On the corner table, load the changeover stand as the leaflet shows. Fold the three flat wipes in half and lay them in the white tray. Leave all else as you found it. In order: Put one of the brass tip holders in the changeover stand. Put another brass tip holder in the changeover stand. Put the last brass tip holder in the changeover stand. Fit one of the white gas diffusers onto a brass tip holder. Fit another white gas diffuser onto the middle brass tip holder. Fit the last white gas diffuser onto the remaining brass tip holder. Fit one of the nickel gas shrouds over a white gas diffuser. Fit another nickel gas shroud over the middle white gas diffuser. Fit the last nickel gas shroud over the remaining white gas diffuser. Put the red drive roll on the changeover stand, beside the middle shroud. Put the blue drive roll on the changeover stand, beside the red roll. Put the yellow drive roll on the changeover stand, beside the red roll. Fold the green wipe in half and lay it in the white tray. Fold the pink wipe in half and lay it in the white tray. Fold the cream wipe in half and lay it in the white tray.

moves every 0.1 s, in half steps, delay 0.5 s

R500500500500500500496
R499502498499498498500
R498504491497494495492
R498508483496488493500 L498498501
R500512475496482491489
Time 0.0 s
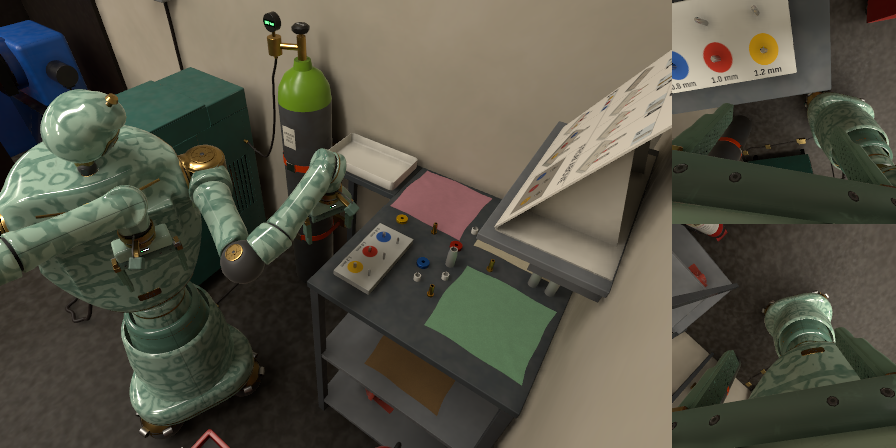C544 R400687400500600500414500448110e352623346 L496698446500600500414500449110e452667396

R500516467495478488500
R502520461491476485489
R500522461489474485500
R500520461490472483489
R500520459492472483500
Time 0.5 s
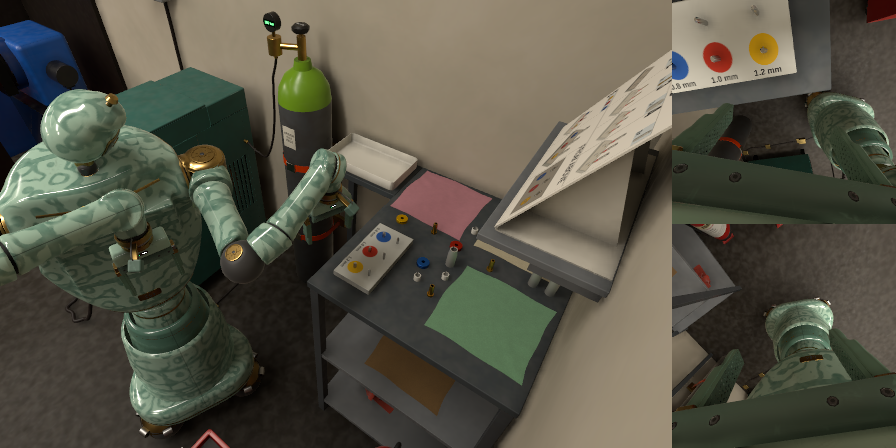C544 R400689396505600498419502441087e350623344 L496698446500600500414500449110e452667396

R500522459492472483489
R502520459492472483500
R502520459490472483489
R500520459489474485500
R500520461489474485489
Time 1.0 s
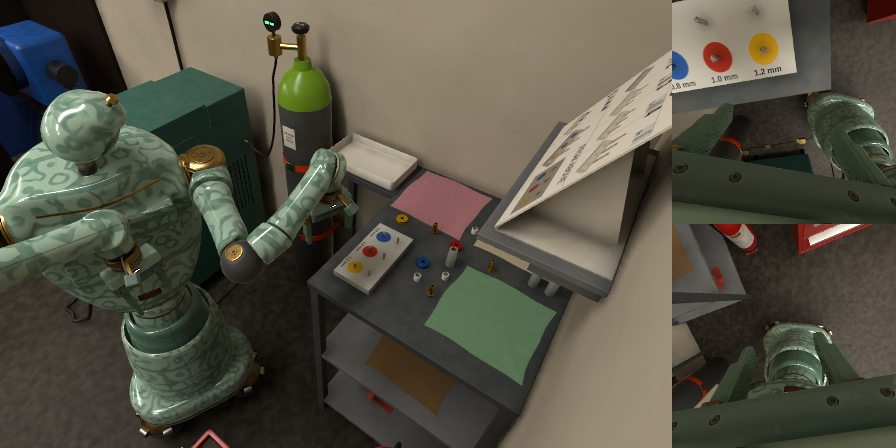C544 R400696384522597493439508421054e340626338 L496698446500600500414500449110e452667396

R500520461492472483500
R500520461492472483489
R500520461492472483500
R501520463490472483489
R499520463490474483500
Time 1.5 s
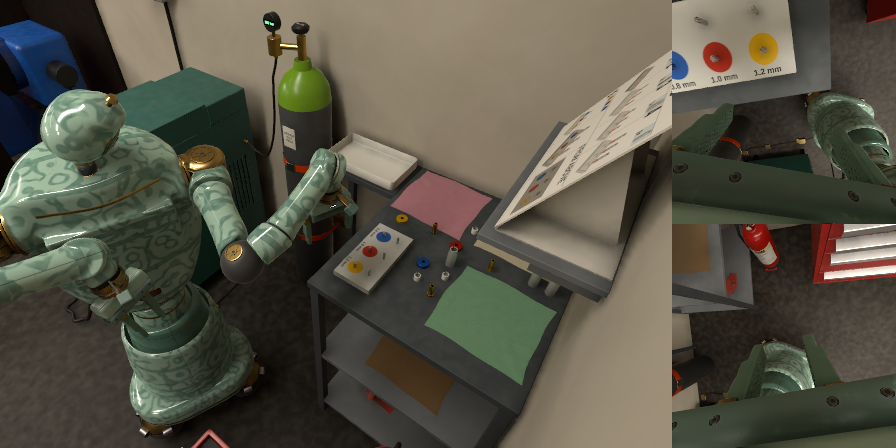C544 R401701373538592493463508408032e329631332 L496698446500600500414500449110e452667396

R499518463492474483497
R499516465491476485500
R499514471493480488495
R501510480494486490500
R499506487498490493500
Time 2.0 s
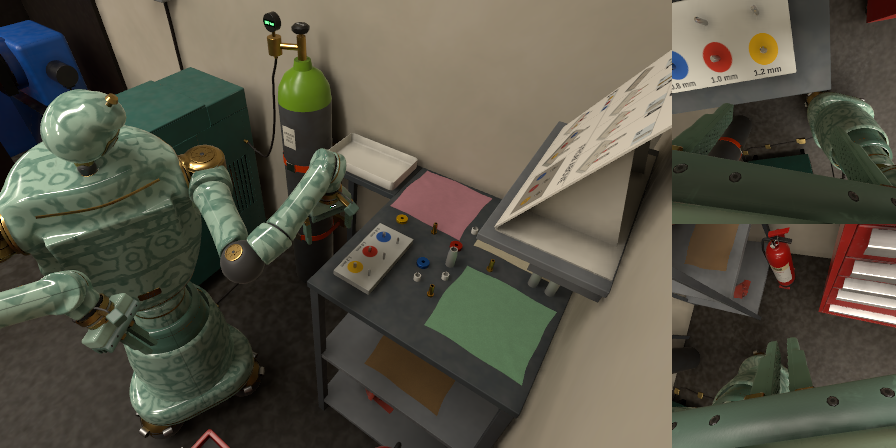C544 R401707363553585498489505401004e314639328 L496698446500600500414500449110e452667396

R498504493499494498500
hold
hold
R502498500
hold
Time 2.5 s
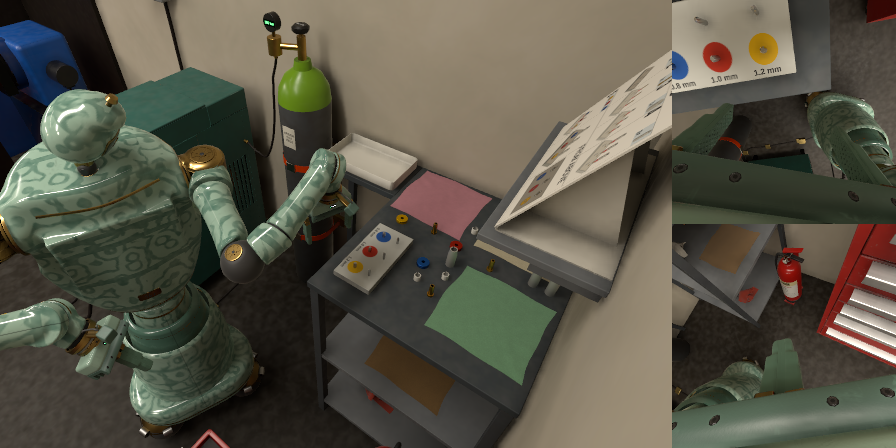C544 R401710357560580503505500400000e305645327 L496698446500600500414500449110e452667396

hold
L501498502500502500500
L505494503502506499500
L511490507507510498500
L516488510511514497500
L521482514514520495500e507516506
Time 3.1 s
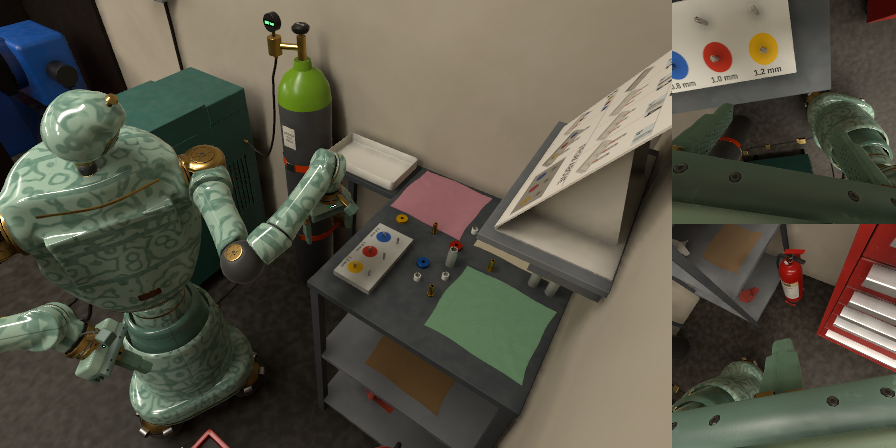C544 R401710357560580503505500400000e305645327 L496698446500600500414500449110e452667396

L527476515517526496500e510520509
L531472516521532497500e512520509
L535466517528536497500e510520509
L539460516533540498500e510524509
L542452515537546499500e514526512
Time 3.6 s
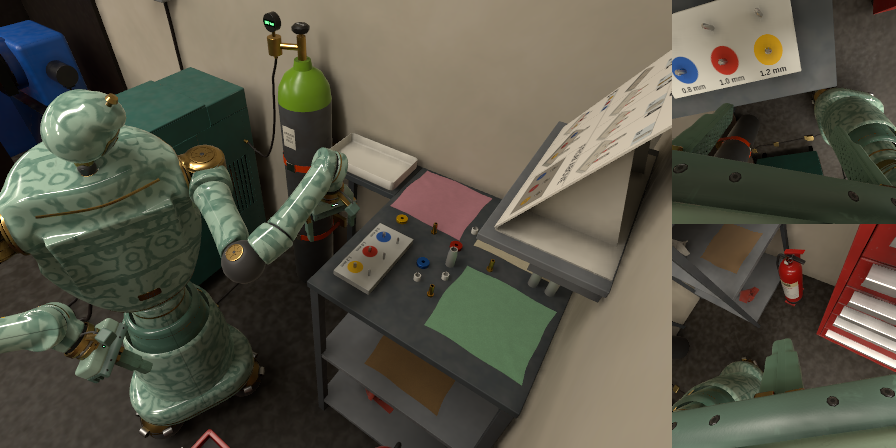C544 R401710357560580503505500400000e305645327 L500695448503600507409506460110e453668396

L544446513543550503500e514530516
L547440510548552506500e516532519
L548434504557554511500e515536520
L547430493564556516500e515538522
L546424481571556522500e516540525
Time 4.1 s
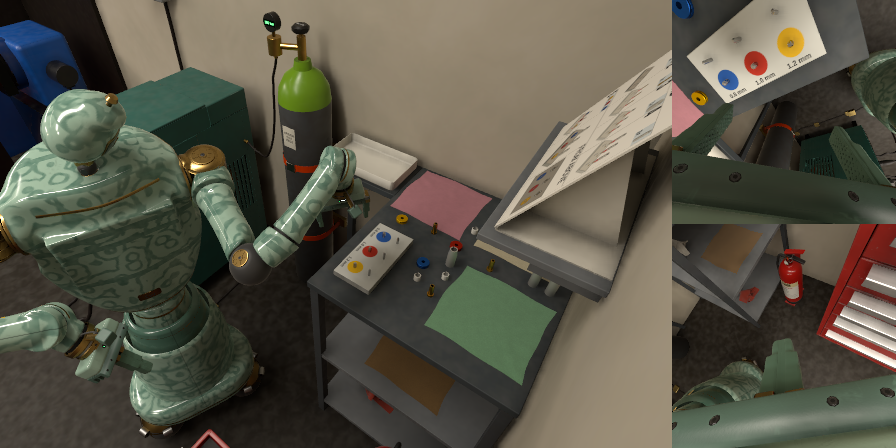C544 R401710357560580503505500400000e305645327 L508687452510595528401513491110e456674399

L545422470577554528500e517542529
L544426456586552534500e516546533
L541430438593548540500e516546535
L537440419602542547500e515548539
L532452401610534553500e514550543
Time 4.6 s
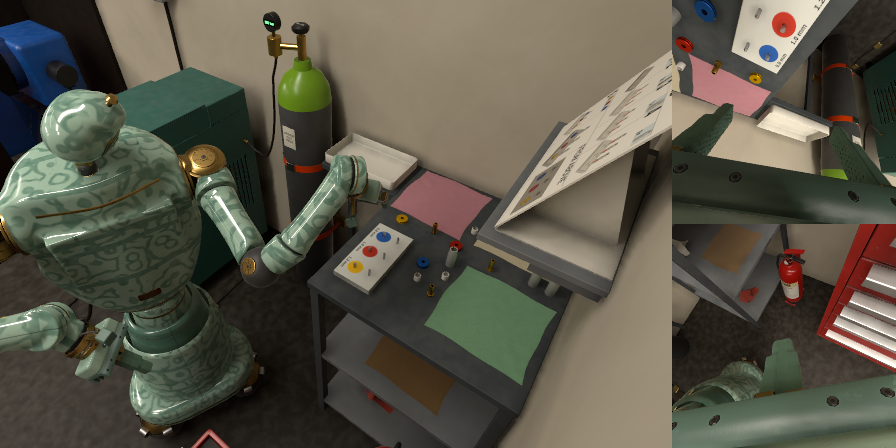C544 R401710357560580503505500400000e305645327 L521670452524573564410492542110e460682404

L527470387619524553500e513550547
L521480377620516541500e514548551
L508472378605516508500e519540554
L488444387573530463500e525528556
L470422401540554434500e530516551
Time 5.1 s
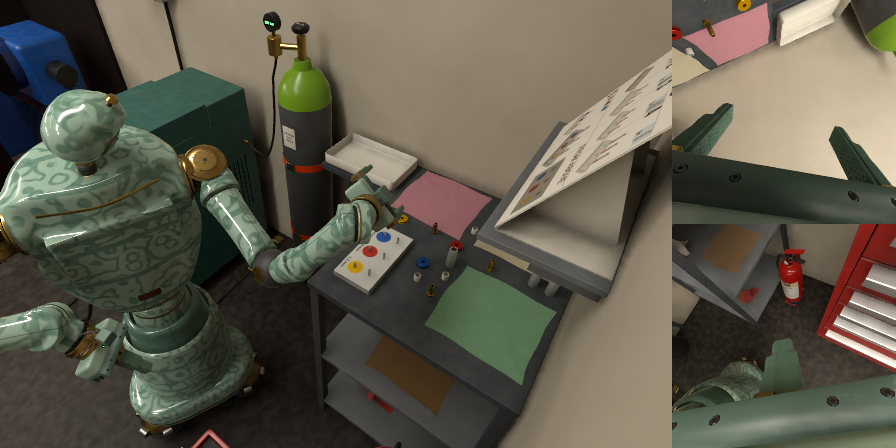C544 R401710357560580503505500400000e305645327 L532651432543510590453418531110e464694413

L456418414516570428500e529506547
L444424420507580432500e528502542
L436436418506588437500e526500542
L427452413510594447500e526498544
L419470407514598454500e527496546
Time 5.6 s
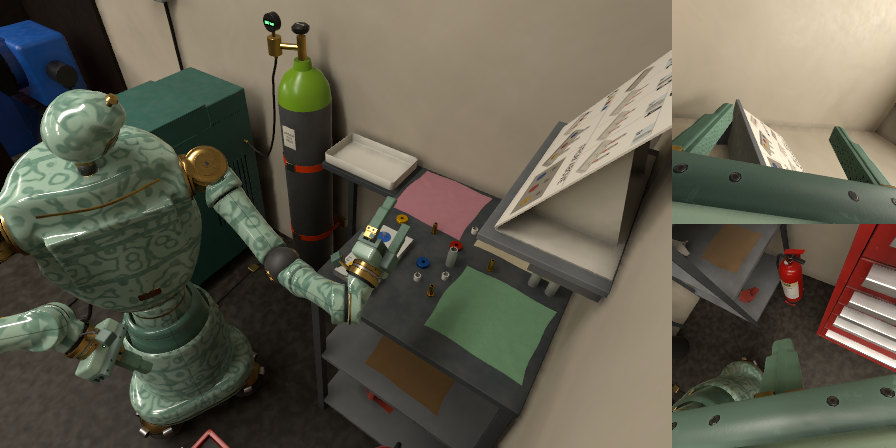C544 R401710357560580503505500400000e305645327 L533642404553445565450418471110e469702426

L411490405518604463500e527494546
L403512403522608472500e525492548
L396532405527608482500e525490548
L391550408535608492500e525488548
L384568406544604497500e526482544
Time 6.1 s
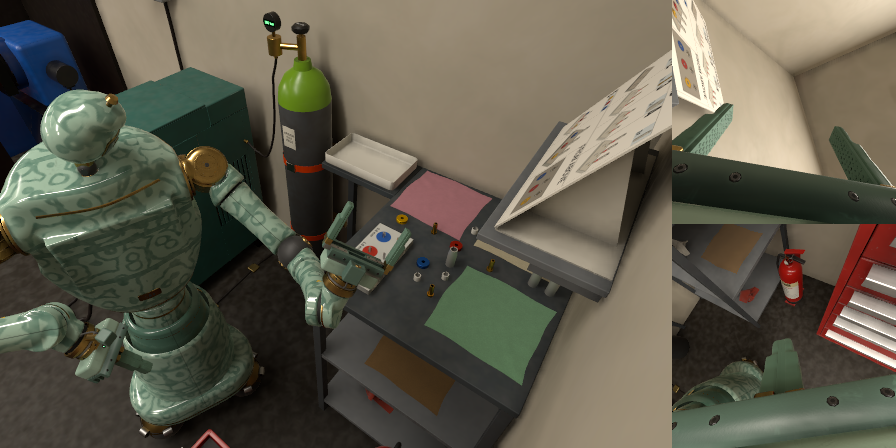C544 R401710357560580503505500400000e305645327 L514626379543411515413463532110e476702437

L375580400558594490500e529468532
L377588390572568469500e531448514
L410590384578534444500e534428494
L464590390578502429500e533418486
L522582407573482434500e527422484
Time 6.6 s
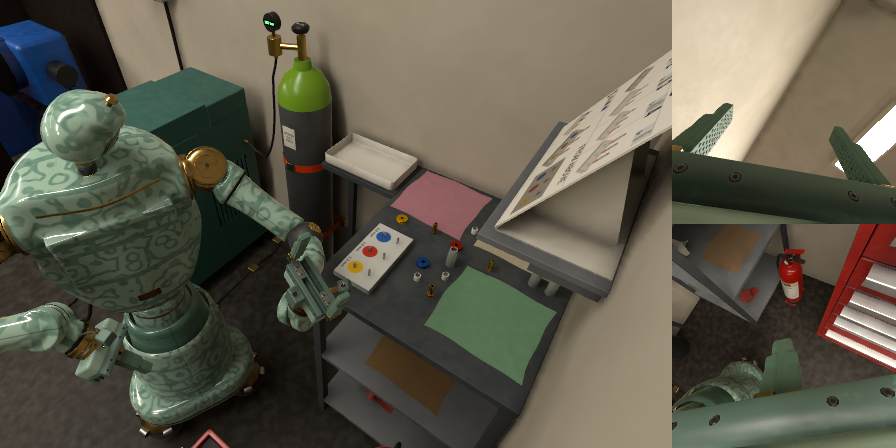C544 R401710357560580503505500400000e305645327 L487636353517411458470455584110e482699448

L556558428562472452500e516438486
L559534449552470476500
L542516465545472495500
L526510478540476504500
L518508488539480508500e496496483
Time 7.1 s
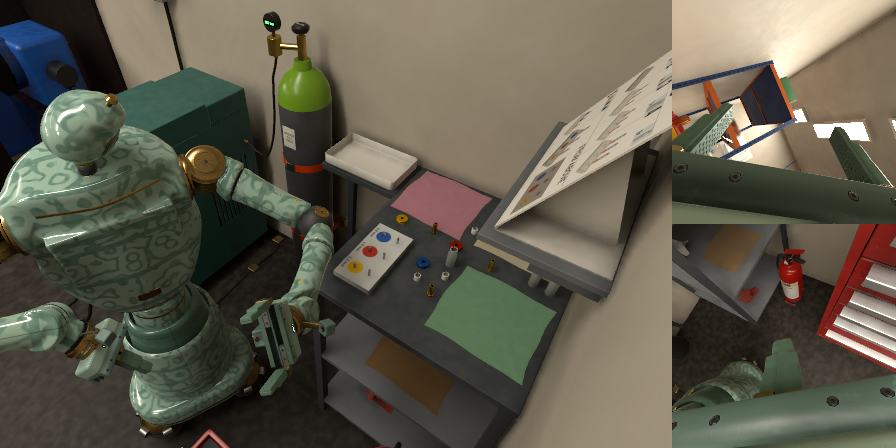C544 R401710357560580503505500400000e305645327 L469658327475455414464422552110e489683446

L509510496537484507500e494500482
L503514505537488507500e494500482
L501514511536488505500e494500482
L497514518536490505500e494500482
L496514524534494503500e494500484
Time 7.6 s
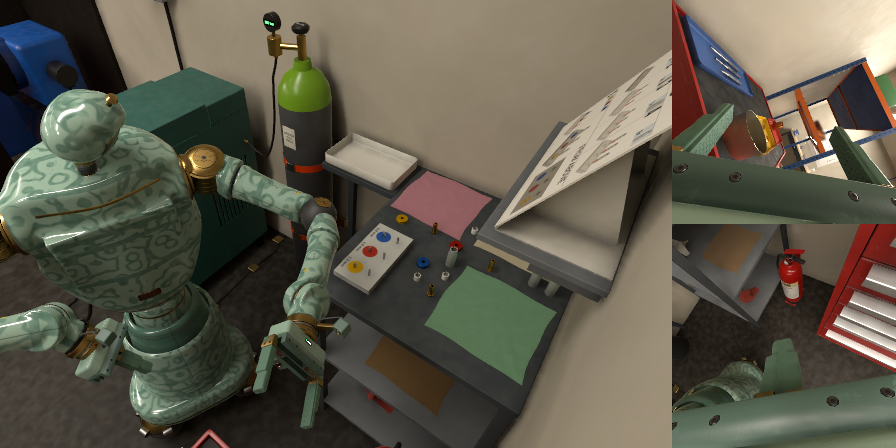C544 R401710357560580503505500400000e305645327 L481666316493499400446416505110e490678442

L493514529533496500500e493498486
L494512531533496500500e494498484
L495510534532498498500e494500484
L495508536530500495500e493500486
L496506538528502495500e495498488
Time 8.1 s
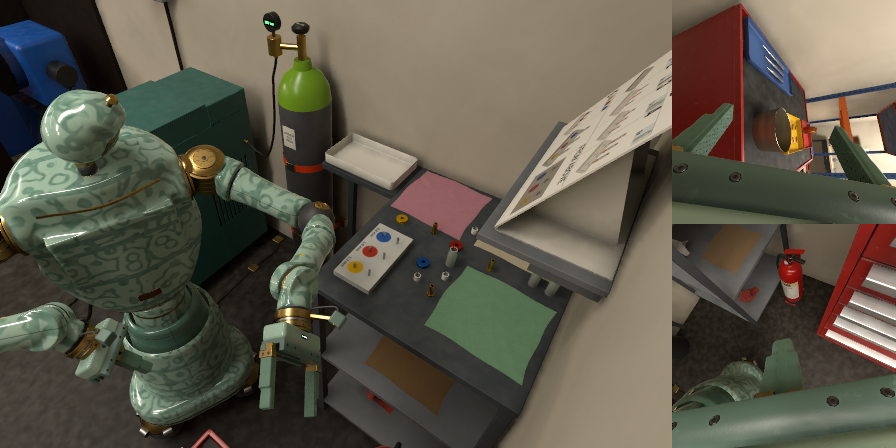C544 R401710357560580503505500400000e305645327 L482671319503534406452418469110e488678438

L498504539526502494500e497498489
L502506540525504490500e496498491
L510508540526506486500e500494494
L522512543529508483500e502488499
L533520548533512477500e505484503
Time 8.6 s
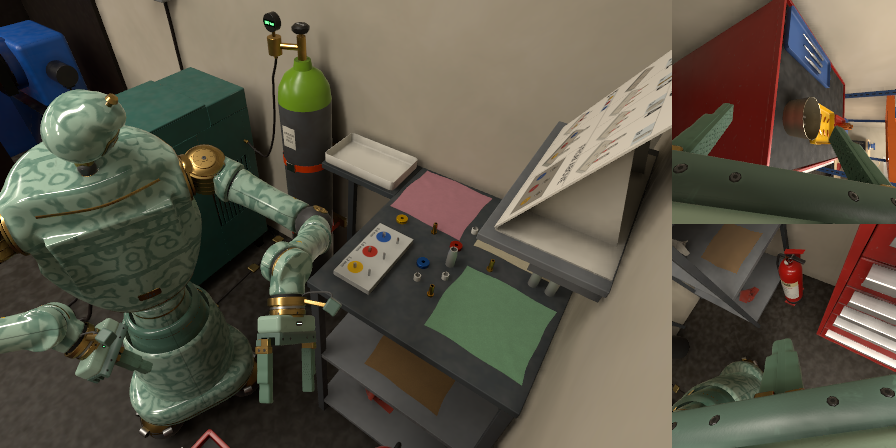C544 R401710357560580503505500400000e305645327 L481673328505559419451431447110e487678435

L544524553536518474500
L554530557538522473500
L557528558537524476500
L554524555534522480500
L547520549531518485500e512474519
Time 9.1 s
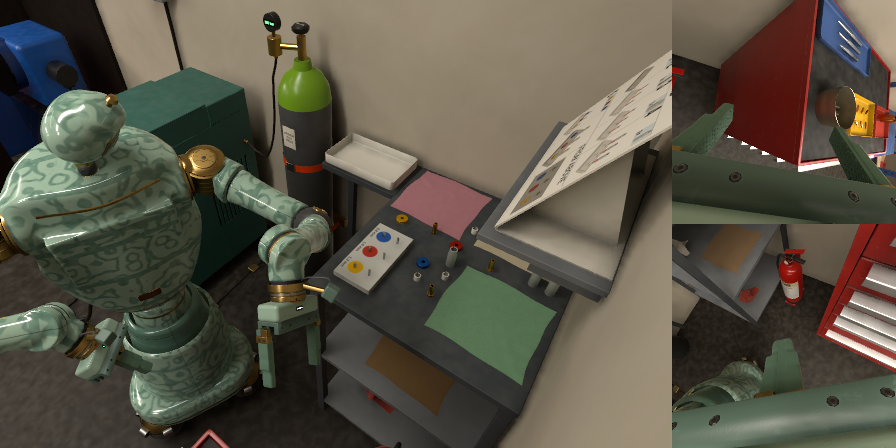C544 R401710357560580503505500400000e305645327 L485677339509576436438454436110e487676434

L539514543524516488500e510476517
L532510537519514490500e508482517
L525508531516510494500
L519504523511506497500
L513502514507504498500
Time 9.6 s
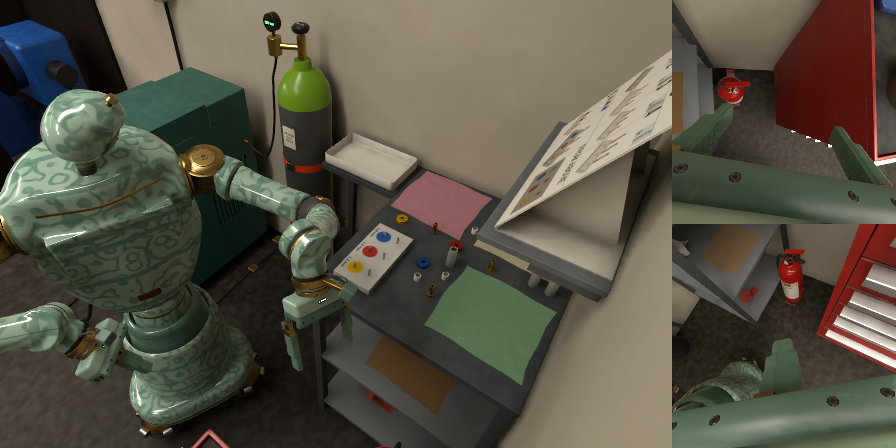C544 R401710357560580503505500400000e305645327 L499684353516590460420488442110e490670439

L504500507504502499500
hold
hold
L500500500
hold
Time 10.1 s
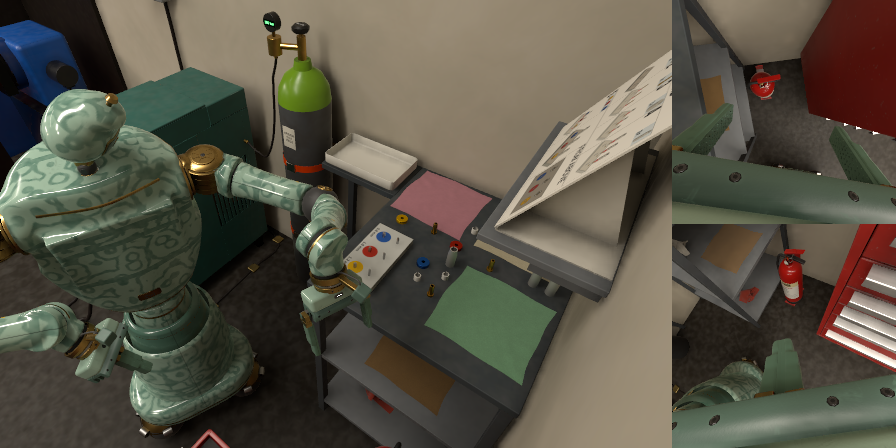C544 R401710357560580503505500400000e305645327 L505686360518594470415499448110e492667442

L495500505500500500496
L484502514501500502500
L471504526505500503488
L458508535507500504500
L445510544511500507477
L436512556513500507500
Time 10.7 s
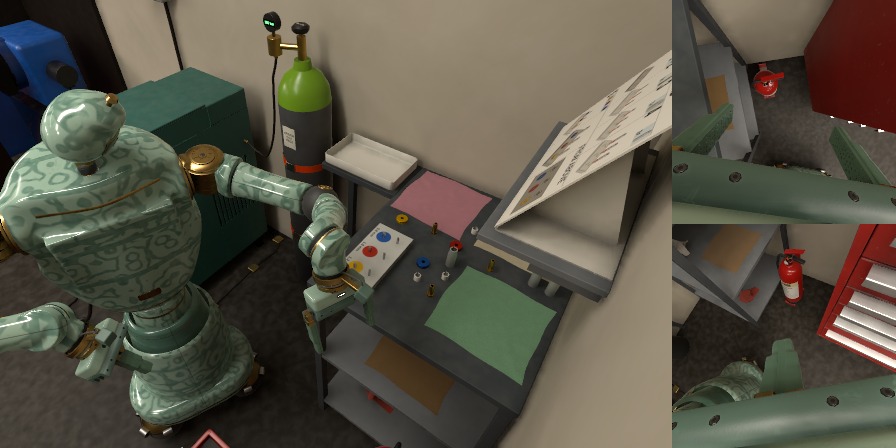C544 R401710357560580503505500400000e305645327 L505686361518594471414500449110e492667442

L429512560514500510488
L426514564514500510500
L423514565514500510489
L423514565516502510500
L424512563516502510489
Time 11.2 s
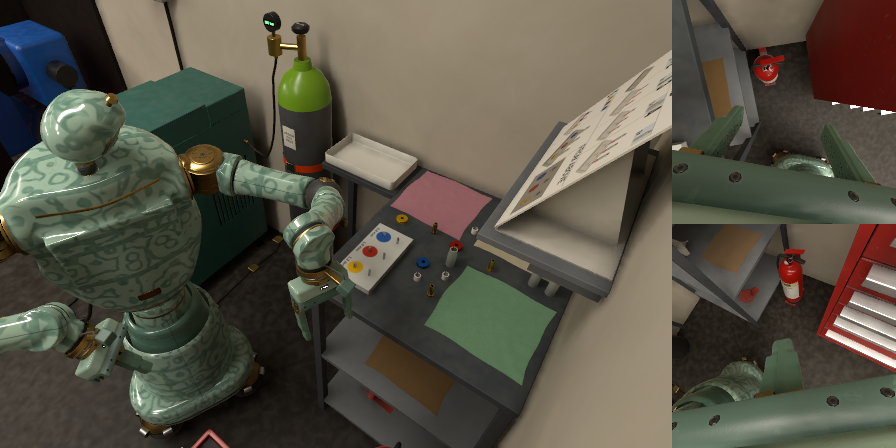C544 R401710357560580503505500400000e305645327 L491689373513597479414500448076e494665450

L427512560514500510500e502490517
L432512557512500509493e501494513
L442510549513500507500e502494509
L455508538511500507497
L469504525507500506500
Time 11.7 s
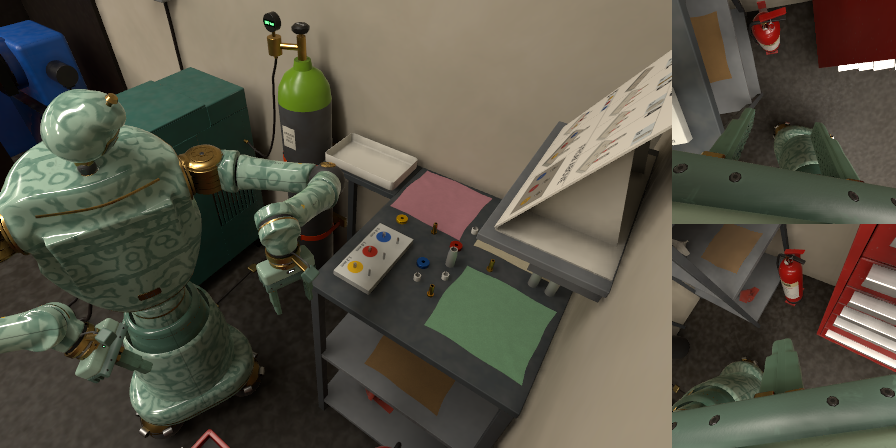C544 R401710357560580503505500400000e305645327 L472693389506599491414500449054e495660458

L480502515
L490500508
L497500503502500500500
hold
hold
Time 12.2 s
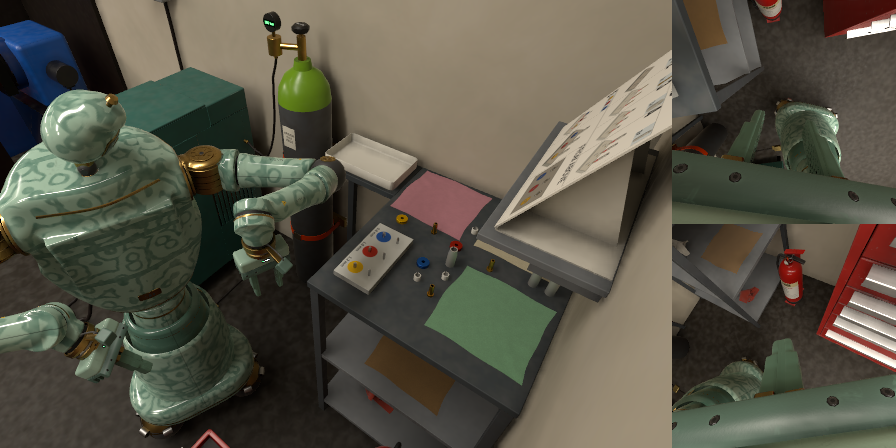C544 R401710357560580503505500400000e305645327 L460695399501600499414500449044e496659461

B501501501
B503506505
B506514511
B510522517
B514528522
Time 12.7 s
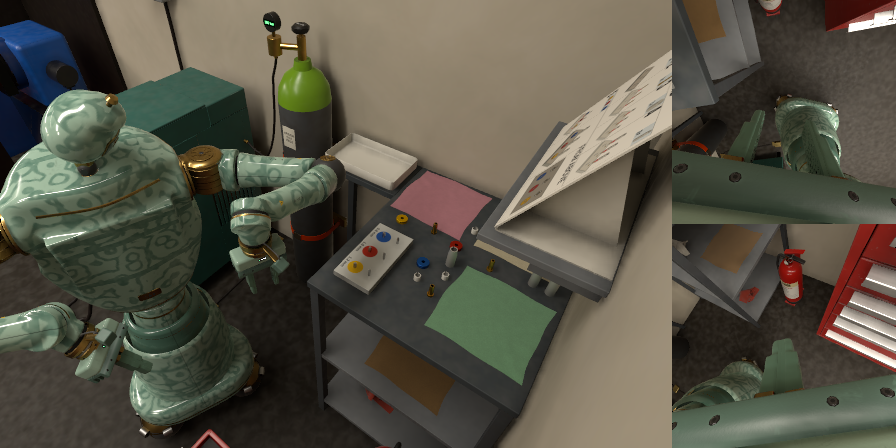C544 R401710357560580503505500400000e305645327 L459695400500600500414500449044e496659461

B517535527
R500500500 B519541532
B520546536
B522549539
B523551540
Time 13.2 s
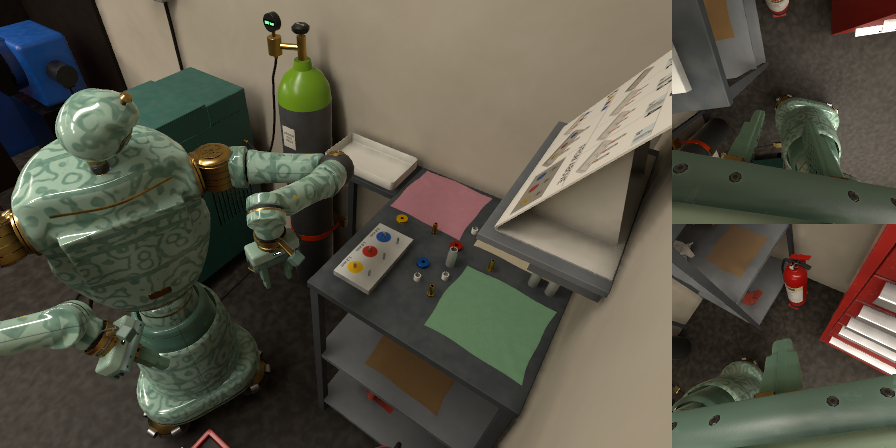C544 R418710361560580507511500401000e321645326 L473695408500600500417500444044e505658468

B524553541
B524553541
B523551540
B521548538
B520544534
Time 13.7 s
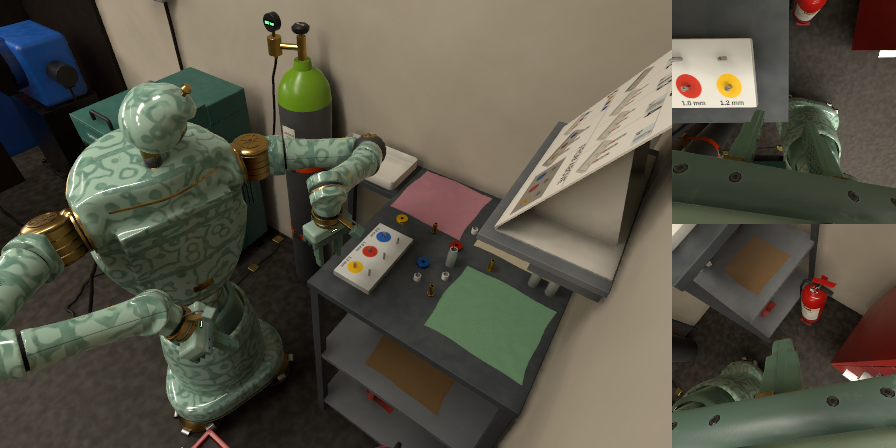C544 R454710373558580514523500403000e365645326 L503695426500600500425500434044e528658492

B518539530
B515532526
B512526521
B509519515
B506511508
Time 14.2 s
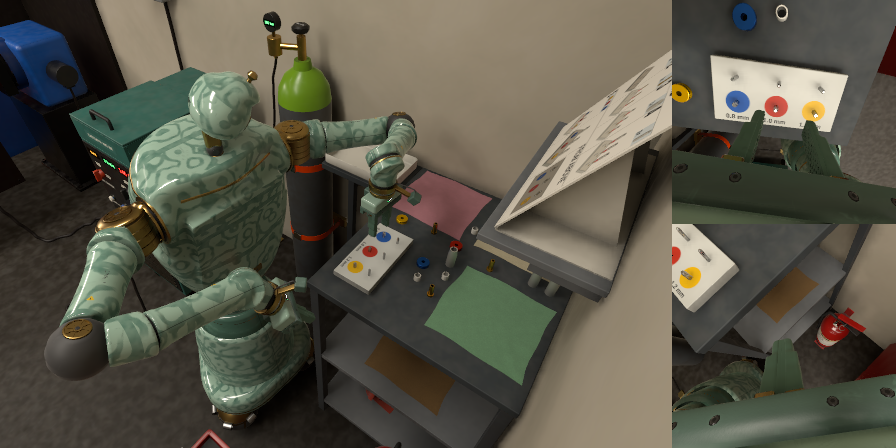C544 R493710393556580522537500407000e411645333 L534695452500600500435500424044e549659521

hold
hold
hold
hold
hold
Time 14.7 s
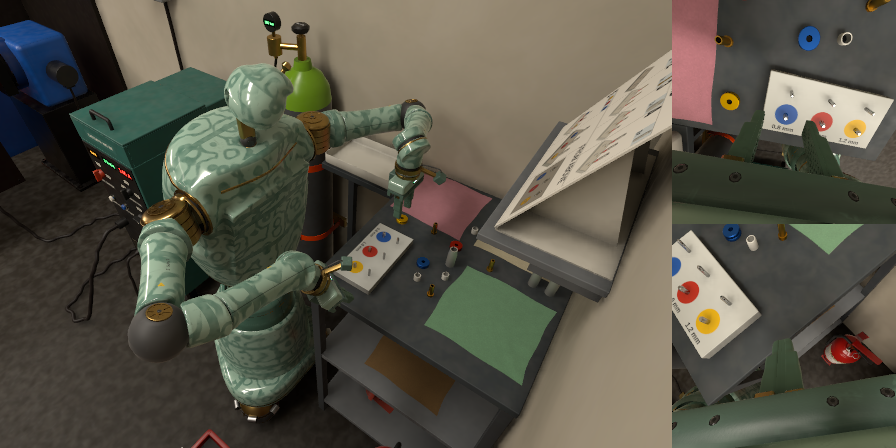C544 R511710404554580526543500410000e433645339 L548695466500600500440500420044e558659536

hold
hold
hold
hold
L509506504
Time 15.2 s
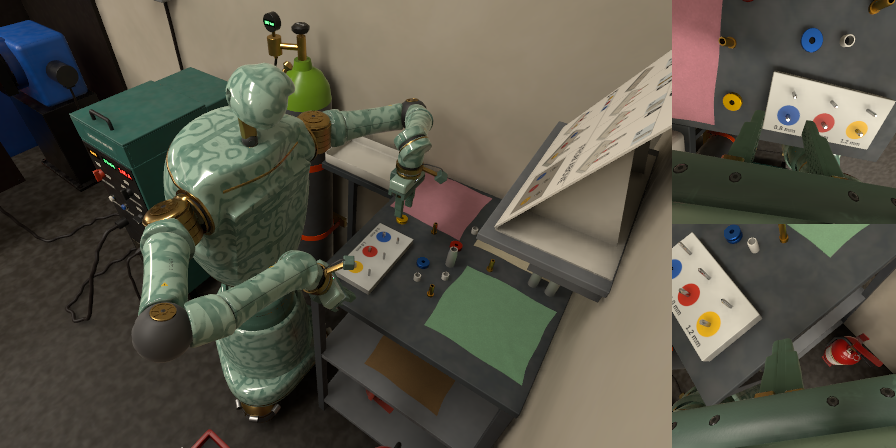C544 R511710404554580526543500410000e433645339 L547695466500600500440500420044e558659536

L522514512500500500497
L534522519
L546528522500500500496
L553534526
L559540529
L560540530
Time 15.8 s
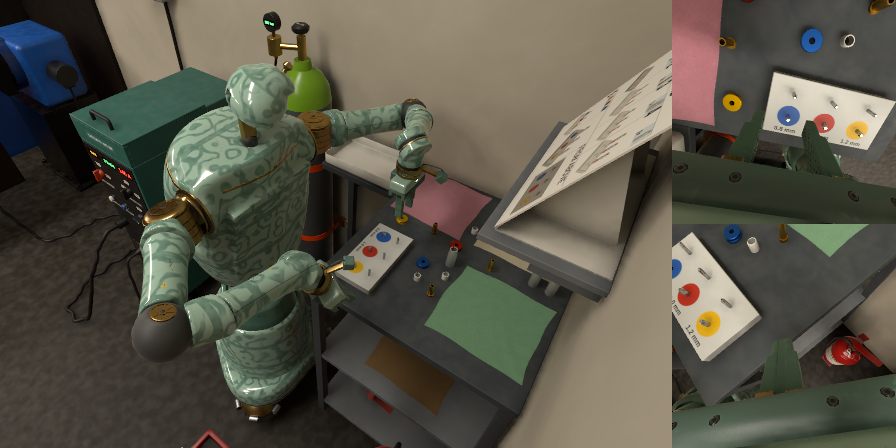C544 R511710404554580526543500410000e433645339 L549697467500600500440500420043e557660538

L560538530500498498496
L555534527
L546528522
L533520515
L520514509
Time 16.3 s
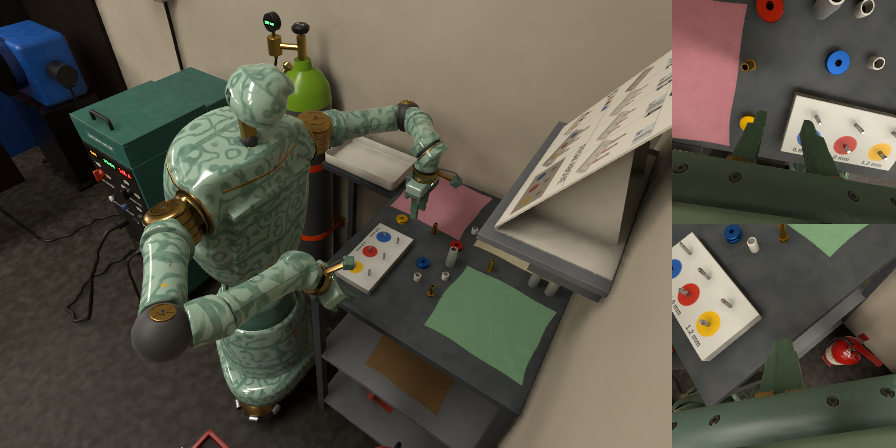C544 R511710404554580526543500410000e433645339 L562705473499600500440499420039e554665545

L509506504
hold
L500498502
hold
hold
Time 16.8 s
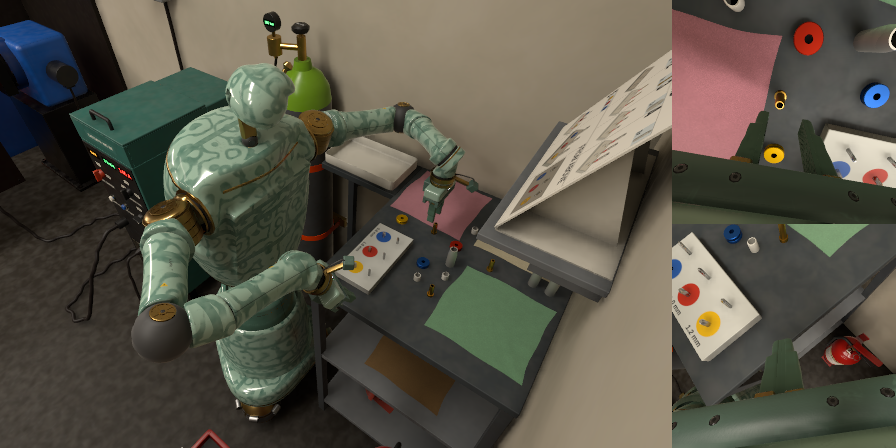C544 R511710404554580526543500410000e433645339 L575713479500600500441500419035e552668548

L500500500
L500506498500500500496
L503514497
L503522497500500500497
L501524496
L500524498
L500524500
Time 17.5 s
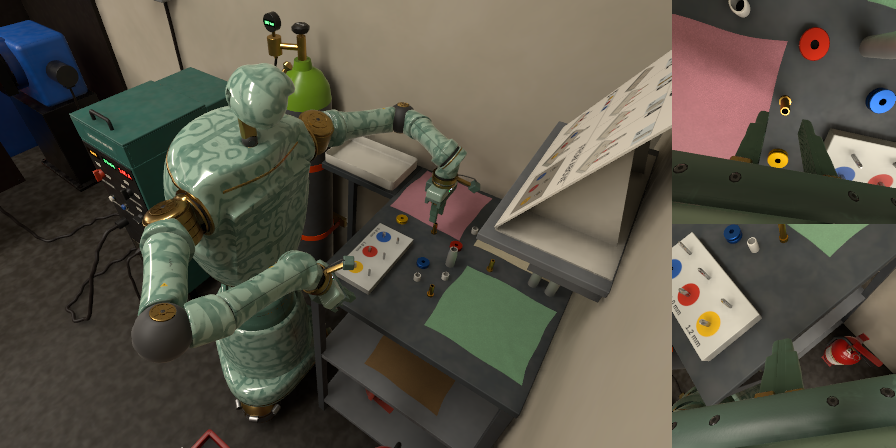C544 R511710404554580526543500410000e433645339 L576714479500600500441500419035e552668548

L498524500
L500520500
L500514500
hold
hold
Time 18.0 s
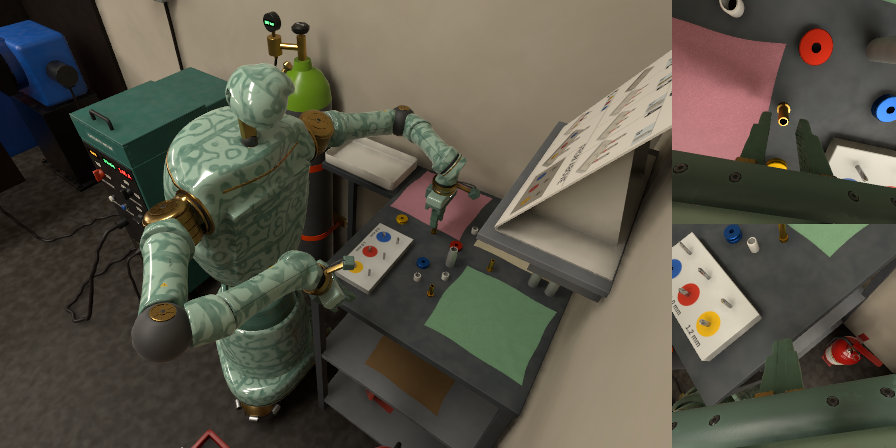C544 R511710404554580526543500410000e433645339 L576720478500600500441500419029e552671547

hold
hold
hold
L498498501
hold
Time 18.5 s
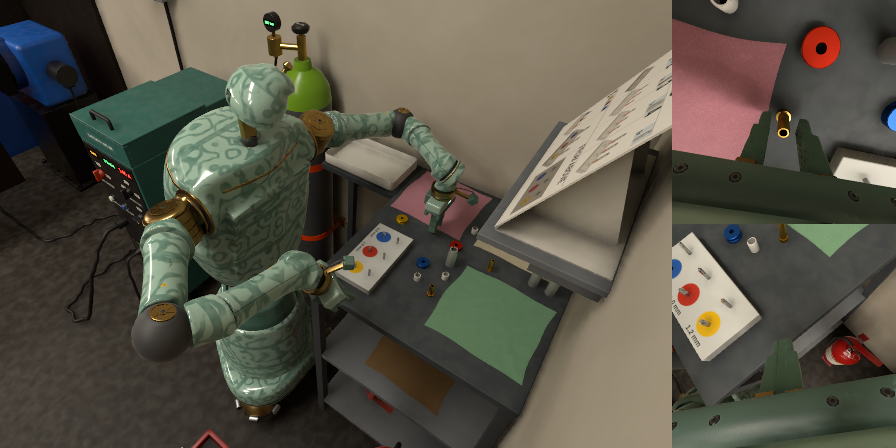C544 R511710404554580526543500410000e433645339 L576724478500600500441500419029e552672547

hold
L500498500
hold
L500498500500502500493
hold
L498500500500500500493
hold
L498500501500500500494
L500498502
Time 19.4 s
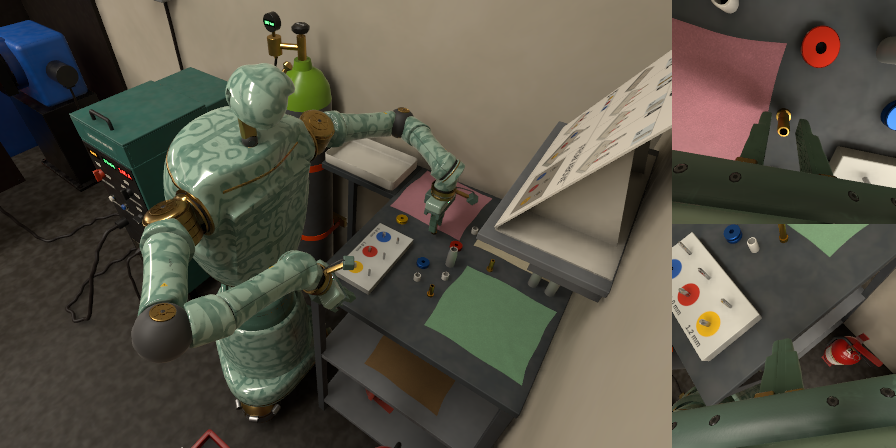C544 R511710404554580526543500410000e433645339 L576724478500600500440500420022e552672547

hold
hold
L500498500500500500496
hold
L498500500
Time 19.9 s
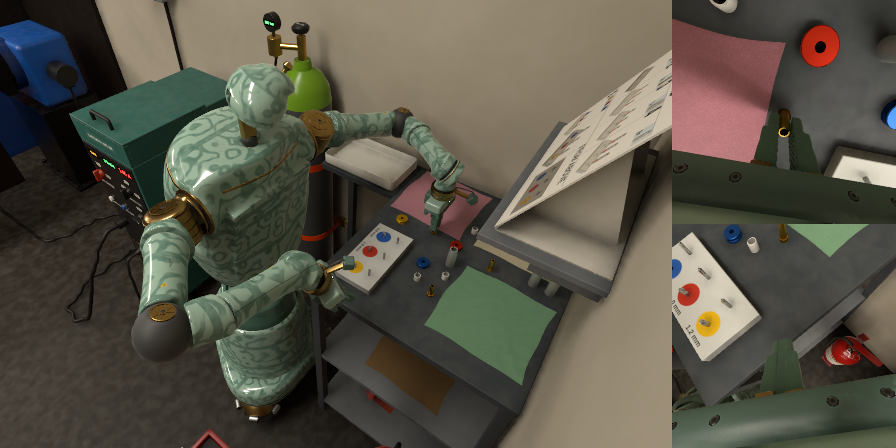C544 R511710404554580526543500410000e433645339 L576724478500600500440500420013e552672547

L498498500
L498484500
L500466500
L500450502
L494440499
L476446488
L456462476
L439480466
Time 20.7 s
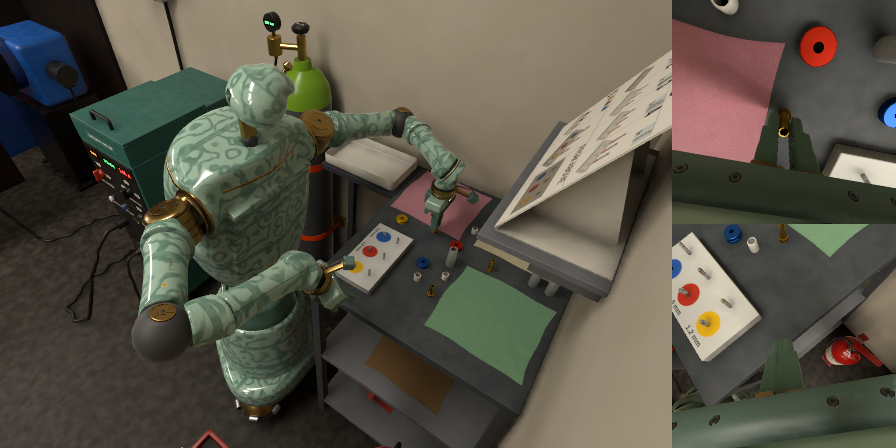C544 R511710404554580526543500410000e433645339 L576721478500600500440500420012e552671547

L427494461
L422500457
L422500457e516508461
L429500461
L440502468
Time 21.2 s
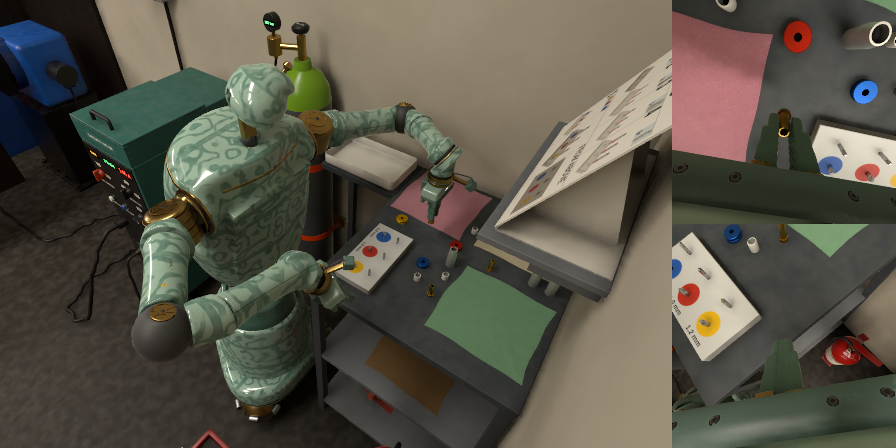C544 R511710404554580526543500410000e433645339 L566709473500600500440500420012e554667544

L458506477
L473510485
L487510495
hold
hold
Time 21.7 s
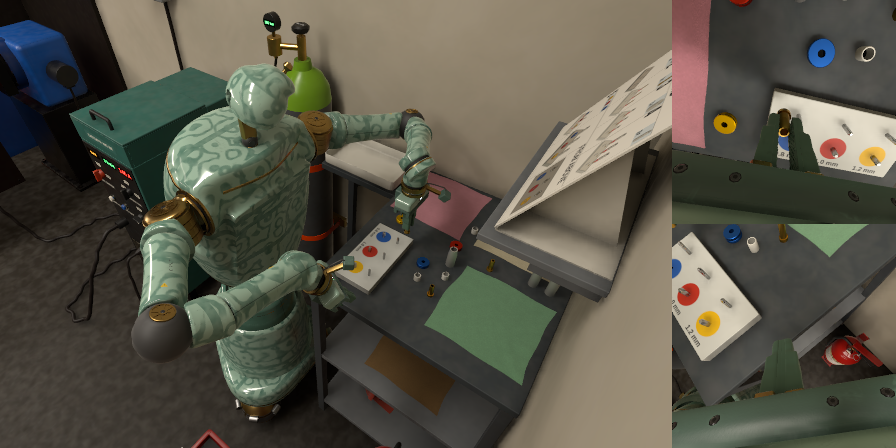C544 R511710404554580526543500410000e433645339 L548710463500600500440501420012e558667535

hold
L500504500
L500508500
L500512502
L500512502
L500512500
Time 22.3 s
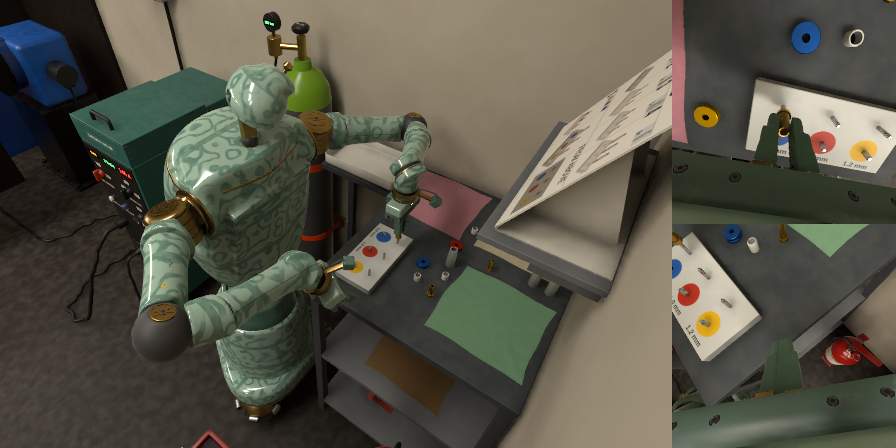C544 R511710404554580526543500410000e433645339 L546711462500600500440500420012e559668532

L500512500
L500512500
L500512500
L500512500
L500510500
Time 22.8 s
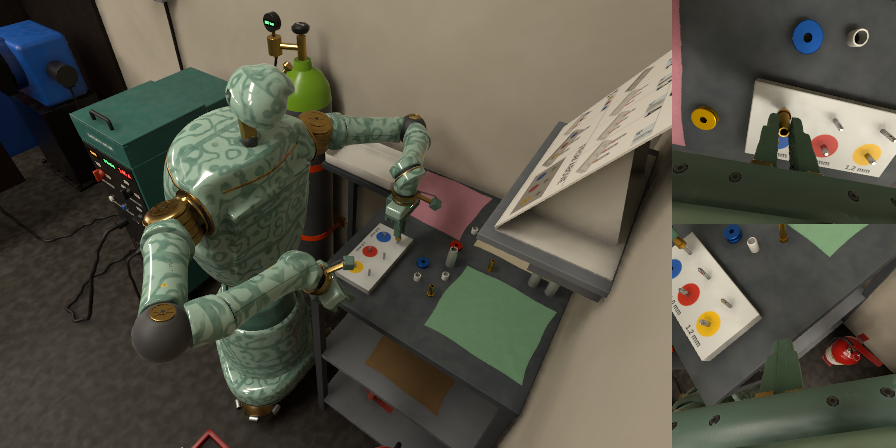C544 R511710404554580526543500410000e433645339 L546714462500600500440500420012e558670533

L500506500
hold
hold
hold
L500500500500500498518
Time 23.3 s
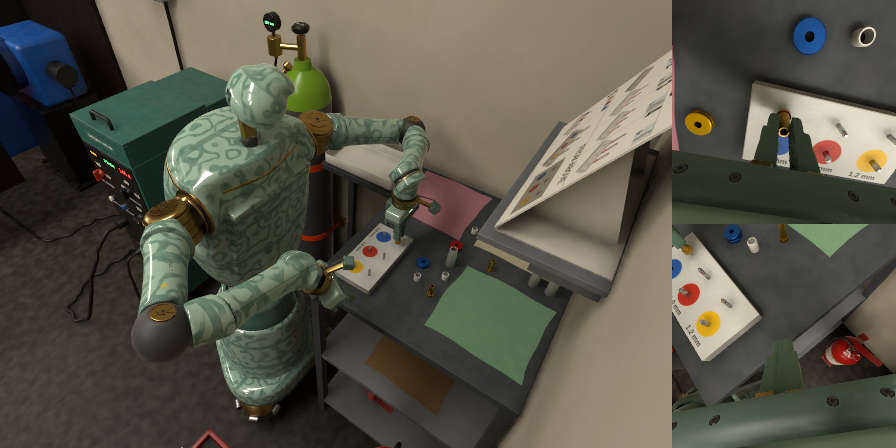C544 R511710404554580526543500410000e433645339 L546718462500600500440500420012e558672533

hold
hold
hold
hold
hold
L498484501
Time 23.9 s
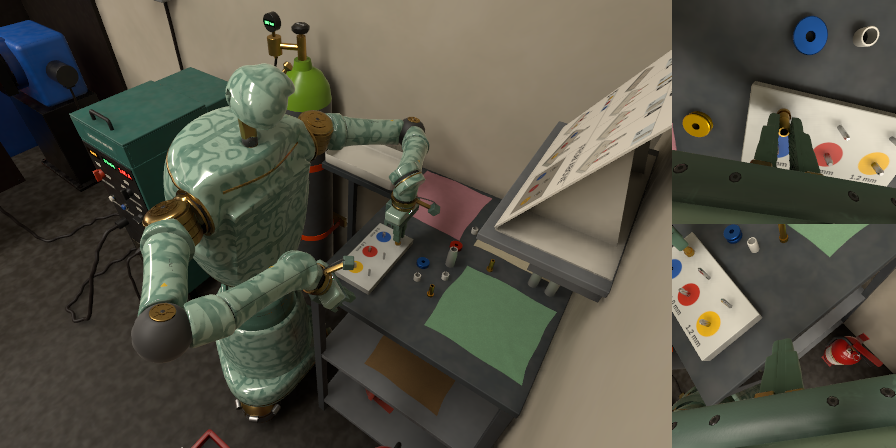C544 R511710404554580526543500410000e433645339 L546718462500600501440501420028e558672533

L498468500
L502452499
L509446498
L531458491500500502500
L558476484e503498486
L581490475
L592496472
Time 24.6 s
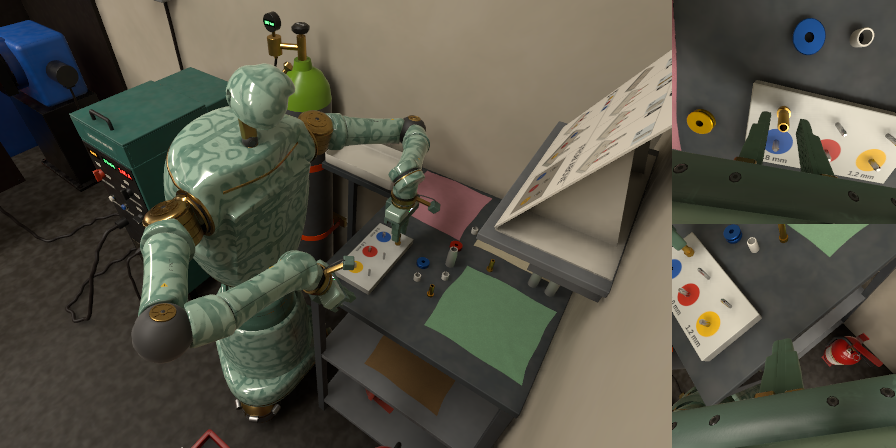C544 R511710404554580526543500410000e433645339 L546713461501600500440501420030e559669532

L596498471
L596498471499498498500
L598500471
L599500470e504514443
L601500470
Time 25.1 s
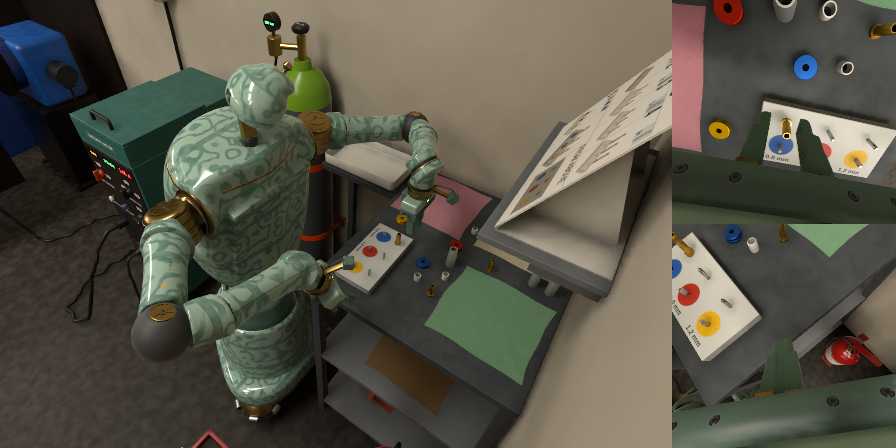C544 R511710404554580526543500410000e433645339 L560706457499600500440500420030e560667528

L599500470499500498500
L594500470499500498500
L587504473
L565518480
L542534488500500498500
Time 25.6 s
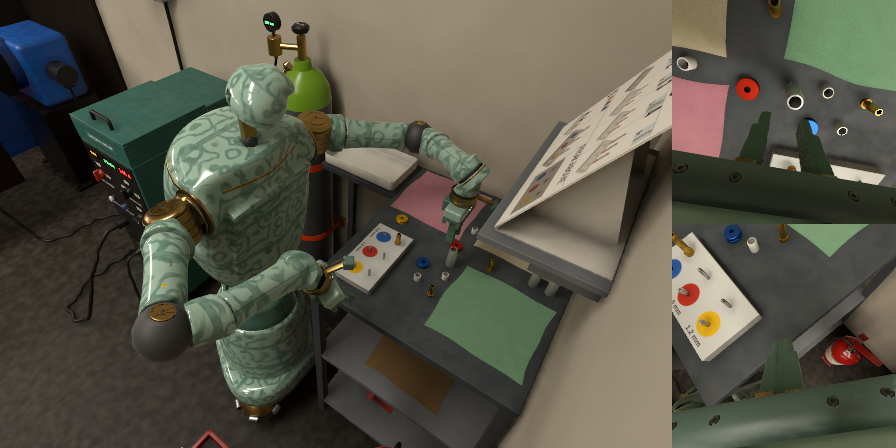C544 R511710404554580526543500410000e433645339 L589706448499600500441499419030e562669514

L522536495
L508528500
L500516500
hold
hold
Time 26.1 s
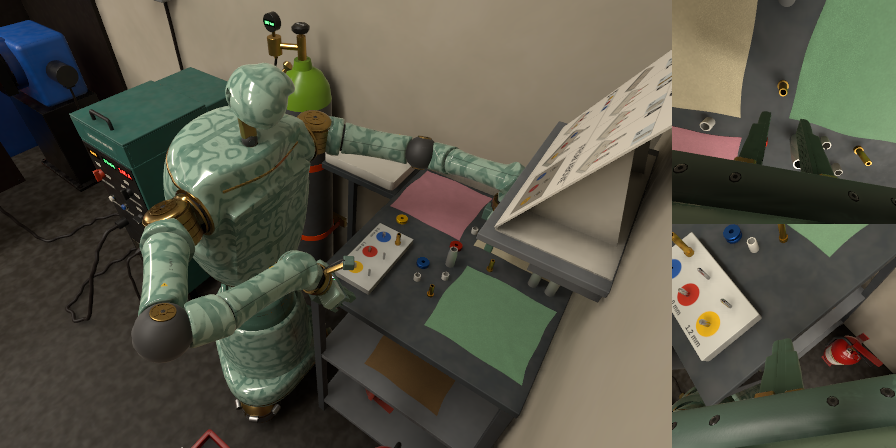C544 R511711404554580526543500410000e433645339 L608710442498600500441499419030e560668495

hold
L502510499499500498497
L503520497
L503524497
L500524498
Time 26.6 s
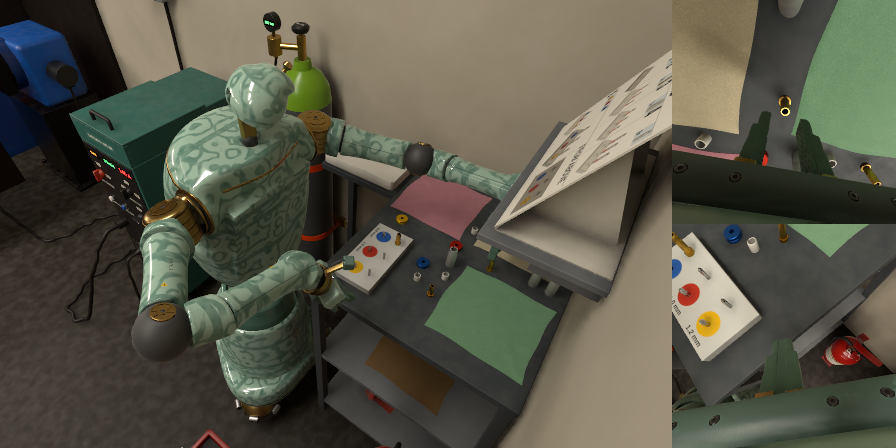C544 R511710404554580526543500410000e433645339 L609714442499600500441500419030e560670494

L500524500
L500524500
L500522500
L500518500
hold
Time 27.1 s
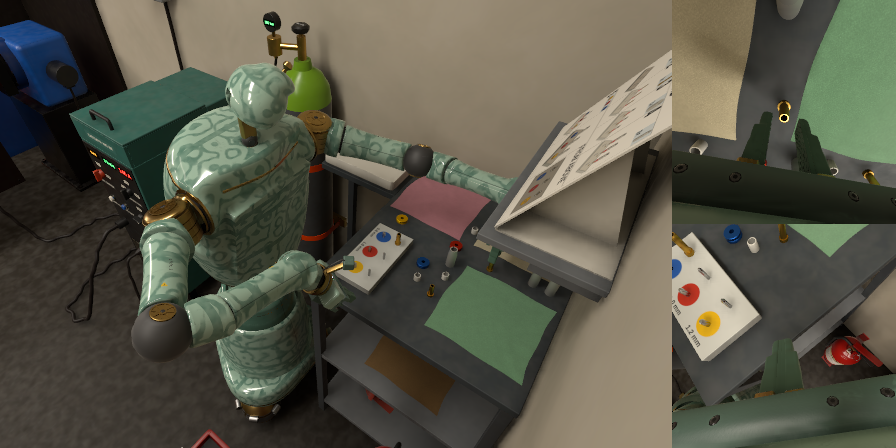C544 R511711404554580526543500410000e433645339 L610718441500600499441500419027e559672493

hold
hold
L498500501500500500493
hold
L500498502500500500493
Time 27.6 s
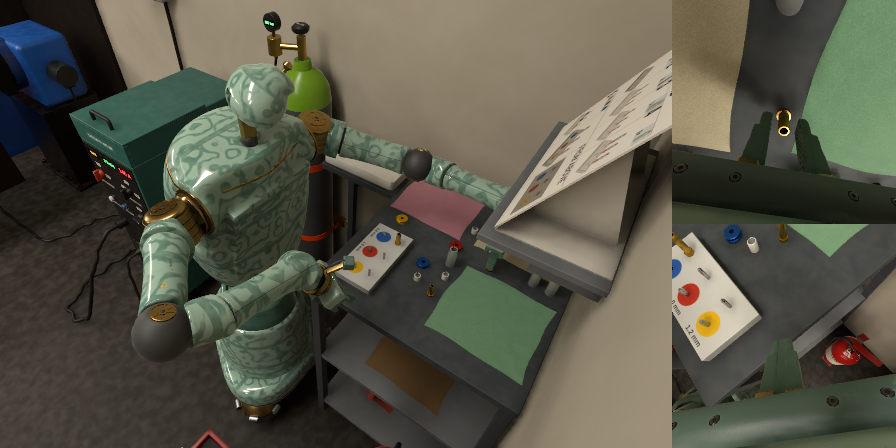C544 R511710404554580526543500410000e433645339 L610724441500600499441500419027e559674493

hold
L500498500500500500495
hold
L498500500500500500495
L498500500500500500504
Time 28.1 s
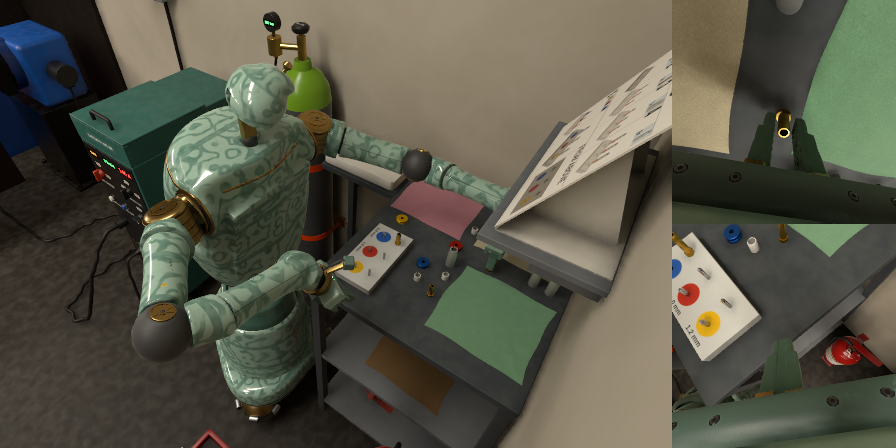C544 R511710404554580526543500410000e433645339 L610724441500600499441500419013e559675493

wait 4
L500484502
L500468502
L500448500
L498436500
L496428501
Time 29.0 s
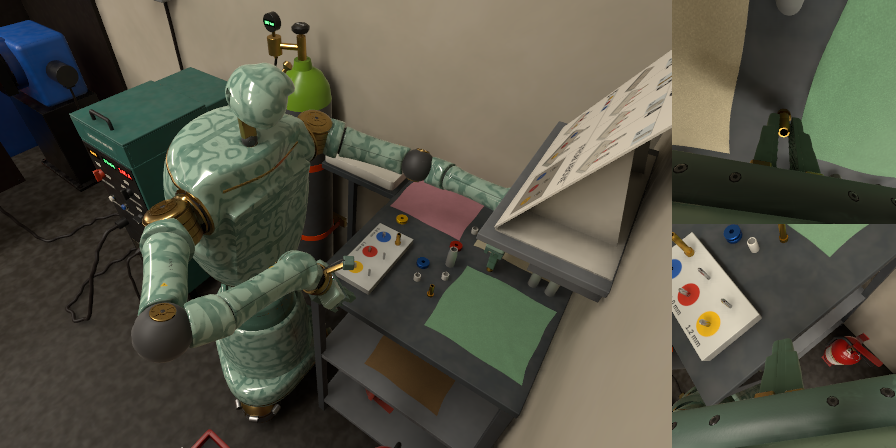C544 R511710404554580526543500410000e433645339 L610724441500600499441500419013e559674493

L487430503
L460450504
L431472505
L409490508
L397498509501500502500
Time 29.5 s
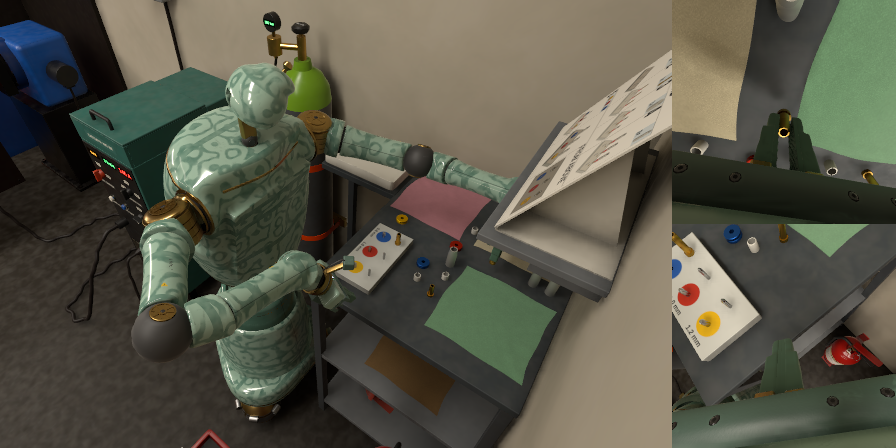C544 R511710404554580526543500410000e433645339 L610713441500600499441500419013e560668493

L392502510
L390502509
L393502508
L393500508e500496523
L393500508
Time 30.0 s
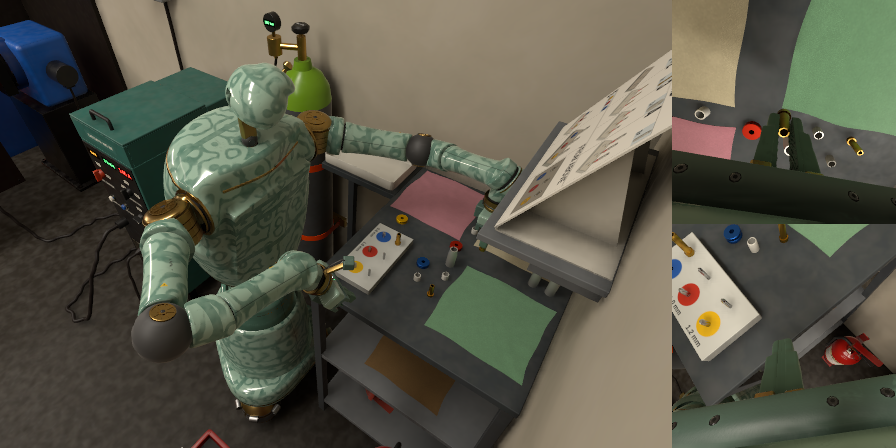C544 R511711404554580526543500410000e433645339 L595703442502600499441500419013e562668507

L393502508
L395500508
L397500507
L408502505e501494488
L422506505e500502484
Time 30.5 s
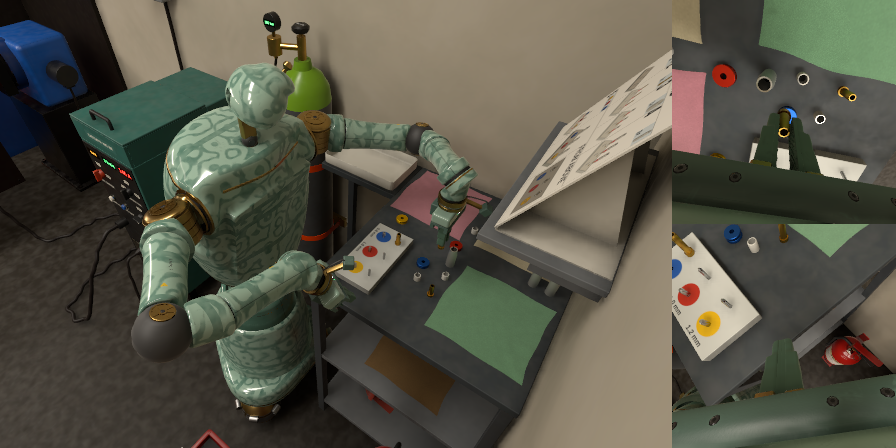C544 R511711404554580526543500410000e433645339 L566703444501600500441500419013e562666516

L445518505
L466530504
L483532502
L494526500
L498514500
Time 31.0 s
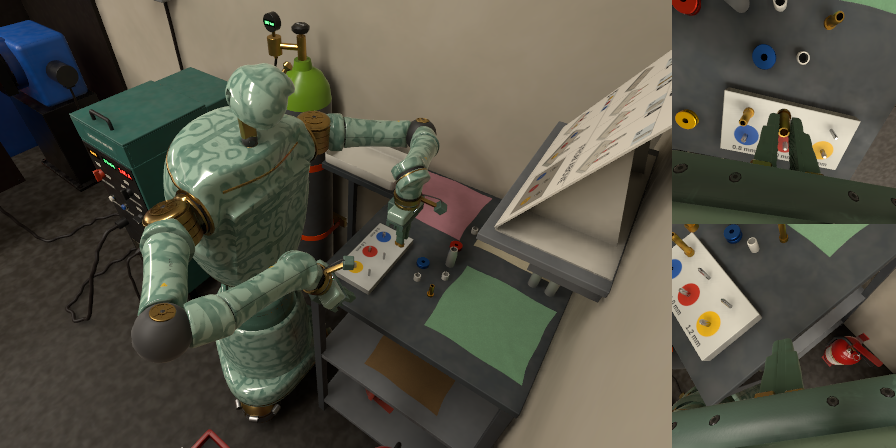C544 R511710404554580526543500410000e433645339 L541704446501600500441500419013e562664514

L500504500
hold
hold
L498504501
L498510501
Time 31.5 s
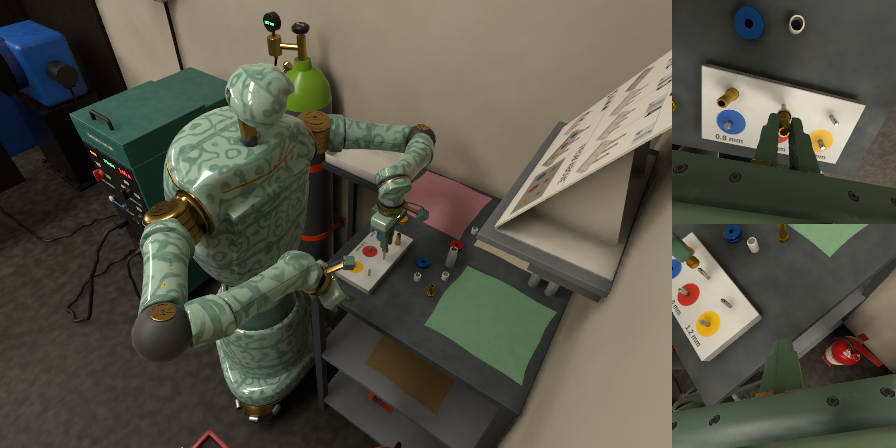C544 R511711404554580526543500410000e433645339 L534711447500600500441500419013e562668513

L500512502
L500512500
L500514500
L500514500
L500514500
L500514500
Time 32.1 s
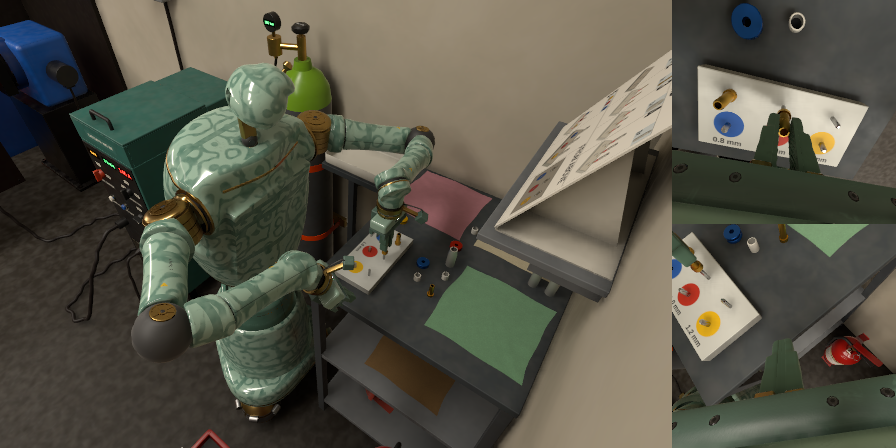C544 R511710404554580526543500410000e433645339 L534712447500600500441500419013e561669514

L500514500
L500512500
L500506500
L500502500
hold
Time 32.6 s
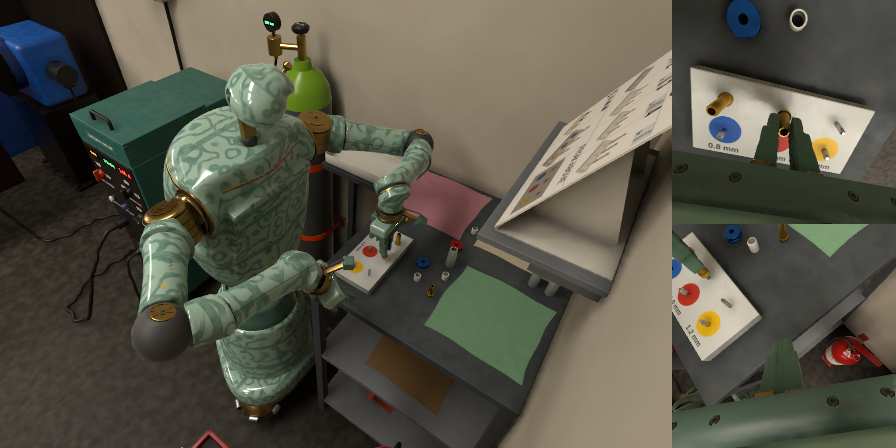C544 R511710404554580526543500410000e433645339 L534717447500600500441500419013e561672514

hold
L500500500500500500518
hold
hold
hold
hold
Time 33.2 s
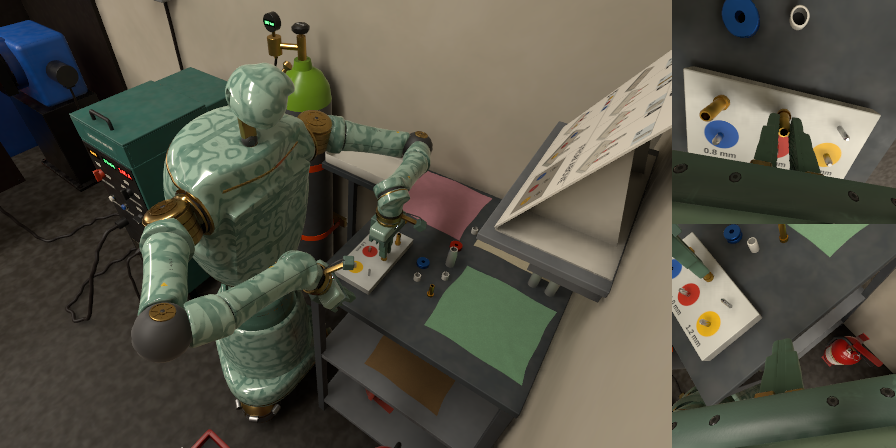C544 R511710404554580526543500410000e433645339 L534718447500600500441500419013e561674514

hold
L500484502
L500468500
L506456493e505474489
L517454484
L538470464
L557488446
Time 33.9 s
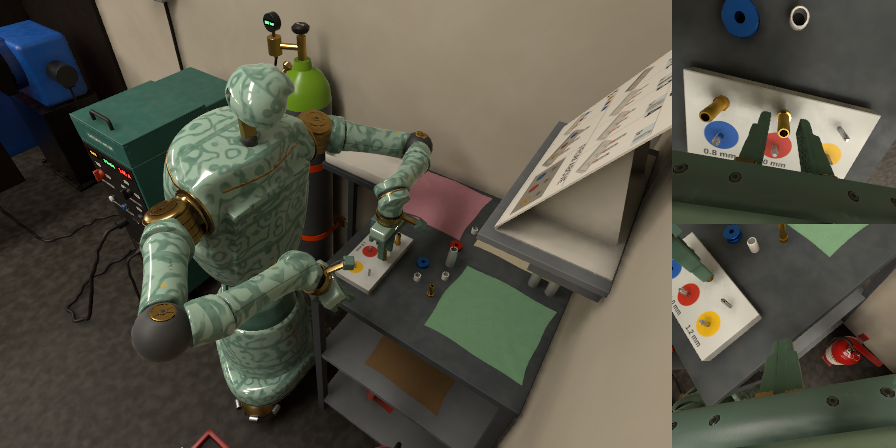C544 R511711404554580526543500410000e433645339 L535718447500600500441500419031e561673514

L568498435e496510451
L573500432e494514445
L573500432e492512442
L570502435499502498500e491510440
L559508445e489512448
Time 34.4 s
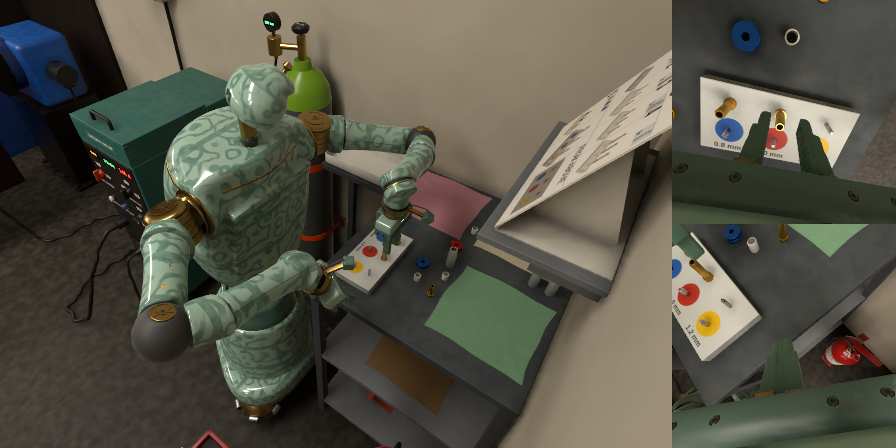C544 R511710404554580526543500410000e433645339 L541709441500600500441500419031e562667508

L546514458e488514458
L527520476e490518475
L511522490
L502516499
hold
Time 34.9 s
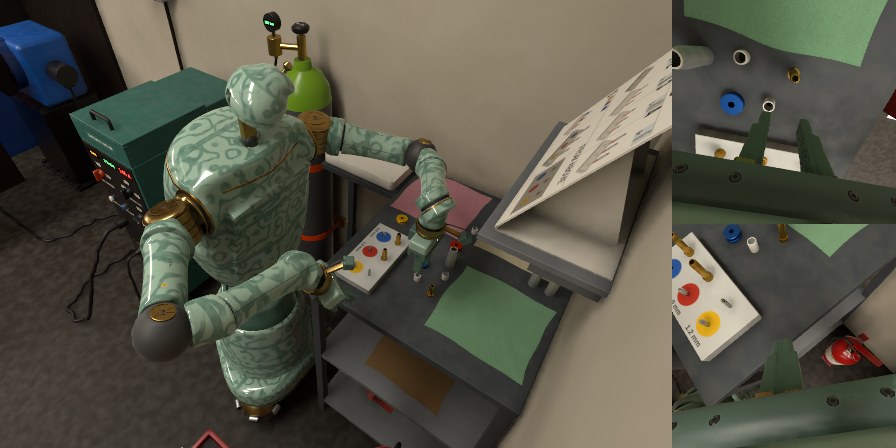C544 R511711404554580526543500410000e433645339 L561710422499600501440500420031e560670493

hold
hold
L500510502500498500497
L498520501
L498526501
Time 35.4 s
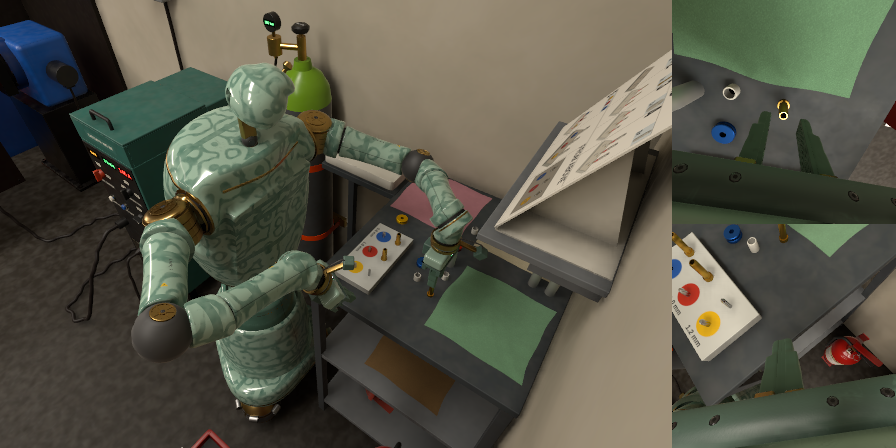C544 R511711404554580526543500410000e433645339 L564714419500600500440500420031e558673490

L498524501
L500524502
L500524502
L500522500
L498518500
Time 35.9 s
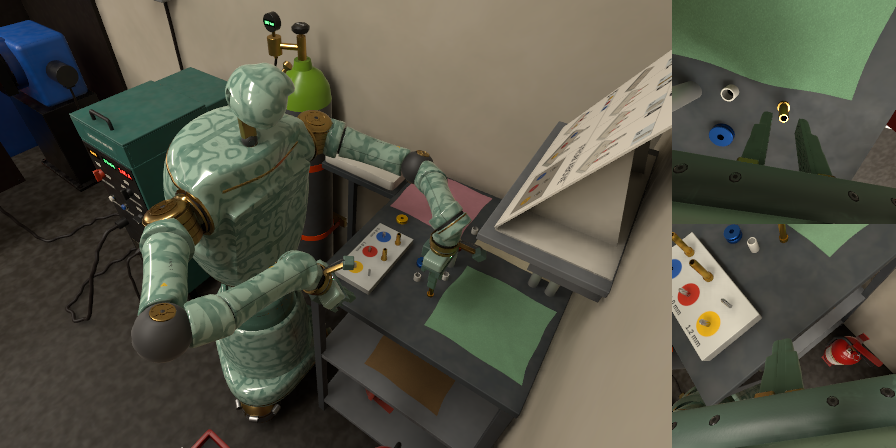C544 R511710404554580526543500410000e433645339 L564717419500600500441500419028e558676491

hold
hold
hold
L500498502500500500493
hold
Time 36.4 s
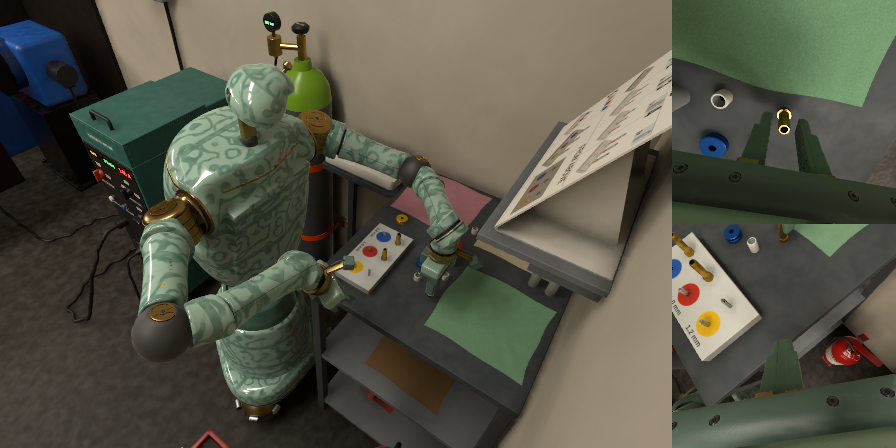C544 R511710404554580526543500410000e433645339 L564723419500600500441500419028e557680491

L500500500500500500493
hold
L498500500500500500494
L498498501
hold
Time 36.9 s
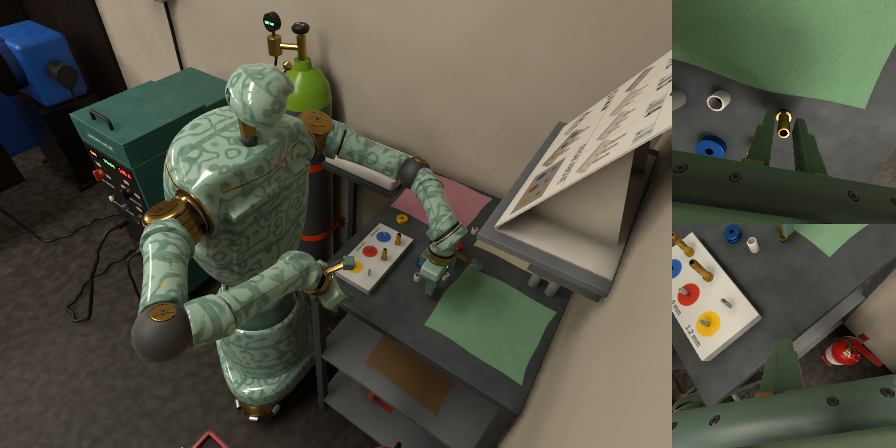C544 R511710404554580526543500410000e433645339 L564724419500600500441500419021e557680491

hold
L500498500500500500496
hold
hold
hold
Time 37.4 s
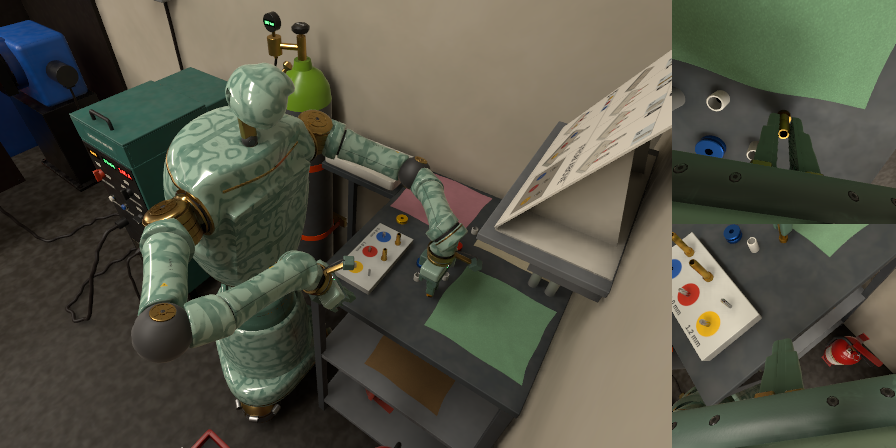C544 R511710404554580526543500410000e433645339 L564724419500600500441500420012e557680491

L500484502
L500466502
L500448500
L496438501
L482440506e508464500
L464450511
L437470519
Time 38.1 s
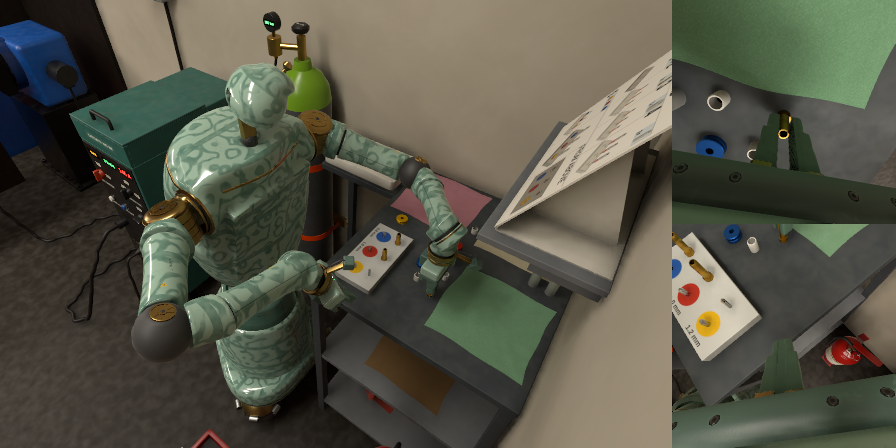C544 R511711404554580526543500410000e433645339 L564722419500600500441500420012e557678491

L417488524
L408496528
L406498530e503494511
L408500530
L410502529
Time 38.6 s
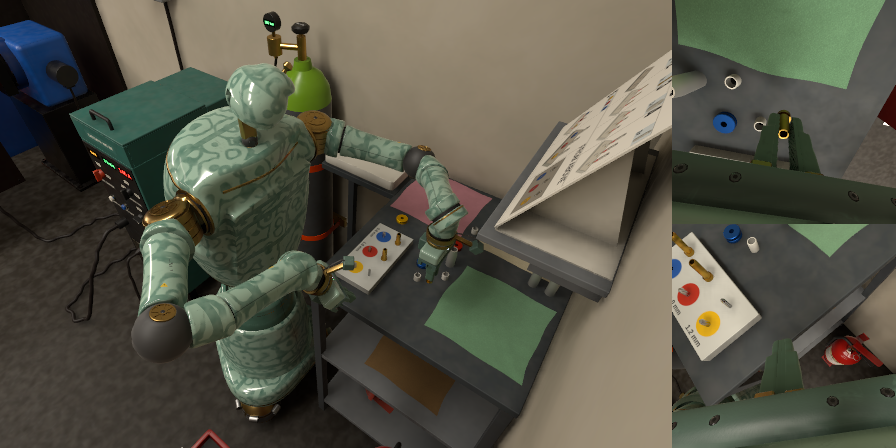C544 R511711404554580526543500410000e433645339 L559708421501600500441500419012e560669493

L419502525
L435506519
L458514512e498514493
L478520507500500502500e497522497
hold
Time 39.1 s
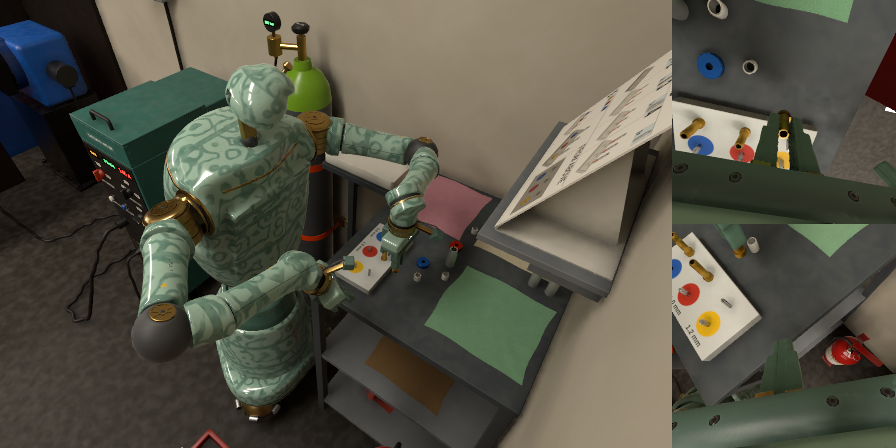C544 R511710404554580526543500410000e433645339 L533708429501600500441501419012e561665495

L498504501
hold
hold
L500502498
L502506499
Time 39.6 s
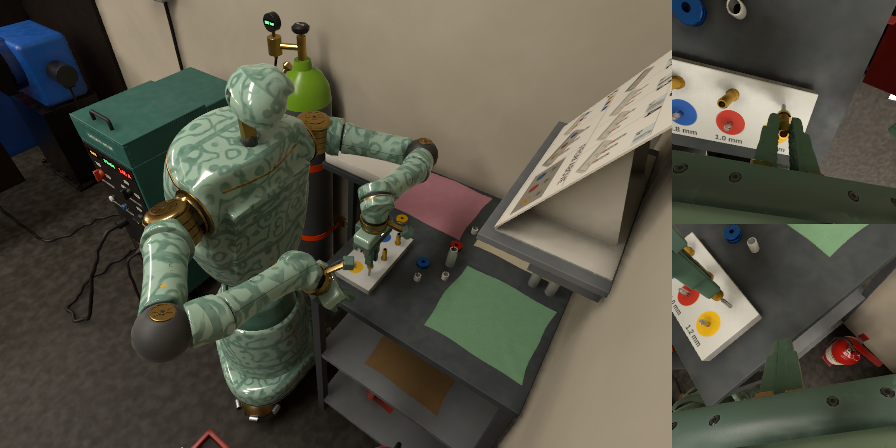C544 R511710404554580526543500410000e433645339 L523711432500600500441500419012e560667494

L502512500
L500514500
L498516500
L500516500
L500516500
L500516500
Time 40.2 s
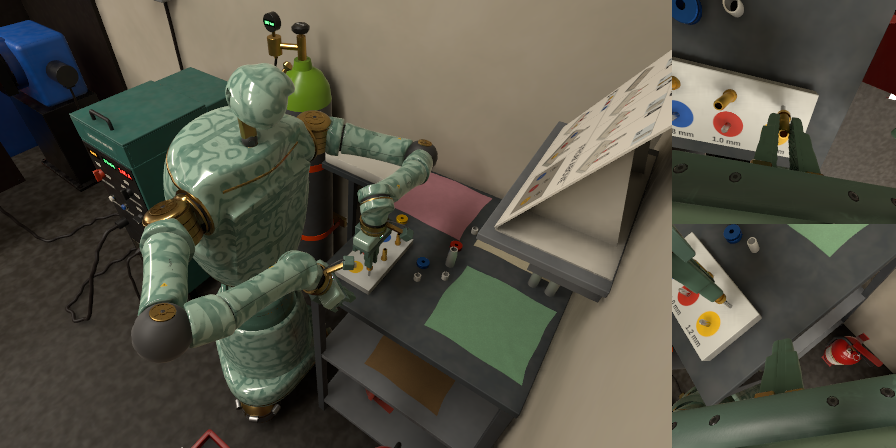C544 R511710404554580526543500410000e433645339 L523712432500600500441500419012e560668494

L500516500
L500514500
hold
hold
L500500500
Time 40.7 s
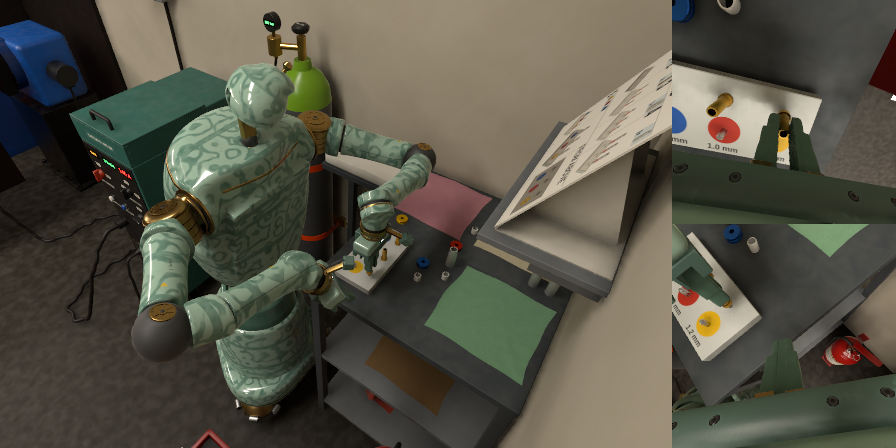C544 R511710404554580526543500410000e433645339 L523717432500600500441500419012e559672494

hold
L500500500500500500522
hold
hold
hold
hold
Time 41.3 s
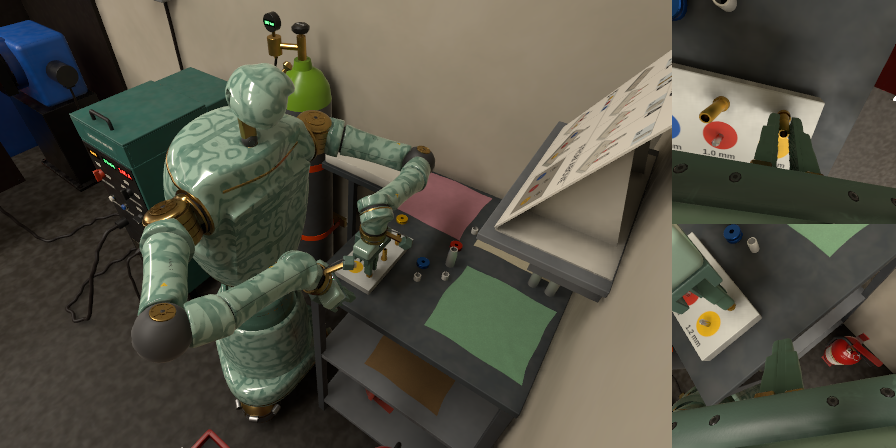C544 R511710404554580526543500410000e433645339 L523719432500600500441500419012e559673495

hold
L500486502
L500470500
L508456500e504472499
L520454501
L547472504
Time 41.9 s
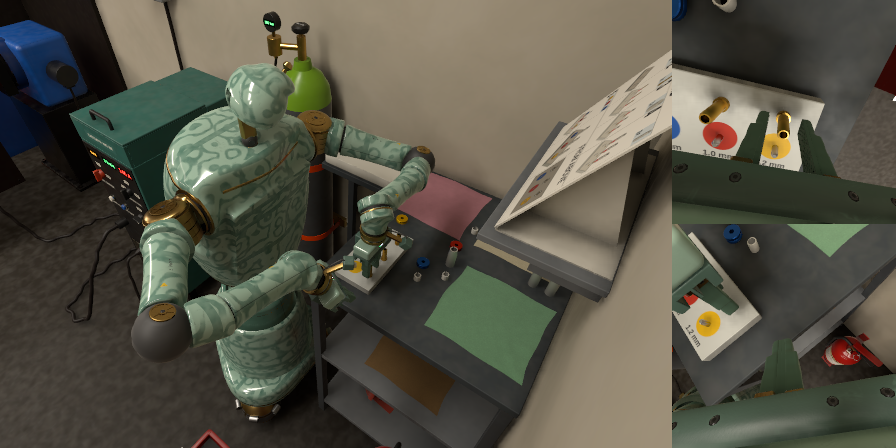C544 R511710404554580526543500410000e433645339 L523719431500600500441500419034e559673494

L571492504
L586502503
L590504504e501518529
L590506504
L583510505
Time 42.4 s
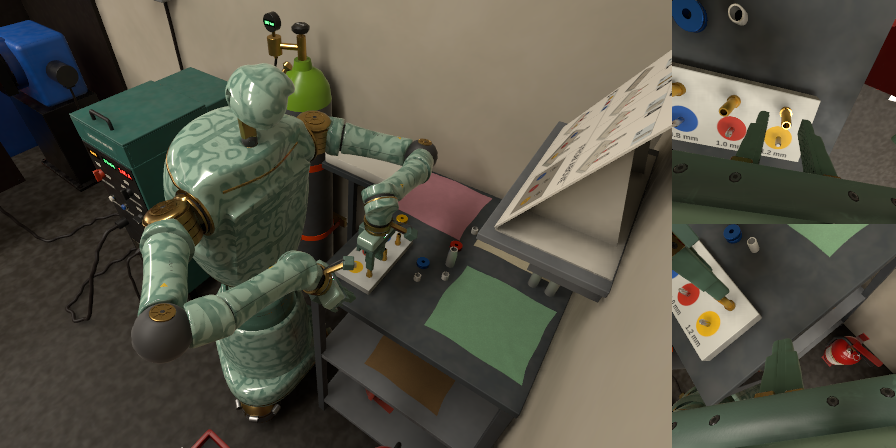C544 R511710404554580526543500410000e433645339 L531710432500600500441500419034e561667496

L563522504
L537534501
L516534500
L504528501
L500514500
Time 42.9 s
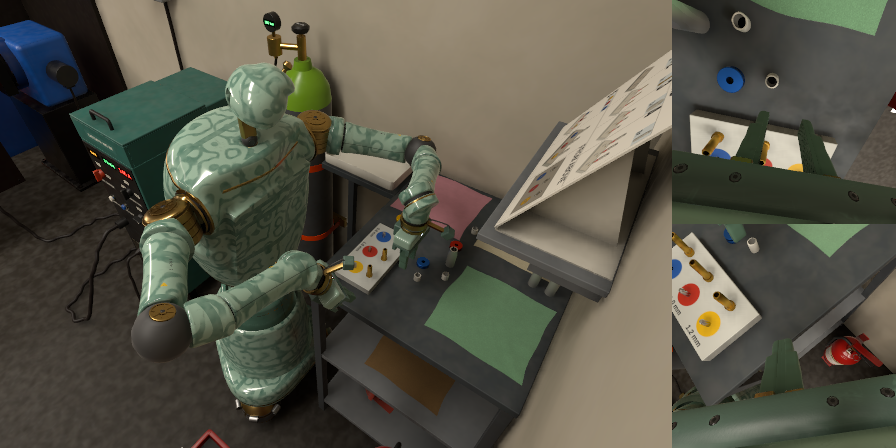C544 R511710404554580526543500410000e433645339 L552711433499600500441499419034e561671504

L498504500
hold
hold
L498510501500500498497
L498520501500500498497
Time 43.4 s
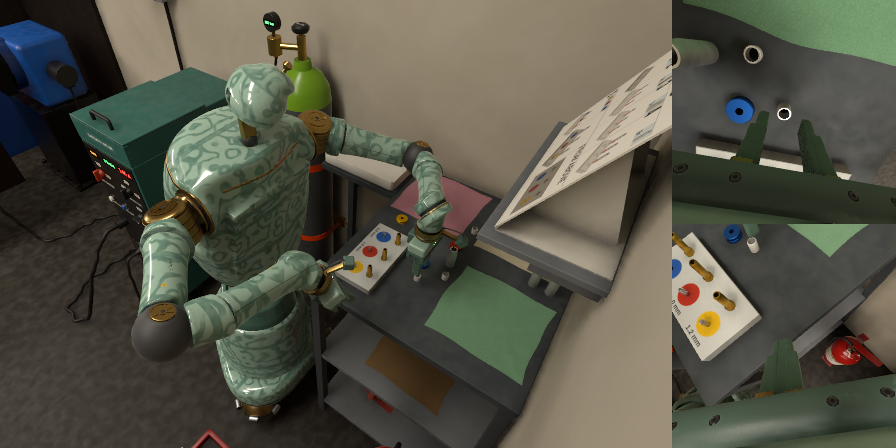C544 R511710404554580526543500410000e433645339 L557719433499600500441500420034e560676505

L498524501
L498522500e495524503
L500520500
L500520500
L500518500
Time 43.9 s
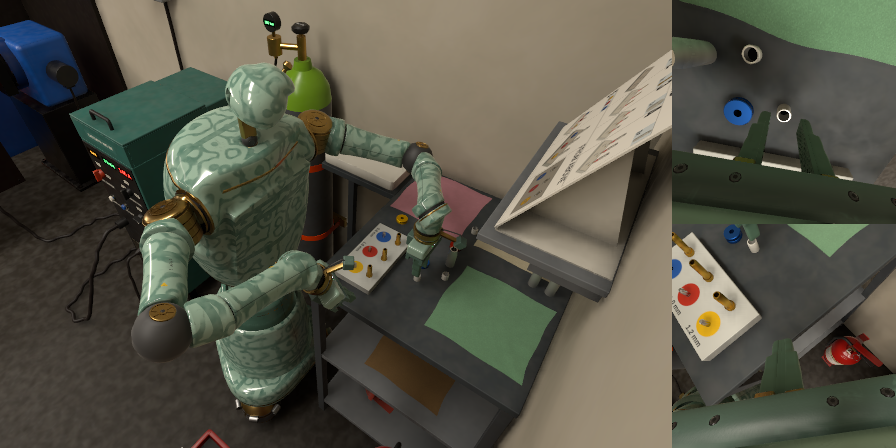C544 R511710404554580526543500410000e433645339 L557722433500600500441501420031e560677505

L498516501
L500508502
hold
L500500500
hold
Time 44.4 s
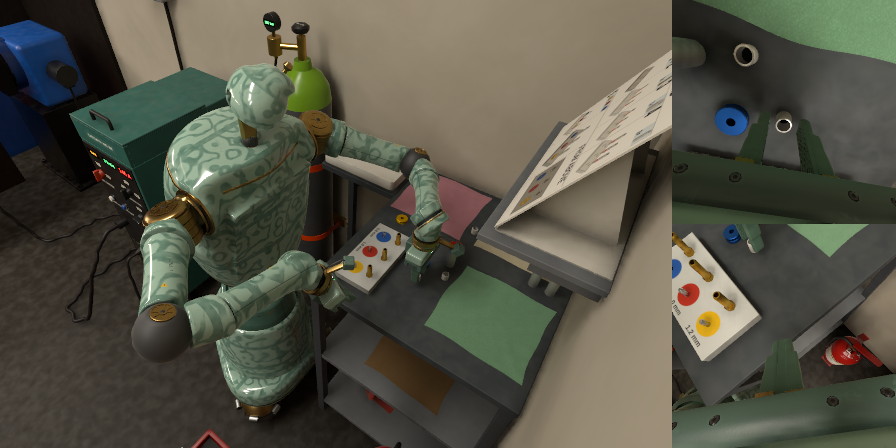C544 R511710404554580526543500410000e433645339 L557727433500600500441500420031e559682505

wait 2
L500498502500500500493
hold
L498498501498500500493
L498500500
L500500500500500500493
hold
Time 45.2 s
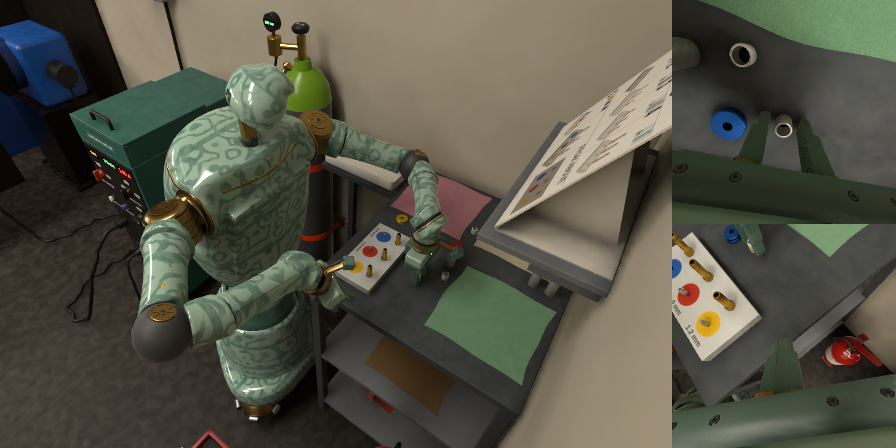C544 R511710404554580526543500410000e433645339 L557728433500600500441500420031e558683505

hold
hold
L498486501
L498470501
L500452500
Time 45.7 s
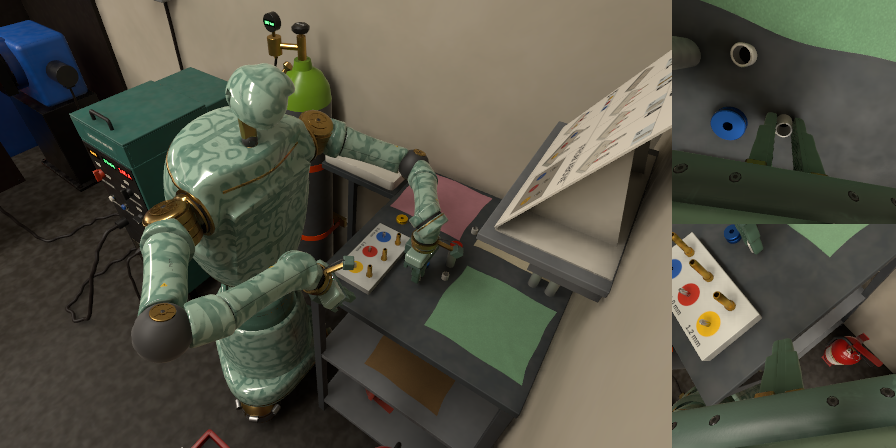C544 R511710404554580526543500410000e433645339 L557728433501600500441500419018e558683505

L498442500
L498434500
L492434500
L467450500e504468493
L438472499
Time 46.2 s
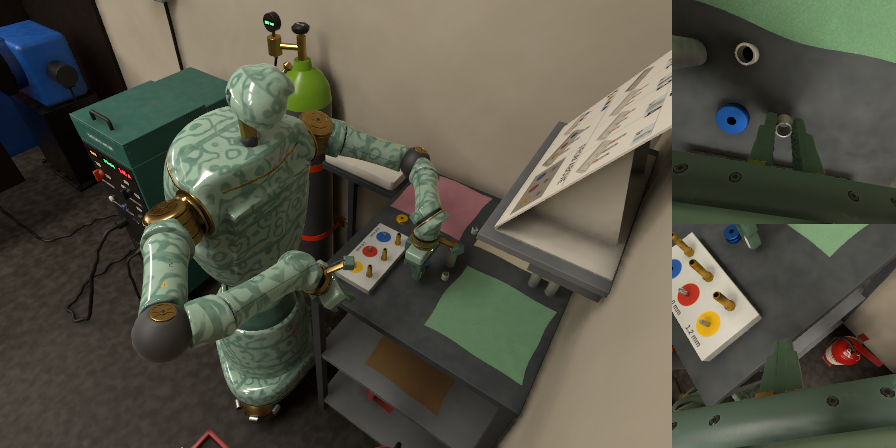C544 R511710404554580526543500410000e433645339 L557721433501600500441500420018e559679505

L420488498
L412496498
L412500498
L414502499e496496468
L426504498
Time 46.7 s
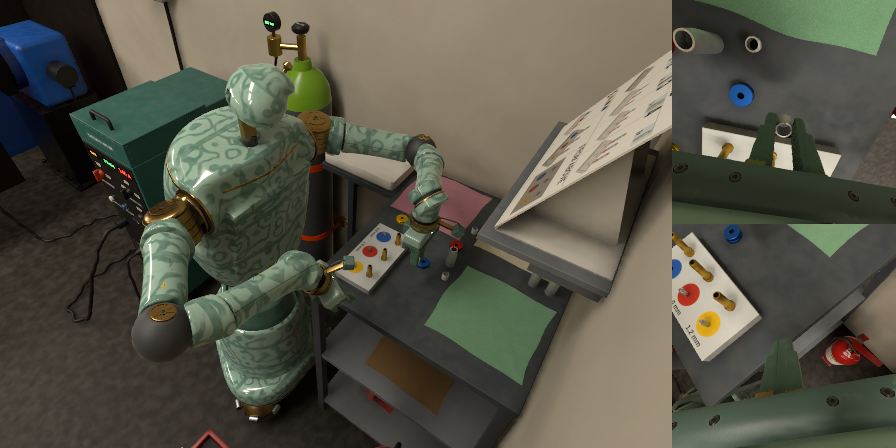C544 R511710404554580526543500410000e433645339 L548709432501600500441500419018e561669503

L441508497
L463514499500500502500
L484518500500500502500
L496512501
hold
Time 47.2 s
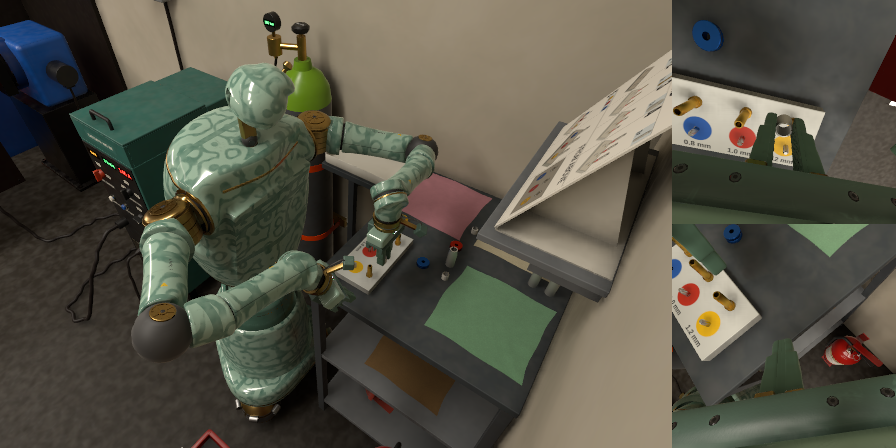C544 R511710404554580526543500410000e433645339 L526709432501600500441501419018e561666496

hold
L500502500
L500506500
L500508500
L500508500
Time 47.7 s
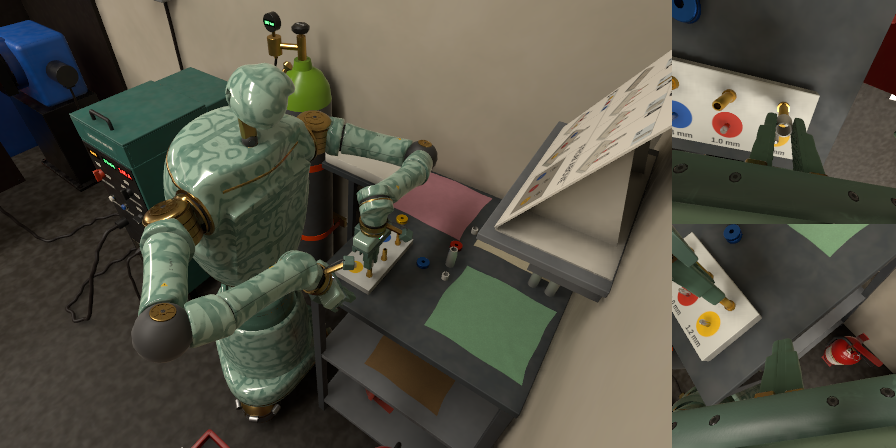C544 R511710404554580526543500410000e433645339 L523712432500600500441500419018e560668494

L500510500
L500512500
L500516500
L500518500
L500518502
L500518502e497522503
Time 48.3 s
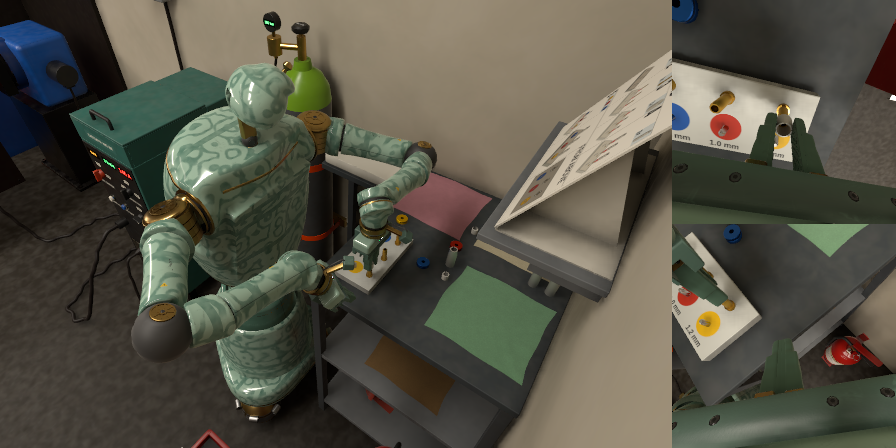C544 R511710404554580526543500410000e433645339 L523714432500600500441500419018e560670494

L500518500
L498516500
L498510500
hold
hold
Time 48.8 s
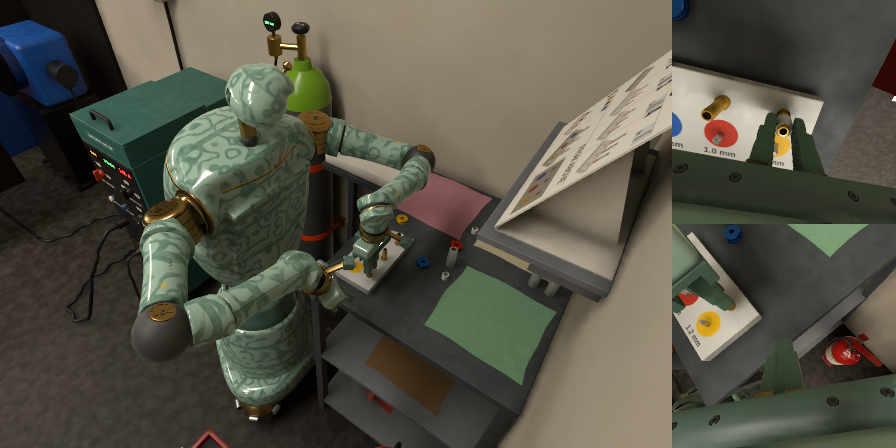C544 R511710404554580526543500410000e433645339 L523719432500600500441500419018e559674495

L500502502500500500514
hold
hold
hold
hold
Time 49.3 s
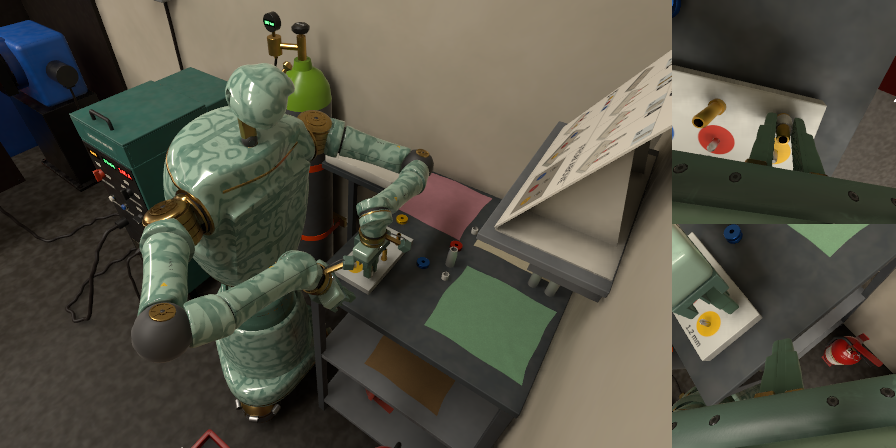C544 R511710404554580526543500410000e433645339 L523721432500600500441500419018e559676495

hold
L500484500
L500466500
L500450500
L508444502500502500500
L534454503500508500500e507476514
L565474502500514500500e505500528
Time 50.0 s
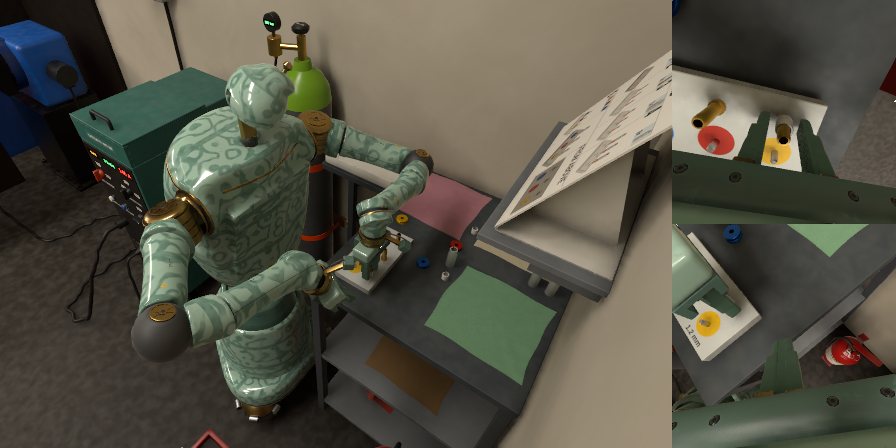C544 R511711404554580526543500410000e433645339 L523720432500600500441500419032e559675495

L588490504502518500500e504512534
L598496504502520500500
L602500505500522500500
L602500505499522498500
L604500506500520498500
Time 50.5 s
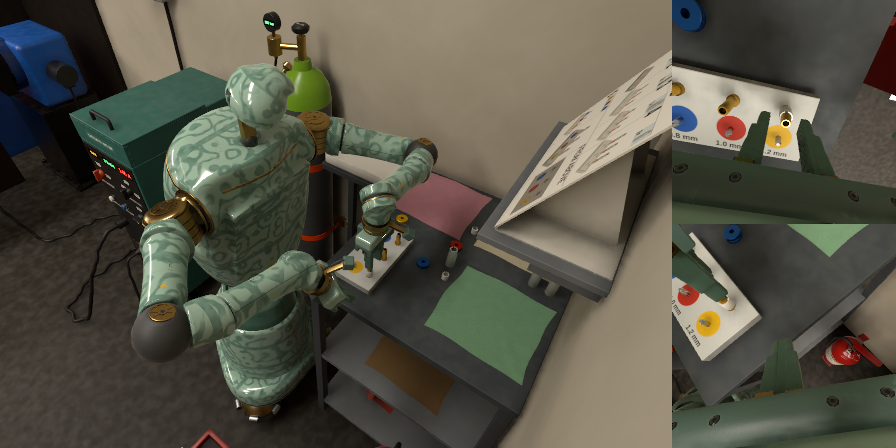C544 R511710404554580526543500410000e433645339 L528710432500600500438500422032e561668497

L602498505500520498500e498518501
L596502504500520498500
L586508503500518498500
L557526502499512498500
L529544501499506498500
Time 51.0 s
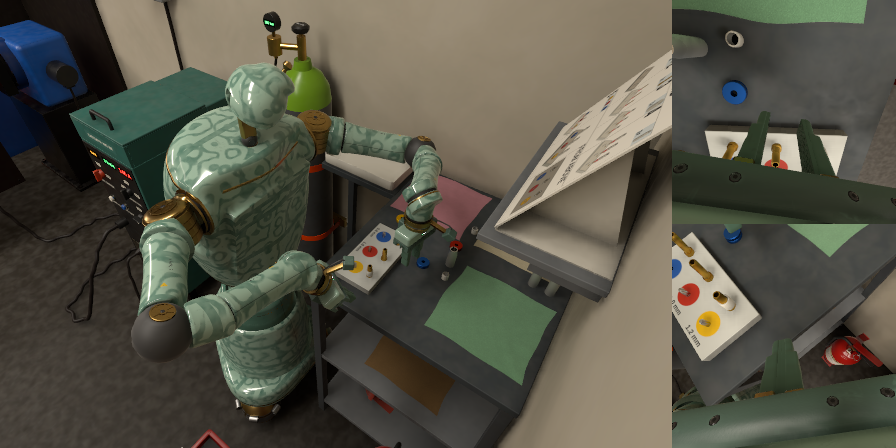C544 R511711404554580526543500410000e433645339 L555709433499600500424500435032e561671504

L510546501
L502534499
L498516500
hold
hold
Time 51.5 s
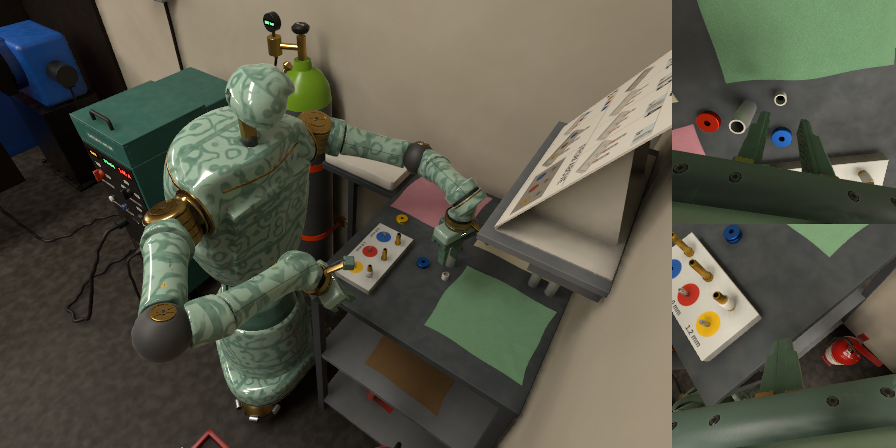C544 R511710404554580526543500410000e433645339 L576714434499600500415499447032e559678502

hold
L500510500
L498522500
L498524500e493524496
L498522500
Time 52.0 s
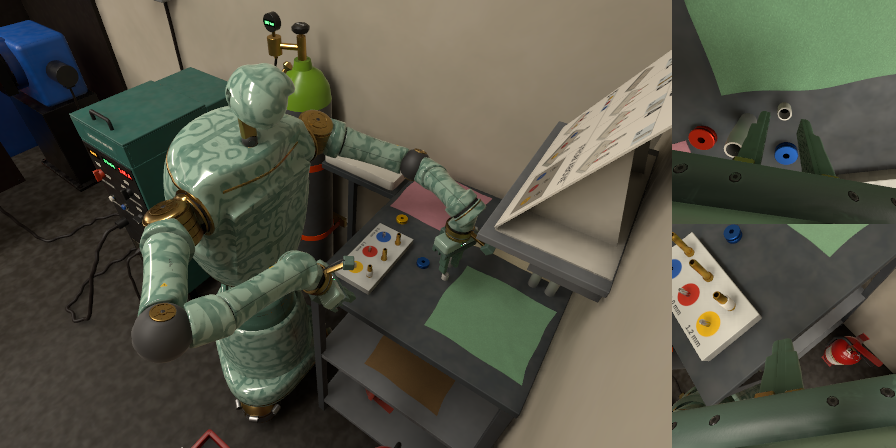C544 R511710404554580526543500410000e433645339 L576719434500600500415500447032e559681502

L498522500
L500520502
L500518502
L500516500500500498500
L498510500
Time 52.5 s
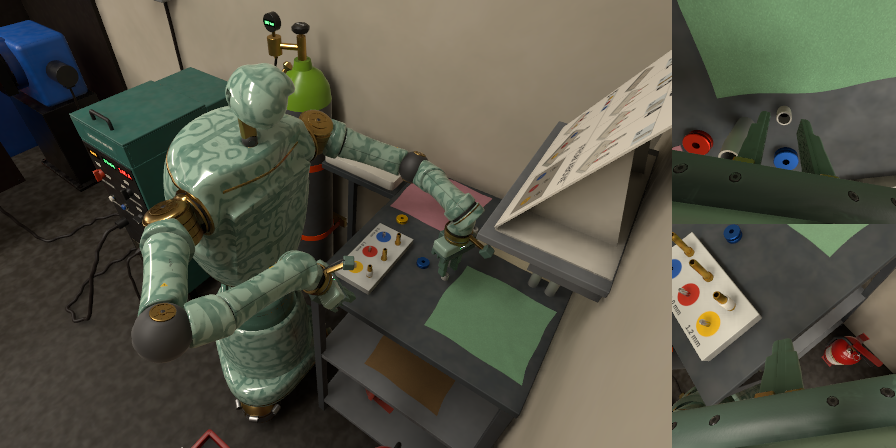C544 R511711404554580526543500410000e433645339 L576723433500600500415500447032e557685502

hold
hold
hold
L500498500500500500493
hold
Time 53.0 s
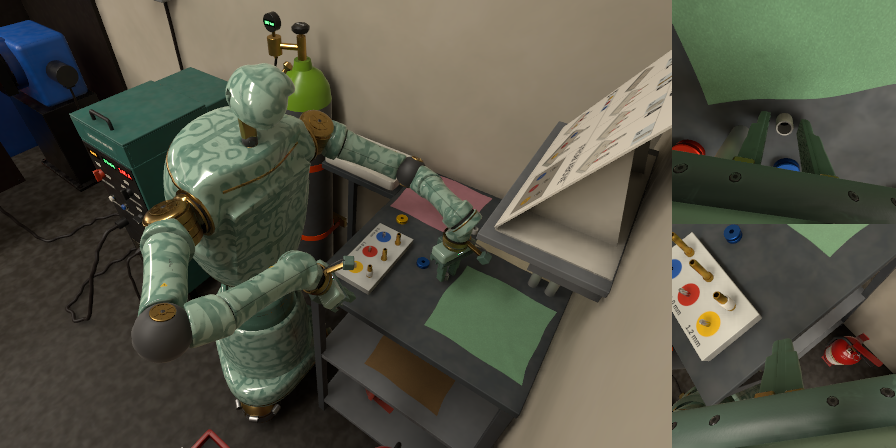C544 R511710404554580526543500410000e433645339 L576728433500600500415500447032e556688502

L498498500500500500493
hold
L500500502500500500493
hold
hold
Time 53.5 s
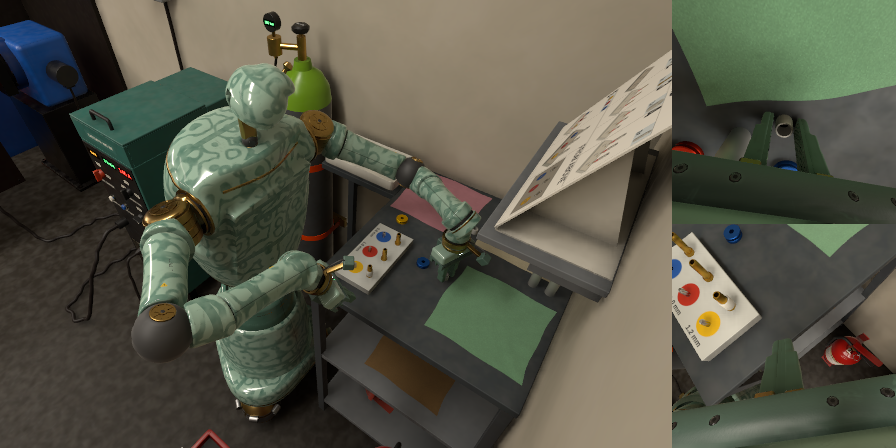C544 R511710404554580526543500410000e433645339 L576728433500600500415500447025e556688502

hold
L500482500
L498464500
L498444500
L498432501
L491428504500498500500
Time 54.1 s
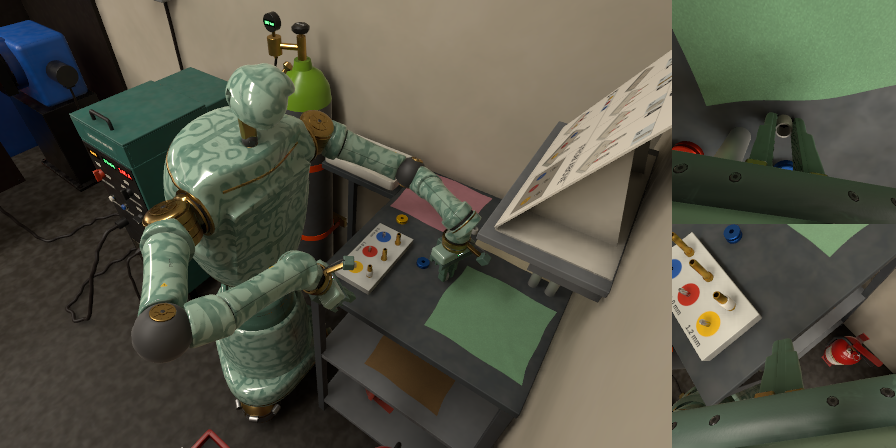C544 R511710404554580526543500410000e433645339 L576728433500600500415500447018e556688502

L475434508500494502500
L444458517500486502500e509468523
L419484527500480500500e506482534
L403498531502476500500e505486536
L399500532501474504500e503484528
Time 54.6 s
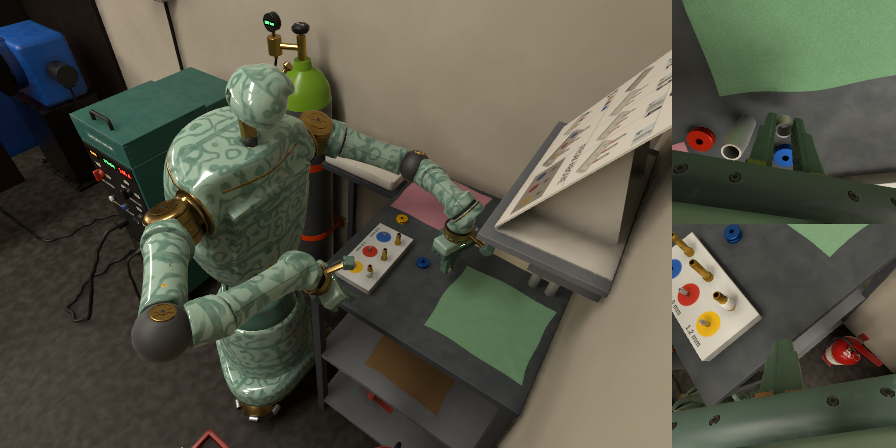C544 R511710404554580526543500410000e433645339 L576714434501600500415501447018e560678503

L401500530499474504500
L406500530500474502500
L413504527501478502500
L426508522501482502500
L453514515500488502500
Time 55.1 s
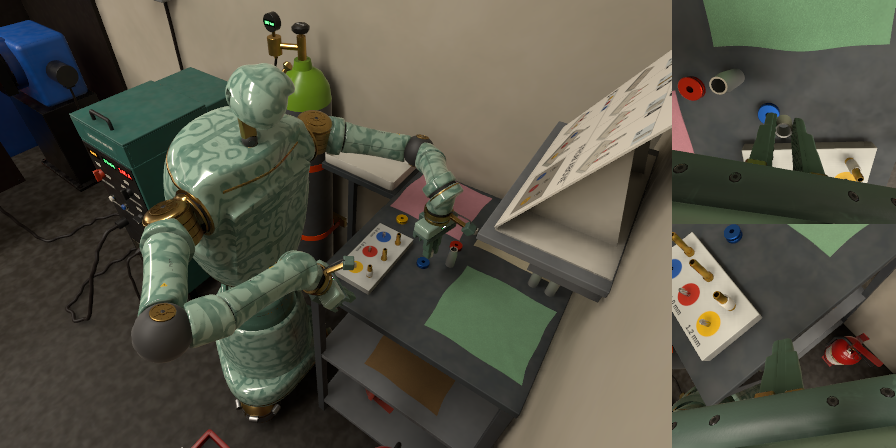C544 R511711404554580526543500410000e433645339 L558709439501600500425501434018e561671511

L478520507500494502500
L491514502
L496506501
hold
hold
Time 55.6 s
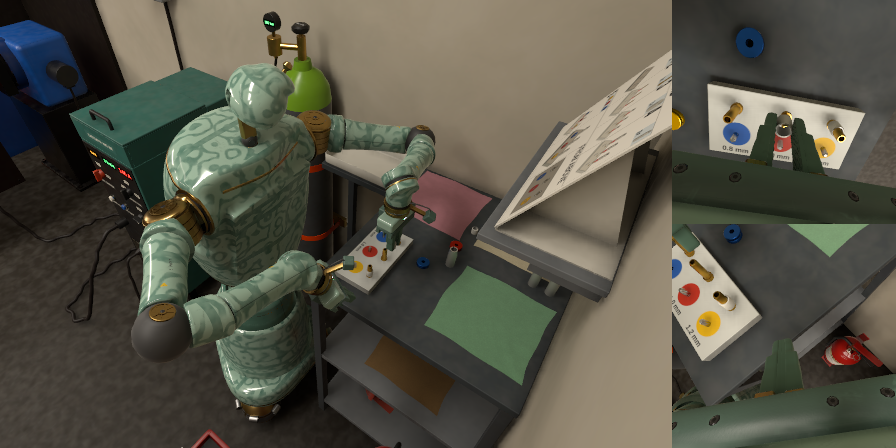C544 R511710404554580526543500410000e433645339 L536710446501600500439501421018e562668513

L500502500e498510500
L500504500
L500506500
L500510500
L500512500
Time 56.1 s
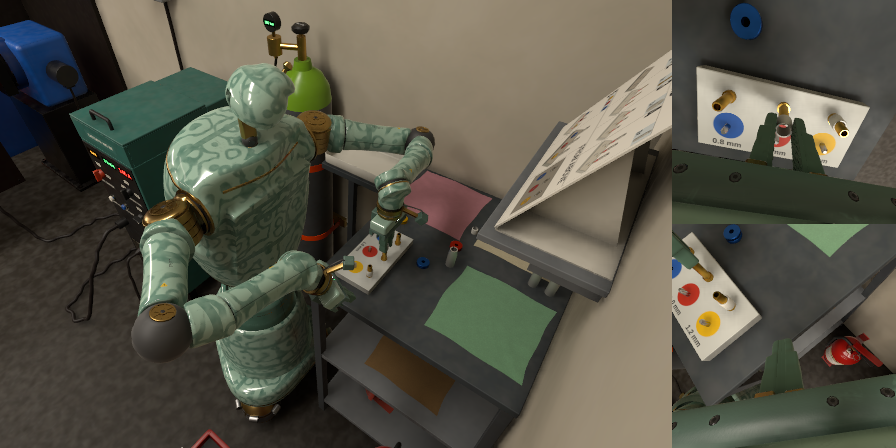C544 R511710404554580526543500410000e433645339 L534712447500600500440500420018e562669513

L500512500
L500514500
L500516502
L500518500
L500518500
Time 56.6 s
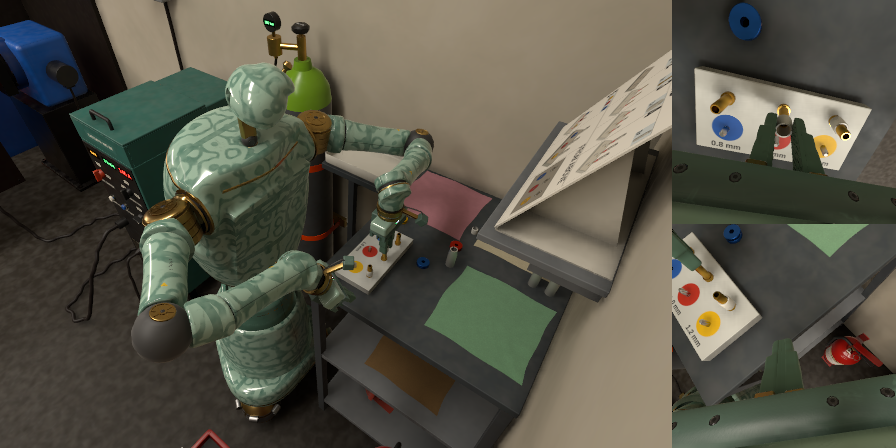C544 R511710404554580526543500410000e433645339 L535714447500600500440500420018e561672514

L500518500
L500516500
hold
hold
hold
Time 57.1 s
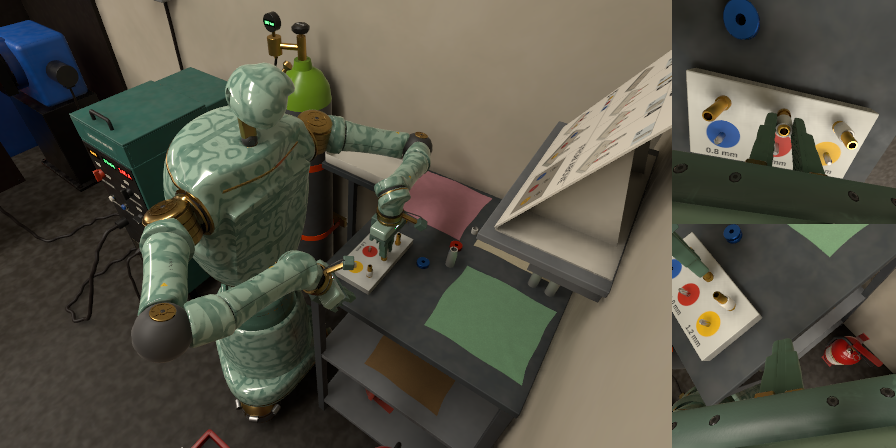C544 R511710404554580526543500410000e433645339 L535719447500600500440500420018e560675514

L500500502500500500514
hold
hold
L498498500
hold
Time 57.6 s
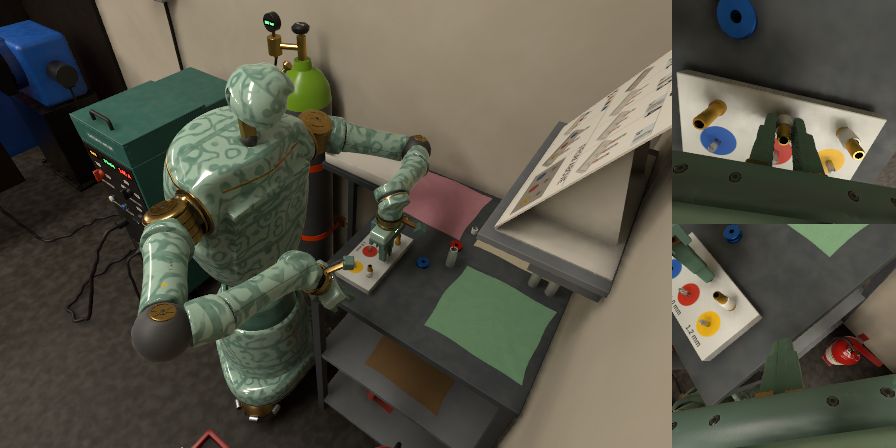C544 R511710404554580526543500410000e433645339 L535721446500600500440500420018e560677514

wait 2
L500484500
L500466500
L500448502
L507442506e506462500
L531454516
L559474528
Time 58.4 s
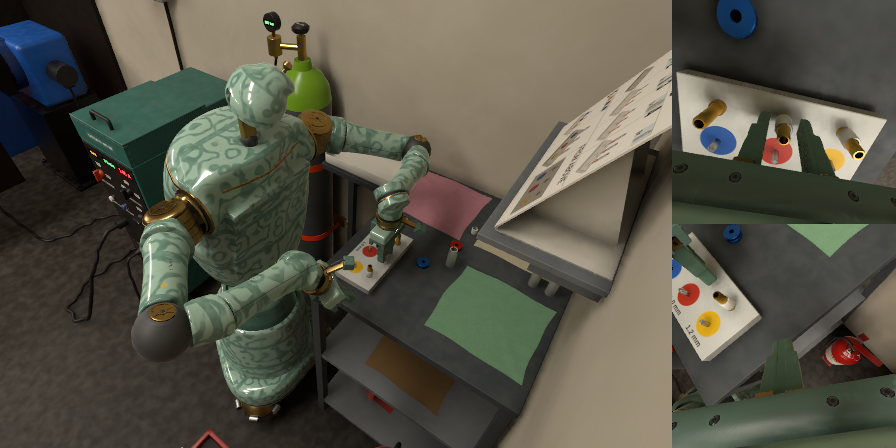C544 R511710404554580526543500410000e433645339 L535721447500600500440500420032e560676514

L583490538
L594498543
L600500546e489510553
L600500546e489512545
L600500546
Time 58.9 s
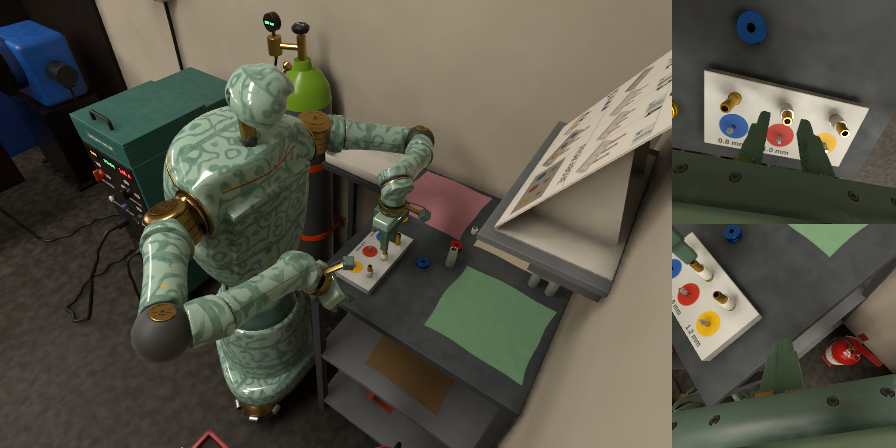C544 R511711404554580526543500410000e433645339 L539709449500600500440500420032e561668518

L600500546
L600500546
L600500544
L600500544
L598502544
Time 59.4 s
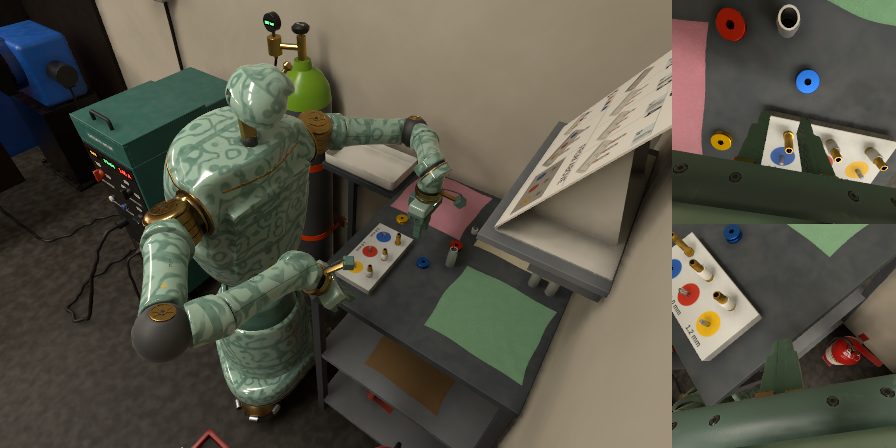C544 R511710404554580526543500410000e433645339 L565709460499600500440499420032e559670532

L594502543e502512484
L583508538
L556528525
L528546511
L510544502
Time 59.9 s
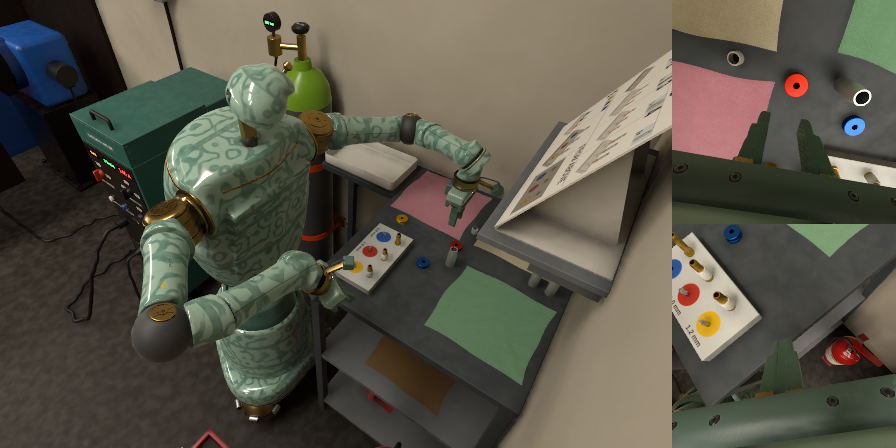C544 R511710404554580526543500410000e433645339 L592709472499600500440499420032e558670534

L502532500
L500516500
hold
L499500498
hold
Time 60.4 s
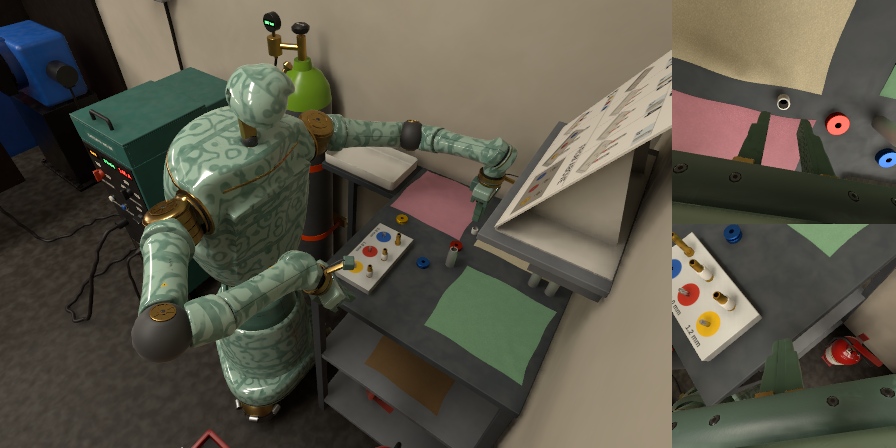C544 R511711404554580526543500410000e433645339 L607716479499600500440499420032e558675530

L498500500
hold
L498504500
L498514500500498498500
L500520500
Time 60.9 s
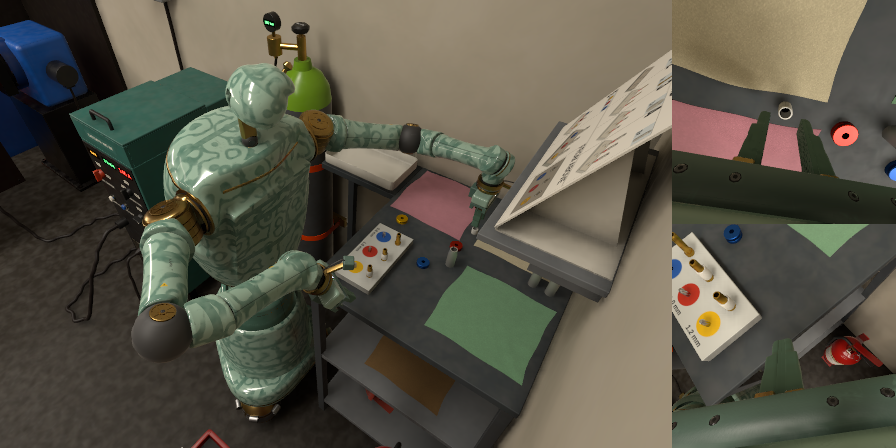C544 R511710404554580526543500410000e433645339 L608719479500600500440500420032e558676530

L500522500
L498522500
L498520500
L500518500
L500518500
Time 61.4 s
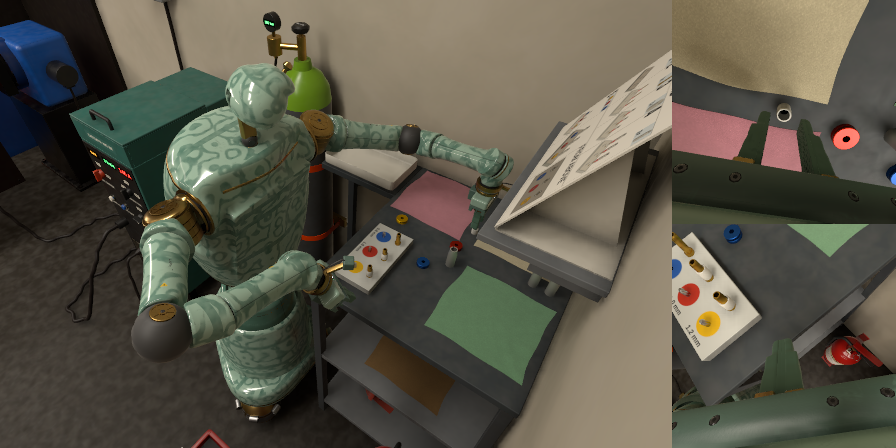C544 R511710404554580526543500410000e433645339 L608722479501600500441501419032e557678531

L500514500
hold
hold
L498498501
hold
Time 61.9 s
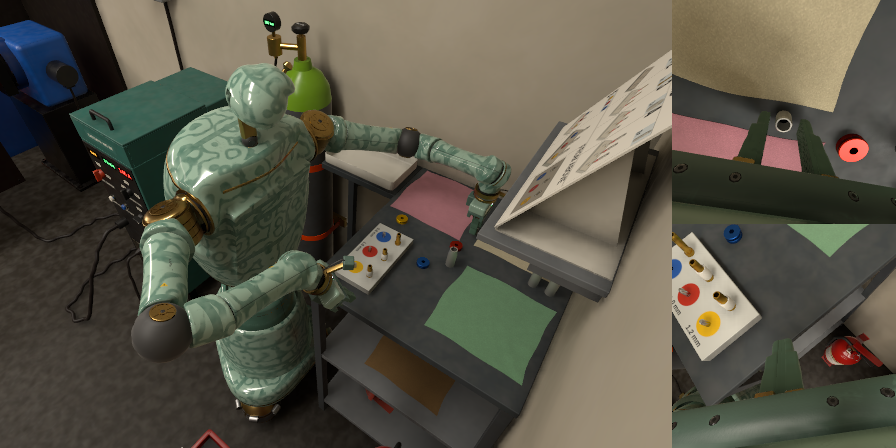C544 R511710404554580526543500410000e433645339 L608727478500600500441500419032e557680530

hold
L500498500500500500493
hold
L500498500500500500493
L500500502500500500493
L498500501500500500493
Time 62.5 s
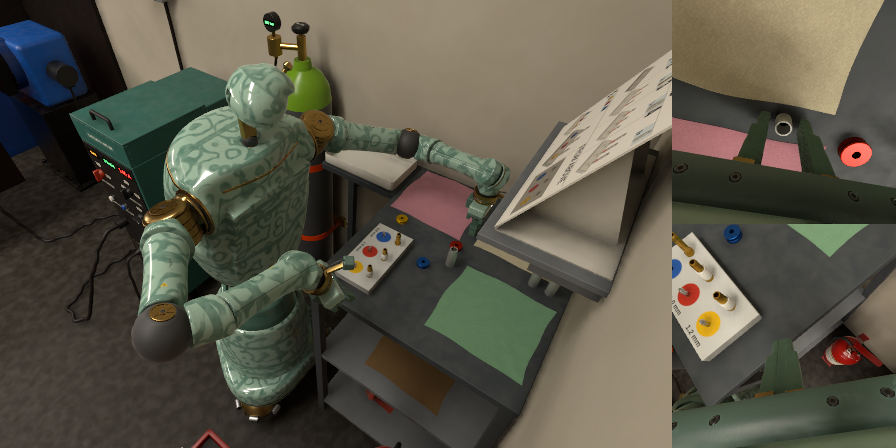C544 R511710404554580526543500410000e433645339 L607728478501600500441500419032e556681530

hold
hold
L500498500500500500493
L500498500500500500504
hold
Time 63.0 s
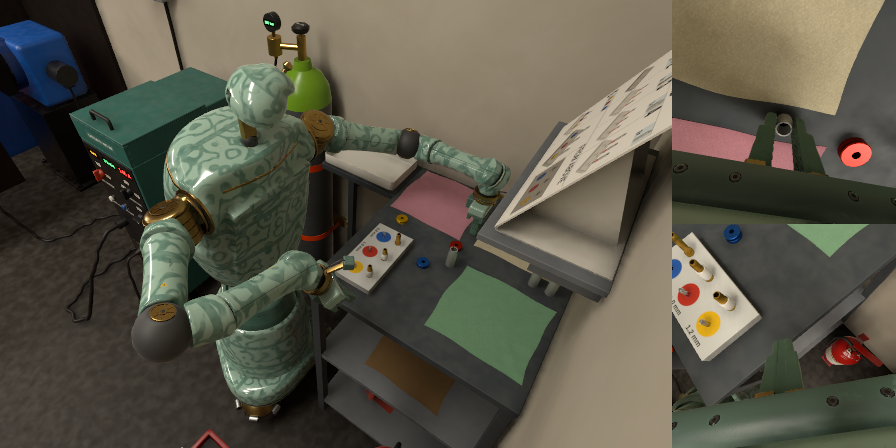C544 R511710404554580526543500410000e433645339 L608728478501600500441500419019e556680530

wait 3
L500484502
L498468501
L498448500
L498436500
L494428499
L485432496
L454456488
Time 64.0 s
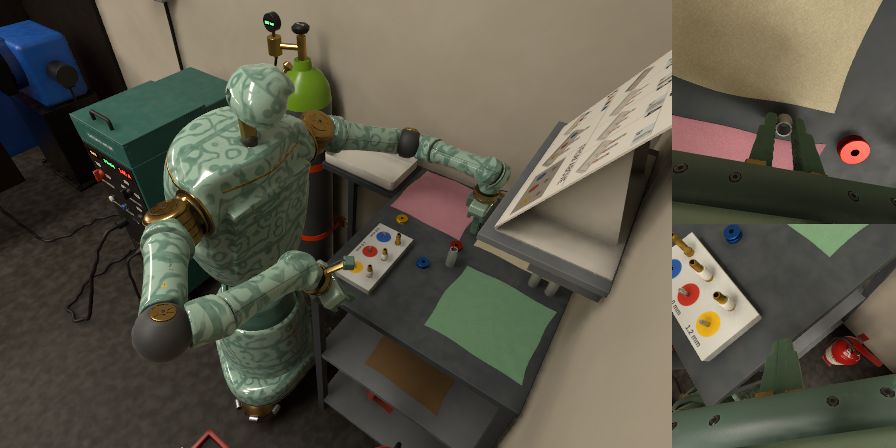C544 R511710404554580526543500410000e433645339 L607724479501600500441501419018e557679531

L424482481
L405496476
L398500472
L396500471
L396500471
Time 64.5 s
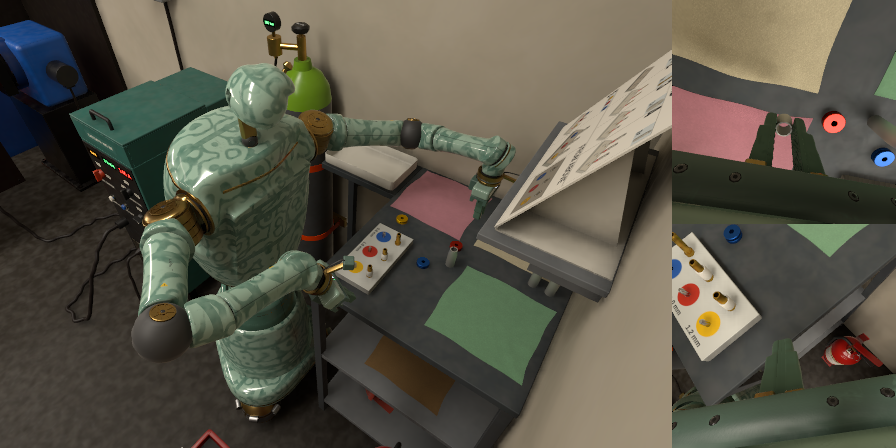C544 R511710404554580526543500410000e433645339 L603709477501600500441501419018e558671532

L396500471e500502500
L396502471
L398502472
L402500473500502502500
L415502476
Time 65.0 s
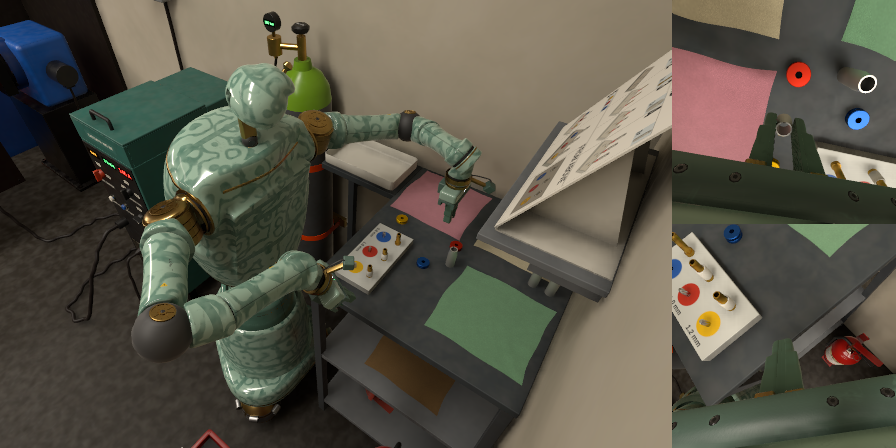C544 R511710404554580526543500410000e433645339 L574708469501600500441501419018e556669538

L433508481
L458516487
L479520495
hold
hold
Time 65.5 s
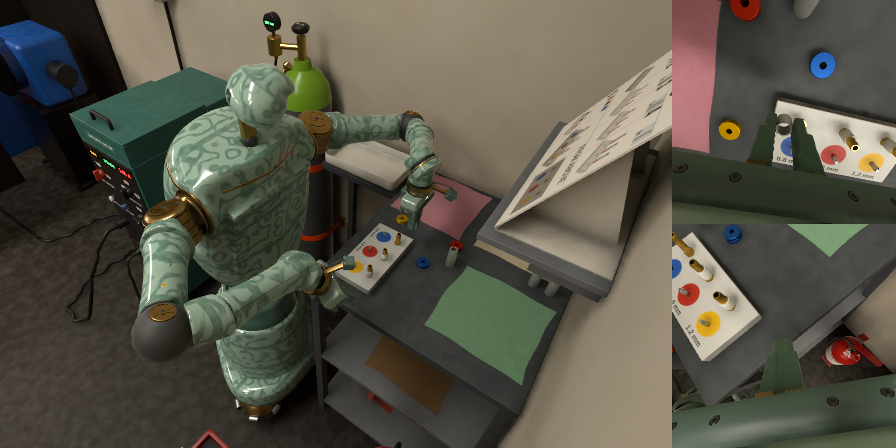C544 R511710404554580526543500410000e433645339 L552709463501600500441501420018e558668534

L498500500
hold
hold
L500502500
L500504500
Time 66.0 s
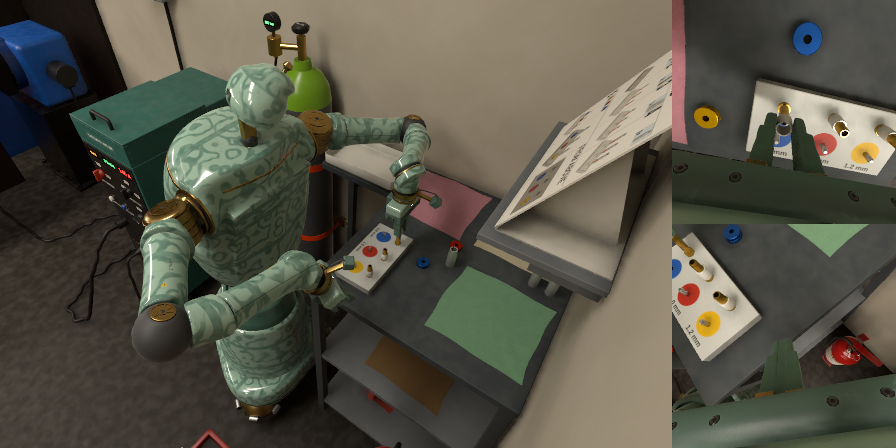C544 R511710404554580526543500410000e433645339 L546712462500600500440500420018e558670532

L498506500
L498508501
L500512502
L500512500
L500514500
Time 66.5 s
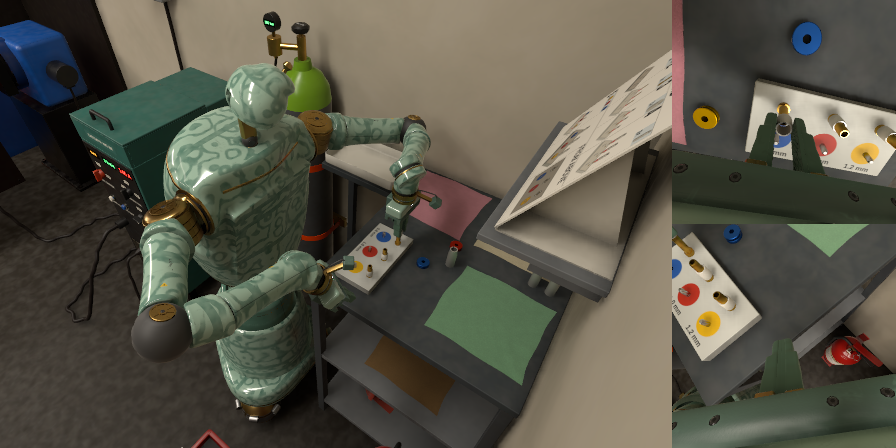C544 R511710404554580526543500410000e433645339 L546713461500600500440500420018e558671532

L500516500
L500518502
L500518502
L498516500e497518505
L498516500e496518501
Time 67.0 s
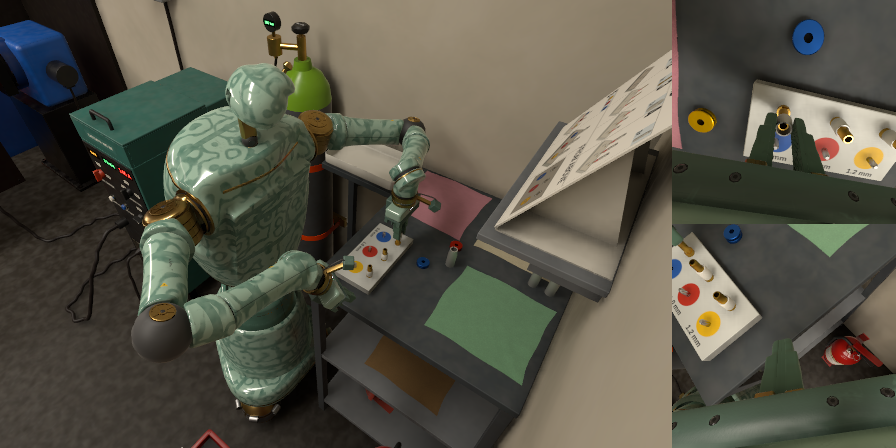C544 R511710404554580526543500410000e433645339 L546716461500600500440500420018e558672532

hold
hold
L500502500
hold
L500502502500500500520
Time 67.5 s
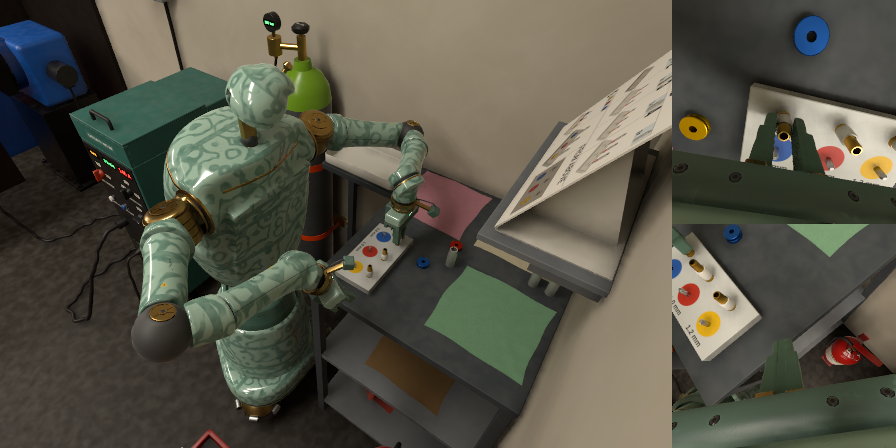C544 R511710404554580526543500410000e433645339 L546721461500600500440500420019e557676533

hold
hold
hold
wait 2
L500482500
L500464500
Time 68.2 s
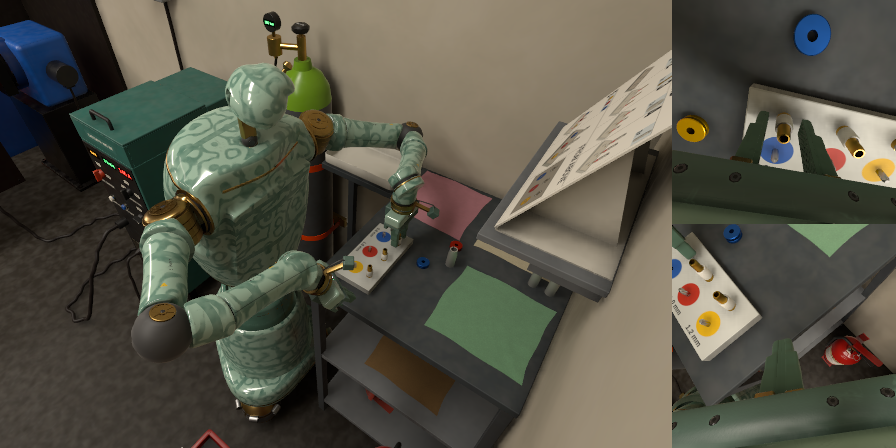C544 R511710404554580526543500410000e433645339 L546721462500600500440500420038e557677533

L500448500
L505440497
L526450488
L551468478
L576484468
L588494463e507512463
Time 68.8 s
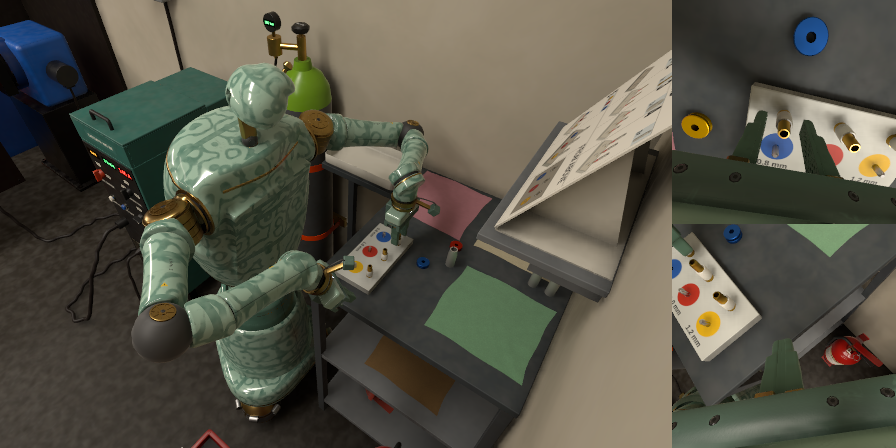C544 R511710404554580526543500410000e433645339 L546715462500600500440500420038e558672533

L592500462e507518456
L590500463498500500500e506514454
L581500467e503510455
L569502472
L549508479
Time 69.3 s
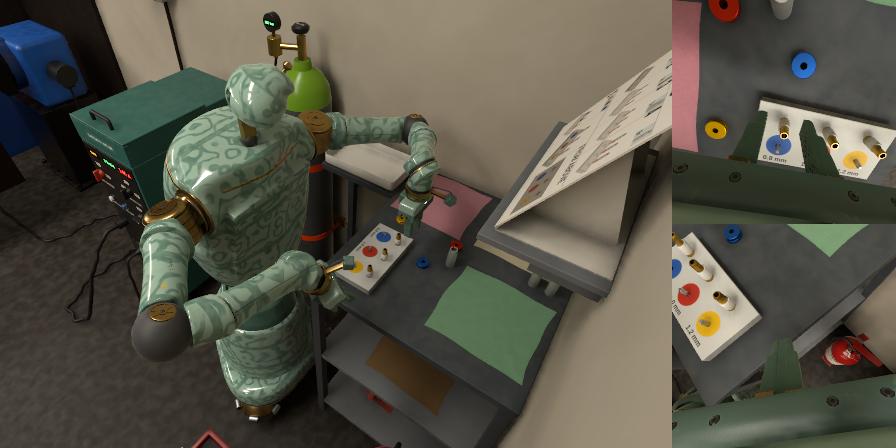C544 R511710404554580526543500410000e433645339 L559707456500600500440500420038e560669526

L530514487
L514510495500498498500
hold
hold
L498510500
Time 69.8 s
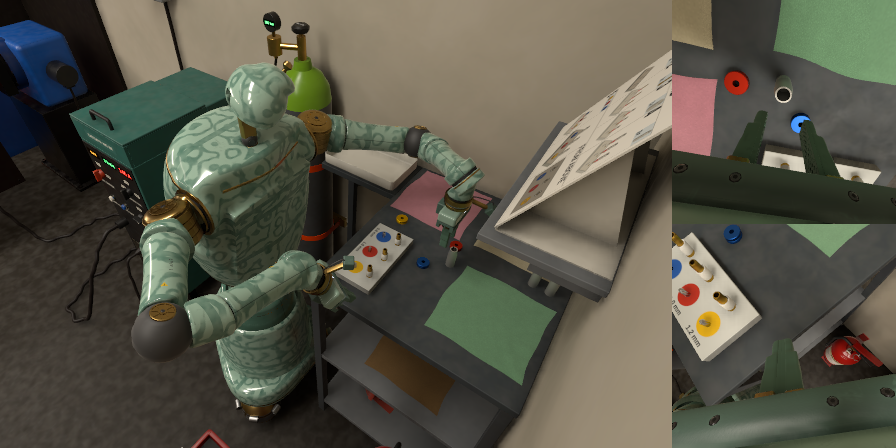C544 R511710404554580526543500410000e433645339 L580707447499600500440499420038e561671515

L500522500499502498500
L500530500
L500530500
L498530500
L500528500
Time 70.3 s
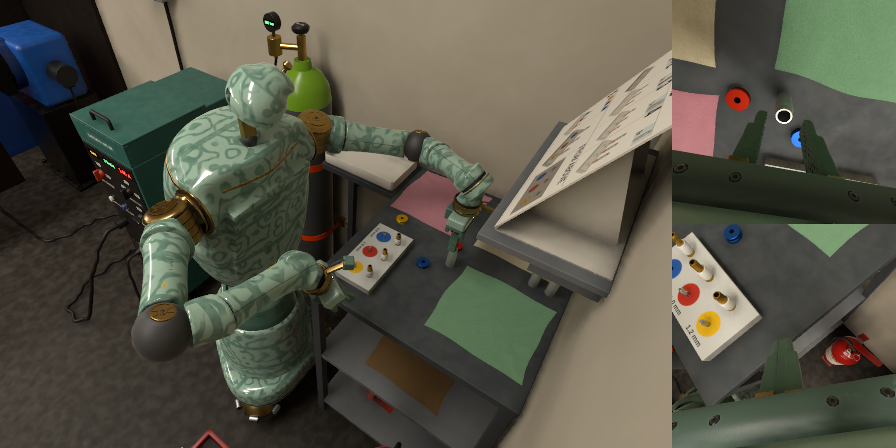C544 R511710404554580526543500410000e433645339 L582709446500600500441500419038e561672514

L500528502
L500528502
L498524500
L500518500
L500510502
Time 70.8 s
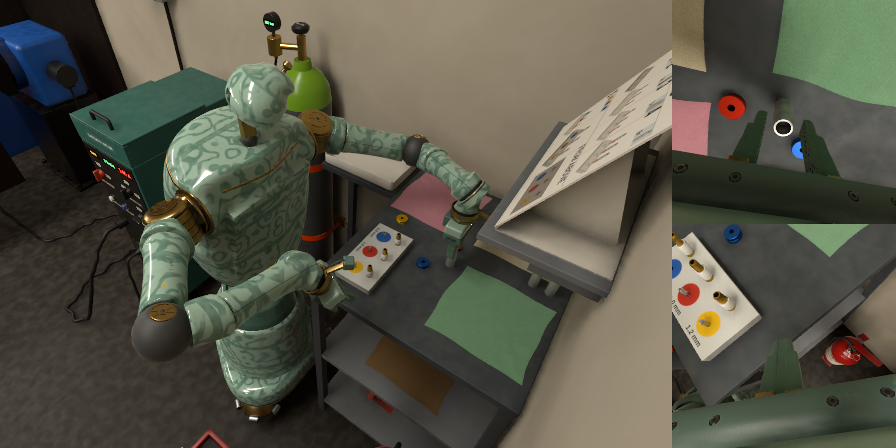C544 R511710404554580526543500410000e433645339 L582717446501600500440500420038e560678514

L500504502
hold
hold
L498498500500500500493
hold
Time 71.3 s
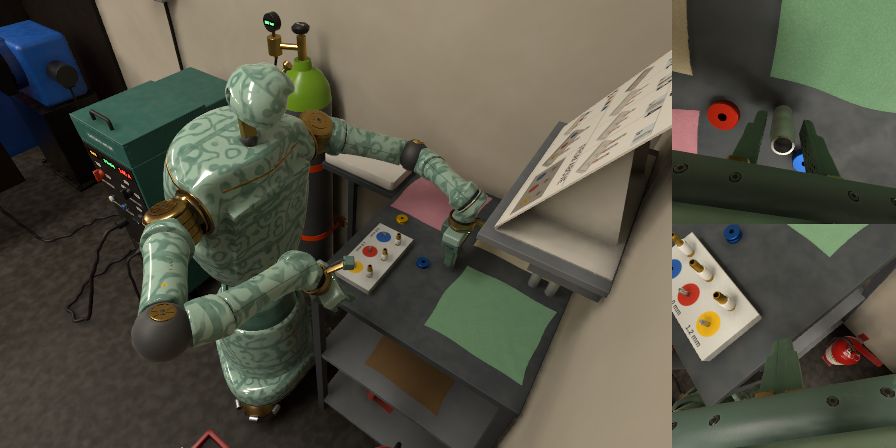C544 R511710404554580526543500410000e433645339 L582724446501600500440500420038e559681514

L500498500500500500493
L500498500500500500493
L500498502500500500493
hold
L498498500500500500493
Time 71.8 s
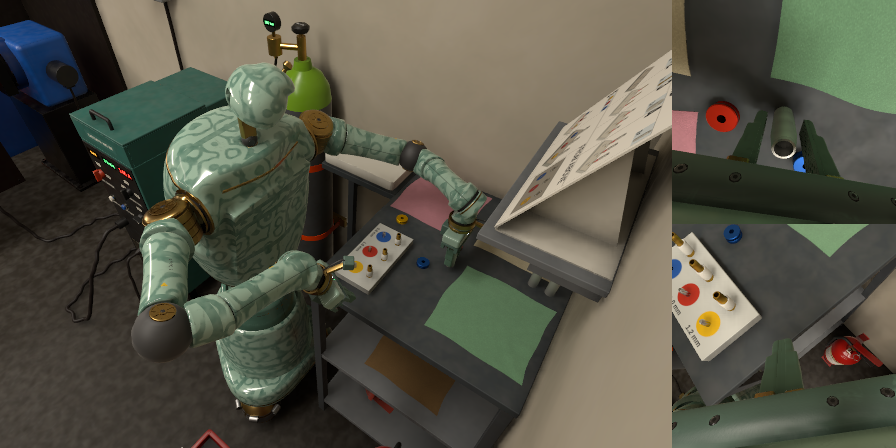C544 R511710404554580526543500410000e433645339 L582724446501600499440500420031e559681514

L498498500e499508498
L500498500500500500504
hold
hold
hold
L498500501
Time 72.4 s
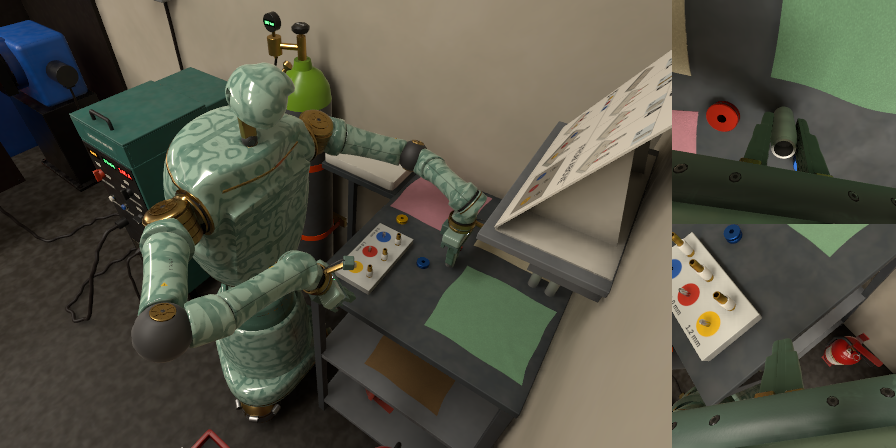C544 R511710404554580526543500410000e433645339 L582724446501600500440500420024e559682514

hold
hold
L500482500
L500464500
L498444500
L498430501
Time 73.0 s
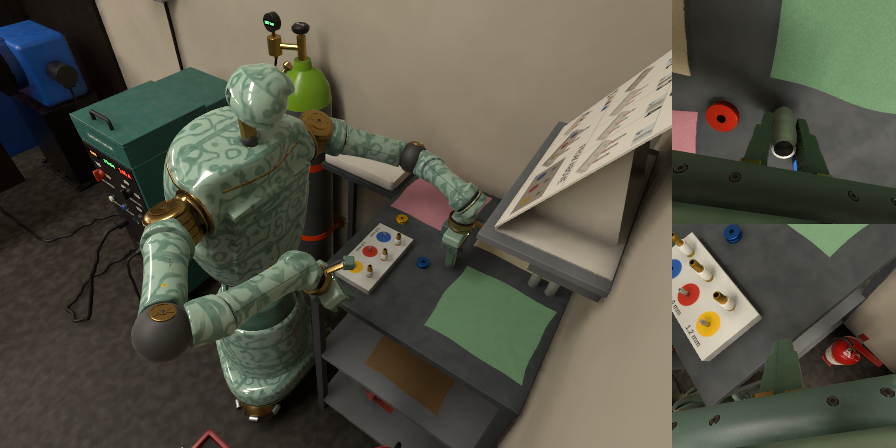C544 R511710404554580526543500410000e433645339 L582724446501600499440500420024e559682514

L495422503
L484428506
L454454519
L426482533e498486547
L410496539e495496550
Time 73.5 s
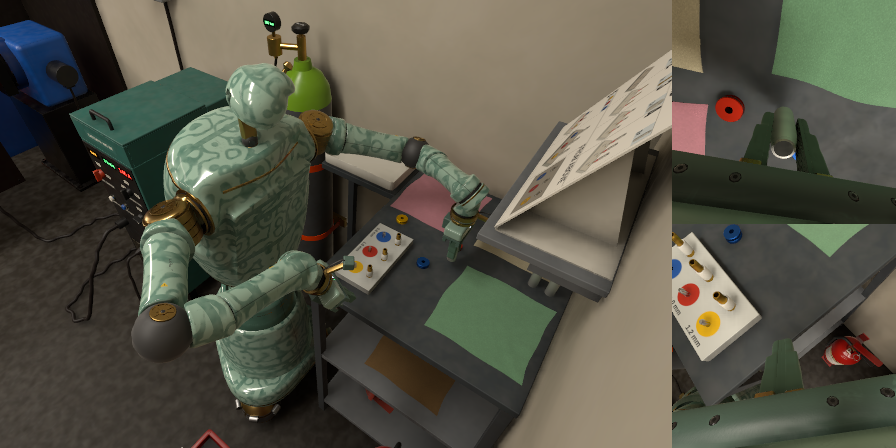C544 R511710404554580526543500410000e433645339 L582714446501600500440500420024e560675514

L405500540e493494550
L405500540e493490544
L410500539
L424502532
L440506524
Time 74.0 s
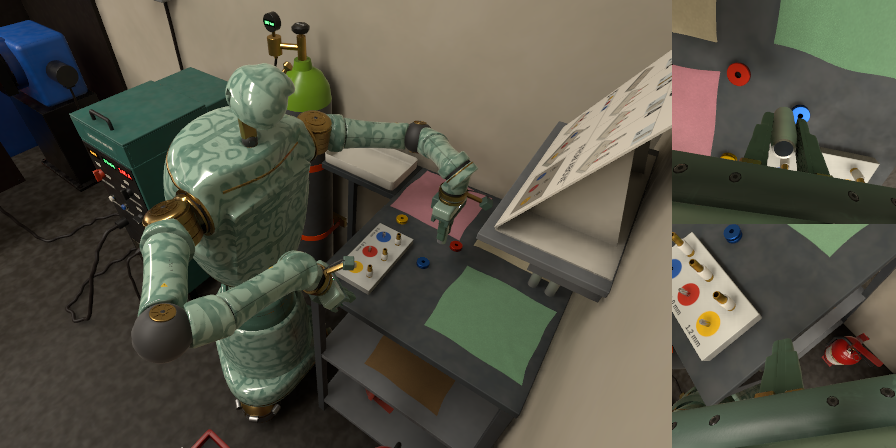C544 R511711404554580526543500410000e433645339 L569703452501600499440500420024e561668522

L464516513
L484524506
L495526503
L498522501
L498520501
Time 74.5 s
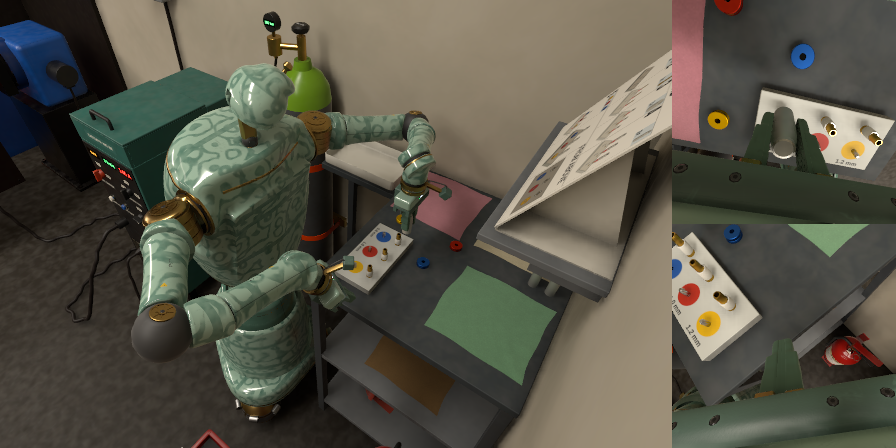C544 R511710404554580526543500410000e433645339 L548704461501600500440500420024e559665531

L500516500
L500510500
hold
hold
hold
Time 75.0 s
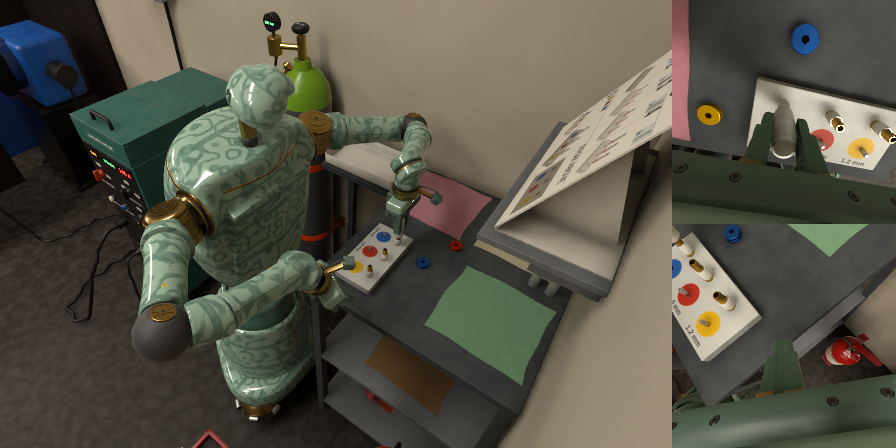C544 R511710404554580526543500410000e433645339 L546711462500600500440500420024e558669532

L498502501
L498504500
L498506500
L498506500
L500508500
L500506500
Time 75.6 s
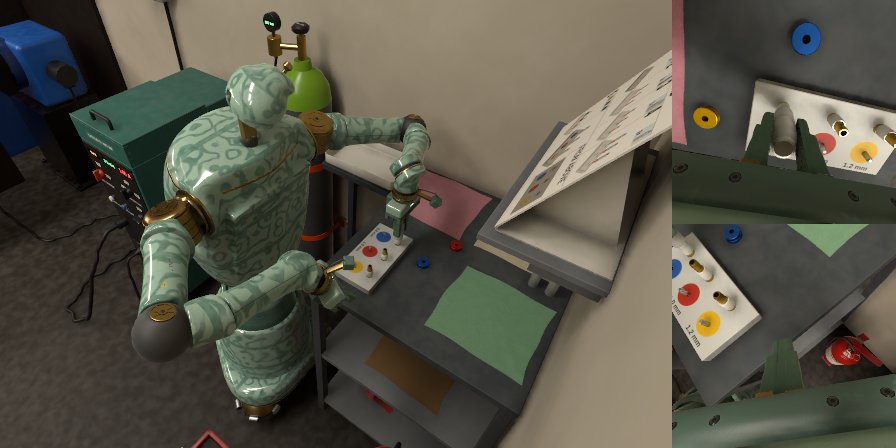C544 R511710404554580526543500410000e433645339 L546712461500600500440500420024e558670532

L500508502
L498510501
L500512502
L500512500e496516499
L500512500
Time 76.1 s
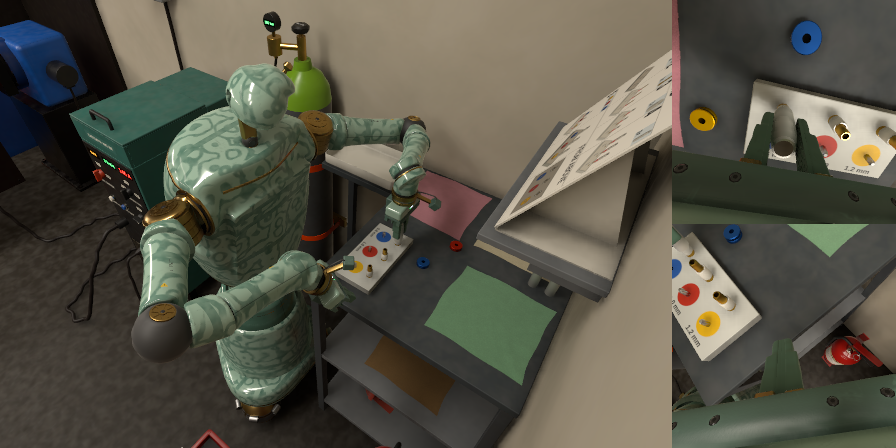C544 R511710404554580526543500410000e433645339 L546714461500600500440500420024e558671532

L500512500
L498508501
hold
hold
hold
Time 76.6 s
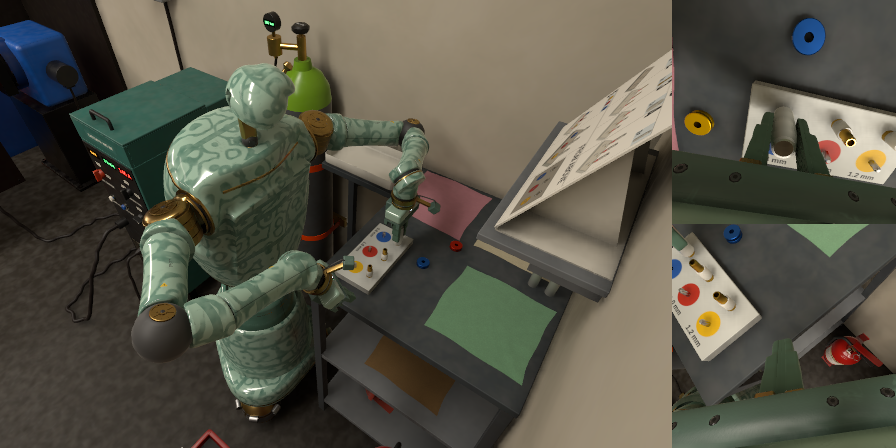C544 R511710404554580526543500410000e433645339 L546718461500600500440500420024e557674533

L500502500500500500516
hold
hold
hold
hold
hold
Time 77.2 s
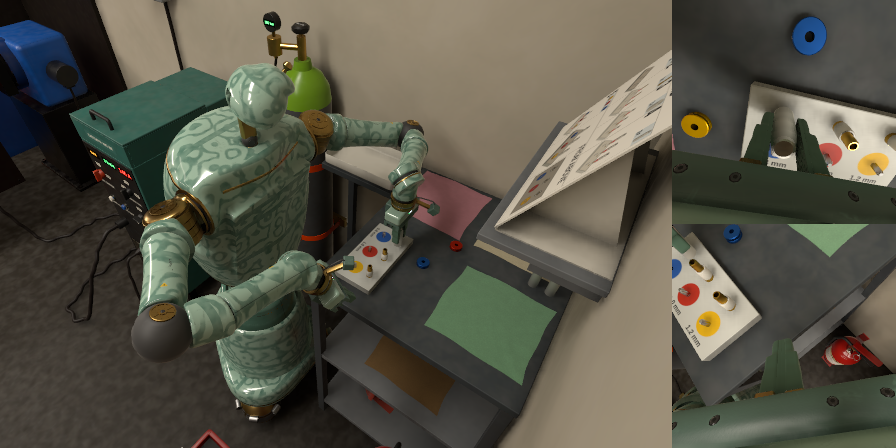C544 R511711404554580526543500410000e433645339 L546719461500600500440500420041e557675533

L500484502
L498466501
L498450500
L502444500500498500500
L514444502500496500500
L530450504499494498500
L554466508496490493500
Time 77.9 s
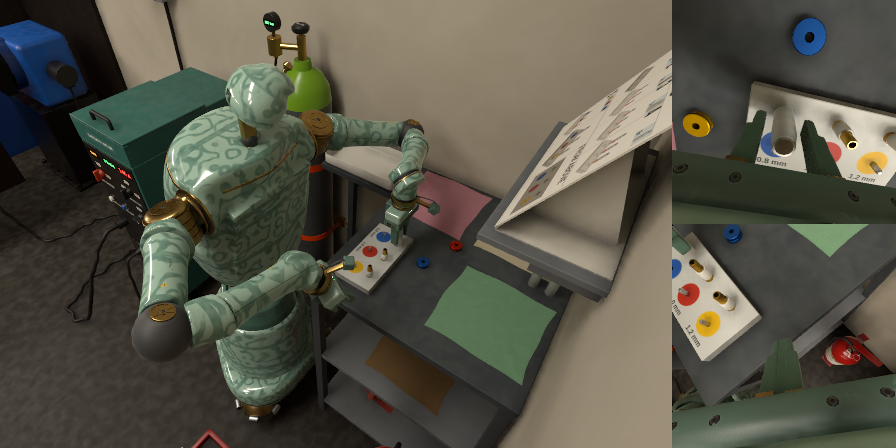C544 R511710404554580526543500410000e433645339 L546716461500600499440500420040e558673533

L576480511493488488500
L578488512493486488500
L566492509494488490500
L550494507496490491500e496510507
L534496505498494493500
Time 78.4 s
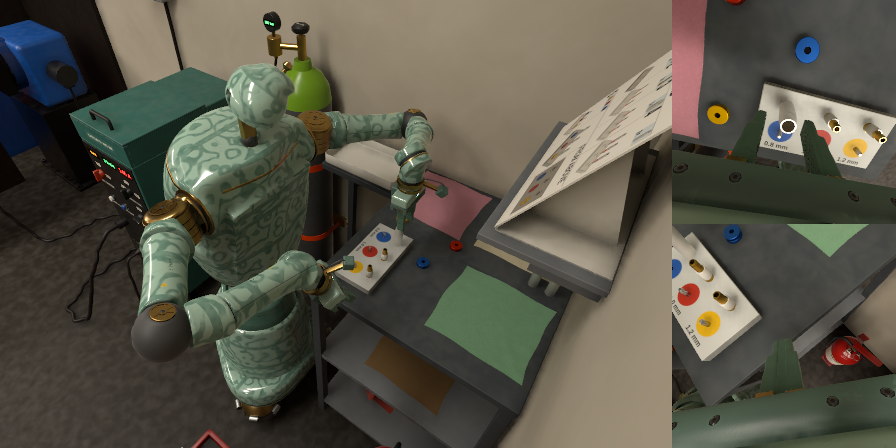C544 R511710404554580526543500410000e433645339 L554702462504600497445500416040e558665534

L516498502
hold
hold
hold
hold
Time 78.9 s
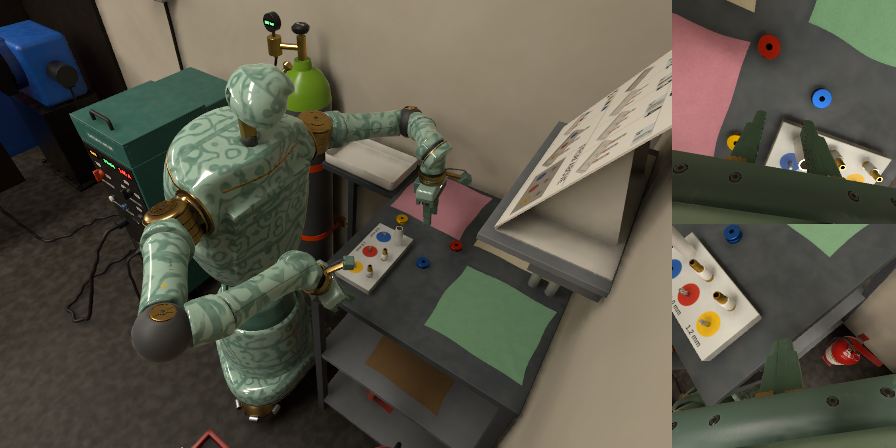C544 R511710404554580526543500410000e433645339 L568701464511599494452500412040e557666538

hold
B499505493
B497514482
B495523470
B494531459
B493538449
B493544442
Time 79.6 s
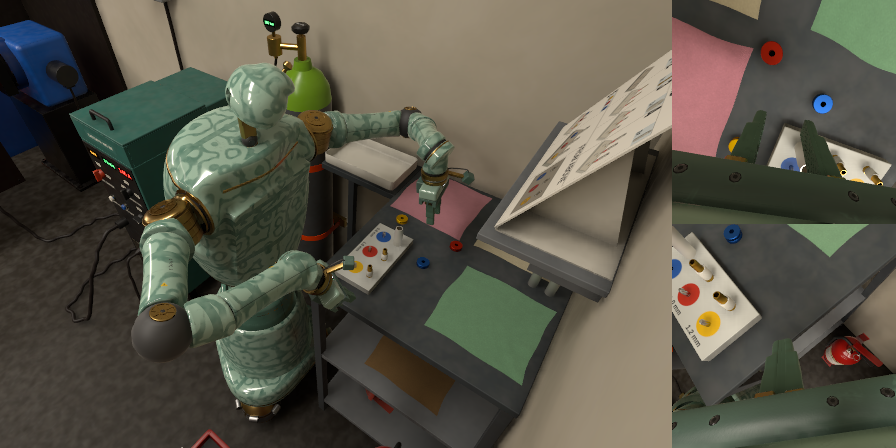C544 R511710404554580526543500410000e433645340 L569701464512599494452500412040e558666537

B492548437
B491550434
B491550434
B492547437
B493542443
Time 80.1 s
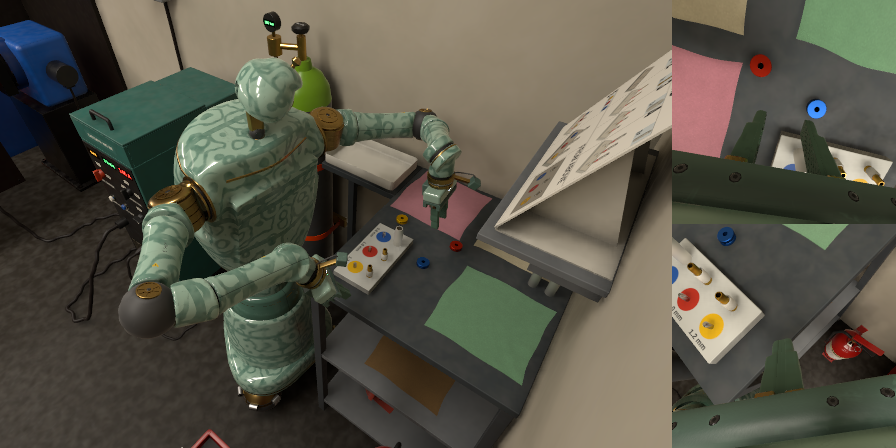C544 R506710407558580516527500404000e419645357 L574701457511599492438500421040e575666532

B494536453
B494529463
B496519474
B498510487
hold
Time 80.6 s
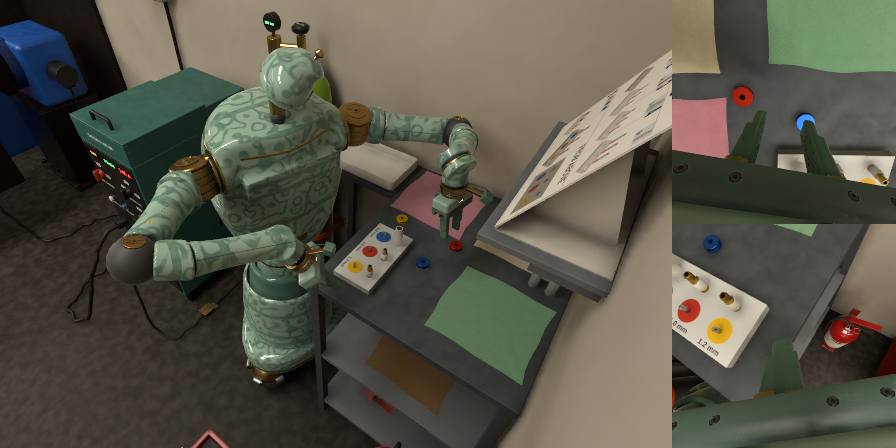C544 R502710414560580502504500400000e405645385 L579701447508599490422500438040e596666518

hold
hold
L514506503500496500500
L530514506500492500500
L546524506498486500500
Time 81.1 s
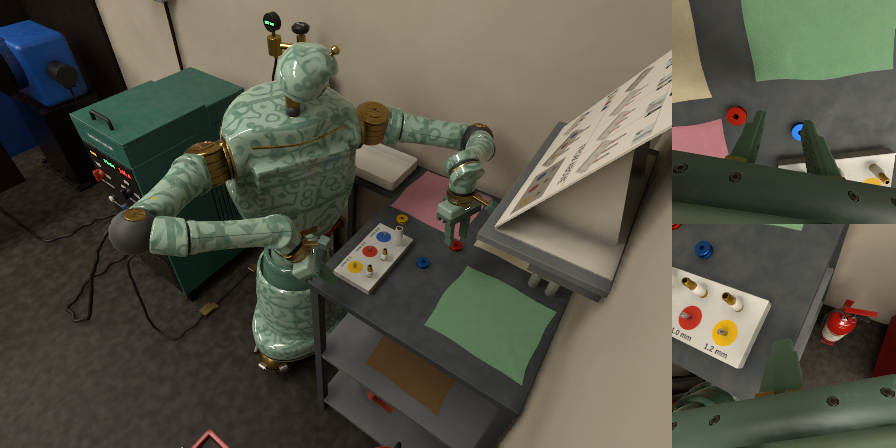C544 R500710416560580498496500400000e402645395 L580701443508599489417500444040e604666513

L560530507499482498503
L570536510499480498500
L576538509497478497500
L580534504497478497500
L582524496497480497500
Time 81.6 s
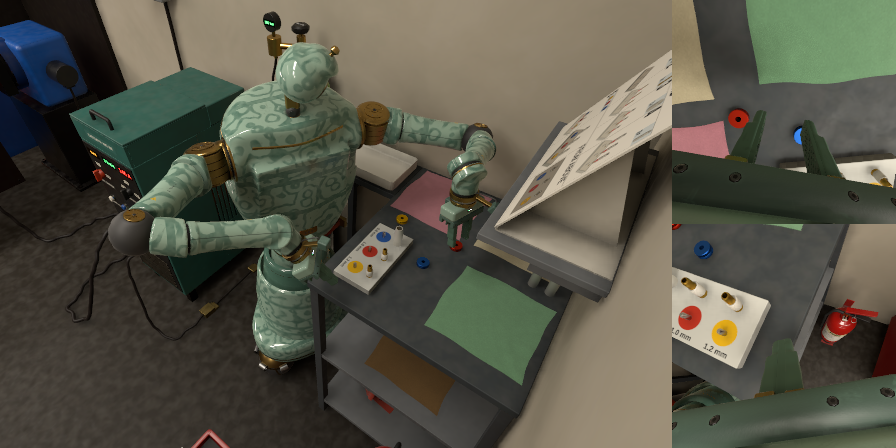C544 R500710416560580498496500400000e402645395 L586704443508599489420500439040e604668516

L582516486497482497500
L580510479499484498500
L568504476499490498500
L556502473499494498500
L549502471498496500500
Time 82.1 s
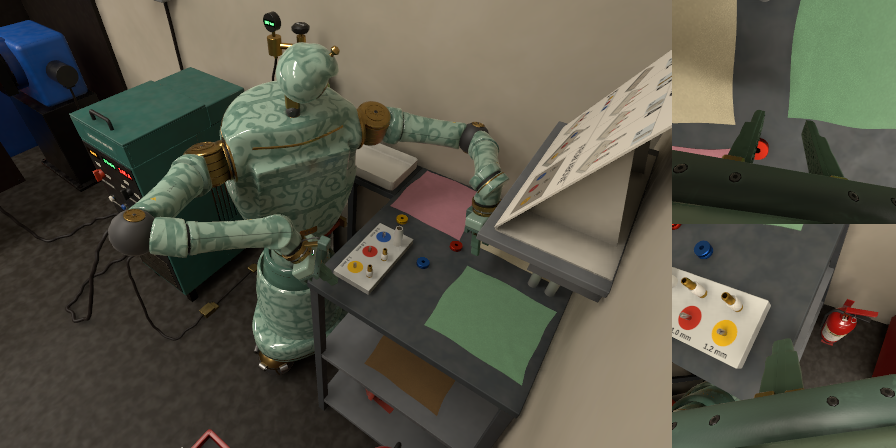C544 R500710416560580498496500400000e402645395 L606713444512599490433500425043e603671522

L540500471
L533500475
L523500481
L513498489
hold
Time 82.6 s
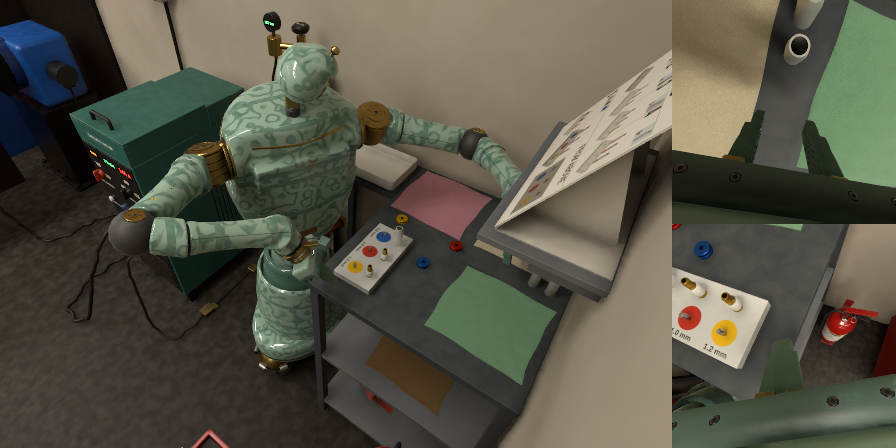C544 R500710416560580498496500400000e402645395 L622715439513599490440500420043e603673514

hold
hold
L508506494
L516514487
L520520485
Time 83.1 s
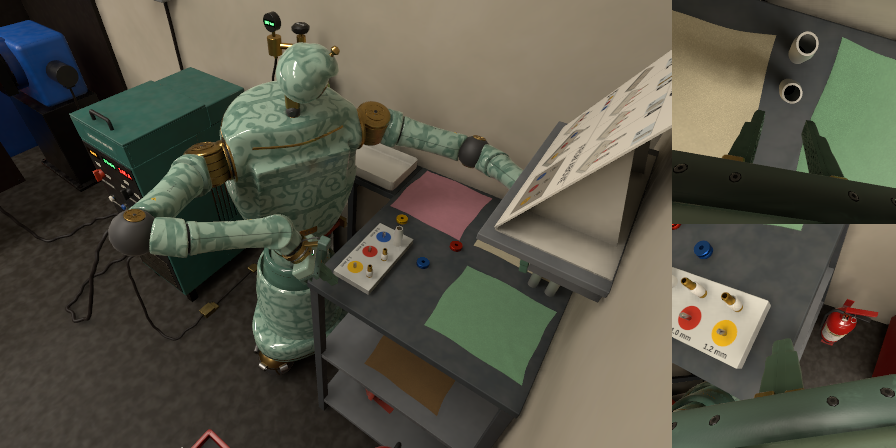C544 R501710416560580498496500400000e402645395 L629716434513599490441500419043e602673508

L522522485499500498500
L520522487
L515520489
L511518490
L510516494
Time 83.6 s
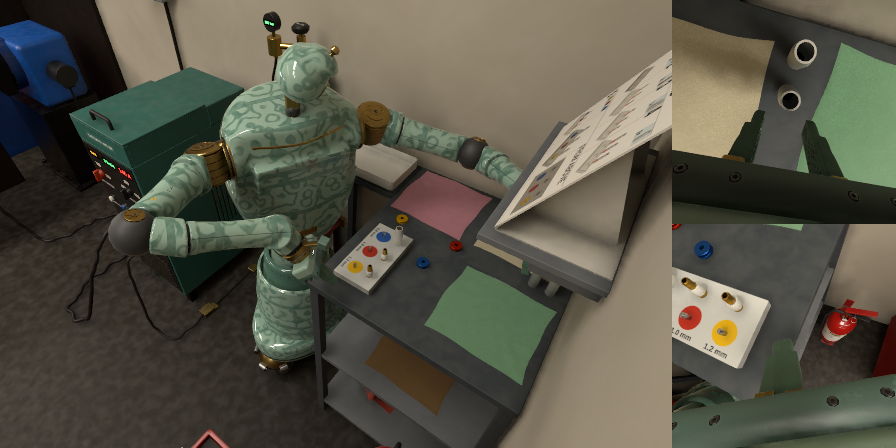C544 R500710416560580498496500400000e402645395 L631718432513599490441500420043e601674505

L505510497
hold
hold
hold
L500498502500500500493
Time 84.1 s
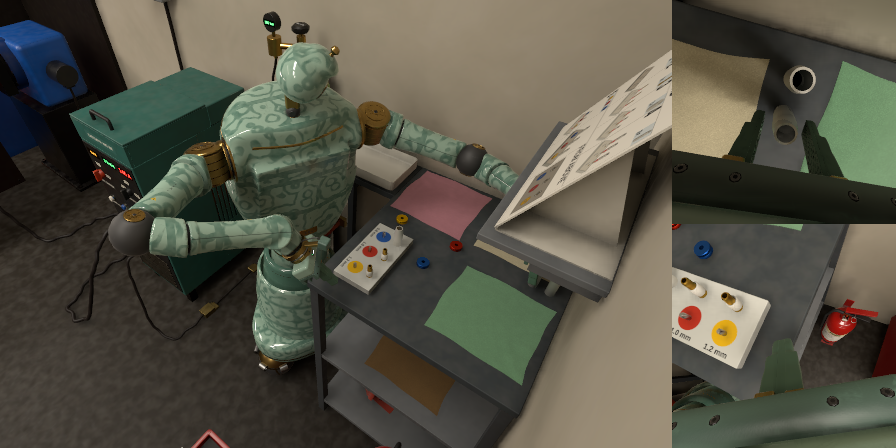C544 R500710416560580498496500400000e402645395 L636724428514598489441500420043e599676501

hold
L500498500500500500493
hold
L500500500500500500493
L500500502
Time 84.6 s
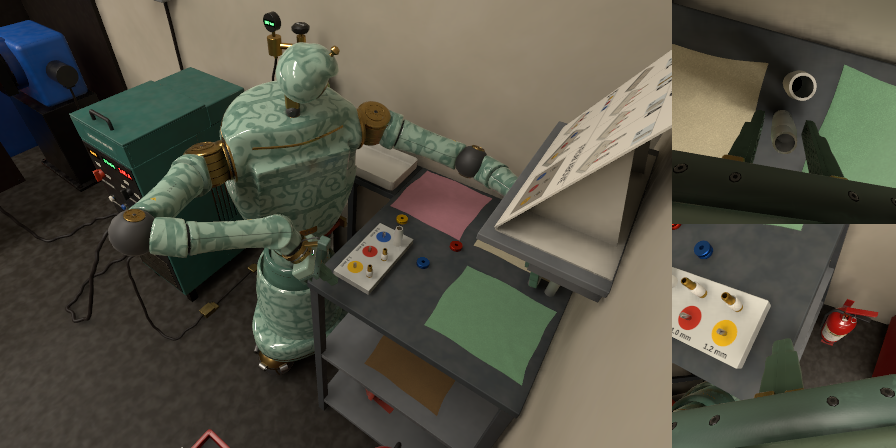C544 R500710416560580498496500400000e402645395 L636724428515598489441500420038e599677501

L498500501500500500493
hold
hold
L500500502500500500504
hold
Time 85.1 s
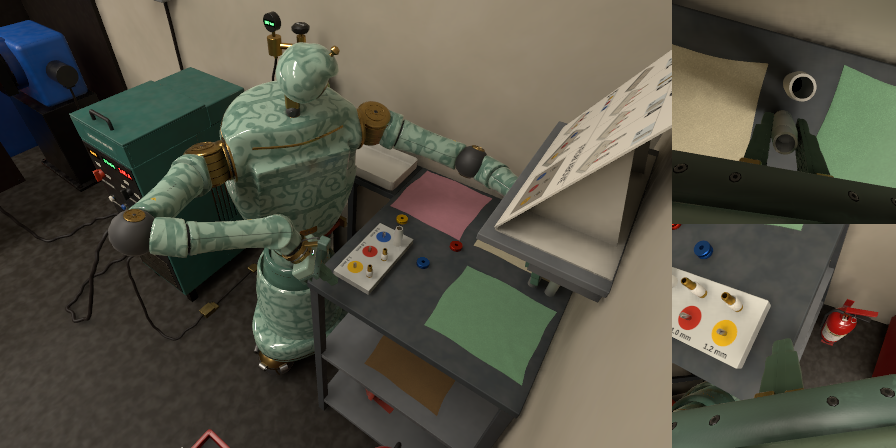C544 R500710416560580498496500400000e402645395 L637724428515598489441500420025e599677501

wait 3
L495484503
L488470507
L470466511
L448472516
L427480520
L411484525
L402486527
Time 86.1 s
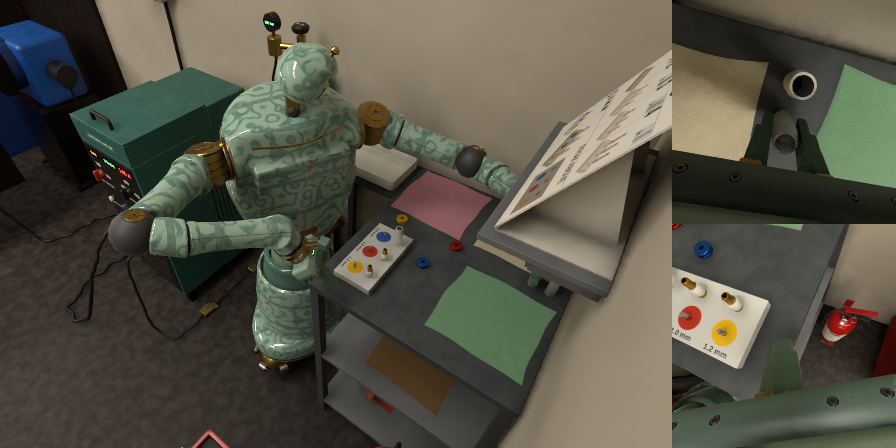C544 R501711416560580498496500400000e402645395 L636722429515598489441500420025e600676502

L401486524
L401486524501502502500
L400484520501504502500
L398480513502508500500
L397476507502512500500
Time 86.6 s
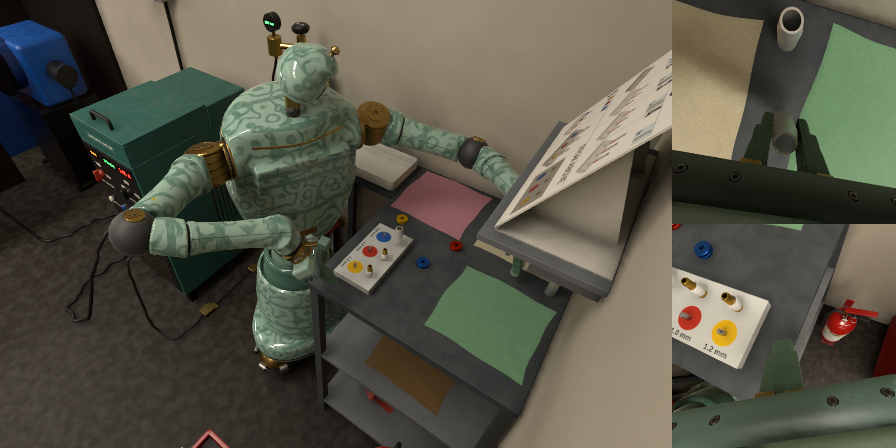C544 R501710416560580498496500400000e402645395 L618717434515598489441500419025e602674512

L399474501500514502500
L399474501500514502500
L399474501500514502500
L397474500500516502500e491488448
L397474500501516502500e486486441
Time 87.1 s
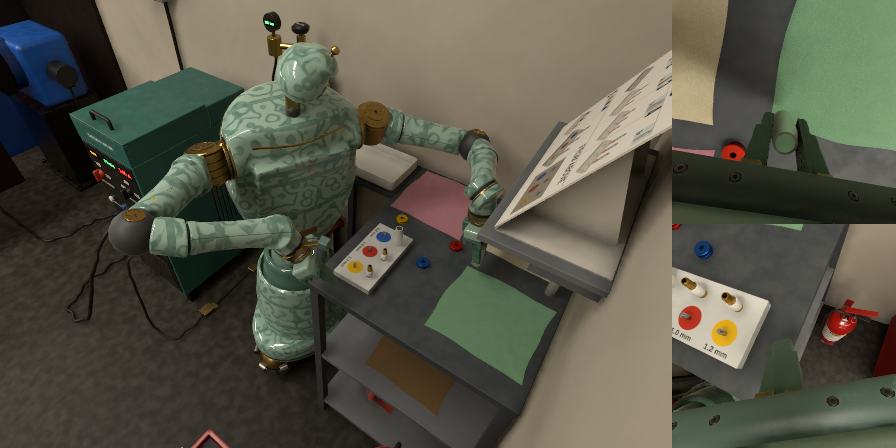C544 R500710416560580498496500400000e402645395 L589712439515598489436501423025e603671513

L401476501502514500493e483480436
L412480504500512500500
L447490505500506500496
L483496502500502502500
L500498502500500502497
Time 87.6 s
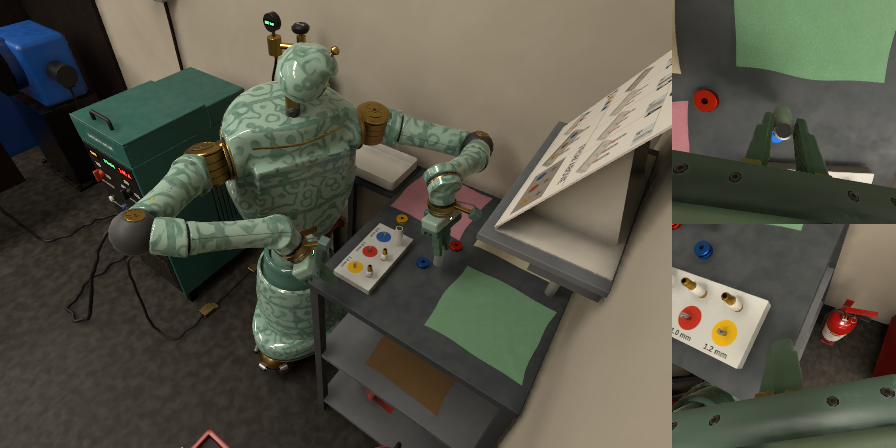C544 R500710416560580498496500400000e402645395 L563705439512598487427500432019e601667501

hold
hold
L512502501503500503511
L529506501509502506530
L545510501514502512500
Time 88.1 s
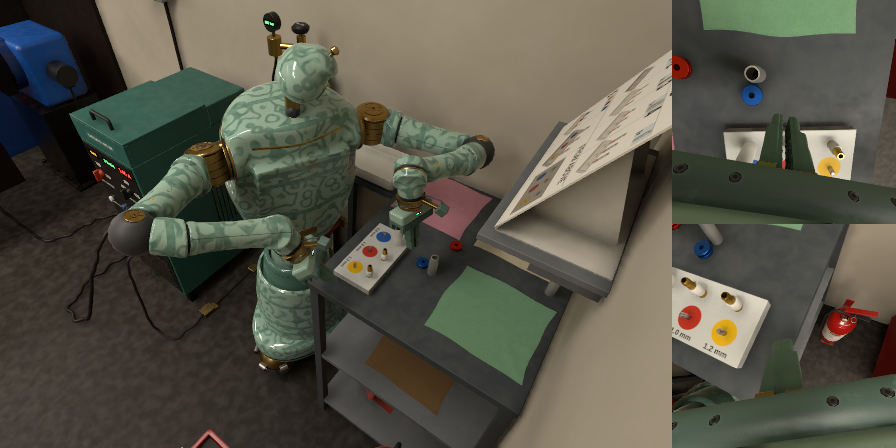C544 R500710416560580498496500400000e402645395 L551703440512598486423500436000e599664494

L554514499515502512512
L554518499514502512500
L548518498510502509500
L535518499507502504500
L523518500
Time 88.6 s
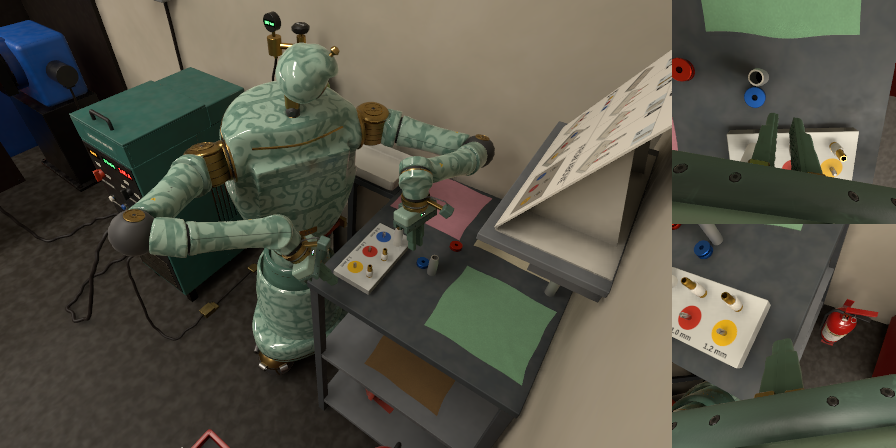C544 R500710416560580498496500400000e402645395 L555703440508599490423500437030e600665497

L510512501
hold
hold
hold
L500510500
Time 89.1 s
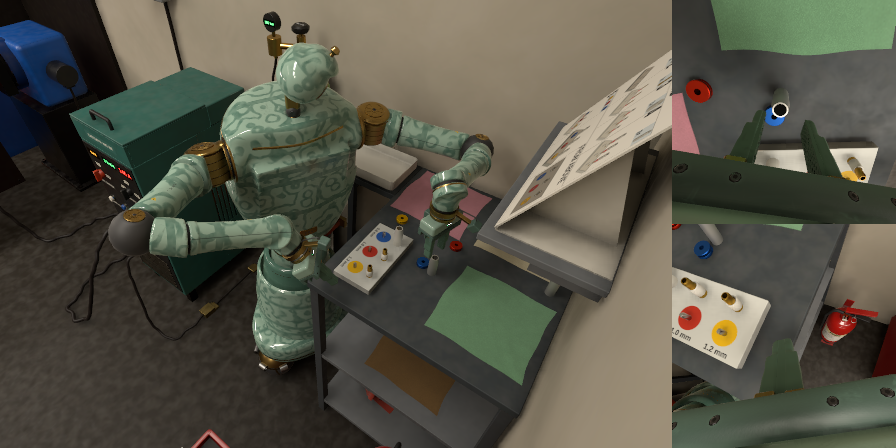C544 R500710416560580498496500400000e402645395 L568709439500600500421500438041e601669502

L498522501
L498528501e497526503
L500530500500498502500
L500530500
L500530500
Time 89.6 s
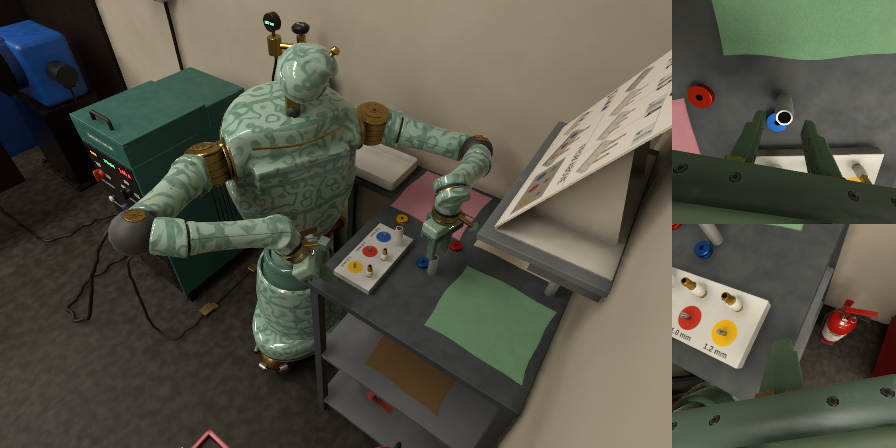C544 R500710416560580498496500400000e402645395 L568711439500600500422500438041e601670502

L500530502
L500528502
L500524500
L500522500
L498512501
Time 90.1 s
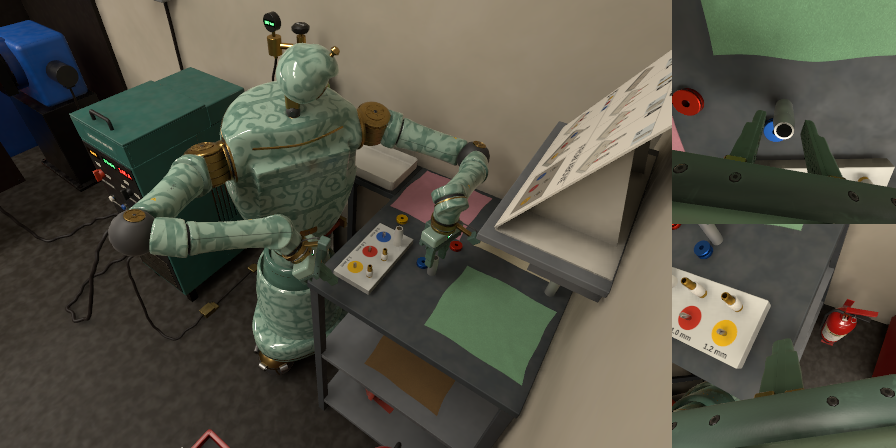C544 R500710416560580498496500400000e402645395 L568719439499600500422500437041e600676503

hold
hold
hold
L500500500500500498460
hold
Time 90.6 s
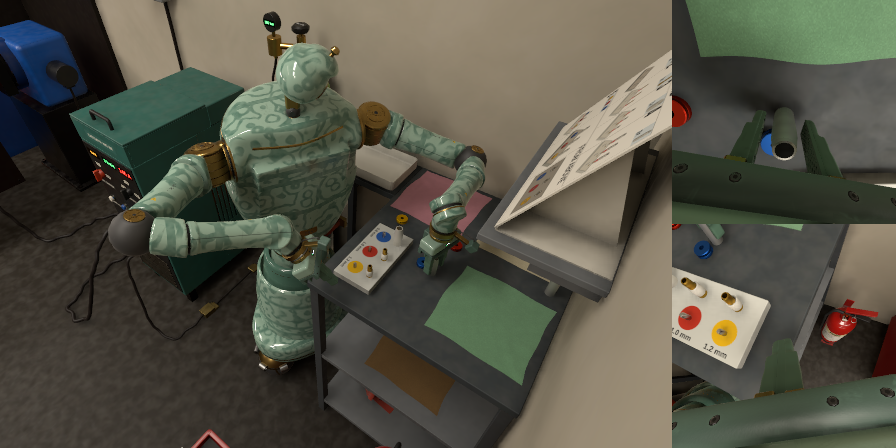C544 R500710416560580498496500400000e402645395 L568725439499600500422499437041e599679504

hold
hold
hold
hold
L500482502
L500464502
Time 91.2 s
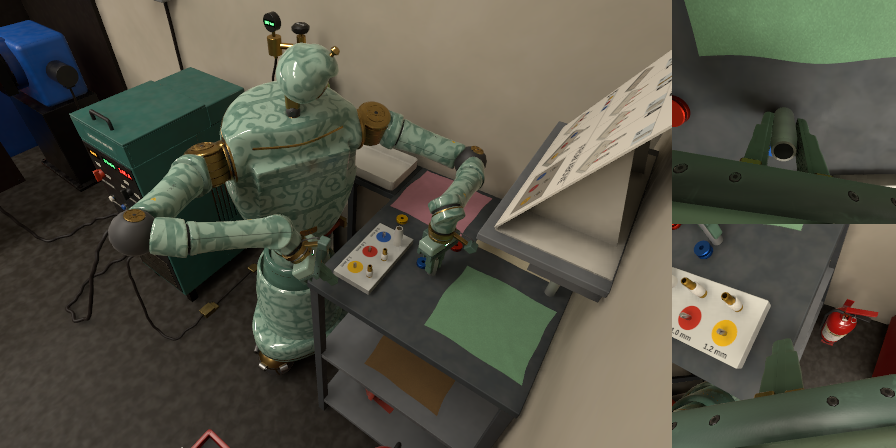C544 R500710416560580498496500400000e402645395 L568725439500600500422500437024e599679504

L500450500
L500444500
L500440502
L497440503
L484450504e501474490
L469462507
L449478512
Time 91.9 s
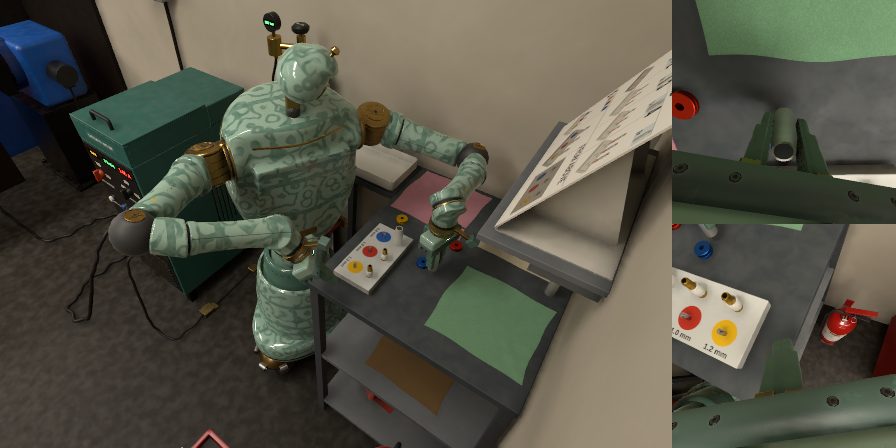C544 R500710416560580498496500400000e402645395 L568716439500600500422500437024e600673503

L434490516
L428498517500500502500
L428500517
L430500517
L430498517e485496461
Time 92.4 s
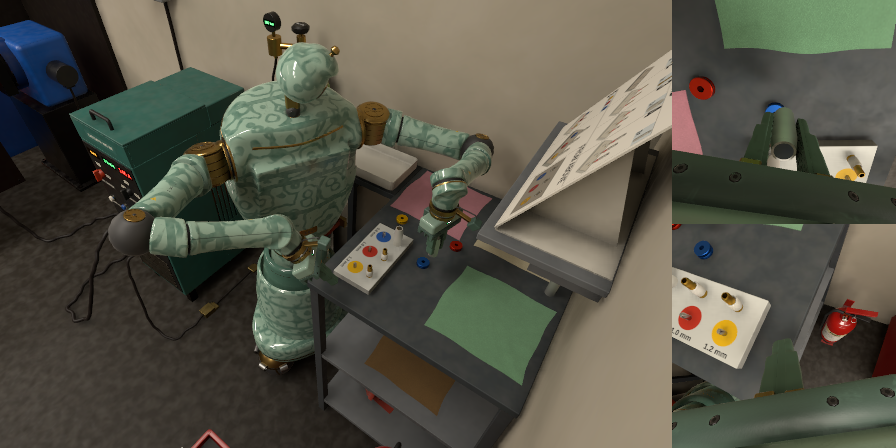C544 R501710416560580498496500400000e402645395 L563704440501600500422501437024e601666500

L436500517
L445502513
L463510509
L480518505
L493522502
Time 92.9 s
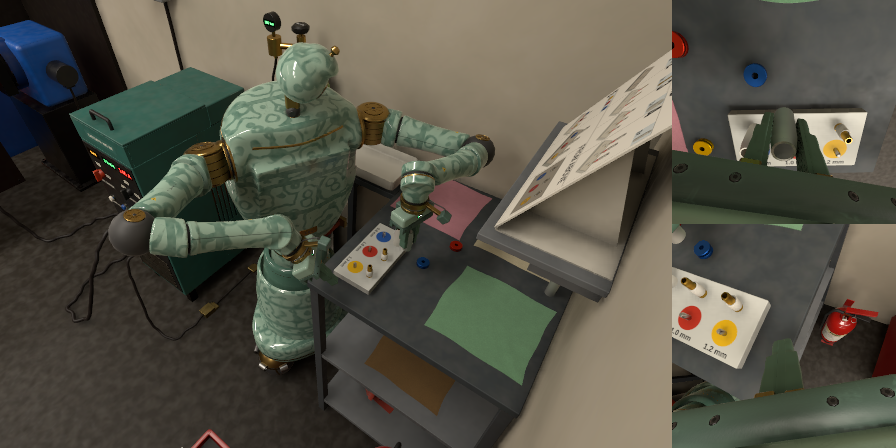C544 R500710416560580498496500400000e402645395 L543704445500600500422500437024e597663491

L500520502
L500516500
L500514500
L500514500
L500514502
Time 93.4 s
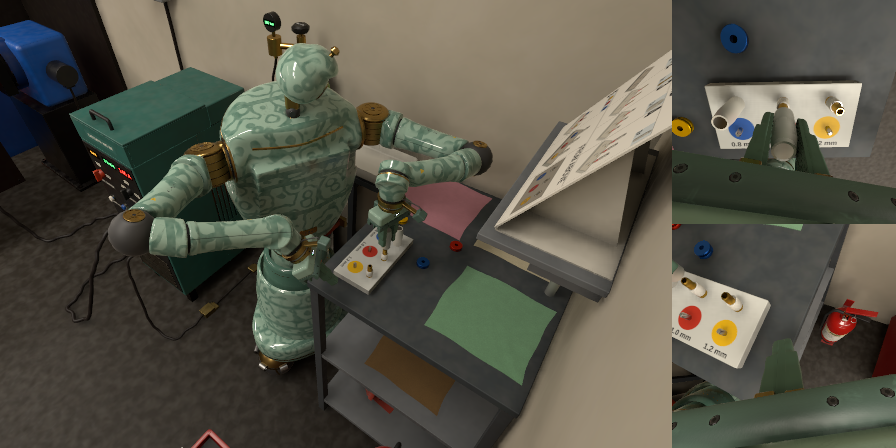C544 R500710416560580498496500400000e402645395 L534707447500600500422500437025e595665486

L500508502
hold
hold
L502500500
L504502501
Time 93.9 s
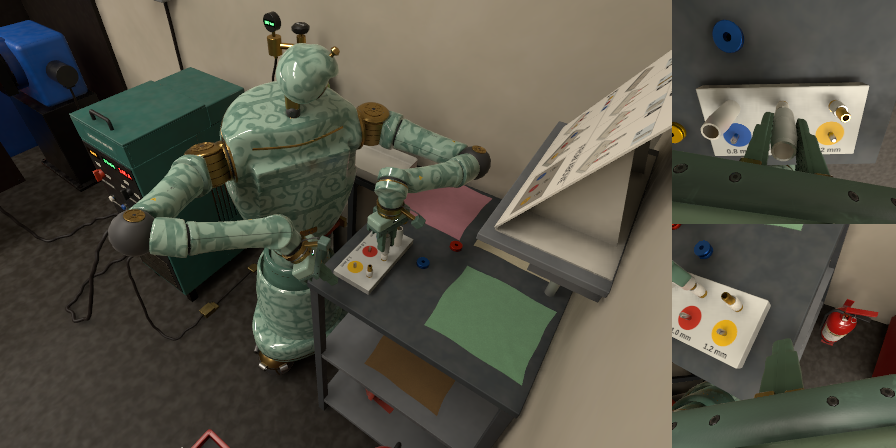C544 R500710416560580498496500400000e402645395 L534712447500600500422500437025e595668486

L502504500
L500506502e498514501
L500508502
L500510500
L500516500
L500516502
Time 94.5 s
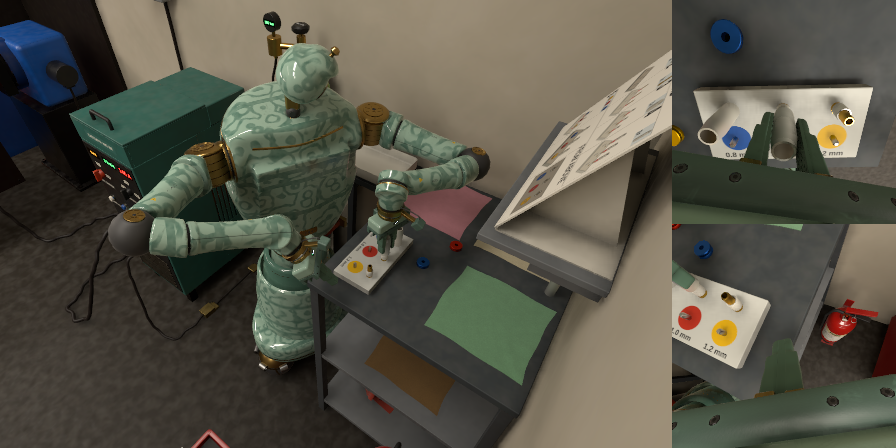C544 R500710416560580498496500400000e402645395 L535713447500600500422500437025e595669487

L500512502
L500512502
L500514500
L500512500
L498506501
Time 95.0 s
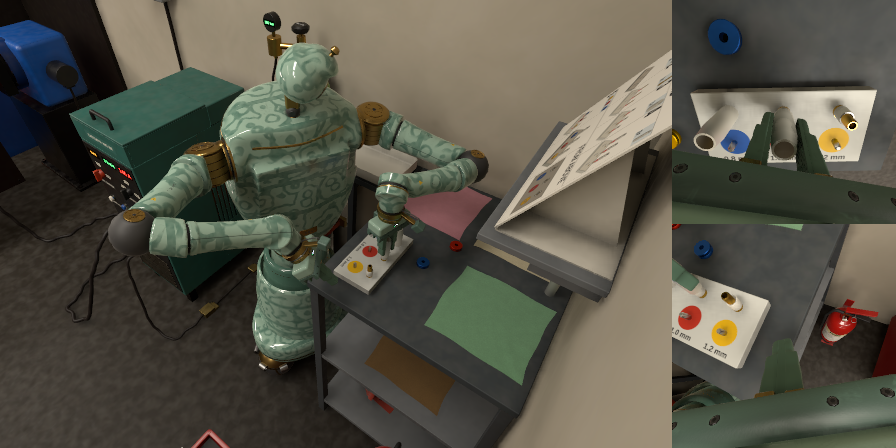C544 R501711416560580498496500400000e402645395 L535716447500600500422500437024e595672487

L498502501
hold
hold
L500502502500500500518
hold
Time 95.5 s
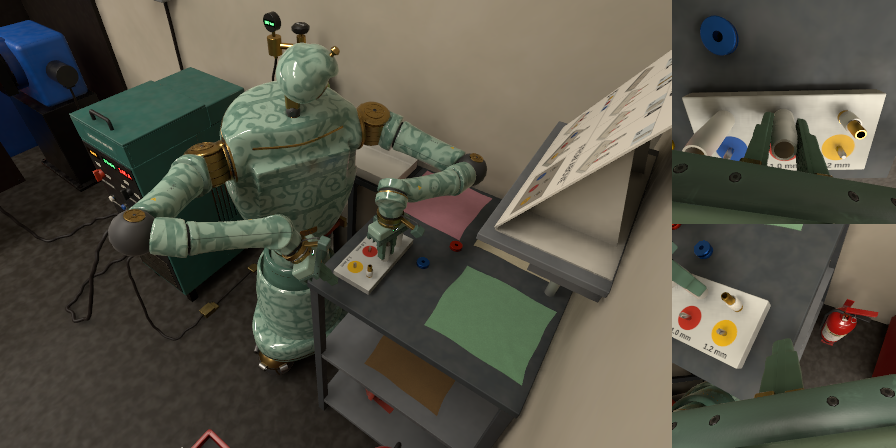C544 R500710416560580498496500400000e402645395 L535719447500600500422500437024e594675488

hold
hold
hold
hold
L500484500
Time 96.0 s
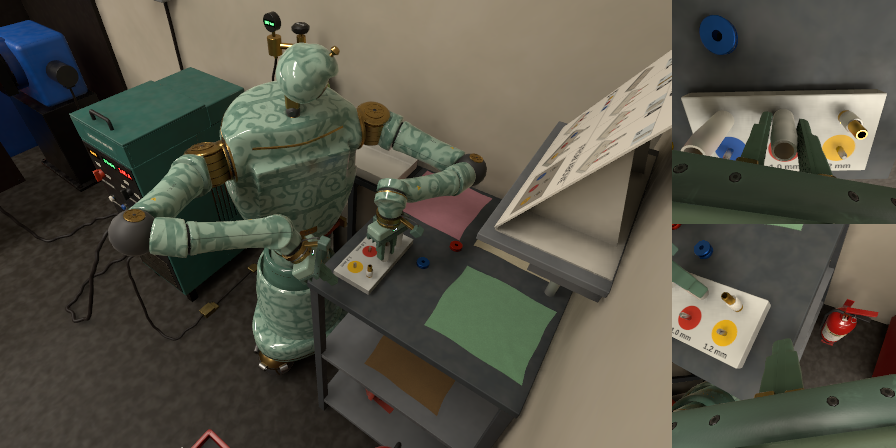C544 R500711416560580498496500400000e402645395 L535720447500600500422500437042e594675488

L500466500
L502450499
L505444497
L520448495498500500500e508466508
L541460492498498500500e514480524
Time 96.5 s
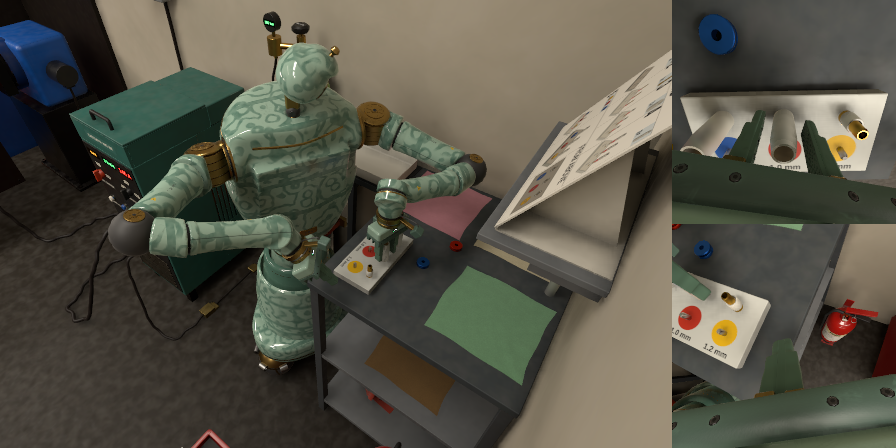C544 R500711416560580498496500400000e402645395 L535719447500600500422500437042e594674488

L568478486497496497500e519494540
L587494481495494495500e521504549
L598502482494494492500e521512555
L601506485492492492500
L604512489492492492500
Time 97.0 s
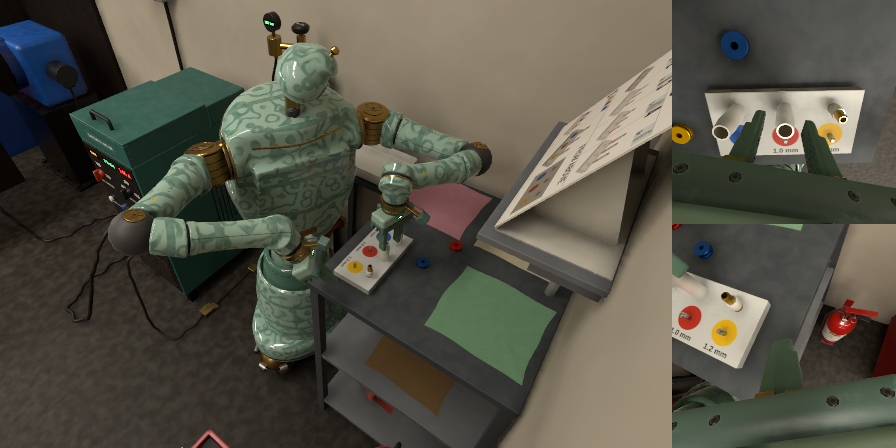C544 R500711416560580498496500400000e402645395 L541705445501600498423499436042e597665489

L608520497492490490500
L610522499490490489500
L608522497490490489500
L608520497490490489500
L608520497490490489500e500520539
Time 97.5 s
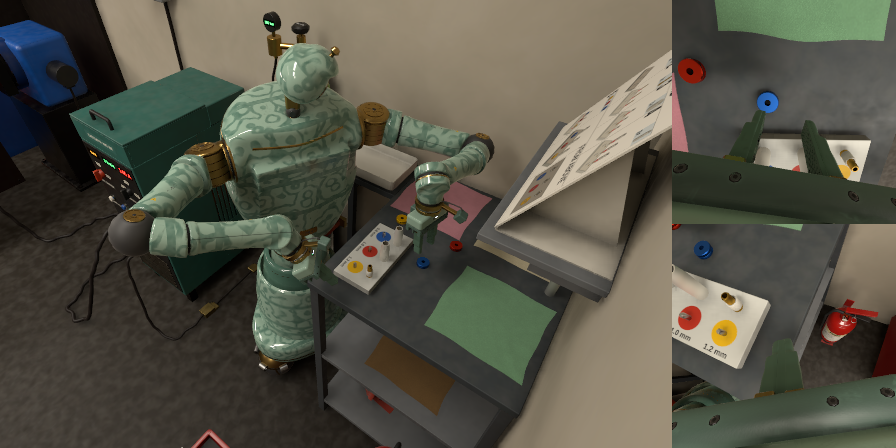C544 R500710416560580498496500400000e402645395 L565706441506600493427500432042e602668504

L604516496492490490500
L603514493494490492500
L602508489495490495500
L597506486495492495500
L585502483497494495500
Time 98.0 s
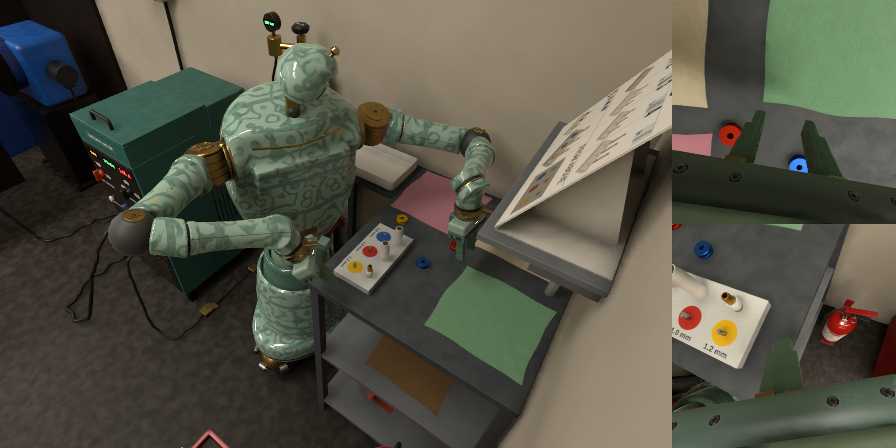C544 R500710416560580498496500400000e402645395 L597713440516598486434500425042e603672517

L573502482497494495500
L560502474
L551504470
L546504466
L542504465
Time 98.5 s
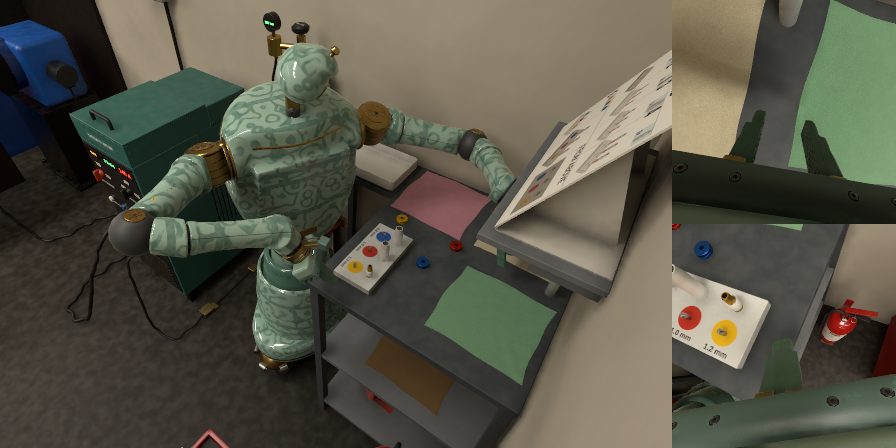C544 R500710416560580498496500400000e402645395 L620715437520597484439500421042e603674517

L535502470
L524502479
L511498488
hold
L500498500500500500500
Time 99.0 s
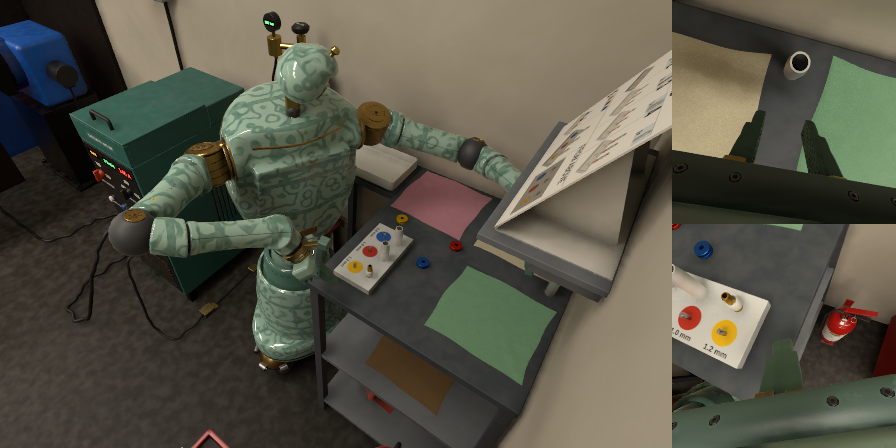C544 R501710416560580498496500400000e402645395 L634716429521596484440500420042e601676507

L500500500
hold
L500500500
L508508494
L516516487
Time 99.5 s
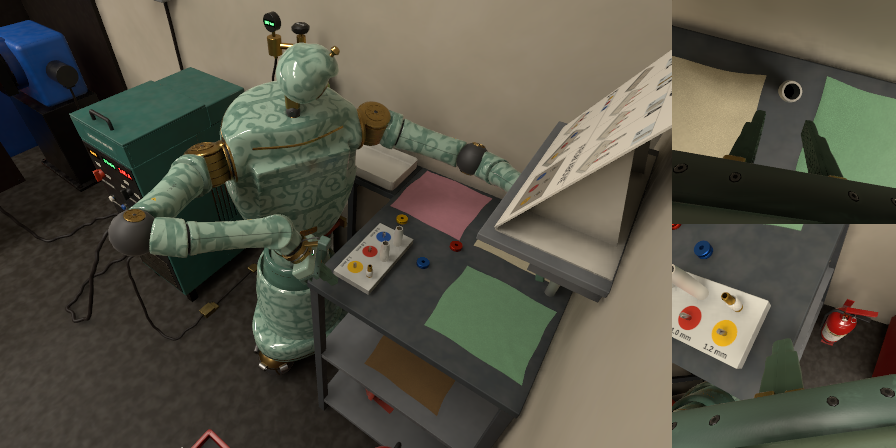C544 R500710416560580498496500400000e402645395 L638716427522596484440500420042e600676503

L521522483
L523522483
L521522483
L518520486
L515520489499498498500
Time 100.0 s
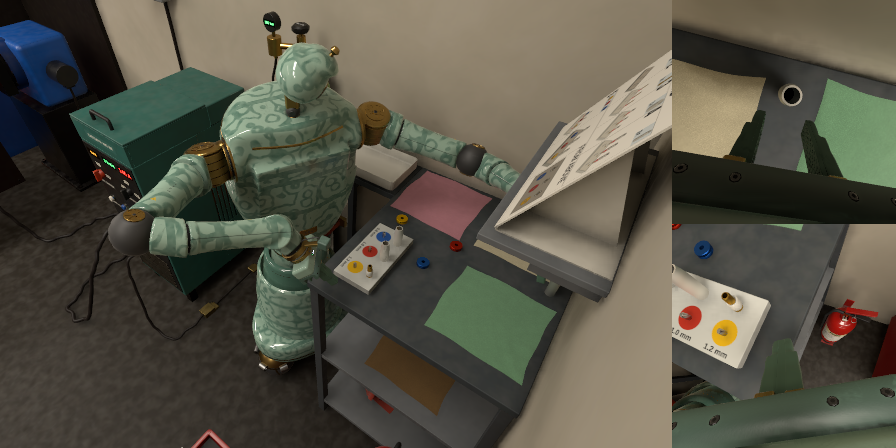C544 R500710416560580498496500400000e402645395 L640718425522596484440500420042e599676500

L510518492
L505510497
hold
hold
L500498502500500500460
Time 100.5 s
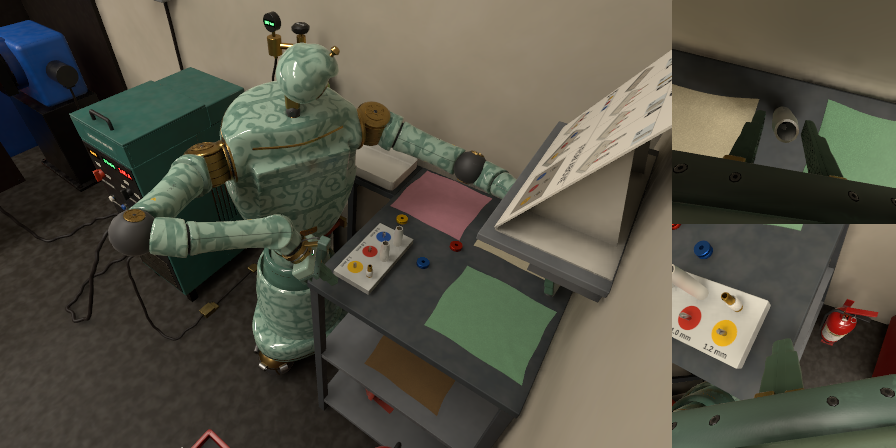C544 R500710416560580498496500400000e402645395 L645724421522596484441500420042e596677492

L500500502500500500460
L498498500500500500462
hold
hold
hold
L495484503
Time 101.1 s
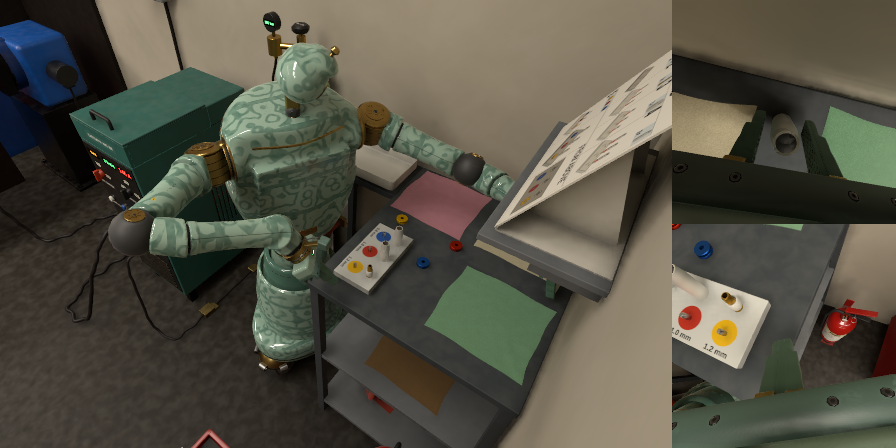C544 R500710416560580498496500400000e402645395 L646726421523596484441500419025e596677492

L488470505
L471470507500504500500
L451480506500506500500
L433490503500506500500
L421496502500508502500
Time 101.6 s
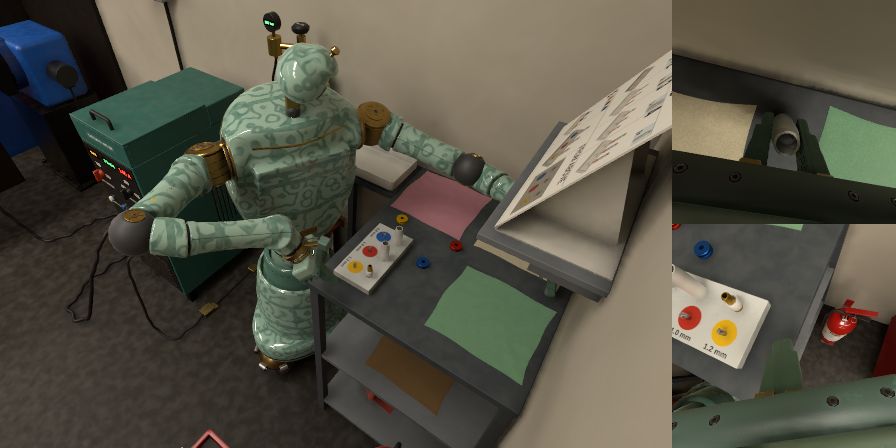C544 R501711416560580498496500400000e402645395 L645725420523596484441500419025e596677492

L417498503500510502500
L414498505502508500500
L415496503502508500500
L413498502501508502500
L415498503500508502500
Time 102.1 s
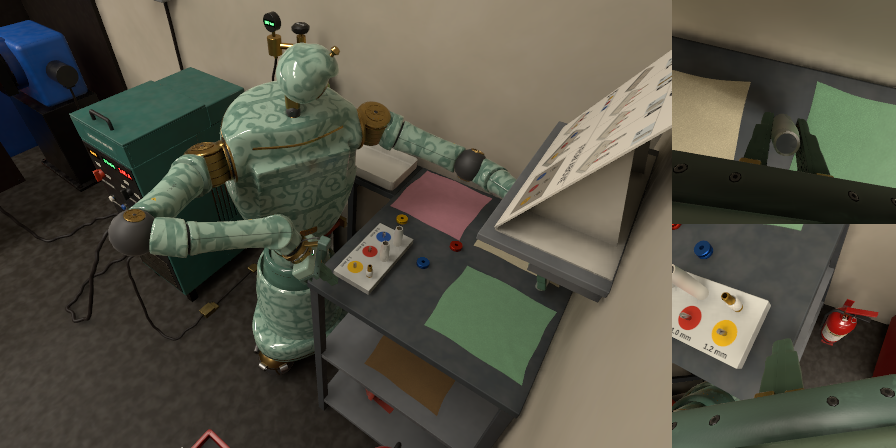C544 R501710416560580498496500400000e402645395 L634720421523596482438500422025e598679500

L415498503500510502500
L415498503502510500500
L413498500502508500500
L413496500500508500500
L413496502500510502500
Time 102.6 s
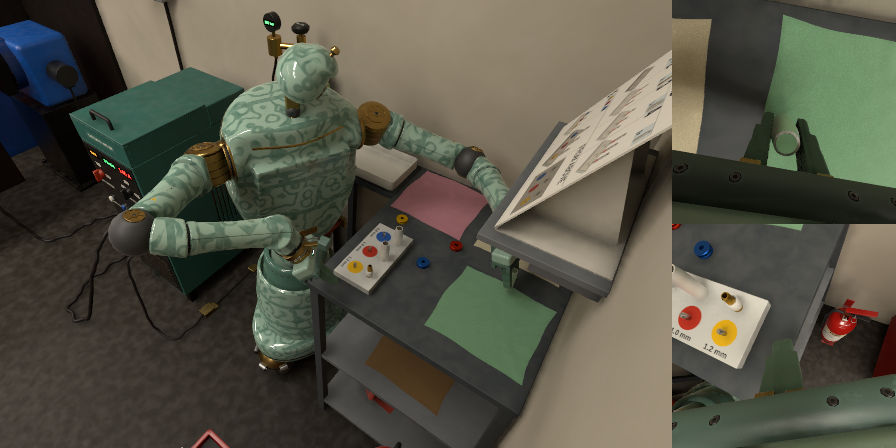C544 R500711416560580498496500400000e402645395 L611720422521596481432500427025e599680505

L415498503500510502500
L415498501500508500500
L415498501502508500500
L415494503502510500500
L420486506500510502500
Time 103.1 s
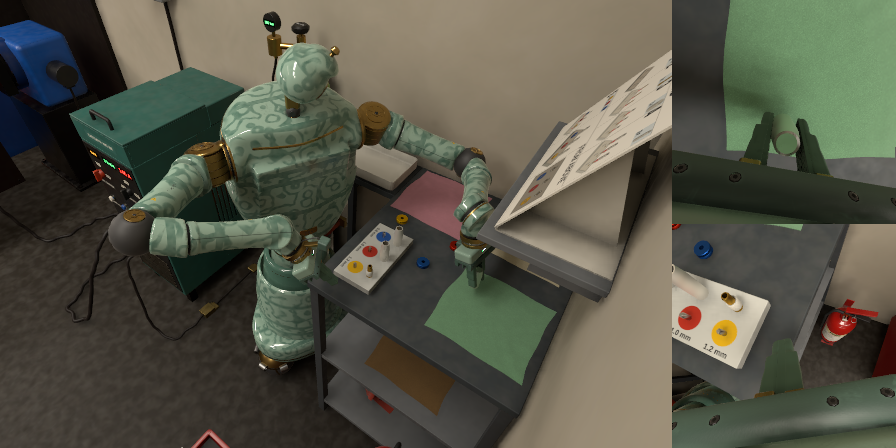C544 R500711416560580498496500400000e402645395 L588720423519596479426500432025e599680502

L426478508500508502500
L430472509500508500500
L432468509500510500500
L432468509502510500500
L433468510501508502500e482474458
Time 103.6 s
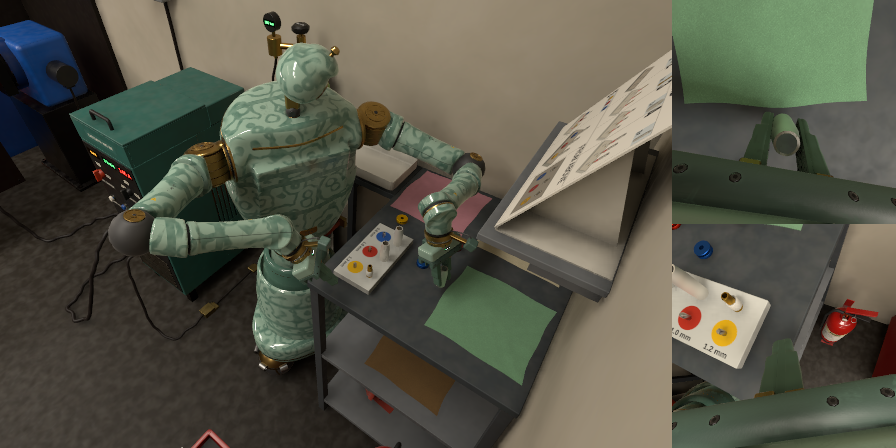C544 R500711416560580498496500400000e402645395 L566719423517596478421500439025e596679494

L433466510500508502500e480474458
L433468510500510500500
L437476513500508500500
L440488516
L446496517
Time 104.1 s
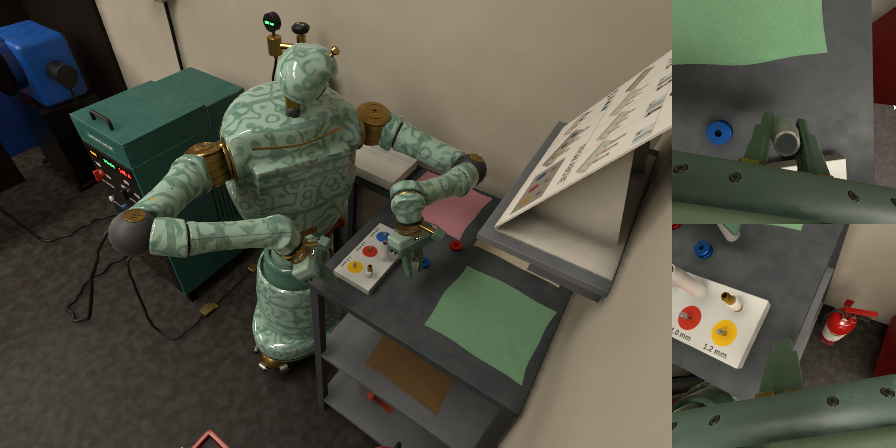C544 R500710416560580498496500400000e402645395 L547711426516596477416500445025e593673484

L450500516
L462508513
L475516508e485516486
L488520505
L497520503
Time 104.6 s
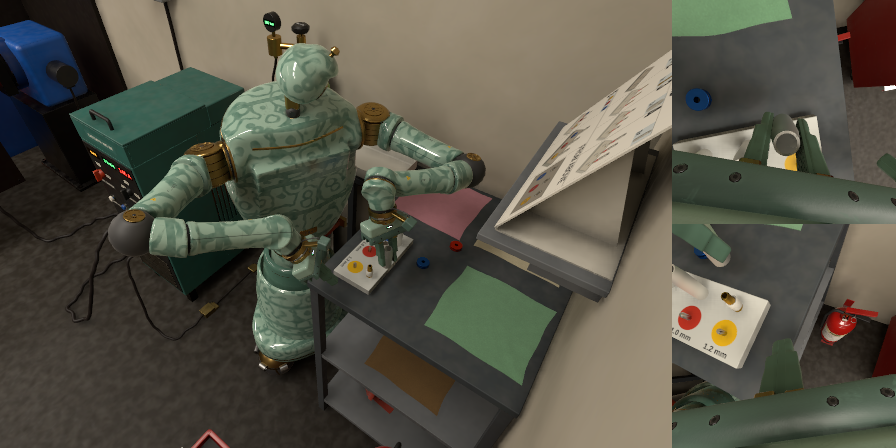C544 R500710416560580498496500400000e402645395 L530705429514596476413500450025e587665474

L500518502
L500516502
L500514500
L500514500
hold
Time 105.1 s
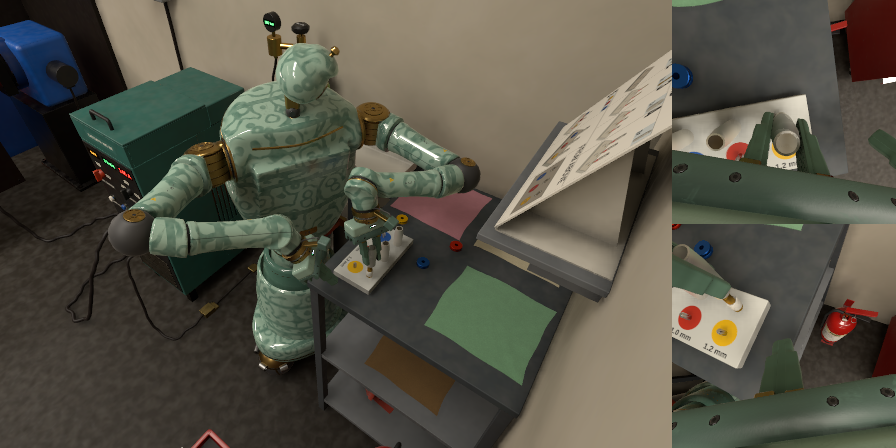C544 R500710416560580498496500400000e402645395 L524709431514596476413500450025e584668470

hold
L500498502
hold
hold
L500502500
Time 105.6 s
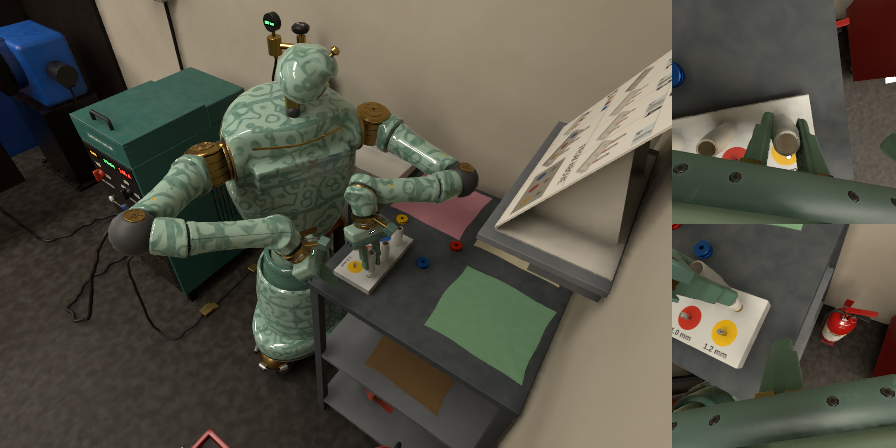C544 R500711416560580498496500400000e402645395 L524714431514596476413500450025e583671471

L500504500
L500506502
L500506502
L500510500
L500514500
L500518500
L501522502
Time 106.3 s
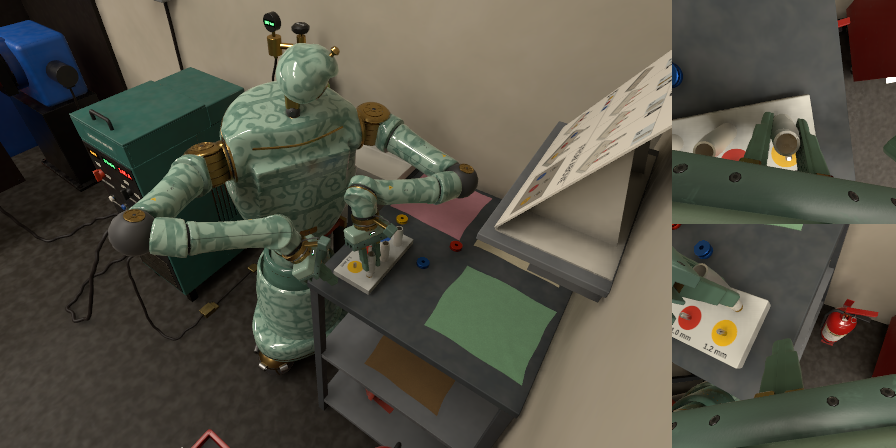C544 R500710416560580498496500400000e402645395 L524714431514596476413500450025e583671471

L502518500
L500512502
L498512501
L498510500
L500512500
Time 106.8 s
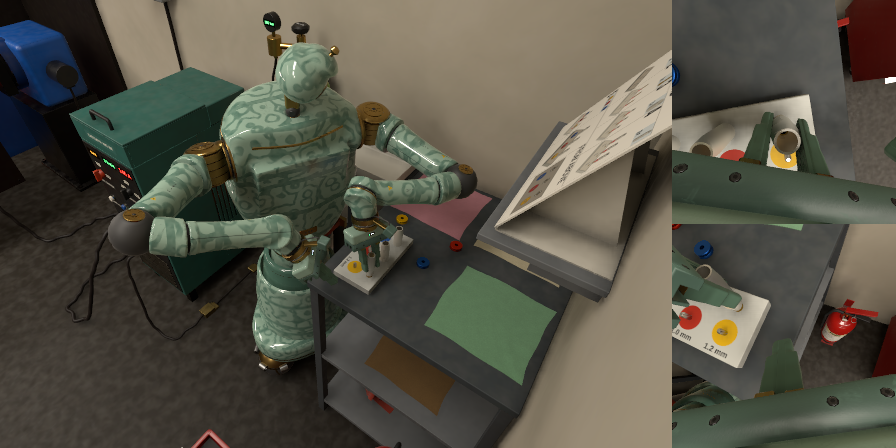C544 R501711416560580498496500400000e402645395 L524717431514596476413500450025e583674471

hold
hold
hold
L500502502502500500519
hold
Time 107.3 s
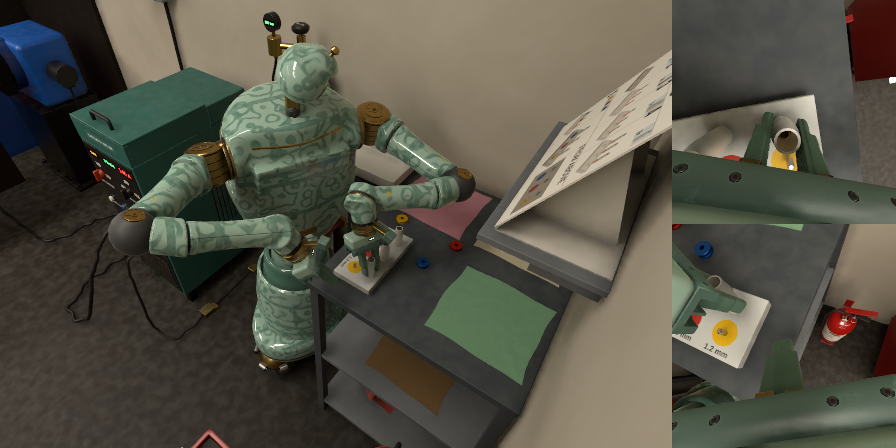C544 R500711416560580498496500400000e402645395 L524720431514596476413500450025e583676472

L500500502500500500500
hold
hold
hold
L500482500e500492498
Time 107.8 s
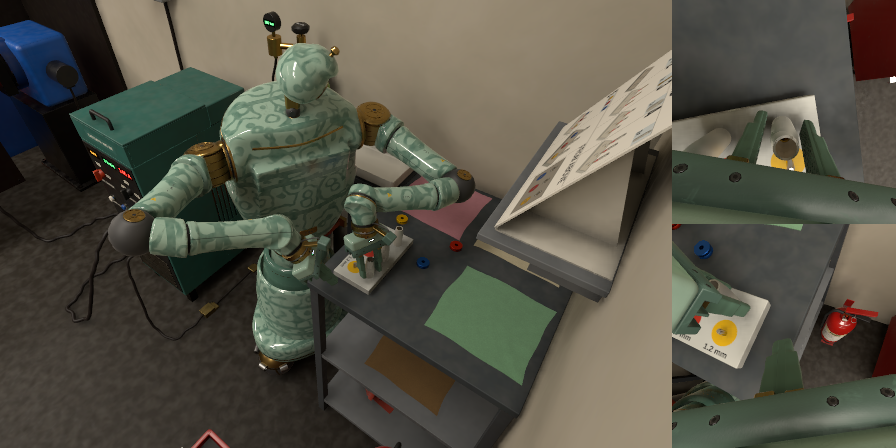C544 R500711416560580498496500400000e402645395 L524721431514596476413500450044e583677472

L500464500e501476494
L500448500e502458490
L504442501500500500503
L518446503502500500500
L537456507505500503504
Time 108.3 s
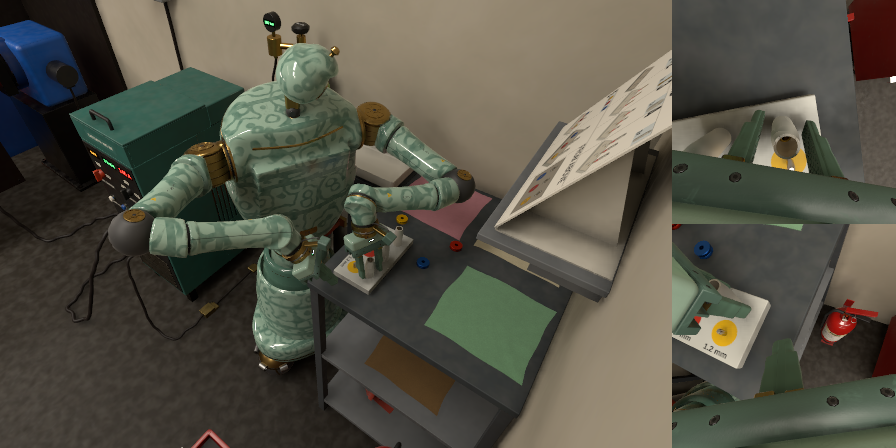C544 R501710416560580498496500400000e402645395 L524718431514596476413500450044e583676472

L564476514511498507500
L586492520513496507503e548510570
L595500524515496508500e548518580
L596502529515496508500e543512583
L595508541511494505500e539510589
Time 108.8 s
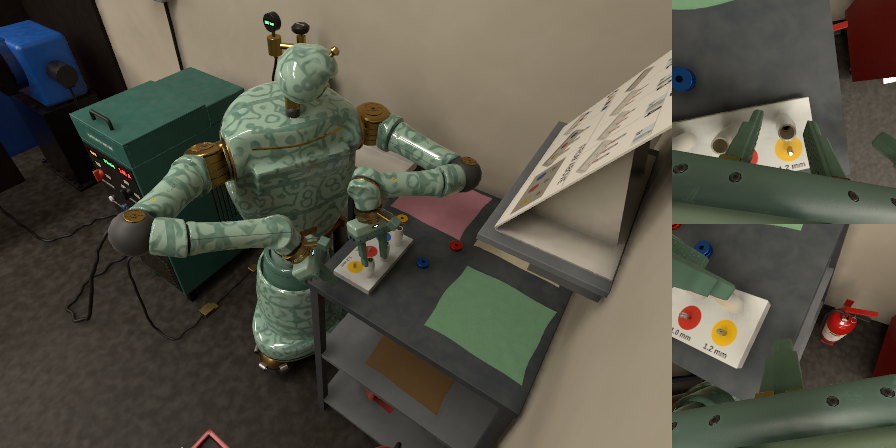C544 R500710416560580498496500400000e402645395 L528706432513597477413500450049e587665474

L590514552509492504500e535510596
L588516558507492504500e528506600
L588514560508492502500e520502598
L588514560508492502500
L586516557509492504500
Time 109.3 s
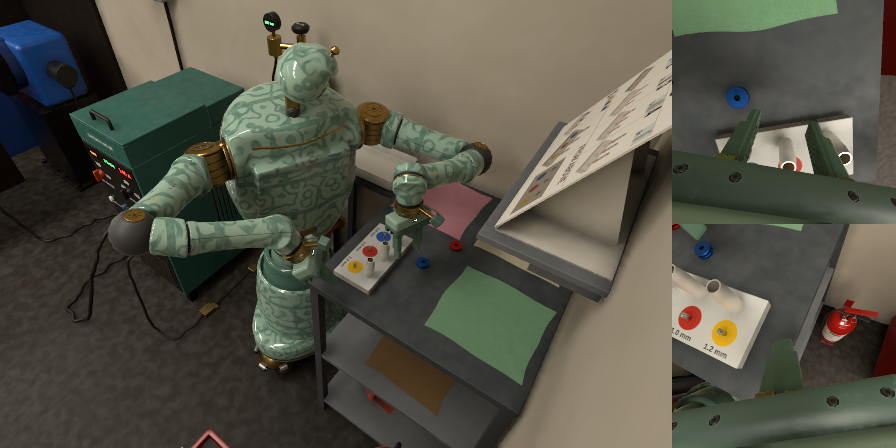C544 R500711416560580498496500400000e402645395 L552706439506599489415499447052e599668495

L583516554509492504500
L576516550507492504503
L557528537
L537538524502498500500
L521538514
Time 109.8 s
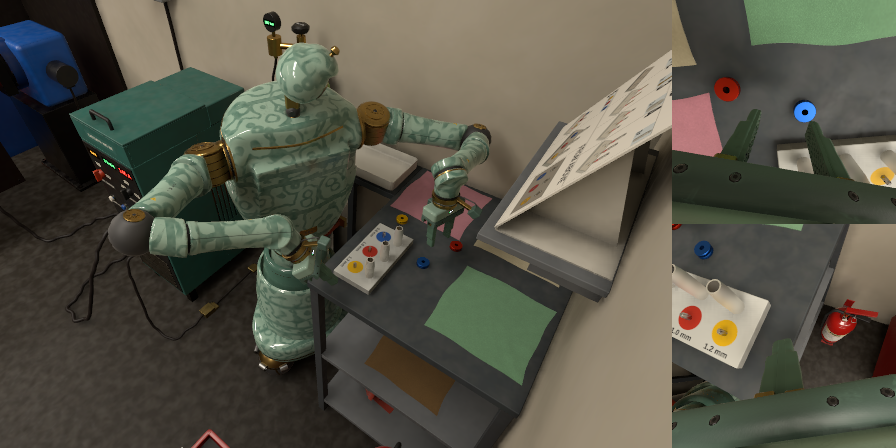C544 R500710416560580498496500400000e402645395 L578711455501600497420499441052e604668522

L510528509
L504514507
hold
hold
L501498504
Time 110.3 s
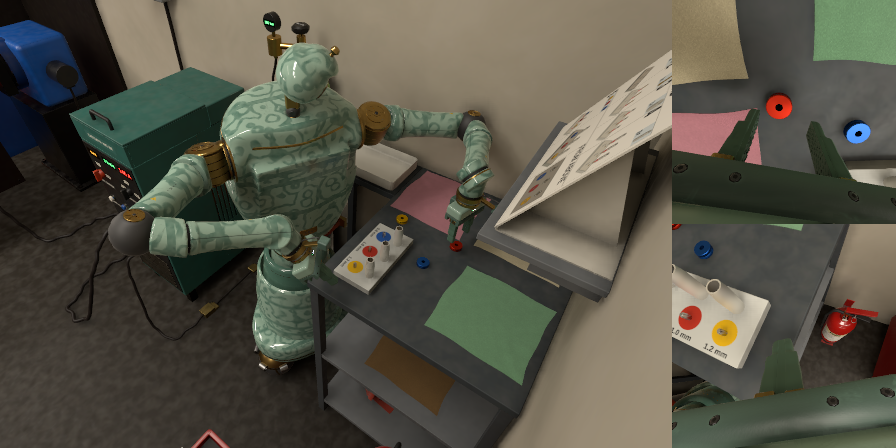C544 R500711416560580498496500400000e402645395 L589718462499600500421499438055e603667534

L501500504500498498496
L502508507
L500518506
L502522507
L501522504
L501520504498498500500
L501518502
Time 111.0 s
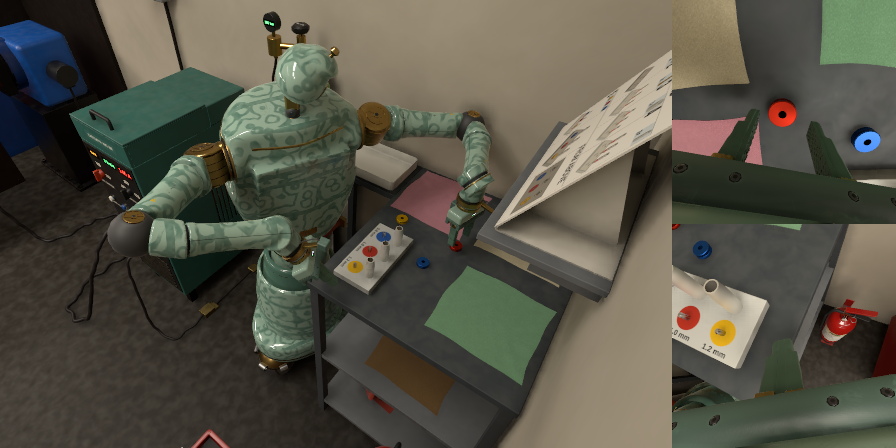C544 R500711416560580498496500400000e402645395 L590721463500600500422500438051e603668535

L503518503
L503516503500500500500
hold
L501502502
hold
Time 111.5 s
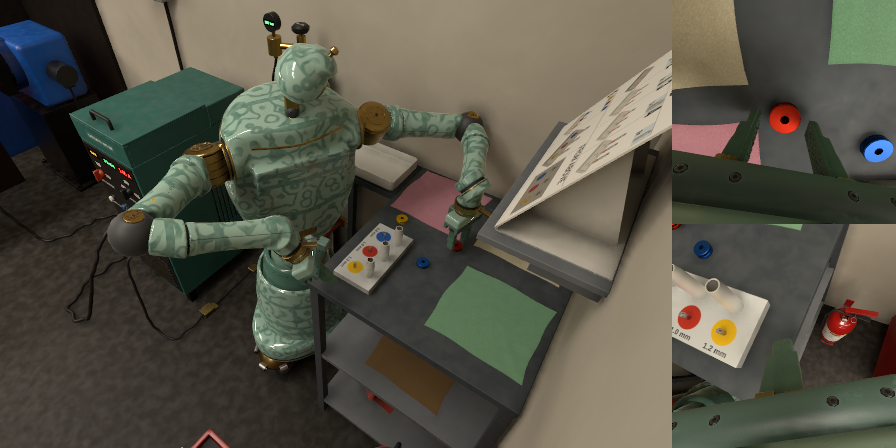C544 R500711416560580498496500400000e402645395 L590726463501600500422500437051e603669536

hold
L501500502500500500460
L501500502500500500460
L500500502500500500460
hold
L502500500
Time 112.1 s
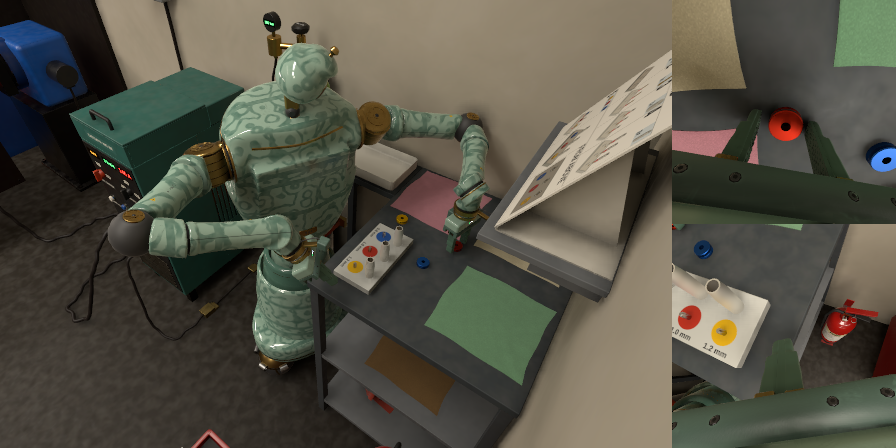C544 R500711416560580498496500400000e402645395 L590729464501600500422501437051e603670536

hold
hold
hold
L500486500
L498470500
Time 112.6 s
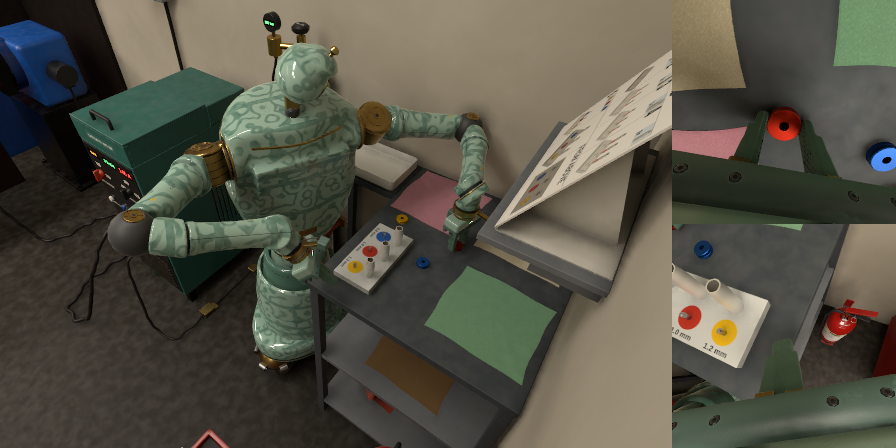C544 R500710416560580498496500400000e402645395 L590729464501600500422501437036e603670536

L497452497
L493442496
L475444492
L454452486
L437458482
L426462481
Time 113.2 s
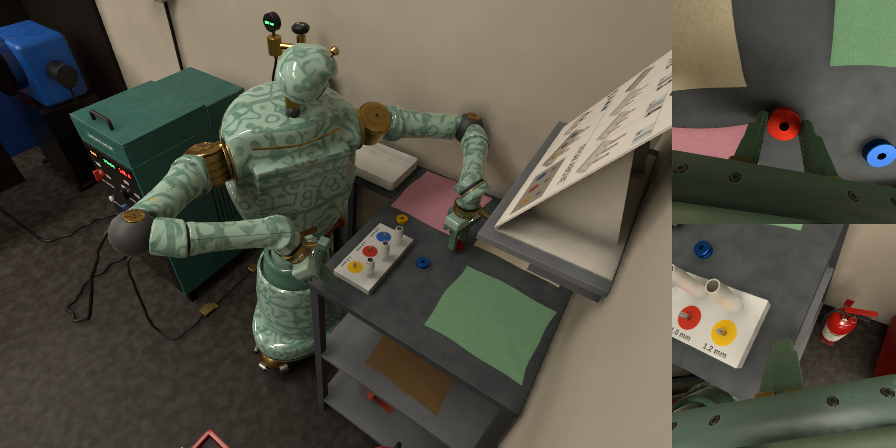C544 R500711416560580498496500400000e402645395 L589723463501600500422500437036e603669535

L423464480
L423464480500500502500
L422466482500502502500
L423472486500504502500
L422484490500510502500
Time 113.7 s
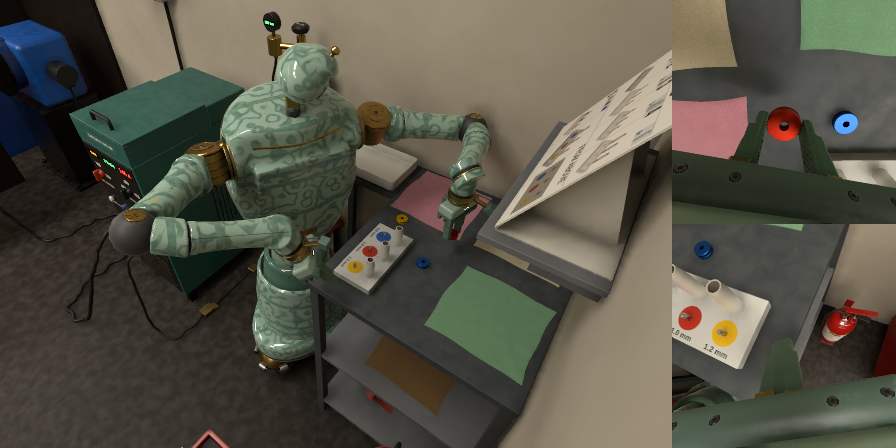C544 R501711416560580498496500400000e402645395 L577711459501600500422501437036e604667526

L420494496500514502500
L421498501500516500500e485502436
L421498501500516500500e482504433
L422498499500516502500
L422498499500516502500
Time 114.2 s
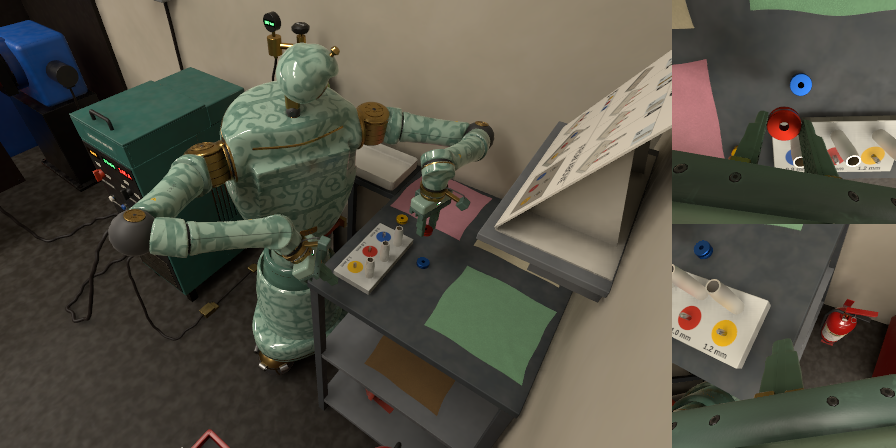C544 R500710416560580498496500400000e402645395 L558703455501600500421501439036e603664509

L426500500500516502500
L434504502500514502500
L454514503500510500500e474516458
L475524502500506500500
L490534499
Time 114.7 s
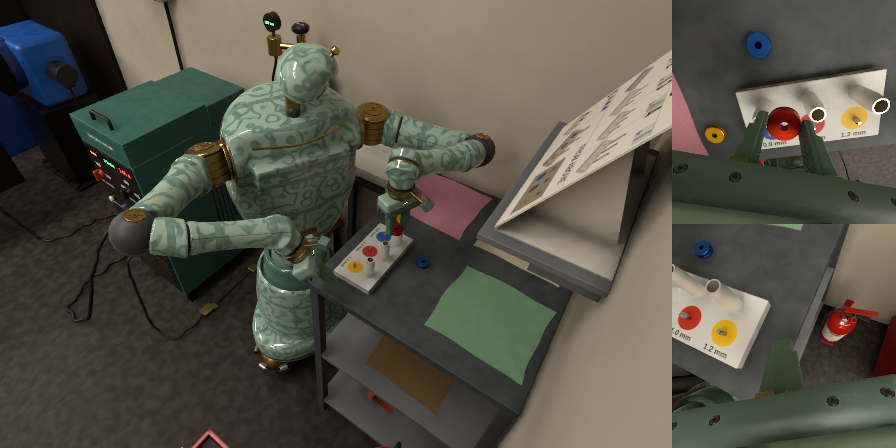C544 R500710416560580498496500400000e402645395 L538703455501600500413501451036e597663490

L496538501
L500538500
L500536500
L500530502
L500524502
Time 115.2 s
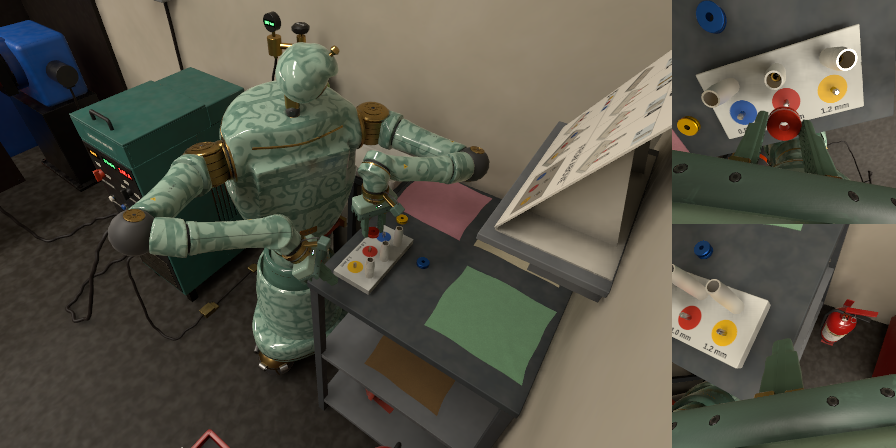C544 R500710416560580498496500400000e402645395 L525708455501600500409501459036e591667480

L500514502
hold
hold
hold
L500502500
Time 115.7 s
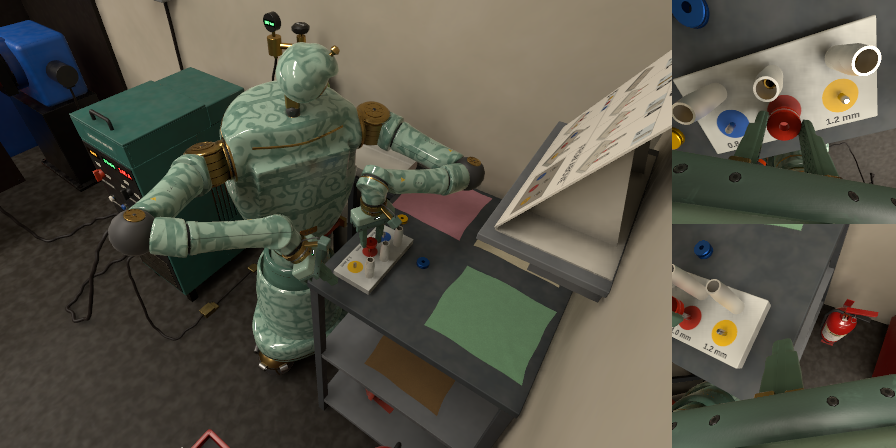C544 R500710416560580498496500400000e402645395 L525717455501600500409500459036e591675482

L500504500
L500506500
L500506502
L500508502e498516501
L500508500
L500510500
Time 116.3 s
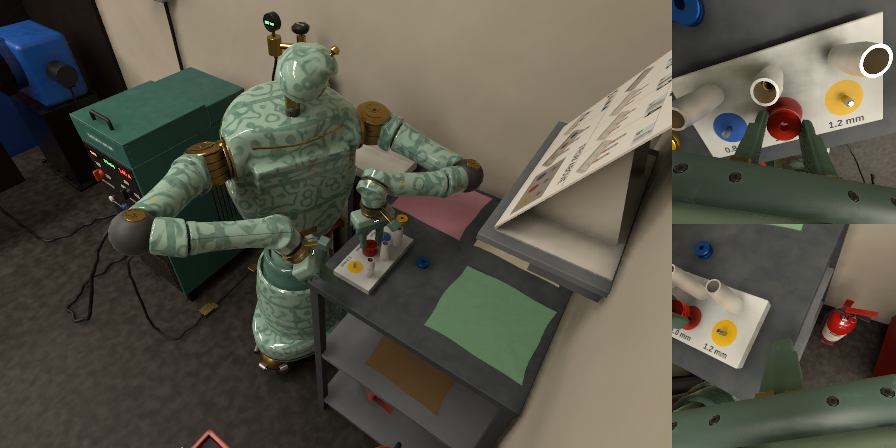C544 R500710416560580498496500400000e402645395 L525718455501600500409500460036e591676482

L500510500
L500512500
L500510500
hold
hold
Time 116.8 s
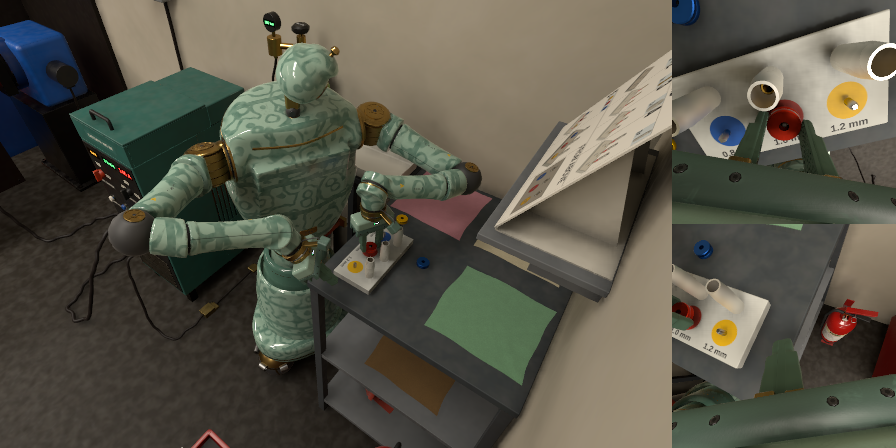C544 R500710416560580498496500400000e402645395 L525721455500600500409500460036e590679483

L500502502500500500512
hold
hold
L500498500
hold
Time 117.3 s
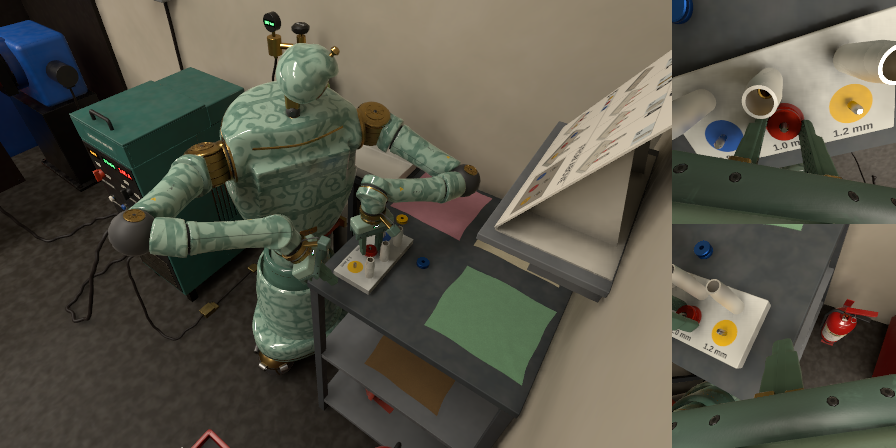C544 R500710416560580498496500400000e402645395 L525723455500600500409500460036e590681483

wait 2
L500482502
L500464502
L500446502
L500432500e504442485
L500424498e503438488
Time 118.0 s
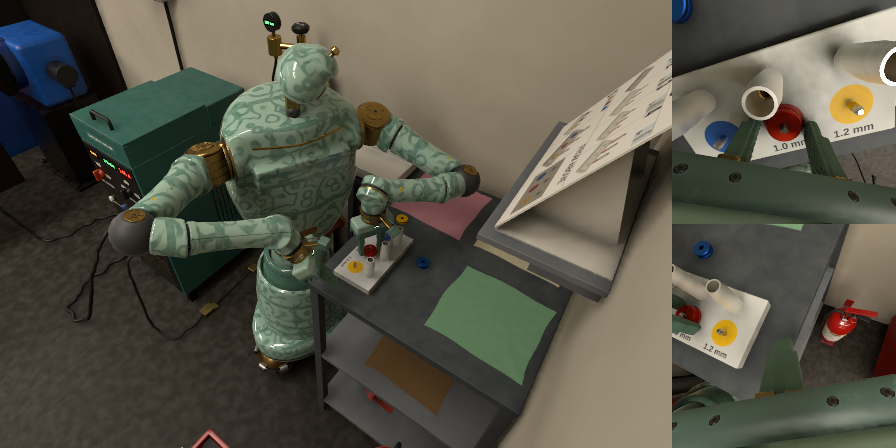C544 R500710416560580498496500400000e402645395 L525723455500600500409500460048e590681484

L508428494e505440497
L535452478e514466518
L564476461500498500503e522494535
L581494449e523512539
L584498445500498500500e516514533
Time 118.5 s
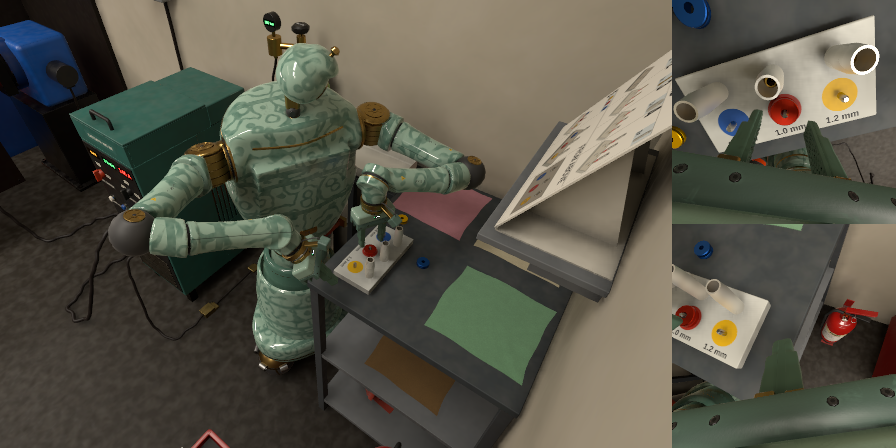C544 R500710416560580498496500400000e402645395 L525708455500600500409500459048e591668480

L582498445e512514526
L582500447500498498500e508514518
L575502451
L564502459498498500503
L547500469498498500500
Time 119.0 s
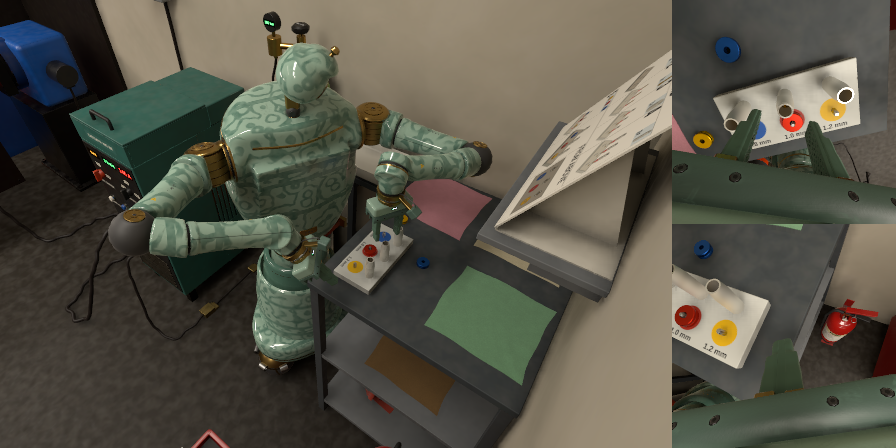C544 R501711416560580498496500400000e402645395 L539702445500600500409500459051e596665488

L530500481
L515500489
hold
hold
hold
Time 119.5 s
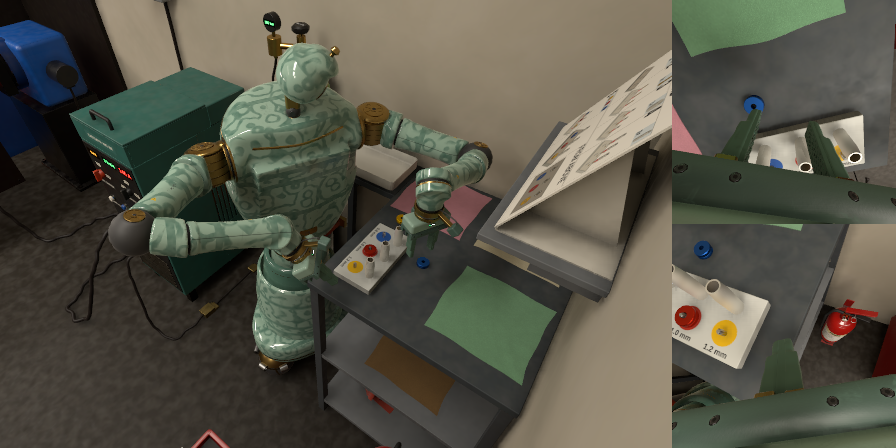C544 R500711416560580498496500400000e402645395 L558702433499600500410499457054e597668491

hold
hold
L500498502 B501498504
B503490514
B506480528
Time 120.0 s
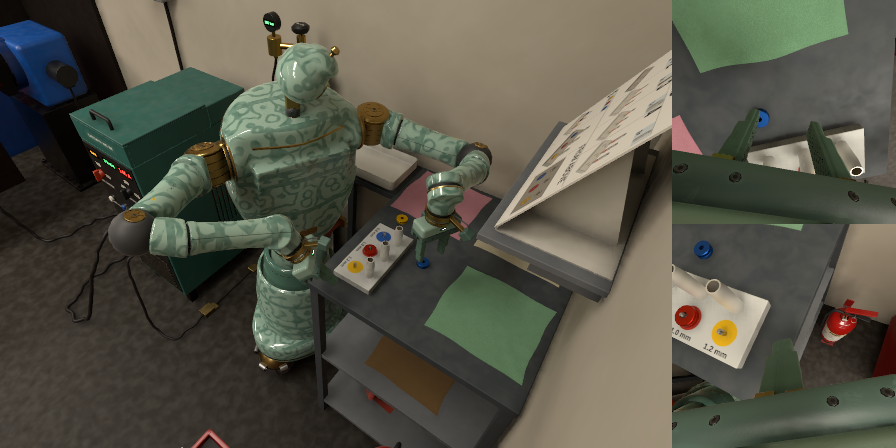C544 R500710416560580498496500400000e402645395 L561702431500600500410500457054e597668491

B510471543
B514463555
B516456565
B518452571
B519451573
B518452571
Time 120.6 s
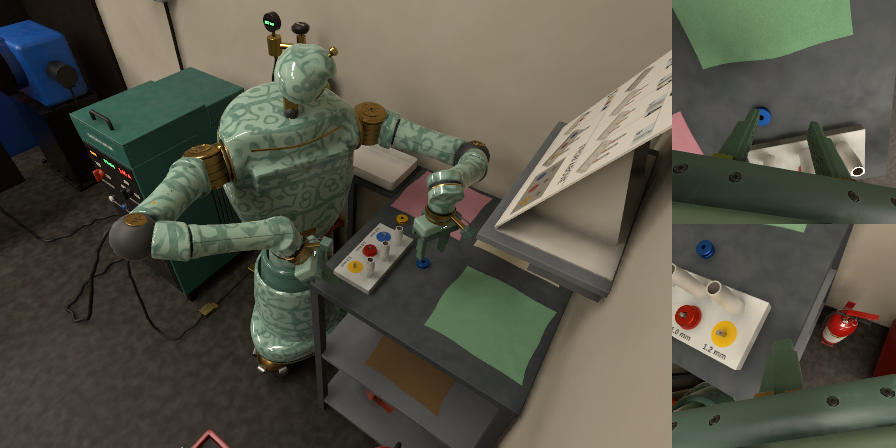C544 R502710414560580502504500400000e406645385 L561702433500600500413500450054e593668496

B516456565
B514461557
B511469546
B507478531
B504489516
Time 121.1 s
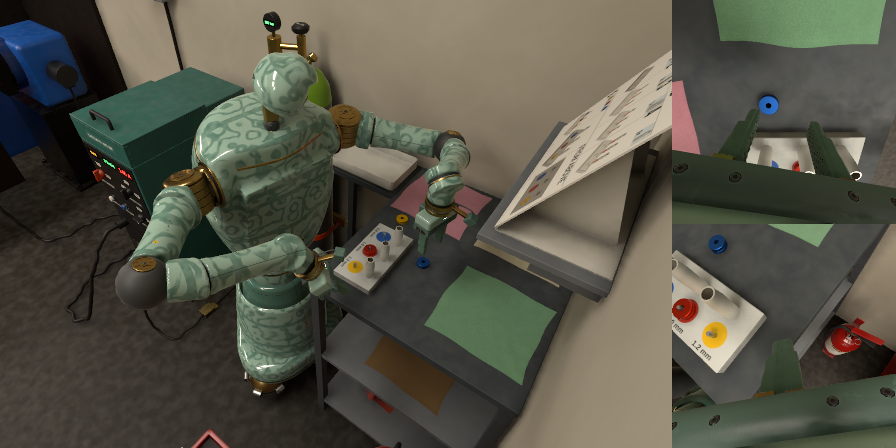C544 R509710408558580516527500404000e424645355 L562702440500600500427500432054e577668509

hold
hold
hold
hold
L500516502
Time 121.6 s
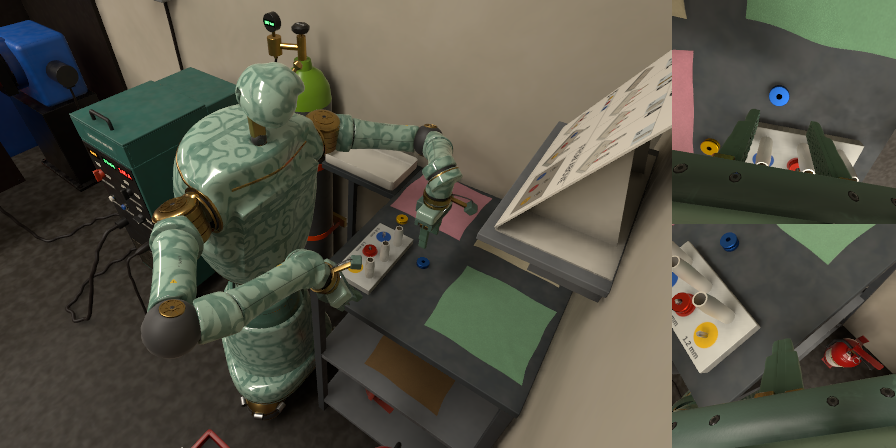C544 R516711404554580526543500410000e438645340 L562702445500600500440500420054e567668515

L501534502
L501550502
L501558502500498498497
L501560504
L501554504e488546505
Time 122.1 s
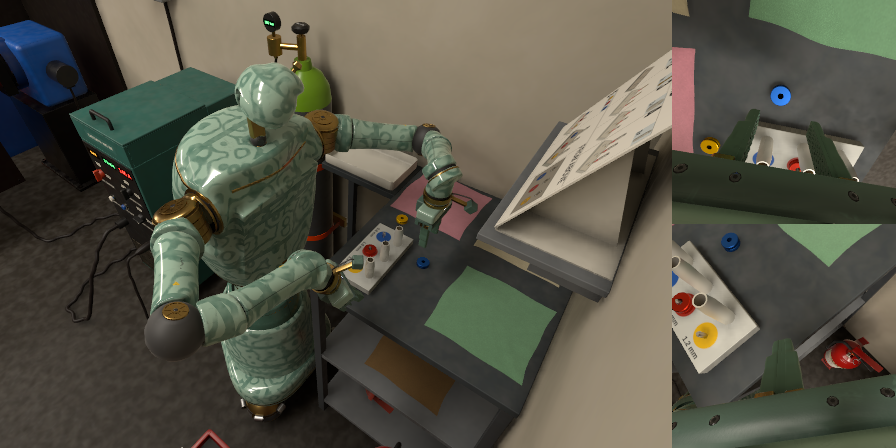C544 R516710404554580526543500410000e438645340 L562702445500600500440500420054e567669515

L500544502500500500500
L500536502
L500530500
L500530502
L500528502
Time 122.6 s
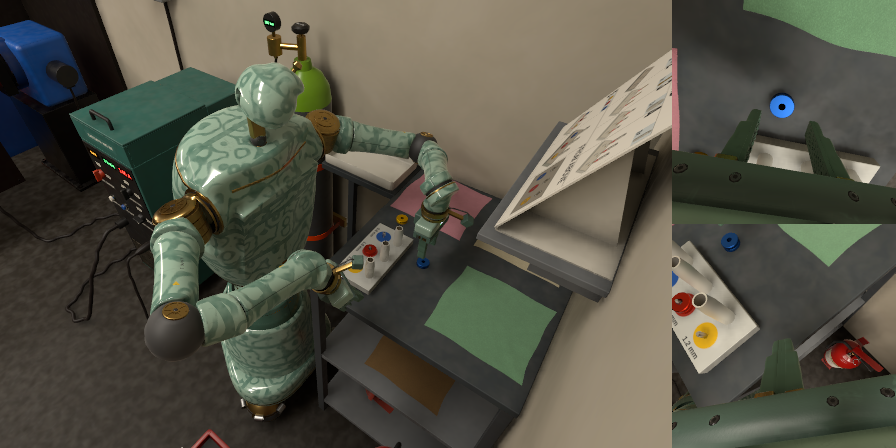C544 R516710404554580526543500410000e438645340 L563717446500600500441500420051e565679517

L500524500
L498514500
hold
hold
hold
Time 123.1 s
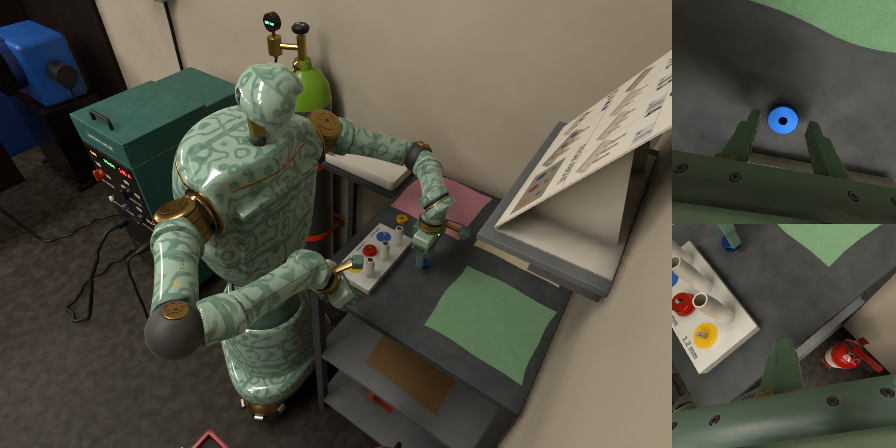C544 R516710404554580526543500410000e438645340 L563726446500600500440500420051e562686518

L500500502500500500460
L500500502500500500460
L500498500500500500460
hold
hold
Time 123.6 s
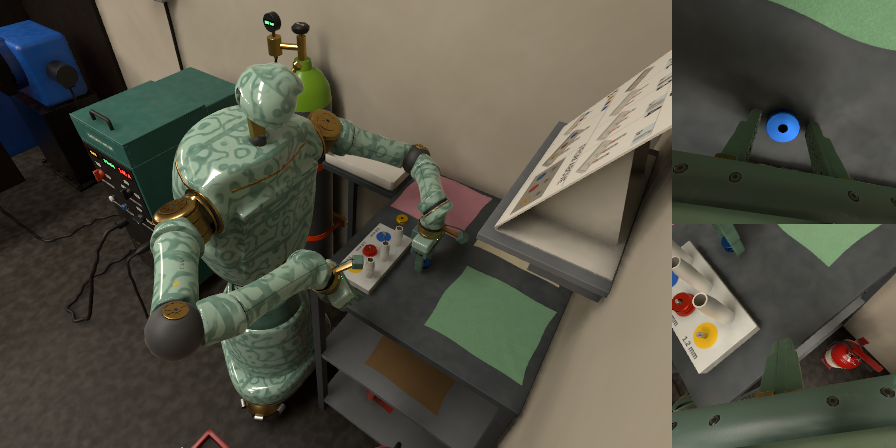C544 R516710404554580526543500410000e438645340 L563729446500600500440500420051e562687518

hold
L498482500
L498464500
L500444502
L500432502e514458495
L500422500
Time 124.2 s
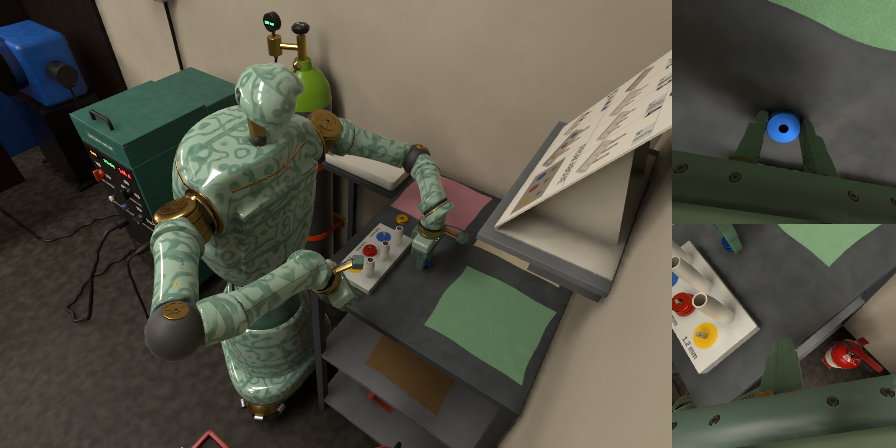C544 R516710404554580526543500410000e438645340 L563729446500600500441500420036e562687518

L496420501
L482432514
L466452528
L452474543
L441492551e495492542
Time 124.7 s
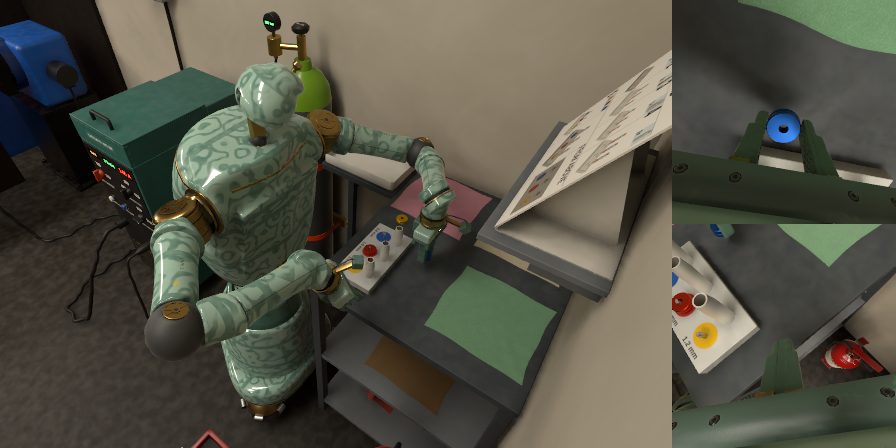C544 R516711404554580526543500410000e438645340 L563714446500600500441500420036e565677517

L437498554
L437500552
L437500552
L440504549
L453512540
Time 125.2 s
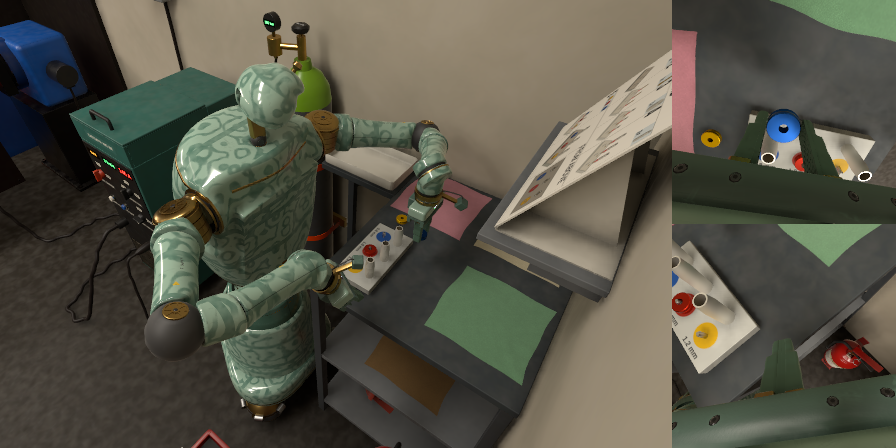C544 R516710404554580526543500410000e438645340 L553703454501600500441500420036e566667524

L468520527e493516519
L484530514
L495538505
L498540501
L500538502
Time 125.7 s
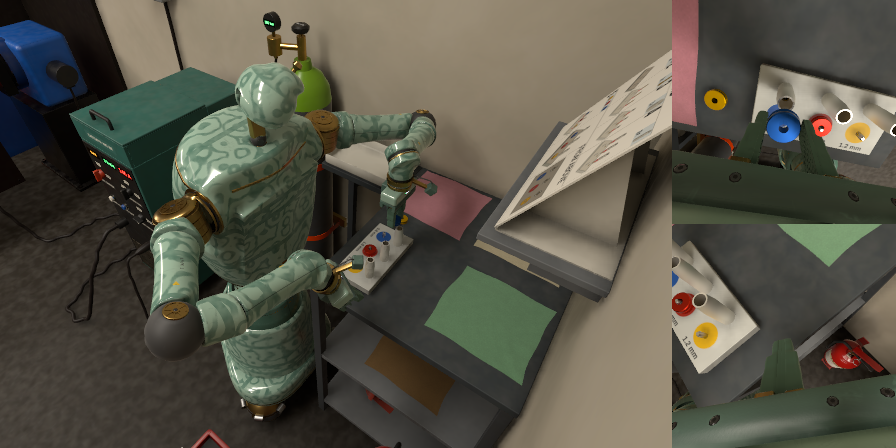C544 R516710404554580526543500410000e438645340 L539704466501600500441500420036e564665533

L500534502
L500528500
L498514500
hold
hold
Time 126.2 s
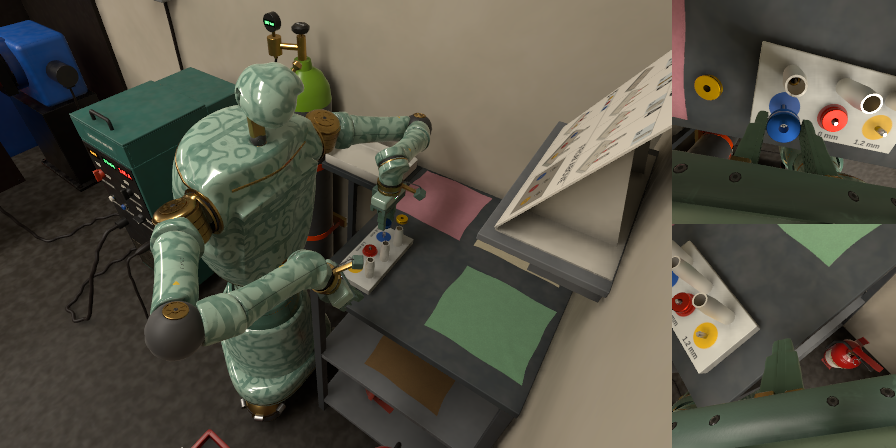C544 R516711404554580526543500410000e438645340 L536713469500600501441500420036e562672535

hold
L501502502
L501506502
L500506500
L500506500
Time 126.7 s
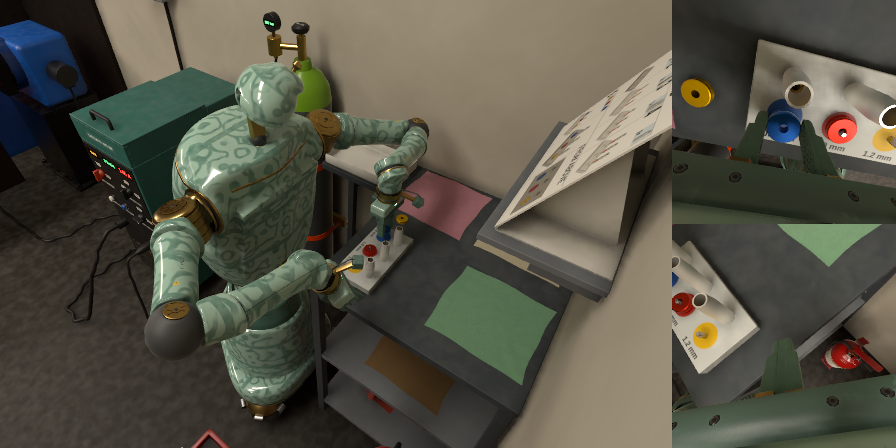C544 R516710404554580526543500410000e438645340 L536718469500600500441500420036e562675536

L498508500
L498508501
L500510502
L500510500
L500512500
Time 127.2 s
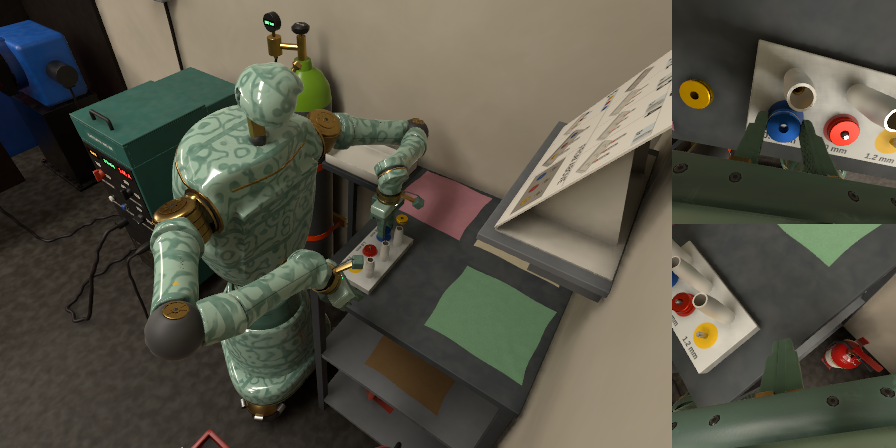C544 R516710404554580526543500410000e438645340 L536719469500600500441500420036e561676536

L500512500
hold
hold
L500500500500500500512
hold
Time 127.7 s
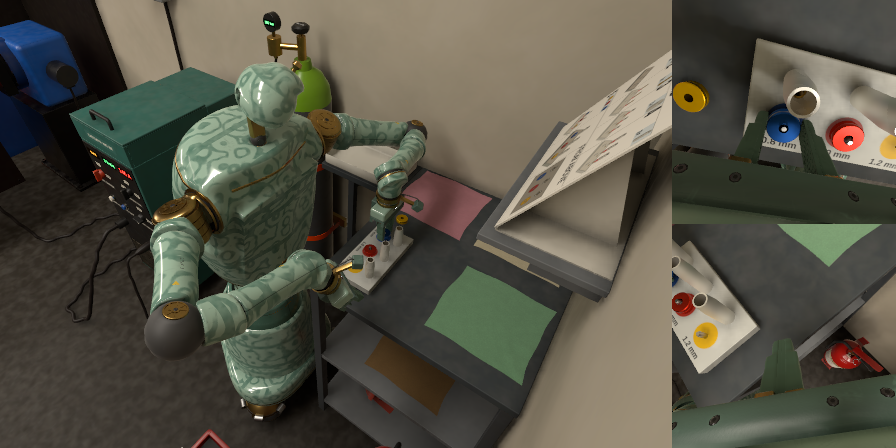C544 R516710404554580526543500410000e438645340 L536723469500600500441500420036e561678537

hold
hold
hold
hold
L498484501
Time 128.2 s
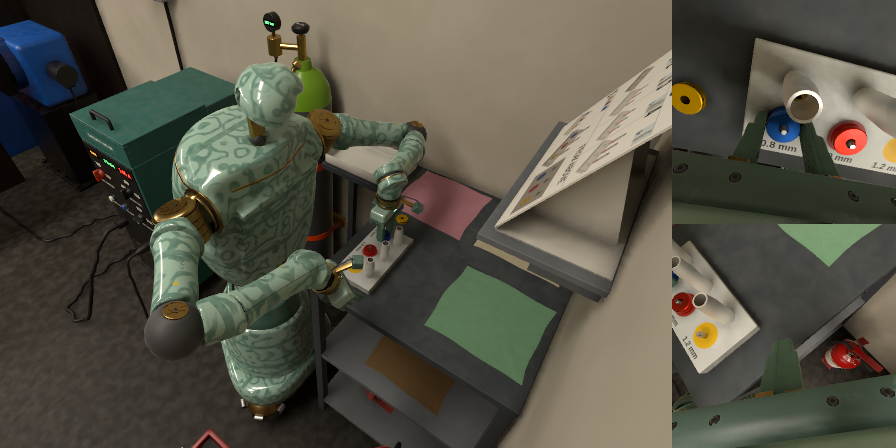C544 R516710404554580526543500410000e438645340 L536723469500600500441500420048e560678537

L500466502
L504454509
L512452519500500500503e500472525
L528470542e482480555
L543490565
L549500576500500498500
L549502575500500498503
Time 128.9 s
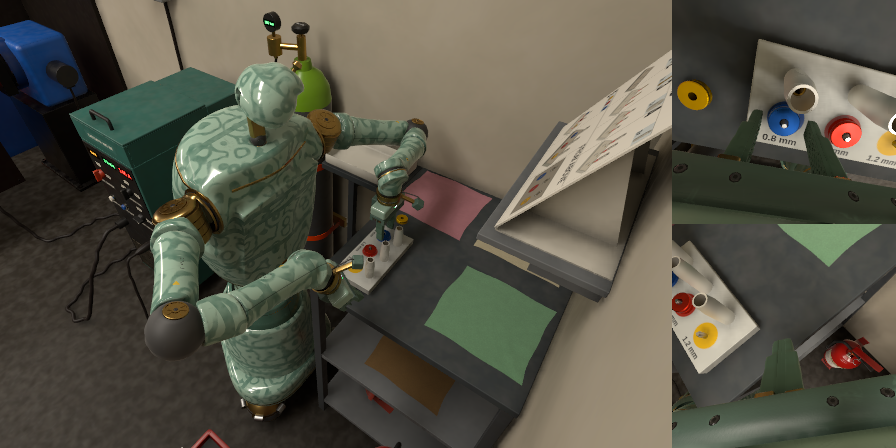C544 R516710404554580526543500410000e438645340 L537717470500600500441500420048e561674537

L543508565
L535518550
L519524530
L508526510
L500516502
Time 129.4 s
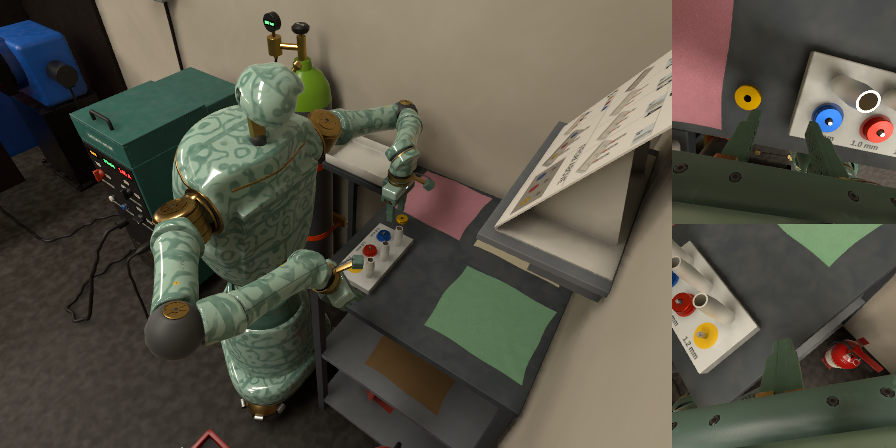C544 R516710405554580526543500410000e438645340 L547714485500600499441500420054e551667558

hold
hold
hold
L502510499500500500495
L503522497500500500494
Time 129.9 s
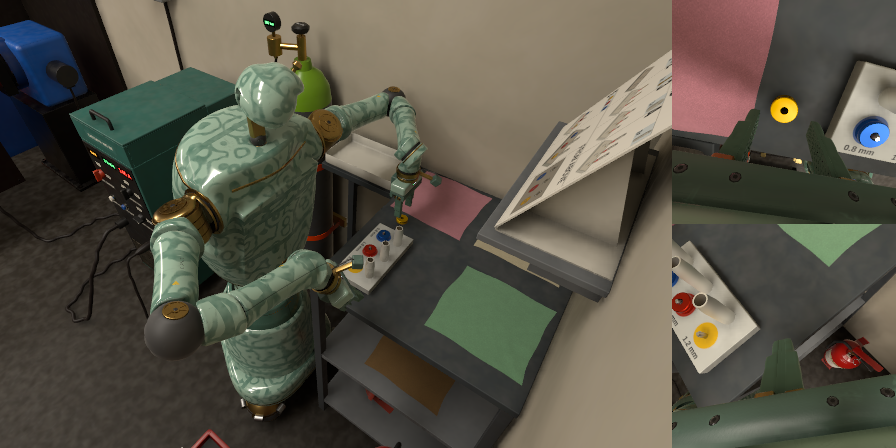C544 R516711404554580526543500410000e438645340 L552719492500600500441500420054e546663565

L502526499
L500522500
L500520500
L500518500
L500516500
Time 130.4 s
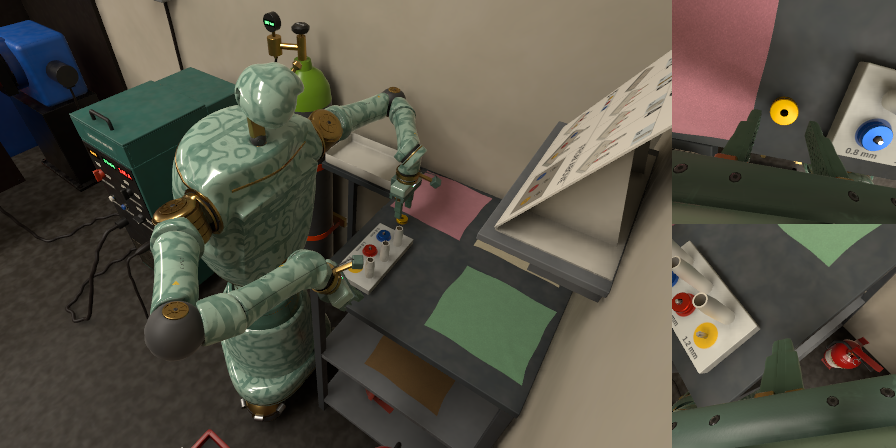C544 R516710404554580526543500410000e438645340 L553722492500600500441500419048e546664565

L500514500
L498510500
hold
hold
hold
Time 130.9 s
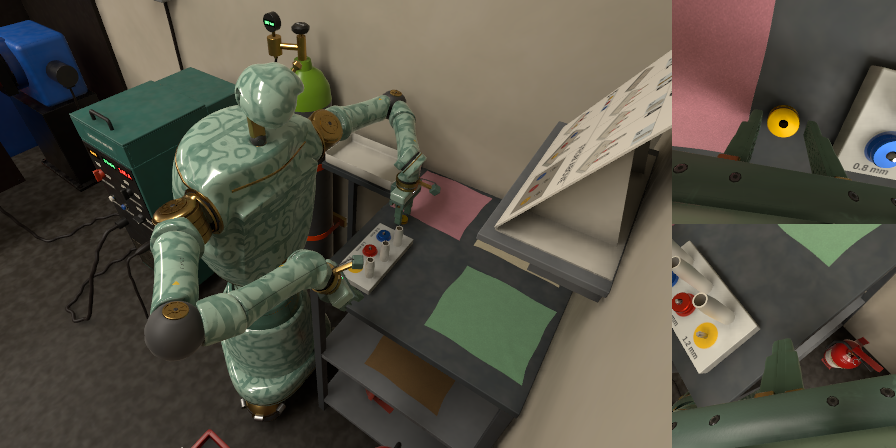C544 R516710404554580526543500410000e438645340 L553728492500600500441500419048e546666564

L500498500500500500460
L500498500500500500460
L500498500500500500460
hold
hold
hold
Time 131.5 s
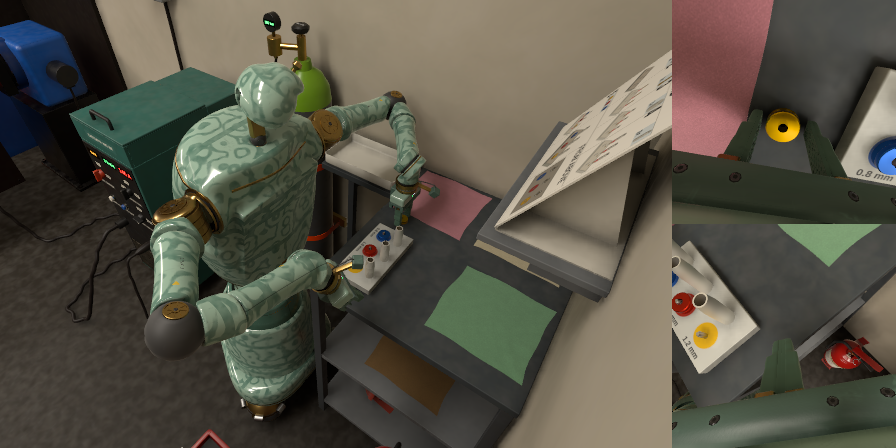C544 R516710404554580526543500410000e438645340 L553729492500600500441500419035e546666564

L500484502
L498466501
L498448500
L497438497
L486444484
L474458464
L462478445
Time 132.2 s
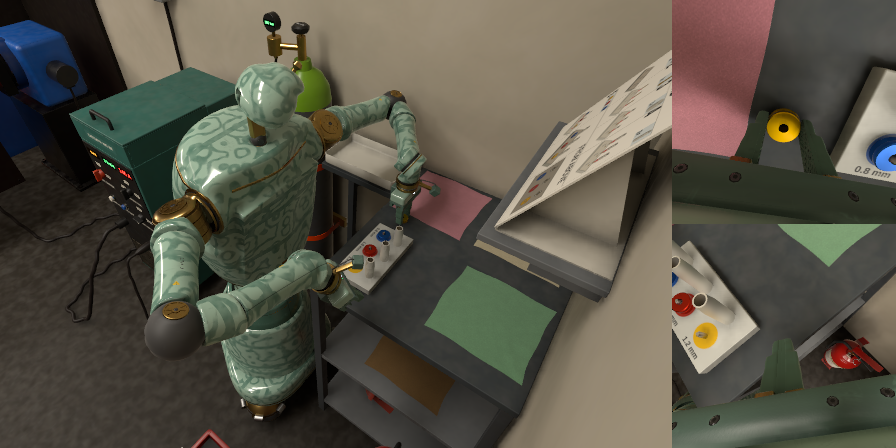C544 R516710404554580526543500410000e438645340 L553725492500600500441500420036e546665564

L451492432
L446498428
L447498426
L447498426498500501500
L445498426
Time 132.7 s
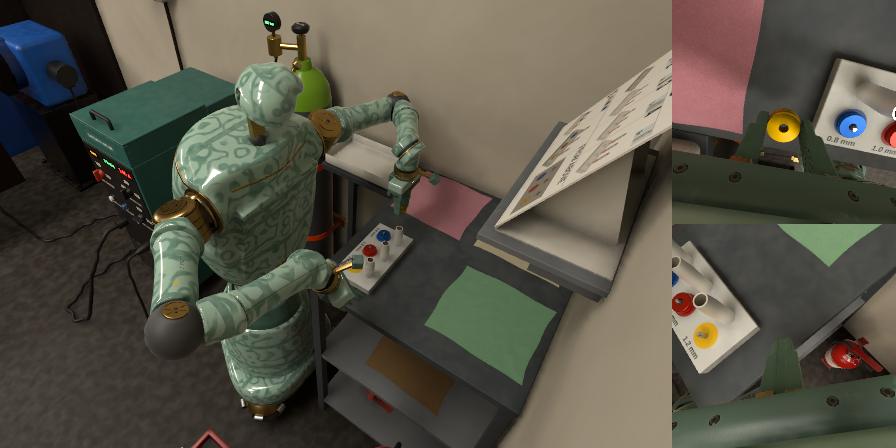C544 R516710404554580526543500410000e438645340 L548713485500600500441500419036e552667557

L444498428
L444498428
L444498428e507504390
L446498428e500504395
L447498433e492502401
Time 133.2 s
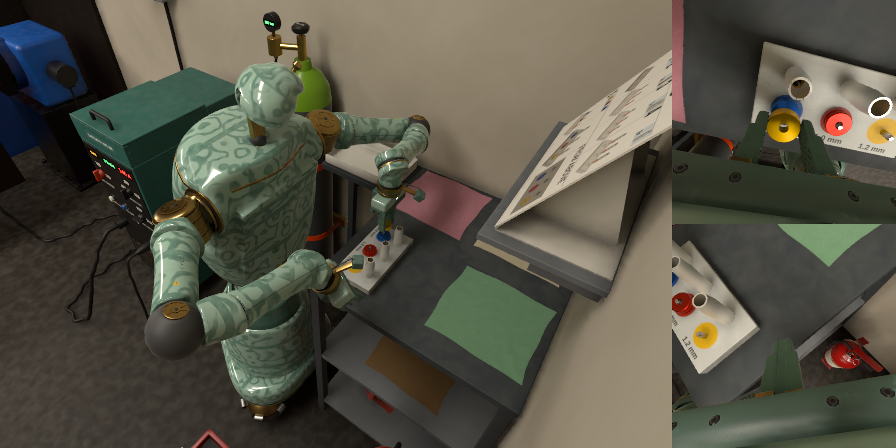C544 R516710404554580526543500410000e438645340 L534713465500600500441500420036e564673530

L452500438
L462508453
L475516469
L487522484
L495522495
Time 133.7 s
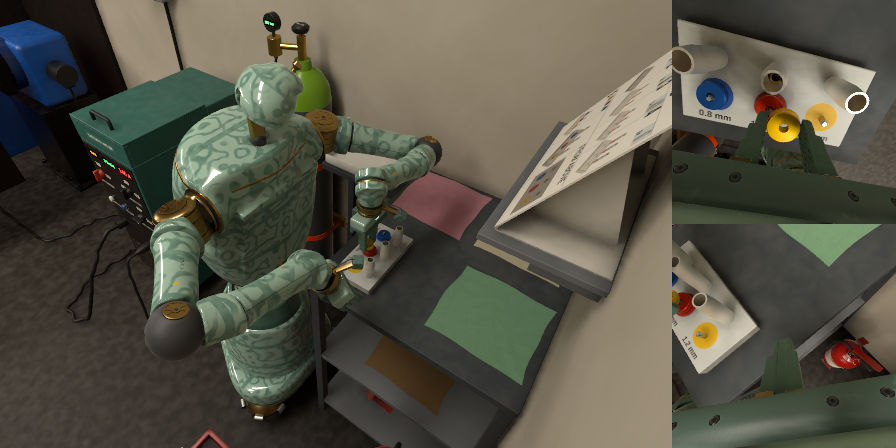C544 R516710404554580526543500410000e438645340 L518713445501600501440501420036e566672500

L500514500
hold
hold
hold
L500502502
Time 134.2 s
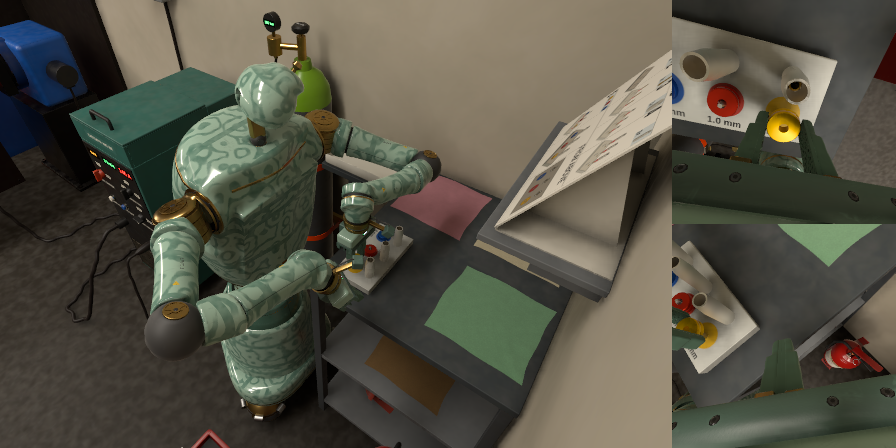C544 R516710404554580526543500410000e438645340 L514717439500600500441500420036e563675491

L500504502
L500506502
L500506500
L498508500
L500508500
L500510500
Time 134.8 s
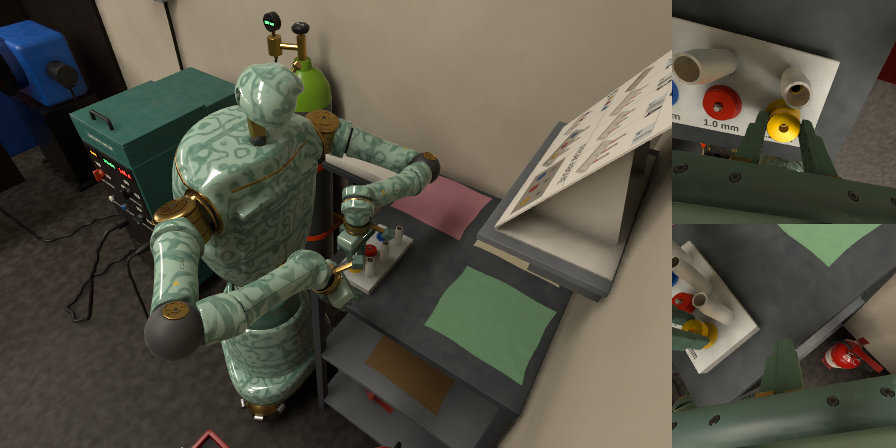C544 R516710404554580526543500410000e438645340 L514719439500600500440500420036e563676491

L500510500e497518503
L500510500
L500510500
hold
L500502500
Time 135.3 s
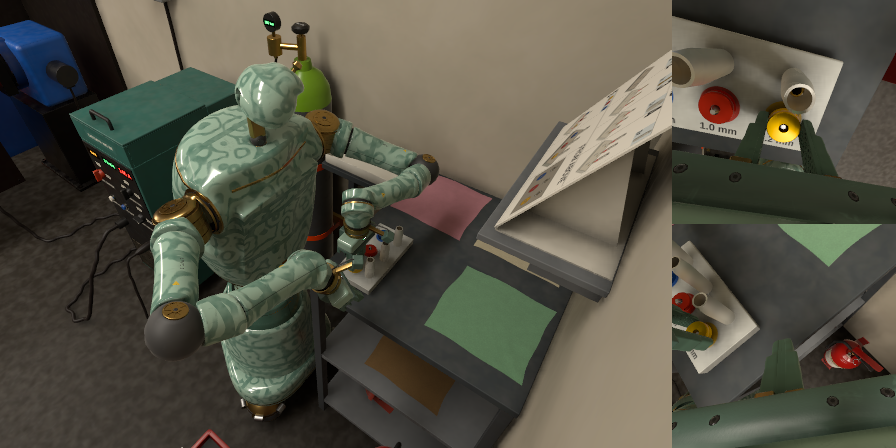C544 R516710404554580526543500410000e438645340 L514721439500600500440500420036e562679492

hold
hold
L500502500500500500513
hold
hold
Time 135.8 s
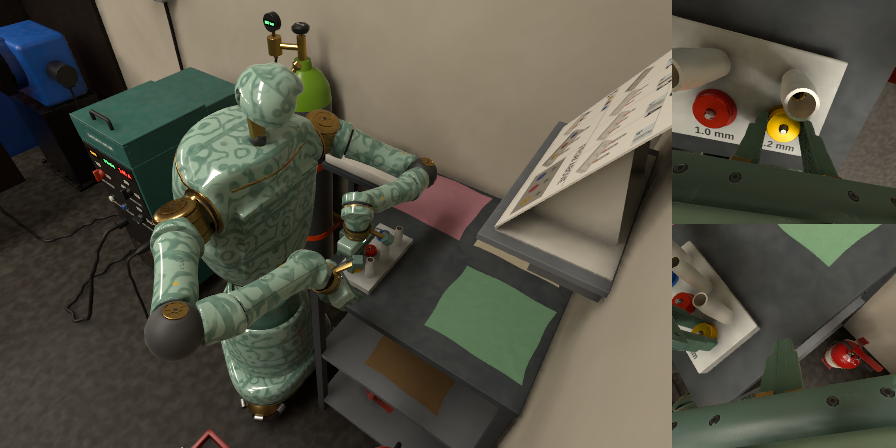C544 R516710404554580526543500410000e438645340 L514723439500600500440500420035e562681492

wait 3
L500482502
L500464502
L498446501
L498432500e509444490
L502426499
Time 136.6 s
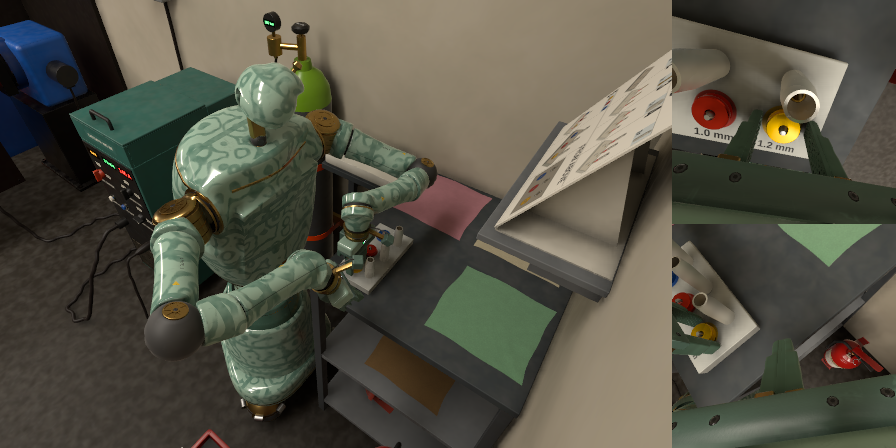C544 R516711404554580526543500410000e438645340 L514723439500600500440500420048e562681492

L514428495500500502512
L543452486
L574478478500500500523
L593494474
L598498471500500500512
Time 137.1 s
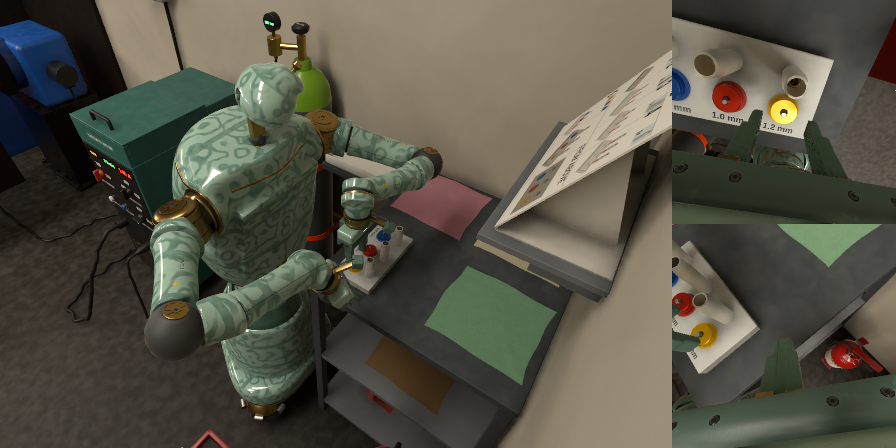C544 R516710404554580526543500410000e438645340 L514707439501600500440500420048e564668490

L601502470e502520515
L601506470500500498510e499526504
L597522469e497536497
L592540470499498498510e492546492
L587552473e489552487
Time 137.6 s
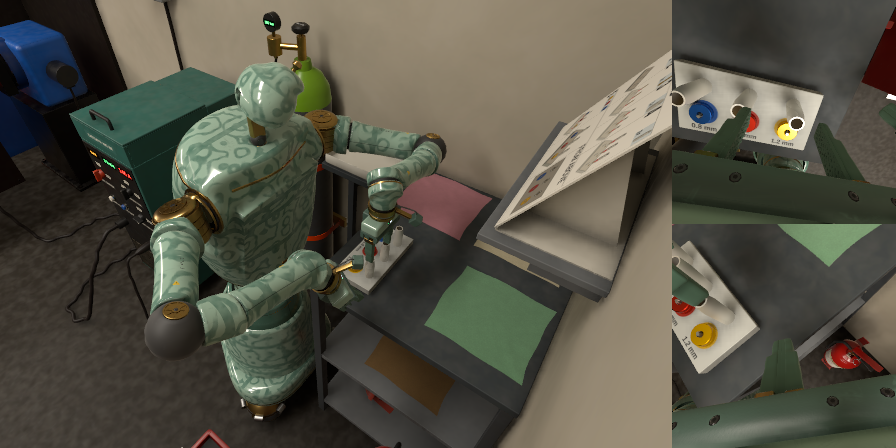C544 R516710404554580526543500410000e438645340 L533702433499600500441499420085e566664496

L585552474499500498505e484550481
L577546474e484542475
L569538474e485532471
L560530476e486524467
L555522477
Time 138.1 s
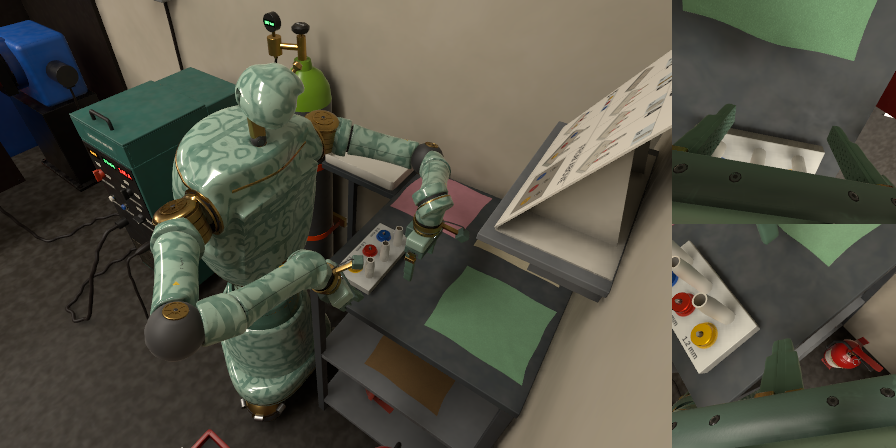C544 R516710404554580526543500410000e438645340 L561711424499600500441499419110e564674495

L544516482
L530510487500500498500
L515506491
hold
hold
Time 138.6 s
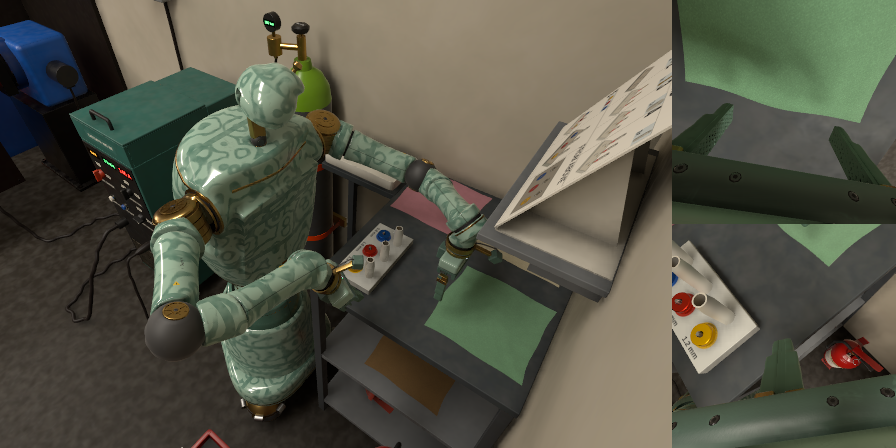C544 R516710404554580526543500410000e438645340 L578719418499600500441499419110e560681487

hold
R500498502503502503500
R499494504508504508510
R499492506511506513508
R496490507514508518500 L500498502
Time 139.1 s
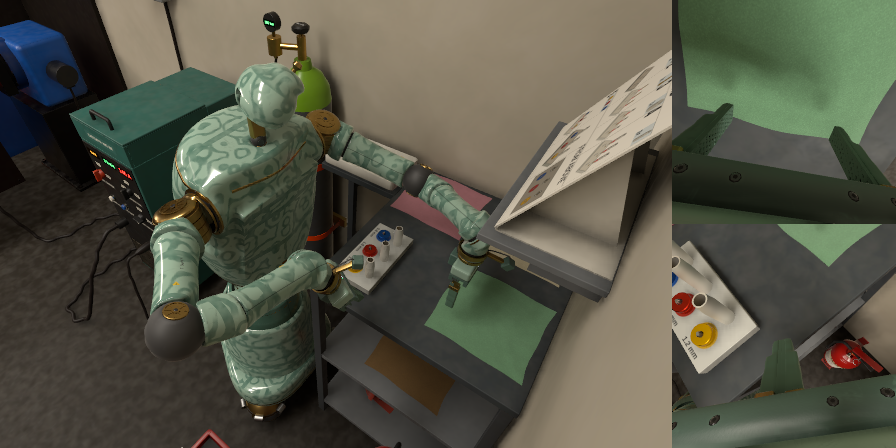C544 R516710404554580526543500410000e438645340 L581720416499600500441500419110e559681484

R496490509519510523500
R496488509522510526511
R498486510524512527500
R498486510524512527505
R498486510524512527500
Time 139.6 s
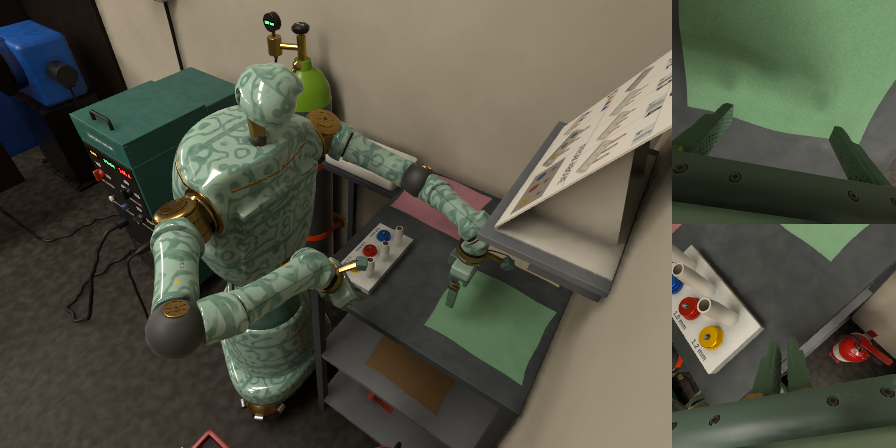C544 R515709405548583530538511408006e439644340 L581720416500600500441500419110e559681484

R496484509524512527506
R496484509524512529500
R497484512524510529505
R497484512522512526500
R498484510522512526506
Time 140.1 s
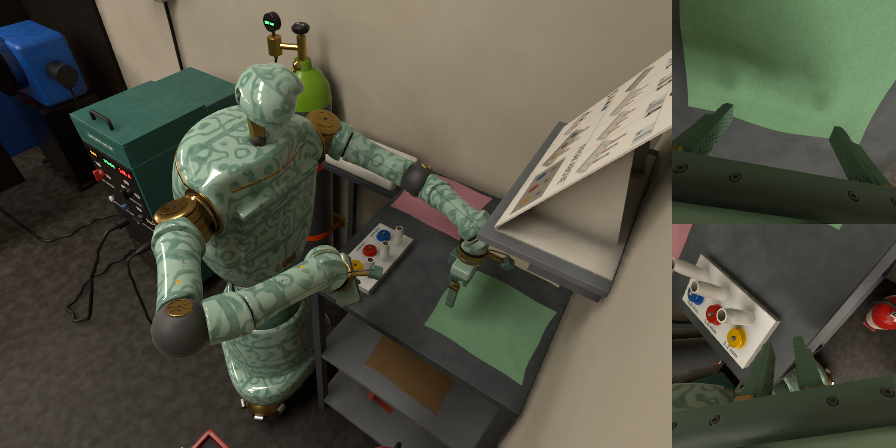C544 R515706408531585543522538410022e441645341 L581720416500600500441500419110e559681484

R498484510524512527500
R498482510524512527505
R498482510524512527500e510508502
R499482510524512527506
R499482510524512529500
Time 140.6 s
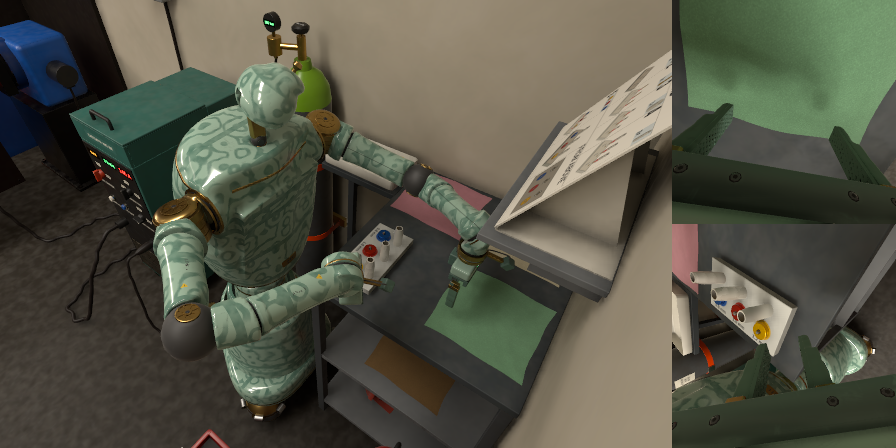C544 R514702410515580558499559419039e444648341 L581720416500600500441500419110e559681484

R498482510524512529505
R498482510524512527500
R499482510524512527506
R501480511522512526500
R499480510522512526505
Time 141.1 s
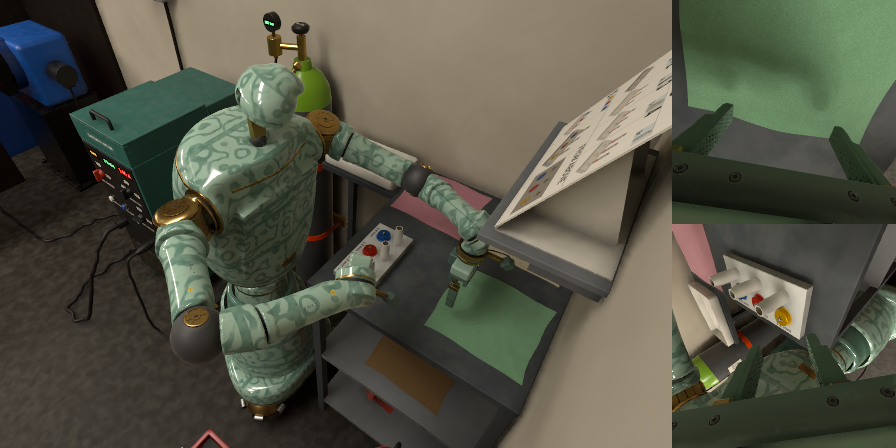C544 R514697413503568574473572435050e446652342 L581720416500600500441500419110e559681484

R499480510524512527500
R500480508524512527506
R502480509524512529500e500514500
R500480508524512529505e498512500
R502480509524512527500
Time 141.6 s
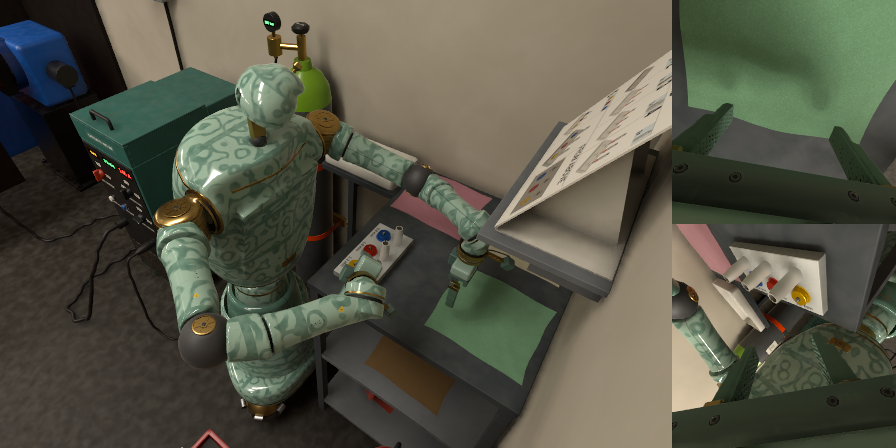C544 R514692415497550586448573455066e448657342 L581720416500600500441500419110e559681484

R502480507524512527506
R502480507524512527500
R502480507524512527506
R502478507524512527500
R502480507524512527505
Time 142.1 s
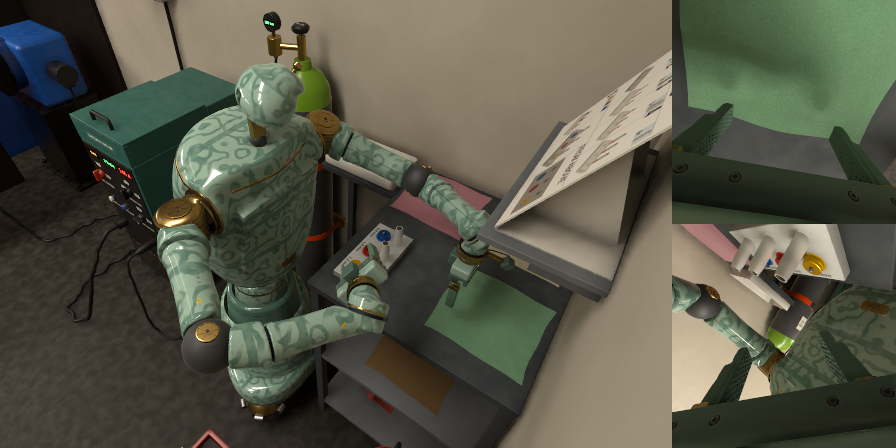C544 R514686418497527596424562480083e448661342 L581720416500600500441500419110e559681484

R502480507524512527500e486512497
R503480505524512529506
R505480505522512528500
R505480505522514526505
R505482505522514526500
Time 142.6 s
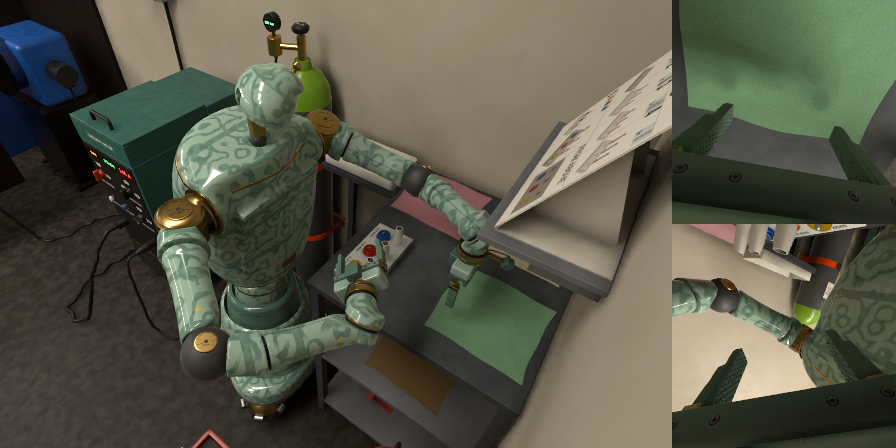C544 R515681419504506600409542501094e445667342 L581720416500600500441500419110e559681484

R503482503523512524503
R503484503521510522500
R503488503516508519500
R501492502511506513500
R501494502508504508500
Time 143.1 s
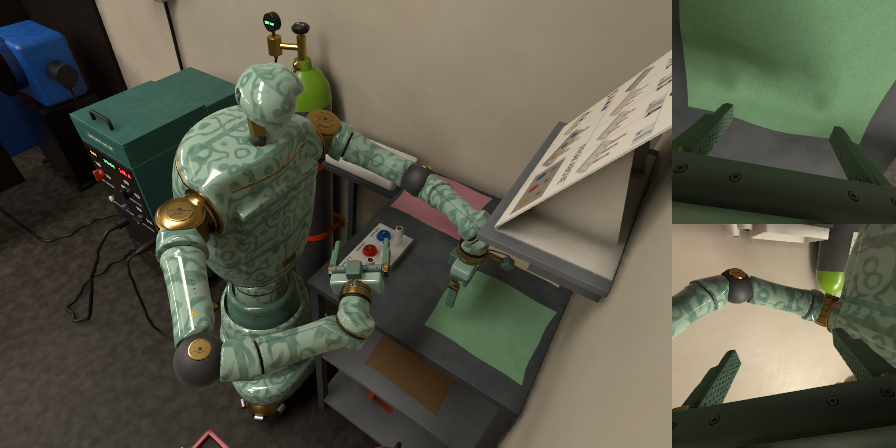C544 R517677421515490598403518517105e441671341 L581720416500600500441500419110e559681484

R500496502
hold
hold
hold
hold
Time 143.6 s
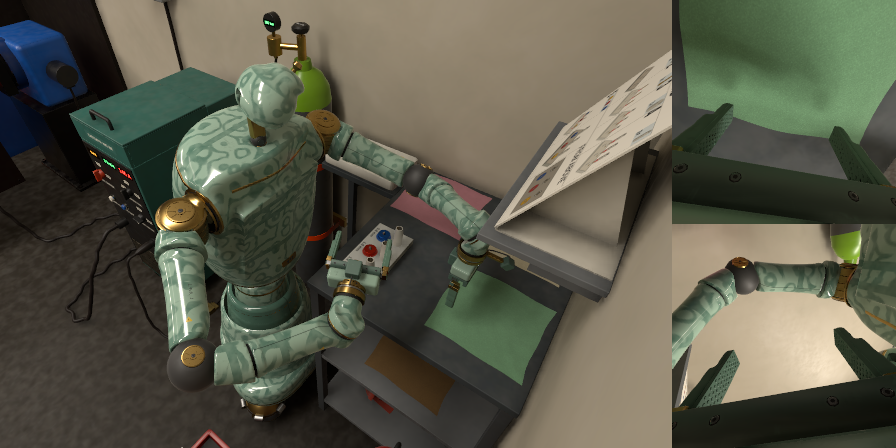C544 R518674421524479595403500525108e438674340 L581720416500600500441500419110e559681484

R500498502
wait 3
L498510500
L498522500
L500530500
L500528500
L500524500
L500516500
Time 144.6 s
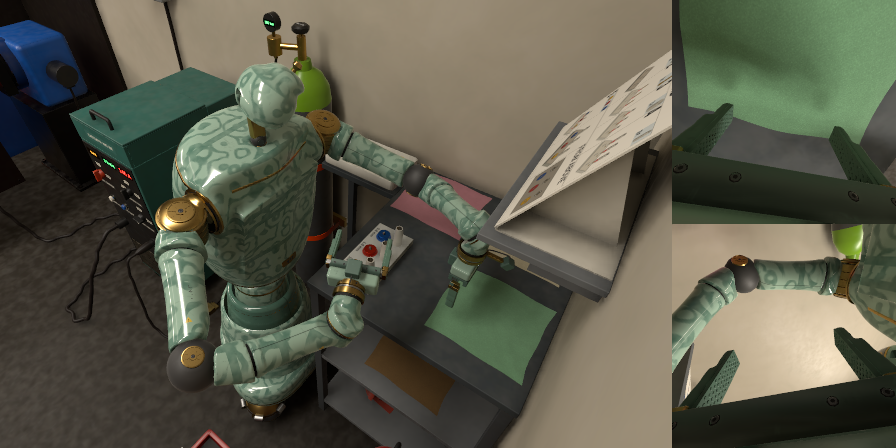C544 R518673421524479595403500525108e438674340 L581721416500600500441500419110e559682484

L500510502
L498506501
L498506501
L500506500
L500504500
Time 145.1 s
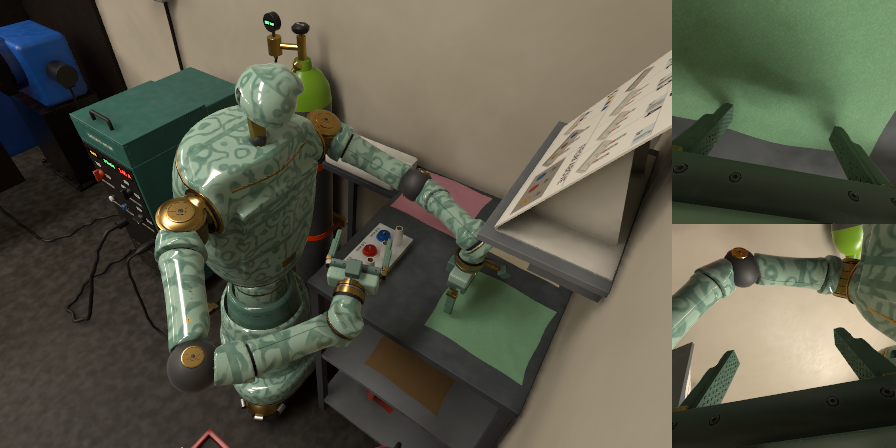C544 R518673421524479595403500525108e438674340 L581728416500600500441500420110e558685484

hold
hold
R500502498495502503500 L498502501
R501506494491502504500e497478495 L495502505
R502510490488502507500 L490502508
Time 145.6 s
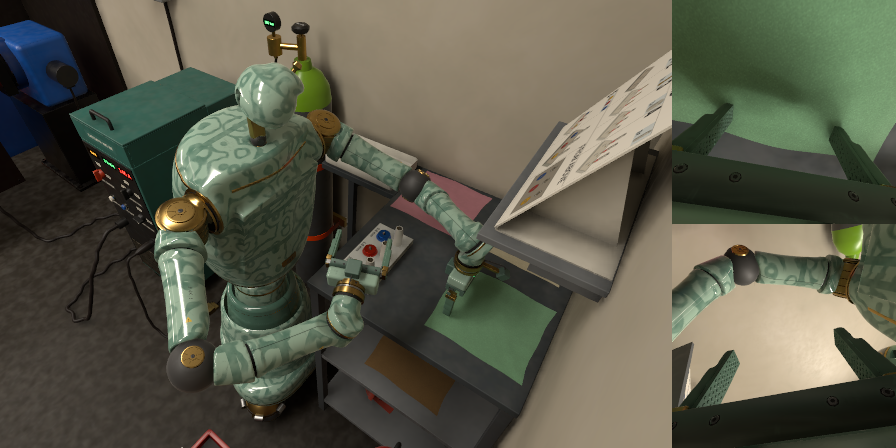C544 R518673421524479595403500525108e438674340 L581729416500600500441500419110e557686484

R505512489483502508496 L487502509500500500500
R506516485479504509500 L484502513
R509518482474504512494 L482502514
R509522482472504513500 L480502515
R509524480469506515497 L480502515
R508524477469506515500 L478502515
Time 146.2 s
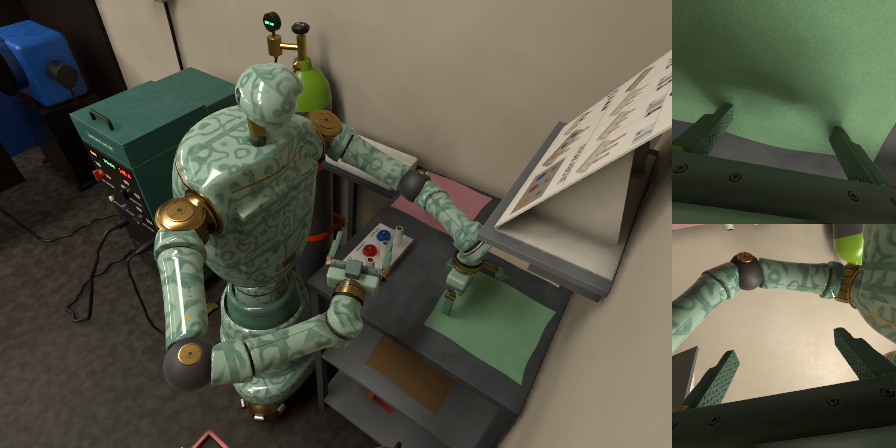C544 R518675420526487596404498526108e438669339 L580729417500600500441500420110e558687486

R508522477469504515497e505440503 L477502517e500512516
R508522477469504515500e509442506 L479502517
R508522477469506515496e506444508 L480502515
R508524475469506515500e508446510 L480502515
R506522475469504515497e513442516 L477502517
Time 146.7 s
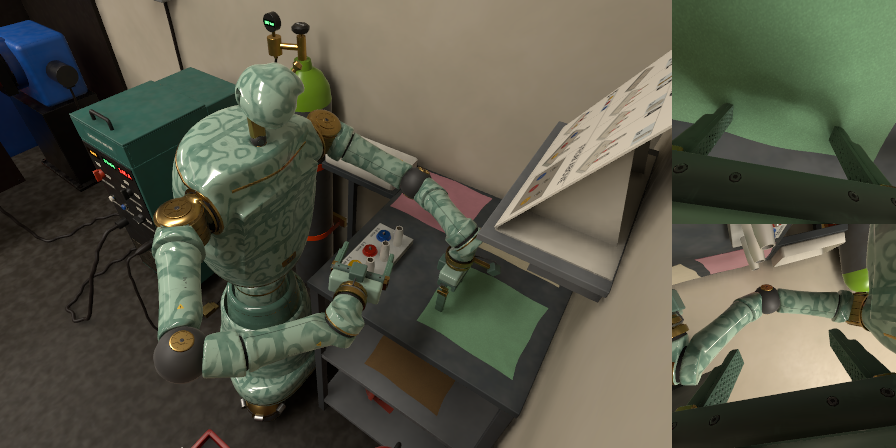C544 R521681414530514594405494531098e437657338 L575729420500600500441500419110e559688491

R506522475469504515500 L477502517
R506522475469506515497 L477502517
R506524475469506515500 L480502515
R507522473467506514497 L480502515
R506520475467504514500 L480502515
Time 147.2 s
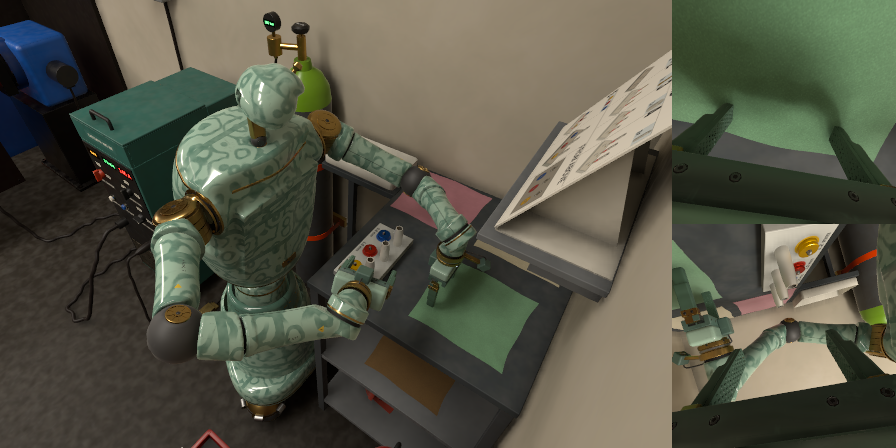C544 R523688407531543585408491538088e440642341 L570729424500600500441500420110e559689495

R506520475469504515497 L477502517
R505520472469506515500 L477502517
R506520470469506515496e526470529 L480502515
R505520472469506515500e525480525 L478502515
R505520472469506515497e528484526 L478502515
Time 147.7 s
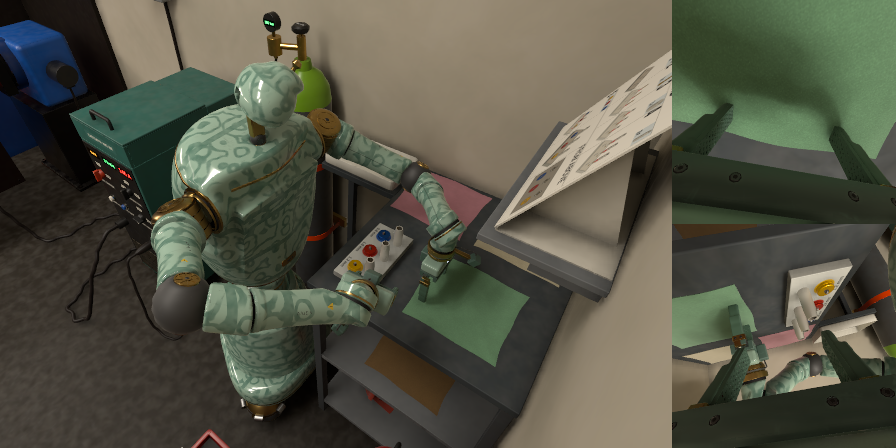C544 R525695399526571565411491545082e445629347 L565729428500600500441500419110e560689499

R505518472469504515500e528482528 L477502517500500500500
R503520472469504515497e532490527 L477502517
R506518470469504515500e530492526 L480502515
R505518472469506515500e534496527 L480502515
R503516474472506513500e529498524 L480502515
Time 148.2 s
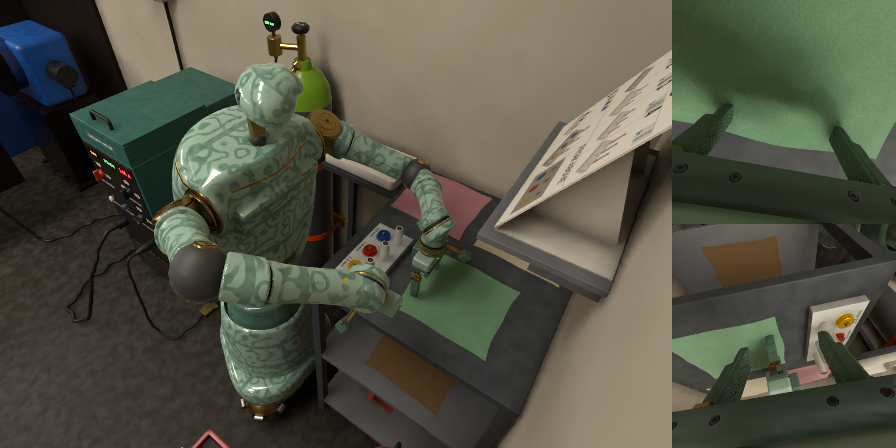C544 R527700391518589542415493552072e452622355 L560729431500600500441500419110e561689503

R502512476475504510496e526502519 L482502514
R503510480479502509500e523504516 L485502511
R502508486483502508500e521506514 L485502509
R501506490486502507500e517504513 L488502507
R500502492491502504500e511504507 L492502506
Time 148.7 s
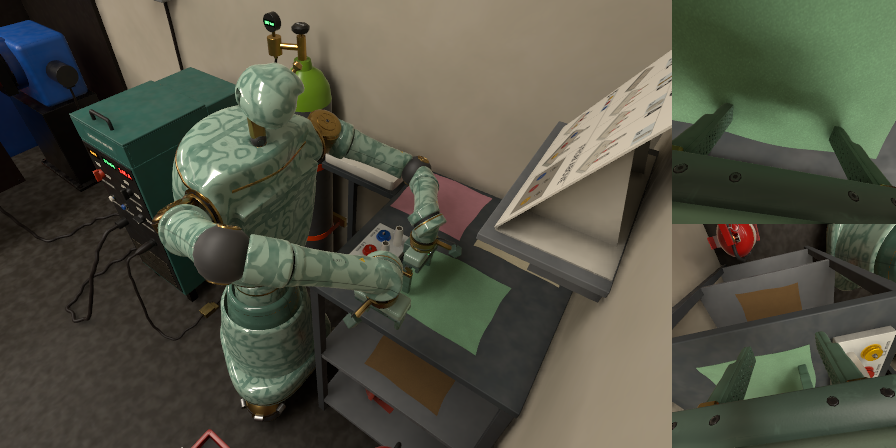C544 R528705384507598517418496557069e460620361 L555729435501600499441500419110e561689507

hold
hold
R500500502
hold
hold
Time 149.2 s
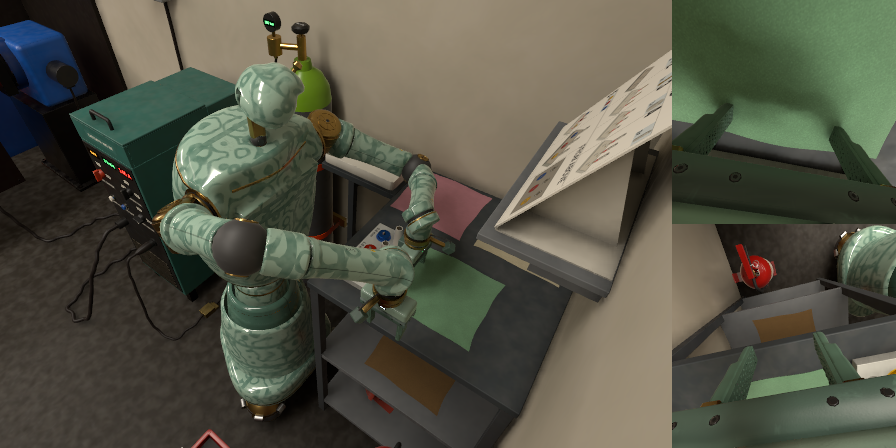C544 R529707380500600501420500559065e465622364 L552729437501600499441500419110e561689508

hold
R503498505 L496486501
R508498508e508510500 L498470501502502500497
R514500512 L506462501500508500500
R517504513 L514468503500518500496
R521506516 L521480505500526500500
R520508518 L526490505500534500496e496508501
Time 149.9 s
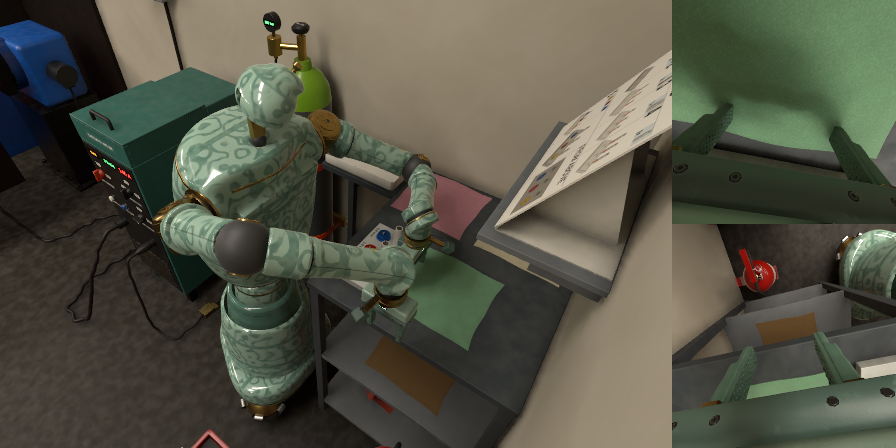C544 R529708380500600500420500560065e465622365 L552728437500600500441500419110e562688508

R520508518 L528496503502536500500
R523506516 L528498503502538500496
R521508516 L528498505500538498500
R520508518 L528498505500538498496
R521508516 L528496505500536500500
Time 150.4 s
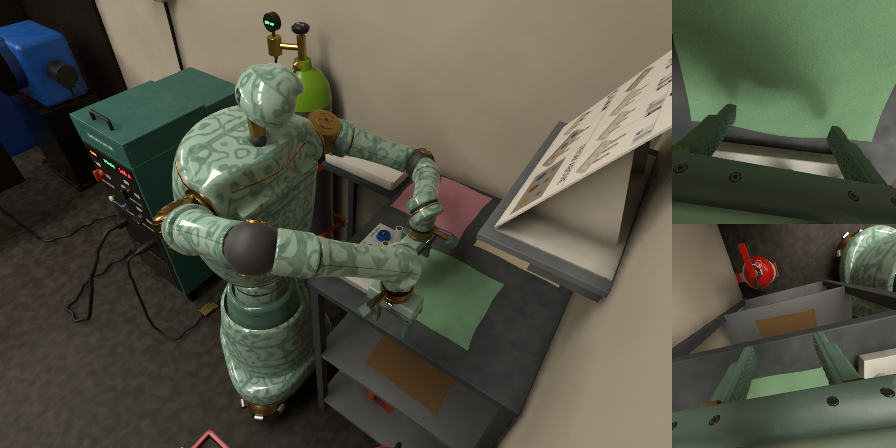C544 R534709383500600501420499560065e469625367 L556722438500600500427500432100e563685509

R523508516 L528496505500536500496e501498504
R523508516498500500500 L530498506500536498500
R520506518 L530498506500538498496
R520508518 L528498505500538500500
R521508516 L528496503500538500495e502496500
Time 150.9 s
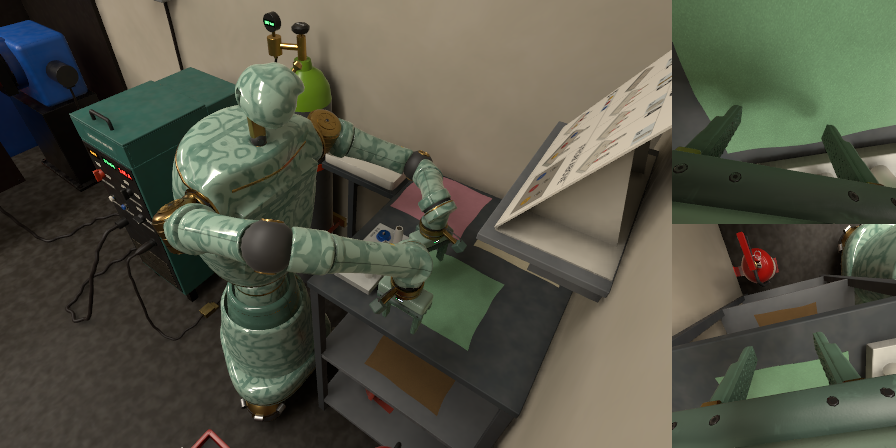C544 R540711388500600500420500560065e475628371 L564721439500600500408500462092e562687509

R523508516 L528496503500538500500e504490501
R521508516 L528496505500536498496e505488503
R520508518 L528496505500536498500e502494500
R521506516 L528496505500536500496
R523508516 L528498505500538500500
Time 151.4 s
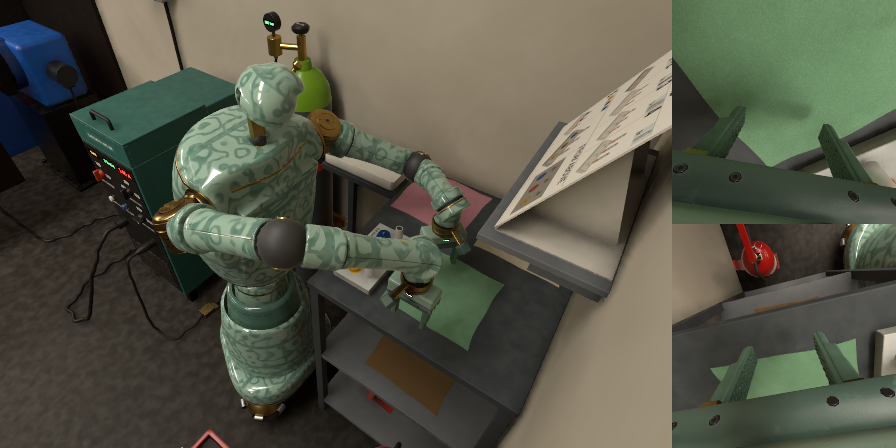C544 R546714392500600500420500559065e480632376 L572721440500600500400500496079e562687509

R521508516 L528498505500538498496e502496499
R521508516e515528514 L528496503500536498500
R521508516e513530514 L528496503500534498500
R519510515e513528516 L522500504500532500500
R516512517e513526520 L517504504500526500500e500500498
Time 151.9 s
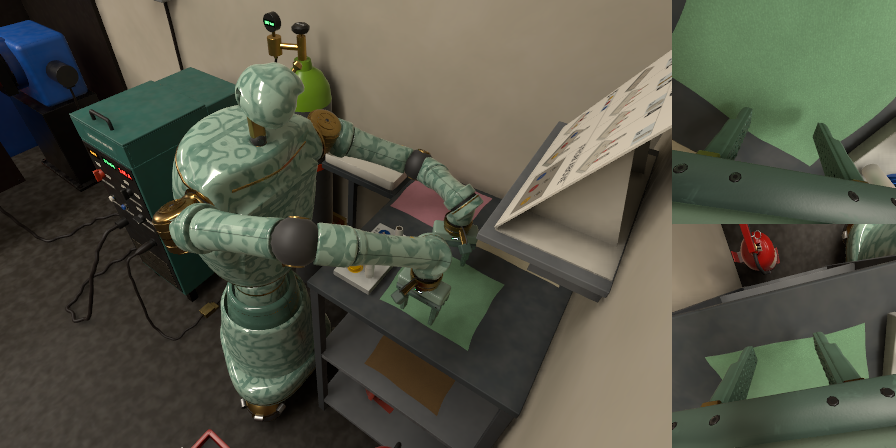C544 R552716397500600500420500560065e485637382 L580720441500600500405500530071e562686509

R516514519e512528518 L512506503500514500500e501496502
R513516516e511530515 L504508501500504498497e501498504
R506512510e506520508 L500506500e500500502
R501504504 L498502500500500500500
hold
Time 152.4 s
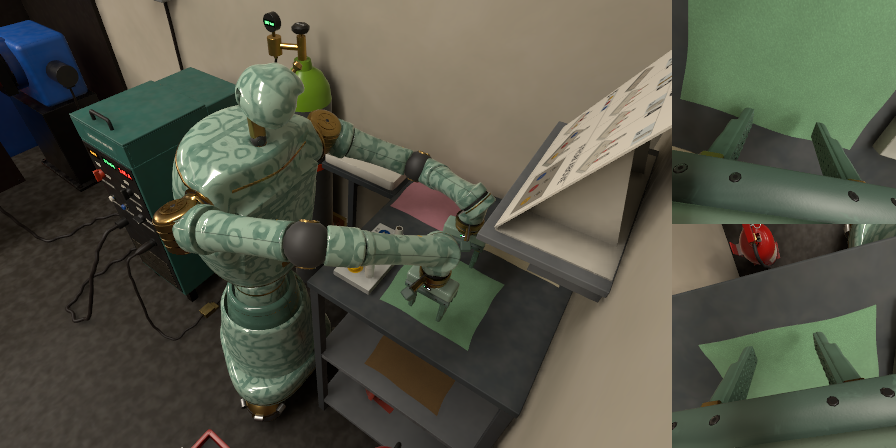C544 R557718400500600500420500559065e489644387 L586720442500600500417500556067e562686507

hold
hold
hold
R498512500500500500497 L500510500
R498524500 L500522500498500500497
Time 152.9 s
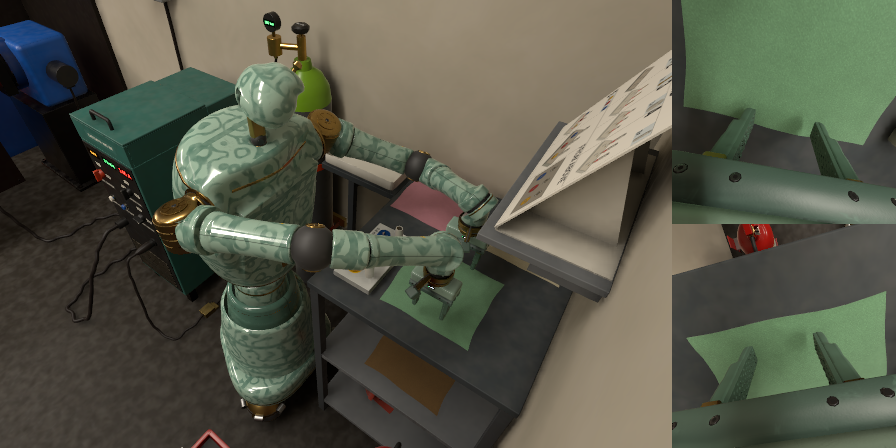C544 R559721403500600500420500559065e490649389 L587722442500600501419500559064e562686508

R500530502 L500526500
R500526502 L500524500
R498518500 L500516500
R499512498 L498512500
R500508500500500500497 L498508500
R500506502500500500497 L500506502
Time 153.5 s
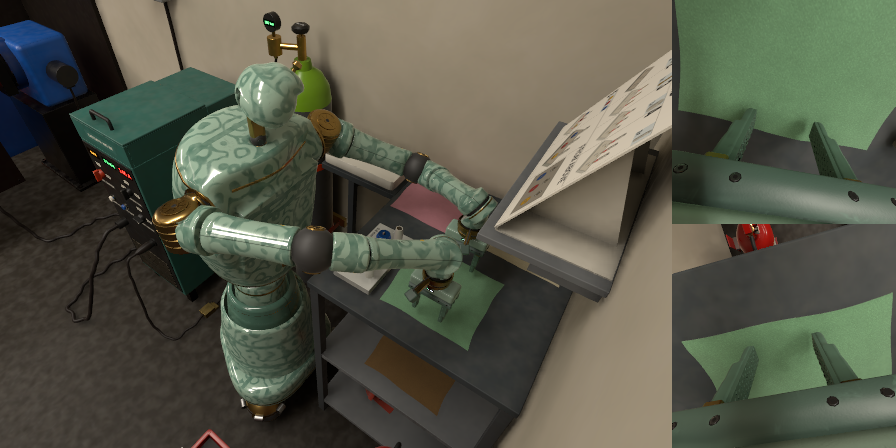C544 R559726403500600500420500559062e491651389 L587726442500600500419500559061e561688508

L500502502
R498502500
hold
hold
hold
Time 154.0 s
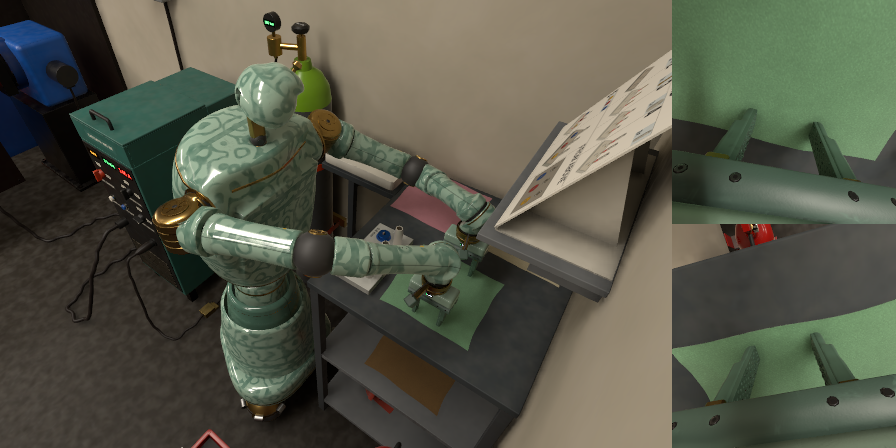C544 R559729403500600500420500559059e491654390 L587729442500600500419500559061e560691508

hold
R500502500500500500494 L500502500500500500492
hold
hold
L500500500
R498502501500500500493 L500500500500500500494
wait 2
R500502500
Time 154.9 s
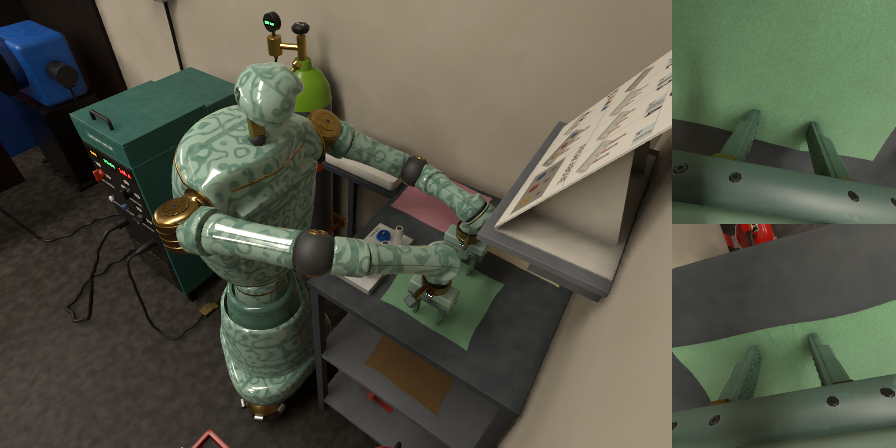C544 R559729403500600500420500559054e491654390 L587729442500600500419500559053e560691508

R500502500500500500494 L500500500498500500494
hold
hold
hold
R498502500500498500493 L500500500500500498493
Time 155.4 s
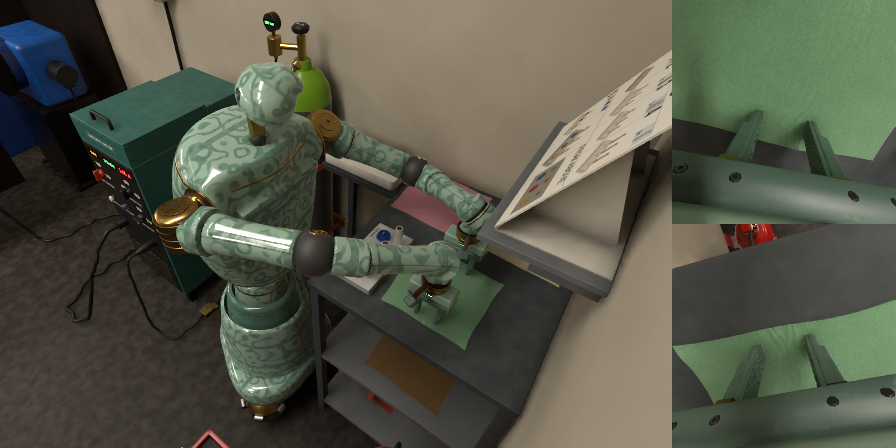C544 R559729403500600500420500559047e491654390 L587729442500600500419500559047e561691508

hold
R500502500500500500500
hold
R500502500500500500494 L500500500500502500494
hold
L500500500500500500500
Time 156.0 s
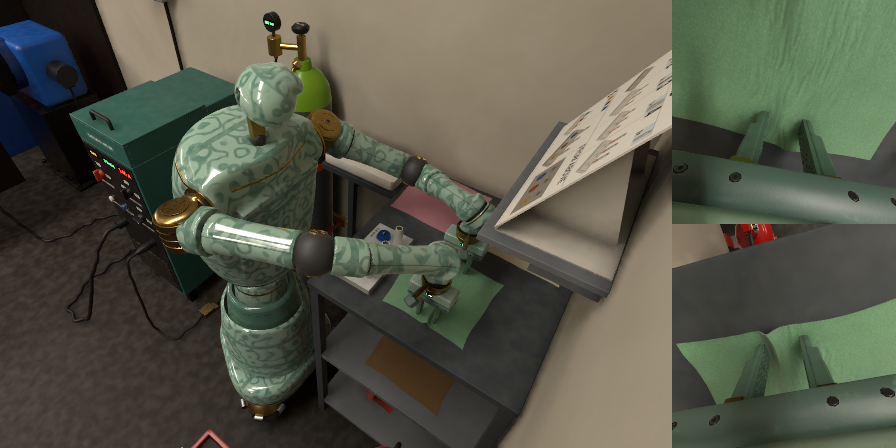C544 R559729403500600500419500559035e491654389 L587729442501600500419501559035e560691508

hold
R498502500500500500493 L500500500500500500494
hold
hold
hold
R500502500500500500494 L500502500500500500494
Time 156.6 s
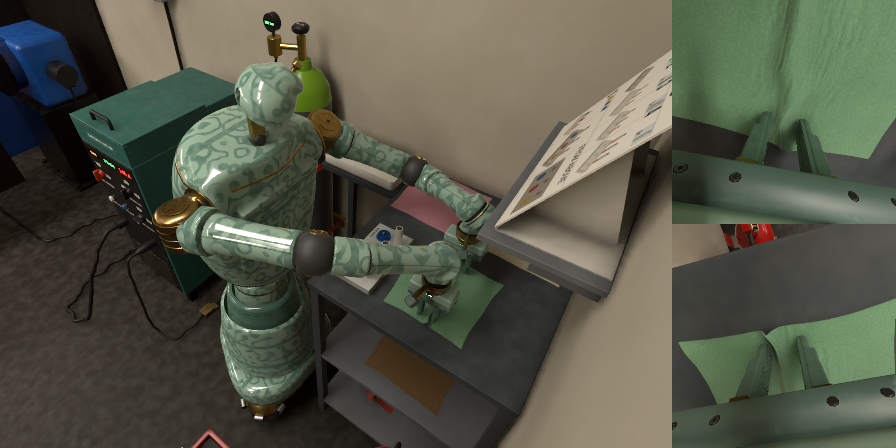C544 R559729403500600500419500559029e491654390 L587729442500600500420500559029e560691508

hold
hold
hold
R498502501500500500493 L498500501500500500493
hold
R498502501
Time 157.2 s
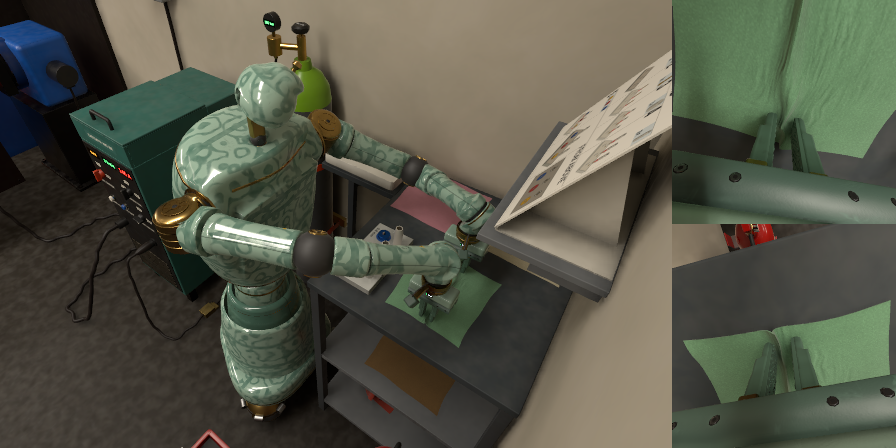C544 R559729403500600500419500559017e491654390 L587729442500600500420500559018e560691508

hold
R498502501500500500496 L500502500500500500496
hold
hold
L500500500500500500503
L500500500500500500495
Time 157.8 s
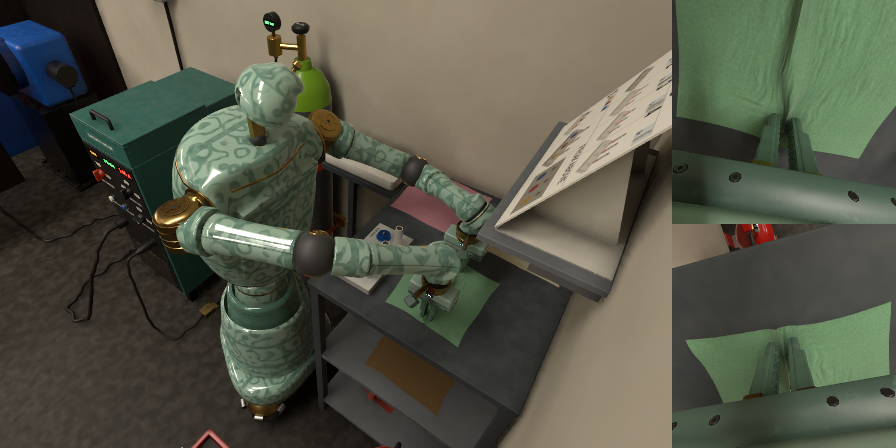C544 R560729403500600500419500559012e491654389 L587729442500600500420500559011e561691508

hold
hold
hold
hold
hold
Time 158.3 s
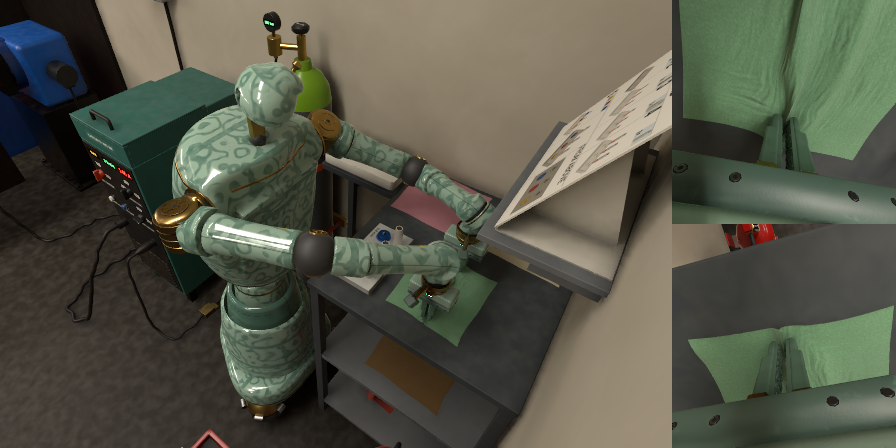C544 R560729403500600500419501559006e491654389 L587729442500600500420500559003e560691508

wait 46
R497492503 L497490503
R495480503 L495480503
R493472502500500500495 L495472505
R493470504 L495470505
R492470506 L493470504
R492468506 L493468504
R490468508 L490468508
R487466509 L487466509
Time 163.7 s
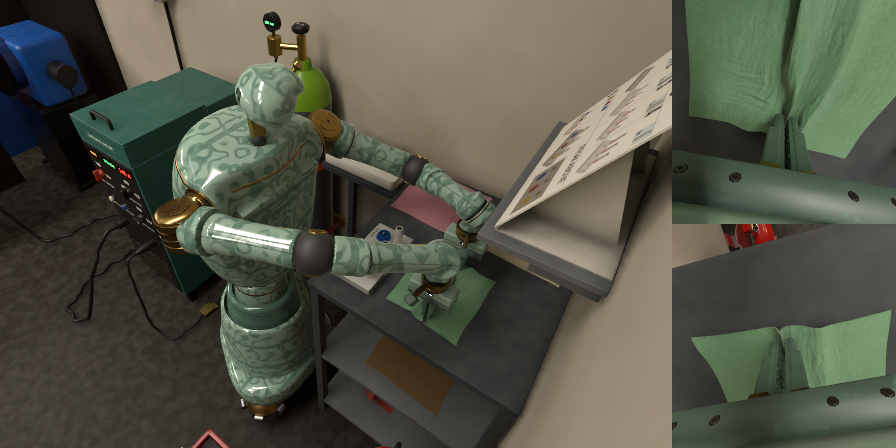C544 R559726403500600500419500559003e490651388 L587726442501600500420501559003e561688509

R484466513 L483466510
R482464514 L482464512
R482462514 L482464514
R482462512 L482462514
R485460511 L485458511
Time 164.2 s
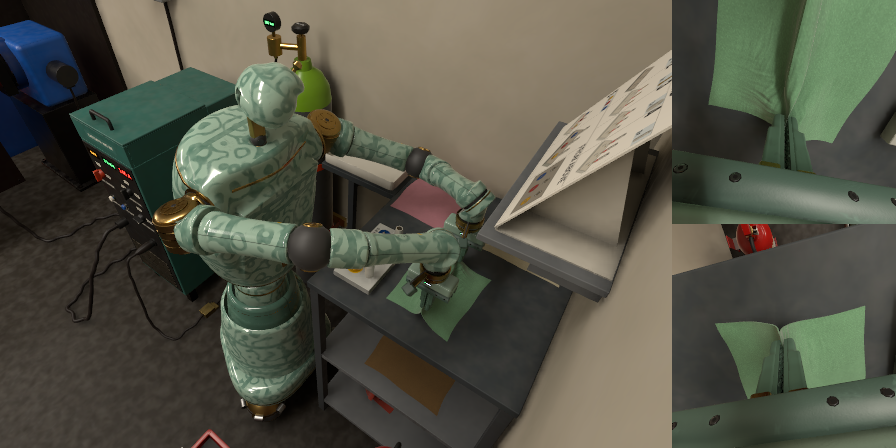C544 R557719405500600500419500559003e489644386 L585719444501600500420501559003e564683511

R487456509 L488456507
R492454506 L491454504
R495452503 L495452503
R498452501 L498452501e505452503
R498452501 L498452501e505448505
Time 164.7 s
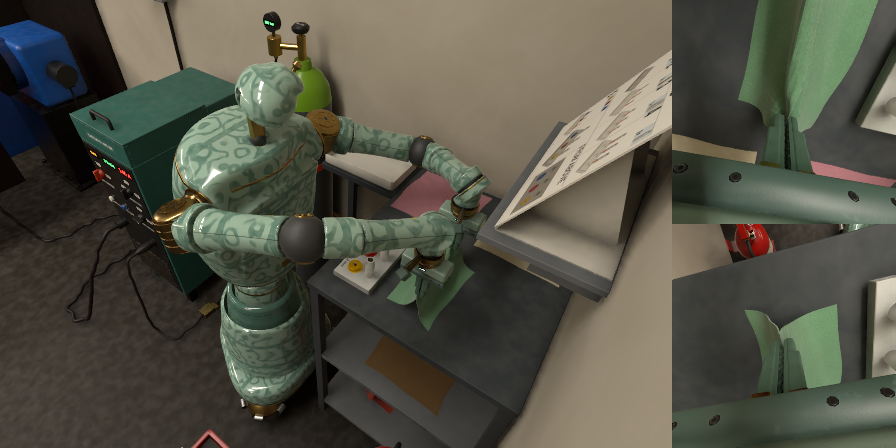C544 R552708408500600499419501559003e486636384 L580708447501600500419501559003e566675515

R495456503 L498454501e503458505
R497460503 L496460501e500468498
R498468501 L498470501e500474502
R498478501 L498478501e500478502
R498490500 Le500488502
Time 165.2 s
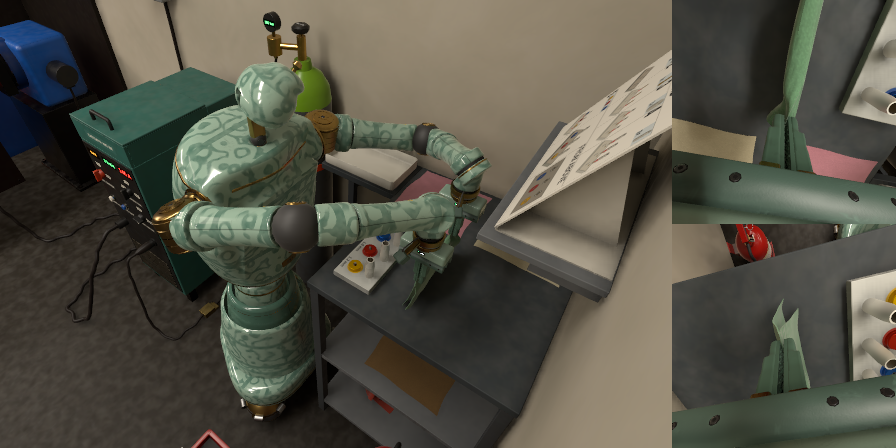C544 R551696409500600500419500559003e483629385 L579697448500600500419500559003e567663516

L500494500
hold
hold
L498500500
hold
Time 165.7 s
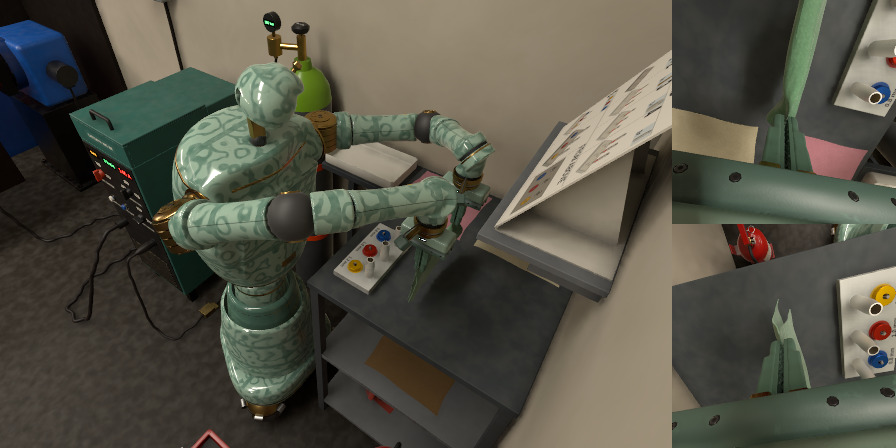C544 R551688409500600500419500559003e482625387 L579688448500600500419500559003e567656516

hold
hold
hold
hold
hold
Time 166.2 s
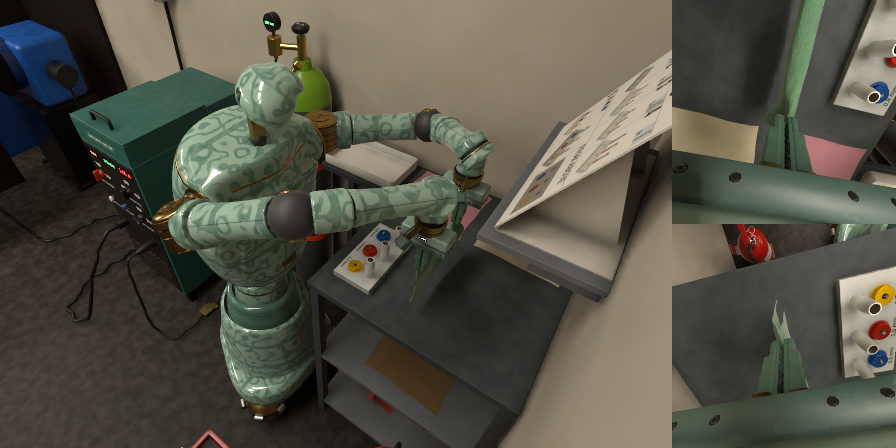C544 R551688409500600500419500559003e482625387 L579688448500600500419500559003e567656516

hold
hold
hold
hold
hold
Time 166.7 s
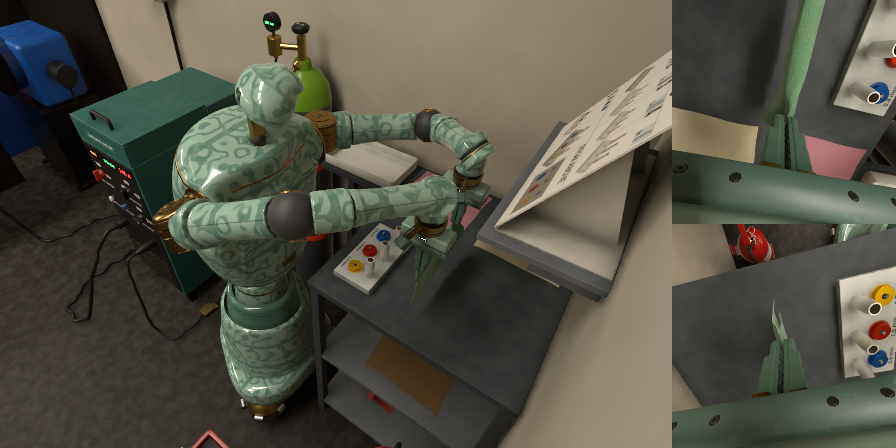C544 R551688409500600500419500559003e482625387 L579688448500600500419500559003e567656516

hold
hold
hold
hold
hold
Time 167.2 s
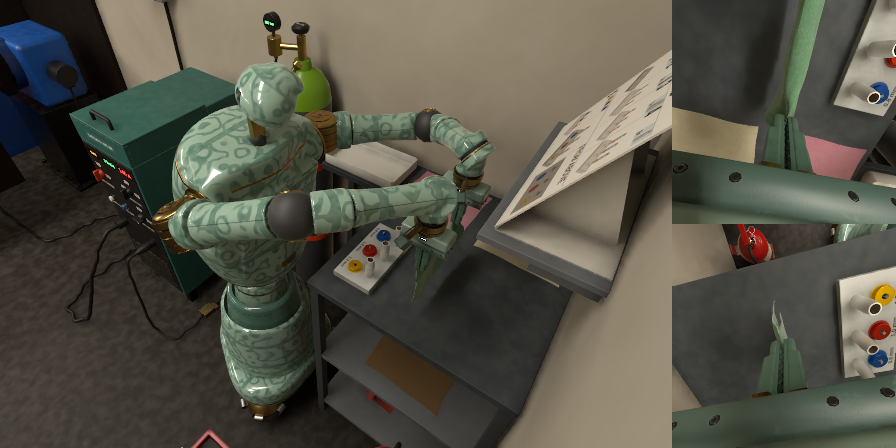C544 R551688409500600500419500559003e482625387 L579688448500600500419500559003e567656516

hold
hold
hold
hold
hold
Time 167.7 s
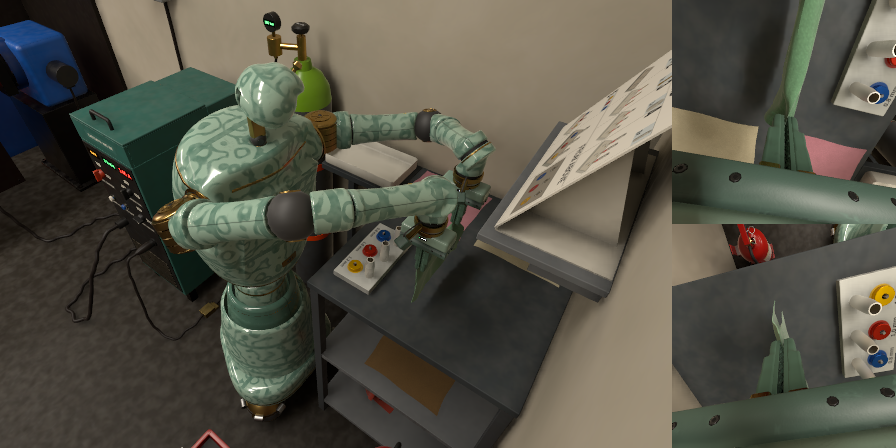C544 R551688409500600500419500559003e482625387 L579688448500600500419500559003e567656516

R492494490500498500500 L492494492
R487490480500496500500 L482490481498498500500
R479488468500496500500 L472486472498496500500
R475486461500494500500 L465484466500494500500
R470482457500494500500 L462484461500494502500
R468480455502494500500 L461482457500494502500
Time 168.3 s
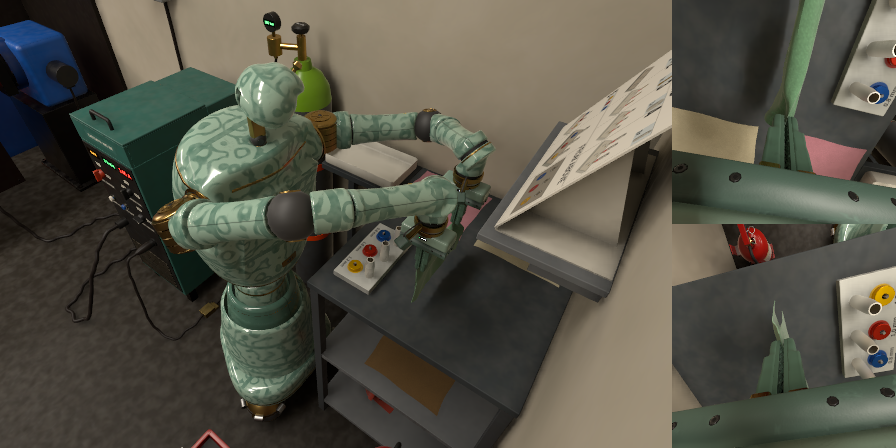C544 R551688409500600499419500559003e482625386 L578688447500600500419500559003e567656516

R469480453502494500500 L459482459500494500500
R469482451500492500500 L459480459500492500500
R469482453500492502500 L459480459500492502500
R469482453500494502500 L460480457500494502500
R471480453500494500500 L461482457498494500500e491486456
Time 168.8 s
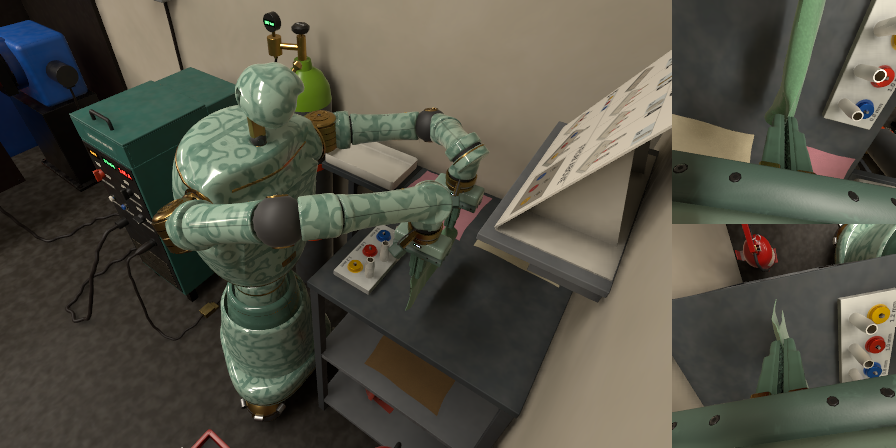C544 R545685399500600500417500555003e475621377 L571685439500600500417500556003e567651508

R470480455500492500500 L461482459498494500500e490486460
R471484460500494500500 L464482464500494500500e489486464
R476486465498496500500 L471484470500494500500
R482488473498496500500 L477488478
R488492482500496502500 L483492485500498500500
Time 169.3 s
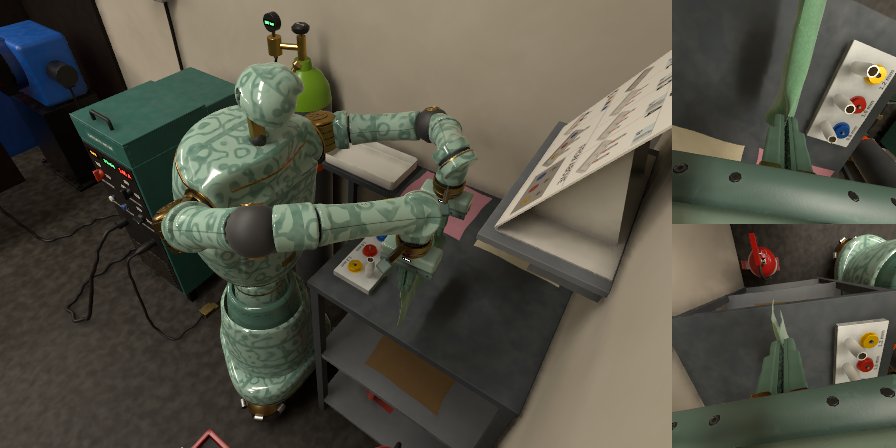C544 R537680386500600500413500550003e465618368 L560680428500600500413500550003e565645497

R494496492 L492496492
hold
hold
hold
hold
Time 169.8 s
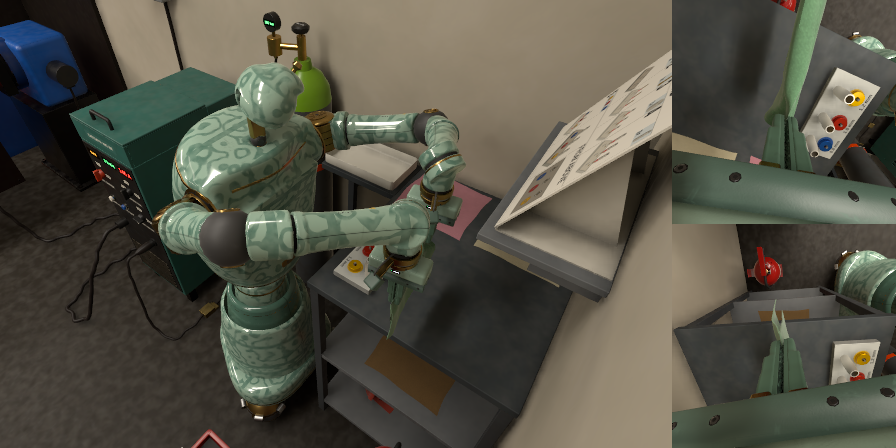C544 R531676377500600500411500545003e459616364 L553676419500600500411500546003e562641489

hold
hold
B500499503
B499497510
R498498500 B498495521
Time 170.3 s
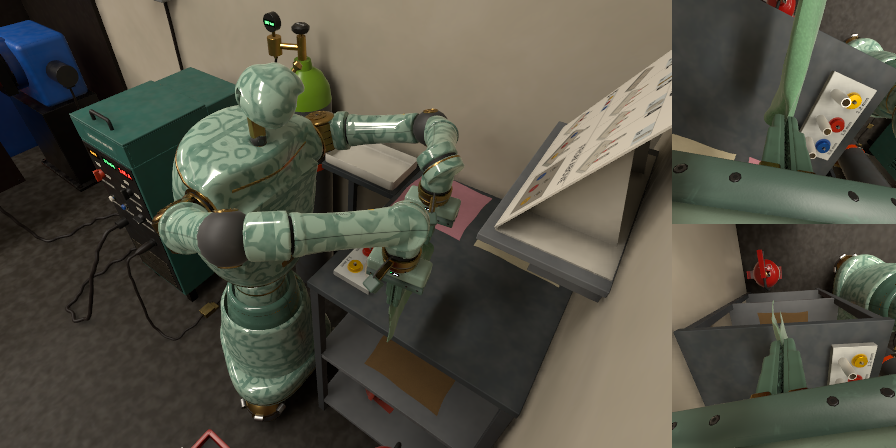C544 R531676376500600500411500545003e459616364 L552676418500600500411500546003e562641488

B496492533
L499498504498498500500 B495489544
L498498501 B494486554
L498500500500500500500 B493484563
L498500500 B493482570
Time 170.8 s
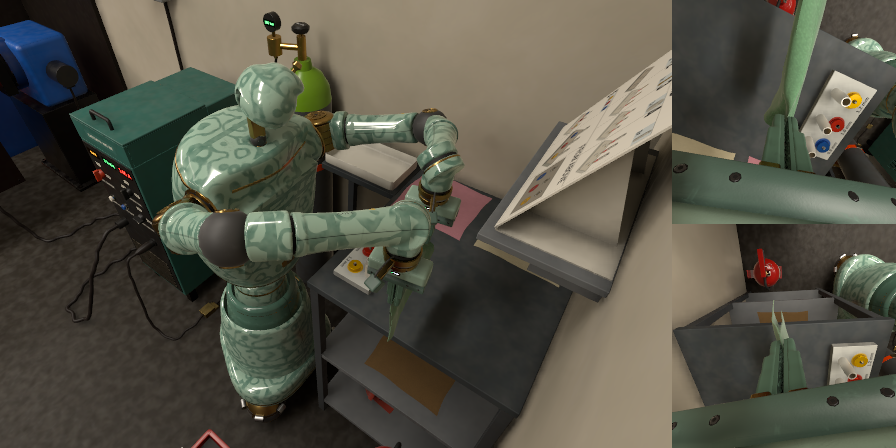C544 R532676377500600500410500543003e462616364 L553676420500600500410500544003e560641491

B493481575
B492480578
B492480580
B492480578
B492481575
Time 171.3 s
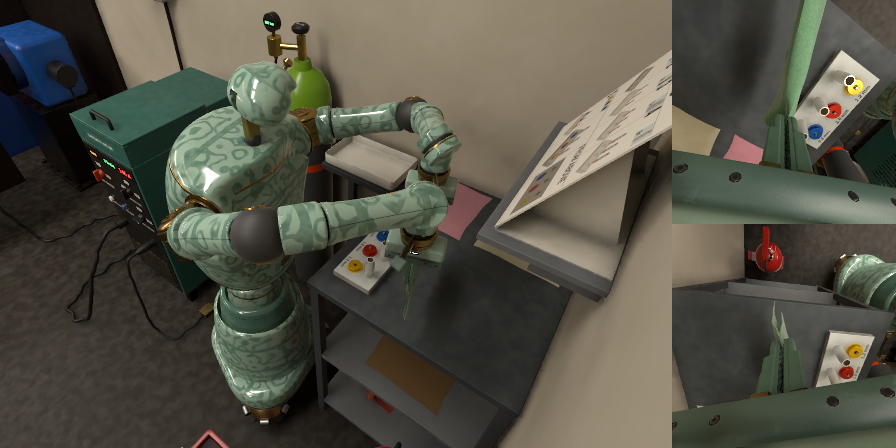C544 R544676396500600500403500522003e477616367 L555676443500600500403500523003e548641513

B493482571
B494484565
B494486557
B495488547
B496491536
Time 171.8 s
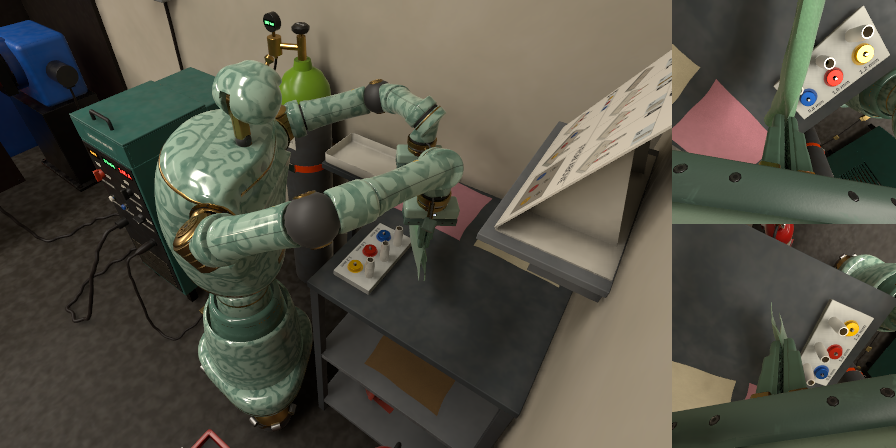C544 R553676424499600500400499494003e497616378 L550676472500600500400500494003e523641537

B497494524
B498497512
B499499507
B499500514
B499500526
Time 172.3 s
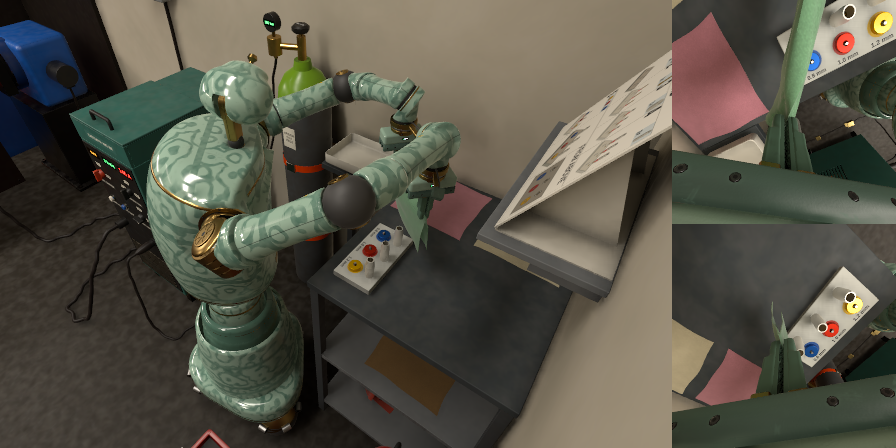C544 R555676444500600500403500474003e509616388 L542676490501600500403500475003e503641549

B498500539
B496501550
B495501559
B495500567
B495500573
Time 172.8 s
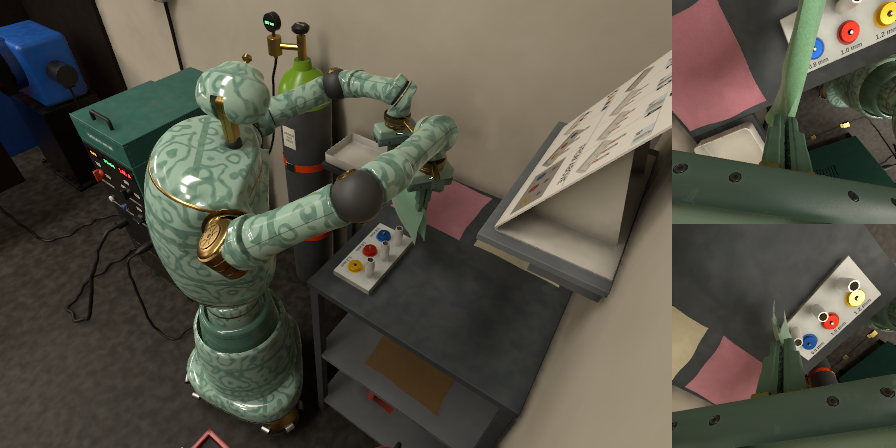C544 R554676450500600500405500469003e512616392 L540676495500600500405500470003e497641553

B495500576
B495500577
B494500576
B494500572
B495500567
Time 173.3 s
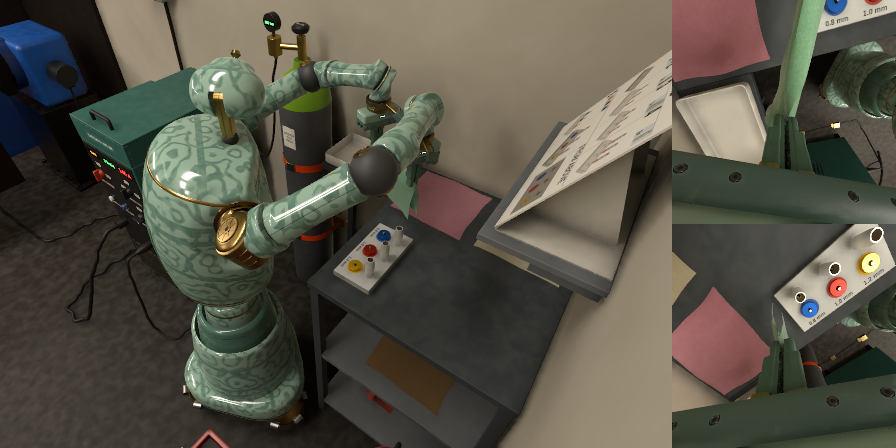C544 R549676483500600500415499448003e522616416 L524676523500600500415500448003e470641569

B496500559
B497500549
R499500498502500500500 B498500537
B498500525
R500498498 B499500512
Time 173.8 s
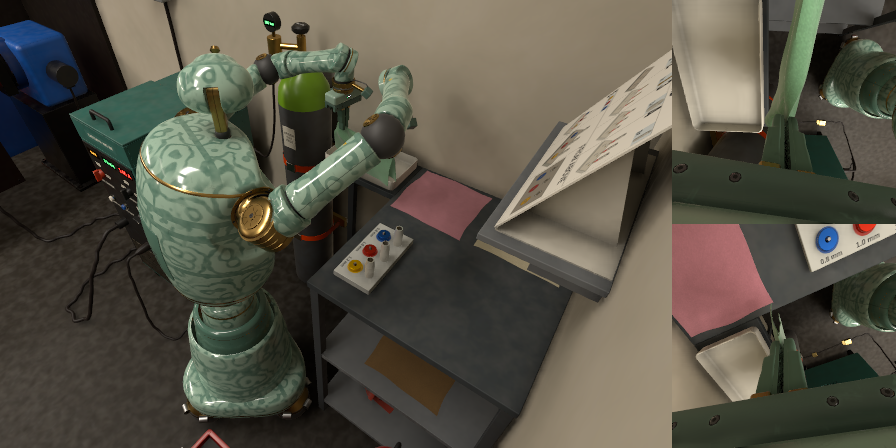C544 R535676514500600500430499428003e525616445 L501676548501600500430500429003e434641579

hold
hold
hold
hold
hold
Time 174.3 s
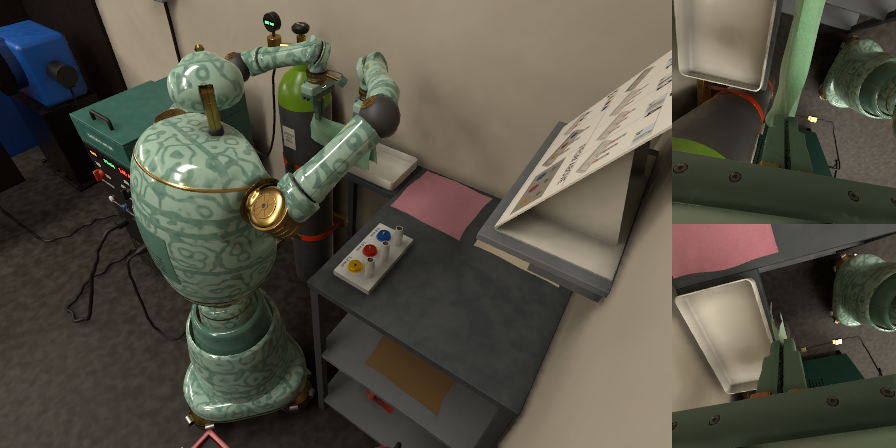C544 R524676531500600500441500419003e525616458 L485676559501600500441500419003e418641580

hold
hold
hold
hold
hold
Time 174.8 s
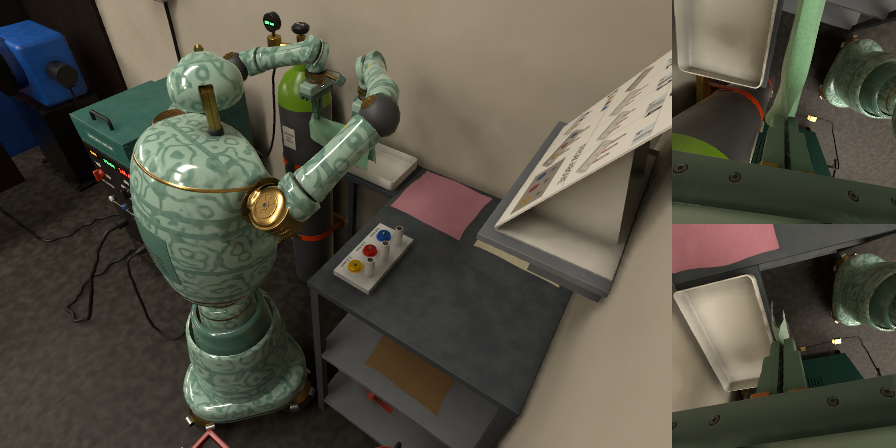C544 R524676531500600500441500419003e525616458 L485676559500600500441500419003e418641580

hold
hold
hold
hold
hold
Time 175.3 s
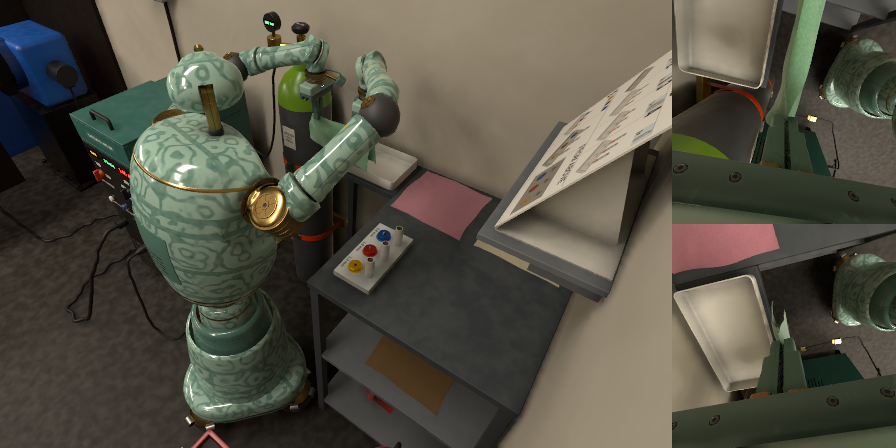C544 R524676531500600500441500419003e525616458 L485676559500600500441500419003e418641580

hold
hold
hold
hold
hold
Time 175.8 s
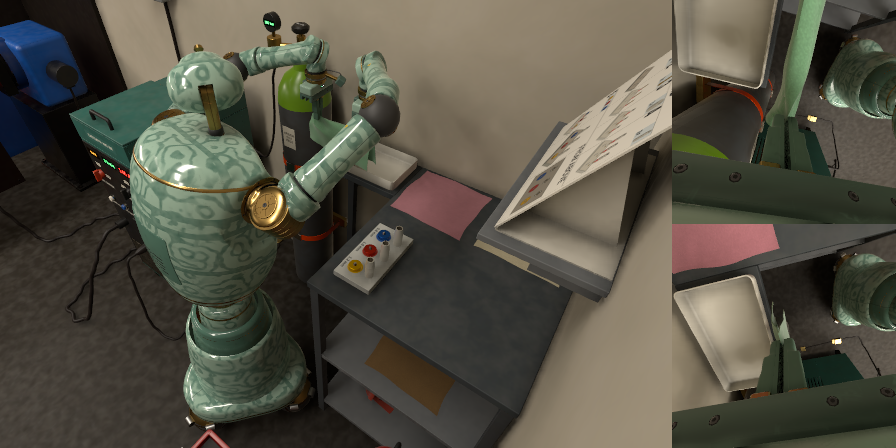C544 R524676531500600500441500419003e525616458 L485676559500600500441500419003e418641580

hold
R509502506502500499500 L507502506502500499500
R519504513506500500500 L517506513506500500500
R528508520509500498500 L528508520509500498500
R533510523511500497500 L535510525511500499500
R538512530511500497500 L538512530511500497500
R545512534514500495500 L542512531514500495500
R549514535514500495500 L545514534516498496500
R547514533516500496500 L547514535516498496500
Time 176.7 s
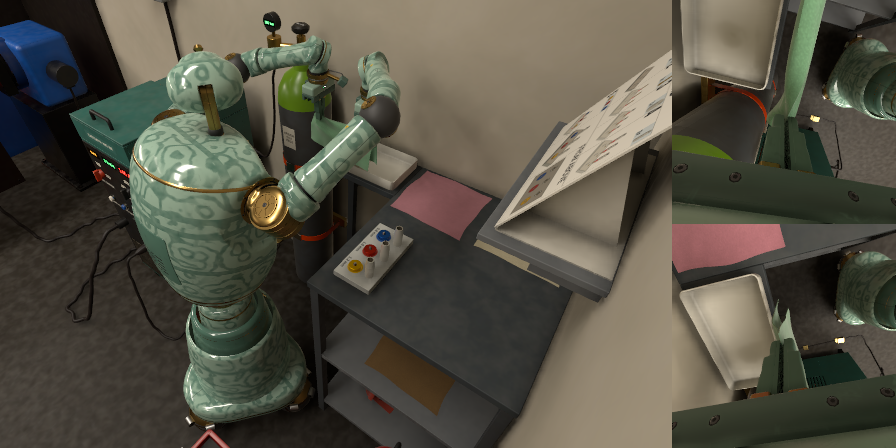C544 R528677534500600504441503419003e526618459 L489677561501600504441503419003e421642579

R547512535516500496500 L547514535516500496500
R547512535516500496500 L547512535516500496500
R543512534514500495500 L542512536516500496500
R539510533514500495500 L537512532514500495500
R533508533514500495500 L531510531514500495500
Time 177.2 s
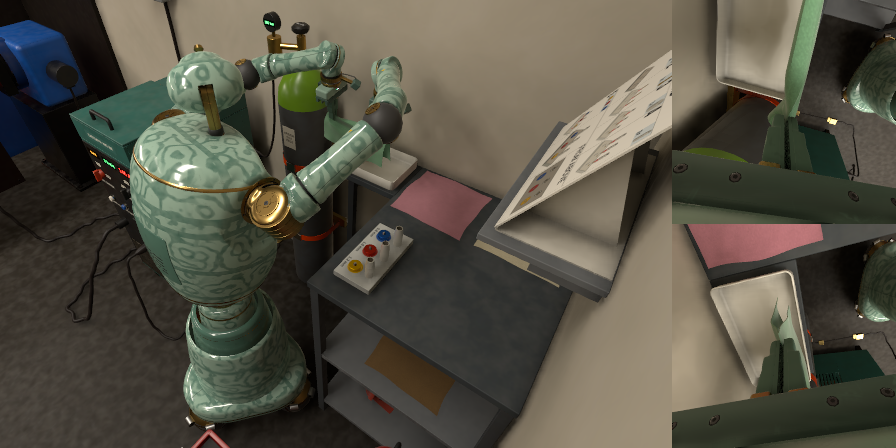C544 R540681543503599517442515420003e528624462 L502682571503599516442515420003e429646574

R527510532514500495500 L527508532514498495500
R525508531512500495500 L525508533512498495500
R525508531511500497500 L525508533512498495500
R525508533511498497500 L524508535513498497500
R525508533514498495500 L525508533513500497500
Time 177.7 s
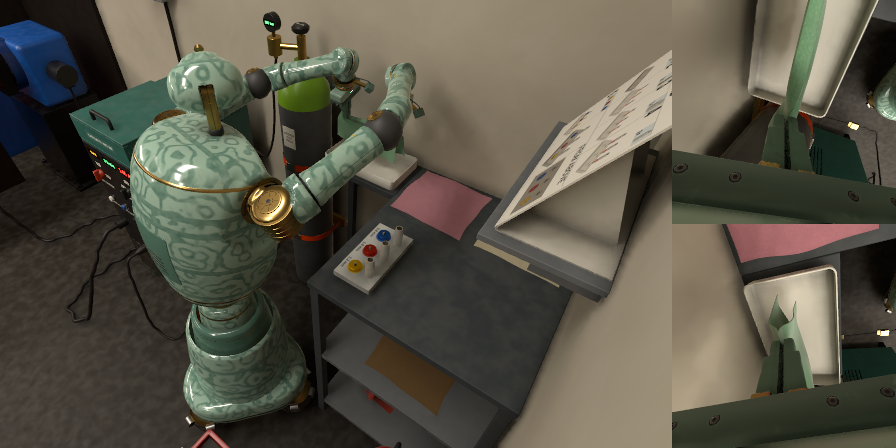C544 R551684553506596528443527423003e528631467 L512685580506596528442526423003e438650568

R523510531512500495500 L523510531512500495500
R520512526511500497500 L518512527511498497500
R513514520 L513514520509498498500
R510518511504500499500 L509516513505500497500
R505518505 L504518507
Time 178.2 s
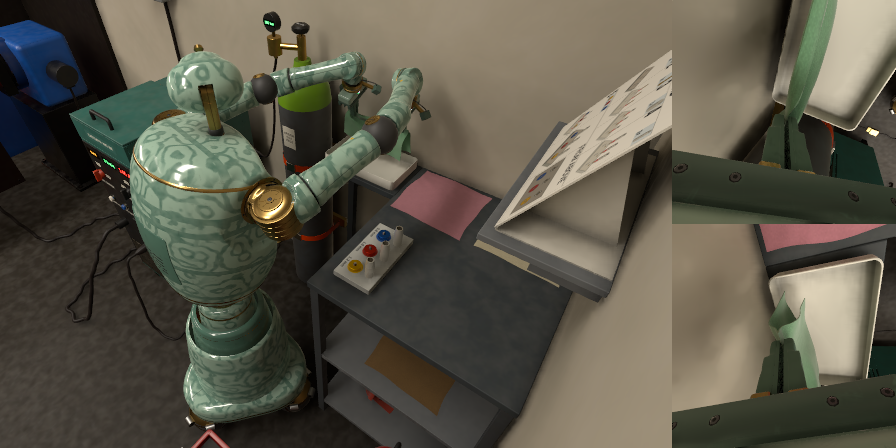C544 R557687561508592537444535425003e527638472 L518687588508593537444534425003e443652563

R501518502502500499500 L501520504502500499500
R501516502 L500520502
R502516500 L500516500
L500508500
hold
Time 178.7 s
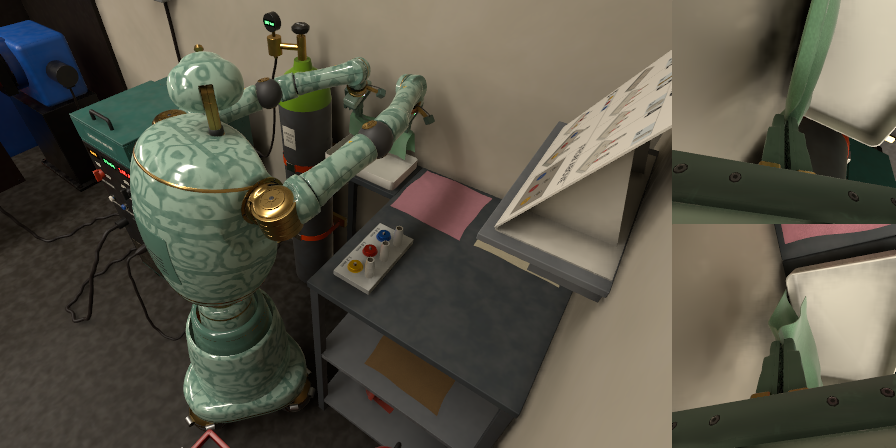C544 R560692566509590542445540427003e525644476 L522692593510590542445540427003e445654560

R499498498
hold
hold
hold
hold
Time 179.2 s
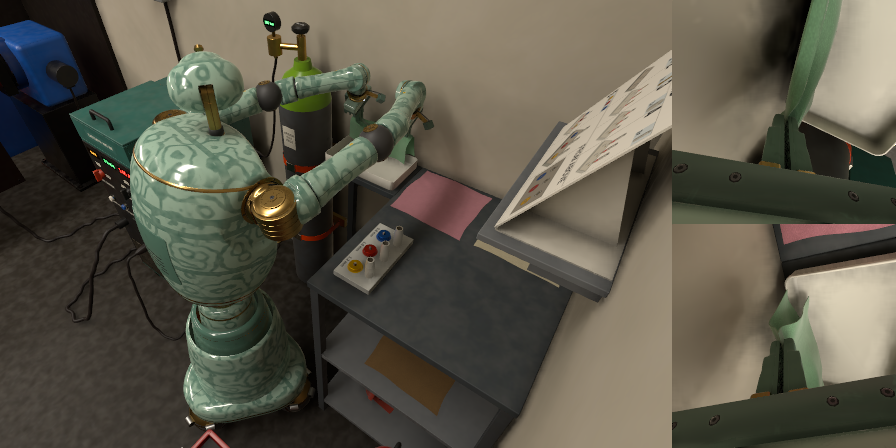C544 R561695566510590543445541427003e526645476 L522695594510590543445541427003e445656561

L498498500
L496498499
hold
hold
hold
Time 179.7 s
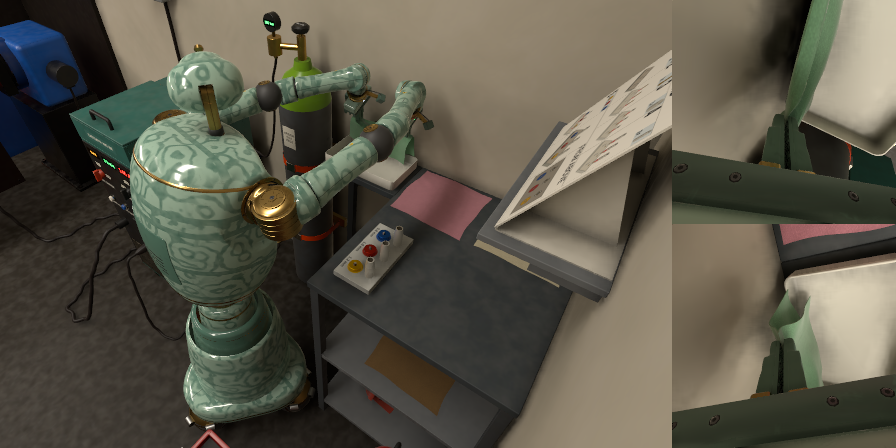C544 R561695566510590543445541427003e526645476 L522695594510590543445541427003e445656561

R500506500 L500508502
R500514500 L500516502
R497520495498500500500 L495520497500500502500
R491518487 L490520489
R487518480498500501500 L486518482500498502500
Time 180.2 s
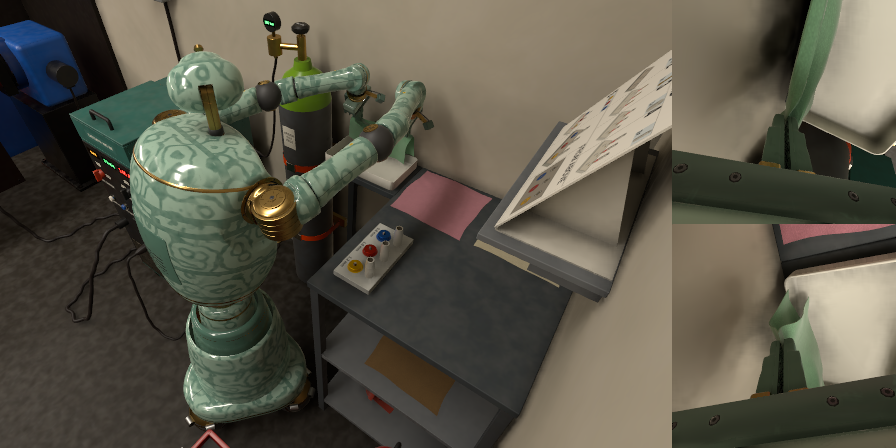C544 R561695566509590543445541427003e526645476 L522695594510590542445541427003e445656561

R485518478 L485518480498498501500
R485520478495500503500 L483522479495500503500
R485522478495500503500 L482524481495500505500
R483524477495500505500 L483524479495500505500
R485524478493500504500 L483524477495500505500
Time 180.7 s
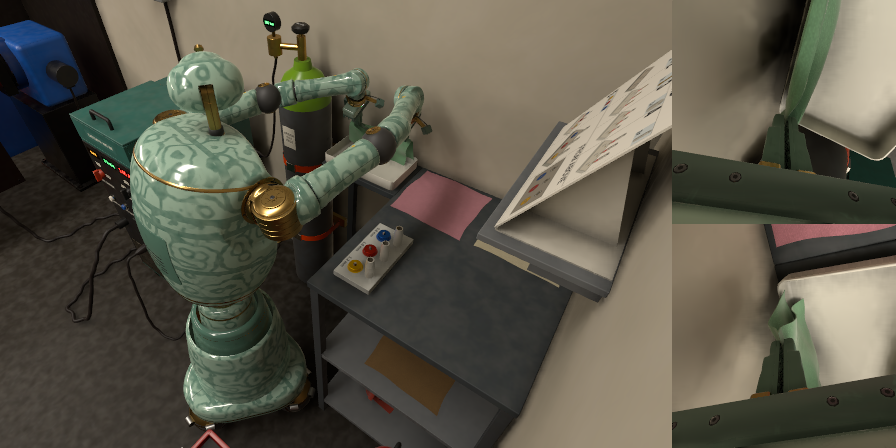C544 R559701563509591542445539426003e528646473 L520701591509590542445540426003e443660563

R485526478492500506500 L485526480493500504500
R483526479493500504500 L484526481492500506500
R483526477493500504500 L485526480492500506500
R487524478493500504500 L485524478494500507500
R487524480492498506500 L485522480495500505500
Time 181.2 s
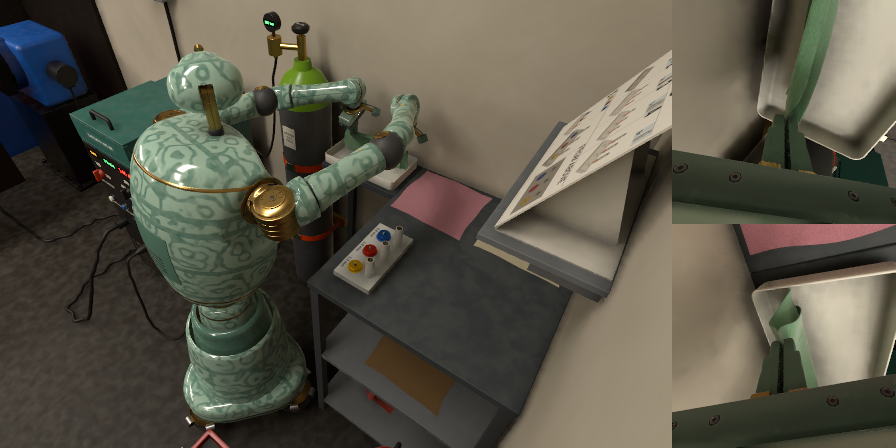C544 R555707558506592538444534425003e532646468 L516707586506592538444535425003e440664566

R484524481492500506500 L484524481493500504500
R484522481492500506500 L484524481492500506500
R487522480493500504500 L486522482492500506500
R487522480495500505500 L486522482492500506500
R486522482495500505500 L486522482493500504500
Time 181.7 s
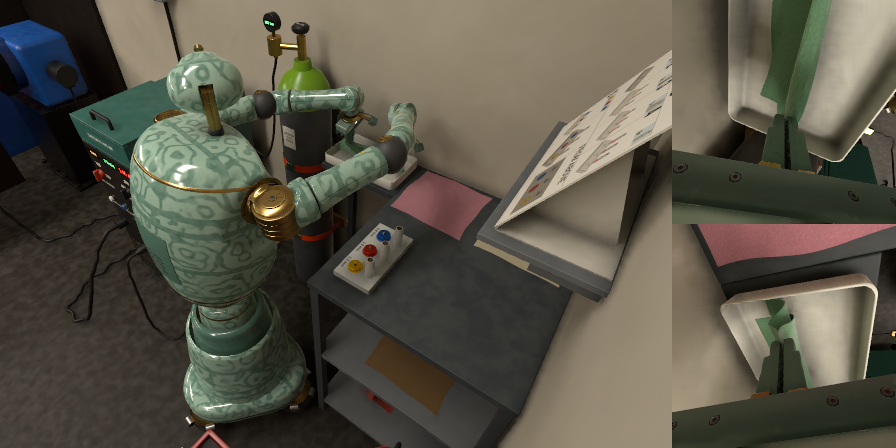C544 R551714552501595531443526422003e534648466 L512715580501595531442526423003e439667567

R489518485495500505500 L487520484495500505500
R491516487495500503500 L491516487
R491514487495500503500 L492514490497500503500
R492514490495500503500 L490514489495500503500
R492512490 L492512490
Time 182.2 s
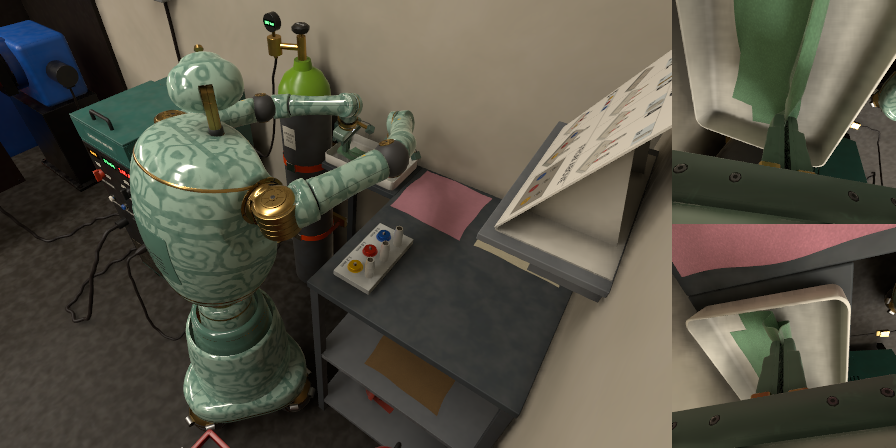C544 R548720548497597526441519421003e535650465 L509721576497597525441519421003e438671567

R494510492498500501500 L494510492498500501500
R497504495 L495506495
R499502498
hold
hold
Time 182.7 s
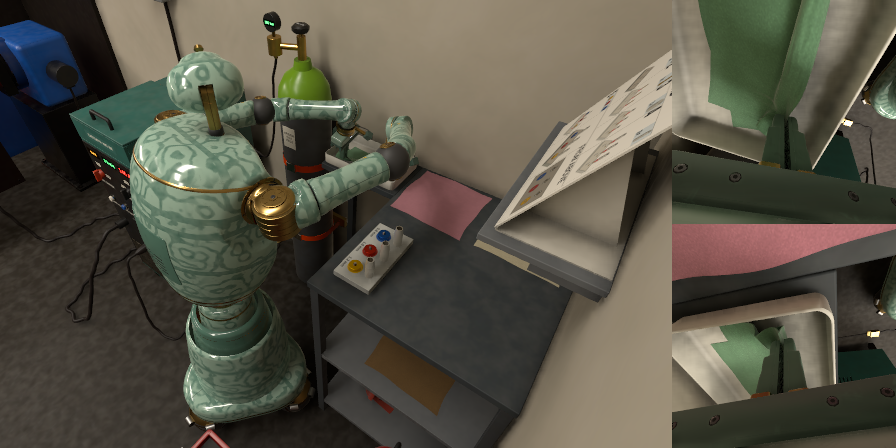C544 R546724545495597522441515421003e535651464 L507725573495597522441515421003e437673567

R497486495 L497488497
R494476490 L494476492
R491466487 L491468487
R489464485e503468488 L489464487
R489462487 L489462487
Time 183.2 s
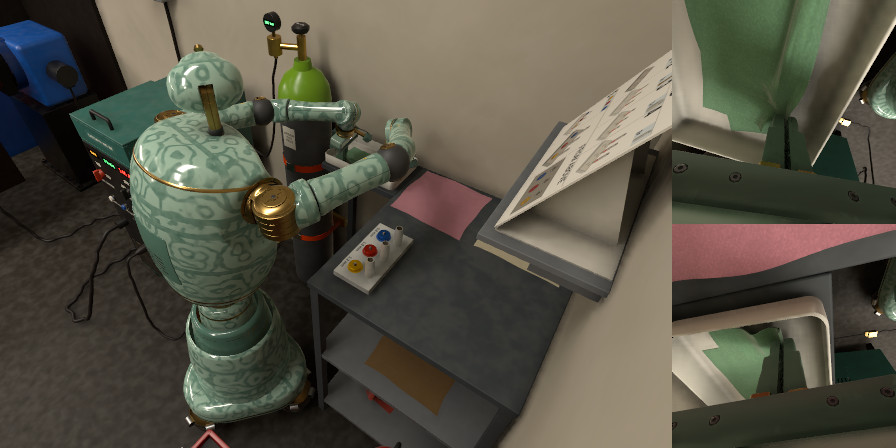C544 R545725545494598521441514420003e535652464 L506726572494598521441514421003e437674568

R489462487 L489462487
R487458484 L489458485
R486452482 L488452482
R486448482502500500500 L486448482502498500500
R486446482 L487446480502500499500
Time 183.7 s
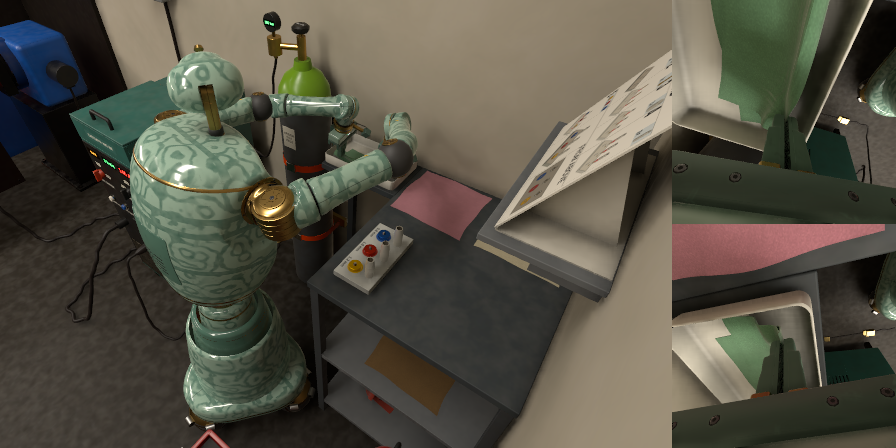C544 R543717542495598521441514421003e536645460 L504718570494598521441514421003e435669570

R487446480502500499500 L487446480
R485446480 L484446481500500500500
R484448481 L484448481
R484450481500500500500 L485450480502500499500e491464502
R483460477502498499500 L483460477503500497500e493472502
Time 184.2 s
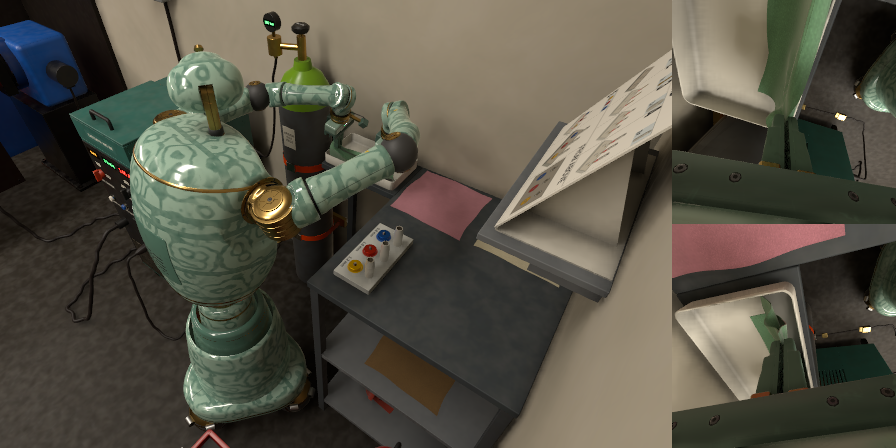C544 R540705538495597523441515421003e537637454 L501705565495597523441515421003e434660572

R482474475505500497500 L482476475505500497500
R483500479505500495500 L485498478505500497500
R489518485505500497500 L489518485505500497500
R496530493503500497500 L495530495
R498532500502500499500 L499532498502500499500
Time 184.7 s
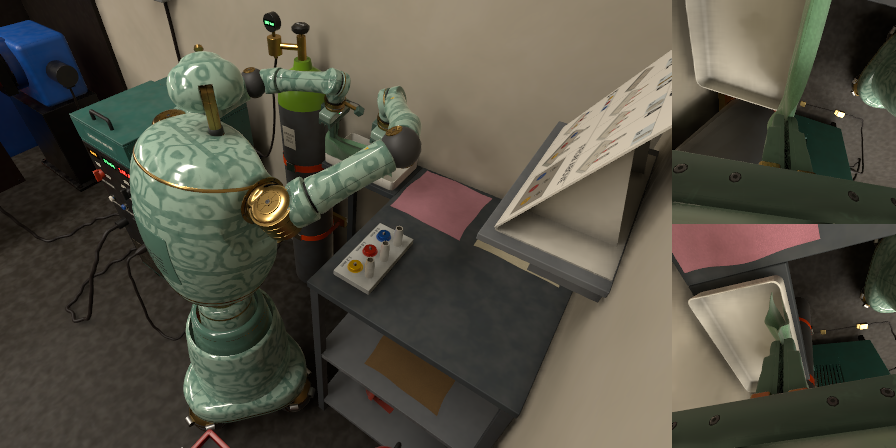C544 R536692532496597524441518421003e537629447 L497692560497597524441518421003e432649573

R500526502502500499500 L500526500503500497500
R500518500502500499500 L500520500
R499510498 L500510500
hold
hold
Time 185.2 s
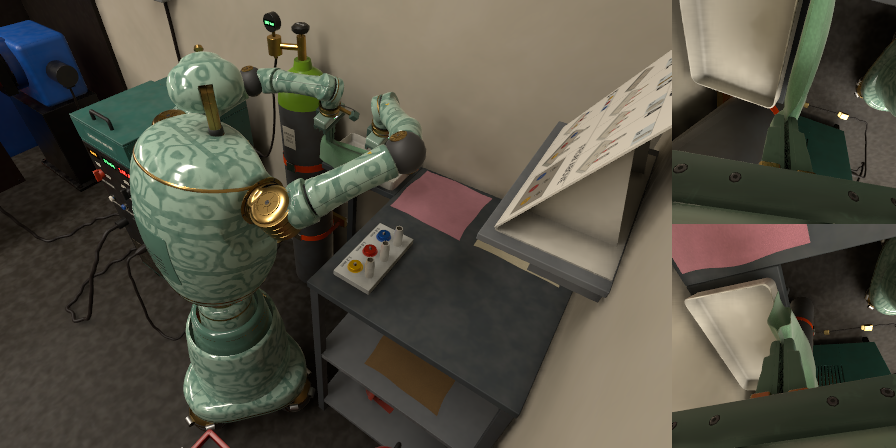C544 R534697529499596528442523422003e539630442 L495697557499596528442522422003e431651574

hold
hold
hold
hold
hold
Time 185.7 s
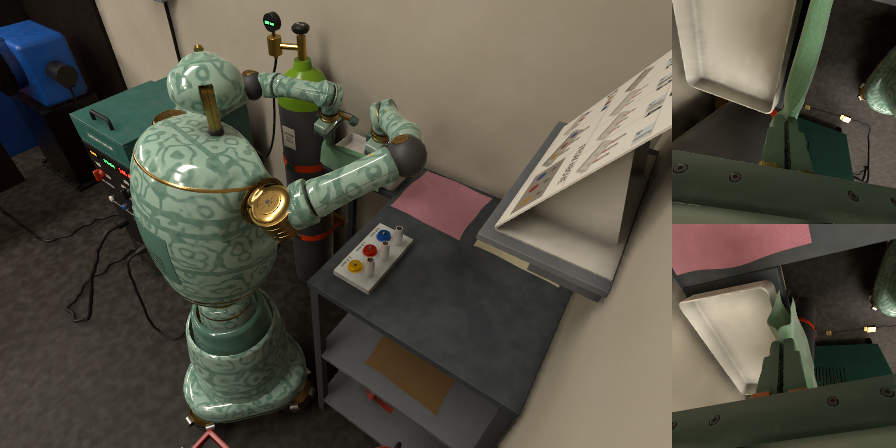C544 R534699529500596529442524422003e540632442 L495700557500596529442523422003e430653574

hold
hold
hold
hold
hold
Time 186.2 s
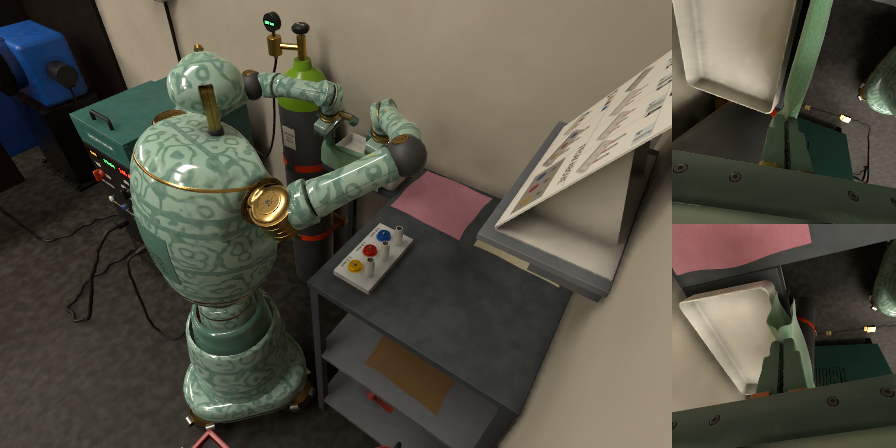C544 R534699529500596529442523422003e540632442 L495700557500596529442523422003e430653574

hold
hold
hold
hold
hold
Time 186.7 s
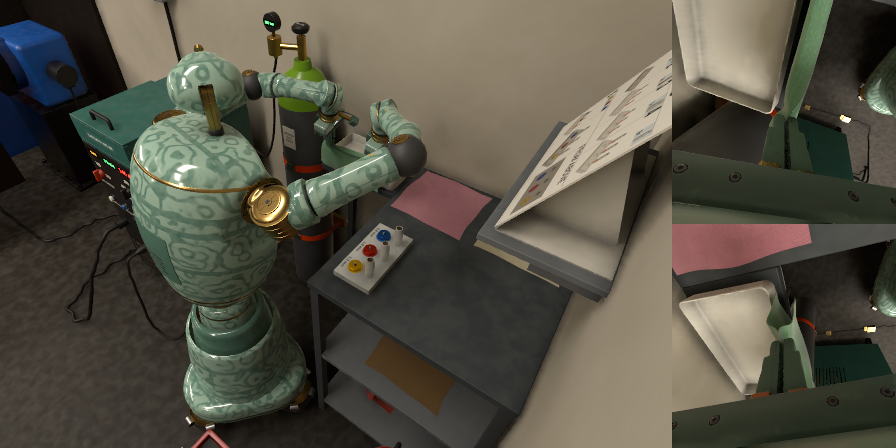C544 R534699529500596529442523422003e540632442 L495700557500596529442523422003e430653574

hold
R504506507 L502506507502500500500
R511514515502500499500 L509514515
R515520520 L513520520502500499500
R517522523502500499500 L515520520
R515520522503500497500 L515522520502500499500
R515520520 L515520522503500497500
R517520523502500499500 L515520522503500497500
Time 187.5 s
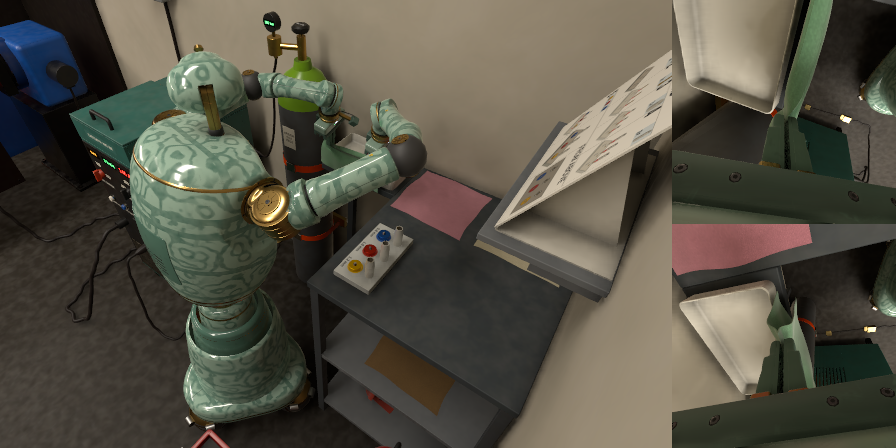C544 R535701531500596530442524422003e540633443 L496701559499596529442524422003e431655574

R517520523502500499500 L515520522e505530495
R517520523 L515522522502500499500
R515520522503500497500 L517520523
R517518523 L517520523502500499500
R517518523502502499500 L515520522502500499500
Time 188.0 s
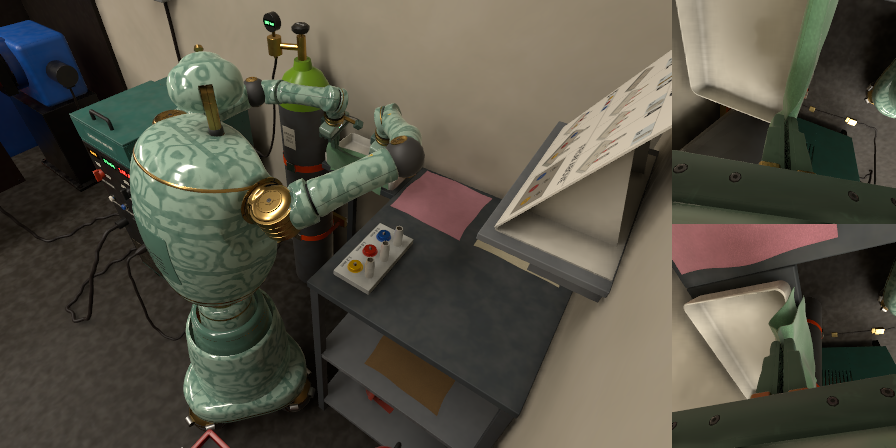C544 R540707537501595531442526422003e539637449 L501707565501595531442526423003e432661574

R517518523 L517518523
R517520523502500499500 L517518523502500499500
R519518523 L517518523
R517518523502500499500 L517518523503500497500
R517518523503500497500 L516518525
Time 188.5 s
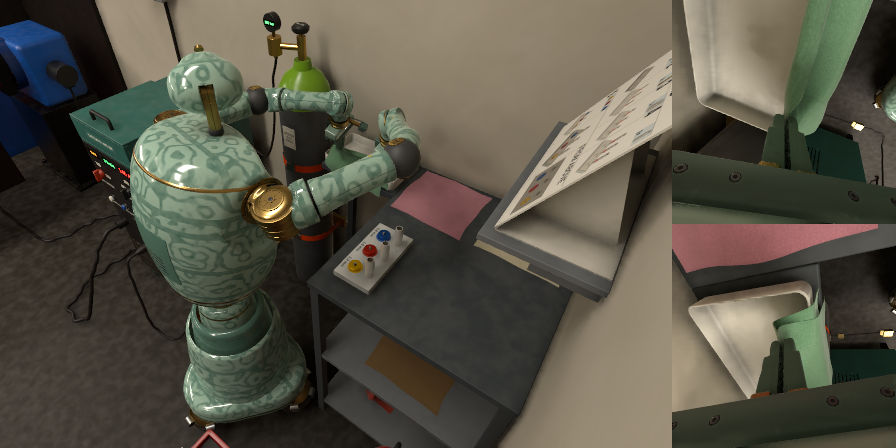C544 R544712543502595532443528423003e539642455 L505712570502595532443527423003e434667572

R517518523 L514518524502500499500
R519516523 L515518522502500499500
R517516523502500499500 L515518522
R516514519 L515514520502500499500
R513510516 L512510518
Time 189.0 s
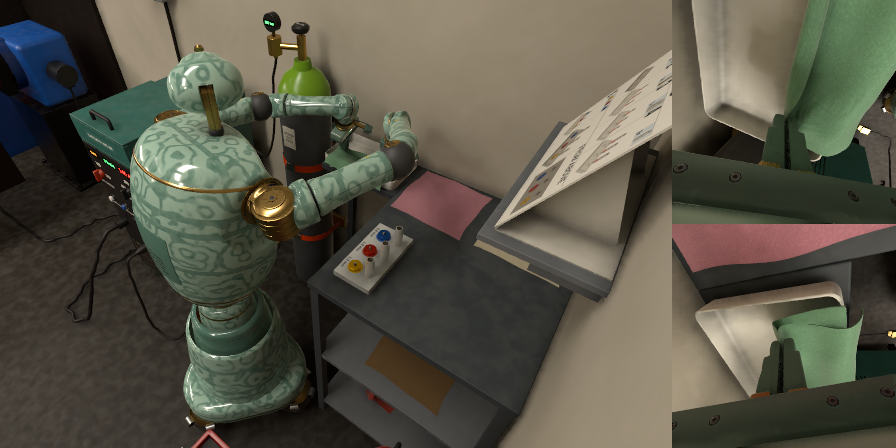C544 R549718550503594534443530423003e537648461 L510718577503594534443529423003e436671569

R513508516502502499500 L511508515502500499500
R513506516 L511508515
R513506516500500498500 L511506515
R513508516500500498500 L510506517502500499500
R513508516503500497500 L512506518
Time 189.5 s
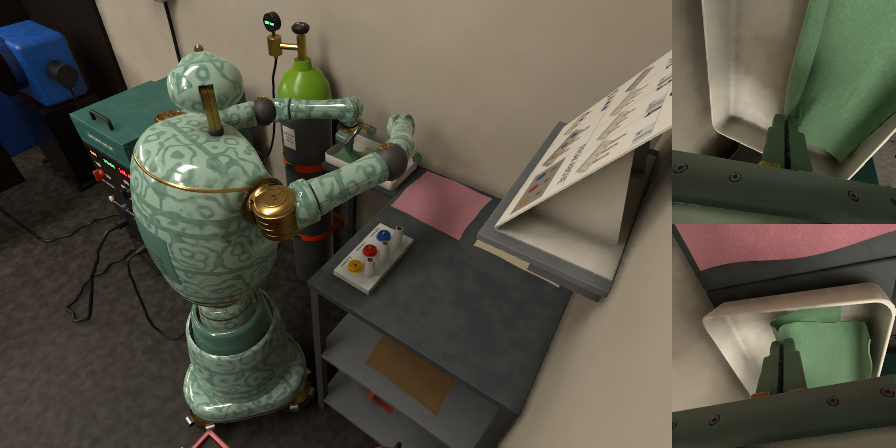C544 R553722555504594535443531424003e533654468 L514722583503594535443531424003e439673565

R513508516 L510508517502500499500
R511506515 L511506515
R509504513 L507506512502500499500
R506504508 L504504507
hold
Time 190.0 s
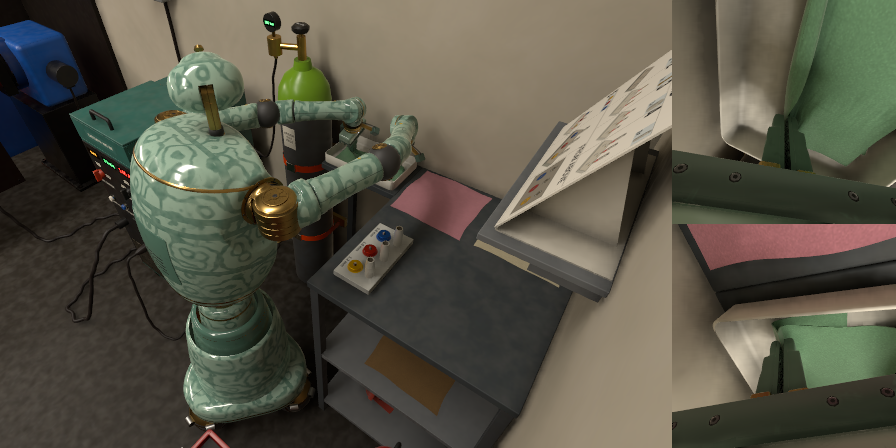C544 R556724560505593536443532424003e530658473 L517725588504593536443532424003e442673562

R500498498
hold
hold
R500498500500500500510 L500498500500500500510
R500496500500500500516 L500496502498500500516
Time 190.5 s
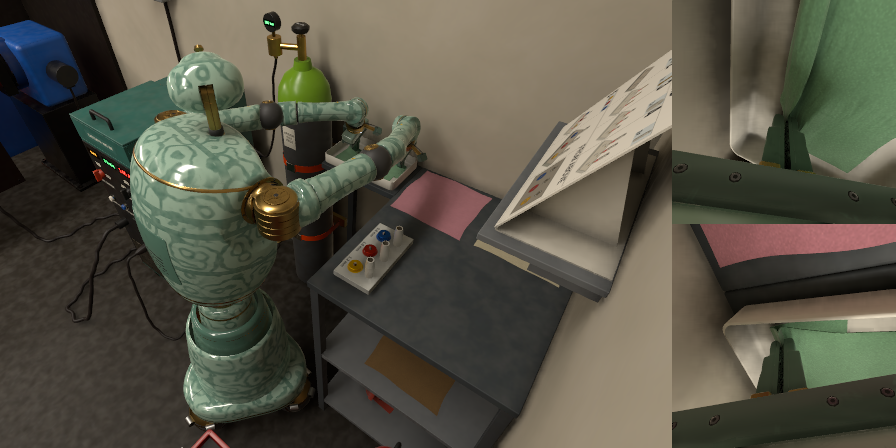C544 R558726563505593537444533424003e525662478 L519726590505593537444533425003e445673559

R500496500 L501494502
R500492502500500498500 L501494502
R501482504 L503484503
R503474505 L503474505
R503470505502500500500 L503468505500500498500
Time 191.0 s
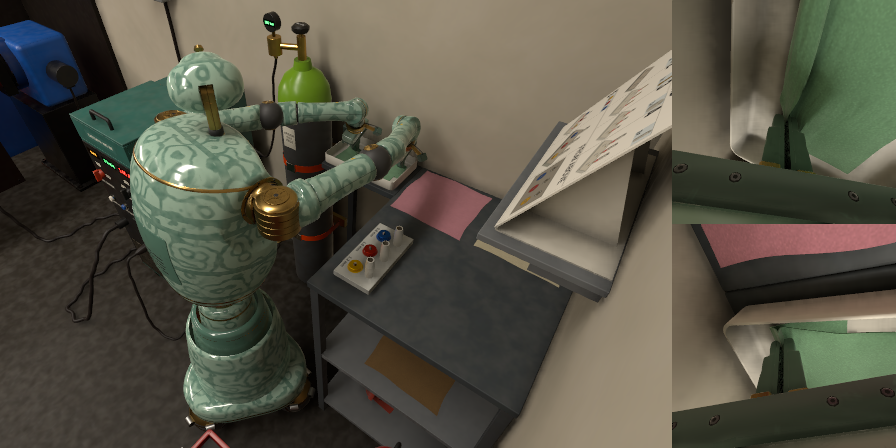C544 R559726563505593537444533424018e526662478 L520726591505593537444533424018e445672559

R501468504 L503466503
R500462500 L499464498500500500500
R495458495498500501503 L496460493498500501500
R491454487495500503500 L492454490497500503500
R486454484493500504508 L487454484495500505500
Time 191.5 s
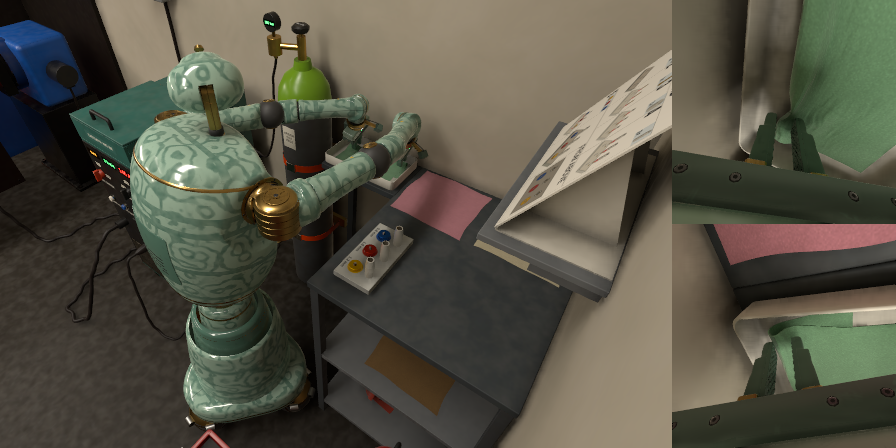C544 R559722564506593537444534425019e525660479 L520722592505593537444533424019e446670559

R482456475490500508500 L481454477490500508500
R475460467487500511507 L475458469485500511500
R474462464484500513500 L474462464484500513500
R475466467485500511504 L477466467487500511500
R479474476490498508500 L482474475490500508500
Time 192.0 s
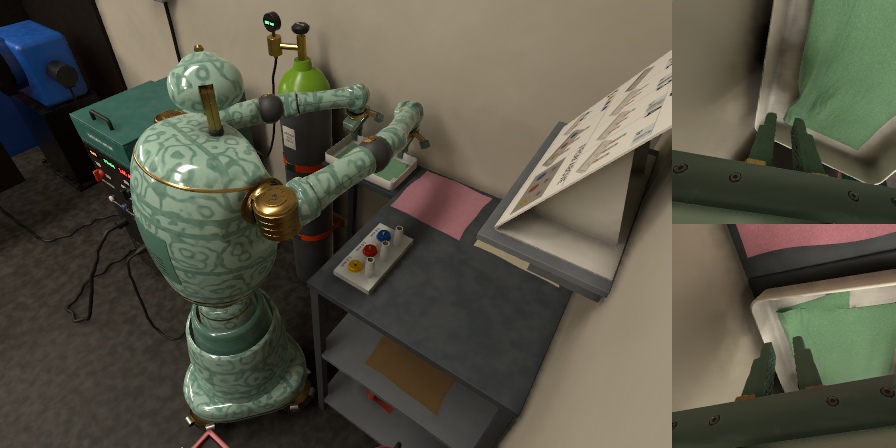C544 R558710562504594535443531424030e526652477 L519711590504594534443530423019e445665560

R486482482492498506500 L486484482492500506500
R492492490 L492490490
R497496497
hold
hold
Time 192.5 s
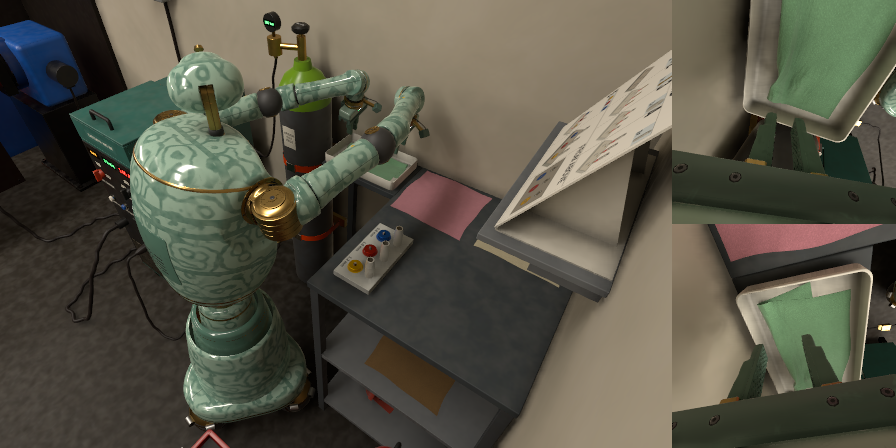C544 R553702555497597524441518421041e527645474 L514702583496597524441517421019e445661561

R493512494496502499500
R486526488491502496500
R484538483485502494500
R480544480483500494500
R478548480483500496500
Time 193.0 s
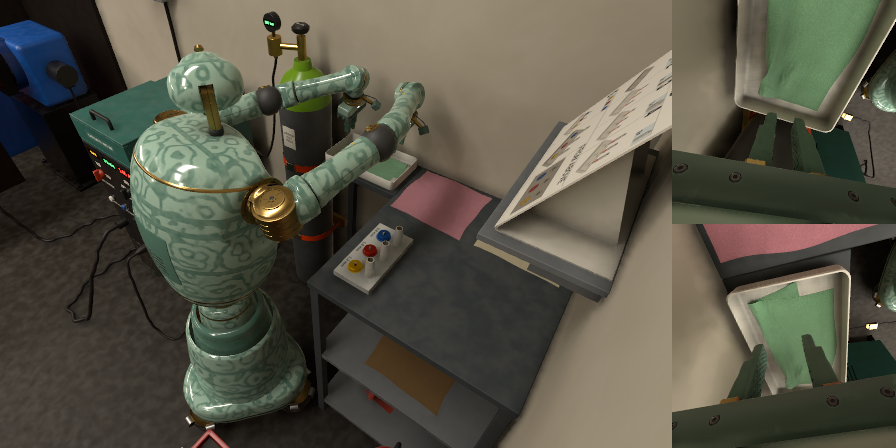C544 R551700553494598521441514421041e527644474 L513700581494598521441514420019e445660561

R478546480485502496500
R484542483487502495500
R486536488491500496500
R491532494494500499500
R497530497
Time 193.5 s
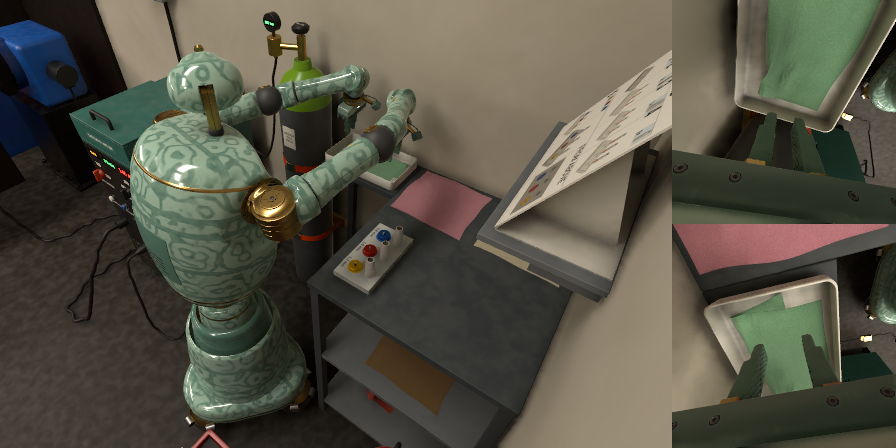C544 R547710549499600509441507420041e526646475 L513700581494598521441514420019e445660561

R499528498
R499526498
R499526498
R499522498
R499512498
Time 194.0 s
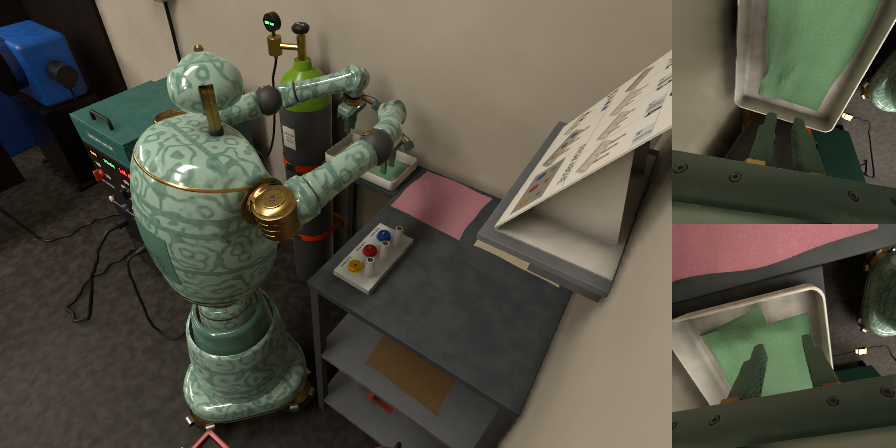C544 R544721547501600501440502420041e526650477 L513700581494598521441514420019e445660561

hold
hold
hold
R498502500
R498506500
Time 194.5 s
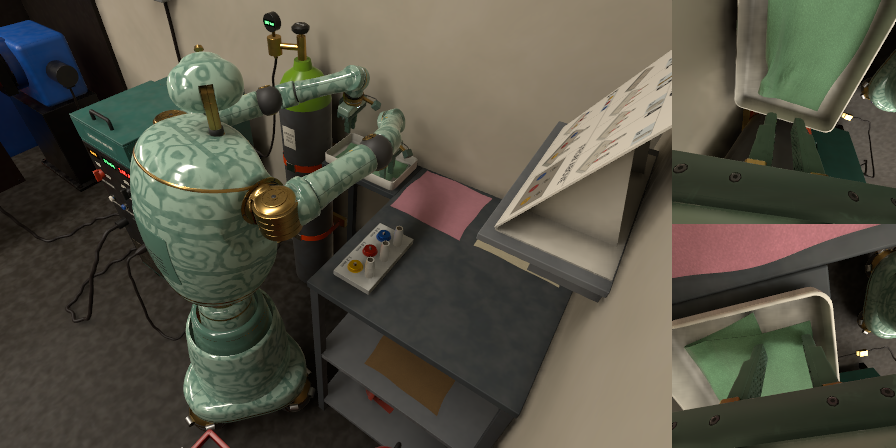C544 R544727546501600502440502420041e526653477 L513700581494598521441514420019e445660561

R498508500
R500506500
R500504500
hold
hold
R500504500500500500493
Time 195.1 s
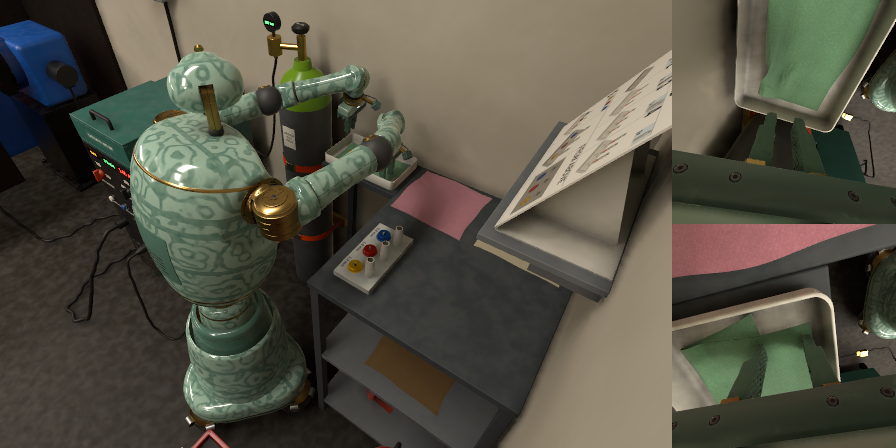C544 R544728546501600502440502420041e526654477 L513700581494598521441514420019e445660561

hold
hold
hold
R500504500500500500494
hold
hold
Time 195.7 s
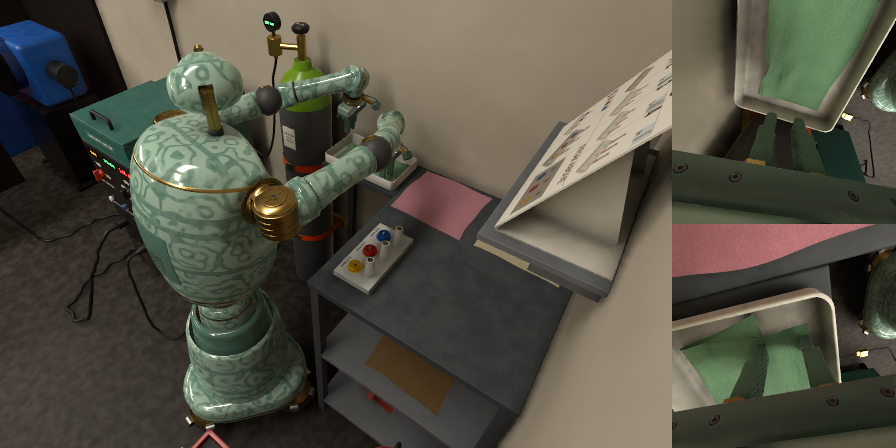C544 R544728546501600502440502420034e526654478 L513700581494598521441514420019e445660561

hold
R499504498500500500494
hold
hold
hold
R500504500500500500494
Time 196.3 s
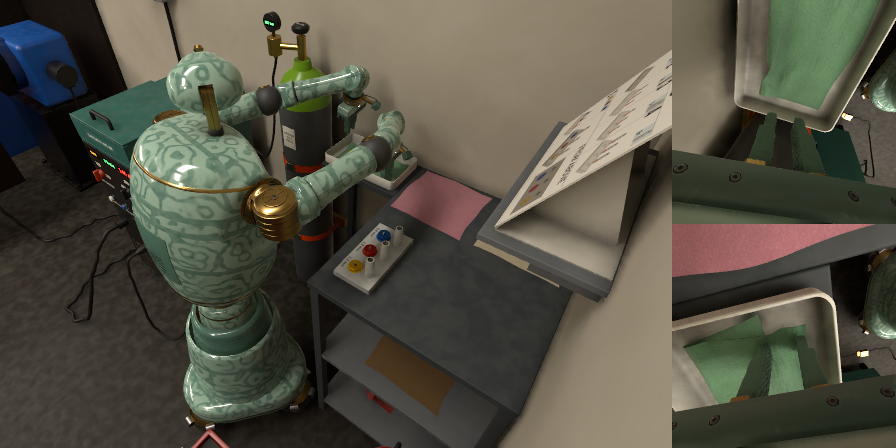C544 R544728547501600502440502420028e526654478 L513700581494598521441514420019e445660561

hold
hold
R499504498
R499504498500500500494
hold
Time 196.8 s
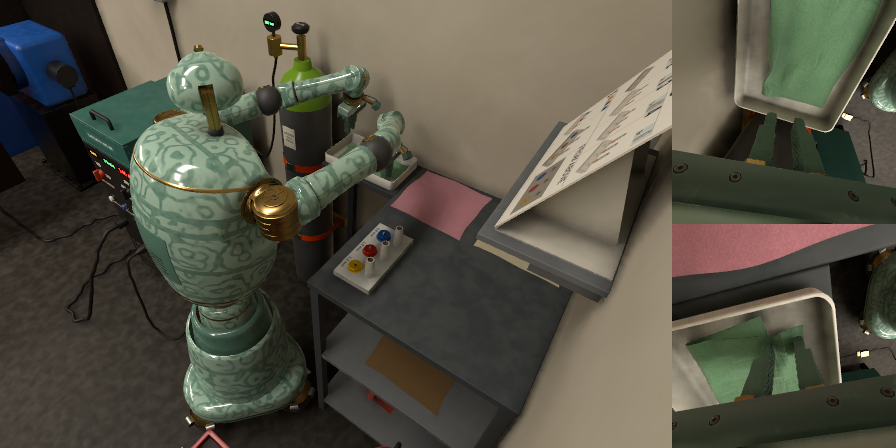C544 R544728547501600502440502420017e526654477 L513700581494598521441514420019e445660561

hold
hold
R499502498500500500497
R499502498500500500497
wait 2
R500502500498500501495
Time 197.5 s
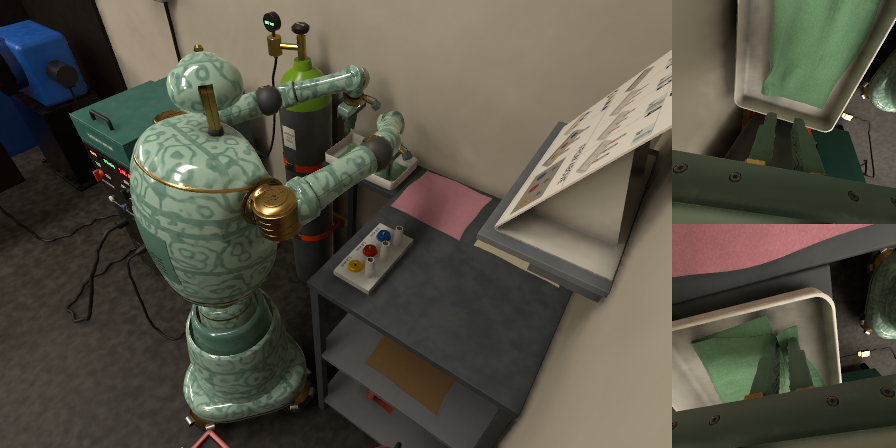C544 R544728546502600502440503420006e526654477 L513700581494598521441514420019e445660561

hold
R498502500500500500500
hold
hold
hold
hold
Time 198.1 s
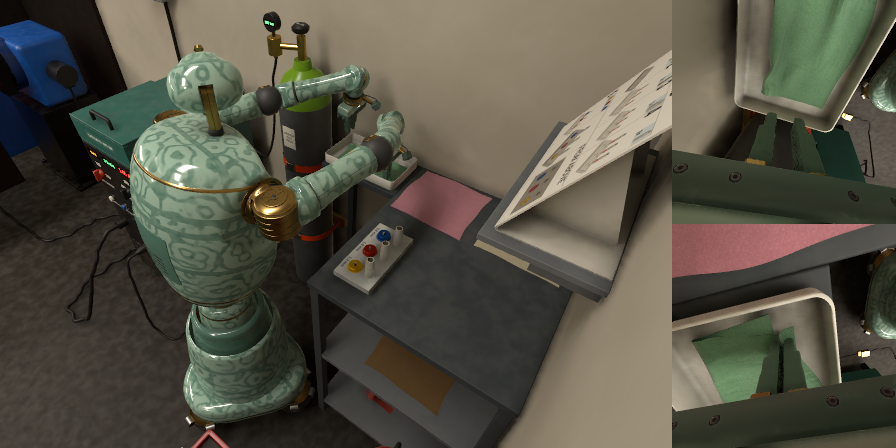C544 R544728547501600502440502420003e526654478 L513700581494598521441514420019e445660561

R500500498
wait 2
R502492500502500499500
R503482503507500496500
R505474503510498492500e510468484
R505472503510498492500e510470484
R507472504510500492500
R509474506510500492500
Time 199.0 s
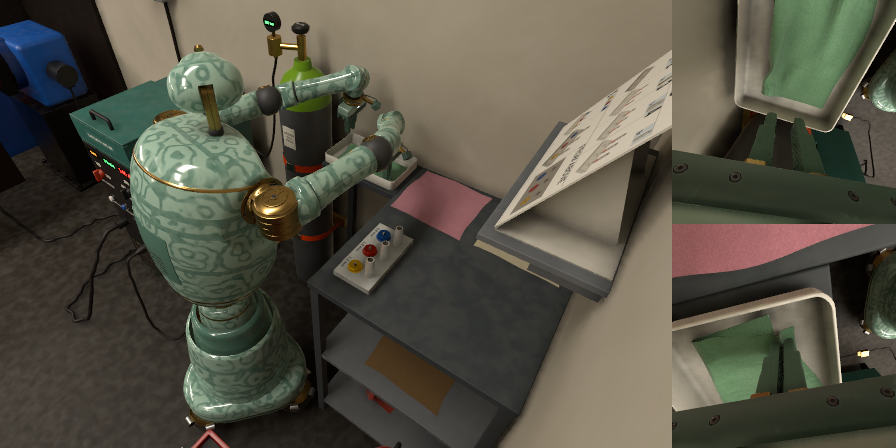C544 R544728546502600502440503420003e526654477 L513700581494598521441514420019e445660561

R513474507510500492500
R514474510512500493500
R515476512513500491500
R517476513513500491500
R517476513513500491500
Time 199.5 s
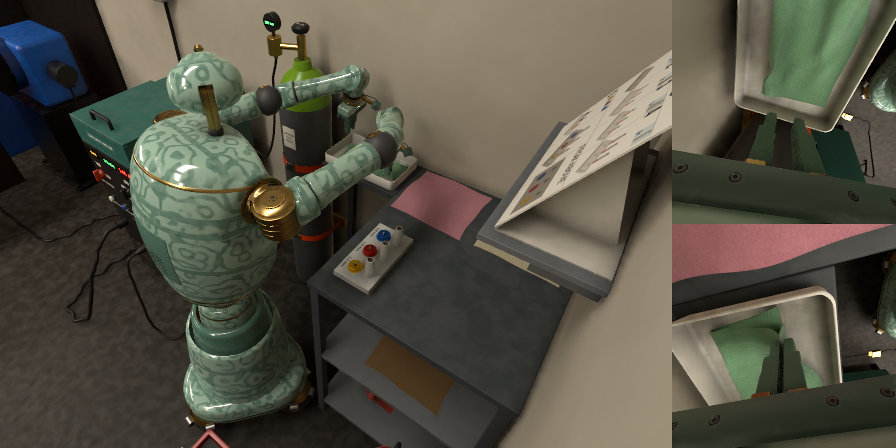C544 R546722548508599511441514420003e529647472 L513700581494598521441514420019e445660561

R515476512513500489500
R519482515513500489500
R525488517513500491500
R528496520512500493500
R528502520510500492500
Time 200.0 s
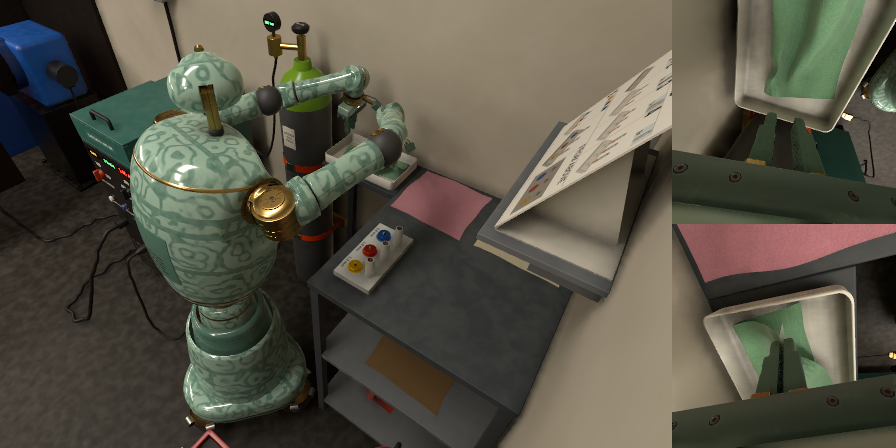C544 R551715551515596522442526423003e531644469 L513700581494598521441514420019e445660561

R521512516508500494500
R513520507
R506528500
R501530496498500501500
R498528493495500503500
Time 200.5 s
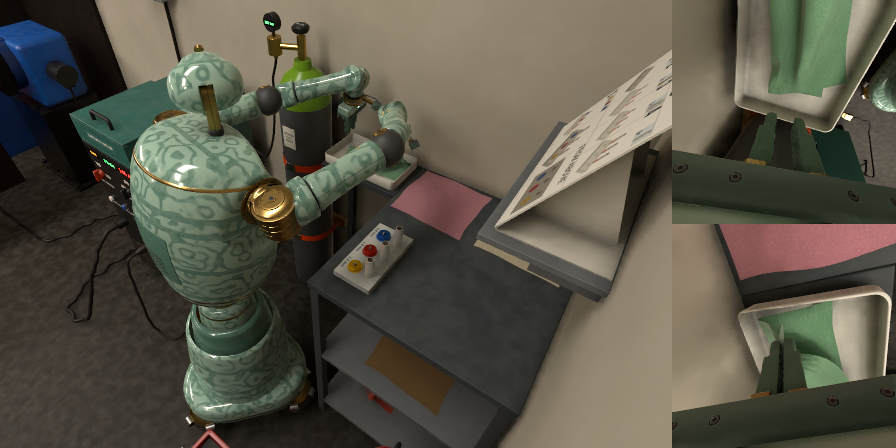C544 R557712556523592532445539426003e532645469 L513700581494598521441514420019e445660561

R498524493495500503500
R495516495495500503500
R495510495495500505500
R495508495495500505500
R495508495493500504500
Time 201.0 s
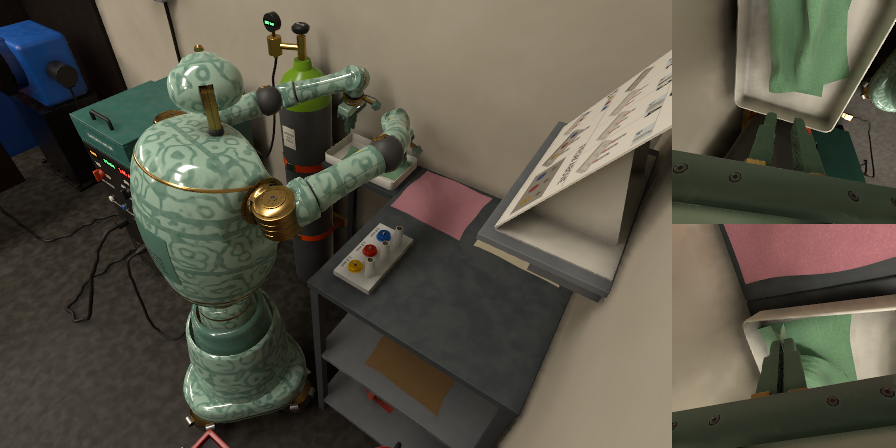C544 R559719557524591533446541427003e531650470 L513700581494598521441514420019e445660561

R495506495493500504500
R495506495495500505500
R495506495495500505500
R495506495493500504500
R495506495495500505500
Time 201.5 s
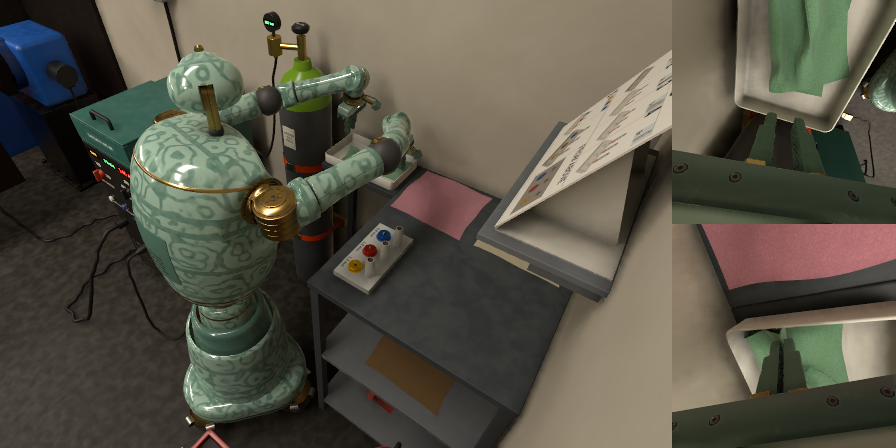C544 R558723555520594528444534424003e530652472 L513700581494598521441514420019e445660561

R497506495495500503500
hold
R499500498
hold
hold
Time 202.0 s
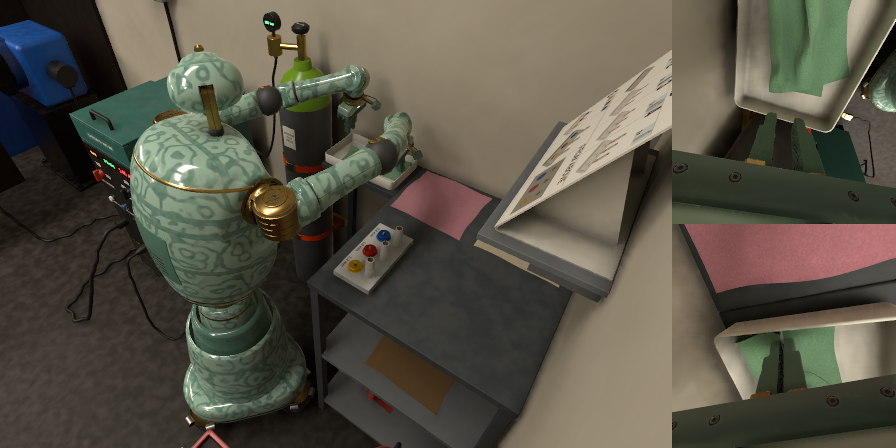C544 R557725554516596522443527423003e529654474 L513700581494598521441514420019e445660561

hold
R500498500500500502500 L499502498498496500500
R500498500501500502500 L498504493499490498503
R498498500503498503500 L498506491499482498500
R499498498505498505500 L499506489499476496500
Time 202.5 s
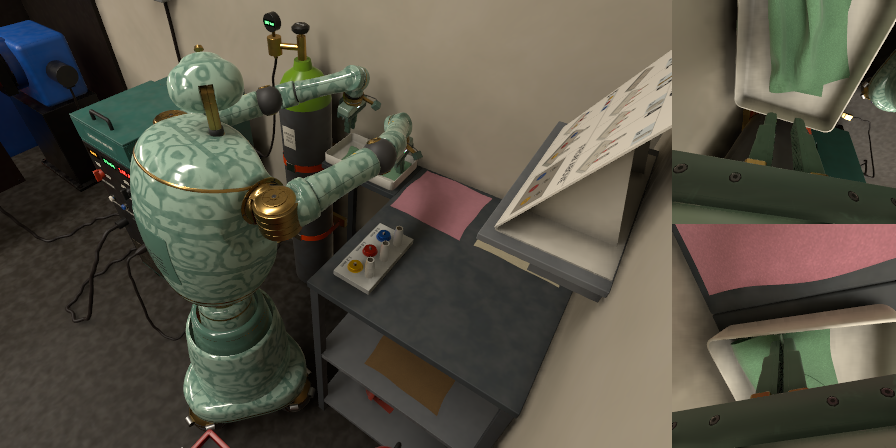C544 R557726554515597521443526422003e528654475 L513700581494598521441514420019e445660561

R499498498504498507500 L500508485497472495500
R500498500504498507500 L498512485497468495503
R500498500506498508500 L498512485497466495500
R498500500506498508500 L500512485498466493500
R498498500506498508500 L500512485498466493500
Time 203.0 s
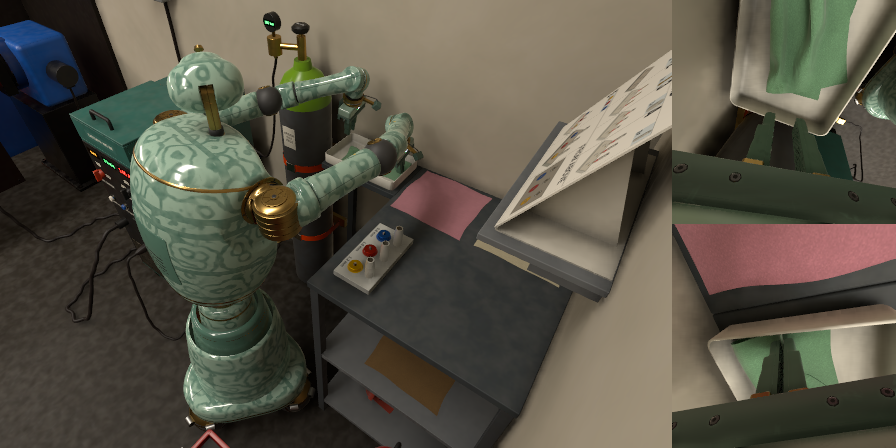C544 R557726554512597523442526422003e529655474 L513702579494598519454514412022e445661561

R500498498506498508500 L498512485497466495500
R500498498506498508500 L498510485495466495500
R500498500504498507500 L500510485495466495504
R498498500504498507500 L500512485498466493500
R498498500506498508500 L498512485498466493500
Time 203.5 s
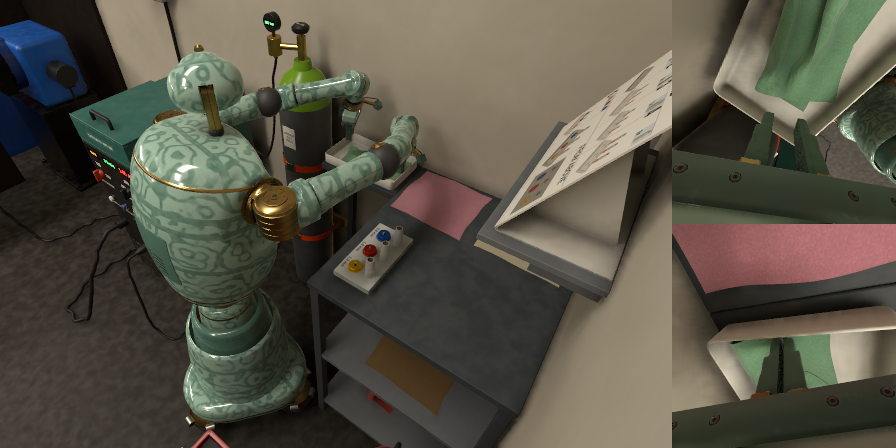C544 R557726554504596528442525423003e531657472 L512705576494599515484514402025e444662562

R500498498507496506500 L498510485497466495500
R500498500506496508500 L500510485495466495500
R498498500506498508500 L500512485496466493500
R498498500506498508500 L500512485498466493504
R500498500506498508500 L500512485497466495500
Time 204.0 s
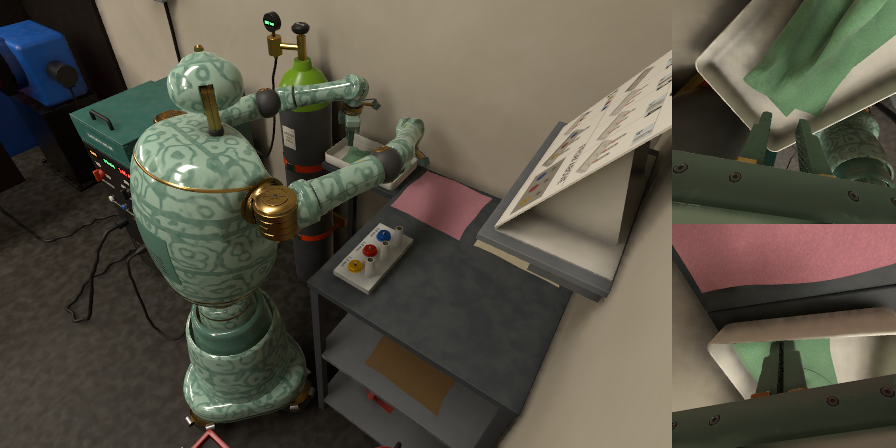C544 R557726554497594533442525423003e532658470 L512709572495599510516511402029e443664563

R500498498504498507500 L500510485497466495500
R499498498505498505500 L500512485497468495500
R498498500503498505500 L499512487497472497500
L503516488497476497500
L504520491497478497500
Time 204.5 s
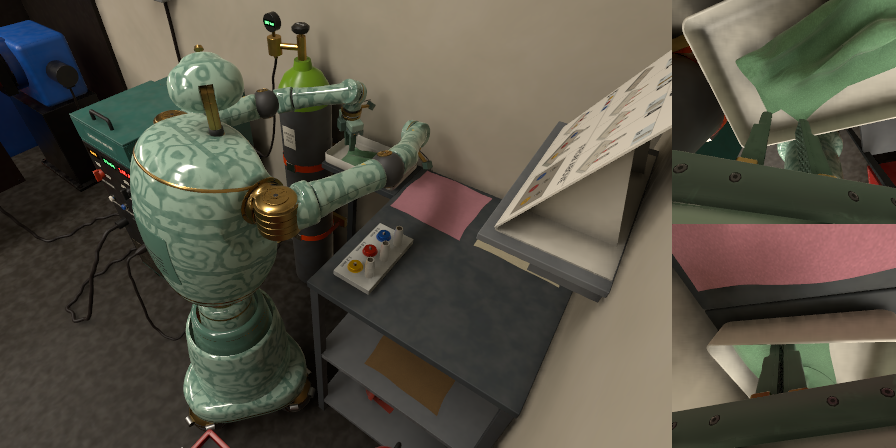C544 R557725554490592538442525423003e533661468 L512712568498600507544507411029e441665565

L504522491496478499500
L505522489496480499500
L505522489496480499500
L502520490496482499500
L502522492499486498500
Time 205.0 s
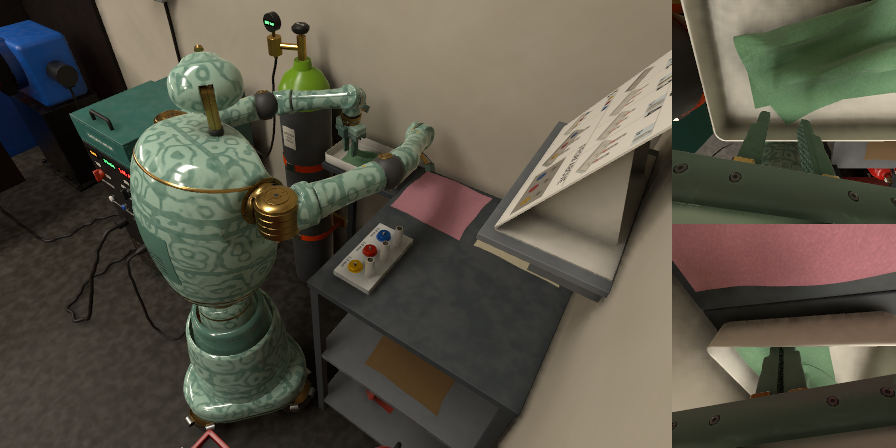C544 R557725554486591539442525422003e533662468 L513716565500600504566503425033e441667565

L501524494499492498500
L501524496
L500520498
L500510498
hold
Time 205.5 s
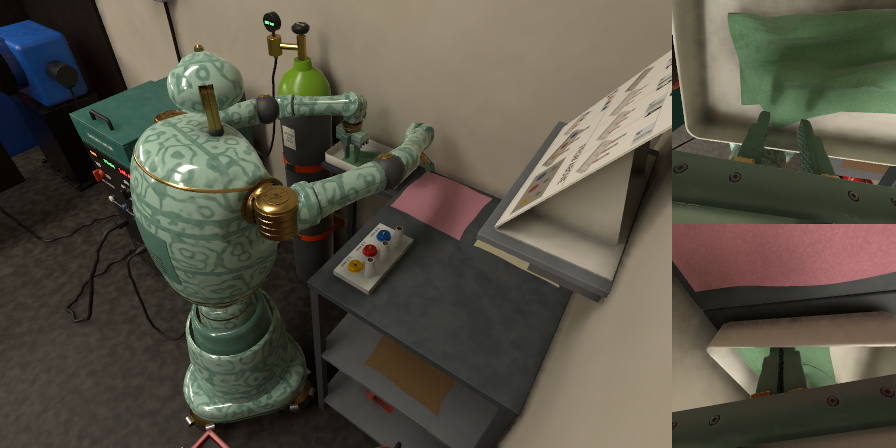C544 R557725554486591539442525422003e533662468 L514723563500600500578500438033e441670564

hold
L499502498
L499506498
L497508497
L499506498
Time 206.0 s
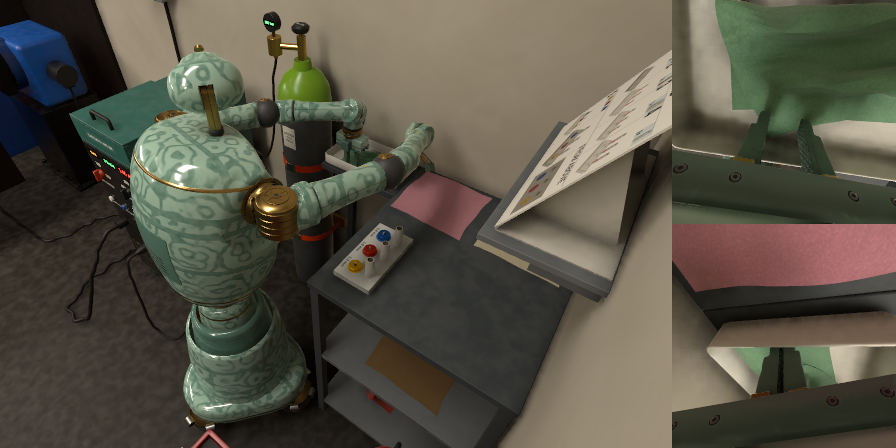C544 R557725554486591539442525422003e533662468 L515727562501600500579499438033e441673563

L499506498
hold
hold
R500498500 L499506498500500502494
hold
hold
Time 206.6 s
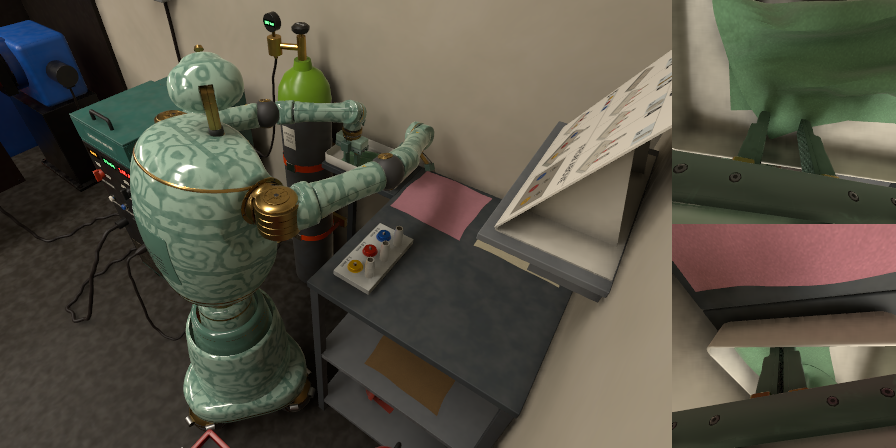C544 R557725554487591539442525422003e533662468 L515728562501600500579499438033e441673563

hold
L498504500498498500494
hold
hold
hold
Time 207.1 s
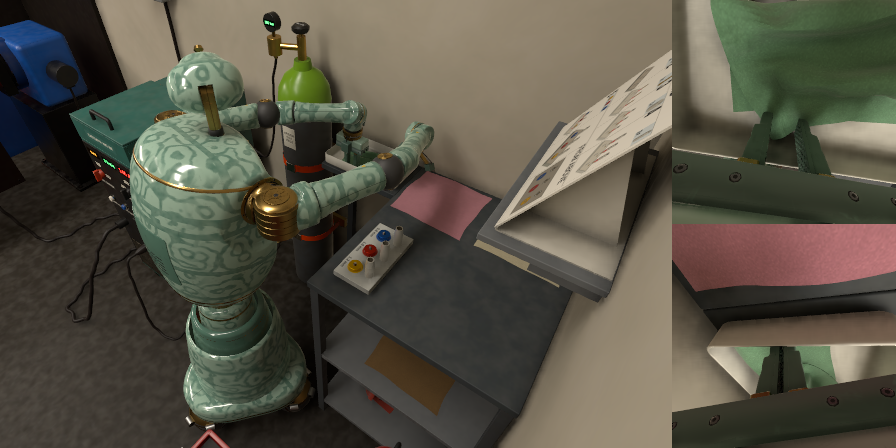C544 R557725554486591539442525422003e533662468 L515728562500600501578501438027e442673563

L499504498500500500494
hold
hold
hold
L500504500498500500495
hold
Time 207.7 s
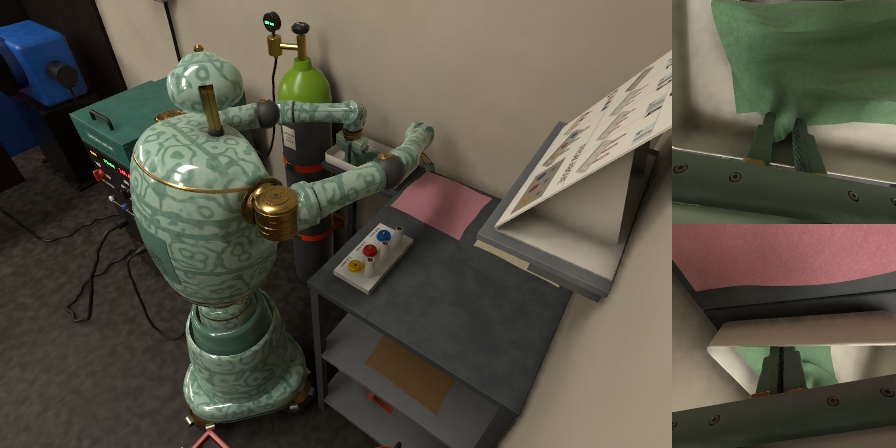C544 R557725554487591539442525422003e533662468 L515728562500600501579500439015e442673563

hold
hold
L498504500500500500497
L498504500500500500497
hold
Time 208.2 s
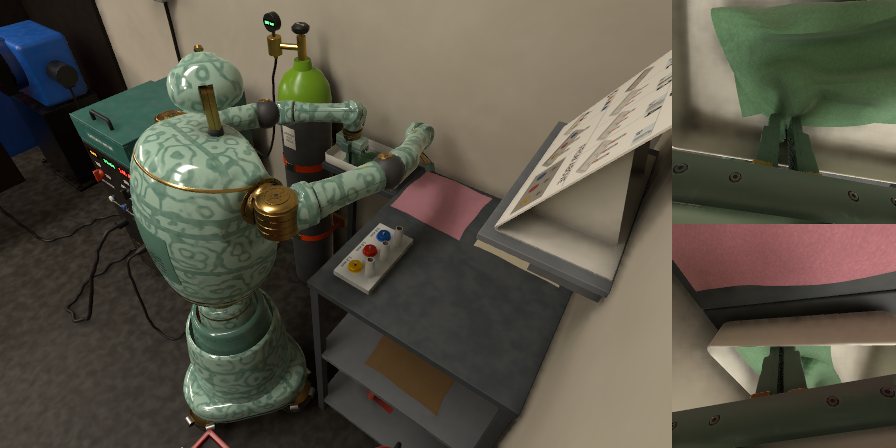C544 R557725554487591539442525422003e533662468 L515728562500600500579500439011e441673563

hold
L500504498498500500495
hold
hold
L498504500
hold
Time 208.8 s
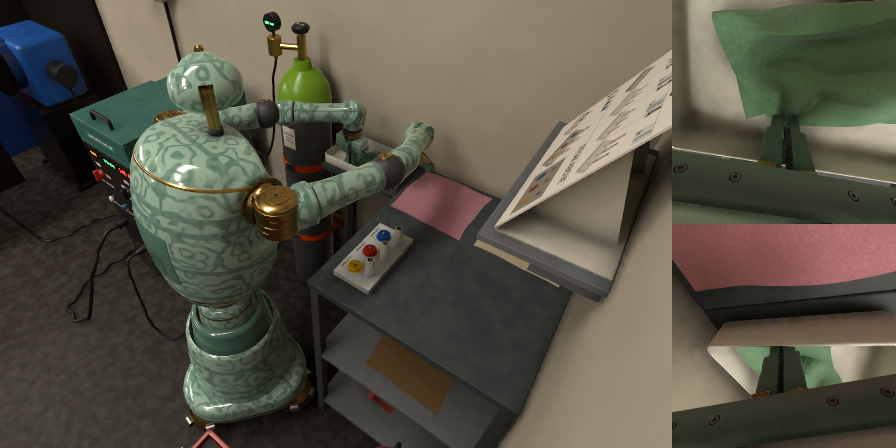C544 R557725554487591539442525422003e533662468 L515728562500600501579500439006e441673563

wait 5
R498500500502500500500 L500492502502504500500
L500484506504506499500
L502476509507508496500
L501472511507508496500
R499500498500500498500 L503476513507510496500
R500500498499500498500 L504482516507512498500
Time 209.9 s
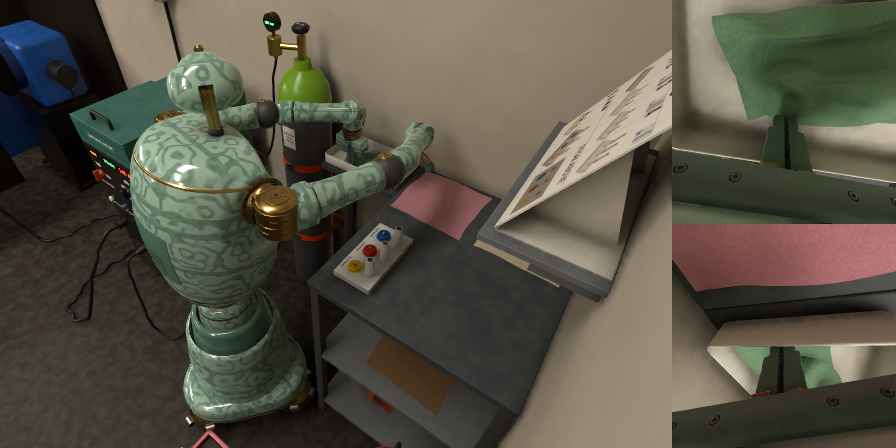C544 R557725554486591540442525423003e534662468 L515727562501600500578500438002e441673563

R500500500499500498500 L504488517507512498500
R498498500499500498500 L503490519509512496500
R498498500499502498500 L505492520509512496500
R498498500497502497500 L505490520507514498500
L506490518507514498500
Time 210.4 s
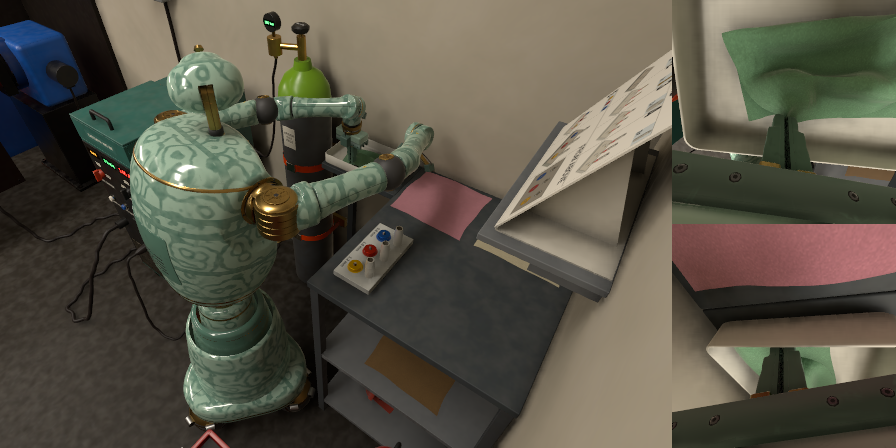C544 R557725554487591540442526423003e534662467 L516722565504600507572502431002e440670565

R500498500499500496500 L505492520507512496500
R500498498499500496500 L506492518507512496500
R500498498497502497500 L504492517507512498500
R498498500497502497500 L501498513504512499500
R498500500497502495500 L498504508502512500500
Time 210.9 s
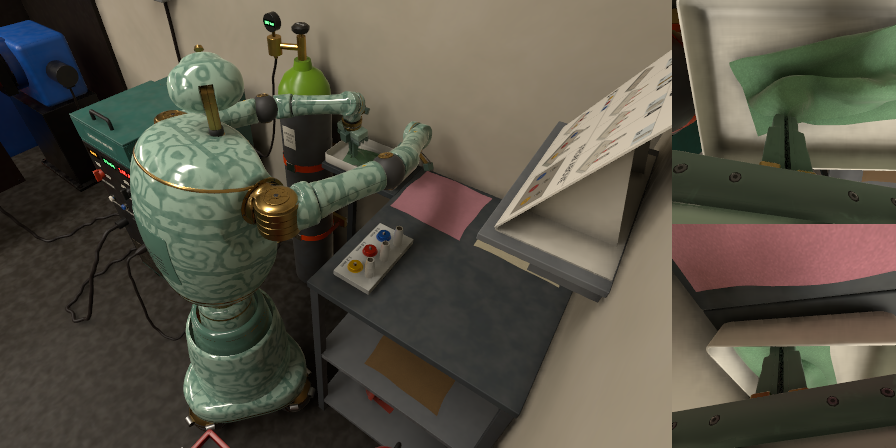C544 R557725554489592538442525423003e534661468 L517720571508599513564505423002e440669566

L497510503501512502500
R499498498497500497500 L496512499500510502500
R500498500497500497500 L495514497500508502500
R498498500497502495500 L492514498497508503500
R498500500497502495500 L493514496497508505500
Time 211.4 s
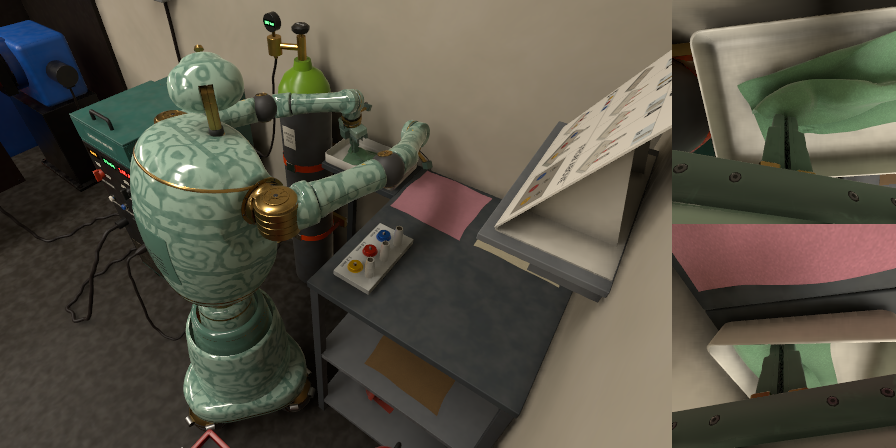C544 R557725554493593536442526423003e533660468 L518719575511598516555507417002e439670566

L492512492497506505500
R498498500499500498500 L492510490495504503500
R498498500499502498500 L492510492495504503500
R498498500499502498500 L492510492495504505500
R498498500499500498500 L492508492e502496500
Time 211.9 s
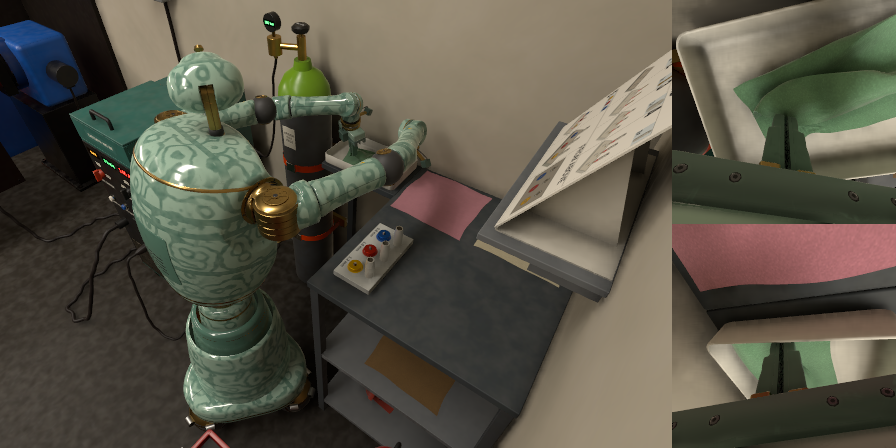C544 R557725554497594534442526423003e533659469 L517723575509599514547508412002e439672566

R500498498 L495504495498502501500
hold
hold
hold
hold
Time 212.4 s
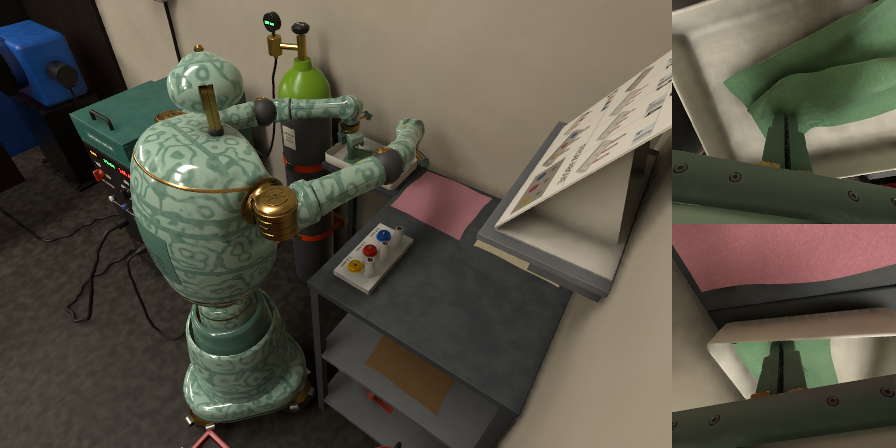C544 R557725554499595533442526423003e533658469 L515726572506599509544506410002e438673566

hold
R496500499498500500500 L493498494498500501500
R495502497498500500510 L490500491497500503500
R495500497498500500505 L488500491495500503500
R497498497500502500508 L488500491495500503500
R497496497 L490500491497500503500
R499496498500500500517 L494500492498500501510
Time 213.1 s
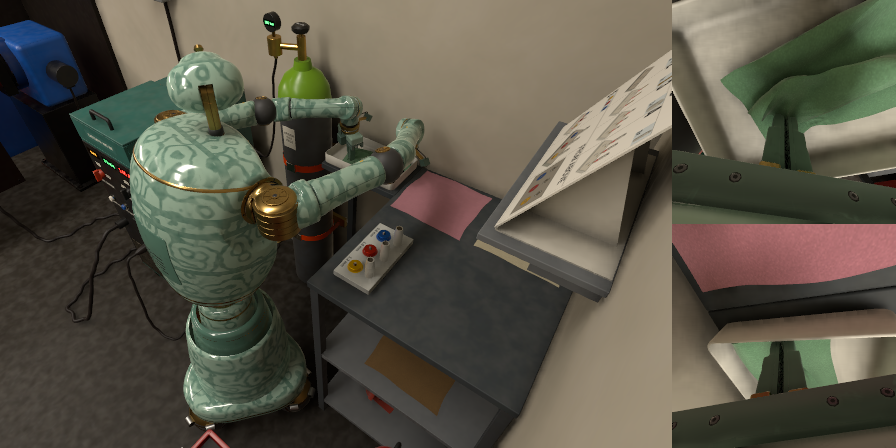C544 R557726554499595532442526423003e532658469 L514726572506600508544505410002e438673567

R499492498 L495498495498500501504
R497490497 L495498497498500501505
R495484497 L495496497
R495480495498500501500 L496494499500500500509
R497478495 L498494501
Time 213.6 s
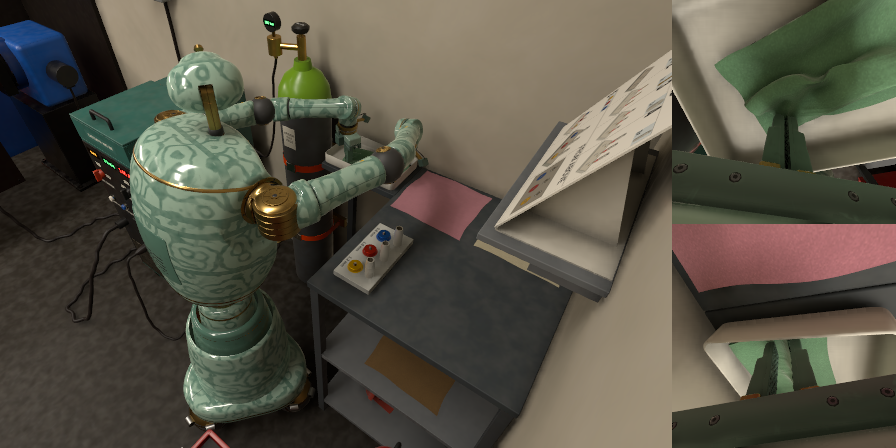C544 R556725553500595532442526423023e533657469 L512726570503600505544503410007e437673568

R497480497 L498494501502500500503
R495480497498500501500 L498490501502504500500
R495478497498500501503 L498484501502508500500
R494476499498500501500 L498478501503512503500
R494474499498500501500 L500472502503514505500
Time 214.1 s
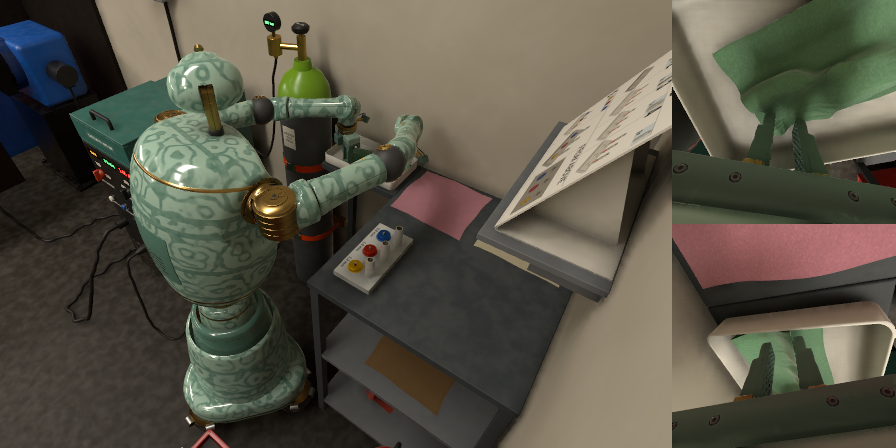C544 R556721552499595530442524422023e533654468 L511726570503600504544502410024e436673568

R495472497496500501500 L501470502505516505500
R495470497496500501503 L499470504505516503500
R494476499 L499472504503518503500
R494480499498500501500 L501474504503522505504
R495482497496500501500 L501476504503526505500
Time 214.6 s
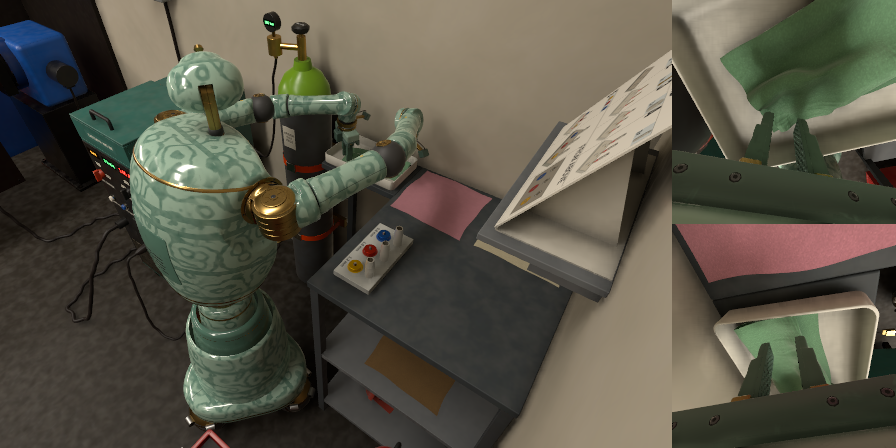C544 R554715552498596528441522422026e533651468 L511720570501600506535506407024e437670568

R495480497495500503504 L500472506503528505503
R493478496495500503500 L498470508504530507500
R493478496495500503500 L500470506504532507503
R493480494497500503500 L500472506502532507500
R493480496497500503505 L500470508503532505503
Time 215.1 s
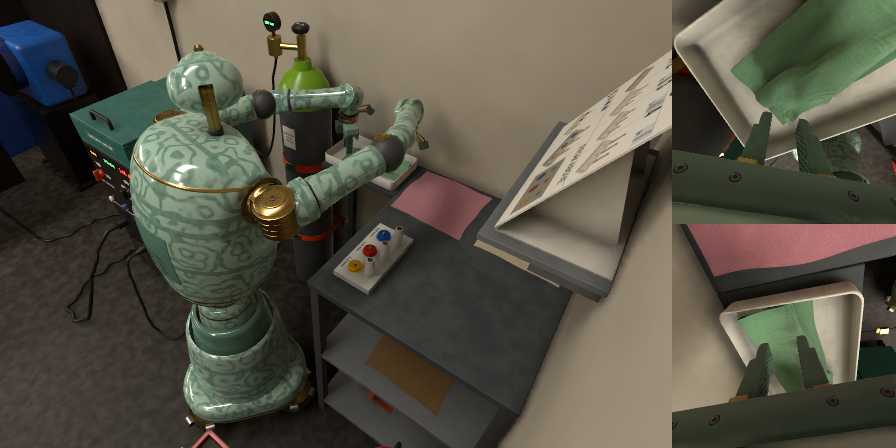C544 R553709551497597525441518421034e532647469 L511714572498600510515510402031e439666567

R493480496495500503500 L500470508505530505500
R493480496495500503500 L500472506505528505500
R495482497 L500476506503526505500
R497486497498500501500 L501480504501522504503
R497490497498500501500 L500486502501514504500
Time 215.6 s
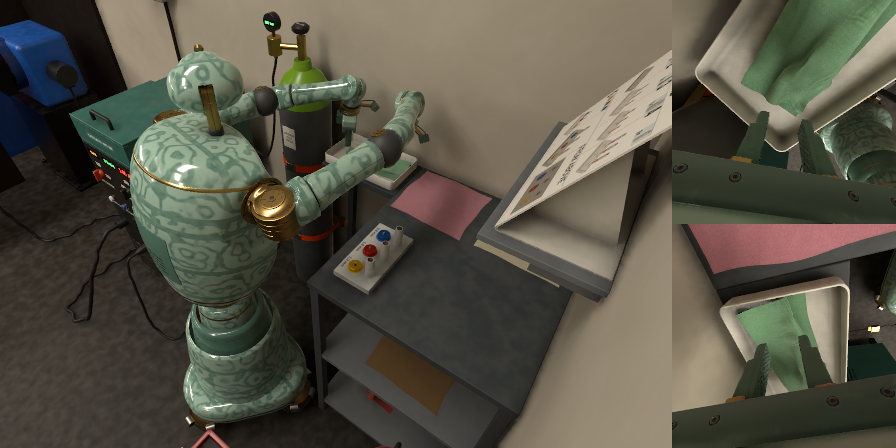C544 R552704550494598521441514421038e530645470 L511706574496599514485513402037e441662565

R496492499 L500490502501510502500
hold
hold
hold
B501500500
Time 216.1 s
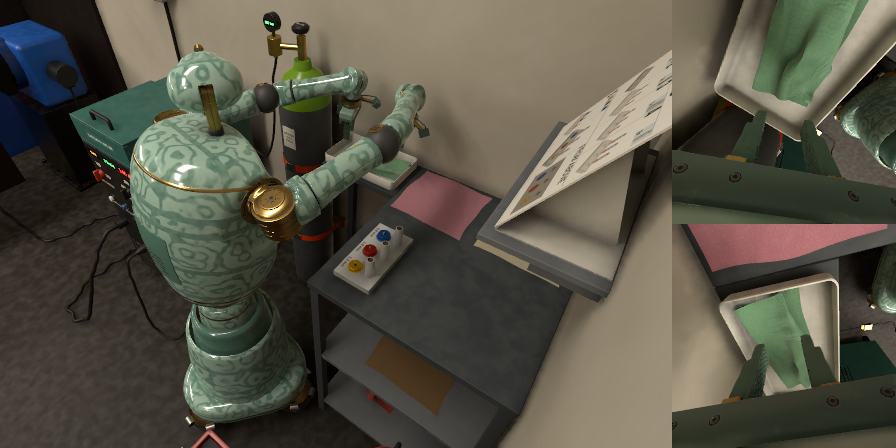C544 R551701550493598519440511420038e529643472 L512701575495599516467513407040e443659563

B504501500
B509502500
B512503500
B513503500
B511503500
B508502500
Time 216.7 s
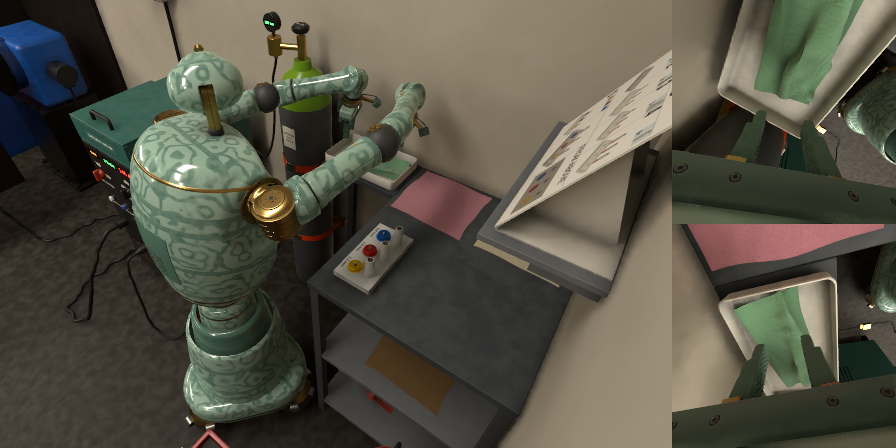C544 R551700550492598519440511421038e529643472 L512700576495598517465514408040e443659564

B504501500
hold
hold
R499512496497500497505
R501528494491500496512
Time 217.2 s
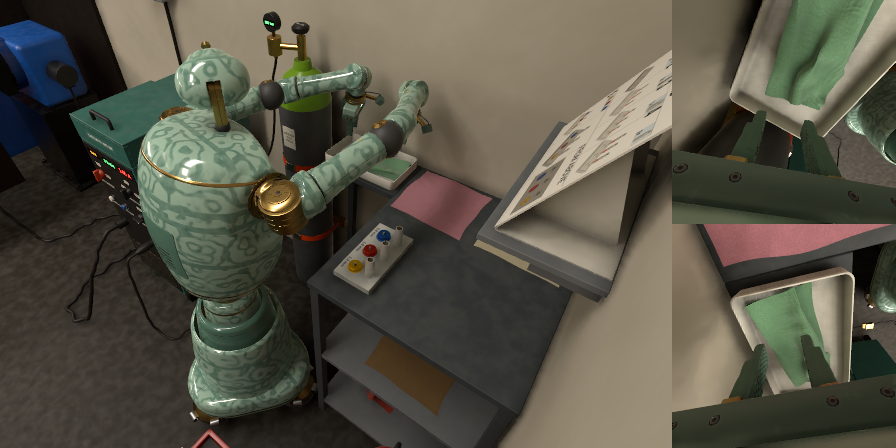C544 R554700556492598518440510421038e532643477 L515700581495598517465514407040e446659569

R504544491487500495500
R505552489485502492506
R505556489485502492500
R505552489485500492500
R502542492489500493500
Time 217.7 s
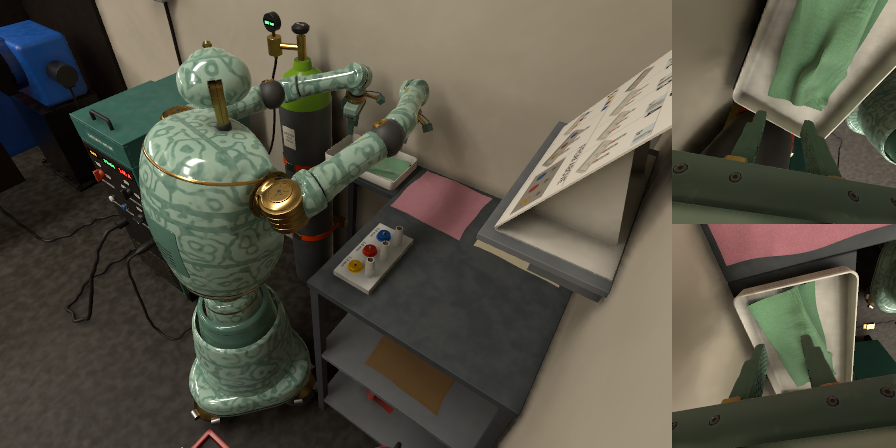C544 R555703555494599515440509420050e532644479 L515700582495598517465514408040e446659569

R501530494495500497500
R499522496
R500518498499500498500
R500520498
R499520498
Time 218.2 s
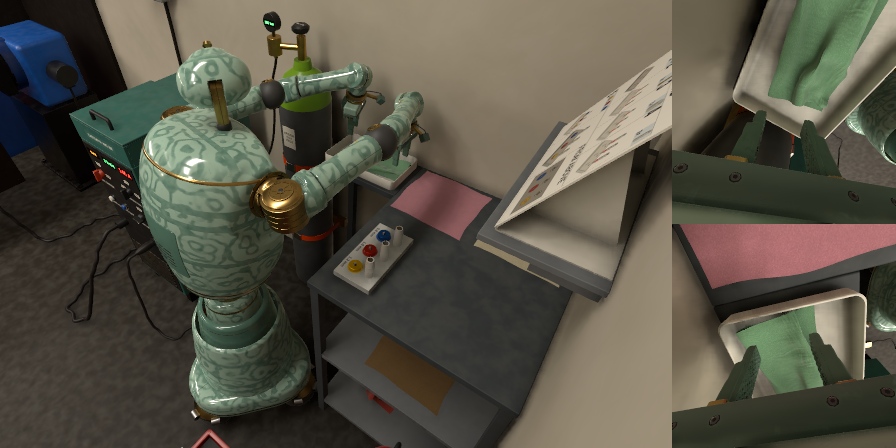C544 R556716553500600504440503420056e528651484 L515700582495598517465514407040e446659569

R500518498
R500518498
R498518500
R498516500
R500508500
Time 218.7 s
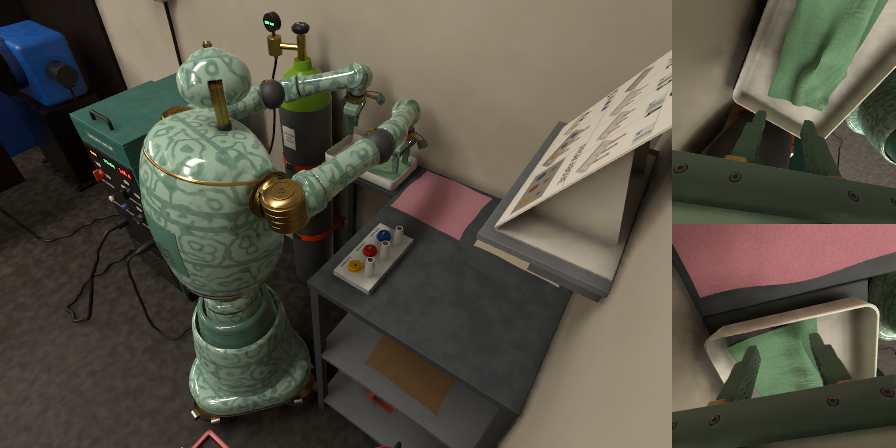C544 R556722552501600502440502420056e528654485 L515700582495598517465514407040e446659569

R500502498
hold
hold
R500498500500500500495
R500498502500500500490
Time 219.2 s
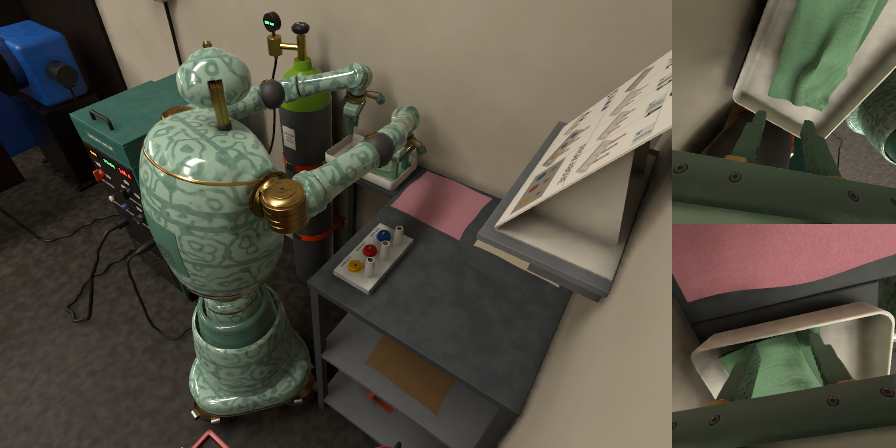C544 R556727552501600502440502420056e528657485 L515700582495598517465514407040e446659569

R500500502
R501498502500500500494
R501498502
R500500502500500500495
R500500500
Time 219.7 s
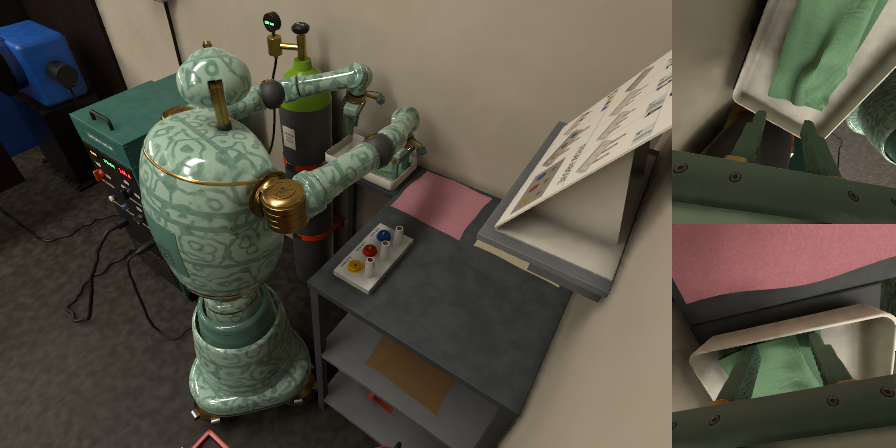C544 R556727552501600502440502420046e527657486 L515700582495598517465514407040e446659569

R502498500500500500494
R501498502
R501498502500500500495
hold
R500498502500500500494
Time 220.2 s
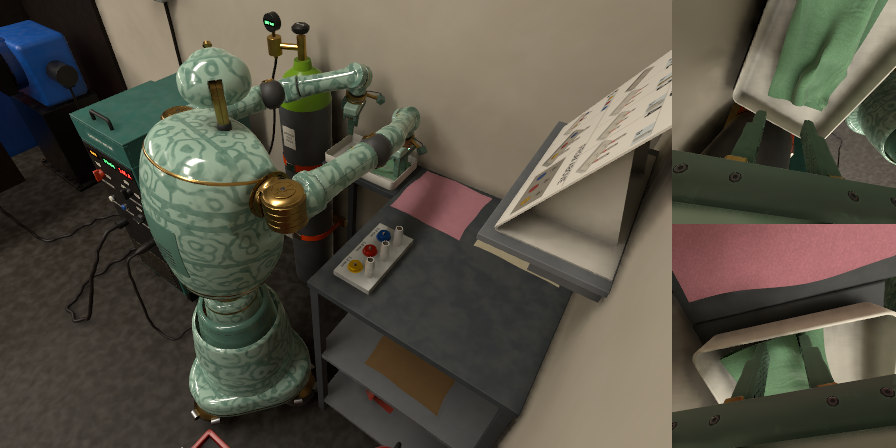C544 R557727553501600502440502420035e526659487 L515700582495598517465514407040e446659569

R500500502
R501500502
hold
hold
hold
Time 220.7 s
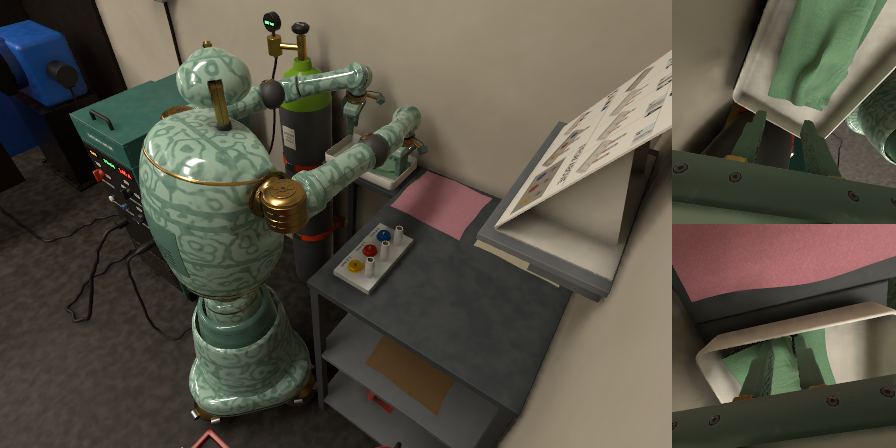C544 R557727553501600502440502420019e524660489 L515700582495598517465514407040e446659569

R499498498500500500497
R499498498500500500492
R499498498
R497498497500500500497
hold
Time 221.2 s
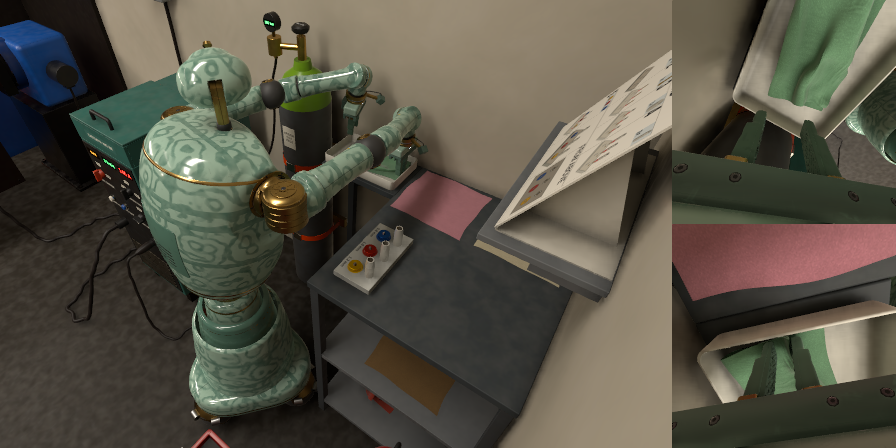C544 R557727554501600502440502420019e523661490 L515700582495598517465514407040e446659569

R497498497500500500497
R499498496
R499496496
hold
R497498497
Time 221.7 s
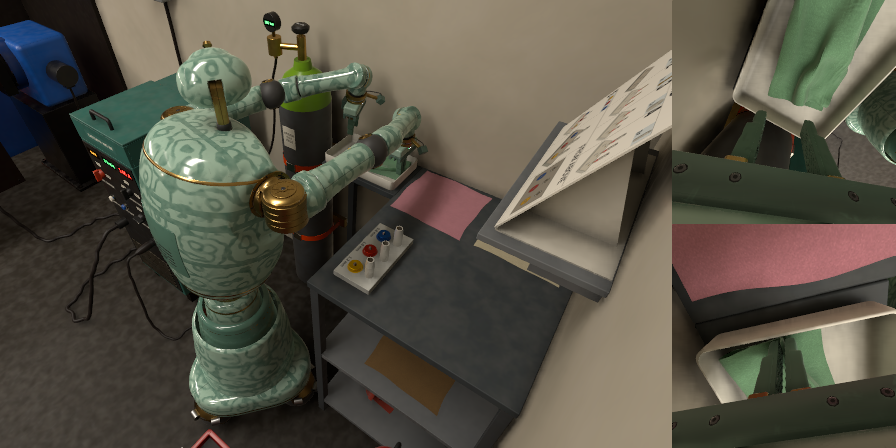C544 R557727553501600501440502420003e524660489 L515700582495598517465514407040e446659569

hold
hold
hold
hold
R498498500
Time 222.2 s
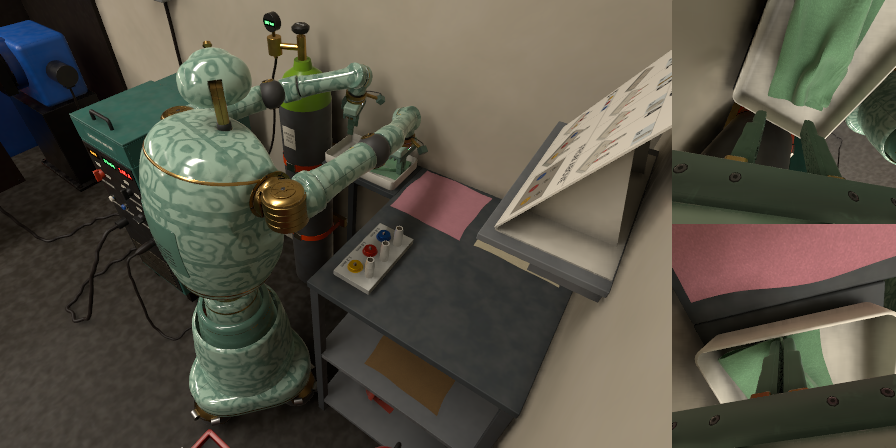C544 R557727553501600501440502420003e526659487 L515700582495598517465514407040e446659569

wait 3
R499488498502500499500
R499476496505500497500
R497470495505500497500
R497470495503500497500
R497472497503500497500
R497476497
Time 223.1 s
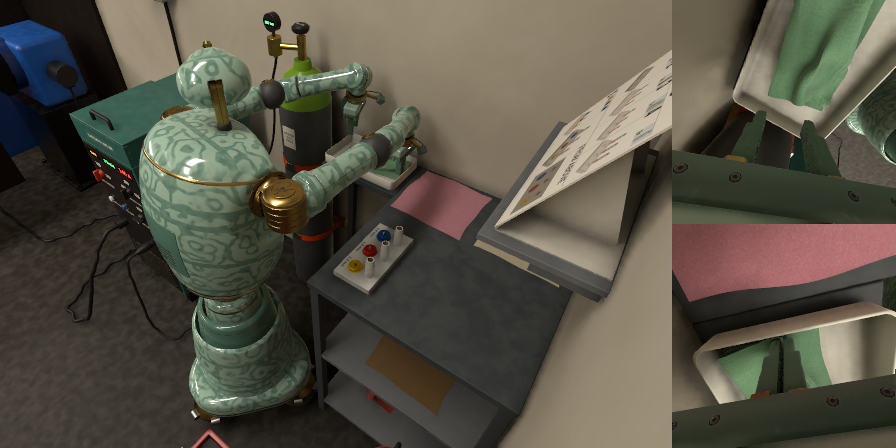C544 R557726553501600502440502420003e527657486 L515700582495598517465514407040e446659569

R497486497502500500500
hold
hold
hold
R498498500 L497498487499500496503
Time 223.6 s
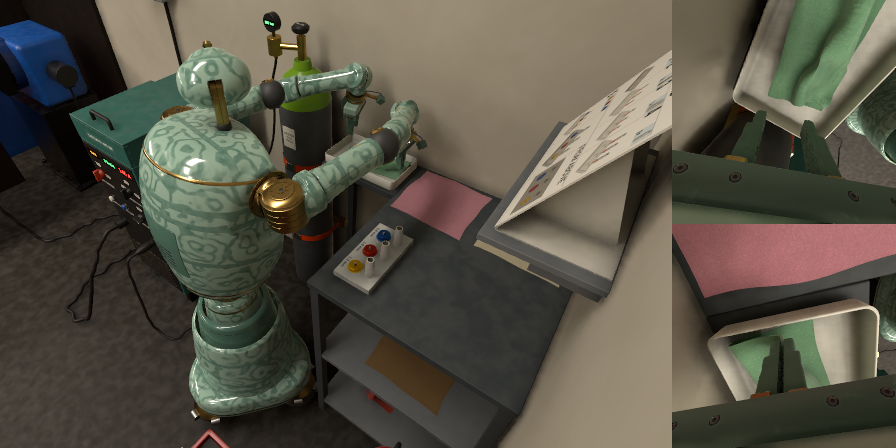C544 R556719552504600505440507420003e531650481 L515700582495598517465514407040e446659569

L495500472496502491506
L493502455496502484500
L492502442495504480505
L492502436493504480500
L491502432491504479505
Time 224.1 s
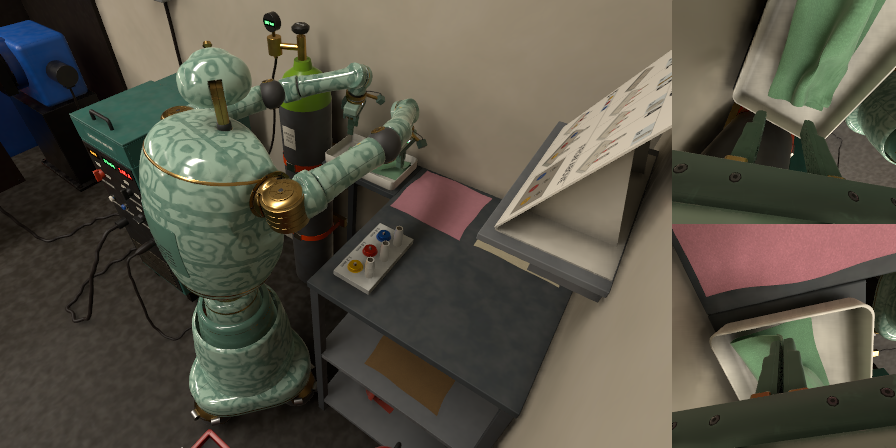C544 R556719552504600506441507420003e531650481 L515700581496599516465514407043e446659570

L491502430489504477500
L491502430489504477504
L492502434491504479500
L492502442492504482500
L495500455495502486500
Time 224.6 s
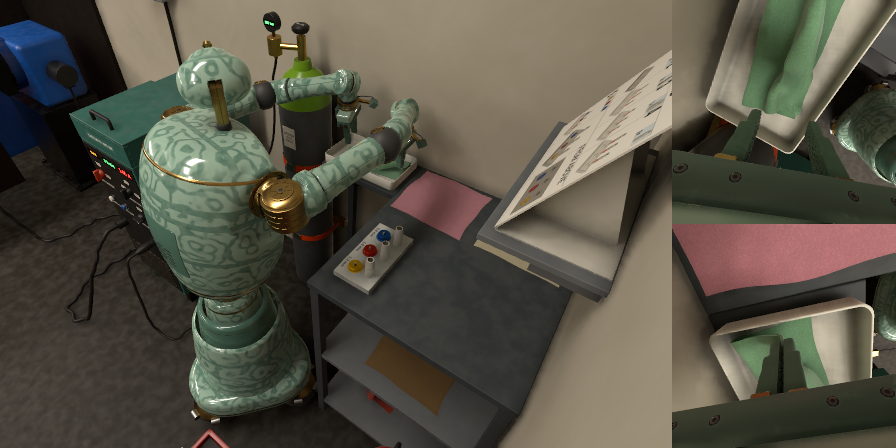C544 R556719552504600506441507420003e531650481 L513701566514598511464515408056e437664578

L497498472496502491500
L498500485497502495500
L498500493499500498503
hold
hold
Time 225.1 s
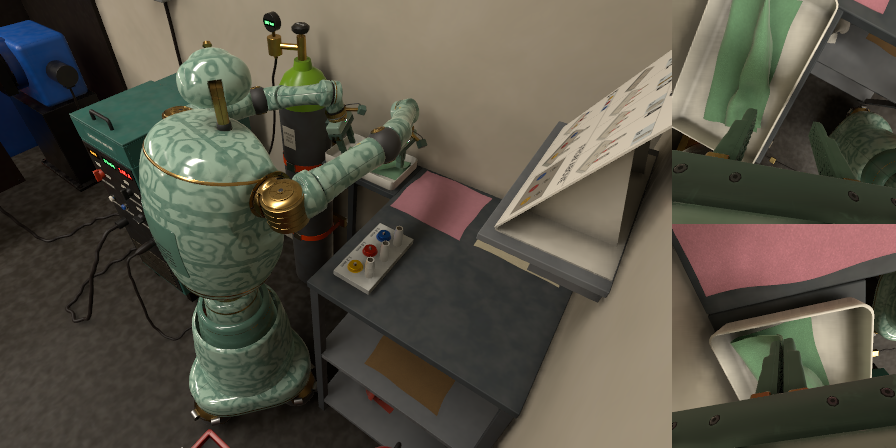C544 R556719552504600506441507420003e531650481 L512702550532595504464516408060e432671581

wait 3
L500500500
hold
L500500498
hold
hold
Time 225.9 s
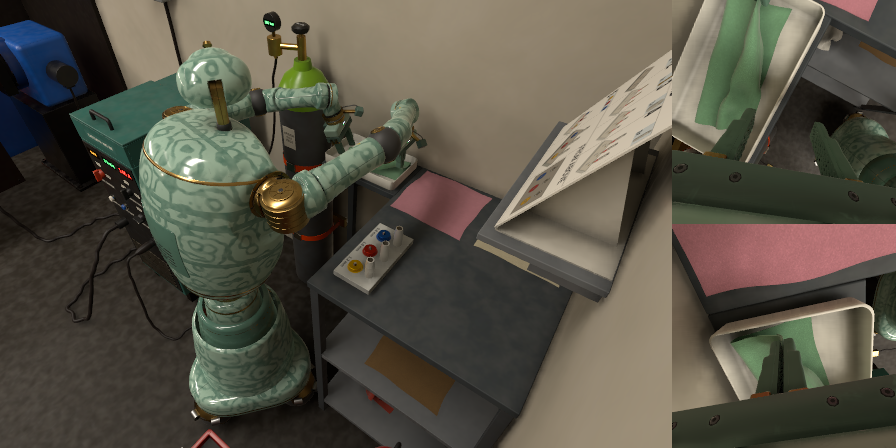C544 R556719552504600506441507420003e531650481 L511702548534594503464515408063e432672581

L500498500
hold
R497500495498500501500
R494500490493500504500
R493500488490500506500
R492500490490500508500
R492502490490502508500
R491502487490502508500
R491502487490500508500
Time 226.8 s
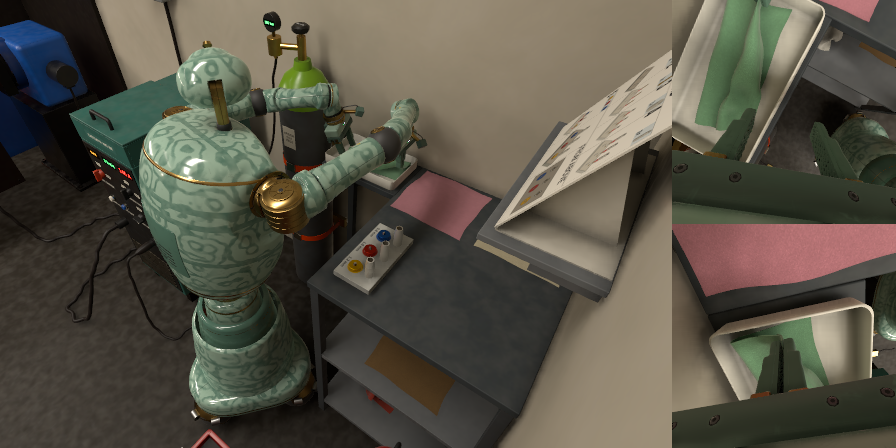C544 R556719551503600503440504420003e531650481 L512702548534594503464515408063e432672580

R491502487490500508500
R491504487490500508500
R489508485490500506500
R489514485490500506500
R489520485492500506500
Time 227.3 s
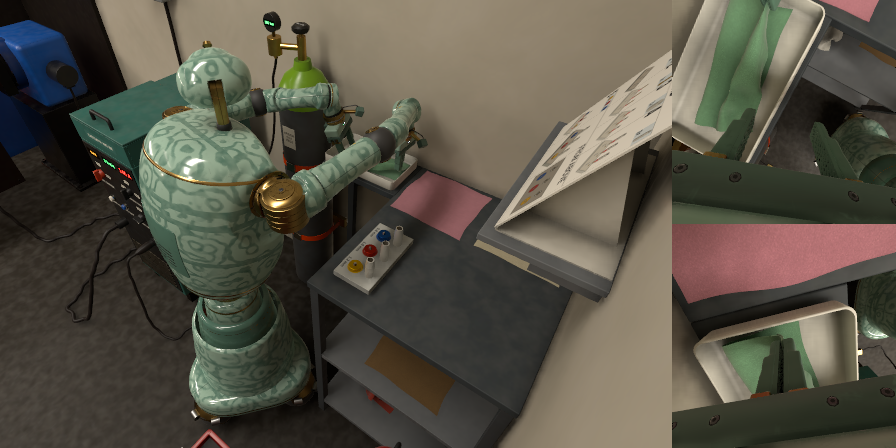C544 R554719548496600494440493420003e527653485 L512702548534594503464515408063e432672580

R494520490
R499516496
R501508502503500497500
R503504505
R505500505505500495500
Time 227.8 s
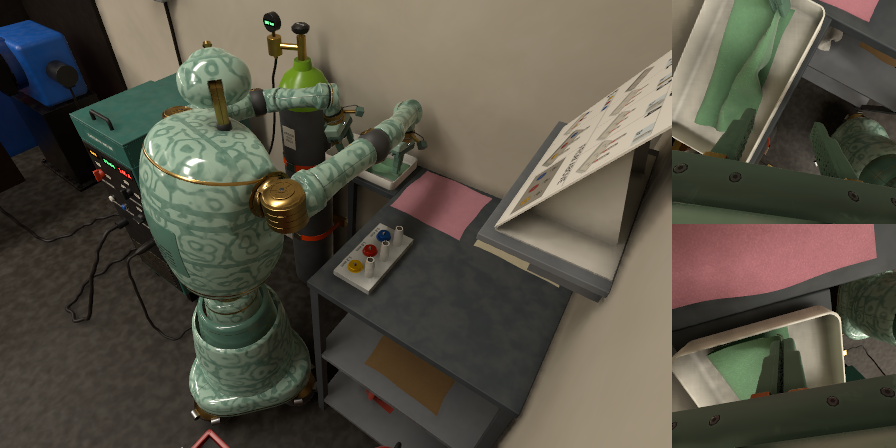C544 R551723545489598486441482421003e525657488 L512702548534594503464515408063e432672580

R504500507507500496500
R505498505507500496500
R503498505505500497500
R505498505505500497500
R502500507505500497500
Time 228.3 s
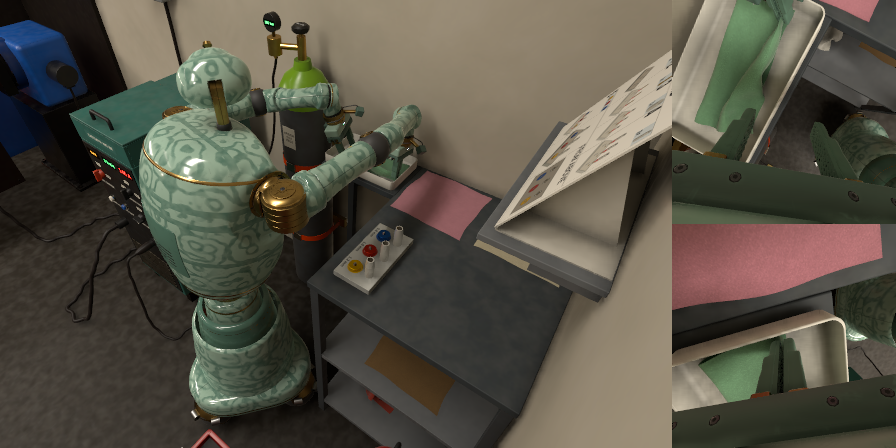C544 R552725545491599487440485421003e525658488 L512702548534594503464515408063e432672581

R504500507505500495500
R505498505505500495500
R503498505505500495500
R503500505505500497500
R505500505505500497500
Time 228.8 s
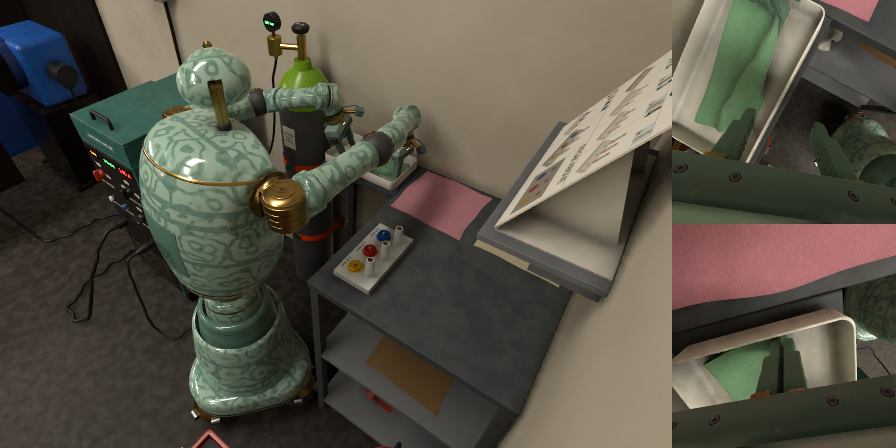C544 R553726547494600493440491420003e527656486 L512702548534594503464515408063e432672581

R505500505505500497500
R505498505505500495500
R503498505505500495500
hold
hold
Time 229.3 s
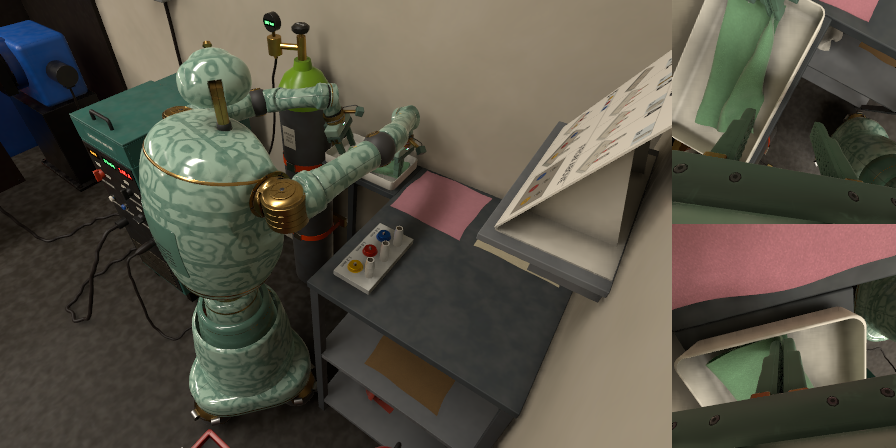C544 R554726548497600497440496420003e529655484 L512702548534594503464515408063e432672581

R500504500
R500508500
R498508500
R497506497
R492504492
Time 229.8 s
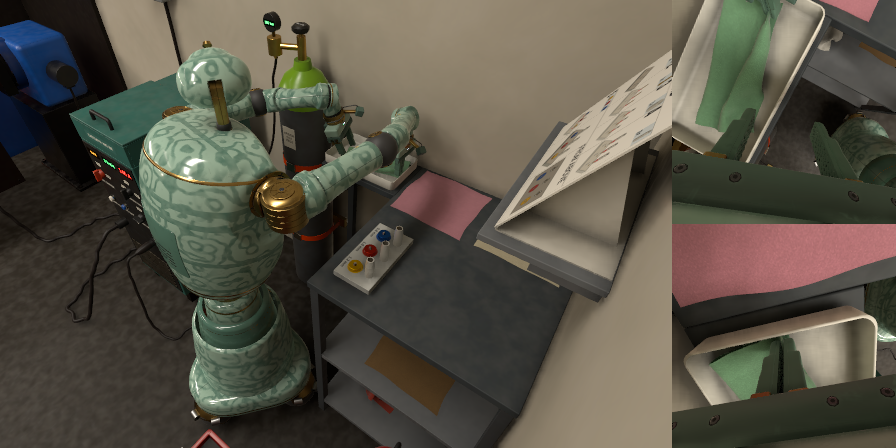C544 R555726549500600500440500420003e530655483 L512702548534594503464515408063e432672581

R489500487
R487500486
R487500486
R485500486
R487500486
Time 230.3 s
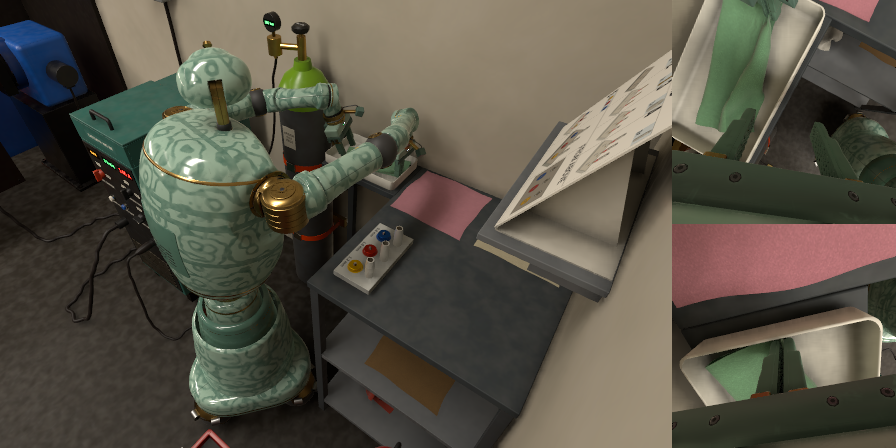C544 R555728549500600500440501420003e531655482 L512702548534594503464515408063e432672581

R492500492
hold
hold
R499498498500500500510
R497494495500500500519
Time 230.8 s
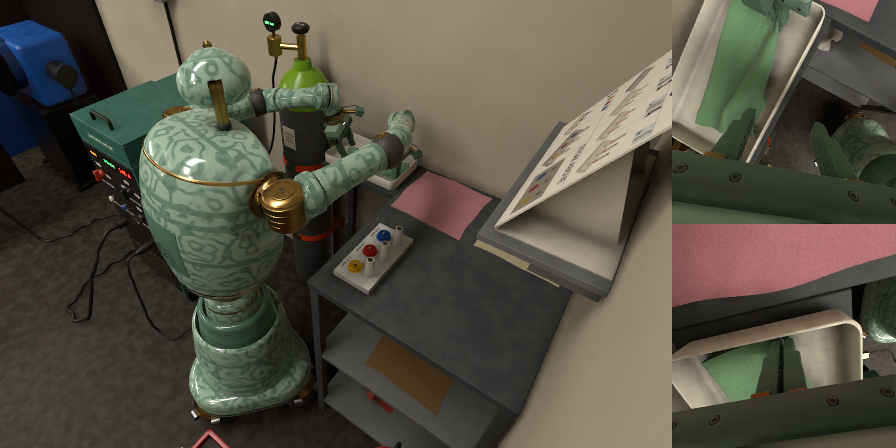C544 R552728546501600501440501420003e534652477 L512702548534594502464515408063e432672581

R497492495
R497488497500500500503
R495480495
R494472492500500500507
R498466493500498500500
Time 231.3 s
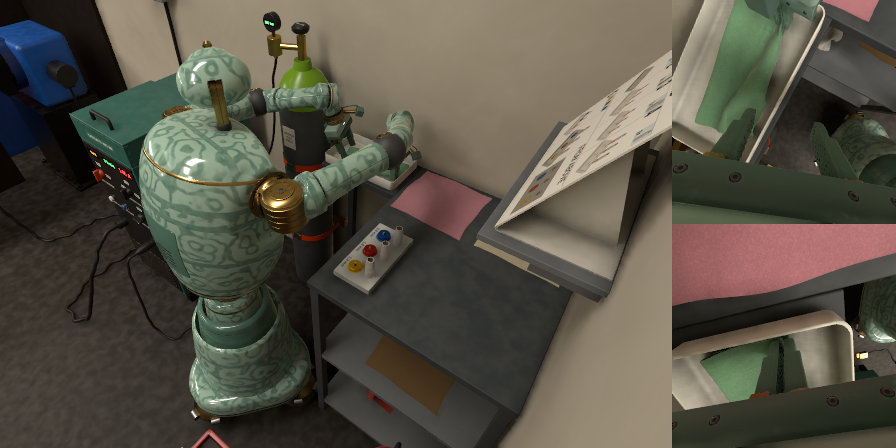C544 R551727545500600500440501420022e535651476 L512702548534594503464515408063e432672581

R503462495502496500513
R507450496506494501500
R512440495508492502512
R514436495510490502500
R512442495510490502505
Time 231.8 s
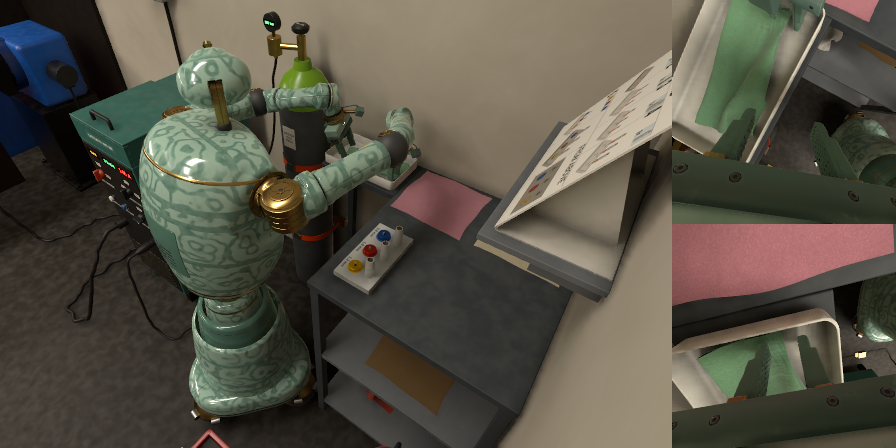C544 R550722544501600500440501420032e536647474 L512702548534594503464515408063e432672581

R509452496506492500500
R507466498504494499500
R502484499
hold
hold
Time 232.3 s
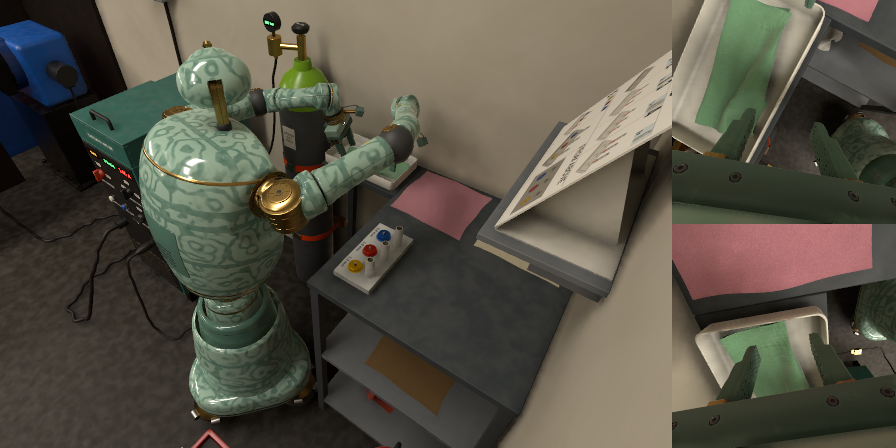C544 R553708543499600507446505416062e538640468 L512702548534594503464515408063e432672581

R508498492498496500500 L505500497499500506500
R519498482496492499500 L512500493499498510497
R532498473496488499500 L522500485498496516500
R540500465494486499500 L529500483496494522500
R545498462494484499500 L531500483498494524500
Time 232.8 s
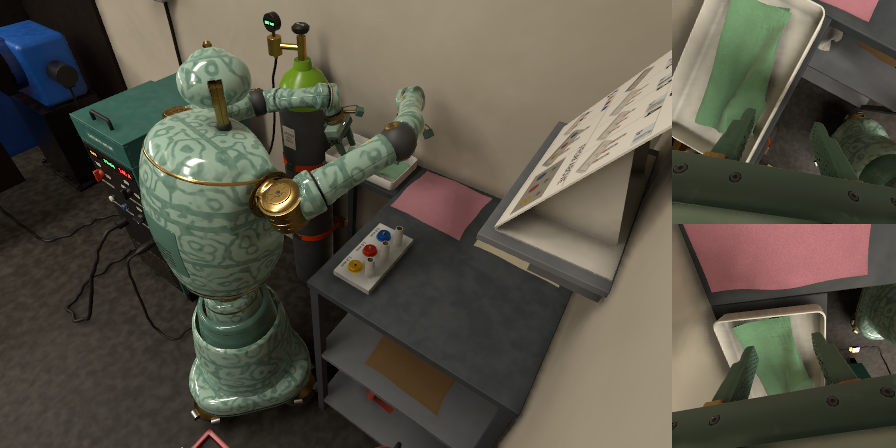C544 R554703542499600510449507415062e538638467 L512702548534594503464515408063e432672581

R545498460494484499500 L531500483498492524500
R543498461492484498500 L529500483496492522500
R538498466492484498500 L527498482497494520500
R529500474494488499500 L521498489498496516500
R519500482496492499500 L515498491499498510500
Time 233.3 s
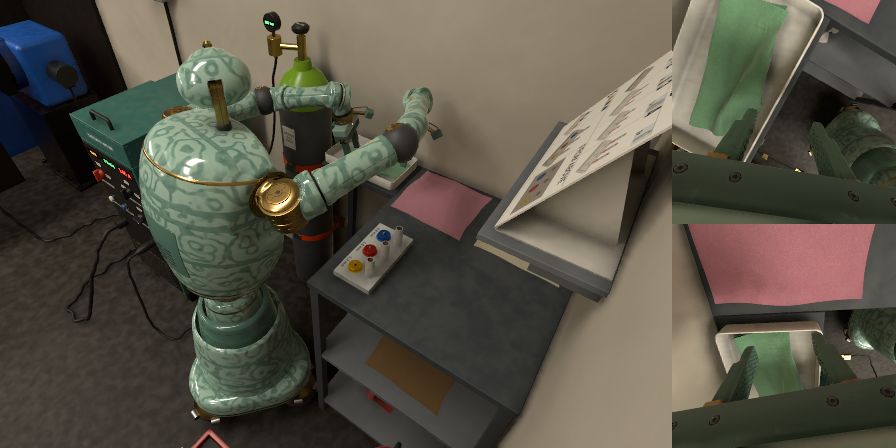C544 R563703535499600505459504409062e540638464 L518703545518598502466508406060e443665573

R509498490 L505498495501498504500
R501498496
hold
L500500500
hold
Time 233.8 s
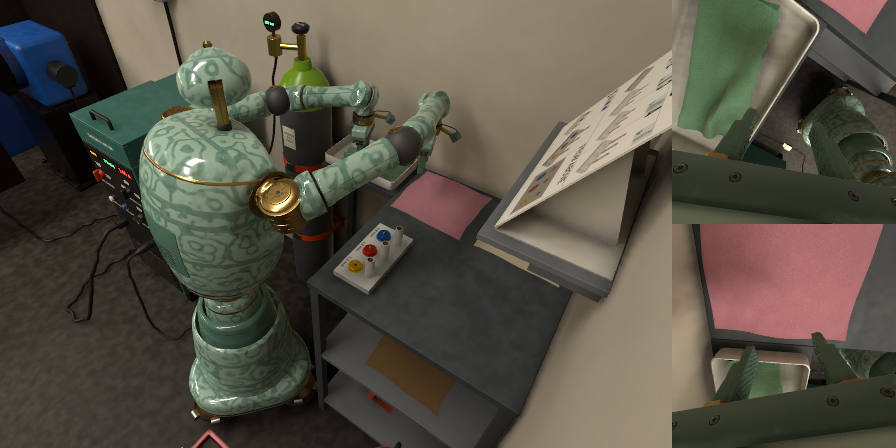C544 R572703528499600500470500405062e540639463 L524703542501600500470500405060e454660559

hold
B501501498
B503502495
B506503491
B509504487
B511505483
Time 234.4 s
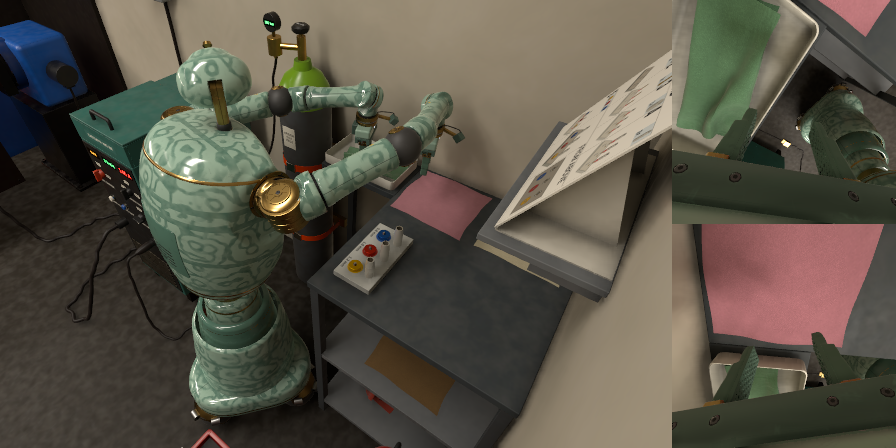C544 R573703527499600499471499404062e540639463 L525703541500600500471500404060e455659558

B513505480
B515506477
B517508475
B518508473
B519509471
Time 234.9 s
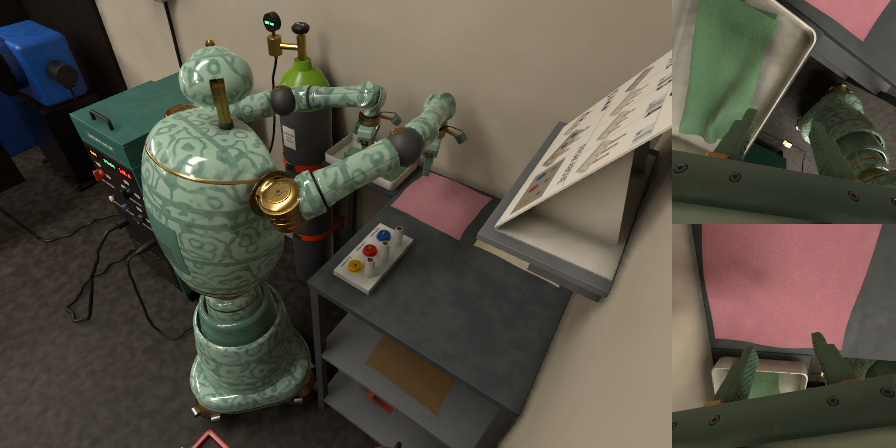C544 R576703525499600499468499405062e542639462 L528703541500600500468500405060e460659560

B520509469
B520509468
B520509469
B520509469
B520509470
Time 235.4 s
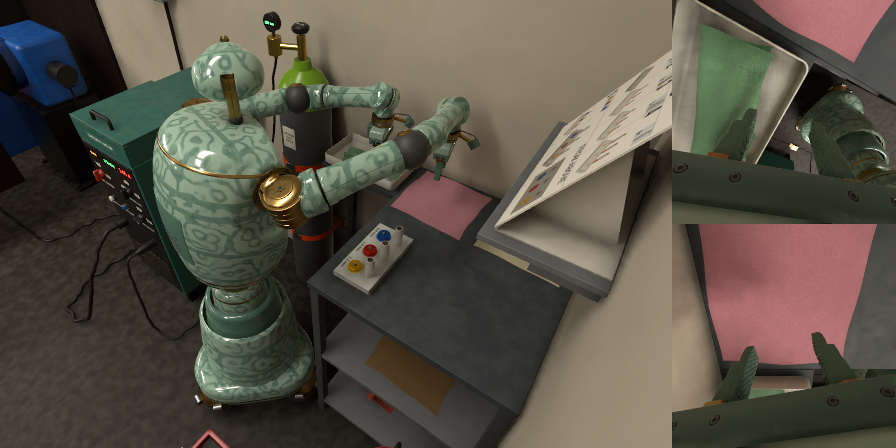C544 R586703518499600499458499409062e546639458 L541703538500600500458500409060e473659564

B519509471
B518508473
B517507475
B515506477
B513506480
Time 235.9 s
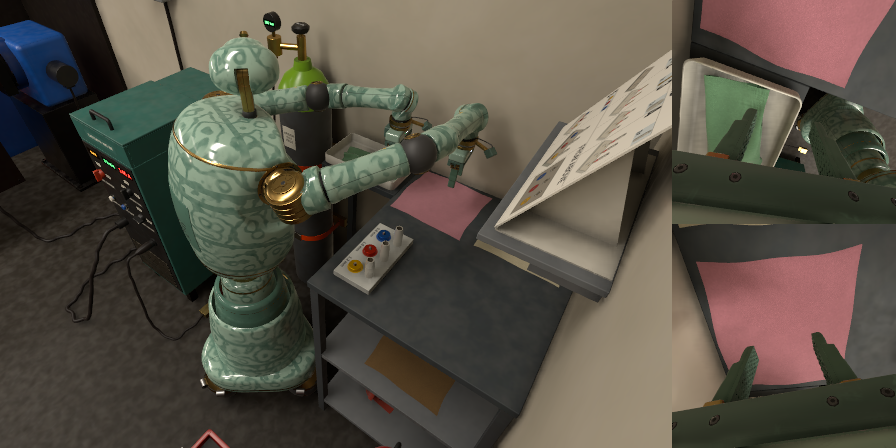C544 R596703509499600500449499414062e549639454 L552703534500600500449500414060e490659568

B510505484
B508504487
B506503491
B503501495
hold
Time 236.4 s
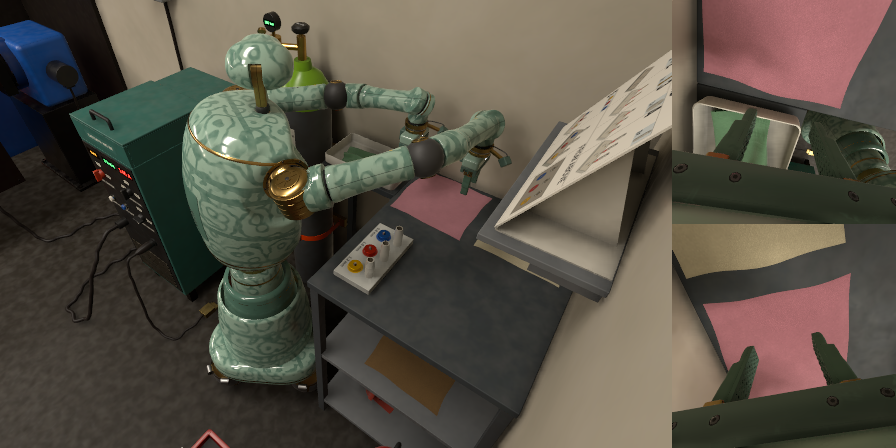C544 R604703500499600500441499419062e552639450 L563703530500600500441500419060e503659569

hold
hold
hold
hold
hold
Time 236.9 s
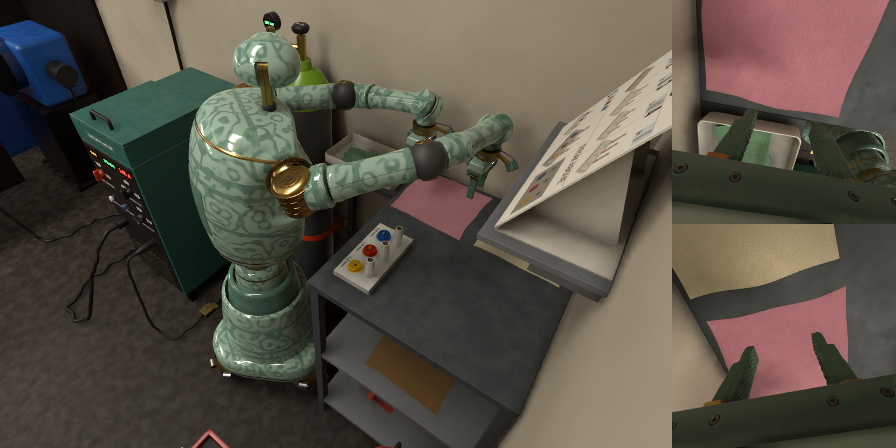C544 R606703497499600500438499422062e553639449 L567703528500600500438500421060e507659569

R498514500500500500496 L498514501500500500497
R500530502500500500492 L498530501
R501546502 L498546501500500500496
R501552502500500498496 L499552504500502500492
R500554500 L497556503
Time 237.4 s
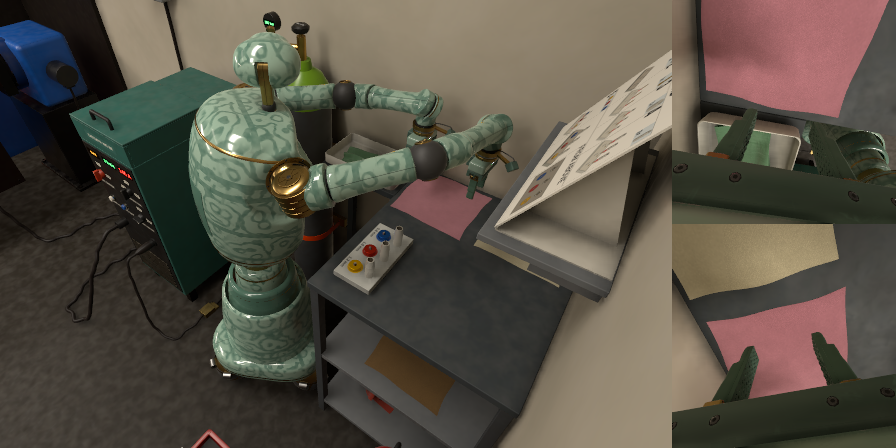C544 R606703497499600500438499422062e553639449 L567703528500600500438500421060e507659569

R500554500502500500496 L497556503500500500497
R500554502 L497554503500500500500
R500550502500500498500 L497548503
R500538500 L497538503
R500524500 L498526501
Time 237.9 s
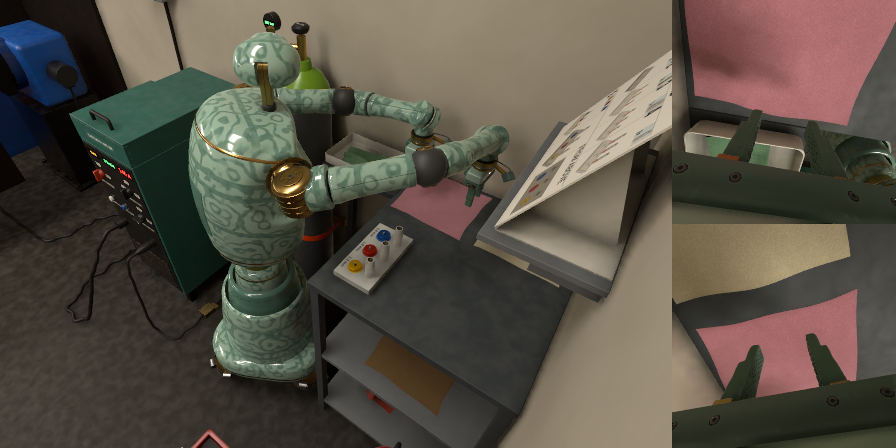C544 R606716497499600500438499422046e554645449 L566716528500600500437500422046e507667570

R500516500 L500516500
R500514500 L500514500
R500512500 L498512500
R498510500 L498510500
R498506500 L498506500
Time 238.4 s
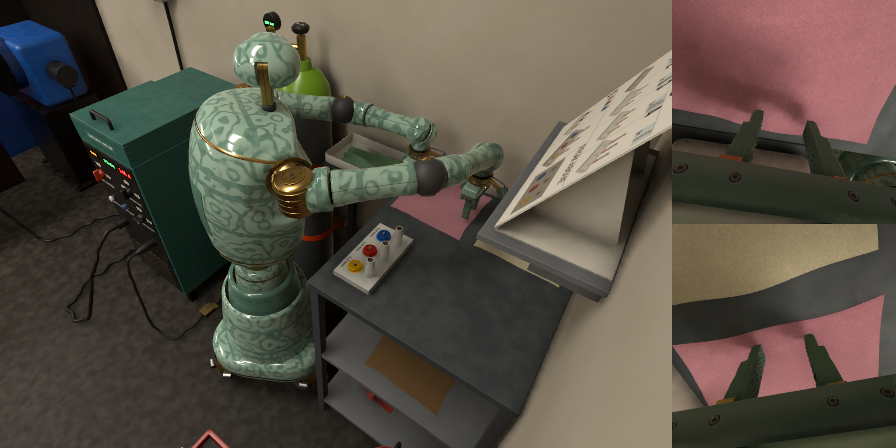C544 R607726498500600500438500422046e555652450 L566726529500600500437500422046e506674570

R498504500500500500497 L498504500500500500497
R498504500500500500490 L500504500500500502508
R498502500500500500504
R500502500500500500509
L500504500500500500500
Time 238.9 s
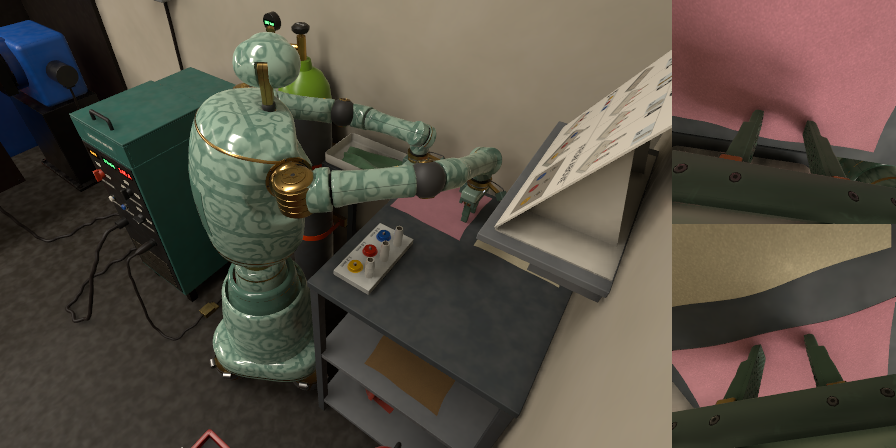C544 R607729498500600500438500422045e555654450 L566729529500600500437500422046e505676569

hold
hold
hold
R500502500502500500491 L500504500500500500493
hold
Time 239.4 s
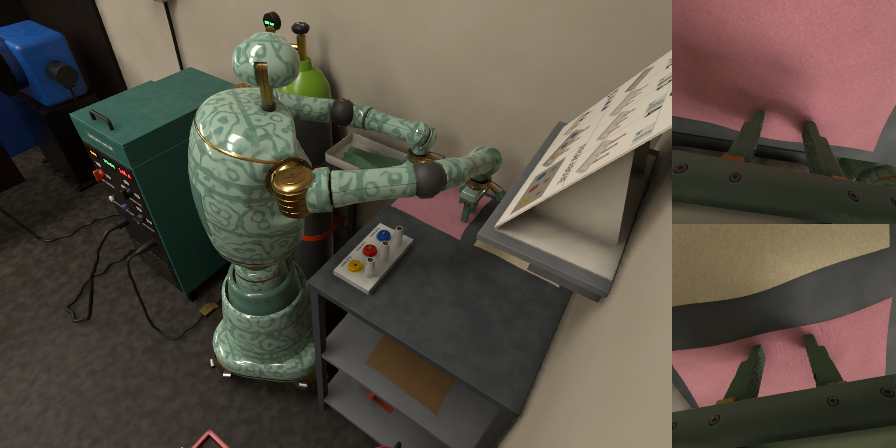C544 R606729498500600500438500422045e555654450 L566729529499600500437500422044e505675569

hold
R500502502500500500500
R500502502500500500494 L498504500500500500492
hold
R500502500
hold
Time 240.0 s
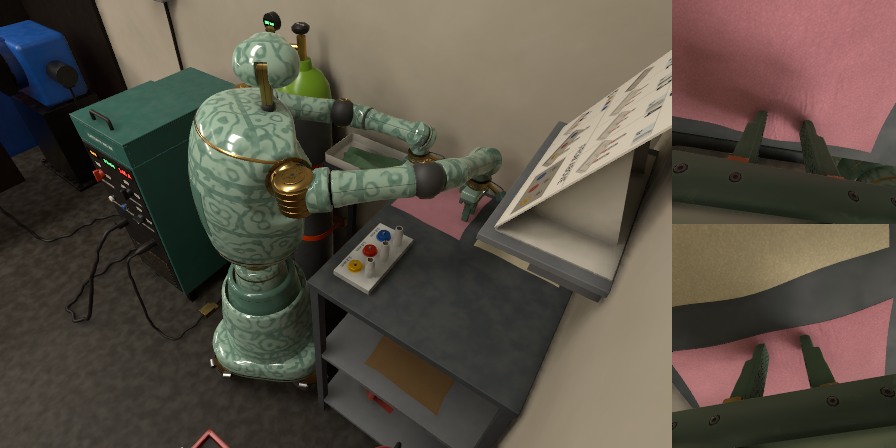C544 R606729498500600500438500422037e555654450 L566729529500600501437500422039e505675569

R500502500500500500493 L500504500498500500493
hold
hold
hold
R500502500500500500493 L498504500500500502493
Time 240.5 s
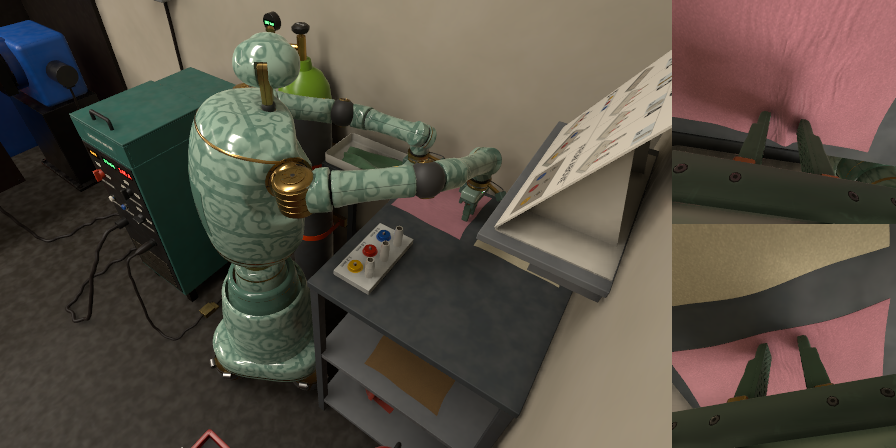C544 R606729498500600500438500422025e555654450 L566729529500600501437500422026e505675569

hold
hold
L498504500500500500500
R500502500500500500493 L498504500500500500492
hold
hold
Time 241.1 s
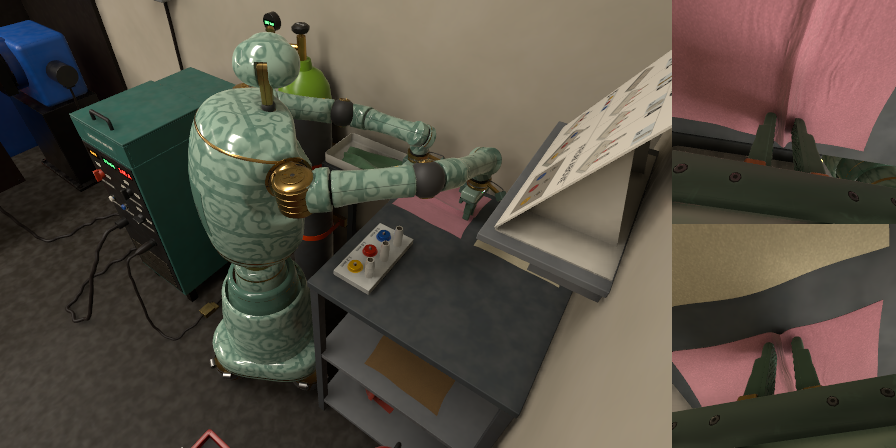C544 R606729498500600500438500422019e555654450 L566729529499600500437500422019e505675569

hold
R500502500500500500495 L500502500500500500496
hold
R500502500500500500503
hold
R500502500500500500495 L498502500500500500495
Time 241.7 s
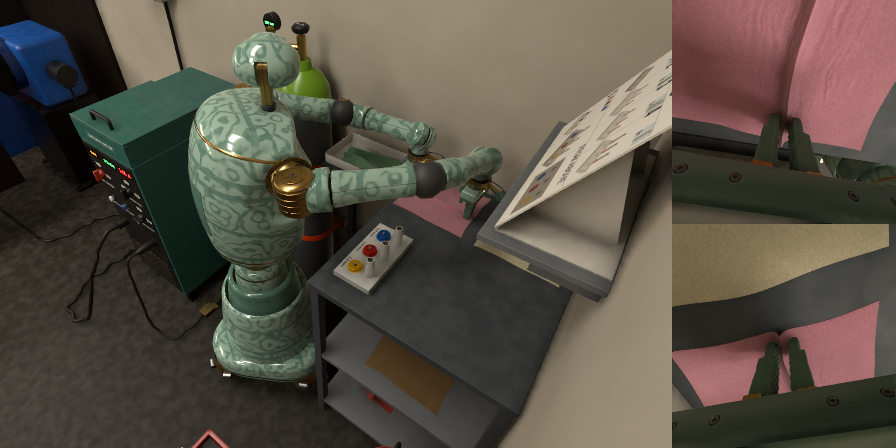C544 R606729498500600500438500422005e555654450 L566729529500600500437500422007e505676569

hold
hold
hold
hold
R500500500
hold
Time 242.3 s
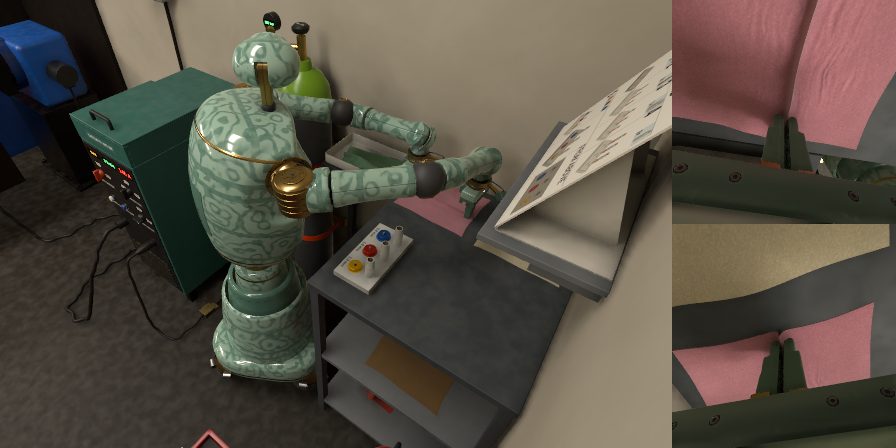C544 R606729498499600500438500422003e555654451 L566729529500600500437500422003e505676569

hold
hold
L500500500
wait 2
R500490500 L500492500
R500482500 L500484500
R498478500 L498478500
R498476500 L496476499
R499470498 L498470500
R499464498 L498464500
R499458498 L499458498
R498454500 L499454498
R496452499 L498452500
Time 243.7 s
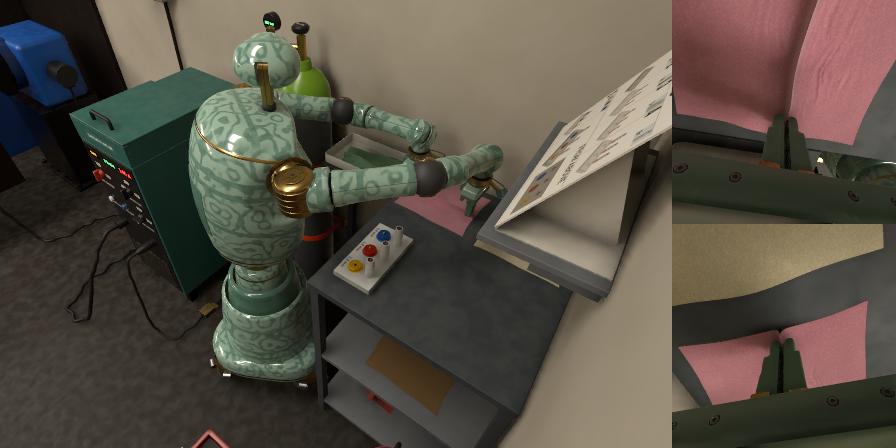C544 R606726498500600500438500422003e555651450 L566726529500600500437500422003e506673570

R496452499 L496452499
R496452499 L496452499
R498454500 L499452498
R499454498 L499454498
R499452498 L497454497
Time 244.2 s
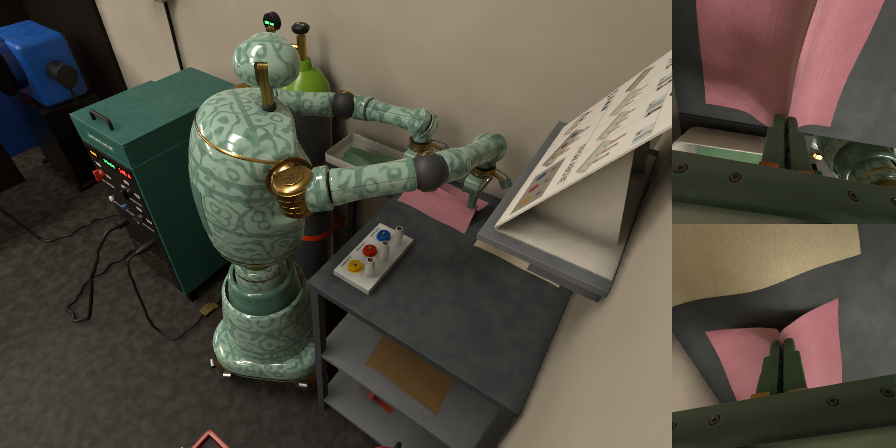C544 R607715497500600500437500422003e554645449 L566715529500600500437500422003e507667570

R496452499 L497452497
R496452499 L499452498
R499452498 L498452500
R499452498 L498452500
R498458500 L497456497
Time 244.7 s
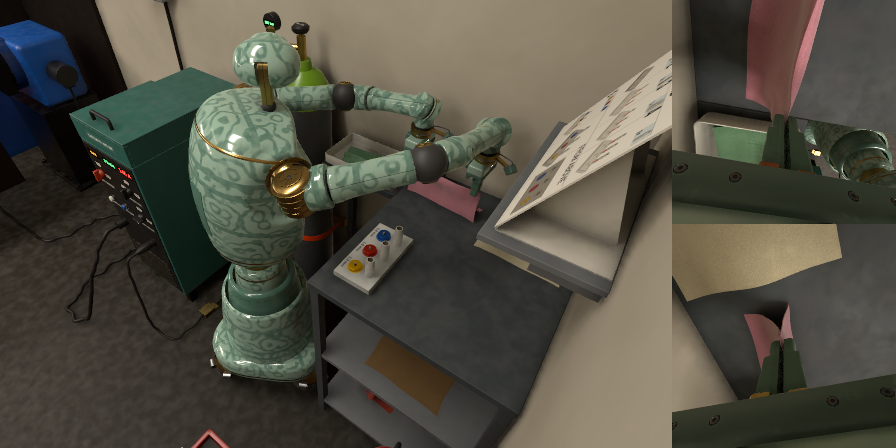C544 R606702497500600500437500422003e553639448 L565702528500600500437500422003e507659570

R498462500 L497462497
R499470498 L498470500
R498478500 L498478500
R498488500
hold
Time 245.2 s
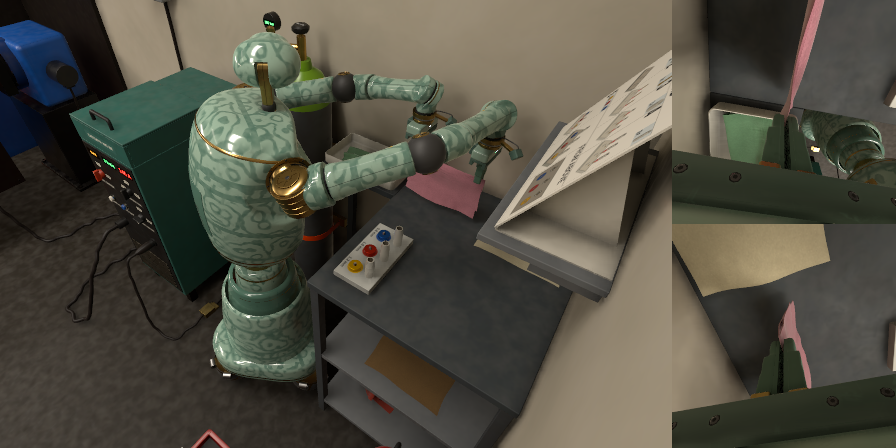C544 R606690497500600500437500422003e551633449 L565690528500600500437500422003e507650568

hold
hold
hold
hold
hold
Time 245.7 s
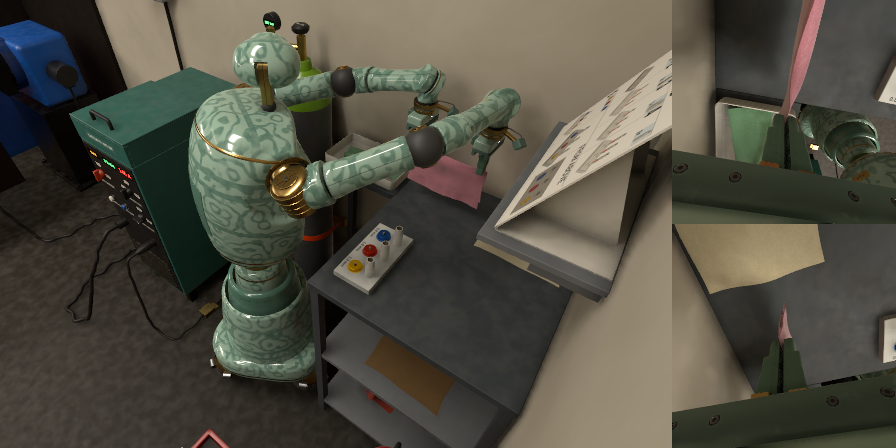C544 R606684497500600500437500422003e550631450 L565685528499600501437500422003e507647567

hold
hold
hold
hold
hold
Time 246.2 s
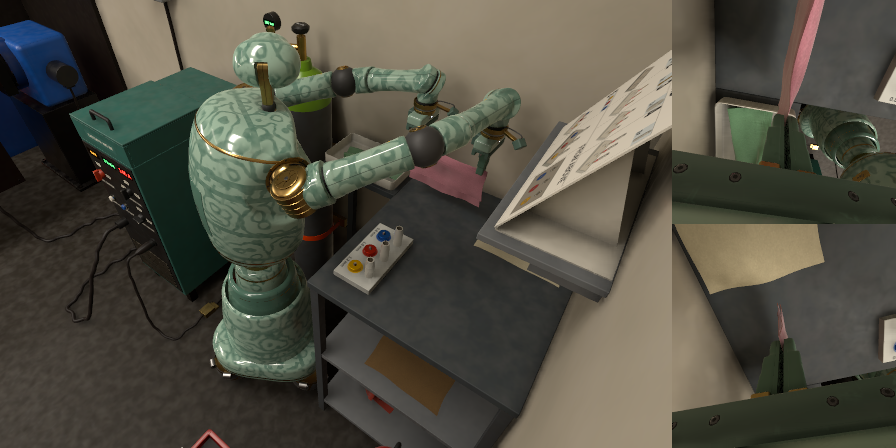C544 R606684497499600500437500422003e550631450 L565685528499600500437500422003e507647567

hold
hold
hold
hold
hold
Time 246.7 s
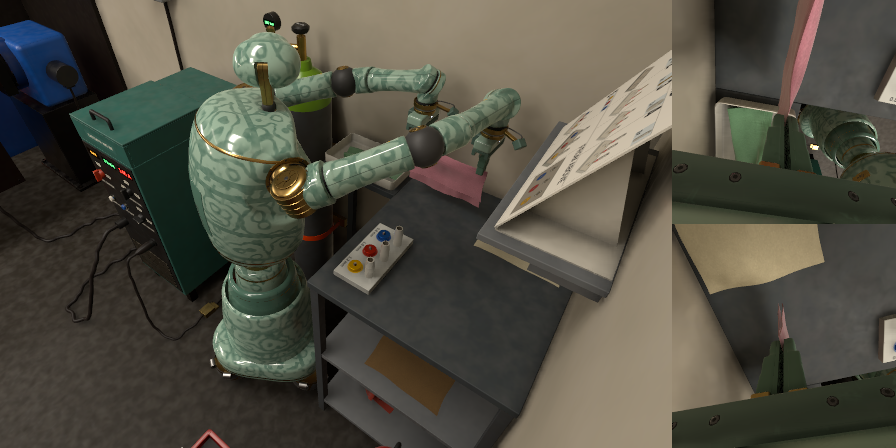C544 R606685497499600500437500422003e550631450 L565685528499600500437500422003e507647567

hold
hold
B498499503
B490495514
B479489531
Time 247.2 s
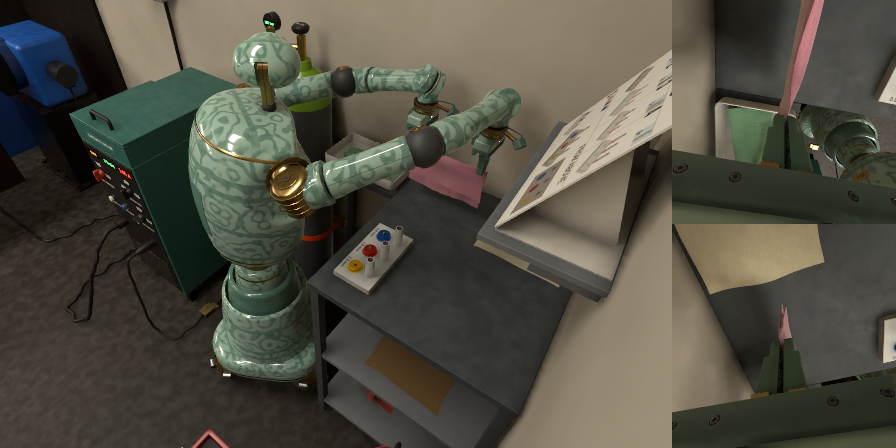C544 R606685497499600500437500422003e550631450 L565685528499600500437500422003e507647567

R492494498500498498500 B469482547
B462477559
B457475565
B455474567
B456475565
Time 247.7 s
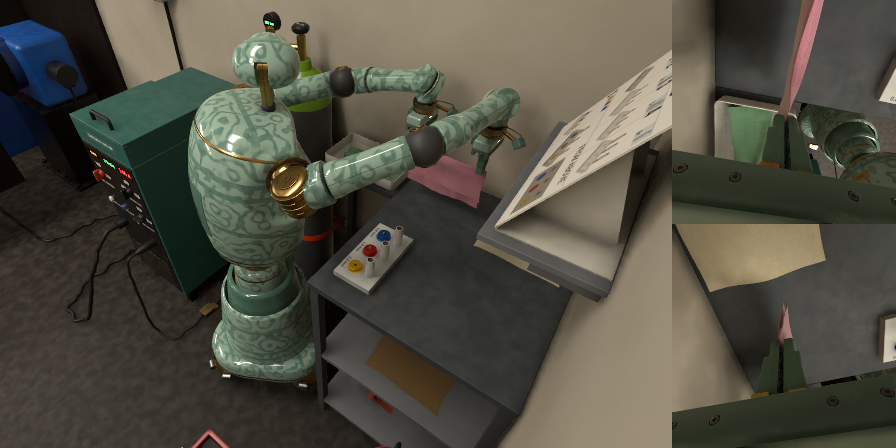C544 R604685499499600500440499420003e548631452 L563685530499600500439500420003e500647567

B461478558
R500500498502500500500 L500498500 B469483545
B479489531
hold
hold
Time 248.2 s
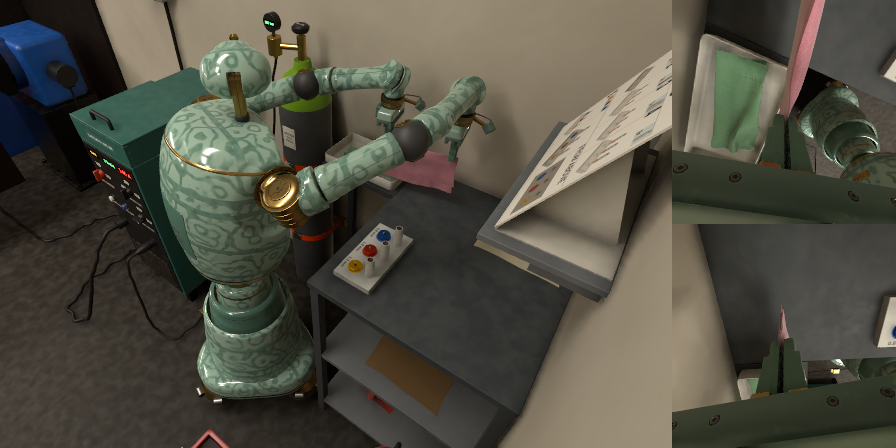C544 R583685517500600500460500408003e540631458 L536685537499600500459500409003e466647559

hold
hold
hold
hold
hold
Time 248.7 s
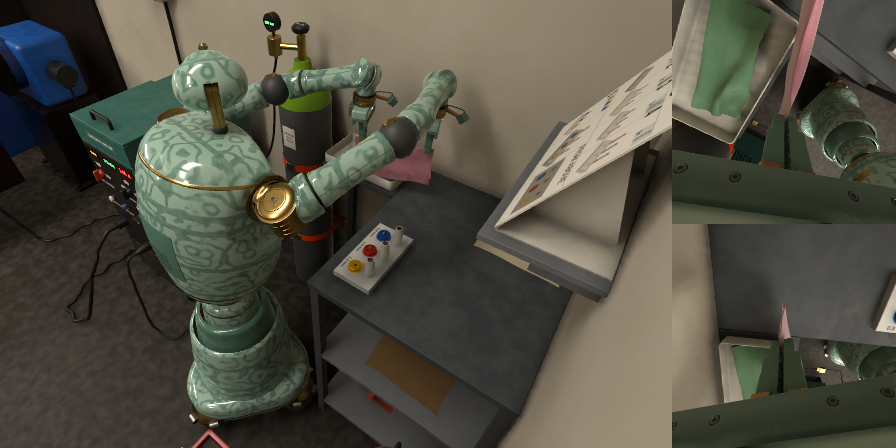C544 R571685524500600501471500404003e537631459 L522685538499600500470500405003e453647554

hold
hold
hold
hold
hold
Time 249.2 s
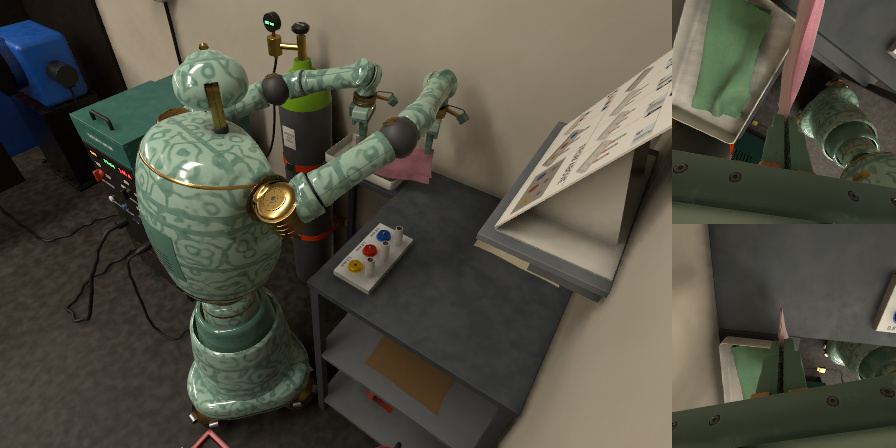C544 R571685524500600501471500404003e537631459 L522685538499600500470500405003e453647554

hold
hold
hold
hold
hold
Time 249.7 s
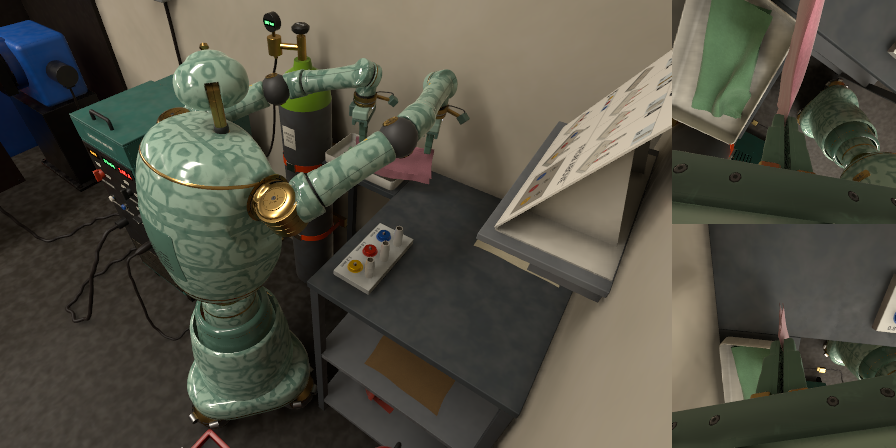C544 R571685524500600501471500404003e537631459 L522685538499600500470500405003e453647554

hold
hold
hold
hold
hold
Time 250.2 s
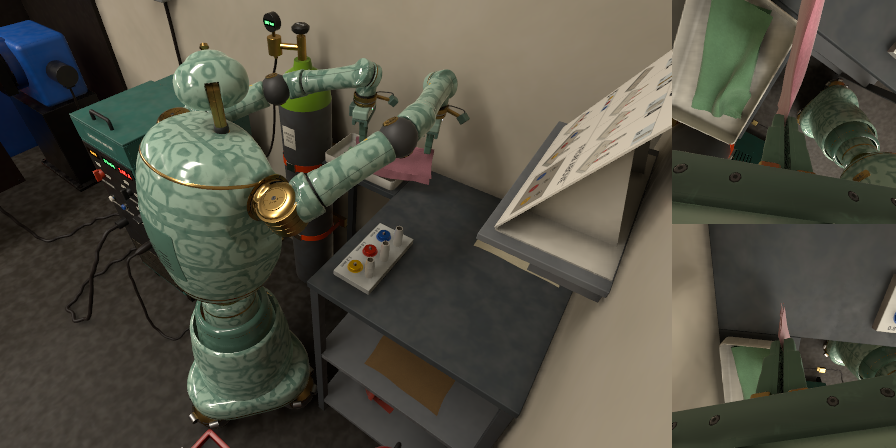C544 R571685524500600501471500404003e537631459 L522685538499600500470500405003e453647554

hold
hold
R485498500502504500500 L488498505502502500500
R473498499502506500500 L479498511504506501500
R459498500502510500500 L467498516503510503500
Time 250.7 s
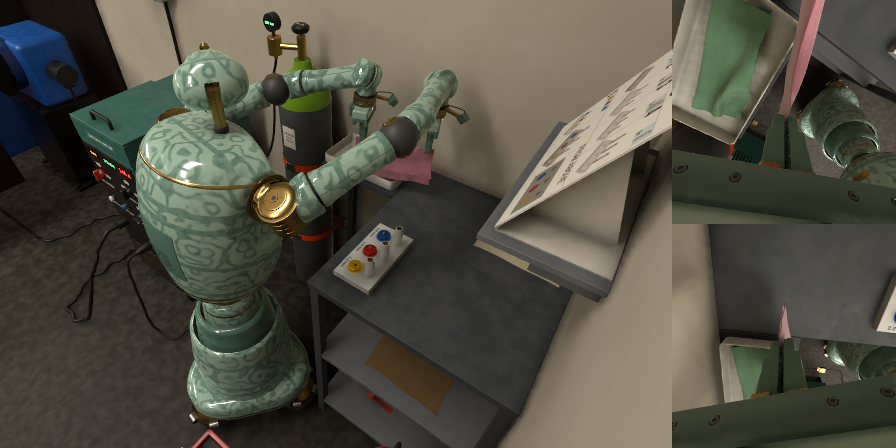C544 R571685524500600501471500404003e537631459 L522685538499600500470500405003e453647554

R450498502504512501500 L460500521505512503500
R444498500504514501500 L455500524505514503500
R442498502504516501500 L452500525507514506500
R440498501506516501500 L450500526507514506500
R438500501506516501500 L452500527507516506500
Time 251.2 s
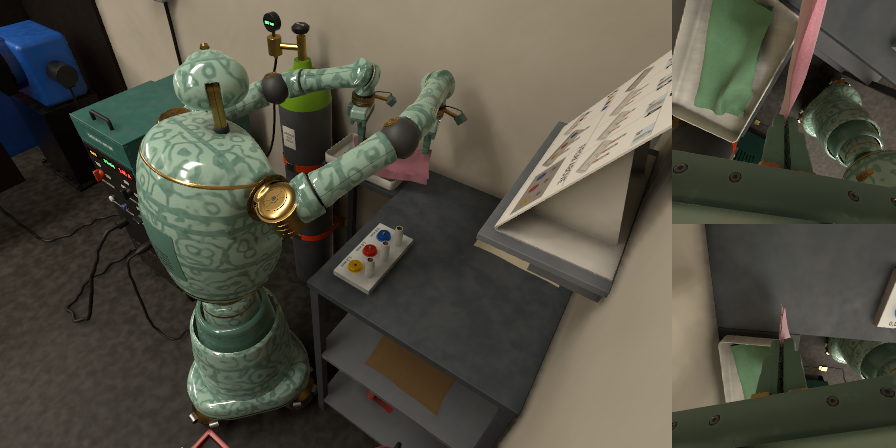C544 R568685524500600501468501405003e538629456 L519685540499600502467502406003e451647558

R440498501504516501500 L452500527507516506500
R442500502503514503500 L454500525507514504500
R448506501506512501500 L459506525508512502500
R458514502508512500500 L466512520508512502500
R466520504510510501500 L475520518510510502500
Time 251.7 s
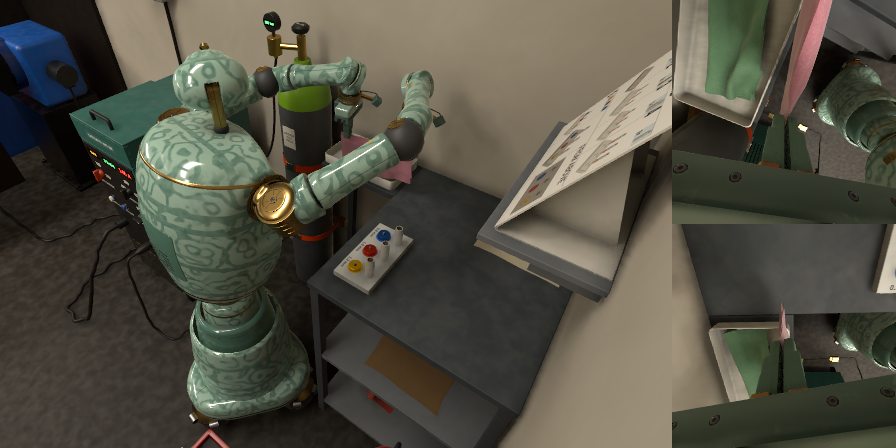C544 R553685524500600506455505411003e539626449 L507685547496600508455505411003e442646568

R474526506513508499500 L481526518510508501500e481508516
R482530506511506499500 L486530513511506499500e486514513
R488532507509504496500 L491532512511504497500
R496534507509502496500 L497534512509502496500
R504532509507500496500 L503532511507500496500
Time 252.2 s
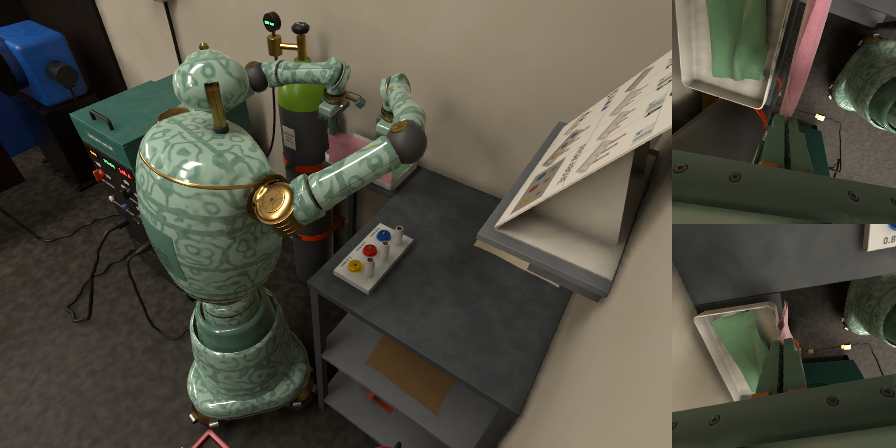C544 R539687525501599511444510418002e540627446 L497687553495599515444510418003e434647576

R509530513505500495500 L509530513505500495500
R514526518505500495500 L514526518505500495500
R515524520505500497500 L515524522505500497500
R517522523505500497500 L517522523505500497500
R519520523505500497500 L517522523505500497500
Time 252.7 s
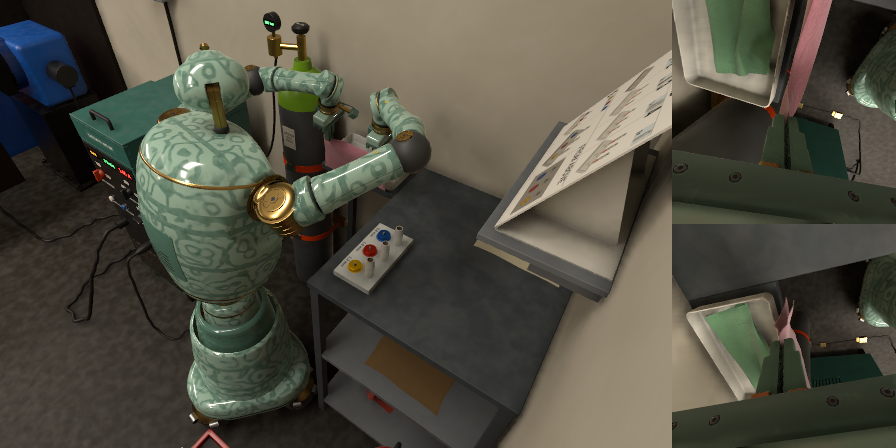C544 R536697527504598521441519421002e543632444 L495697557498597525441519421003e432653578

R517520523505500497500 L514522524505500497500
R517520523503500497500 L514520524
R519520523503502497500 L516522525503500497500
R519520523503502497500 L517520523503500497500
R519518523503500497500 L517518523505500497500
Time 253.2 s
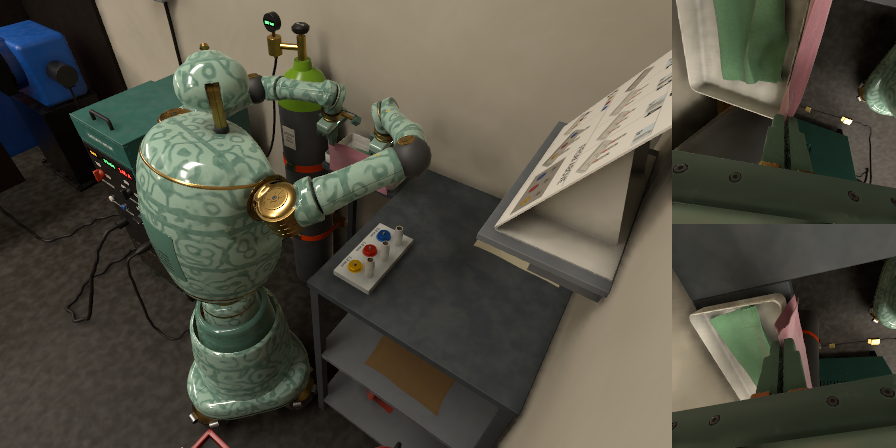C544 R540703532506597524442523422002e543637448 L498703562501596528442523422003e433660578

R519518523503500497500 L516518525e506528491
R519516523 L518518525
R518516525502500499500 L518518527502500499500
R518516525502500499500 L518516527
R519516523 L516516525
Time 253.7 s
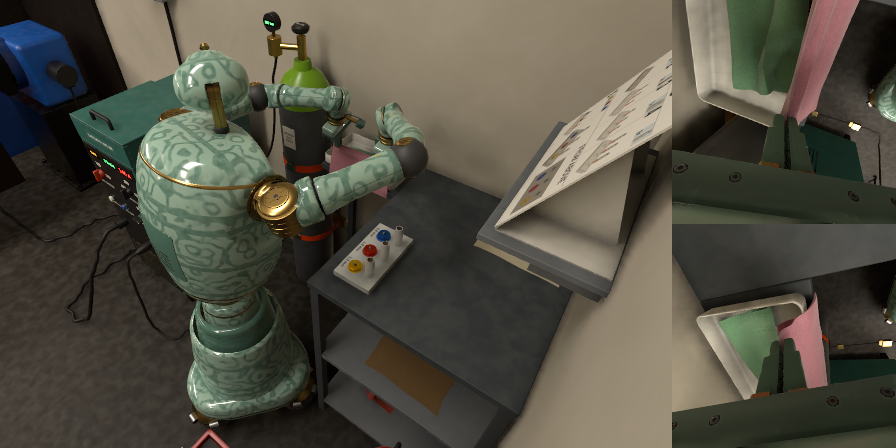C544 R545709539509596527442526423003e543641453 L503709569503595530442527423003e434667577

R519516523503500497500 L516516525502500499500
R520516526 L518516525
R519516523 L518516525503500497500e510520486
R519514523502500499500 L516514525e508518485
R517514521 L515516522502500499500e509512488
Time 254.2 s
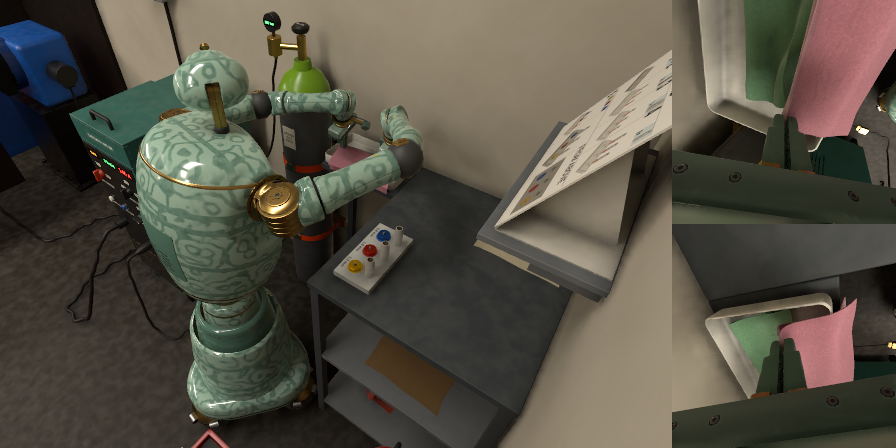C544 R550714546509596528443528423003e541646460 L509714576504595532442528423003e436672574

R514514518 L513514520
R513514516503502497500 L510514517502500499500
R513510514 L508510517
R510512511 L509510515502500499500
R511512513 L509512515504500499500
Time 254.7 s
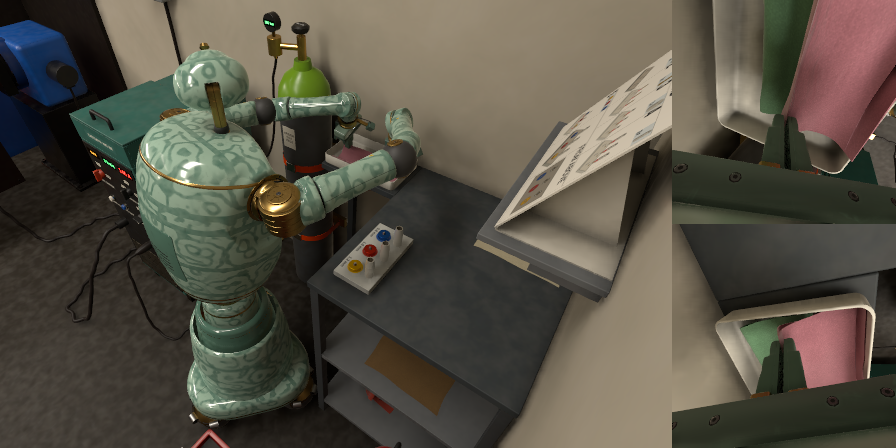C544 R555718553510595530443530423003e538651466 L513718582505594533443530424003e439676570

R513512514502500499500 L509514515
R511512513 L509512515
R510510509 L507510512502500499500
R505504505500500498500
R502500500
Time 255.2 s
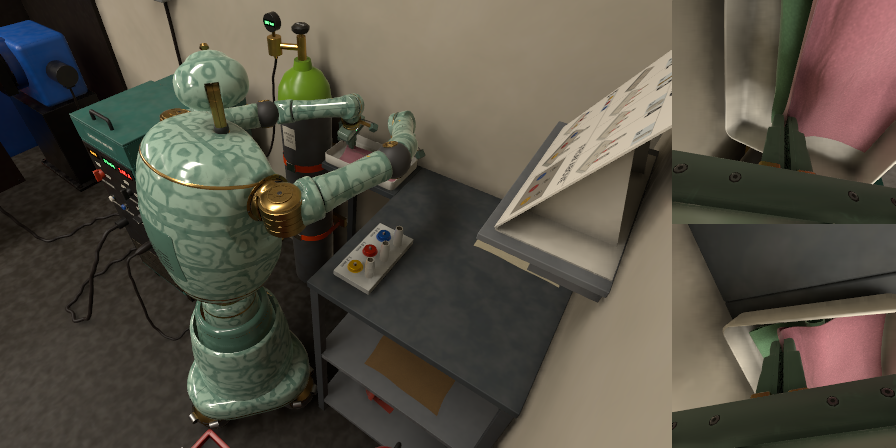C544 R558722557511594531443532424003e536655471 L516722587506594534443531424003e441677568

hold
hold
R502500499500500498510 L500500502500500500510
R502498499500502498517 L500498502500500500516
R502496499 L500496502
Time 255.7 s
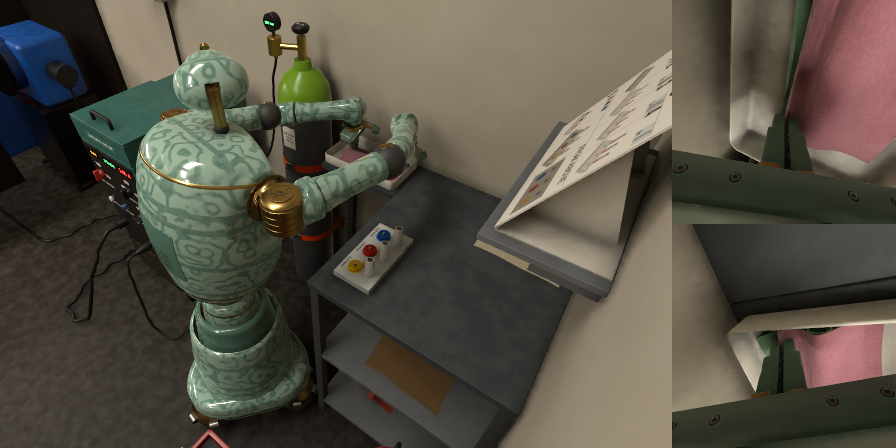C544 R560724560512594532443533424003e534658473 L518725589507593536443533425003e442677567

R500492500 L500490500
R501482502 L501482502
R503474505500500498500 L503474503
R502470507 L503468503
R501468504500498500507 L503466503500498500504
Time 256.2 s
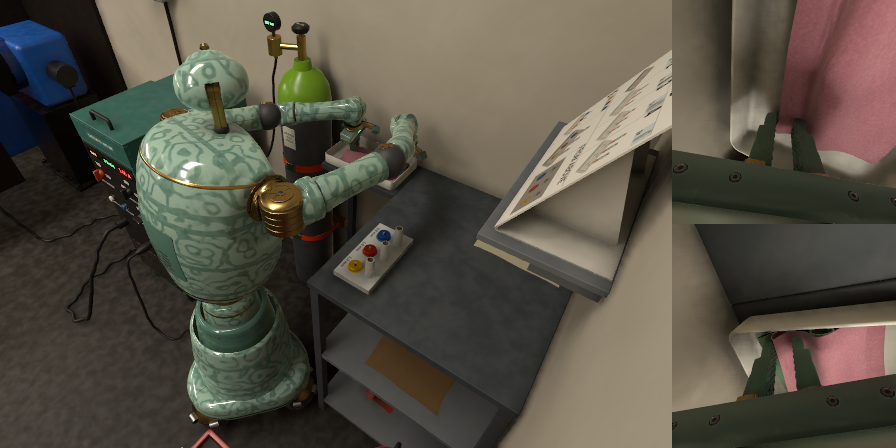C544 R560724560513594532443533425020e535657473 L518725590507593536443533425019e442677567

R498462500498498501500 L502462499498498501500
R494458492495498503514 L499460487493498502508
R489456485492498506500 L495456478493498504500
R488458476490498508512 L493456471491496504508
R486458467488496507500 L489458462486494505500
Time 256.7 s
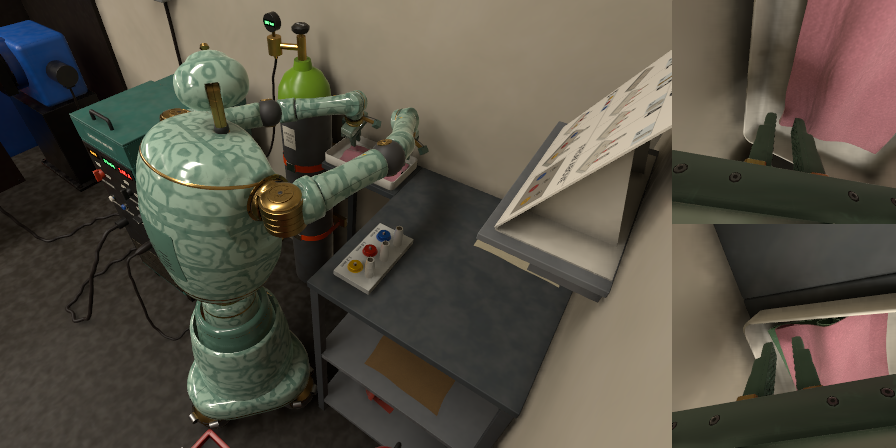C544 R561718561513594532444534425021e534654474 L519718591507593536444533424020e443673567

R481460460485494509509 L485460453484492506506
R483462463485494509500 L487462453484494506500
R486466467487496509504 L488468458486494505503
R488476474490498508500 L490476468489494503500
R490484481493498504500 L493482480493496502500
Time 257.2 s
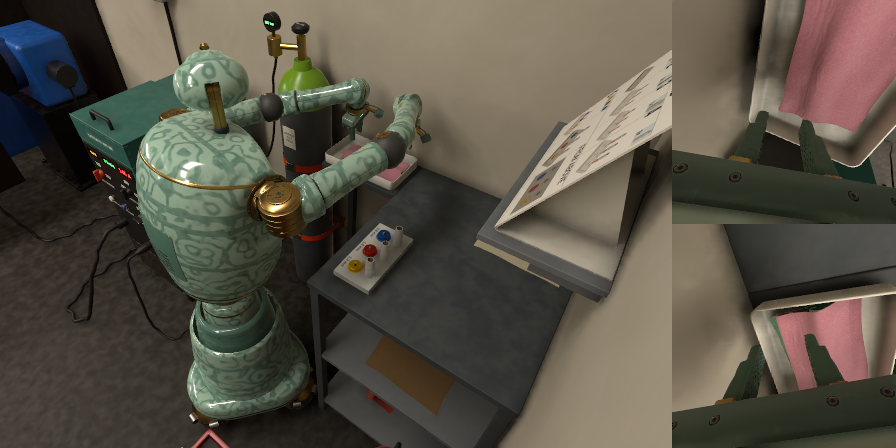C544 R559707556508596525444525421047e534647473 L518707585502596528445525420036e445668566

R494490490 L497490489
L500496494498500501500
L499500498
hold
R500500498500500500503 L497500497
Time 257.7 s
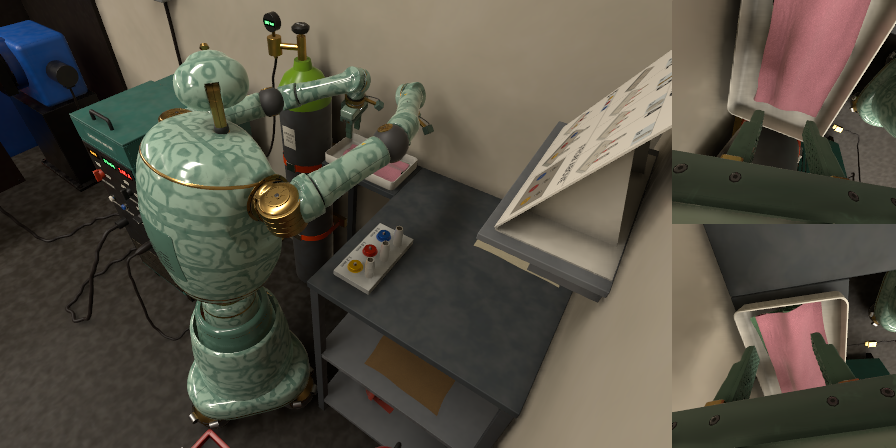C544 R556700548501599515445514417060e534641470 L515700576498598518449514415045e446663565

R506500491499498498500 L494498484
R517502484497496497507 L490498466498498500500
R526502478495494495500 L487498445496496499500
R534504472494492492507 L481498429494496499500
R539506467492492492500 L478496418494496499500
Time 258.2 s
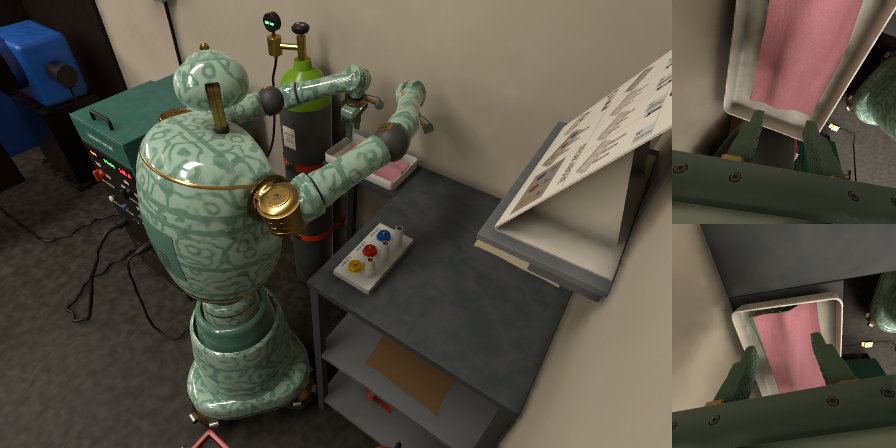C544 R556700548501599515446513417063e534641470 L515700574497599517449513415045e446663565

R542506463490492491506 L474496409494494499500
R543506461490490491500 L474498407494494500500
R545506462490490489507 L474498407492496500500
R544506464490492489500 L474498407492496500500e506492493
R542504463490492489507 L474498407492494500500e509494490
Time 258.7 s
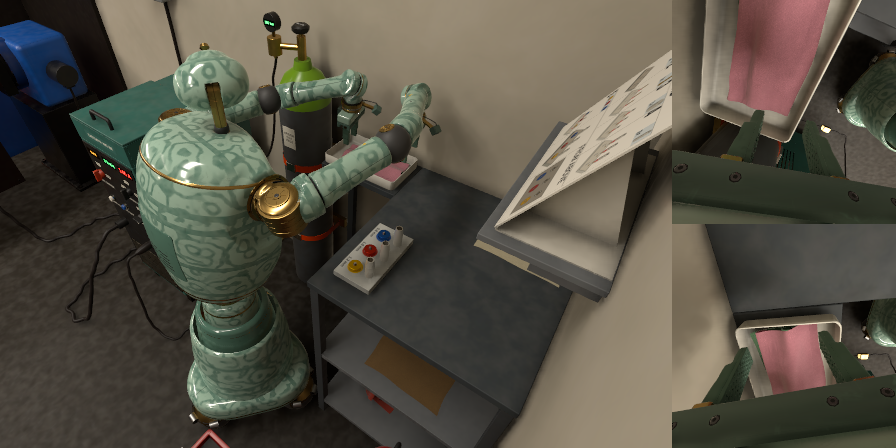C544 R563701542505599510451511414076e536641468 L511700560498599514451511413045e443662568

R542504463490490491500 L474498407492494500500e514492485
R544506464492490492507 L476498407492496498500e515492483
R544506464492492490500 L476498407492496498500e518492480
R544506464490492489505 L474496407492494500500e521490476
R539504467492492492500 L477498414494496500500e521492474
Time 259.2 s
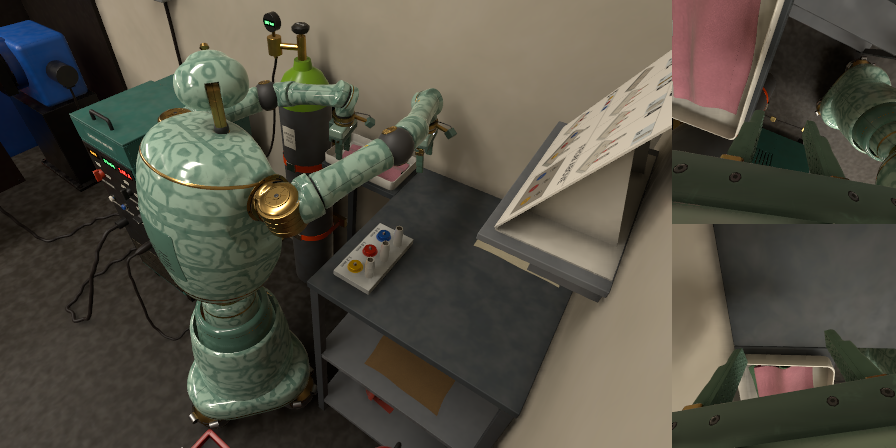C544 R575703532514599502460507409096e537641466 L505699535499600508456507411045e444659568

R534504472492492492500 L480498427494496499500e519494476
R526502478493494494500 L485498447e513496481
R516500486497496495500 L489498464
R508500494 L494498482
hold
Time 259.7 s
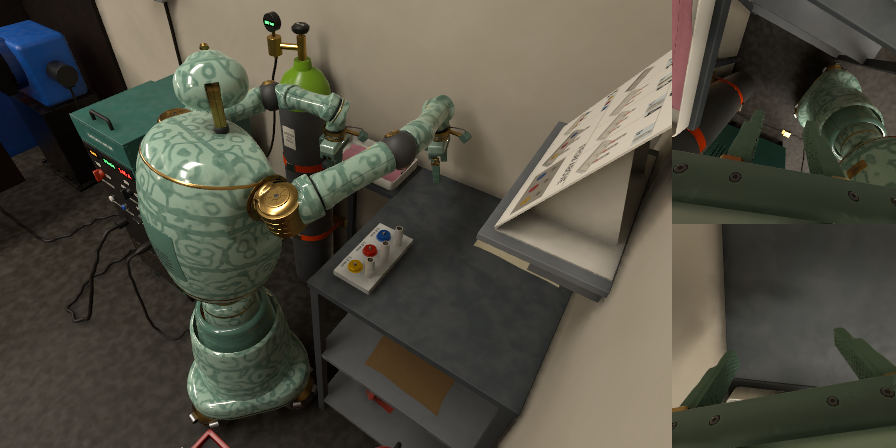C544 R587704523521598496468503405108e539642463 L498699512499600502460502408045e449657562

hold
L500500500498500500500
hold
hold
hold
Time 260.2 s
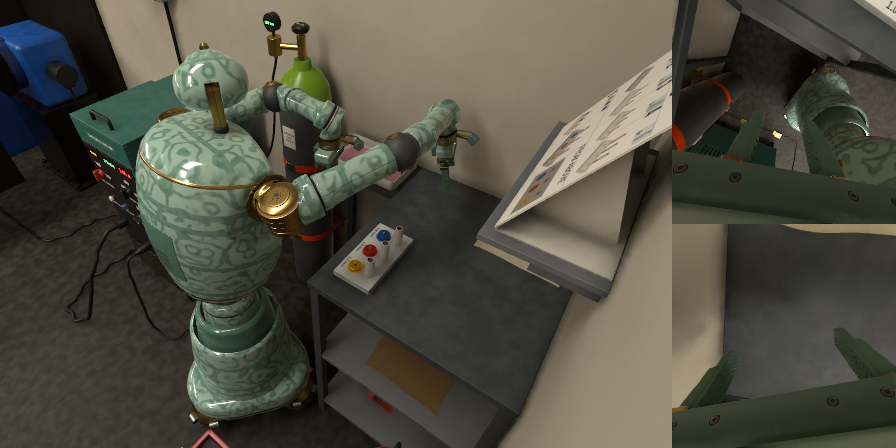C544 R592705520525597494471501404108e539643462 L496699503500600501461501408045e451656559

B501500498
B503502495
B506503492
B509504488
B511505485
B513507482
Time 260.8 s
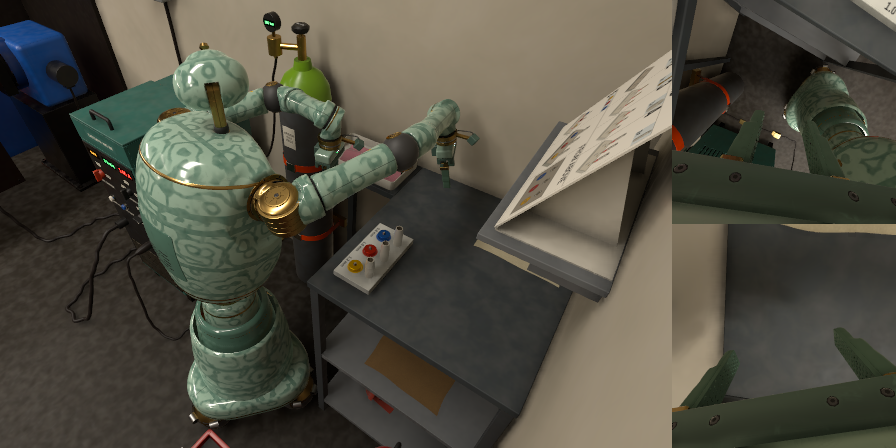C544 R592705520525597494471501404108e539643462 L496699503500600500461500408045e451656559

B516508479
R498498500 B518508476
B519508474
B520509472
B521510471
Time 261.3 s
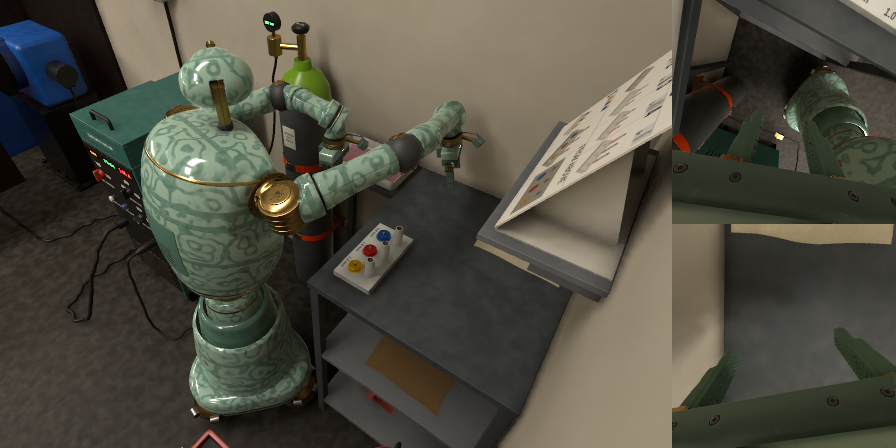C544 R596705516525597493466501406108e541643461 L500699504500600500456500410045e458656562

B522510470
B522510470
B522510470
B522510470
B521510471
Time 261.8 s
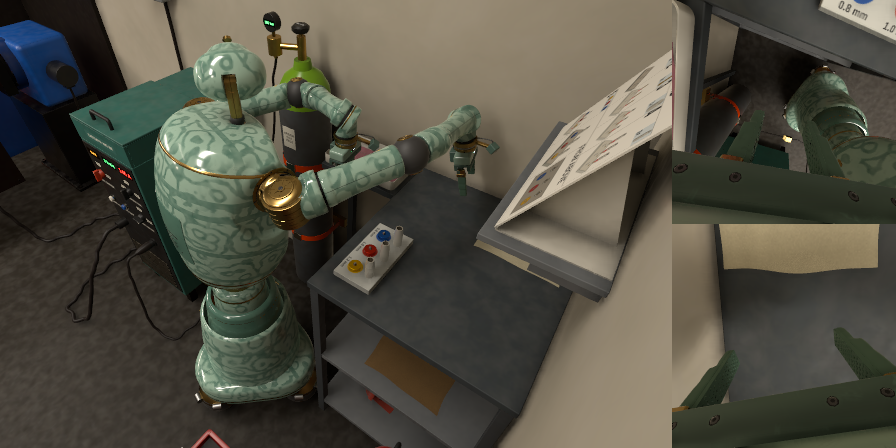C544 R606705508524597490457501410108e546642459 L509699506500600500448500415045e472656568

B520509473
B519509475
B517508477
B515507479
B513506482
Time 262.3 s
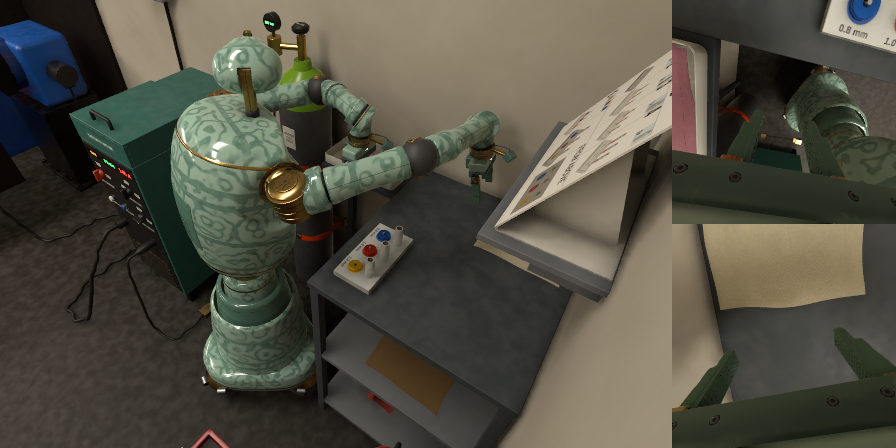C544 R616705498523597488448501415108e550642456 L519699507500600500439500421045e490656572

B511505485
B508504489
B506503492
L496498499
hold
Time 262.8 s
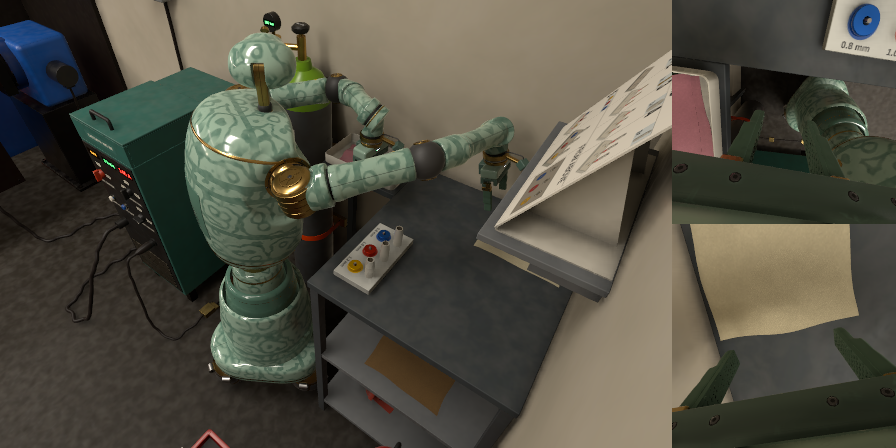C544 R623705490521597486440501420108e554642453 L527699506500600500432500427045e503656574

hold
hold
hold
R500512498
R502526499
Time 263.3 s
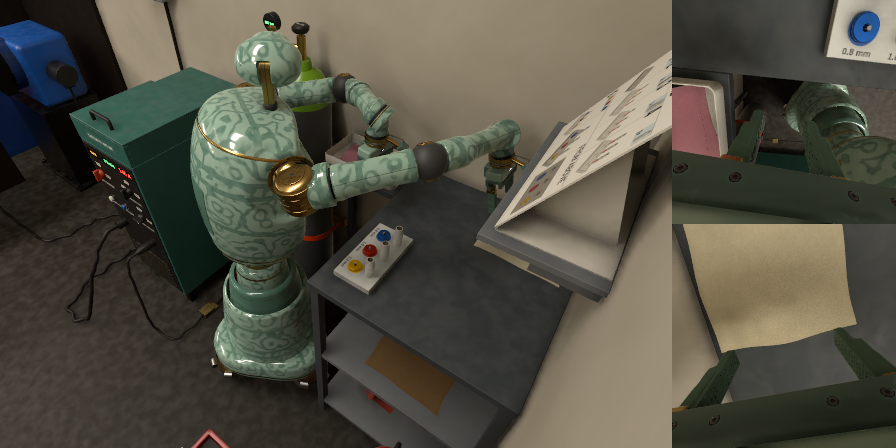C544 R624705488521597485439501421108e555643452 L529699506500600500430500428045e507656575

R505538497498498500500
R507542498
R507546496499498498500
R507546496497498497500
R507546496
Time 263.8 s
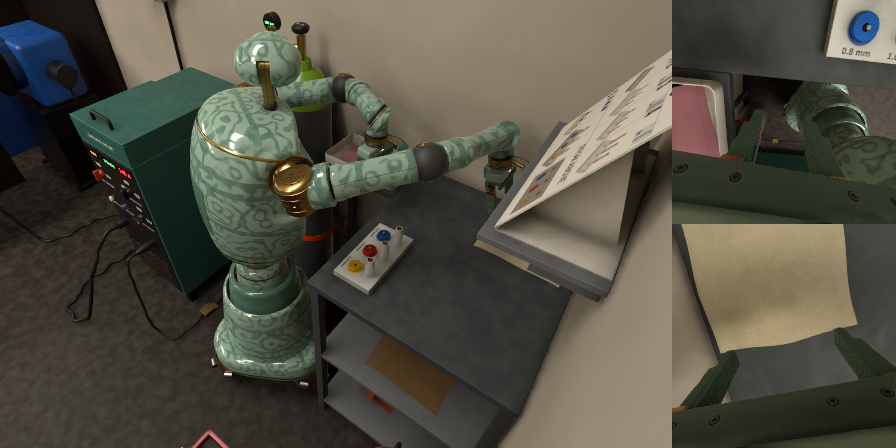C544 R624708487521597485439501421108e555644453 L529699506500600500430500428045e507656575

R507544498499498498500
R505536497
R502526499
R502518500
R500512500
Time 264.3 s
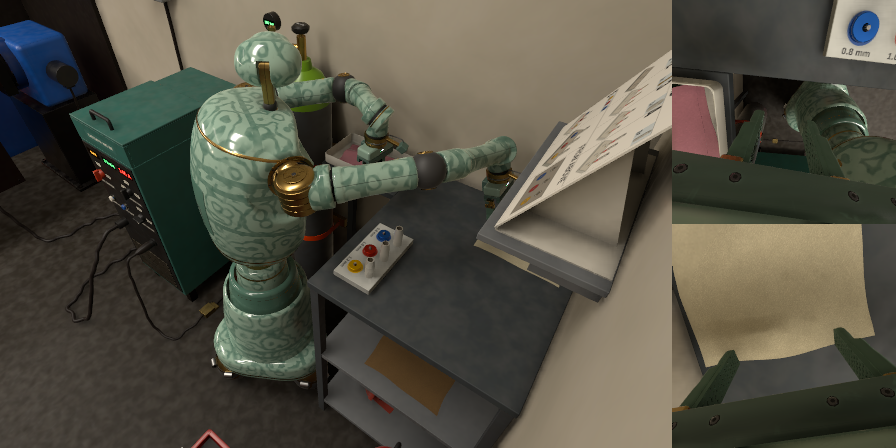C544 R626720487522596483440500420108e556652455 L529699506500600500430500428045e507656575

R498510500
R500510500
R500506500
hold
hold
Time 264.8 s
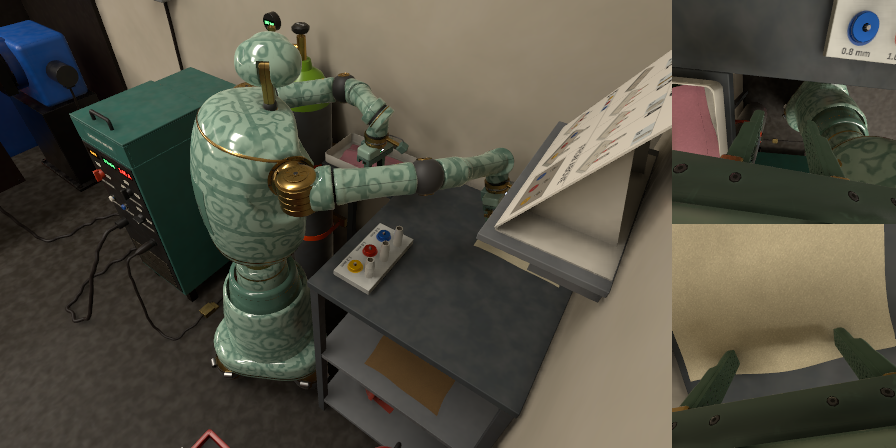C544 R627728486523596483441500419108e556657457 L529699506500600500430500428045e507656575

R490504506
R480504513502500500500
R472504520503500503500
R469504523
R469504525505500503500
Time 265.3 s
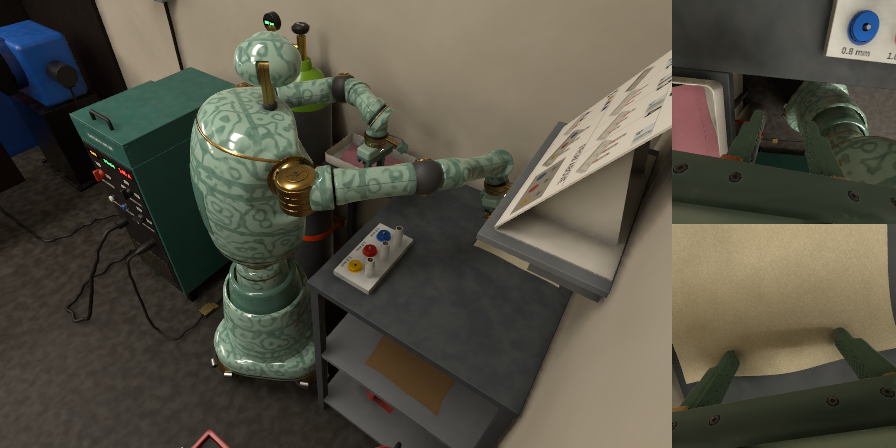C544 R627728486523596483441500419108e556658457 L529699506500600500430500428045e507656575

R467504525505500505500
R467504523506500508500
R467504523508502508500
R467504525508502508500
R465504524508502508500
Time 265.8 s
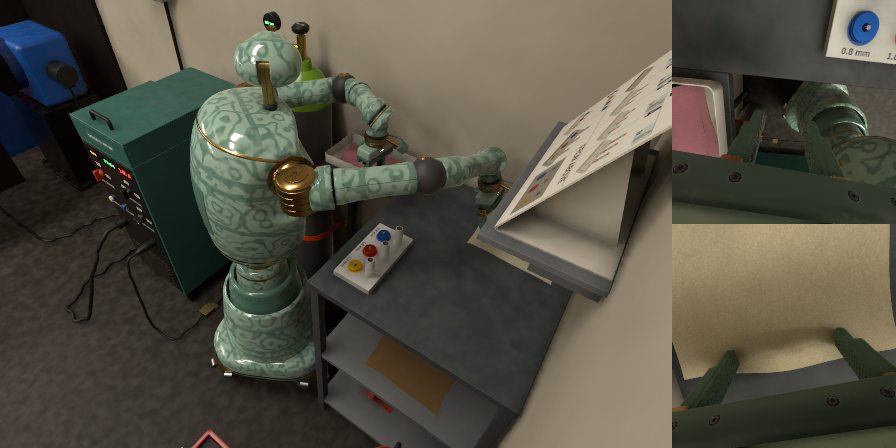C544 R621728490522596484441500419108e556655455 L529699506500600500430500428045e507656575

R465504524508502508500
R467504523508500508500
R467504525508500508500
R467504525508502508500
R467504525508502508500
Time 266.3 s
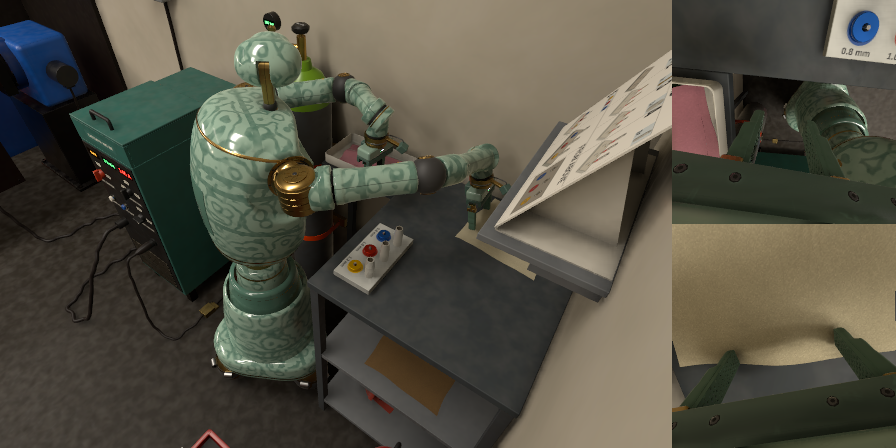C544 R614729496516598488441500419108e556653453 L529699506500600500430500428045e507656575

R467504525508502508500
R467504525508502508500
R467504525508502508500
R467504523508502508500
R467504523506500508500
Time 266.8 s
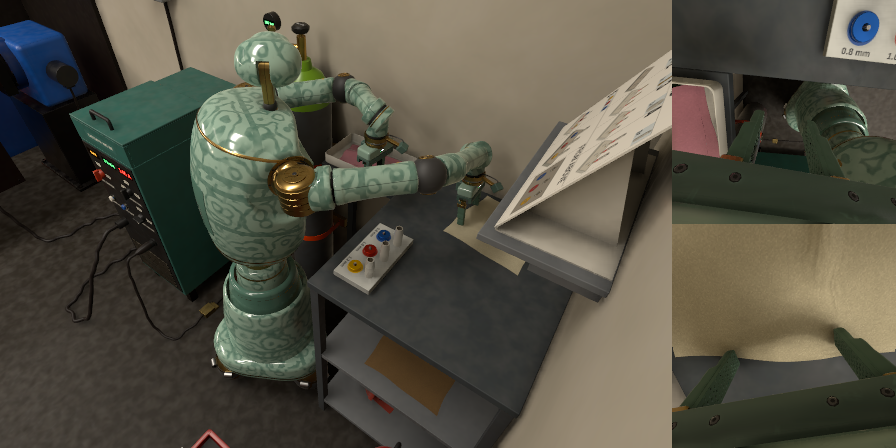C544 R606729502509599493442500419108e556652452 L529699506500600500430500428045e507656575

R467504523506500508500
R465502524508502508500
R465502522508502508500
R467502523506502508500
R467502523506502508500
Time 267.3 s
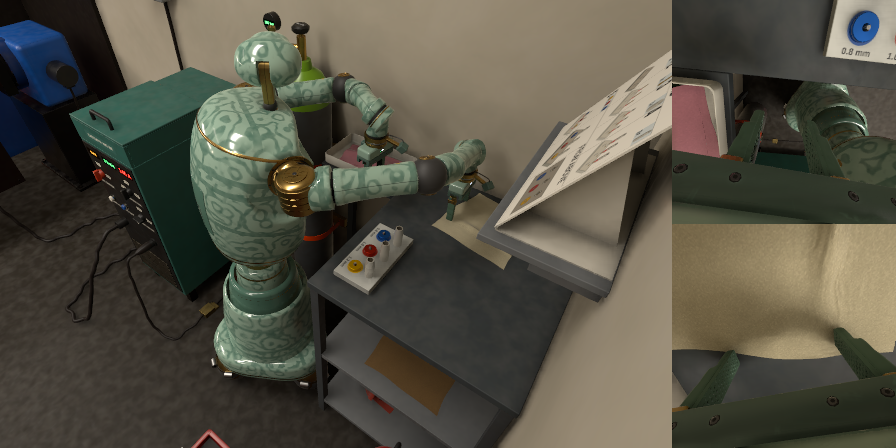C544 R598729507502600498442500419108e556652452 L529699506500600500430500428045e507656575

R467502525507500506500
R467502523507500506500
R467502523505502505500
R467502523505502505500
R467502523505500505500
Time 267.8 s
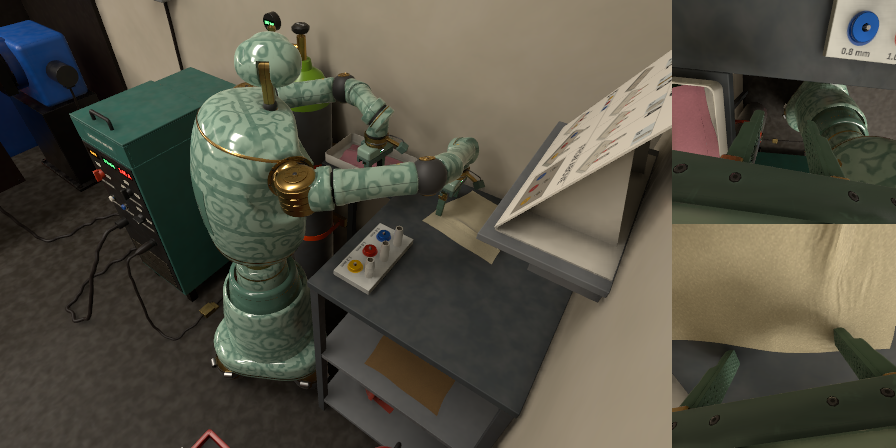C544 R590729513495600503441500419108e556653452 L529699506500600500430500428045e507656575

R468502521505500505500
R468502521505502505500
R467502523505502505500
R467502523505500505500
R469502523505500503500
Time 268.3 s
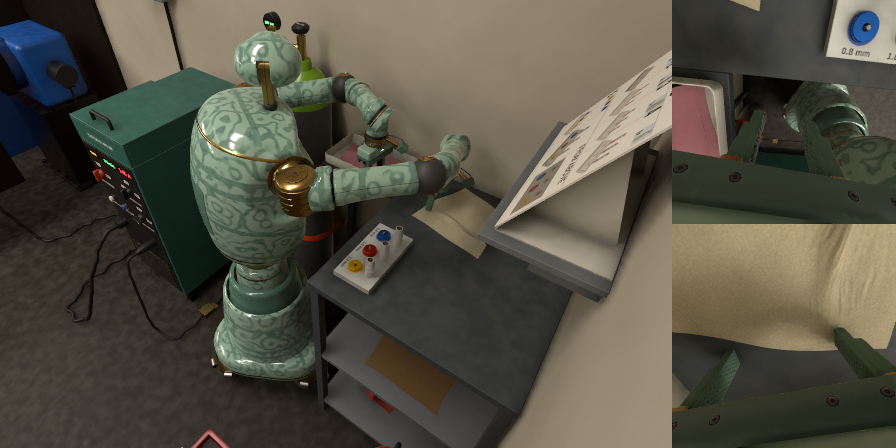C544 R582729519490599506442500419108e556653453 L529699506500600500430500428045e507656575

R469502523505502503500
R467502523505502505500
R467502523505500505500
R472502520505500503500
R478502515
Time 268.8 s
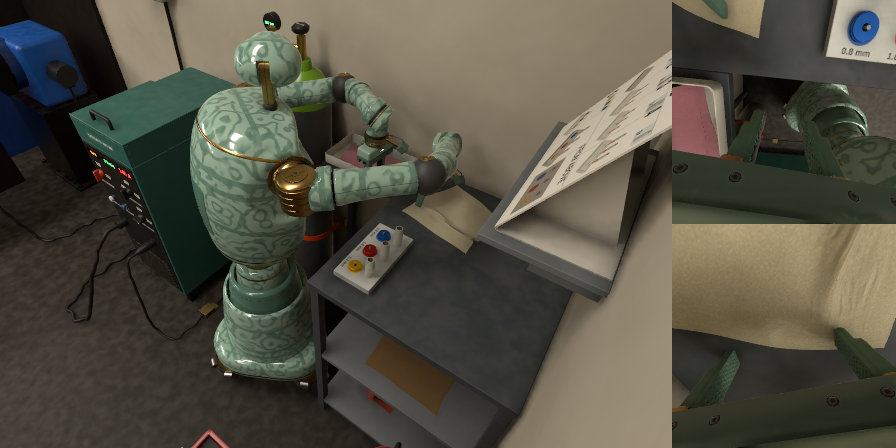C544 R575729524487599509441500419108e556654454 L529699506500600500430500428045e507656575

R485502509503502503500
hold
R498502501
hold
R498500501
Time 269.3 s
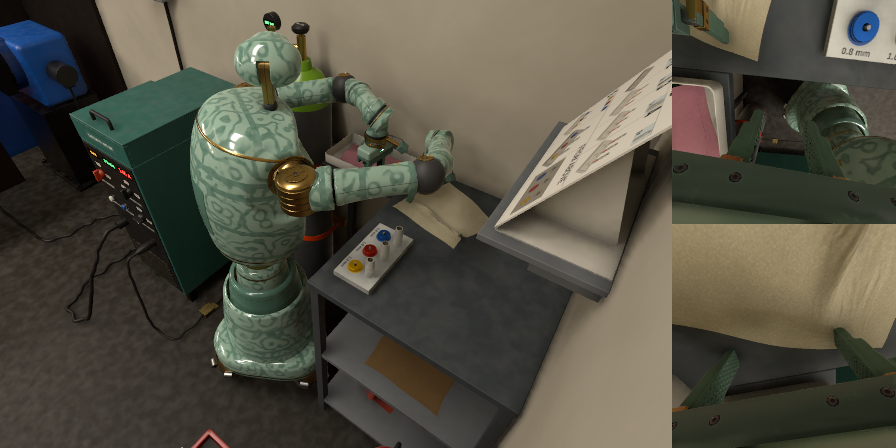C544 R569729528484598511442500419108e556654455 L529699506500600500430500428045e507656575

R500488500
R503474497500500498497
R511466490500502498500 L500498500
R520464485499504498490 L504500501
R536466472497508497500 L509500504500502500500
R551470463495512497491 L511500507
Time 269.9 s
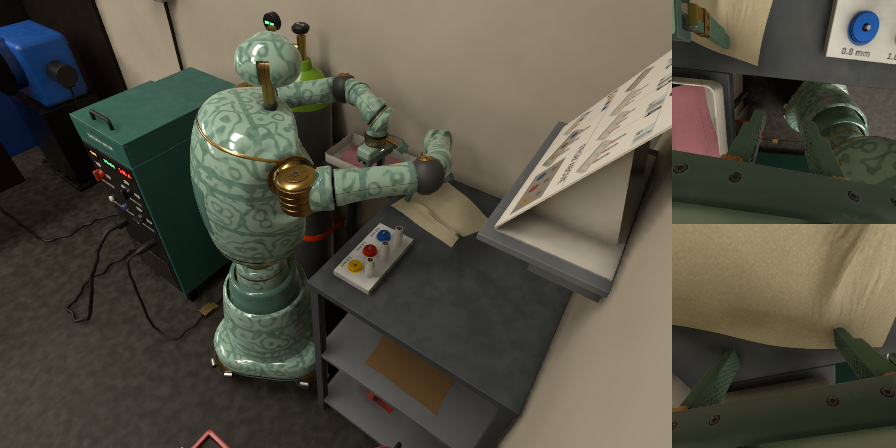C544 R568728529483598512441500419108e556654455 L529699506500600500430500428045e507656575

R559470455493516494500 L513500507500504500500
R561470454491516494490 L515502508
R561472454491516494500 L522502512500504500500
R562476452493516494492 L531504516500504500500
R559484453493516494500 L547508525500504500500
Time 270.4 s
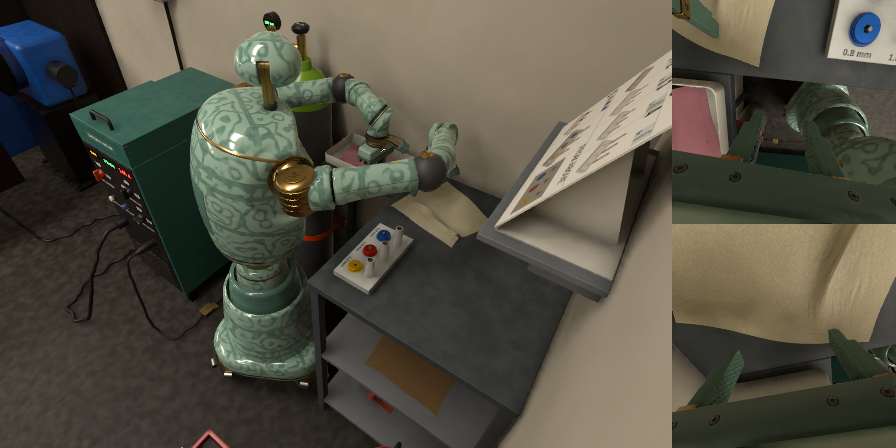C544 R574720524486598511438500422088e556649451 L530699507500600500430500429045e507657575

R555492456495516495492 L562510530500504500500e501524496
R550496459495516495500 L569510536500504498500e502526492
R550496459495516495492 L571512537500504498500e504522485
R550496459495516495500 L571510537500504498500e503518482
R548496459495514495494 L571512537500504498500
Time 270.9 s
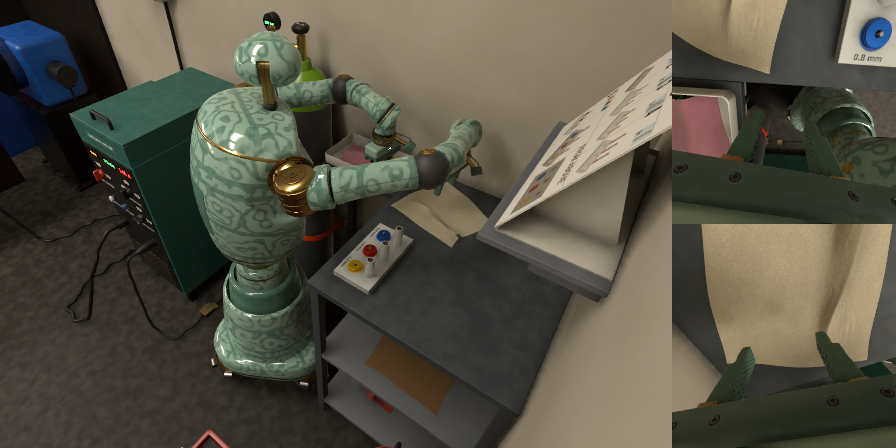C544 R591713512492599507427499432070e555645449 L537700510500600500428500431045e507659576

R545498460495514495500 L566512533500504498500
R542498465495514495497 L558510531
R532498473497510497500 L545506524500502498500
R521496481497506497500 L531504516
L515500508
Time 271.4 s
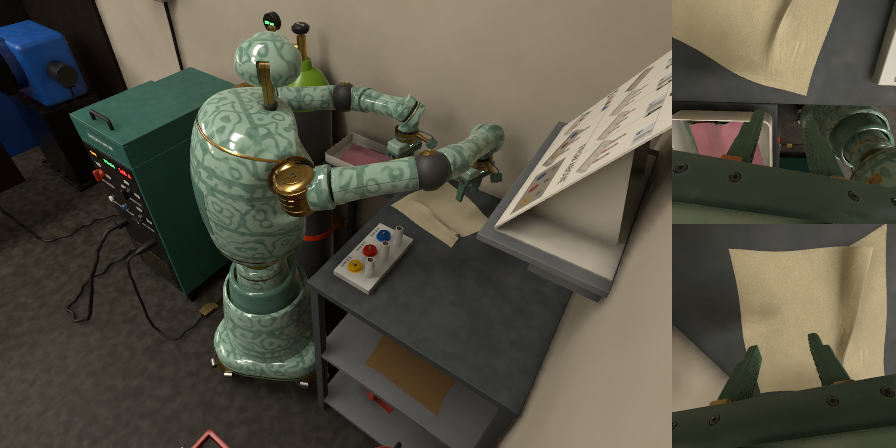C544 R605712501497600503417499444048e556646448 L556703520499600500425499434045e507664571

L504498501
hold
hold
R497512495500502500500
R492524490500504500500
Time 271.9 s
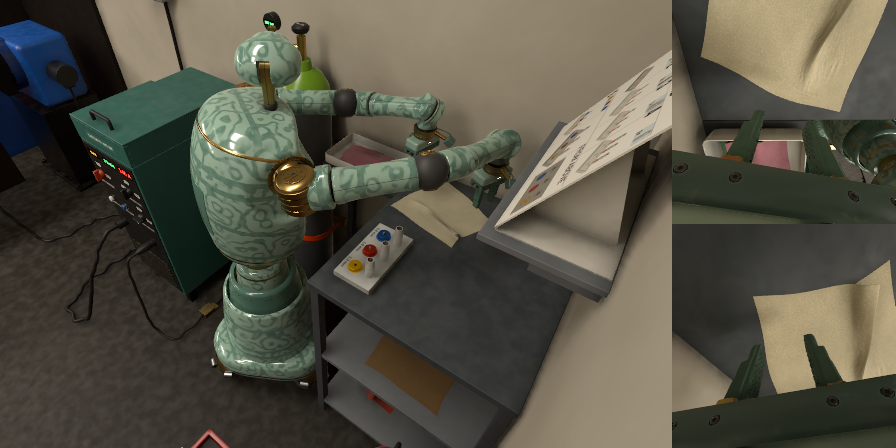C544 R614712493500600500413500451045e556648451 L568705526499600500424499436045e508665565

R487536486502504500500
R484542483502504500500
R484546481500506500500
R486542484
R489532487500504500500
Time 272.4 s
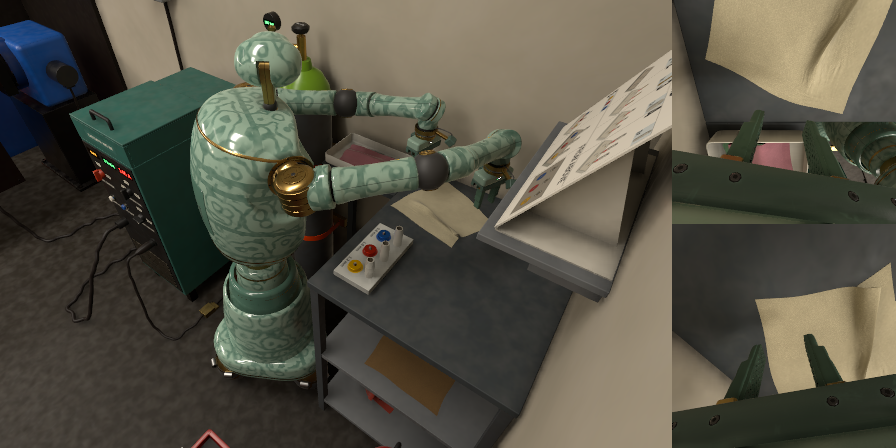C544 R614714493500600500412500452045e556648449 L568705526500600500424500436045e508665565

R492524492
R497516495
R498514500
R500512502
R501510504500498500500
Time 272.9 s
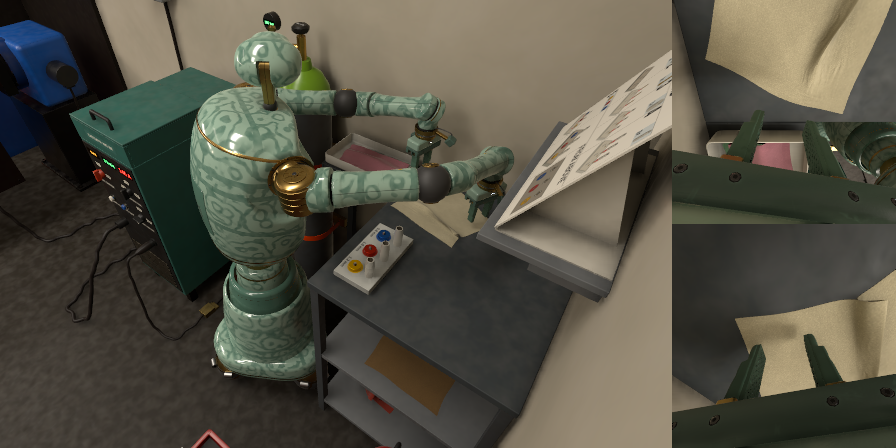C544 R610725489500600500410501456045e556653442 L569705526500600500424500435045e508665565

R504504509500494500500
R506504516500492500500
R510504519500490500500
R509504521500490500500
R509504521502490499500
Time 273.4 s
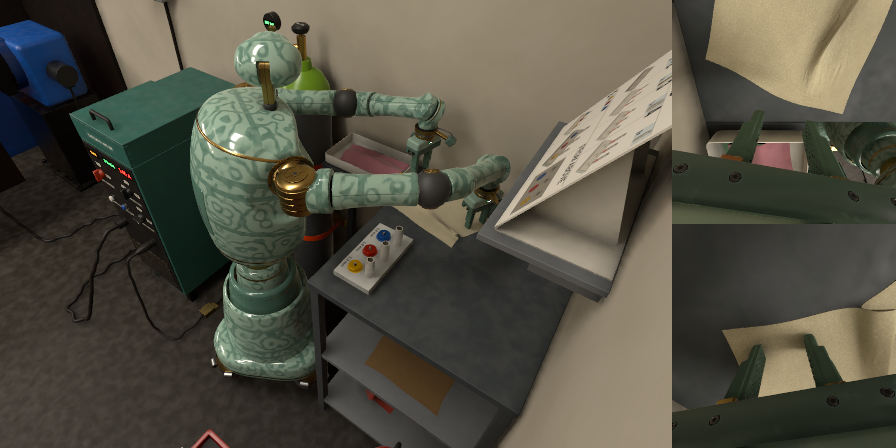C544 R610729488500600501410500456045e557655442 L568705526500600500424500435045e508665565

R509504523502490499500
R509504523502488500500
R507504522500488500500
R507504522500490498500
R507504522502490499500
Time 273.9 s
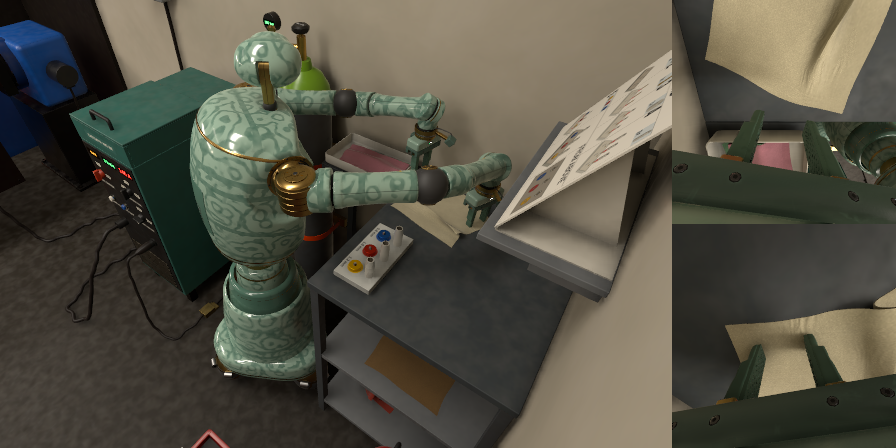C544 R612729492500600500414500449045e557656449 L568705526500600500424500436045e508665565

R507504522502488500500
R508504525500488500500
R508504525500490498500
R504504524502490499500
R503504521502490500500
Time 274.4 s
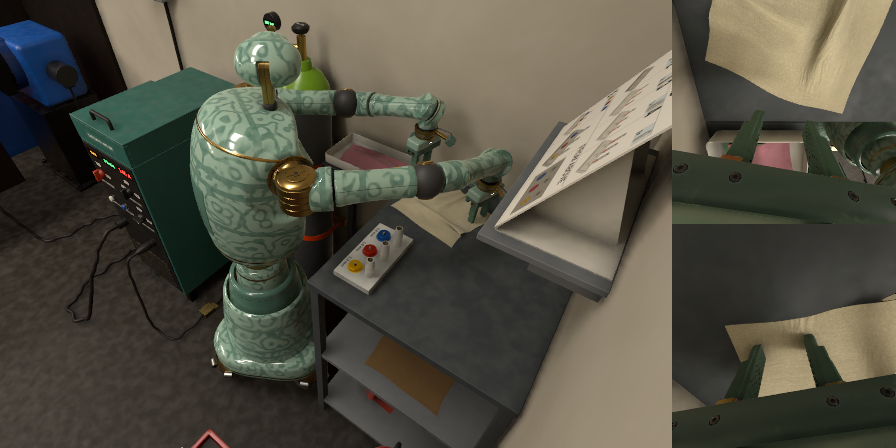C544 R614729497500600500418500442045e556659456 L568705526500600500424500435045e508665565

R503504519502492500500
R502504515
hold
R499504504500498498500
hold
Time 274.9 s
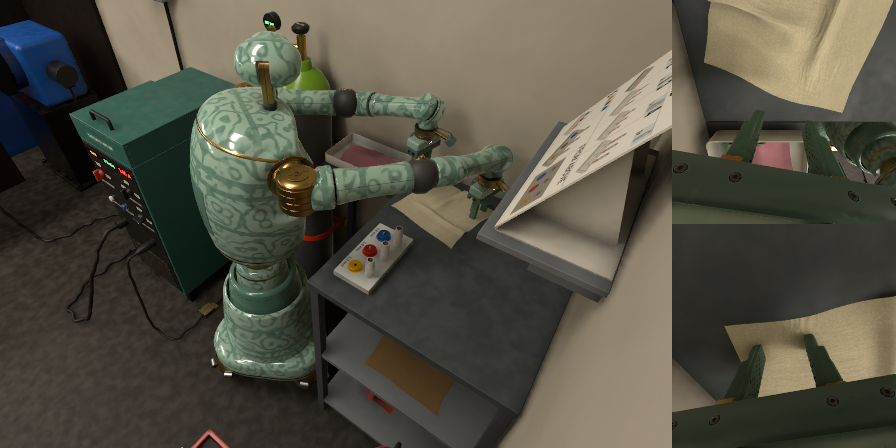C544 R615729502500600500424500435046e553662467 L568705526500600500424500435045e508665565

hold
hold
R501490502 L500500500500500500497
R502476500 L502500500500500500491
R500466494502500500500 L509506504501500494500
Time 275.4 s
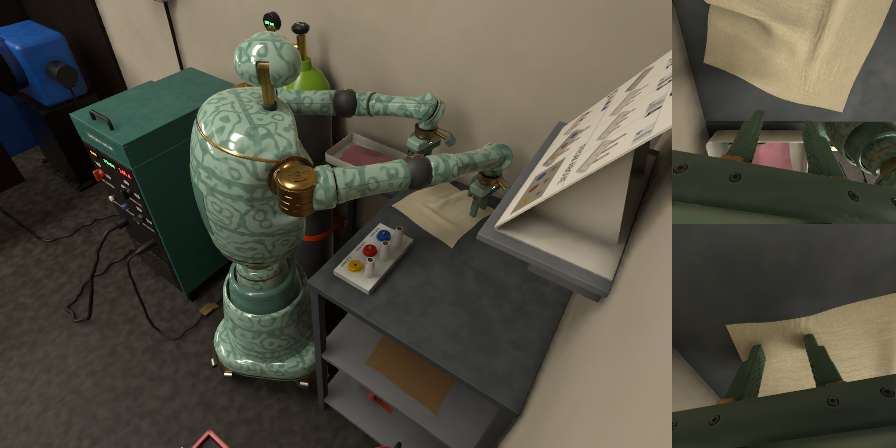C544 R616729503500600500426500432045e553663469 L568705526500600500424500435045e508665565

R493466486 L519514507505500489493
R489468479 L532524510508500484500
R489470472502498500500 L542530513509500480493
R487472470 L546532514508500475500
R485472471 L546532516508500475492
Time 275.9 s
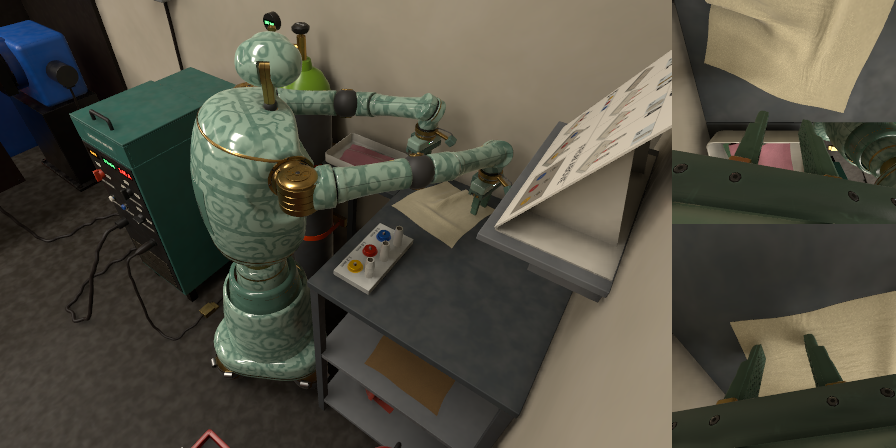C544 R616725503500600500426500432045e553660467 L569706527502600500424502435036e508665565

R485472471 L546532516510500476500
R487472470500498502500 L546530514510500476495
R487472470 L546532514510500476500
R485472471 L546530516508500475492
R486474474 L542528515508500475500
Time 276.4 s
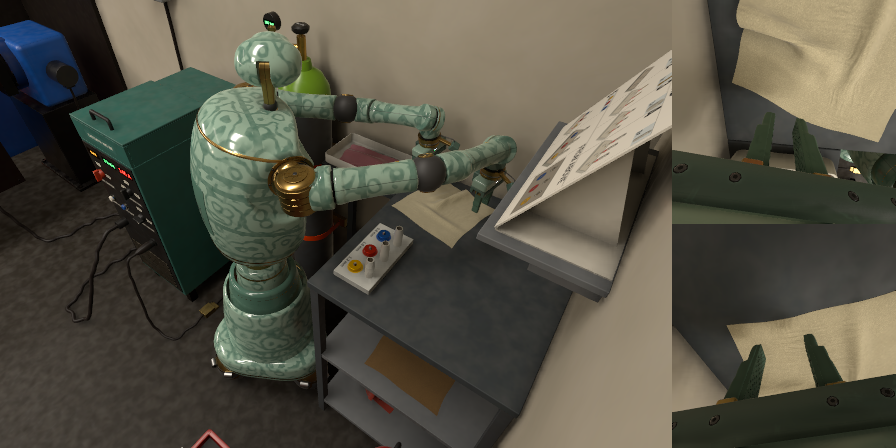C544 R613717496500600501427501432045e556651452 L582714531521597509426522437014e508670564

R489478479 L534524511507500479500
R492486483 L525520508506500485500
R496490491 L514516503
L506514501501500496500
R498498500500498500500 L500514498
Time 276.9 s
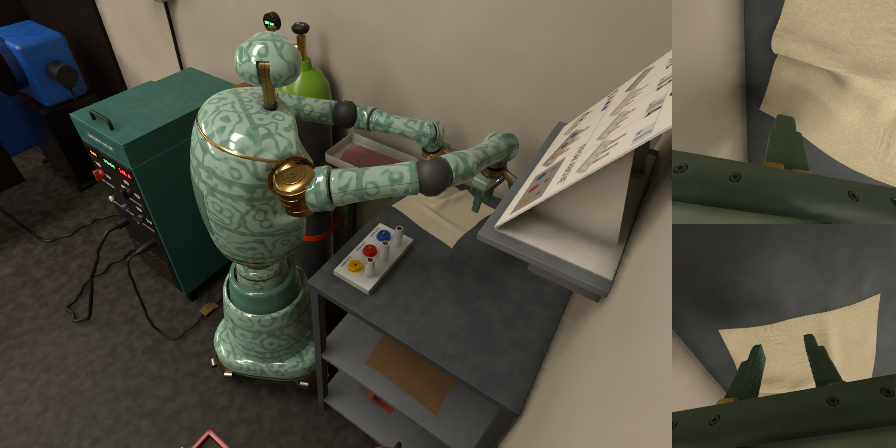C544 R610710489500600501428501431045e555645441 L593722534539590516432541439000e507674561

L498514500
L498512500
hold
hold
L500506500
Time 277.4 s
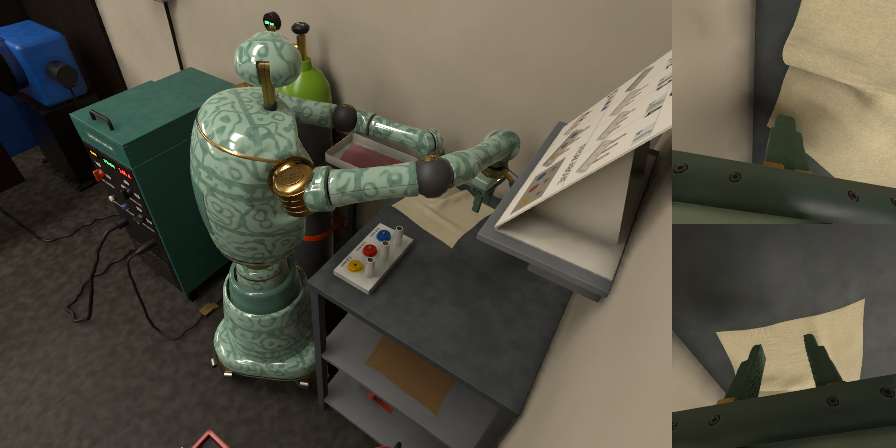C544 R609708486499600501428500431045e555643439 L596727536546587519435547440000e507676560

hold
hold
hold
hold
hold
hold
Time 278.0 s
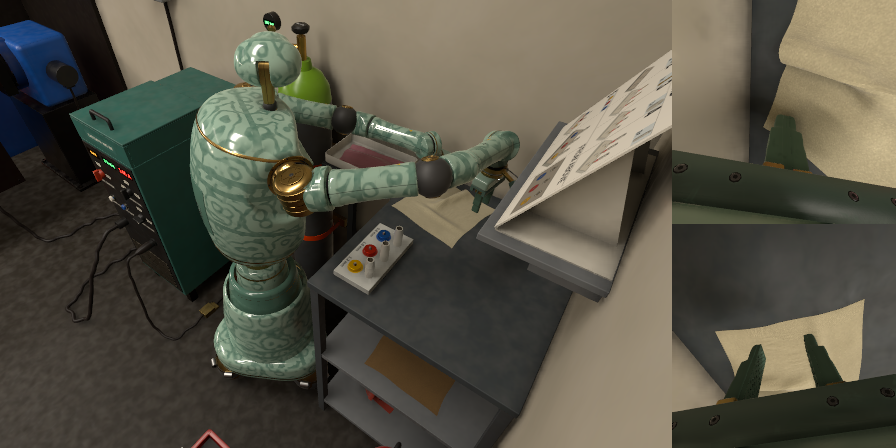C544 R609708486500600501428500430045e555643439 L596727535546587519435547441000e507677559

R502500500
hold
R500500500
hold
L497506505
L491506512
L486504521
L483504527
L483504527
L483504525
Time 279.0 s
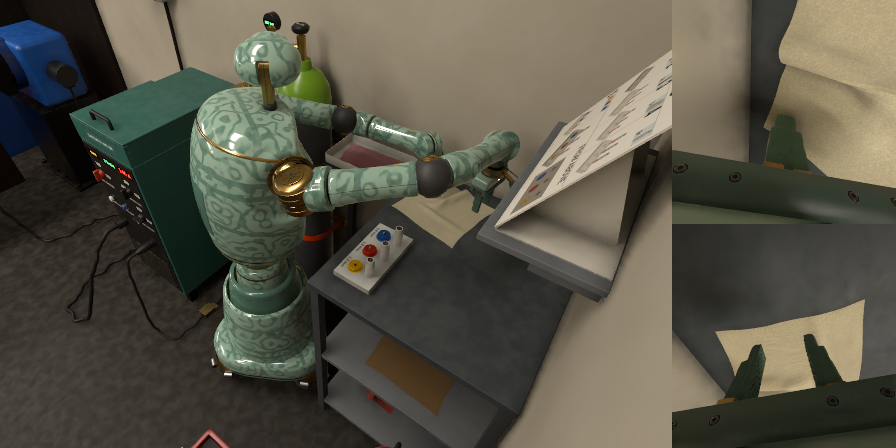C544 R609709486500600501428500430045e555643439 L596727536546587519435547441000e507677560

L483502525
L484500523
L487492517
L493480511
L494472500500498502510
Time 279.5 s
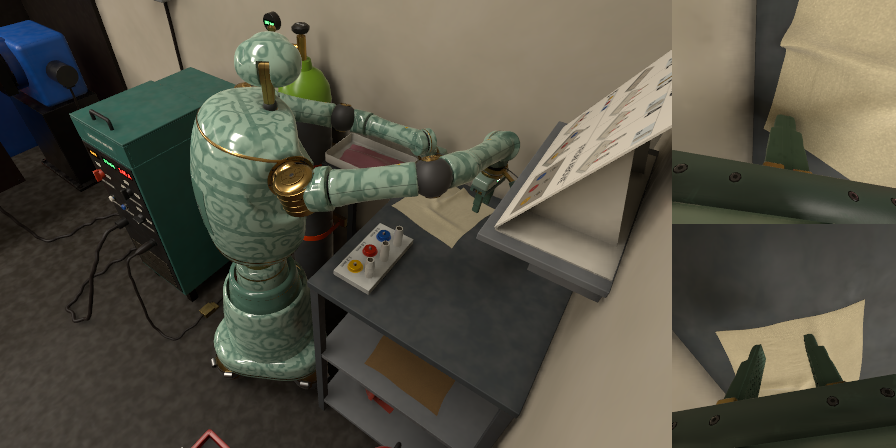C544 R609709486499600501428500430045e555643439 L593727540546587518435547440000e505679569

L488474491498500508507
L480478482495500513500
L474480479491498518508
L470478474490498522516
L466476471490498524500
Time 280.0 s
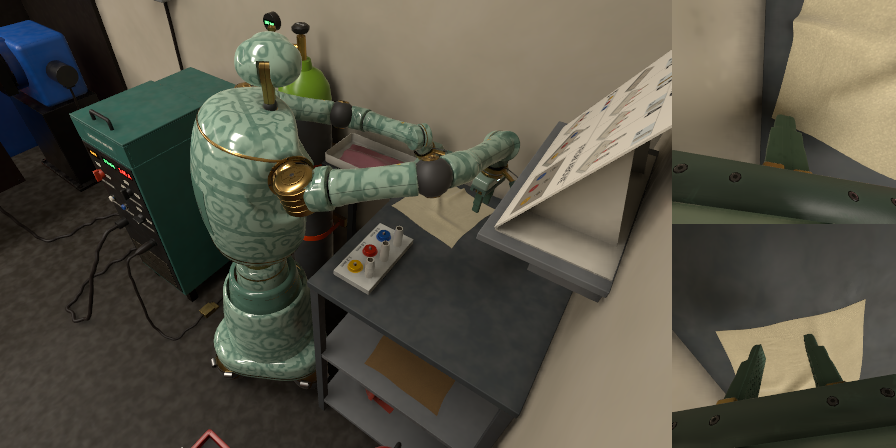C544 R609708486499600501428500430045e555643439 L590724544545587519435546440010e504679574

L464474470490498524508
L466474473490498524500
L466474473490498524509
L466474471490498524500
L468476471492500523505
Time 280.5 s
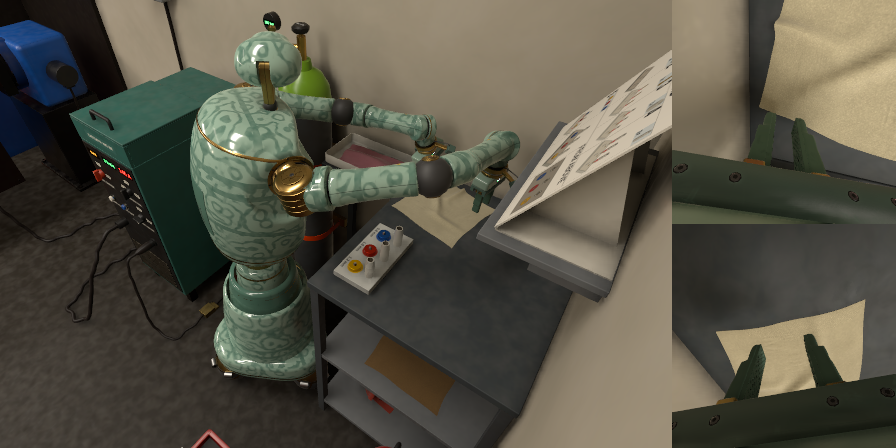C544 R609709486499600501428500430045e555643439 L583719538530595512429530436020e506675571

L471480476493500521500
L478482482494498515503
L485486488495498511500
L488492491496500507500
hold
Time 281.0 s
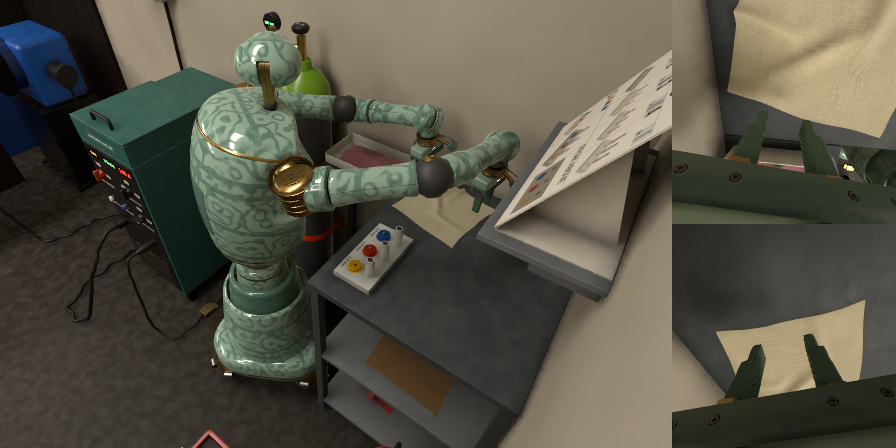C544 R609709486499600501428500430045e555643439 L574712530508600504426509433042e508669565

hold
hold
R496514501500502500500 L500514500
R489530503500504500500 L500530498
R486544505500504500500 L503544497502502500500
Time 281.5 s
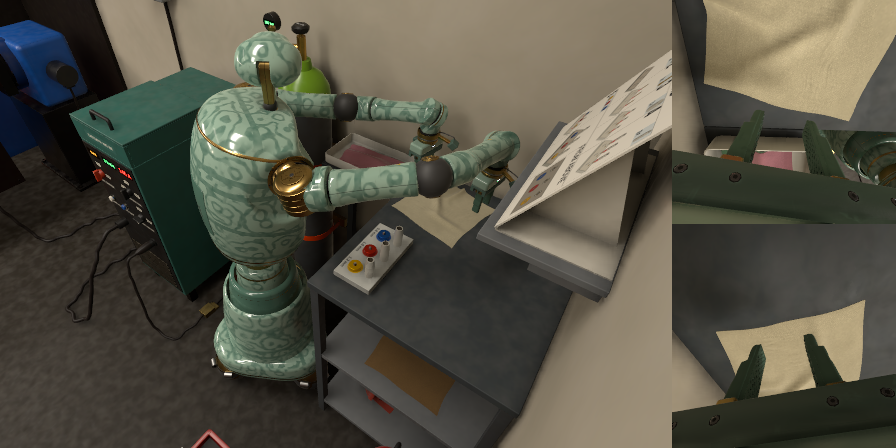C544 R609709486499600501428500430045e555643439 L571709527499600500426499433045e508667562

R486550505500504500500 L503550495502504500500
R484554504500504500500 L503552495500504500500
R484550506500504500500 L503548497
R486538505500504500500 L502538499500502498500
R491528502 L500526498
R496518499 L499518498
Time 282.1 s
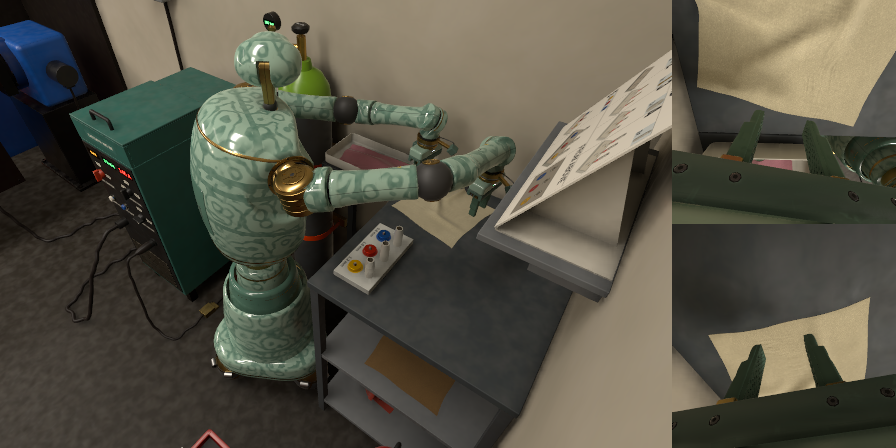C544 R607717487499600501426500432045e556647438 L571718527499600500425499434045e508671560

R498514500 L499514498500500500500
R498512500 L500512500
R500510500 L500510500
R500506500 L498506500
hold
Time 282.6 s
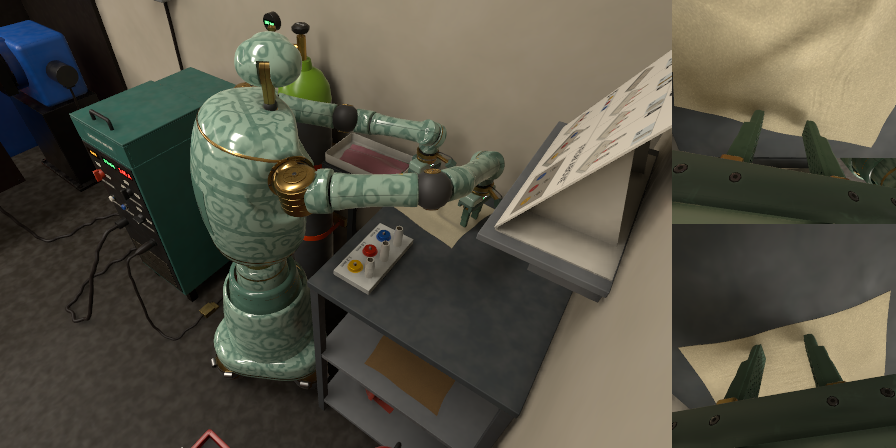C544 R604727488499600501425500434045e556652437 L572727526499600501424500435045e507675558

hold
R500504500500500500492 L500506500500500502492
hold
hold
L498506500
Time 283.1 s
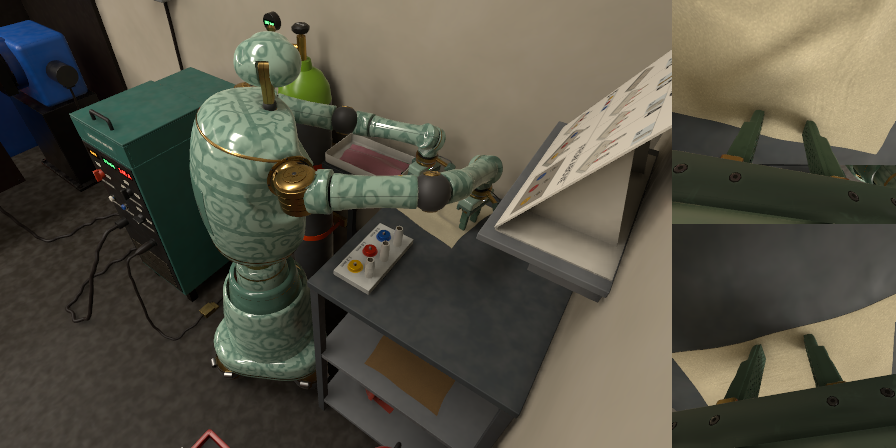C544 R604729488499600501425500434045e556653438 L572729526500600501424500435045e507676558

R500504500500500500493 L498506500498500500492
hold
hold
L498506500500500502500
R500504500500500500492 L498506500500500502493
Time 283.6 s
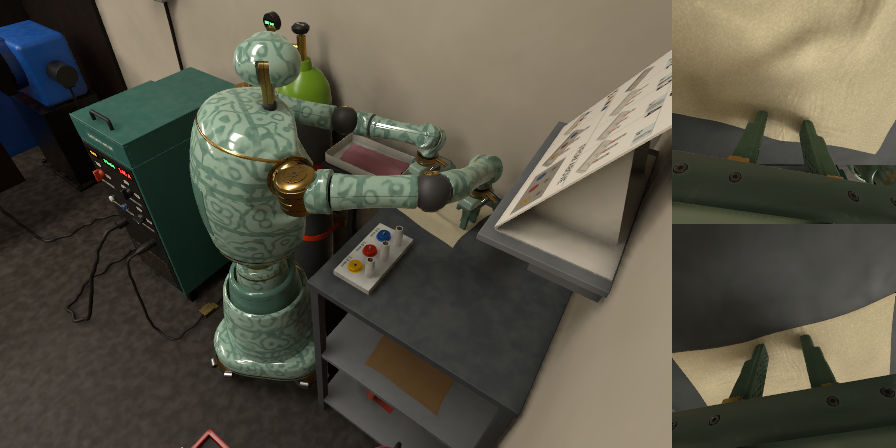C544 R604729488499600501424500434038e556653438 L572729526499600501424500435038e507676557

hold
hold
hold
R500504500500500500493 L500506500500500502492
hold
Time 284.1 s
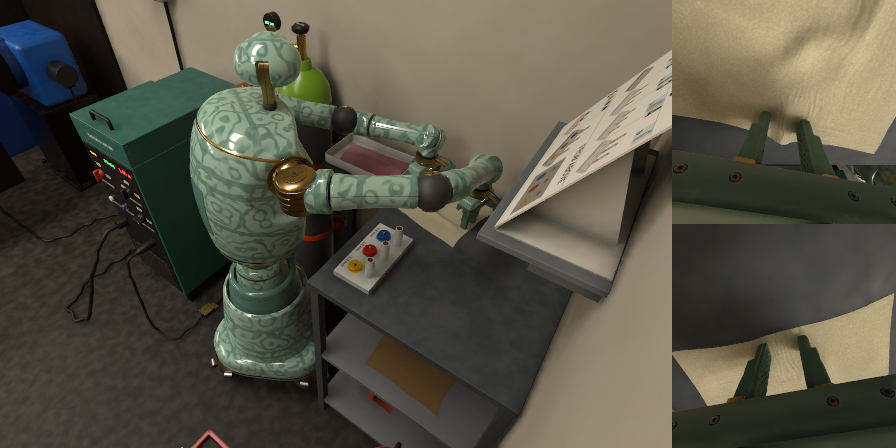C544 R604729488499600500424500435025e556653438 L572729526500600501424500435026e507676557

L498506500
hold
R500502500500500500493 L498506500498500500492
hold
hold
hold
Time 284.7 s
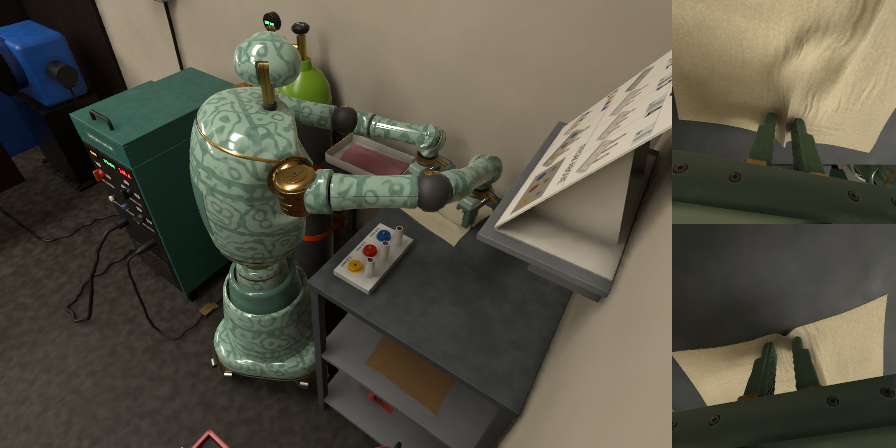C544 R604729488499600500424500435019e556653438 L572729526499600501424500435019e507676557

R500502500500500500494 L498506500500498502495
hold
L498504500500500500500
hold
L498504500500500502495
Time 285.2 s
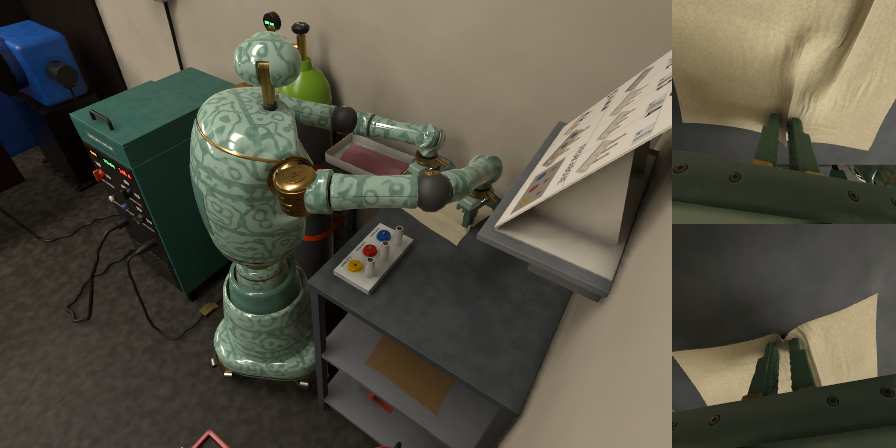C544 R604729488499600500424500435013e556653438 L572729526500600500424500435012e507676558

hold
hold
hold
hold
hold
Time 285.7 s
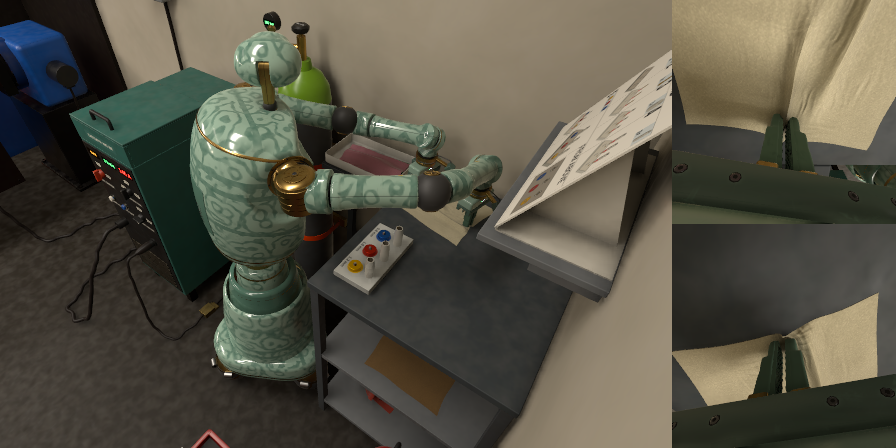C544 R604729488499600500424500435006e556653438 L572729526499600501424500435003e507676557

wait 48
R500500500 L500502500
hold
R500500500500498500495
hold
hold
hold
hold
R503502503
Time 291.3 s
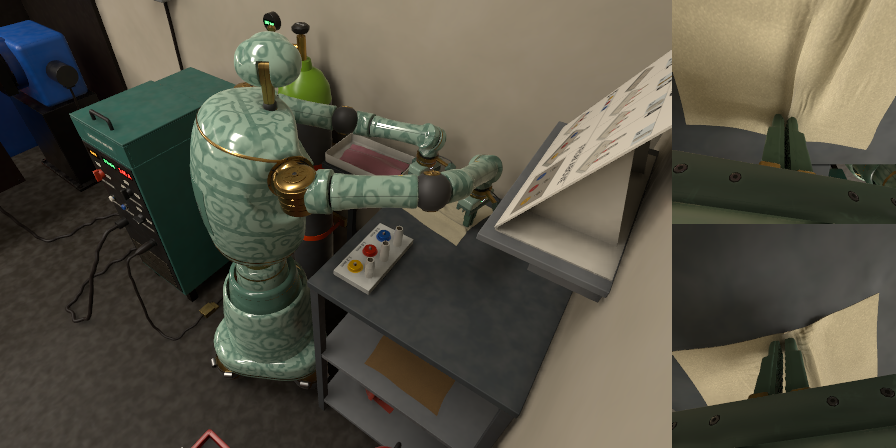C544 R604729488499600500425500434002e556653438 L572729526499600500424499435003e507676557

R508504508500496500500
R512504511500494498500
R515504514500492498500
R515504514502492500500
R514502516502492500500
R516502517500494498500
R517502515500494498500
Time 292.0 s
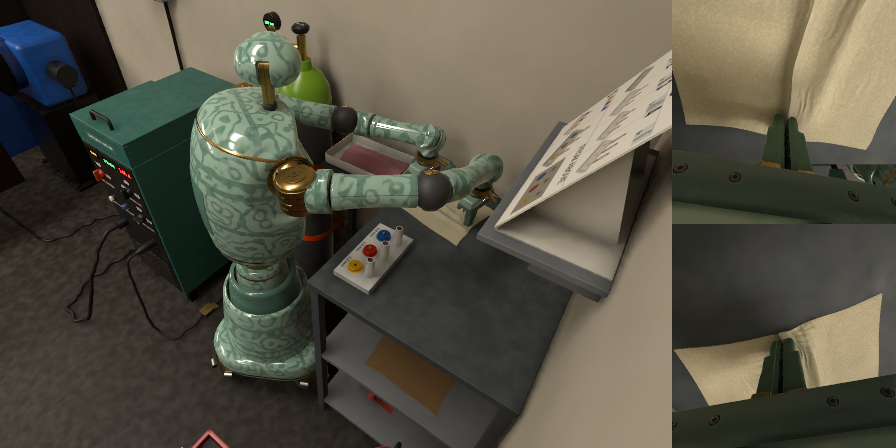C544 R605729490499600500426499433002e556654440 L572729526499600501424500435003e507676557

R512492509500494498500
R505482505500496500510
R500476500
R499476498500500500521
R497478495
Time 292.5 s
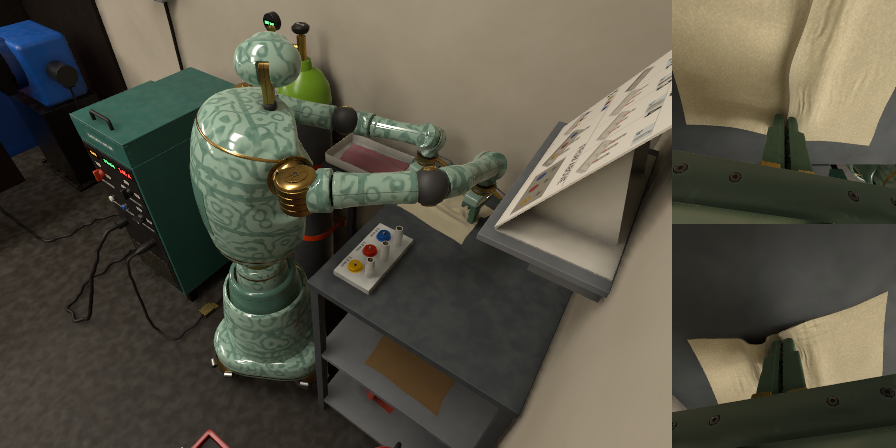C544 R609729493499600500431500428002e557656447 L572729526499600500424499435003e507676557

R495478495500500500512
R495480497
R497486497
R499494498
hold
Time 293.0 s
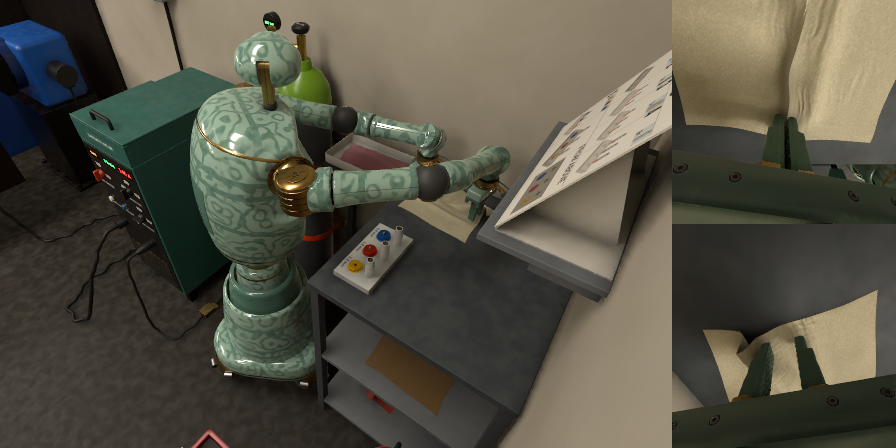C544 R610724494499600500432500427033e556653447 L572729526499600500424499435003e507676557

hold
hold
R490502489
R483508477
R476512465500498500500e494488451
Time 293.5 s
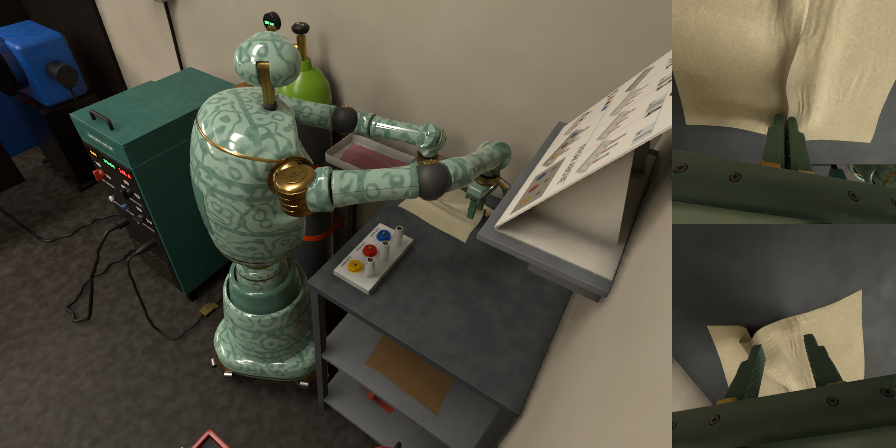C544 R609721493499600500432500427045e556651445 L572729526499600500424499435003e507676557

R472514458
R470514457500498500500
R471514460500498500500
R478512472500498500500
R486510482500498500500
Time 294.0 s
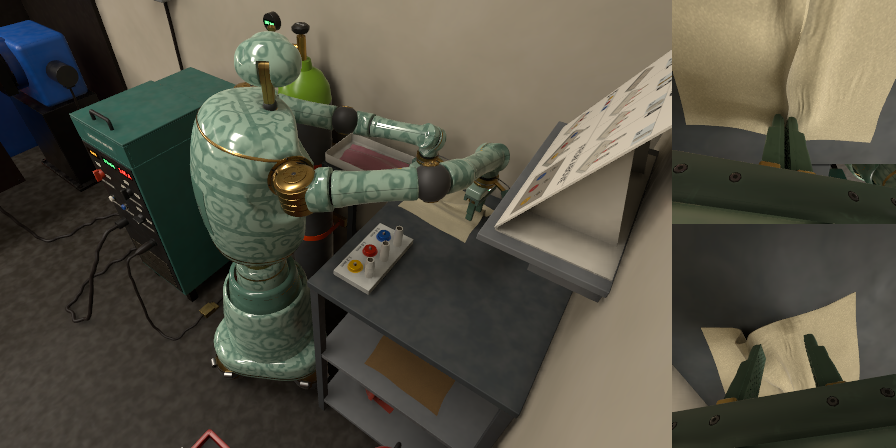C544 R607722489500600500432500427045e556649439 L572729526499600500424499435003e507676557

R494512490
R499512496
R500514500
R498512501
R494508499500502500500
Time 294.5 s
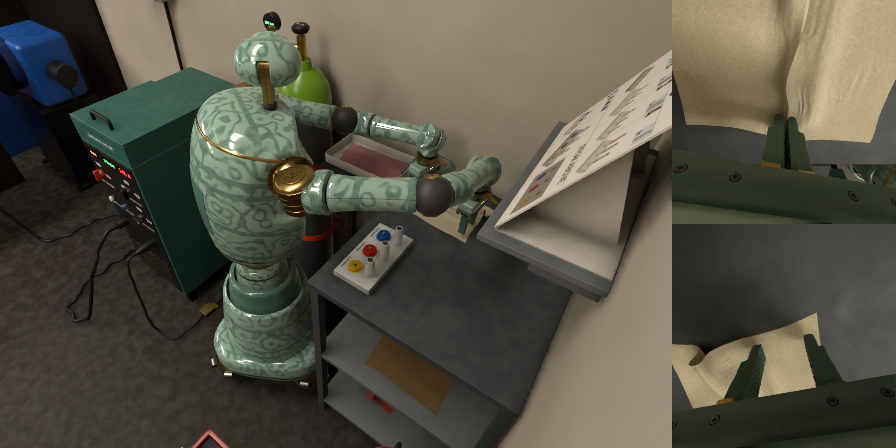C544 R600726480500600500434500425045e554649427 L572729526499600501424499435003e507676557

R491504496500506500500
R487504493500508500500
R485504492500508500500
R484504492500508502500
R482504491500508502500
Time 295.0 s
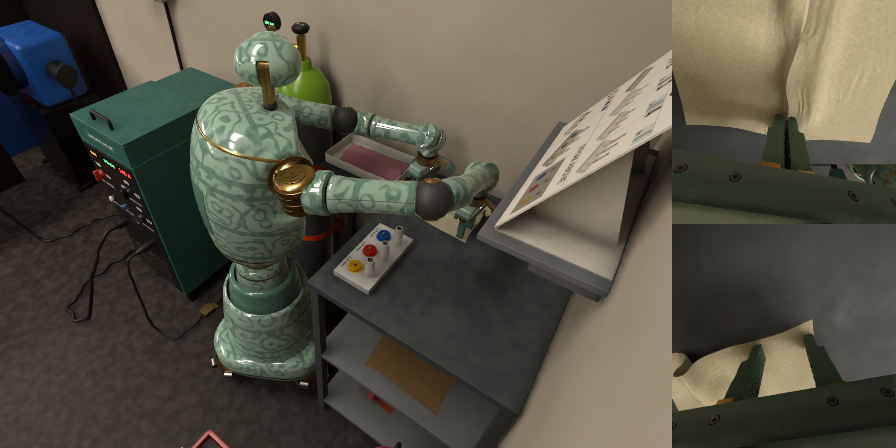C544 R599729479500600500434500425045e554650427 L572729526499600500424499435003e507676557

R482504491500510500500
R482504491500510500500
R484504492500508502500
R483504494500508502500
R481504493500508502500
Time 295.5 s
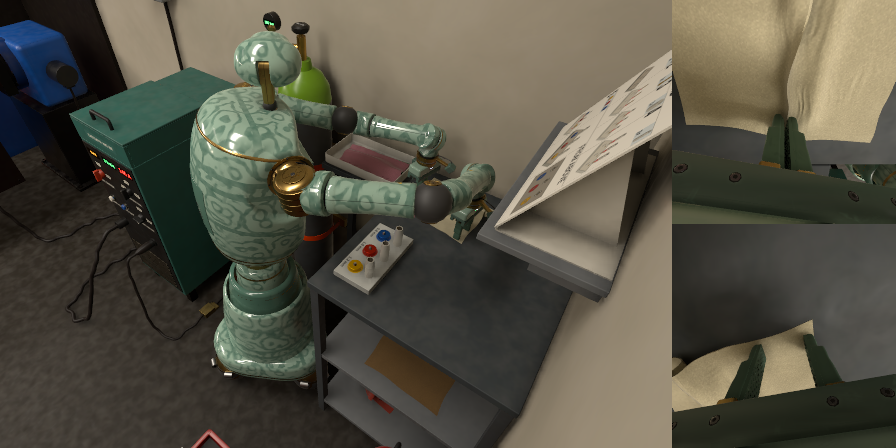C544 R596729478500600500429500430044e553650423 L572729526499600500424499435003e507676557

R481504493502510500500
R481504493502510500500
R481504493500508502500
R481504493500508502500
R483504494500510502500
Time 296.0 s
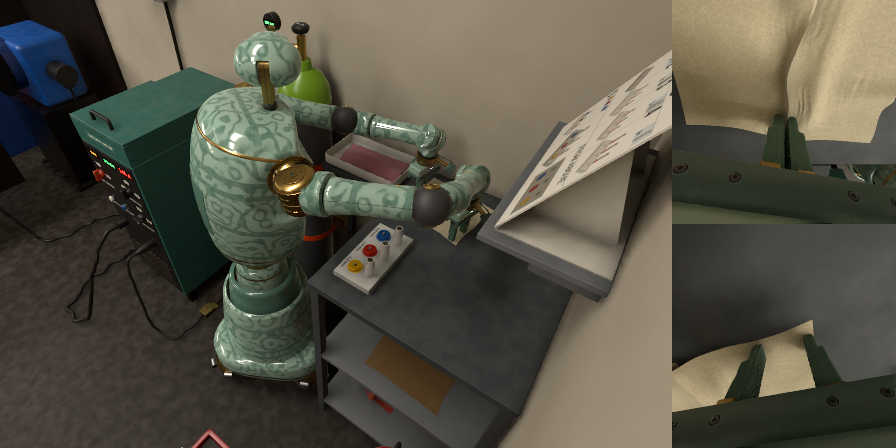C544 R592729476500600500423500436044e552649420 L572729526499600500424499435003e507676557

R483504494500510500500
R481502493500508500500
R485494496500506502500
R490486498500504502500
R501478502
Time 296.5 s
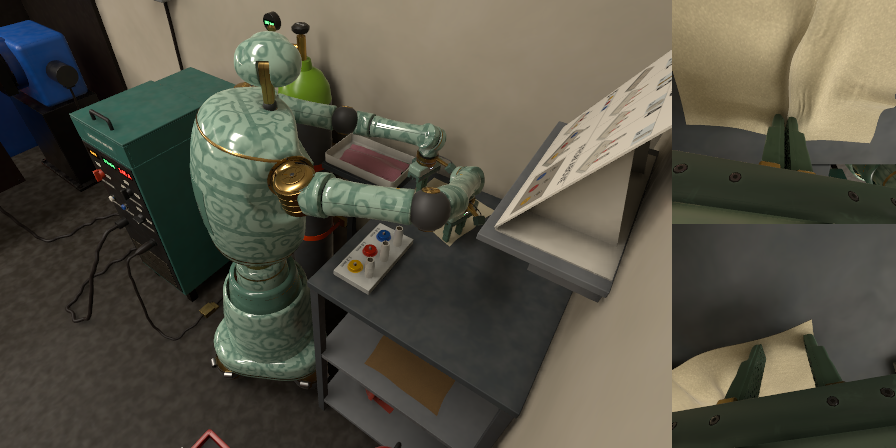C544 R588729474500600501419501442044e551649416 L572729526499600500424499435003e507676557

R511472507
R525468517500496500500
R537464524500494500500
R542462529500494500500
R544462530500494500500
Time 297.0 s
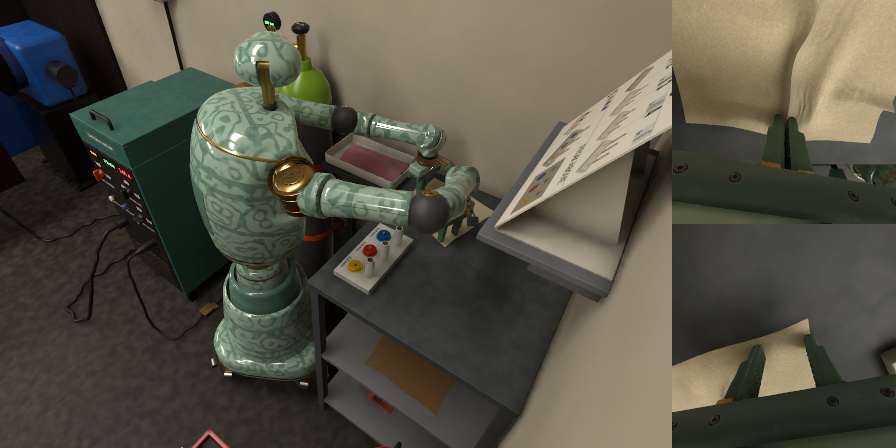C544 R585727473500600500415500447045e550648414 L572729526499600501424499435003e507676557

R543464527500494498500
R537468524500496498500
R529474518500496500500
R519482513
R509490506
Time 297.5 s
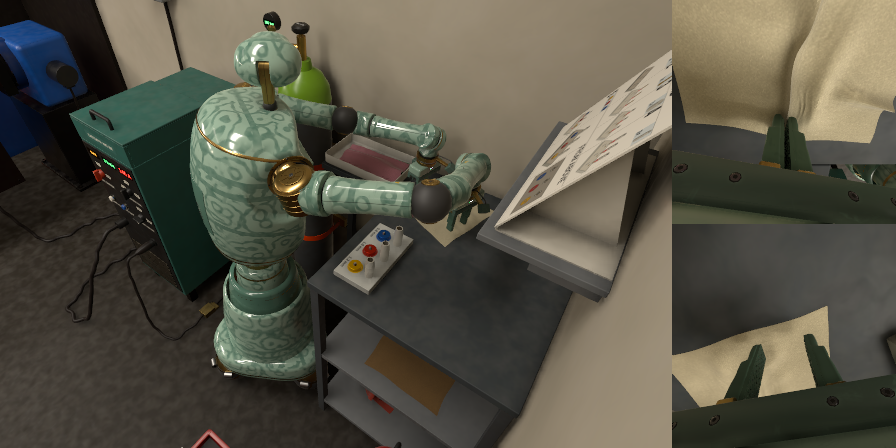C544 R594718479499600500418500443045e552644424 L572729526499600501424499435003e507676557

hold
hold
hold
R501514502500498498500
R503528505
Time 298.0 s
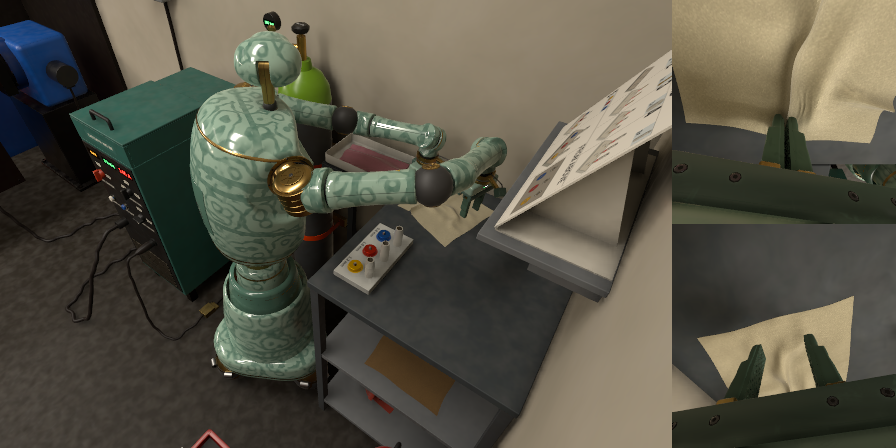C544 R602711484499600500420500441045e554643431 L572729526499600501424499435003e507676557

R502542507500498500500
R504548509500496500500
R504548509
R504544507500496498500
R501534504
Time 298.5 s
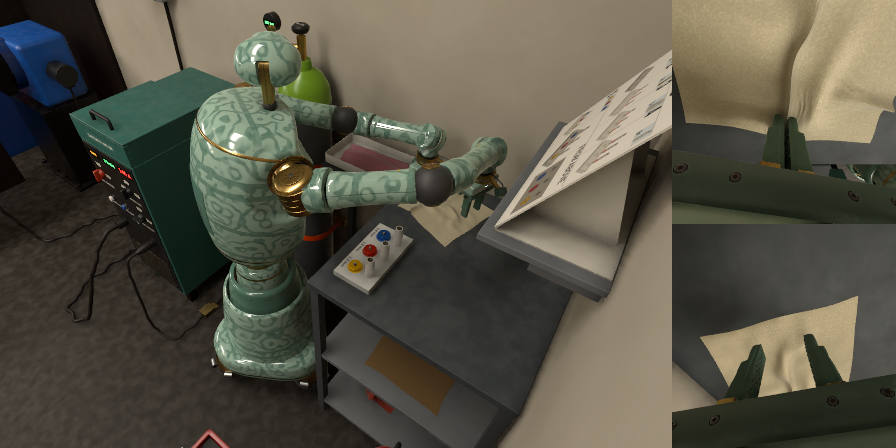C544 R602715485500600501420500440045e554644432 L572729526499600501424499435003e507676557

R501522502
R500514500
R500512500
R500512500
R500510500
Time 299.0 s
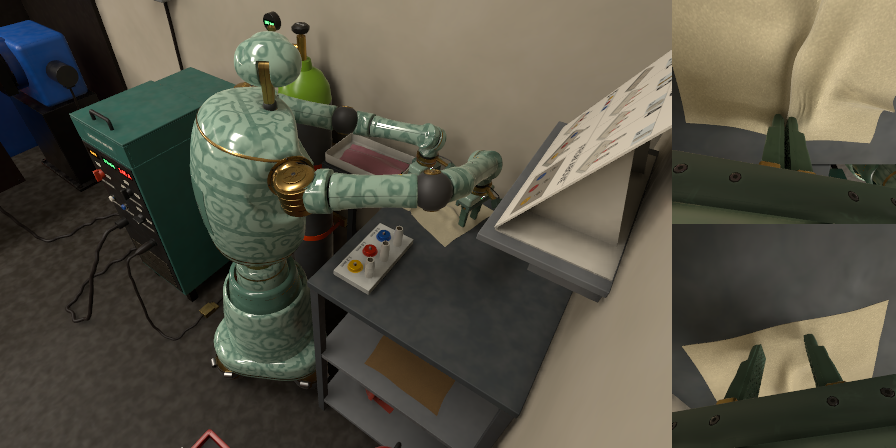C544 R603726487500600501422501437045e556651435 L572729526499600501424499435003e507676557

R498506500
hold
hold
R500506500500500500492
hold
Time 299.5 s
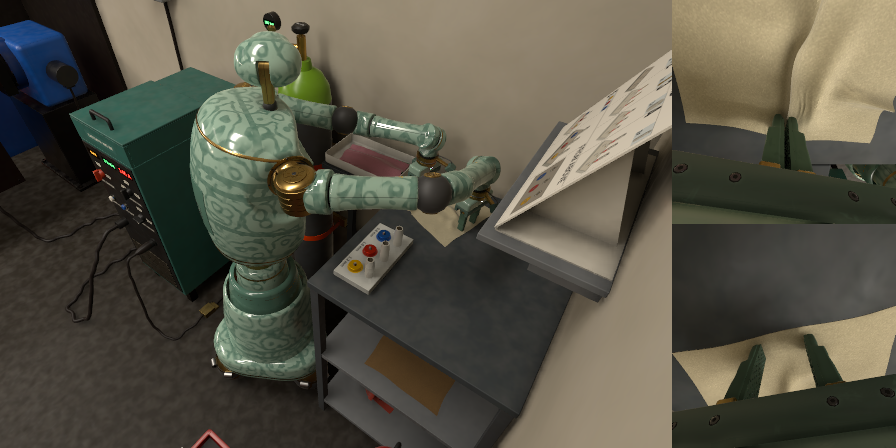C544 R603729487501600501422501437045e556653435 L572729526499600501424499435003e507676557

hold
hold
R502504500500500500493
hold
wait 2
R500504500500500498492
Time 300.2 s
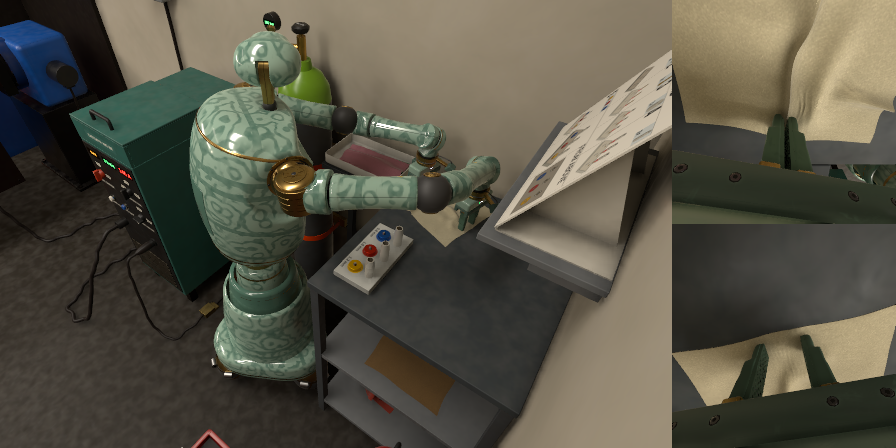C544 R603729487500600500422500438038e556653436 L572729526499600501424500435003e507676557

hold
hold
hold
R500504500502500500493
hold
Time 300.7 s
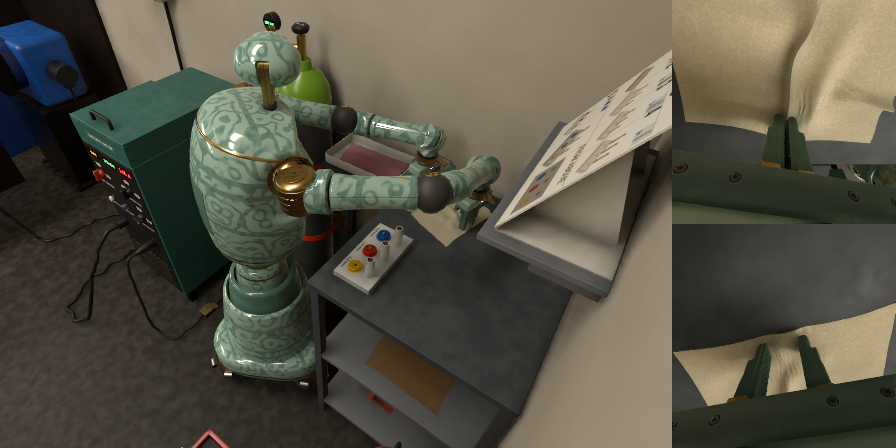C544 R603729487500600500422500438025e556652436 L572729526499600500424499435003e507676557

hold
hold
R502504500500500500493
hold
hold
R500504500
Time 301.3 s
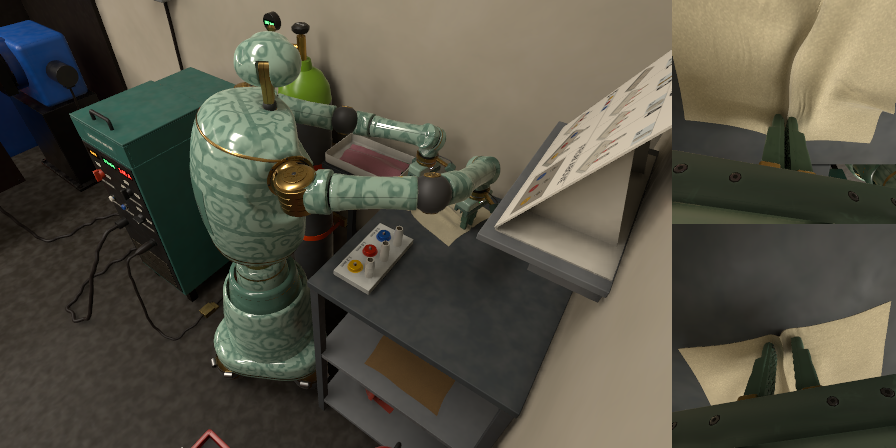C544 R603729487500600501422500438019e556653435 L572729526499600501424499435003e507676557

R500504500500500500495
hold
R500504500500500500503
hold
R500504500500500500495
hold
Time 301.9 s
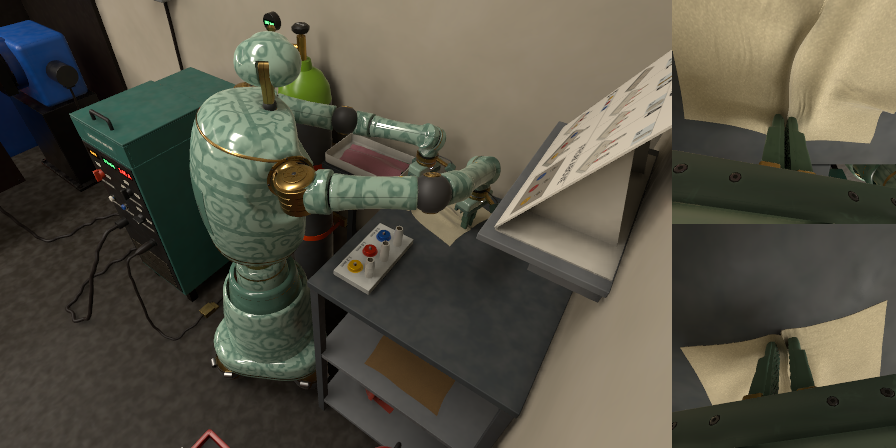C544 R603729487500600500422500438006e556653436 L572729526499600501424499435003e507676557

hold
hold
hold
hold
hold
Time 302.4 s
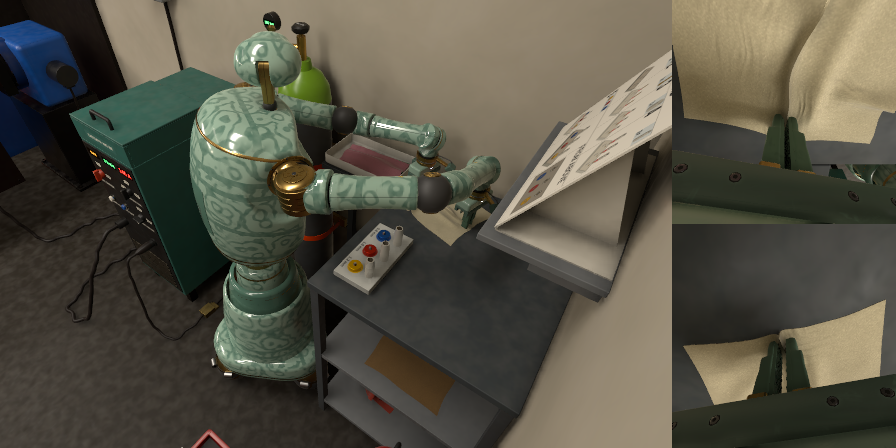C544 R603729487500600500422500438003e556653436 L572729526499600500424499435003e507676557

R498502500
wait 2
R498494500 L500494500
R498484500 L500484500
R500476500 L498476501
R498472500500498500500 L496472501500500498500
R498468501 L496468501
R500462502500498500500 L496464499
R500458502500498500500 L496458501e503476511
R500456502500498500500 L496456501e503474513
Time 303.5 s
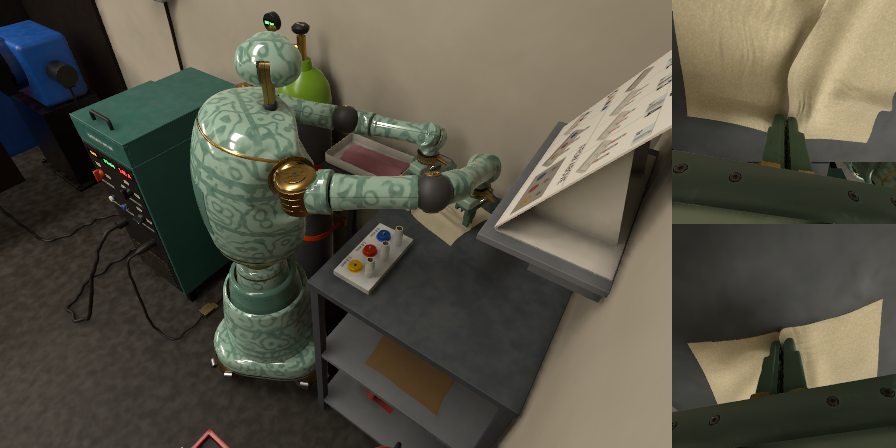C544 R603726487500600500422500438003e556651435 L572726526499600500424499435003e507675558

R499454504500496500500 L493454502498500500500e503476513
R499454504 L494454500
R499454504500498500500 L494454500
R499456504500496502500 L494456500500498500500
R502454509500492502500 L493454502500494498500
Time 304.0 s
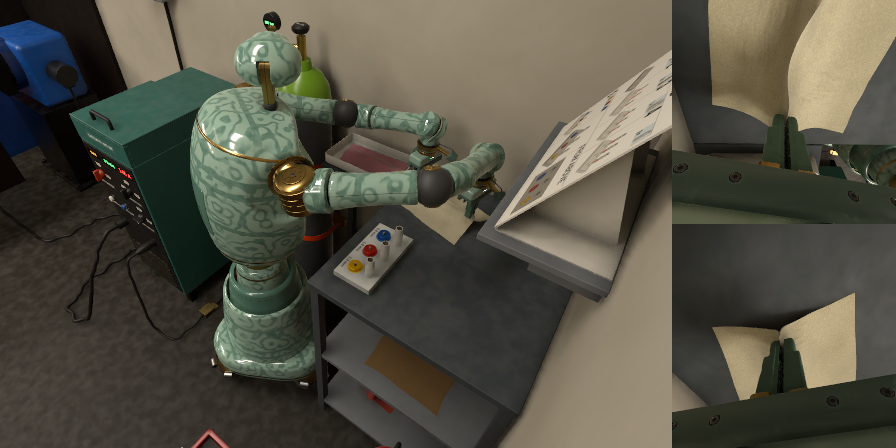C544 R603716487500600500423501436003e555646435 L571716526500600501424500435003e508670561

R500454515498490500500 L489454503500490500500
R502452517500490500500 L486454505500490500500
R501452519500488500500 L487452503500488500500
R501452519500488500500 L489452503500488500500
R502454517500488498500 L489454503500488502500
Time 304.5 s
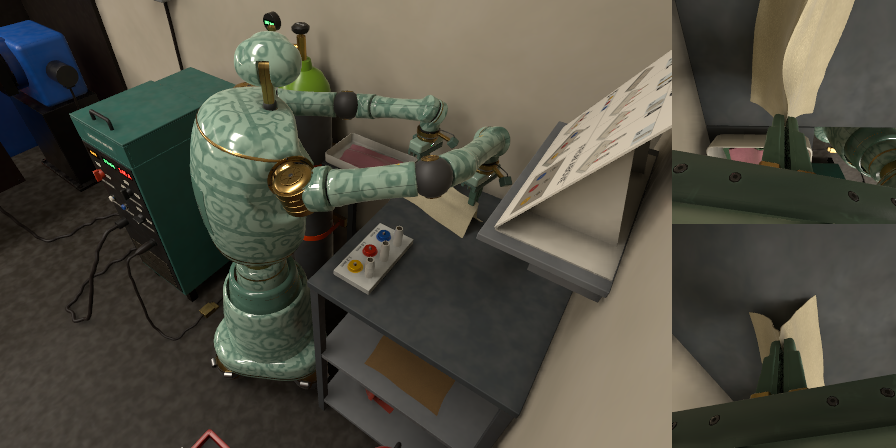C544 R604703489499600500426500432003e554640436 L570703527501600500426501433003e508664564

R504456516500490498500 L488458505500490502500
R502460515500490500500 L489460503500490500500
R501470513500492500500 L491468502500492500500
R500478508500494500500 L492478500
R499488504 L496488499500498500500
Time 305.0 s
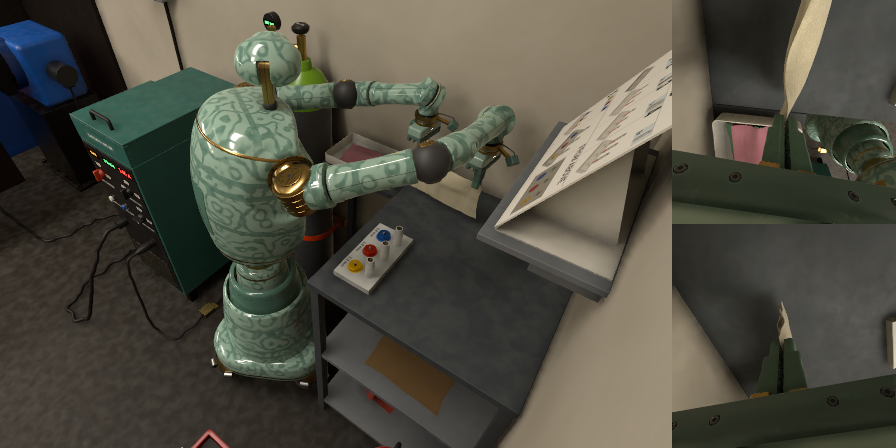C544 R604692494500600500433500426003e553634442 L567692528501600500433500426003e508656567

L498496500
hold
hold
hold
hold
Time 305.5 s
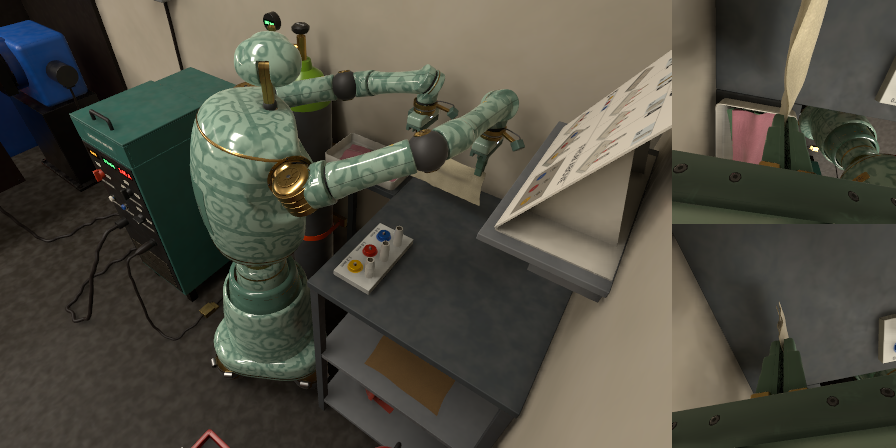C544 R605685497500600500438500422003e552631447 L565685528500600500437500422003e508650568

hold
hold
hold
hold
hold
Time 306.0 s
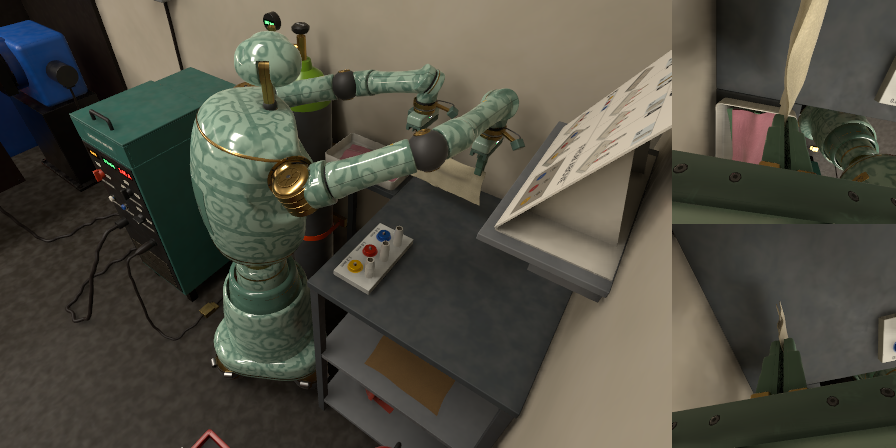C544 R605685497500600500438500422003e552631447 L565685528501600500438500422003e508650568

hold
hold
hold
hold
hold
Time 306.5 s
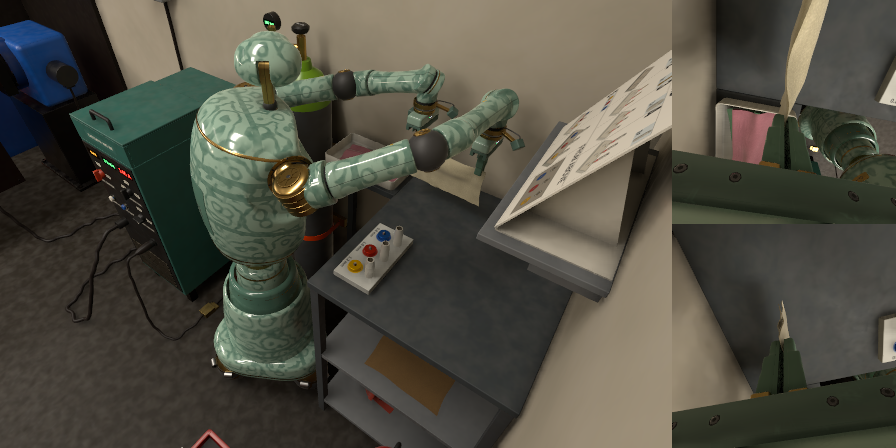C544 R605685497500600500438500422003e552631447 L565685528501600500438500422003e508650568

R498498500
hold
hold
B495497508
B484492522
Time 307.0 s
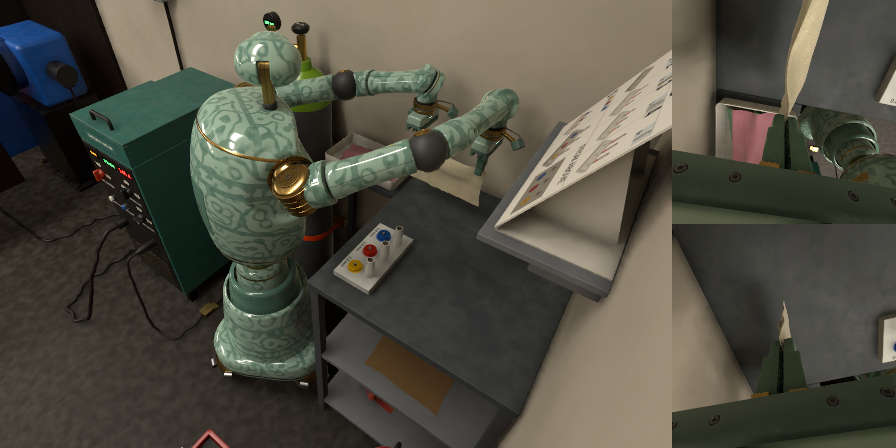C544 R605685497500600500438500422003e552631447 L565685528501600500438500422003e508650568

B473486538
B464479552
B458474563
B455473567
B455474566
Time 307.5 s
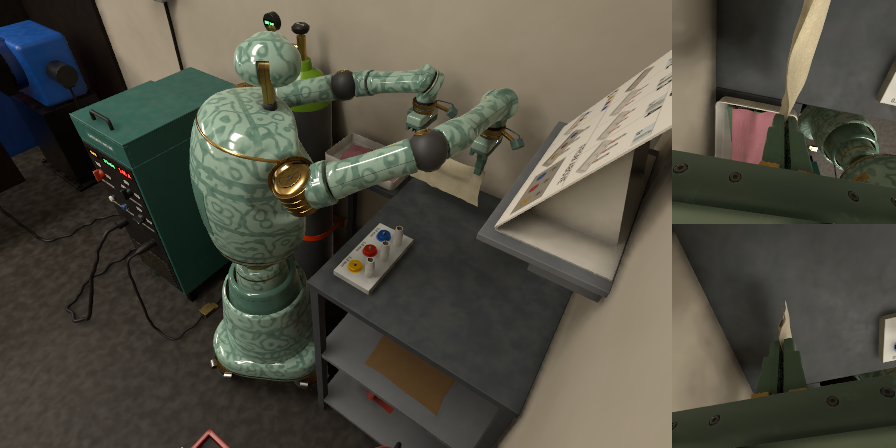C544 R603686499499600500440499420003e551631448 L563686530500600500440500420003e503650568

B457476562
B464480552
R500500498 B474486537
B485493521
hold
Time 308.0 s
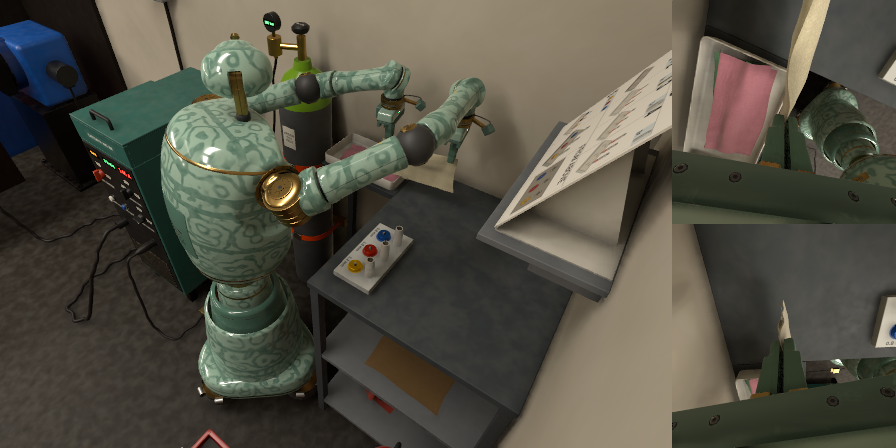C544 R580685517500600500461500408003e544631454 L534685536501600500461500408003e471650561

hold
hold
hold
hold
hold
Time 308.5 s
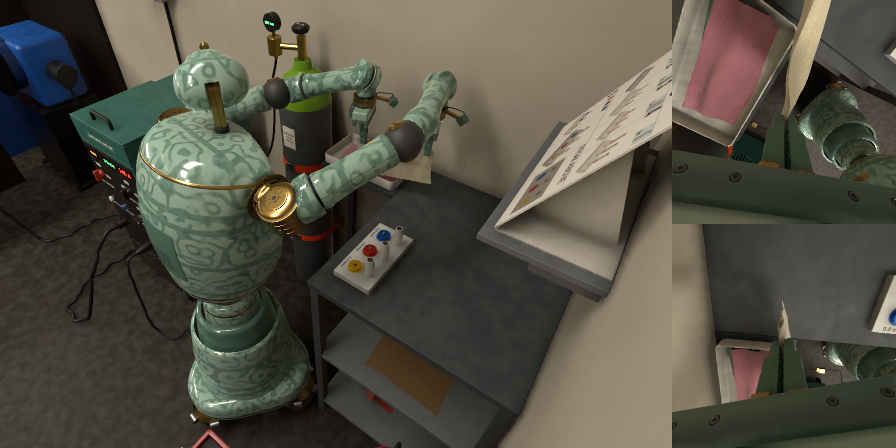C544 R570685522500600500470500405003e539631456 L522685537501600500470500405003e454651554

hold
hold
hold
hold
hold
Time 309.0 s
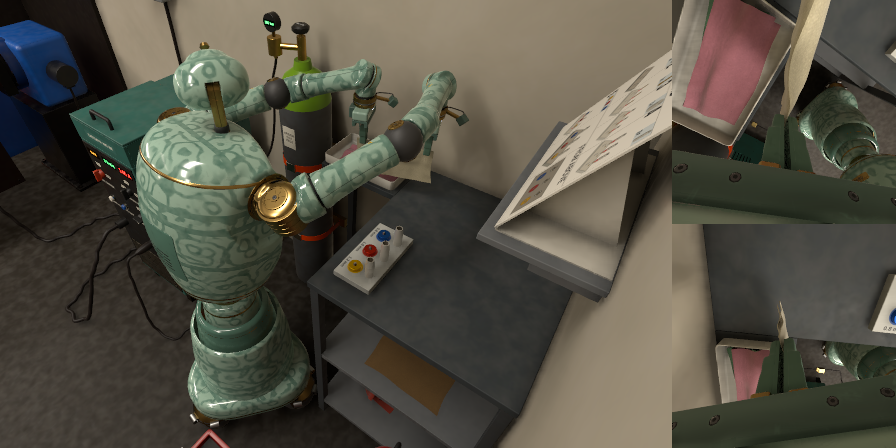C544 R571685522500600500470500405003e539631456 L522685537501600500470500405003e454650554

hold
hold
hold
hold
hold
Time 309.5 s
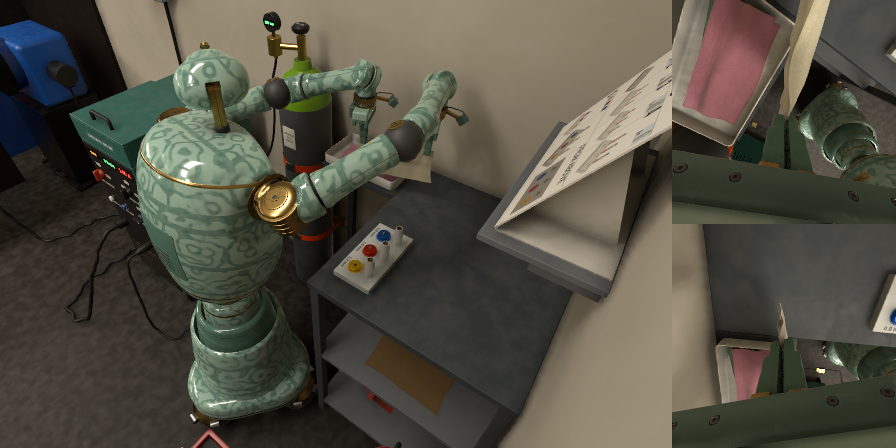C544 R571685522500600500470500405003e539631456 L522685537501600500470500405003e454650554

hold
hold
hold
hold
hold
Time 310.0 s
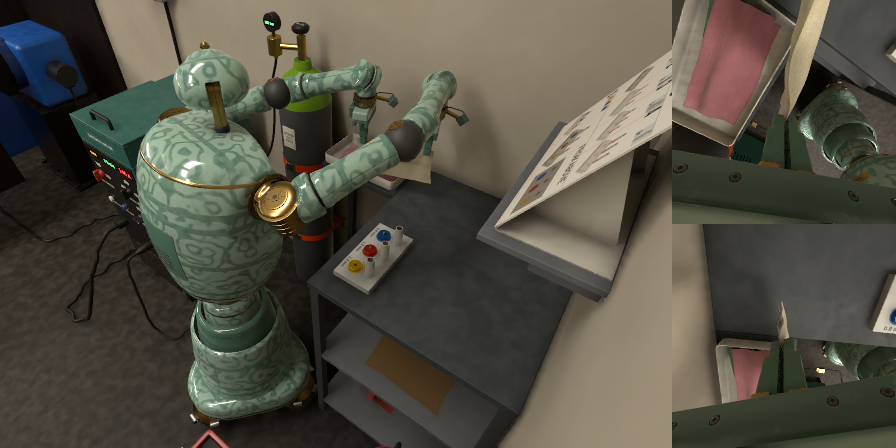C544 R571685522500600500470500405003e539631456 L522685537501600500470500405003e454650554

hold
hold
hold
R485498500500504500500 L488498505502504500500
R473500501502506500500 L476500512503506503500
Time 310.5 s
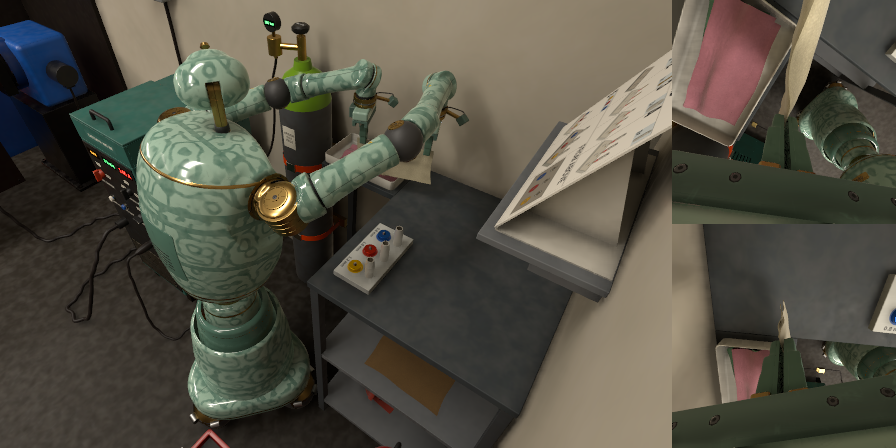C544 R571685522500600500470500405003e539631456 L522685537501600500470500405003e454650554

R458498504504510501500 L464500520503510503500
R450498504504512501500 L459500523503512505500
R443500504504514501500 L454502525505514505500
R441500505503516503500 L452502527507516506500
R439502505503516503500 L449500528507516506500
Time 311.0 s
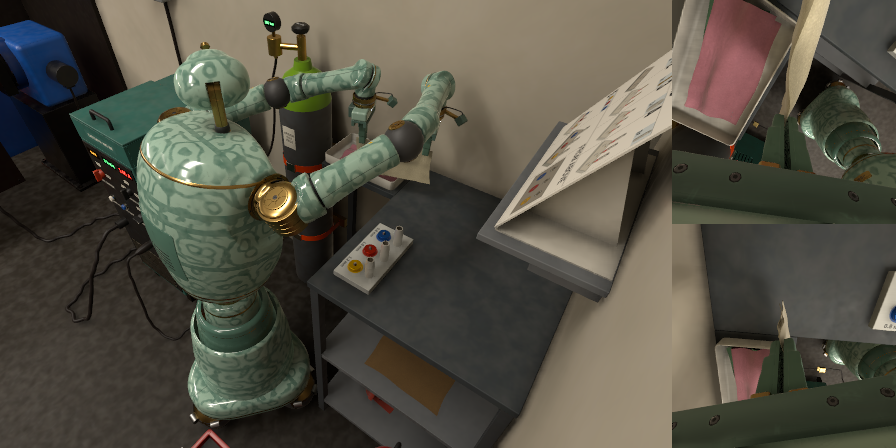C544 R568685522500600500468500405003e540631455 L520685538500600501468501405003e453651556

R439502505504516501500 L449500528506516508500e464484536
R439502505504516501500 L449500528507516506500e462484536
R441502505505514503500 L452502527507514506500e463484532
R451508506506512501500 L461510525507512504500e466488526
R462518505508512502500 L470518521507512504500
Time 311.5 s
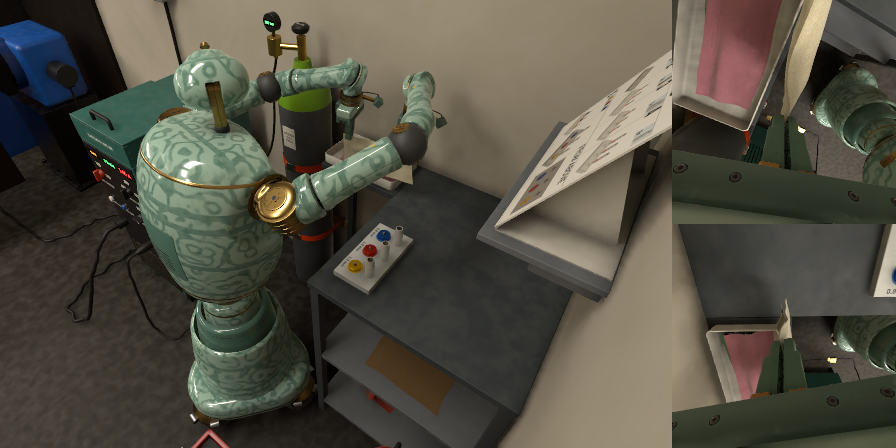C544 R553685523499600504456503410003e541629449 L508686545497600506456504411003e444650567

R470526505510510501500 L475526518508510502500
R474530506510508501500 L481530518510508501500
R482532508509506498500 L488532514509506498500
R492534506507504498500 L493534511507504498500
R500534506505502497500 L499534510507502498500
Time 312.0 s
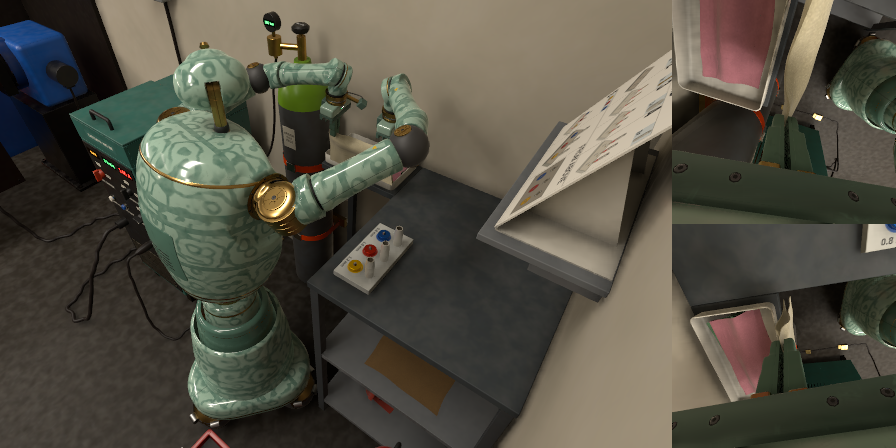C544 R539689525499599510443508418003e542630447 L497689553494599514443508418003e435648575

R508534510505500497500 L507532512
R511528515 L513528516502500499500
R515524520502500499500 L515524520503500497500
R518520525503500497500 L517522523
R518520525 L516520525502500499500
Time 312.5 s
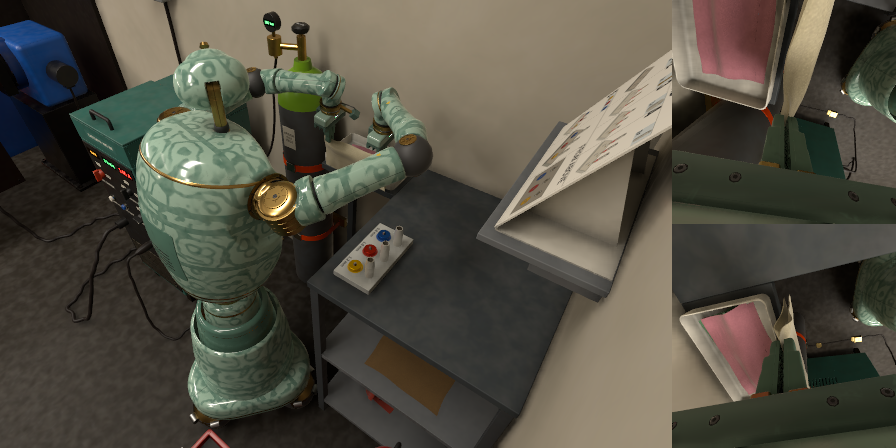C544 R536697527501599516440514421003e544635446 L495697556496598521440514421003e433654578

R517518523502500499500 L516518525502500499500
R519518523502500499500 L516518525e505530495
R518518525503500497500 L516520525503500497500
R518518525 L518518525
R518516525502500499500 L518516525502500499500
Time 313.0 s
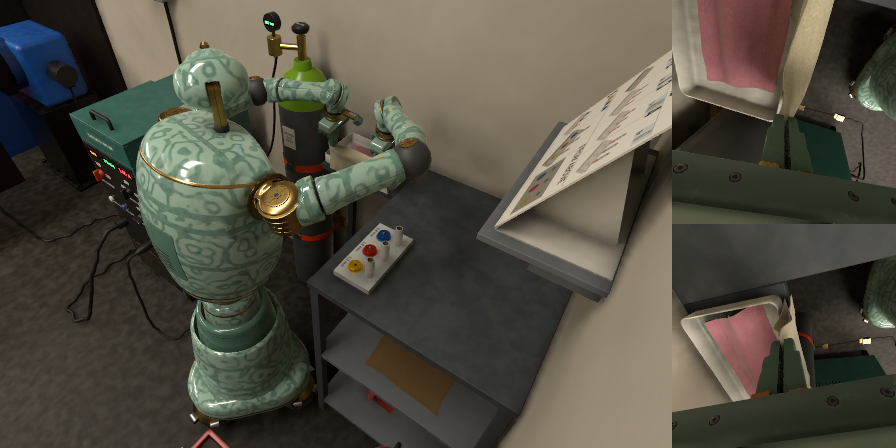C544 R540704533503598518441517421003e544639450 L499704562497597523441516421003e434661577

R518516525 L518516525
R518516525502500499500 L518516525502500499500
R518514525 L518516527
R518514525 L518516525
R520514526 L518514525502500499500
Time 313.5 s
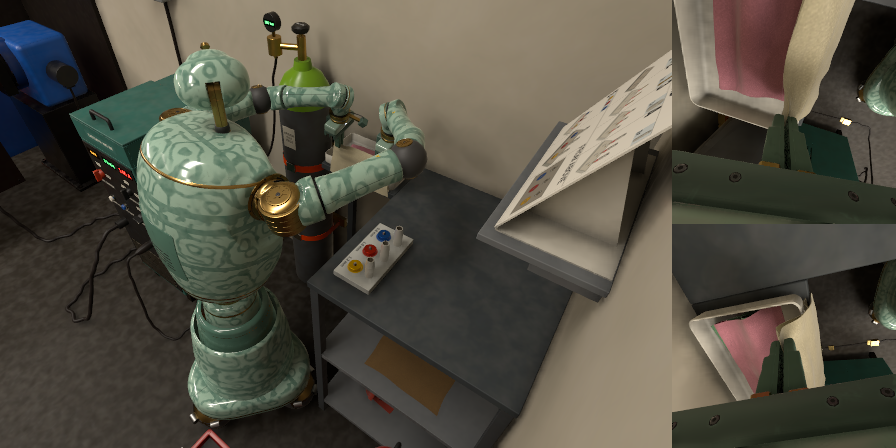C544 R545709539504598520441518421003e543644456 L504709569498597524441518421003e435668575

R520516526502502499500 L518516525
R520516526 L518516525
R518514525502500499500 L518514525
R516514525 L518514525
R515514520 L515514522503500497500
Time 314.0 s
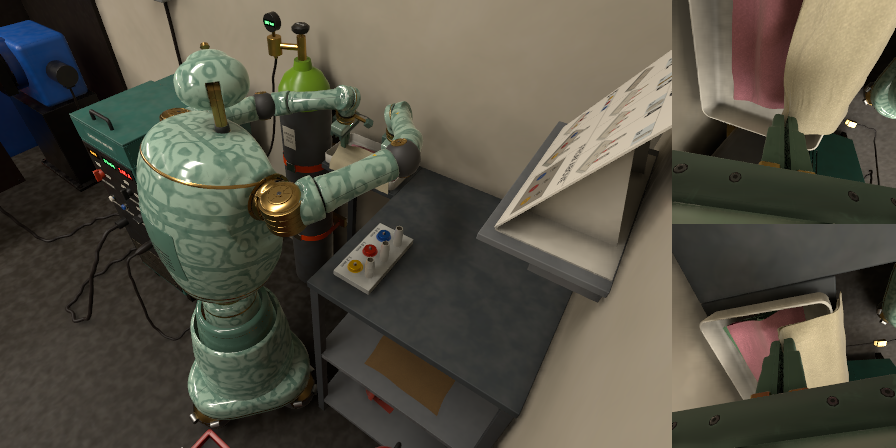C544 R551714547504598521441519421003e540648464 L509714577498597525441519421003e438672572

R514514518500500498500 L512512518e507514487
R511512515503500497500 L511512515
R511512515 L511512515
R511512513 L511512513502500499500
R511512515 L511512513
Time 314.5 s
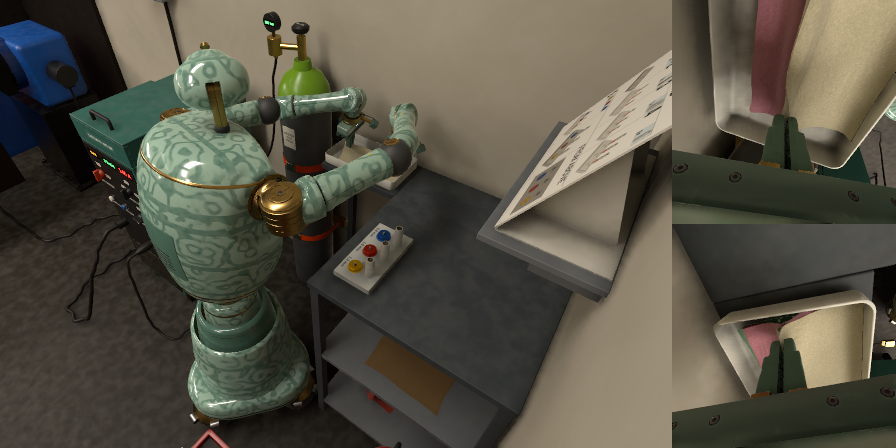C544 R556718554504598521441520422003e536653471 L514719583499597526441521422003e442673568

R509512515 L509512513
R508510510 L508510510
R505504505 L504504507
R501500502502500499500 L501500502
L500498500502500499500
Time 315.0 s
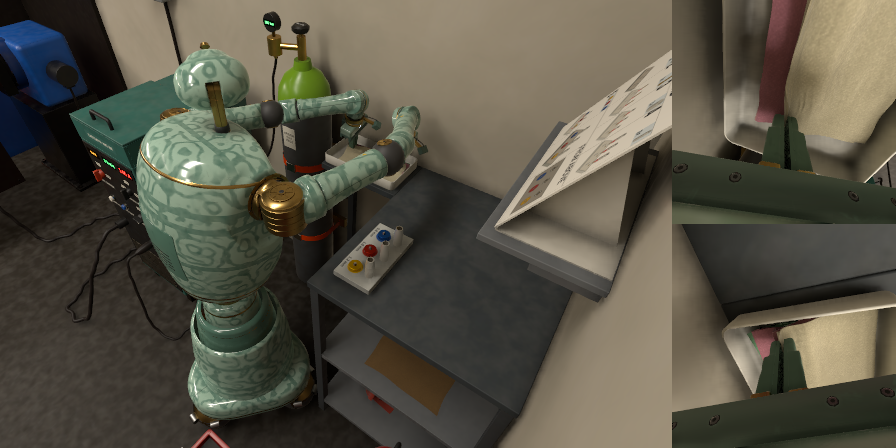C544 R558722557505597522442521422003e533657477 L517722587500596526441521422003e445675564

hold
hold
R500500500498500500510 L498500500498500500510
R500498500498500500516 L499498498498500500516
R500496500500500498500 L500496500
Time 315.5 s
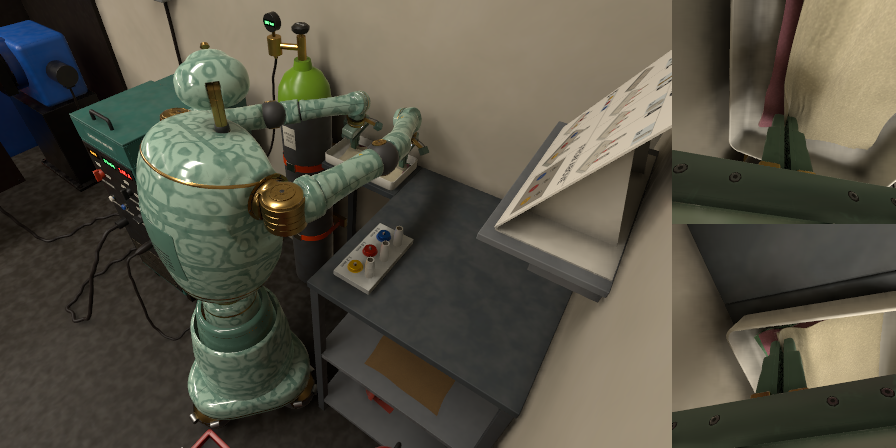C544 R559723559506597523442522422003e531659479 L518723589500596527441522422003e446674563

R502490500502502499500 L502490500502500499500
R503482503505502497500 L501482502505500497500
R503474505505500495500 L503474505505500495500
R503468505505500495500 L503468505505500495500
R501466502505500495509 L503466503505500495504
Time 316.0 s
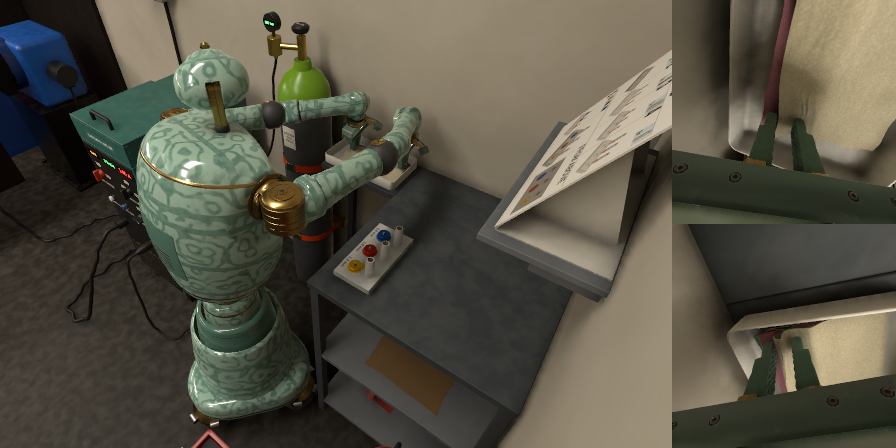C544 R560723559507597523442523422019e530659479 L518723589501596527442522422019e446674563

R499462496502498499500 L499462496502498499500
R497458487498498501506 L497458489498498501506
R498460475497498505500 L492460482495500503500
R503464464496498509505 L487466478493500504507
R506468454493498511500 L486468476492500506500
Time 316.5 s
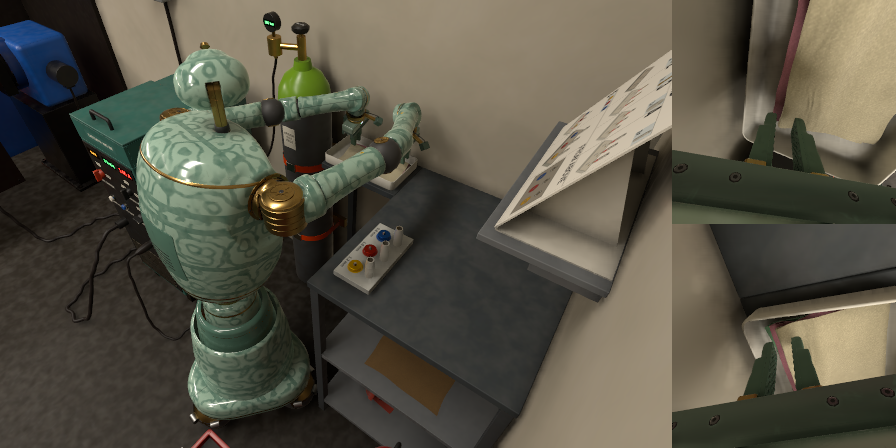C544 R561717560510596527442528423028e532655477 L519717590504595531443528423023e445672565

R508470446493498511505 L484470473492500506507
R509472442495498511500 L483472469490500506500
R511470443495500513505 L481474470490500506505
R509474449495500511500 L482476473493500504500
R507478456496498509500 L485478478493500504500
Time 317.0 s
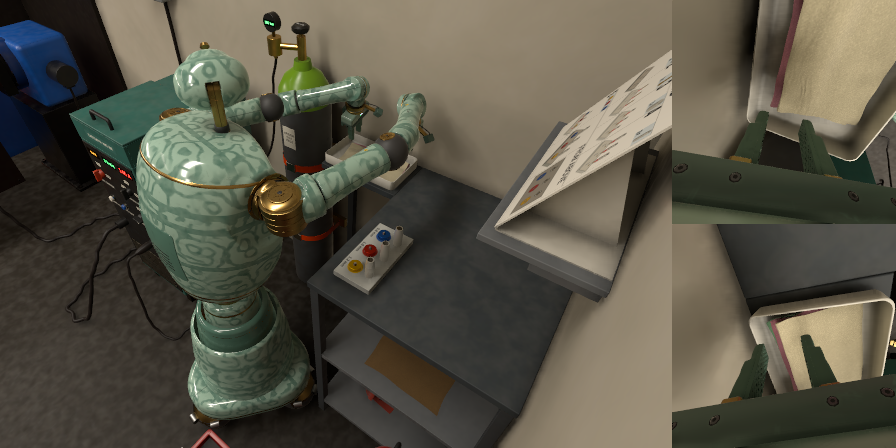C544 R561707553505597524442522421039e536648471 L517707585501596527442522421036e445668566

R505482466496498507500 L488482482
R504486476497500505500 L493488488495500503500
L495494495
R499498496 L497498497498500501503
L499500498500500500500
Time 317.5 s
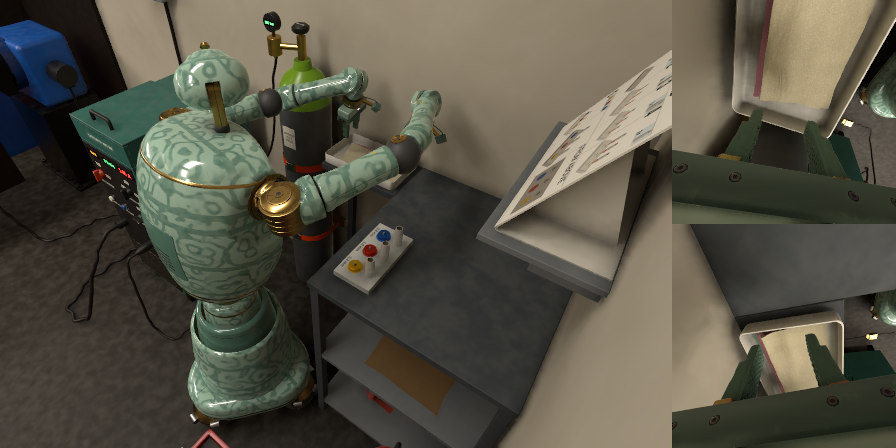C544 R564700539495598520441513420049e541644460 L513701578497598520441514420048e444665568

hold
hold
hold
R495494488498498500504 L499496487498498500500
R490490473496496499509 L498492475496496499507
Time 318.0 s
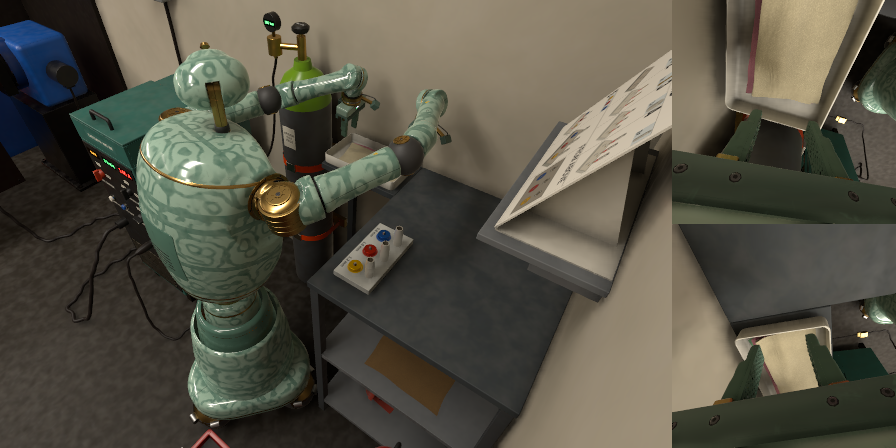C544 R565698536493598518441511420049e542643458 L512699577496598518441512420051e444664568

R486484457494496499500 L496488460494496499500
R482482448493494496505 L494488449492496498505
R481480444491494496500 L496486443492494498500
R480478439490494498506 L498484442492494498506
R480478439490494498500 L497486439490494498500
R480480439491494496505 L497486439490494498505
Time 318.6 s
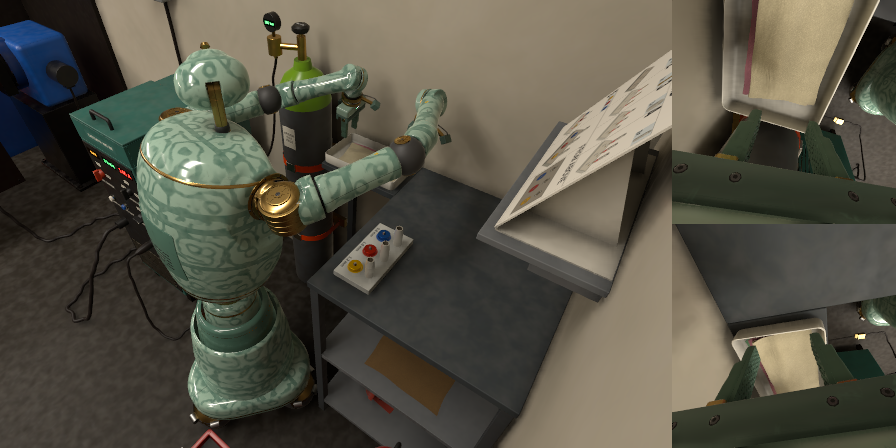C544 R563697533493598516443509419058e543640454 L512698573496599516443511419058e443662568

R479480439491494496500 L496486441490494498500
R479480439490494498504 L496486441490494498504
R481480444490494498500 L496486443492494498500
R482482448492494498500 L497488448492494498500e506496493
R488486460494496499500 L497490462494496499500e506502493
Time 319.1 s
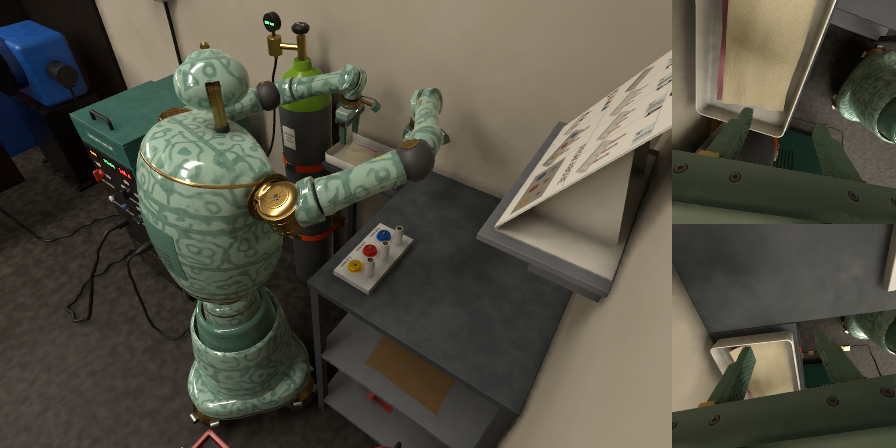C544 R559692517496600509447505415074e545635440 L511695558498600508447506415074e444659568

R490490473494496499500 L498494475496498499500
R495494486 L499496487
R497496495498500500503 L499498496498500500503
hold
hold
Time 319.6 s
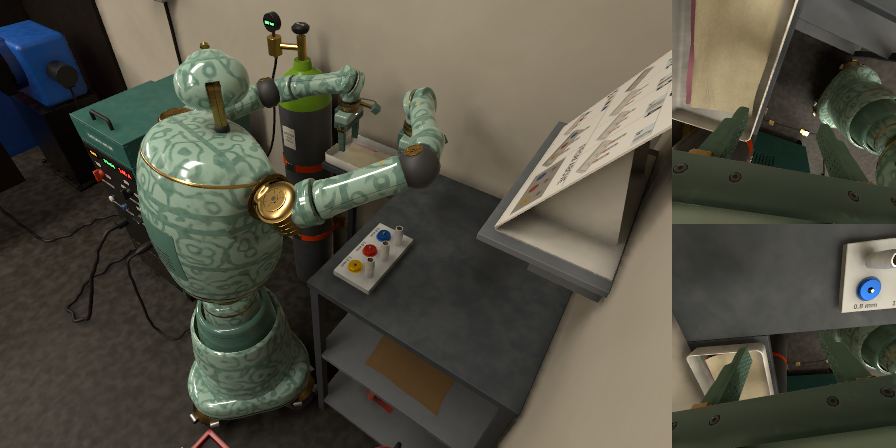C544 R554687503499600502452501412078e545631429 L511692543500600501452501412078e445657567

hold
hold
hold
hold
hold
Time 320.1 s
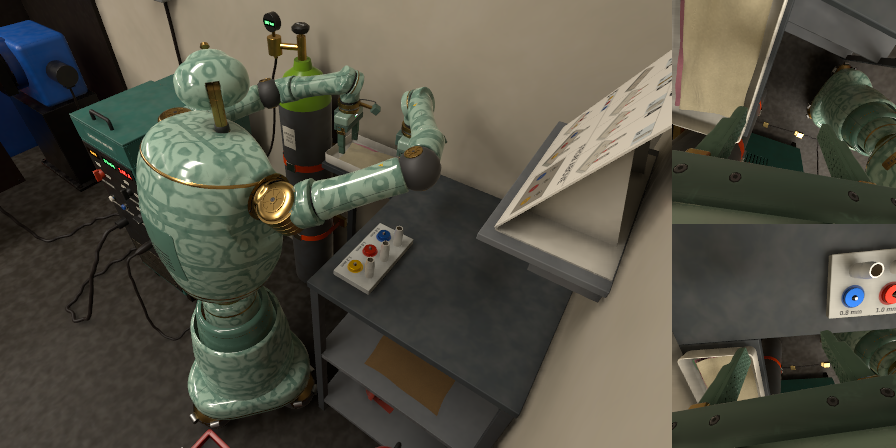C544 R554686500500600500453500412081e544630428 L511691541500600500453500412081e445657567

hold
hold
hold
hold
hold
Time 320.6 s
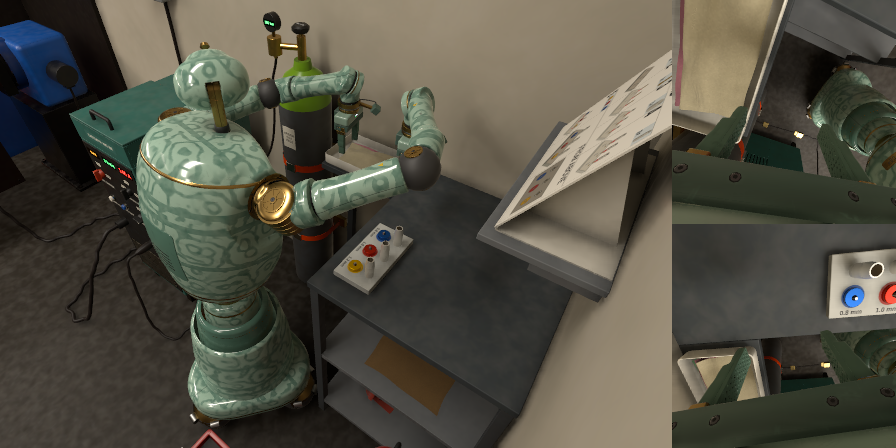C544 R554686500500600500453500412081e544630428 L511691541500600500453500412081e445657567

hold
hold
hold
hold
hold
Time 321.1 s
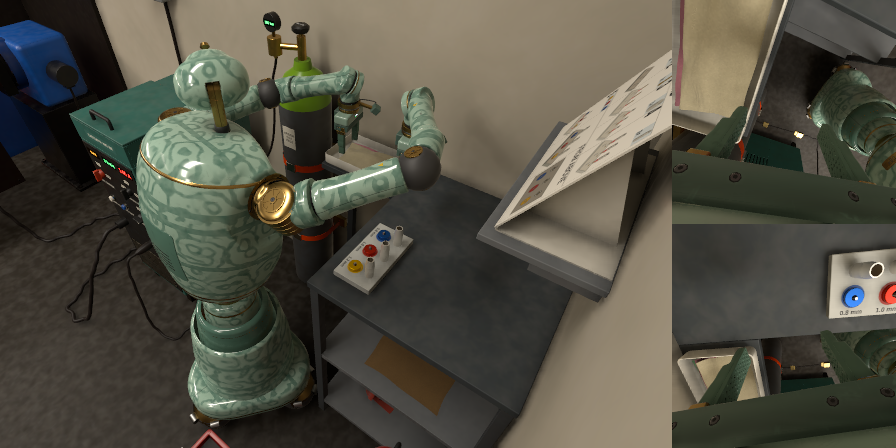C544 R554686500500600500453500412081e544630428 L511691541500600500453500412081e445657567

done
